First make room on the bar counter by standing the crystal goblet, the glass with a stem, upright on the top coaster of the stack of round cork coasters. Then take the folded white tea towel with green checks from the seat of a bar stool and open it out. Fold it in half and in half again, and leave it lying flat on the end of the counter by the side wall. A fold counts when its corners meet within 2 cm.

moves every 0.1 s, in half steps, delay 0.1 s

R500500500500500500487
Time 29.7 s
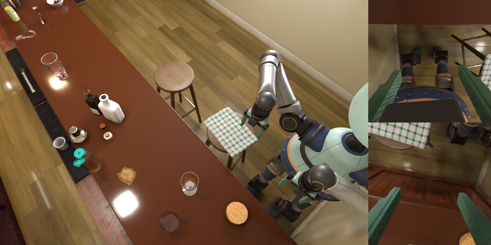C562 R567727362500600500571500429080e587685427 L596727294499600500430499571080e655681256

R490504492496500504500
R474512480490500510479
R458522467484498516500
R445526457478498522489
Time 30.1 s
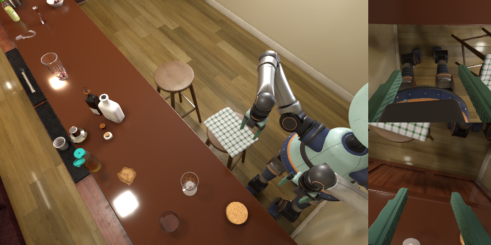C562 R563729359495600495571500429058e586686427 L596727294499600500430499571080e655681256

R439528451474498526500e480532512
R437530449474498528500e480534512
R433530449474498528500e476542510
R427534447472496528500e472548508
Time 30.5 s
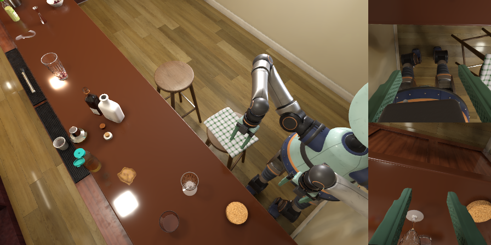C562 R549735348477595477572500430050e581692429 L596727294499600500430499571080e655681256

R423538445472496526500
R419540443472494526500
R417544441472494526500
R417544441470494526500
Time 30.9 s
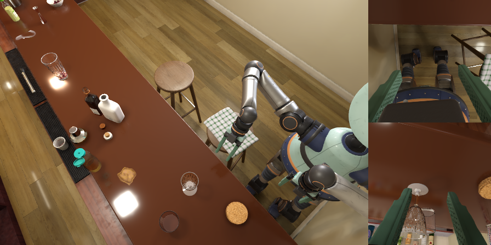C562 R532744336462582457574500433050e574703430 L596727294499600500430499571080e655681256

R417544443470494526500
R417540445472494526500
R427538451476496522500
R441532461480498518500
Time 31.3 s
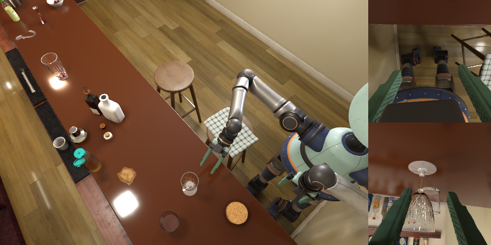C562 R514753324451563440577500436050e567715428 L596727294499600500430499571080e655681256

R462520475486498512500
hold
R496500500
hold
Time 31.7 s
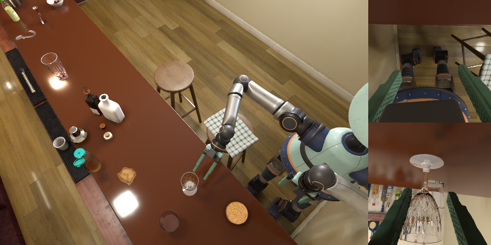C562 R507756319447554435578500437050e564723426 L596727294499600500430499571080e655681256

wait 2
R492506492
R482516482
R472524474500502500500
R468526472500502502500
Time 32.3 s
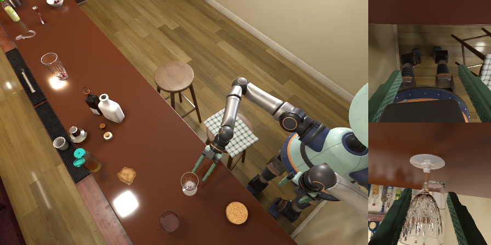C562 R506758318447555435578500437050e562728424 L596727294499600500430499571080e655681256

R468528468500502502500
R466530468
R466530468
R468530468500502500500
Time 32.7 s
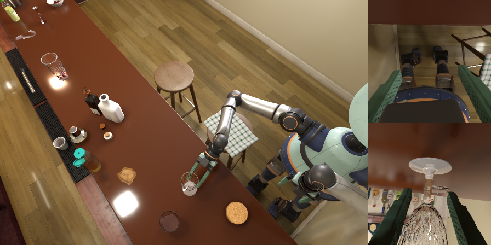C562 R499764311446554435577500436050e557743415 L596727294499600500430499571080e655681256

R474524472
R480518480
R488510490
hold
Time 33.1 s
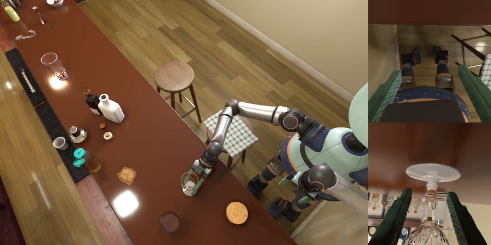C562 R493770305446555436576500436050e555751407 L596727294499600500430499571080e655681256

hold
R500500500500500502491
R500500500
hold
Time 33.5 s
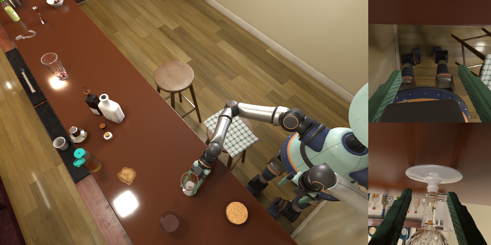C562 R492770305446554436576500435047e555752406 L596727294499600500430499571080e655681256

R502500500500500500494
hold
hold
R498500502500500498491
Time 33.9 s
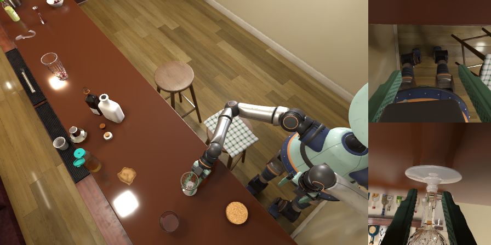C562 R493770305446554436576500435035e555752407 L596727294499600500430499571080e655681256

hold
R500498500500500500496
hold
hold
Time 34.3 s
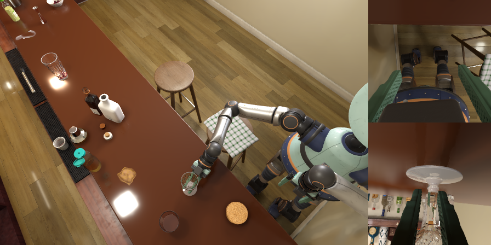C562 R492770305446555436576500436022e555751407 L596727294499600500430499571080e655681256

R500500500500500500491
hold
R500500500500500500496
hold
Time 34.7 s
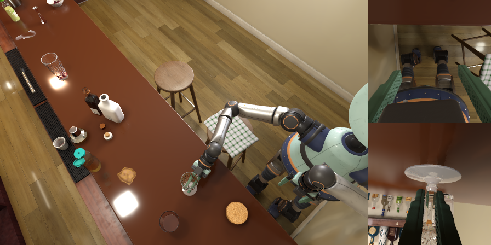C562 R493770305446554436576500436013e555751407 L596727294499600500430499571080e655681256

R500500500500500500496
hold
R500500500500500500496
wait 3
R498484500
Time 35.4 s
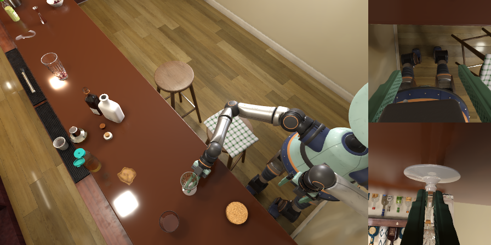C562 R493770305446554436576500436010e555751407 L596727294499600500430499571080e655681256

R500466500
R504450498
R514446494500498502500
R530458484500492500500
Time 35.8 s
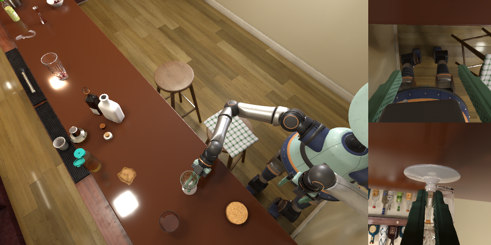C562 R493764304446555436576500436010e554750406 L595727294499600500430499571080e655681256

R548474473500488500500
R565486463500484500500
R577496459500482500500
R581498457498480500500e498516484
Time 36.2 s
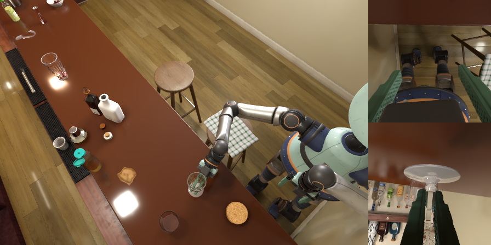C562 R502758299451555432581500442010e553749404 L595727294499600500430499571080e655681256

R581498457498480500500
R581498457500480500500
R579498457500480500500
R581498459500480498500
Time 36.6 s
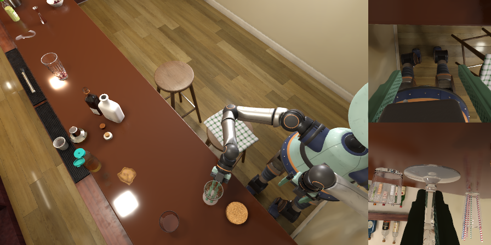C562 R520757290461554425589500454010e552752400 L595727294499600500430499571080e655681256

R581498459500480498500
R579498459500480500500
R577500461500480500500
R566498467500484500500
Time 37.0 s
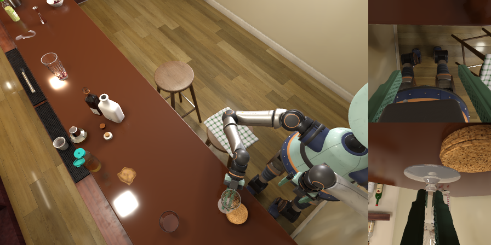C562 R537757281473554421595500468010e551755393 L596727294499600500430499571080e655681256

R548498477500488500500
R528500486500492500500
hold
hold
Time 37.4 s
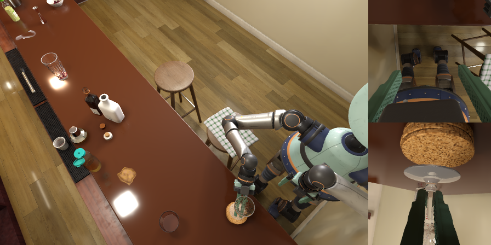C562 R548757275481555418597500477010e551757387 L596727294499600500430499571080e655681256

hold
hold
R502512498
R502524496
R504528496
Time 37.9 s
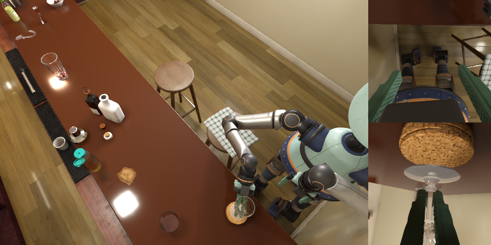C562 R548758275481555418597500477010e551757387 L596727294499600500430499571080e655681256

R502524498
R502518500
R500512500500500500520
hold
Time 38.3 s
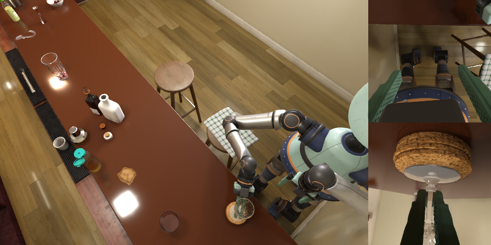C562 R548763274481555418597500477010e552760388 L596727294499600500430499571080e655681256

hold
hold
hold
hold
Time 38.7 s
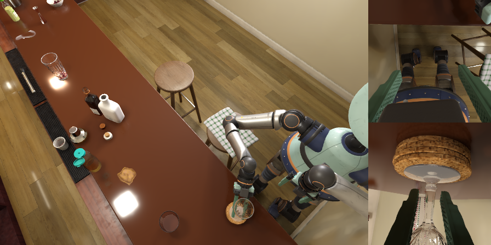C562 R548764274481555418597500477030e552760389 L596727294499600500430499571080e655681256

R500500500500500500510
hold
hold
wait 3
R504492514
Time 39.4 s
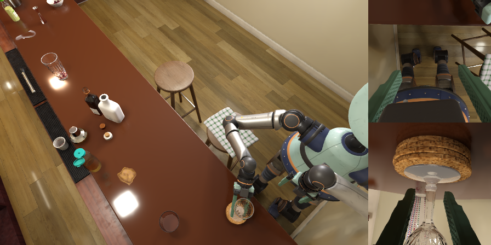C562 R548764274481555418597500477040e552760389 L596727294499600500430499571080e655681256

R508480530
R511470544e501482540
R511466552
R509464556500504496500
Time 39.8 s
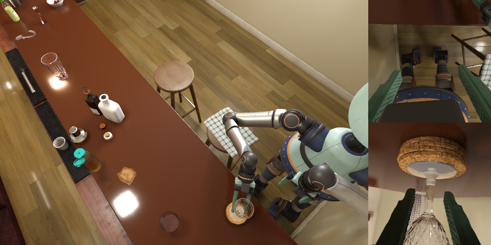C562 R550760280481554418597500477040e552757394 L596727294499600500430499571080e655681256

R503468556502508494500
R495474556504514488500
R487480554506520484500
R481484552506526480500
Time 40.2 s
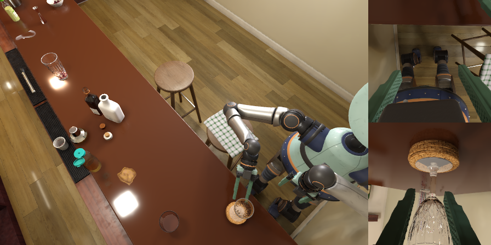C562 R550753293478556420596496471040e553749405 L596727294499600500430499571080e655681256

R477486552506528478497
R475488554506530478500
R475488554508530478500
R477488552508528478500
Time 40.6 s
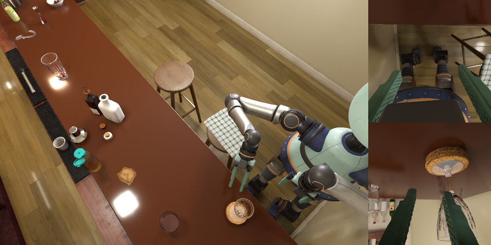C562 R546750304472564428586483452037e555741412 L596727294499600500430499571080e655681256

R477488552506530478500
R477488554506530478500
R477486554508528478500
R477486554508530478500
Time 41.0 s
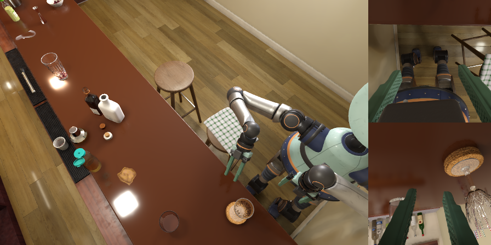C562 R541747316468572438570473433037e557734417 L596727294499600500430499571080e655681256

R479488552506530478500
R479488554506530478500
R479486556508530478500
R479488554508528478500
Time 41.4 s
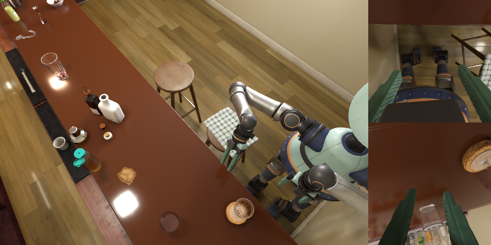C562 R537744328469580449548467418037e559729421 L596727294499600500430499571080e655681256

R479490554508528478500
R481490554506530478500
R483492554506532480500
R483500556504534484500
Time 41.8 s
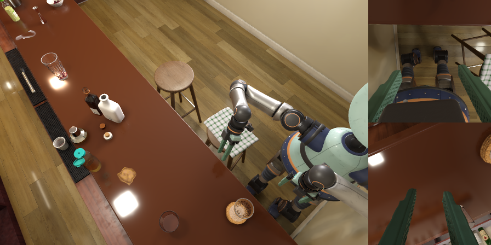C562 R533742339473588460523466409037e560727422 L596727294499600500430499571080e655681256

R483508554502534486500
R485514556502534488500
R487516556502536490500
R487518556502536490500
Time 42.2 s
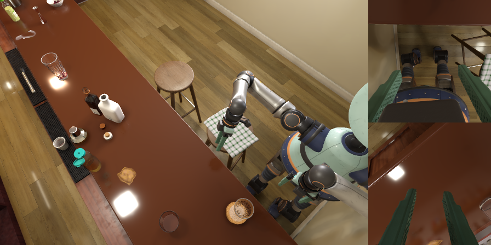C562 R530743351474591469495467406037e569717430 L596727294499600500430499571080e655681256

R487518556502536488500
R487518556502534490500
R487516554502534490500
R487516556502536490500
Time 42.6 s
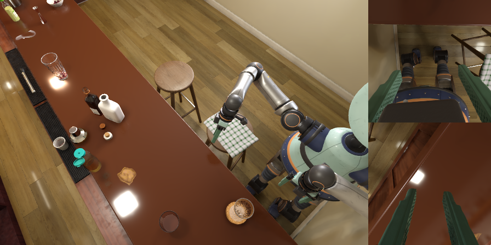C562 R527746363474594477468469410037e578710435 L596727294499600500430499571080e655681256

R489518554502536490500
R489516554502536490500
R487516554502536490500
R489518556502536490500
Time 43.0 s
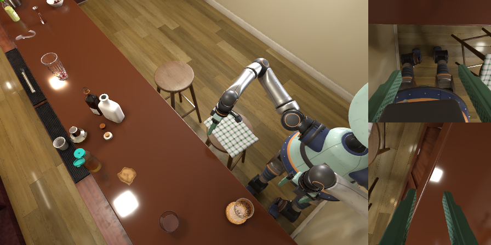C562 R524750375476596485443474422037e584706437 L596727294499600500430499571080e655681256

R489518556502536490500
R489516554500536490500
R489516554500536490500
R489516554502534490500
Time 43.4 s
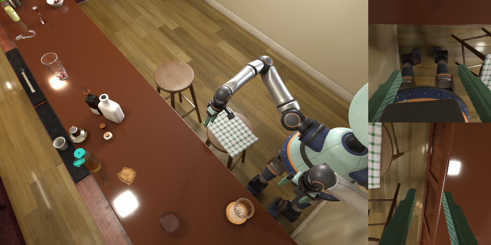C562 R522754387481598492422480441037e587703438 L596727294499600500430499571080e655681256

R489516554502534488500
R489518554502536488500
R489518554502536490500
R491516554502536490500
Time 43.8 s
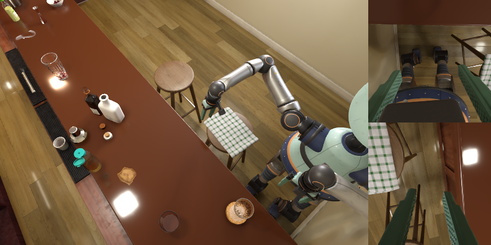C562 R520757398488599497408488464037e588702438 L596727294499600500430499571080e655681256

R491516554502536490500
R491516554502536490500
R489516554502536490500
R489516552502534490500
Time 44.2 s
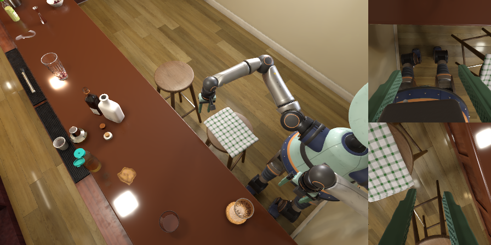C562 R518761410495600500401496490037e587701437 L596727294499600500430499571080e655681256

R491518552502534490500
R493518552504536490500
R497522550504536492500
R511528542502536492500
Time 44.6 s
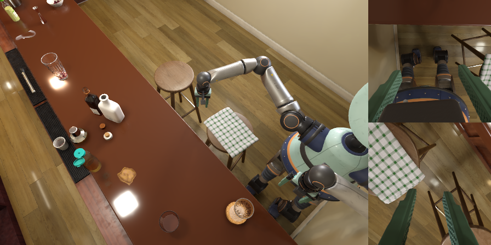C562 R516765421504600502402504517037e583702435 L596727294499600500430499571080e655681256

R526538536504538494500
R536544530504536496500
R544548527504536496500
R548552527504538496500e524496510
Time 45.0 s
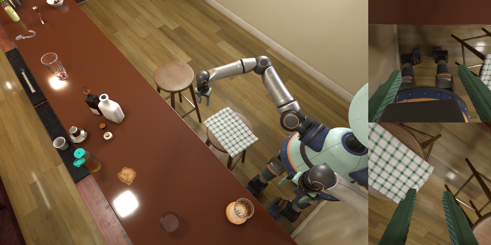C562 R520773429509600502410507543037e585701436 L596727294499600500430499571080e655681256

R546552525504536496500e520500510
R546552525504536496500
R546550525504536496500
R548550525506536496500
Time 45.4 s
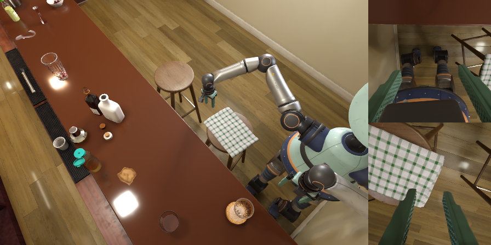C562 R530784435513599502426508567037e589700438 L596727294499600500430499571080e655681256

R548552525506536494500
R546550525504536496500
R546550525504536496500
R546550527504538496500
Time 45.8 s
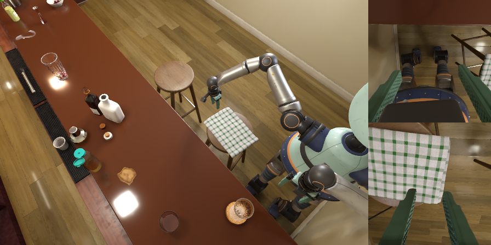C562 R540795440517598502447508584037e591700438 L596727294499600500430499571080e655681256

R546552525504536496500
R546552525504536496500
R546550525506536496500
R546550525506536496500
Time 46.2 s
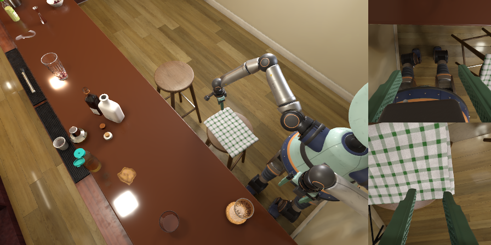C562 R550807445521598500473506596037e591701439 L596727294499600500430499571080e655681256

R546550525504536496500
R546550525504536496500
R544548523506534496500e494524506
R536540518504530496500
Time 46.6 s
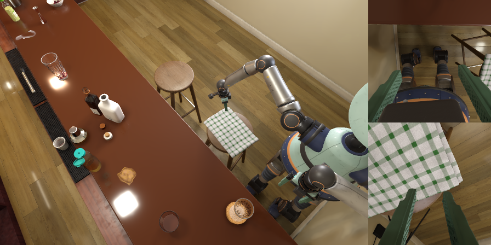C562 R560818451524597497500503600037e589704440 L596727294499600500430499571080e655681256

R528530514502522496500
R516518510502512498500
hold
hold
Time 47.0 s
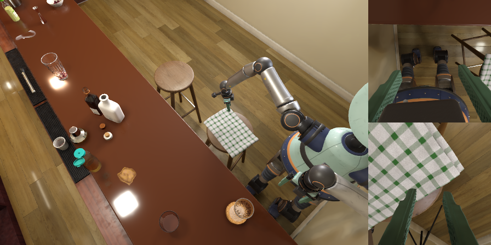C562 R566825454525597495517500598037e589708440 L596727294499600500430499571080e655681256

hold
R502514498
R504532496
R502544496500502500500
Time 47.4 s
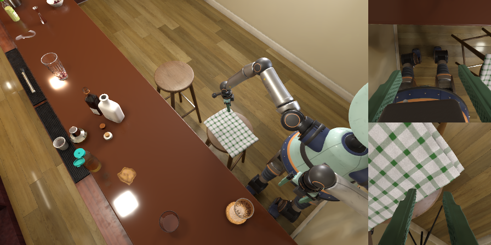C562 R566827454525597495518500598037e588709440 L596727294499600500430499571080e655681256

R502548498
R504546498
R502538498
R502532500
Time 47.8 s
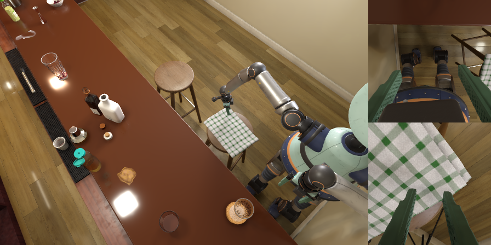C562 R567837453525597495519500598037e583716440 L596727294499600500430499571080e655681256

R500528500
R500524500
R500522502
R500520500
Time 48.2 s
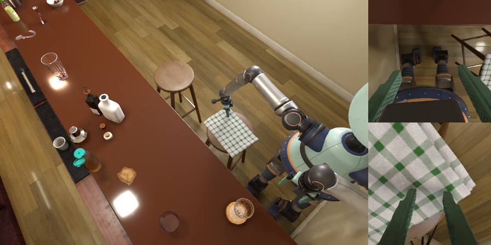C562 R567843453525597495519501598037e580721438 L596727294499600500430499571080e655681256

R500514502e480514490
R500508500e484508492
R500508500500500500497e494504496
Re498502498
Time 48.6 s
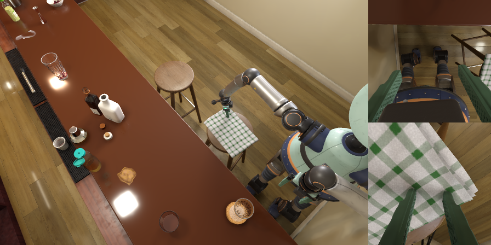C562 R567845453525597495519500598037e577723437 L596727293499600501430499571080e655681256

hold
hold
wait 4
R500506498500500500497
R500506498500500500496
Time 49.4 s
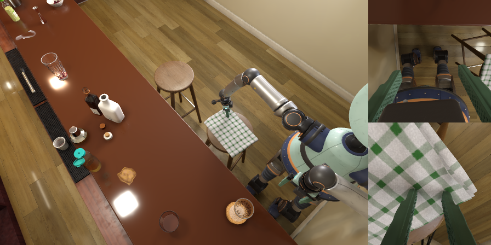C562 R567845453525597495519500598035e577723437 L596727293499600500430499571080e655681256

hold
hold
R500506498498498500496
hold
hold
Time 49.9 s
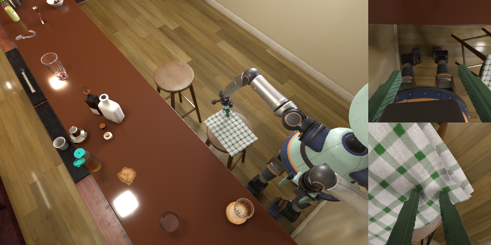C562 R567845453525597495518500598028e577723437 L596727294499600500430499571080e655681256

hold
R500506496500500500493
hold
hold
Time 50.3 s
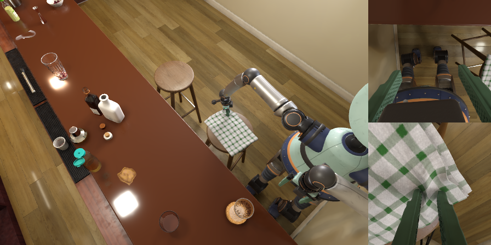C562 R567845454525597496518499598021e577723437 L596727294499600500430499571080e655681256

hold
R498506496498500500494
hold
hold
hold
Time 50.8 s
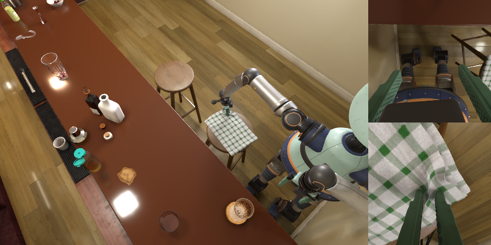C562 R567845454525597496518500598016e577723437 L596727294499600500430499571080e655681256

R500506496498500500494
hold
hold
hold
R500506496500500500497
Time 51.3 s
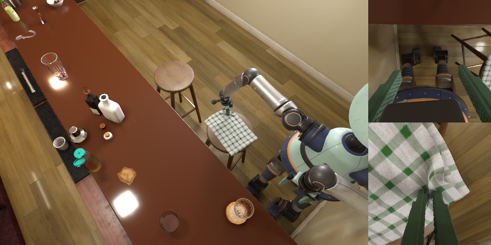C562 R567845454525597495519500598010e577723437 L596727294499600500430499571080e655681256

R500506496500500500497
hold
hold
R498506494498500500495
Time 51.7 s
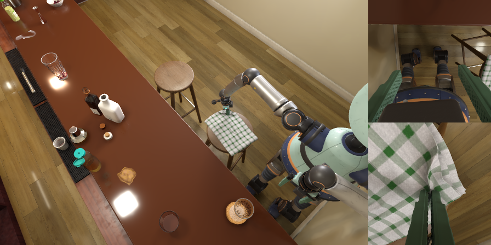C562 R567845454525597496519499598004e577723437 L596727294499600500430499571080e655681256

hold
hold
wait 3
R494488496498500502500
R490468498498500504500
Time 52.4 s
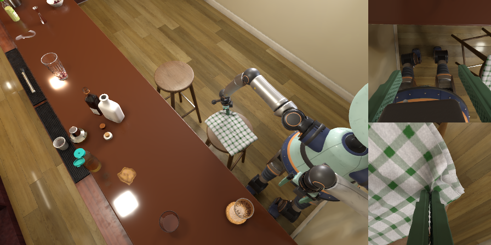C562 R567845454525597496519499598002e577723437 L596727294499600500430499571080e655681256

R488444504500500506500
R482428506502500510500
R478420508502502510500 L500500500
R474418508502502510500 L496502504500500502500
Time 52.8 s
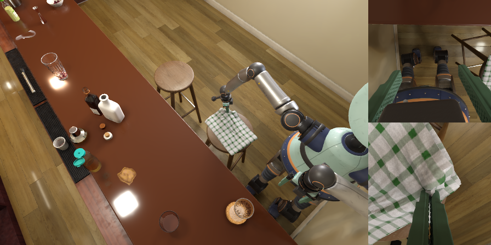C562 R564834454520598496519500598002e583713439 L596727294499600500430499571080e655681256

R468418508500502512500 L488506510502502506500
R460416509500502512500 L478510516502502512500
R452412509500504514500 L472514522502502516500
R446408511502504514500e536462496 L464516528504502520500
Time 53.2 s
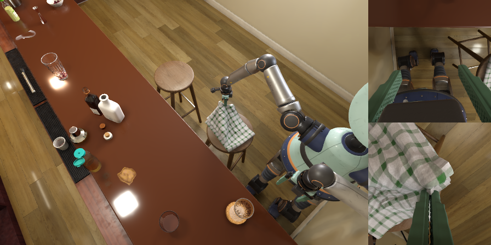C562 R557816456512599497520501598002e591701439 L593728296495600501431495572080e655681256

R444408511502504514500 L462516529504502520500
R442408513500504516500 L462516529504504520500
R442408513500504516500 L462516529504504522500
R444410511500504516500 L462516529504502522500
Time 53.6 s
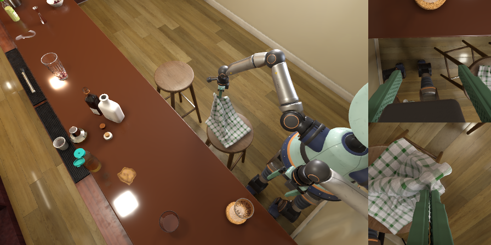C562 R545795459501600498523502597002e598693438 L585731302480598504433484573080e653683257

R442408511502504514500 L462516529504502522500
R442408511502504514500 L462516529504504520500
R442408511500504516500 L462514527504504520500e494502508
R444406511500504516500 L464514528504502520500
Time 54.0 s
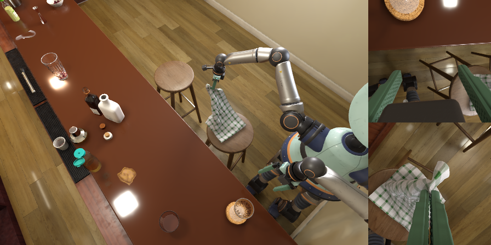C562 R533775461490599499525504597002e600688435 L577735308465593507439472574080e651684257

R452406505502504518500 L466514528506502520500
R460404495502504522500 L468516530510504520500
R474404480500504528500 L474516526516504518500
R486402468500504532500e568474495 L480514524520504516500
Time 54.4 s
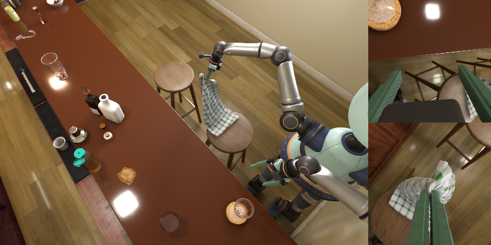C562 R523754462476597500527507596002e601685433 L569738315452587512445460573080e650685258

R495414460498502532500e584520527 L484512520520504512500
R499424462498500528500e579566551 L486512518518504510500
R498424466498500528500e561584553 L486512520520504510500
R501414462500502532500e543580541 L486512522522504512500
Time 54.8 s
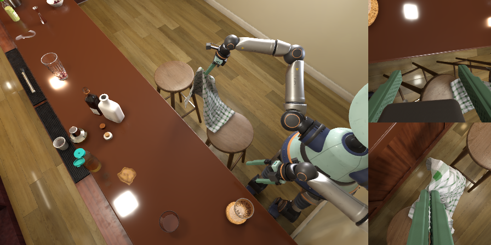C562 R521735454455589500526514595002e617688438 L565741319444579525452444568080e649690254

R503400454500504536500e534570530 L484514520524504514500
R503396454500504536500e520556520 L484514522524506514500
R501396454500502536500e502552518 L484514524524506514500
R503398452499500538500e488548516 L482514524524506514500
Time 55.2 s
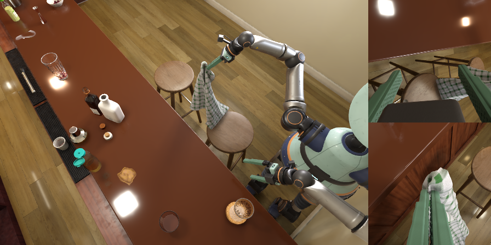C562 R522714446434575502525520595002e625703444 L562744324438567540461429559080e648697249

R503394450499502538500e478544514 L482514524526506514500
R505394452499502538500e458538511 L484514522526504512500
R505394452499502538500e446534509 L486512522524504512500
R507394454499502538500e446520503 L486512522524506514500
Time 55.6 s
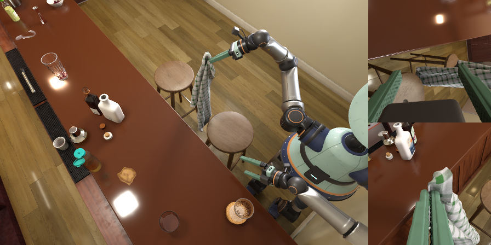C562 R523692436416554503520526594002e620712447 L558747329434552554471416545080e647706246

R507394454499502538500e460498497 L486512522524506514500
R507390452499502538500e480478494 L484512520526504514500
R509394452500502536500 L486510522526504514500
R511392452499502538500 L486512522524506514500
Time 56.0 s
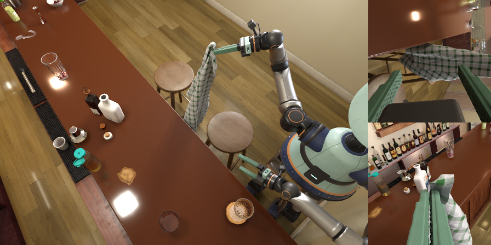C562 R525669426404529505514531594002e611712447 L555749334432534565482406530080e645720244

R511396450502500536500 L488508520524504514500
R511402442504500532500 L492506516522502514500
R513410434506500528500e482454482 L498502510520500514500
R517416426508500524500e478450478 L504496504518498514500
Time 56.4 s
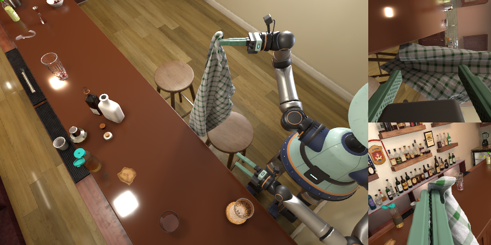C562 R527646415400504507508533594002e610703444 L552751338431515571492401513080e644739245

R517424422510500520500e476446472 L508494500516496514500
R517426420512500518500e476444466 L510492498514496514500
R517426418512500516500e477442460 L510492496514496514500
R517426416510500516500e477442454 L510492496516496514500
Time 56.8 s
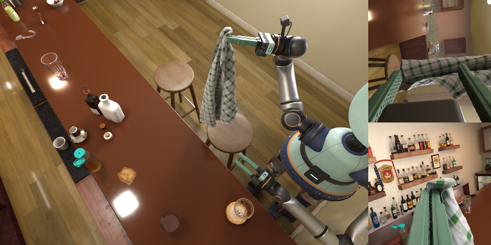C562 R531629399401488507504528596002e606690438 L553750338429499570503400502080e648756247

R517424418510500518500e471446450 L510492498516494514500
R517424418512500518500e467450448 L510492498516494514500
R517426420512500518500e465454444 L510490498516496516500
R517430424510500518500e467460442 L510492498514496514500
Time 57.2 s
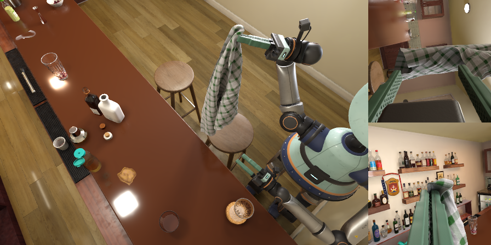C562 R534613381403476507502520598002e600677426 L555748337427483567514401490080e654770252

R517436430510500516500e469466442 L510494498512496512500
R515446440508500514500e479470448 L508492498512496510500
R513454450506500512500e485478456 L506494498510496510500
R511460458506500510500e487482460 L506496500508498508500
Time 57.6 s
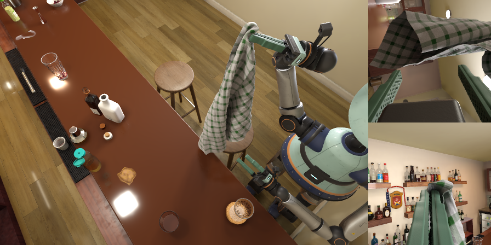C562 R537599366406466505500514599002e594669414 L557747336428470562524405482080e657777257

R509464460506500508500e487484462 L506496498508498508500
R509466462506500508500e488484464 L506496498508498508500
R508468464506500508500e496486468 L506496498508498506500
R508474472504500506500e500488472 L504496498506498504500
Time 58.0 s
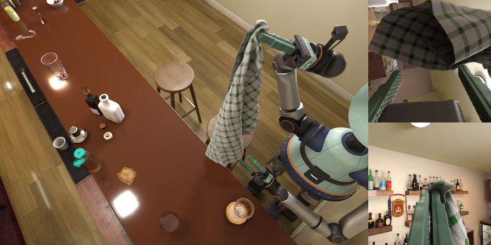C562 R539591357409460504500510600002e591665405 L559746336429462559530408477080e659780260

R506480480502500506500e494494478 L504496500504498504500
R502490490e492498488 L502498500e498498500
R500496496
L500502500500500500500
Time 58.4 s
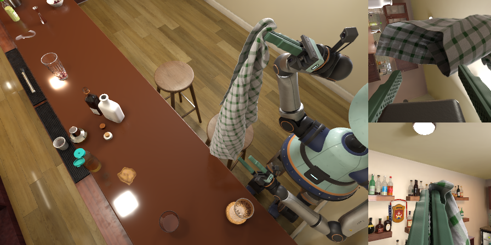C562 R540587352410456503500508600002e590664400 L560745336429458556533409474080e660782262

L500502500
hold
hold
hold
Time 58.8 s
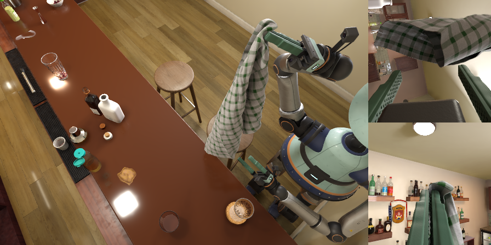C562 R540587352410456503499508600002e590664400 L559746336429458556533409474080e660781261

hold
hold
hold
hold
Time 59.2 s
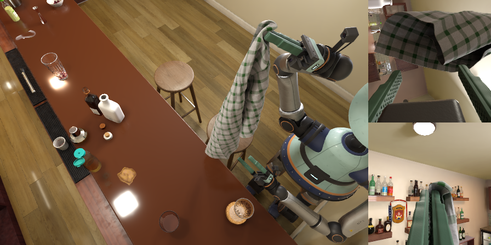C562 R541587352410456503499508600002e590664400 L559746336429458556533409474080e660781261

R500500500
hold
hold
hold
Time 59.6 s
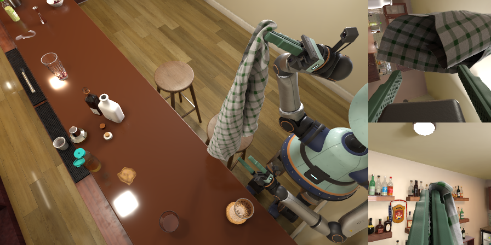C562 R540587352410456503499508600002e590664400 L559746336429458556533409474080e660781261

hold
hold
hold
hold
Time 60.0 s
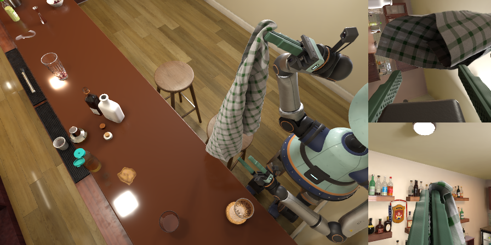C562 R540587352410456503499508600002e590664400 L559746336429458556533409474080e660781261

R500500500
hold
hold
hold
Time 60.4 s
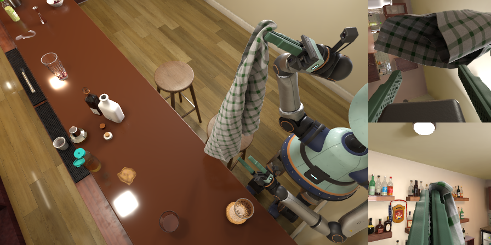C562 R540587352410456503499508600002e590664400 L559746336429458556533409474080e660781261

hold
hold
hold
hold
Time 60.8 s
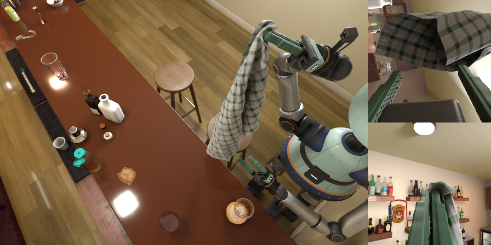C562 R540587352410456503499508600002e590664400 L559746336429458556533409474080e660781261

hold
hold
hold
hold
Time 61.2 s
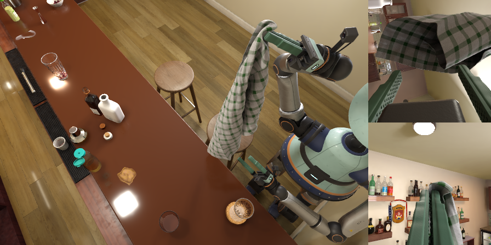C562 R540587352410456503499508600002e590664400 L559746336429458556533409474080e660781261

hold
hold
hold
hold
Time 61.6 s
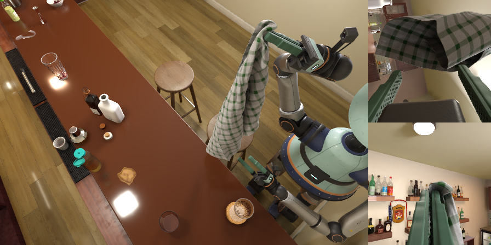C562 R540587352410456503499508600002e590664400 L559746336429458556533409474080e660781261

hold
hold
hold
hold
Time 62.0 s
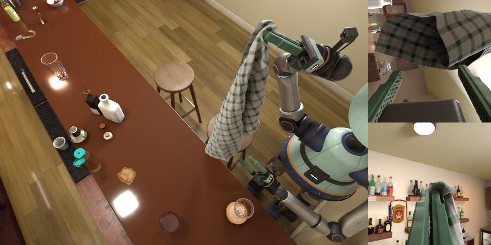C562 R540587352410456503499508600002e590664400 L559746336429458556533409474080e660781261

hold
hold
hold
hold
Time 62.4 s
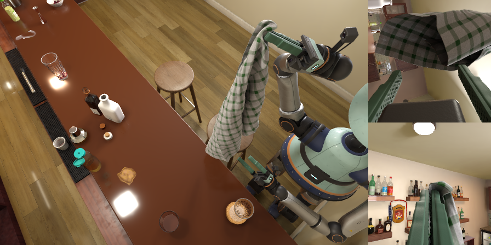C562 R540587352410456503499508600002e590664400 L559746336429458556533409474080e660781261

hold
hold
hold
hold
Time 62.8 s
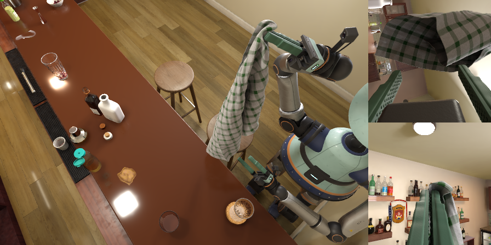C562 R540587352410456503499508600002e590664400 L559746336429458556533409474080e660781261

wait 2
R500500498508504500500
R502500494514506500500e496500496
R504500492518510500500e490500492
R502502490522512500500e488500490
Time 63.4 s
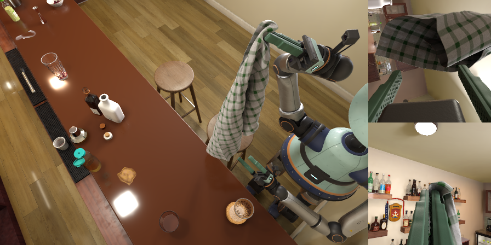C562 R541587352410456503502501600002e590664400 L559746336429458556533409474080e660781261

R502502490526514500500e490502490
R504502490526514500500e490502488
R504502488526514500500e490500488
R504502488526514500500e490500488
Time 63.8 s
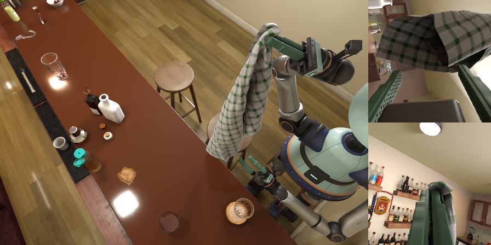C562 R541587349410456504512483598002e588664398 L559746336429458556533409474080e660782261

R504502488526514500500e488502488
R504500488526514500500e488502488
R502500490526514500500e488502488
R504502490524514500500e488504488
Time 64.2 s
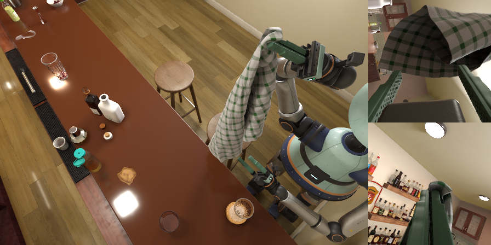C562 R542588347411455504522464591002e586664395 L559745336429458556533409474080e660781261

R502502492520512502500e488504490
R502500494516508502500e490502492
R502500498510504500500
hold
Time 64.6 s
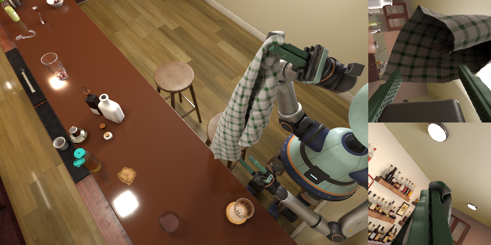C562 R543588345411454504529452583002e583665393 L559746336429458556533409474080e660782261

hold
hold
hold
hold
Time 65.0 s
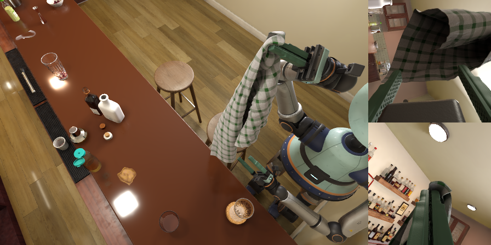C562 R543588345411454504529451583002e583665393 L559746336429458556533409474080e660782261

hold
hold
hold
hold
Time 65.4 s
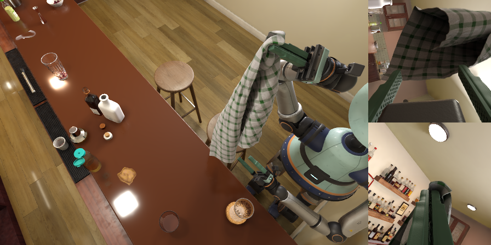C562 R543588345411454504529451583002e583665393 L559746336429458556533409474080e660782261

hold
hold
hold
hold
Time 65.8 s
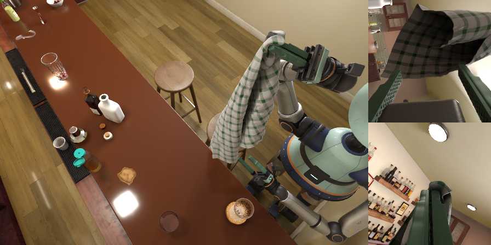C562 R543588345411454504529452583002e583665393 L559746336429458556533409474080e660782261

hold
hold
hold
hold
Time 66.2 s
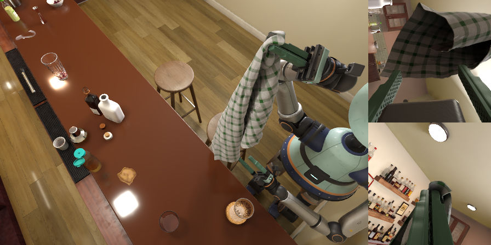C562 R543588345411454504529452583002e583665393 L559746336429458556533409474080e660782261

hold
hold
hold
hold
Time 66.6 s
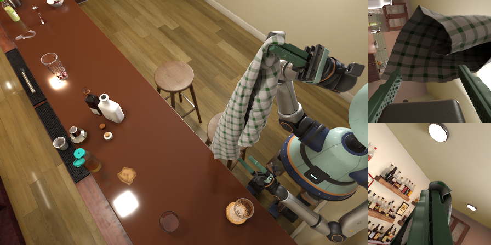C562 R543588345411454504529452583002e583665393 L559746336429458556533409474080e660782261

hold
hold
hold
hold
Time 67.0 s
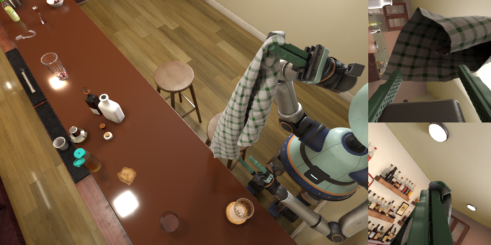C562 R543588345411454504529452583002e583665393 L559746336429458556533409474080e660782261

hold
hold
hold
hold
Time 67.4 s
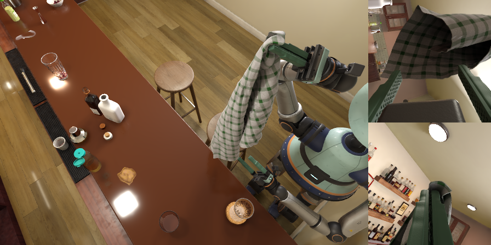C562 R543588345411454504529452583002e583665393 L559746336429458556533409474080e660782261

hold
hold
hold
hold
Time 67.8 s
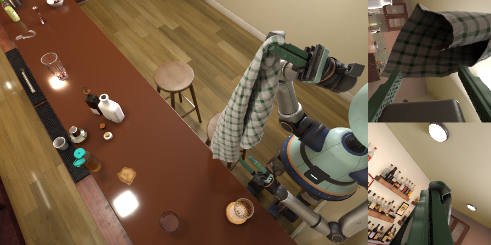C562 R543588345411454504529452583002e583665393 L559746336429458556533409474080e660782261

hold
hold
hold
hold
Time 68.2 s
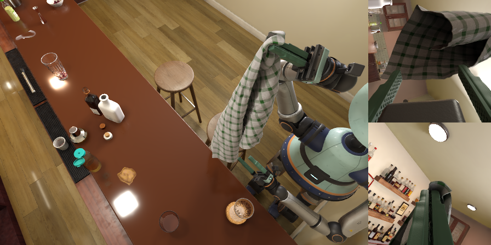C562 R543588345411454504529452583002e583665393 L559746336429458556533409474080e660782261

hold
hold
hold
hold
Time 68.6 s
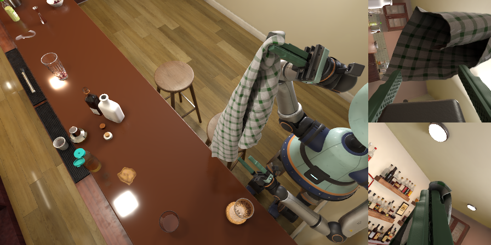C562 R543588345411454504529452583002e583665393 L559746336429458556533409474080e660782261

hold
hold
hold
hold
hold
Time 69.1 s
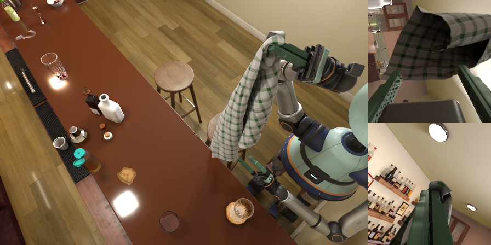C562 R543588345411454504529452583002e583665393 L559746336429458556533409474080e660782261

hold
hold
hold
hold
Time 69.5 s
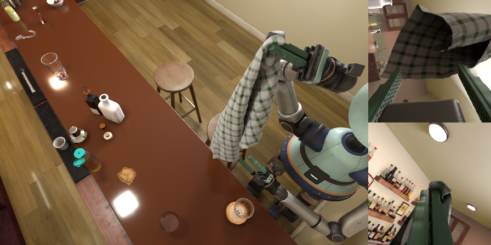C562 R543588345411454504529452583002e583665393 L559746336429458556533409474080e660782261

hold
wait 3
Le494488490
Le488478482
L500500500e486474478
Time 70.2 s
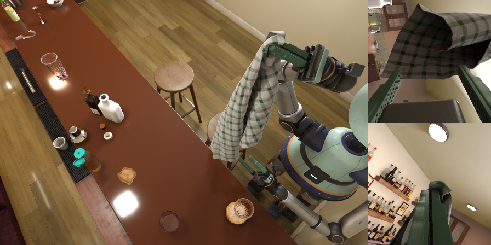C562 R543588345411454504529451583002e583665393 L559745336429458557533409474080e659781260

Le484472478
Le482468476
Le480462474
Le478454474
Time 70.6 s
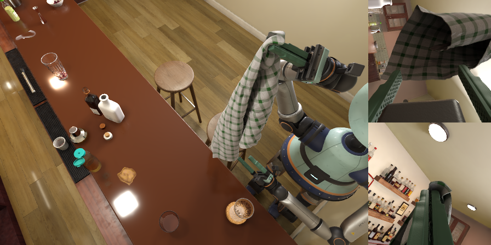C562 R543588345411454504529452583002e583665393 L559745336429458556533409474080e656774255

Le474448476
R500500498 L500502498e478454482
R498500496504502500500 L500502498500498500500e490478492
R500500494508504500500 L502500498500494502500e500504502
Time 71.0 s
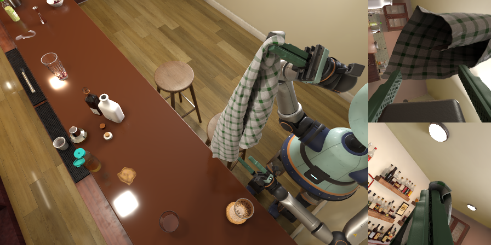C562 R543588345411454504529451583002e583665393 L559746336429458556533409474080e651765251

R500500492510504502500e494502494 L504500500500490502500
R500500490510504502500e492502494 L504500500500490502500
R498502490512506502500e492502494 L502502498502490504500
R498500490514506502500e494502496 L502502498502488504500
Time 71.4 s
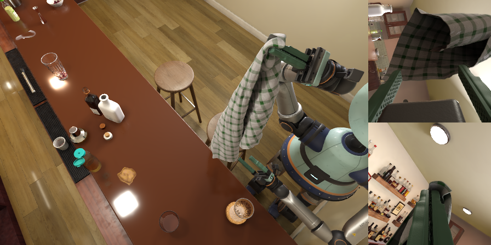C562 R543588343412453503532446578002e582665392 L560746336426457551536410476080e652767252

R498500490514506502500e496502496 L502500498500488504500
R500500490512506502500e496502496 L504500500500490502500
R500500488512506502500e496502496 L504502500500490502500
R500500488512506502500e494502496 L504500498500488504500
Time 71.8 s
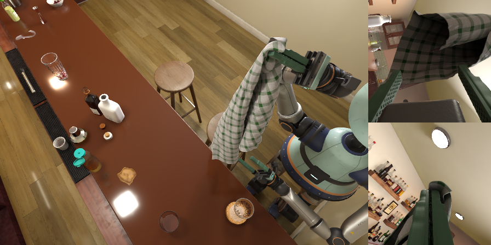C562 R542588341412452503536439571002e581665391 L561746335423455545540411479080e654772254

R500500490512504502500e494502496 L504500498502488504500
R500500490514504502500e496502498 L504500498502488504500
R500500490514506502500e496502498 L504502498500488502500
R498502488512506504500e494502496 L504502498500488502500
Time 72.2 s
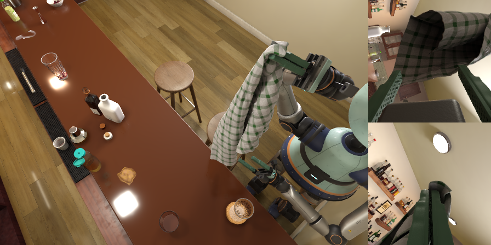C562 R542588339413450501539433563002e580665390 L561746335420452537544412482080e656776258

R498502488512506504500e494502494 L504502498500490504500
R498500490512506502500e496502494 L502500498500490504500
R500500492510504500500e496502496 L502500500500492502500
R502500494508502500500 L502500500502494502500
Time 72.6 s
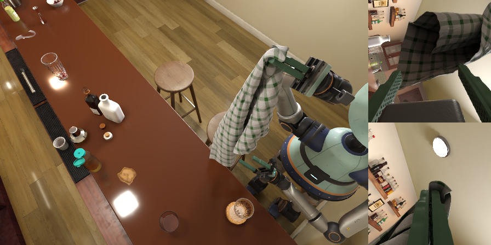C562 R542588337414449500543429555002e579666389 L562747334419451531547413486080e657779261

hold
hold
hold
hold
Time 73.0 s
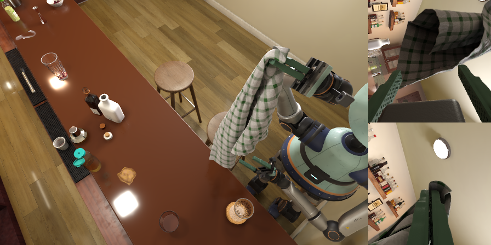C562 R542589336414449499543427553002e579666388 L562747334419450529548414486080e657780262

hold
hold
hold
hold
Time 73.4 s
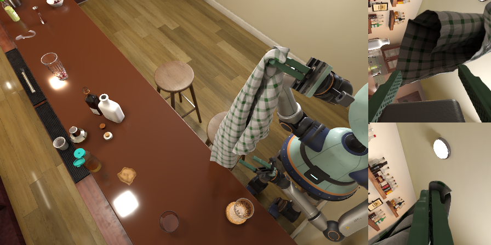C562 R542589336414449499543427553002e579666388 L562747334419450529548414486080e657780262

hold
hold
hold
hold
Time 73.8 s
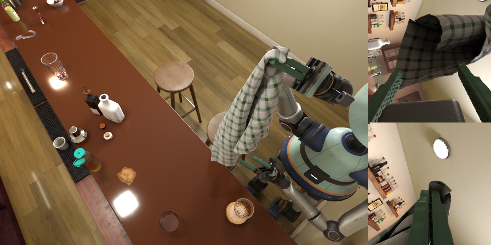C562 R542589336414449499543427553002e579666388 L562747334419450529548414486080e657780262

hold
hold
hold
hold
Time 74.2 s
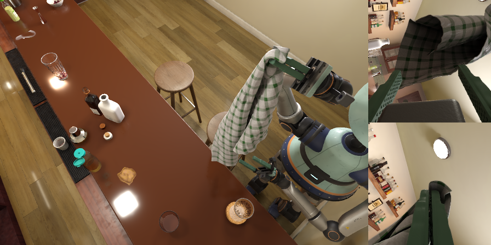C562 R542589336414449499543427553002e579666388 L562747334419450529548414486080e657780262

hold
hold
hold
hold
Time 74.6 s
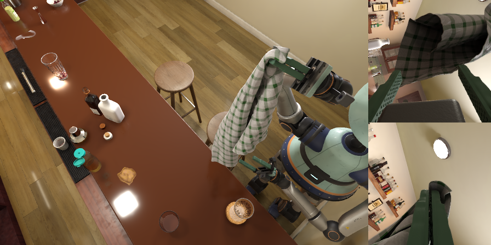C562 R542589336414449499543427553002e579666388 L562747334419450529548414486080e657780262

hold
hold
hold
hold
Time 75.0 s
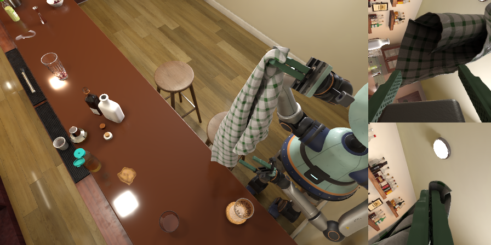C562 R542589336414449499543427553002e579666388 L562747334419450529548414486080e657780262

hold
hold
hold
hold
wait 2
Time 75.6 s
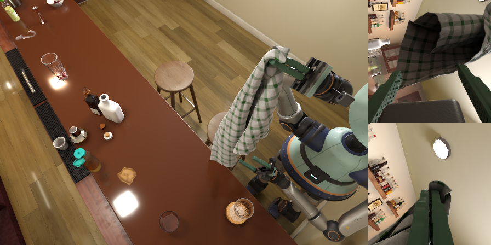C562 R542589336414449499543427553002e579666388 L562747334419450529548414486080e657780262

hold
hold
R502502498 L498498500498498502496
R504504496 L494494498498496504493
R504508496 L488492496496496504500
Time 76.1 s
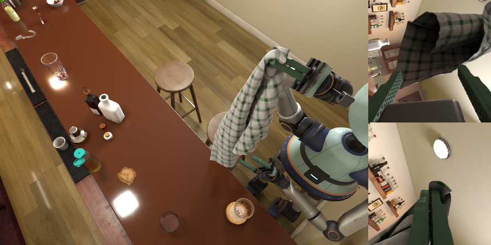C562 R542589336414449499543427553002e579666388 L562746334419449529549414487074e657780262

R506510496 L486492496496494506497
R506512494 L486492498496494508500
R508510494 L486492498496494506500
R508510494 L484492496496494506500
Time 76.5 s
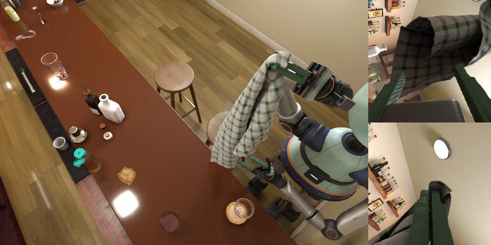C562 R543591335414449500543427553002e579666389 L559745334420446527554416492070e655779264

R508510494 L484492496496492508494
R506512494 L484490496496492508500
R506512494 L486490496496494506500
R506512494 L486492496496494506500
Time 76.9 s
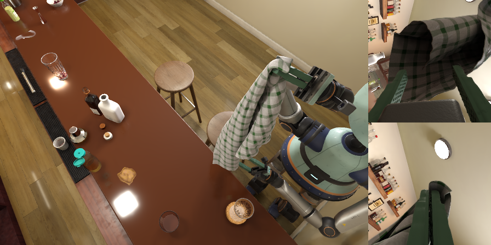C562 R545594334414449500543427553002e579666389 L556743333422443524558419498064e652777266

R506510494 L486492496496494506500
R506508496 L488494498496494506500
R506506496 L490496498498496504497
L496496500498498502497
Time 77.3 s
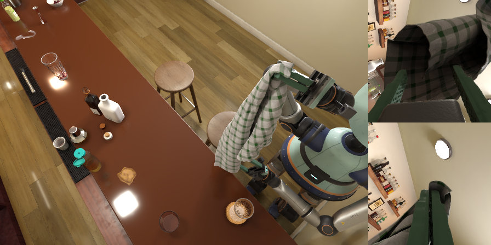C562 R546596332414449500543427553002e579666389 L553741332423440523562421502064e650776267

L498498500500500502497
L500500500500500500500
hold
R500500500
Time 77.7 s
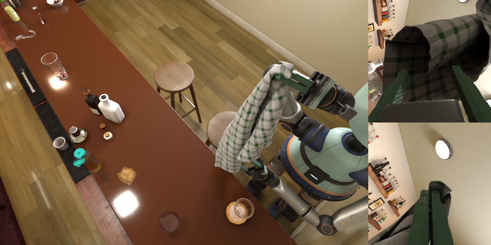C562 R547596332414449500543427553002e579666389 L552741332423440523562422503061e649776268

hold
hold
hold
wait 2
L488492504500500500497
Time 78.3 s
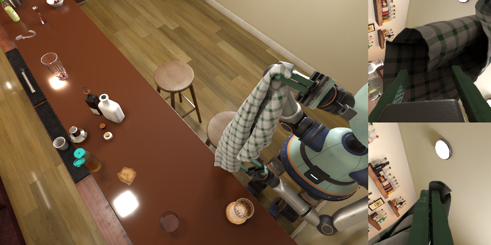C562 R547596332414449500543427553002e579666389 L552741332423440523562422503061e649776268

L476482508
L466476514
L462474515500500500487
L464476512
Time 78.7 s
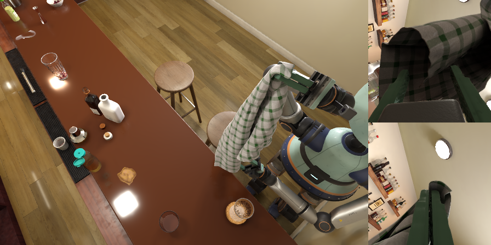C562 R547596332414449500543427553002e579666389 L547737334423440523562422503054e646773271

L468476506500500500485
L476482498
L482488494500500500487
L490494496
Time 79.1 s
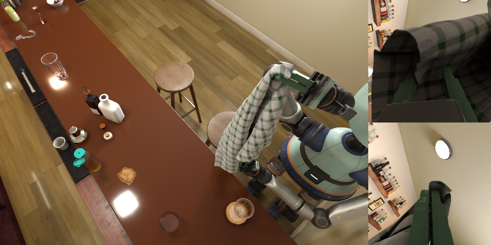C562 R547596332414449500543427553002e579666389 L541733335424440523563422503030e641769274

hold
hold
L500500500500500500490
hold
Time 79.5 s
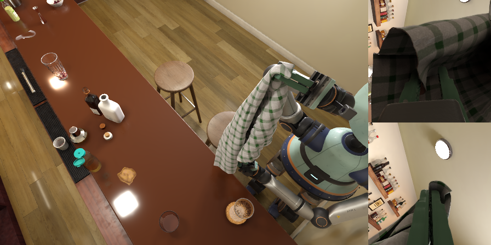C562 R547596332414449500543427553002e579666389 L540732334424440523563422503019e640768275

hold
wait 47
L500500498500500500493
hold
hold
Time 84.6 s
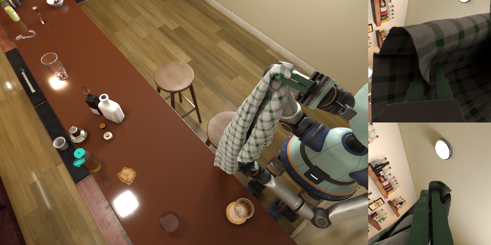C562 R547596332414449500543427553002e579666389 L540732334424440523563422503013e640768275

hold
L500500500500500500497
hold
hold
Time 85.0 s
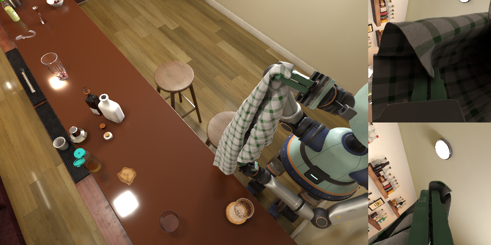C562 R547596332414449500543427553002e579666389 L540732334424440523563422503002e640768274

hold
hold
hold
hold
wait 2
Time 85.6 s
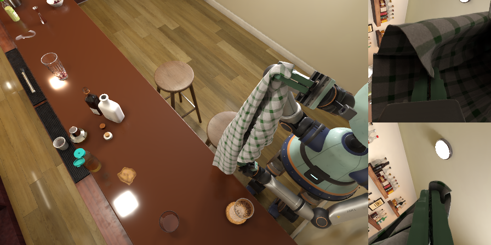C562 R547596332414449500543427553002e579666389 L540732334424440523563422503002e640768274

hold
hold
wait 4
R498500502492496500500 L500498502498502498500
R496500506484490500500 L500496502498504498500
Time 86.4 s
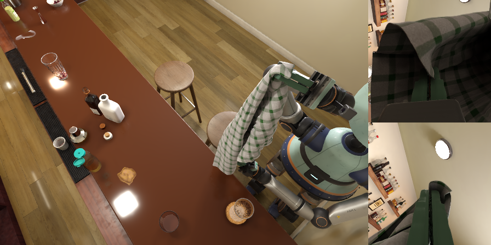C562 R547596332414449500543428554002e579666389 L540732334424440523562422503002e640768274

R494500512476486498500e486510498 L500494500498506498500
R494500514470484496500 L502492502498508498500
R492502514468482496500 L502492504498508498500
R494500516468482498500 L502492504498508498500
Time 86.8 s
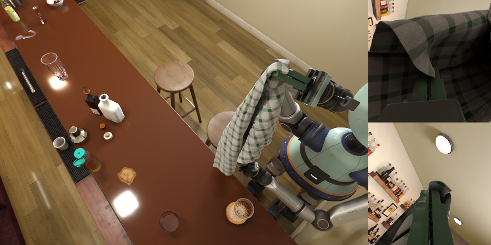C562 R545596335413450500535439571002e577667388 L540731335424441528561421501002e640767272

R492500516468482498500e502502514 L500492502498508498500
R492500514468480496500 L500492502498510498500
R494500514468480496500 L502492502498510498500
R492500514468482496500 L502492502498508496500
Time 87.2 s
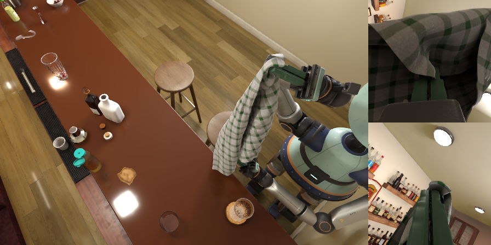C562 R544596338412452500522458588002e576668390 L540729335425443534560420498002e639764269

R492502514468482498500e498502510 L502492502498508496500
R494500514466482498500e502502514 L502492502498508498500
R494500516468482498500 L502494504498508498500
R492502516468482496500 L502492504498510498500
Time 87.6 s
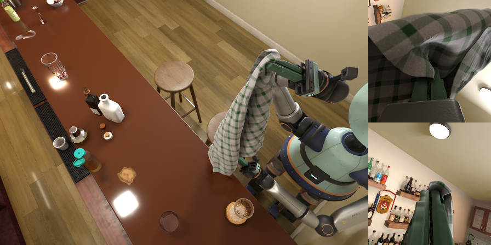C562 R542596341411454500510481598002e576669392 L540727336426445539558419496002e639761266

R486504522470482496500 L500490502496510496500
R482508532476484496500 L502486500494510496500
R469516552484488494500 L504480500492510494500
R459522567492490492500e475542546 L506474500488512494500
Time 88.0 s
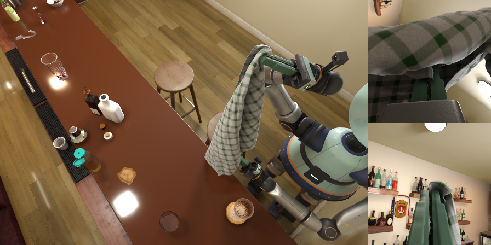C562 R539598347410457498497501600002e573672395 L541724336428449546555417495002e639757263

R451528579496492492500e473550552 L506470500486514492500
R445530587498494490500e477554556 L506470498484514492500
R445530589500494490500e483556554 L506468498484514492500
R447532589500494492500e485556548 L508468498484514490500
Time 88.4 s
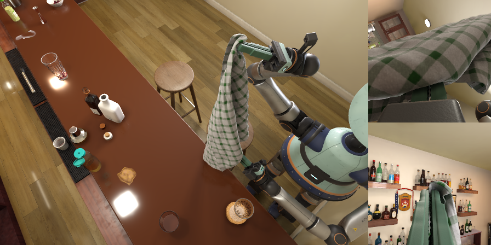C562 R528604364407463493491504600002e568682406 L542718336430458558550414499002e639747256

R447532589500496492500e487556542 L506468498484514490500
R447530587500496490500 L506468498484514492500
R447530587500496490500 L506468496484512492500
R445534589500496492500 L508466496484512490500
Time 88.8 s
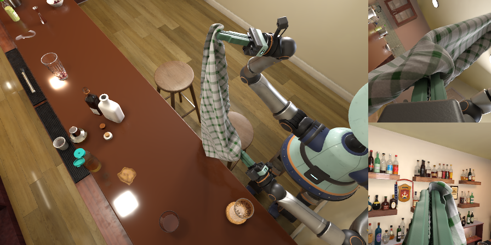C562 R516611383405469490488504599002e566694416 L544711336435471570545411504002e639729250

R445542583502496492500 L510464494486506490500
R443552575504498490500 L510458490488500490500
R445562561506500490500 L512454488492492490500
R447570553508502490500 L512450488494486492500
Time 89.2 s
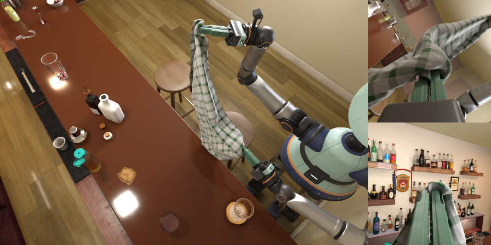C562 R504621400404476486485503599002e565704422 L546702334435483574538408512002e643709249

R453566543508502490500 L514456492494486494500e496582478
R462554533506502492500 L512464492494486496500
R468548526506502494500 L508468484496488496500
R464554534508502492500 L508460482496484494500
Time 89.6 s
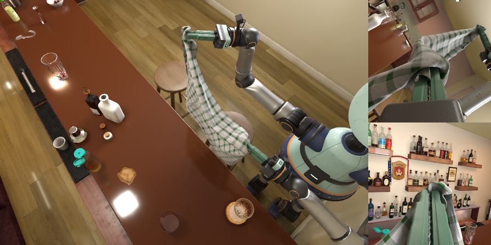C562 R495635409402483486486499599002e565714425 L549694332427488567533408520002e643721246

R453568543510502490500 L512452484494480494500
R445580549510502490500 L514444482494478492500
R443582549510504490500 L514444480494478492500
R445582551510504490500 L516444480494478492500
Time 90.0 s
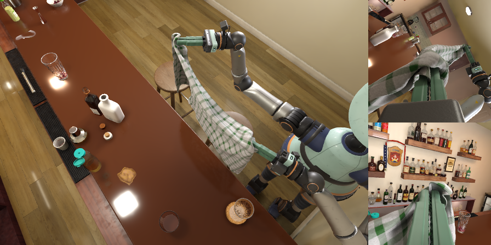C562 R484650418401490487488492599002e565723427 L551683328418495556524407527002e642720246

R447580551510504490500 L516444482494478492500
R451572547510502490500 L514450484494480492500
R459558537508502492500 L510460486494484494500
R474540524506502494500 L508472488496488496500
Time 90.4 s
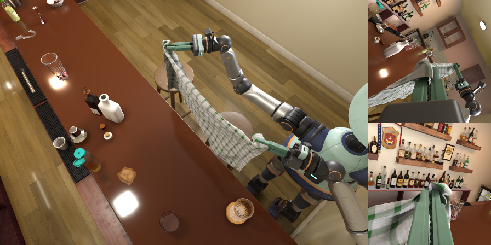C562 R473666429401498488489486598002e565730427 L555672325410502543514407534002e644709248

R488516510 L504488494
R498502502
hold
hold
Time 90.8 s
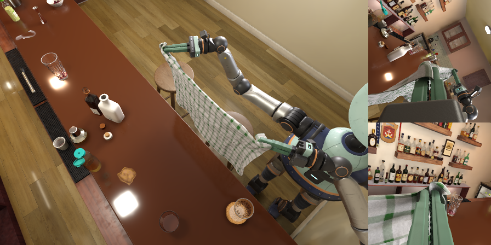C562 R471670430401500489489484598002e565731428 L555669324408504540512407536002e644704249

hold
hold
hold
hold
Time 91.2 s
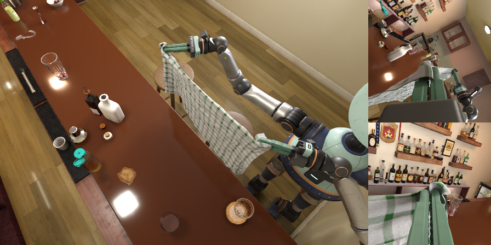C562 R471670430401500489489484598002e565731428 L555669324408504540512407536002e644704249

hold
hold
hold
hold
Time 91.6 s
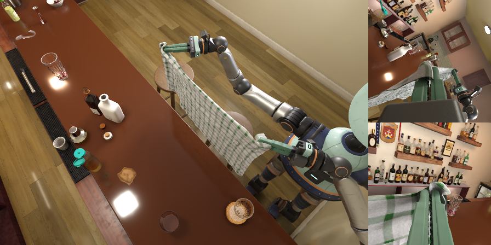C562 R471670430401500489489484598002e565731428 L555669324408504540512407536002e644704249

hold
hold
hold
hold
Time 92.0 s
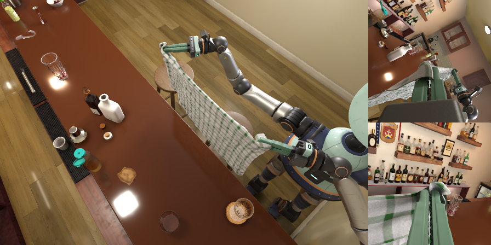C562 R471670430401500489489484598002e565731428 L555669324408504540512407536002e644704249

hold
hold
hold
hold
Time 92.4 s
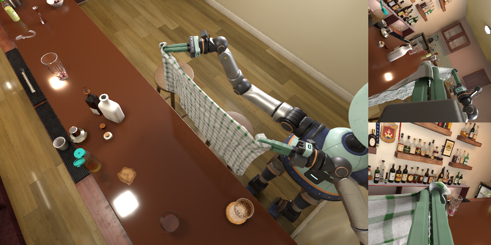C562 R471670430401500489489484598002e565731428 L555669324408504540512407536002e644704249

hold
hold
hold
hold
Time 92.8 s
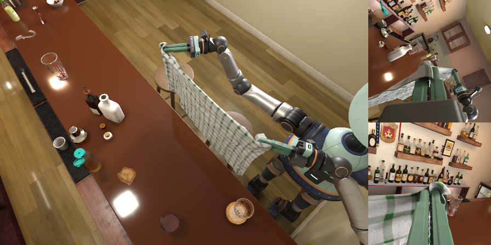C562 R471670430401500489489484598002e565731428 L555669324408504540512407536002e644704249

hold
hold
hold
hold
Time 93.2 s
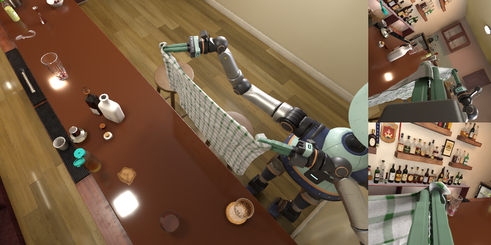C562 R471670430401500489489484598002e565731428 L555669324408504540512407536002e644704249

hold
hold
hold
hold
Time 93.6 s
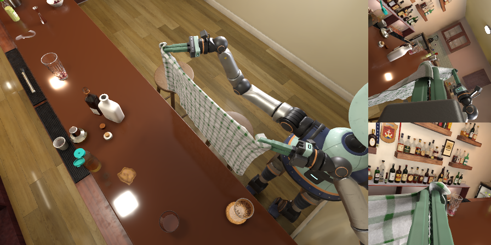C562 R471670430401500489489484598002e565731428 L555669324408504540512407536002e644704249

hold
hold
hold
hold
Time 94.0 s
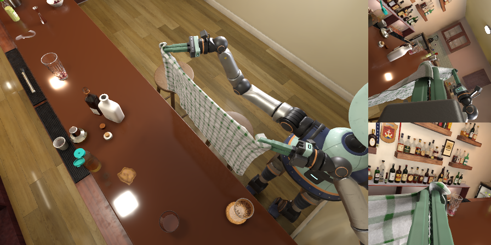C562 R471670430401500489489484598002e565731428 L555669324408504540512407536002e644704249

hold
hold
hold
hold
R486502490 L490502490508496500500
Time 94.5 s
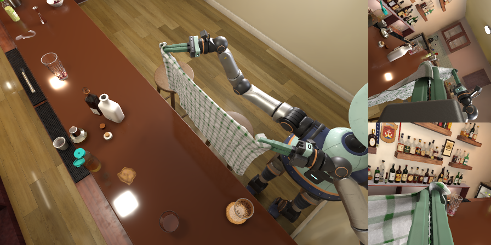C562 R471670430401500489489484598002e565731428 L555669324408504540512407536002e644704249

R472504480500502500500 L480504482516492500500
R460506469498502498500 L470508474524488498500
R453508461498502498500 L466510468528486498500
R451514459498502496500 L464512466530486498500
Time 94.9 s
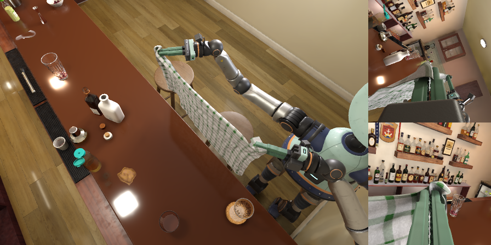C562 R465671425401501490490486598002e565729427 L550670320406499534509403523002e643708249

R449520459500502496500 L461518461528486496500
R451534461500504494500 L457532461524488494500
R451546461498506490500 L456544463520490494500
R451556461498506488500 L455552461516492494500
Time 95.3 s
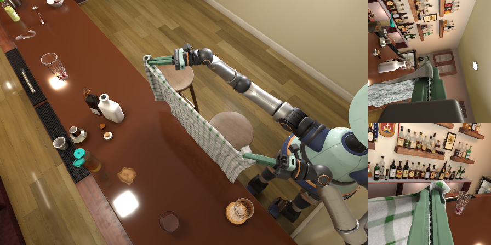C562 R454676417400506493492487599002e564724426 L541676312403496525505400505002e639716251

R453560461500506486500 L453556459516494492500
R452564463500506486500 L455560461516494492500
R452564465498506486500e482480476 L456560463516492492500
R454566465498506486500 L456560463516490490500
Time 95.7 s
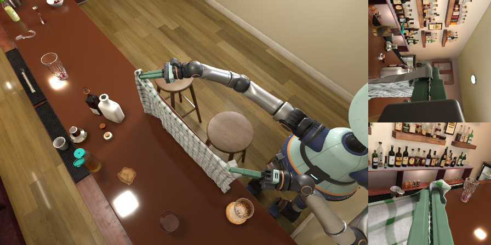C562 R443689409401516498496488599002e562719423 L531688303402499520500400493002e638725252

R454570463498506484500 L456562463518488488500
R456568465498508486500 L458562465518488488500
R458566467498508486500 L462562467516486488500
R464568474496506484500 L470562476512484484500e490508518
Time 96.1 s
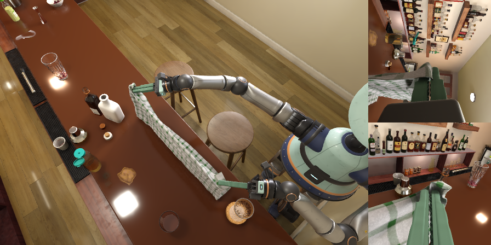C562 R434704401404526502500490600002e557715416 L522702295401505512493402479002e636732255

R472570480496504482500 L480560484510482482500e492484510
R480570486496504480500 L490558496506478478500e494474512
R486570492496504478500 L500558504502476476500e488470520
R496570502494504476500e486492464 L508560510498476478500e490468520
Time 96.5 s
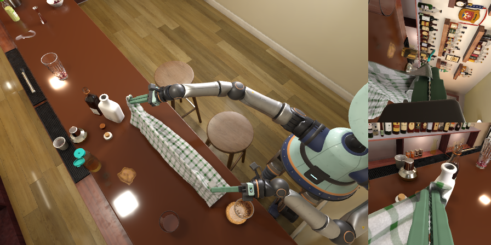C562 R428719396408540504502493600002e552712406 L518715293402518499483406471002e634731259

R508570510494504474500e492494476 L514564514496478480500e492468518
R524564524494506476500 L522564520494482486500e496472512
R536564534494508474500 L528568526494488490500e498480508
R543566543492510472500 L532574528494494492500e500480502
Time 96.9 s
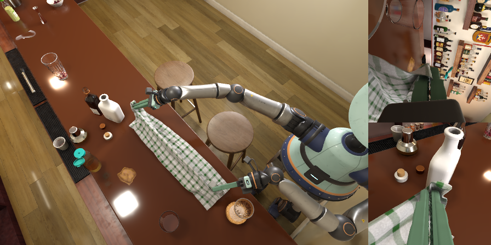C562 R431734399417556505504497600002e551711402 L521729297406529484476407471002e632724262

R543566543494510472500 L532576526494500492500e504486494
R543564543496508472500 L532576524494508494500e504504488
R541564541496506472500 L532576524496514494500
R534554532496504476500 L528564520498514496500
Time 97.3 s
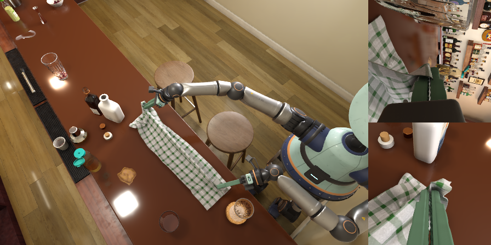C562 R440748408431572507510500600002e552714407 L528745303407533485472407476002e633723261

R526542526498504480500 L522548514498512496500
R514522516 L512526508498508498500
hold
R500500502502502500500
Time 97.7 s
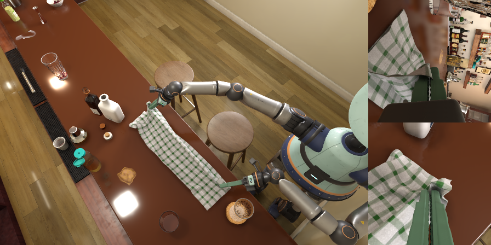C562 R445755412440580506511501599002e552715407 L531754306406534491468407479002e634727258

hold
hold
hold
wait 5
R502476506500498506500 L504476502500500502500
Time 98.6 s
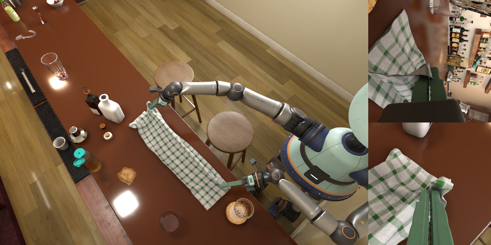C562 R445755412441580507512500599002e552715407 L531754306406534491468407479002e634728257

R508450512502496512500 L510450506502500504500
R516428518504494518500 L516424510504500506500
R520414520506494524500 L520410512506500508500
R520406520504494526500 L520406514506500508500
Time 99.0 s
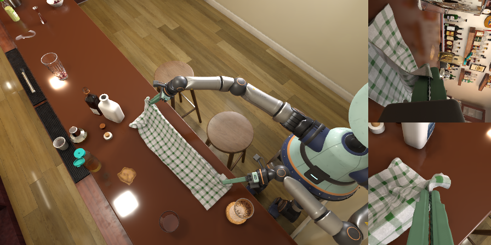C562 R448744415433574506508499600002e556715415 L534742308405530493472407477002e635724256

R522402522504494526500 L522404514506502510500
R524400524506494524500 L524402516506504510500
R526398526506494524500 L528398518508508512500
R530396528506494522500 L530396520508512512500e518460486
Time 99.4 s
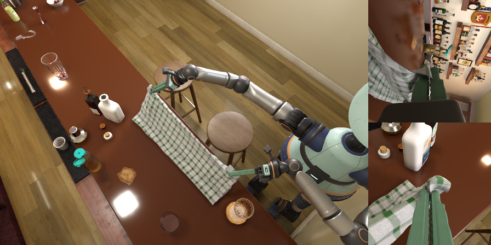C562 R453724420421561504503498600002e562722424 L539721312403524497478406473002e637716255

R532396528506494522500 L532396522506514514500e520458486
R532394530506494522500 L534394524506514514500
R532394530504496522500 L536394524506514514500
R534394530504496522500 L536396524506516514500
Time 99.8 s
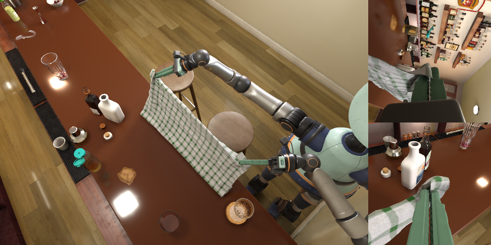C562 R460702425413549501498495600002e563724425 L546699317401514508484406471002e641707253

R534394530506494520500 L536396524508516516500
R534402530506494520500 L536402522508514514500
R536412530504496518500 L536412524506514512500
R536450530504498512500 L536450524504510510500
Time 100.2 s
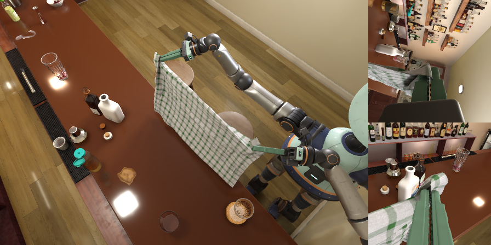C562 R467682431407536497494492599002e564719426 L553678322402503520490406467002e644701251

R532490528502500504500 L534490522504506506500
R520532520502502496500 L522530514
R506558512502502492500 L508556506500500498500
R490572498502502490500 L492570492498500498500
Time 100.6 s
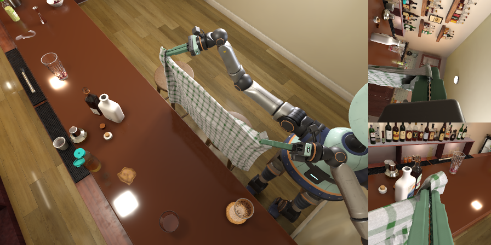C562 R473683435407536497493491599002e565721427 L559679327403500524492406466002e644702251

R478570486500502492500 L480566482e498538484
R466554476500504494500 L468550472
R458534469 L460534465500498498500
R452516465 L453520459
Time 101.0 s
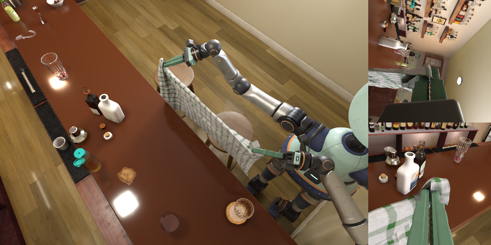C562 R468696432409541498494491599002e564729426 L554691323403501525491406467002e644710247

R450506463 L453510459500498500500
R458502467 L458504463
R466500476 L468502472500498502500
R480498488 L482500482
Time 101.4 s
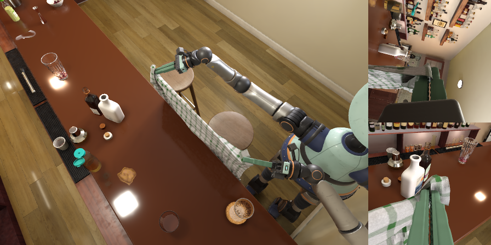C562 R459698424409542499494491599002e563725426 L545693315403501524491406467002e644713246

hold
hold
hold
R498496502502502502500
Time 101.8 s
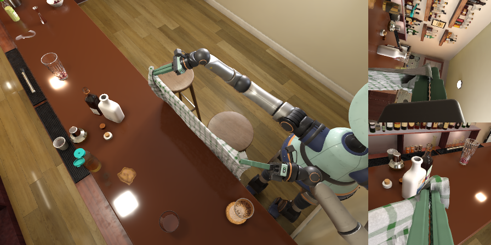C562 R457698423409542498494491599002e563723425 L543693314403500524492406467002e644714246

hold
hold
R500496502
hold
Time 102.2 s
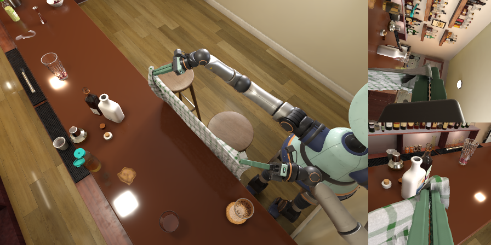C562 R457698423409541499495491599002e563723425 L543693314403500524492406467002e644714246

hold
hold
hold
hold
hold
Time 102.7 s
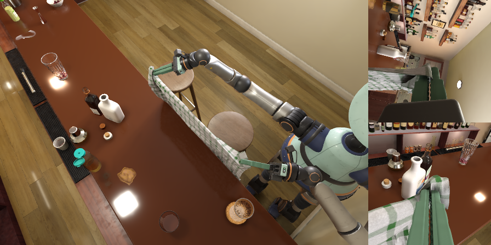C562 R457698423409541499495491599002e563723425 L543693314403500524492406467002e644714246

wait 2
R490494494500502504500 L490500490
R478492486500502506500 L480500482498496498500
R468490480500502506500 L470500474498494498500
R462490475500500506500 L466498470498494498500
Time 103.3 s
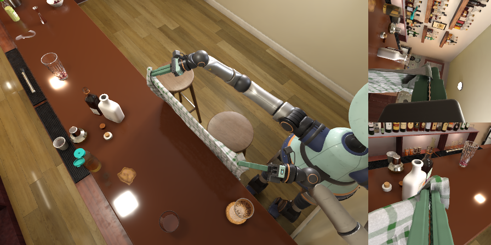C562 R454698421408540500495491599002e563722425 L540693312402501522491406468002e643713247

R460488471500500508500 L462498467498494498500e498486508
R460488469500502508500 L462496467498494498500
R458488471500502508500e486472474 L462498467498494498500
R458488471500502508500e484472470 L462498465498494498500
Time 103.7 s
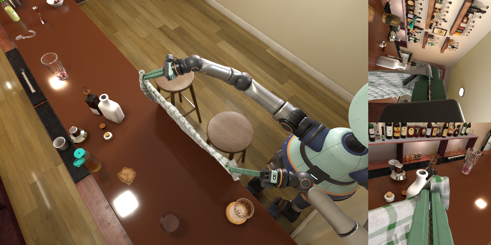C562 R446696415407536500497491600002e562714422 L532693306402503519491406468002e643711248

R458490469500502508500 L462498465496494498500
R460488471500502508500 L462500467496492498500
R460500473 L466508468498490498500
R462514475 L470520472498490496500
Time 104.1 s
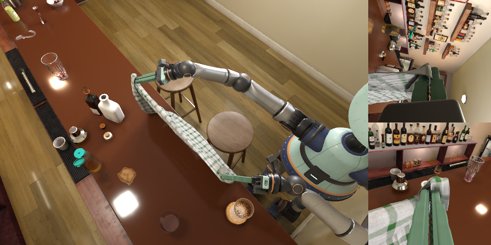C562 R438694408405532500498492600002e558708415 L524693300401505514491405470002e641709252

R466532476498502502500 L474534476498488494500
R468544478498502500500 L480544480496488492500
R470552482498504496500 L482552482496486490500
R474556482500504494500 L484556482498484488500
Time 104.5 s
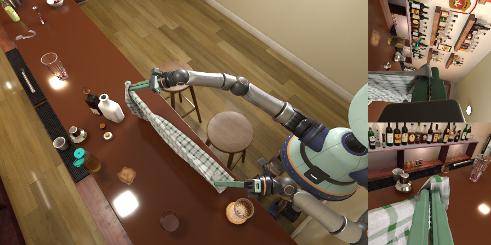C562 R431702403406533501498493600002e555706408 L519700296401510507488405471002e638711255

R478562486500506494500 L490558488498484486500
R482566492498506492500 L498558492498484486500
R488570496496506488500 L502562496498484484500
R492574498496508486500 L506564498498482482500
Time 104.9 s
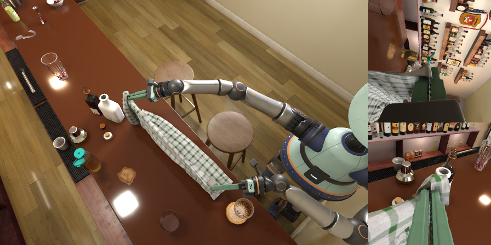C562 R427715400408539504502495600002e552708403 L518713294402520497482406470002e636714258

R500574506498508484500 L510564504496482484500e490502520
R510572516496506482500 L516566510494484486500
R522570526494506478500 L524566516494486490500
R530566532494506478500 L528568518494488492500
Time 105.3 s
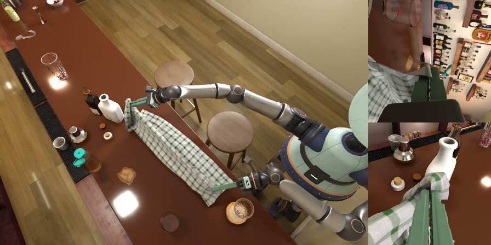C562 R428731401414551506505497600002e550711401 L520727297405529486476408470002e633715262

R532564532496506476500 L528572520492494492500
R534564534496506476500 L528572520492500494500
R534564534496506476500 L526572516494506494500
R534562534496506478500 L526572514496510496500
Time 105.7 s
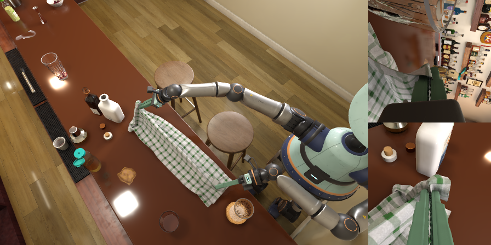C562 R435745407425566506508500600002e551713404 L525742302407532483473407474002e632720263

R528552528498506480500 L522562512496512496500
R522540522500506484500 L518548508498510496500
R512520514 L510526502
L504510498498500498500
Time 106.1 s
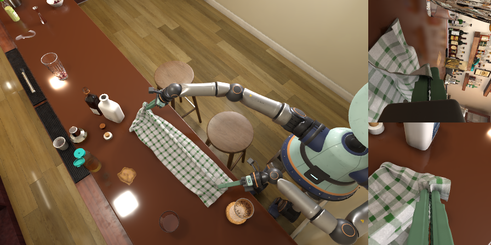C562 R441755411435575507511500599002e551715406 L529753305407534490469408478002e634726259

hold
R498500504
hold
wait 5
R508504512500500498500 L514506506498502498500
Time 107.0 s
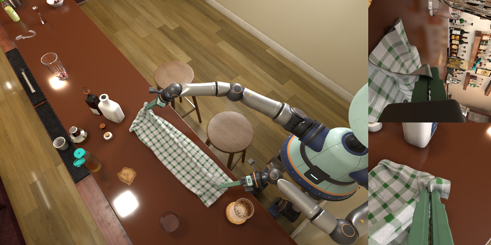C562 R441755412435575507511500599002e552715407 L529753305407534490468408479002e634726259

R520510522500502494500 L528512518496508496500
R530516532500502492500 L540516529494510494500
R534518536500502490500 L546520535494512492500
R537520541500502488500 L549520539494514492500
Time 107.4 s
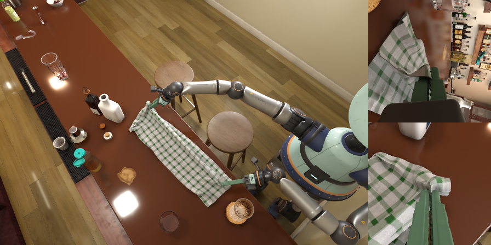C562 R445757415438578507511500599002e554716411 L534755309407536495465408482002e635727257

R537520539500502488500 L550520537492514492500
R536520536500500490500 L550522537492514492500e504486494
R532522532500500490500 L546524533492514492500
R520524516500502492500 L530526518492512492500
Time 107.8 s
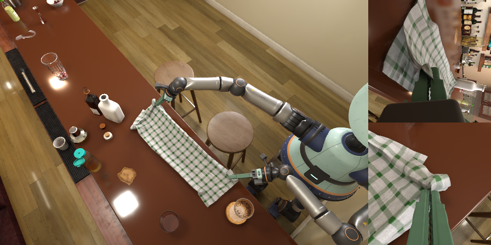C562 R454762423446584506511500599002e557719417 L545760318409540503460409490002e636725255

R508524500500502494500 L514528502492510494500
R498526486500502494500 L502530488492508496500
R492526478500500496500 L496530482492506496500
R488526474500500496500 L492530480492506496500
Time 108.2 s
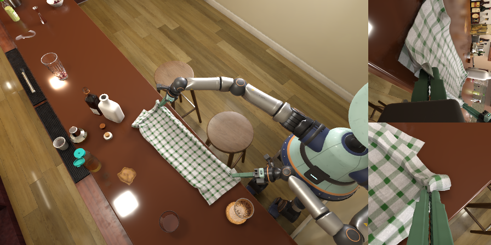C562 R457767423451587505512501599002e557720417 L548765320410544508456410498002e636726254

R488526476 L490528482494506496500
R490524480500500498500 L494520486496504498500
R494524486 L496514490496502498500
R496518490
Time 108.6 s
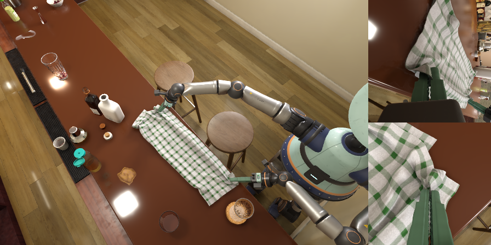C562 R455773418454589505512500599002e554719412 L547770317412546510454411504002e637727252

R498516494e498498496
Re498498496
hold
hold
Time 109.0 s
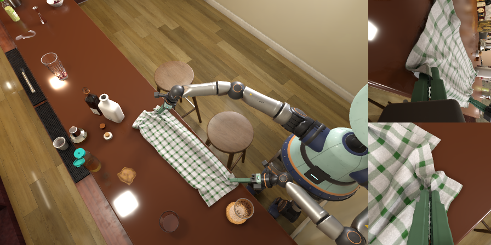C562 R455774416453588505511500599002e554718411 L547771316412546510454411505002e637727252

hold
R500512502500500498510 L498502500500502498510
R500508502500500498518 L498502500500502498507
L498498500
R500502502500500500519 L502500500
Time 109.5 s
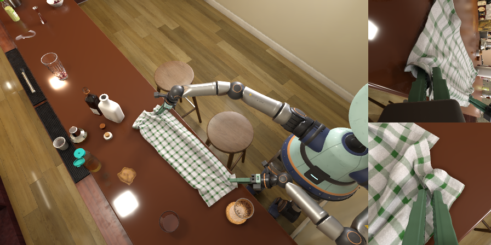C562 R455774416453588505511501599013e554718411 L546771316412546511454411505011e638727252

R500502502 L500496500500500500505
R500502502500500500505 L498494500500500500506
R500502502 L500494502
R500502502
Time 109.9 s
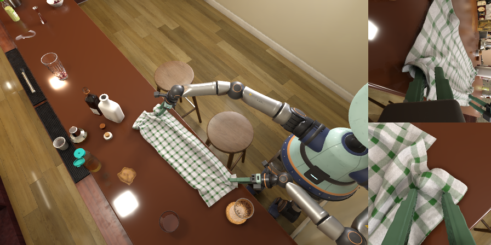C562 R455774417453588505512501599034e554719412 L546770316412546511454411505014e638726252

R500494504 L504498502500496502500
R500482506502500498497 L508498500500494502500
R498472506502500500496 L514498502500492502500
R498468506500500500496 L516498500500492504500
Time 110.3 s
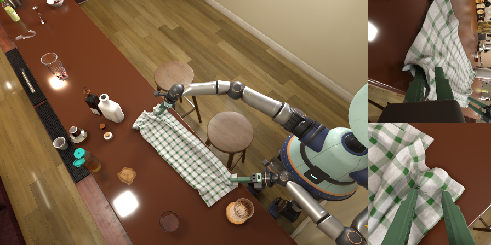C562 R455773418454589505511500599031e554718411 L547769316412546509454411504014e638726252

R500472514 L512500502500494504500
R498480520 L506500500500496502500
R498488524
R498492522
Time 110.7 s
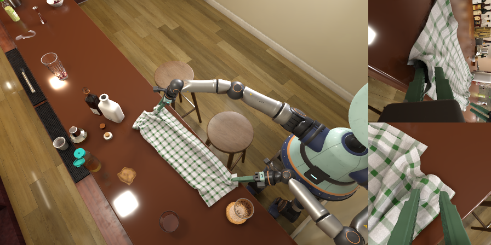C562 R455767421454589505511500599027e553716410 L550769317410544505456410502014e637727253

R498494514
hold
hold
hold
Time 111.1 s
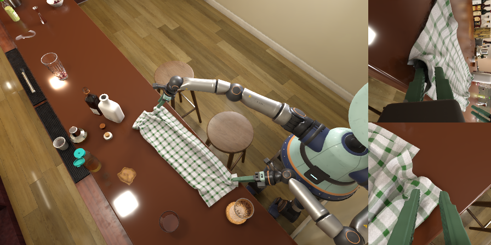C562 R454766424454589505511501599027e552717407 L550769316410544505456410502014e637727253

R496510502502500504503 L506504504498494502503
R492520502502500508500 L510506510498486506500
R490526502500500508500 L510506514500484508500e484510528
R490526502500500506500 L508504514500484508500e482504534
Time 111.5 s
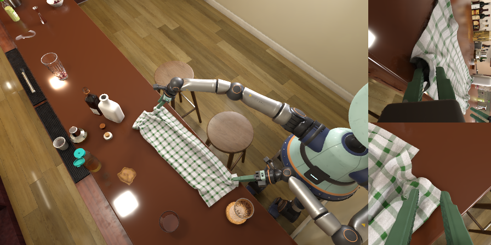C562 R453768424452587506511500599030e553717410 L551770317409542500458409500017e636729255

R494524500500500504500 L500500510500486506500e484502532
R500522500 L494500508500490504500
R502518500 L492500506500492502500
R500514500 L494500504500494502500
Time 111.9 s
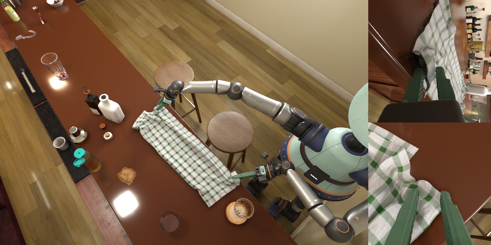C562 R452773424449586506511500599030e554719411 L551770320408538491462408496017e632730261

R498508500 L496500504500496500500
hold
hold
hold
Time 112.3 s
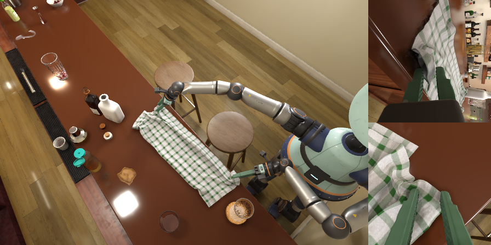C562 R452774424448585506511500599030e553720411 L550770321408538488463407495017e631730264

hold
R502506500500500498497 L498498502
R502508500500500498493 L498496504
L496496506
R500508502500500500495 L496498506
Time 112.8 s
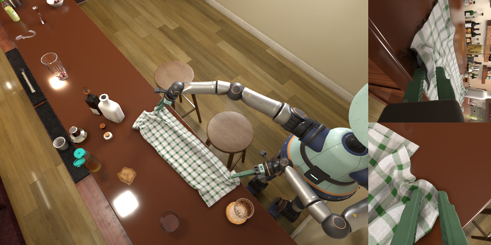C562 R452774424448585505511501599023e553720411 L550770321408538488463407495017e631730264

L496500506
R502508504502502498495 L496500506
L496500508500498500500
R502508502500500498496 L496500508
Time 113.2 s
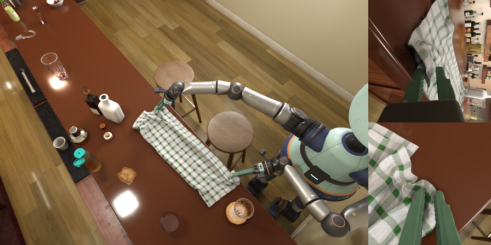C562 R452774424448585506512500599013e554720412 L550769322408538488463407495017e631730265

L496502506
R502508502500500498497 L494502506
L494502506
L496500508
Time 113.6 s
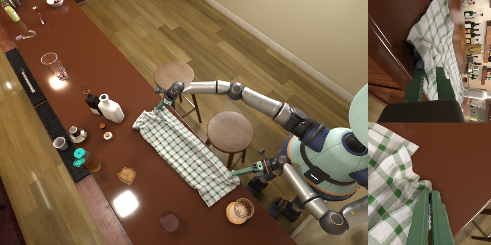C562 R452774424448585506512500599003e554720412 L549770324408538487463407495017e630731267

L496500506
L496500506500498500500
hold
hold
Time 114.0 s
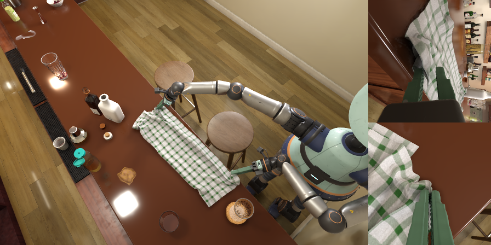C562 R452774424448585506512500599003e554720412 L548769325408538486463407494017e629731268

hold
L498502500500500500493
L496502500500500500490
hold
L496502500500500500495
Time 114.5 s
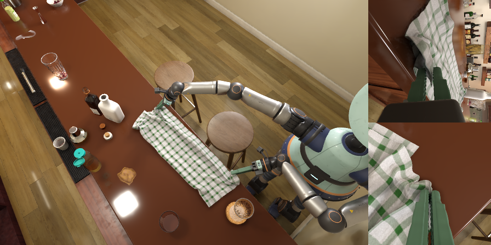C562 R452774424448585506512500599003e554720412 L548770325408538486463407494004e629731269

L496502500
L496502500
hold
hold
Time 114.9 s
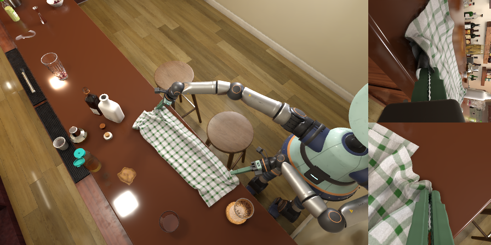C562 R452774424448585506512500599003e554720412 L547770325408537486463407494002e629731269

R498486500500500502500 L494480494502502502500
R496462498498500508500 L490458488506504504500
R492432494498502514500 L488436484510504506500
R492416492498502518500 L486424480512504510500
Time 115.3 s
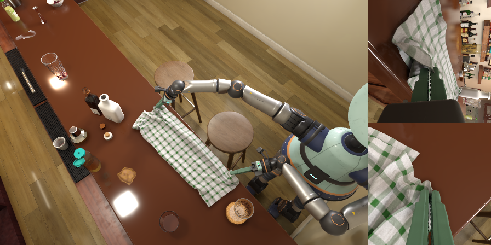C562 R451769424445583505512502599003e555719414 L546764323407536489465407492002e630729266

R490410492498502520500 L484418478512504510500
R490414494498502520500 L482416478512504510500
R488410492496502520500 L482416478512506510500
R488410492496504518500 L482416478512506510500
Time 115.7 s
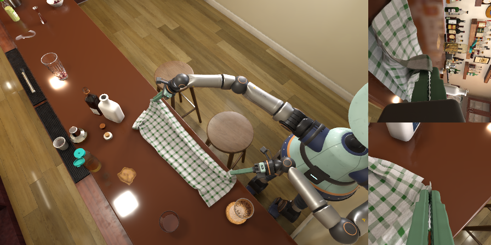C562 R449750422433574505513505599003e559718420 L543746318405530495471406485002e633723260

R490408492498504520500 L484416478514504510500
R492410494498502520500 L486416480514504510500
R498408502496502518500 L492412486512506512500
R506406508498502516500 L500408494510506510500
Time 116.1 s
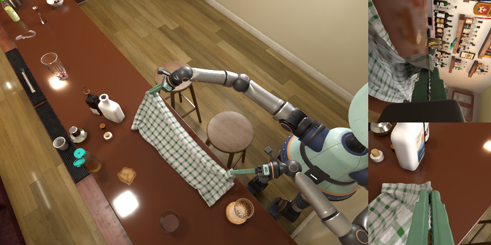C562 R447730421424565505514510599003e561715421 L540727314403523501477405477002e637719254

R518402516496502514500 L514404504508508510500e516456490
R526402524496500514500 L522404514506508510500e516456492
R530400530496500514500 L528400518506510510500e516458494
R532404530496502512500 L528400518506510510500
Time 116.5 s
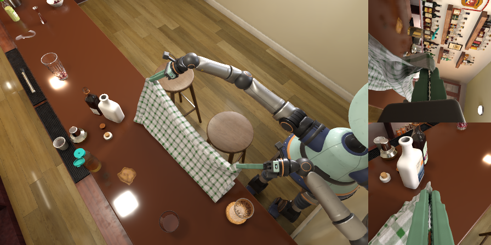C562 R452709425417556503513514598003e563712422 L543707315402516508483405473002e640710252

R532402530496502512500 L528400518506510510500
R532400530496502512500 L528400518506508510500
R532404530496502510500 L528400518504508510500
R532404528496502510500e512450484 L528402518504508510500
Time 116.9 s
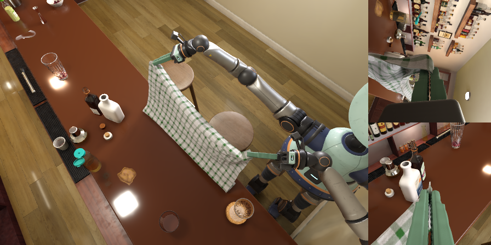C562 R459688432413549502513519597003e566705423 L549685320402508516487406470002e644702252

R532410528496502512500 L528410518506508510500
R532422530496502512500 L530420520506508508500
R532456530496502508500 L532454522504508506500
R530494526 L530492522
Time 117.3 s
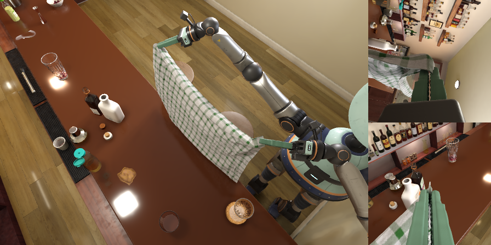C562 R466670438409542501512523597003e569695420 L556667324403501522491406467002e646695253

R518534518500500502500 L518534516502502502500
R506562508 L506560506
R490570492500502502500 L492570494
R476564478 L480566482
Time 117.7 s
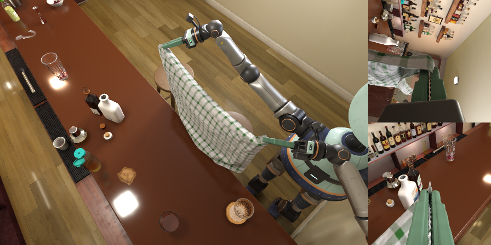C562 R469679441409540502512524596003e569706427 L559675327403500524492406466002e646698251

R466550470500502502500 L468550474500498500500e496530486
R460534467500502504500 L458534467498496498500
R454518463500502504500 L452518463
R453508461500502504500 L453508461500496498500
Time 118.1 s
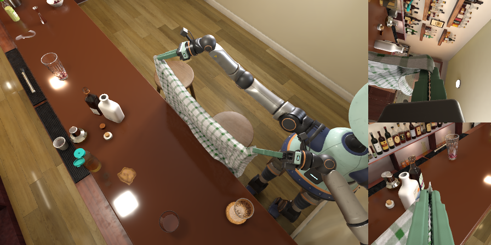C562 R461689435408538503514524596003e565717427 L551684321402501522492406467002e645704249

R460502465500500504500 L460504465
R470502476500500504500 L470502476500498500500
R484500488 L484502488
R494500496
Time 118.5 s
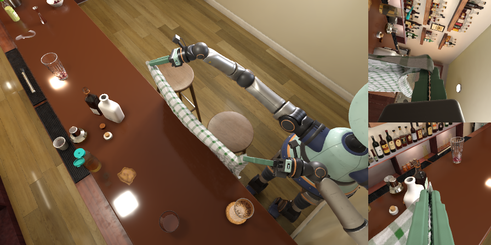C562 R453689428407536505514524596003e565712425 L543685314402502520491406467002e644706248

hold
hold
hold
hold
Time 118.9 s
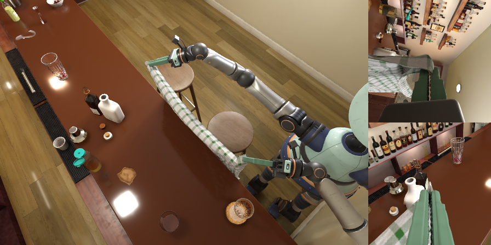C562 R453689428407536505514524596003e565711425 L543686314402502520492406467002e644707248

hold
hold
hold
hold
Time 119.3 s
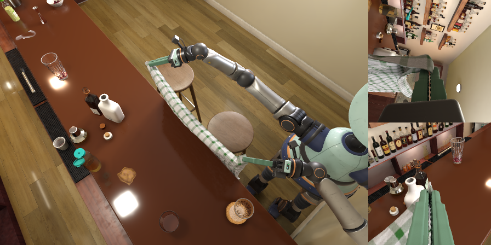C562 R453689428407536505514524596003e565712425 L543686314402502520492406467002e644707248

hold
hold
hold
hold
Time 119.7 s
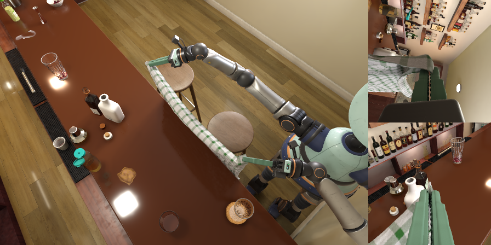C562 R453689428407536505514524596003e565712425 L543686314402502520492406467002e644707248

hold
hold
hold
hold
hold
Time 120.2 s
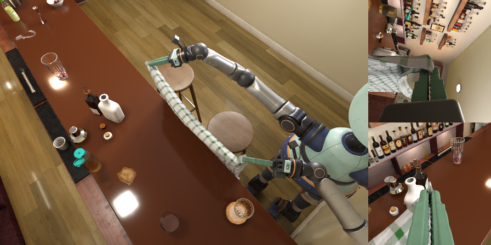C562 R453689428407536505514524596003e565712425 L543686314402502520492406467002e644707248

R500500500
hold
hold
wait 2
R490498494500500504500 L490498492
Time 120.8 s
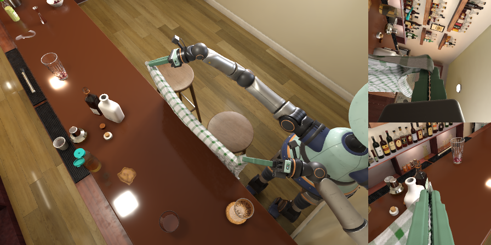C562 R453689428407536505514524596003e565712425 L543686314402502520492406467002e644707248

R478496486500500508500 L480498484500498500500
R468494478500500510500 L472498474498498500500
R462490473500502512500 L466498470498498500500
R460488471502502512500 L464496468498498500500
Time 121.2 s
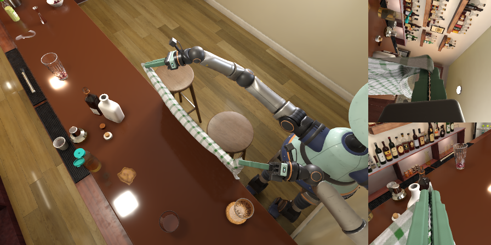C562 R448688425405531505513525596003e565710424 L539685310402502519492406467002e644707249

R458490469502502512500 L462496467498498500500
R458490471500502514500 L462496465498498500500
R458490473500500514500 L464498468498498500500
R460494471502500512500 L466500470498496498500
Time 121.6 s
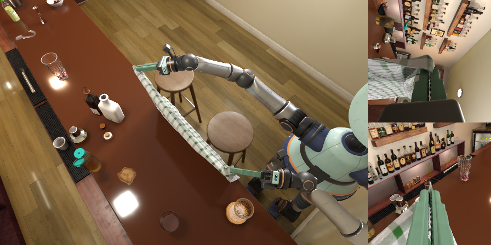C562 R439686419403521507513526596003e562704418 L530684303402503518492405469002e643706250

R462500471502502510500 L466506470498496498500
R466516476500502508500 L470518474498494498500
R470532478 L474534478498492496500e492502510
R474546482 L478544484496490494500e492506510
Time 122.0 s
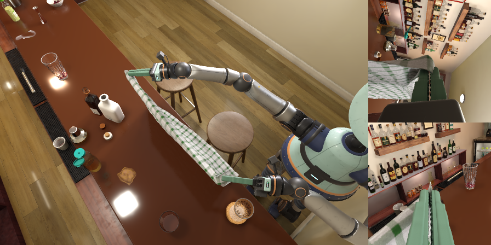C562 R431688413401515508512526596003e558702411 L524687297401505515491405470002e641706252

R476554482 L482548484496488492500
R478560484500498498500 L484554484498488490500
R480560486500498496500 L486556488498488490500
R486566490500500492500 L490560494498486488500
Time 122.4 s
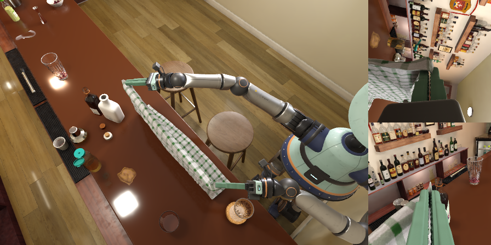C562 R426699409402516508512526596003e555704407 L519698294401511507487405471002e639708255

R492568494502500490500 L496564498498484486500
R496570498502500488500 L500564500498484486500
R500572502502500486500e496524506 L502566502498484484500
R504570506504498484500 L506566506498484486500
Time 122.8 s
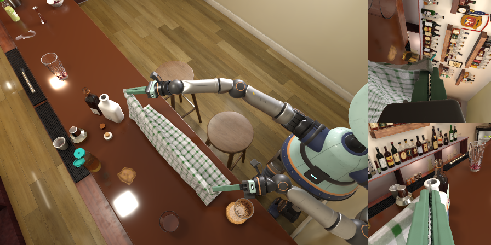C562 R424714408403523508514523596003e553708406 L518712293402521496481406470002e636712257

R508568512504498482500 L512564510496486488500
R514566516504500480500 L518564518496488490500
R518564520506500476500 L520564518494488490500
R520564522506498474500 L522562522494490492500
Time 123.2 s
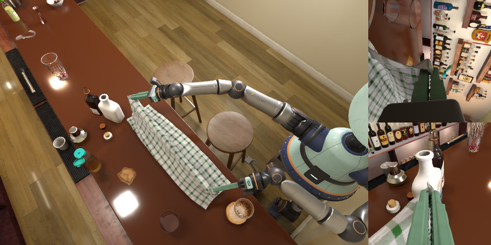C562 R426729410407536508516518597003e553712408 L521726296405529485476408471002e634715261

R522564524506498474500 L524562522494494494500
R522560524506500476500 L524560520496502496500
R524558524504500476500 L524560520496508496500
R524558522504498476500 L526562520496514496500
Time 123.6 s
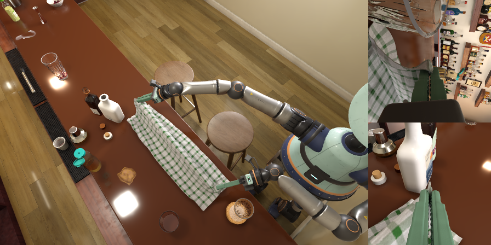C562 R431742415415553509517511598003e553714409 L526740301407532483473407474002e633719262

R526558524504498476500 L526560520496518496500
R522546518504500480500 L522550516498516496500
R516534514502500486500 L516538512498512498500
R508518508 L510520506
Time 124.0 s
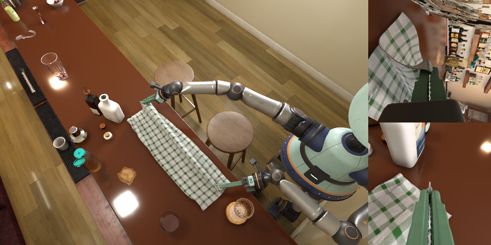C562 R436753419425565509516506598003e552716408 L531751305406534493468407480002e635725257

R502506504500500498500 L504508502500502498500
R500500500
L500498498500500500500
hold
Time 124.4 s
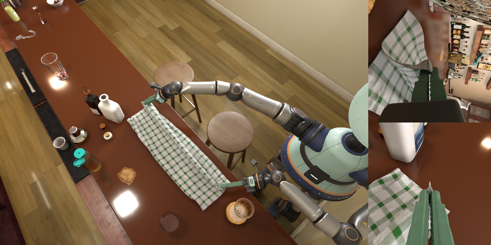C562 R437755420426567508516506599003e552716408 L532753305406535494467408480002e635726256

L500500500
hold
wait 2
R492482492500500506500 L496482496500498500500
R484462484498500514500 L490462494500494500500
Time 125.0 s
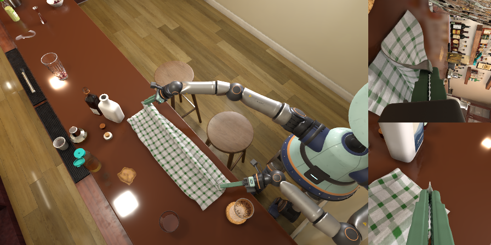C562 R436755420426566509516506598003e552716408 L531753305406534494467408480002e635726256

R478444476496502522500 L484444490500492500500
R474434472496502526500 L482430488500490500500e496452518
R472428468498502528500 L480426482e498454514
R472428466496502528500 L478426480e502462508
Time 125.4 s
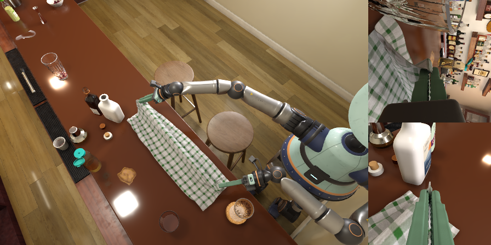C562 R431742415416553508516511598003e553714409 L528740303407534489469407478002e634719258

R474432464496502526500 L476430474500502502500e506470500
R474436464496502526500e494492486 L474432472500506504500e508472498
R476436464496502526500 L474432468498508504500
R478440464498502524500 L474432470498510504500
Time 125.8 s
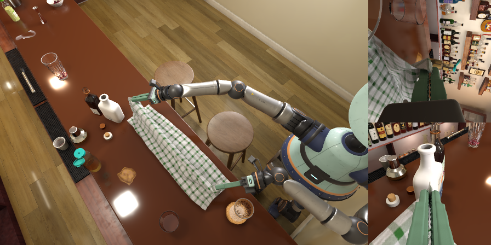C562 R426727407407536509516517597003e553711407 L523725297406533491470407479002e635712259

R479444462498500522500 L474438470500510502500
R479450460498500522500 L472446466500510502500
R479460460498500520500 L472458466500510500500
R481472460498500516500 L476470470500510500500
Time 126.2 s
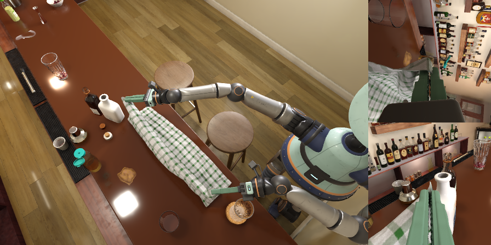C562 R421716399403520510514521597003e551708401 L517712290405531498469407482002e636708260

R484496468 L480492476498508496500
R488520476 L486516482496506490500
R492542488500500498500 L492536492494502488500
R496556496500500494500 L496550500494500486500
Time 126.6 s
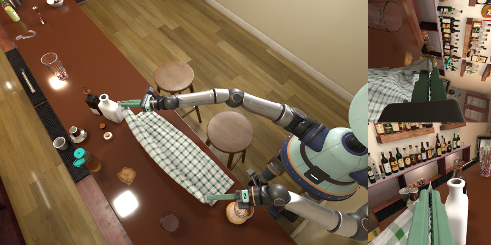C562 R418716393402515510513522597003e548709394 L513712285407536503464408485002e635708262

R502562502500500492500 L496556506494496486500
R504562504500500490500 L498558512496494488500
R506560512500500488500 L502552520498488492500
R508556518502500488500 L510544526502482498500
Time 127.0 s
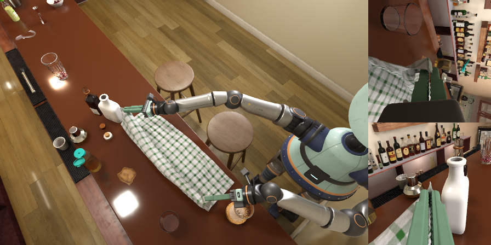C562 R418729393403521510514521597003e548712394 L512724287410544498457411486002e633710265

R512550528504498488500 L517536538506478504500
R516546534504498486500 L525532542508476508500
R517540538504500484500 L529530540506480510500
R517540540504500482500 L534534536502486510500
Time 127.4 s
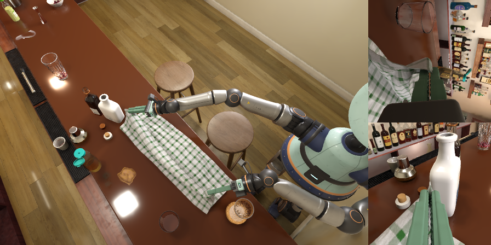C562 R421740399405530509515517597003e548714398 L517732295410541486463410477002e632711267

R517540540504498482500 L534540532500494508500
R519540540504498484500 L534544530496500506500
R520538534504498486500 L536550524494508504500
R520538528504500486500 L536552520494514500500
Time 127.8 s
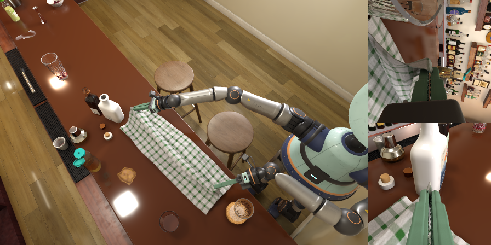C562 R425749408410542509515512598003e550716403 L524741303408535482469408477002e632713266

R520538526504500488500 L534554516496518498500
R518536524506498490500 L532554516496520498500
R516530522504498490500 L526546514496518498500
R512522516504500492500 L520534512496514498500
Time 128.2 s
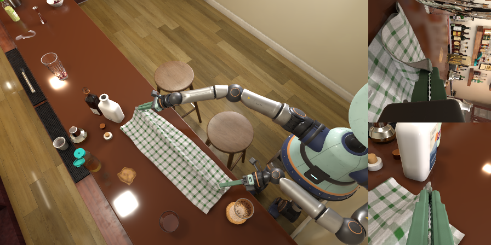C562 R429757413414549509515507599003e552718407 L531752306407535493466407485002e634718259

R508514510 L512520506496508498500
hold
hold
hold
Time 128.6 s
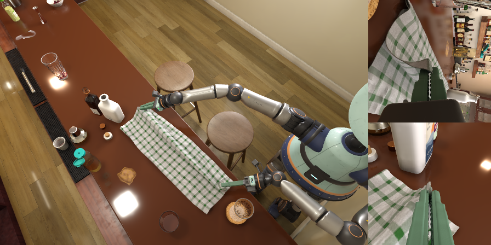C562 R430759415415552510515506599003e552719409 L533756307407536498464407489002e635720256

hold
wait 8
R504504502 L508506504498508500500
R508510502500498498500 L516512508496516500500
R512516504502498496500 L522518510496524500500
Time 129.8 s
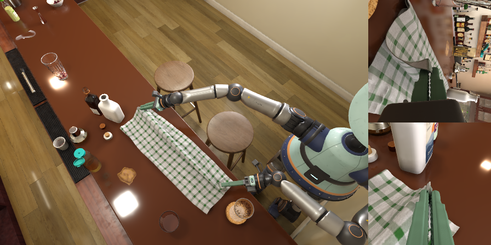C562 R431760415415552510515506599003e552719409 L534756308407536499464407490002e636720256

R516520504502498494500 L526522512496528498500
R516522502502498494500 L530526514494530498500
R516522502502498494500 L530526516494530500500
R514524502502498494500 L530528514494532500500
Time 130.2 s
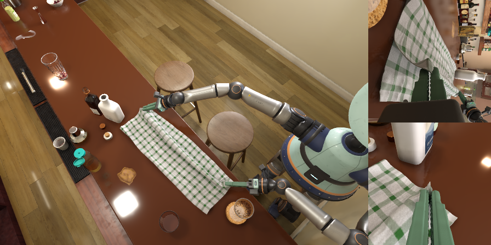C562 R434763415417554509514504599003e554719412 L539760310408537516463407500002e640721249

R510524500502498494500 L528528512496530500500e520518474
R508526498502498494500 L524526512496530500500e520530474
R506526498502498494500 L520526510496528500500e518526478
R504520498502498494500 L518522506498524500500e514514484
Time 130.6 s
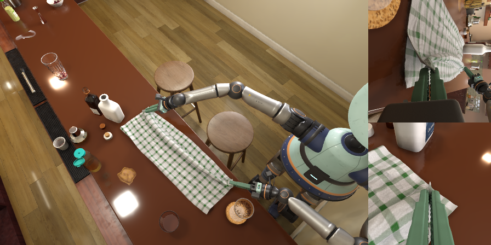C562 R436769415419558509512502599003e555721414 L545766313414537535465407512002e645725243

R504516498 L514518506498518500500e510508490
R502508498502500498500 L508508504498510500500e504502494
Le502500498
hold
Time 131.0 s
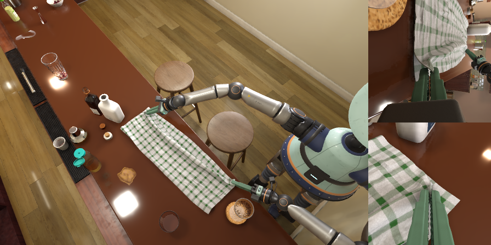C562 R437772415421560509512500599003e554721413 L548770315419538546467407518002e647728241

L500500500500500500500
hold
hold
R502492506 L502494504500494500500
R504484512 L506486508500490500500
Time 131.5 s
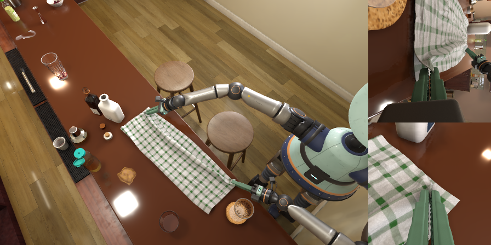C562 R437772415421560509512500599003e554721412 L548770315419538545467407518002e647728241

R506478518 L510482512500486500500e500518500
R508480520 L510482512500484500500e498532504
R512490520 L514490516498484500500e498542506
R514502518500500498500 L514500514498488502500
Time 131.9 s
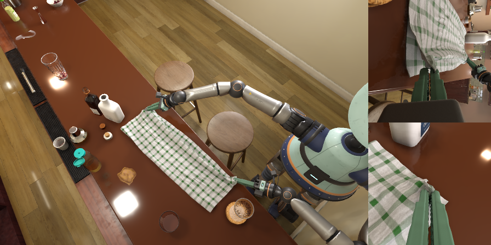C562 R438768419421560509512500599003e556721416 L550766317415538536465407514002e647732241

R512514514 L512510510500492502500
R506516506500500498500 L504512502500494500500
R498514496 L498514496500498500500
R492512490 L492512490500502500500
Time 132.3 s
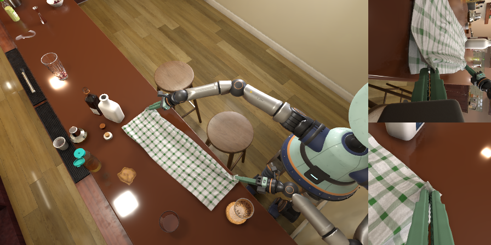C562 R440770421422562509512500599003e558723419 L552768319413537531465407513002e646739243

R486508486500500502500 L488510486500506500500
R484506484 L486506484500508500500
R484506482500500502500 L486504486500508500500
R486504486 L490502488500506498500e504492494
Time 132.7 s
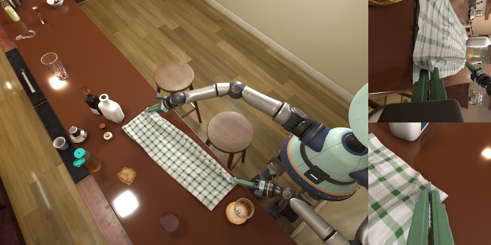C562 R437772418421561509512500599003e555721414 L549770316414537535466407514002e647739242

R492502492 L494502492
L498500498500502500500
hold
hold
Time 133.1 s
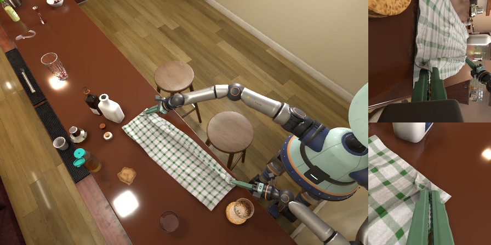C562 R436773416421560509511500599003e553721411 L548770315415538538465407515002e648738241

hold
R500478502498502502500 L494476498502494502500
R502452504498502506500 L488448494506488504500
R504426506496502508500 L484422492508482504500
R506412508494504508500 L482408492510480504500
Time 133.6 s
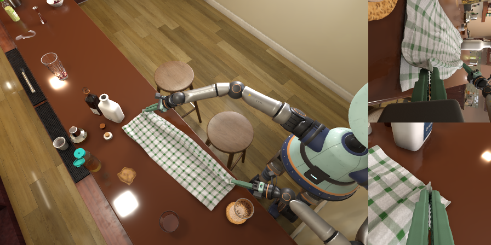C562 R436766417419558509513502599003e555720413 L546763314413535533466406510002e647737241

R506406508494504508500 L480402492512478506500e484464514
R506404508494504508500 L478400488512476506500
R504402506494504508500 L478398488512476508500
R506406508494504508500 L482400490512478506500
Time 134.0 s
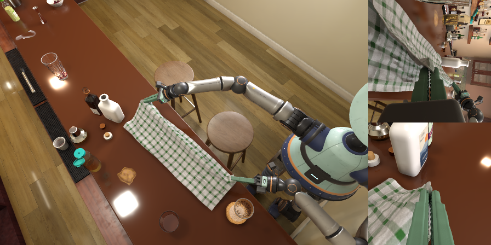C562 R438745419416554509515508599003e559717419 L542741312407529521469405496002e644729244

R510404512494504510500 L488400494512482506500
R516402516494502510500 L494398498512486508500
R526400522496502508500 L508396508510492510500
R534400528496502508500 L518398514510496510500e502454508
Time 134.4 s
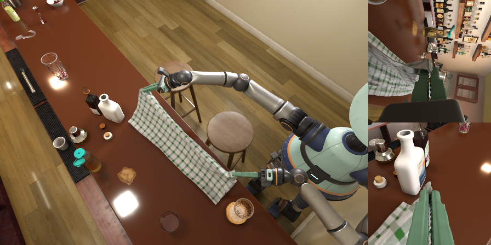C562 R441725421413549507516513598003e561716422 L540719311403523512475404484002e641721248

R538402533496500510500 L526400518510500510500
R540404535496500510500 L528400522510504510500
R540402535496500508500 L530398522510504510500
R540402533496500508500 L530400520510504512500
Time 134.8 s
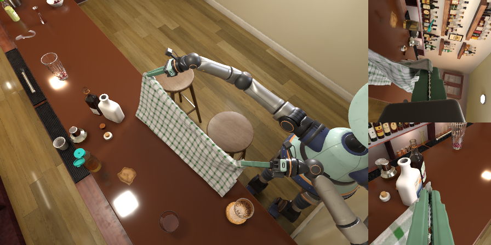C562 R449703428410544506515518597003e563716424 L546697315402515514482404478002e642712249

R542402533496500508500 L528398520510504512500
R542402535496500508500 L528396520510504510500
R540406535496500508500 L530402520510504510500
R540416535496500508500 L530412522510504510500
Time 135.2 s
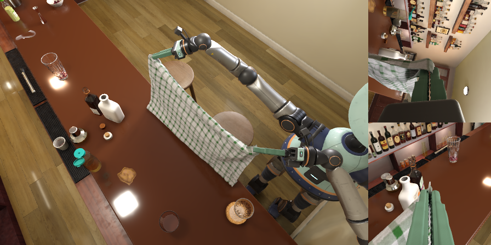C562 R458682436408538503513522597003e567707425 L552675320402506518488405471002e643703252

R540444533498502508500 L530442522508502508500
R536480530 L530478524504500506500
R524524522498500502500 L524520518502500504500
R514558512 L514556510
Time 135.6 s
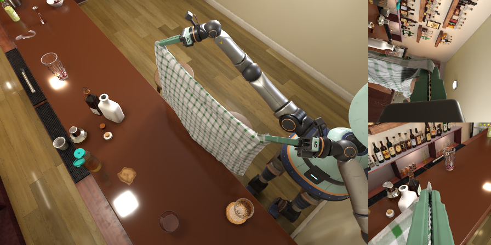C562 R467673442406534503512524596003e570703427 L559666325402500520493406467002e643698255

R498576498 L498576498
R484578486 L484578488
R472570478502502502500 L474570480
R466554472 L468554474
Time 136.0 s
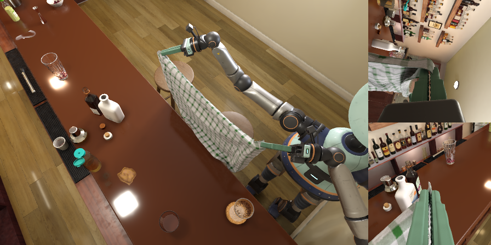C562 R466689441406534502511525596003e564723427 L558681324402500520493406467002e642706251

R460540467500502502500 L462538467500500498500
R456530465e500508498 L458524465500498498500
R454524463500500504500e504498504 L456518463500498498500
R454520463500500506500 L454516463500498498500
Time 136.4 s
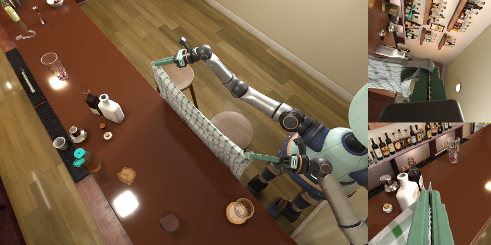C562 R457697434406533504513524596003e561730423 L549689317402501519492406467002e642713248

R457516461500502506500 L457512461498496498500
R459510461500502508500 L459508461496496498500
R458508463500500508500 L460504463496498496500
R458508465500500508500 L460502463496496496500e502486502
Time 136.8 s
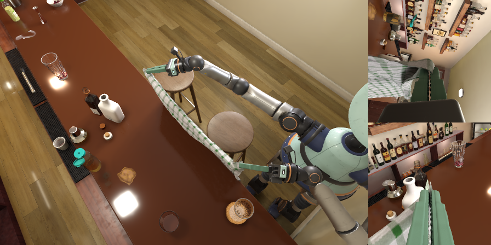C562 R447700426404528506513525596003e562727424 L540691309402504517491406468002e642715248

R460506467500502510500 L460502463496496496500e500482506
R458506463500502510500 L458502463496496496500
R459506461500502508500 L458502463496496496500
R461504461500500508500 L460502463496496496500
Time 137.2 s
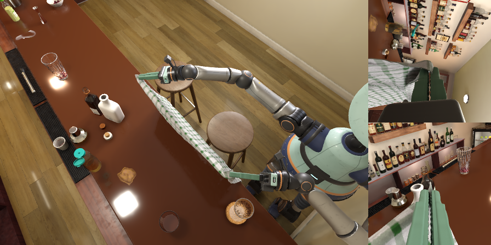C562 R438701419403521508514525596003e564713424 L531692301401507515489405471002e642712249

R461506461502500508500 L462502463496496496500
R460508463502502508500 L460504465494496496500
R462512463500502508500 L460508467494496494500
R464514466500502508500 L462510467494494490500
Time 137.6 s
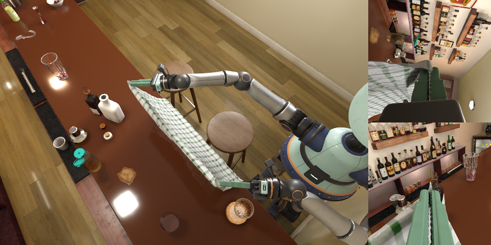C562 R430702411402515510514526596003e559705415 L522693294401511512486404474002e640709252

R464514466 L466512468492494488500
R466518468502500504500 L468516468490494486500
R472526472 L472524472490494486500
R478536478 L478534480492496484500
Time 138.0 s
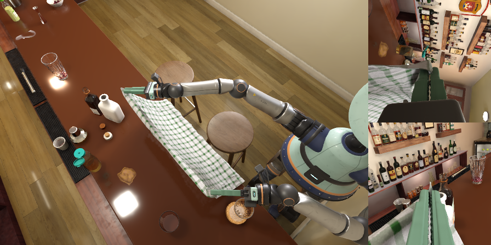C562 R422706404401511511513525596003e553704403 L515696287402521507478405479002e637706259

R488546488502502496500 L486548490492498484500
R494554494502500492500 L494560494492498484500
R498560498502500490500 L498566498492498484500
R500562502502500490500 L498566500492498484500
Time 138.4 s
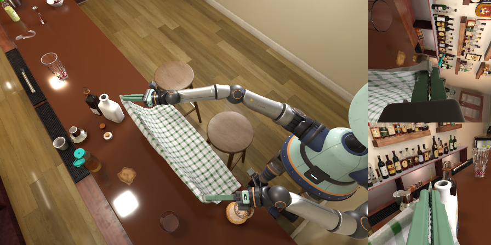C562 R420716401402514511514524596003e550708398 L512707284406533504467407484002e634708263

R502562504502498490500 L498568506492496484500
R504558508502498490500 L500564510494494484500
R508554512502498488500 L502558518498492488500
R510550518502498486500 L506554524500488494500
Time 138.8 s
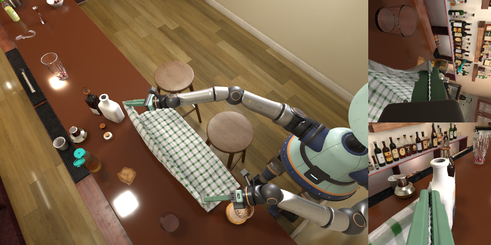C562 R420729402403521511515521597003e549711399 L511721286410543499457411487002e632711266

R514542528502500482500 L516544534504480500500
R520536534502500478500 L523534540508476506500
R526534536504498476500 L529530544508478510500
R528536536504498474500 L533534542506482510500
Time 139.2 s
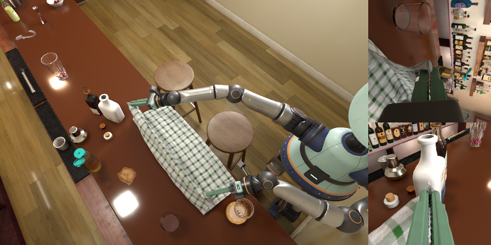C562 R424738408407535510517518597003e550712402 L515730294410542487461410478002e632712268

R528536534504498476500 L536540536502490508500
R530538532506496478500 L536542532498496508500
R530538528506496480500 L538546529494504506500
R530538526504498480500 L538550525494512502500
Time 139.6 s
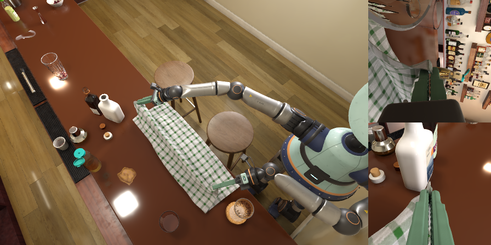C562 R430747415414551508516511598003e553714408 L523739302408536482469408476002e632714266

R528536524504500482500 L538554519494518498500
R526536522504500486500 L536554516494522498500
R520530518502500488500 L532544514494522498500
R516524514502500490500 L524534510496516496500
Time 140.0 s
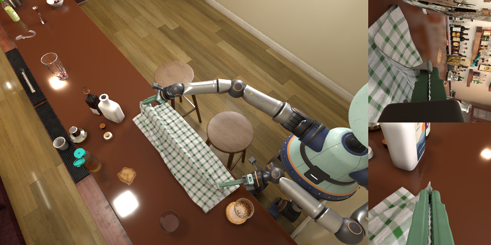C562 R436755420421560509516507598003e554715412 L531750306407535493466407485002e634719259

R508510506 L512520504498508496500
L504508502
hold
hold
R500500500
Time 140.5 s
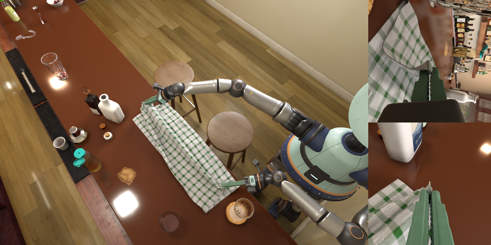C562 R437757421423563509516506599003e555716413 L533754307407537498464407488002e636720256

hold
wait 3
R514506506500498494500 L514506502498506498500
R528510510500498488500 L530514504496512496500
R540514515500498484500 L540518507494514494500
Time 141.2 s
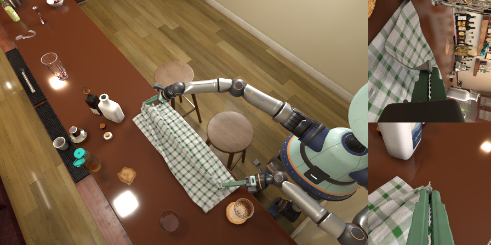C562 R439758422425565508516505599003e556716414 L535754307407537500463408490002e636720255

R546516517502498484500 L544520509494516492500
R546520517502498482500 L546522511494518492500
R544520515500498482500 L544524509494518492500
R542518511502498484500 L542522507494518492500e520482478
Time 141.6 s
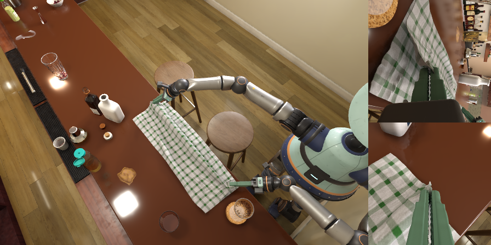C562 R449761425433574508514503599003e560720421 L544759309410542510458409499002e641719249

R538520511502496486500 L540522507492518492500
R534522510500498486500 L534522506492516492500
R528524510500498486500 L526524504494514494500
R518524506500498490500 L516526500498508496500
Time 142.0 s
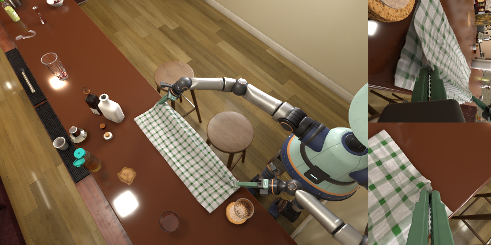C562 R457766427442581506512501599003e562728424 L552763311414547519454412509002e644716245

R512526502500500494500 L506528496
R506526500500500496500 L502526496
R502522500500500496500 L500522496
hold
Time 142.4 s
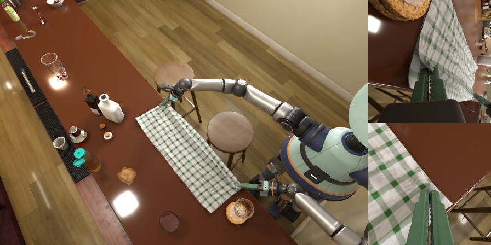C562 R459771428445584506511500599003e563731425 L553769310415548521453412511002e645719243

R502502500 L500504498
hold
hold
hold
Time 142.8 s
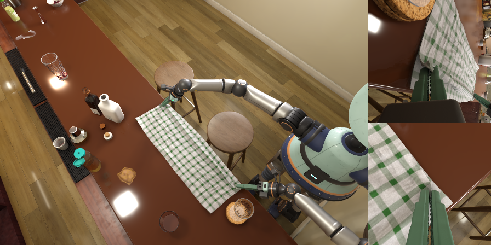C562 R459772428446584506512500599003e563731425 L553770310415548520453412511002e645721243

R500506502
R500514502
R500518504
R500516504
R500510502
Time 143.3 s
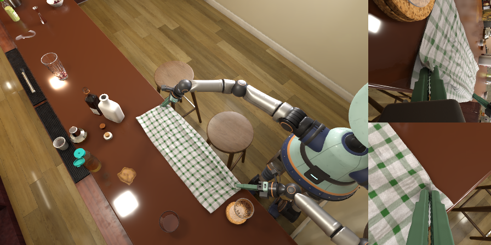C562 R459774428446584506512500599003e563732425 L553770310415548520453412511002e645721243

hold
hold
R500508502500500498505
R500508504500500498514 L500500500
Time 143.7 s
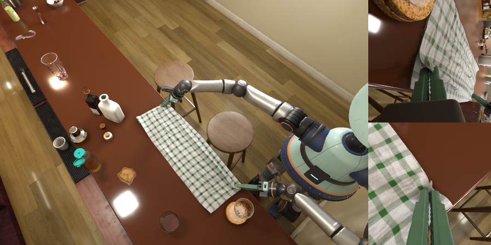C562 R459774428446584506511500599003e563732425 L554770310415548520453412511002e645721243

Re500498500 L502500500
R502508506500500500514 L504500500
R502508508 L504498498
R502508508500500498507 L504498498498498500500
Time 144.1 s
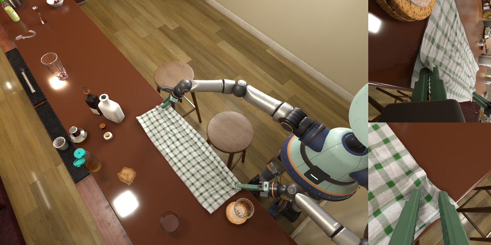C562 R459774429445583506511501599027e563732425 L554770310415548520453412511002e645721243

L504500500
R502508506 L502500500500498500510
L502500500500498500508
hold
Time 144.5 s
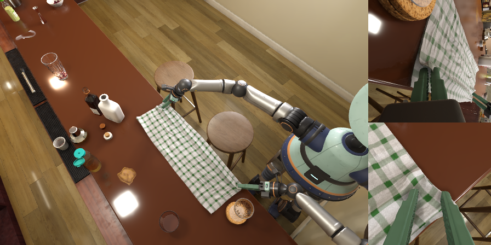C562 R459774429445584506511501599032e563732425 L555770309414548519453412510007e646721242

hold
L498500500500502498503
hold
R500504502 L500500500500500500500
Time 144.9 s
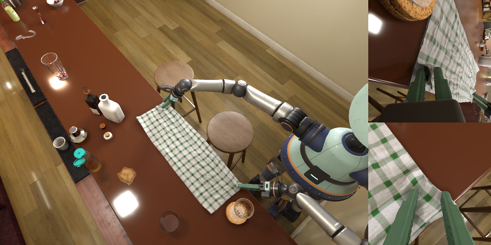C562 R459774430445584506511501599032e563732425 L555770309415549520453413511013e646720242

R500490500500498502500 L514496500500496498500
R500472498502494506500 L528492500500492496500
R500454496502492508500 L538486501498490494500e504476500
R498446494502492508507 L544484501498490494505e504472502
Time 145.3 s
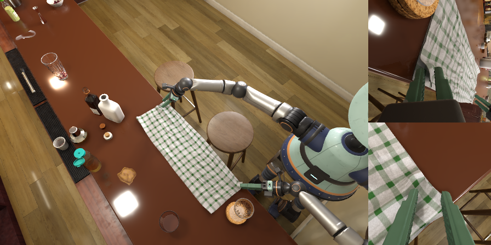C562 R459771429443582505508500600032e563735425 L559769310415550516450414509013e647719242

R488454486500486512500 L540482507498492494500e502474504
R478466476498478516513 L534482512500494494508e500474508
R470476466498474518500 L530478516500496496500
R469482460498472518506 L528478518498498496505
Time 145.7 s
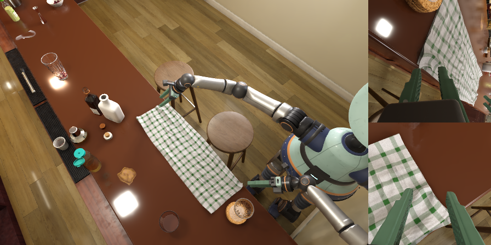C562 R456762426435576496496501600046e564736425 L567765311417554511446416507023e647713242

R467482456498468520500e496480500 L528478520498498496500
R467486458496470520500 L528478520500498496500
R470488464496472518500 L526480518500500496500
R476488470498476514500 L520482514500500496500
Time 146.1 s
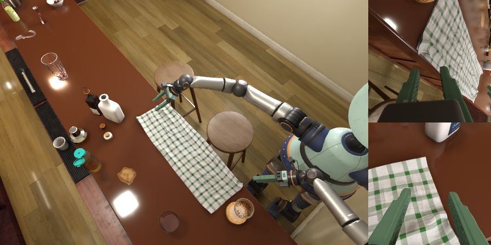C562 R449758416428566479473501596052e563732425 L574760316418556510444417506028e647708245

R486492484498488508500 L512490508
R494496496498496504503 L504498502500500500503
hold
R500502500500500500500 L500500500
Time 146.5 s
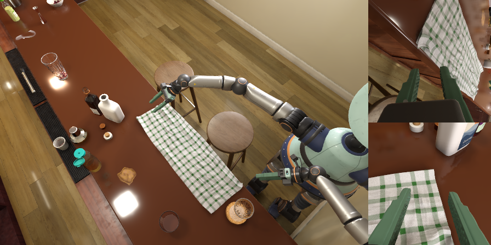C562 R446756413426561472465500594056e562726424 L576758317419557510443418507031e647706246

L500500500
hold
hold
R502514498500498500500
R504528498500496502500
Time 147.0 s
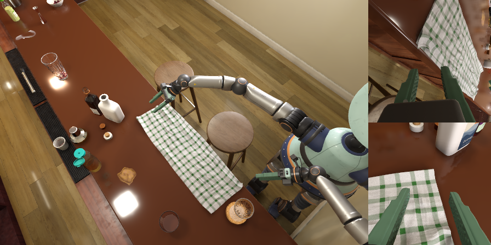C562 R446757413426561472465500594055e562726424 L576758317419557510443418507031e647706246

R504536498
R504540498498498502500
R502538498498498502500
R500534500500498502500
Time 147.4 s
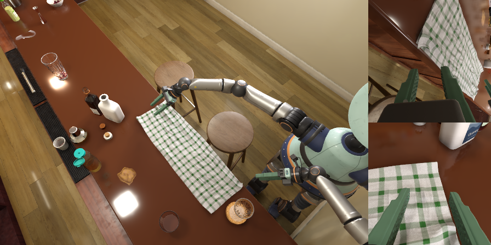C562 R447764413426560471463500593055e563733425 L576758317419557510443418507031e647706246

R500528500
R502526500
R502526500
R500526500
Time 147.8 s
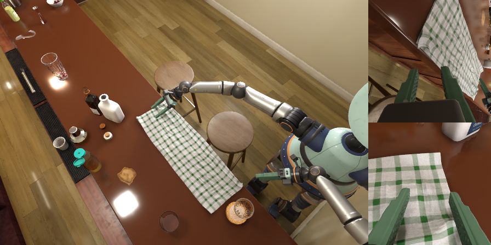C562 R447770413425560470463500593055e563736425 L576758317419557510443418507031e647706246

R498522500
R500518500
hold
hold
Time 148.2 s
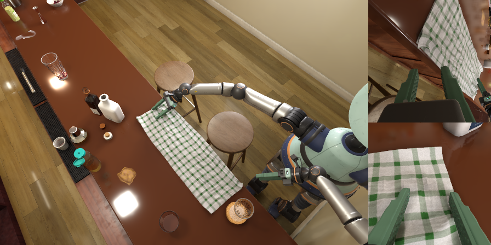C562 R447773413425558470463500593055e563738424 L576758317419557510443418507031e647706246

R502516502502500496494
R502514502502500496490
R502514502502500496490
R502514502502500498495
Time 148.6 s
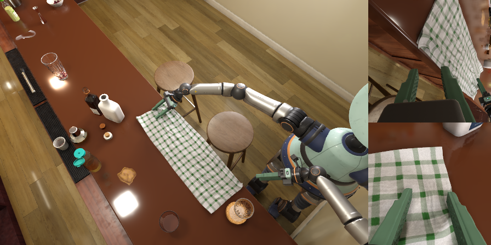C562 R447774413425558470463500593046e563738424 L576758317419557510443418507031e647706246

hold
hold
R500514502502500496490
R502514502502500496490
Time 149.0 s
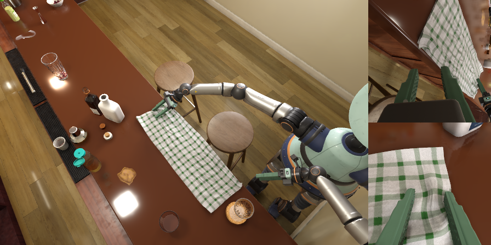C562 R447774413424558470463500593041e563738425 L576758317419557510443418507031e647706246

hold
hold
R502514502500500496490
R502514502500500496490
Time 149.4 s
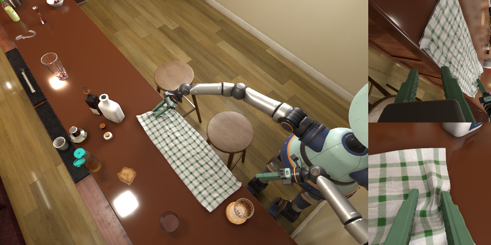C562 R447774413425558470463500593031e563738425 L576758317419557510443418507031e647706246

hold
hold
R502514500502500498492
hold
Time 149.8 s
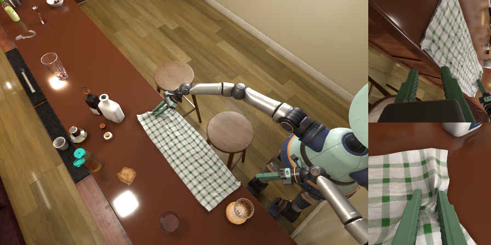C562 R447774413425558470463500593021e563737424 L576758317419557510443418507031e647706246

hold
hold
R504514502500500496493
hold
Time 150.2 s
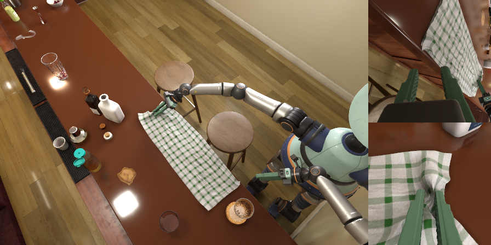C562 R447774413424558470463500593014e563738425 L576758317419557510443418507031e647706246

hold
R502514500
hold
hold
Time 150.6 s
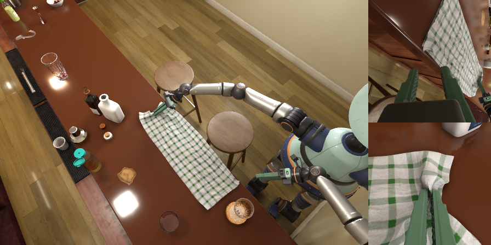C562 R447773413424558470463500593005e563738425 L576758317419557510443418507031e647706246

hold
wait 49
R508498492502498496500
R514480482502496496500
R518454472500494496500
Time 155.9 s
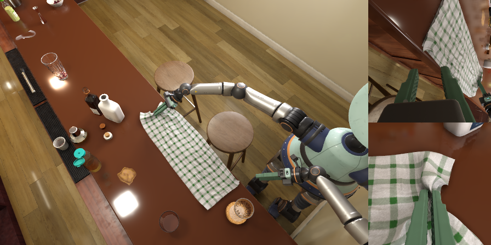C562 R448773412425559470462500593004e564737425 L576758317419557510443418507031e647706246

R524436468500494496495
R529432462500492498500
R533438456500492498500
R541446445502494496500
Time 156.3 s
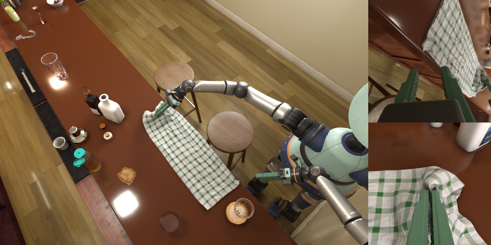C562 R454760405428561466458500591003e566738427 L576758317419557510443418507031e647706246

R549454433502494496500
R557458423502492496500
R559460419500490496500
R561462419500490496500
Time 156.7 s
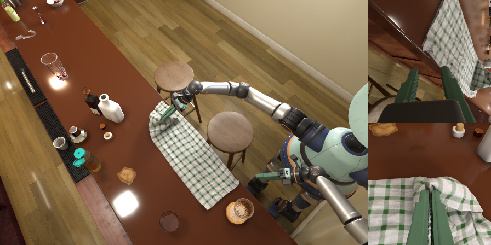C562 R465750390431564465454499589003e568741429 L576758317419557510443418507031e647706246

R559462419500490496500
R561462417500490496500
R561466419502490496500
R561474419502492496500
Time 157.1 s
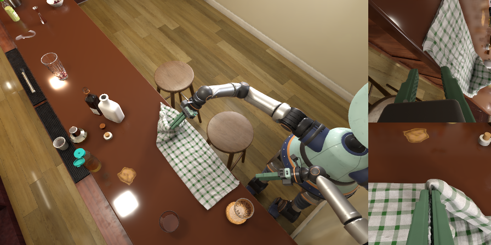C562 R478741373435566461448500585003e568740429 L576758317419557510443418507031e647706246

R561488419500492496500
R561506419500490496500
R561522419502490496500
R561532419502490496500
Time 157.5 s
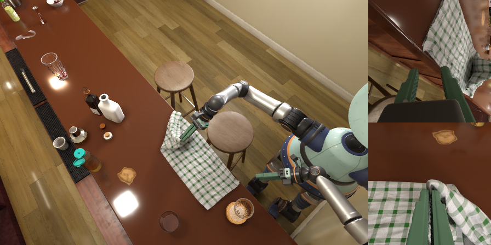C562 R491740355439568459443500582003e566737428 L576758317419557510443418507031e647706246

R563536419502492494500
R563536419502492494500
R563536419502490496500
R561536423500490496500
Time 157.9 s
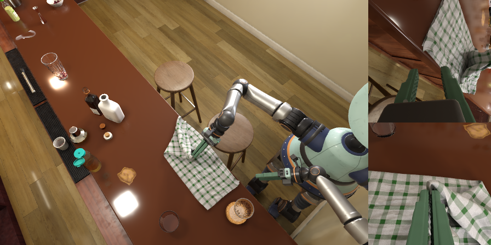C562 R504748338443570457439499579003e564731426 L576758317419557510443418507031e647706246

R555536431500492496500
R547538441502494496500e480456474
R541540451502496496500
R535542456
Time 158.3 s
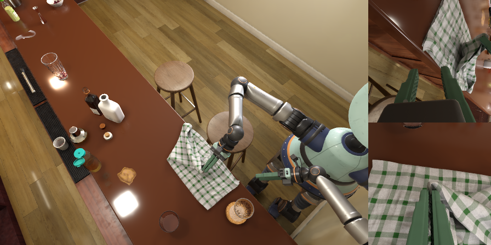C562 R515756323447572456435499576003e560720421 L576758317419557510443418507031e647706246

R531540462500498498500
R528542464502496496500
R526540466
R522534470502498498500
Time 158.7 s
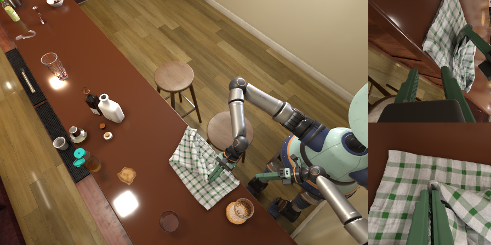C562 R521764315449574456434500575003e556713413 L576758317419557510443418507031e647706246

R518526478
R510514488
hold
hold
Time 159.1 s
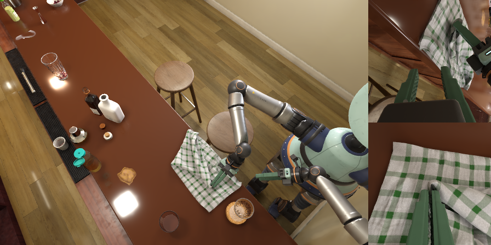C562 R524769311449574456434500575003e553710407 L576758317419557510443418507031e647706246

hold
R502502494502500496500
R504506488504500494500
R504510486506500492500
R506512484508500492500
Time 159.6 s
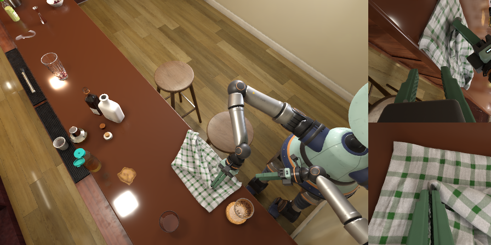C562 R525770309451576457434500575003e553708405 L576758317419557510443418507031e647706246

R504510486506500494500
R506508486504500494510
R504504490502500496508
R504500494502498498512
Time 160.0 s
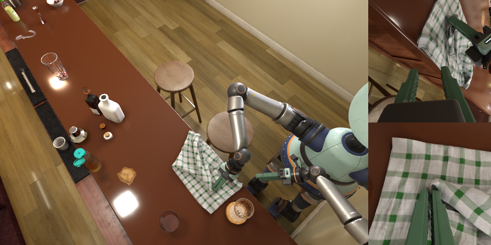C562 R526772306455580461434500575009e551705399 L576758317419557510443418507031e647706246

R504500496
R504500494500500500507
R504500494
R504498496
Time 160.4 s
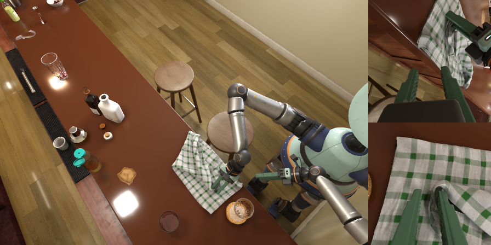C562 R527772305456581461434500575022e551704397 L576758317419557510443418507031e647706246

R506486502502500498500
R508470506504500496500
R512458508504500494500e508490510
R512454512506500494505e508490512
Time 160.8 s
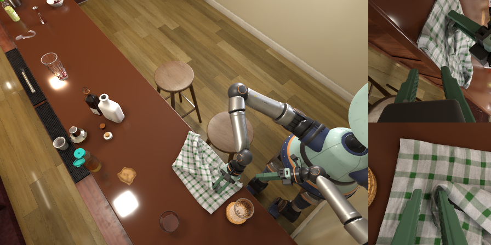C562 R528769305457582462434500575022e552702397 L576758317419557510443418507031e647706246

R500456522508498492500e510492518
R486458532510494488505e510500524
R475462542512492488500e510504528
R469464548514492488500e508506524
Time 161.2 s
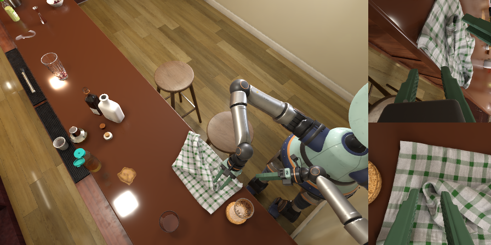C562 R529759310464587466432500574031e554701401 L576758317419557510443418507031e647706246

R473470544512492488500
R478474536510494490500
R488484520
R496494506
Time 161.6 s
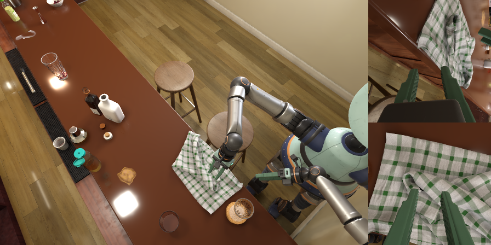C562 R523752319474592472428501569031e555702405 L576758317419557510443418507031e647706246

hold
hold
hold
R490514504502492500503
R478528506502484498500
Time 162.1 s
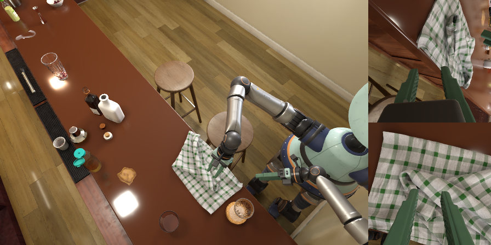C562 R523752320474593472427500569031e555702405 L576758317419557510443418507031e647706246

R468540510504478498500
R468544510504476498500
R474542508502480498500
R482540506502488498500
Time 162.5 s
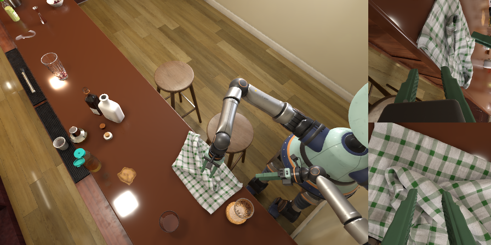C562 R516760322481594471417500556034e554705405 L576758317419557510443418507031e647706246

R492536504500494500500
R498532500
R500532500
R502530500
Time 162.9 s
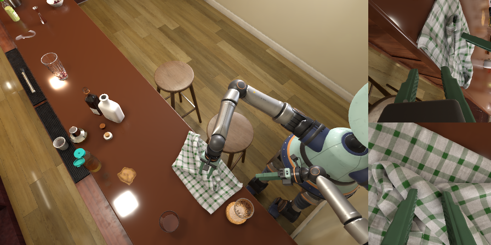C562 R515768322482594471415500553034e553708405 L576758317419557510443418507031e647706246

R502526500500500500497
R500518500500500500496
R500510500
R500504500500500500503
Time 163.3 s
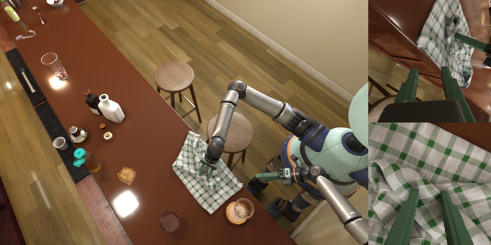C562 R515773322482594471415500553030e553709405 L576758317419557510443418507031e647706246

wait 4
R500502500
R500504500
R500506500
hold
hold
hold
R488506506
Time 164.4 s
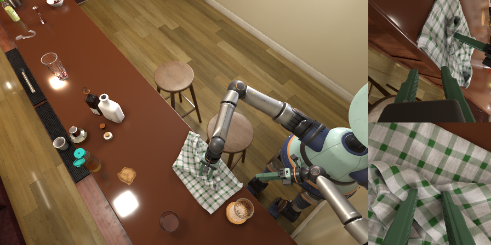C562 R515773322482594470415500553033e553709405 L576758317419557510443418507031e647706246

R476506512e498510502
R468506516e498510502
R462506517e498504498
R460506517e498504498
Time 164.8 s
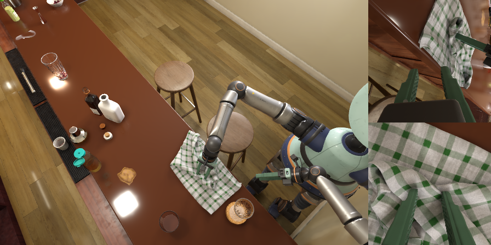C562 R511773324482594470415501552033e552710406 L576758317419557510443418507031e647706246

R460506517e496506496
R460506519
R460506519
R458506519502500502500e498490488
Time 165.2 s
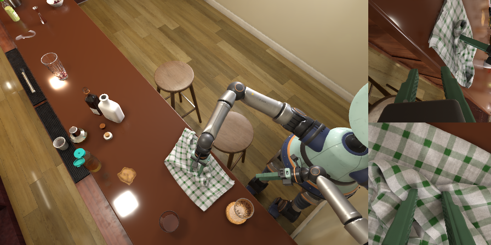C562 R503773327482594470415501552033e552711405 L576758317419557510443418507031e647706246

R458506519
R464506518
R470506516
R482506510
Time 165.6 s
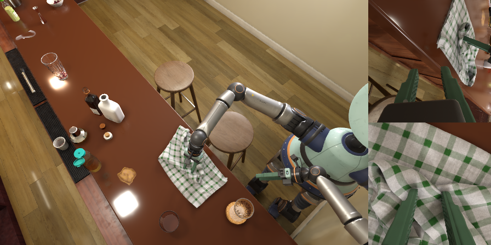C562 R495773331482594470415500552033e551710403 L576758317419557510443418507031e647706246

hold
hold
R498506502502502500492
hold
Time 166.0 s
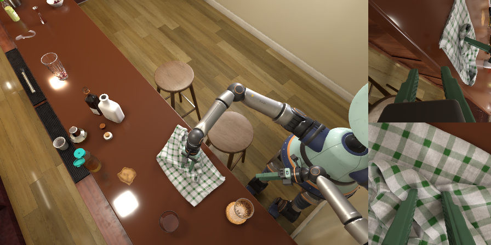C562 R493773332482594470415500552033e551710402 L576758317419557510443418507031e647706246

hold
hold
R498506500500498500494
hold
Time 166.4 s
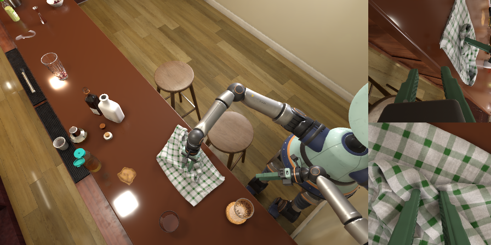C562 R493773332482594470415500553022e551709402 L576758317419557510443418507031e647706246

hold
hold
R498506502502502500493
hold
hold
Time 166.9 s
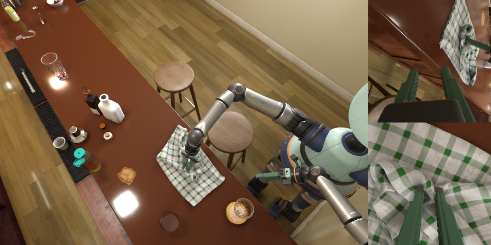C562 R493773332482594470415500553014e551710402 L576758317419557510443418507031e647706246

hold
R500506500500500500494
hold
hold
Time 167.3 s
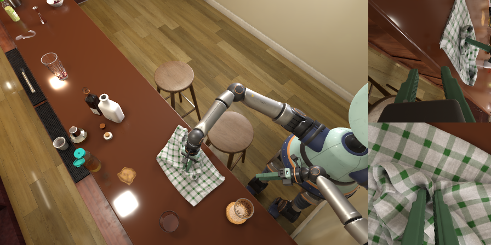C562 R493773332482594470415500553010e551709402 L576758317419557510443418507031e647706246

R500506502502500500495
R500506502502500500495
hold
hold
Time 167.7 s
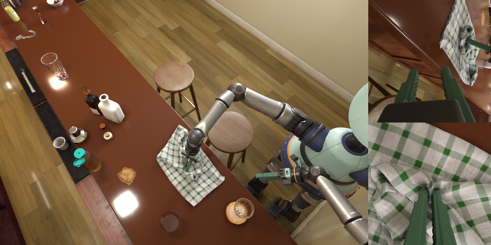C562 R493773332481594471415499553006e551709402 L576758317419557510443418507031e647706246

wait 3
R498492500500502498500
R498474500500506498500
R498458496498510498500
R498450496498514498500
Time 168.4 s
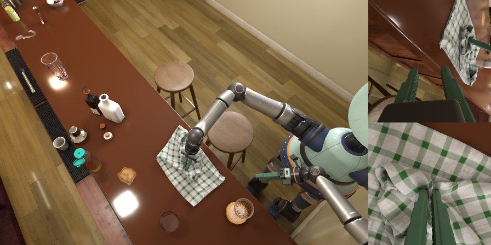C562 R493770332481594471417500555006e551708402 L576758317419557510443418507031e647706246

R496448490498520498500
R494452484498524498500
R494452480496530496500
R494452478496534496500
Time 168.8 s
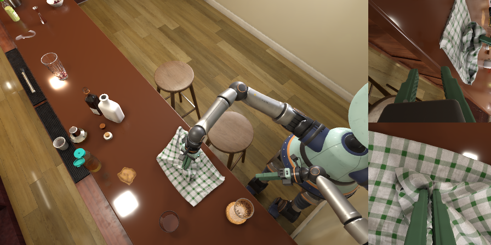C562 R492759329479594473426503568005e552704400 L576758317419557510443418507031e647706246

R494452476496536496500
R492454476494536496500e500478470
R492460480496532496490e500484472
R494468484498524496500
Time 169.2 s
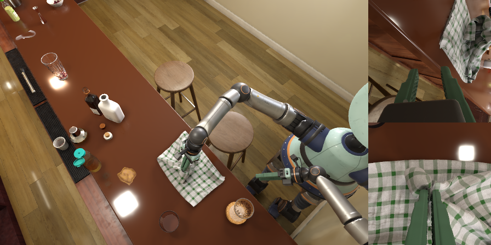C562 R491749324475594476447508584005e552698393 L576758317419557510443418507031e647706246

R498480490498514498500
hold
hold
hold
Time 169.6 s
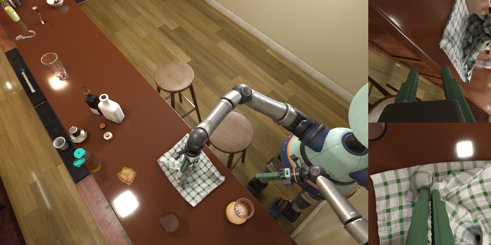C562 R490745323474594477455509589004e552696390 L576758317419557510443418507031e647706246

hold
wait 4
R504494500502492502500 L488500498500500502500
R508486498502482502500 L472502498500500506503
R512478498504476504500 L460504497500502508500
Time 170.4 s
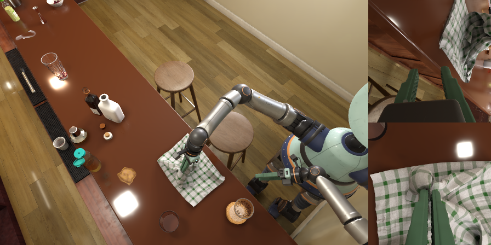C562 R490745323474594477452508588004e553696390 L575758317418557510443418507031e647706246

R514476498506472504500 L454504495502502508500
R518474498506468504500 L452502495502502508500
R518474498504466504500 L452502495502502510503
R520480498504466506500 L454504495502502510500e490516506
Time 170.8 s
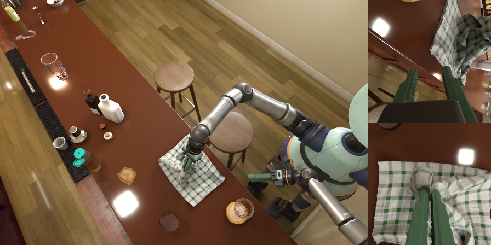C562 R494740322477594475435504576004e553694391 L565759316415552511448415506034e645710246

R524488496506468506500 L456504495500502510500
R530494496506468506500 L460506497500500508500
R534498496506466506500 L462506497502500508503
R534500498504466504500 L462506497502502508500
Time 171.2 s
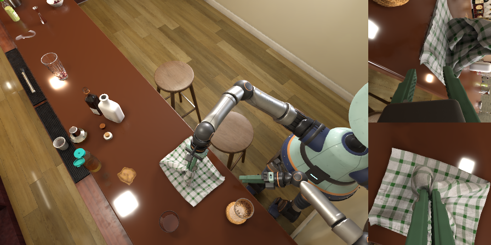C562 R499737322479594473418498557004e554694394 L556760315412546512454411507037e642714248

R532500496504468504500 L464506498502502508500
R530500496504472504500e500510514 L468504498502502508500
R522500498504478504500 L476502498500502506500
R512500500502488502500 L488502498500500504500
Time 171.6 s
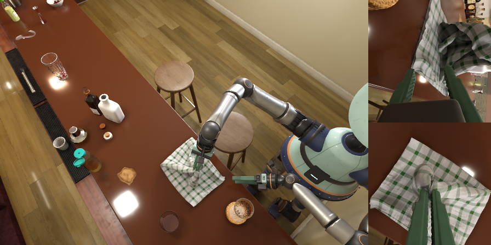C562 R506737321481594471407493537004e555695397 L548761314410541514460409506040e641719249

R504500500 L496502500
L500500500
hold
hold
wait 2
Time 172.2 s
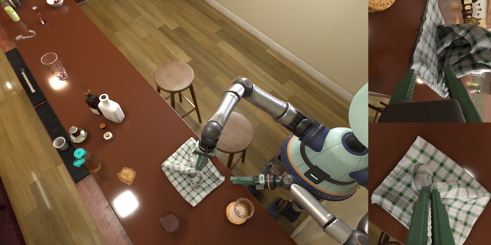C562 R507737321482594471406492532004e555695398 L546761314409539514461408506040e640720249

hold
R502486504
R504472508498502500500
R506460510
R508456512498502500500
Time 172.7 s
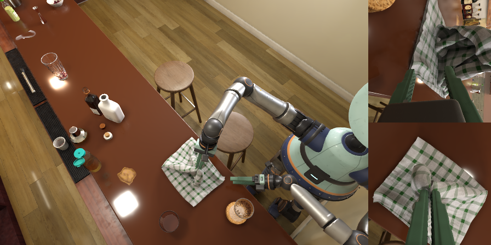C562 R508733322482594470406492533004e555695398 L546761314409539514461408506040e640720249

R512458514498504500500
R516466516498504500500
R522476518498504500500
R530488518498506498500
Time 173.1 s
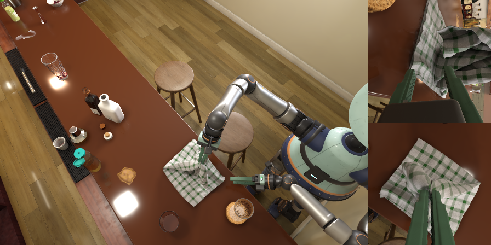C562 R511724326481593469407493535004e557693401 L546761314409539514461408506040e640720249

R534494518498506498500
R536496518498506498500
R532496516498504498500
R524498512498504498500
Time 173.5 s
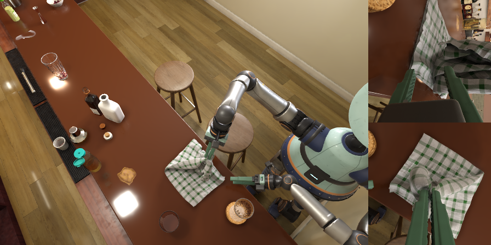C562 R518723330480593468409494540004e559694407 L546761314409539514461408506040e640720249

R512500506
R504500502
hold
hold
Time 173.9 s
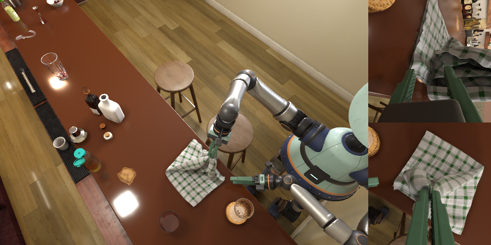C562 R520723331480593468409495541004e560695409 L546761314409539514461408506040e640720249

hold
hold
hold
hold
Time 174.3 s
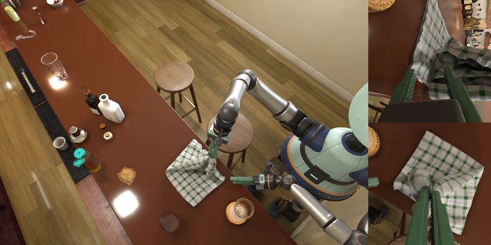C562 R520723331480593468409495541004e560695409 L546761314409539514461408506040e640720249

hold
hold
hold
hold
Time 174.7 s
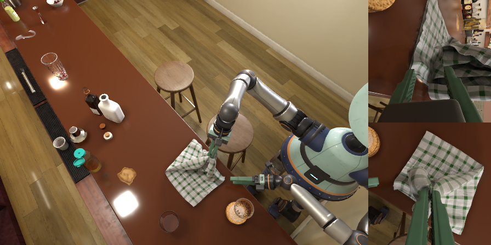C562 R520723331480593468409495541004e560695409 L546761314409539514461408506040e640720249

hold
hold
hold
hold
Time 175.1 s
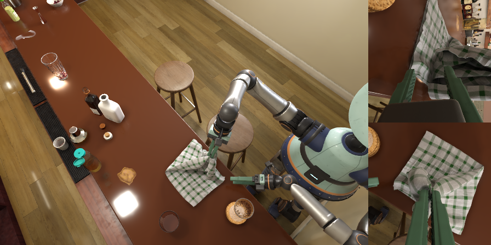C562 R520723331480593468409495541004e560695409 L546761314409539514461408506040e640720249

hold
hold
hold
hold
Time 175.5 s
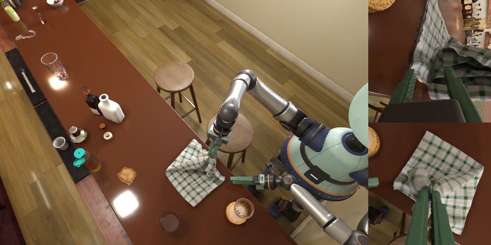C562 R520723331480593468409495541004e560695409 L546761314409539514461408506040e640720249

hold
L482500506500502500500
L462500509500504498500
L448502513500506498500
L442502515500506498500
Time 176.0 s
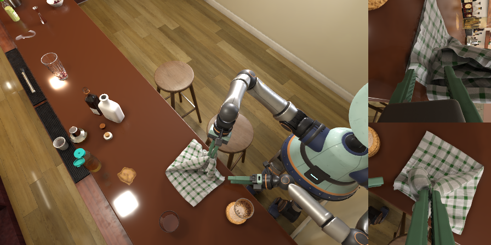C562 R520723331480593468409495541004e560695409 L542761315409540515461408506040e639720251

L442502517500506500500e475496542
Re496508500 L444502517500506500500
L454508511500506500500
L468514508
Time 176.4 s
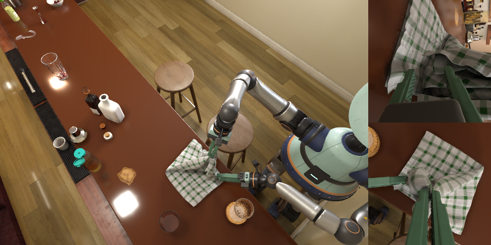C562 R520723331480593468409495541004e560696409 L530762319410540519460408508040e634720260

L480520504500502500500
L486522504
L490520502500502500500
L492516502
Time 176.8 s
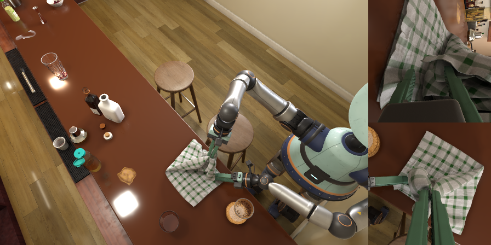C562 R520723331480593468409495541004e560696409 L524765320411540521461409509040e631723264

L494508500
hold
hold
hold
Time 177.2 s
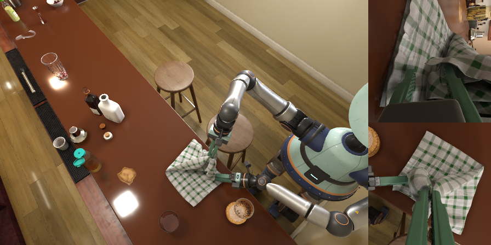C562 R520723331480593468409495541004e560696409 L523767320411540521461408509040e631724265

hold
L504502498
R502500502 L508504494
R506498504 L516502486500496500500
R508496506 L524502478500494498500
R508494508 L530504474500492498500
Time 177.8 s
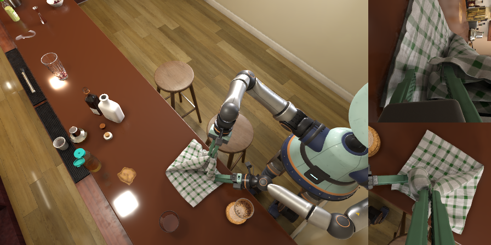C562 R521723332480593468409495541004e560696410 L525767319411540521461408509040e632725263

R510494508 L530502474500492500500
R510496506 L532502474500492500500
R508496506 L530504474500492498500
R508496506 L526504476500494498500e512492480
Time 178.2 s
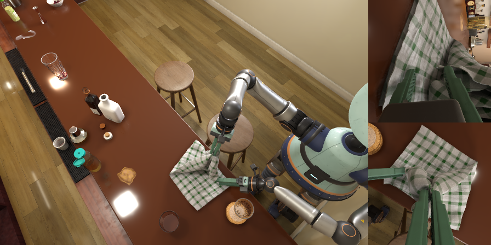C562 R523722333480593468409495541004e560697411 L531767314410540516460408506040e635726256

R506496504 L524500482498496500500
R504496502 L518488492490500500500
L514476506482504502500
L510466512480506502500
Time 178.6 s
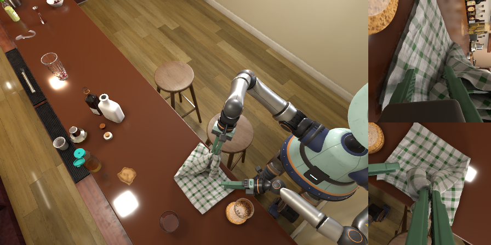C562 R524721334480593468409495541004e561698412 L536767310409541513460409508040e637723253

L510468514480506502500
L506478508
L502494504496502500500
L500500500
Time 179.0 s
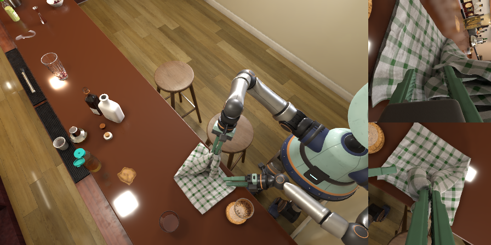C562 R524721334480593468409495541004e561698412 L538761313409541510462410521040e637716255

hold
hold
hold
hold
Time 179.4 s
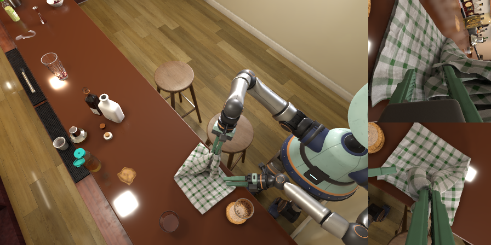C562 R524721334480593468409495541004e561698412 L538760313409541511462410522040e637715255

hold
hold
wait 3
L498500500490504502497
L496500502478508502500
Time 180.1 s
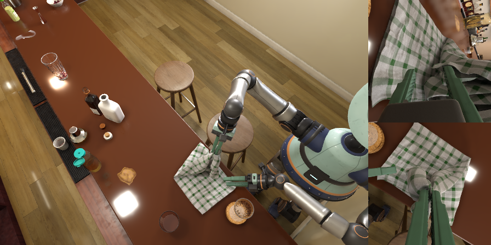C562 R524721334480593468409495541004e561698412 L538761313409541511462410522040e637716255

L494500504470512504500
L492500502466514504500
L492500502466514504500
L492500502466514504497
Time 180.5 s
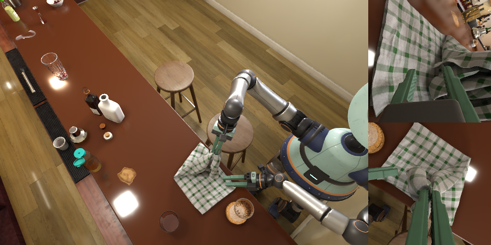C562 R524721334480593468409495541004e561698412 L537761313409541510467416542037e636711258

L494500502466514504500
L494500502464514504500
L492500504464514504500e494494512
L492502504464514502500e494500508
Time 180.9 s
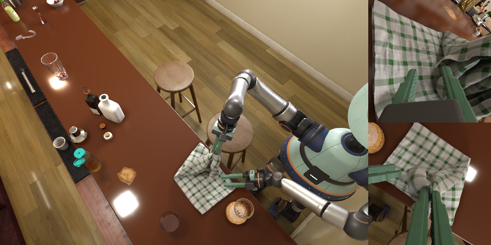C562 R524721334480593468409495541004e561698412 L536761314409541509475429566034e636706263

L492502502466514502500e496500508
L492502502468514504497e496502508
L486502504476510504500e494508508
L480506504486506502500e490518510
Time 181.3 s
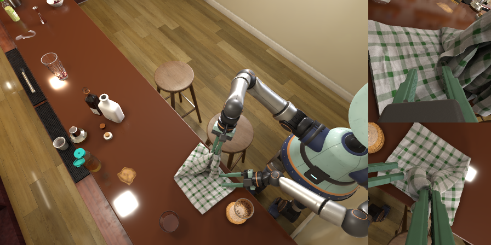C562 R524721334480593468409495541004e561697412 L534761315409541508484449584034e634706265

L474510504e490526508
L472512504e488536506
L472510504500500500500e488538506
R500500500 L472510502e490532510
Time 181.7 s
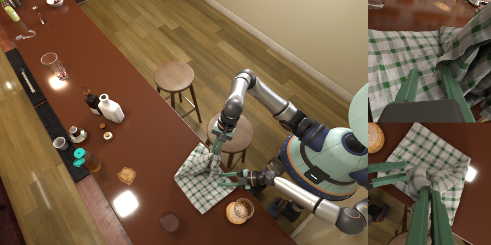C562 R524721334480593468409495541004e561697412 L528763315409541508487454588031e632712266

L474510502e492524512
L480508502e494518510
L488504500e496516504
Le498506502
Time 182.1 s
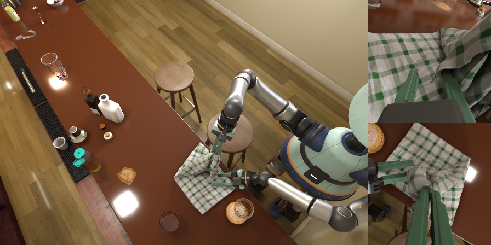C562 R524721334480593468409495541004e561697412 L523765316409541507487454588031e630717269

hold
hold
hold
L500500500500500500491
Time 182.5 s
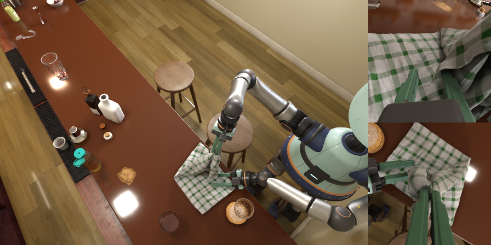C562 R524721334480593468409495541004e561697412 L522765316409541507487454588031e630718269

hold
hold
hold
L500500500500500500492
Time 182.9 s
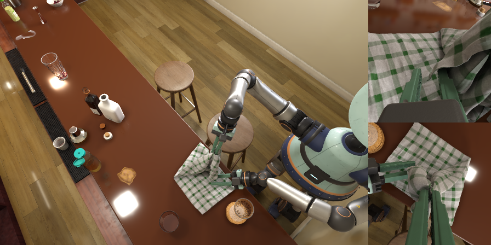C562 R524721334480593468409495541004e561697412 L522765316409541507487454588022e630718269

hold
L500500500500500500493
hold
hold
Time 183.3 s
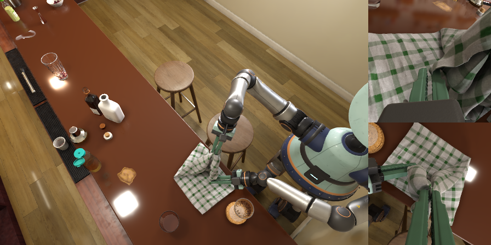C562 R524721334480593468409495541004e561697412 L522765316409541507487454588004e630718269

hold
L500500500500500500495
hold
hold
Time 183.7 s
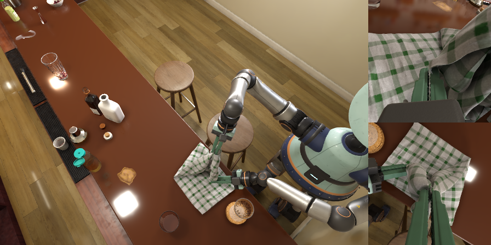C562 R524721334480593468409495541004e561697412 L522765316409541507487454588002e630718269

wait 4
R486494500496504500500 L502488502506500502500
R470486502494512502500 L506474506512498502500
R456478503492518502500 L508462508518496502500
R450474503490520504500 L508454508522496504500
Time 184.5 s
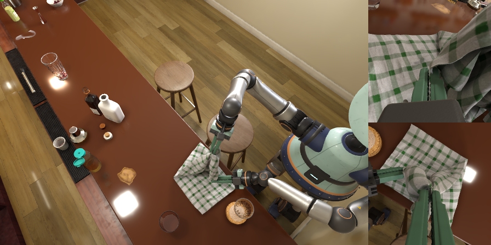C562 R521720334479592467411496545004e561697412 L523763316409540509487450586002e630717268

R444474501490522504500 L508450510526496504500
R440472501488524504500 L506446514528496504500
R438470501488524506500 L504440518528498504500
R436470501486524508500 L502436524530500506500
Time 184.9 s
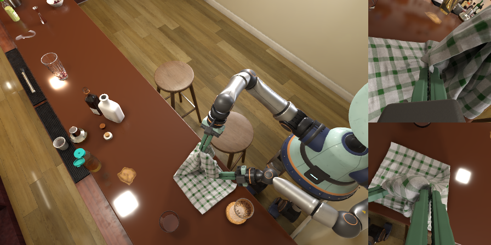C562 R509714335471589464419498559004e561694409 L525752318407535513486435575002e632716264

R436470499486524508500 L498430528534502506500
R434470499486524508500 L496428530534504506500
R434470499486524510500 L496428530534504506500
R434470499484522510500 L496430530534502506500
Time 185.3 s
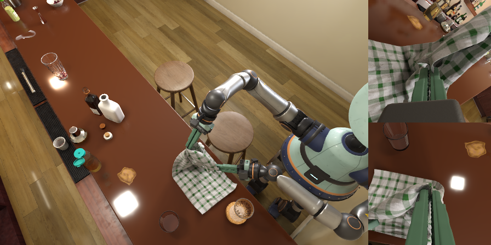C562 R495707335461583461431501573004e560691405 L525737324406527521489419557002e633716263

R446474499486520508500 L498440528528502506500
R460480499490516506500 L498454520522502504500
R478488500e494502490 L498474510
R490496500498504502500 L500492502504500502500
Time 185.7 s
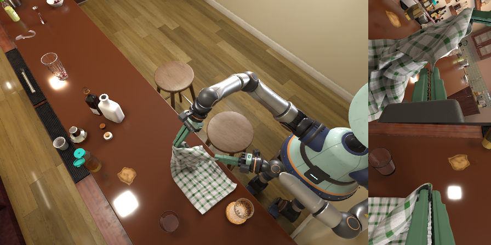C562 R484702334451577460442506581004e560689401 L524724330406519528493408539002e632717264

hold
hold
L502500500
hold
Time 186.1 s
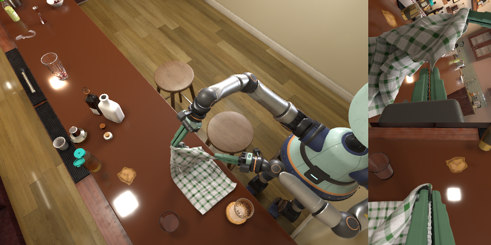C562 R483702334450577460443506582004e559690401 L524723330406517528494407538002e632718264

hold
hold
hold
hold
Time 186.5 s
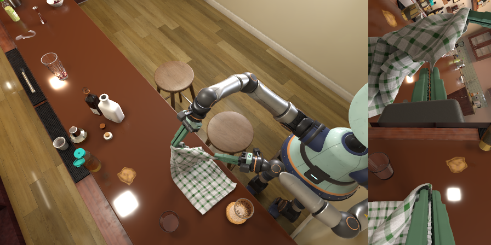C562 R483702334450577460443506582004e559690401 L524723330406517528494408538002e632718264

hold
hold
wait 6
R490490500496506504500 L494484498506500502500
R478480500492510508500 L486466498512502502500
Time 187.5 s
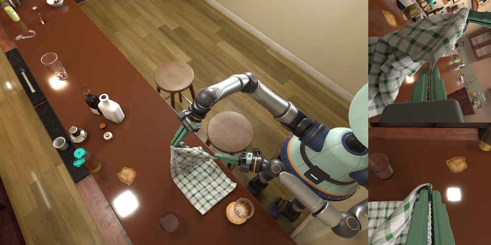C562 R482702334449576460444506582004e559690401 L524723330406517528494407537002e632717264

R466472502486516512500 L478450498516504504500
R460470501484520514500 L474440498518504506500
R458470503484520514500 L472440496520502506500
R462478503484520512500 L472448494520502506500
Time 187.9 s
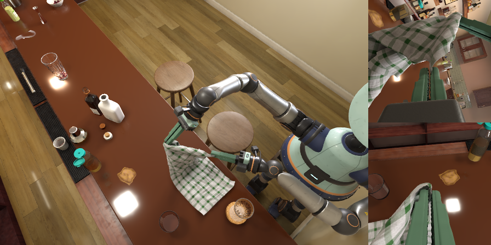C562 R475696334439568459453510588004e559690400 L519712330406511532498403526002e631716266

R468500510488518508500 L478468496516502504500
R472522518490518504500 L482486496514500502500
R476538522492516500500 L484502498512500500500e498508510
R478546524494516498500 L486514496510500500500e496506508
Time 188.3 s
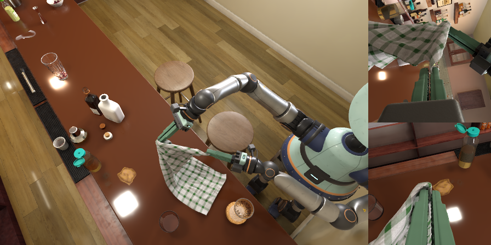C562 R469697337431562463465516592004e559691401 L514706329406505534500401515002e630715270

R484552524496514498500 L490520498508500500500e498496506
R490552518498512496500 L494524498506500498500e502482504
R496552516498508494500 L498526500e504486500
R500552510500504494500 L502528500500498496500e502504496
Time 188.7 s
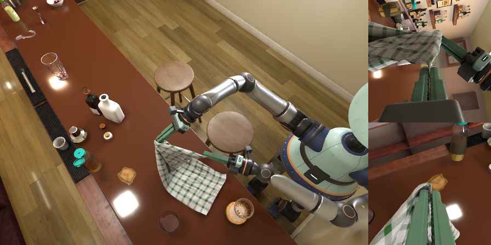C562 R466708341429562467474519595004e558695405 L511711328406504534499400510002e630714272

R502554510500504494500 L504530502
R504552508500504492500 L506530502498500498500
R504542508 L504526500498500498500
R502534506502502496500 L504518500500500498500
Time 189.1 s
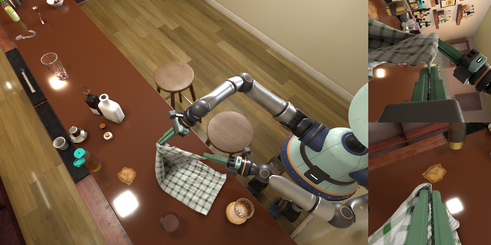C562 R466718343431565468476521595004e558699408 L512717329406506534497401510002e629717272

R500520504 L504510500
hold
L502500498
hold
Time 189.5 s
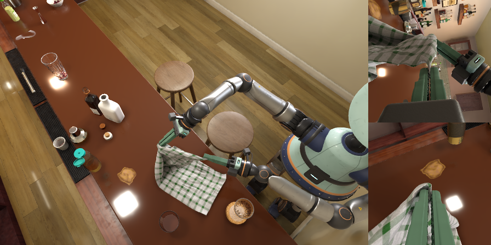C562 R467721343432566469477520595004e558701409 L512719329406507534497401510002e629718271

hold
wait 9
R508496488502500496500 L510496498500500498500
R516490472502500492500 L520492496500502498500
R525484458504498490500 L530488494500504496500
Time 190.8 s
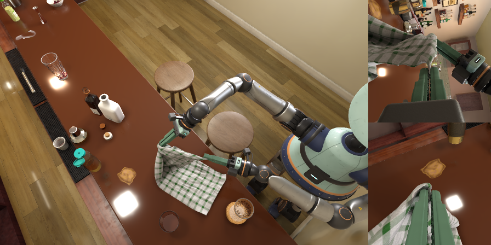C562 R467721342433567469477520595004e557700408 L513719329406507534496401510002e629718270

R533482450506496490500 L534486494
R539486447506496490500e495474460 L538492497500502494500
R543494447506498488500 L538502497500502492500
R547508449506496488500 L536516496500502490500
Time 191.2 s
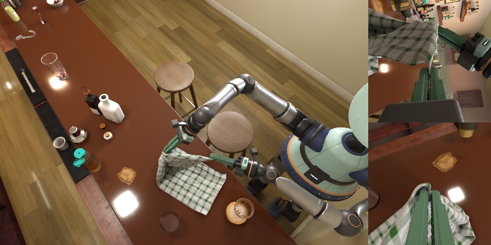C562 R474717332438572470476519595004e557694401 L519717328407510536493401510002e632714264

R551518453504496490500 L536528498500500490500
R551526457504496490500 L534534500500500488500
R551530455504496488500 L532538498500500488500
R547536455506498488500 L528542496498500488500e510496484
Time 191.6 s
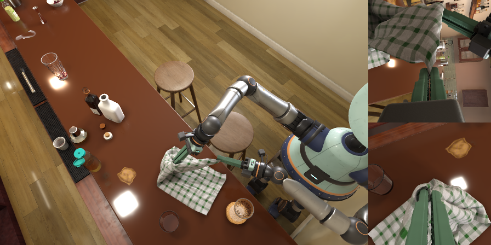C562 R484720322444578471475517595004e557690396 L527722328408517536486402510002e635713258

R543540455504500490500 L524546494498500488500e508500486
R537544456504500492500 L520548496500500488500e506510486
R533546458504500490500 L518552496500498490500e504514488
R531550458504500490500 L516554494498498490500
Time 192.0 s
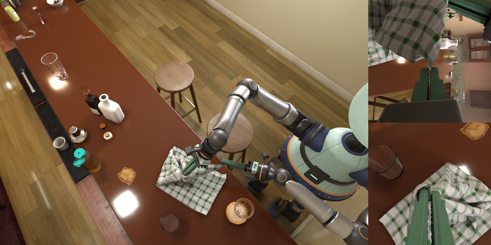C562 R493729312450583474475515596004e557688390 L533731327410525536478403511002e637714255

R527550460504500492500 L514550494498500490500
R525552462504500492500 L512548496498500490500
R520550464502500492500e488514470 L508544496498500492500
R518550470502500494500e488516472 L506542498498500494500
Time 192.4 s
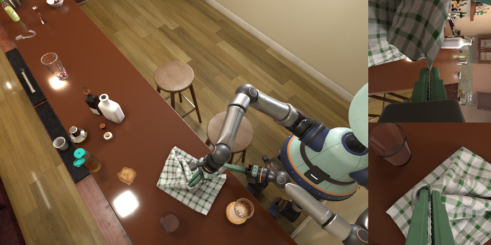C562 R499740304456587477476513596004e555688382 L536742326412531535471405512002e638717253

R516552472502500494500 L506540500498500496500
R516552470502500494500 L508538500498500496500
R514550470502500494500 L506538498498500494500
R512542476502500496500 L504532498
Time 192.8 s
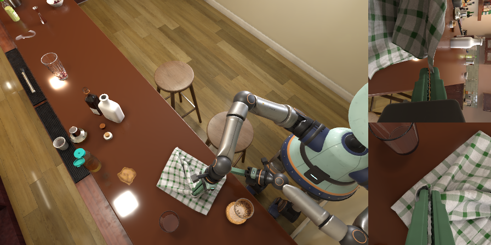C562 R503751297460589478476513596004e553691376 L537751325413535534468406513002e637721253

R508532484502500496500 L504524502500500496500
R504516492 L504512502
R502504496
hold
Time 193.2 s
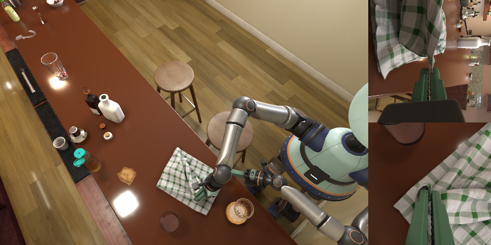C562 R505758293463591480476511596004e553693371 L537757325414538534465407514002e637724253

hold
R498500500
hold
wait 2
R496488506496500500500 L502480496500500504500
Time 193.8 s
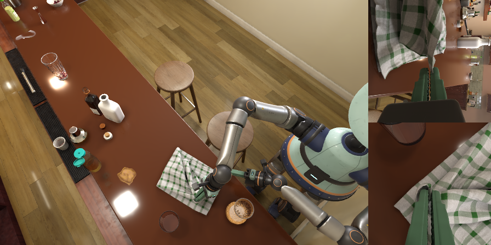C562 R505758293463591480476512596004e553693371 L537756325414538534465407514002e637724253

R492474514494498500500 L504458492500500506500
R490462520492496502500 L506436490502498508500e512472486
R488454524492496502500 L506424488502498512500e514466486
R486450526492496502500 L506418486502498512500
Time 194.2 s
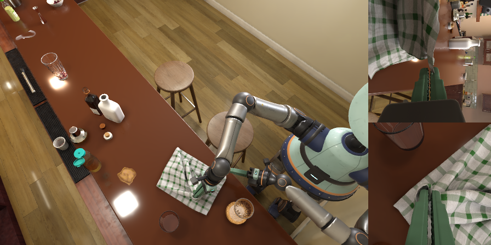C562 R503752296463589475474516595004e553692376 L538746324412533534469406513002e639720251

R486450526492496500500 L506414484502498512500
R488450526490494500500 L506414486502498514500
R488454526490494502500 L504418488502498514500
R488458526492496502500 L500418490504498514500e512472494
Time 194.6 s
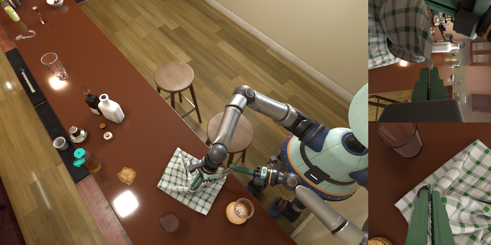C562 R501741302464587467470522593004e554692385 L540728320409524533479403511002e642713248

R490462526492496500500 L496418492504498514500
R492464524492496500500e502510530 L492420494504498514500
R494466526492496500500e500514528 L492422494502498514500
R494468526492496500500 L490420496502498516500
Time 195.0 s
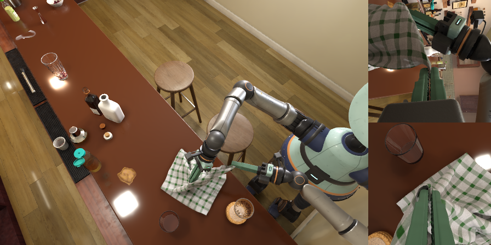C562 R499732308465585460466528590004e555693392 L539711319406514532488401508002e644707248

R494468524492496500500 L490420496504498516500
R494468524492498500500 L490420496504498516500
R494470524492498500500 L492424496502498516500
R494474520494498500500 L494434496502500514500
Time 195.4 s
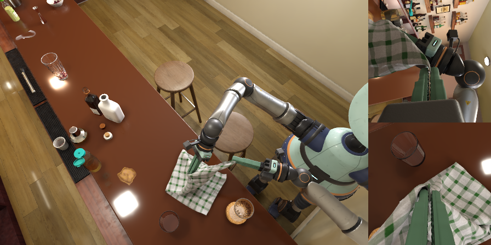C562 R498725313466582454463534587004e555695398 L536694318405503531499400506002e644704250

R494482516496498498500 L496448496502500510500e502484506
R496492508 L498470498e502488504
R496502504500500500500 Le500498502
L502496500
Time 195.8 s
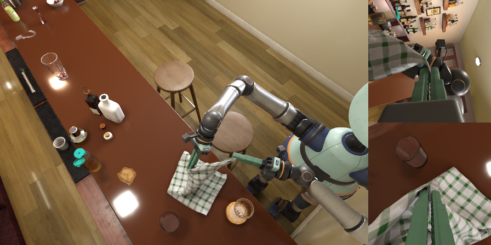C562 R498721316468580450462537585004e556695401 L535686317405498531504400505002e644700251

hold
hold
hold
hold
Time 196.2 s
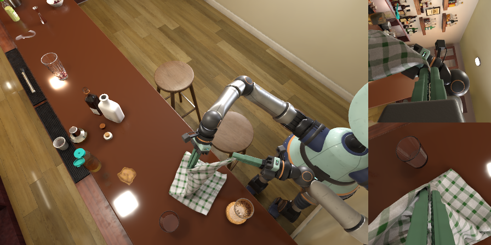C562 R498721316468580450461537584004e556696401 L535686317405498531504400505002e644701252

hold
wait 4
R488498502502506502500 L500514500498498502500
R478488506502510504500 L494532500
R470478510500512508500 L490550500496498500500
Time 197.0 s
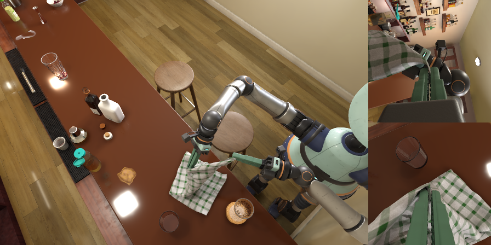C562 R497720316467580450462537585004e556695401 L535687317405498530504400506002e644702251

R466472510500514510500 L486564498494498498500
R464468512500514510500 L484568500e486540500
R462466511498516512500 L480564500496498498500
R460468511498518512500 L474556500494498498500
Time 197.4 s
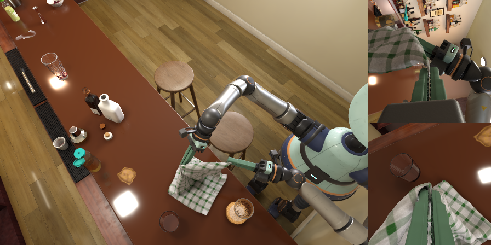C562 R490714318457578454468535588004e557693399 L532699317404499529504400509002e641710251

R458472515498518514500 L470548502494498500500
R456480515496518514500 L466540500496498502500
R456490513496520514500 L466534502496498502500e480548522
R456502511498520512500 L464528500496496502500e476558528
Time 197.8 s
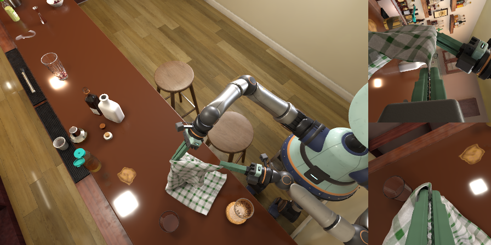C562 R481709321444572459476534591004e558690397 L526709317404500528503401512002e637717254

R456514509498518512500e492506494 L464520496498496502500e480556528
R458526507498518510500e490514492 L466514494498496502500e484548530
R458534507498518510500 L466514494498496502500e486544532
R458532505500518510500 L468508494498496502500e488540534
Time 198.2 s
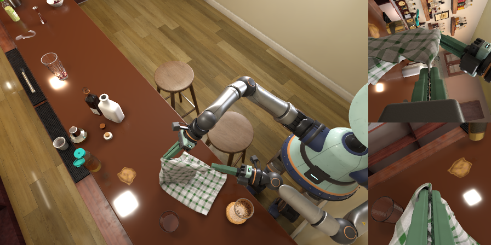C562 R472711323433566466486534593004e556692396 L518715316403500525504401514002e633728260

R462534503500516508500 L472508494498496502500e488538536
R468536502500514506500 L476510494498496502500e492538534
R474540500500514502500 L482512494498496502500e496540530
R482542498500514500500 L490512494e498534522
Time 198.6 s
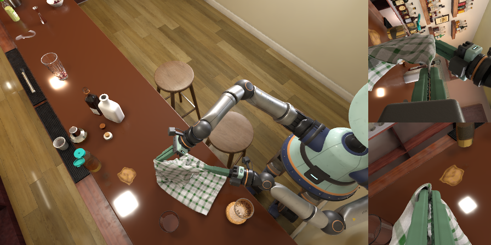C562 R464719324426562474495533594004e555693393 L511717315403499523504401516002e630735268

R488544494500512498500 L496512494
R490544494498510496500 L498512494
R490542494500510496500 L498510494
R492536496500508498500 L498508494500498500500
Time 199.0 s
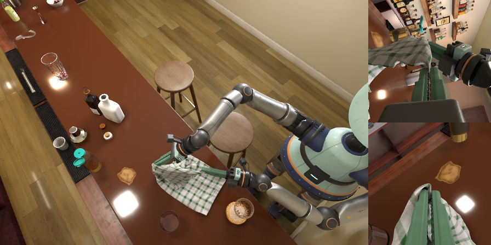C562 R462728322425563480503534594004e553694388 L509720314402499522505401517002e630740271

R492528498500508498500 L500506496
R494518502 L502502498500500500500
L504498498
R496504504
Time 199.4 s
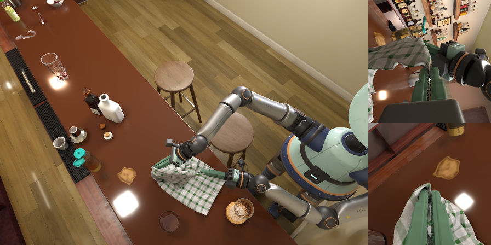C562 R461733321425564483508534594004e552695386 L508722313402500521504401517002e629741272

hold
hold
hold
R498488502502500500500 L506490498
R498472502502496502500 L510486498
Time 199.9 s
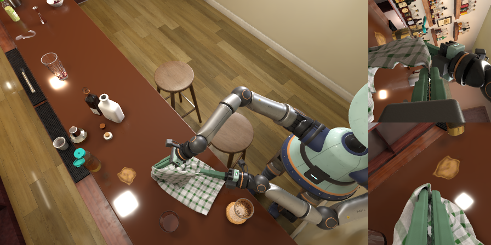C562 R461733321425564483507534594004e552695386 L508722313402500521504401517002e630740272

R500458500504492504500 L514484498500498502500e504516498
R500450500504490504500 L514482500e506522502
R500444500504490504500 L514480500e504518502
R500444500504490504500 L514480498
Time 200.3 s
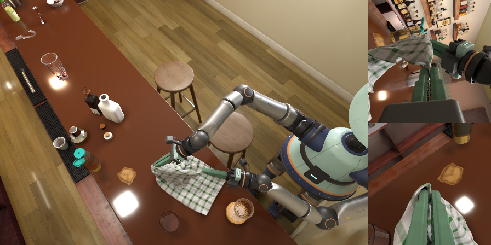C562 R461724321425562479500532595004e553693387 L510720313402500521504401517002e630742272

R500450500504492504500 L514484498
R498460500502494502500 L512488496
R496478502
R496492502500500502500 L506496498
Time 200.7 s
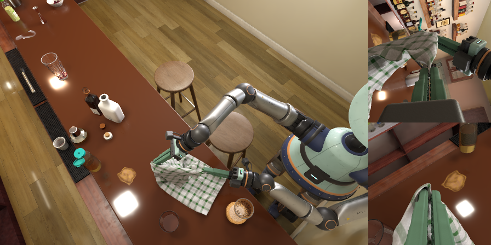C562 R462714320426562475493530595004e554691387 L511717313402499521504402517002e630743271

hold
R494498504
hold
hold
hold
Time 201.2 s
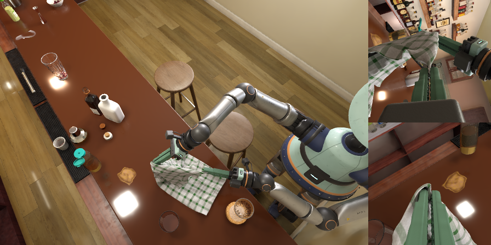C562 R462714320425561474492530595004e555690387 L511717313402499521504402517002e630743271

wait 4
R494512502500504500500 L504500500
R492528502500504498500 L502502498
R490542500500504498500 L498506498
R490550500498506498500 L496508498
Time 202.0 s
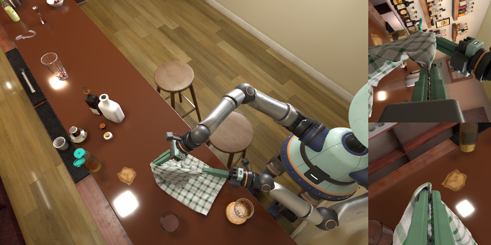C562 R462718320426562475493530595004e554691387 L511718313402499521504402517002e630743271

R492554498498506496500 L496508498e500500500
R492556498500506496500 L496508498e500494496
R494554494500502496500 L498504498e500496496
R498548490500498494500 L502502496502498500500e502500494
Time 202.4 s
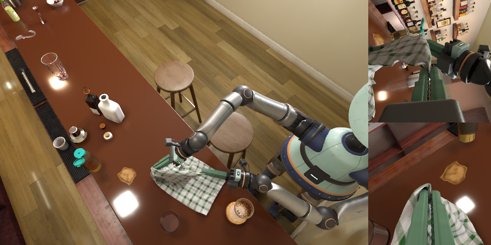C562 R461729319426563477497531595004e553693386 L509720313402499521504401517002e630742272

R506540482502490492500 L508498496502498498500e502500492
R514530472504484490500 L516494496502498496500
R520526466506480488500 L522494498504498494500
R522526464506478488500 L524496498504496492500e506496480
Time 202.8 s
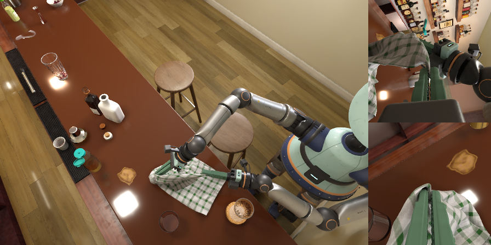C562 R463736313433568471490530595004e551696384 L510720312402502519501401515002e630742271

R524528468504480488500 L526502500504496488500e506488476
R528530470504482488500 L530510506506496486500e506484474
R530534472506484488500 L532516508508494484500e506480476
R532536472506486490500 L532520508508494484500e506480478
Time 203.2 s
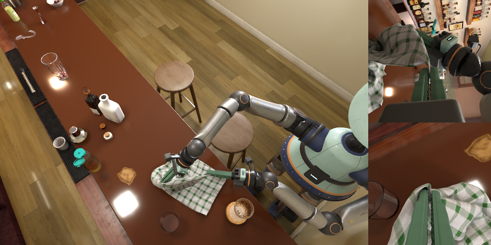C562 R470742306444574464478528593004e550698382 L515723312402510516491401511002e631740267

R530536474504488490500 L530520510506494484500e504480484
R532538476504488490500 L530524508506494482500e504478484
R532540478506488490500 L526528508506492482500e500470490
R532540480506488490500 L524530506506492482500e502470490
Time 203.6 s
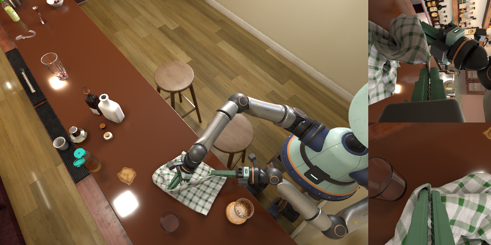C562 R477749301453579462471527592004e549700380 L520728313403522512478402505002e632736263

R530540482506490492500 L522530506504492482500e500466494
R532540484504490492500 L522530504504494482500e500464494
R528534486504492492500 L518526504504494484500e500474498
R520522488504494494500 L514518504504496488500e498482500
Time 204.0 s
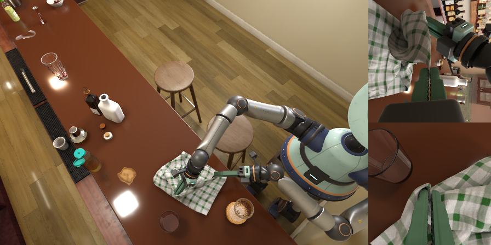C562 R483757298460583461466525590004e548702379 L524735314406534507466406501002e632729262

R512516492502496496500 L510512504502498492500e500488502
hold
hold
L504496504
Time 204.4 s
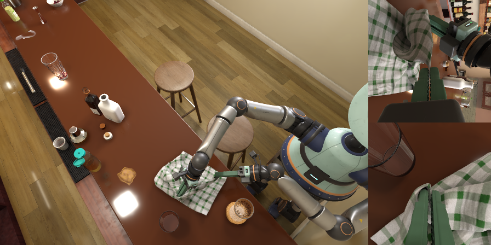C562 R485759297463585462464525590004e548703378 L525738314408538506462407499002e632727262

hold
hold
R506508496502500498500 L504502504
R514516494502502498500 L504506502500500498500
R520524490504504496500 L504510502
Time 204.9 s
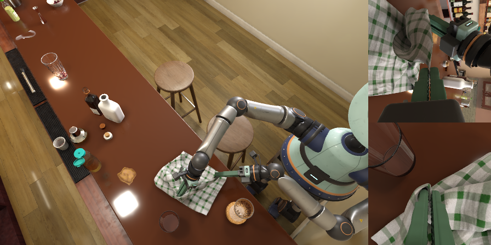C562 R486760297463585462464525590004e548703378 L525738314408538506462407499002e632727262

R524528488504504496500 L502514502500500496500
R524532488504504496500 L502516502
R522530490504504496500 L502514502500500496500
R520530494504502496500 L502510502
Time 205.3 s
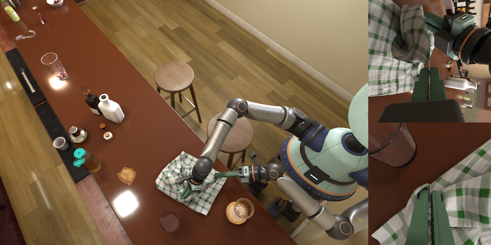C562 R490765295464587465468523592004e548702376 L525741314408540506460408499002e632728263

R516528496502502496500e494512496 L502506500
R510526496e494514498 L502504500
R504524498
R504522498
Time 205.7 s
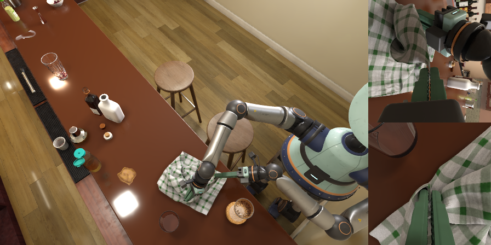C562 R493771294465588467470523593004e548704374 L525743314409541506459409499002e632728263

R504524500
hold
hold
hold
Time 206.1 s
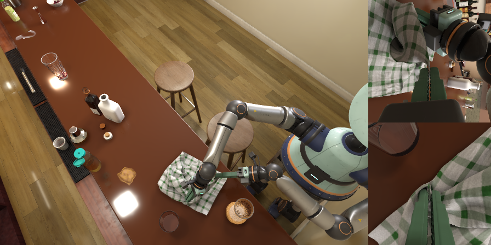C562 R494772293465587467470523593004e547704374 L526743314409541505459409499002e632729263

hold
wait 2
R500512504504498498510
R500510504504498498515
R498508502
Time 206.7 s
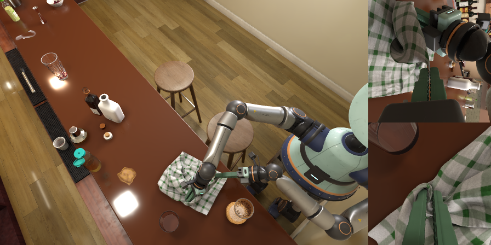C562 R494772293466588467469523592012e547704374 L526743314409541506459409499002e632729263

hold
hold
R498510504500502500512
hold
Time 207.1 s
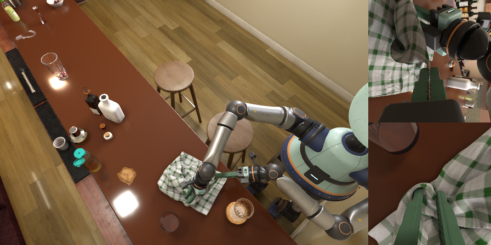C562 R494772293466588467469522592022e547704374 L526743315409541506459409499002e632729263

R498512504502500498500
hold
R500512502502500498513
hold
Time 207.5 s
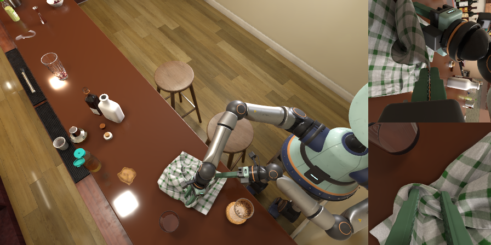C562 R494772293465588467469523592033e547704374 L526743314409541506459409499002e632729263

R498514504
hold
R498514504502502498505
hold
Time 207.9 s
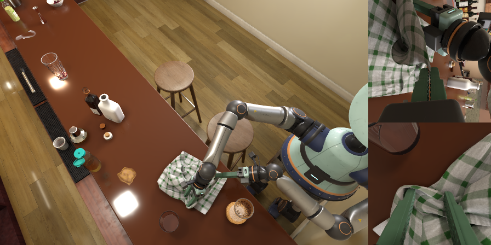C562 R494772293465588467469523592042e547704374 L526743314409541506459409499002e632729263

R498512504
R496496504
R496474506
R496452504
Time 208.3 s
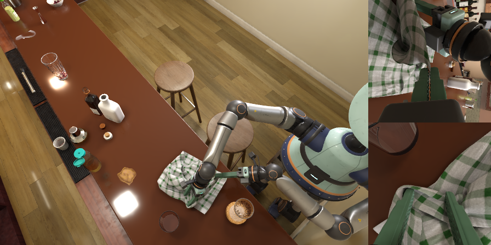C562 R494770294466588468470522593044e548704374 L525743314409541506459409499002e632729263

R496436504
R494434508
R492438518502496502500
R487448544504490504500
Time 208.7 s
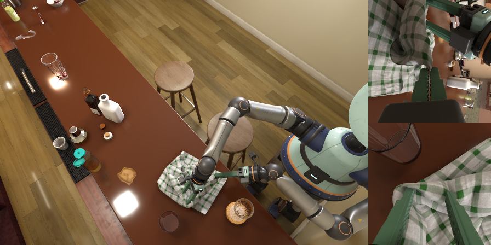C562 R493758295466588468469522593045e549699375 L526743315409541506459409499002e632728263

R481458572506486506500e503502560
R477466590508482506500
R477472596508480508497
R479486596510478508500
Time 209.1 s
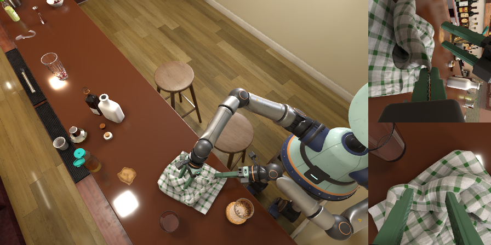C562 R489749311466588467458516589045e550699387 L525743315409541506459409499002e632728263

R481504596512476506500
R485528592514474504500
R487544590516472504500
R491546580514476504500
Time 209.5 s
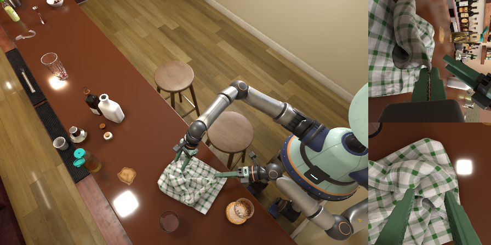C562 R485751332468589469441507580042e552704401 L526743315409541506459409499002e632728263

R491538566512480504497
R496522536506488502497
R498508512
hold
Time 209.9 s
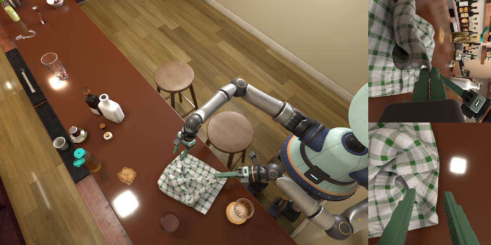C562 R484758343470591470431501573039e554710409 L525743315409541506459409499002e632728263

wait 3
R500500500
R500508496502500500491
R498522488e494508492
R496536482
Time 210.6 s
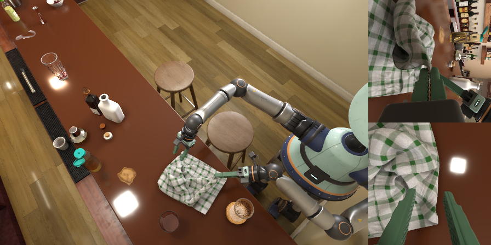C562 R484758343470591471431500573037e554709409 L526743315409541506459409499002e632728263

R494542484
R496540488
R500532494
R502528498
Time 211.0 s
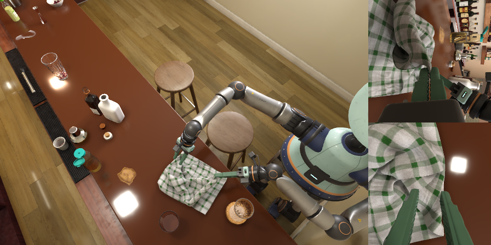C562 R483767339469591471432500573030e552711406 L526743315409541506459409499002e632728263

R500526500
R500524500
R500518500e500496498
R500512500e502494500
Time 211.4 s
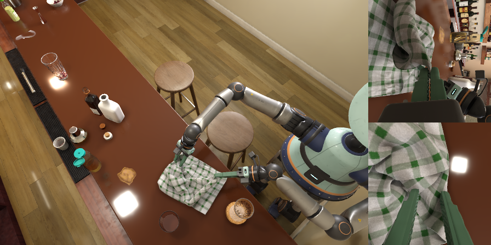C562 R483772339469591471432500573030e552712406 L526743315409541506459409499002e632728263

Re500496498
hold
hold
hold
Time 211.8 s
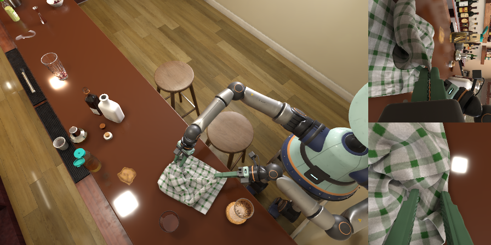C562 R483774339469591471432500573030e552711405 L526743315409541506459409499002e632728263

R500504500498500500497
R500504500498500500492
R500504502500500500500
hold
R500504500
R500504500502500500495
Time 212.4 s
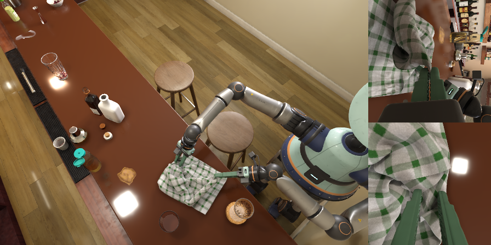C562 R483774339469590470431500573022e552712406 L526743315409541506459409499002e632728263

hold
hold
hold
R500504502500500500495
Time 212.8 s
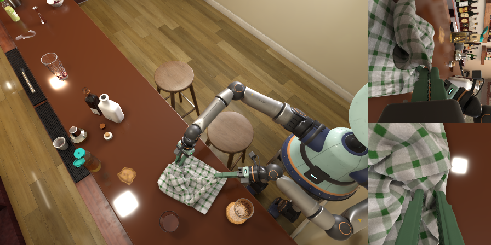C562 R483774339469590471431500573017e552712406 L526743315409541506459409499002e632728263

hold
hold
R500504500500500498496
hold
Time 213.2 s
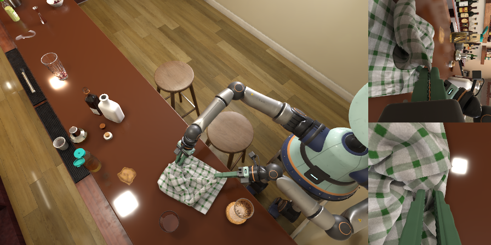C562 R483774339469590471431500573009e552712406 L526743315409541506459409499002e632728263

hold
hold
R500504502502500500497
hold
R498504502500500500504
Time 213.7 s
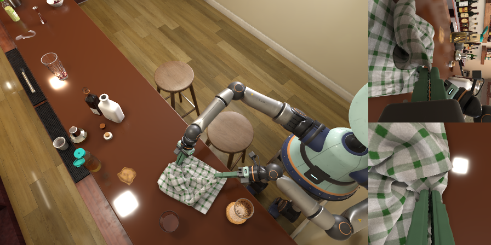C562 R483774339469591471431500573002e552712406 L526743315409541506459409499002e632728263

hold
R500504502500500500495
hold
hold
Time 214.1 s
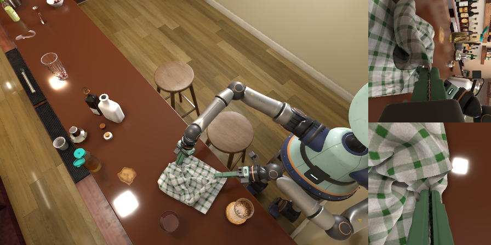C562 R483774339469590470431500573002e552712406 L526743315409541506459409499002e632728263

hold
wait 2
R494494506
R488484514
R484472516
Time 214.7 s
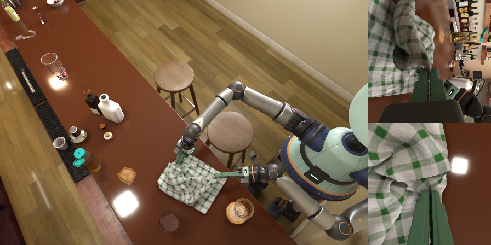C562 R482773340469590471431500573002e552712406 L526743315409541506459409499002e632728263

R484468518
R484470516
R486476514
R492484508
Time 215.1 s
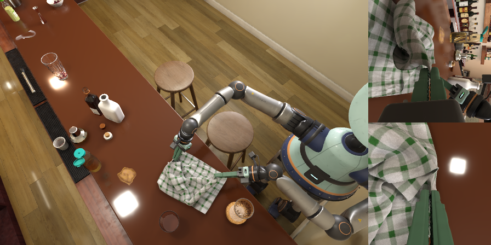C562 R479767343469590470431500573002e552711406 L526743315409541506459409499002e632728263

R498494502
hold
hold
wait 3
R492500506500498500500
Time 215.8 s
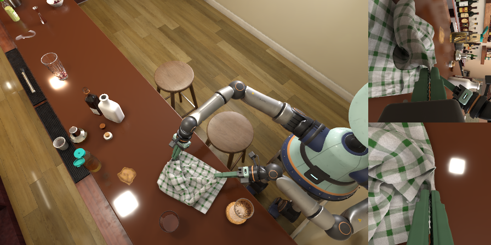C562 R478765344469590470431500573002e553710406 L526743315409541506459409499002e632728263

R484500512500496502500
R478500516498494502500
R474502520498492502500
R474502522498492502500
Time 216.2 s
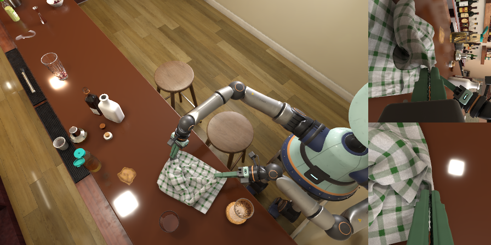C562 R475765346469590469429500571002e552710405 L526743315409541506459409499002e632728263

R474504522498492504500
R476508520498490502500
R478512518500490502500
R480514516500492502500e494496484
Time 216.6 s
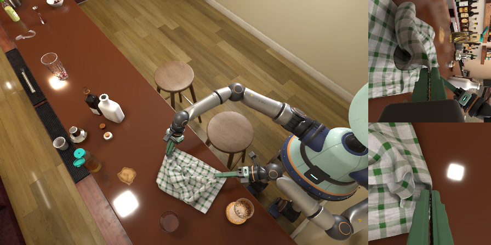C562 R470766351470589465424500566002e551712404 L526743315409541506459409499002e632728263

R482514514500492502500e494494482
R484510512500494502500e494498484
R488510510500494500500e494504486
R494506506e496504492
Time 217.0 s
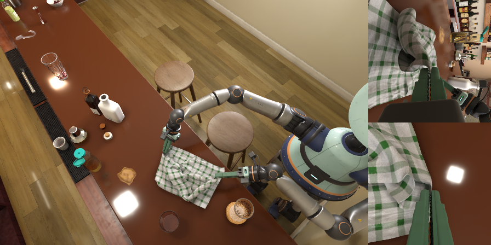C562 R466769353471588463421500561002e550712400 L526743315409541506459409499002e632728263

R498502502e502500498
hold
hold
hold
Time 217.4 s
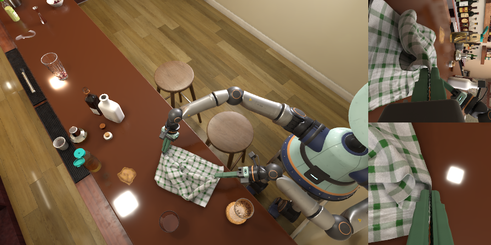C562 R465770354472588462420500560002e549712399 L526743315409541506459409499002e632729263

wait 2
R496508502 L496498508498504502500
R492514504500500500511 L494496516498508504500
R490516506 L492494518496510504500
R492514506500500500524e496500488 L492494514496508504500
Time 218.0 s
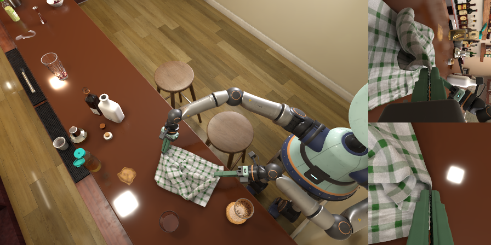C562 R464771354472588462420500560003e549713398 L525742316408539508461408501002e632728263

L496496510
R498502502500500500509 L500500504500502502500
R500500500
R502498500 L500500500
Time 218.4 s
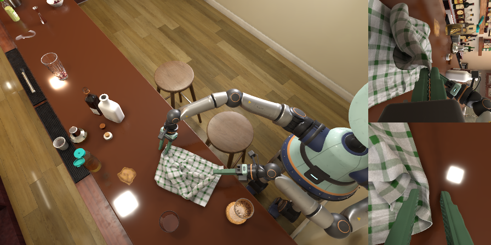C562 R463773355472588462420500560030e548713396 L524742318408537511463407504002e631728264

R508482500498500502500
R516466502496502504500
R522452502494502504500
R528450498494502504500
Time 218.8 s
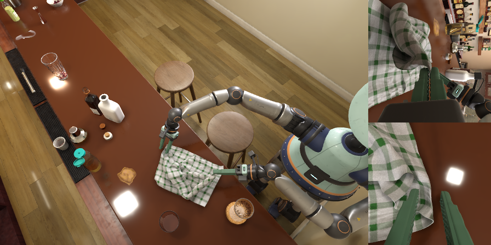C562 R465769355471587461420500560030e550711400 L524742318408537511463407504002e631728264

R540460487492504506500
R552474473488508510500
R565488457482510514500
R575494443480510516500e535586572
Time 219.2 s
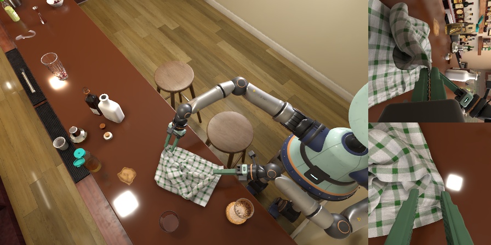C562 R473761353464583458423499563030e556710413 L524742318408537511463407504002e631728264

R579496437480510516500
R575494439480510518500
R567494447482508516500
R555496459484508512500
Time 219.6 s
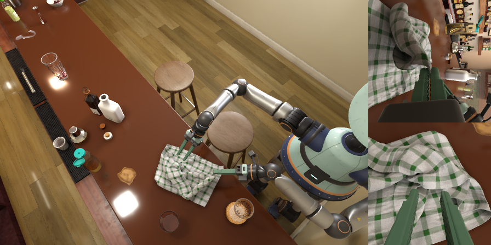C562 R489760341451571450428499570030e563732425 L524742318408537511463407504002e631728264

R532498476490504508500
hold
hold
hold
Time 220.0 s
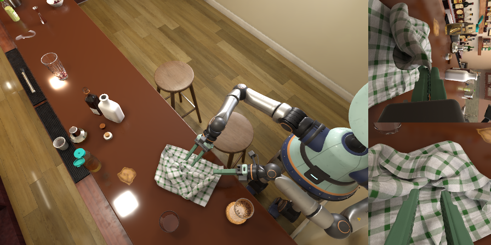C562 R496760336444564447431500573030e565741426 L524742318408537511463407504002e631728264

R494512496
R490524490
R484534484
R482540480
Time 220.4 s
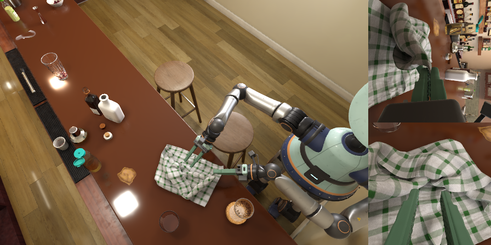C562 R495762335444564447431500573030e565739426 L524742318408537511463407504002e631728264

R480538482
R482532486500500498500e482406480
R482526488e482420472
R486522486e482446468
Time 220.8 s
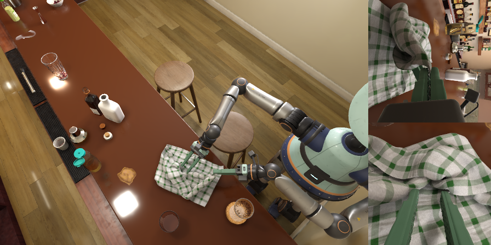C562 R490770331444564447431500573030e561723423 L524742318408537511463407504002e631728264

R488516488
R492510490
R496510496
hold
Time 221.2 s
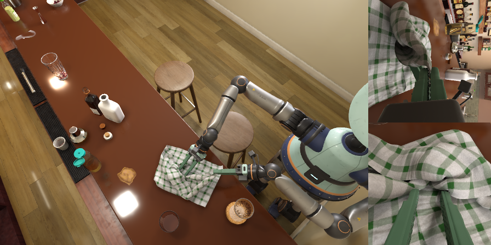C562 R488773328444564447431500573030e558714417 L524741318408537511463407504002e631728264

hold
hold
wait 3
R500508502502500498497
R500506502502500498492
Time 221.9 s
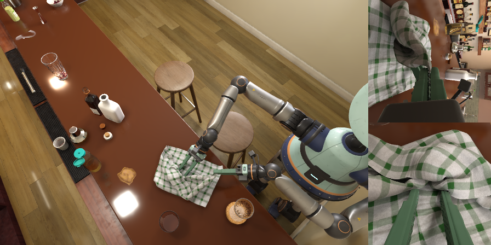C562 R487773328444563447431500573030e558714417 L524741318408537511463407504002e631728264

hold
R500506502
hold
hold
R500506502500500498495
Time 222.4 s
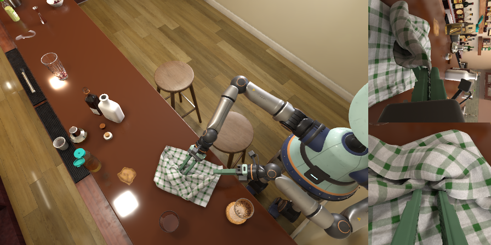C562 R487773328444564447431500573022e558714417 L524741318408537511463407504002e631728264

hold
hold
hold
R502506500502500498495
hold
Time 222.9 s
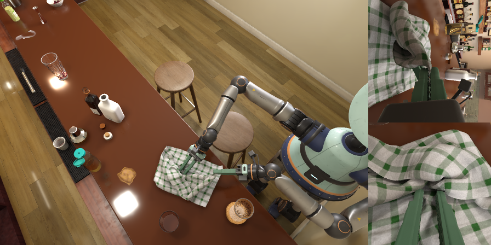C562 R487773328444564447431500573017e558714417 L524741318408537511463407504002e631728264

hold
hold
R502506502500500500496
hold
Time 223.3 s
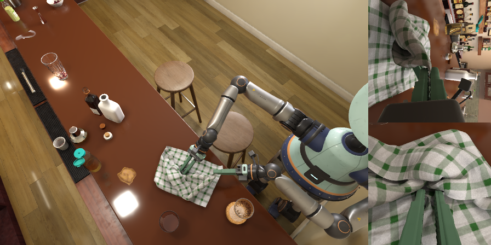C562 R487773328444564447431500573013e558713416 L524741318408537511463407504002e631728264

hold
hold
R500506502500500498497
R500506502500500498504
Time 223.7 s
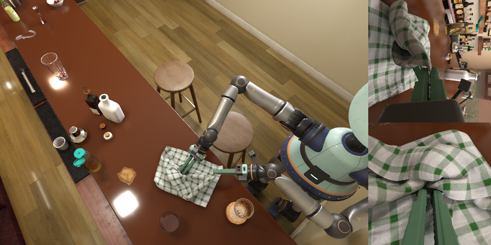C562 R487773328444563447431500573009e558714417 L524742318408537511463407504002e631728264

hold
hold
R500506502502500498490
hold
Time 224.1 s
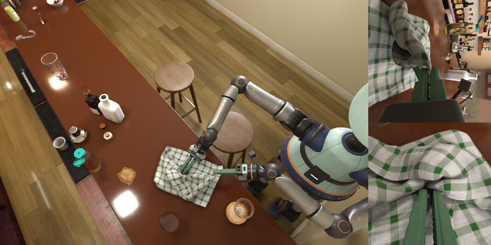C562 R487773328444563447431500573007e558714417 L524741318408537511463407504002e631728264

hold
hold
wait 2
R502496514504500500500
R502486524506498500500
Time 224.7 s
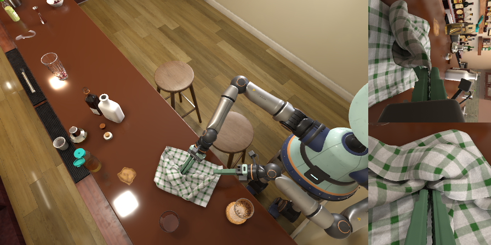C562 R487773328444564447431500572004e558714417 L524742318408537511463407504002e631728264

R502476530508496500500
R504470532508494500500 L500500500
R506472528508494500500e518584530
R504478520506494500500e510590516
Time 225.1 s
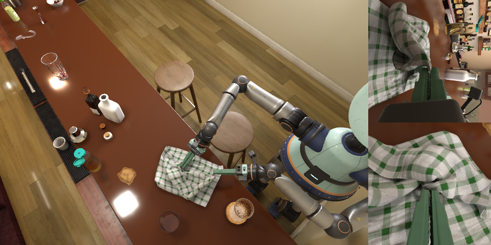C562 R488768334447567448428497570002e561720422 L524742318408537511463407504002e631728264

R502488512
hold
hold
hold
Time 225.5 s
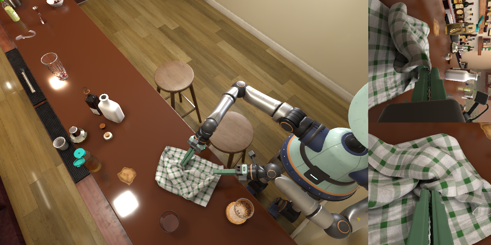C562 R489765336448568449427495568002e562733424 L524742318408537511463407504002e631729264

hold
R498496508504498502500 L500500502
R498492518506496502500 L502500504500502500500
R498492528506494500500 L502500508
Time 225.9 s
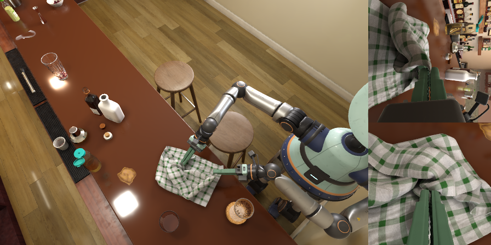C562 R489765338448569449426494567002e562733424 L524742319408537511463407504002e631729264

R498492532506492500500 L502500508500502500500
R498490532508490502500 L504500508500504502500
R498490532508492502500 L504500508
R498490528506494502500 L502502506
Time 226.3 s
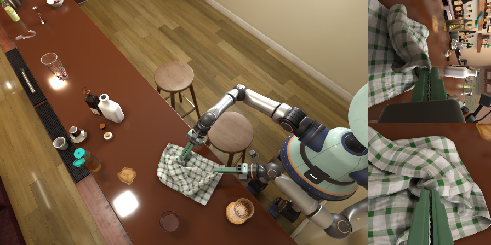C562 R488763344451571449422490562002e564741425 L524741320408536513464407505002e631729264

R500492522506494502500 L500502506500502500500
R500496512504496500500
hold
hold
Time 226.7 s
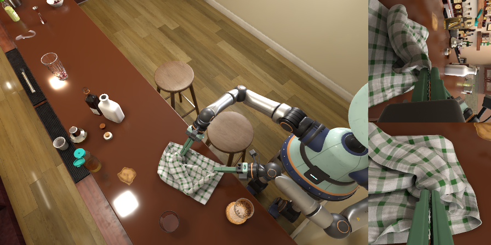C562 R488762348452572450420488559002e565743425 L525742321408536514464407505002e631729264

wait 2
R500500500
hold
R498504506498502500500
R496508510
R496514514498504502500
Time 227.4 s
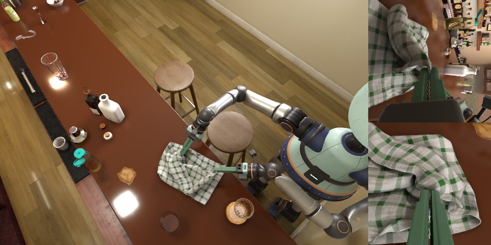C562 R488762349452572449421489560002e565744425 L525742321408536514464407505002e631729264

R494516518496506502500
R492514520496506500500
R492514520496506500500
R490514520496506502500
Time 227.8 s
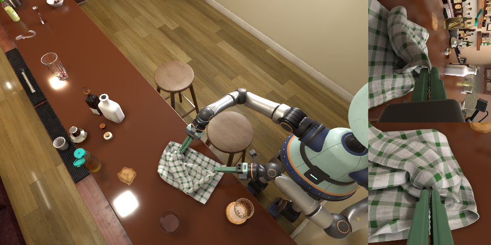C562 R486765353449570450423490563002e568750425 L525742321408536514464407505002e631729264

R488512520496506502500
R486510522496506500500
R488510522496506500500
R490506518496506502500
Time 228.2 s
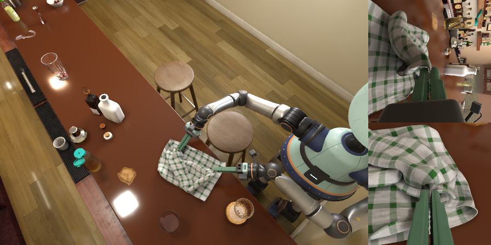C562 R484768357447568449426492567002e570754425 L525742321408536514464407505002e631729264

R490506512
R494502506
R498500502500502500500
hold
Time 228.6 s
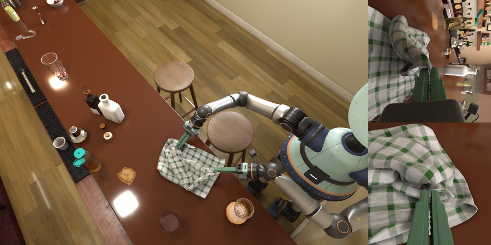C562 R482769360445567450428492569002e571756425 L524742321408536514464407505002e631729264

hold
hold
L506508506500502500500
L514518514500504498500
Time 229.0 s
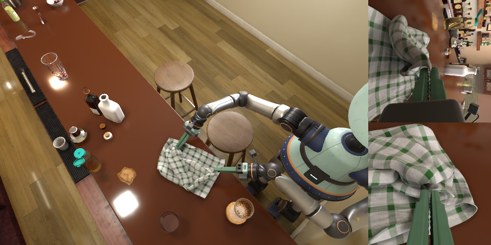C562 R482769360445567450428492569002e571756425 L525742321408536514464407505002e631729264

L518528518500506498500
L522534522498506498500
L524538524498506496500
L522538524500508496500
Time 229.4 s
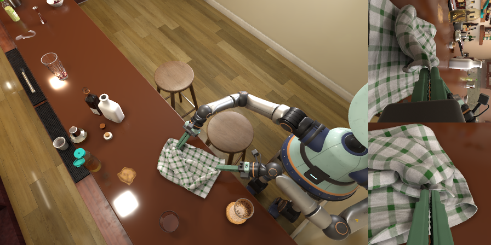C562 R482769360445567450428492569002e571756425 L529748326409537518463407507002e632732263

L518538524500508496500
L514538522500508496500
L510538522498508496500
L506538520498506498500
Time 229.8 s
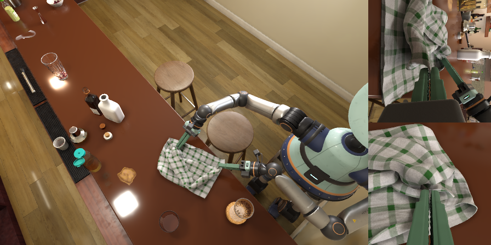C562 R482769360445567450428492569002e571756425 L532756331411540523461408510002e632736263

L502536518500506498500
L502536518500506496500
L502530514
L502524512498504498500
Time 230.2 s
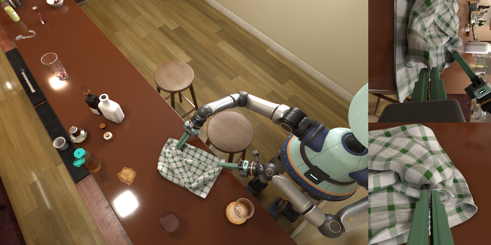C562 R482769360445567450428492569002e571756425 L533764335413542527460409512002e632740265

L502514508
L500504502
hold
hold
L500506500
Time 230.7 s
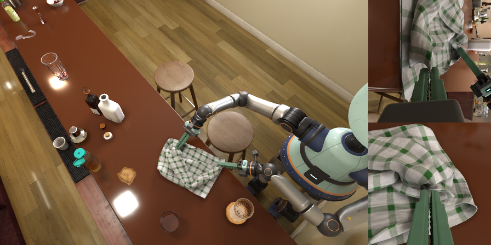C562 R482769360445567450428492569002e571756425 L533767336414543528460409513002e632741266

L498514502500500498500
L498520502500500496500
L498522502498500496500
L498520504498500496500
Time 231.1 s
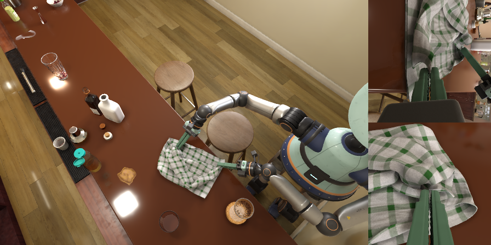C562 R482769360445567450428492569002e571756425 L533770336414544527458410513002e632742266

L498516504
hold
hold
hold
R498502502
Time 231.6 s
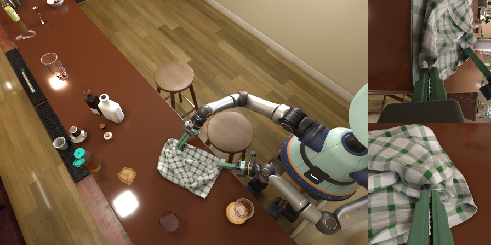C562 R482769360445567450428492569002e571756425 L532772337415545527458410514002e631743268

R498502506
R496502510 L500504500
R494502516
R492502520
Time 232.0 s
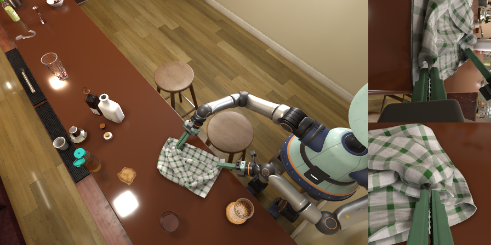C562 R482769361445567450428492569002e571756425 L532772337415545527457411514002e631743268

R490504522
R490504522
R492504522
R492504520
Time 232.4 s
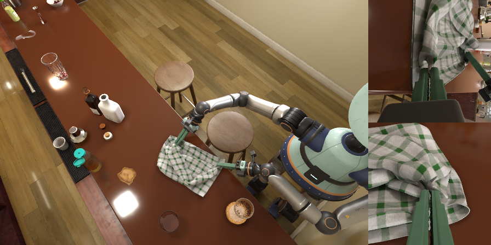C562 R480770366445567450428493569002e572757426 L532772337415545527457411514002e631743268

R492502516
hold
hold
hold
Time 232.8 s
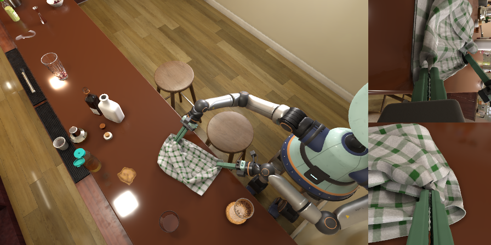C562 R479770368445567450428493569002e572757426 L532772337415545527458410513002e631743268

hold
hold
hold
R502502498
R508502494
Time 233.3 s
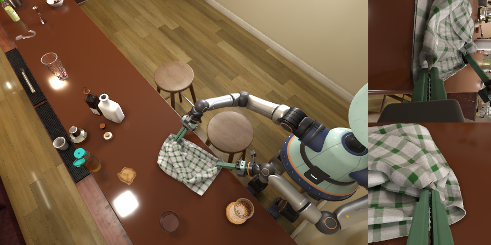C562 R479770368445567450428493569002e572757426 L532772337415545527458410513002e631743268

R510504492 L502500498
R512504492 L502496500500500500500
R508504494 L504490504500500502500
R506502496 L506484510502500506500
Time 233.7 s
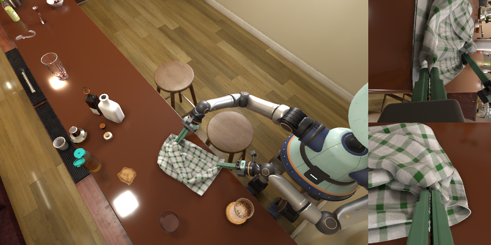C562 R481771367445567450428492569002e573759426 L532771337415545527457411514002e631743268

L508484516502500508500
L512490520504500510500
L514494524504500512500e502516506
L512498518504500510500e496476498
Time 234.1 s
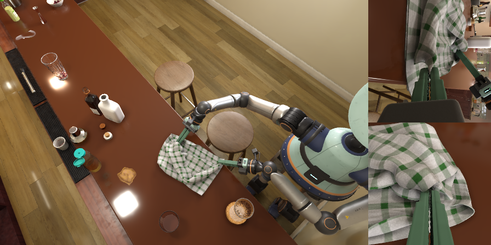C562 R482771366445567450428492569002e574759426 L534769340413539528462408512002e632745268

L506500510e492460498
Le496476498
hold
hold
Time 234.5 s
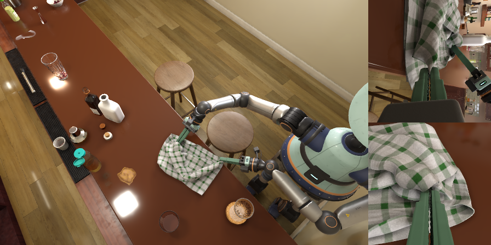C562 R482771366445567450428492569002e574759426 L536768343411535529467406510002e631741268

hold
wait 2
R500500500500500500510 L496502492498502496500
R500500500500500500518 L492504486496504494500
L486502480496506492500
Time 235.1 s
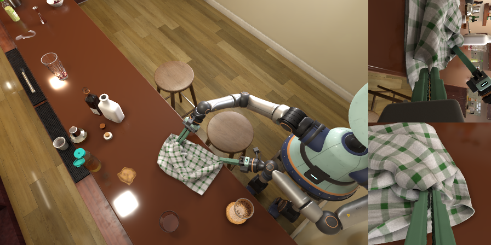C562 R482771366445567450428492569010e574759426 L535769342412537529465407511002e631740267

R500500500500500500507 L486502478496508490500
R504496504 L488504482496508490500
R508490508502498498500 L492508486496504492500
R512484512502496498500 L496512492
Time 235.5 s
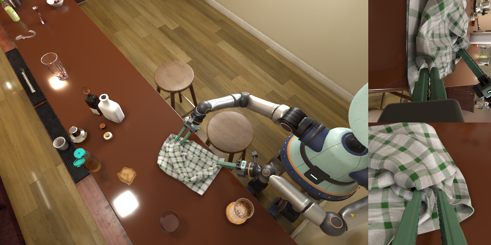C562 R483770367445567450428492569021e574759426 L532769338416543533460410516002e631733266

R514480514502496498500 L498512496500500498500
R514480514502496498500 L500512500500500498500
R514482512504496496504 L498512498
R516482508504494496500 L494508492
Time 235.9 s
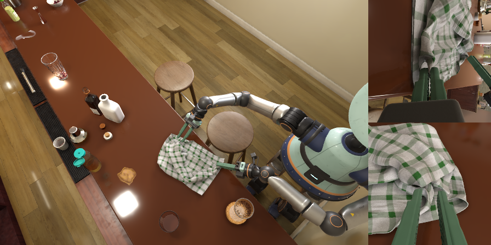C562 R486766370448569449426493566021e574758427 L532771337417545533459410516002e630733266

R516480506504490496504 L488508484500496498500
R520478508504488494500 L482508476
R524472510504486492500 L482508474498494498500
R526470508504484492500 L480508472498492498500
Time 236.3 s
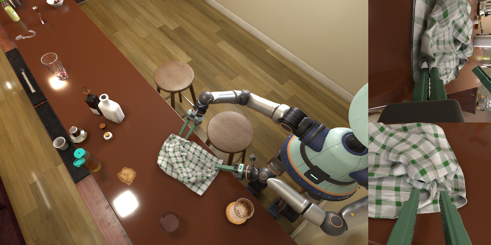C562 R490761372454572448421493560027e573756427 L530771334416544532459410515002e631733266

R524472508504484492503 L480508472
R522474508504486492500 L482508476500494498500
R520478504504488494500 L484506478500494498500
R522488492506484494500 L490492482500494498500
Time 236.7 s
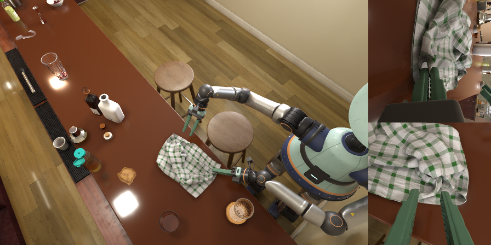C562 R496755373464576445414496551030e571751428 L526771329415544528458410514002e630733266

R526496478506480494500 L494474482500494500500
R534498468506476494500 L498458484500494504500
R541496463506472492500 L500448482500492506500
R545498457508470494500 L498446482502492506500
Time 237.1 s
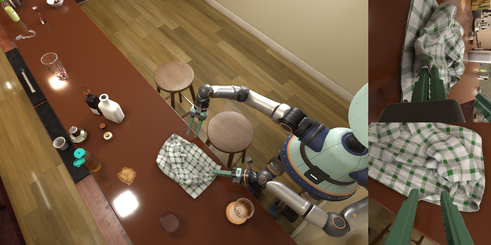C562 R502754368477579444407498536030e569748428 L525765325413543524459410512002e631730265

R545502455508472494500 L498446482502492506500e504472490
R547506449508472496500 L498450482500492506500
R547510443506472498500 L498452482500492504500
R549514441506472498500 L500456482502492504500
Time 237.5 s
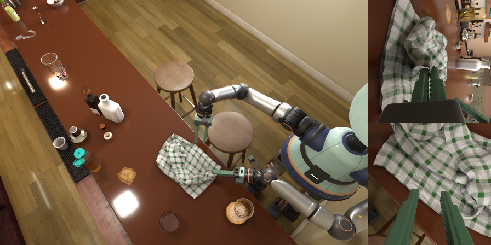C562 R512754358491583446401499515030e567741427 L525754321410539519462408509002e632725263

R547512443506472498500 L500456482502492504500
R543510449506476500500 L498460484500494504500
R535508458506480500500 L498468488500494504500
R520504476 L500480492
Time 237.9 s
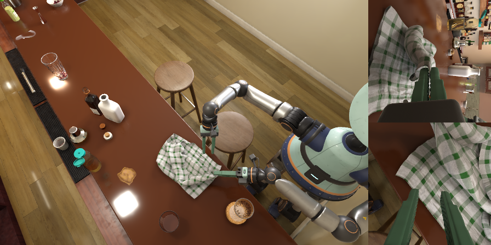C562 R521756346502586449400500496030e564733426 L525745318408536515464407506002e633721261

hold
R500500500 L500500500
hold
hold
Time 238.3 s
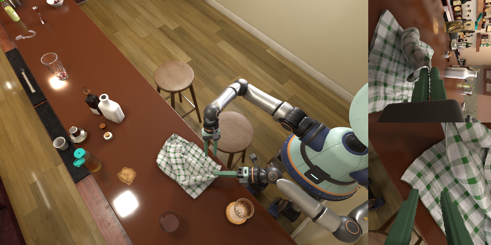C562 R523757344503587450400500493030e563730425 L525743317408535514465407506002e633720261

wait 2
R508510492500496500500
R518520482502492500500
R528530472504488500500
R532536468504488500500
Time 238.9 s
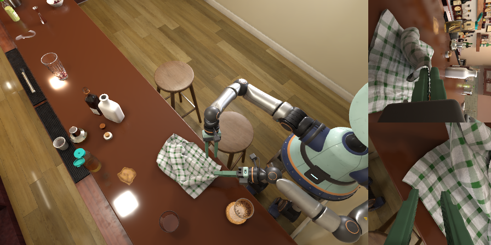C562 R525759342505587451401500490030e563730425 L525743317408536514465407505002e633720261

R532538470504488500500
R526534476502490500500
R518532484502492500500
R510528490502494500500
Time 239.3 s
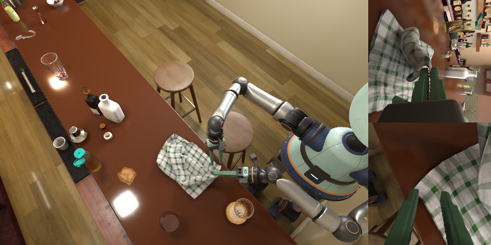C562 R531767336509588454402500482030e562725424 L525743317408536514465407505002e633720261

R504526494500496500500
R502524496500496500500
R502520498e498506498
R502516498502498502500
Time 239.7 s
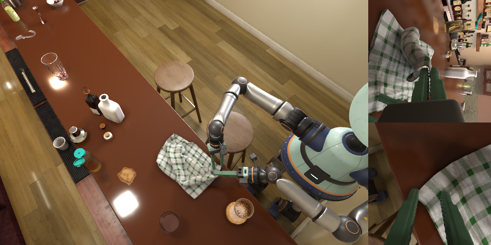C562 R533772334511589455403500478030e561724423 L525743317408536514465407505002e633720261

hold
hold
hold
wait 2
R500506500500500498497
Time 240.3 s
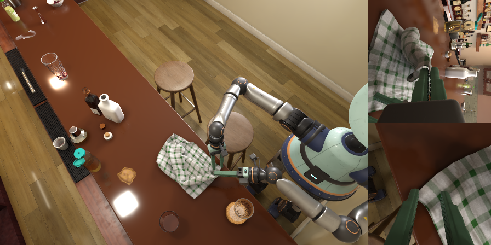C562 R533774334510589456403499477030e561724423 L525743317408535514465407505002e633720261

hold
hold
R502504502
R502504502502500500495
hold
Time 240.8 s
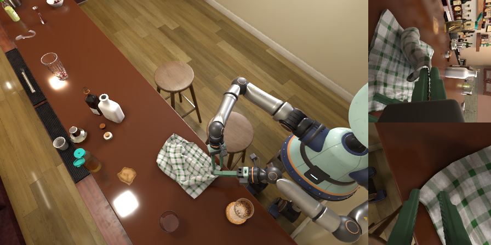C562 R533774334510589455403499477028e561724423 L525743317408535514465407505002e633721261

hold
R500504500500500498500
R500504500500500498494
hold
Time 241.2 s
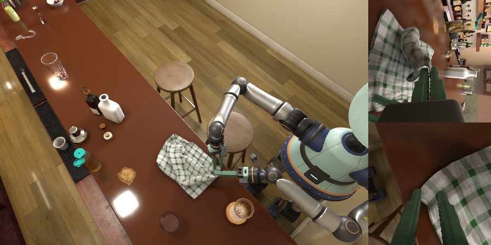C562 R533774334510589455403499477023e561724423 L525743317408535514465407505002e633721261

hold
hold
R502506502502500500495
hold
hold
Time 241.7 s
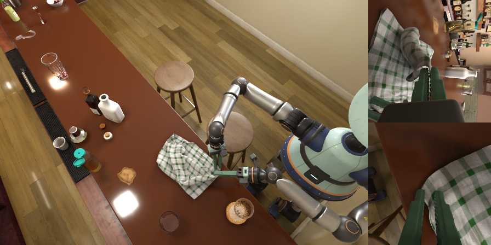C562 R533774334510589455403499477012e561724423 L525743317408535514465407505002e633720261

hold
R500504502500500498497
R500504502500500498497
R500506502502500498497
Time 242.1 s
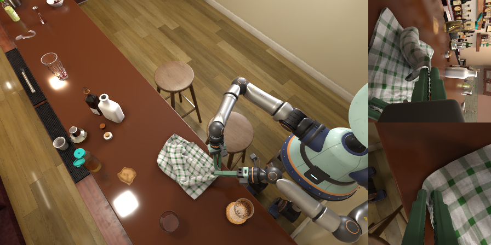C562 R533774334510589455403499477009e561724423 L525743317408535514465407505002e633720261

hold
R502506502500500500506
R502506502500500500500
hold
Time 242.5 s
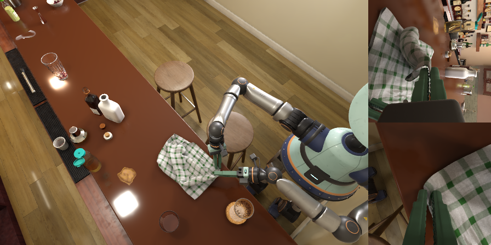C562 R533774334510589455403499477008e561724423 L525743317408535514465406505002e633720261

hold
R500504500502500500497
hold
hold
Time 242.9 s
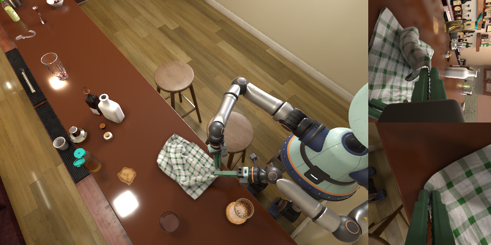C562 R533774334510589455403499477003e561724423 L525743317408535514465407505002e633721261

R500504502500500498504
R500506502500500498495
hold
hold
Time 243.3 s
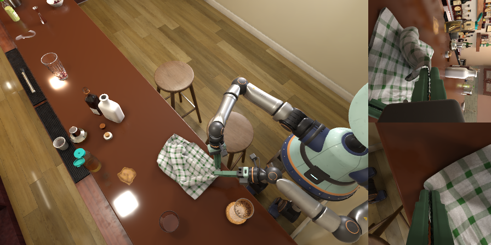C562 R533774334510589455403500477002e561724423 L525743317408535514465407505002e633720261

hold
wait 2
R500494508500504500500
R500484516500508500500
R498470520498512500500
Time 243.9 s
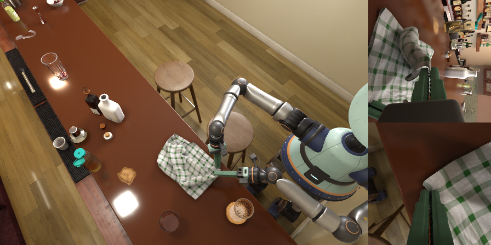C562 R533773335510589455402500479002e561726423 L525743317408536514465407505002e633721261

R498462524496514498500
R498458526496514498500
R498460526496514500500e514530510
R500468522496512500500e510524504
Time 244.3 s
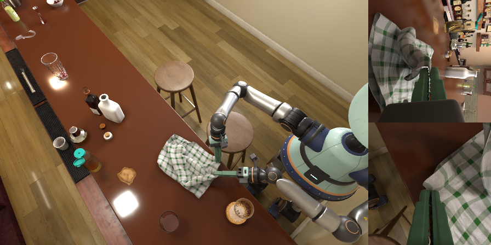C562 R532765340505587451401500489002e564736426 L525743317408536514465407505002e633720261

R500476516498508498500e504516500
R498486508e502504502
R500496504500502500500
hold
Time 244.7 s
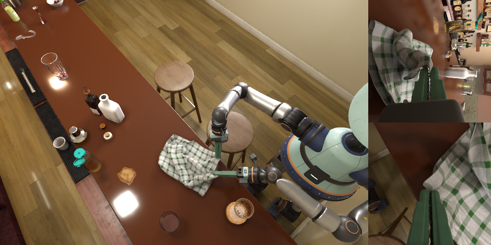C562 R532761343503587450400500494002e566739427 L525743317408536514465407505002e633720261

hold
hold
R490484508498510500500 L502494500
R482468520496520500500 L502488502
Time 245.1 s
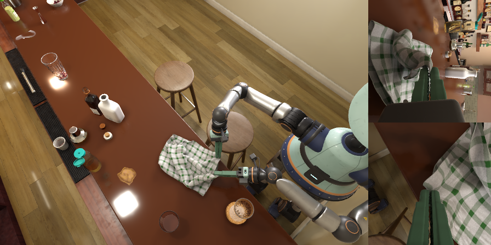C562 R532760343503587450400500495002e566739427 L525743317408536514465407505002e633720261

R474452530494528500500 L504480502502500502500
R468444536494532500500 L506476502
R465438540494534500500 L506474502502500502500
R463436542492536500500 L506474504502500502500
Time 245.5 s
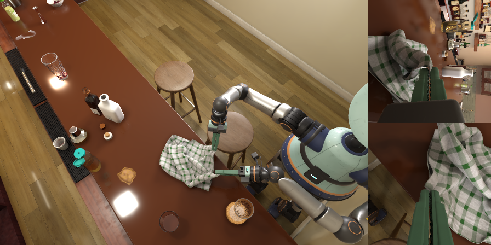C562 R526749350492584447401500516002e567742427 L526738318407534514466406505002e634719260

R463436542492536500500 L506474504502498502500
R461438543492538502500 L506470502502498504500
R459438545492536504500 L510464502504500504500e506480494
R457440549490536504500 L512460500504500504500
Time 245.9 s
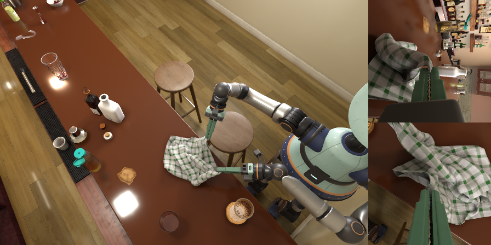C562 R518736360476580446409502542002e566740427 L527732318406532514468405503002e634716260

R455440551490536506500 L514454500506500504500
R453442553490536506500 L514452502508498504500
R451440553490536508500 L514450502506498504500
R453440553490536508500 L514448502506500506500
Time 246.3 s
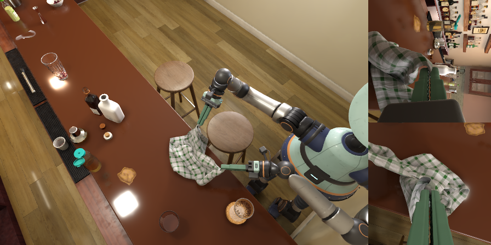C562 R509723371459575448424503564002e565737427 L530722319405529515471404498002e636712258

R453440555490536508500 L514448500506500506500
R453442555490534506500 L514450500508500506500
R453440557490534508500 L514450502508498506500
R455440557490536508500 L516450502506498506500
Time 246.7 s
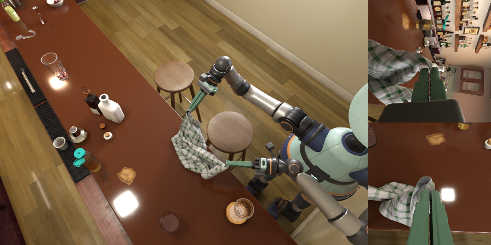C562 R498710383444569455442506581002e564731426 L534711319404524516475403493002e638709257

R455438559490536510500 L518444500508500506500
R453436561490534512500 L520440500510500506500
R453434567490532516500 L524436502510500506500
R455434571490532518500 L526430504510500508500
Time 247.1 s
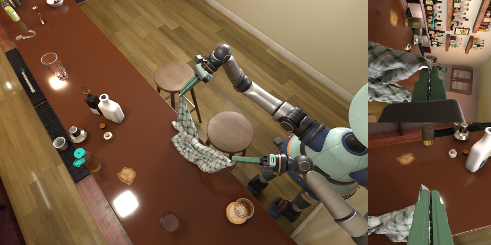C562 R488697396429561466464510593002e564724426 L538699319403519517479403487002e640705255

R455432571490532518500 L526428504510500508500
R455432571490532518500 L528428504512500508500e516470498
R457434571490532518500 L528428502512500508500e516470500
R457434573490532520500 L530424504512500508500
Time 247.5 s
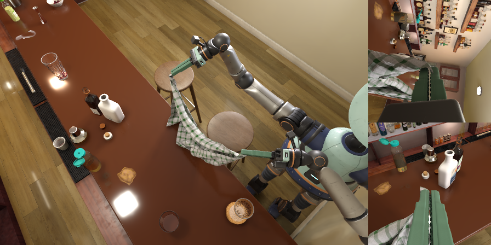C562 R479682412415549480485515598002e564716425 L544683320402512518485403479002e642699255

R463436572492530518500 L530426504510500508500
R467442568494528518500e500468488 L532428506510500508500
R473448564494526518500e496472488 L534428508510500508500
R477454560494524516500 L534432510510500506500
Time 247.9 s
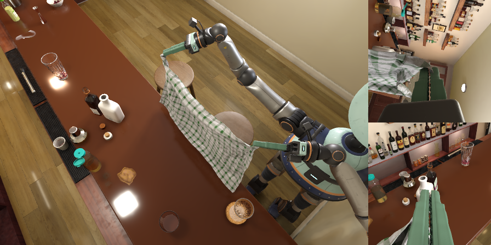C562 R471669427407537496504521598002e565707423 L551667321402505519490405472002e646694255

R483460552496520512500 L530440510508502506500
R487470538498516510500 L524454506506502506500
R494482520 L512474500504500502500
hold
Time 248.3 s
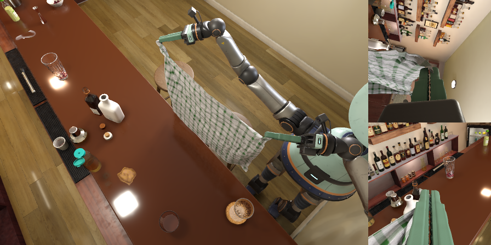C562 R467662436405530507515525596002e566702421 L557656323402500520493406467002e648689256

R500500502
hold
hold
hold
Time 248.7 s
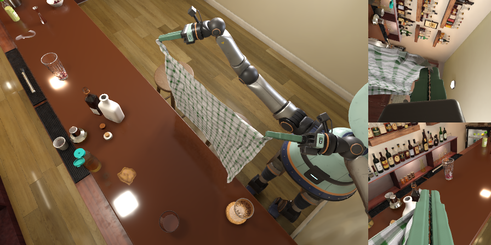C562 R467662437405529508515524596002e566701421 L557655323402500520493406467002e648688257

hold
hold
hold
hold
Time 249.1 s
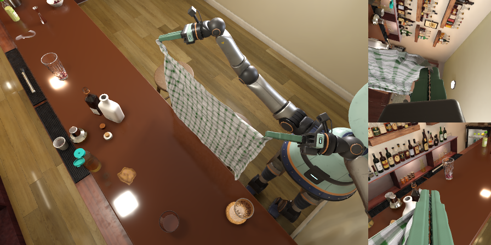C562 R467662437405529508515524596002e566701421 L557656323402500520493406467002e648688257

hold
hold
hold
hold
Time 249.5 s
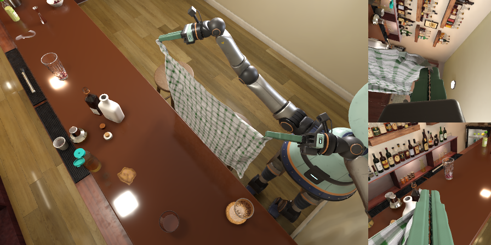C562 R467662437405529508515524596002e566701421 L557656323402500520493406467002e648688257

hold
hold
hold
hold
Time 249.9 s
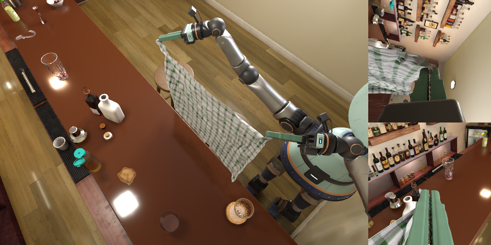C562 R467662437405529508515524596002e566701421 L557656323402500520493406467002e648688257

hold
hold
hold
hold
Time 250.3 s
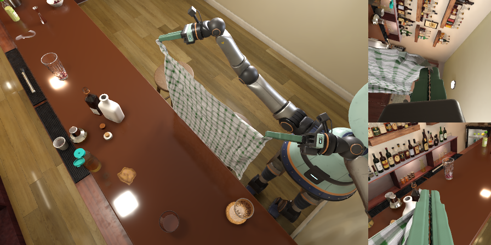C562 R467662437405529508515524596002e566701421 L557656323402500520493406467002e648688257

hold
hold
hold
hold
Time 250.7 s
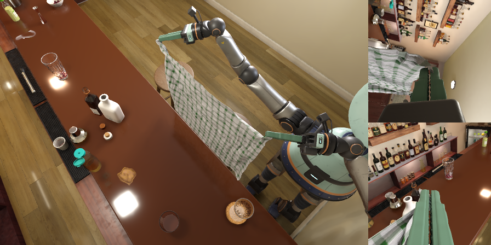C562 R467662437405529508515524596002e566701421 L557656323402500520493406467002e648688257

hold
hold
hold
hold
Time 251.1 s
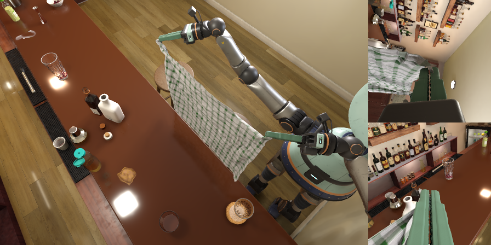C562 R467662437405529508515524596002e566701421 L557656323402500520493406467002e648688257

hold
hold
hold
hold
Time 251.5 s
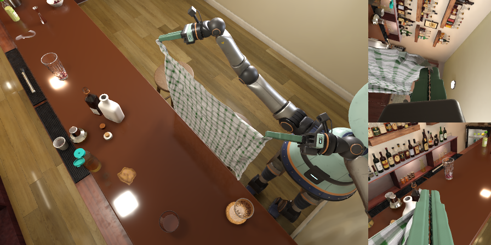C562 R467662437405529508515524596002e566701421 L557656323402500520493406467002e648688257

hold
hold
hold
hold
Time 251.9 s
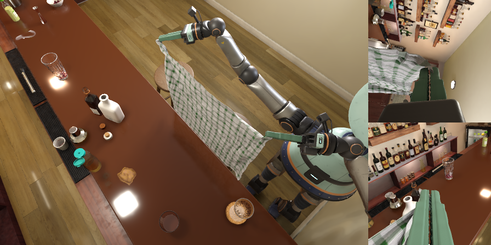C562 R467662437405529508515524596002e566701421 L557656323402500520493406467002e648688257

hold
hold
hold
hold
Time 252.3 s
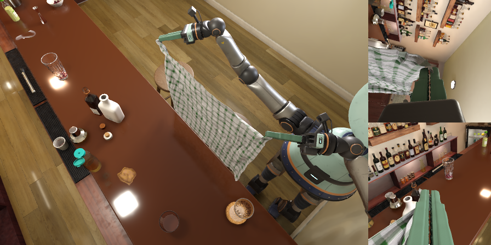C562 R467662437405529508515524596002e566701421 L557656323402500520493406467002e648688257

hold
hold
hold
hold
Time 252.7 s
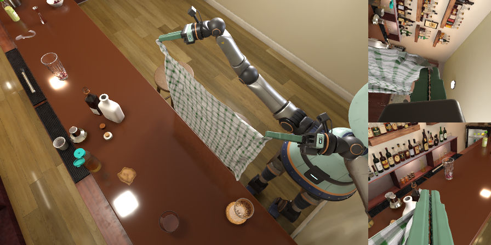C562 R467662437405529508515524596002e566701421 L557656323402500520493406467002e648688257

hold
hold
R498500500520496498500
R498500500542488497500
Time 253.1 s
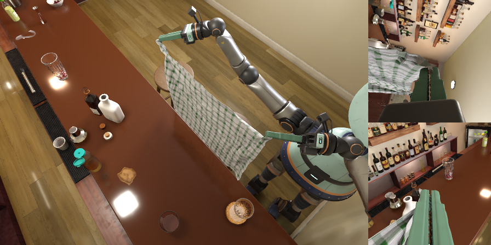C562 R467662437405529508515523596002e566701421 L557656323402500520493406467002e648688257

R500500500562482495500
R500500500576478493500
R500500500582476493500
R500498500586476493500
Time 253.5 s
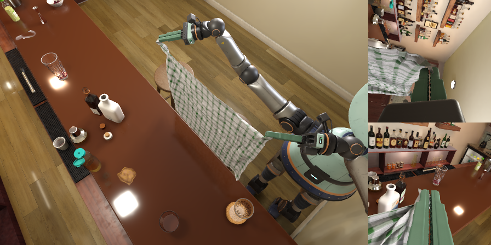C562 R467662437405529508500474597002e566701421 L557656323402500520493406467002e648688257

R500500500586476491500
R500500500586476491500
R500500502586474491500e498500498
R500500502586474491500
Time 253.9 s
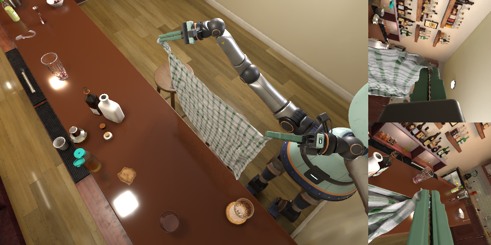C562 R467662437405529508481423561002e567701422 L557656323402500520493406467002e648688257

R498502500586476491500
R500500500588476493500
R500500502588474493500
R500500502588474491500
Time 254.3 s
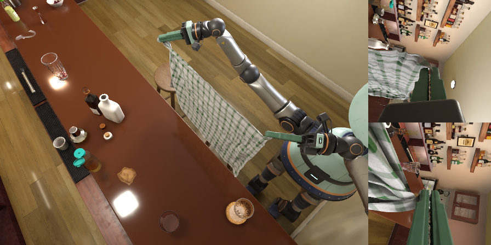C562 R467662437405529508471404498002e567701422 L557656323402500520493406467002e648688257

R498500502586476491500
R498500502586476493500
R498500502588476493500
R498502502582476493500e498502498
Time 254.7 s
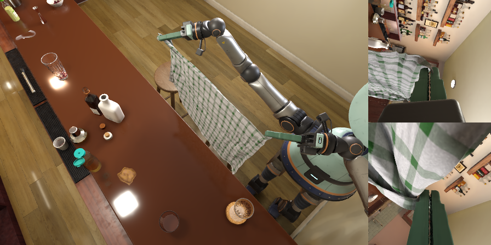C562 R467662436405529508473428437002e568700423 L557656324402500521493406467002e648688257

R498502504570480493500
R498502504554486495500
R498500504532492498500
hold
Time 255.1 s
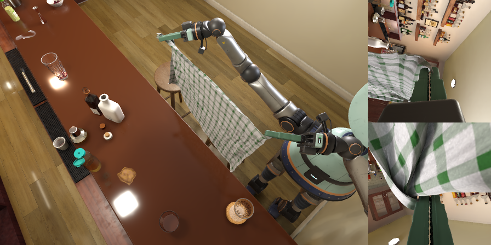C562 R467661436405529508482465408002e568700422 L556656324402500521493406467002e648689257

hold
hold
hold
hold
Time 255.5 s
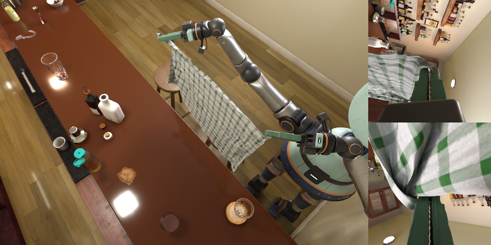C562 R467661436405529507483467407002e568700423 L556656324402500521493406467002e648689257

hold
hold
hold
hold
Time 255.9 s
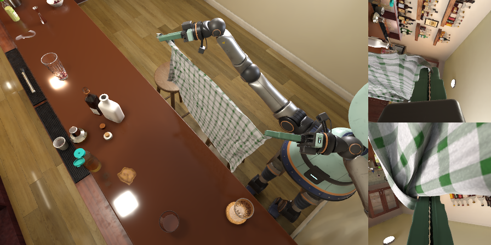C562 R467661436405529507483467407002e568700423 L556656324402500521493406467002e648689257

hold
hold
hold
hold
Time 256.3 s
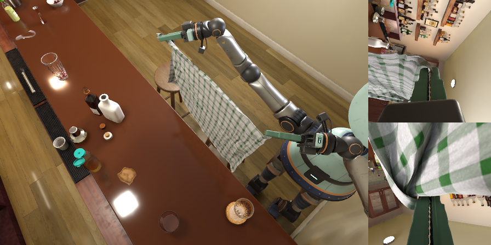C562 R467661436405529507483467407002e568700423 L556656324402500521493406467002e648689257

hold
hold
R510508496500498498500
R522516486500496494500
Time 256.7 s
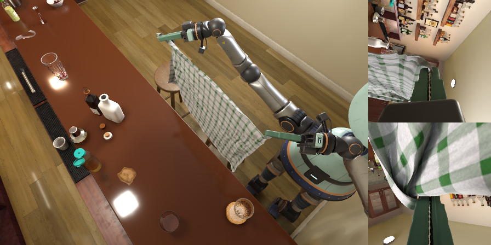C562 R468662436405529507483467407002e568700423 L556656324402500521493406467002e648689257

R532526476498492490500 L504500496
R540534467496488486500 L506504500
R545544461496482482500 L508510502
R547550457498476478500 L508516506
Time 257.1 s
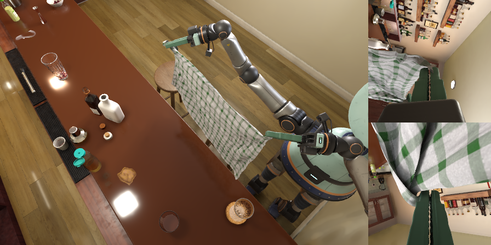C562 R475667430407537500487467407002e568706425 L557656324402500520493406467002e648689257

R547552455498474476500 L508520508
R545552457498474474500 L508520508
R547554457500474474500 L508520508
R547554457500474474500 L508520508
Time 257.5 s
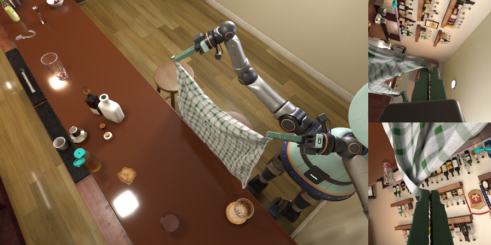C562 R485678421416552483499468405002e568710427 L559661325402500520493406467002e648690256

R545552457500474474500 L508518510
R547552457500472474500 L508520510
R547552459498474476500 L508520508
R545550461498476478500 L508518508
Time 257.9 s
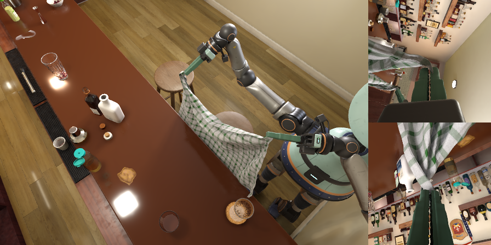C562 R496690412432566468512467406002e567714427 L561665327402500520493406467002e647691255

R534538468500480482500e500506504 L506514506
R524526478500484486500e510498510 L506510506
R520518486498490490500e512498512 L504508502
R512512492e506498508 L502504502
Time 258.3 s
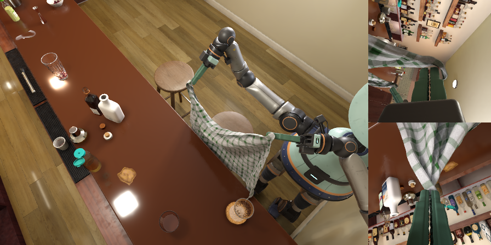C562 R503697406446573459521465409002e567717428 L562668329402500520493406467002e647692255

R502504498500498498500e502498502
Re500496500
hold
hold
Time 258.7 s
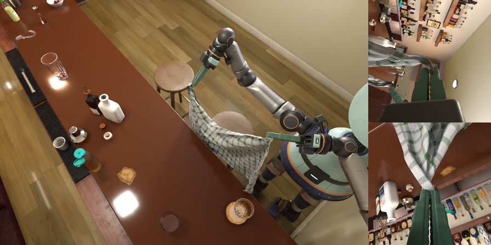C562 R503698405448574458522464409002e568717429 L562668329402500520493406467002e647692255

hold
hold
hold
hold
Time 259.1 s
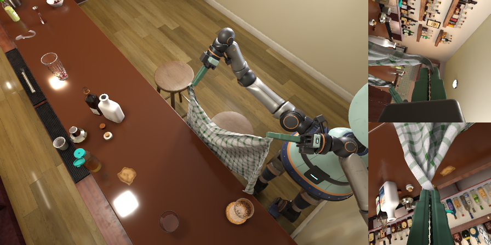C562 R503698405447574458522464409002e568717429 L562668329402500520493406467002e647692255

hold
hold
hold
hold
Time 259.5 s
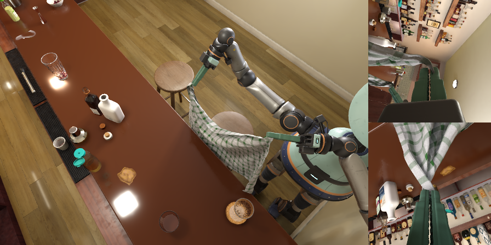C562 R503698405447574459521464409002e568717429 L562668329402500520493406467002e647692255

hold
hold
hold
hold
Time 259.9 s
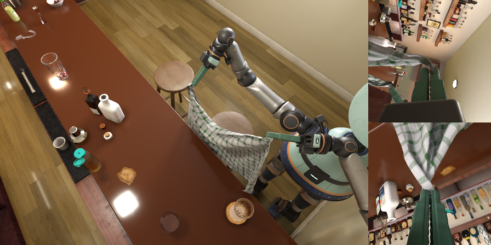C562 R503698405447574459521464409002e568717429 L562668329402500520493406467002e647692255

hold
hold
hold
hold
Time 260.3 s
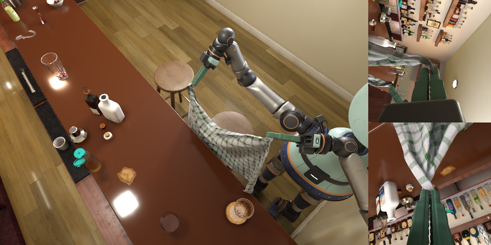C562 R503698405447574459522464409002e568717429 L562668329402500520493406467002e647692255

hold
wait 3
R488486514500506506500
R476472532500514512500
R463460548498522518500
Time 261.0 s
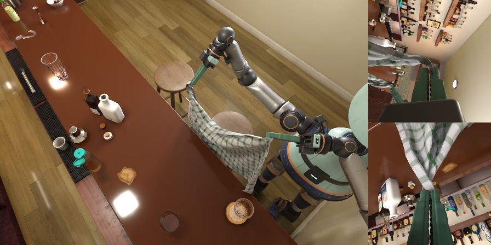C562 R502696407444573460520465408002e569716429 L562668329402500520493406467002e647692255

R455452557498528522500
R451448561498530522500
R451446563498530524500
R453444563500528524500 L500498500
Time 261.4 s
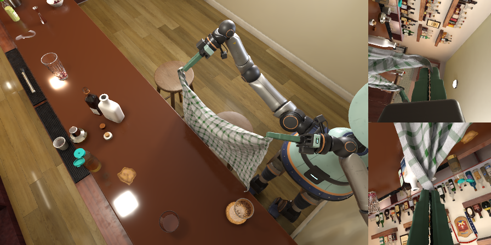C562 R492686419427562472506465407002e572710431 L562668329402500520493406467002e647692255

R453446561502528524500 L500494500
R453448557504526526500 L502488498
R455450553506522528500 L502484498
R457450549510520526500 L502480496
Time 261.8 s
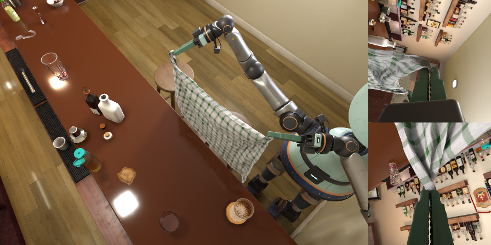C562 R482675432413548488494466406002e574704431 L562666329402500520493406467002e647692255

R459452545510518524500 L502480496
R465458540508516522500 L502482496
R474468532506514518500 L502486496
R484484520 L502492498
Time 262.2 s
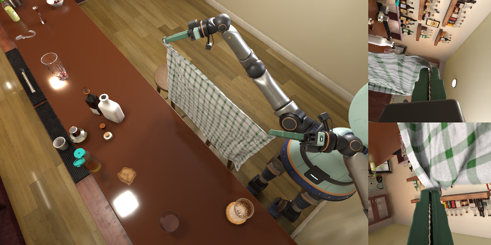C562 R474666441406534501488470406002e575700429 L563663328402500520493406467002e648690256

R494496508502504504500 L502496496
R498500504
hold
hold
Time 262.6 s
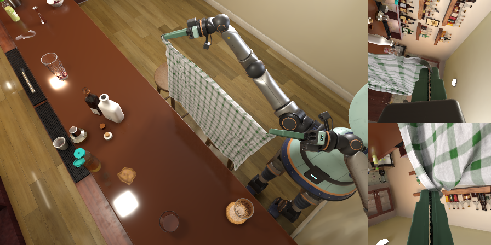C562 R473664442405530503487470405002e575700429 L562662329402500521493406467002e648690256

hold
hold
hold
hold
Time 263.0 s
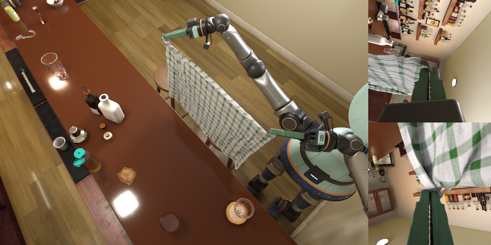C562 R473664442405530503487470405002e575700429 L562662329402500521493406467002e648690256

hold
hold
hold
hold
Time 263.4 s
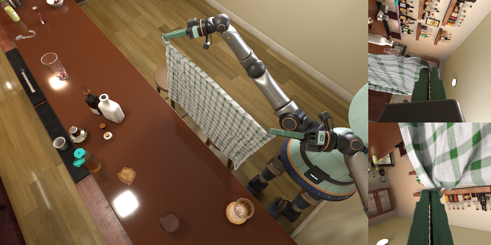C562 R473664442405530503487470405002e575700429 L562662329402500521493406467002e648690256

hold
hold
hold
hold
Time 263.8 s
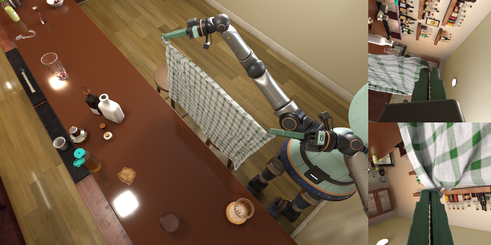C562 R473664442405530503487470405002e575700429 L562662329402500521493406467002e648690256

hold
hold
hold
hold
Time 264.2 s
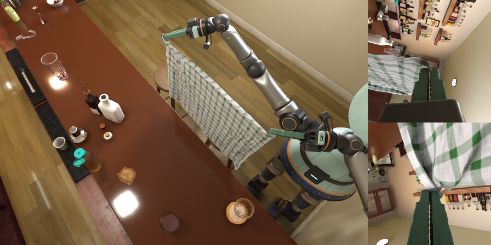C562 R473664442405530503487470405002e575700429 L562662329402500521493406467002e648690256

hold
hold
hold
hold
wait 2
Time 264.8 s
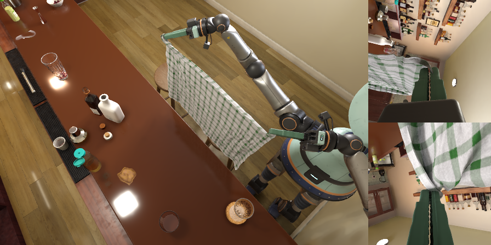C562 R473664442405530503487470405002e575700429 L562662329402500521493406467002e648690256

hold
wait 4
R498526502500502500500 L502518492
R496552502498502500500 L500540492
R490574498496504502500e460600503 L494560490
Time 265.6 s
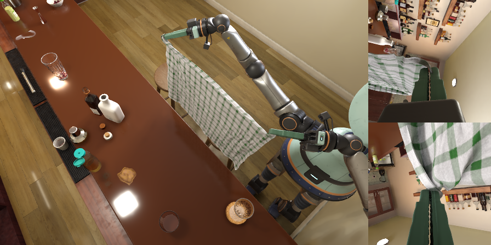C562 R473665442405530504487470406002e574702430 L563663329402500521493406467002e647690255

R484582492494506504500 L490572484
R476578482494506506500 L480572476
R468568474496506508500e437596433 L470566468
R458558467498506506500e467566456 L463554461500498498500
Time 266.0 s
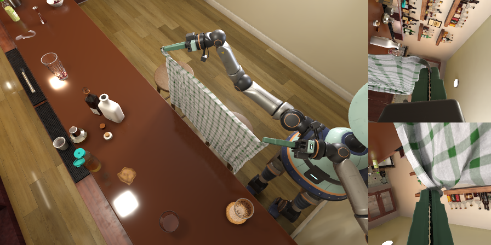C562 R470681440404528504487466407002e562726425 L560677327402500521493406467002e645699251

R450548463500506504500e492540484 L455542455498496498500
R447536461502504504500e504516502 L449530451496496496500
R443530453502502506500e506504508 L445524447496496496500
R437522449504502506500 L441518441496494496500
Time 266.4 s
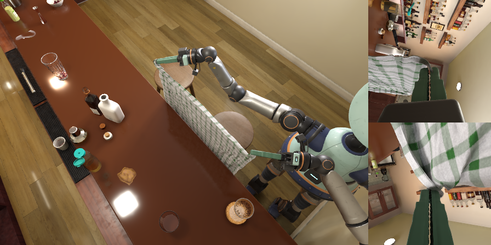C562 R460692432403524506485465408002e559735419 L550686319402502520492406468002e645706248

R435516445506500508500 L439514439496492496500
R447512453506498506500e524438530 L449508447496494496500
R456512465504498504500e534408534 L459504455496494496500
R462508469504500504500e528396516 L465502460
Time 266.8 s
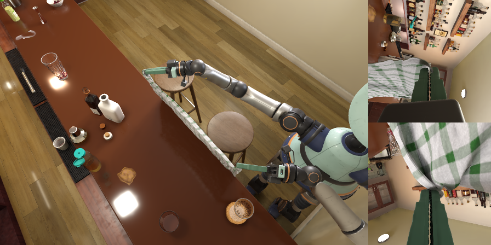C562 R447695421402519508486467407002e562728424 L537689308402505517490405470002e644707248

R462508469504500504500e514406492 L463502457496494496500
R455512461506498504500e496414468 L457504449496492496500
R449512459506500504500e481426446 L451504447496492494500
R445514455506500504500e467446430 L449508445494492492500
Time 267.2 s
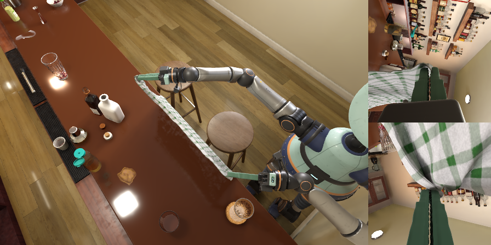C562 R439696414401515508488470405002e565707423 L529690300401508514488405472002e643705251

R445516453508500504500 L449512443490492490500
R449522457508500502500 L451516447490490486500
R452528463508500500500 L457522451490490482500
R464534476506502498500 L469530462490492482500
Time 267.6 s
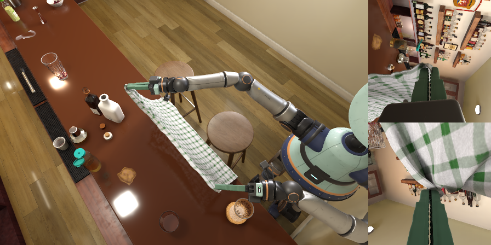C562 R428698403401511507490475404002e557699408 L517692290402516509482404476002e639703258

R476542488504502494500 L480538472490494484500
R486550498502504490500 L490548480492494484500
R492556504500504488500 L496556488494496484500
R496558508498504488500 L498560490494496484500
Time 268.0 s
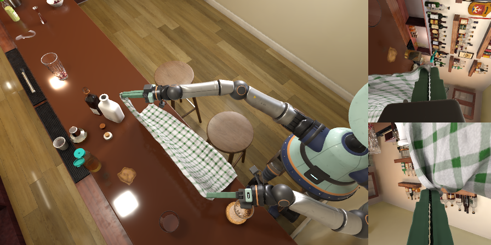C562 R422706398401515507490479403002e552702399 L512700286404528505471406481002e635704264

R498560510496504486500 L500560492494496484500
R498560514494504486500 L500558496494496486500
R498560518494504486500 L500554498494496488500
R500558522494506486500 L502554502492494488500
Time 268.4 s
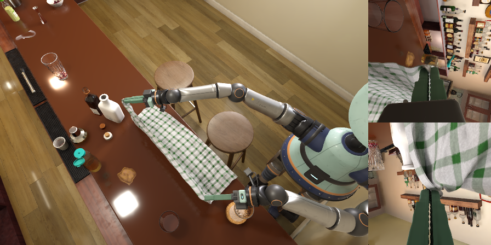C562 R421718398403524507488477403002e551705398 L511712286408538503462409484002e634707265

R500556526492506486500 L504552506490492488500
R504552532490506486500 L508548514490488492500
R507548540488506486500 L512542520492484496500
R513540544488506486500 L520534528494482500500
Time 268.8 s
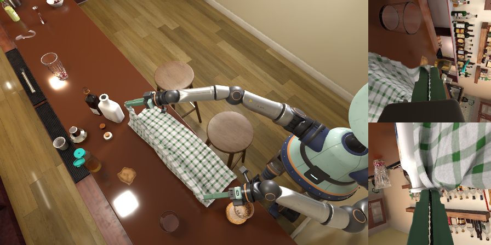C562 R422729401406533506484472405002e549710398 L512723289410544497457411487002e632708268

R519540548488506484500 L528530534494482504500
R523538546490506482500 L532532532492484506500
R525540544492504480500 L534536530492486506500
R527542540494502480500 L534540526494490506500
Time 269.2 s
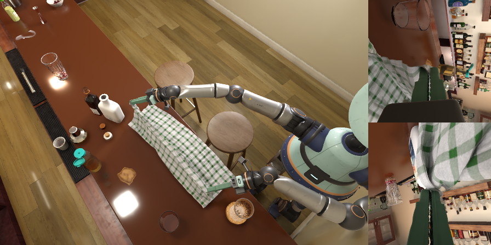C562 R425736409410544505479466408002e550713402 L516730297410541486460409486002e632707270

R531544538496502482500 L536542522494494506500
R532542532498502482500 L538546519494500504500
R532542528498502482500 L538550517494506502500
R532542522498502484500 L536552512494510502500
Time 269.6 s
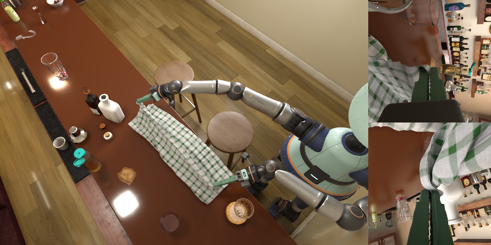C562 R431744415417556503474466409002e552714407 L524739304409536482465407489002e632708268

R532544522500500484500 L536554510496514500500e510508470
R528540518500500486500 L534548508496512498500
R524532514500500488500 L528538506496510498500
R514520510 L518524502
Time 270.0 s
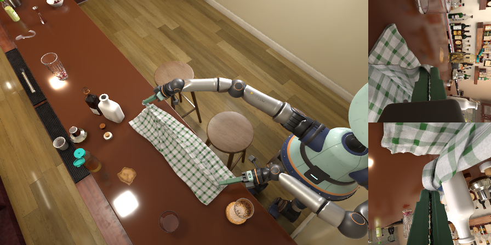C562 R438752419423564502471468410002e555715412 L530749308407535491465406495002e634711263

hold
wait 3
L502502494
R504506508500500498500 L504504494498500500500
R512514514500500492500 L510508498498502500500
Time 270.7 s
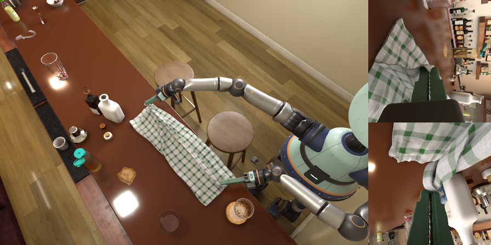C562 R439755420425566501471469409002e555716414 L532752309407535493465407497002e634712262

R522522520500500488500 L516514502500504498500
R530528524502498484500 L520518506500506498500
R534532528502496482500 L522520508498506500500
R534532528500498482500 L522520508498506500500
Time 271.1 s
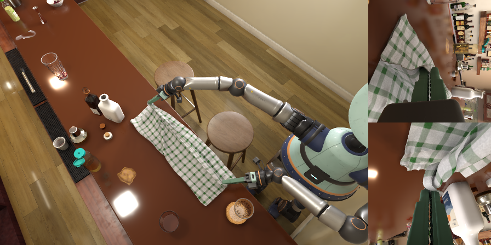C562 R443758423431572500470471409002e556717415 L535755310407536497464407498002e635713260

R532532526500498484500 L522520506500506500500
R530530524502498484500 L522518504500506498500
R530528524502498486500 L520516504498506498500
R526524522502498488500 L516514504498506500500
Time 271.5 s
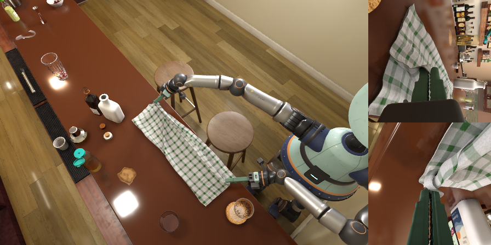C562 R450764427440580498470475408002e557718416 L539758313407535503465406500002e636715257

R520520518500498490510 L514512502
R512512510502498494509
L504504500
R502502498500500498500
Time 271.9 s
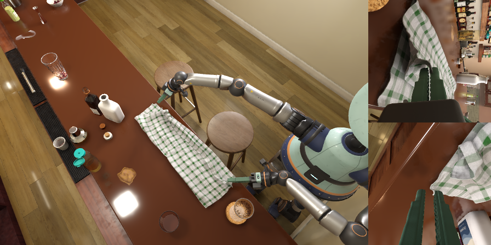C562 R454768431445583498470478407011e557719417 L542760314407535505465406502002e636716256

R500502500500500498509 L500502500500502498500
hold
hold
hold
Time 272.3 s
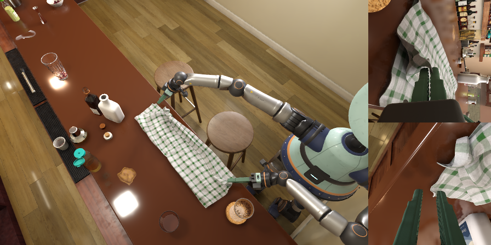C562 R454768431446584498470478407020e556719416 L542761314407536506464407502002e637716255

R500500498498502500508
hold
R500500500500500500500
hold
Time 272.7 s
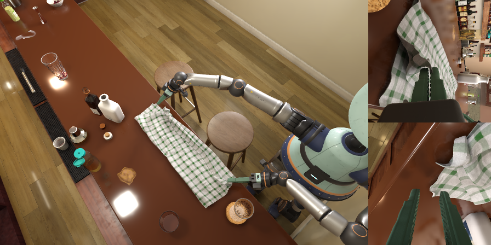C562 R454768430446584498469477407028e556719416 L542761314407536506464407502002e637716255

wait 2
R500496500500502502503
R504482500496506504500
R506468500494510506500
R506456498492512508500
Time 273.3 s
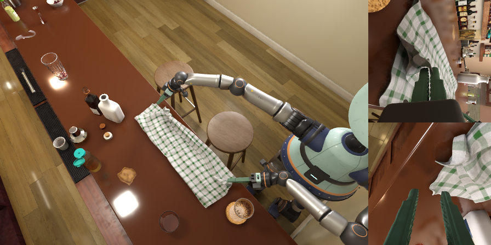C562 R455766431444583498468476408031e558719418 L542761314407536506464407502002e637716255

R506456496490516508500 L500500500
R506470490486520506500
R506482484486522504500
R506490484486520502500
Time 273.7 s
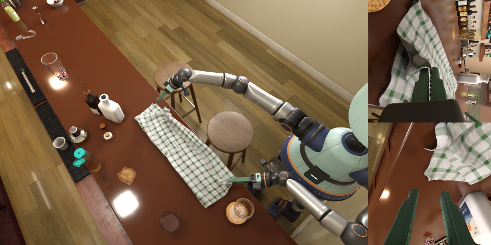C562 R456758430440580498459467415031e562723423 L542761314407536506464407502002e637716255

R504494486484522500500
R502498494476534500500
R502500498466546500500
R500502500454558501500
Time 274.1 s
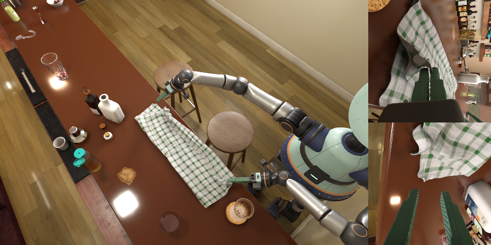C562 R457757427440580500443457430031e562726424 L542761314407536506464407502002e637716255

R500500500448566501500
R500500500446568501500
R500500500446568501500
R500500500446570499500
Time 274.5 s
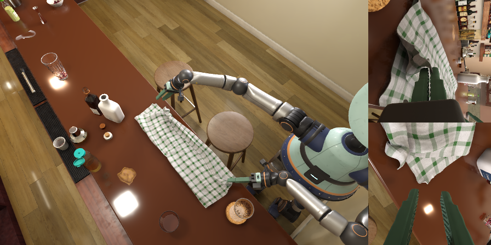C562 R457757427440580499422441482031e562727424 L542761314407536506464407502002e637716255

R500500500446570499500
R500498500446570501500
R500500500446570501500
R500500500446570501500
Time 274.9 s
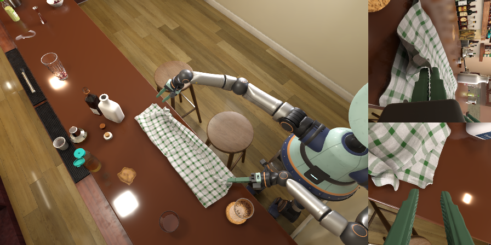C562 R457757427440580499429447546031e562727424 L542761314407536506464407502002e637716255

R500500500446570501500
R500500500446570499500
R500500500448566499500
R500500500454558501500
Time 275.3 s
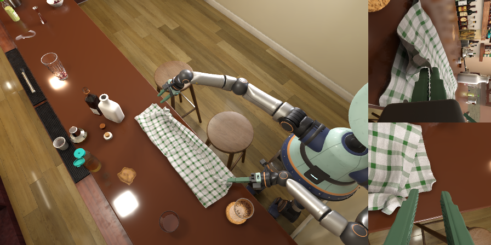C562 R457757427440580500466475591031e562727424 L542761314407536506464407502002e637716255

R500502500464546502500
R498500500482526500500
hold
R500498500500500500500
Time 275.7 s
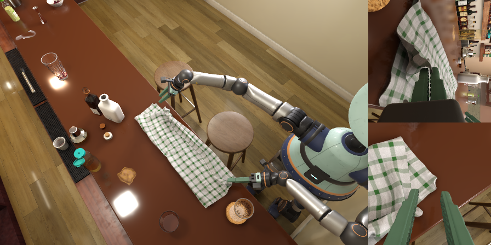C562 R457757427440580500499500600031e562727424 L542761314407536506464407502002e637716255

hold
R502502500498502500500
R504504498494508498500
R506504498490516496500
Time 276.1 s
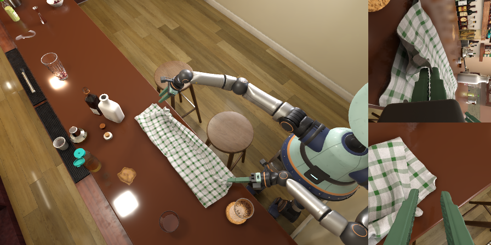C562 R457757427440580500500501600031e562727424 L542761314407536506464407502002e637716255

R508506498486524494500
R510508496482528494500
R512508496480530494500
R512508496480530492500
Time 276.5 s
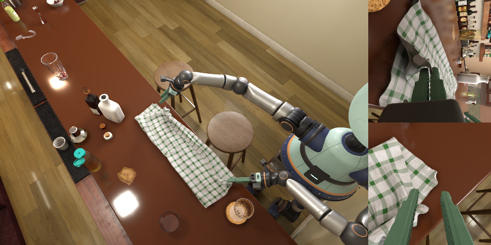C562 R459758426443582501516510598031e562726424 L542761314407536506464407502002e637716255

R512508496480530492500
R512506496480530492500
R512508496480530492500
R512508496482530494500
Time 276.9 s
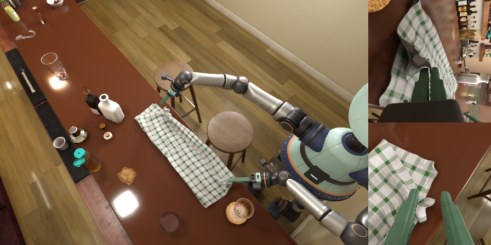C562 R461760426449586501539523589031e562723424 L542761314407536506464407502002e637716255

R512508496480530494500
R512508494480530492500
R512506496480530492500
R512506496482530494500
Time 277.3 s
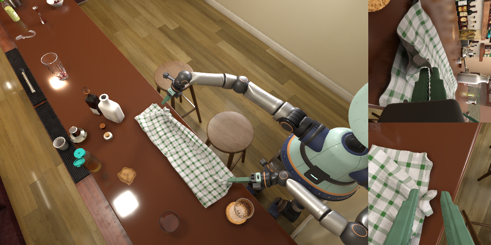C562 R464761425454589500559531574031e562722423 L542761314407536506464407502002e637716255

R510506496486524494500
R506506496490516496500
R504502498494508498500
hold
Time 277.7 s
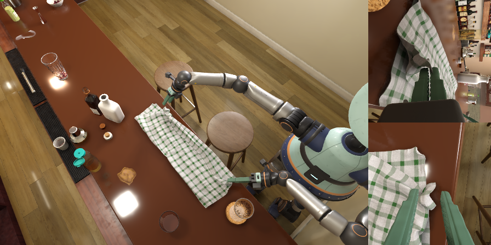C562 R466762424457590498573536559031e562721423 L542761314407536506464407502002e637716255

R500500502
hold
hold
R498508498
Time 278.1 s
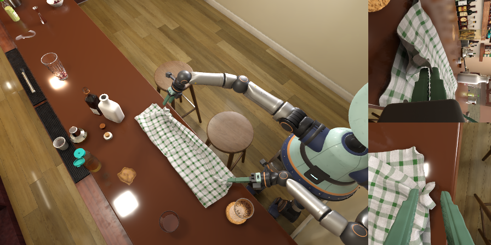C562 R466763424458591497574536557031e562721423 L542761314407536506464407502002e637716255

R494516496
R492522496
R492524496
R494526496
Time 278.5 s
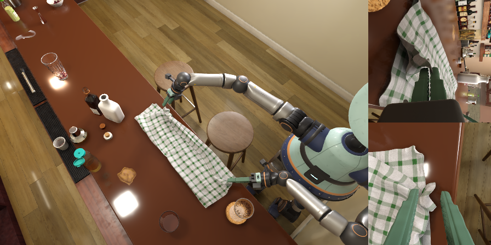C562 R465765423458591498574536558031e561720423 L542761314407536506464407502002e637716255

R492524496
R492522498
R494518498500500500493
R496512498
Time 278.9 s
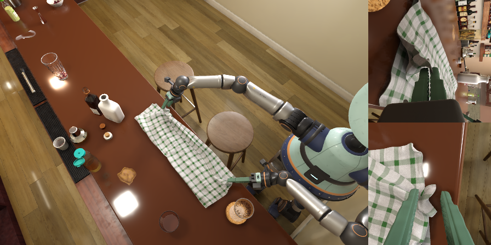C562 R463771422458591498574536557031e560720421 L542761314407536506464407502002e637716255

R498506498500500500490
hold
R500502500500500500493
hold
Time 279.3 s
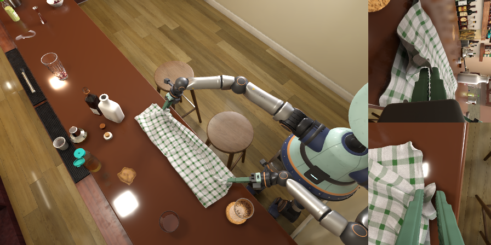C562 R463772422458591498574536557017e560719420 L542761314407536506464407502002e637716255

R498502500500500500497
R498504500
R500504500
hold
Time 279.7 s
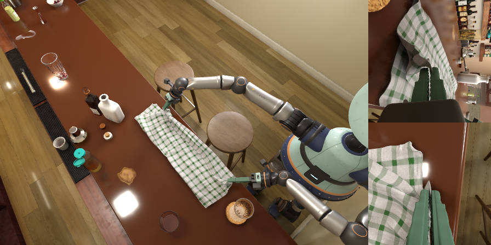C562 R463773422458591498574536557003e559719420 L542761314407536506464407502002e637716255

hold
hold
R500500500500500500495
R500502500
hold
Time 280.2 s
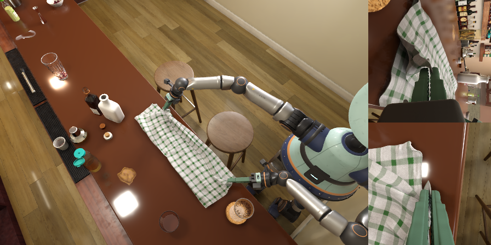C562 R463773422458591498574536557003e559719420 L542761314407536506464407502002e637716255

hold
hold
hold
R504490494502496500500
R508476488502492502500
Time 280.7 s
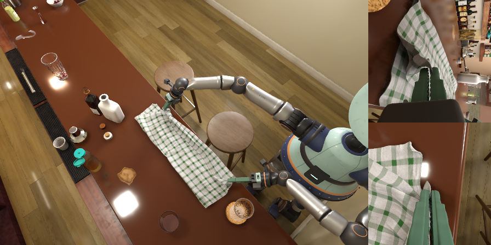C562 R463773422458591498573536558002e559719420 L542761314407536506464407502002e637716255

R512466484504488504500
R512460482504488504500
R510458482504486504500
R512458482506484502500
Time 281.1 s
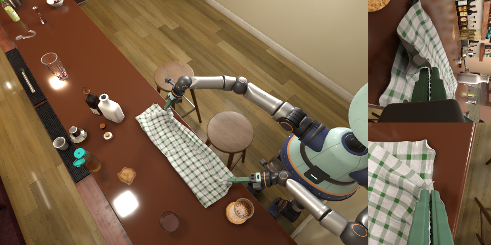C562 R465765419455589496567536565002e562725424 L542761314407536506464407502002e637716255

R510462484510480502500
R508464484512474504500
R508466484512470504500
R508468484512470502500
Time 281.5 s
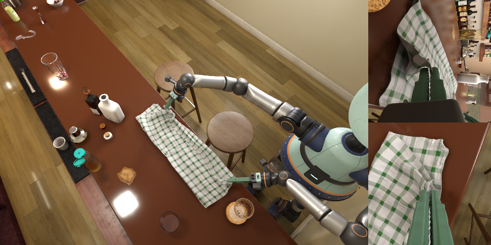C562 R467757415454589495554533577002e562728424 L542761314407536506464407502002e637716255

R506472486512474502500
R504478490510476502500
R502486494514470502500
R500496498522460502500
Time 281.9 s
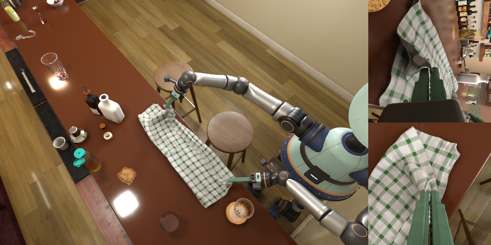C562 R469752413453588493536527589002e562726424 L542761314407536506464407502002e637716255

R500502498530448502500
R500502500532440504500
R500500500534436504500
R500500500536434504500
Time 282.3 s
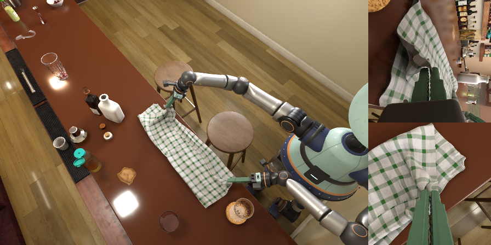C562 R469752412453588493497507600002e562725424 L542761314407536506464407502002e637716255

R500498500536434504500
R500500500534436504500
R500500500534436504500
R500502500536436504500
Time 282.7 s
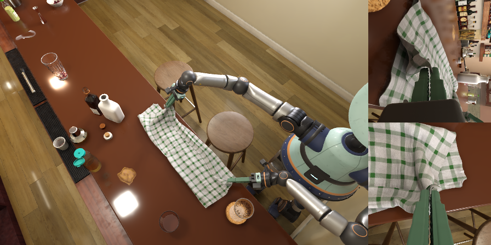C562 R469752412453588493452481586002e562726424 L542761314407536506464407502002e637716255

R500500500532442502500
R500500500526454502500
R500500500514474502500
R500500500504490500500
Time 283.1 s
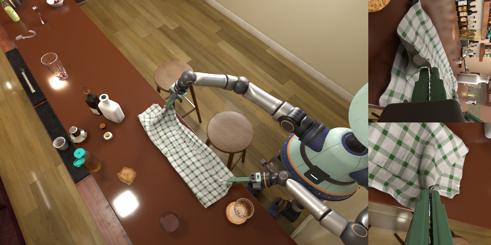C562 R469752412453588493425464555002e562725424 L542761314407536506464407502002e637716255

hold
hold
hold
R498490502506494504500 L500486500500500502500
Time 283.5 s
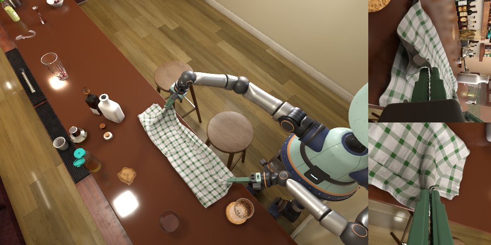C562 R469752412454588493424465554002e562725424 L542761314407536506464407502002e637716255

R496478506510486508500 L502470502
R496466506514478510500 L502454502502500502500
R494460508518474512500 L502448502502500502500
R492456510520472514500 L502444502502500504500
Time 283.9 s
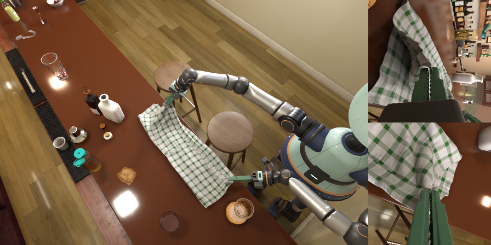C562 R468746414449586494420456541002e562725425 L542753314406535506465406501002e638713255

R492454510520470514500 L502442502502500504500
R494454510520472514500 L502440502504500504500e514462498
R494450510520474514500 L504436502504502504500
R496442514518476516500 L508426504506502506500
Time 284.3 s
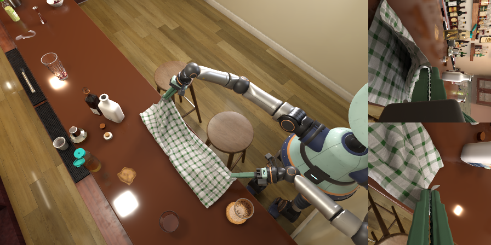C562 R466737416441581494420443516002e563725425 L543740315405532507468405499002e640706254

R500426520516480518500 L512414508508502508500
R504416524516486520500 L516404510512500510500
R504406528516488522500 L520396512514502512500e524464494
R506404528514490522500 L520392512516502514500e526464494
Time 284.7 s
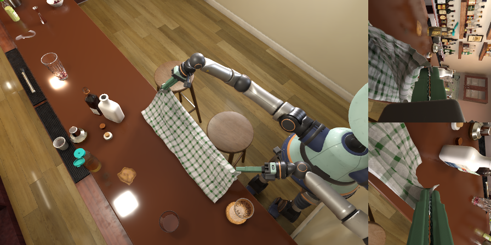C562 R466720420431572495428431498002e563722425 L546721317404525510474404493002e644699253

R506402528514490522500e506472500 L522392514516502514500
R506404530514490524500e506472502 L522392514514502512500
R508408528512492522500e510470502 L522392514514502512500
R512402532510496522500 L524390516516502512500
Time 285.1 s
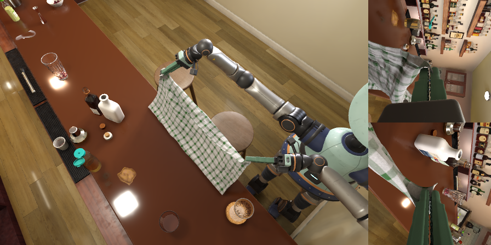C562 R468700427420560495441420485002e565715426 L551698320402515514483403482002e650691252

R514406528508496520500 L528394516516504512500
R516404530506498522500 L528394516516504512500
R516410530506500520500 L528398518514504510500
R518424530506500516500 L528412520510504508500e520468514
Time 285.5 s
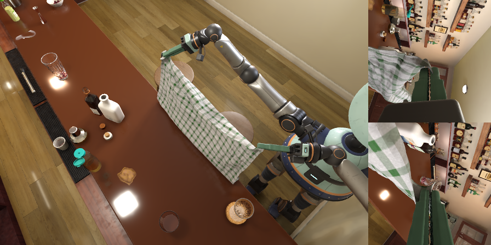C562 R471679433412547496455413480002e568706426 L557675323402505518490405471002e654685253

R518442528504500512500 L528434520508504506500
R516464522 L524460516506502504500
R512484516 L516482512
R506494508 L508494506
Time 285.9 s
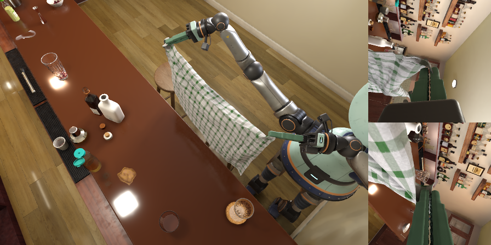C562 R474668438409541497461411478002e571700426 L562662327402500520493406467002e657680256

R502498504
hold
hold
hold
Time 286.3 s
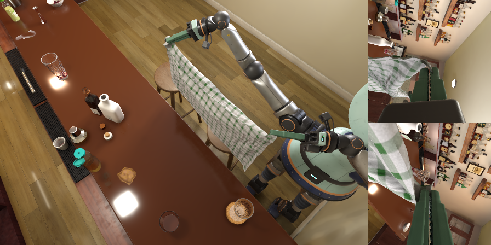C562 R475668439409541497461411478002e572699426 L563662328402500520493406467002e657679256

hold
hold
hold
hold
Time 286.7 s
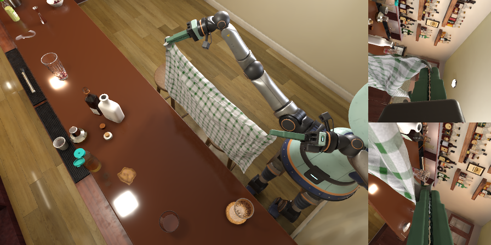C562 R475668439409541497461411478002e572699426 L563662328402500520493406467002e657679256

hold
hold
hold
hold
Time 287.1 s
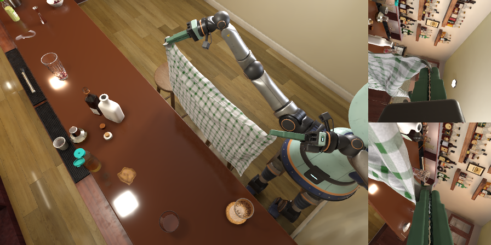C562 R475668439409541497461411478002e572699426 L563662328402500520493406467002e657679256

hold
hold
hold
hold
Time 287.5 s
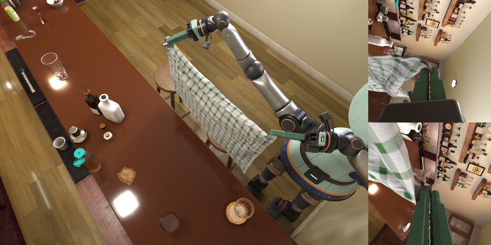C562 R475668439409541497461411478002e572699426 L563662328402500520493406467002e657679256

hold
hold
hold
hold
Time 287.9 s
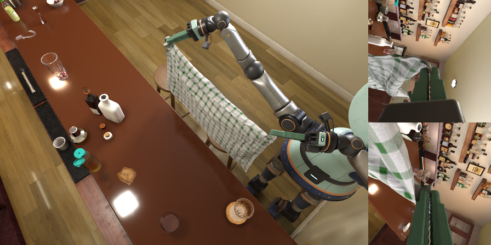C562 R475668439409541497461411478002e572699426 L563662328402500520493406467002e657679256

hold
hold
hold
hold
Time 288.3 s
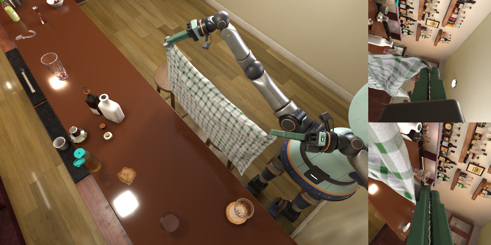C562 R475668439409541497461411478002e572699426 L563662328402500520493406467002e657679256

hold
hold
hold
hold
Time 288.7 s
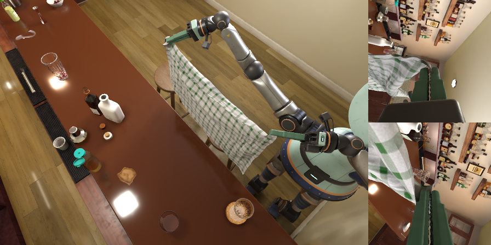C562 R475668439409541497461411478002e572699426 L563662328402500520493406467002e657679256

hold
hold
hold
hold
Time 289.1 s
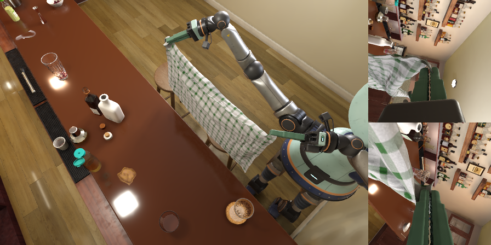C562 R475668439409541497461411478002e572699426 L563662328402500520493406467002e657679256

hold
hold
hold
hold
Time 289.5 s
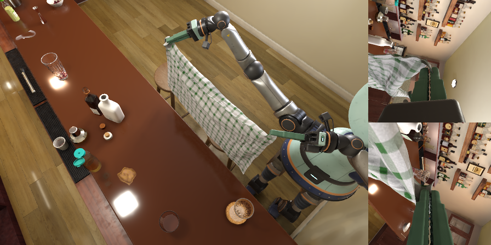C562 R475668439409541497461411478002e572699426 L563662328402500520493406467002e657679256

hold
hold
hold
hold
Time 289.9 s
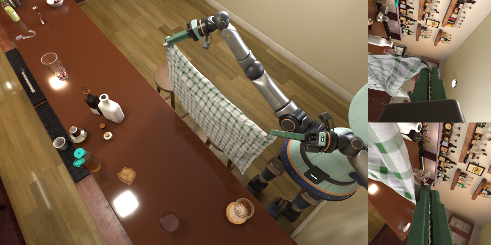C562 R475668439409541497461411478002e572699426 L563662328402500520493406467002e657679256

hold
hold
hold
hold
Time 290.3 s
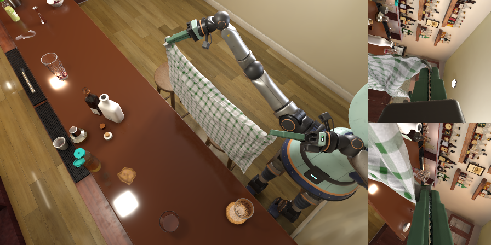C562 R475668439409541497461411478002e572699426 L563662328402500520493406467002e657679256

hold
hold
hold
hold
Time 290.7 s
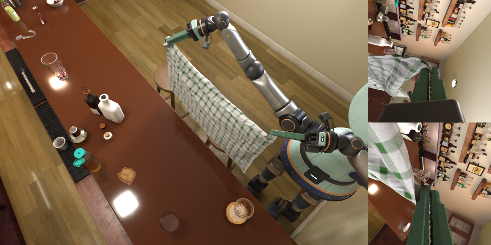C562 R475668439409541497461411478002e572699426 L563662328402500520493406467002e657679256

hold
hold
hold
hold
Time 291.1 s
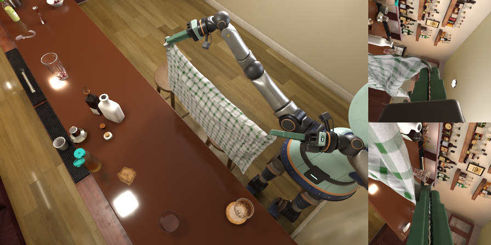C562 R475668439409541497461411478002e572699426 L563662328402500520493406467002e657679256

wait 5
R500500500498500502500
R500500500480508500500
R500500500460516499500
R500500500444524499500
R500500500434528499500
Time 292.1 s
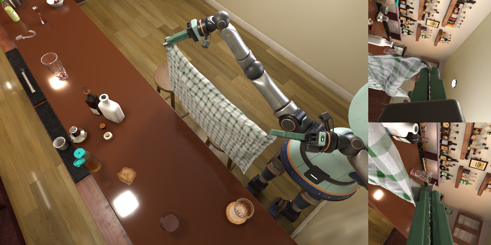C562 R475668439409541496459409494002e572699426 L563662328402500520493406467002e657679256

R500500500430530499500
R500500500430530499500
R500500500430530499500
R500500500432530497500
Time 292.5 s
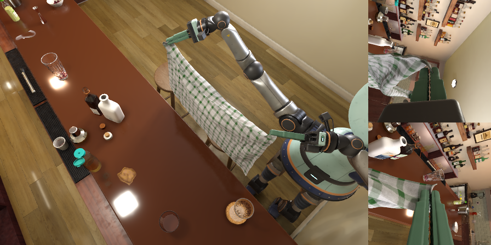C562 R475668439409540496463420547002e572699426 L563662328402500520493406467002e657679256

R500500500438526497500
R500498500450522499500
R500500502464516504500
R498502502476510508500
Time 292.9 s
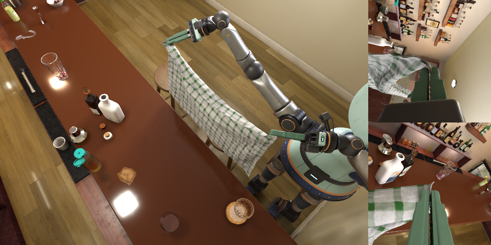C562 R475668439409541496474451583002e572699426 L563662328402500520493406467002e657679256

R496504502478506510500e488536506
R498502502478506512500
R498502504478508512500
R498502504478508512500
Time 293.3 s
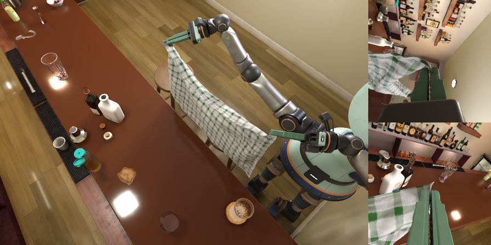C562 R474669439406534495483465592002e570706427 L563662328402500520493406467002e657679256

R498502504478506510500
R498502502482506508500
hold
hold
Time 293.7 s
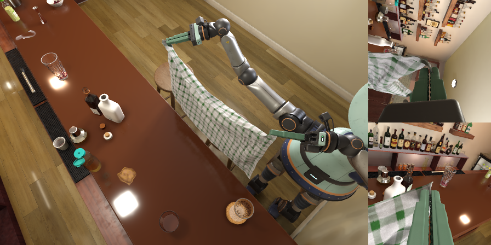C562 R474669440404526496490479597002e568713428 L563662328402500520493406467002e657679256

hold
hold
hold
hold
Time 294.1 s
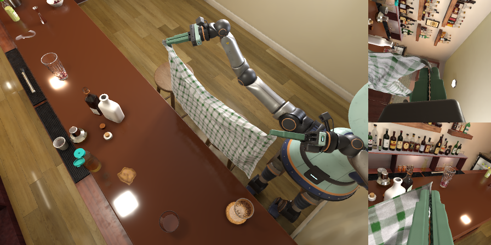C562 R474669440404526496491480598002e568713428 L563662328402500520493406467002e657679256

hold
hold
hold
hold
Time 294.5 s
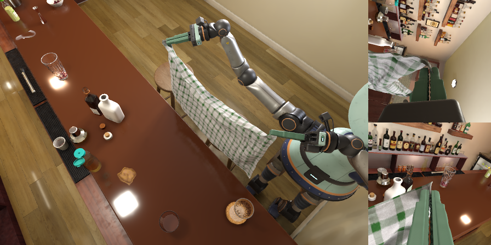C562 R474669440404526496491480597002e568713428 L563662328402500520493406467002e657679256

hold
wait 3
R496500506498502502500
R492500512496504504500
R488500514496506504500
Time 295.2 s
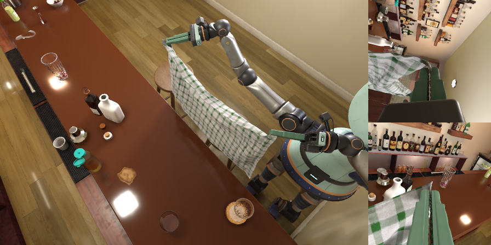C562 R474669441403526497491480598002e568713428 L563662328402500520493406467002e657679256

R488500516498506504500
R490500514498506504500
R492500512498506502500
R494500508
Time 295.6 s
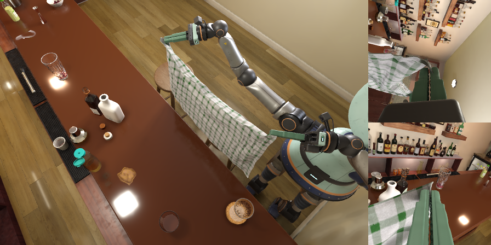C562 R471669444403523500496482598002e568714428 L563662328402500520493406467002e657679256

hold
hold
hold
hold
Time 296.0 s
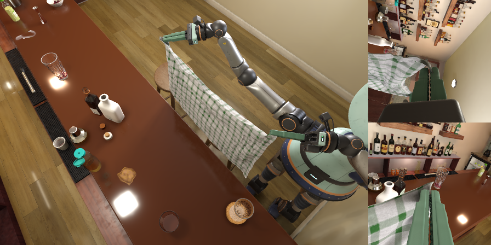C562 R470669445403523501497483598002e568713428 L563662328402500520493406467002e657679256

hold
hold
hold
hold
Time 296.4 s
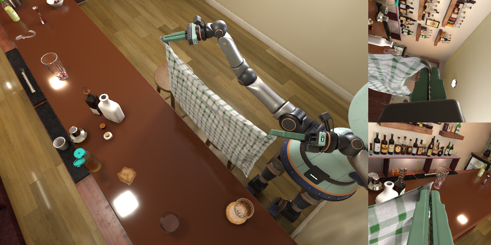C562 R470669445403523501497483598002e568713428 L563662328402500520493406467002e657679256

hold
hold
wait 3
Le490508498
Le476524496
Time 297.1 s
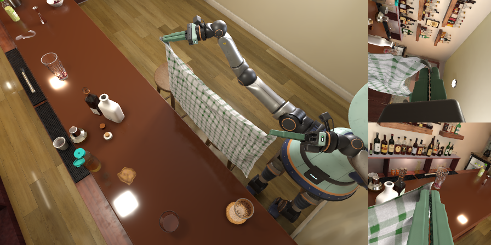C562 R470669445403523501497483598002e568713428 L563662328402500520493406467002e657679256

Le466538496
L500500502e462542497
R500504500 L500504502e466538500
R500522500498502502500 L500522500e484526494
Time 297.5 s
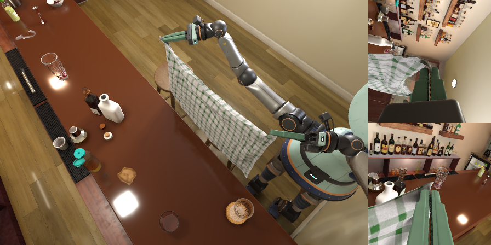C562 R470669445403523501497483598002e568713428 L563662328402500520493406467002e651686255

R496542500 L498546498e494522486
R492560498500504504500 L494566496
R488574494500506504500 L488580490
R478578484500506504500 L480582482
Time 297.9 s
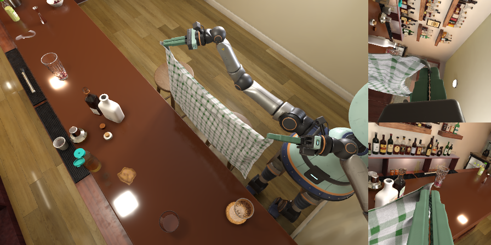C562 R470677445402521503499483599002e564724426 L562671328402500520493406467002e648692253

R468568476 L470572476
R460554467500502504500 L462558469498498498500
R453542461500502504500 L454544463
R447534455502502504500 L447532457498498496500
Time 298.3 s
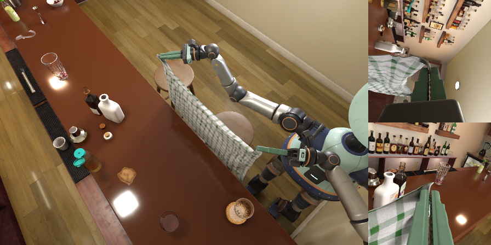C562 R463692440402519506503483599002e560739420 L556686323402501520493406467002e646703248

R443524453502502504500 L443524453498498496500
R439518447500502506500 L441518447496496496500e502504496
R439512445500500506500 L441514447496496496500e500496502
R447508451500500506500e506452518 L447506453496496496500
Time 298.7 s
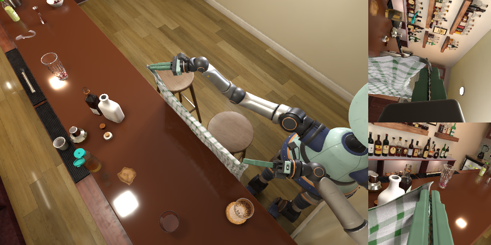C562 R451698430402516508506483598002e560740420 L544692313402504518491405469002e645707247

R455506457e516428530 L455504459496496496500
R459508461500498504500e526392530 L459502461496496496500
R460508465e522374510 L461502461498496498500
R462506465e502392478 L462504465498496498500
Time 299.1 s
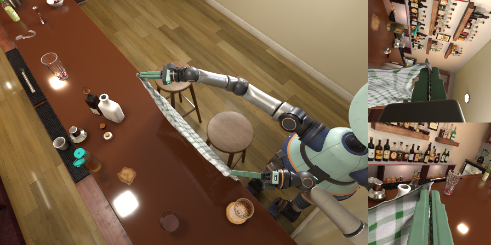C562 R440700421401512510508482598002e563724425 L533693303401507515489405471002e645705248

R461504459498500502500e487418456 L462502465496496496500
R457508457500500504500e475440442 L457506461494496494500e486498518
R451512455500500504500 L451512455492494490500
R449518453500500504500 L449516455492494488500
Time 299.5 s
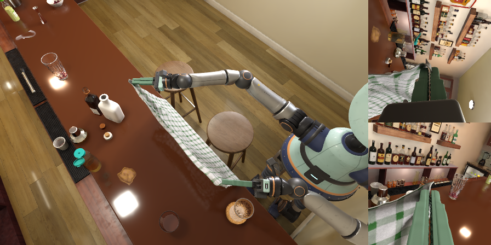C562 R431700413401509510509483598002e561705417 L524694295401511512486404474002e643704252

R453524455 L455516459490494486500
R464530466 L464524468490494484500
R474538476 L476534476492494482500
R484548488500500496500 L484544486494496482500
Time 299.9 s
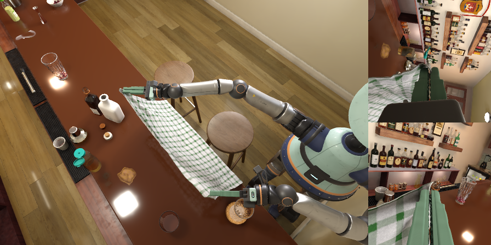C562 R421705404401507510509483598002e552705401 L514698286403522506477405479002e638702260

R492552496500500494500 L492550494494498484500
R498554500498500492500 L498554498494498486500
R500556502498500492500 L500554500494498486500
R500556504500500492500 L500552502494498486500
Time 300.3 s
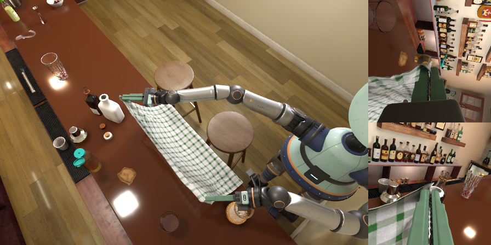C562 R419716402401510510508483598002e550709398 L512709284406533503467407483002e635705263

R498554508500500492500 L498550506494498486500
R500552510500500494500 L500546512494496488500
R502548514500500496500 L500542514494494490500
R504546520498500496500 L506538522492492492500
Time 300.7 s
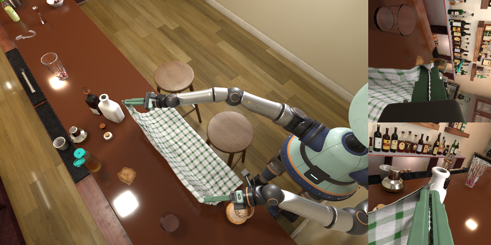C562 R419727403402516510507483598002e549713399 L511720286409543500458410486002e633707266

R506540526 L512534528492488498500
R512534532500500498500 L520530536494486502500
R518530534 L523526542494484506500
R522528534500498498500 L527528540494486506500
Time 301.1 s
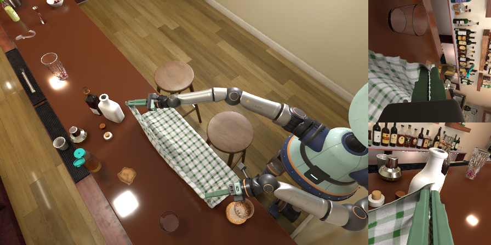C562 R420736409402518510507483598002e550717403 L514727292411544490457411487002e633706269

R526528534 L529532538494488508500
R528530530500498496500 L534538532496492508500
R530530528500498496500 L534540530496498506500
R532532526500498496500 L534544526496504504500
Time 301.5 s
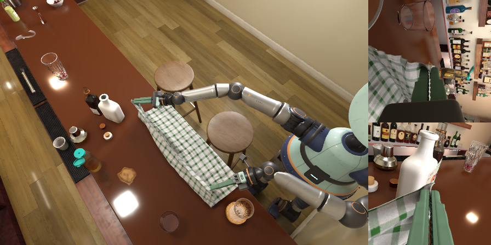C562 R425742416402519509506483598002e555721414 L520734300410538480464408488002e632705271

R532534522498496496500 L534548522496508502500
R532534518498496496500 L534550520496512500500
R530534514500496496500 L534550518496516500500
R526528512500498496500 L530544514498516498500
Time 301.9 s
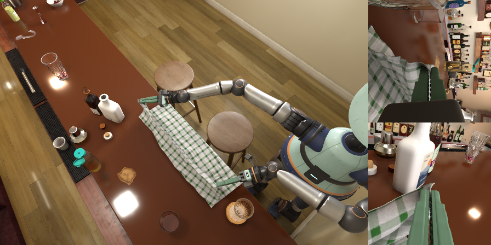C562 R432750421403523506503483599002e561727423 L527745305408536484465407492002e633707267

R522524510500498496500e524536520 L524538512498512498500
R514514508e514528512 L514524508498508500500
L506510504
hold
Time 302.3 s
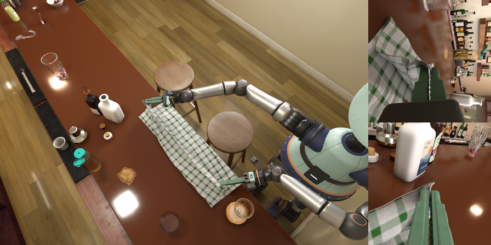C562 R437755423403526505500483599002e566734428 L533752308407536492464407497002e634710262

hold
R500500500
hold
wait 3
R508508502498498496500 L508508502500502498500
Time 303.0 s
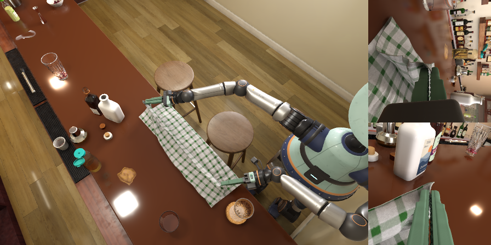C562 R437755423403526505500483599002e566734428 L533753308407536493464407497002e634710262

R518514504496496492500 L518518504500504496500
R528522506494494488500 L526528506500506496500
R532526506494494486500 L530532508500508494500
R534528506494494486500 L532534508500506494500
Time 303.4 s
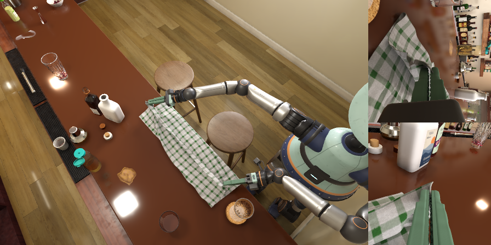C562 R441759424405533500495487599002e569736430 L537757309408538496462407499002e635711260

R532526506492492486500e524522514 L532534508500506494500
R532526504492492484500e520526508 L532534508500506492500e506502490
R530526500494494484500 L530532504500506490500e506498490
R526528498494496486500 L528530504500504492500e504502492
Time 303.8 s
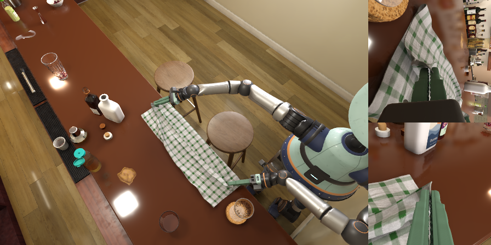C562 R449765425410543492488493599002e573741433 L544764311410543500457410501002e636713257

R522528500496496488500 L524530504500504492500e502506494
R516526500498498492500 L516528502e500508496
R510526502498500494500 L510526500
R504520500 L504520500500500498500
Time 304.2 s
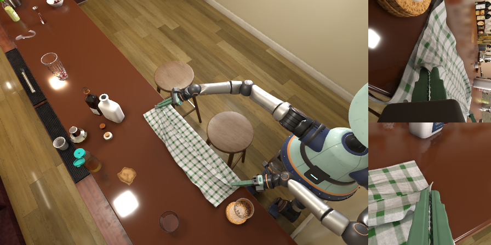C562 R453771425414549490486496599002e576743434 L548770311412547502453412501002e637714255

R500514500 L500514500
R500508500 L500510500
hold
hold
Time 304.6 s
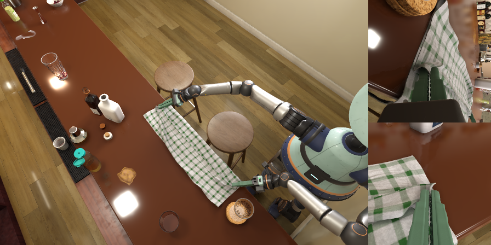C562 R453773425414550489486497599002e576744434 L548772311411546502454411502002e637715255

hold
hold
hold
hold
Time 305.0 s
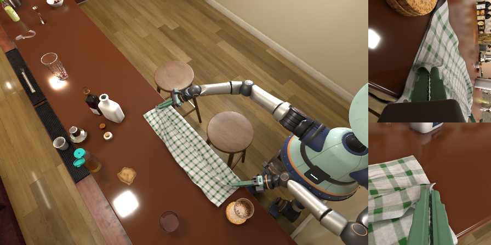C562 R453773425414550489486497599002e576744434 L548772311411546502454411502002e637715255

hold
hold
hold
hold
hold
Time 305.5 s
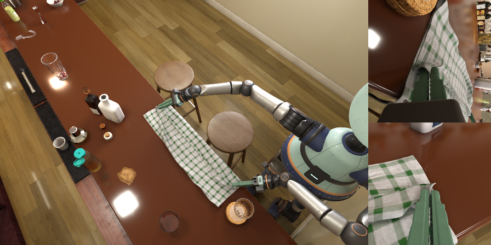C562 R453773425414550489486497599002e576744434 L548772311411546502454411502002e637715255

hold
hold
R494504498 L496508498
R488504496 L492508496500498498500
R480504492500502500500 L484506492500496498500
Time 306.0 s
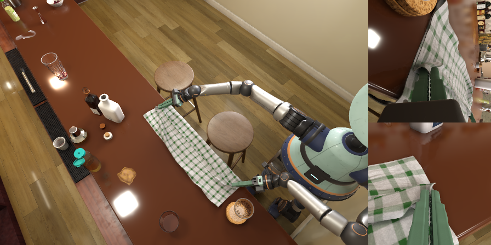C562 R453773424414550489486497599002e576744434 L548772311411546502454411502002e637715255

R472506490500506502500 L478506490500494496500
R468506486500508502500 L474506488500492496500
R466506484498508502500 L474506486500490496500
R466508484500508502500 L474506486502490496500
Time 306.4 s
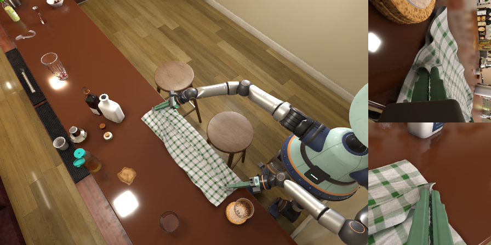C562 R447773422413548493490497599002e571740432 L544772309412547498453412499002e636716257

R466508484500508500500 L474506486500490498500
R466508484500508500500 L472506486500490498500
R466508486500510500500 L472506484500490496500
R466510486500510500500 L472506486500490496500
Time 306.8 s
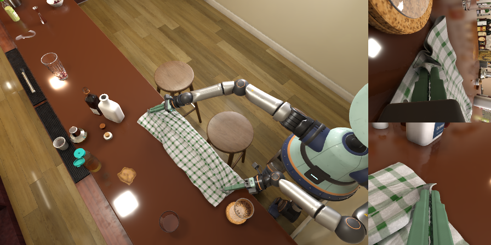C562 R440773418411546498496497600002e564731426 L539772306413548491452412496002e634717260

R466510486500508500500 L472506486500490498500
R468510484500508502500 L472506486500490498500e492502520
R468512484500508500500 L474506486500492496500e494502518
R474518486498508498500e465488434 L478506488502492496500e496502516
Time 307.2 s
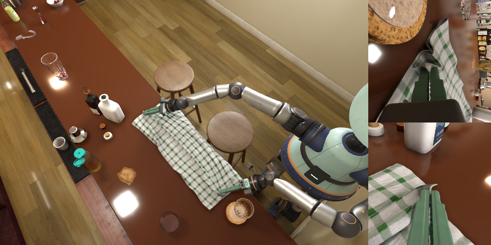C562 R433772415410544504503497600002e555723415 L533772303414549485452413492002e632717264

R478516488e469486434 L480506490502494498500
R488512494500504498500e483492456
Re492498482
R498512500500500498500
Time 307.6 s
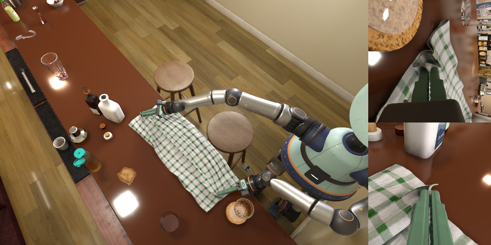C562 R430772413410544507507497600002e549720403 L531772301415549483452413490002e631718266

hold
R500514498
hold
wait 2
R502512496e492484474 L496498502
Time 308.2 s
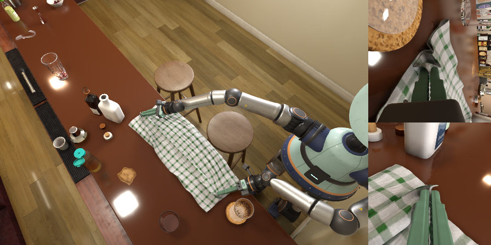C562 R430772413410543507506497600002e549720402 L531772301415549483452413490002e631718266

R500498502500500500500e489474456 L496492502500500500500
R500488504500502504500e491474462 L496486502500500502500
R500470504502502508500e494472472 L500472504498500504500
R502450504502500512500e496466472 L502458508498500506500
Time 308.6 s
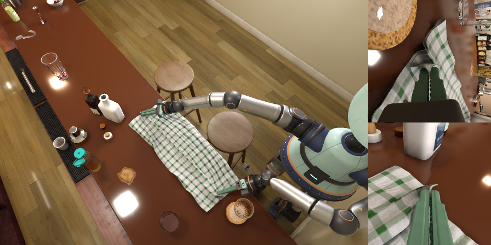C562 R430771413410542507506497600002e548716397 L530770302414549483452413490002e631717266

R504442508502500514500 L504450508498500508500
R506440512500500516500 L506448508498502510500
R510442516500500516500 L508446510500504510500
R514444520502498516500 L512446512500504508500
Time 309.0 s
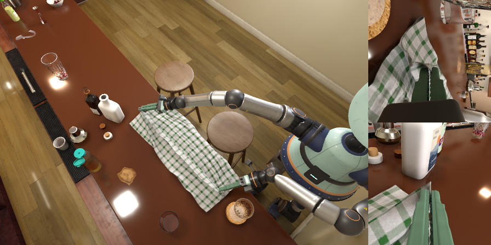C562 R431759415406532507506497600002e548708392 L531759304411543483458410492002e632712266

R520456520502496514500 L520460514498506506500
R530474522500494512500 L526476514498508506500
R538488523500492510500 L532490514500508506500
R540498521498492508500 L536502514500508502500
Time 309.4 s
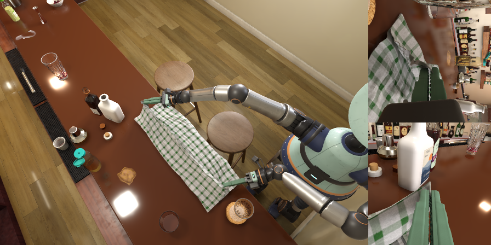C562 R436751419403523503502497600002e551701394 L536751307409538487462408495002e635707263

R540508519498492506500 L536514514500510502500
R536516516498492504500 L532518510500510500500
R534522514498492502500 L530524508500510500500
R532524510496492502500 L528524508500508500500
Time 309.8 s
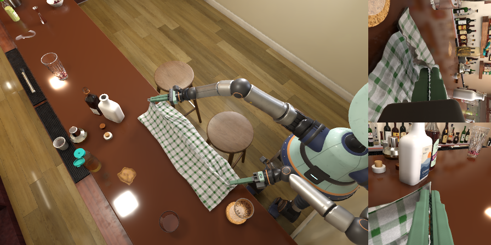C562 R445753423402519497497498600002e554698399 L544754309407537494463407497002e637708258

R528522510496494502500e502506510 L524522506500508500500
R522518508496496500500 L518518504500506500500e506502488
R512510504498498500500 L512512502500504500500
hold
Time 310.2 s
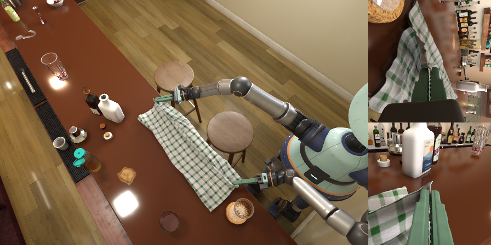C562 R450757425402518493493500600002e555699402 L548758311407537499463407499002e639709255

hold
R500500500
hold
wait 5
R492488492 L498500500
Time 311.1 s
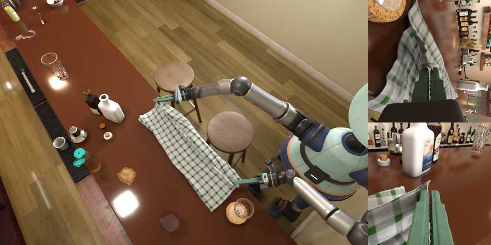C562 R450757426402518493493500600002e555699403 L549758311407537499463407500002e639709255

R482474482502502500500 L496498500
R472462474502504502500 L494496500
R466454468504506502500 L494494500500498500500
R464450464504506502500 L494494500
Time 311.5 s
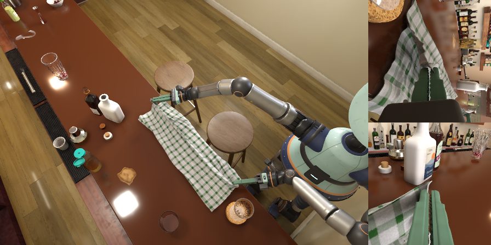C562 R446751421402517495494499600002e555697400 L548758311407537499463407499002e638709255

R465450462502506502500e497484462 L494494500
R465458460502506502500e493492458 L494496498
R461466455502506502500 L496498498500498500500
R459476453502508500500e490504470
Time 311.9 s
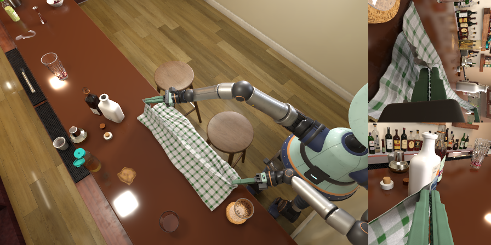C562 R438741413401516499499497600002e554694392 L546757310407537498463407499002e638709256

R459482451500508500500e488510476
R461490451500508500500e486518476 L500500500
R465498458500506500500e484524476
R476516472500504498500e486524488
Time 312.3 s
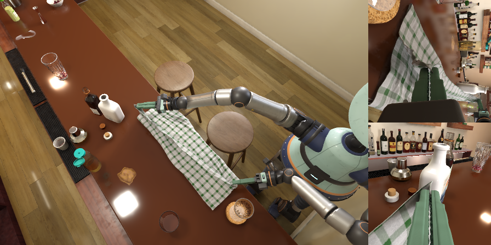C562 R429738402401516505504497600002e551696386 L546757310407537497463407499002e638709256

R488528488500502496500e490522502
R502532506500500496500e498514520
R512530518500498496500e504506532
R522522528500496496500
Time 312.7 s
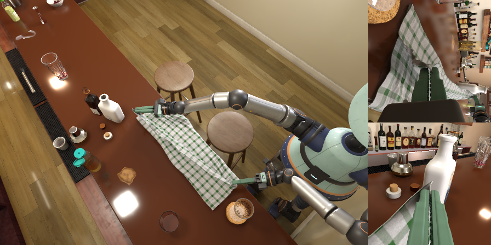C562 R428744400402519506505497600002e550701386 L546757310407537498463407499002e638709256

R528514534500494498500
R531512540500494498500
R533514540500494498500
R533520538498494498500
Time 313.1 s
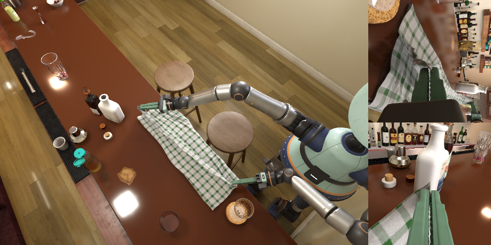C562 R434747408402521502501496600002e553699396 L546757310407537498463407499002e638709256

R534524536498494498500
R534528536500492498500
R534528536500492498500
R534530534498494498500 L502502502
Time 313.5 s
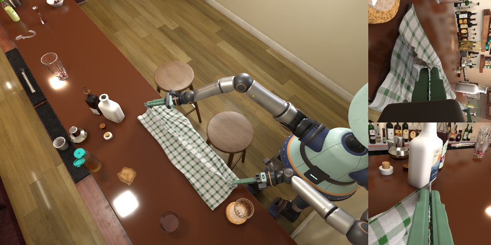C562 R441753416403522497496497600002e558699408 L546757310407537498463407499002e638709256

R530528530498494498500 L504504504498502500500
R528530526498494498500 L506508504
R526530522498496498500 L508510506500502500500
R526530522498496498500 L508512506500504500500
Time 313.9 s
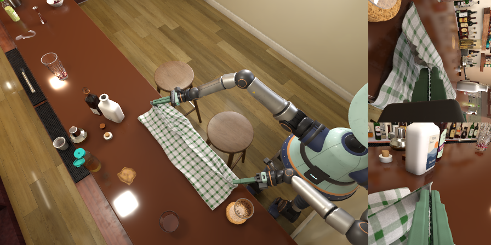C562 R447759423403523492491498600002e561701415 L547758311407537498463407500002e638709256

R524528522496496498500 L508512506500504500500
R520524518 L508510506
R516518514498498498500 L506508506500502500500
hold
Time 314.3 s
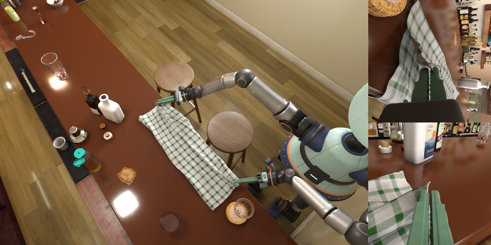C562 R452765427404524490489500599002e562703417 L549760313407537500463407501002e638711255

R502502502 L502500500
hold
hold
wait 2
R500474504502500500500e500478488 L498476502502500502500
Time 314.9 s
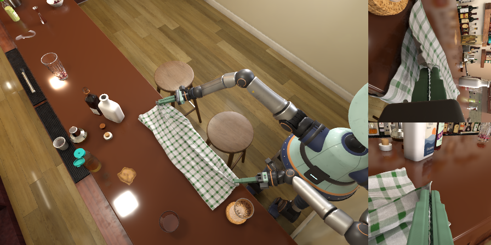C562 R453765428404525489489500599002e562704418 L549760313407537501463407501002e638711255

R500444506506500502500e504460480 L498448502504502504500
R500418506508500502500e512446476 L498422502504504506500
R500404508508502502500e518440476 L496406504504506508500
R500396512508502502500e524438476 L496398508506506508500
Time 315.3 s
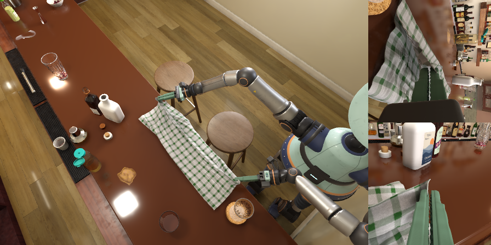C562 R453755428403524490489497599002e563696414 L549751313406535503465406499002e640706254

R504394514508502502500e526444478 L498394508508504510500
R510396516506502502500e530448480 L504394510510504512500
R514398518504504504500e532450480 L510394514514504514500
R520398522502506504500e534452480 L516394518516504516500
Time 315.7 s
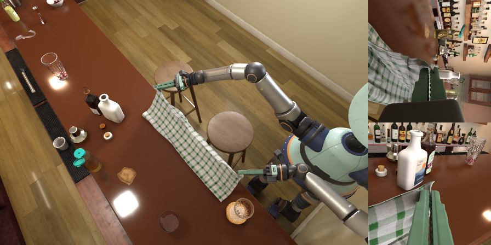C562 R454732431403523493491491599002e569684410 L549728315404528508472404495002e646697253

R522402524500506502500e534458480 L516396518518504516500
R522402524500506502500e532462480 L518398520520504516500
R524404524500506502500e528466478 L520400520518504516500
R526412526500506502500e524470478 L524408520518506516500
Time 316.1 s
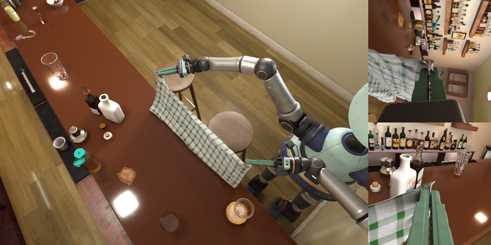C562 R458710436402521497495490599002e576674405 L552705319402515514483403483002e650691251

R526420524500506504500e524476484 L524418520518506514500
R516436516500506504500e528484504 L516432514516504510500
R504450506500506502500e528492518 L504448506514502508500
R482466490500504502500e508500510 L484468488
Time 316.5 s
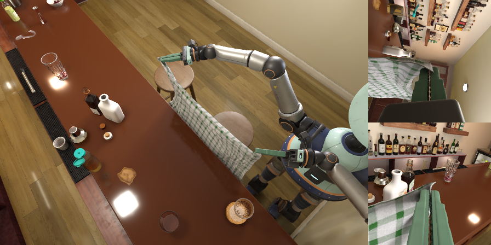C562 R463693441402518501500490599002e582669403 L557687323402503519491405471002e653689251

R462482471502504504500e482508492 L462484469
R445494457502504504500e468514488 L447494457500498500500
R439498453500504506500e466518494 L441498453
R439494453500504508500e464522492 L441492451498498500500
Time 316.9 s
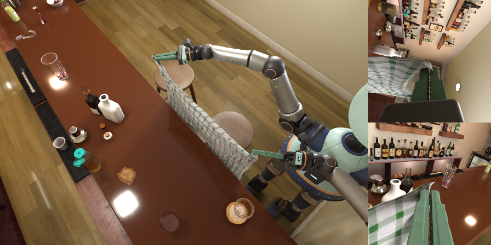C562 R457687436401516505503490599002e580670403 L550682318402501519493406468002e652690250

R439486449502504508500e458524481 L441486449496496498500
R439478447502504510500e454526473 L439482447
R437480445502504510500e450530469 L439480445498496498500
R441492449502504510500e454536475 L445492449496494496500
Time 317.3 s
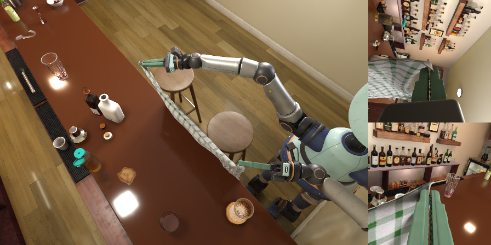C562 R443685425401510508507490599002e571675398 L537680307402502517492405469002e651690252

R447504453500504510500e458540485 L451506453496494496500
R455518459500502508500e462540485 L457520459496496496500
R460528463502502506500e462536469 L461532461496496494500
R466528468e465532460 L466532468496496494500
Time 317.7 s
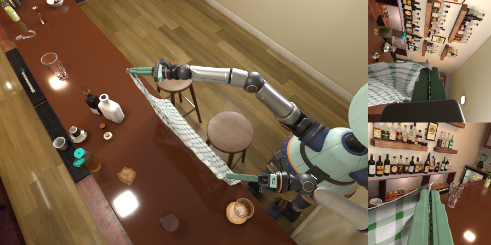C562 R432686415401504511510490599002e561683394 L526680297401506514490405472002e648689257

R474522476500502504500 L474524476496498494500
R486512486 L486514488
L496504496
R500500500 L500500500500498500500
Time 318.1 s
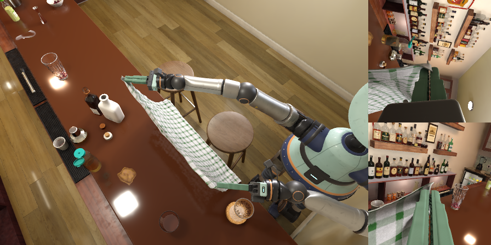C562 R426691409401502512511490599002e555689386 L520686292401510512487404474002e645691259

R500500502
hold
hold
hold
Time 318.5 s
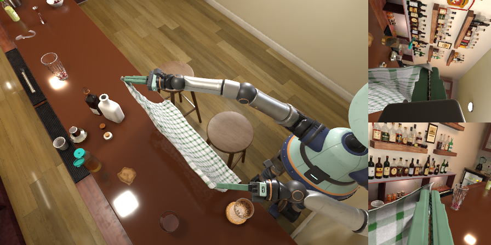C562 R426691409401502512511490599002e555689386 L520686292401510511487404474002e645691259

hold
hold
R500498502
hold
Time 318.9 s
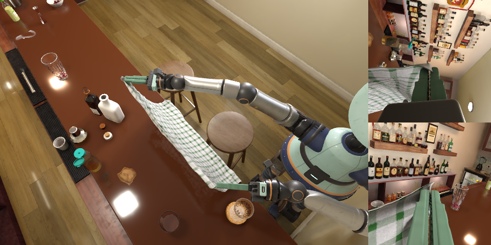C562 R426691409401502512511490599002e555689386 L520686292401510511487404474002e645691259

hold
hold
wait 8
R502496502 L502494500
R502490504 L504486502500500502500
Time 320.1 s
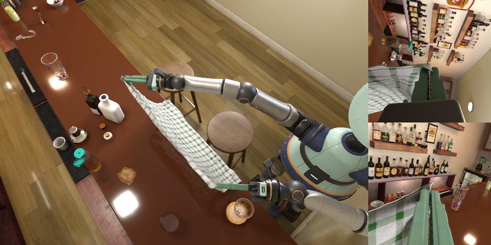C562 R426691410401502512511490599002e555689387 L520686292401510511487404474002e645691259

R504486506 L506476504500500504500
R504482506500500500500e510498536 L506474506500500504500
R504486504e509502546 L506476504500500504500
R504486504e509504542 L504480504
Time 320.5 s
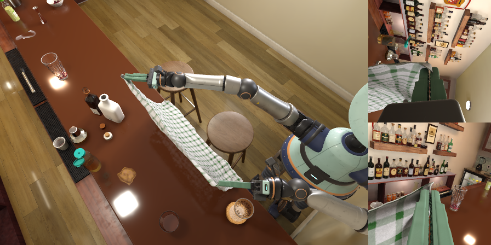C562 R427688411401502512511490599002e557689391 L521681292401508511489404474002e646689260

R502490502e504506524 L502488502502500502500
hold
hold
hold
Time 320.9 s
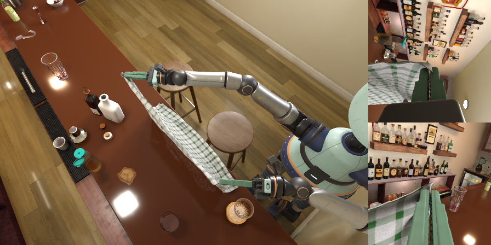C562 R428686411401502512511490599002e558690397 L521679293401507511490404473002e646689260

hold
hold
hold
R498502498
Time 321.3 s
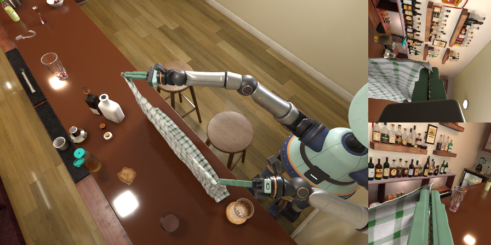C562 R427686411401502512511490599002e558690396 L521679293401507511490404473002e646689260

hold
hold
hold
hold
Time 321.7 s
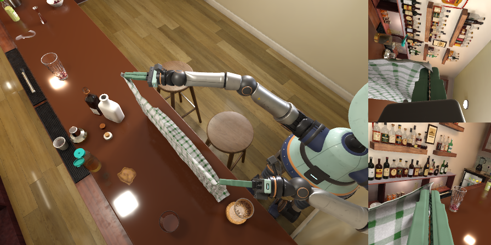C562 R427687411401502512511490599002e558690396 L521679293401507511490404473002e646689260

hold
hold
hold
hold
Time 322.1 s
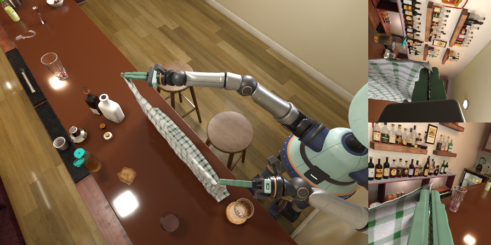C562 R427687411401502512511490599002e558690396 L521679293401507511490404473002e646689260

hold
hold
hold
hold
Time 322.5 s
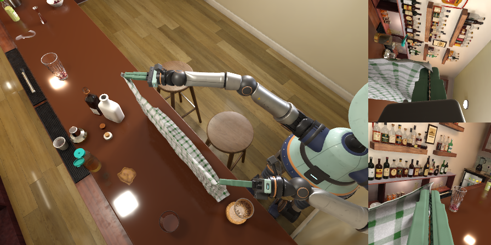C562 R427687411401502512511490599002e558690396 L521679293401507511490404473002e646689260

hold
hold
R502500500 L502500500
R508502504500498498500e506486494 L508500506
R516500512e512476488 L516500514
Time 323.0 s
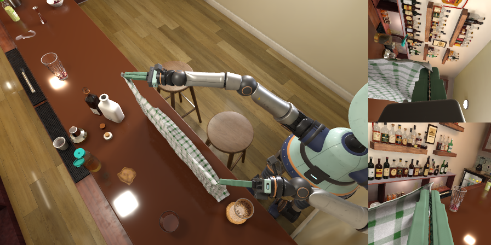C562 R427687411401502512511490599002e558689396 L521679293401507511490404473002e646689260

R526498524500500498500e518468486 L524500520502502502500
R532496530500500498500e524468498 L530502524
R534498530500500496500e528470512 L532502526502502502500
R534500530e528474520 L532502530502504502500
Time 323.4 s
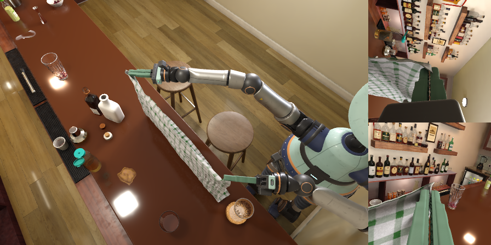C562 R432687415401504510510490599002e562683394 L526680297401506512491404473002e648688257

R532500528500498496500e530478522 L532502528
R532500526 L532502526502502502500
R532502528500498496500 L532502528504502502500
R532502528500498496500 L532504528504502502500
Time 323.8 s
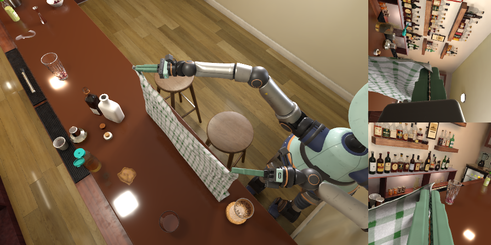C562 R439687421401506509508490599002e568678399 L533680303401504515492404472002e650688254

R532502530498498496500 L532502528502502502500
R534502528498498496500 L532502528502504502500
R532500526500498496500e528488518 L532502528e508494496
R530500526500498496500 L530502528502502502500e508492498
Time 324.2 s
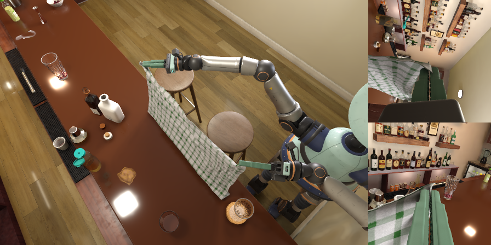C562 R446687428401509507506490599002e574675404 L540681309401503517492405470002e651689252

R526502524 L526502524e504496498
R520502518500500498500 L520500516502502500500
R510500510 L510500508
hold
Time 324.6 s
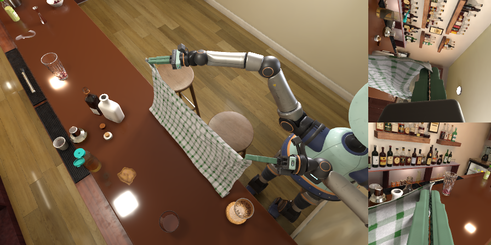C562 R452687433401511506505490599002e579673407 L546681315402502518492405469002e653688251

hold
hold
hold
hold
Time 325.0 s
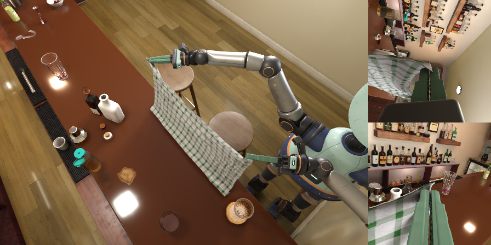C562 R452687433401511506505490599002e579673407 L546681315402502518492405468002e653688251

hold
hold
hold
hold
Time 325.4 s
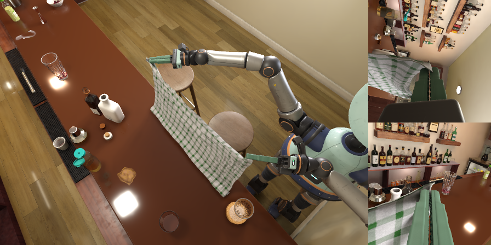C562 R452687433401511506505490599002e579673407 L546681315402502518492405468002e653688251

hold
hold
hold
hold
hold
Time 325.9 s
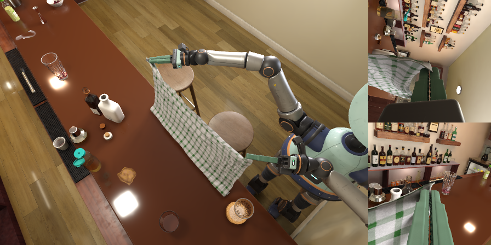C562 R452687433401511506505490599002e579673407 L546681315402502518492405468002e653688251

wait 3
R504498504 L504500504
R510498508500500498500 L510500508500500502500
R514500512 L514500514
R516500516500498498500 L516500516502500502500
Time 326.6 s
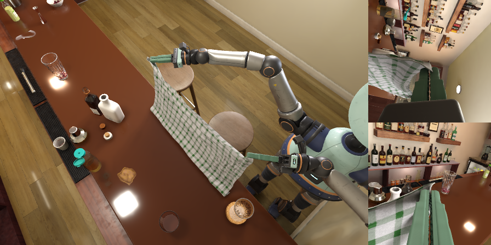C562 R453687434401511506505490599002e579672406 L547681316402501518493405469002e653688251

R516500518500498498500 L518500520
R516500518 L518500518502502500500
R516500516500500496500 L518498518
R516500516 L518498516
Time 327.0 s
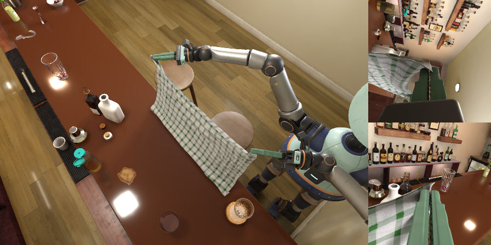C562 R457687438401513505504490599002e581672407 L551681320402501519493406467002e652688252

R514500514500500498500 L516500514502500502500
R510500512 L512500512
hold
L502500502
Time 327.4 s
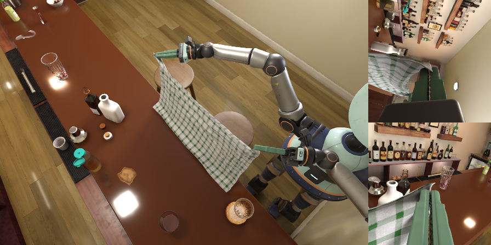C562 R459687441401514505503490599002e583671407 L554681323402500520494406466002e652688252

R500500500
hold
hold
hold
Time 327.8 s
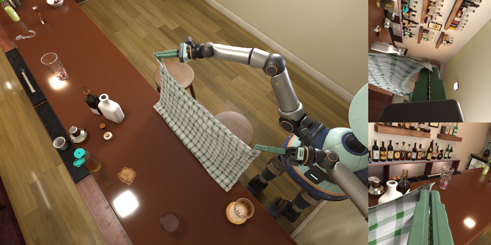C562 R459687441401514505503490599002e583671407 L554681323402500520494406466002e652688252

hold
hold
hold
hold
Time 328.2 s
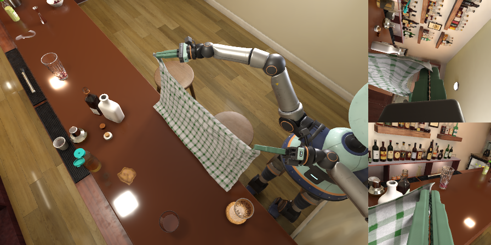C562 R459687441401514505503490599002e583671407 L554681323402500520494406466002e652688252

hold
hold
hold
hold
hold
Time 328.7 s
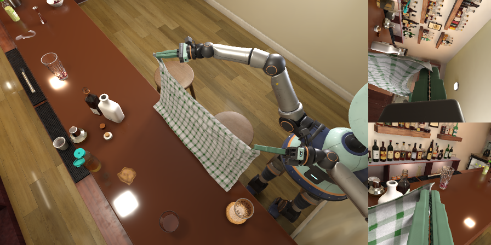C562 R459687441401514505503490599002e583671407 L554681323402500520494406466002e652688252

hold
R496486496 L494486496
R492470492500500502500 L490470490e512482506
R486456488500502502500 L486456486
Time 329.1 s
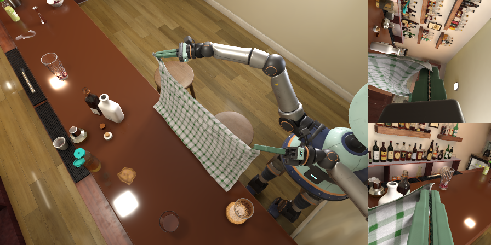C562 R459685440401514505503490599002e582670406 L553679323402500520493406466002e652687252

R484448486500502504500 L484448484
R486446488502502506500 L486446486
R490450492500502506500 L492448490500502502500
R498452498500502506500 L498452496
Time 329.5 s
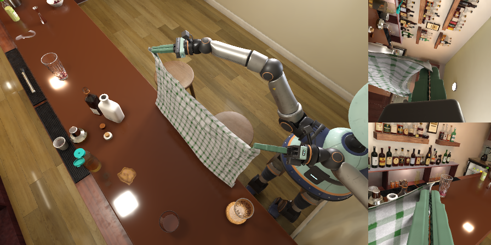C562 R456674437401510506505490599002e578670400 L550668320402500520493406466002e655683255

R502456502502502506500 L502456498500500504500
R502458504502502506500 L502458502
R502460504500502506500 L504460504502498504500e510480516
R502466502500502506500 L504466502e508484512
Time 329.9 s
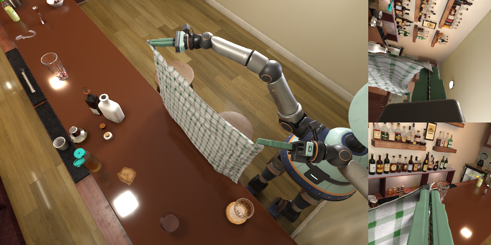C562 R456665438400506507506489599002e577670398 L550659320402498520495406466002e657679257

R502474502500502504500 L504474502500500502500e504490508
R500486500 L500486500
R500496500 L500496500
hold
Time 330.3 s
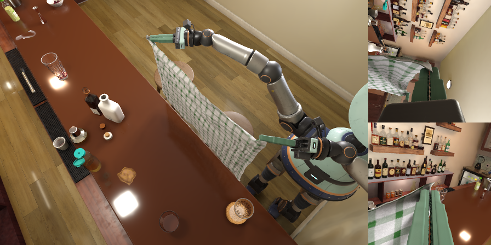C562 R456660438400504508507490599002e577670397 L551654320402497520496406466002e658677259

hold
hold
hold
hold
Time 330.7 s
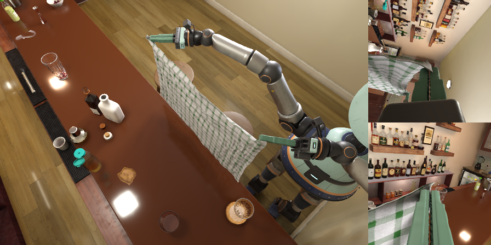C562 R456660438400504508507490599002e577670397 L551654320402497520496406466002e658677259

hold
hold
hold
hold
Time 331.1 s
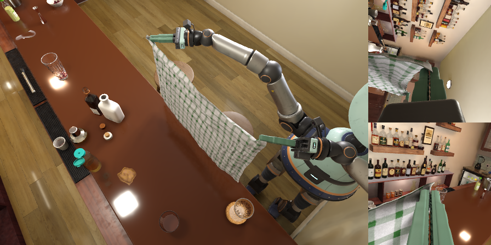C562 R456660438400504508507490599002e577670397 L551654320402497520496406466002e658677259

hold
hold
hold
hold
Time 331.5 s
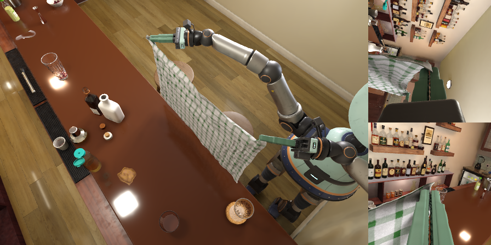C562 R456660438400504508507490599002e577670397 L551654320402497520496406466002e658677259

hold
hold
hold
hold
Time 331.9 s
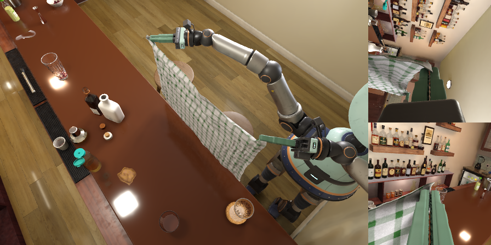C562 R456660438400504508507490599002e577670397 L551654320402497520496406466002e658677259

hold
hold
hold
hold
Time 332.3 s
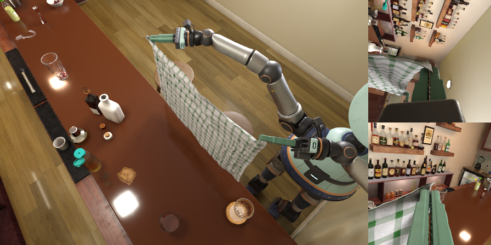C562 R456660438400504508507490599002e577670397 L551654320402497520496406466002e658677259

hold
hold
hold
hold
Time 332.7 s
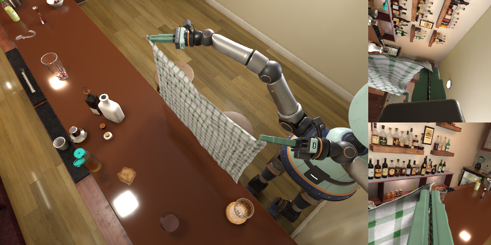C562 R456660438400504508507490599002e577670397 L551654320402497520496406466002e658677259

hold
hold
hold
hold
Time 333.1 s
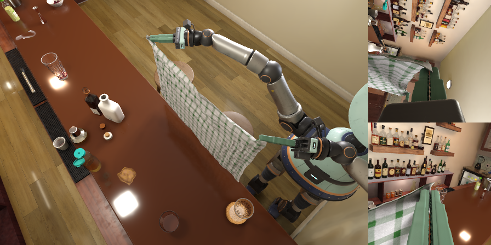C562 R456660438400504508507490599002e577670397 L551654320402497520496406466002e658677259

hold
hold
R492508494 L492508494
R484516486 L484516486
R476524478e494506502 L476524478500498498500
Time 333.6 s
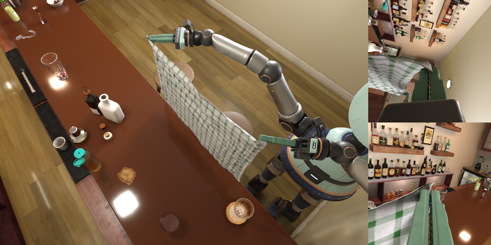C562 R456660437400504508507490599002e576670397 L551655319402497520496406466002e657677259

R472530474 L470530472500496496500
R470536472 L468536472
R466542468 L466542470498498498500
R464544468 L464546468496498496500
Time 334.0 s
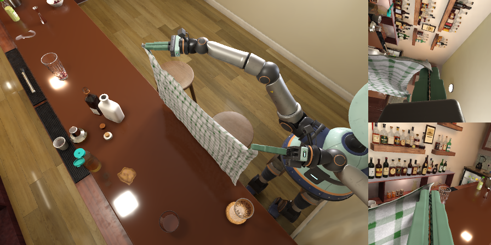C562 R450667432400504508508490599002e574672397 L545661314402498518495406466002e655681257

R464546468502502502500 L464548468496496496500
R464548468 L464548468
R466544468500500502500 L464548470498498498500
R470538472500500502500e482528522 L468542472498498496500
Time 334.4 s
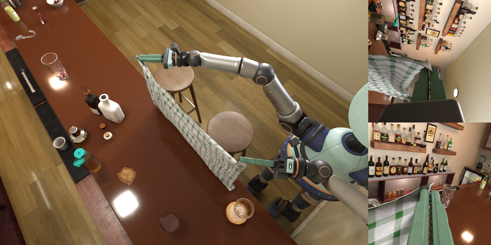C562 R443677425401504509509490599002e571676399 L537671307401501516494405468002e651687255

R474532478e476516488 L474536478496498496500
R478530480e471508458 L478532480498498498500
R474534476502502502500 L474538472498496498500
R468542472 L468546470496498496500e488516502
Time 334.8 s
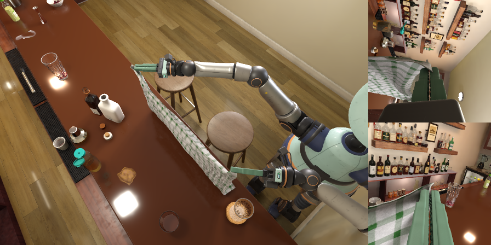C562 R437686420401504509509490599002e566680398 L531680302401504515492405470002e648691254

R466548470500502502500 L464550470496498496500e488516504
R466548470500502502500 L466548470498498496500e484520504
R466548468500502502500 L466550468498496494500
R466548466500502502500 L466550466496496494500
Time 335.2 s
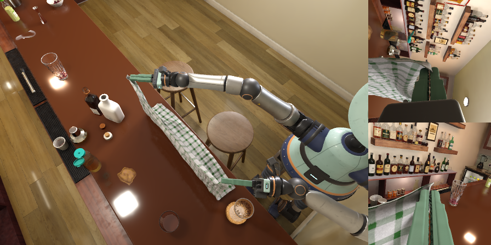C562 R430696413401503510510489599002e558686387 L523690295401507513490405472002e645695254

R468550468 L466550470492498490500
R470550470e474546484 L468552470490498486500
R474550470500500498500e478542494 L470550468486496482500
R476550472500500496500e482540496 L472548470482496480500
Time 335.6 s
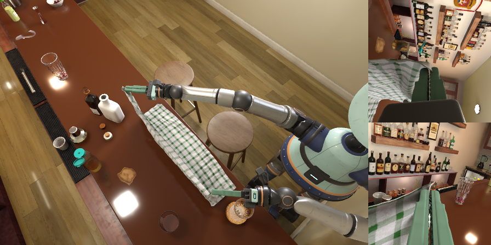C562 R423707405401503511511490599002e551696380 L516701288402515511483404477002e642697258

R480542474e486536496 L478538476484498480500
R484534480498500498500e488534494 L484534480486498482500
R492518488500500498500e494518496 L492520490
hold
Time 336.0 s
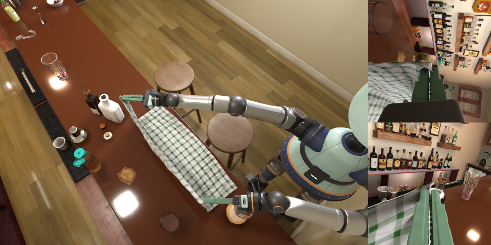C562 R418716400401505511511490599002e547704379 L511710282405529506470406487002e637699264

hold
hold
hold
hold
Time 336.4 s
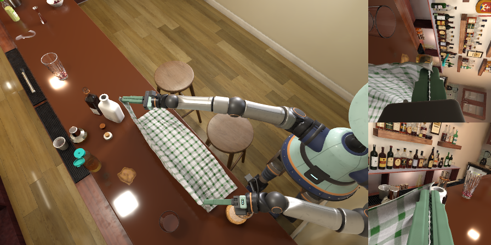C562 R418717399401506511510489599002e547705379 L510711282405530505469406488002e637700264

hold
L500500500
hold
hold
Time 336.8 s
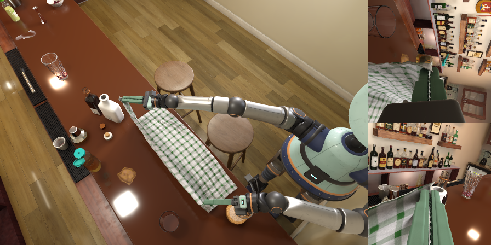C562 R418717399401506511510489599002e547705379 L510711282405530505469406488002e637700264

hold
hold
hold
hold
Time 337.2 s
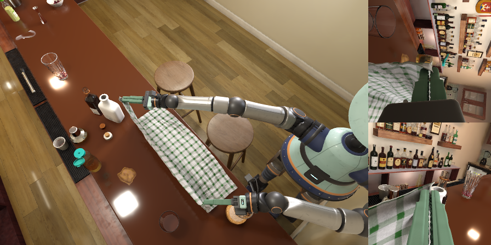C562 R418717400401506511510489599002e547705379 L510711282405530505469406488002e637700264

hold
hold
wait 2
L500500500500502498500e496512496
Le492524492
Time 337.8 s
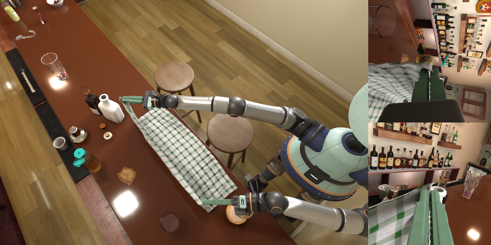C562 R418717399401506511510489599002e547705379 L510711282405530506469406488002e637700264

Le494530490
L500500500e496530490
Le492530494
R500502500 L500502500498500500500e492526496
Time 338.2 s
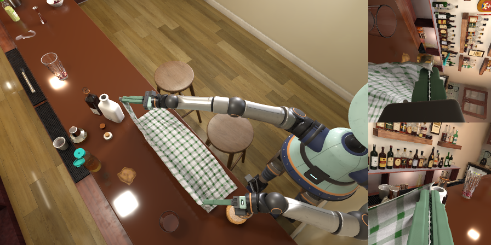C562 R418717399401506511510489599002e547705379 L510711282405531506468406488002e636706262

R500516498500502498500 L500514498494500496500e494518502
R500530498498500496500 L498524498490502492500
R500544498498500494500 L498538498486504486500
R500552498500500492500 L498542498482506482500
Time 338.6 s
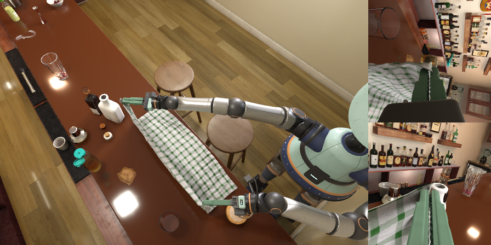C562 R418720399401507511511490599002e547706379 L510714282406534505465406492002e634710263

R500552496500500492500 L500546500480506482500
R502552500498500492500 L502542500482506482500
R504550504498500494500e496512508 L504536506484506484500
R504544510500500494500e498510512 L508530512486504488500
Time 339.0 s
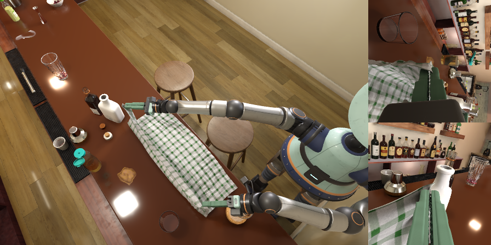C562 R418731399401513511510490599002e546709378 L510723281412547504454412506001e632711268

R506534520500500494500e500506520 L510520522492494494500
R508522528e502502526 L512512532498484500500
R509514538500500498500e504498534 L513504544504476506500
R509512542500500498500 L515504548508472508500
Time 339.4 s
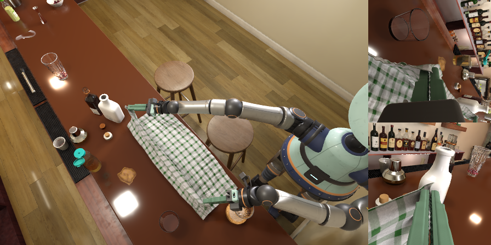C562 R419739402402516511509490599002e546711382 L512728286414551498449415509001e631710270

R511514542498500498500 L519512546508474510500
R515518538498500498500 L521522544506478512500
R520522532500498498500 L524530536504484512500
R522526530500496498500 L528538532504488510500
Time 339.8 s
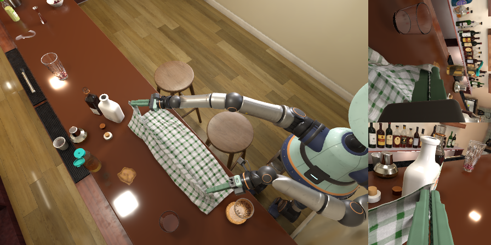C562 R422742411402518511509490599002e547710390 L516731296412545484455411497001e631706272

R522530528500496498500 L530542530504492510500
R524532526500496498500 L530544530502496508500
R526532522500496498500 L532548524502500506500
R530532518500494498500 L534548518502506506500
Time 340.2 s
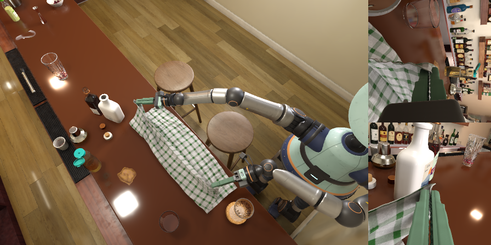C562 R427748417402519508506490599002e549709396 L522739303410539479462408493001e631708272

R532534516500492498500 L536548514500510504500
R532534514500492498500 L536548512500514504500
R526528510500494498500 L530540510500512502500
R520520506500496498500 L522530506500508502500
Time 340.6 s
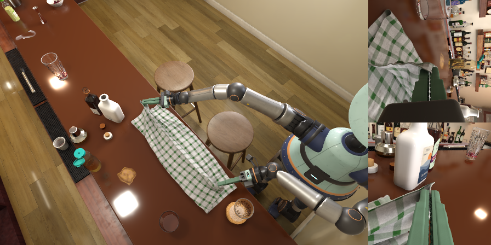C562 R433755421402521503501490599002e552708402 L529750307407535486465406495001e633711265

R510510504 L512516504
L504504502500502500500
R500502502
hold
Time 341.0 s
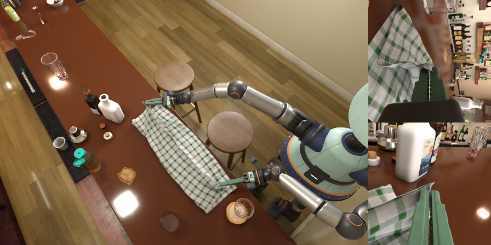C562 R436758422402521501499490599002e552707404 L532754308407534489466406496001e633713263

hold
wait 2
R502500500 L502502500
R510506502 L510506504500504500500
R518512506500498500500 L522512506500506498500
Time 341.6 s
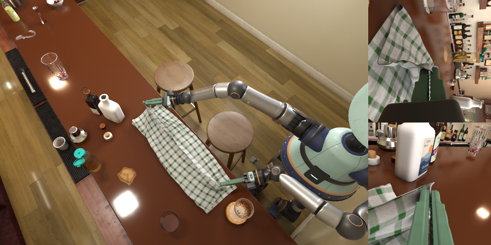C562 R436758422402521501499490599002e552707404 L533754308407534490466406497001e633713262

R530518510 L534518510500510496500
R536522512 L540522513500512496500
R536522510500498500500 L540522513500512496500
R534522510 L536522510500512494500
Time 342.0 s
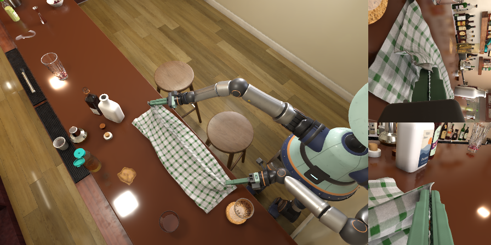C562 R443763424402521500498490599002e554705406 L540758310407536497464407499001e636713258

R530522510500498500500 L530518510500510494500
R526518508 L526514510500508496500
R522514506498498500500 L522512508500508496500
R518510506 L516510504
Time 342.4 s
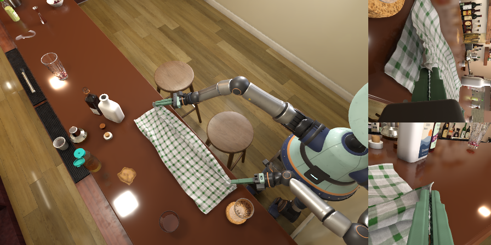C562 R449767426402521499496490599002e555705408 L546762312408540504460408502001e638714254

R510508504500498500500 L508506502500502498500
hold
L500500500
hold
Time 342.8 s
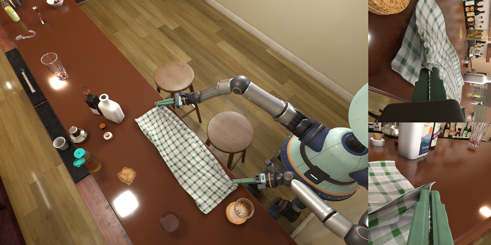C562 R451768427402521497495490599002e556705409 L548763313409541505459409503001e638714253

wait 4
R500500500500500500510 L500502500
R500500500500500500508 L500506498500500498500
R500502502500500498500 L500508498
R500502504500500498503 L500508498500500498500
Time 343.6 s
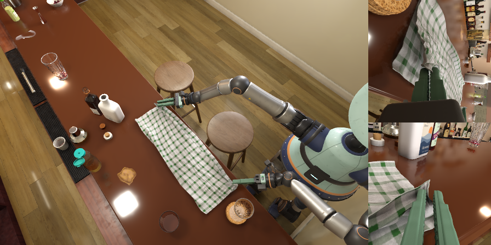C562 R451768427402521497495490599010e556705409 L548763313409541505459409503001e638714253

L498510498500500498500
R502502502 L498510498500500496500
R500502502500500498500 L500508498
R502502502 L500508498
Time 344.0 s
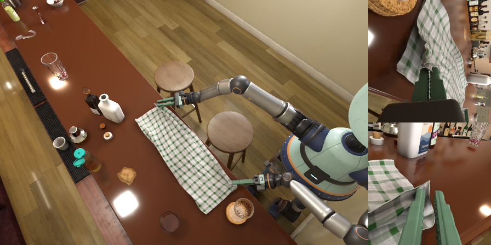C562 R451769427403522497495490599013e556705409 L548765312410543505457410502001e638715253

R508498504 L502510498500500498500
R516496506500498500500e500488490 L502510496
R524494506500496498500e502484492 L504510496500500496500
R528494506500496498503 L504512494
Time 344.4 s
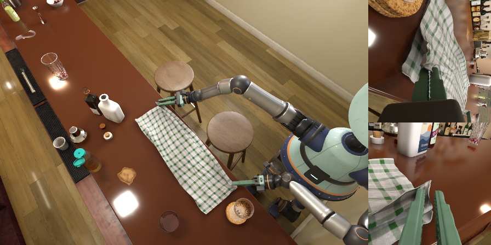C562 R453768429403523497494490599013e556704408 L548767312410544505456410502001e638715253

R528492508500498498500 L504512494498500496500
R526490508500496496508 L502512496
R520480502500494490500 L502508496500500498500e502494498
R516470496500494484506 L502506498
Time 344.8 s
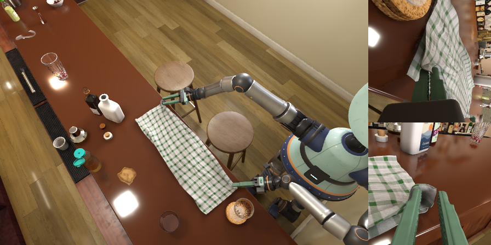C562 R459767430404526494491491599022e557699408 L549770311412546505454411503001e639716252

R512462492498494478500
R510460492498492474500
R508460494500492476500
R508468496500494480500
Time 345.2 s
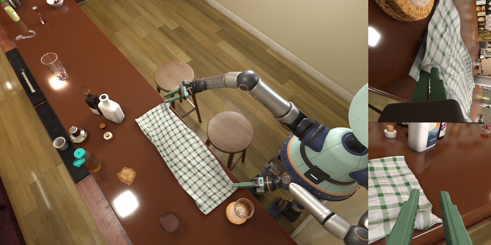C562 R461758429409541488484493598028e560690403 L549770310412547505454411503001e639715252

R504482496498498488500
R502494498498500494503
R500502500500500498500
hold
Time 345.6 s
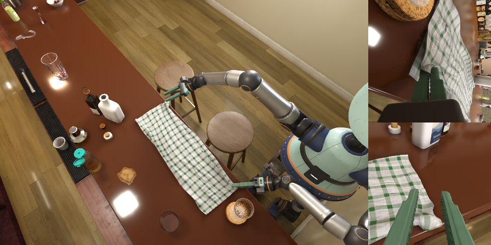C562 R462754428413548487482494598031e561686400 L549770310412547505454411503001e639715252

hold
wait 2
R498500504
R496500508500502502500
R494500514502504504500e508502520
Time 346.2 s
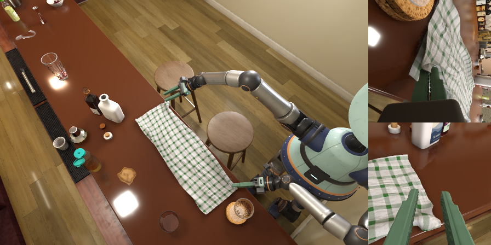C562 R462754429413547487482494598031e561686400 L549770310412547505454411503001e639715252

R492498520502506504500e514502532
R490498526504508506500e516506536
R490500528504508506500e515510540
R486502530504508506500e517514544
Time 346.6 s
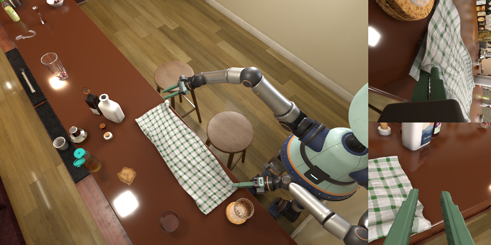C562 R460754433411544492487491599031e563687405 L549770310412547505454411503001e639715252

R484504530504510504500e517520548
R484510530504512504500e519526550
R484510528502512504500e519532550
R482514522502512500500e515538546
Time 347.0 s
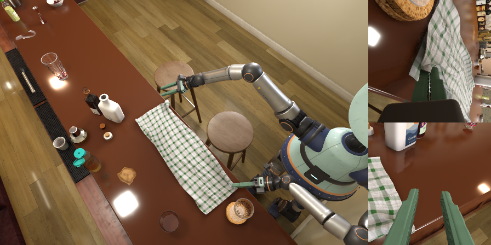C562 R457756440409542500495489599031e567692416 L549770310412547505454411503001e639715252

R480516516502510498500e513546544
R480518508500510498500e509550540
R478520502500508496500e508556534
R478520492498506494500e502558528
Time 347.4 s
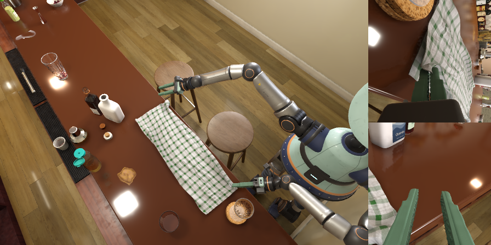C562 R453759443410543507503489599031e570701425 L549770310412547505454411503001e639715252

R476518484498506494500e496554516
R478516472496502492500e492554510
R478512466496500490500e488554504
R479508458494496490500e484552498
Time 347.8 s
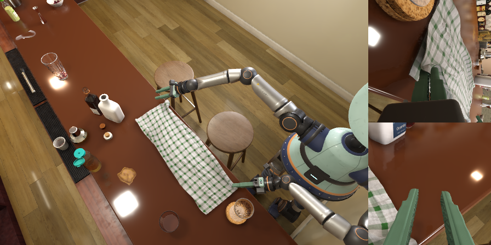C562 R448763438413549509505491599031e570713430 L549770310412547505454412503001e639715252

R481504452494494490500e482544492
R483500448494494490500e478534486
R485496448494492490500e480530484
R487492448496492492500
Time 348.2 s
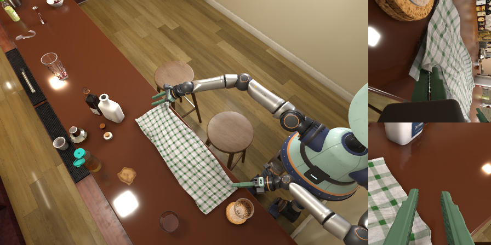C562 R445764427417556502499495600031e566723428 L549770310412547505454411503001e639715252

R491488452496492494500
R493488458496490494500
R494488464496492496500
R496490470498494496500
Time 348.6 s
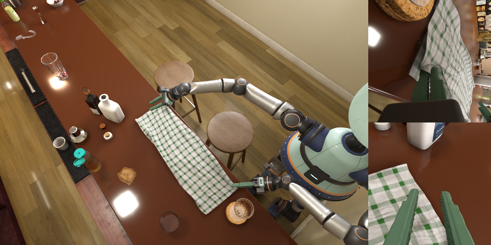C562 R443762417421560494492499600031e562727424 L549770310412547505454411503001e639715252

R498492480498496498500
R498496490
hold
R500500498500498500500
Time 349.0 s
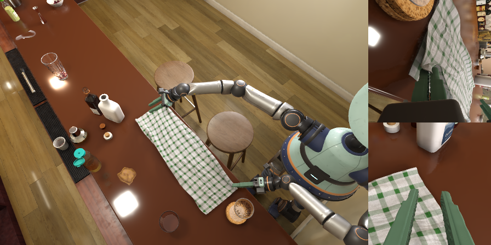C562 R442761414421561492490500599031e561729423 L549770310412547505454411503001e639715252

hold
hold
R494510498
R488522492500498500500
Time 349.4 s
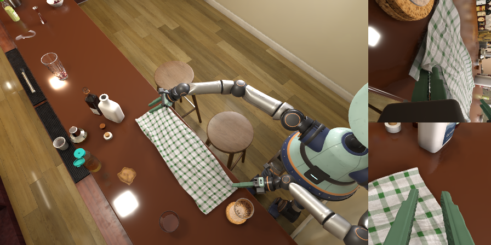C562 R442761413422561491489500599031e561729423 L549770310412547505454411503001e639715252

R482532488500496500500
R482536488500496500500
R486532492
R492526496
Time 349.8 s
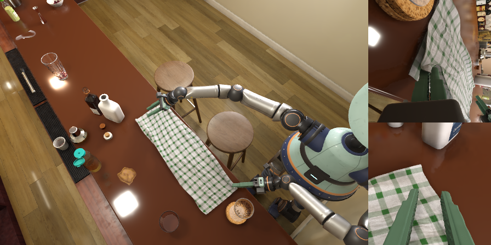C562 R439768411422562489486500599031e557733418 L549770310412547505454411503001e639715252

R496522498
R498522498
R498518498
R500512500
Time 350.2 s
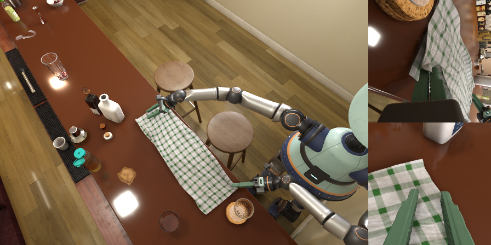C562 R438772410422561489486500599031e556735416 L549770310412547505454411503001e639715252

R500506500
R500502500
R500500500500500498497
hold
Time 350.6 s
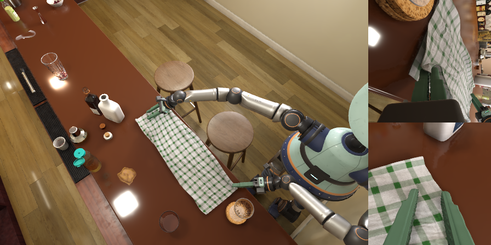C562 R438774410422562489486500599031e556735416 L549770310412547505454411503001e639715252

hold
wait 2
R500504500
R500506500500500500503
R500506500
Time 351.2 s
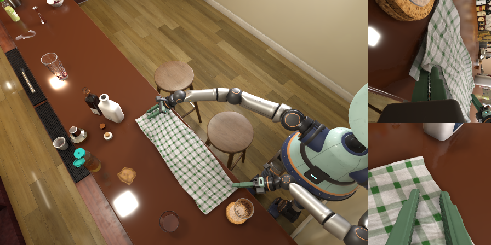C562 R438774410422562489486500599028e556736415 L549770310412547505454411503001e639715252

R500508500500498500497
hold
hold
hold
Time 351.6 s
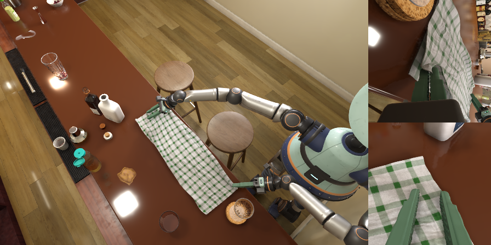C562 R438774410422561488485500599028e556736416 L549770310412546505454411503001e639715252

hold
hold
R500508500500500498497
R500506500500500498504
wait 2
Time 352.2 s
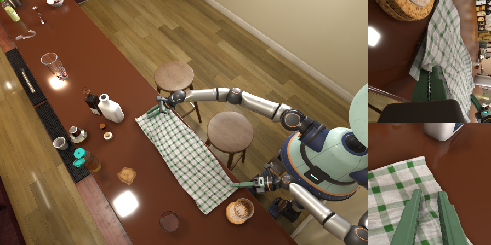C562 R438774410422561488485500599023e556736416 L549770310412546505454411503001e639715252

R500506498500500498494
hold
hold
hold
R500506498500500500495
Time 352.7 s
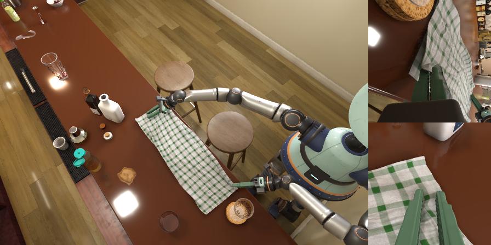C562 R438774410422561488486500599017e556736416 L549770310412546505454411503001e639715252

hold
hold
hold
R500506500500500498497
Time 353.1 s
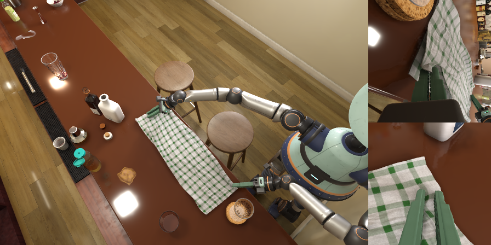C562 R438774410422561488486500599012e556736416 L549770310412546505454411503001e639715252

R500506500500500498497
R500506498500500498497
hold
hold
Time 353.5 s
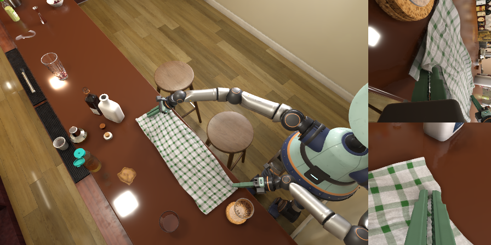C562 R438774410422561489486500599003e556736416 L549770310412546505454411503001e639715252

hold
R500506500500500498495
hold
R500506500
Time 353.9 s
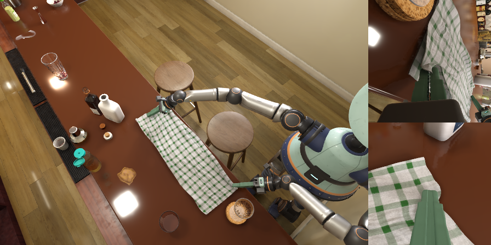C562 R438774410422561488486501599000e556736416 L549770310412546505454411503001e639715252

hold
hold
hold
R500506500502500498515
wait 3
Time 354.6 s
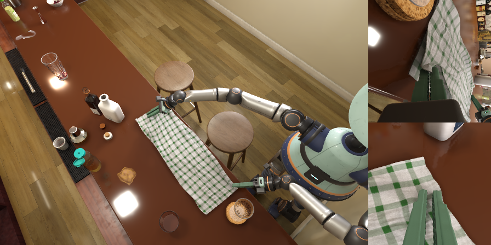C562 R438774410422562489486500599012e556736416 L549770310412546505454411503001e639715252

hold
hold
R500506500500500500513
hold
hold
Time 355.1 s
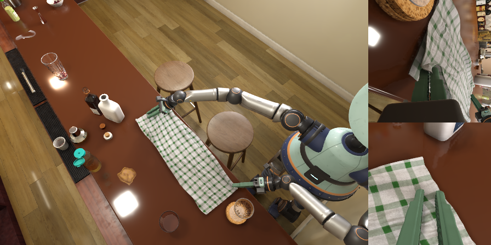C562 R438774410422561489486500599020e556736416 L549770310412546505454411503001e639715252

hold
R500506502500500498503
hold
R502498502500500496514
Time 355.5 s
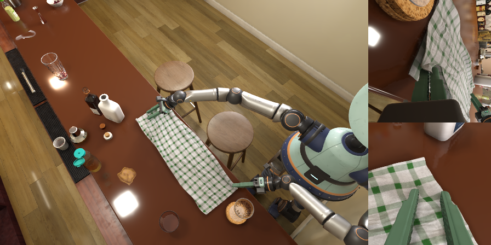C562 R438774410422561489486501599030e556736416 L549770310412546505454411503001e639715252

R508488500502502494500
R514482496502504490500
R524482492502504484500
R526494492502504482500
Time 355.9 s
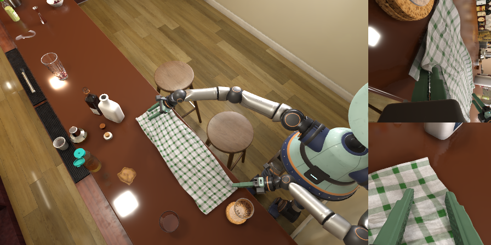C562 R440771410425566491488500599044e556734416 L549770310412547505454411503001e639715252

R520512496502502488500
R512522498500502492500
R506522500
R502516498
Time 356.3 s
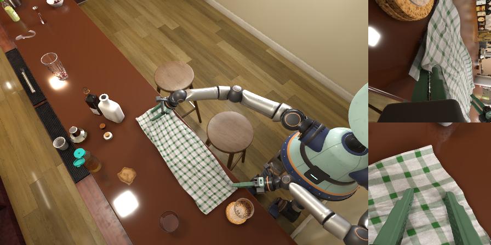C562 R444774409431572493489500599044e557733417 L549770310412547505454411503001e639715252

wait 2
R500508500
hold
R500508500502498498496
R500506500
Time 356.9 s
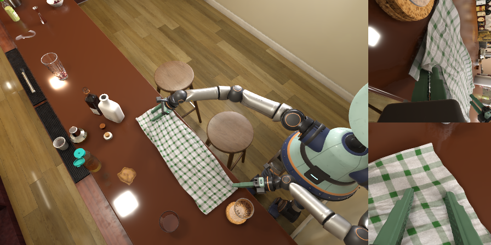C562 R444774409431572492490501599044e557733417 L549770310412546505454411503001e639715252

hold
R500506500500500500500
R500506500500500500492
hold
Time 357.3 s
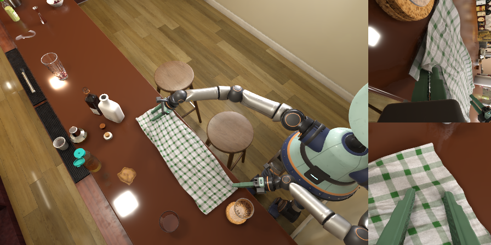C562 R444774409431572492489500599040e557733418 L549770310412546505454411503001e639715252

hold
hold
R500506500500500498493
hold
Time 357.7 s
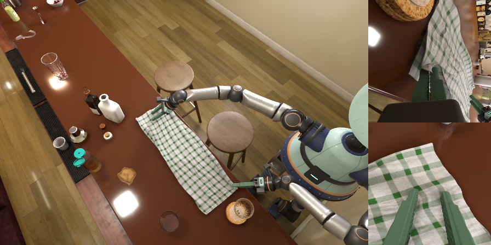C562 R444774409431572492489501599028e557733418 L549770310412546505454411503001e639715252

hold
hold
R498506500502500500492
hold
hold
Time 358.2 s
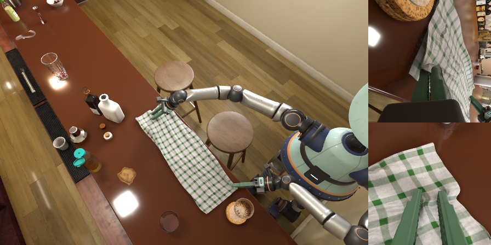C562 R444774409431572492489500599018e557733418 L549770310412546505454411503001e639715252

R500506500500500498500
R500506500500500498492
hold
hold
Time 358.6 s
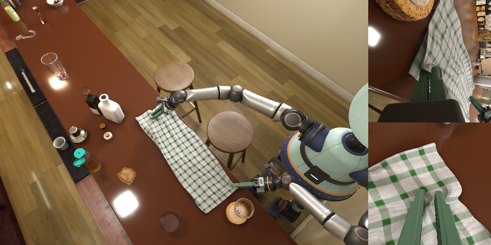C562 R444774408431572492489501599010e557733418 L549770310412546505454411503001e639715252

hold
R498506502500500500497
R498506502500500500497
hold
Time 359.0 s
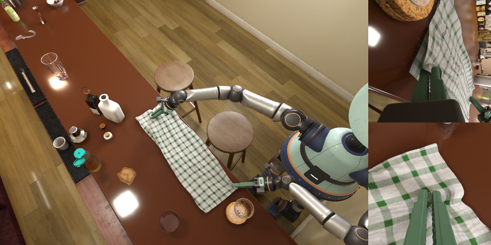C562 R444774409431572492489501599005e557733418 L549770310412546505454411503001e639715252

R500506500502500498500
R500506500502500498495
hold
hold
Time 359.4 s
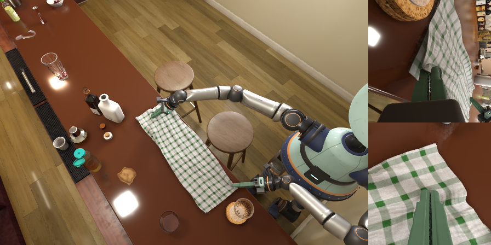C562 R444774409431572493490500599000e557733418 L549770310412546505454411503001e639715252

hold
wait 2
R500496500500498500510
R500488500500496500524
R500486502500492502500
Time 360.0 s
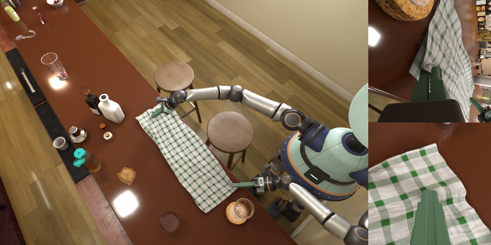C562 R444774409431572492489500599000e557733418 L549770310412547505454411503001e639715252

R502488502498488504540
R504492504498484506500
R504496504498482508540
R504498504500482508538
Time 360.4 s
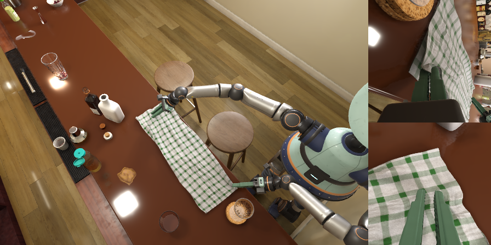C562 R445771409430569484479501598017e558732419 L549770310412547505454411503001e639715252

R504500504500484506500
R504508504498490504500
R504516502
R502520500500498500500
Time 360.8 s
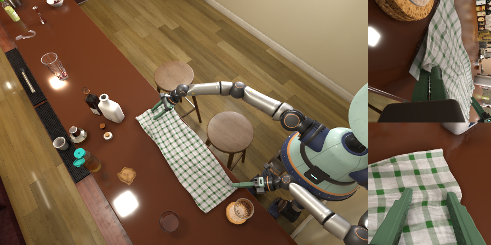C562 R446772410428566477470501595050e560731422 L549770310412547505454411503001e639715252

R502520500
hold
hold
R500514500
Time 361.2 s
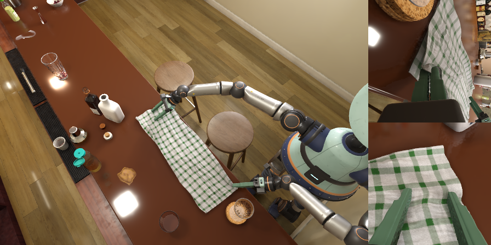C562 R446774410428565476469501595050e560731422 L549770310412546505454411503001e639715252

hold
R500512500502500498496
hold
R500512500502500498490
hold
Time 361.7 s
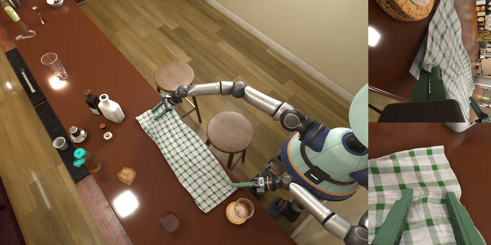C562 R446774410428565476469500595042e560731422 L549770310412546505454411503001e639715252

hold
hold
R500510500502500496492
hold
hold
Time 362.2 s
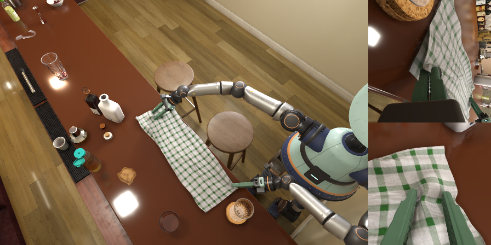C562 R446774410428565476469500595031e560731422 L549770310412546505454411503001e639715252

hold
R500510500500500498493
hold
hold
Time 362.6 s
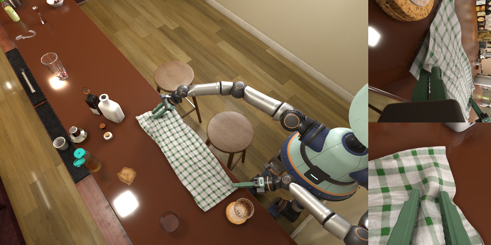C562 R446774410428565476469500595025e560731422 L549770310412546505454411503001e639715252

hold
R500510500502500498493
hold
hold
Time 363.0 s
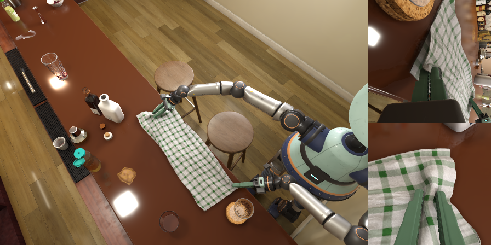C562 R446774410428565477469500595018e560731422 L549770310412546505454411503001e639715252

hold
R500510500500500498492
hold
hold
hold
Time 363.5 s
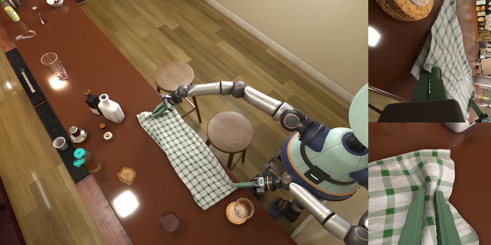C562 R446774410427565476469500595013e560731422 L549770310412546505454411503001e639715252

R500510500500498496493
hold
hold
hold
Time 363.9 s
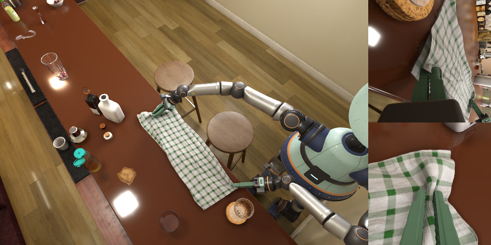C562 R446774410428565476469501595011e560731422 L549770310412546505454411503001e639715252

R500510498502500498494
hold
R502510498500500498495
R502510498500500498495
R500510498500500498495
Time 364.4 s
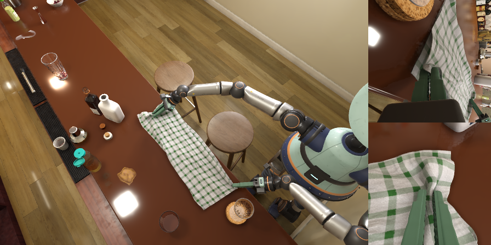C562 R446774410428565476469500595009e560731422 L549770310412546505454411503001e639715252

hold
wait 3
R502506498
R504500498
R508496496 L496502500
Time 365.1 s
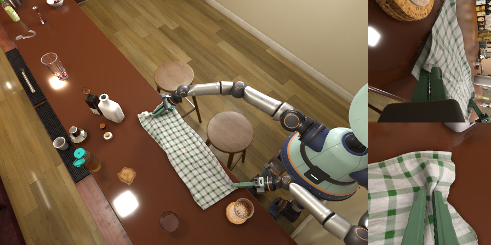C562 R446774410428565476469500595009e560731422 L549770310412546505454411503001e639715252

R512494494 L494500498
R514494492 L494500498
R516498490 L492502498
R514502492 L492506498
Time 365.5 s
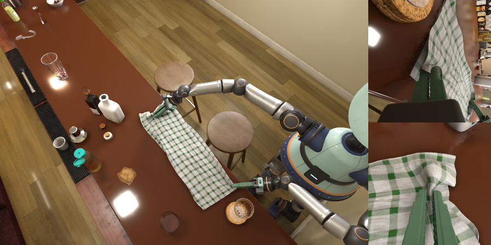C562 R448772409428565476469500595008e562727425 L548770310412547505454411503001e638716253

R510502494 L494508498
L496510500
L498510500
L500506500
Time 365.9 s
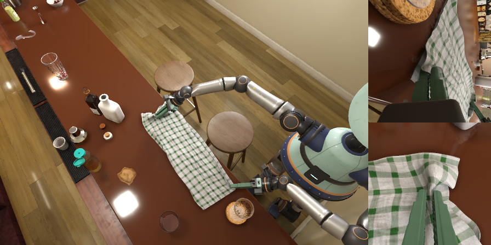C562 R450773408428565476469500595008e564725426 L546772310412547505453412503001e638717253

L500506498
hold
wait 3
R500500500 L502506500
R502500500 L506506502
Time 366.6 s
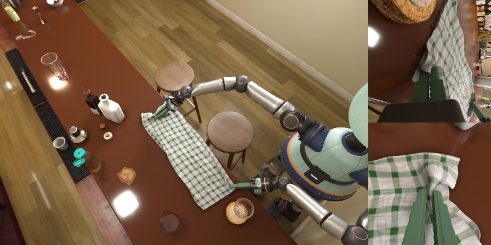C562 R450773408428565476469500595008e564725426 L546772310411546505454411503001e638718253

R504500502 L512506506
R506500506 L516506508
R508500506 L518506512
R508502504 L520506512
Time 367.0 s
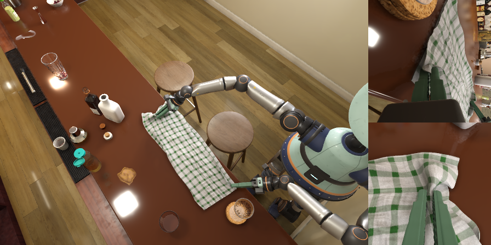C562 R451772408428565476469500595008e565724427 L548772311411546505454411503001e638718253

R508502502 L520506512
R506500504 L516504508
L510496506
L504488502
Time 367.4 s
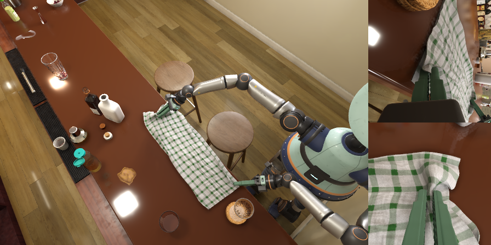C562 R453773409428565476469500595008e566722428 L552772313411546505454411503001e638718253

R500500500 L500478500
L500474500e504474502
L500474500
L500480502
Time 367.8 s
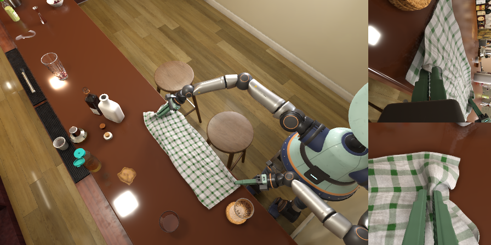C562 R453773409428565476469500595008e566722428 L552768313412547505454412503001e639714253

L500488500
hold
hold
hold
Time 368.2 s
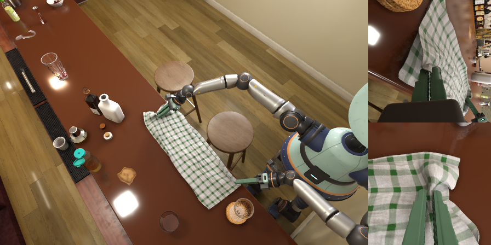C562 R453773409428565476469500595008e566722428 L552765313412547505454411503001e639712253

hold
R500504500
R500508502
R498510502
R498510502500500498510
R500510504500500498505
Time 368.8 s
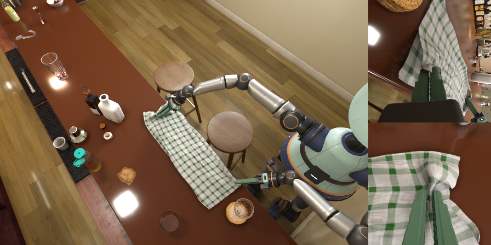C562 R453773409428565476469500595008e566722428 L552765313412547505454411503001e639712253

R498508506500500498506
R498508508
R498510510500500498518
R498510510
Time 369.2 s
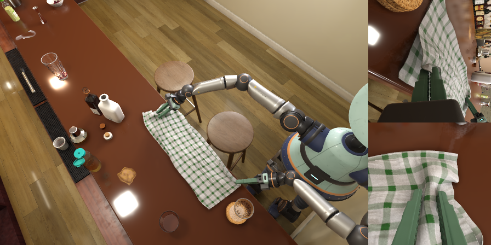C562 R452773410428565476469501595024e566723428 L552765313412546505454411503001e639712253

R498510510502500498513
R498510510
R498510508502500498505
R498510510
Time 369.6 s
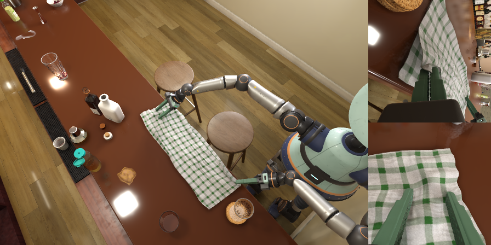C562 R452773412428565476469500595046e565723427 L552765313412546505454411503001e639712253

R498506510500500498494
R502492508
R506472506498502502494
R510450506496502506500
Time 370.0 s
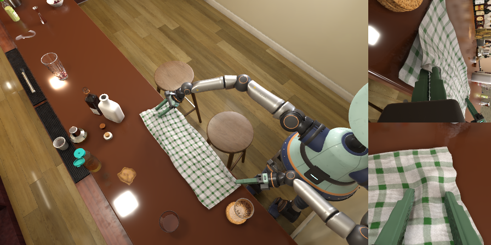C562 R451773414428565476469501595042e565723427 L552765313412547505454412503001e639712253

R514444508492504506500 L502500500
R520458514484508504500
R526478522476512502500
R530490528472514502500
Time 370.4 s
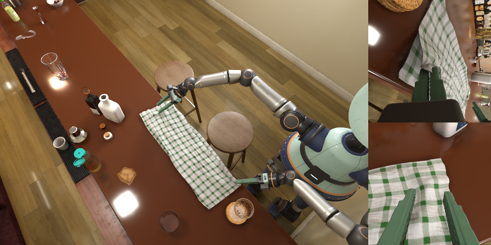C562 R454763416425561475473506596039e570717431 L552765313412547505454411503001e639712253

R534498530468514502500
R534502530466516500500
R534502532466516500500
R534502530468516500500
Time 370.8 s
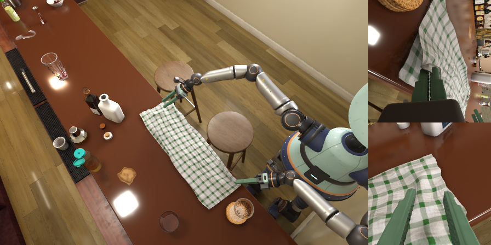C562 R461762422421554469483529594039e578715437 L552765313412547505454412503001e639712253

R534502530466516500500
R534502530466516500500
R534502530468516500500
R532502528468516500500
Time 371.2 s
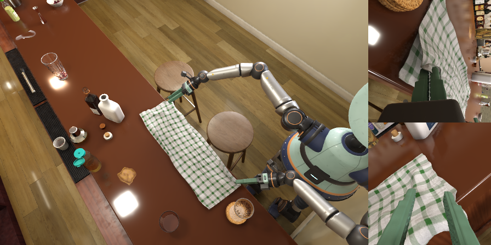C562 R468762429417545467494552585039e587717442 L552765313412547505454412503001e639712253

R530502528466514502500
R524510524466512500500
R518516518464510500500
R512520512464508500500
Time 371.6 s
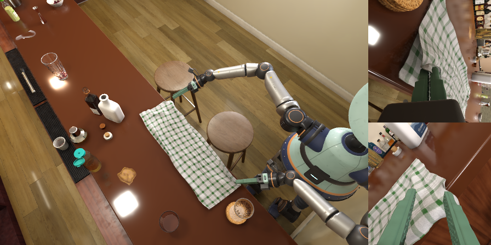C562 R475762435414536465502571570039e595723445 L552765313412547505454411503001e639712253

R508522510466506500500
R508522510464506500500
R508522510464508500500
R508522510464508500500
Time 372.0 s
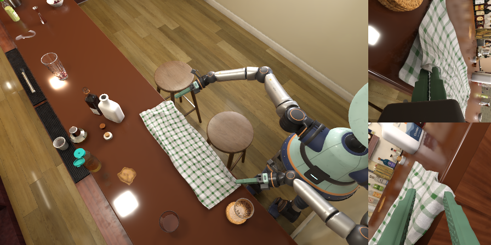C562 R477767438412526461505588548039e597731446 L552765313412547505454412503001e639712253

R510522512464506500500
R510522512464506498500
R508520512464506498500
R508518510470506500500
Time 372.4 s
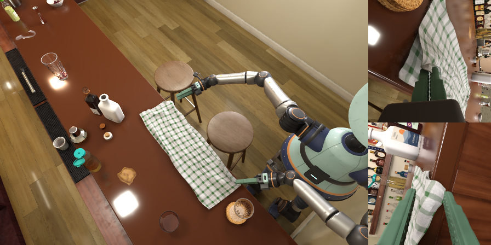C562 R479771440410516460508597522039e598740446 L552765313412547505454412503001e639712253

R506516508476506500500
R504510506486504500500
hold
hold
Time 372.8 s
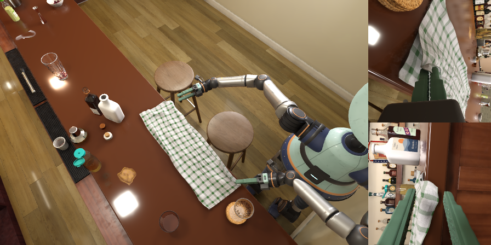C562 R480775442408509461508600504039e599745445 L552765313412547505454411503001e639712253

R500498500500500500500
R498500498498500502505
R496504496496500508500
R494508494494502516505
R490512492492504524500
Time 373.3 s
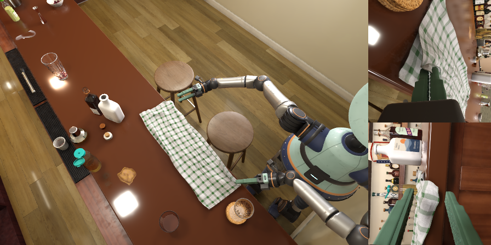C562 R480775442408506461506600502044e599747444 L552765313412547505454411503001e639712253

R488514488490504526500
R484510486492502518500
R480502488496502510500
R476498490
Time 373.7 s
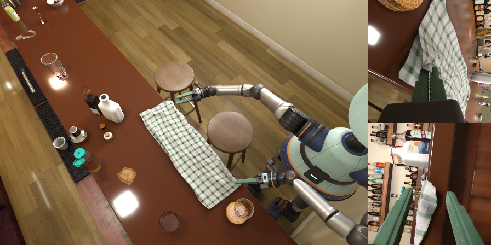C562 R477777440408488464489599495046e596759438 L552765313412547505453412503001e639712253

R474498490
R474498490
R474498492
R478498492
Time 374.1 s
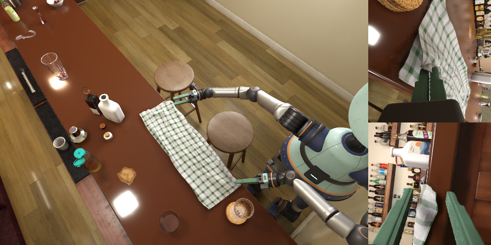C562 R472777438408486464487599495046e591760436 L552765313412547505454411503001e639712253

R482498494500500500490e482506488
R490498498
R498498500500500500482
R502498502
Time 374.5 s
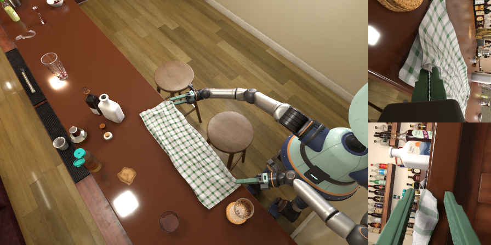C562 R468776436408486464487599495037e587761434 L552765313412547505454411503001e639712253

R504498502500500500491
R504498502
R502498502500500500491
R502498502
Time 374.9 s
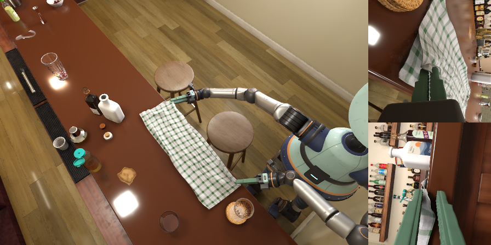C562 R469776437408486464487599495019e587761434 L552765313412547505454411503001e639712253

R502498500500500500495
R502498500
R502498502
R504498502
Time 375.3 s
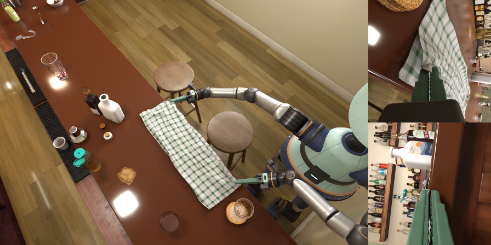C562 R469776437408486464487599495002e588760434 L552765313412547505454411503001e639712253

R502498502
hold
R500500500
hold
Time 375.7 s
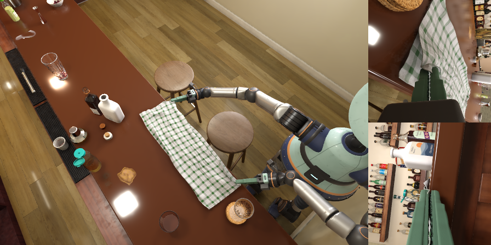C562 R470775437408486464487599495002e588760435 L552765313412547505454411503001e639712253

hold
R496486498502502496500 L498492500
R490472498502504494500 L496482500500500502500
R486458498504508490500 L496472500500500504500
R484450500504510488500 L496466500500500504500
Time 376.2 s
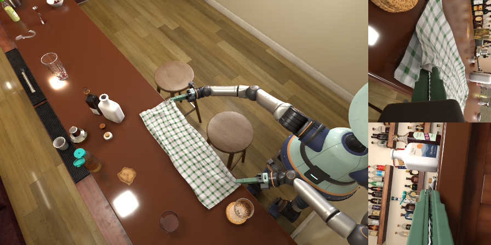C562 R468771437407490466491599496002e590758437 L552763313411546505454411503001e639711253

R484446498504508486500 L496464500500500504500
R484446498504508486500 L494464500500500504500
R482446498504510488500 L494464500500500506500
R478444498504510490500 L492460498502500506500
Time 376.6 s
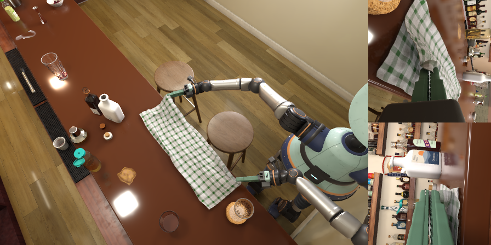C562 R465760436404501472501600500002e592747442 L551755314410543505457410503001e640708253

R474442494502510492500 L486454496502498506500e506478504
R470440492502510492500 L478448494502496506500e504474510
R466440492502512496500 L472446494502494504500e502474514
R462438489502512498500 L470440492502494504500e502476514
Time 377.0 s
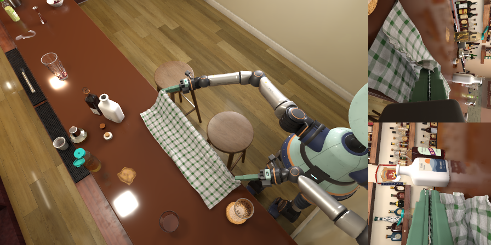C562 R459747435403508479508600501002e589734443 L547745313408539504461408501001e642703253

R460438491500512498500 L468440492502494506500e502478514
R460440491500512498500 L468440490504494506500
R460446485500510500500 L468446486504496506500
R462454481502510500500 L468454482504496506500
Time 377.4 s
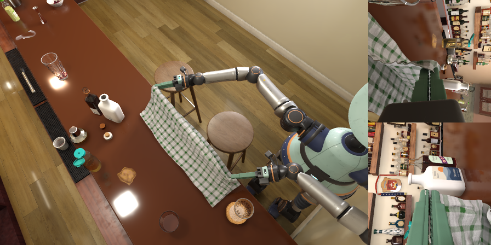C562 R450734432401510487510599501002e581723440 L540732310407535501465407497001e642699256

R462462475502510500500 L466462478
R460468471500510502500 L466468474504500502500
R460472471500510502500 L466472472506500502500
R464478472500508502500 L468476472504500504500
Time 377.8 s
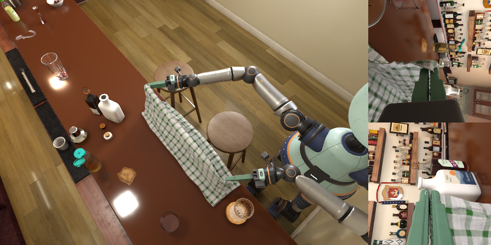C562 R442727426401510494510599500002e574715433 L533724305406533501467406494001e642697257

R466480474502506502500 L470478476504502504500
R468480474500506502500 L472480476
R468484472500508502500 L472484474
R468486470500506502500 L472486472502500500500
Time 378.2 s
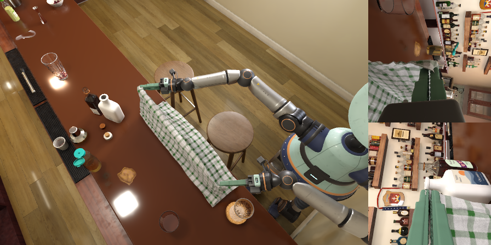C562 R435723421400509500509600500002e566713426 L526719300405532502468405492001e642698257

R468488472500506502500e469492462 L470488472e496498508
R470488470500506504500 L470490470502502500500e496498508
R470490464502506504500 L470492468500504498500
R468496464502506502500 L470494464
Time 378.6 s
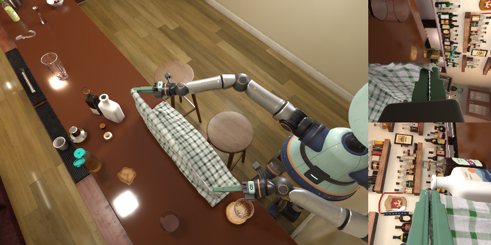C562 R428720414400508505508600499002e560712418 L520717293405532503468406491001e641698259

R463492457500508504500e461484427 L465494460498502496500
R463494455500508504500e461490419 L463496457498502496500
R467496458500506502500e467502426 L466496464498504496500
R474500470500504500500 L474496474
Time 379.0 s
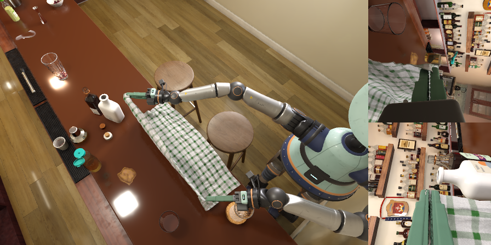C562 R420719406401506510506600499002e552710404 L512716285406535505465407493001e638702262

R488500486 L488496486
R498500496
hold
L500500500
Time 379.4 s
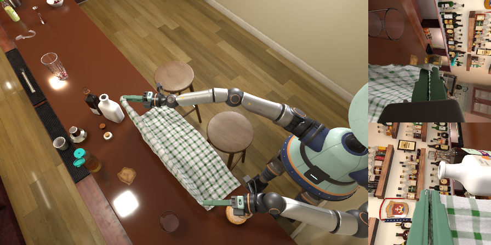C562 R418719403401506511506600499002e549711396 L510715282407535506464407494001e635705264

hold
hold
hold
hold
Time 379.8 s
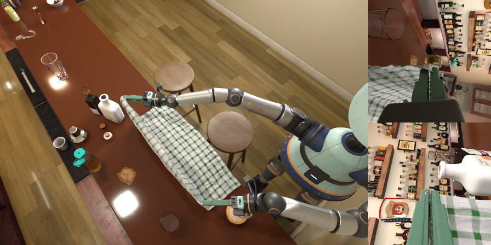C562 R418719403401506511506600499002e549711396 L510715282407535506464407494001e635705264

hold
hold
hold
hold
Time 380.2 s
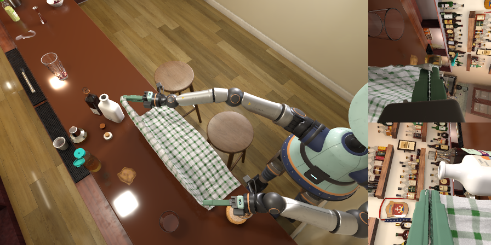C562 R418719403401506511506600499002e549711396 L510715282407535506464407494001e635705264

hold
hold
hold
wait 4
R498512498 L500512498494502492500
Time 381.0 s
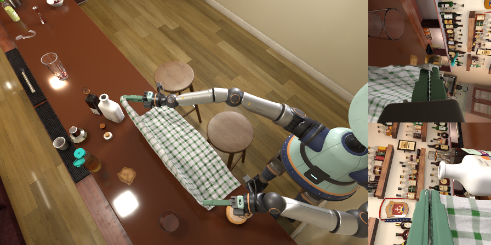C562 R418719403401506511506600499002e549711396 L510715282407535506464407494001e635705264

R498524498500500496500 L500528496486504486500
R500536502500502494500 L498538498482506482500
R502538502498500494500 L500542500480506482500
R504538506498500492500 L506538506480508484500
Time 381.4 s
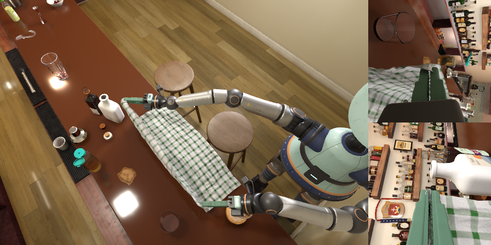C562 R418725402401509512509600499002e548712396 L510722281411546505455411504001e633707267

R504532506 L508530508484508486500
R504516504500500496500 L506516504490504492500
R502506504 L502506502
hold
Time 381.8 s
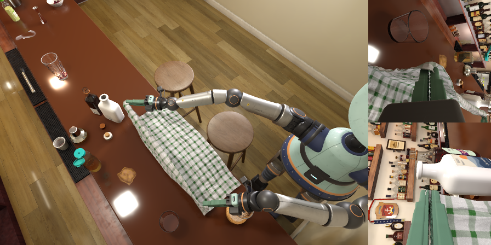C562 R418730404401513512513599498002e548713397 L511727283415553503448416515001e631708271

hold
hold
hold
hold
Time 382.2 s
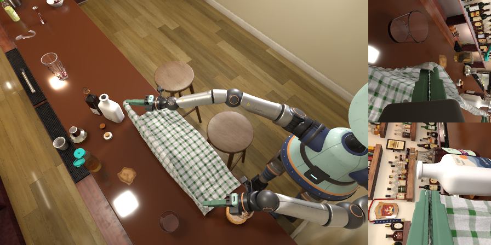C562 R418730404401513512513599498002e548713397 L511727282415553503448416515001e632708271

hold
hold
hold
hold
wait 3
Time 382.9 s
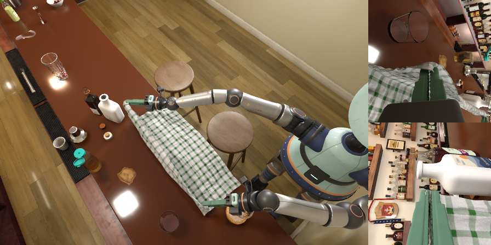C562 R418730403401513512513599498002e548713397 L511727282415553503448416515001e632708271

hold
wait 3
Le496514498
R502500502 L500500504500498500500
R504500512 L502502514502492502500
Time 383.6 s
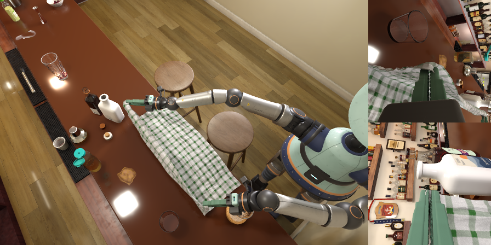C562 R418730404401513512513599498002e548713397 L511727283415553503448416514001e631709270

R508500526 L508500526504486504500e502494494
R509500538500498500500 L512498536506478506500
R513502544 L513500544508474508500
R515504544500496500500 L515506546508474508500
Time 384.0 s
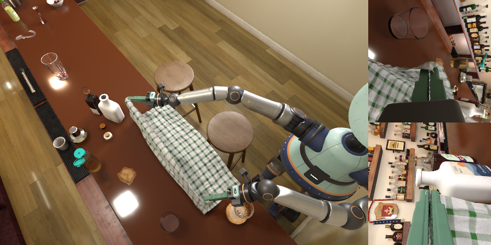C562 R420730410401513511513599499002e550713401 L513727289413550494450413505001e632708270

R519510544500496498500 L521512544506478510500
R525518540500494496500 L527518540504484510500
R530524536500492496500 L532526536504488510500
R532528532500490494500 L536530534504492512500
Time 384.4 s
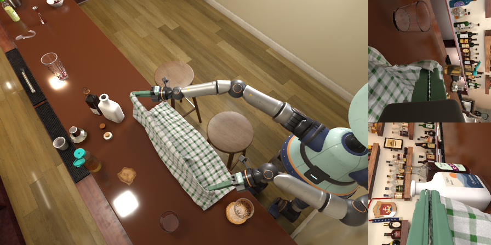C562 R425733419401514507514599499002e554714411 L518730298411543484457410496001e632704272

R532530530498490494500 L536532532504496510500
R530528522498492496500 L532530524502500506500
R526526516500492496500 L528526518502502504500
R524522514500492496500 L526526514502504504500
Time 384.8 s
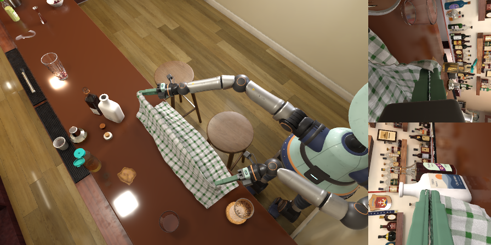C562 R432739424402518500518598500002e561717421 L525737305409538483463407494001e633704270

R524522512500492496500 L526526512500506502500
R524524510500492496500 L526524510500506502500
R524524510500494496500 L524524510500506502500
R528528510500492496500 L528530512500510502500
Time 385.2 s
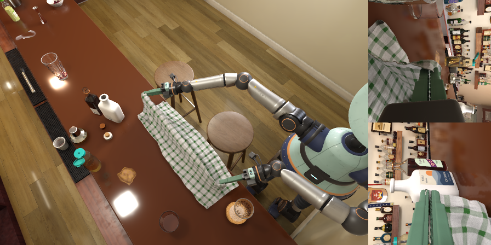C562 R437744427402520494520598501002e565719426 L530742307408536486465407495001e634705266

R534534512500488494500 L536536512500512502500
R538540513500488494500 L540540513500512500500
R538544513500488494500e522504520 L538542511500512496500
R536544510500488494500e520496514 L536542508500512496500
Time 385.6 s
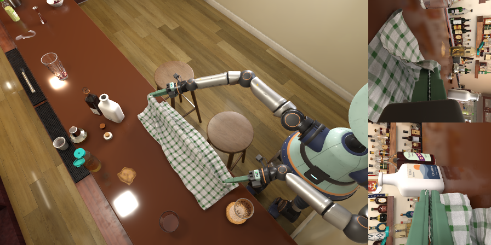C562 R444751429404523486523597503002e570721432 L538750310407535494465406498001e636708260

R536542508500488494500e520494512 L534544508500512496500
R532536506500490494500e512498510 L532538508500512494500
R524528504500492494500e510502508 L526530506500510494500
R516520502500494496500e506500504 L516520504
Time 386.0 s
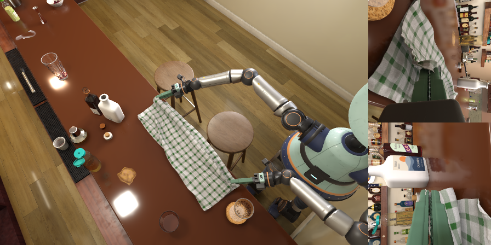C562 R450759430406527478526596506002e574721434 L545758312408538503462408501001e638711255

Re500502502
hold
hold
hold
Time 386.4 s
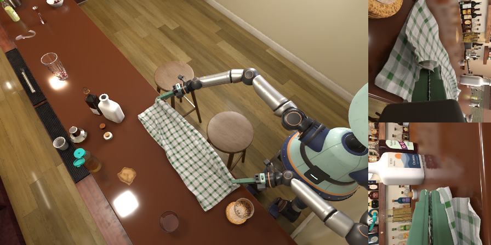C562 R452761431407528476527596506002e575721435 L546760312408539504461408502001e638711254

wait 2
R502502500 L502502500
R506508502502496500500 L508510502500502500500
R512516506502494498500 L516520504500502498500
R518524506500492498500 L522528504500502496500
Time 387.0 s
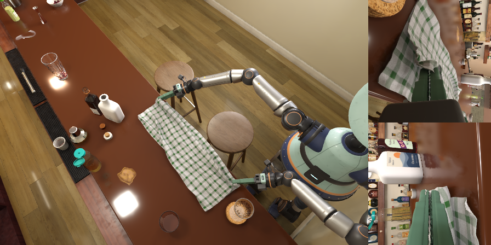C562 R453762431407528475527596507002e575721435 L548761312408539505461408502001e638712254

R522528508500492498500 L524532506500502494500
R520526506500492498500 L522530508
R514522504500492496500 L518526506500500496500
R510518502500494496500 L514522504
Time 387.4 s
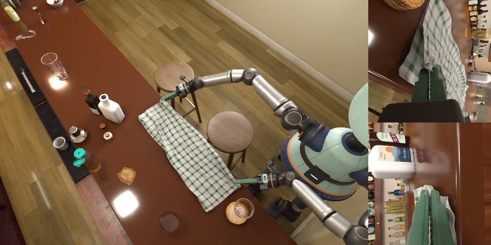C562 R457768432409529470528596509002e576722436 L552768314409542505458409502001e638715253

R508516502502496498500 L508518502500500498500
R506508502 L504510502
R502502500500498498500
hold
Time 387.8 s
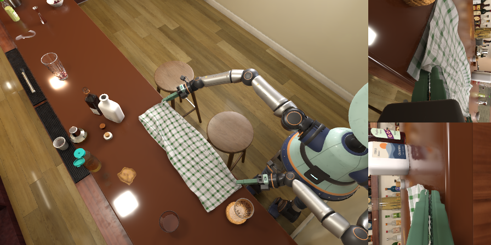C562 R458770433411531468529595510002e575723436 L554771314410543505457410502001e638717253

R500502500500500500500
R500500500
hold
hold
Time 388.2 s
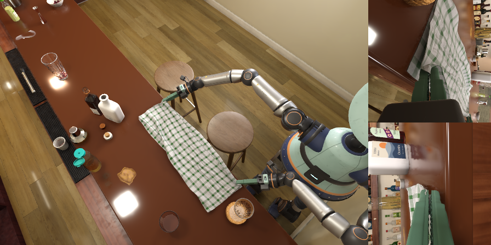C562 R458770433411531467529595510002e575723435 L554771314410543505457410502001e638717253

R500500500500500500506 L500500500500500500510
L500500500500500500507
hold
hold
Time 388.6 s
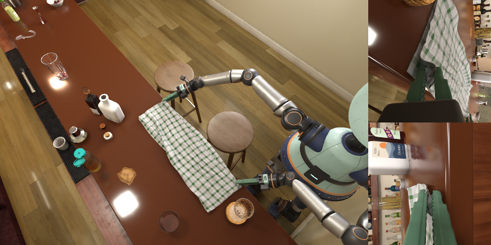C562 R458770433411531467529595510007e575722436 L554771314410543505457410502007e638717253

L502498500500500498497
hold
L500500500500500500506
hold
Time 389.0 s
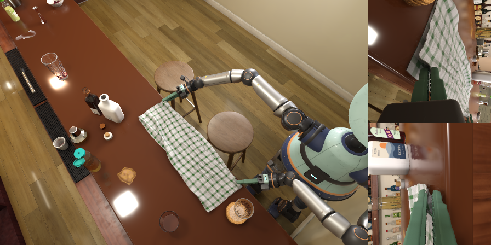C562 R458770433411531467529595510007e575723436 L554770314410544505456410502003e638716253

R500500500500500500506 L500500500500500500506
L500498500
hold
R500504498
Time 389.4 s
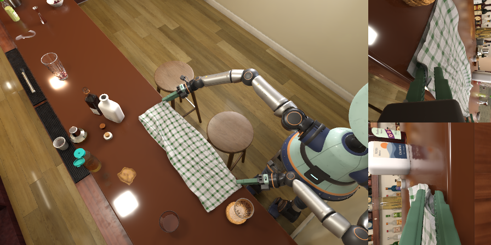C562 R458770433411531467529595510012e575722436 L554770314410544505456410502012e638717253

R502502500 L502498500
R510502504 L508498502
R520504510 L516498506500500502500
R526502516500500500500 L524498508
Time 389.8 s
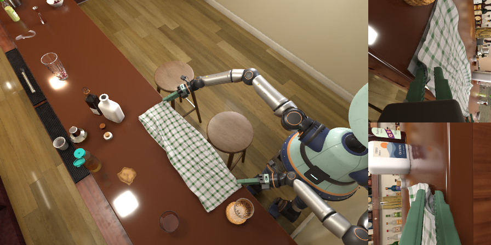C562 R460770433411531467529595510012e576722436 L555770315410544505456410502012e638716253

R530502518 L530498510e502496498
R530502520500500500500 L530498510e500490504
R530498518500498502506 L528498510500500502507
R524490514508496502500 L528496510
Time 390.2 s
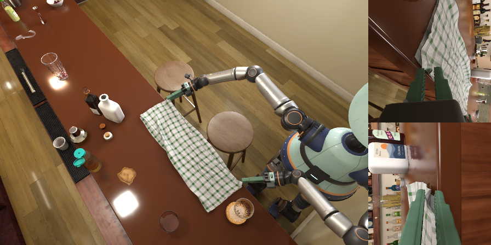C562 R466770437411530467528595510013e581721439 L561770317410543505457410502013e639715252

R518482506516494502506 L526492506500500502507
R510474500524490502500 L522488504
R504468500532488502505 L520486502500500502505
R502468496534488502500 L520486500
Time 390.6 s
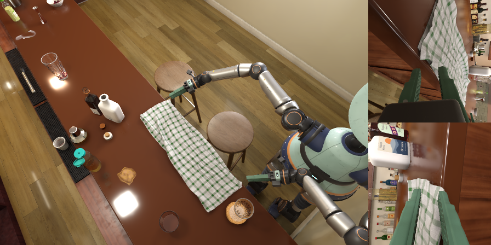C562 R469765438412533467526593525028e585717441 L567768318409542506458409503028e639715252

R502466498534488502500 L520486502
R502470498530488500500 L518486502
R502476498524490500500 L514488502500500502500
R500486498514494502500 L508496500
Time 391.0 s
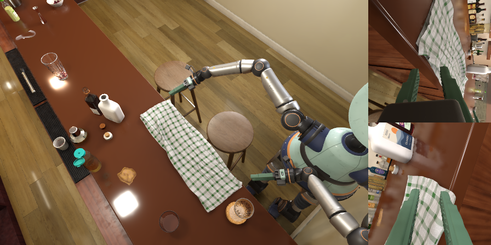C562 R470759438414540468522585549029e585710439 L571765318409541506459409503029e640713251

hold
R500500500
L500500500
R502502502498502500500 L498500500500500500491
R506508504492502502500 L486500496500500498500
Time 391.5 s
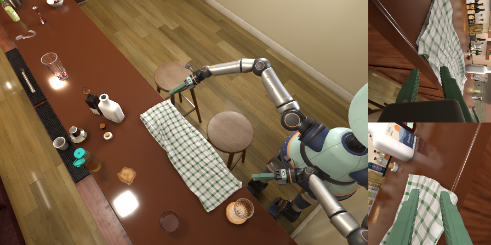C562 R470758437414541468520583553029e586708439 L572764318409540506460408503029e640713251

R510516506484504504500 L474502492500500496485
R512522510476506506500 L464502488500500494500
R516526510474506508500 L458504485500500494495
R518526510474506508500 L456504485498500494500
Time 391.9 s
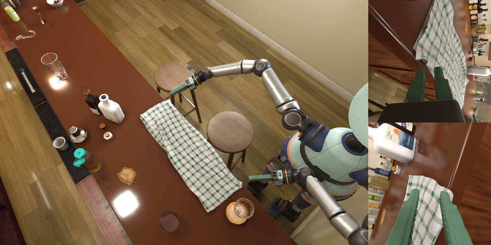C562 R472761439412535467519589542029e588713441 L567765317410543506457410502013e641712250

R516526512472506508500 L458504485e498492506
R512528508472504510500 L460506485500500496500
R508532504472504512500 L462510487500500496495
R502534498472502514500 L468516490
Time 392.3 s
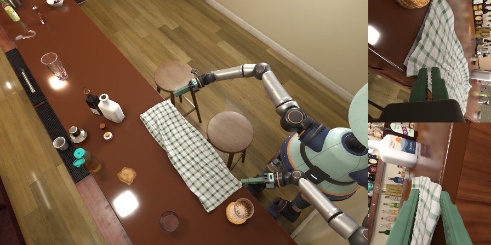C562 R475766441409521464514596522029e592723444 L557766314411546505454411503005e640712251

R498532494474502516500 L474520492
R496526494478502516500e486546490 L480520492
R496520496484502512500 L486520494
R498510498 L492518498
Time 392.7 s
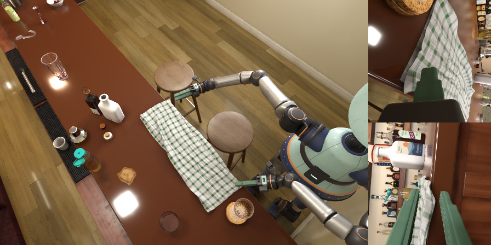C562 R475773441407504464503600503029e590735443 L551769312412547505453412503000e639714252

L498512500
R502500500 L500504500
L502502500
hold
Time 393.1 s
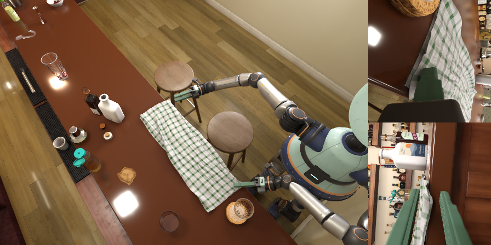C562 R475774441407500464500600500029e589737443 L550772311412547505454412503000e638717252

hold
L500502500
L500504500
L500506500
L500506500
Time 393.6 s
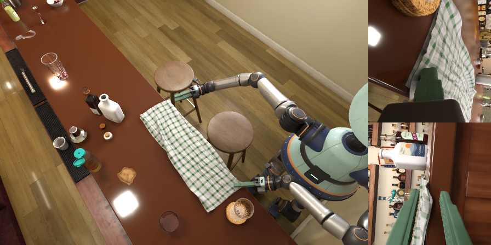C562 R475774441407500464500600500029e589737443 L550772311412546505454411503000e638717252

hold
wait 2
L504506502
L508506506
L512504510
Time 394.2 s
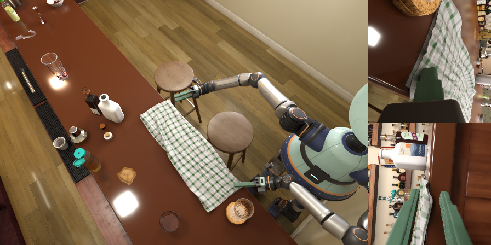C562 R475774441407500464500600500029e589737443 L551772311411546505454411503000e638717252

L514504512
L514502512500500498510
L514492510500500498509
L514480506500500498515
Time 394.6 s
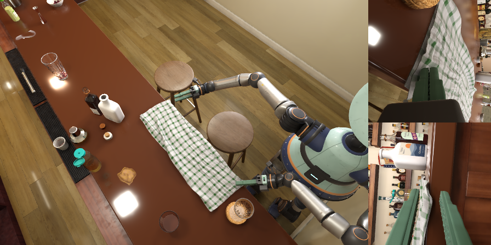C562 R475774441407500464500600500029e589737443 L553771314411546505454411503005e638717253

L516474504e508470498
L520468506500498500510
L532478510500494500500
L544492513500490502507
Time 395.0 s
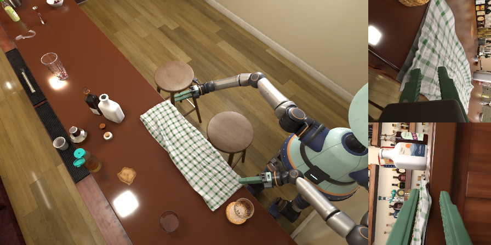C562 R475774441407500464500600500029e589737443 L558766315412547504453412503023e639712253

L548502515500486502500
L548506515500486502500
L540514513500490502500
L530524508
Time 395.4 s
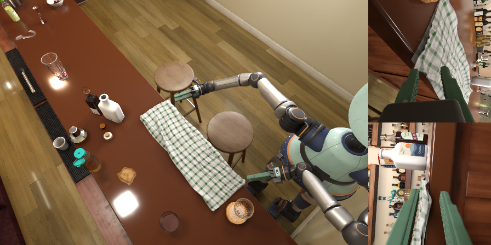C562 R475774441407500464501600500029e589737443 L568767318411545496455411498030e637712256

L520532504500498500500
L514530500
L508518500
L502506500
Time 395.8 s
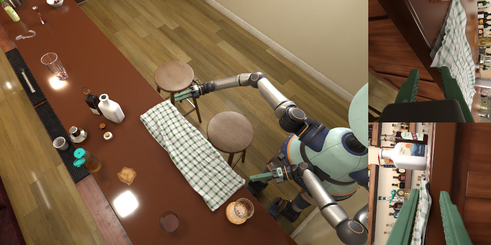C562 R475774441407500464501600500029e589737443 L572773319411545495455411498030e635716257

hold
hold
R498490498510498498500 L496502500
R498480494520496496500 L490502500
R500474492528496492500 L488504500
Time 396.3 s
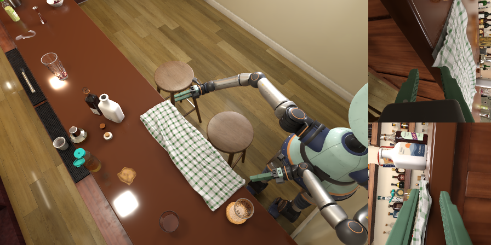C562 R475773441407502464501600502029e589736443 L572773319411545495455411498030e635717258

R500472494532498492500 L486504500500500500497
R498470494532496492500 L486504500
R498470492532496492506 L486504502
R496472490532496494500 L486504502
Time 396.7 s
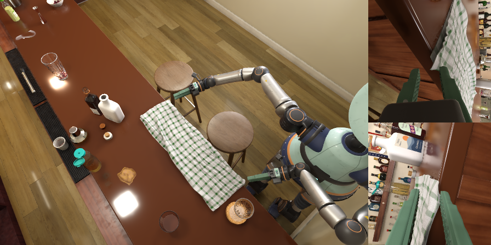C562 R474767439408515463506597525029e591726444 L569774319411545494455411498027e635718258

R494474490530494496510 L486504500
R490482488528492496500 L486502498
R486486486528492496506 L484502498
R484488484526492498500 L484502500
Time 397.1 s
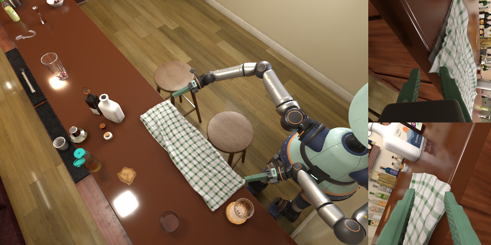C562 R473762436411528465509588547041e591717444 L566775319411545494455411498027e634718259

R484488486526492500503 L484502500e498498504
R486490488524492500500 L486500500e498494506
R488490488522494498500 L488500500500500500495
R486492484522492498500 L494498500
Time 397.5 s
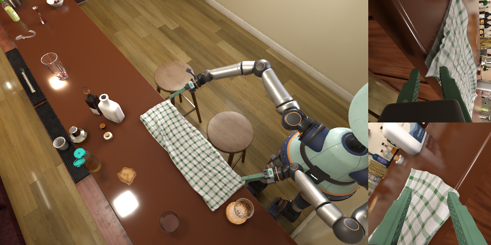C562 R470760433413535466506577564050e588713441 L562775319411545495455411498027e634718260

R482496480524490500500 L500498500500500500491
R480498478526488500500 L502496500
R478498478528486500500 L502494500500500500495
R478496476530486500500 L502492500
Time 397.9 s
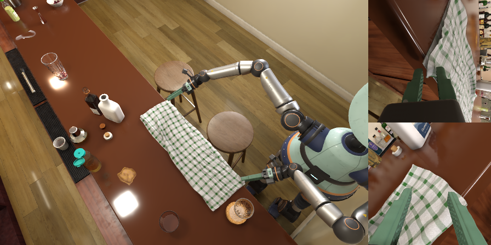C562 R466759429416542467501564577050e583709438 L561775319411545494455411498018e634718260

R478498474530486502500 L502494500500500500497
R478498476530484502500 L502496500
R480498478530484500500 L500496500
R482500480528484498500
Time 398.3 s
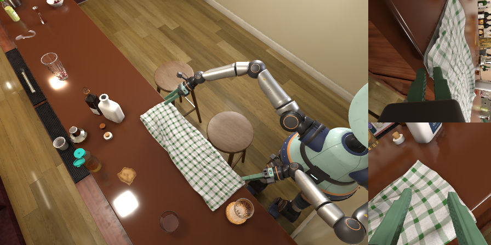C562 R462759423419549468492545589050e578707434 L562773319411545495455411498010e634717260

R484502480528482498500 L498500498500500500497
R484504482528482500500 L496502498
R486504482528482500500 L496502500500500500495
R486504480528480498500
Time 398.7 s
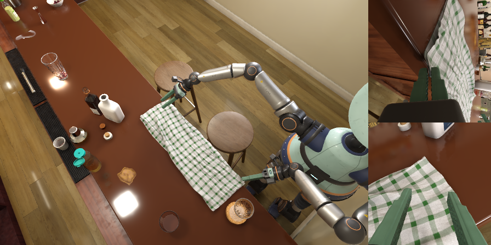C562 R458759419423556469480525595050e572705429 L562773318411545494455411498004e634717260

R486502482526482498500 L498500500
R486502484524484500500 L496500500
R488502486522486500500 L496502500
R492502492514492500500
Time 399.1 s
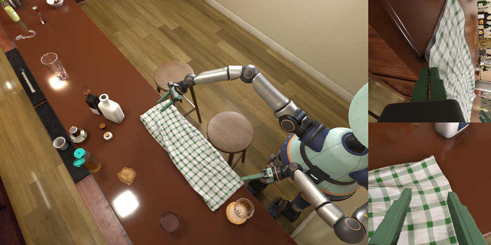C562 R455760415428563471468506594050e568705425 L561773318411545494455411498002e634717260

L500500500
hold
hold
L502496500
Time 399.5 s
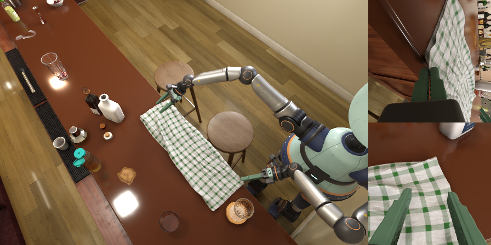C562 R455761414428564473464500593050e566705424 L561773319411545495455411498002e634717260

L504490500
L506488498
L504488496
L500488492
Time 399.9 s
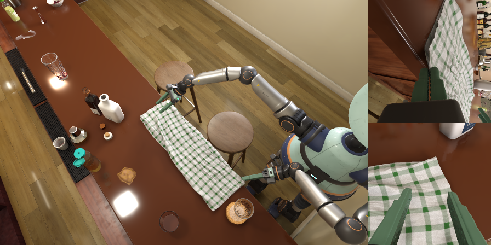C562 R455761414428564473464500593050e567705424 L562771318411545495455411498002e634716259

L496490486
L496494482
L496496482
L494500482
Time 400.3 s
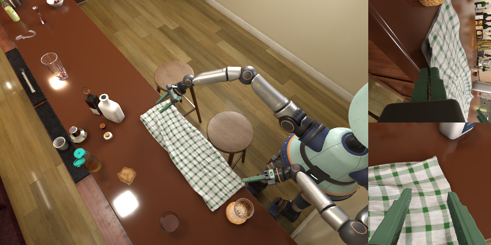C562 R455761414428564473464500593050e567705424 L561769315411545495455411498002e636715257

L494504482
L494506484
L496506486
L498504492
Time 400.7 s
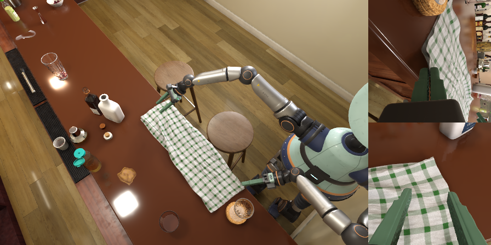C562 R455761414428564473464500593050e567705424 L560770312411545495455411498002e638715254

hold
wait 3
L498498500500500500510
L498498500500500500508
L498496500
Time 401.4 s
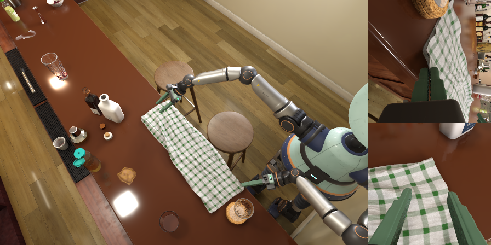C562 R455761414428564473464500593050e567705424 L560770311411545495455411498004e638715254

L498496500
L498496500
L498496500
L500498502
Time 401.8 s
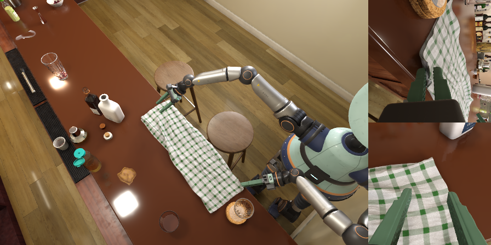C562 R455761414428564473464500593050e567705424 L559770311411545495455411498010e638714254

L504500506500500500503
L506500508500500500503
L506500508
hold
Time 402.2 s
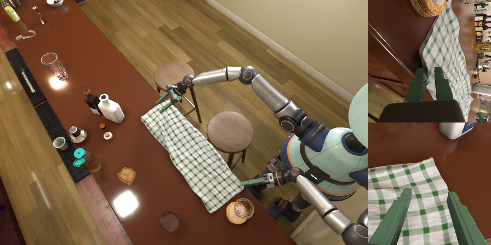C562 R455761414428564473464500593050e567705424 L560769312411545495455411498013e638714254

hold
hold
hold
hold
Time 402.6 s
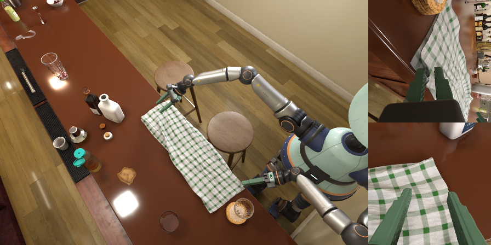C562 R455761414428564473464500593050e567705424 L560769312411545495455411498013e637714255

hold
L498500498
L496500498500500500496
L496500498
L498502498
hold
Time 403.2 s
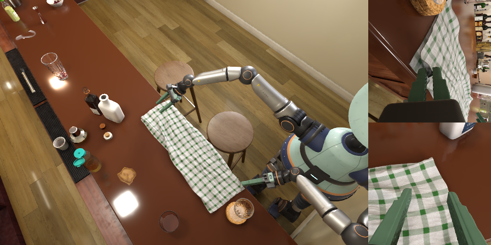C562 R455761414428564473464500593050e567705424 L560769312411545494455411498008e637715254

hold
L500500500500500500497
hold
L500500500500500500504
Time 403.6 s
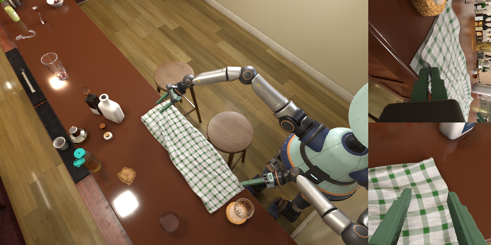C562 R455761414428564473464500593050e567705424 L560770312411545495455411498002e637715254

hold
L500502500500500500495
hold
hold
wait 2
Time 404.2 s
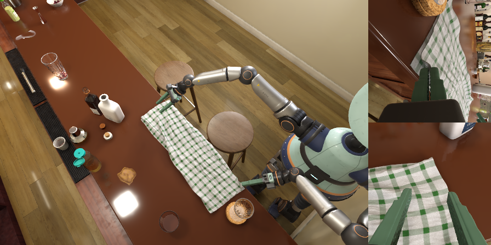C562 R455761414428564473464500593050e567705424 L560770312411545494455411498002e637715254

hold
L496502496
L492502490
L488502486
L488502484
L490502484
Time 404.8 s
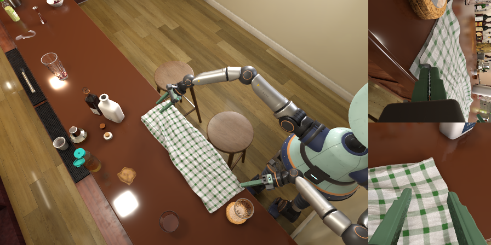C562 R455761414428564473464500593050e567705424 L558770310411545495455411498002e638715254

L492502486
hold
L498500498
Le500492502
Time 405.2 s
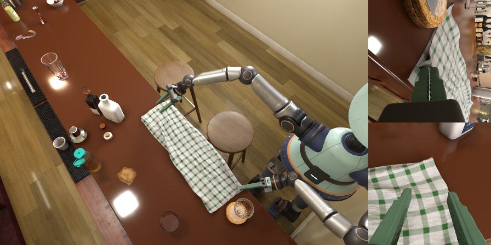C562 R455761414428564473464500593050e567705424 L556771307411545494455411498002e639715252

hold
hold
hold
L500502500
L500506500
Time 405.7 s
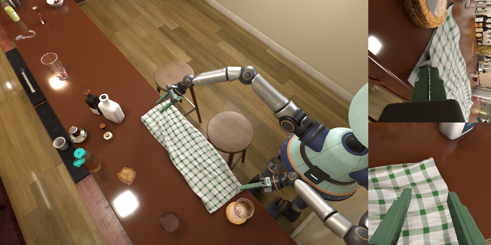C562 R455761414428564473464500593050e567705424 L556771307411545495455411498002e639714252

L500510500
L502510500
hold
hold
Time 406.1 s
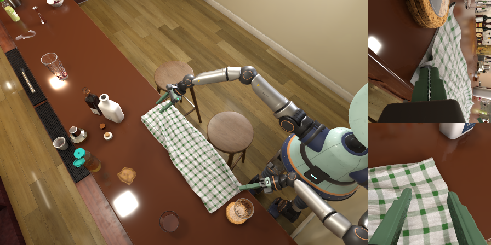C562 R455761414428564473464500593050e567705424 L556772307411545494455411498002e638716252

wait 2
L504502500
L508498502502500498510
L508496502502500498506
L504496500500500500505
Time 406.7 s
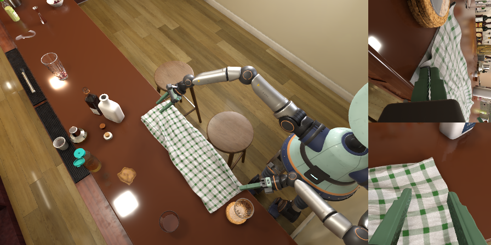C562 R455761414428564473464500593050e567705424 L557771308411545495455411498005e639715252

L502500500
L500496500500500500504
L502496500
L502496500
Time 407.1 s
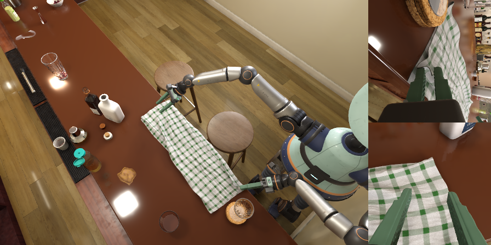C562 R455761414428564473464500593050e566705424 L558771308411545495455411498012e639715252

L508496500
L518496500
L526498502
L530498502500500500505
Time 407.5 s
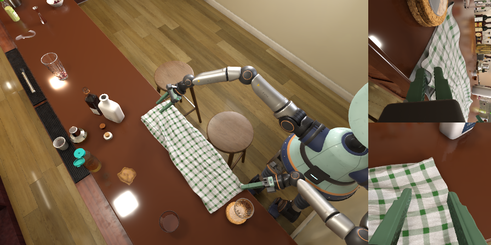C562 R455761414428564473464500593050e567705424 L560770308411545495455411498012e640714251

L530496504
L530492506500500498514
L532486512
L536480518500502498505
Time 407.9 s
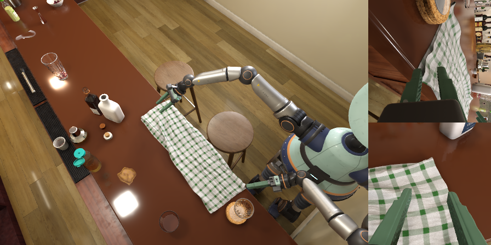C562 R455761414428564473464500593050e567705424 L566769309411545495455411498025e641713250

L534480522e500478508
L528482518500502498500
L516490510
hold
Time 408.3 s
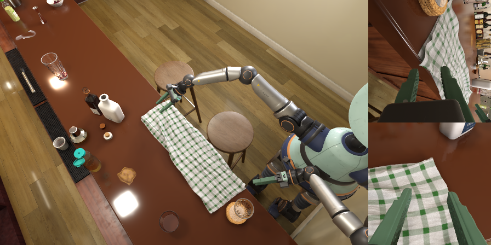C562 R455760414428564473464500593050e566705424 L573765313412546496454411498030e641709251

L500500500
hold
R502500500498500500495
R506498506490504500500 L500502500
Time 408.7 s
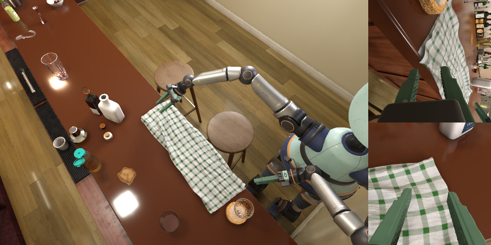C562 R455761414428564473464500593050e567705424 L574764313412547496453412498030e641709251

R514498512482510500494 L500504502
R520498518476516500500 L500506502500498500500
R522496522470518502496 L502506500
R522496524468518502500 L502506500
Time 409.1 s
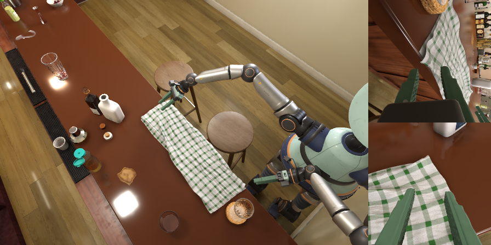C562 R458760417426560470472514595038e570705427 L574765314412547496453412498030e641709252

R522498522470520502496 L502506502500500502497
R522498524470520500500 L500508502
R522498524470518500496 L502508500
R524498524468518502500 L500506500500498502500
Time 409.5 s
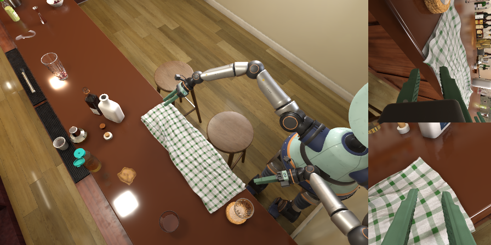C562 R462759422421552467486536592030e576706433 L574767314411546496454411498027e640711252

R524500522468518502500 L502506500
R522502522468518500500 L500508500
R518506520468516500500 L500508500
R516508520468514500500 L498508502
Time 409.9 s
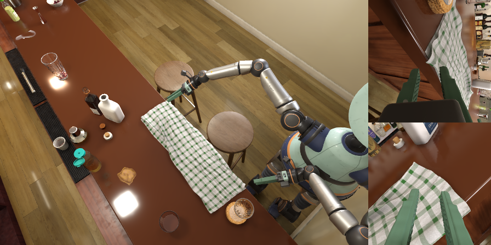C562 R467759427416543466497558582030e583708438 L574768314411545495455411497027e639712253

R516512520466512500497 L498508502
R518512520466510500500 L498508500
R516512518466510500500 L496508500
R516512520466512500500 L496508500
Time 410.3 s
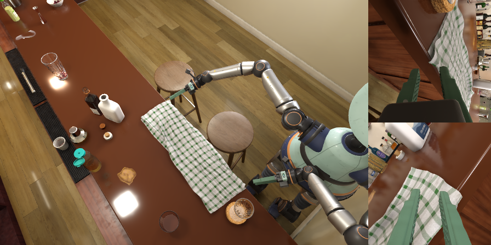C562 R470761432413534464503576564027e588714441 L574770314411545495455411497027e639713253

R516512520466512500500 L498508500
R516512520466512500500 L498508500
R516512520466512500500 L496508500
R512516516466510502500 L496508500
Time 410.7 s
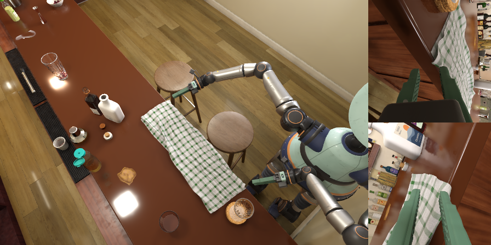C562 R474763436410525464508590542027e592719444 L573772314411545495455411497027e638714253

R506522514464506504500 L496508500
R502528510464504506500 L494506500
R498534506466504506500 L492506500
R498530504470504506500 L494506500
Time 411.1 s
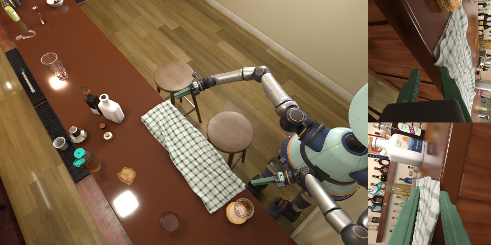C562 R475768439408512463507599516027e592728445 L572773314411545495455411497027e638716254

R498524504476504506500 L496506500
R500512502486502504500 L498502500
R500504500
hold
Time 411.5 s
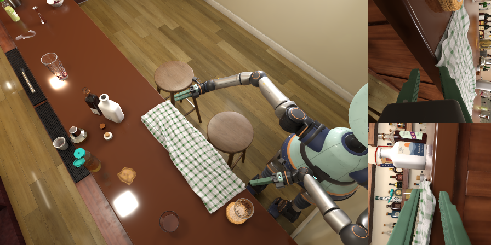C562 R475772440407503464503600501027e590735444 L571774314411545495455411497027e637716254

hold
R490500498 L492500500
R482500496500500498500 L486502498
R478502496 L482504498
R476502498502500496500 L480504500
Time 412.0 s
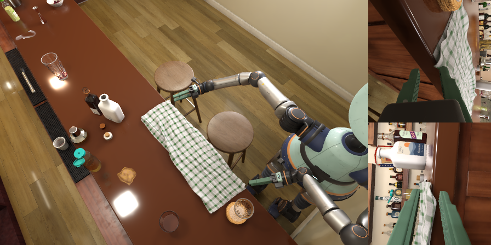C562 R473772440407504464504600501027e588735443 L570774314411545495455411497027e637716254

R474500496 L478502500
R474500496502500498500 L478502500
R476500496500502498500 L480502500
R480500496500502498492 L484502500500500500492
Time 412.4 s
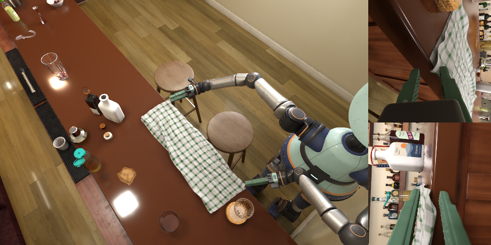C562 R468773439407506463506600502027e583735440 L565775314411545495455411497027e637717255

R490498498 L492498498
R498496502500500500489 L502494500500500500489
L506490500
R500496500500500500496 L504492500500500500496
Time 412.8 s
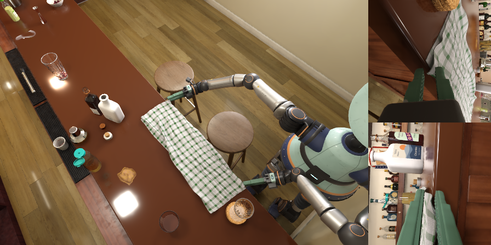C562 R465772438407507464507600502013e581735439 L563774313411545495455411497013e637717255

L502494498
R500498500 L500494498
L498496500
R500500500500500500492 L496500500500500500492
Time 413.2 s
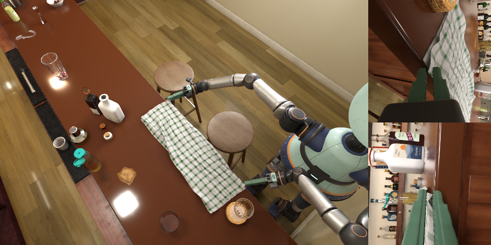C562 R465772438407507464507600502009e581735439 L564773313411545495455411497008e637716255

R498500498 L494500500
L494500500
hold
hold
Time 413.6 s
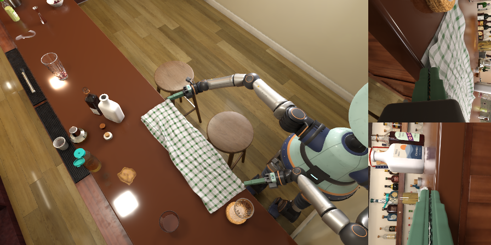C562 R465772438407507464507600502002e581735439 L563773313411545495455411497001e637716255

hold
R498490498502500496500 L498492498
R496482496504500494500 L496482496
R494476494504500492500 L494476494e506478498
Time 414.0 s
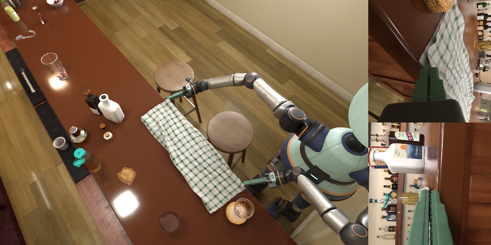C562 R464770438407509464509600503002e581734439 L562772313411545495455411497001e637716255

R494474494504500490500 L494476494
R494476496504500490500 L492476496
R496480496502500494500 L494480496
R496488496
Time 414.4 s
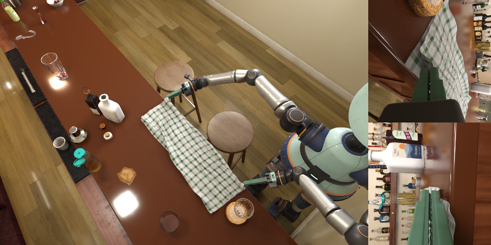C562 R463765436408516464515599506002e582728440 L561766312411545495455411497001e638712254

R498496498500500498500
L500500500
hold
R498498500 L500498498
R492490494 L492490494500498500500
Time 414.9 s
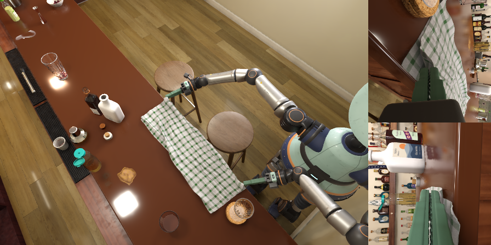C562 R463764436408518464517598506002e582727440 L561765312411545495455411497001e639711254

R486480490502500498500 L484478488
R480472486 L478468484500496500500
R476466482502502498500 L476462480500496500500
R474464482502502498500 L474462478500496500500
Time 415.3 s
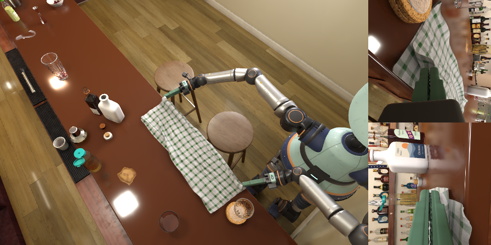C562 R460760434409519464518598507002e580725439 L558761309411545493455411496001e640709253

R476464480 L476464478500494500500
R480466478500500498500 L480468476500488500500
R484472476 L486472476500486500500
R496482476 L498482476498488500500
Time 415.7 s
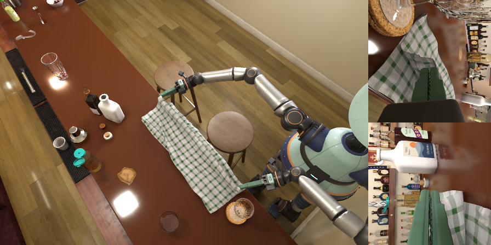C562 R455753429409521465520598507002e578721437 L553754305412546488455411494001e641705253

R508492478 L508492476498490502500
R518504484 L516506482500494502500
R522518490 L520516490e506500492
R520528498 L520528500500502500500
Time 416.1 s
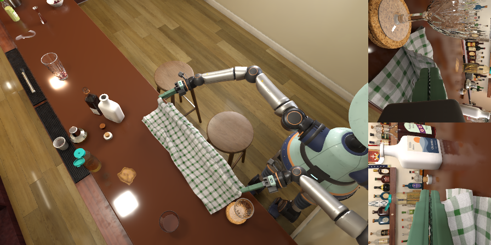C562 R456751425409521465520598507002e580720438 L554752300412545482456411491001e642704252

R516536506 L516534508500506500500
R514538510 L514538510500508498500
R514536512 L514538510500508498500
R516534512 L514534512500508500500
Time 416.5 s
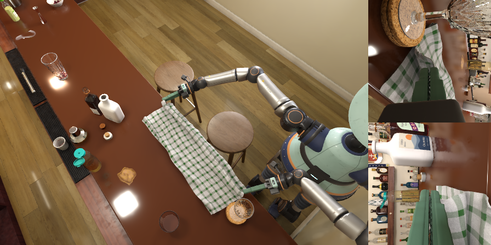C562 R460758426409521465519598507002e582723440 L558759301412545485455411493001e642706251

R514532512 L514530514500506500500
R512530512500498498500 L512528514500506500500
R512528512 L512528514500506500500
R510524510 L510524512500506500500
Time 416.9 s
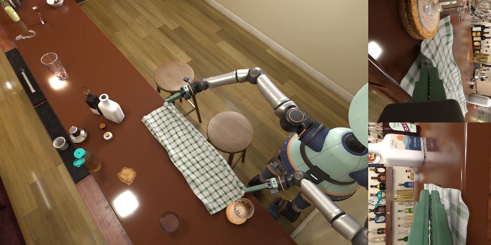C562 R463765428409521465520598507002e584726441 L561765304411545490455411495001e641710250

R508520512 L508520510500506500500
R506518510 L506518510500506500500
R504514506 L504514508500504500500
R502508504
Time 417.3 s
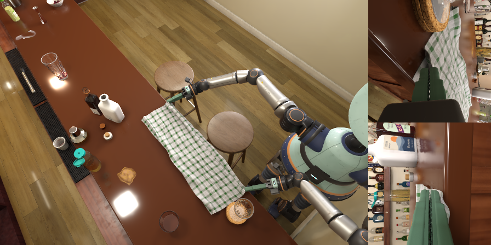C562 R465769431409521464520598507002e584728441 L563770306411545493455411497001e641713250

hold
R500500500 L500500500
hold
R502500500
R508500506502500496500
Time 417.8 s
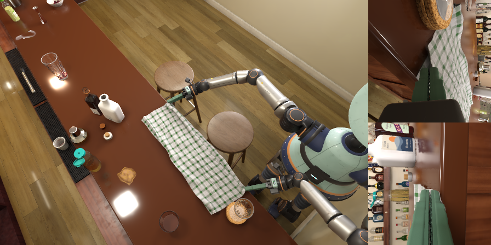C562 R465770431409521464520598507002e584729441 L563771306411545494455411497001e641714250

R512498510504500494500
R518498512504500492500
R520498512504500490500
R520498510504500490500
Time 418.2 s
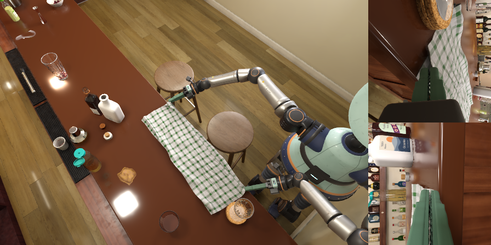C562 R467770433410525465524597509002e586726442 L563771306411545494455411497001e641714250

R518500504502500490500
R516500496502500490500
R514502486504500492500
R512504482504500492500
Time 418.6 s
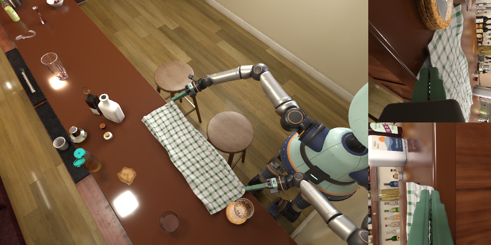C562 R471770434412533465531594511002e588720443 L563771307411545494455411497001e641714250

R510504484502500494500
R500502488502500496500
R490500490500500498500
R484500488
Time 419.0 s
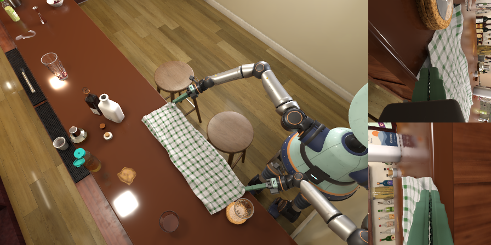C562 R473771430414537467535593513002e589717443 L563771306411545494455411497001e641714250

R484502488
R484500490
R482500490
R484500490
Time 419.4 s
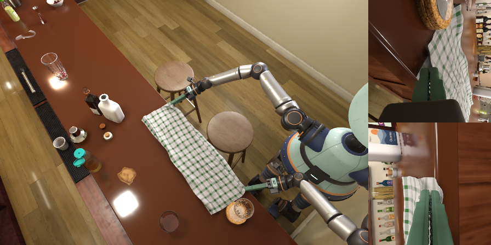C562 R470771428414538466535593513002e586718441 L563771307411545494455411497001e641714250

R486500492
R492500494
hold
hold
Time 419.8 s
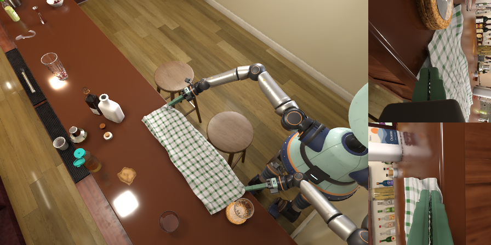C562 R467771426414538466535593513002e583718440 L563771306411545494455411497001e641714250

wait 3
R494498504
R488496506
R482494506
R482496504
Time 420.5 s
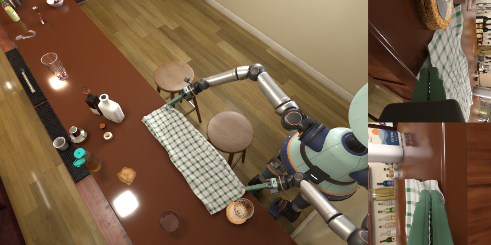C562 R466770427414538466535593513002e582718439 L563771306411545494455411497001e641714250

R482500504
R484506504
R488510502
R494512502
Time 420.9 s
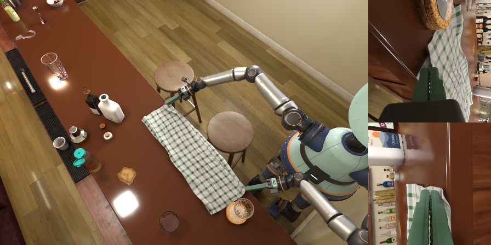C562 R462770427414538466535593513002e578719437 L563771306411545494455411497001e641714250

R500510500
R500514500
hold
hold
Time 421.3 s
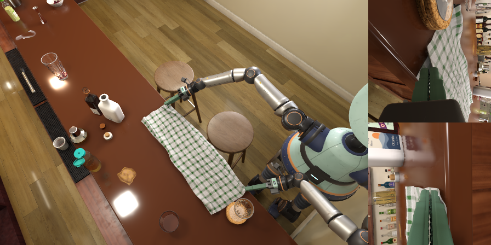C562 R461771428413536466534593512002e577721437 L563771306411545494455411497001e641714250

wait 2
R502510502
R504506504
R510504508
R514504510
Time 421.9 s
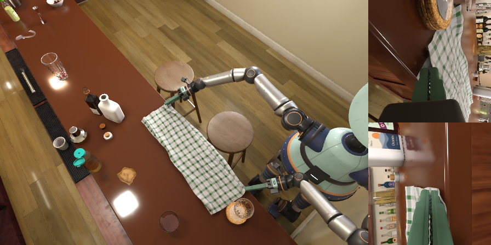C562 R462771428414537466535593513002e578720437 L563771306411545494455411497001e641714250

R516504512
R514504510
R512502510
R512498512
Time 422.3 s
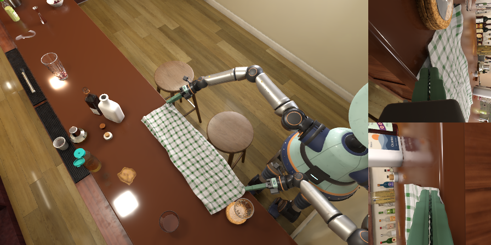C562 R464771430414537466535593513002e580719438 L563771306411545494455411497001e641714250

R514496512
R514494512
R514494512
R512498510
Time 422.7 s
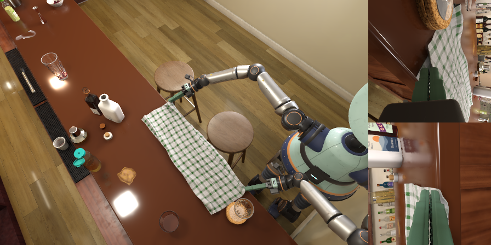C562 R467770433414538466535593513002e582718440 L563771306411545494455411497001e641714250

hold
R502500502
hold
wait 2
R500500500500500500510 L500498500500502500510
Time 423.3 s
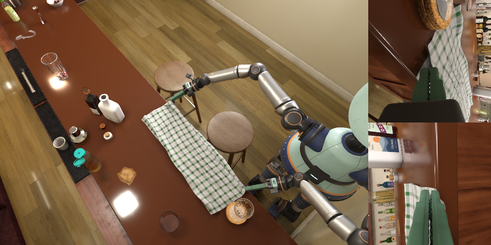C562 R468770434414538466535593513002e584717440 L563771306411545494455411497001e641714250

R498500500
R498498500 L498496500500500500500
R498498500 L498496500
L498496500
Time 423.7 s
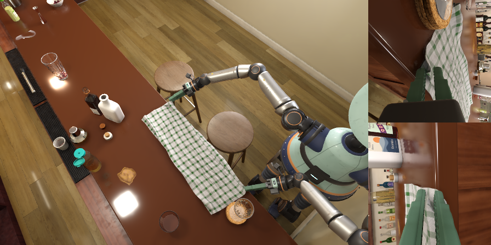C562 R468770434414538466535593513012e583717440 L563771307411545495455411498011e641714250

R498498502 L502496500
R494498510 L510498502e500492504
R490498518500500500504 L520500504500500500503
R486498526502500500500 L530500508
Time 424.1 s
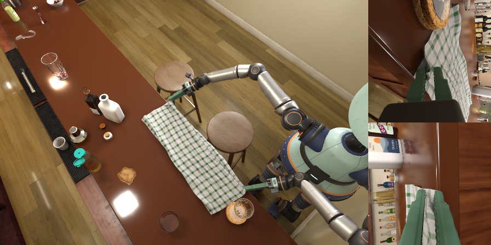C562 R468769435414538466535593513012e583718440 L563770307411545494455411498011e641713250

R486494524504498500510 L532498506500500500507
R488486514514494504500 L530494508
R492480500524490506510 L524490512500500500506
R494472492530488506500 L522486514500502498500
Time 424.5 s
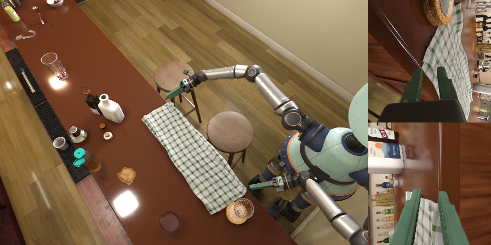C562 R465768439414538466534592518024e579718438 L570769308411545495455411498020e642712249

R494470488532486506508 L520484514500502498504
R494470486534484506500 L520482512
R494472484534484506500 L518484512500500498500
R496480482534482506500 L512490508
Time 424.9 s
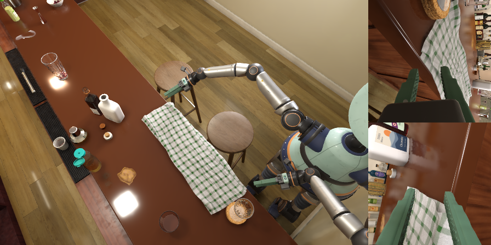C562 R464762437416542467526586543041e579714437 L574766311411546496454411498030e642710250

R496488478534482504505 L506494506
R494494474532482504500 L502498502500502500500
R494496472532480504500
R494498472532480504500 L500500500
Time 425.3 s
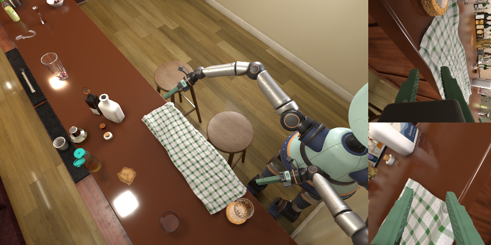C562 R463759432418547468516573566046e579711436 L576764313412547496453412498030e642709251

R494498472532482502504
R494498472532482502500 L500500500
R494496474532480504500
R494498474532478504500
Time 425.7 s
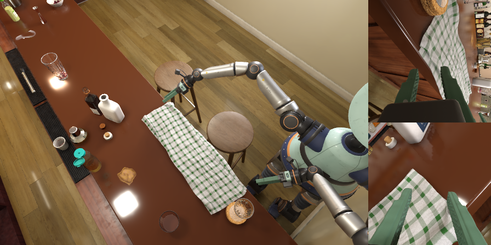C562 R462759426421553469504555583050e577708434 L576764313412547496453412498030e642709250

R494500474530478504500
R494502476528476502500
R494504476528474502500
R494506478528474502500
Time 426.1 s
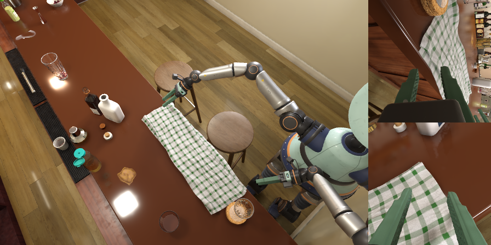C562 R460759420425558468487534593050e575707432 L576764313412547496453412498030e642709250

R496504480528474502500
R496504480526474502500
R494504478526474502500
R494504482524478502500
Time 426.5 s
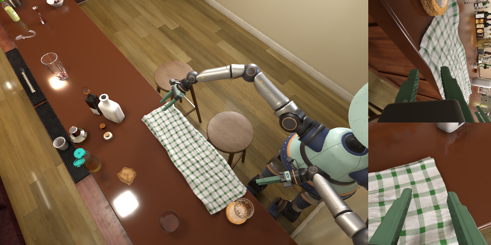C562 R460760416430563467468514594050e571708430 L576764313412547496453412498030e642709250

R496502486520482502500
R498502492
R500500496502496500500
hold
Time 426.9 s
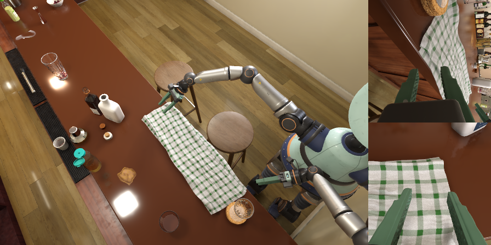C562 R459760413433567467456500590050e569709428 L576764313412547496453412498030e642709250

hold
hold
Re502508504
Re506520510
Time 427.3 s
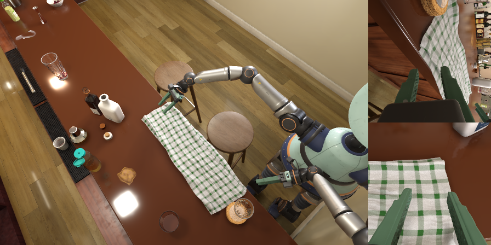C562 R459760413434567467456500590050e569710428 L576764313412547496453412498030e642709250

Re504522510
Re502522508
R500500498e502524508
R500500498e502520506
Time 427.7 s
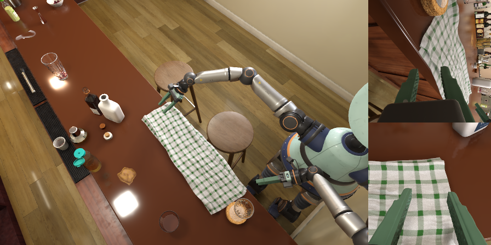C562 R459760413434567467456501590050e570714430 L576764313412547496453412498030e642708250

Re500516504
Re500520504
Re500520504
Re500520504
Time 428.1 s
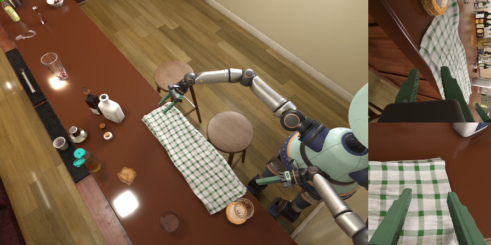C562 R459760413434567467456501590050e570718431 L576764313412547496453412498030e642709250

hold
R498500498e500514500
Re500520502
hold
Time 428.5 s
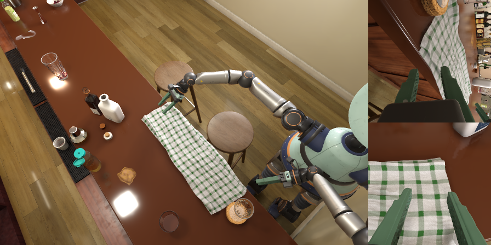C562 R459761413434567467456500590050e570722432 L576764313412547496453412498030e642709250

hold
hold
hold
hold
R494516496500498502500
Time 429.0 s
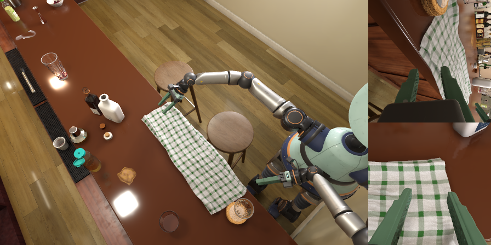C562 R459760413434567467456500590050e570723432 L576764313412547496453412498030e642708250

R488532492500494502500
R484544490500492500500
R484546492500492500500
R490540494
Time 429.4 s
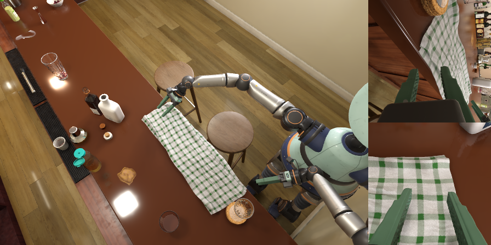C562 R456768411435567464452500588050e567725430 L576764313412547496453412498030e642708250

R496532498
R500526500502500500500
R498518500
R500514500
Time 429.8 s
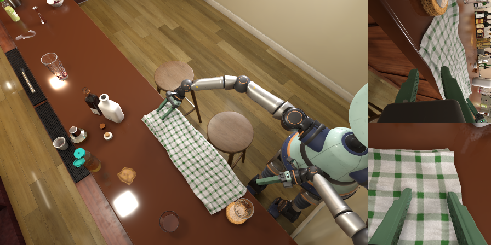C562 R455773410434566463451500587050e565726428 L576764313412547496453412498030e642708250

hold
hold
R500512498502498498496
R500512498502498498490
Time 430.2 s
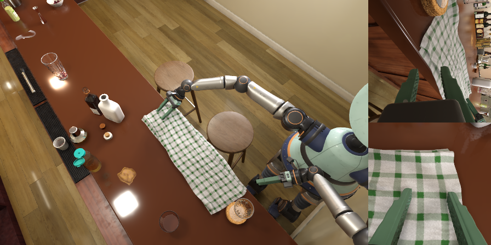C562 R455773410434565463451500587050e565726427 L576764312412547496453412498030e642708250

hold
hold
hold
hold
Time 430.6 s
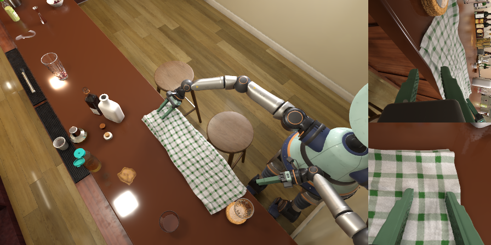C562 R455773410434565462451500587041e565726427 L576764313412547496453412498030e642708250

R500512500502500496497
hold
hold
R500512500502500498494
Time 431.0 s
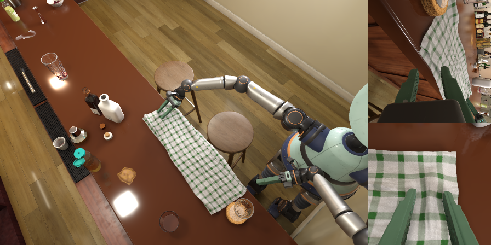C562 R455773410434566463451501587037e565726427 L576764313412547496453412498030e642708250

hold
hold
hold
R500512500502500498493
hold
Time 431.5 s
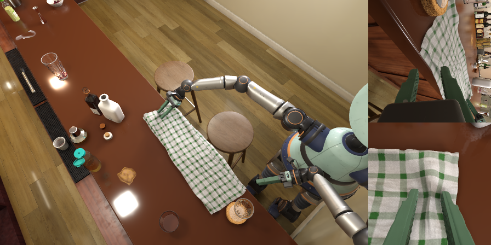C562 R455773410434565463451500587032e565726428 L576764313412547496453412498030e642708250

R500512500502498496500
hold
R500512500502500496492
hold
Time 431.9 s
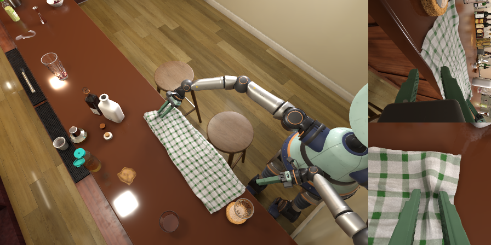C562 R455773410434565463451500587025e565727427 L576764312412547496453412498030e642708250

hold
hold
R500512500502498498493
hold
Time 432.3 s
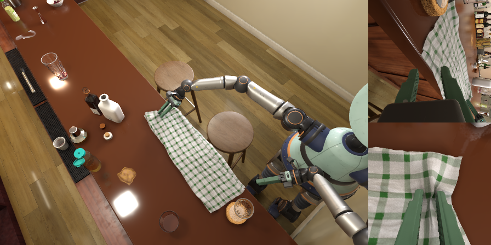C562 R455773410434566463451500587018e565726427 L576764313412547496453412498030e642708250

hold
hold
R500512500502500496494
hold
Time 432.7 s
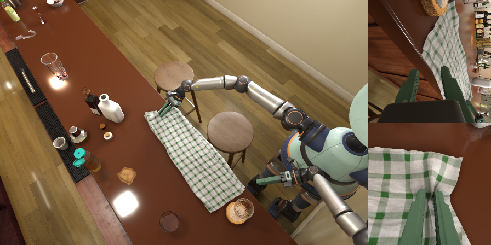C562 R455773410434566463451500587008e565726427 L576764313412547496453412498030e642708250

hold
R500510500502500498504
R500510500502500498495
hold
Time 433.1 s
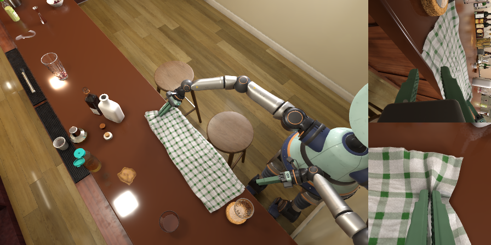C562 R455773410434566463451500587004e565726427 L576764313412547496453412498030e642708250

hold
hold
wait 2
R500502498
R498492496
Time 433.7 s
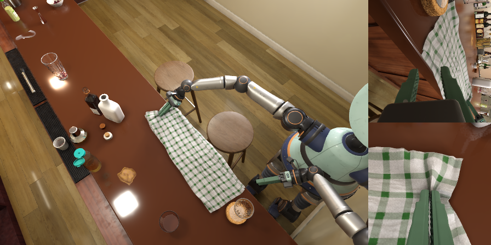C562 R455773410434566463451499587002e565726427 L576764313412547496453412498030e642708250

R498480496
R498472496
R498474496
R498478496
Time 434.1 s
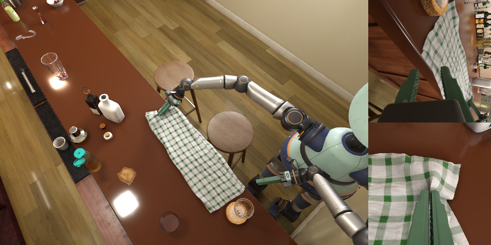C562 R455769410435567464451500587002e565726427 L576764313412547496453412498030e642708250

hold
R500496500
hold
hold
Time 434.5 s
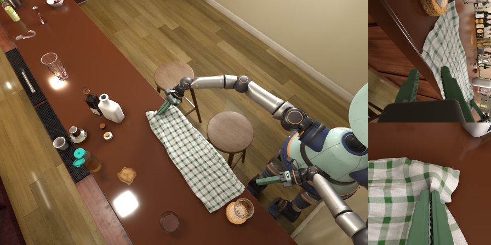C562 R455767409435567464451500587002e565726427 L576764313412547496453412498030e642708250

hold
hold
R490500498498502502500
R480502494496506504500
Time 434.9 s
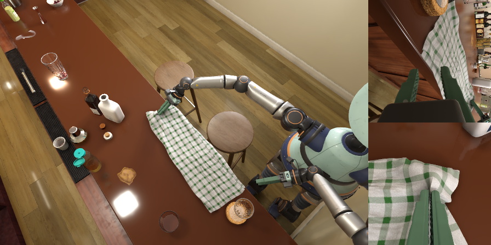C562 R454767409435567464451500587002e565726427 L576764313412547496453412498030e642708250

R474504490498508506500
R472506492498508506500
R476510494498506504500
R480514498498504504500
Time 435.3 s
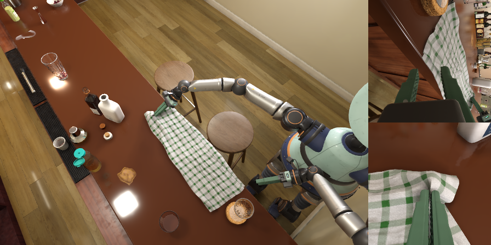C562 R449768407431563466456500590002e562728424 L576764313412547496453412498030e642708250

R484516498500502502500
R488516500500502500513
hold
hold
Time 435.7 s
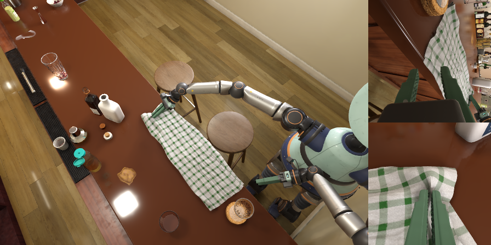C562 R446771407430563466457500590009e559729421 L576764313412547496453412498030e642708250

R500500500
R500500500500500500514
hold
hold
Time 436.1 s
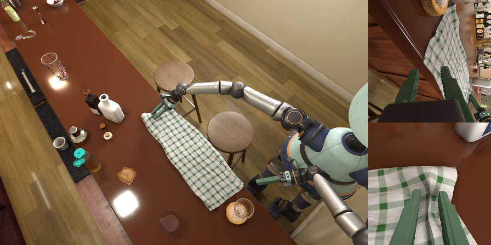C562 R446771407430563466457500590028e559730421 L576764313412547496453412498030e642708250

hold
R500500500500500500514
hold
R500498498
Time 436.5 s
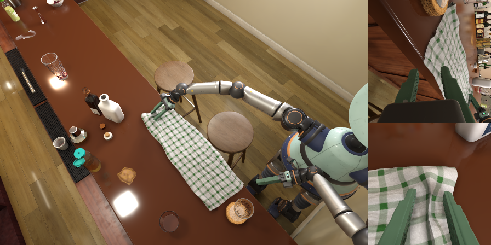C562 R446771407430563466457500590042e559730421 L576764313412547496453412498030e642708250

hold
R500500500500500500513
R502500500
hold
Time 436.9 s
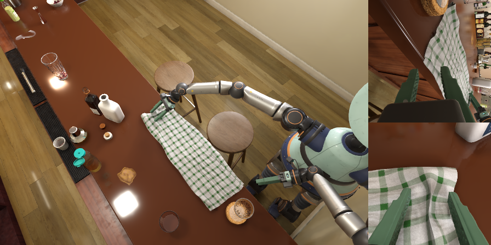C562 R446771407430563466457500590056e559730421 L576764313412547496453412498030e642708250

hold
R500500500500500500506
hold
hold
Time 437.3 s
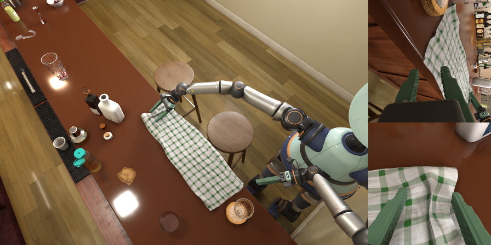C562 R446771407430563466457500590062e559729421 L576764313412547496453412498030e642708250

hold
R502498500502498500491
R504498502502498500483
R506498504500496498500
R506498504500496498480
R506498504
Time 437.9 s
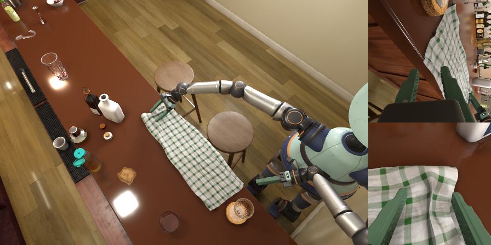C562 R447771407431563466456500590062e560729421 L576764313412547496453412498030e642708250

R506502504500498500500
R506510504
R504518502
R504520502502500498500
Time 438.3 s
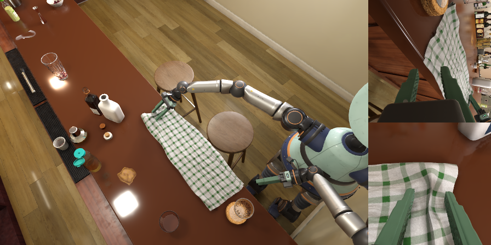C562 R448771408431563464454500589042e560729422 L576764313412547496453412498030e642708250

R504518502
hold
R502512500
hold
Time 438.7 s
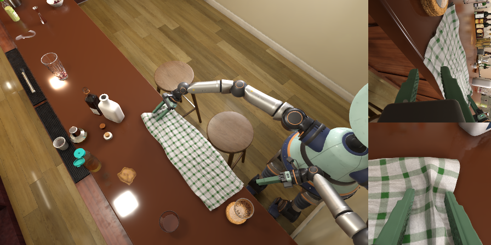C562 R449773408431563465454500589042e561729422 L576764312412547496453412498030e642708250

hold
R500512500502498498495
hold
hold
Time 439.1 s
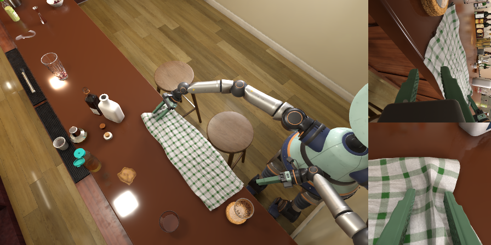C562 R449773408431563464454500589038e561729423 L576764313412547496453412498030e642708250

hold
R500512500502500498493
hold
hold
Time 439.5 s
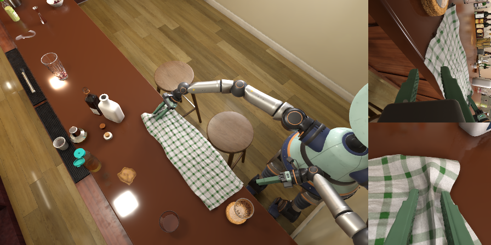C562 R449773408431563464454500589031e561729423 L576764313412547496453412498030e642708250

hold
R500512500502500496493
hold
hold
hold
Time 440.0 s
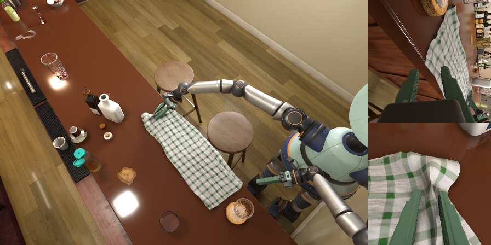C562 R449773408431563464454500589024e561729423 L576764313412547496453412498030e642708250

R500512500502498498493
hold
hold
hold
R500512500502500496493
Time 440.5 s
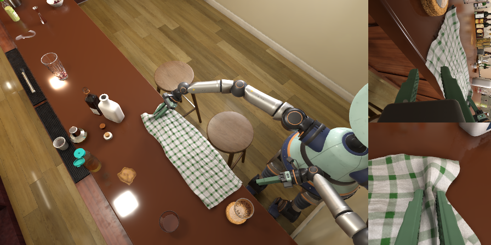C562 R449773408431563464454500589018e561729423 L576764313412547496453412498030e642708250

hold
hold
R500510498500500498500
R500510498500500498496
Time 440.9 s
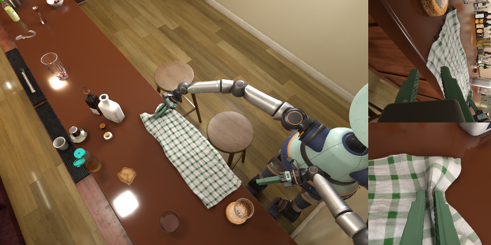C562 R449773408431563464454500589011e561729423 L576764313412547496453412498030e642708250

hold
hold
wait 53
R502500496
R504488492
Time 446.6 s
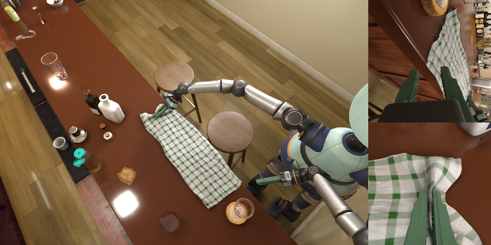C562 R449773408431563464454500589006e561729423 L576764313412547496453412498030e642708250

R506472490500500500495
R510458486
R516454480
R518452476
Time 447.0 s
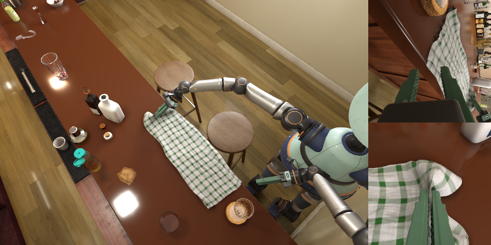C562 R451767406431564465454500589004e563727425 L576764313412547496453412498030e642708250

R520454472
R522456472
R520462476498502500500
R516470480
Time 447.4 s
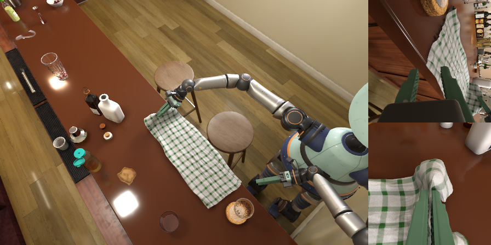C562 R455757400431564465455500589004e567724429 L576764313412547496453412498030e642708250

R508484488
hold
hold
hold
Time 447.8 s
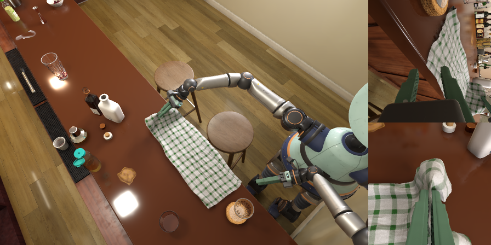C562 R457754398431564465455500589004e568723430 L576764313412547496453412498030e642708250

hold
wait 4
R512494484502500498500e504504504
R526486468502498496500
R541478453502496496500
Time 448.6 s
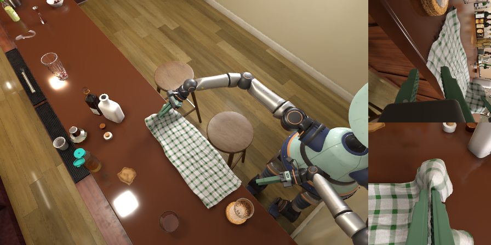C562 R458754397432564466455500589004e569724431 L576764313412547496453412498030e642709250

R549474443502496494500
R551474437502496494500
R551474437502494494500
R551476437502494494500
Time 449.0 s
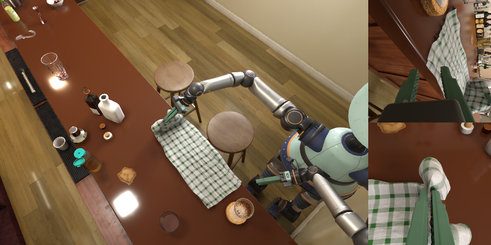C562 R468748386435567466453500588004e572722433 L576764313412547496453412498030e642709250

R553474435504494494500
R553474435504494494500
R553474435502496492500
R551478437502496492500
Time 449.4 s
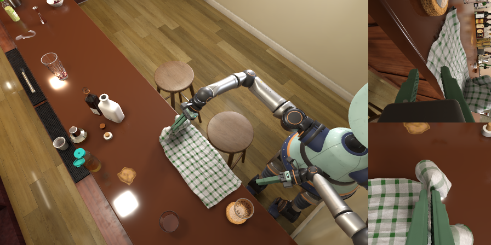C562 R479743372439571465450499587004e571722432 L576764313412547496453412498030e642709250

R551486439502496494500
R549500439502498494500
R547512443504500492500
R547522443504500492500
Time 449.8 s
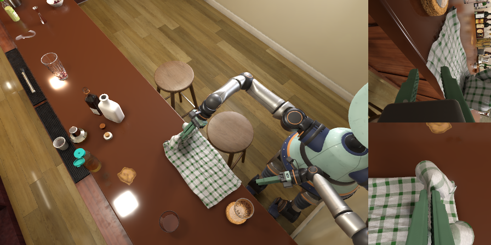C562 R490740359443575466448500586004e567723429 L576764313412547496453412498030e642709250

R547528443504500492500
R547528443504500492500
R547528445504500492500
R547528445504502492500e470514468
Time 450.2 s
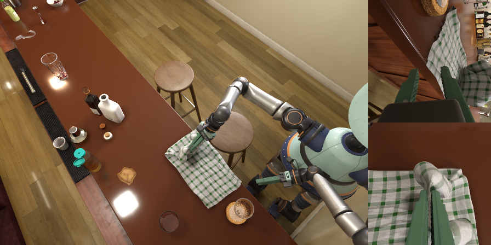C562 R500745347447579469449500586004e562726424 L576764313412547496453412498030e642709250

R547530443502502492500e471514462
R545528445502500492500e471512460
R543530449504500492500e473514458
R541528453504498494500
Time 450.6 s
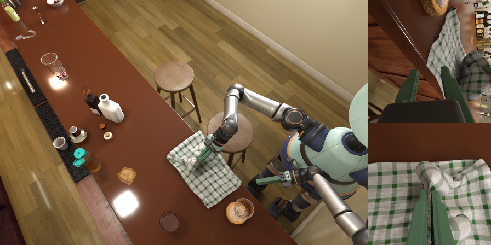C562 R510752335451583472450500587004e555729416 L576764313412547496453412498030e642709250

R535530458504496494500
R533532462504496494500
R528532464504494494500
R524528470502494494500
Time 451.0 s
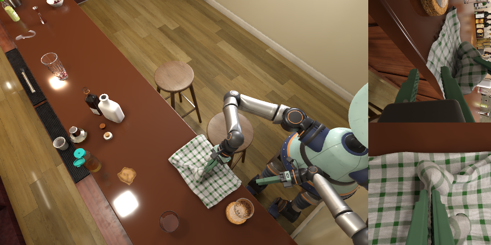C562 R518758325455585474449500586004e551732407 L576764313412547496453412498030e642709250

R518522478502496494500
R510512488
hold
hold
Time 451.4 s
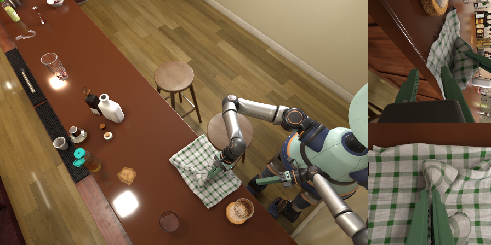C562 R521763320459587474446500584004e549735403 L576764313412547496453412498030e642709250

hold
hold
R502504494500498500500
R506508488500496500500
R508514484500496498500
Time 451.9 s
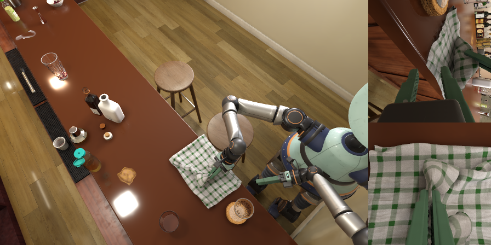C562 R522763319459587474445500584004e549735403 L576764313412547496453412498030e642709250

R510518480500494498500
R510518480502494500500
R510518482502494500500
R508518484500492498500
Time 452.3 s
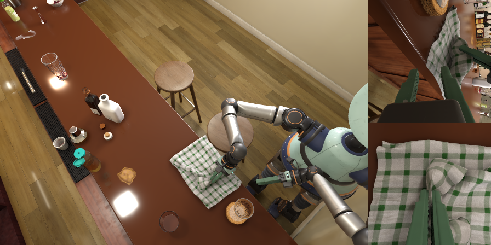C562 R524767315461588473442499582004e548736400 L576764313412547496453412498030e642709250

R506520486500492498500
R506516490500494500500
R504512494500496500500
R502508496500496500500
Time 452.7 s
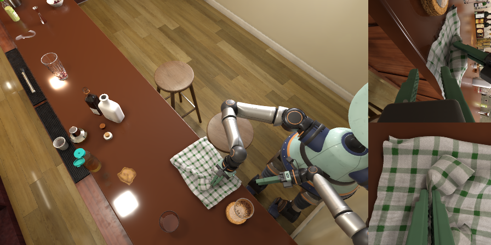C562 R525770313462588471438500579004e548738399 L576764313412547496453412498030e642709250

hold
hold
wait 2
R500500500500500500510
R500500500500500500506
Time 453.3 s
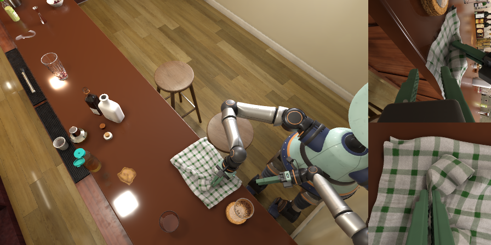C562 R525771312463588471437500578004e548738399 L576764313412547496453412498030e642709250

hold
R500500500500500500497
hold
R500500500500500500505
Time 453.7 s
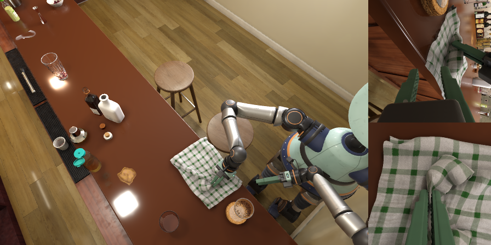C562 R525771312463588471437499578004e548738399 L576764313412547496453412498030e642709250

R500500500500500500511
hold
hold
hold
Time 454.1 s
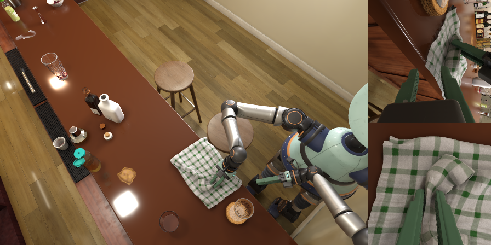C562 R525771312463588471437499578015e548738399 L576764313412547496453412498030e642709250

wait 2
R502500498498498500500
R508500492498492502500
R514502484498486502500
R516502478496480504500
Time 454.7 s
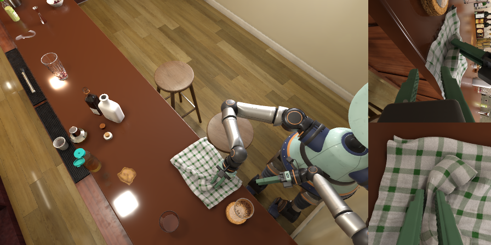C562 R526771311463587469435500576015e548738399 L576764313412547496453412498030e642709250

R518502476496478504500
R520500476496480504500
R522500474496480504500
R520500474496480504500
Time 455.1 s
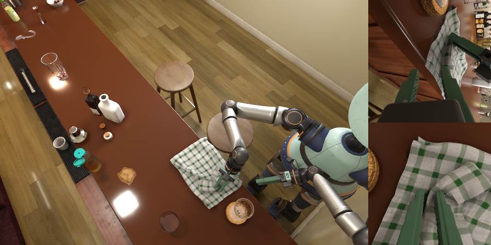C562 R530771306466585461424500565015e548739399 L576764313412547496453412498030e642709250

R518496476496482502500
R518490480496484502500
R516482486496488502500
R512474492496490502500
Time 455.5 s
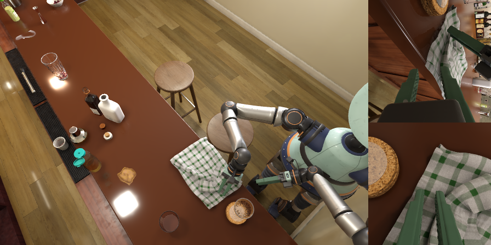C562 R534770301470584454416500554015e548740398 L576764313412547496453412498030e642709250

R504468504498496502500
R494464522498504502500
R486462534498510500500
R481460540500514500500
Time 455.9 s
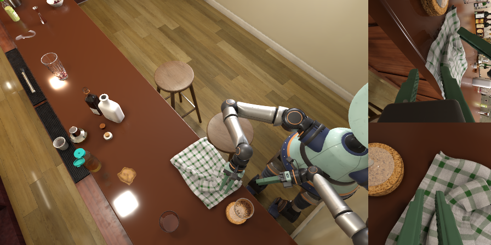C562 R534763304469582452416500554015e548738399 L576764313412547496453412498030e642709250

R481458542500516500500
R481460544500516500500
R483464540500514500500
R486470532500510500500
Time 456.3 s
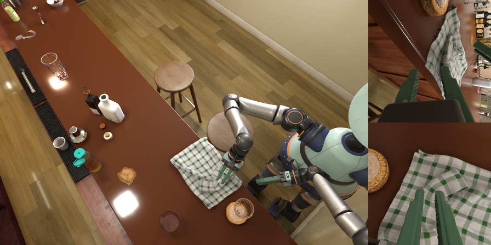C562 R531754313464582456422500563015e550734405 L576764313412547496453412498030e642709250

R490480520500508500500
hold
R498498502
hold
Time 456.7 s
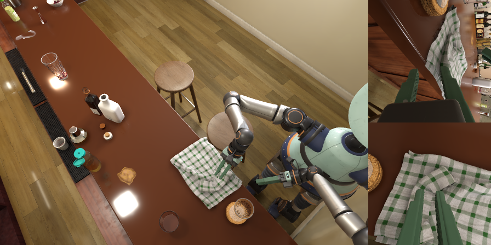C562 R529751317462582457425500566015e551732407 L576764313412547496453412498030e642709250

hold
R498504502500490502505
R494508506500480500507
R490510510502472500500
R488512510504466500503
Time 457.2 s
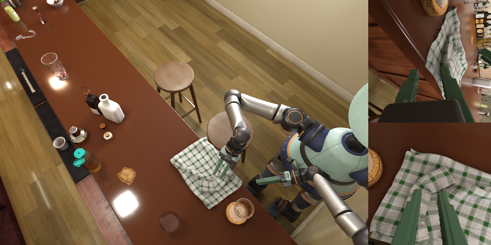C562 R528752318466582454419500559022e552732410 L576764313412547496453412498030e642709250

R486512512504464500500
R486514512502464500503
R486514514502462500500
R488514514504462500500
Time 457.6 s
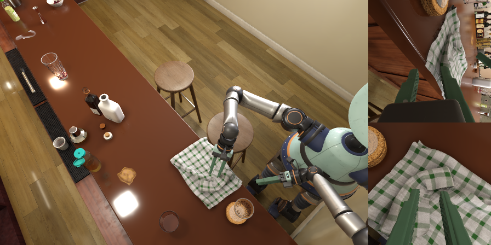C562 R525754320480583448406499535028e555731415 L576764313412547496453412498030e642709250

R488512514504462500500
R488514514504464500505
R486514514504462502500
R486514514502462502503
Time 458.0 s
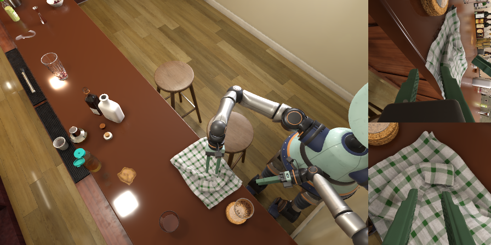C562 R523757323495585447400499507033e555731415 L576764313412547496453412498030e642709250

R488514514504462500500
R488514516504464500503
R488514516504464500500e488502480
R488514516504462500500
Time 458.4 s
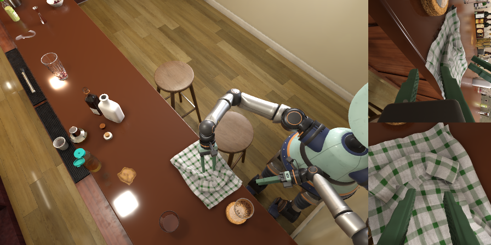C562 R520760326510585449402499479039e553733412 L576764313412547496453412498030e642709250

R488512514504464502500
R488516514504466500500
R492522512502474500500
R494526508502484500500
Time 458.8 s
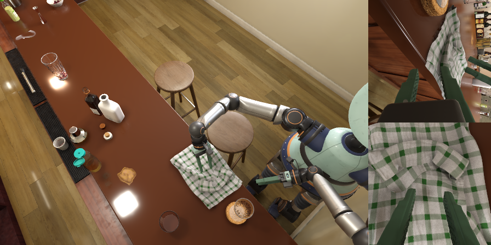C562 R518763329523586455411500454039e551734406 L576764313412547496453412498030e642709250

R498530502502492502500
R502534498
R502530498
R502522498
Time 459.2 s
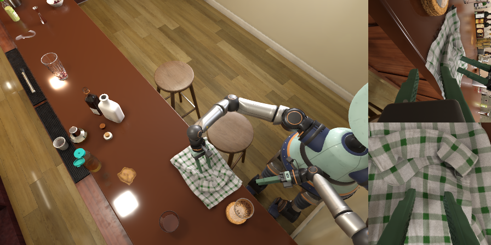C562 R518770329525587457414500449039e550736405 L576764313412547496453412498030e642709250

R506512492
R510504486
R514500482
R518500476
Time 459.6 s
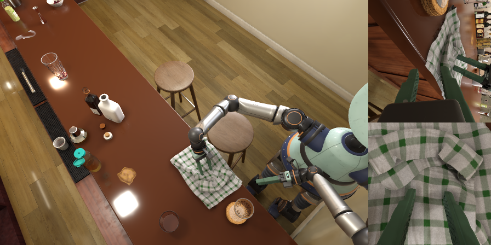C562 R519772327525587457414499449039e550737405 L576764313412547496453412498030e642709250

R522500474
R522500474
R522500474
R520500474
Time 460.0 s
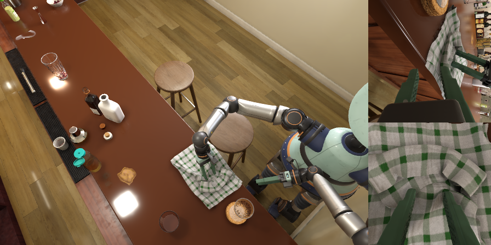C562 R523772322525587457414499449039e550737404 L576764313412547496453412498030e642709250

R518498474
R518498474
R518500478498500498500
R514500484
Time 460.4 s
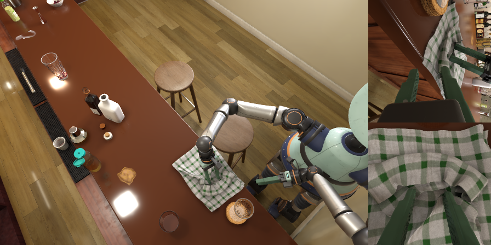C562 R528772317524587457414499449039e549738401 L576764313412547496453412498030e642709250

hold
R502500496
hold
hold
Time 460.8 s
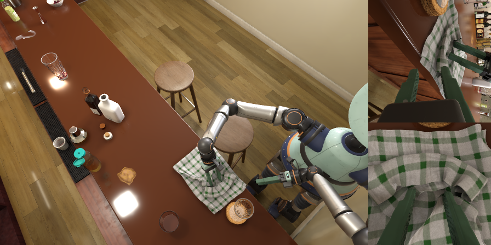C562 R529772315525587457414500450039e549739401 L576764313412547496453412498030e642709250

hold
R496500506
R492502510
R488504514
R488506514
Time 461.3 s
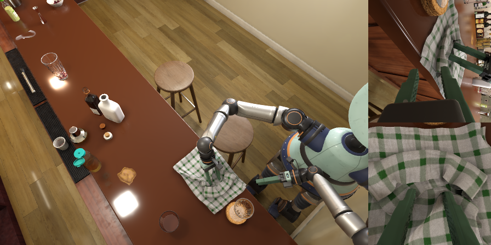C562 R528772316525586456414500449039e549739401 L576764313412547496453412498030e642709250

R490510510
R494510506
hold
R498508502
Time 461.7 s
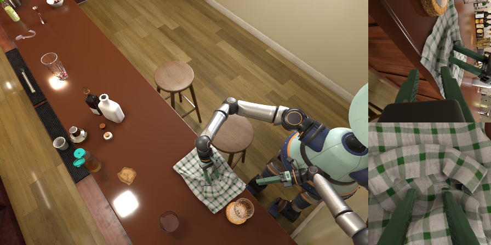C562 R526773318525586456414500450039e549739402 L576764313412547496453412498030e642709250

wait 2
R496508502
R492508504
R486508508
R480508510
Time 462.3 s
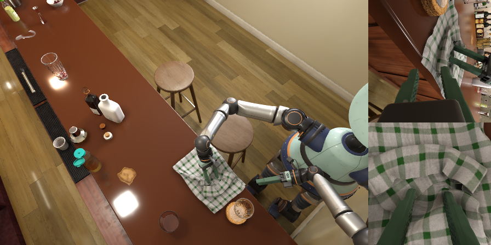C562 R526773318526586456414500450039e549739402 L576764313412547496453412498030e642709250

R474508512502500502500
R472508514
R470508516
R470508516
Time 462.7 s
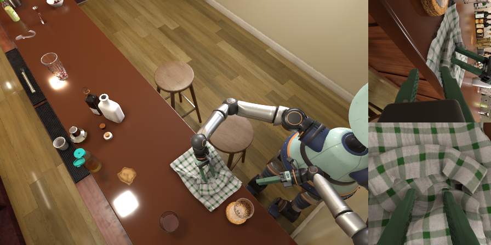C562 R521773320525586456414500449039e549739401 L576764313412547496453412498030e642709250

R470508514
R470508514
R470508514
R470508516
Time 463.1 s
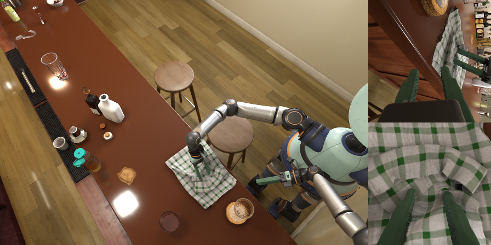C562 R515773323526586456414500449039e548738399 L576764313412547496453412498030e642709250

R470508516
R470508514504500502500
R472508514
R472508514
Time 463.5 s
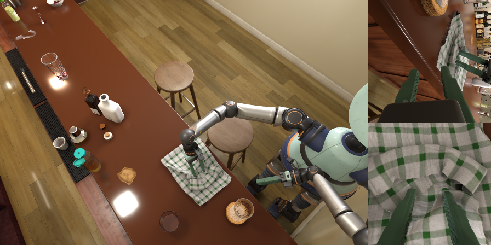C562 R509773326526586456414500449039e547738397 L576764313412547496453412498030e642709250

R476508512
R480506510
R484496508502504502500
R488482508504508502500
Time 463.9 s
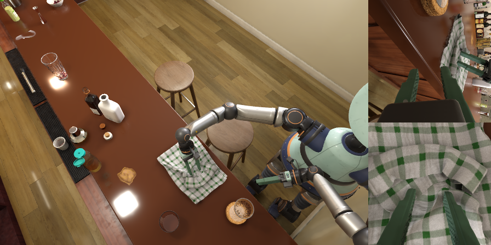C562 R505773328525586456414500449039e547737394 L576764313412547496453412498030e642709250

R488466508504512502500
R488456508504514504500
R486454508504520504500
R486456508504524502500
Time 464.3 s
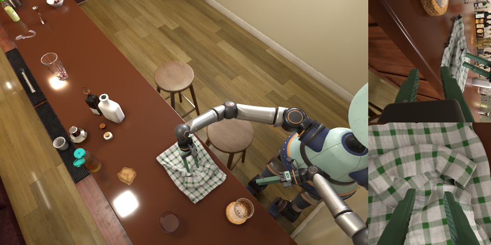C562 R502767330521588457410500456039e546735394 L576764313412547496453412498030e642709250

R486458506504528502500
R486460502504530502500
R490468502504526502500
R492476502504520500500
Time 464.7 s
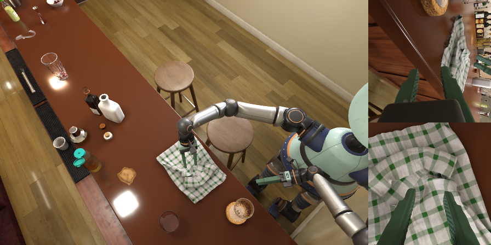C562 R499758331510590457403499476039e546732395 L576764313412547496453412498030e642709250

R494486502502512500500
hold
hold
hold
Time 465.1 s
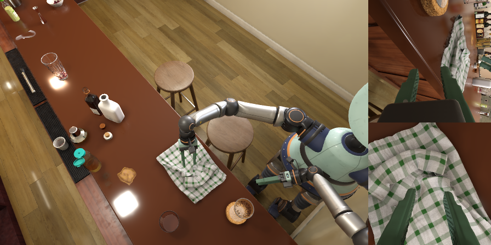C562 R498754332506590458401499485039e546730396 L576764313412547496453412498030e642709250

R498508488502506500500
R496516474502514500497
R495524460500520500500
R493528454500526500500
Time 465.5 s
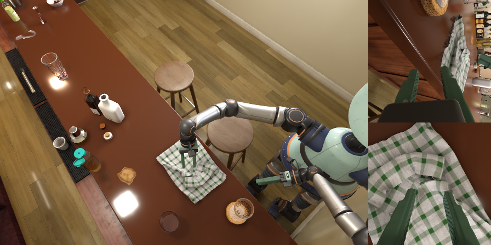C562 R497756328503591458400500492036e546731394 L576764313412547496453412498030e642709250

R493530454500526500500
R495530460500522500500
R494530470500516500500
R496532482500510500500
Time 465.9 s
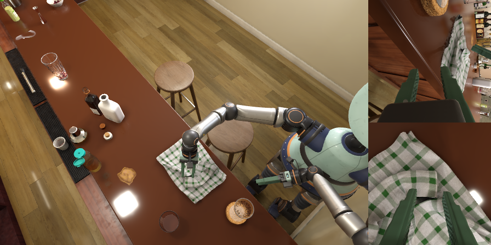C562 R496763319496591459400500510036e545733391 L576764313412547496453412498030e642709250

R498530492
R500528496
R500524498
R500518498
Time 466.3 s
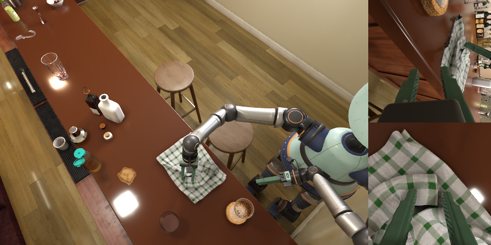C562 R495769317495591459401500513036e546736391 L576764313412547496453412498030e642709250

R500510500
hold
hold
R500500500500500500491
hold
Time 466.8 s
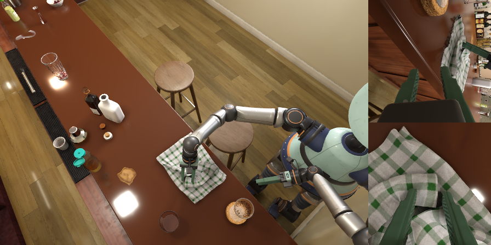C562 R495771317495591459401500513036e546737391 L576764313412547496453412498030e642709250

hold
hold
R500500500500500500492
hold
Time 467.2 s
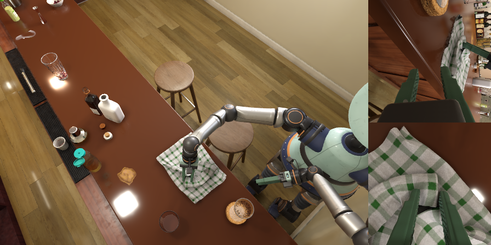C562 R495771317495591459401500513027e546737391 L576764313412547496453412498030e642709250

hold
hold
R500500500500500500493
hold
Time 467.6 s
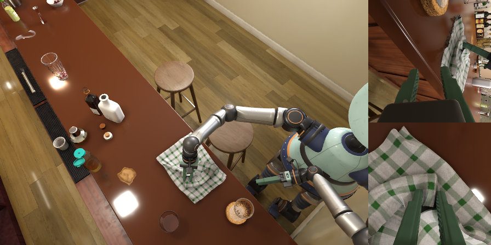C562 R495771317495591459401500513015e546737391 L576764313412547496453412498030e642709250

hold
hold
R500500500500500500494
hold
hold
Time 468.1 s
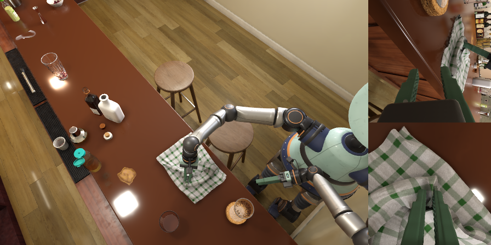C562 R495771317495591459401500513010e546737391 L576764313412547496453412498030e642709250

hold
R500500500500500500495
hold
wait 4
R502494496500508498500
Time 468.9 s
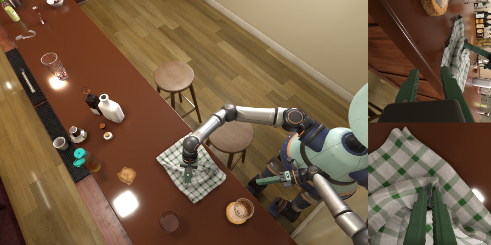C562 R495771317495591459401500513007e546737391 L576764313412547496453412498030e642709250

R502486494500518498500
R504476490498526496500
R504472488498532494500
R506470488498534494500
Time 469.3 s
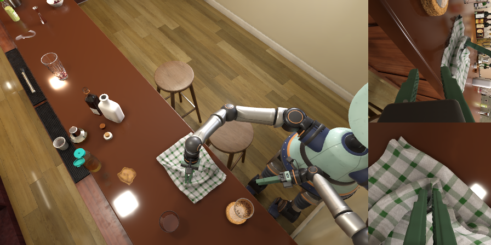C562 R496767315491591460404502527007e546736391 L576764313412547496453412498030e642709250

R506472486498534494500
R506476486498534494500
R504482486496534492500e498488494
R504490486496534492500
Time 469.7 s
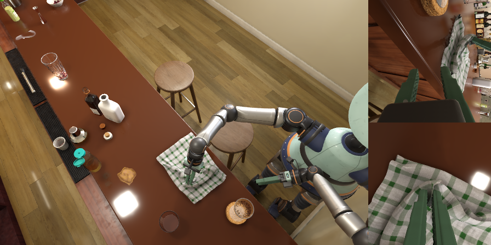C562 R497762313485591462414507551007e545734389 L576764313412547496453412498030e642709250

R506496486496536492500
R508500484496534492500
R506500484494534492500
R506500484494534492500
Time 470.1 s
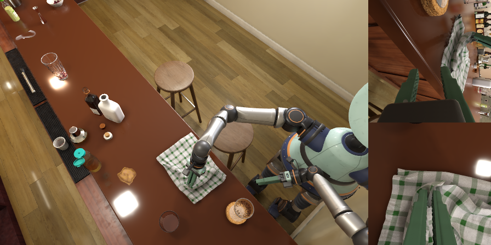C562 R498761309481591464431513571007e545733388 L576764313412547496453412498030e642708250

R506500484496534490500
R506500484496534490500
R506500484496534492500
R506500486496534492500
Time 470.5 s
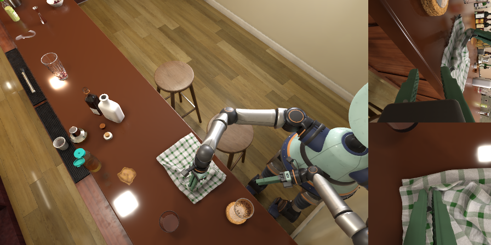C562 R500761306478592467453520586006e544733385 L576764313412547496453412498030e642708250

R506500486496534492500
R506500484496532492500
R506500486496532492500
R504500488496528492500
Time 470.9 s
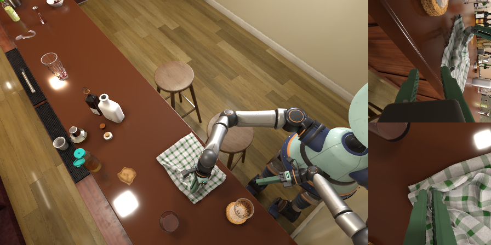C562 R501761303476592470477524594007e544733381 L576764313412547496453412498030e642708250

R504500490496522494500
hold
hold
R500500500500500500500
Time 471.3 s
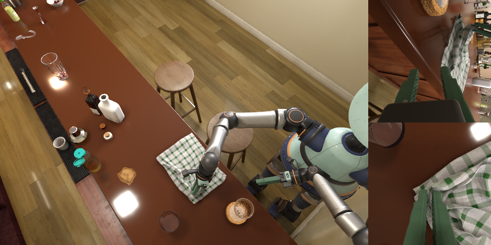C562 R502761301475593472490527596006e544733378 L576764313412547496453412498030e642708250

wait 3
R500502496498508498500
R502504492496518496500
R502506488496526494500
R502506486494532492500
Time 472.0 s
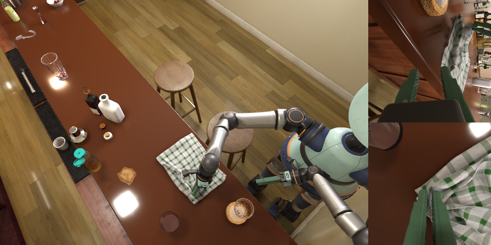C562 R502762300474593472499528596006e544734377 L576764313412547496453412498030e642708250

R504506484494536490500
R504508484494536490500
R502508484494536492500
R504510484492536492500
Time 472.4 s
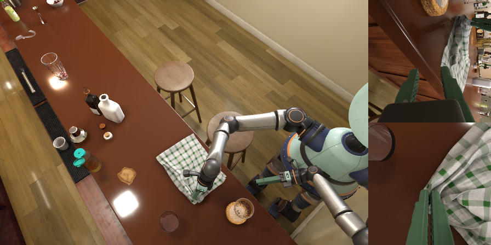C562 R503763297474593475526531591003e544734373 L576764313412547496453412498030e642708250

R506512484492536492500
R506514486492536492500
R506516486492534492500
R506518486492532492500
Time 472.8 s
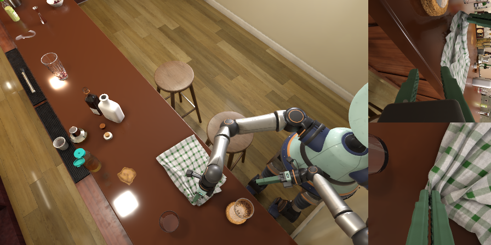C562 R504766294473594478552533579003e544736369 L576764313412547496453412498030e642708250

R506516488492530494500
R506512492494522496500
R504506494496512498500
hold
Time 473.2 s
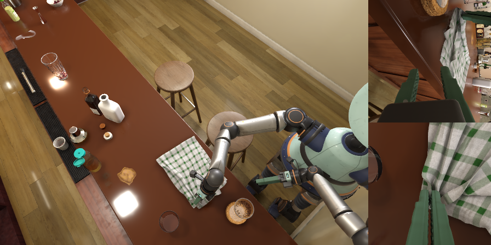C562 R505769291473594479567534566003e545738367 L576764313412547496453412498030e642708250

R500500500
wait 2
R496498500502502498500
R492494500502504496500
R490492500500506494500
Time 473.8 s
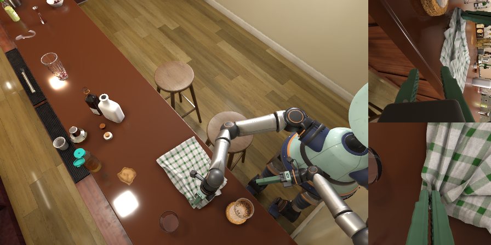C562 R505769291473594479568534565003e545738366 L576764313412547496453412498030e642708250

R488494502500508494500
R486500502502508494500
R486506500504506494500
R488510500504504494500
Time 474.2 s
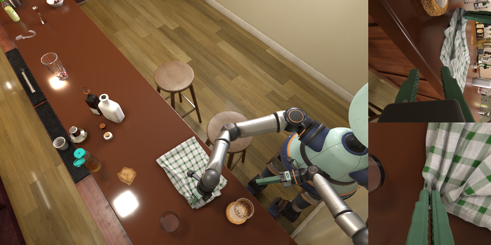C562 R502768291477595481573530562003e545736363 L576764313412547496453412498030e642708250

R490508500502504496508
hold
hold
R500500500
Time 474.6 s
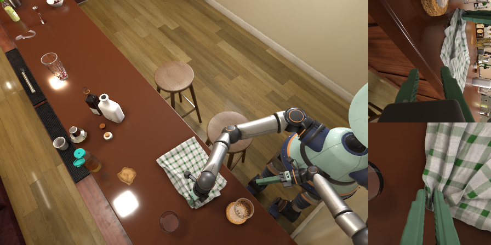C562 R500769291479596483575526560011e545735361 L576764313412547496453412498030e642708250

R500500500500500500509
hold
hold
R500500500
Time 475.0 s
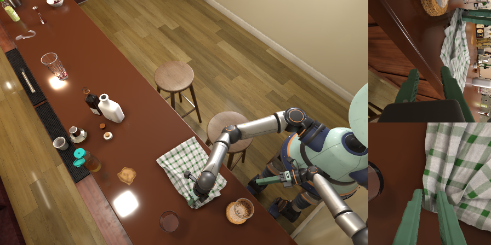C562 R500769291479596483575527560020e545735361 L576764313412547496453412498030e642708250

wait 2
R500498500502500500503
R500490500502496502503
R502478500500490504500
R502468502500486506500
R502464504500482508500
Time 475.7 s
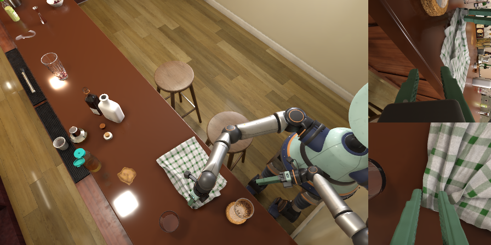C562 R501767291478596483573527563023e545734361 L576764313412547496453412498030e642708250

R502470510502476510500
R504478514504472510500
R504488518506470508500
R504494522506468508500
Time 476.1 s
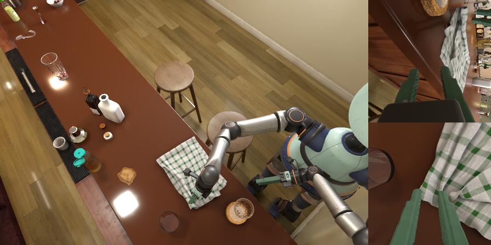C562 R501761293475595480559531574023e544732364 L576764313412547496453412498030e642709250

R504498524506468510500
R506498524506466510503
R506498524506466508500
R504498524506466508500
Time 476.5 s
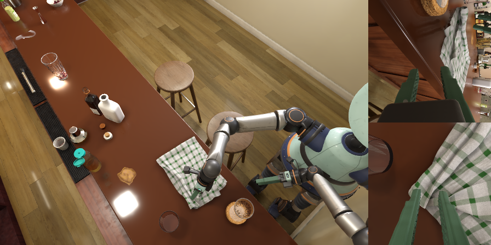C562 R502760298473594478537531588026e544733371 L576764313412547496453412498030e642709250

R504498524508468508500
R506496524508468510500
R506498522506466510500
R504498524506466508500
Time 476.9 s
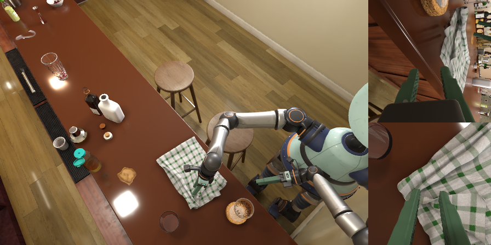C562 R503759304472593476512528595026e544733378 L576764313412547496453412498030e642708250

R504496524506466508500
R506496524506468510503
R506498524508468510500
R504498524508466508500
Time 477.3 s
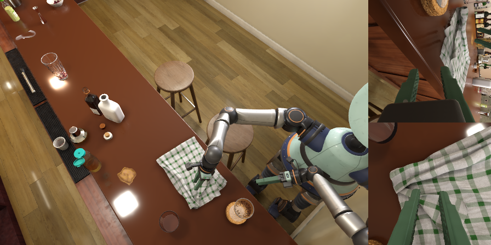C562 R504758309472592472485524596028e544733386 L576764313412547496453412498030e642709250

R504498524506466508500
R506498524506466508500
R506496524506466510500
R504496524506468510500
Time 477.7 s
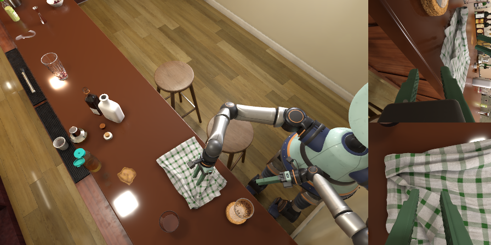C562 R505758314474592470460518590029e546733392 L576764313412547496453412498030e642709250

R506498524508468508500
R506498522508468508500
R504498518506474508500
R502498514504480506500
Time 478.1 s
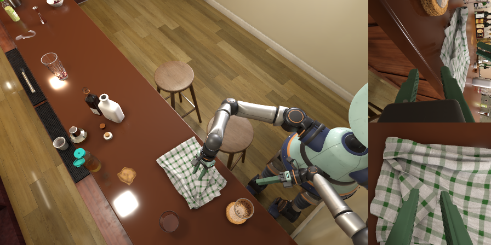C562 R506757319475591468438510578029e547732398 L576764313412547496453412498030e642709250

R500500508502488502500
R500500502
hold
hold
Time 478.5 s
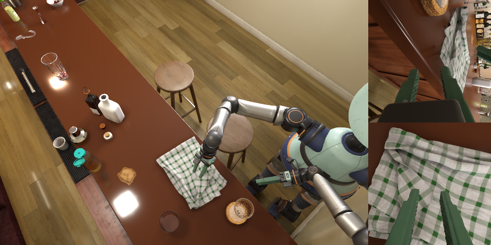C562 R506757321476591467430507571029e548732400 L576764313412547496453412498030e642709250

R502510500502500502500
R506522500504500502500
R508532500508500502500
R506536500508500504500
R506538498506500502500
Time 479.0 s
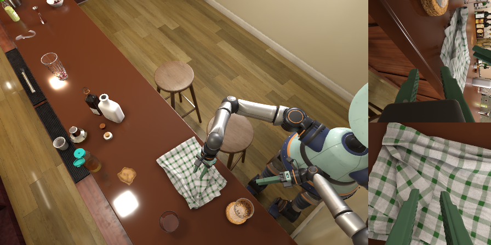C562 R507761321474592470430504571029e548733400 L576764313412547496453412498030e642709250

R504534500504500502500
R502530500
R502526500502500500500
R500520500
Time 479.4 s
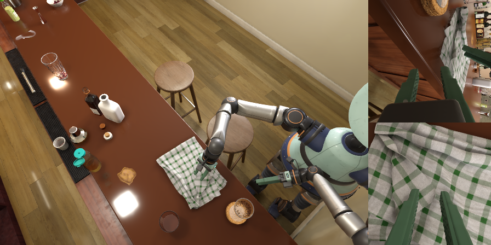C562 R508768321473592473430500571029e548735401 L576764313412547496453412498030e642709250

R500516500
hold
hold
hold
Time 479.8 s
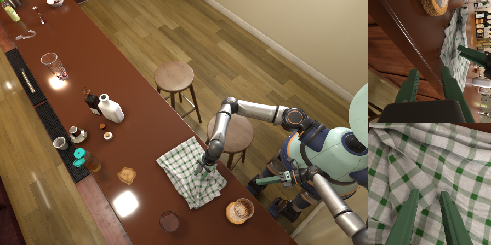C562 R508772321473593474430500572029e549735401 L576764313412547496453412498030e642709250

R500500500500500500490
hold
hold
hold
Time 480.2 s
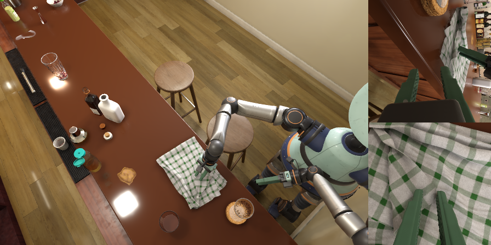C562 R508772321473593474430500572019e549735401 L576764313412547496453412498030e642709250

R500500500500500500493
hold
hold
hold
R500500500500500500496
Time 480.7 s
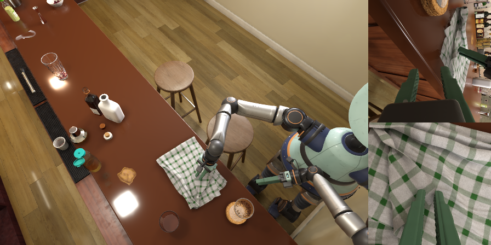C562 R508772321473593474430500572012e549735401 L576764313412547496453412498030e642709250

hold
hold
hold
R500500500500500500494
hold
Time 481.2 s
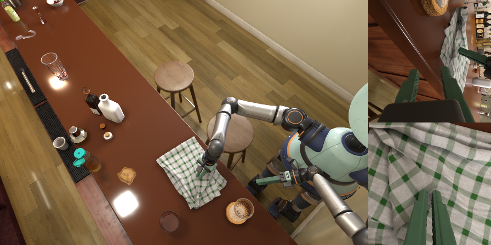C562 R508772321473593474430500572006e549735401 L576764313412547496453412498030e642709250

hold
hold
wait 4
R500500498500500500514
hold
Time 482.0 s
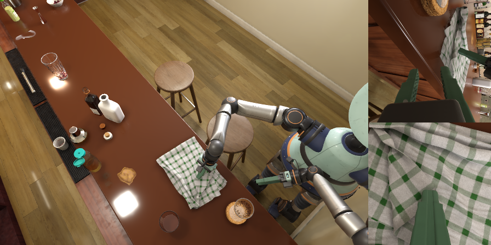C562 R508772321473593474430500572000e549735401 L576764313412547496453412498030e642709250

hold
hold
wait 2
R502500500500500500512
hold
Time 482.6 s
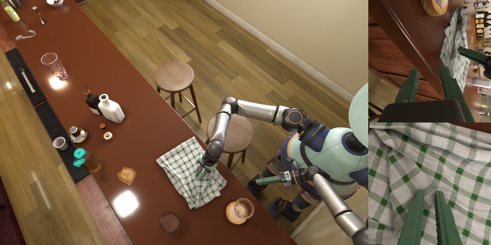C562 R508772321473593474430500572014e549736401 L576764313412547496453412498030e642709250

hold
R500500498
hold
hold
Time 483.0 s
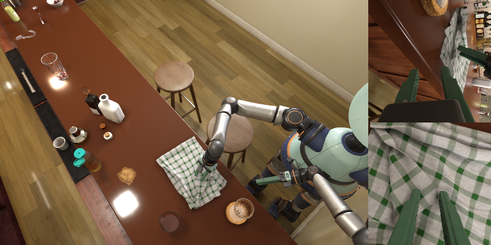C562 R508772321473593474430500572026e548736401 L576764313412547496453412498030e642709250

hold
R500500500500500500503
hold
hold
hold
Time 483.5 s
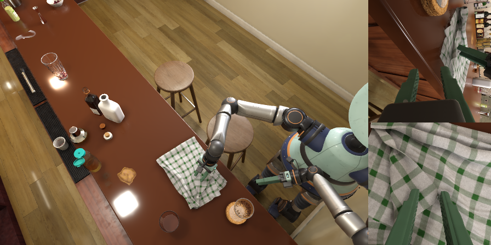C562 R508772320473593474430500572029e548736401 L576764313412547496453412498030e642709250

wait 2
R502504500
R502506500
R500508500
R498508500
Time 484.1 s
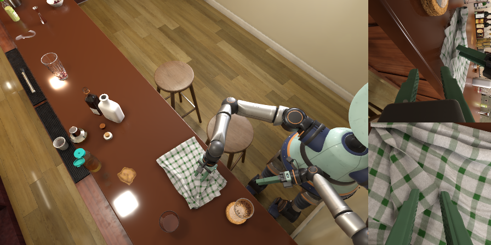C562 R508772320473593474430500572029e549736401 L576764313412547496453412498030e642709250

hold
R500502500500500500497
R500500500500500500490
hold
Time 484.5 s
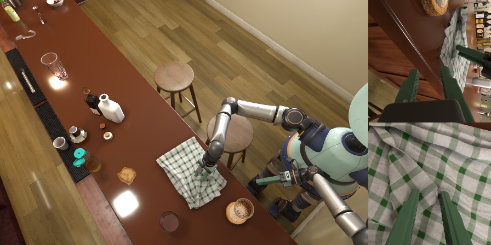C562 R508773320473593474430500572024e549736401 L576764313412547496453412498030e642708250

hold
hold
R500500500500500500496
hold
hold
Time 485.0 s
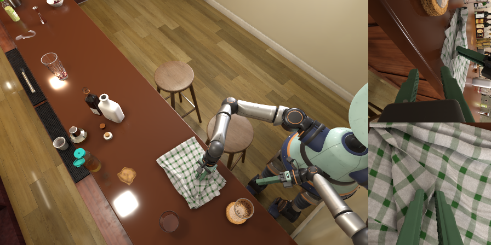C562 R508773320473593474430500572015e549736401 L576764313412547496453412498030e642709250

hold
R500500500500500500495
hold
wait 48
R500500500500500500497
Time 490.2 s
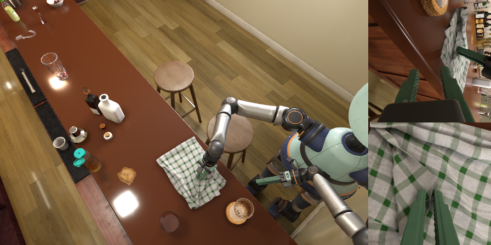C562 R508773320473593474430500572010e549736401 L576764313412547496453412498030e642709250

hold
hold
hold
R500502500500500500495
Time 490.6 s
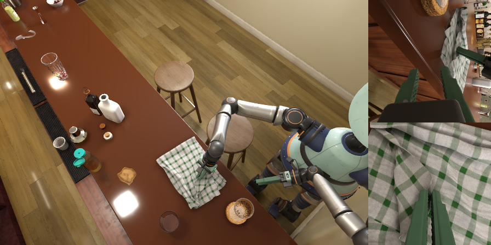C562 R508773320473593474430500572005e549736401 L576764313412547496453412498030e642709250

hold
hold
R500500502
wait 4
R502490496500496500500
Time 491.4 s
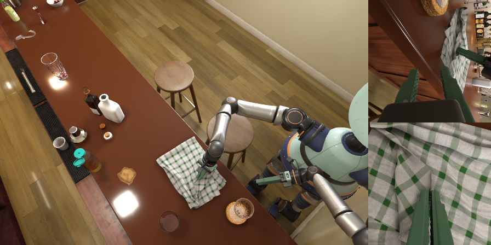C562 R508773320473593474430500572002e549736401 L576764313412547496453412498030e642709250

R506480494500492500500
R508468490498490502500
R510462488498488502500
R516464484498484502500
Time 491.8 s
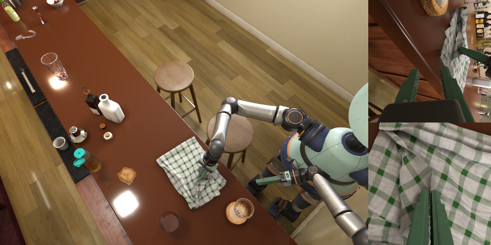C562 R509769319474592472427500568002e548735400 L576764313412547496453412498030e642709250

R524472480498480502500
R534480478498476502500
R540488477496474502500
R538496477496474502500
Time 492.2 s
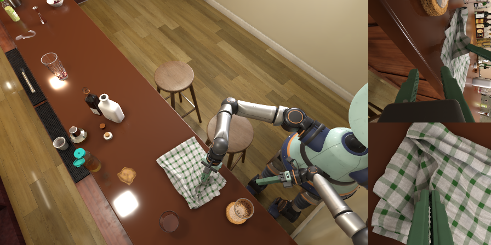C562 R515763315477592467418499557002e548734399 L576764313412547496453412498030e642709250

R536504478496474500500
R532514480498478500500
R528520484498480500500e502500506
R524524486498482500500
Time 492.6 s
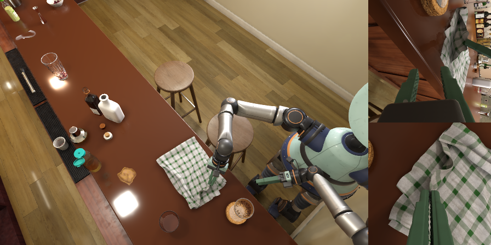C562 R522764311482590461409500541002e548735399 L576764313412547496453412498030e642709250

R522524490498482500500
R518522492500486500500
R514516492500490500500
hold
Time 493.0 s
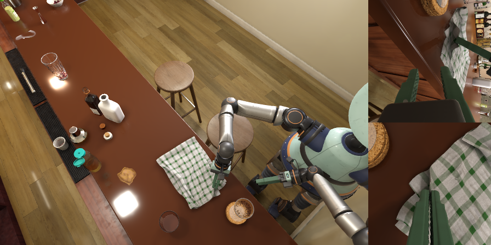C562 R527769308487590458404500529002e548736400 L576764313412547496453412498030e642709250

R504502498
hold
R500500500
R500502500500498500500
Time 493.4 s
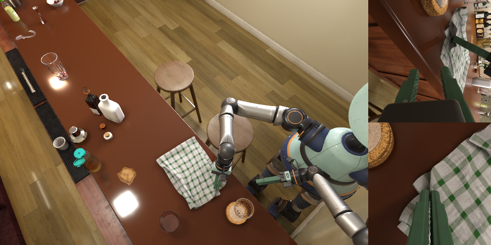C562 R528770308488590458404500527002e548736400 L576764313412547496453412498030e642709250

R500506498500494500500
R500510496500494502518
R502508496500496502500
R502504498500498500500
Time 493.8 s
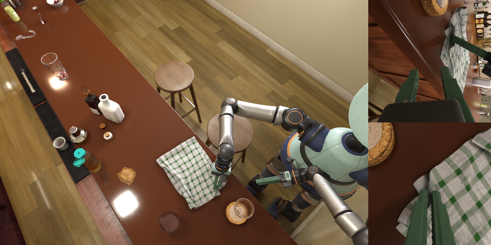C562 R528771307489590458403499524010e548736400 L576764313412547496453412498030e642709250

R500500500
R500500500500500500517
hold
hold
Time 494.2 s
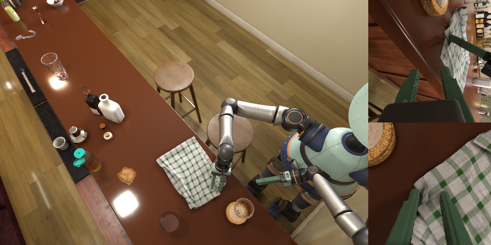C562 R528771307489590458403499524033e548737400 L576764313412547496453412498030e642709250

hold
R500500500500500500503
hold
R500498500500498500500
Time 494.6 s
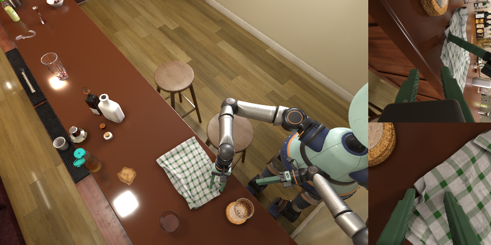C562 R528771307489590458403499524040e548737400 L576764313412547496453412498030e642709250

R500492498500490500500
R498484498500482500500
R498478496500474500500
R500476494500466500500
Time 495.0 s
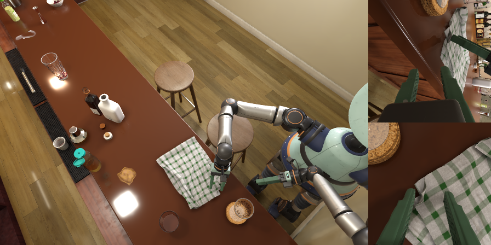C562 R528769307493590457401499514040e548736399 L576764313412547496453412498030e642709250

R504482492500462500500
R506490492502462500500
R506498490502462502500
R506502490502464502503
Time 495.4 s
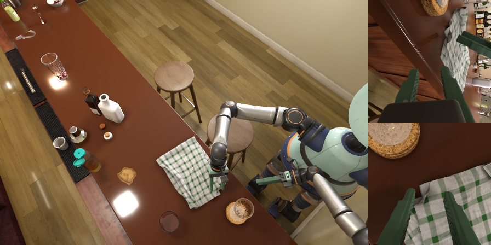C562 R529766305506590457401500486040e547736395 L576764313412547496453412498030e642709250

R508504490502464500500
R508506490502464500500
R506504492502470500500
R504502494502476502500
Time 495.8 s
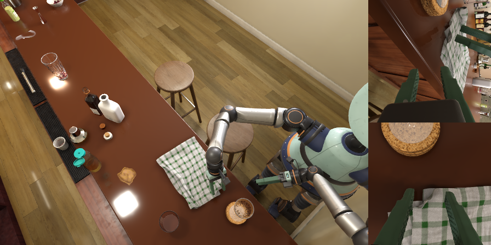C562 R531766303517590461408500460043e545737389 L576764313412547496453412498030e642709250

R504502496500486500500
R502502498500496500500
hold
R500500500
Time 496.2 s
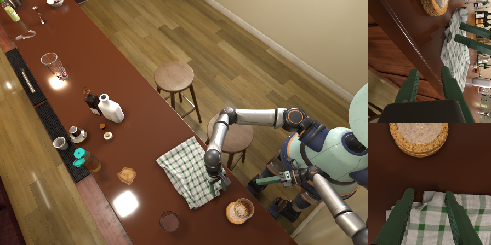C562 R532767302520591463412500452043e545737386 L576764313412547496453412498030e642709250

R500500502500500500485
R496500506
R492500510498498500475
R490502512498496498500
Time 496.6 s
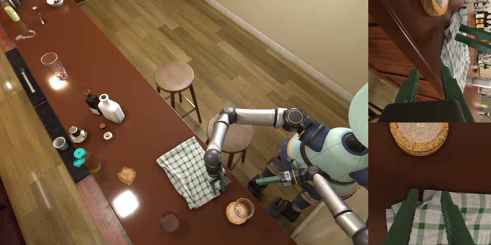C562 R531767303520591463412499452027e545737387 L576764313412547496453412498030e642709250

R488502514498494498485
R486502516
R488502516498496500493
R490502514498494498500
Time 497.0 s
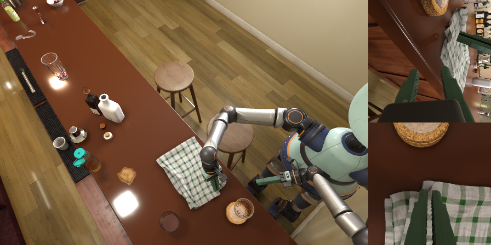C562 R529767306522590462414500449001e545737389 L576764313412547496453412498030e642709250

R490506512498496498500
R494512506
R498518504
R502520500500498500500
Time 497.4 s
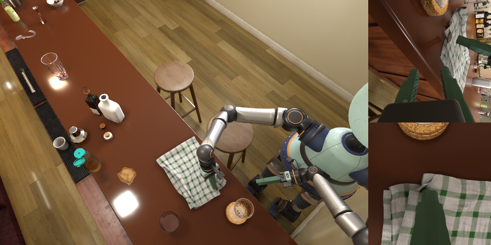C562 R527769308524589461415500447000e546738390 L576764313412547496453412498030e642709250

R502518500
R506510496
R512504492
R516500488
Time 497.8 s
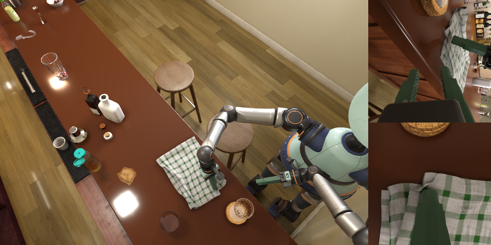C562 R528772307524589462416500446000e546739391 L576764313412547496453412498030e642709250

R518500486
R518502486
R516504486
R514504488
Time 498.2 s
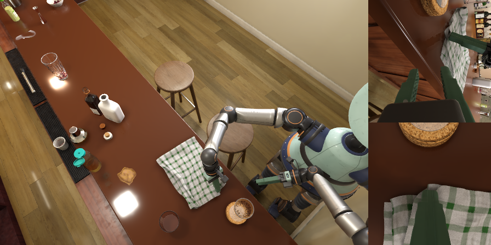C562 R532772305524589462416500446000e546739390 L576764313412547496453412498030e642709250

R514504488
R510506490
R506508492
R504510496
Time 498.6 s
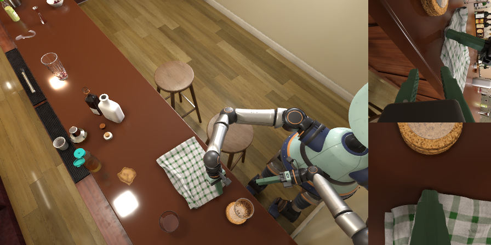C562 R534773302524589462416500446000e546740389 L576764313412547496453412498030e642709250

R502510498
R502510500
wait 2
R502508502
R504508502
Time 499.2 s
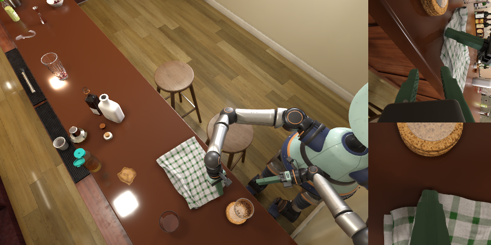C562 R534774302524589461416499446000e546740389 L576764313412547496453412498030e642709250

R508508504500498498500
R514506508
R516508510500496498500
R516508510
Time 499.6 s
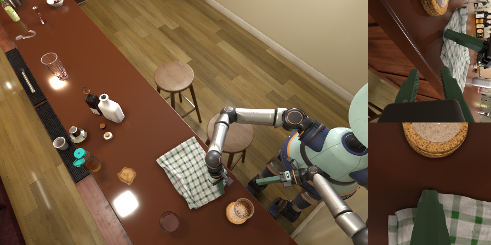C562 R536774303525589461416499445000e546740390 L576764313412547496453412498030e642709250

R516508510502496498500
R516508508502496498500
R514508508500496500500
R512508508500496500500
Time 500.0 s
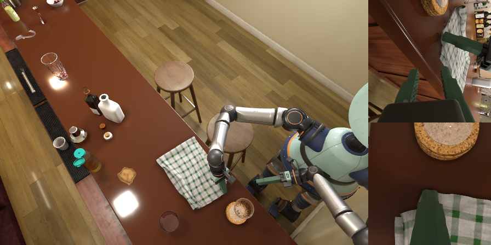C562 R539774304526588461418499443000e547740392 L576764313412547496453412498030e642709250

hold
hold
hold
R506508506
R510508510502498498500
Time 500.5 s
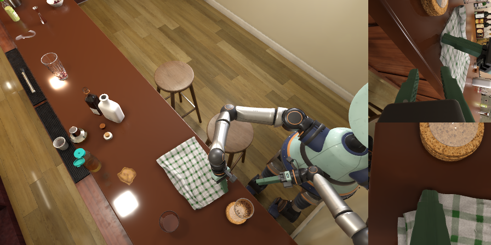C562 R540774305526588461419498442000e547740393 L576764313412547496453412498030e642709250

R514508512
R516508514502496498500
R516508514
R516508514502496500500
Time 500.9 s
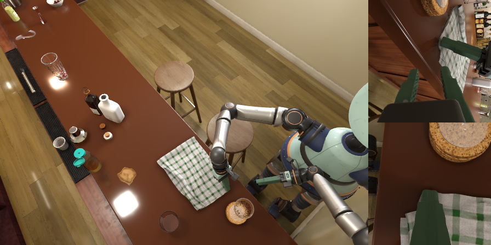C562 R543774307528588461420499440000e547740396 L576764313412547496453412498030e642709250

R518508514502496500500
R518508514
R514508512502496498500
R512508510
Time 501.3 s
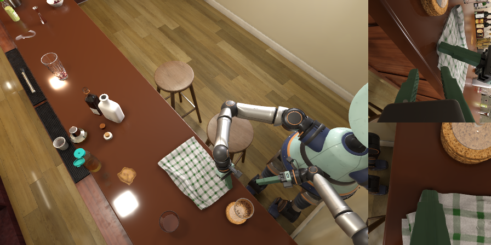C562 R546774310528588462421499439000e548740399 L576764313412547496453412498030e642709250

R508508508
hold
hold
hold
R498498502
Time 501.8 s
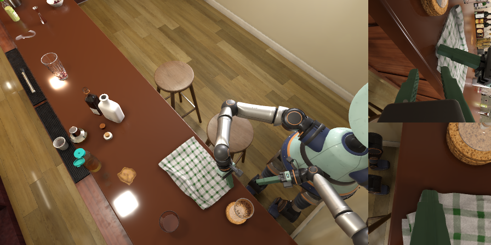C562 R548774310529588462422499438000e549740400 L576764313412547496453412498030e642709250

R496486502502502500500 L500500500500500500497
R492472502502506500500
R488462500500508500500 L500500500500500500491
R480466496500512500500
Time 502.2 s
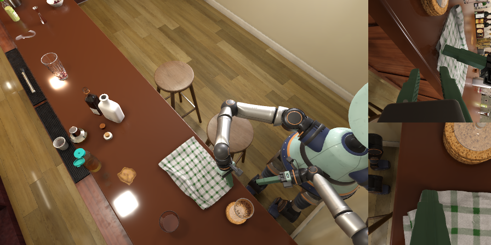C562 R547770311528588462420500440000e548739399 L576764313412547496453412498023e642709250

R470472492502520500500 L500500500500500500493
R458478485502528500500
R448484481502534502500 L500500500500500500495
R446486481504536502500
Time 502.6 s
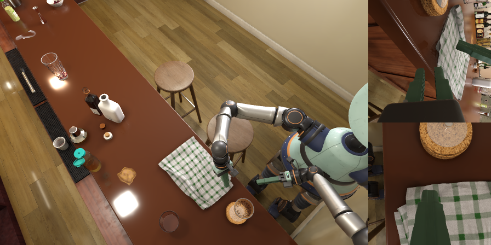C562 R539764309521589459411500454000e547737397 L576764313412547496453412498009e642709250

R446486481504536502500e492486478 L500500500500500500494
R446486481502534502500 L500500500
R446488481502536502500 L498500500
R450492479502536502500 L488502498
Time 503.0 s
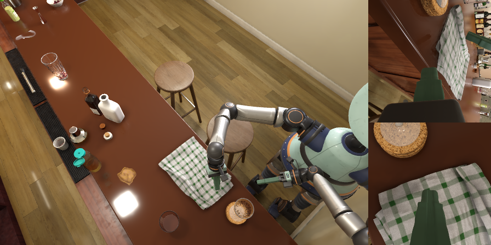C562 R527761304509590458402500479000e546735392 L576764313412547496453412498000e642709250

R454496477502534502500 L476504496500500498500
R460502475502534500500 L460506493500498496500e496498506
R464508474504536500500 L448506491500498496500e494498508
R466510472504536500500 L442508489500500496500e494502508
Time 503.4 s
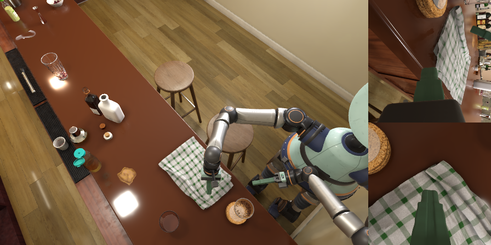C562 R518761300498591459400500506000e545734386 L570765312413548495452412498000e641709251

R468510470502536500500 L438508489502500494500
R470512470502534500500 L438508489
R470510472502534500500 L440506491500498496500
R474510478502528500500 L450506491
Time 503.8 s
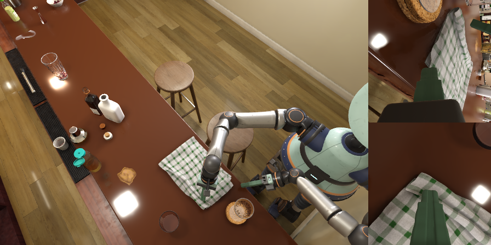C562 R511763293488592463405500532000e544734378 L556767309414551495449414497000e640710253

R480508484502520502500 L464504494500500498500
R490504492502512502500 L480502496500500498500
R498500496500504500500
hold
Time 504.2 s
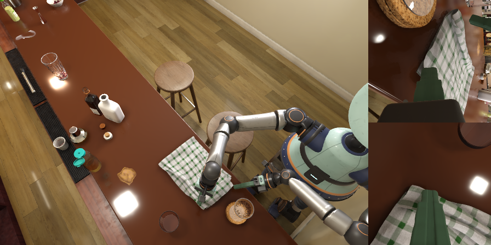C562 R508764290483593467410499544000e544733372 L549768308415553495447415497000e638711256

L500500500
R500502500
R500508500 L496504500
R500516502 L494508502
R500524502 L492512502
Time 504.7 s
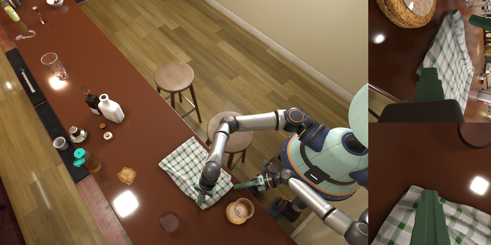C562 R508765290483593466410500544000e544733372 L549768308415553495447415497000e637711256

R500526500 L490512500
R500524500 L490512500
R500522500 L494514500
R500518500 L498514502
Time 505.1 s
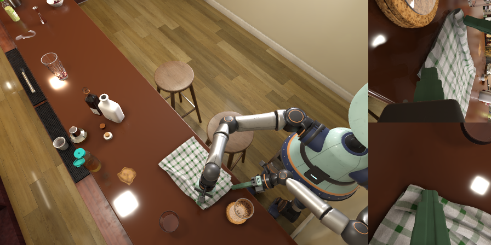C562 R508770290483593466410500544000e544736374 L547770308415553494447415497000e636713257

R502514498 L500512500
R502514500 L500512500
R500512500 L500510500
hold
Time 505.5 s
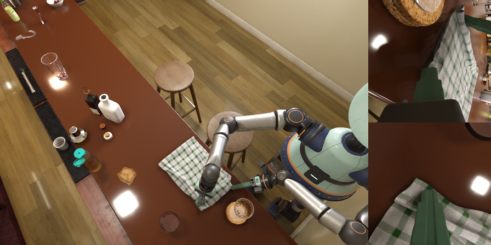C562 R508773290483593466410500544000e544737374 L547772308415552495448415497000e636715257

hold
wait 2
L502508502
L506508504
L512508508
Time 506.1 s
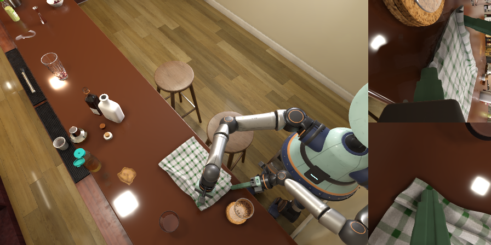C562 R508774290483592466410500544000e544737374 L547772308415552494448414497000e636716257

L514508512
L514508512
L514508512
L514508512e498494506
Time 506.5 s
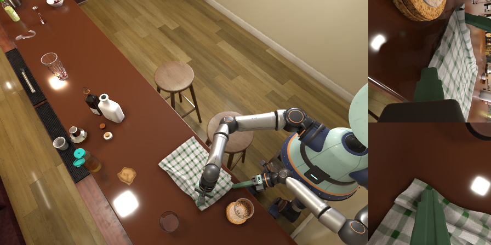C562 R508774290483592466410500544000e544737374 L549772310415552494448414497000e636716257

L514508512
L512508512
hold
hold
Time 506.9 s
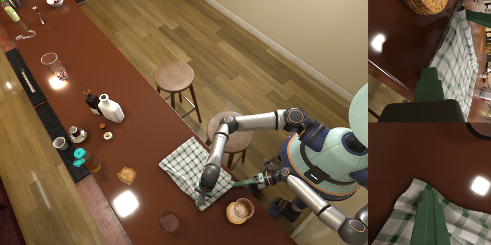C562 R508774290483592466410500544000e544737374 L551773312415552494448414497000e635715258

hold
L502506506
L500506510
L496506514
L492506516
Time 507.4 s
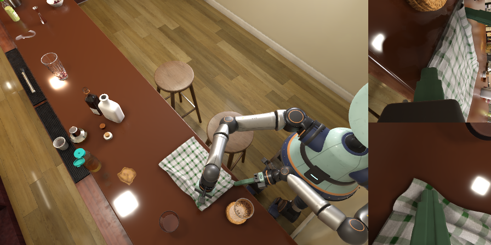C562 R508774290483592466410500544000e544737374 L551773313415552494448415497000e635715259

L492506516
L494506516
L492506516
L492506516
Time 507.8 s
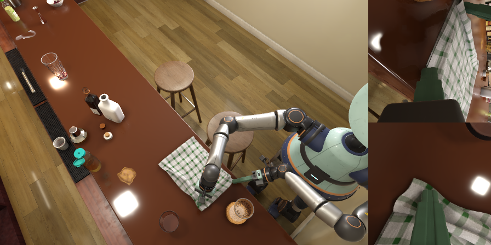C562 R508774290483592466410500544000e544737374 L549773316415552494448415497000e633715261

L494506514
L496506512
L498506508
hold
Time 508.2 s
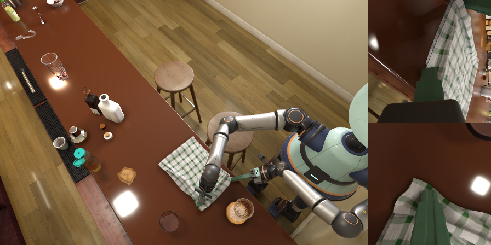C562 R508774290483592466410500544000e544737374 L548773318415552494448415497000e632716264

hold
L502506496
L504506490
L506506484
L506506480
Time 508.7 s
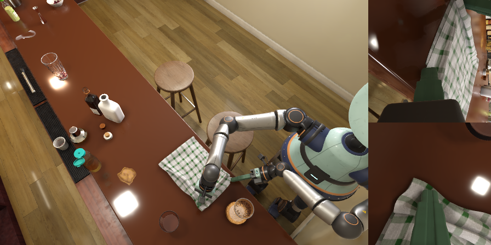C562 R508774290483592466410500544000e544737374 L548773317415552494448415497000e633716263

L506506478
L506506476
L506506476
L504506478
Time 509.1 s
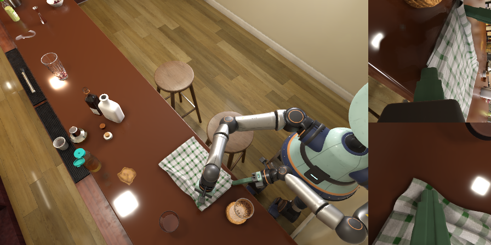C562 R508774290483592466410500544000e544737374 L549773313415552495448415497000e635715259

L504506480
L504506482
L506498488
L510488494
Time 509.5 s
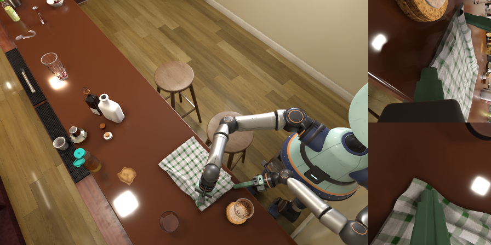C562 R508774290483592466410500544000e544737374 L550773309415552495448415497000e636715256

L510476496498502498500e508472498
L510472498494504498510
L506482498488512498507
L500492500480518498508
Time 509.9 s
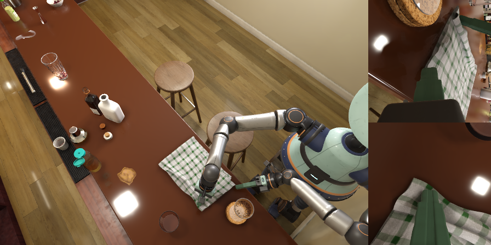C562 R508774290483592466410500544000e544737374 L552768308415553495447415499000e638710255

L496498500474522496500
L496500502472524496504
L496500502472524496500
L496500500472524496503
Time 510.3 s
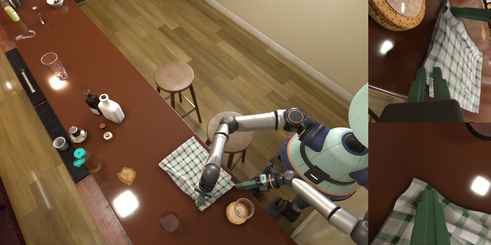C562 R508774290483592466410500544000e544737374 L552767309416554498447419523009e639705256

L496500500472524496500
L496500500472524496500
L496500500472524496500
L496500500472524496505e504466524
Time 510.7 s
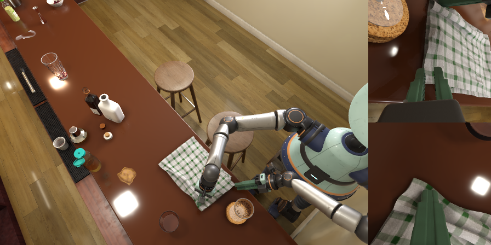C562 R508774290483592466410500544000e544737374 L552767309418557502451428548012e640699259

L496500502472524496500
L496500500472524496500e504478518
L496500500472524496500e504488508
L498500500472524496505e502494504
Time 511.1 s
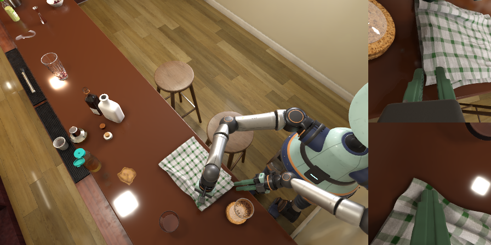C562 R508774290483592466410500544000e544737374 L551767309420560504460442571017e641693264

L496500502472524496500e502494504
L496500500472524496503e500498502
L496500500472526496500e500496504
L496500500472526496500e500500500
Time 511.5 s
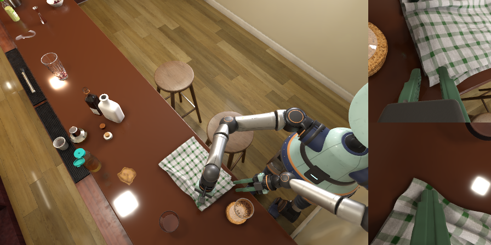C562 R508774290483592466410500544000e544737374 L550767309423563505473460588025e641692265

L496500500472524498500e498508494
L498502500472524496505e498502500
L498500498472524496500e500494508
L496500500472524496500e498500504
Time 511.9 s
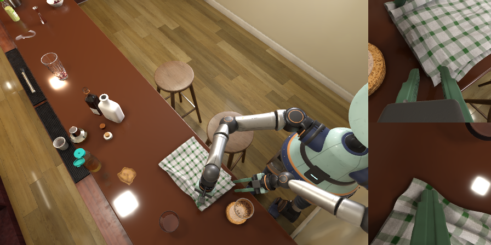C562 R508774290483592466410500544000e544737374 L550767309426566506489480597030e641692265

L496502500474522498500
L498502498480518498500e498504500
L498500498488510498500
hold
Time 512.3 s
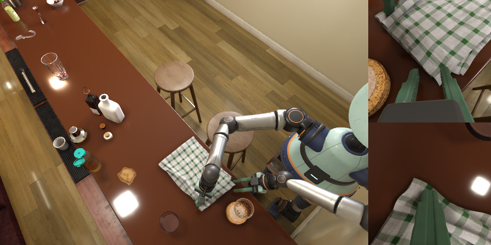C562 R508774290483592466410500544000e544737374 L549767309428569505505498600030e640692266

hold
L500500502
hold
L500500500
L496502500
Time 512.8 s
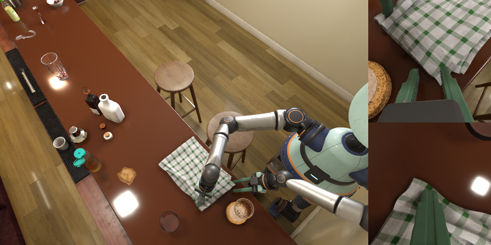C562 R508774290483592466410500544000e544737374 L549767309428569504506500600030e640692266

L490506500
L484510502e490518500
L480512502e486526498
L482514502e488526496
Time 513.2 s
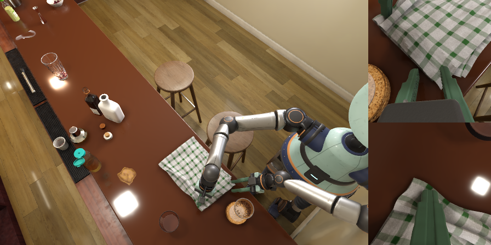C562 R508774290483592466410500544000e544737374 L547768309428570504506500600030e639694266

L488516502e490526494
L494516500e492520496
L498516498e496514496
L500516498e496514496
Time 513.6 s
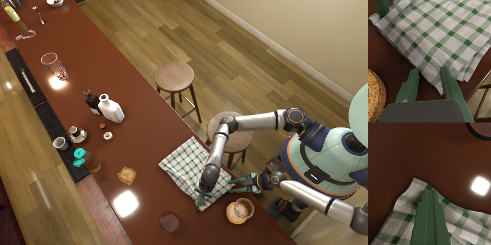C562 R508774290483592466410500544000e544737374 L545771309428569504506500600030e637699265

L500516500e496516494
L498510500e496514494
L500508500
hold
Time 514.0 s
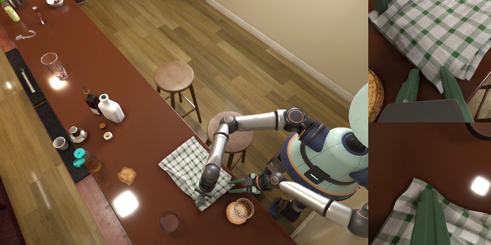C562 R508773290483592466410500544000e544737374 L544773309428569505506500600030e636702264

hold
L500508500500500498497
hold
L500508498498500498494
hold
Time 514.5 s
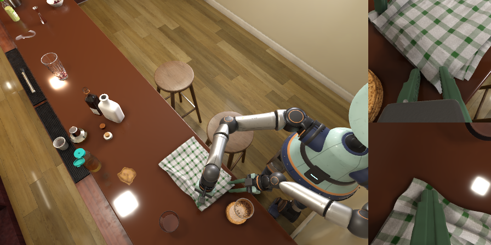C562 R508774290483592466410500544000e544737374 L545773310428569505506499600027e636702264

hold
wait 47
L500508498500500498493
hold
hold
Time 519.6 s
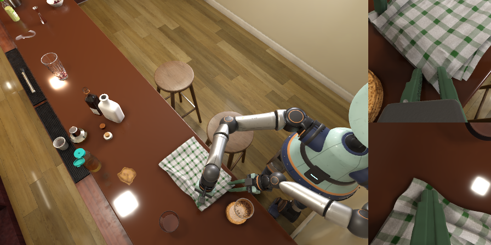C562 R508774290483592466410500544000e544737374 L544773310428569505507500600018e636702264

hold
L500508498498498498495
hold
hold
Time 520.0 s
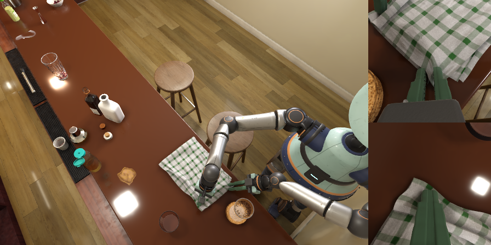C562 R508774290483592466410500544000e544737374 L544773310428569505506500600009e636702264

hold
L500508498500500498497
hold
hold
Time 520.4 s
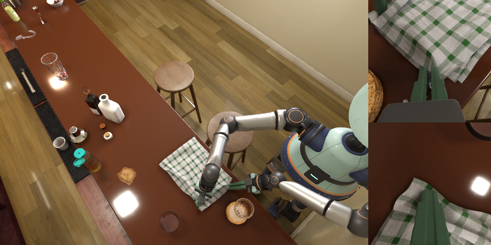C562 R508774290483592466410500544000e544737374 L544773310428569505506500600003e636702264

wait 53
L502498500
L502488500
L500474502500500500495
L500468504
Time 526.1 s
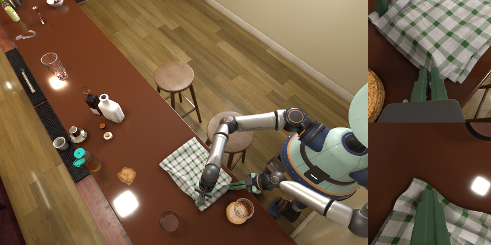C562 R508774290483592466410500544000e544737374 L545771310428569504506500600003e637701264

L502466504
L502468504
L506476506
L508488508
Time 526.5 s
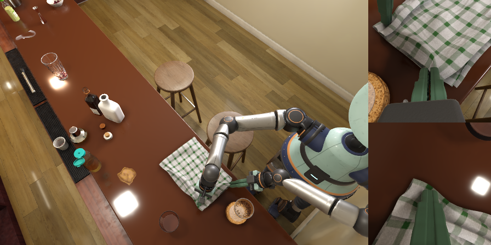C562 R508774290483592466410500544000e544737374 L545764310428569504506500600002e638698264

L510498510
L514506512
L514508512
L512508510
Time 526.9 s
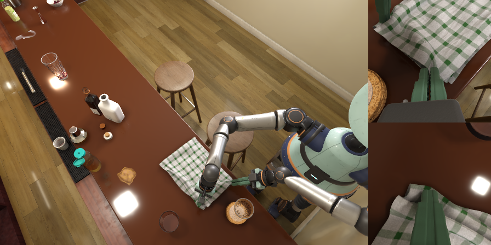C562 R508774290483592466410500544000e544737374 L548764313428569504506500600002e639696264

hold
L504504502
hold
hold
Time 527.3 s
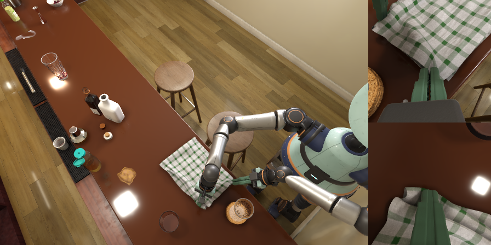C562 R508774290483593466410500544000e544737374 L549765313428569504506500600002e639696264

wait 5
L498500506
L492502510
L488504514
L486506516
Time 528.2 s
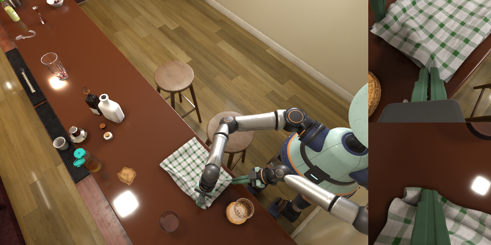C562 R508774290483593466410500544000e544737374 L547765315428569504506500600002e638697265

L486506516
L484506516
L486508512
L490512508e490518504
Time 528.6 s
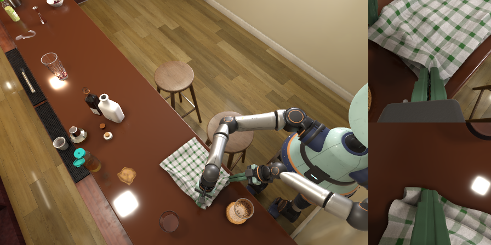C562 R508774290483592466410500544000e544737374 L544767318428569504506500600002e636699269

L494516502e492524496
L496518502e492524496
L496516502e494520496
L498512500
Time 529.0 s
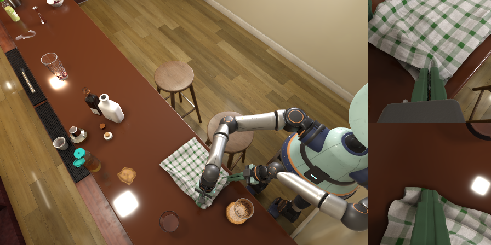C562 R508774290483592466410500544000e544737374 L543770319428569504506500600002e634703269

hold
hold
hold
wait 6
R502494504
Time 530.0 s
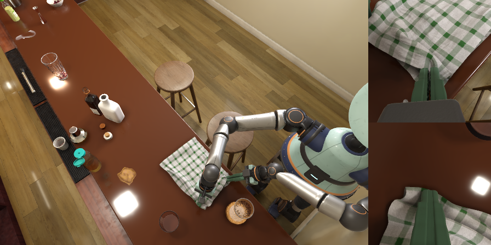C562 R508774290483592466410500544000e544737374 L543771319428569504506500600002e633705269

R504484508
R504470510
R506462514 L500500500
R508458518498498500500
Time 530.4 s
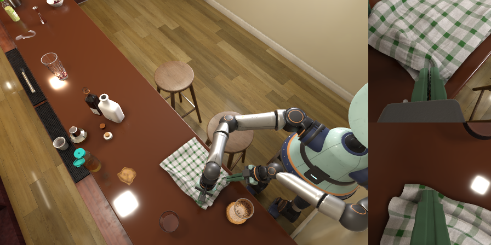C562 R509769292483593466410500544000e544736375 L543771319428569504506500600002e633705269

R508460526496496502500
R507458542490492504500
R509454558484486506500
R511456570478480506500
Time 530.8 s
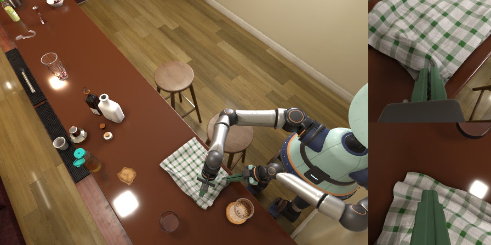C562 R511760299482590460408500540000e544734383 L543771319428569505506500600002e633705269

R511456576476478506500
R511456580474476508500
R515458578474478508500 L500498500
R527472572472482508500 L500496498
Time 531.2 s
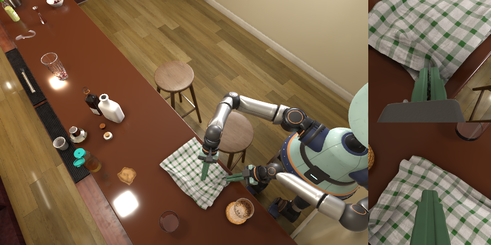C562 R513750316485580441403500524000e550732406 L543771319428569505506500600002e633705269

R541490565470486506500 L500492498
R559508559468492506500 L502488496
R569522553466498506500e617440594 L504486496
R575528553464500506500e621462578 L504486496
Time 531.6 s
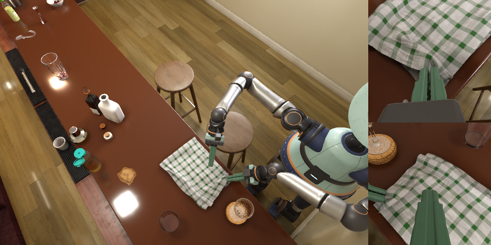C562 R524750329487563424401499516000e569722430 L543769318428569504506500600002e634704268

R571526551464502506500e615500564 L502484496
R565528545468502504500 L502484496
R564530535470500504500 L502484496
R548532517476498504500 L502486496
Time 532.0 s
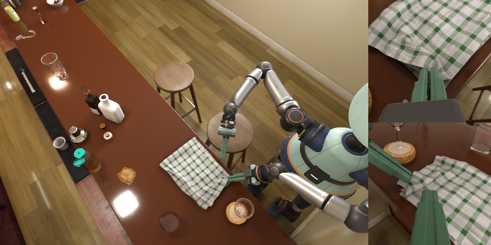C562 R539755339484541410402500517000e593720445 L544766317428569504506500600002e635702267

R532534498484498502500 L500484496
R518536484490498502500 L498484498
R512536478492498502500 L498482498
R510534476492500502500 L500482498
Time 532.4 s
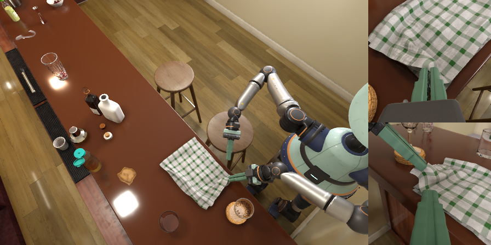C562 R545762338484529406401499516000e602731447 L544762317428569505506500600002e636700267

R510534478492500500500 L500484496
R508528482494500500500 L500488498
R504520486496500500500 L500490498
R504512492
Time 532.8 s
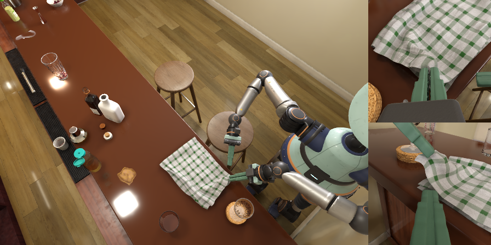C562 R547769334484523404401500517000e600738446 L544759316428569504506500600002e637699266

hold
hold
hold
R504500490498502502500 L500498500
R508500480496504502500
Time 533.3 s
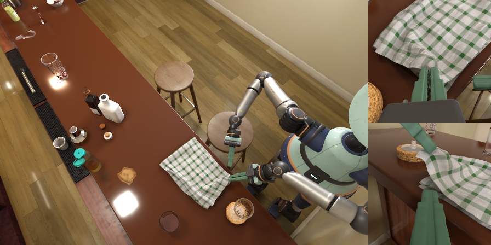C562 R547770333484523404401500516000e599739446 L544759316428569504506500600002e637698266

R512500472496506500500 L500496500
R514502466496506500500 L500494500
R512502464496506502500 L500494500
R508500464496508502500 L500496500
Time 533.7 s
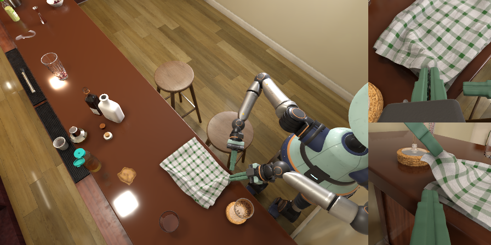C562 R549770327480520404402500520000e597742445 L544758316428569504506500600002e637698266

R502500468496510500500
R496500472498510500500 L500498500
R492502478498508500500
R490504484500508500500
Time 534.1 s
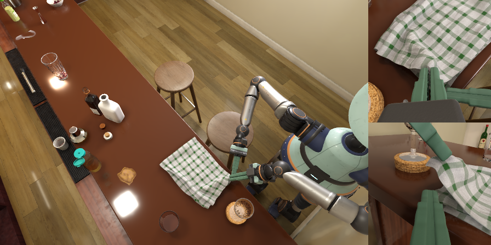C562 R550770320474517405404500527000e592745442 L544757316428569504506500600002e637698266

R488502486500508500500e468490490
R488498482498508502500e446464483
R486494478496510502500e430448475
R486494478496512500500e430452465
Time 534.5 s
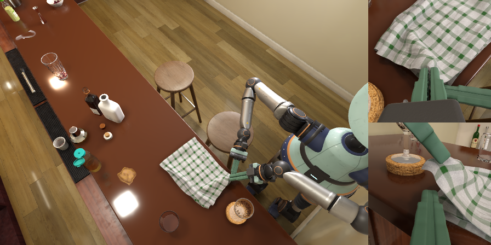C562 R548771317468517407406499533000e584743439 L544757316428569504506500600002e637698266

R484498480496514500500e436462463
R480500482496514502500
R478502484498516502500
R480500488498514502500
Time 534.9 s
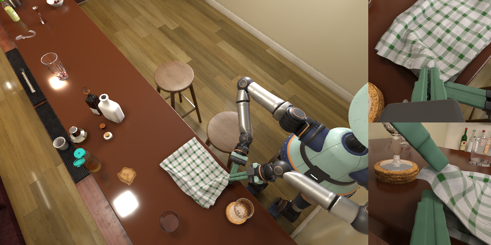C562 R544770312459514410409500542000e570734432 L544757316428569504506500600002e637698266

R484502490498512502500
R490502494
hold
hold
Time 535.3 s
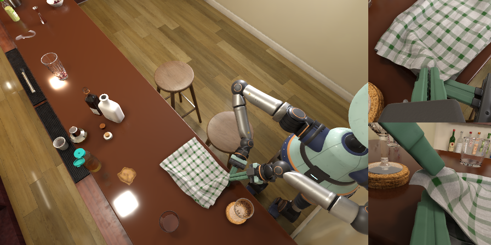C562 R541771309451512413413499549000e562731424 L544757316428569504506500600002e637698266

hold
R494498504500504500500
R488498508500506498500
R482500510500506498500
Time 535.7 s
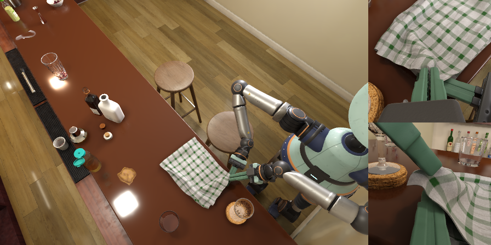C562 R540770310450512414414500551000e562731424 L544757316428569504506500600002e637698266

R478500512502508500500
R478500516502510500500
R478498516502510500500
R480500518502508500500 L500502500
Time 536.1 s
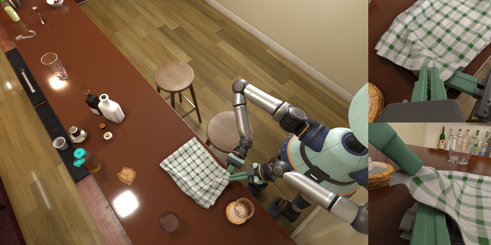C562 R535770313445513418417500556000e564731426 L544757316428569504506500600002e637698266

R482500518500506500500e510500512 L498504500
R482500520500506500500e510498512 L498504502
R482500520500506500500e510498512
R482500520500506500500e514502512 L500504502
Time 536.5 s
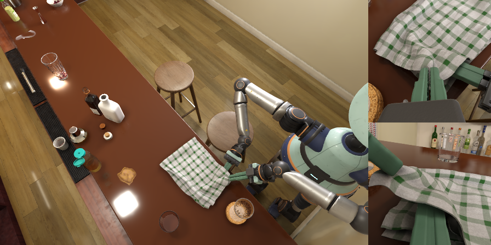C562 R531770317441514421420499560000e566732429 L544758316428569504506500600002e637698266

R482500520500506500500e512500512 L500504502
R482500520500506500500e512498510 L498506502
R484502520500506500500e510496512 L498508502
R484500520e512496510 L498510502
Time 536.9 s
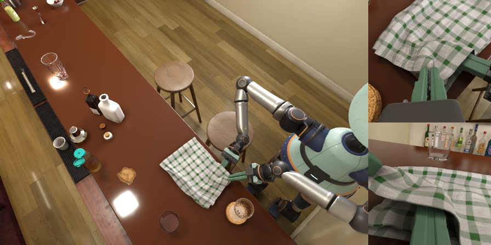C562 R527770321437514423423499563000e569732431 L543759317428569504506500600002e637698267

R482500520500504500500 L498512504
R482500522500504500500 L498512504
R484500520500504500500 L498512502
R484500520500504500500 L498512502
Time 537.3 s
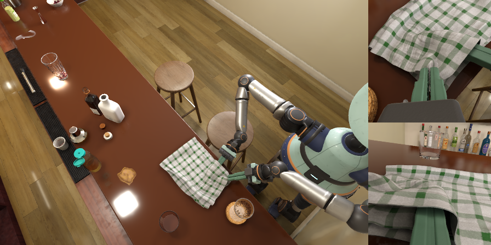C562 R523770325435514425424499565000e572731434 L543761317428569504506500600002e636700267

R482500520500504500500e506492506 L498514502
R482502520500504500500 L498514504
R484502518500504500500 L498512504
R488498516 L498510502
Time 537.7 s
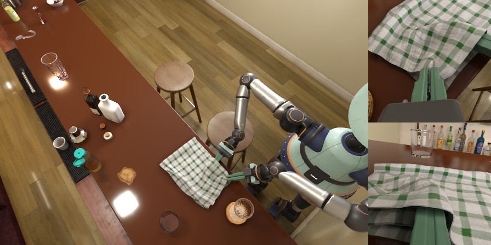C562 R520771330433514427426499568000e574730435 L542764318428569504506500600002e635701268

R490498512500502500500 L498508502
R494500508
L500502500
hold
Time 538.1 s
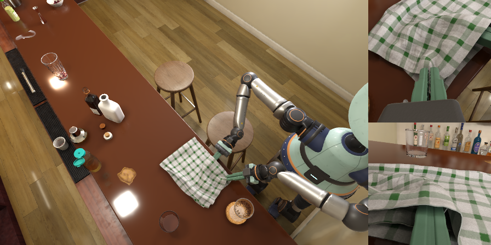C562 R518770332432514428427500568000e576730436 L542765318428569504506500600002e634702268

hold
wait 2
R496500502500502500500 L500502500
R492500506 L500508500
R490500512500504500500 L500512502
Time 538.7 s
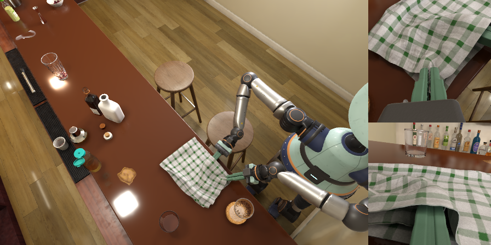C562 R517770332431514428428499569000e576730436 L542766318428569504506500600002e634702268

R488498516 L500514502
R486498516500504500500 L500514500
R486498516500504500500 L500516500
R486498514500504500500 L502516502
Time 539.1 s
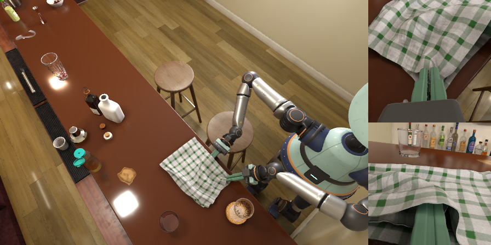C562 R515770335430514430430500571000e577729437 L542769318428569504506500600002e634704269

R488500514500504500500 L502514502
R490500512500504500500 L500512500
R490500510 L500510500
R490500508500502500500 L500508500
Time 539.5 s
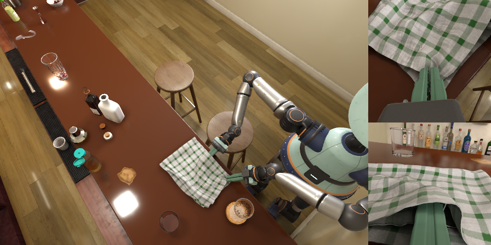C562 R512770338428514432432500573000e579729438 L542772318428569504506500600002e633705269

R492500508 L500510500e496514496
R494498508e508506504 L500508500e496520492
R496500506 L500508500e498518492
R496502504500502500500 L500508500e498512496
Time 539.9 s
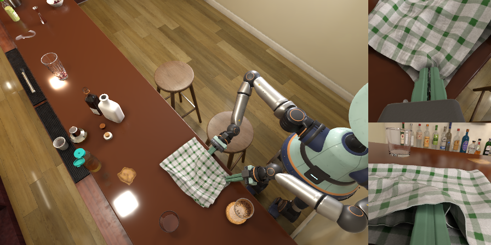C562 R511770340427514433432500573000e580729439 L542773319428569504506500600002e633708268

hold
hold
hold
R494500506
R488500512
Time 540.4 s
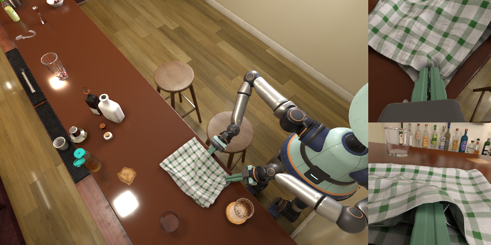C562 R510770340427514433433500574000e580730439 L542773319427569504506500600002e632709267

R484500520500502500500
R482502522
R480502524500502500500
R478502526500504500500
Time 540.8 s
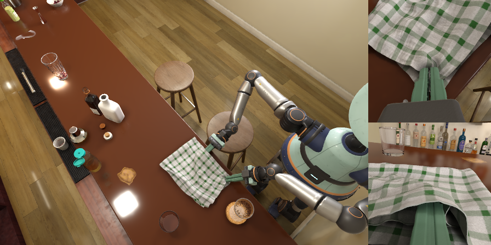C562 R507770344426514434433499574000e582730440 L542773319427569504506500600002e632709267

R478502526
R478502524
R480502522498502500500
R482502522
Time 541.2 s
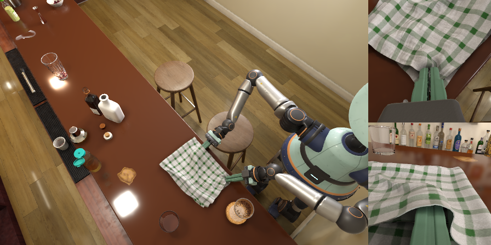C562 R503770349425514435435499576000e584730441 L542773319427569504506500600002e632709267

R482502522e512514504
R484502520
R482502522500502502500
R482502522
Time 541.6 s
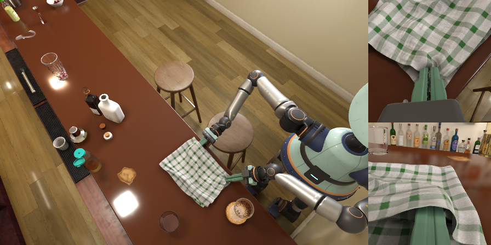C562 R499770354424513436435500576000e586733442 L542773319427569504506500600002e632709267

R482502520
R484502520498500500500
R486502518
R490502514e506514500
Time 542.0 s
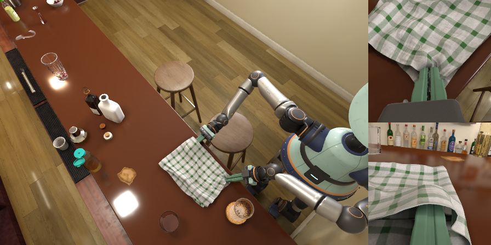C562 R495771359424512437436500577000e587734442 L542773319427569504506500600002e632709267

R494502506
R498502502
hold
R498500500
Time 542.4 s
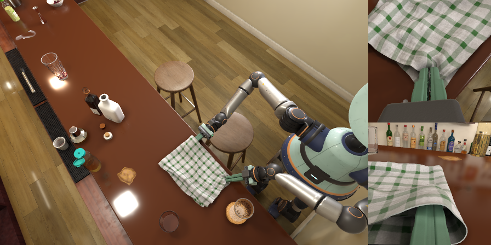C562 R494771361424512437436500577000e588736443 L542773319427569504506500600002e632709267

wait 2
R496502502
R494500506500502500500
R490500510
R490500512500502500500
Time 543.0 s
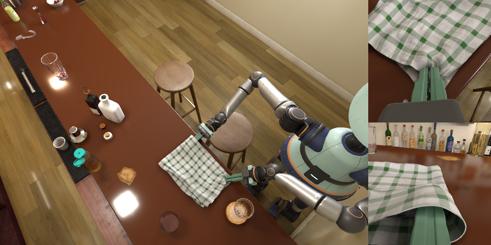C562 R493771361423512437437500578000e588736443 L542773319427569504506500600002e632709267

R494502514
R500502514
R506502516
R510502516498500502500
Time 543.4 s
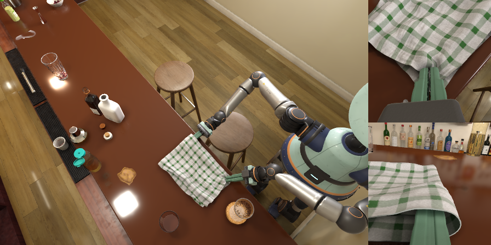C562 R492771364423512438437500578000e589736443 L542773319427569505506500600002e632709267

R514500516
R514502514
R514502516
R514500516
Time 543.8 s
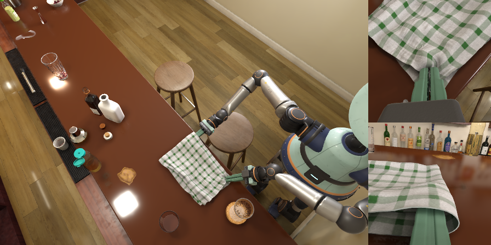C562 R495771368422511438438500578000e593735445 L542773319427569505506500600002e632709267

R516500518498500502500e520498506
R516502518
R518502518500500500500
R518502520
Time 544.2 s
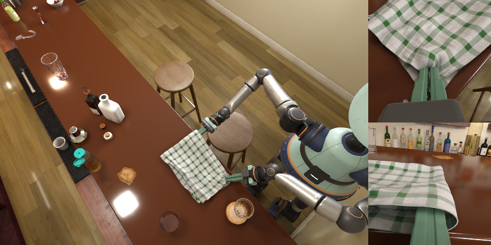C562 R499772372422510438438500578000e597734446 L542773319427569505506500600002e632709267

R518502520
R520502522500498500500
R522500522500496498500
R524500522500496498500
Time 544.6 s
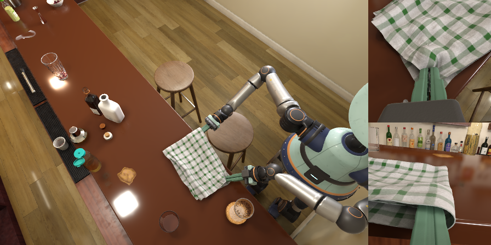C562 R504772376423510437437500577000e601730447 L542773319427568505506500600002e632709267

R526500524500496498500
R526500524500496498500
R520500522
R514500520500498500500
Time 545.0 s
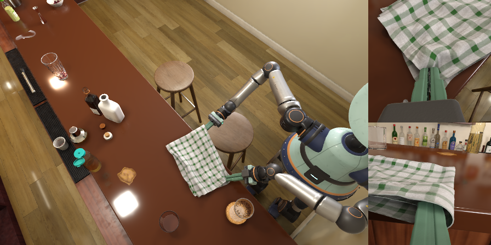C562 R509772380425512435434500575000e604723448 L542773319427568506507499600002e632709267

R506500514
R500502510
hold
hold
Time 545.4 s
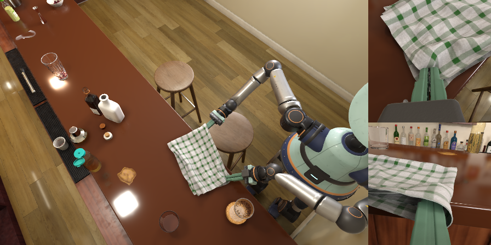C562 R511772381426511434434500575000e605721448 L542773319427568505507499600002e632709267

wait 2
R494500500
R490500498
R486502496
R484502494e492510500
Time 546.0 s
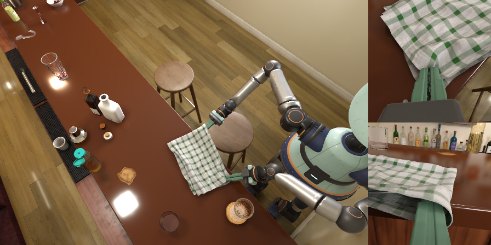C562 R510771381426511434434500575000e604721448 L542773319427568505507499600002e632709267

R482500492e492512500
R482500492500500502500
R484500490
R484500490
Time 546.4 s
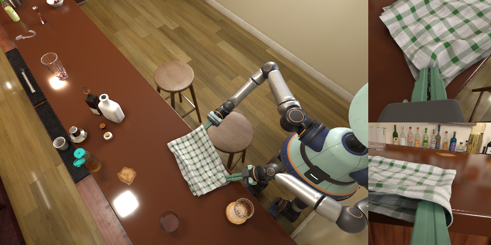C562 R506771379425511434434499575000e602723447 L542773319427568505507499600002e632709267

R484500490498500500500
R484502490
R484502490
R484500490
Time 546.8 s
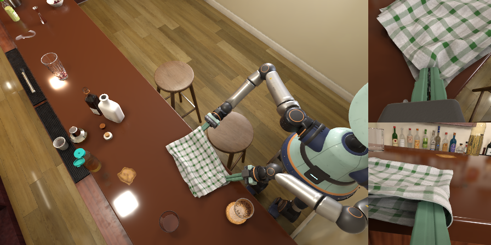C562 R503771377426510434434500575000e599725447 L542773319427569505506500600002e632709267

R484500490
R486502490
R488502490
R490500492
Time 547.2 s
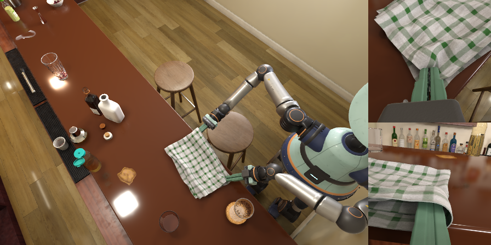C562 R500771375426510434434500575000e596726446 L542773319427569505506500600002e632709267

R494500496
hold
hold
R496502498
R492502494
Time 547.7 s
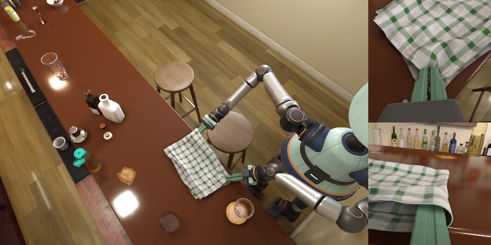C562 R499771374425510434434500575000e595727446 L542773319427569505506500600002e632709267

R490502492
R488502490
R486502490
R486500488
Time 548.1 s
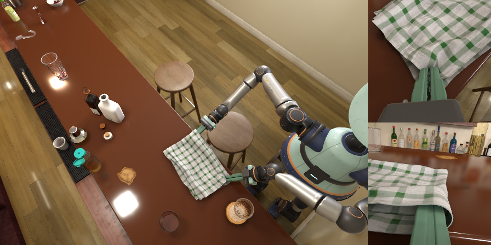C562 R497771373426510434434500575000e593728445 L542773319427569505506500600002e632709267

R486500488e492514496
R486500490e490512496
R486502490
R488502488502500500500
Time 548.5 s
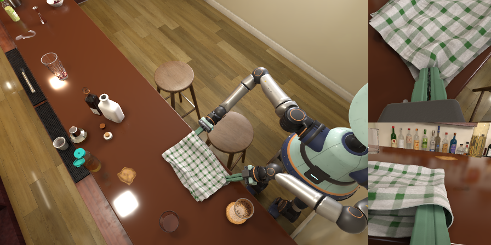C562 R495771370426510434434500575000e591730444 L542773319427569505506500600002e632709267

R488502486
R488502488502500498500
R488502488
R488502488
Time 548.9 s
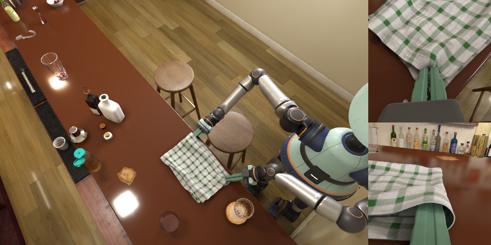C562 R492772367426511434434500575000e588730443 L542773319427569505506500600002e632709267

R490502490
R492500492
hold
hold
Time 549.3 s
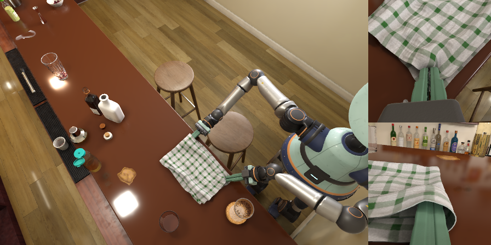C562 R490772365426511434433500575000e586731442 L542773319427569505506500600002e632709267

hold
R502500496
R506500490
R510500486
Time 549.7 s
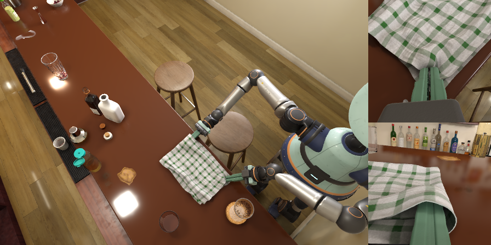C562 R491771365426511434433500575000e586731442 L542773319427569505506500600002e632709267

R510498486500502502500
R508498486498502502500
R508498488e506510502
R510498496e510506504
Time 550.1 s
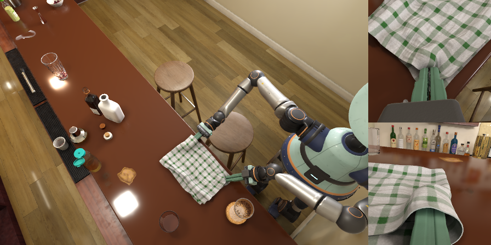C562 R493771362425510434434500575000e587733442 L542773319427569505506500600002e632709267

R512500506e514500506
R516502512498498502500e518498508
R518500514e520498508
R516500512e516496506
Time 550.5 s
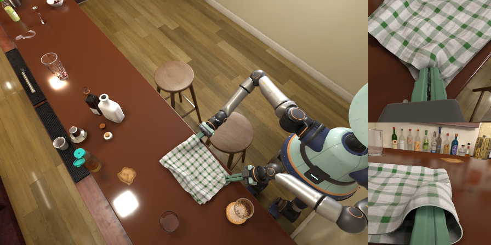C562 R496771363426509434433500575000e589734443 L542773319427569505506500600002e632709267

R512500510
hold
R502502502
hold
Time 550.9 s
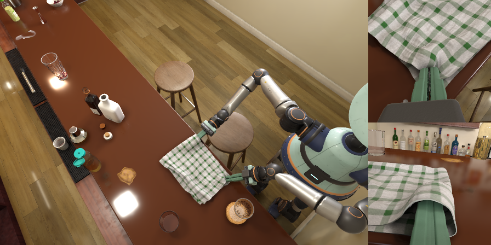C562 R498771365426509434433500575000e592733444 L542773319427569505506500600002e632709267

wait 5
R498502498
hold
hold
hold
R506500506
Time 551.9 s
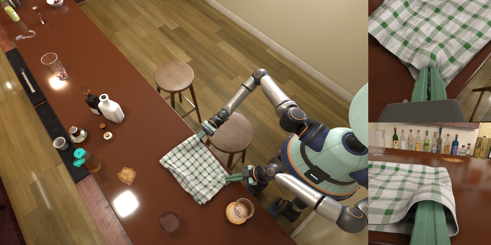C562 R498771365426509434433500575000e592733444 L542773319427569505506500600002e632709267

R512500512
R516502518
R518502518
R518500516
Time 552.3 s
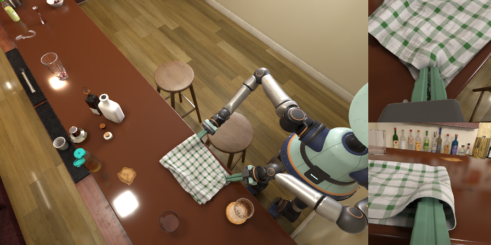C562 R500771367426509434434500575000e594731445 L542773319427569505506500600002e632709267

R514500512
R508502508
hold
hold
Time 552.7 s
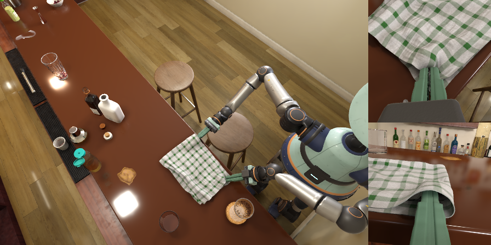C562 R504771370426509434434500575000e597729446 L542773319427569505506500600002e632709267

hold
R500502506
R502502512500502500500
R504502518
R508502520500504500500
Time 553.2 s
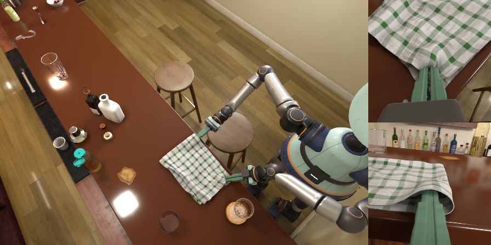C562 R504772372425509434434500575000e598729447 L542773319427569505506500600002e632709267

R514502522500504500500
R520500520500504500500
R522496520502504498500e536496506
R520490516502504496500e538490507
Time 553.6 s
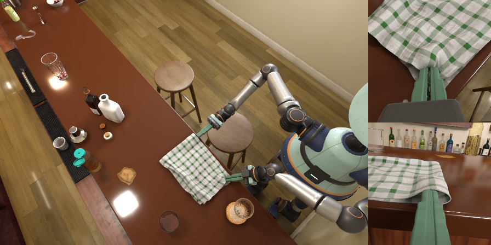C562 R508772377423509437436500577000e602727448 L542773319427569505506500600002e632709267

R516476508504502494500
R510466496508500492500
R496460482510500488500
R478460470510498486500
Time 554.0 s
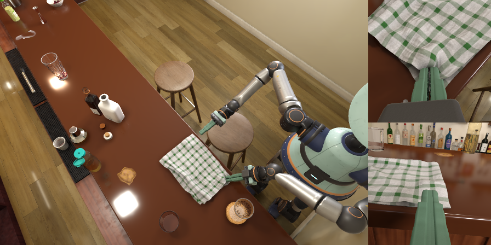C562 R511766378423516438437500578000e609723449 L542773319427569505506500600002e633709267

R457470451512496486500e466534500
R441480437514494486500e440566491
R437486435514492484500e414540481
R441492443516494482500e406496475
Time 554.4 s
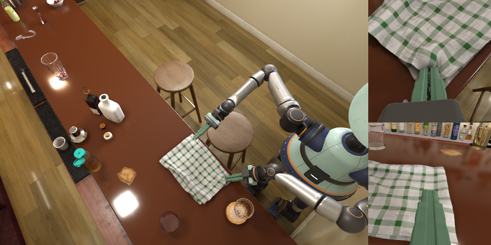C562 R501759367428530438435499576000e602728448 L542773319427569505506500600002e633709267

R463498455518492482500
R484500470522490480500
R504500482524488478500
R516502488526488476500
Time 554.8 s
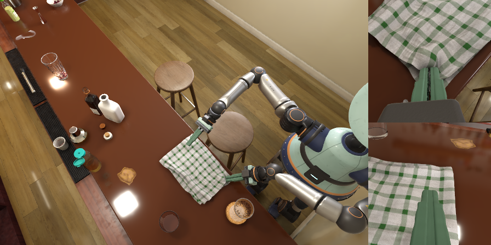C562 R495758357438549438429499570000e586726442 L542773319427569505506500600002e633709267

R522502492526488476500
R520502494526488476500
R518504494526486478500
R514506496524482482500
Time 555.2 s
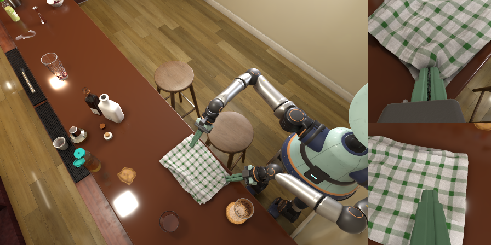C562 R500758356454569445422499563000e579725439 L542773319427569505506500600002e633709267

R512508498520476486500
R510508500518470490500
R506508502516468494500
R506510502514466496500
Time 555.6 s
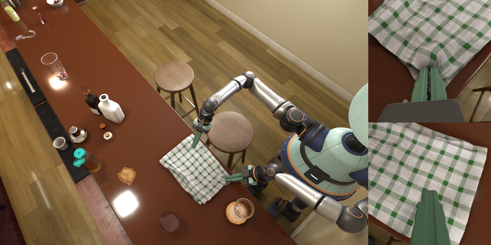C562 R503759355472581449411498546000e572726434 L542773319427569505506500600002e633709267

R506510502514466496500
R506508502514466494500
R504508504514466494500
R504508504514468496500
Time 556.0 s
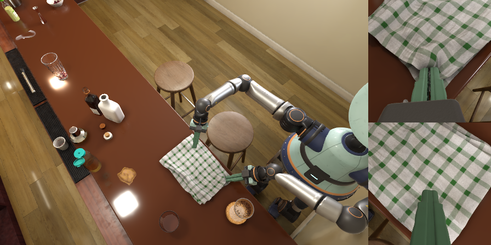C562 R504761356488587452402498522000e567726429 L542773319427569505506500600002e633709267

R504508502512474496500
R502506502510480496500
R500504502506488498500
hold
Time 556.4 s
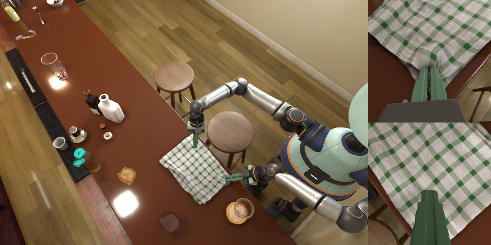C562 R505762357499590457400500503000e562727424 L542773319427569505506500600002e633709267

R500500500
hold
hold
hold
R490498480500506500510
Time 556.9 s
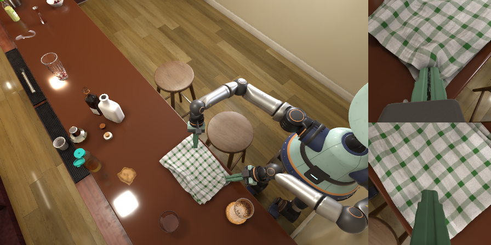C562 R505762357499591458400500502000e561727423 L542773319427569505506500600002e633709267

R483494456502512500514
R477490434504516500500
R473486422504520500513
R469486418504522500500e461490433 Le498502502
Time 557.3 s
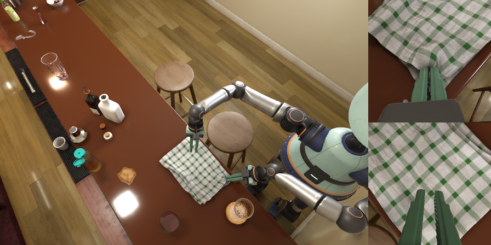C562 R502761348496591459400500510014e557727417 L542773319427569505506500600002e633709267

R469486416504522500507
R473488414504522500500
R481492414504522500507
R489496412504522500500
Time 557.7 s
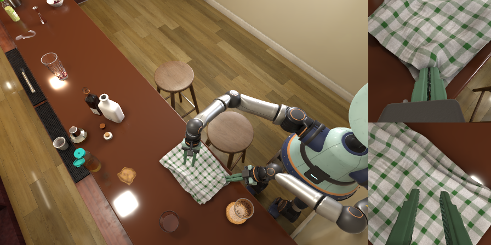C562 R496758330490593463403500526029e548725401 L542773319427569505506500600002e632709267

R497498414502522500500
R499500430502520500500
R501500446502516500500
R500500470
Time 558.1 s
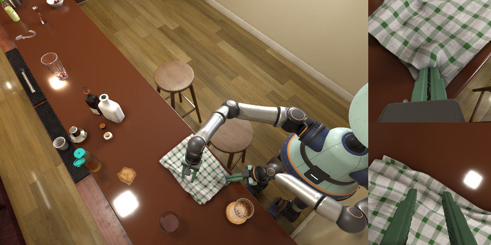C562 R495757313485594468409500541036e544723386 L542773319427569505506500600002e632709267

R500500490500502500500
hold
hold
R504502498502492500500
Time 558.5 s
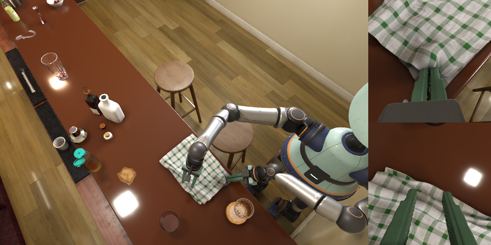C562 R495757309484594469411500545036e544723382 L542773319427569505506500600002e632709267

R512502496502482500503
R520502494504472498500
R524502496506466498500
R526502494506464500500
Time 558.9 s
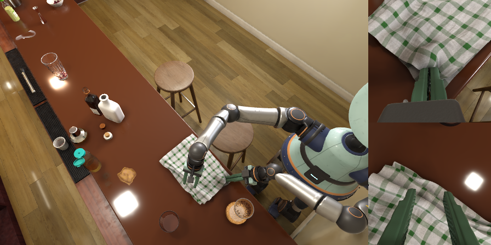C562 R499757308490595469405499530039e544723382 L542773319427569505506500600002e632709267

R526500496506464500503
R526502494506464498500
R524502494506466498500
R524502494506466498500
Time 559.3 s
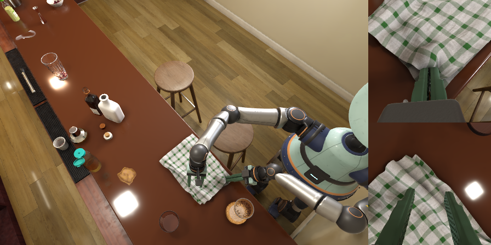C562 R504757307498596472400499503042e544723380 L542773319427569505506500600002e632709267

R524504494506464500500
R522508490506464500500
R522512488506464502503
R522512486506464502500
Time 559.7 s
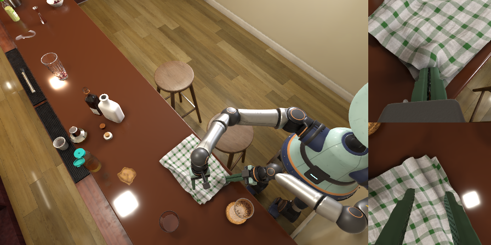C562 R510758305505597476403499477042e544723377 L542773319427569505506500600002e632709267

R520514486508464502500
R520514484508466502500
R518514486506468502500
R516510488504472502500
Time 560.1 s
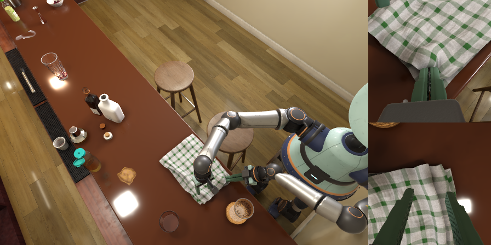C562 R514760302509598483412499452045e544723372 L542773319427569505506500600002e632709267

R512508492504478502500
R506506494502488500500
hold
hold
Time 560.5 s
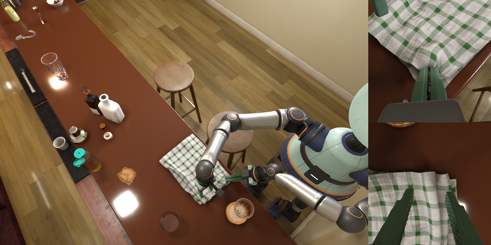C562 R517762301510598486420500440045e544723369 L542773319427569505506500600002e632709267

hold
R498506502500500500497
R498514502
R500522502
R500524502
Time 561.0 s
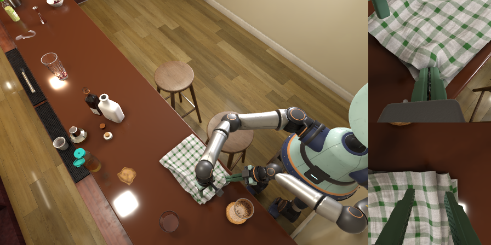C562 R517764301510598486420500440042e544724370 L542773319427569505506500600002e632709267

R500526502
R500526502500500500496
R502524502
R502520504
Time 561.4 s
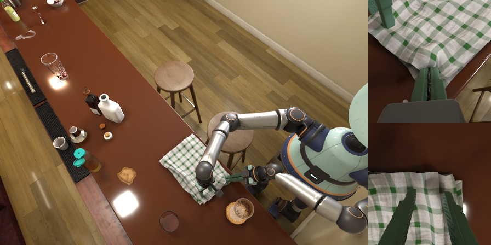C562 R517769302510598486420499440038e544726371 L542773319427569505506500600002e632709267

R504516504
R504514504
R502514502
R500512502
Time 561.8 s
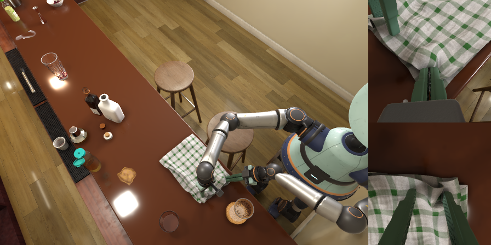C562 R518772302510598486420499441038e544728373 L542773319427569505506500600002e632709267

R500510500
R500508500
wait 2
R498506500
R498504500
R498498500
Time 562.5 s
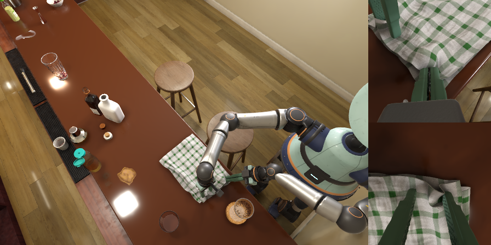C562 R518774303510598486420499441038e544729374 L542773319427569505506500600002e632709267

R498492500500500500503
R498484498
R498482496500500500506
R494486496
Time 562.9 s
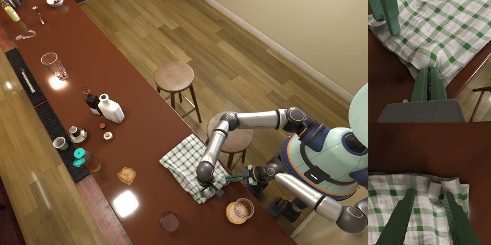C562 R518771302510598486420499441045e544728373 L542773319427569505506500600002e632709267

R492492494500500500503
R490496494
R490502494
R492508496
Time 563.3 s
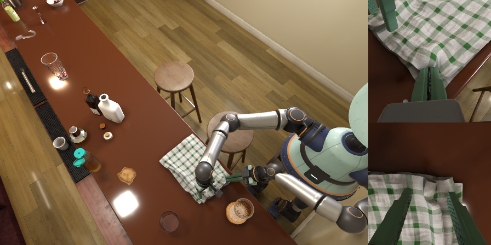C562 R516770301510598486420499441050e544727371 L542773319427569505506500600002e632709267

R496512496
R498512498
R500508498
R500504500
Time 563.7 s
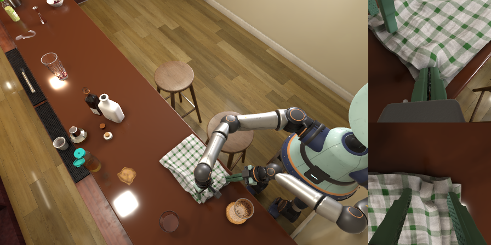C562 R515772301510598486420499440050e544727370 L542773319427569505506500600002e632709267

hold
R498502500
hold
R500502500500500500493
R502500500
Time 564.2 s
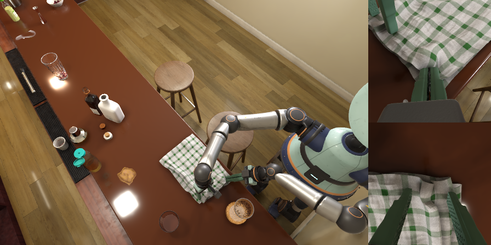C562 R515772301510598486420499441048e544728370 L542773319427569505506500600002e632709267

R504500502500500500493
R506500504
R508502504
R506504502
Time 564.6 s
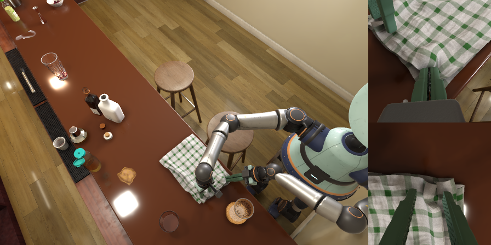C562 R517772301510598486420499441037e544728371 L542773319427569505506500600002e632709267

R504506502
R502510502
R500510500
R498510500
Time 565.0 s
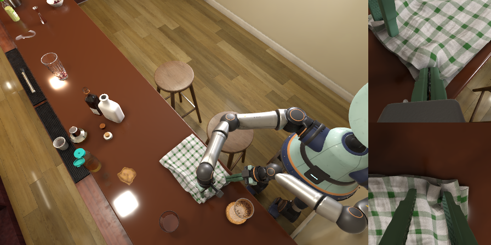C562 R518773302510598486420499441037e544728373 L542773319427569505506500600002e632709267

hold
hold
hold
R498506498502500500506
R494506496500500500513
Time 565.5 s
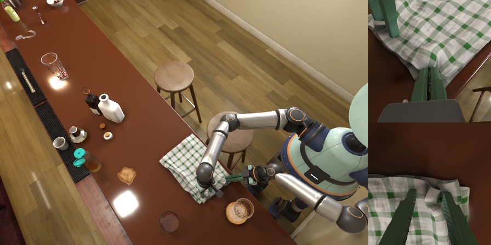C562 R517774302510598486420499441037e544729373 L542773319427569505506500600002e632709267

R494506496
R494506496500500500506
R492506496
R492506496502500500507
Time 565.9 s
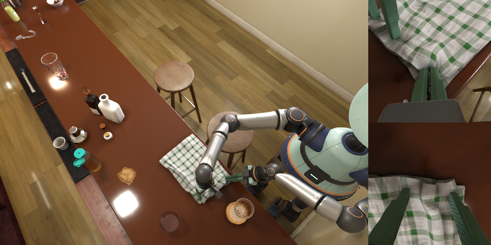C562 R517774301510598486420499441055e544729371 L542773319427569505506500600002e632709267

R492506496
R492506496500500500506
R492506496
R492506496500500500506
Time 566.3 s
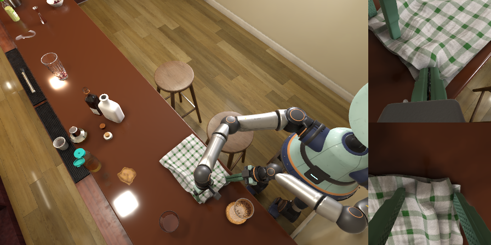C562 R515774300510598486419500441068e544728369 L542773319427569505506500600002e632709267

R490506496
R492506496500500502504
R492504496
R492504496
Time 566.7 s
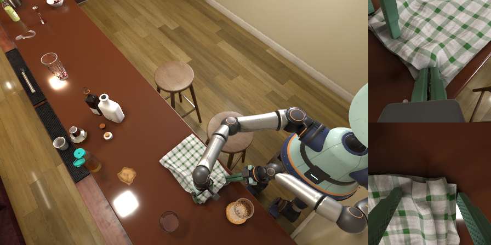C562 R514774299510598486419500441078e544728368 L542773319427569505506500600002e632709267

hold
hold
hold
R498498498
R498488498500500500496
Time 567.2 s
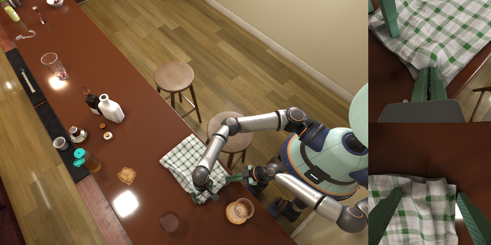C562 R514774299510599486419500441078e544728367 L542773319427569505506500600002e632709267

R496478498
R498472498498500500487
R498476498
R496484496500500500484
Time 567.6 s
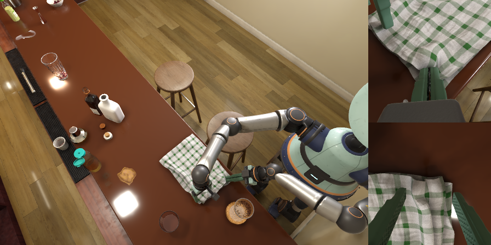C562 R513769298510598485419500441062e544726366 L542773319427569505506500600002e632709267

R496492490
R494498488500500500484
R494500490
R494500490500500502484
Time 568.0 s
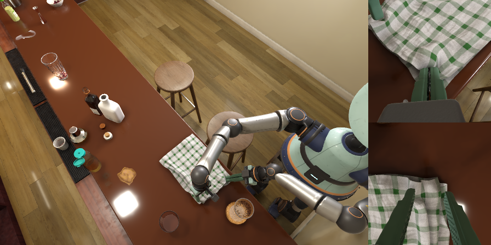C562 R512767297510598485419500441037e545725364 L542773319427569505506500600002e632709267

R494500488
R494502488
R494504490
R494508492
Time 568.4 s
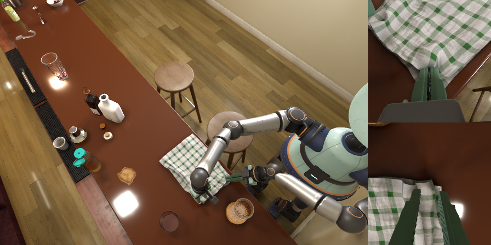C562 R512767294510598486420499441025e545724361 L542773319427569505506500600002e632709267

R498512496
R500518498
R500518500
R500512500
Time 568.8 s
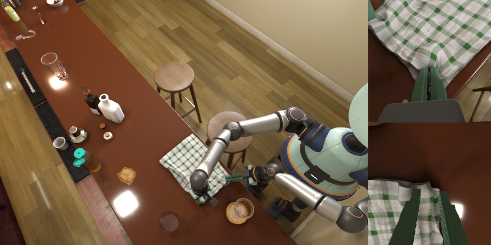C562 R511770293510598486419499441025e545725360 L542773319427569505506500600002e632709267

R500506500
hold
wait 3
R500502502500500500503
R500504502
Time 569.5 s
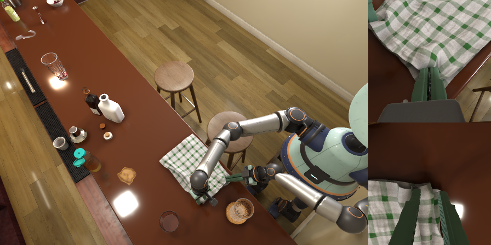C562 R511771294509598486419499441025e545726360 L542773319427569505506500600002e632709267

R500506502
R500506502
R500508502
R500510500
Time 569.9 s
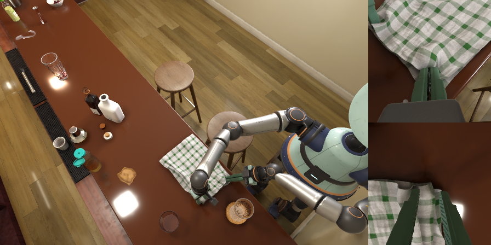C562 R512772294509599485419499441028e545726361 L542773319427569505506500600002e632709267

R500512500
R500510500
R500508500500500498497
hold
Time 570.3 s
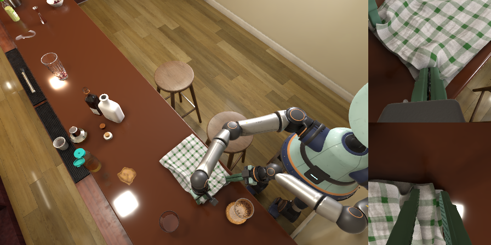C562 R512773294509598485419499441028e545727361 L542773319427569505506500600002e632709267

R500506500502498500500
hold
R498506500500500500500
hold
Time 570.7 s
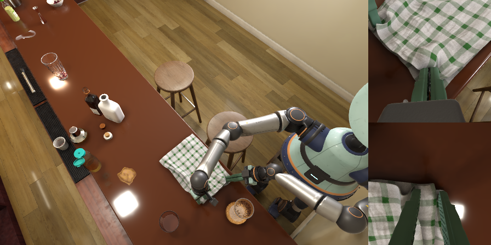C562 R512774294510599486420500440025e545727361 L542773319427569505506500600002e632709267

hold
R496506498500500500497
R496506498500500500504
R496506498500500500506
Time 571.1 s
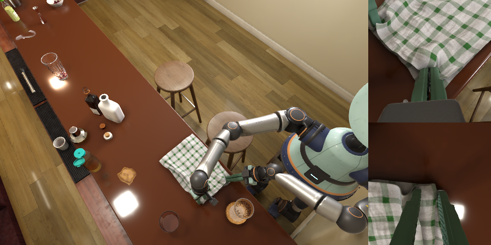C562 R512774294510598486420500440022e545727361 L542773319427569505506500600002e632709267

R494506498500500500504
R494506496
R494506496500500502506
R494506498
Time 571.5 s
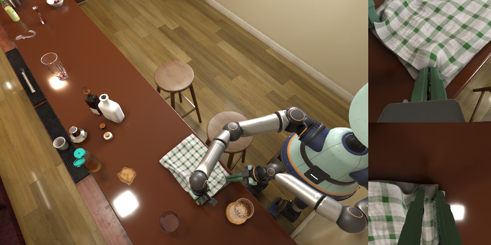C562 R511774294511598486420500440014e545727360 L542773319427569505506500600002e632709267

R494506498500500500505
R492506498
R494506498502500500505
R494506498
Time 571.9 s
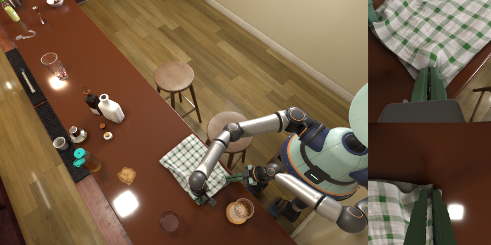C562 R510774293510598485420499440006e545727359 L542773319427569505506500600002e632709267

R496506498500500500490
R494506498
hold
R496506498
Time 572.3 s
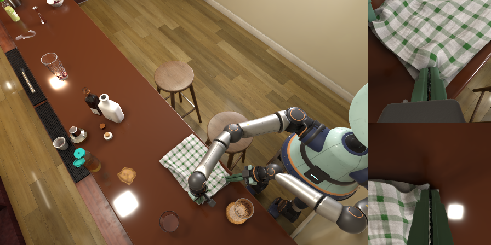C562 R510774293510598486420500440002e546727358 L542773319427569505506500600002e632709267

hold
hold
R498500500
R498494500
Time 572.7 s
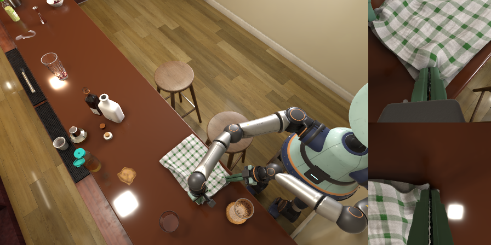C562 R510774293510598486420500440002e546727357 L542773319427569505506500600002e632709267

R498488500
R496484500
R494488500
R490494500
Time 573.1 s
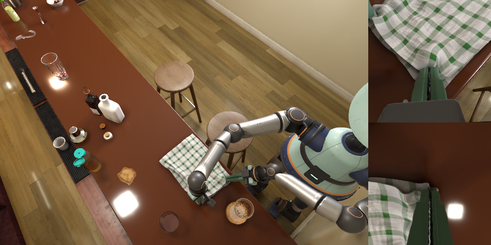C562 R509771293510598486420500440002e546725357 L542773319427569505506500600002e632709267

R488496502
R486498502
R486500502
R488500502
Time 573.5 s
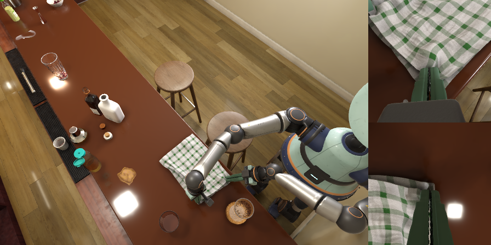C562 R507770293510598485420500440002e546724355 L542773319427569505506500600002e632709267

hold
hold
hold
R498506500
R496512500
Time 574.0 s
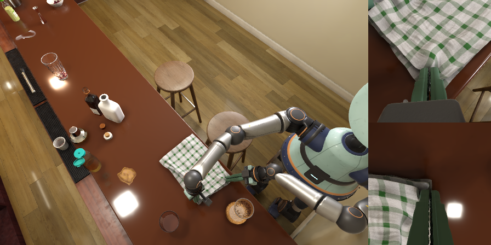C562 R506770293510598486420500440002e547724354 L542773319427569505506500600002e632709267

R496516500
R498518500
R498516500
R498514500500500500510
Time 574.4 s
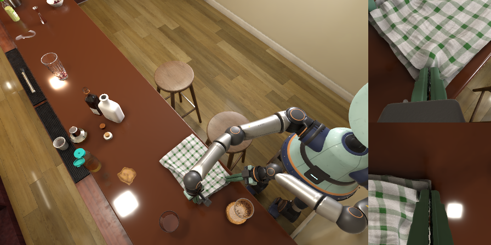C562 R505773293510598486420500440002e547725354 L542773319427569505506500600002e632709267

R496508498500500500506
R494506496502500500506
R492506496
R492504494500500500510
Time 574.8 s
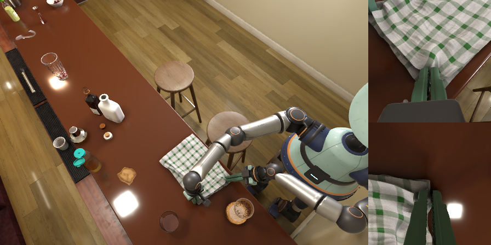C562 R505774293510598486420500440007e547726353 L542773319427569505506500600002e632709267

R492504496
R490504496500500500504
R490504494
R492504494
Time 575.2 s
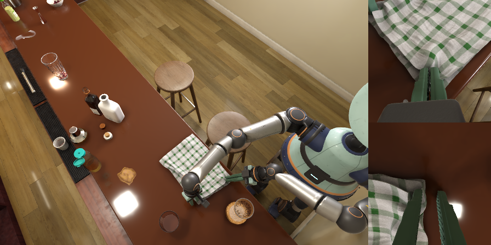C562 R503774292511598486420500440021e548725349 L542773319427569505506500600002e632709267

hold
hold
hold
R496496498
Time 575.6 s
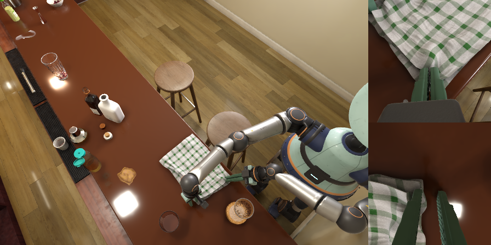C562 R503774291511598486420500440021e549724347 L542773319427569505506500600002e632709267

R496486498
R498476498
R498470500500500502505
R496470504
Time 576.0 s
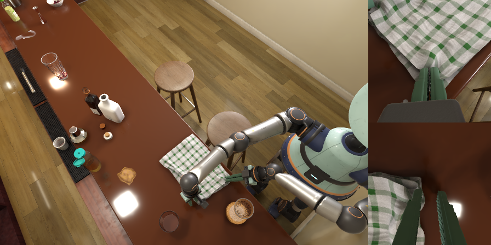C562 R502770291510598486420500440021e550722345 L542773319427569505506500600002e632709267

R494472512502502502507
R492476524504502502500
R490480536504500502504
R487484542504498502500
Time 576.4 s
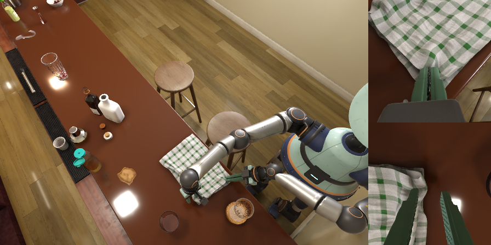C562 R501764295508599487419499441035e550719347 L542773319427569505506500600002e632709267

R487484544506500504500
R489486538
R492490530504500502500
R494496516
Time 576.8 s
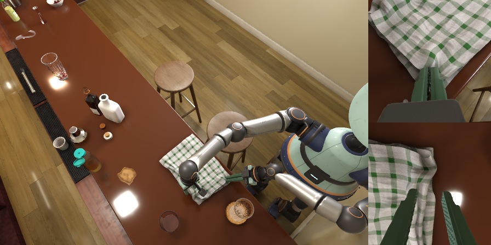C562 R499761304506599490419499441035e547718355 L542773319427569505506500600002e632709267

hold
hold
hold
R496506502500500500495
R492512504502498500491
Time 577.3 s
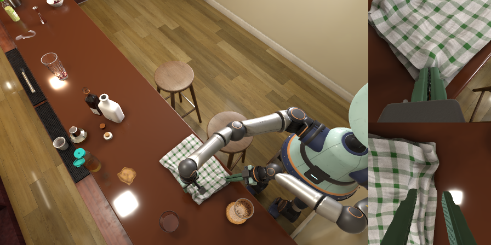C562 R498760305506599491420499440035e547718356 L542773319427569505506500600002e632709267

R488516506
R488518504502498502496
R486520506502496502500
R486520506504496502500
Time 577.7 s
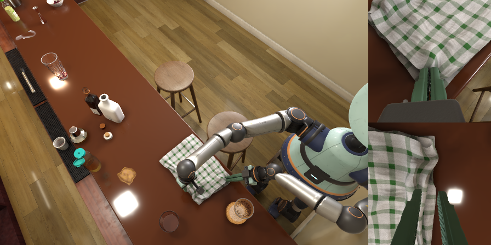C562 R496764306505600493421500439022e547719355 L542773319427569505506500600002e632709267

R488516504
R490512504502498502500
hold
hold
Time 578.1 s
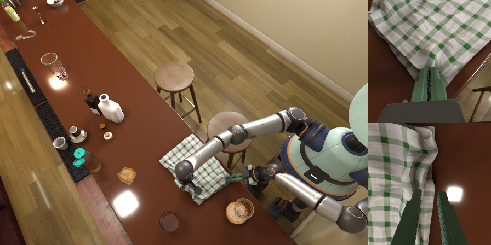C562 R494767307504600495422500437022e548720353 L542773319427569505506500600002e632709267

hold
R498506500500500504500
R500510502498500506500
R502512504498500506500
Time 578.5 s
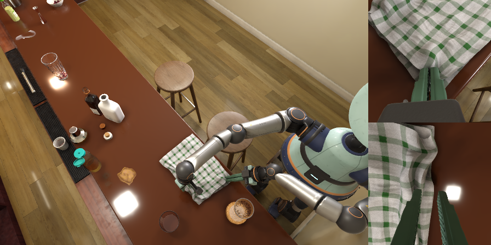C562 R494768307502600495422498437022e547720354 L542773319427569505506500600002e632709267

R504512504498500506500
R506512504500500504500
R506510506500500502500
R504512504
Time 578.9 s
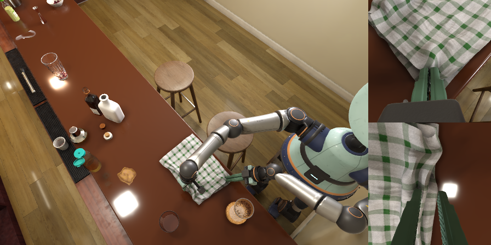C562 R495770308498600494422495438022e545723362 L542773319427569505506500600002e632709267

R500512502
R500512500
R500512500
R500512500
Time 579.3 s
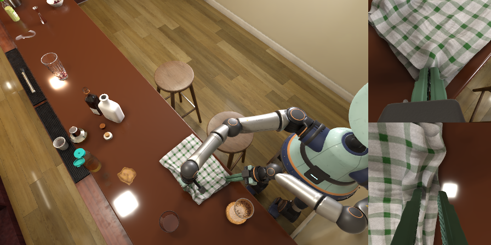C562 R495772309498600494422494438022e544724364 L542773319427569505506500600002e632709267

R498510500
hold
hold
R500502498
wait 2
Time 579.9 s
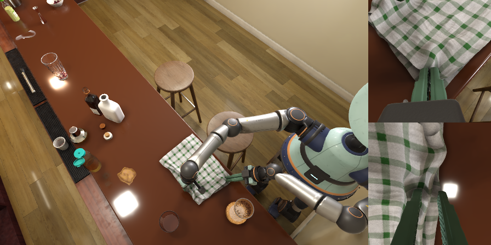C562 R495774309498600494422494438022e544725364 L542773319427569505506500600002e632709267

hold
R498500498500500500496
R496500498500500500492
hold
R496502498500500500497
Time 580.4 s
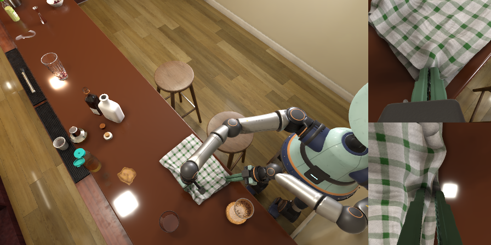C562 R495774309498600494422494438014e545725364 L542773319427569505506500600002e632709267

R494502498
R494500496500500500497
R494500498
R496500498500500500497
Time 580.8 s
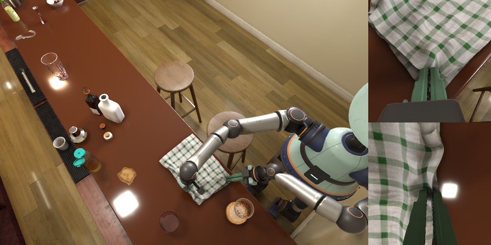C562 R494774308498600494422494438007e545725362 L542773319427569505506500600002e632709267

R496502498
R496502496
R494502496
R494500498
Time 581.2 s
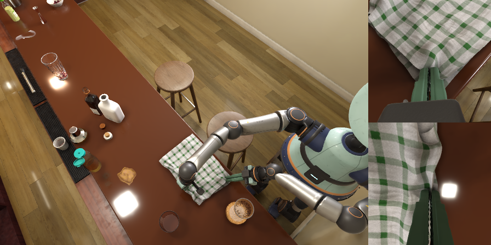C562 R493774308498600494422494438002e545724361 L542773319427569505506500600002e632709267

R494500498
hold
hold
hold
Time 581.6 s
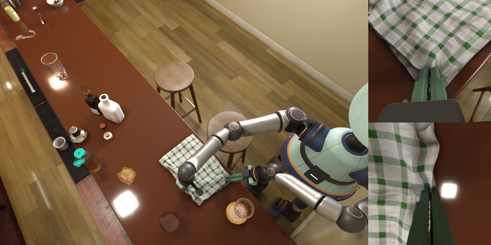C562 R493774307498600494422494438002e545724359 L542773319427569505506500600002e632709267

R496500498500500502508
R494498496498500504517
R492498494496500504500
R492498494496500504514
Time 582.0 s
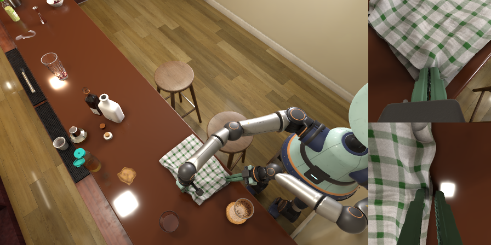C562 R492773306496600493422492438019e545724359 L542773319427569505506500600002e632709267

R492498494496500504500
R492498494496500504500
R494498496496500506500
R496496496494500508500
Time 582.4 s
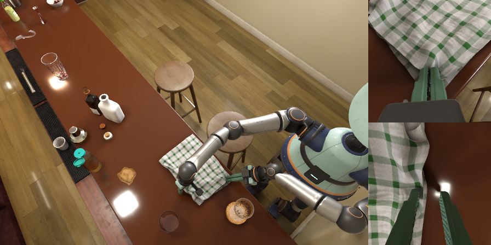C562 R490773305493599490422488438029e545724360 L542773319427569505506500600002e632709267

R496496494492500508500
R496496494494500506500
R492498490496500504500
R488500490
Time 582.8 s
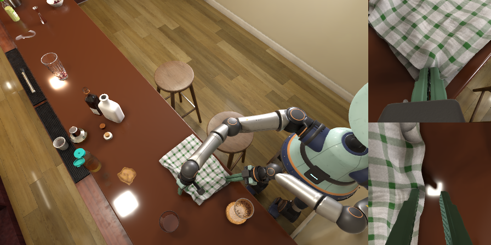C562 R490772304487598485423481439029e544725365 L542773319427569505506500600002e632709267

R486502488
R488502488
R490506492
R494510496
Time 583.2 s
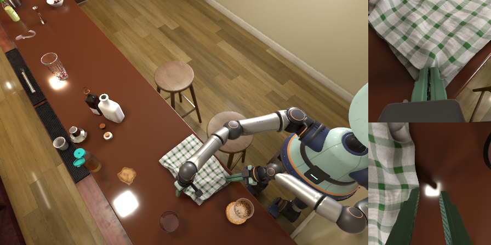C562 R487772302487598485423480439029e545724361 L542773319427569505506500600002e632709267

R496512498
R498512498
hold
hold
hold
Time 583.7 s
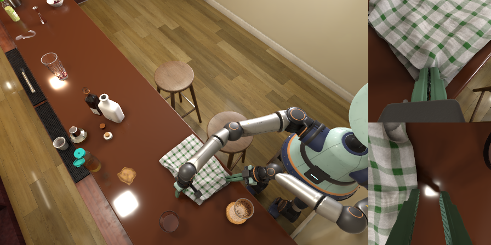C562 R487773301487598485423480439029e545725359 L542773319427569505506500600002e632709267

R498498500
R498488500
R500474500
R500466500
R504466502
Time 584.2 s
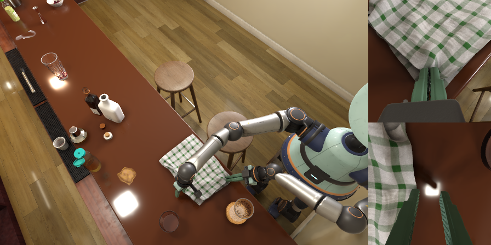C562 R487771301487598485423481439029e545724359 L542773319427569505506500600002e632709267

R508470508
R516478516
R522484520
R522490518
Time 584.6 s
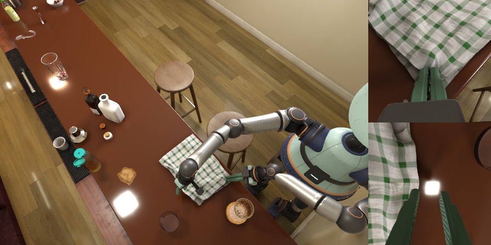C562 R489764303487598485423480439029e545721362 L542773319427569505506500600002e632709267

R518494514
R510498508
hold
hold
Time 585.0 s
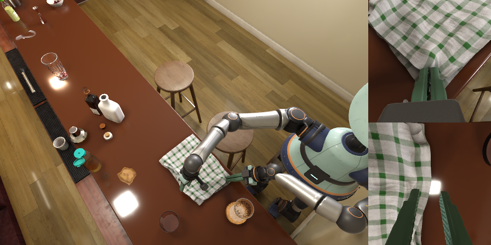C562 R492762307486598485423480439029e544721369 L542773319427569505506500600002e632709267

R492504510502500500500
R484506520504502502497
R478506530506502504500
R474508536506502506497
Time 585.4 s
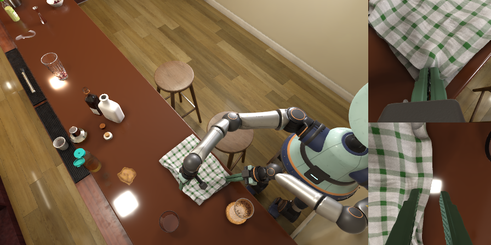C562 R491763309486598486423481439026e544721370 L542773319427569505506500600002e632709267

R469508540506502508500
R469510540506502508500
R469508540506502506500
R472508536506500506500
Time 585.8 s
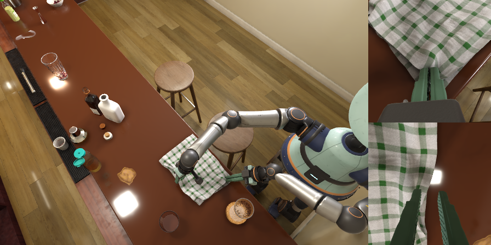C562 R485764317481598491423479439023e544722373 L542773319427569505506500600002e632709267

R476508532506500506500
R482506524504502504500
R490504512
R496502504502500500500
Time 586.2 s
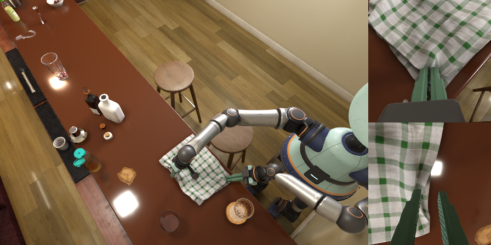C562 R480766324477597495424478439023e544722376 L542773319427569505506500600002e632709267

hold
hold
R498508498
R498516498
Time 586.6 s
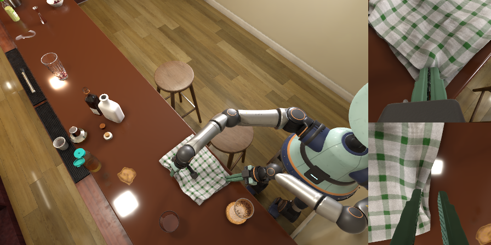C562 R480766324477597495424479439023e544722375 L542773319427569505506500600002e632709267

R500518500
R500516502
R502514502
R504514502
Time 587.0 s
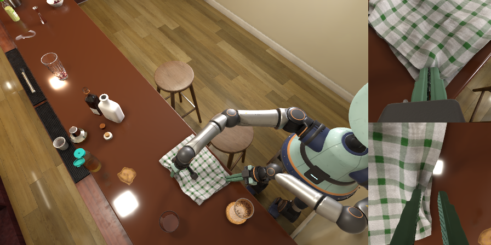C562 R480769324477597495424479439023e544724376 L542773319427569505506500600002e632709267

R502514502
R500514500
R498512500
R498512500500500500495
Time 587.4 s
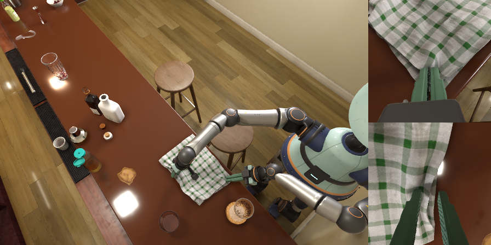C562 R480772324477597495424479439023e544725377 L542773319427569505506500600002e632709267

R498508500
R498504498500500500491
R496504498
R494504498500500500487
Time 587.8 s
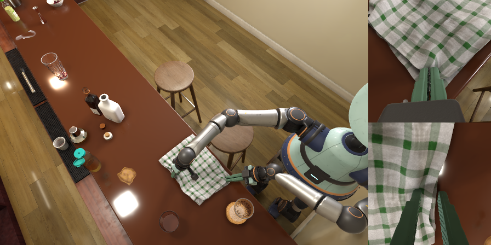C562 R480773324477597495424479439023e544725377 L542773319427569505506500600002e632709267

hold
R496502498500500500497
R494502496
R494506498500500500497
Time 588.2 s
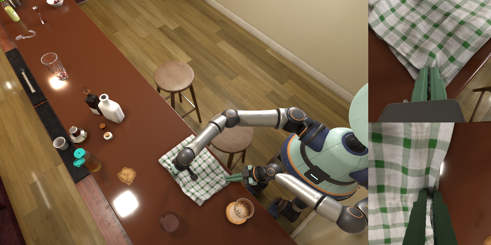C562 R479773324477597495424479439007e544725376 L542773319427569505506500600002e632709267

R496506498
R496508500
R494508498
hold
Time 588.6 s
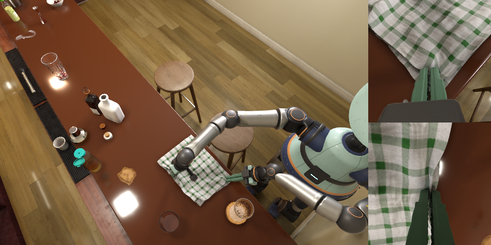C562 R479773323477597495424478439003e544725375 L542773319427569505506500600002e632709267

hold
hold
hold
R494506498500500500510
R492504498498500502516
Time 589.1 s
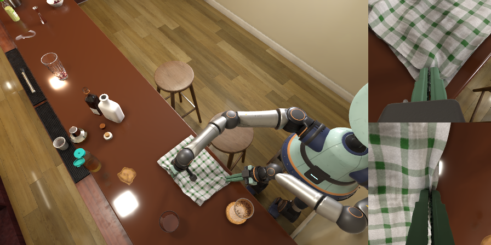C562 R478773323477597495424478439003e544725375 L542773319427569505506500600002e632709267

R492502496498500504500
R492496496498500504512
R492496494496500504500
R492496494496500504500
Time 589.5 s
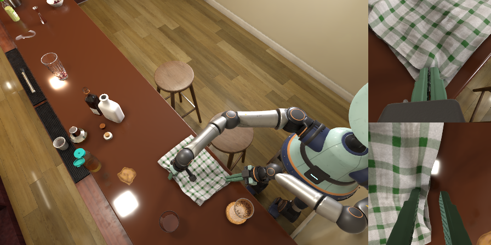C562 R477773322474596493424475440028e544725375 L542773319427569505506500600002e632709267

R494496496496500506500
R496494496494500506500
R496494496494500506500e502494518
R494496496496500506503
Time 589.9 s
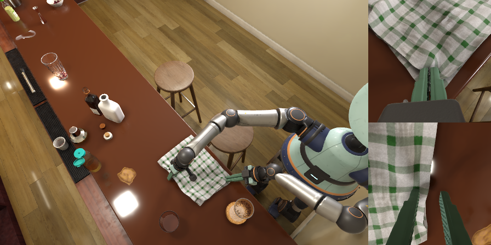C562 R476771321470595490425470441028e544725377 L542773319427569505506500600002e632709267

R492498494
R488500490498500502500
R486502488
R486504490
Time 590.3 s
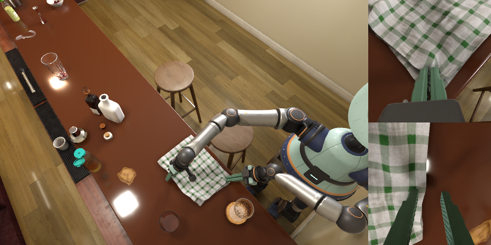C562 R474771320468594488426467441031e544725377 L542773319427569505506500600002e633709267

R490508494
R494510496
R496512498
R496510498
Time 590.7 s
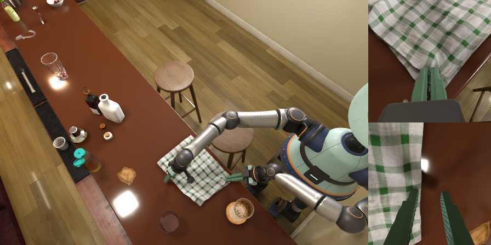C562 R472772318468594488426467441031e544725374 L542773319427569505506500600002e633709267

R498510500
hold
hold
R498498500500500500496
R500486500500500500494
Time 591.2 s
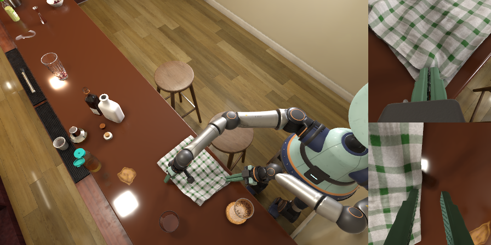C562 R472772318468594488426467441031e544725374 L542773319427569505506500600002e633709267

R500472500
R504462502500500498496
R516464496500500494500
R530474486500500490497
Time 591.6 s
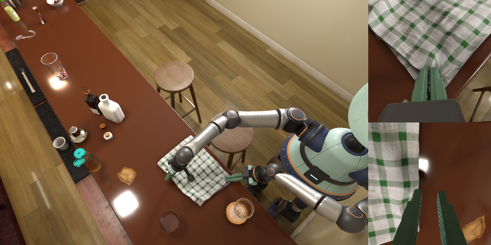C562 R473766319469594488426468441021e544723373 L542773319427569505506500600002e633709267

R546484475498500486500
R558494469498498480497
R566498465498498476500
R567498463498500476497
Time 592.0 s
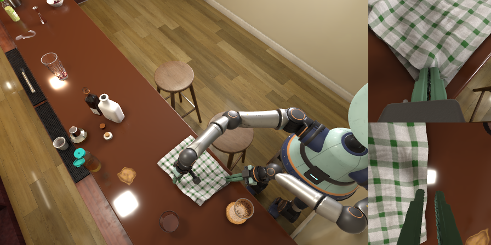C562 R484763313480597486423476441015e544721372 L542773319427569505506500600002e633709267

R569498463498500476500
R564500467498500478500
R556500471498500480500
R542500479498500484500
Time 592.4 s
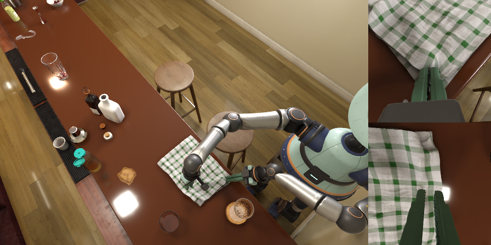C562 R498762306496599485420488441012e544721368 L542773319427569505506500600002e633709267

R522500488
R506500496
hold
hold
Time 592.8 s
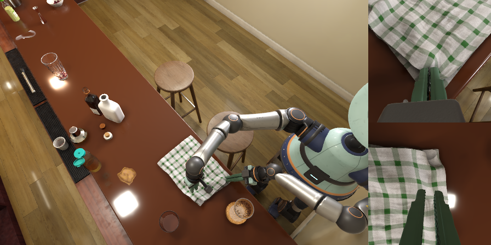C562 R503762303502599485420492441012e544721367 L542773319427569505506500600002e633709267

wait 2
R500508492502500498500
R502514486506500496500
R506522480508500496500
R506524478508500496500
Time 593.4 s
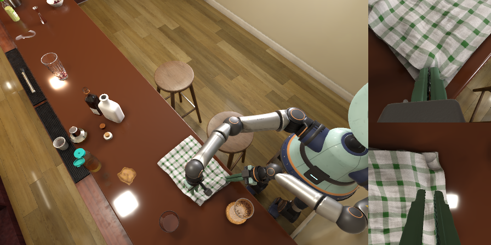C562 R503764301504599487420495441012e545721364 L542773319427569505506500600002e633709267

R502526482506500496500
R500526488504500498500
R500524494
R500522498
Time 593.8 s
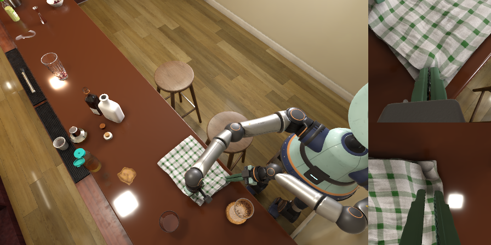C562 R504769298506599491420500441012e546722357 L542773319427569505506500600002e633709267

R500520500
R500520500
R498518500
R498514500
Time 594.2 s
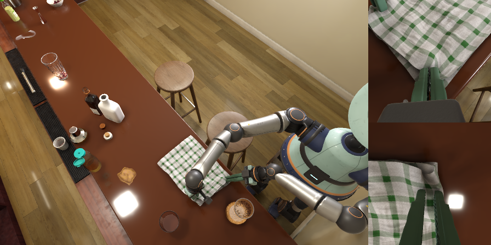C562 R504773298506599491420499441012e546724358 L542773319427569505506500600002e633709267

R498508500
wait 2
L500504498
L500502498500500498510
L500500498500500498506
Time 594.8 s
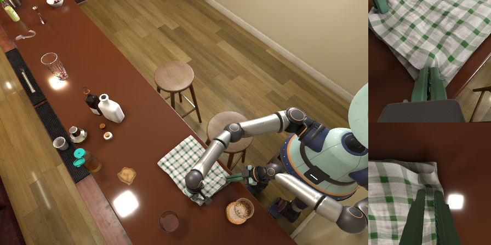C562 R504774298506599491419499441012e546725358 L542773319427569505506500600002e633709267

R500504500 L500500498500500498509
hold
hold
hold
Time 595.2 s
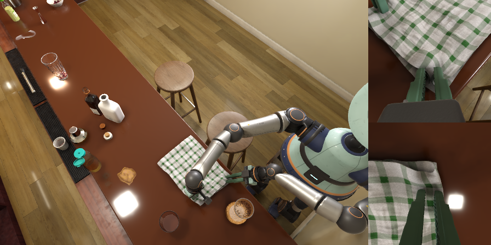C562 R504774298506599491419499441012e546725358 L542773319428569505506500600012e633709267

L500500500500500500504
hold
hold
L502496500
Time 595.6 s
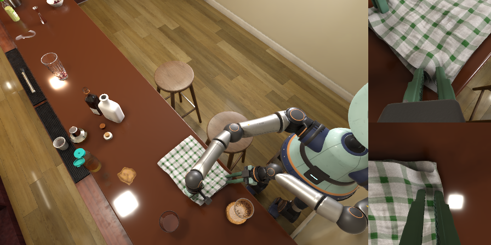C562 R504774298506599491419499441012e546725358 L542772319428569505506500600016e633709267

L506490498
L510486498
L510486498
L510486500
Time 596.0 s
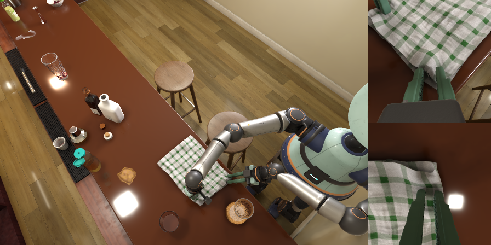C562 R504774298506599491419499441012e546725358 L544770318428569505506500600016e634707266

L510484498
L510486498
L508490498
L504494500
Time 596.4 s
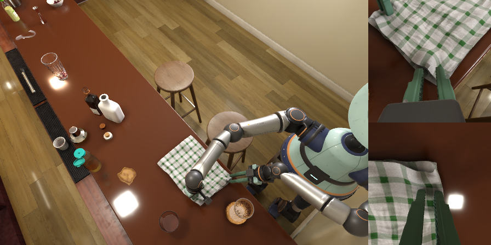C562 R504774298506599491419499441012e546725358 L546767318428569505506500600016e635705265

hold
hold
hold
R500494500
R500482502
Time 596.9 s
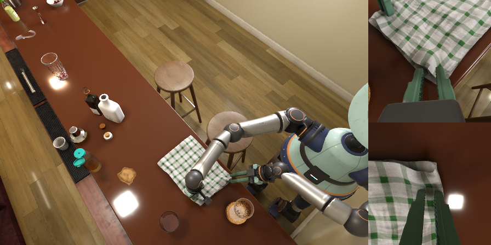C562 R504774298506599491419499441012e546725358 L547766318428569505506500600016e635704264

R500470502
R500462502
R504464504 L502500500
R510468508498498498503 L502502498
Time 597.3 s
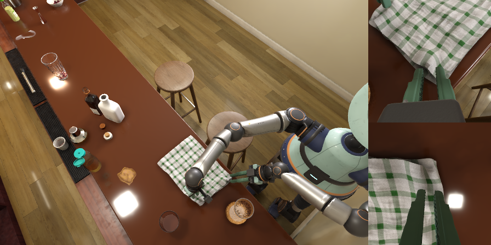C562 R504767299506599491420499441012e546722357 L547767318428569505506500600016e635704264

R524478518494496494500 L504502498
R536488526490496492500 L508504498
R546496533488496490500 L510506498
R550500535488494488504 L510506498
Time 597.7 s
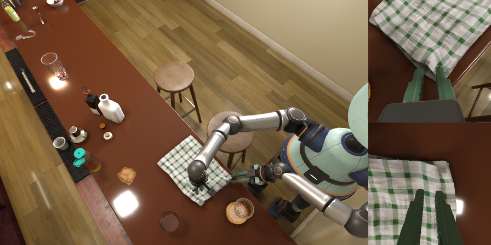C562 R510763303510599486421499439015e544722365 L548767318428569505506500600016e636704264

R552500535488494488500 L510506498
R552502537488494488500 L512506498
R552500537488494488500 L512506498
R552500537488494488503 L510506498
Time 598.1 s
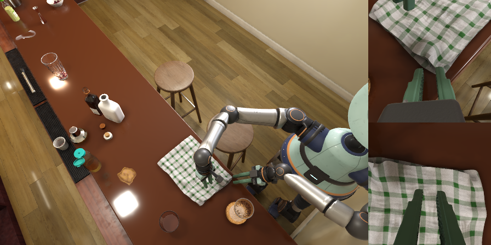C562 R521763311518596478424500435019e544726382 L550768317428569505506500600016e636704263

R550500535486494488500 L510506498
R548500535488494488500 L510506498
R542500531490496490500 L510506498
R532500522492496492500 L508504498
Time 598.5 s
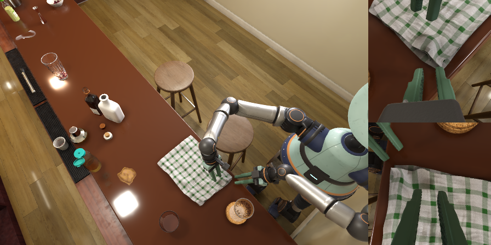C562 R531763319527592470427499432022e546729396 L552770317428569505506500600016e637704261

R518500512496498494500
hold
hold
hold
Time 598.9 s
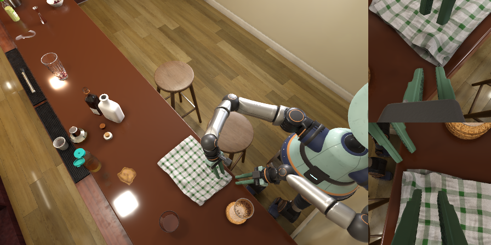C562 R535763321530590468427500431022e548729401 L553770317428569505506500600016e637704261

R502500502500508500504
R502500504502516500507 L502498500
R504500506504526502500
R506500506504532502500e510490526 L502496500
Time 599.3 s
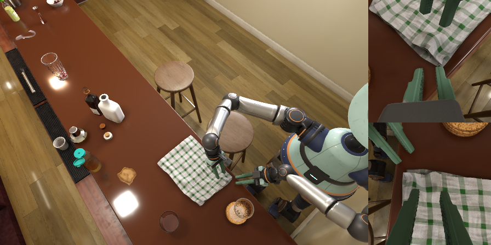C562 R535763321527590467422500438029e549729402 L553770317428569505506500600016e637704261

R508500508504534502500 L502496500
R508500508504534500505 L502496500
R508500508506534500500 L502498498
R506498508506534502503 L502496498
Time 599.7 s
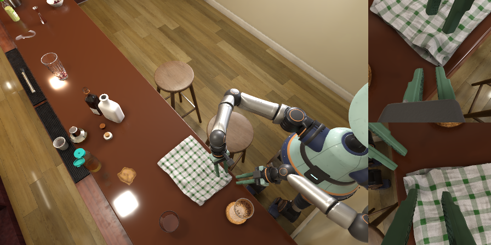C562 R537763323517592465408501460034e551728408 L554769317428569505506500600016e637703261

R506498508504534502500 L502496500
R508500510504534502500 L502494500
R508500510506534500500 L502496500
R508500510506534500504 L502496498
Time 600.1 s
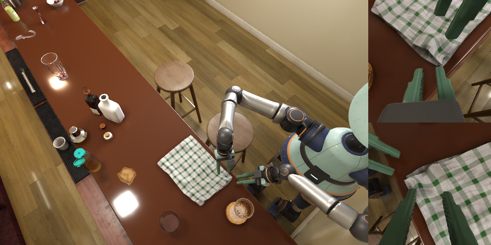C562 R538763325506594465401500484037e553727412 L554768317428569505506500600016e638702260

R506500510504534500500 L502496498
R506502508504534500500 L502496500
R506504506504534500500
R504506504504534500504 L500498500
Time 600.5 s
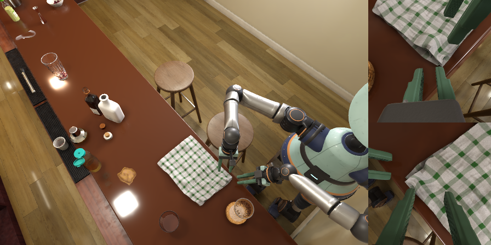C562 R539764327497595468401500510041e554727413 L555767316428569505506500600016e638702260

R504508502504536498500
R504510502504536498500
R502510502504534498500
R502510502502534498504
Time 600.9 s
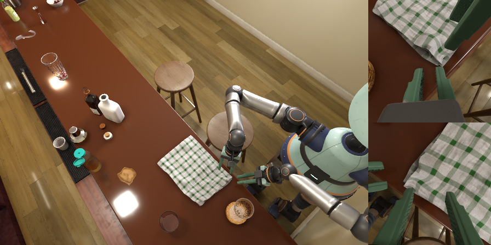C562 R540765328489596473407500537045e554727413 L555767316428569505506500600016e638702260

R504510502502534498500
R504510502504534498500
R504508500504534498500
R502508500502534498500
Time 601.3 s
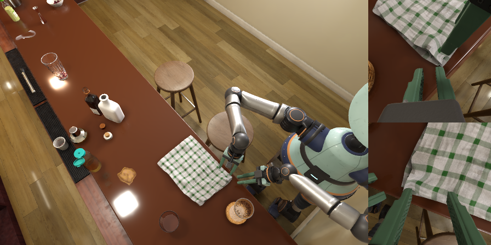C562 R541767328484596479419500559049e552727410 L555767316428569505506500600016e638702260

R502508502502528498500e496494490 Le500500500
R502506502502522498500
hold
hold
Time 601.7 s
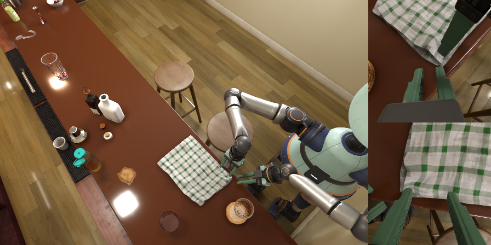C562 R541769328482597483432500574049e551727408 L555767316428569505506500600016e638702260

R500500500500500500500
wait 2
R498504498
R496508498
R496512498
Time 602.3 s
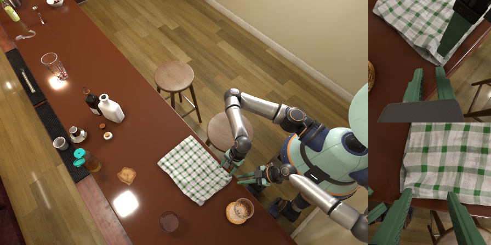C562 R541769328482597484432500574049e551727408 L555767316428569505506500600016e638702260

R496514496
R496514498
R498512498
R498510500
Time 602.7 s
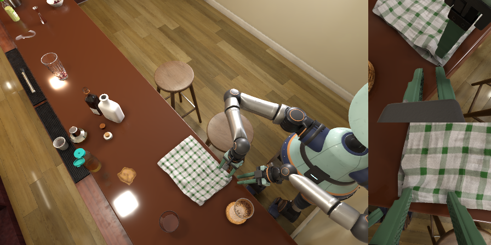C562 R540772327482597484432500574049e551727407 L555767316428569505506500600016e638702260

R500510500
R500508500
R500506500
R500504500
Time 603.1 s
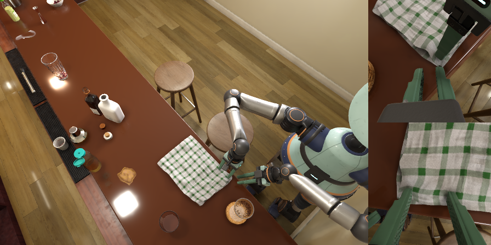C562 R540774327482597483432500574049e551728408 L555767316428569505506500600016e638702260

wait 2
R498504502500500500495
R498504504500500500490
R496504506
R496504504500500500493
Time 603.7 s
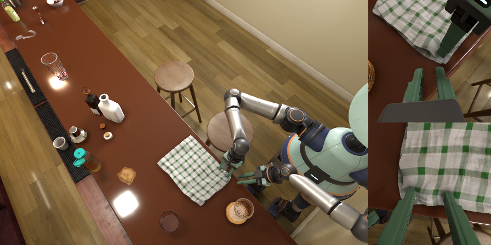C562 R540774328481597483432500574039e551728408 L555767316428569505506500600016e638702260

R496504504
R496504504502500500494
R494504506
R494504506500500498495
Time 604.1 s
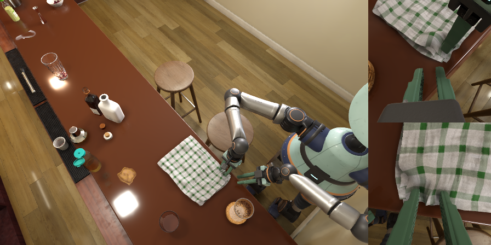C562 R539774328481597484432499574028e552728409 L555767316428569505506500600016e638702260

R496504506
R496504504500500500497
R496504504
R496504504
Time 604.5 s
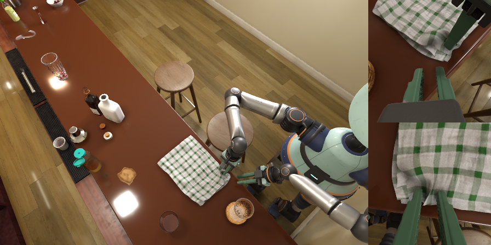C562 R538774329482597483432500574020e552728410 L555767316428569505506500600016e638702260

hold
hold
hold
L492502502500506500497
L482504502502514498500
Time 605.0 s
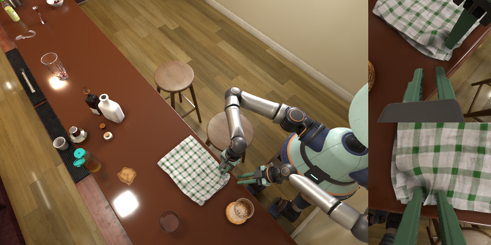C562 R538774330482597483432500574020e552728410 L555767316428569505506500600016e638702260

L472504502506520498500
L470504504508524498500
L474506504506520500500
L480506504504514500500
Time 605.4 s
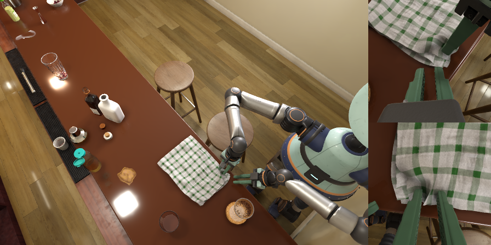C562 R537774330482597483432500574020e552728410 L550768317430570517520496598013e638705258

L484506504504510500500
L486506506504506500500
L486506504502506500500
L488506504502506498500
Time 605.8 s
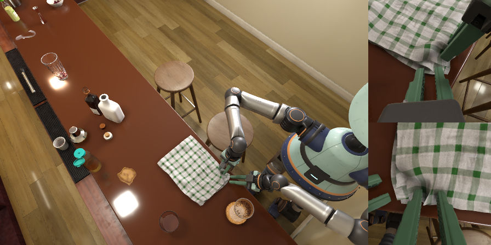C562 R537774330482597483432500574020e552728410 L546769318432569524528493596013e638708257

L490506504502506498500
L492504504502504500500
L494502502502502500500
hold
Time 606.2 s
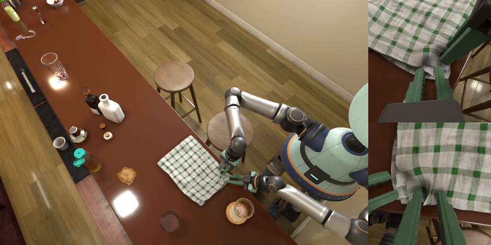C562 R537774330482597483432500574020e552728410 L544770319433569528532492595013e637710258

hold
hold
L496504504
L492506506
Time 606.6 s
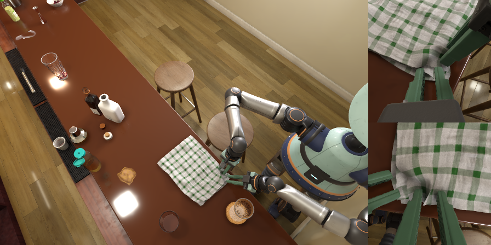C562 R537774330482597483432500574020e552728410 L543770319434569529532491594013e637711257

L490508508
L490508506
L494510504
L496510502
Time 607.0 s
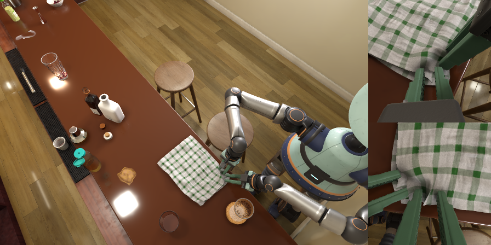C562 R537774330482597483432500574020e552728410 L541772320434569529532491594013e635712259

L498508500
L498506500
L500504500500500500497
hold
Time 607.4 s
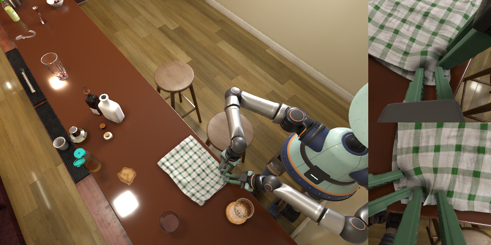C562 R538774330482597483432500574020e552728410 L541773320433569529532492594013e635713260

hold
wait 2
L502500498500500498503
L504496498500500498510
L506490496
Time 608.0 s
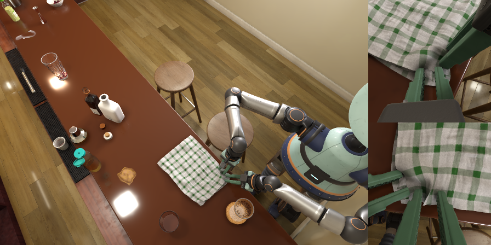C562 R537774330482597483432500574020e552728410 L542773320434569529532491594018e635713260

L508486494500500500512
L510488498498502502500
L510494504498504504516
L508498508496506506500
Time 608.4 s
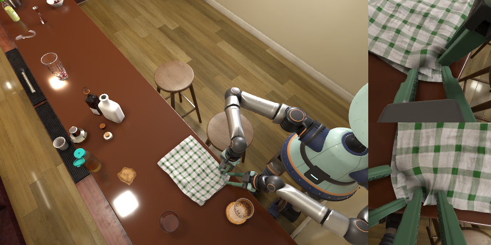C562 R537774330482597483432500574020e552728410 L544770320433569529533493594037e636711258

L508500510496508506517
L508500514496508506500
L506498516496508508510
L504500516496508508500
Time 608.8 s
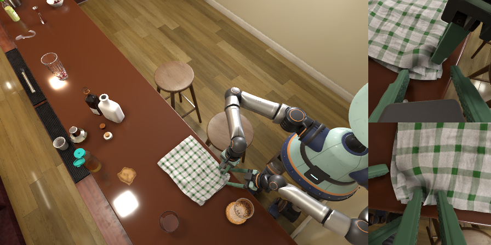C562 R537774330482597483432500574020e552728410 L545770322432566530538497592062e637710257

L504500514496508506500
L500500514496506504500
L496500514
L492502512
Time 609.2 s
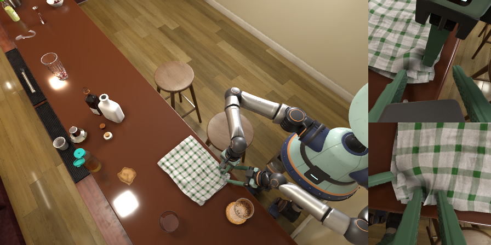C562 R537774330482597483432500574020e552728410 L546770325430564532543502590064e636710258

L490502512500502500500
L490500510
L492500508
hold
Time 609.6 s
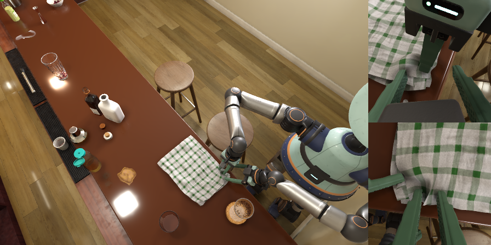C562 R537774330482597483432500574020e552728410 L544770327431564532543502590064e635711261

L498502502
hold
hold
L500504500
L500508500
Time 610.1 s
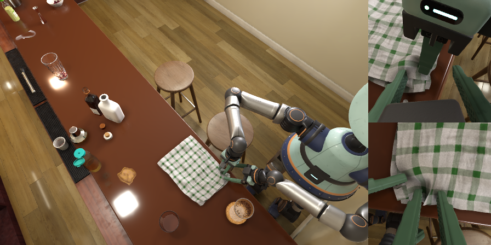C562 R537774330482597483432500574020e552728410 L544770328431564532543502590064e635711261

L498510498
L498512498
L498512498
L498510498
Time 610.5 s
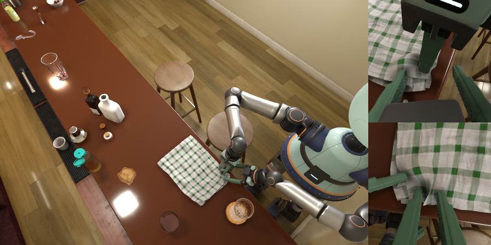C562 R537774330482597483432500574020e552728410 L543772328431564532543502590064e634712261

hold
hold
L502504500
L504504500
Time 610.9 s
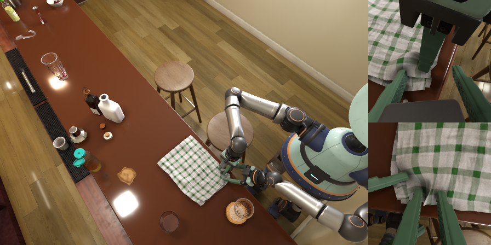C562 R537774330482597483432500574020e552728410 L543773327430564532544502590064e634713261

L506504502
L508504504
L508504504
L508504504
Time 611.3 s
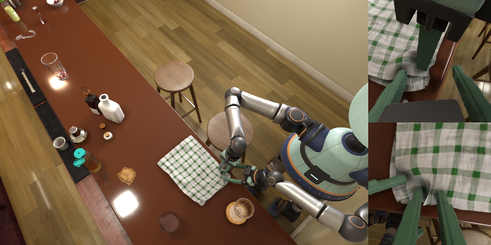C562 R537774330482597483432500574020e552728410 L544773328430564532543502590064e634713261

L510504506
L510504506
L508504504
L506504504
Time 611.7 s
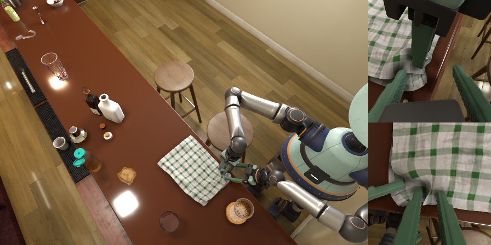C562 R537774330482597483432500574020e552728410 L546773329430564532543502590064e635712260

hold
hold
hold
R500500500500500500504
R500496500500500500506
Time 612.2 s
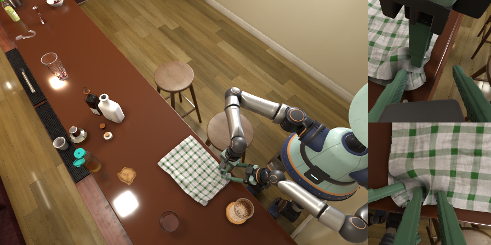C562 R537774330482597483432500574020e552728410 L547773329430564532543502590064e635712260

R498488500
R498480498500500500497
R496476498500496500500
R492474498500490500496
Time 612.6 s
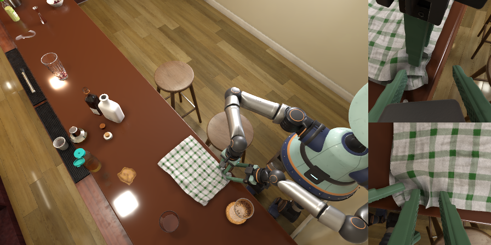C562 R537771330482597483432500574025e552728410 L547773329430564532543502590064e635712260

R488474494500482500500
R488478490500474502500
R488482488498468502500
R490484486498464502496
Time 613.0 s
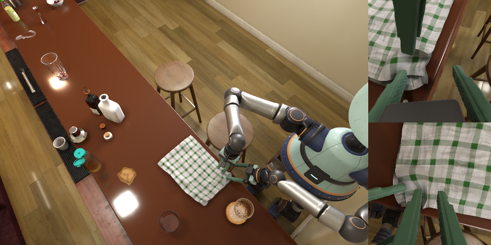C562 R535766329484597481424500564021e552727409 L547773329430564532543502590064e635712260

R494488486498464502500
R498492486498464500500
R500496488498466500500
R502500486496466500497
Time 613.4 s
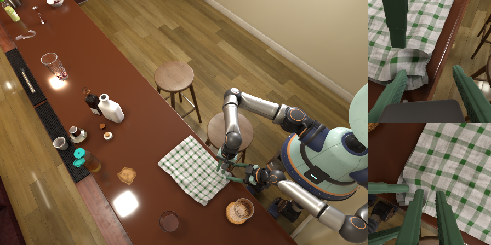C562 R534763326489596476409500541017e551727408 L547773329430564532543502590064e635712260

R504502486496464500500
R504502488498464500500
R504500488498466500500
R504500486496464500496
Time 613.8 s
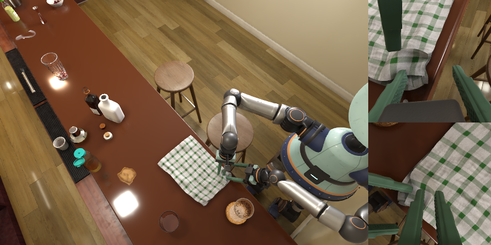C562 R535763323496596472401501516014e551727407 L547773329430564532543502590064e635712260

R504502486496464500500
R504502488496464498500
R504500488498466500500e494496488
R504500488498466500500e492496486
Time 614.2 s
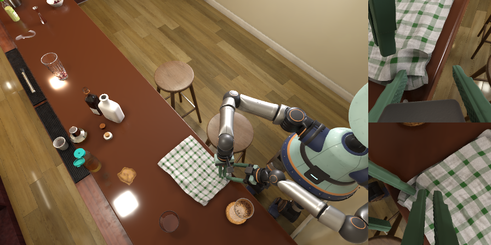C562 R536763320505595469401502489009e550728405 L547773329430564532543502590064e635712260

R504502488496464500500e492500486
R504502490496464500503e492504484
R504500488498464500503e490502480
R504500488498464500497e492502478
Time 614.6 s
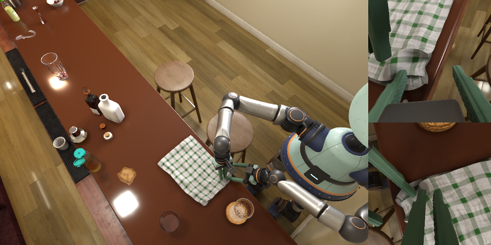C562 R537764317514594469407501463009e548728402 L547773329430564532543502590064e635712260

R504502488498466500500e492502480
R502502490496466500489e492502478
R504502490496464500500e492502476
R504500490498466500500
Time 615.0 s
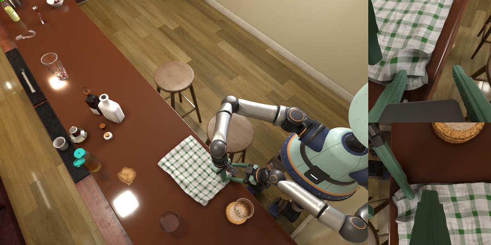C562 R538764315522593472420501440000e547728397 L547773329430564532543502590064e635712260

R502500492498472500500
R502500494498478500500
hold
R500502498500496500500
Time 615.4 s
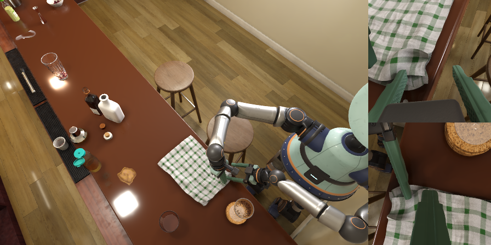C562 R539764313528593476435499424000e545728392 L547773329430564532543502590064e635712260

hold
hold
R506508496
R512516492
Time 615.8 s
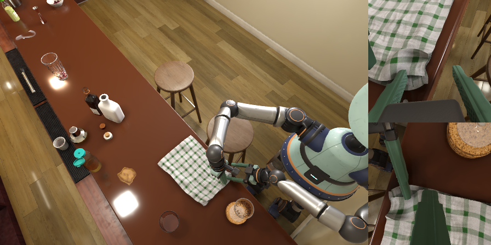C562 R539764313528593476437499423000e545729392 L547773329430564532543502590064e635712260

R516522488
R516522488
R512522492
R508522498
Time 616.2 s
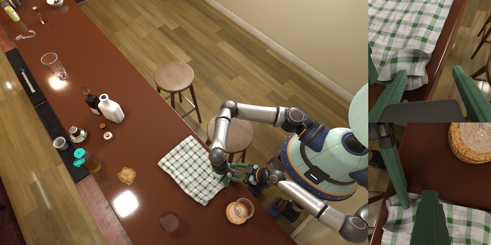C562 R542768311528593476436499423000e545730391 L547773329430564532543502590064e635712260

R502522500
R500518504
R498512506
R496506508
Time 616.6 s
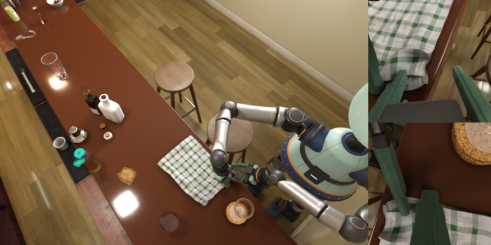C562 R543772311528593476436500423000e546731392 L547773329430564532543502590064e635712260

R496506508
R496506504
R498508502
R500508500
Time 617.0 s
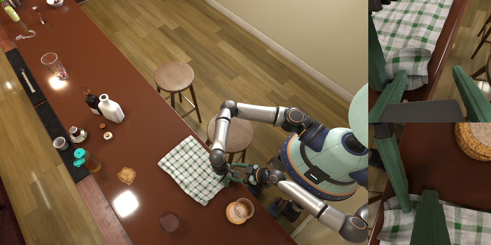C562 R542774312528593476436499423000e546732393 L547773329430564532543502590064e635712260

hold
hold
L502504500496500500500
L502504500494500502500
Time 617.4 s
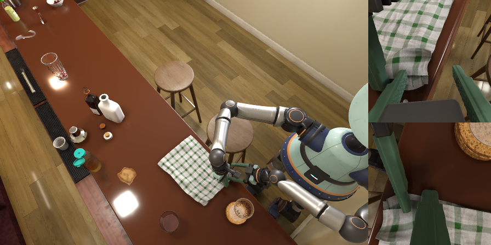C562 R542774312528593476436499423000e546732394 L547773329430564532543503590064e635712260

R500508500 L502504502494500502500
L504504504496500502500
L506504506
L506502508
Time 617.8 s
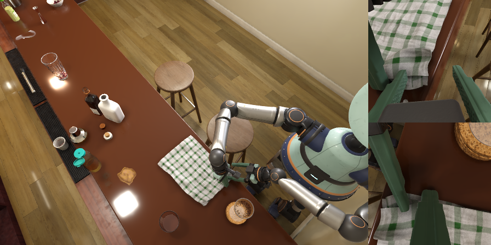C562 R542774312528593476436499423000e546732394 L547773330429564529543508590064e634712261

L508502508
L508502508
L506502508
L504502506
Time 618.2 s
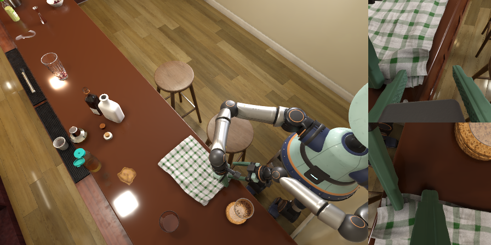C562 R542774312528593476436499423000e546732394 L549773331429564529543508590064e634712261

L504502504
hold
hold
L500502502
R500506500500500500510
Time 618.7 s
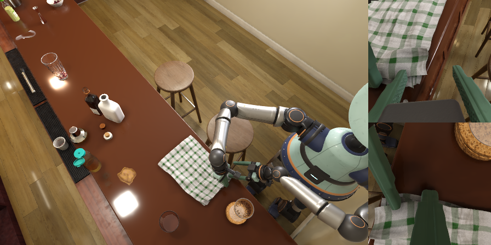C562 R542774312528593476436499423000e546732394 L550773331429564529543508590064e634712261

R500498500500500500507
R500486498502500498515
R494474490502504498500
R484470484500508500525
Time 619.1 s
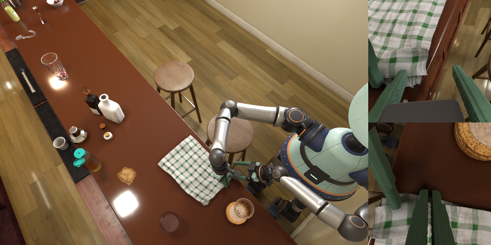C562 R542773312529593476436500423008e546732393 L549773332429564529543508590064e634712261

R468480478500514500500
R456488471500520500521
R448492467500524500500
R444496465500526500519
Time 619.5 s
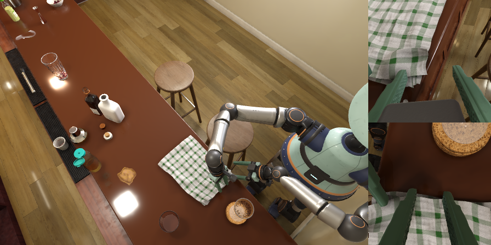C562 R536768307527593474429501430041e545730388 L549773332429564529543508590064e634712261

R442498465500526500500
R444496465500526500513
R446496467500526500500
R448500469502524500500
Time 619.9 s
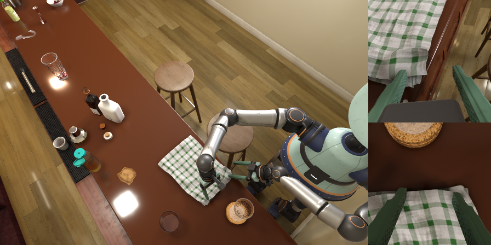C562 R524767300522593469417501445068e544729379 L549773332429564529543507590064e634712261

R456508475502520500500
R468514482500514500500
R480520490
R490524496
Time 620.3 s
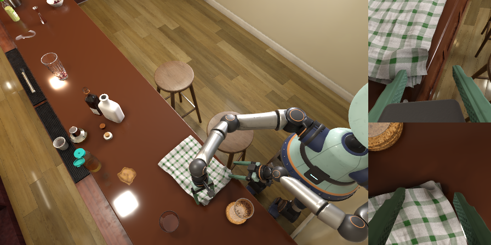C562 R515768294518593467410503457068e544729371 L550773332429564529543507590064e634712261

R496522498 L500504500
R498518500
R500512500 L500506500
R500508500
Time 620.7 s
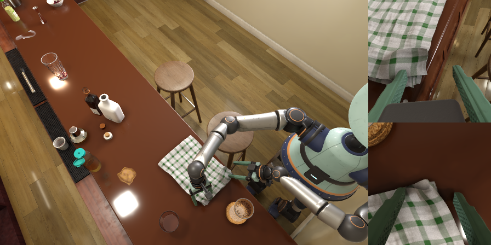C562 R514773293518593467409503458068e544730371 L549773332429564529543508590064e634712261

R500506500
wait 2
R498504500
hold
R496502498
R492502496
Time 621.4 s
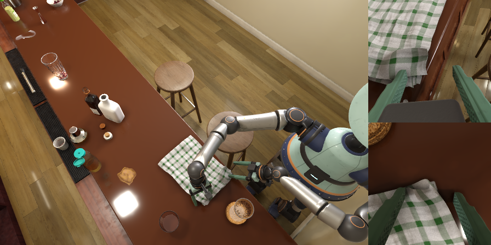C562 R514773293518593467409503458068e544731371 L549773332428563529543508590064e634713261

R490502494
R490502494500502502500
R490502494
R490502494
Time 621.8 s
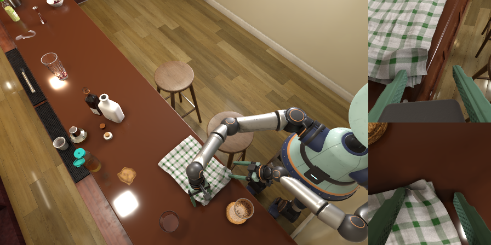C562 R513773293518593467409503458068e544730369 L549773332428563529543508590064e634713261

hold
hold
hold
R498504500
R496506498 L498506498
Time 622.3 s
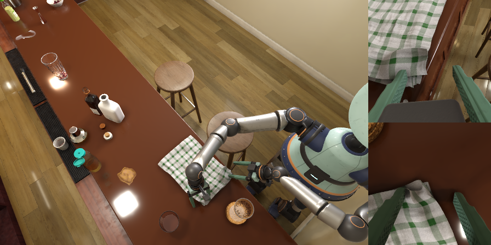C562 R512773292517593467409502459068e544730367 L549773332428563529543508590064e634713261

R490506498 L494506494502500496500
R484506496 L490504490504498496500
R482506494 L486504488504498496500
R480504494 L484504488504500496500
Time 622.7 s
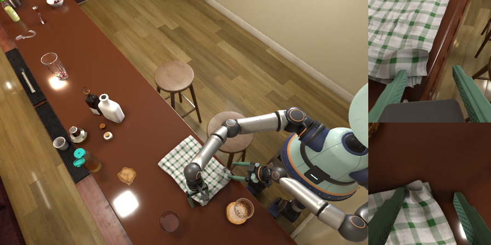C562 R510773291518593467409503459069e544730366 L548773330429564529543506590064e634712261

R478504494 L486504488504500496500
R478506494 L486504486504500498500e500496500
R478504494 L486504486504500498500
R478504494 L484504486504500496500
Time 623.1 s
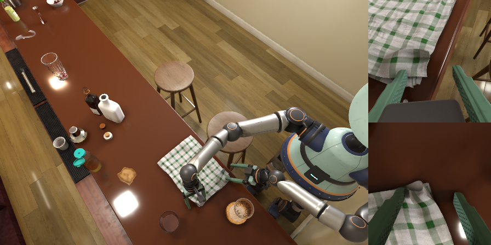C562 R506773290518592467409503459068e545729361 L545773328429564531543504590064e635712261

R480504494 L486504488504500496500
R484504496 L490504490504500496500
R490504496 L494504494
hold
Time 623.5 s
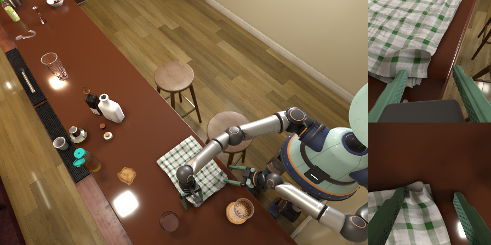C562 R503773289518592466409503459068e546727355 L543773326431564533543501590064e635712261

L498506498
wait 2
L500502498
L504498498
R498504500500500502500 L506496498
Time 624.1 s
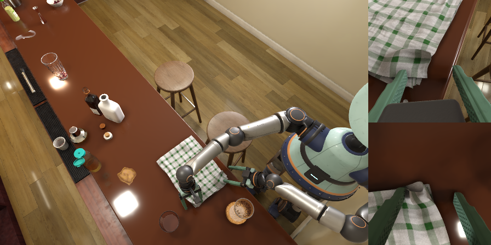C562 R503773289518592467409503459068e547727354 L543773325431564533543501590064e635712260

L508496498
L508496496
L508496496
hold
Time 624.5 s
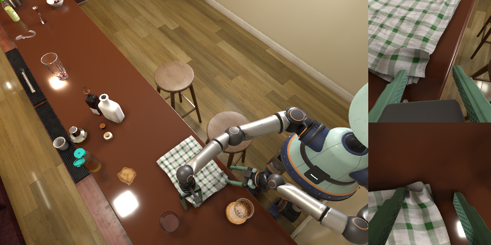C562 R503773289518593466409502459068e546727355 L545772325431564533543500590064e636711259

hold
hold
L496500498
L494500498
R498504498 L496504500
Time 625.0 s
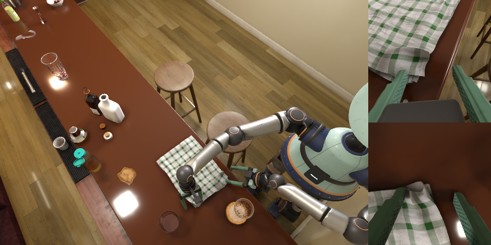C562 R503773289518593466409502459068e546727355 L545771325431564533543500590064e636710259

L498508500
R498502500 L500510500
R498502500500500500496 L500510500
R498502498
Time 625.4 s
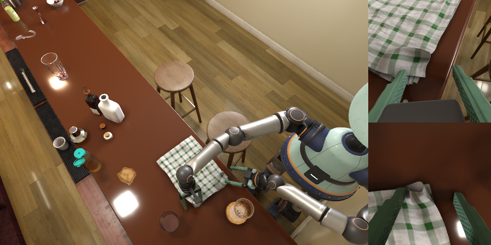C562 R503773289518593467409502459068e547727354 L545773325431564533543500590064e636711259

R496502496500500502496
R494502496
R494502496500500500497
R494502496
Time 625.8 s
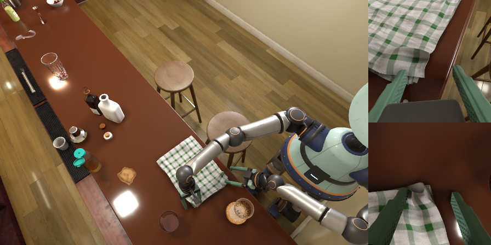C562 R502773289517593467409502459061e547727353 L545773325431564533543501590064e636711259

R494502494
R494502496
R496502496
R496502498
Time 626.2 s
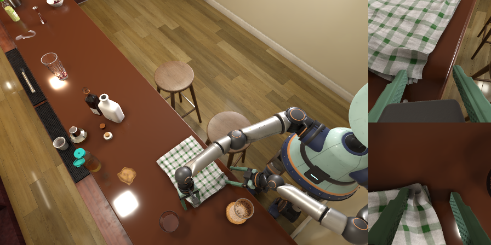C562 R501773288518593467409503459058e548725349 L545773325431564533543501590064e636711259

R498502498500500502497
R498502498
hold
hold
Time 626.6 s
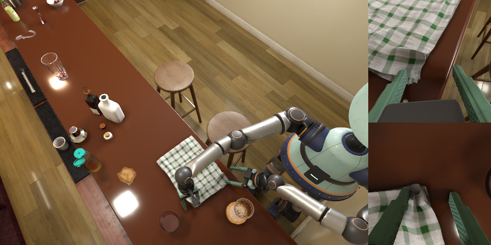C562 R501773288517593467409502459055e548725349 L545773325431564533543501590064e636711259

hold
R498498498500500500495
R498494496502500502485
R498492492504500508500
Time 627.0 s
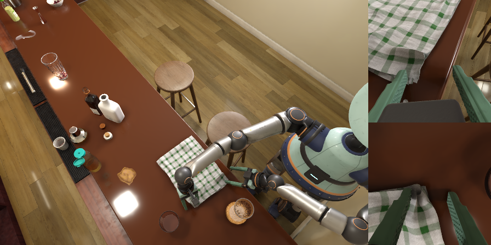C562 R501773288517593467409502459046e549725348 L545773325431564533543501590064e636711259

R496492488504500514490
R496494488506500516500
R496498486506500516494
R494500484504500516500
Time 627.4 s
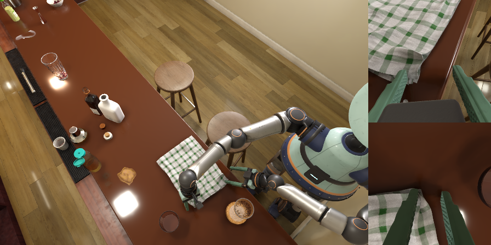C562 R500771285508595471409495459028e548725350 L545773325431564533543501590064e636711259

R494502488504500514500
R496506492502500508500
R498510494500500504500
R498510498
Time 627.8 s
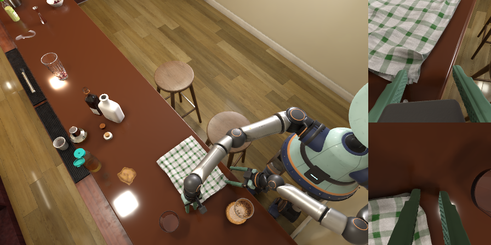C562 R499772283500596473410488459026e548725351 L545773325431564533543501590064e636711259

R498508500
R498506500
hold
hold
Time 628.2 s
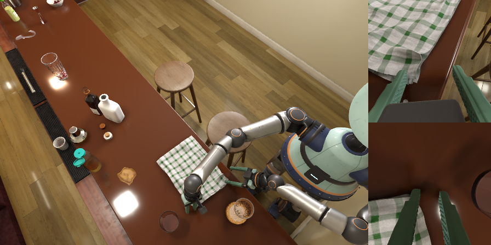C562 R499773283499596473410487459026e548725351 L545773325431564533543501590064e636711259

R498500500
R498492502500500500504
R498482506500504498500
R498474512498506494507
R498468516496508492500
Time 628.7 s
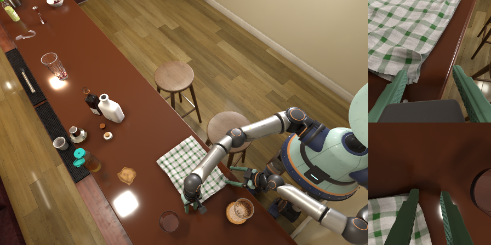C562 R499771283499596473409488460030e548724351 L545773325431564533543501590064e636711259

R498466520496510492500
R498468520496510492500
R500474518496508492500
R498484510498506494500
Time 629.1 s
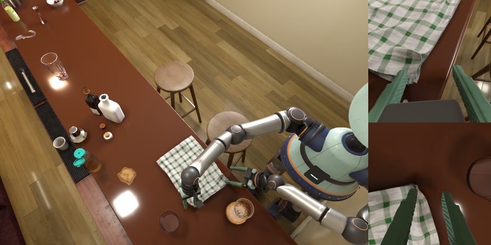C562 R499764287503595470406492466034e547722354 L545773325431564533543501590064e636711259

R500494502500502498503
hold
hold
hold
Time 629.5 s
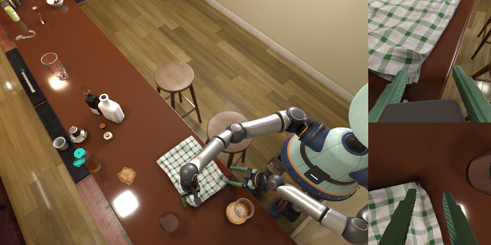C562 R499762289505595469405494468037e547721355 L545773325431564533543501590064e636711259

hold
L500498500
R500502500500498500509 L500492500
R502506504502492504500 L498490502
R506512508504486508513 L496490504
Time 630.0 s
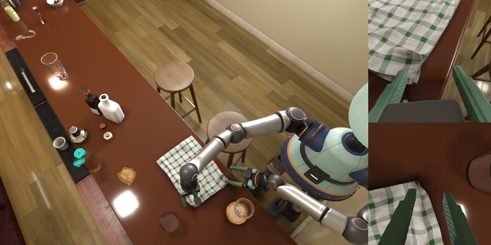C562 R499762289505595469405494468042e547721355 L545772325431564533543500590064e636711259

R506516510506482512500 L494492506
R508518512508480514505 L492496506
R508520512508478514500 L492498506
R506520512508480512500 L492500506
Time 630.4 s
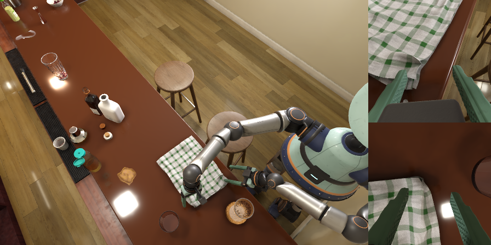C562 R500765291500596474411488456060e545723359 L543770326431564533543500590064e635710260

R504518506504488508500 L494502504
R502516502502494504500 L498506502
R500516500 L500510502
R498516500 L500510502
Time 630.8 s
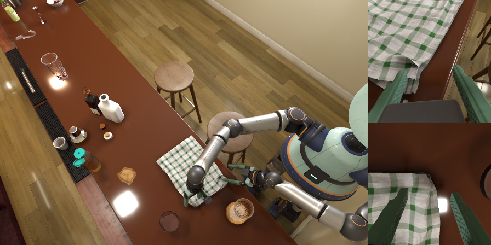C562 R501769292496597477417484447060e545724363 L542771326431564533543500590064e634711261

R498514500 L500510500
R498510500 L500508500
R500506498
L500504500
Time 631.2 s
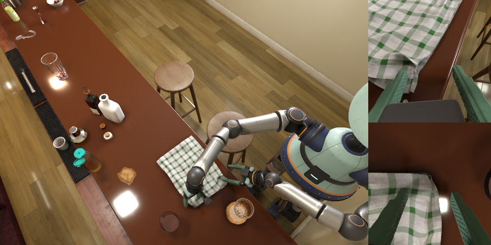C562 R500772292496597477417484447060e545726363 L542773327431564533543500590064e634712262

R500502500
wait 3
R498502500500500500496 L500506500
R496502498
R494502496500500500492
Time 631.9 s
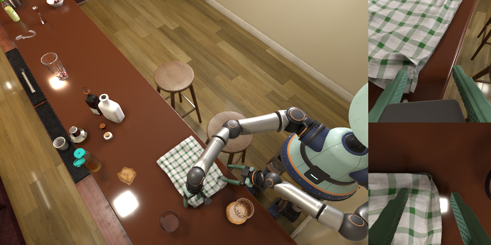C562 R500772292496597477417484447059e545726362 L542773327431564533543501590064e634712262

R492502494
R492500492500500502495
R492500492
R492502494
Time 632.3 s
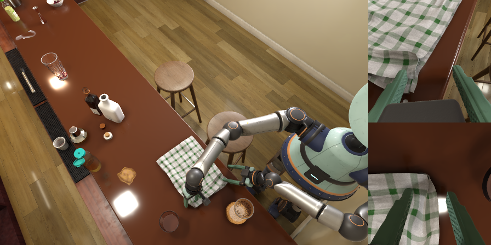C562 R499772291496597477417484447046e545725360 L542773327431564533543501590064e634712262

R492502496
R494502494
R496502496
R498502498500500500497
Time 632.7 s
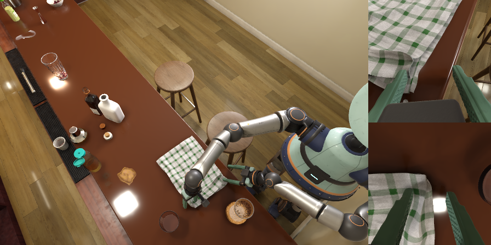C562 R498772290496597477417484447046e546725358 L542773327431564533543501590064e634712262

R498502500
hold
hold
hold
R500494502
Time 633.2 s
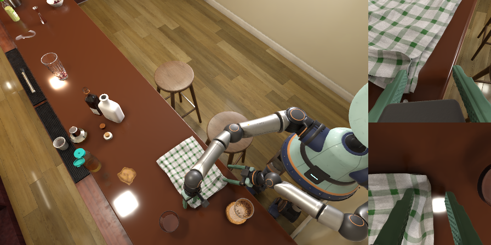C562 R498773290496597477417484447043e546725357 L542773327431564533543501590064e634712262

R504484504
R508470508
R512460514500500498497
R520462526500500496500
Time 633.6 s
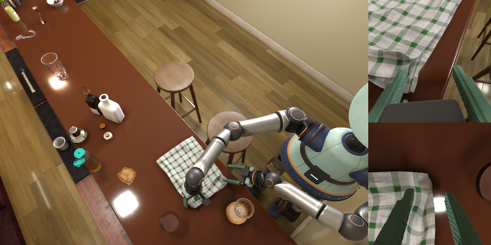C562 R499768291496597477417484447043e545724359 L542773327431564533543501590064e634712262

R531472538500500494500
R545490553502498490500e491496566 L500506500
R555504561504498486494
R559510565506498484500
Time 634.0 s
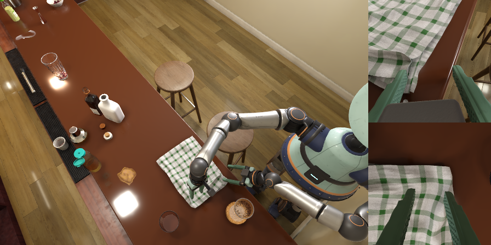C562 R507763300501598478417489446036e544722370 L542773327431564533543501590064e634712262

R559510565506498482497
R559510567504498482500
R557510565504498484500
R553510561504498484500
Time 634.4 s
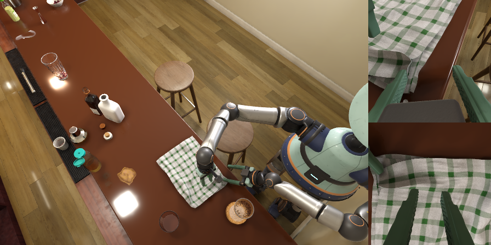C562 R520765315512598482417500445031e544724385 L542773327431564533543501590064e634712262

R547514553504498486500
R532522536504498490500
R518526522
R508526508
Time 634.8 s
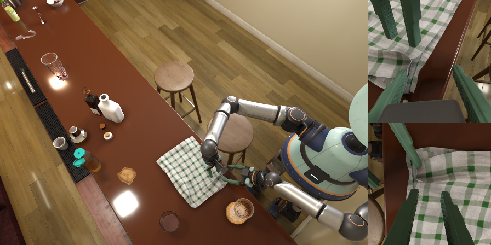C562 R528768325520597485418508444031e546726396 L542773327431564533543501590064e634712262

R502522504
R500516502
R498512500
hold
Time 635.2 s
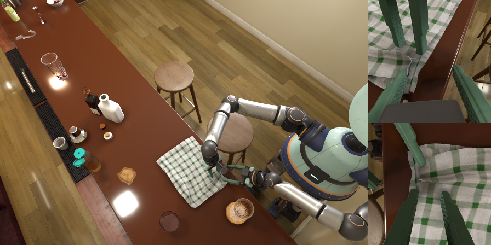C562 R529773326520597485418508444031e547728398 L542773327431564533543501590064e634712262

hold
hold
R500502502
R502502502
R506502506
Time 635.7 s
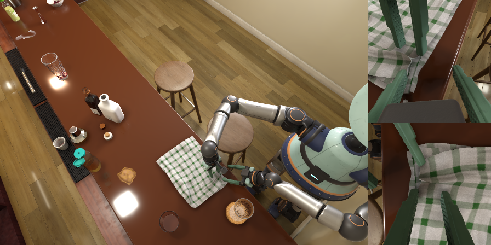C562 R529773326520597485418508444031e547728398 L542773327431564533543501590064e634712262

R508502508500500500497
R510502510500500498509
R510502510
R508502508
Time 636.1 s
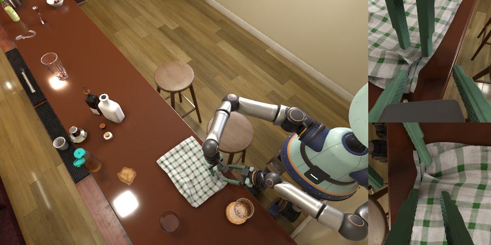C562 R531773327520597485418508444030e548728400 L542773327431564533543501590064e634712262

R508502508
R504502506500500500500
hold
hold
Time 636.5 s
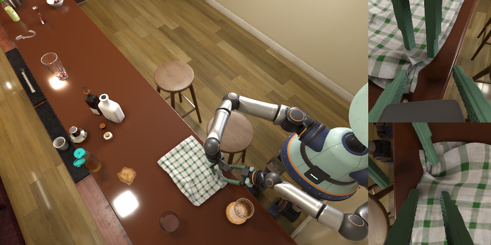C562 R532773329520597485418508444030e549728402 L542773327431564533543501590064e634712262

hold
R500504500
R498506498
R494506496
R490506492
R488506490
R488506490
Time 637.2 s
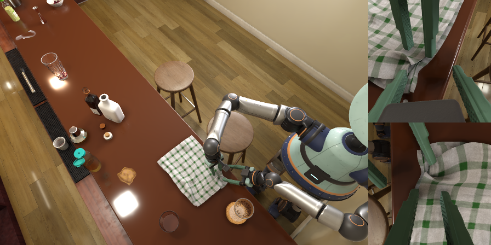C562 R531773328520597485418508444030e548728401 L542773327431564533543501590064e634712262

R488506490
R488506492
R492506496 L504498498
R496506498 L506488496
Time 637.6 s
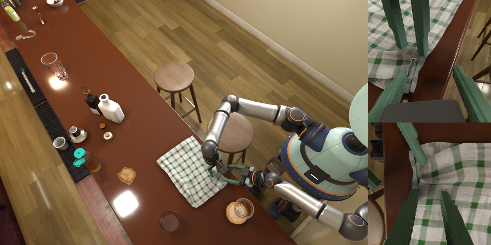C562 R529773326520597484418508444030e547728399 L542773327430564533543501590064e634712262

L504478496
L498474498
L488480502
L480488504
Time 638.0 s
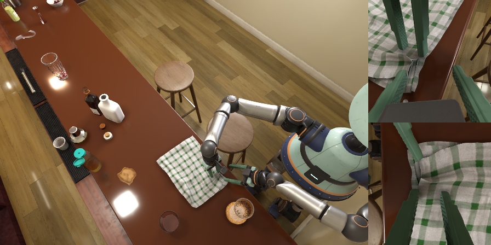C562 R529773326520597484418508444030e547728398 L543769326431564533543500590064e635709261

L486496504
L494500502
hold
hold
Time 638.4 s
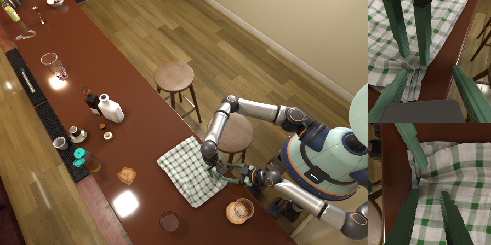C562 R529773326520597484418508444030e547728398 L540767327431564533543500590064e634710263

hold
hold
L498502498
L496502498
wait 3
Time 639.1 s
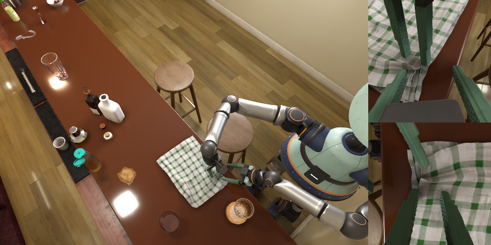C562 R529773326520597484418508444030e547728398 L540767327431564533543500590064e634710263

L496506502498500502500
L492512502
L492514502
L496514502498500500500
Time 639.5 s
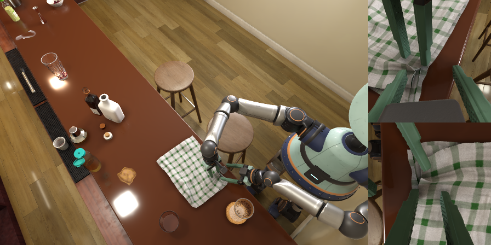C562 R529773326520597484418508444030e547728398 L539769327430564532543501590064e634710263

L500516500
L500516498
L500514498
L500512500
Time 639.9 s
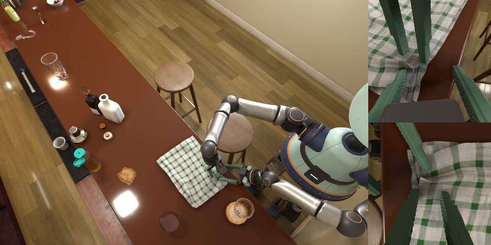C562 R529773326520597484418508444030e547728398 L539772327430564532543502590064e633712264

L500508500
hold
hold
L500504498
L502504496
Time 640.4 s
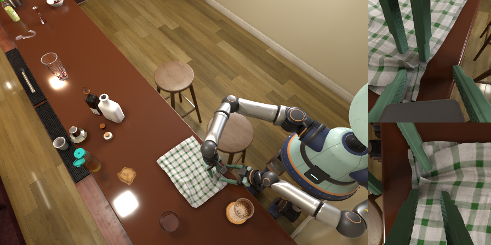C562 R529773326520597484418508444030e547728398 L539772327430564532543503590064e633713264

L506504492
L508504490
L508504488
L508504488
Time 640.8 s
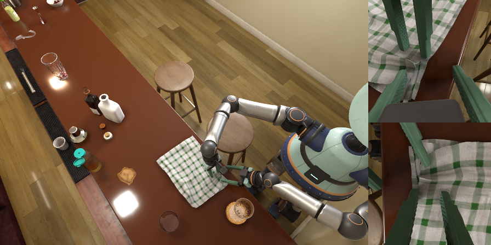C562 R529773326520597484418508444030e547728398 L540772326430564532543503590064e634712263

L510504488
L510504488
L508504488
L506504490
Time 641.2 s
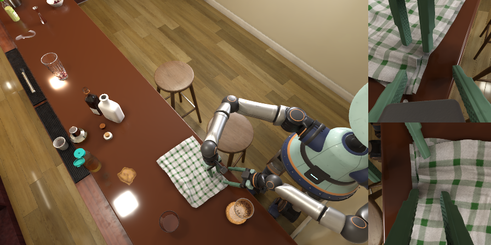C562 R529773326520597484418508444030e547728398 L542772324430564532544503590064e635712260

L504504492
hold
hold
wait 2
R498494500
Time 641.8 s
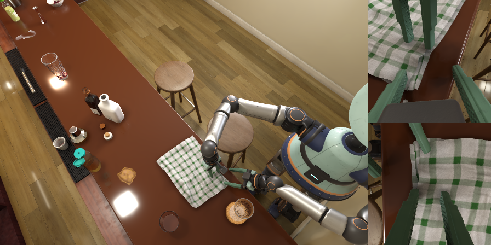C562 R529773326520597484418508444030e547728398 L543772323430564532543503590064e636711259

R494480496500500500500 L500502500
R484468484500500504500 L500496500
R472460474498502510497 L500488500
R458460463498502514500 L498482500
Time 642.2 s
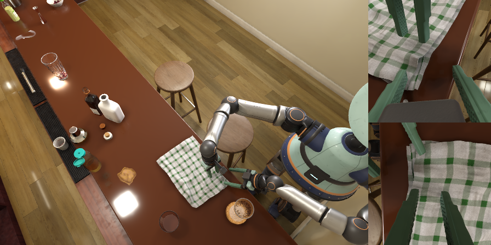C562 R527769324518597484418506444030e547727396 L543772323430564532543502590064e636711259

R449468455496502514500e491478454 L496480502
R443482447496502514500 L492484506
R439492445496502514496 L490490512
R435498443496502512500 L488494514e492496518
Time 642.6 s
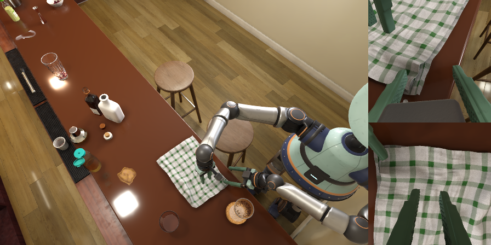C562 R516763314508598481417497445024e544724386 L542768324430564532543502590064e636709260

R435500443496502512497 L486494512e492496518
R435500443496502512500 L486494512
R435500443496502512500 L486494512
R441506447498500512500 L486496514
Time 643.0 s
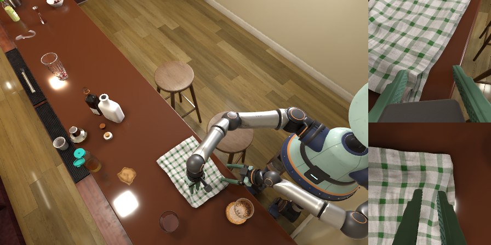C562 R502763301501598478416489446020e544722371 L539767326430564532543502590064e634709263

R451510455498500510500 L486496514
R464516468 L486498514
R480518480 L486500512
R492514492 L490500508
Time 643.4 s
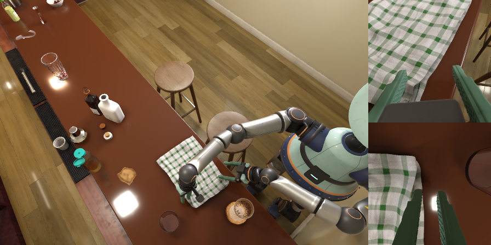C562 R493765292497597477417485447020e547720354 L536766329431564532543502590064e632710267

R496506498
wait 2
R500500500
hold
R500498500
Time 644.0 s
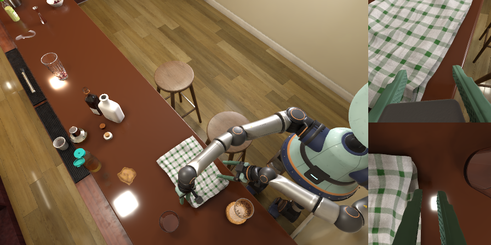C562 R492767292496597477417484447020e548721352 L535766330430564532543502590064e632711268

L502498500
hold
hold
hold
R500510500 L498508498
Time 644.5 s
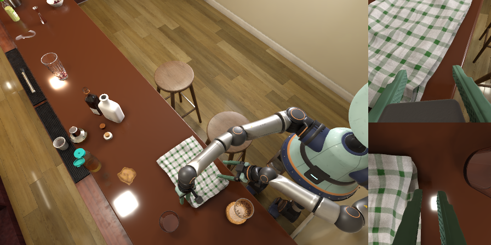C562 R492766292496597477417484447020e548720352 L535766330430564532543502590064e632711268

R500518500 L496516496
R498524500 L496520494
R500522500 L496518496
R502518500 L498516498
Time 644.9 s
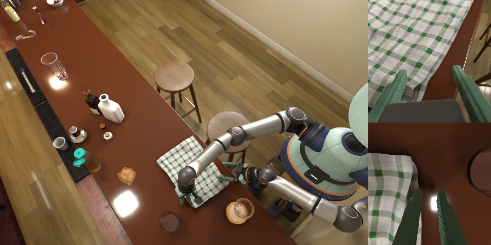C562 R492770292496597477417484447020e547722352 L535769329430564532543502590064e631712268

R502514502 L500516500
R502512502 L502514498
R502510502 L502512498
hold
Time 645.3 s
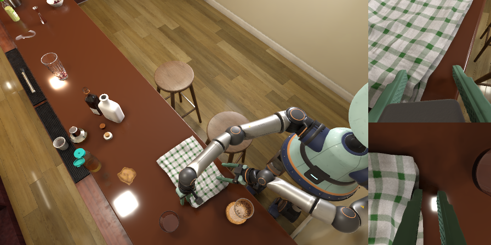C562 R492773292496597477417484447020e547724354 L535772329430564532543502590064e631714268

R500502500
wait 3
R500502500
R500504500 L500502500
L502502502
L506502504
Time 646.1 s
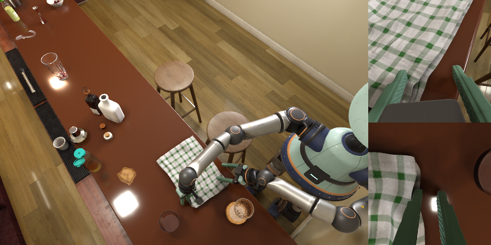C562 R493774292496597477417484447020e547724354 L535772329430564532543502590064e631714268

L510502506
R500504500 L510502506
L510502508
L510502508
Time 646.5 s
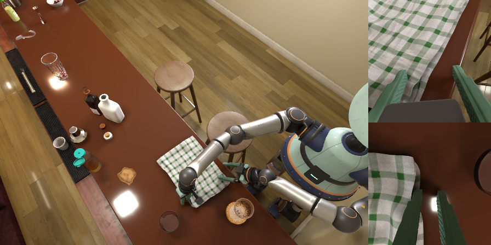C562 R493774292496597477417484447020e547724355 L536773330430564532543503590064e631713268

L508502506
L508502506
hold
hold
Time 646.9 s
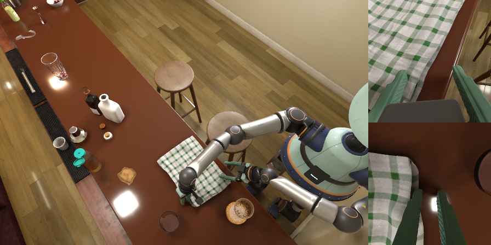C562 R493774292496597477417484447020e547724355 L538772331430564532543503590064e631712268

hold
L504502504
L508502506
L510502506
L510502506
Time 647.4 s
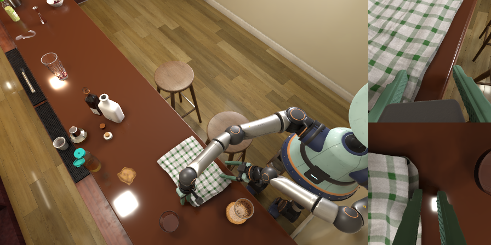C562 R493774292496597477417484447020e547724355 L539772332430564532543503590064e632712268

hold
hold
hold
hold
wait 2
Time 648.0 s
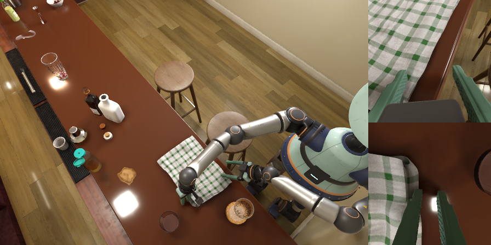C562 R493774292496597477417484447020e547724355 L540773332430564532543502590064e632711267

R498504498 L498502500
R496504498 L496504498
R490504496 L492504494
R486504494 L488504492
R486504492 L488504490
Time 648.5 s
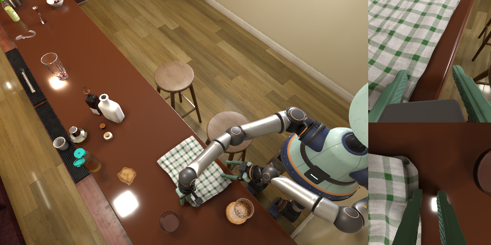C562 R492774292496597477417484447020e547724353 L540773332430564532543502590064e632712267

R488502494 L490504490
R492502496500500502500
L496504496
hold
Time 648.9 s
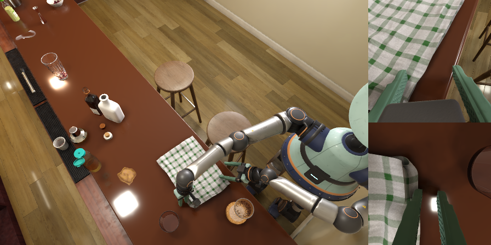C562 R490774291496597477417484447020e549723347 L538773331430564532544502590064e631712268

hold
R496494500 L498494498
R496482500500500500506 L498484498
R496470502 L502474496
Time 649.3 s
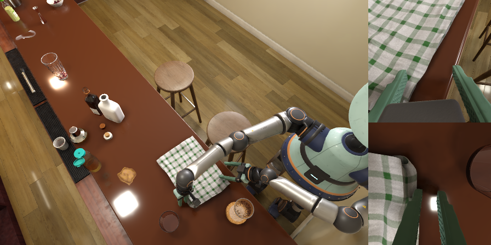C562 R490773291496597477417484447020e549723347 L538772331430564532543502590064e631712268

R498462506500500500511 L508470496500500500503
R496458516500502500500 L514468496
R494460526 L520472494502498500505
R487470550500508496500 L522478494
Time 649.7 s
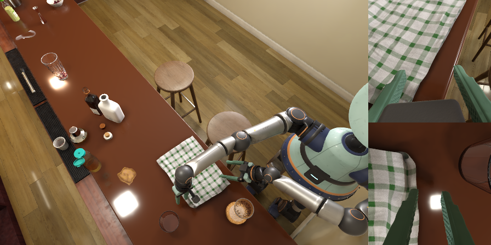C562 R489765293496597477416484447032e551719345 L540766330430564532543502590070e633708266

R483482570500514494505 L522486496500496500504
R481490584500516494500 L522492498500496500500e510478496
R481494586500516494503 L520494498502496500505
R481494588500516492500 L520494496502494500500
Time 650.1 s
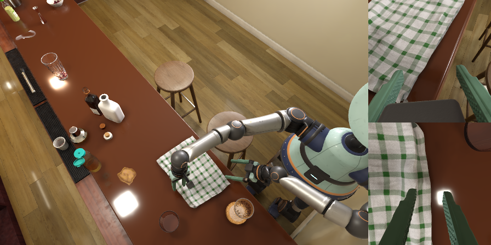C562 R485761309497597477411487456040e547718357 L545763329429564530541502591078e636704263

R481494586500516492500 L522494498502494498500
R483496578500516494500 L520496498500496498500
R487498562502512496500 L514498498500498500500
R492498536502506498500 L508498498500498500500
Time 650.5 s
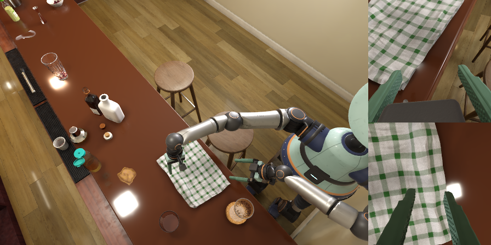C562 R481760326499597478406492467040e545718368 L549761328429564528537500593079e638701262

hold
hold
hold
hold
R512490516496504496515 L506494500
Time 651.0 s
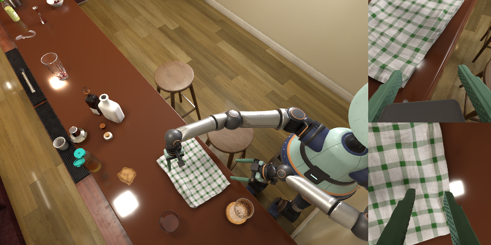C562 R481759329500598478406492468040e544717370 L550761328429564528537500593079e638701261

R526478534494510494525 L514486498
R539466551492512492500 L522478498
R549458559490514490518 L524474496
R553458563488516490500 L524476496
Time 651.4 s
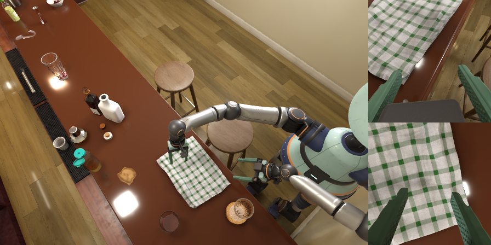C562 R487754337502597474403495475065e545718383 L553758328429564528537500593079e640698260

R557460567488518490504 L522476498
R559468565488518494500 L518478500
R563472565488518496504 L516482500
R565474565488518496500 L514486502
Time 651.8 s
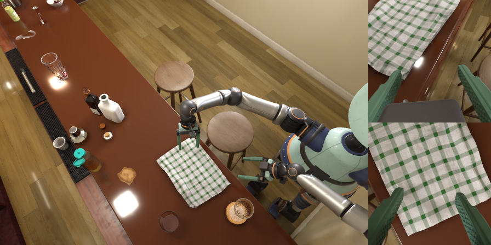C562 R499746351502594466401498489077e550721404 L558753327429564528537500593079e643695258

R563476565486520498503 L512486504
R563478563486520498500 L512484502
R561478561488518498500 L512486502
R551480551490516498500 L510488502
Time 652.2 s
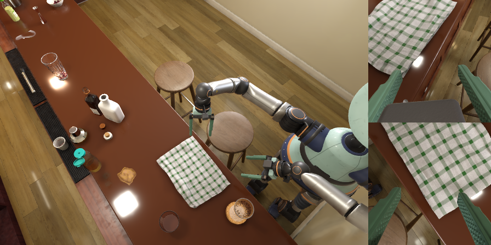C562 R513741366497590457400499504080e562725424 L561750328429564528537501593079e645692257

R537484539492512498500 L508490502
R520492522
hold
R500500498
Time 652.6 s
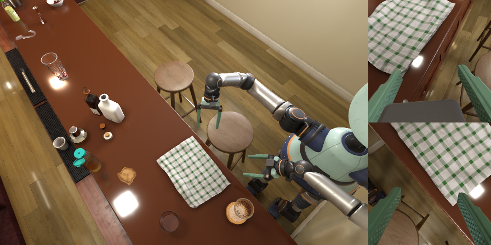C562 R520738373494588453401499511080e571727433 L562748329429564528537500593079e646691257

hold
R500500500
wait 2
R500500500500502500500
hold
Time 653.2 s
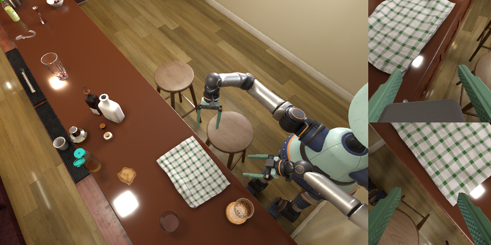C562 R520738373495588453401500511080e571727433 L562748328429564528537500593079e646691257

hold
hold
hold
hold
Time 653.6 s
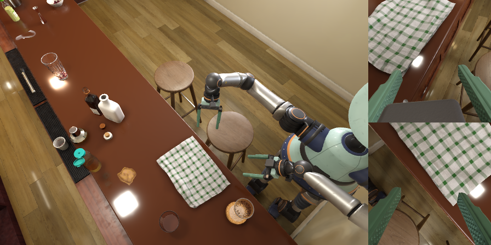C562 R520738373494588453401500512080e571727433 L562748328429564528537500593079e646691257

hold
hold
hold
hold
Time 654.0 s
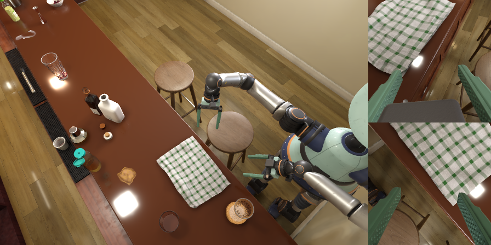C562 R520738373494588453401500512080e571727433 L562748328429564528537500593079e646691257

done
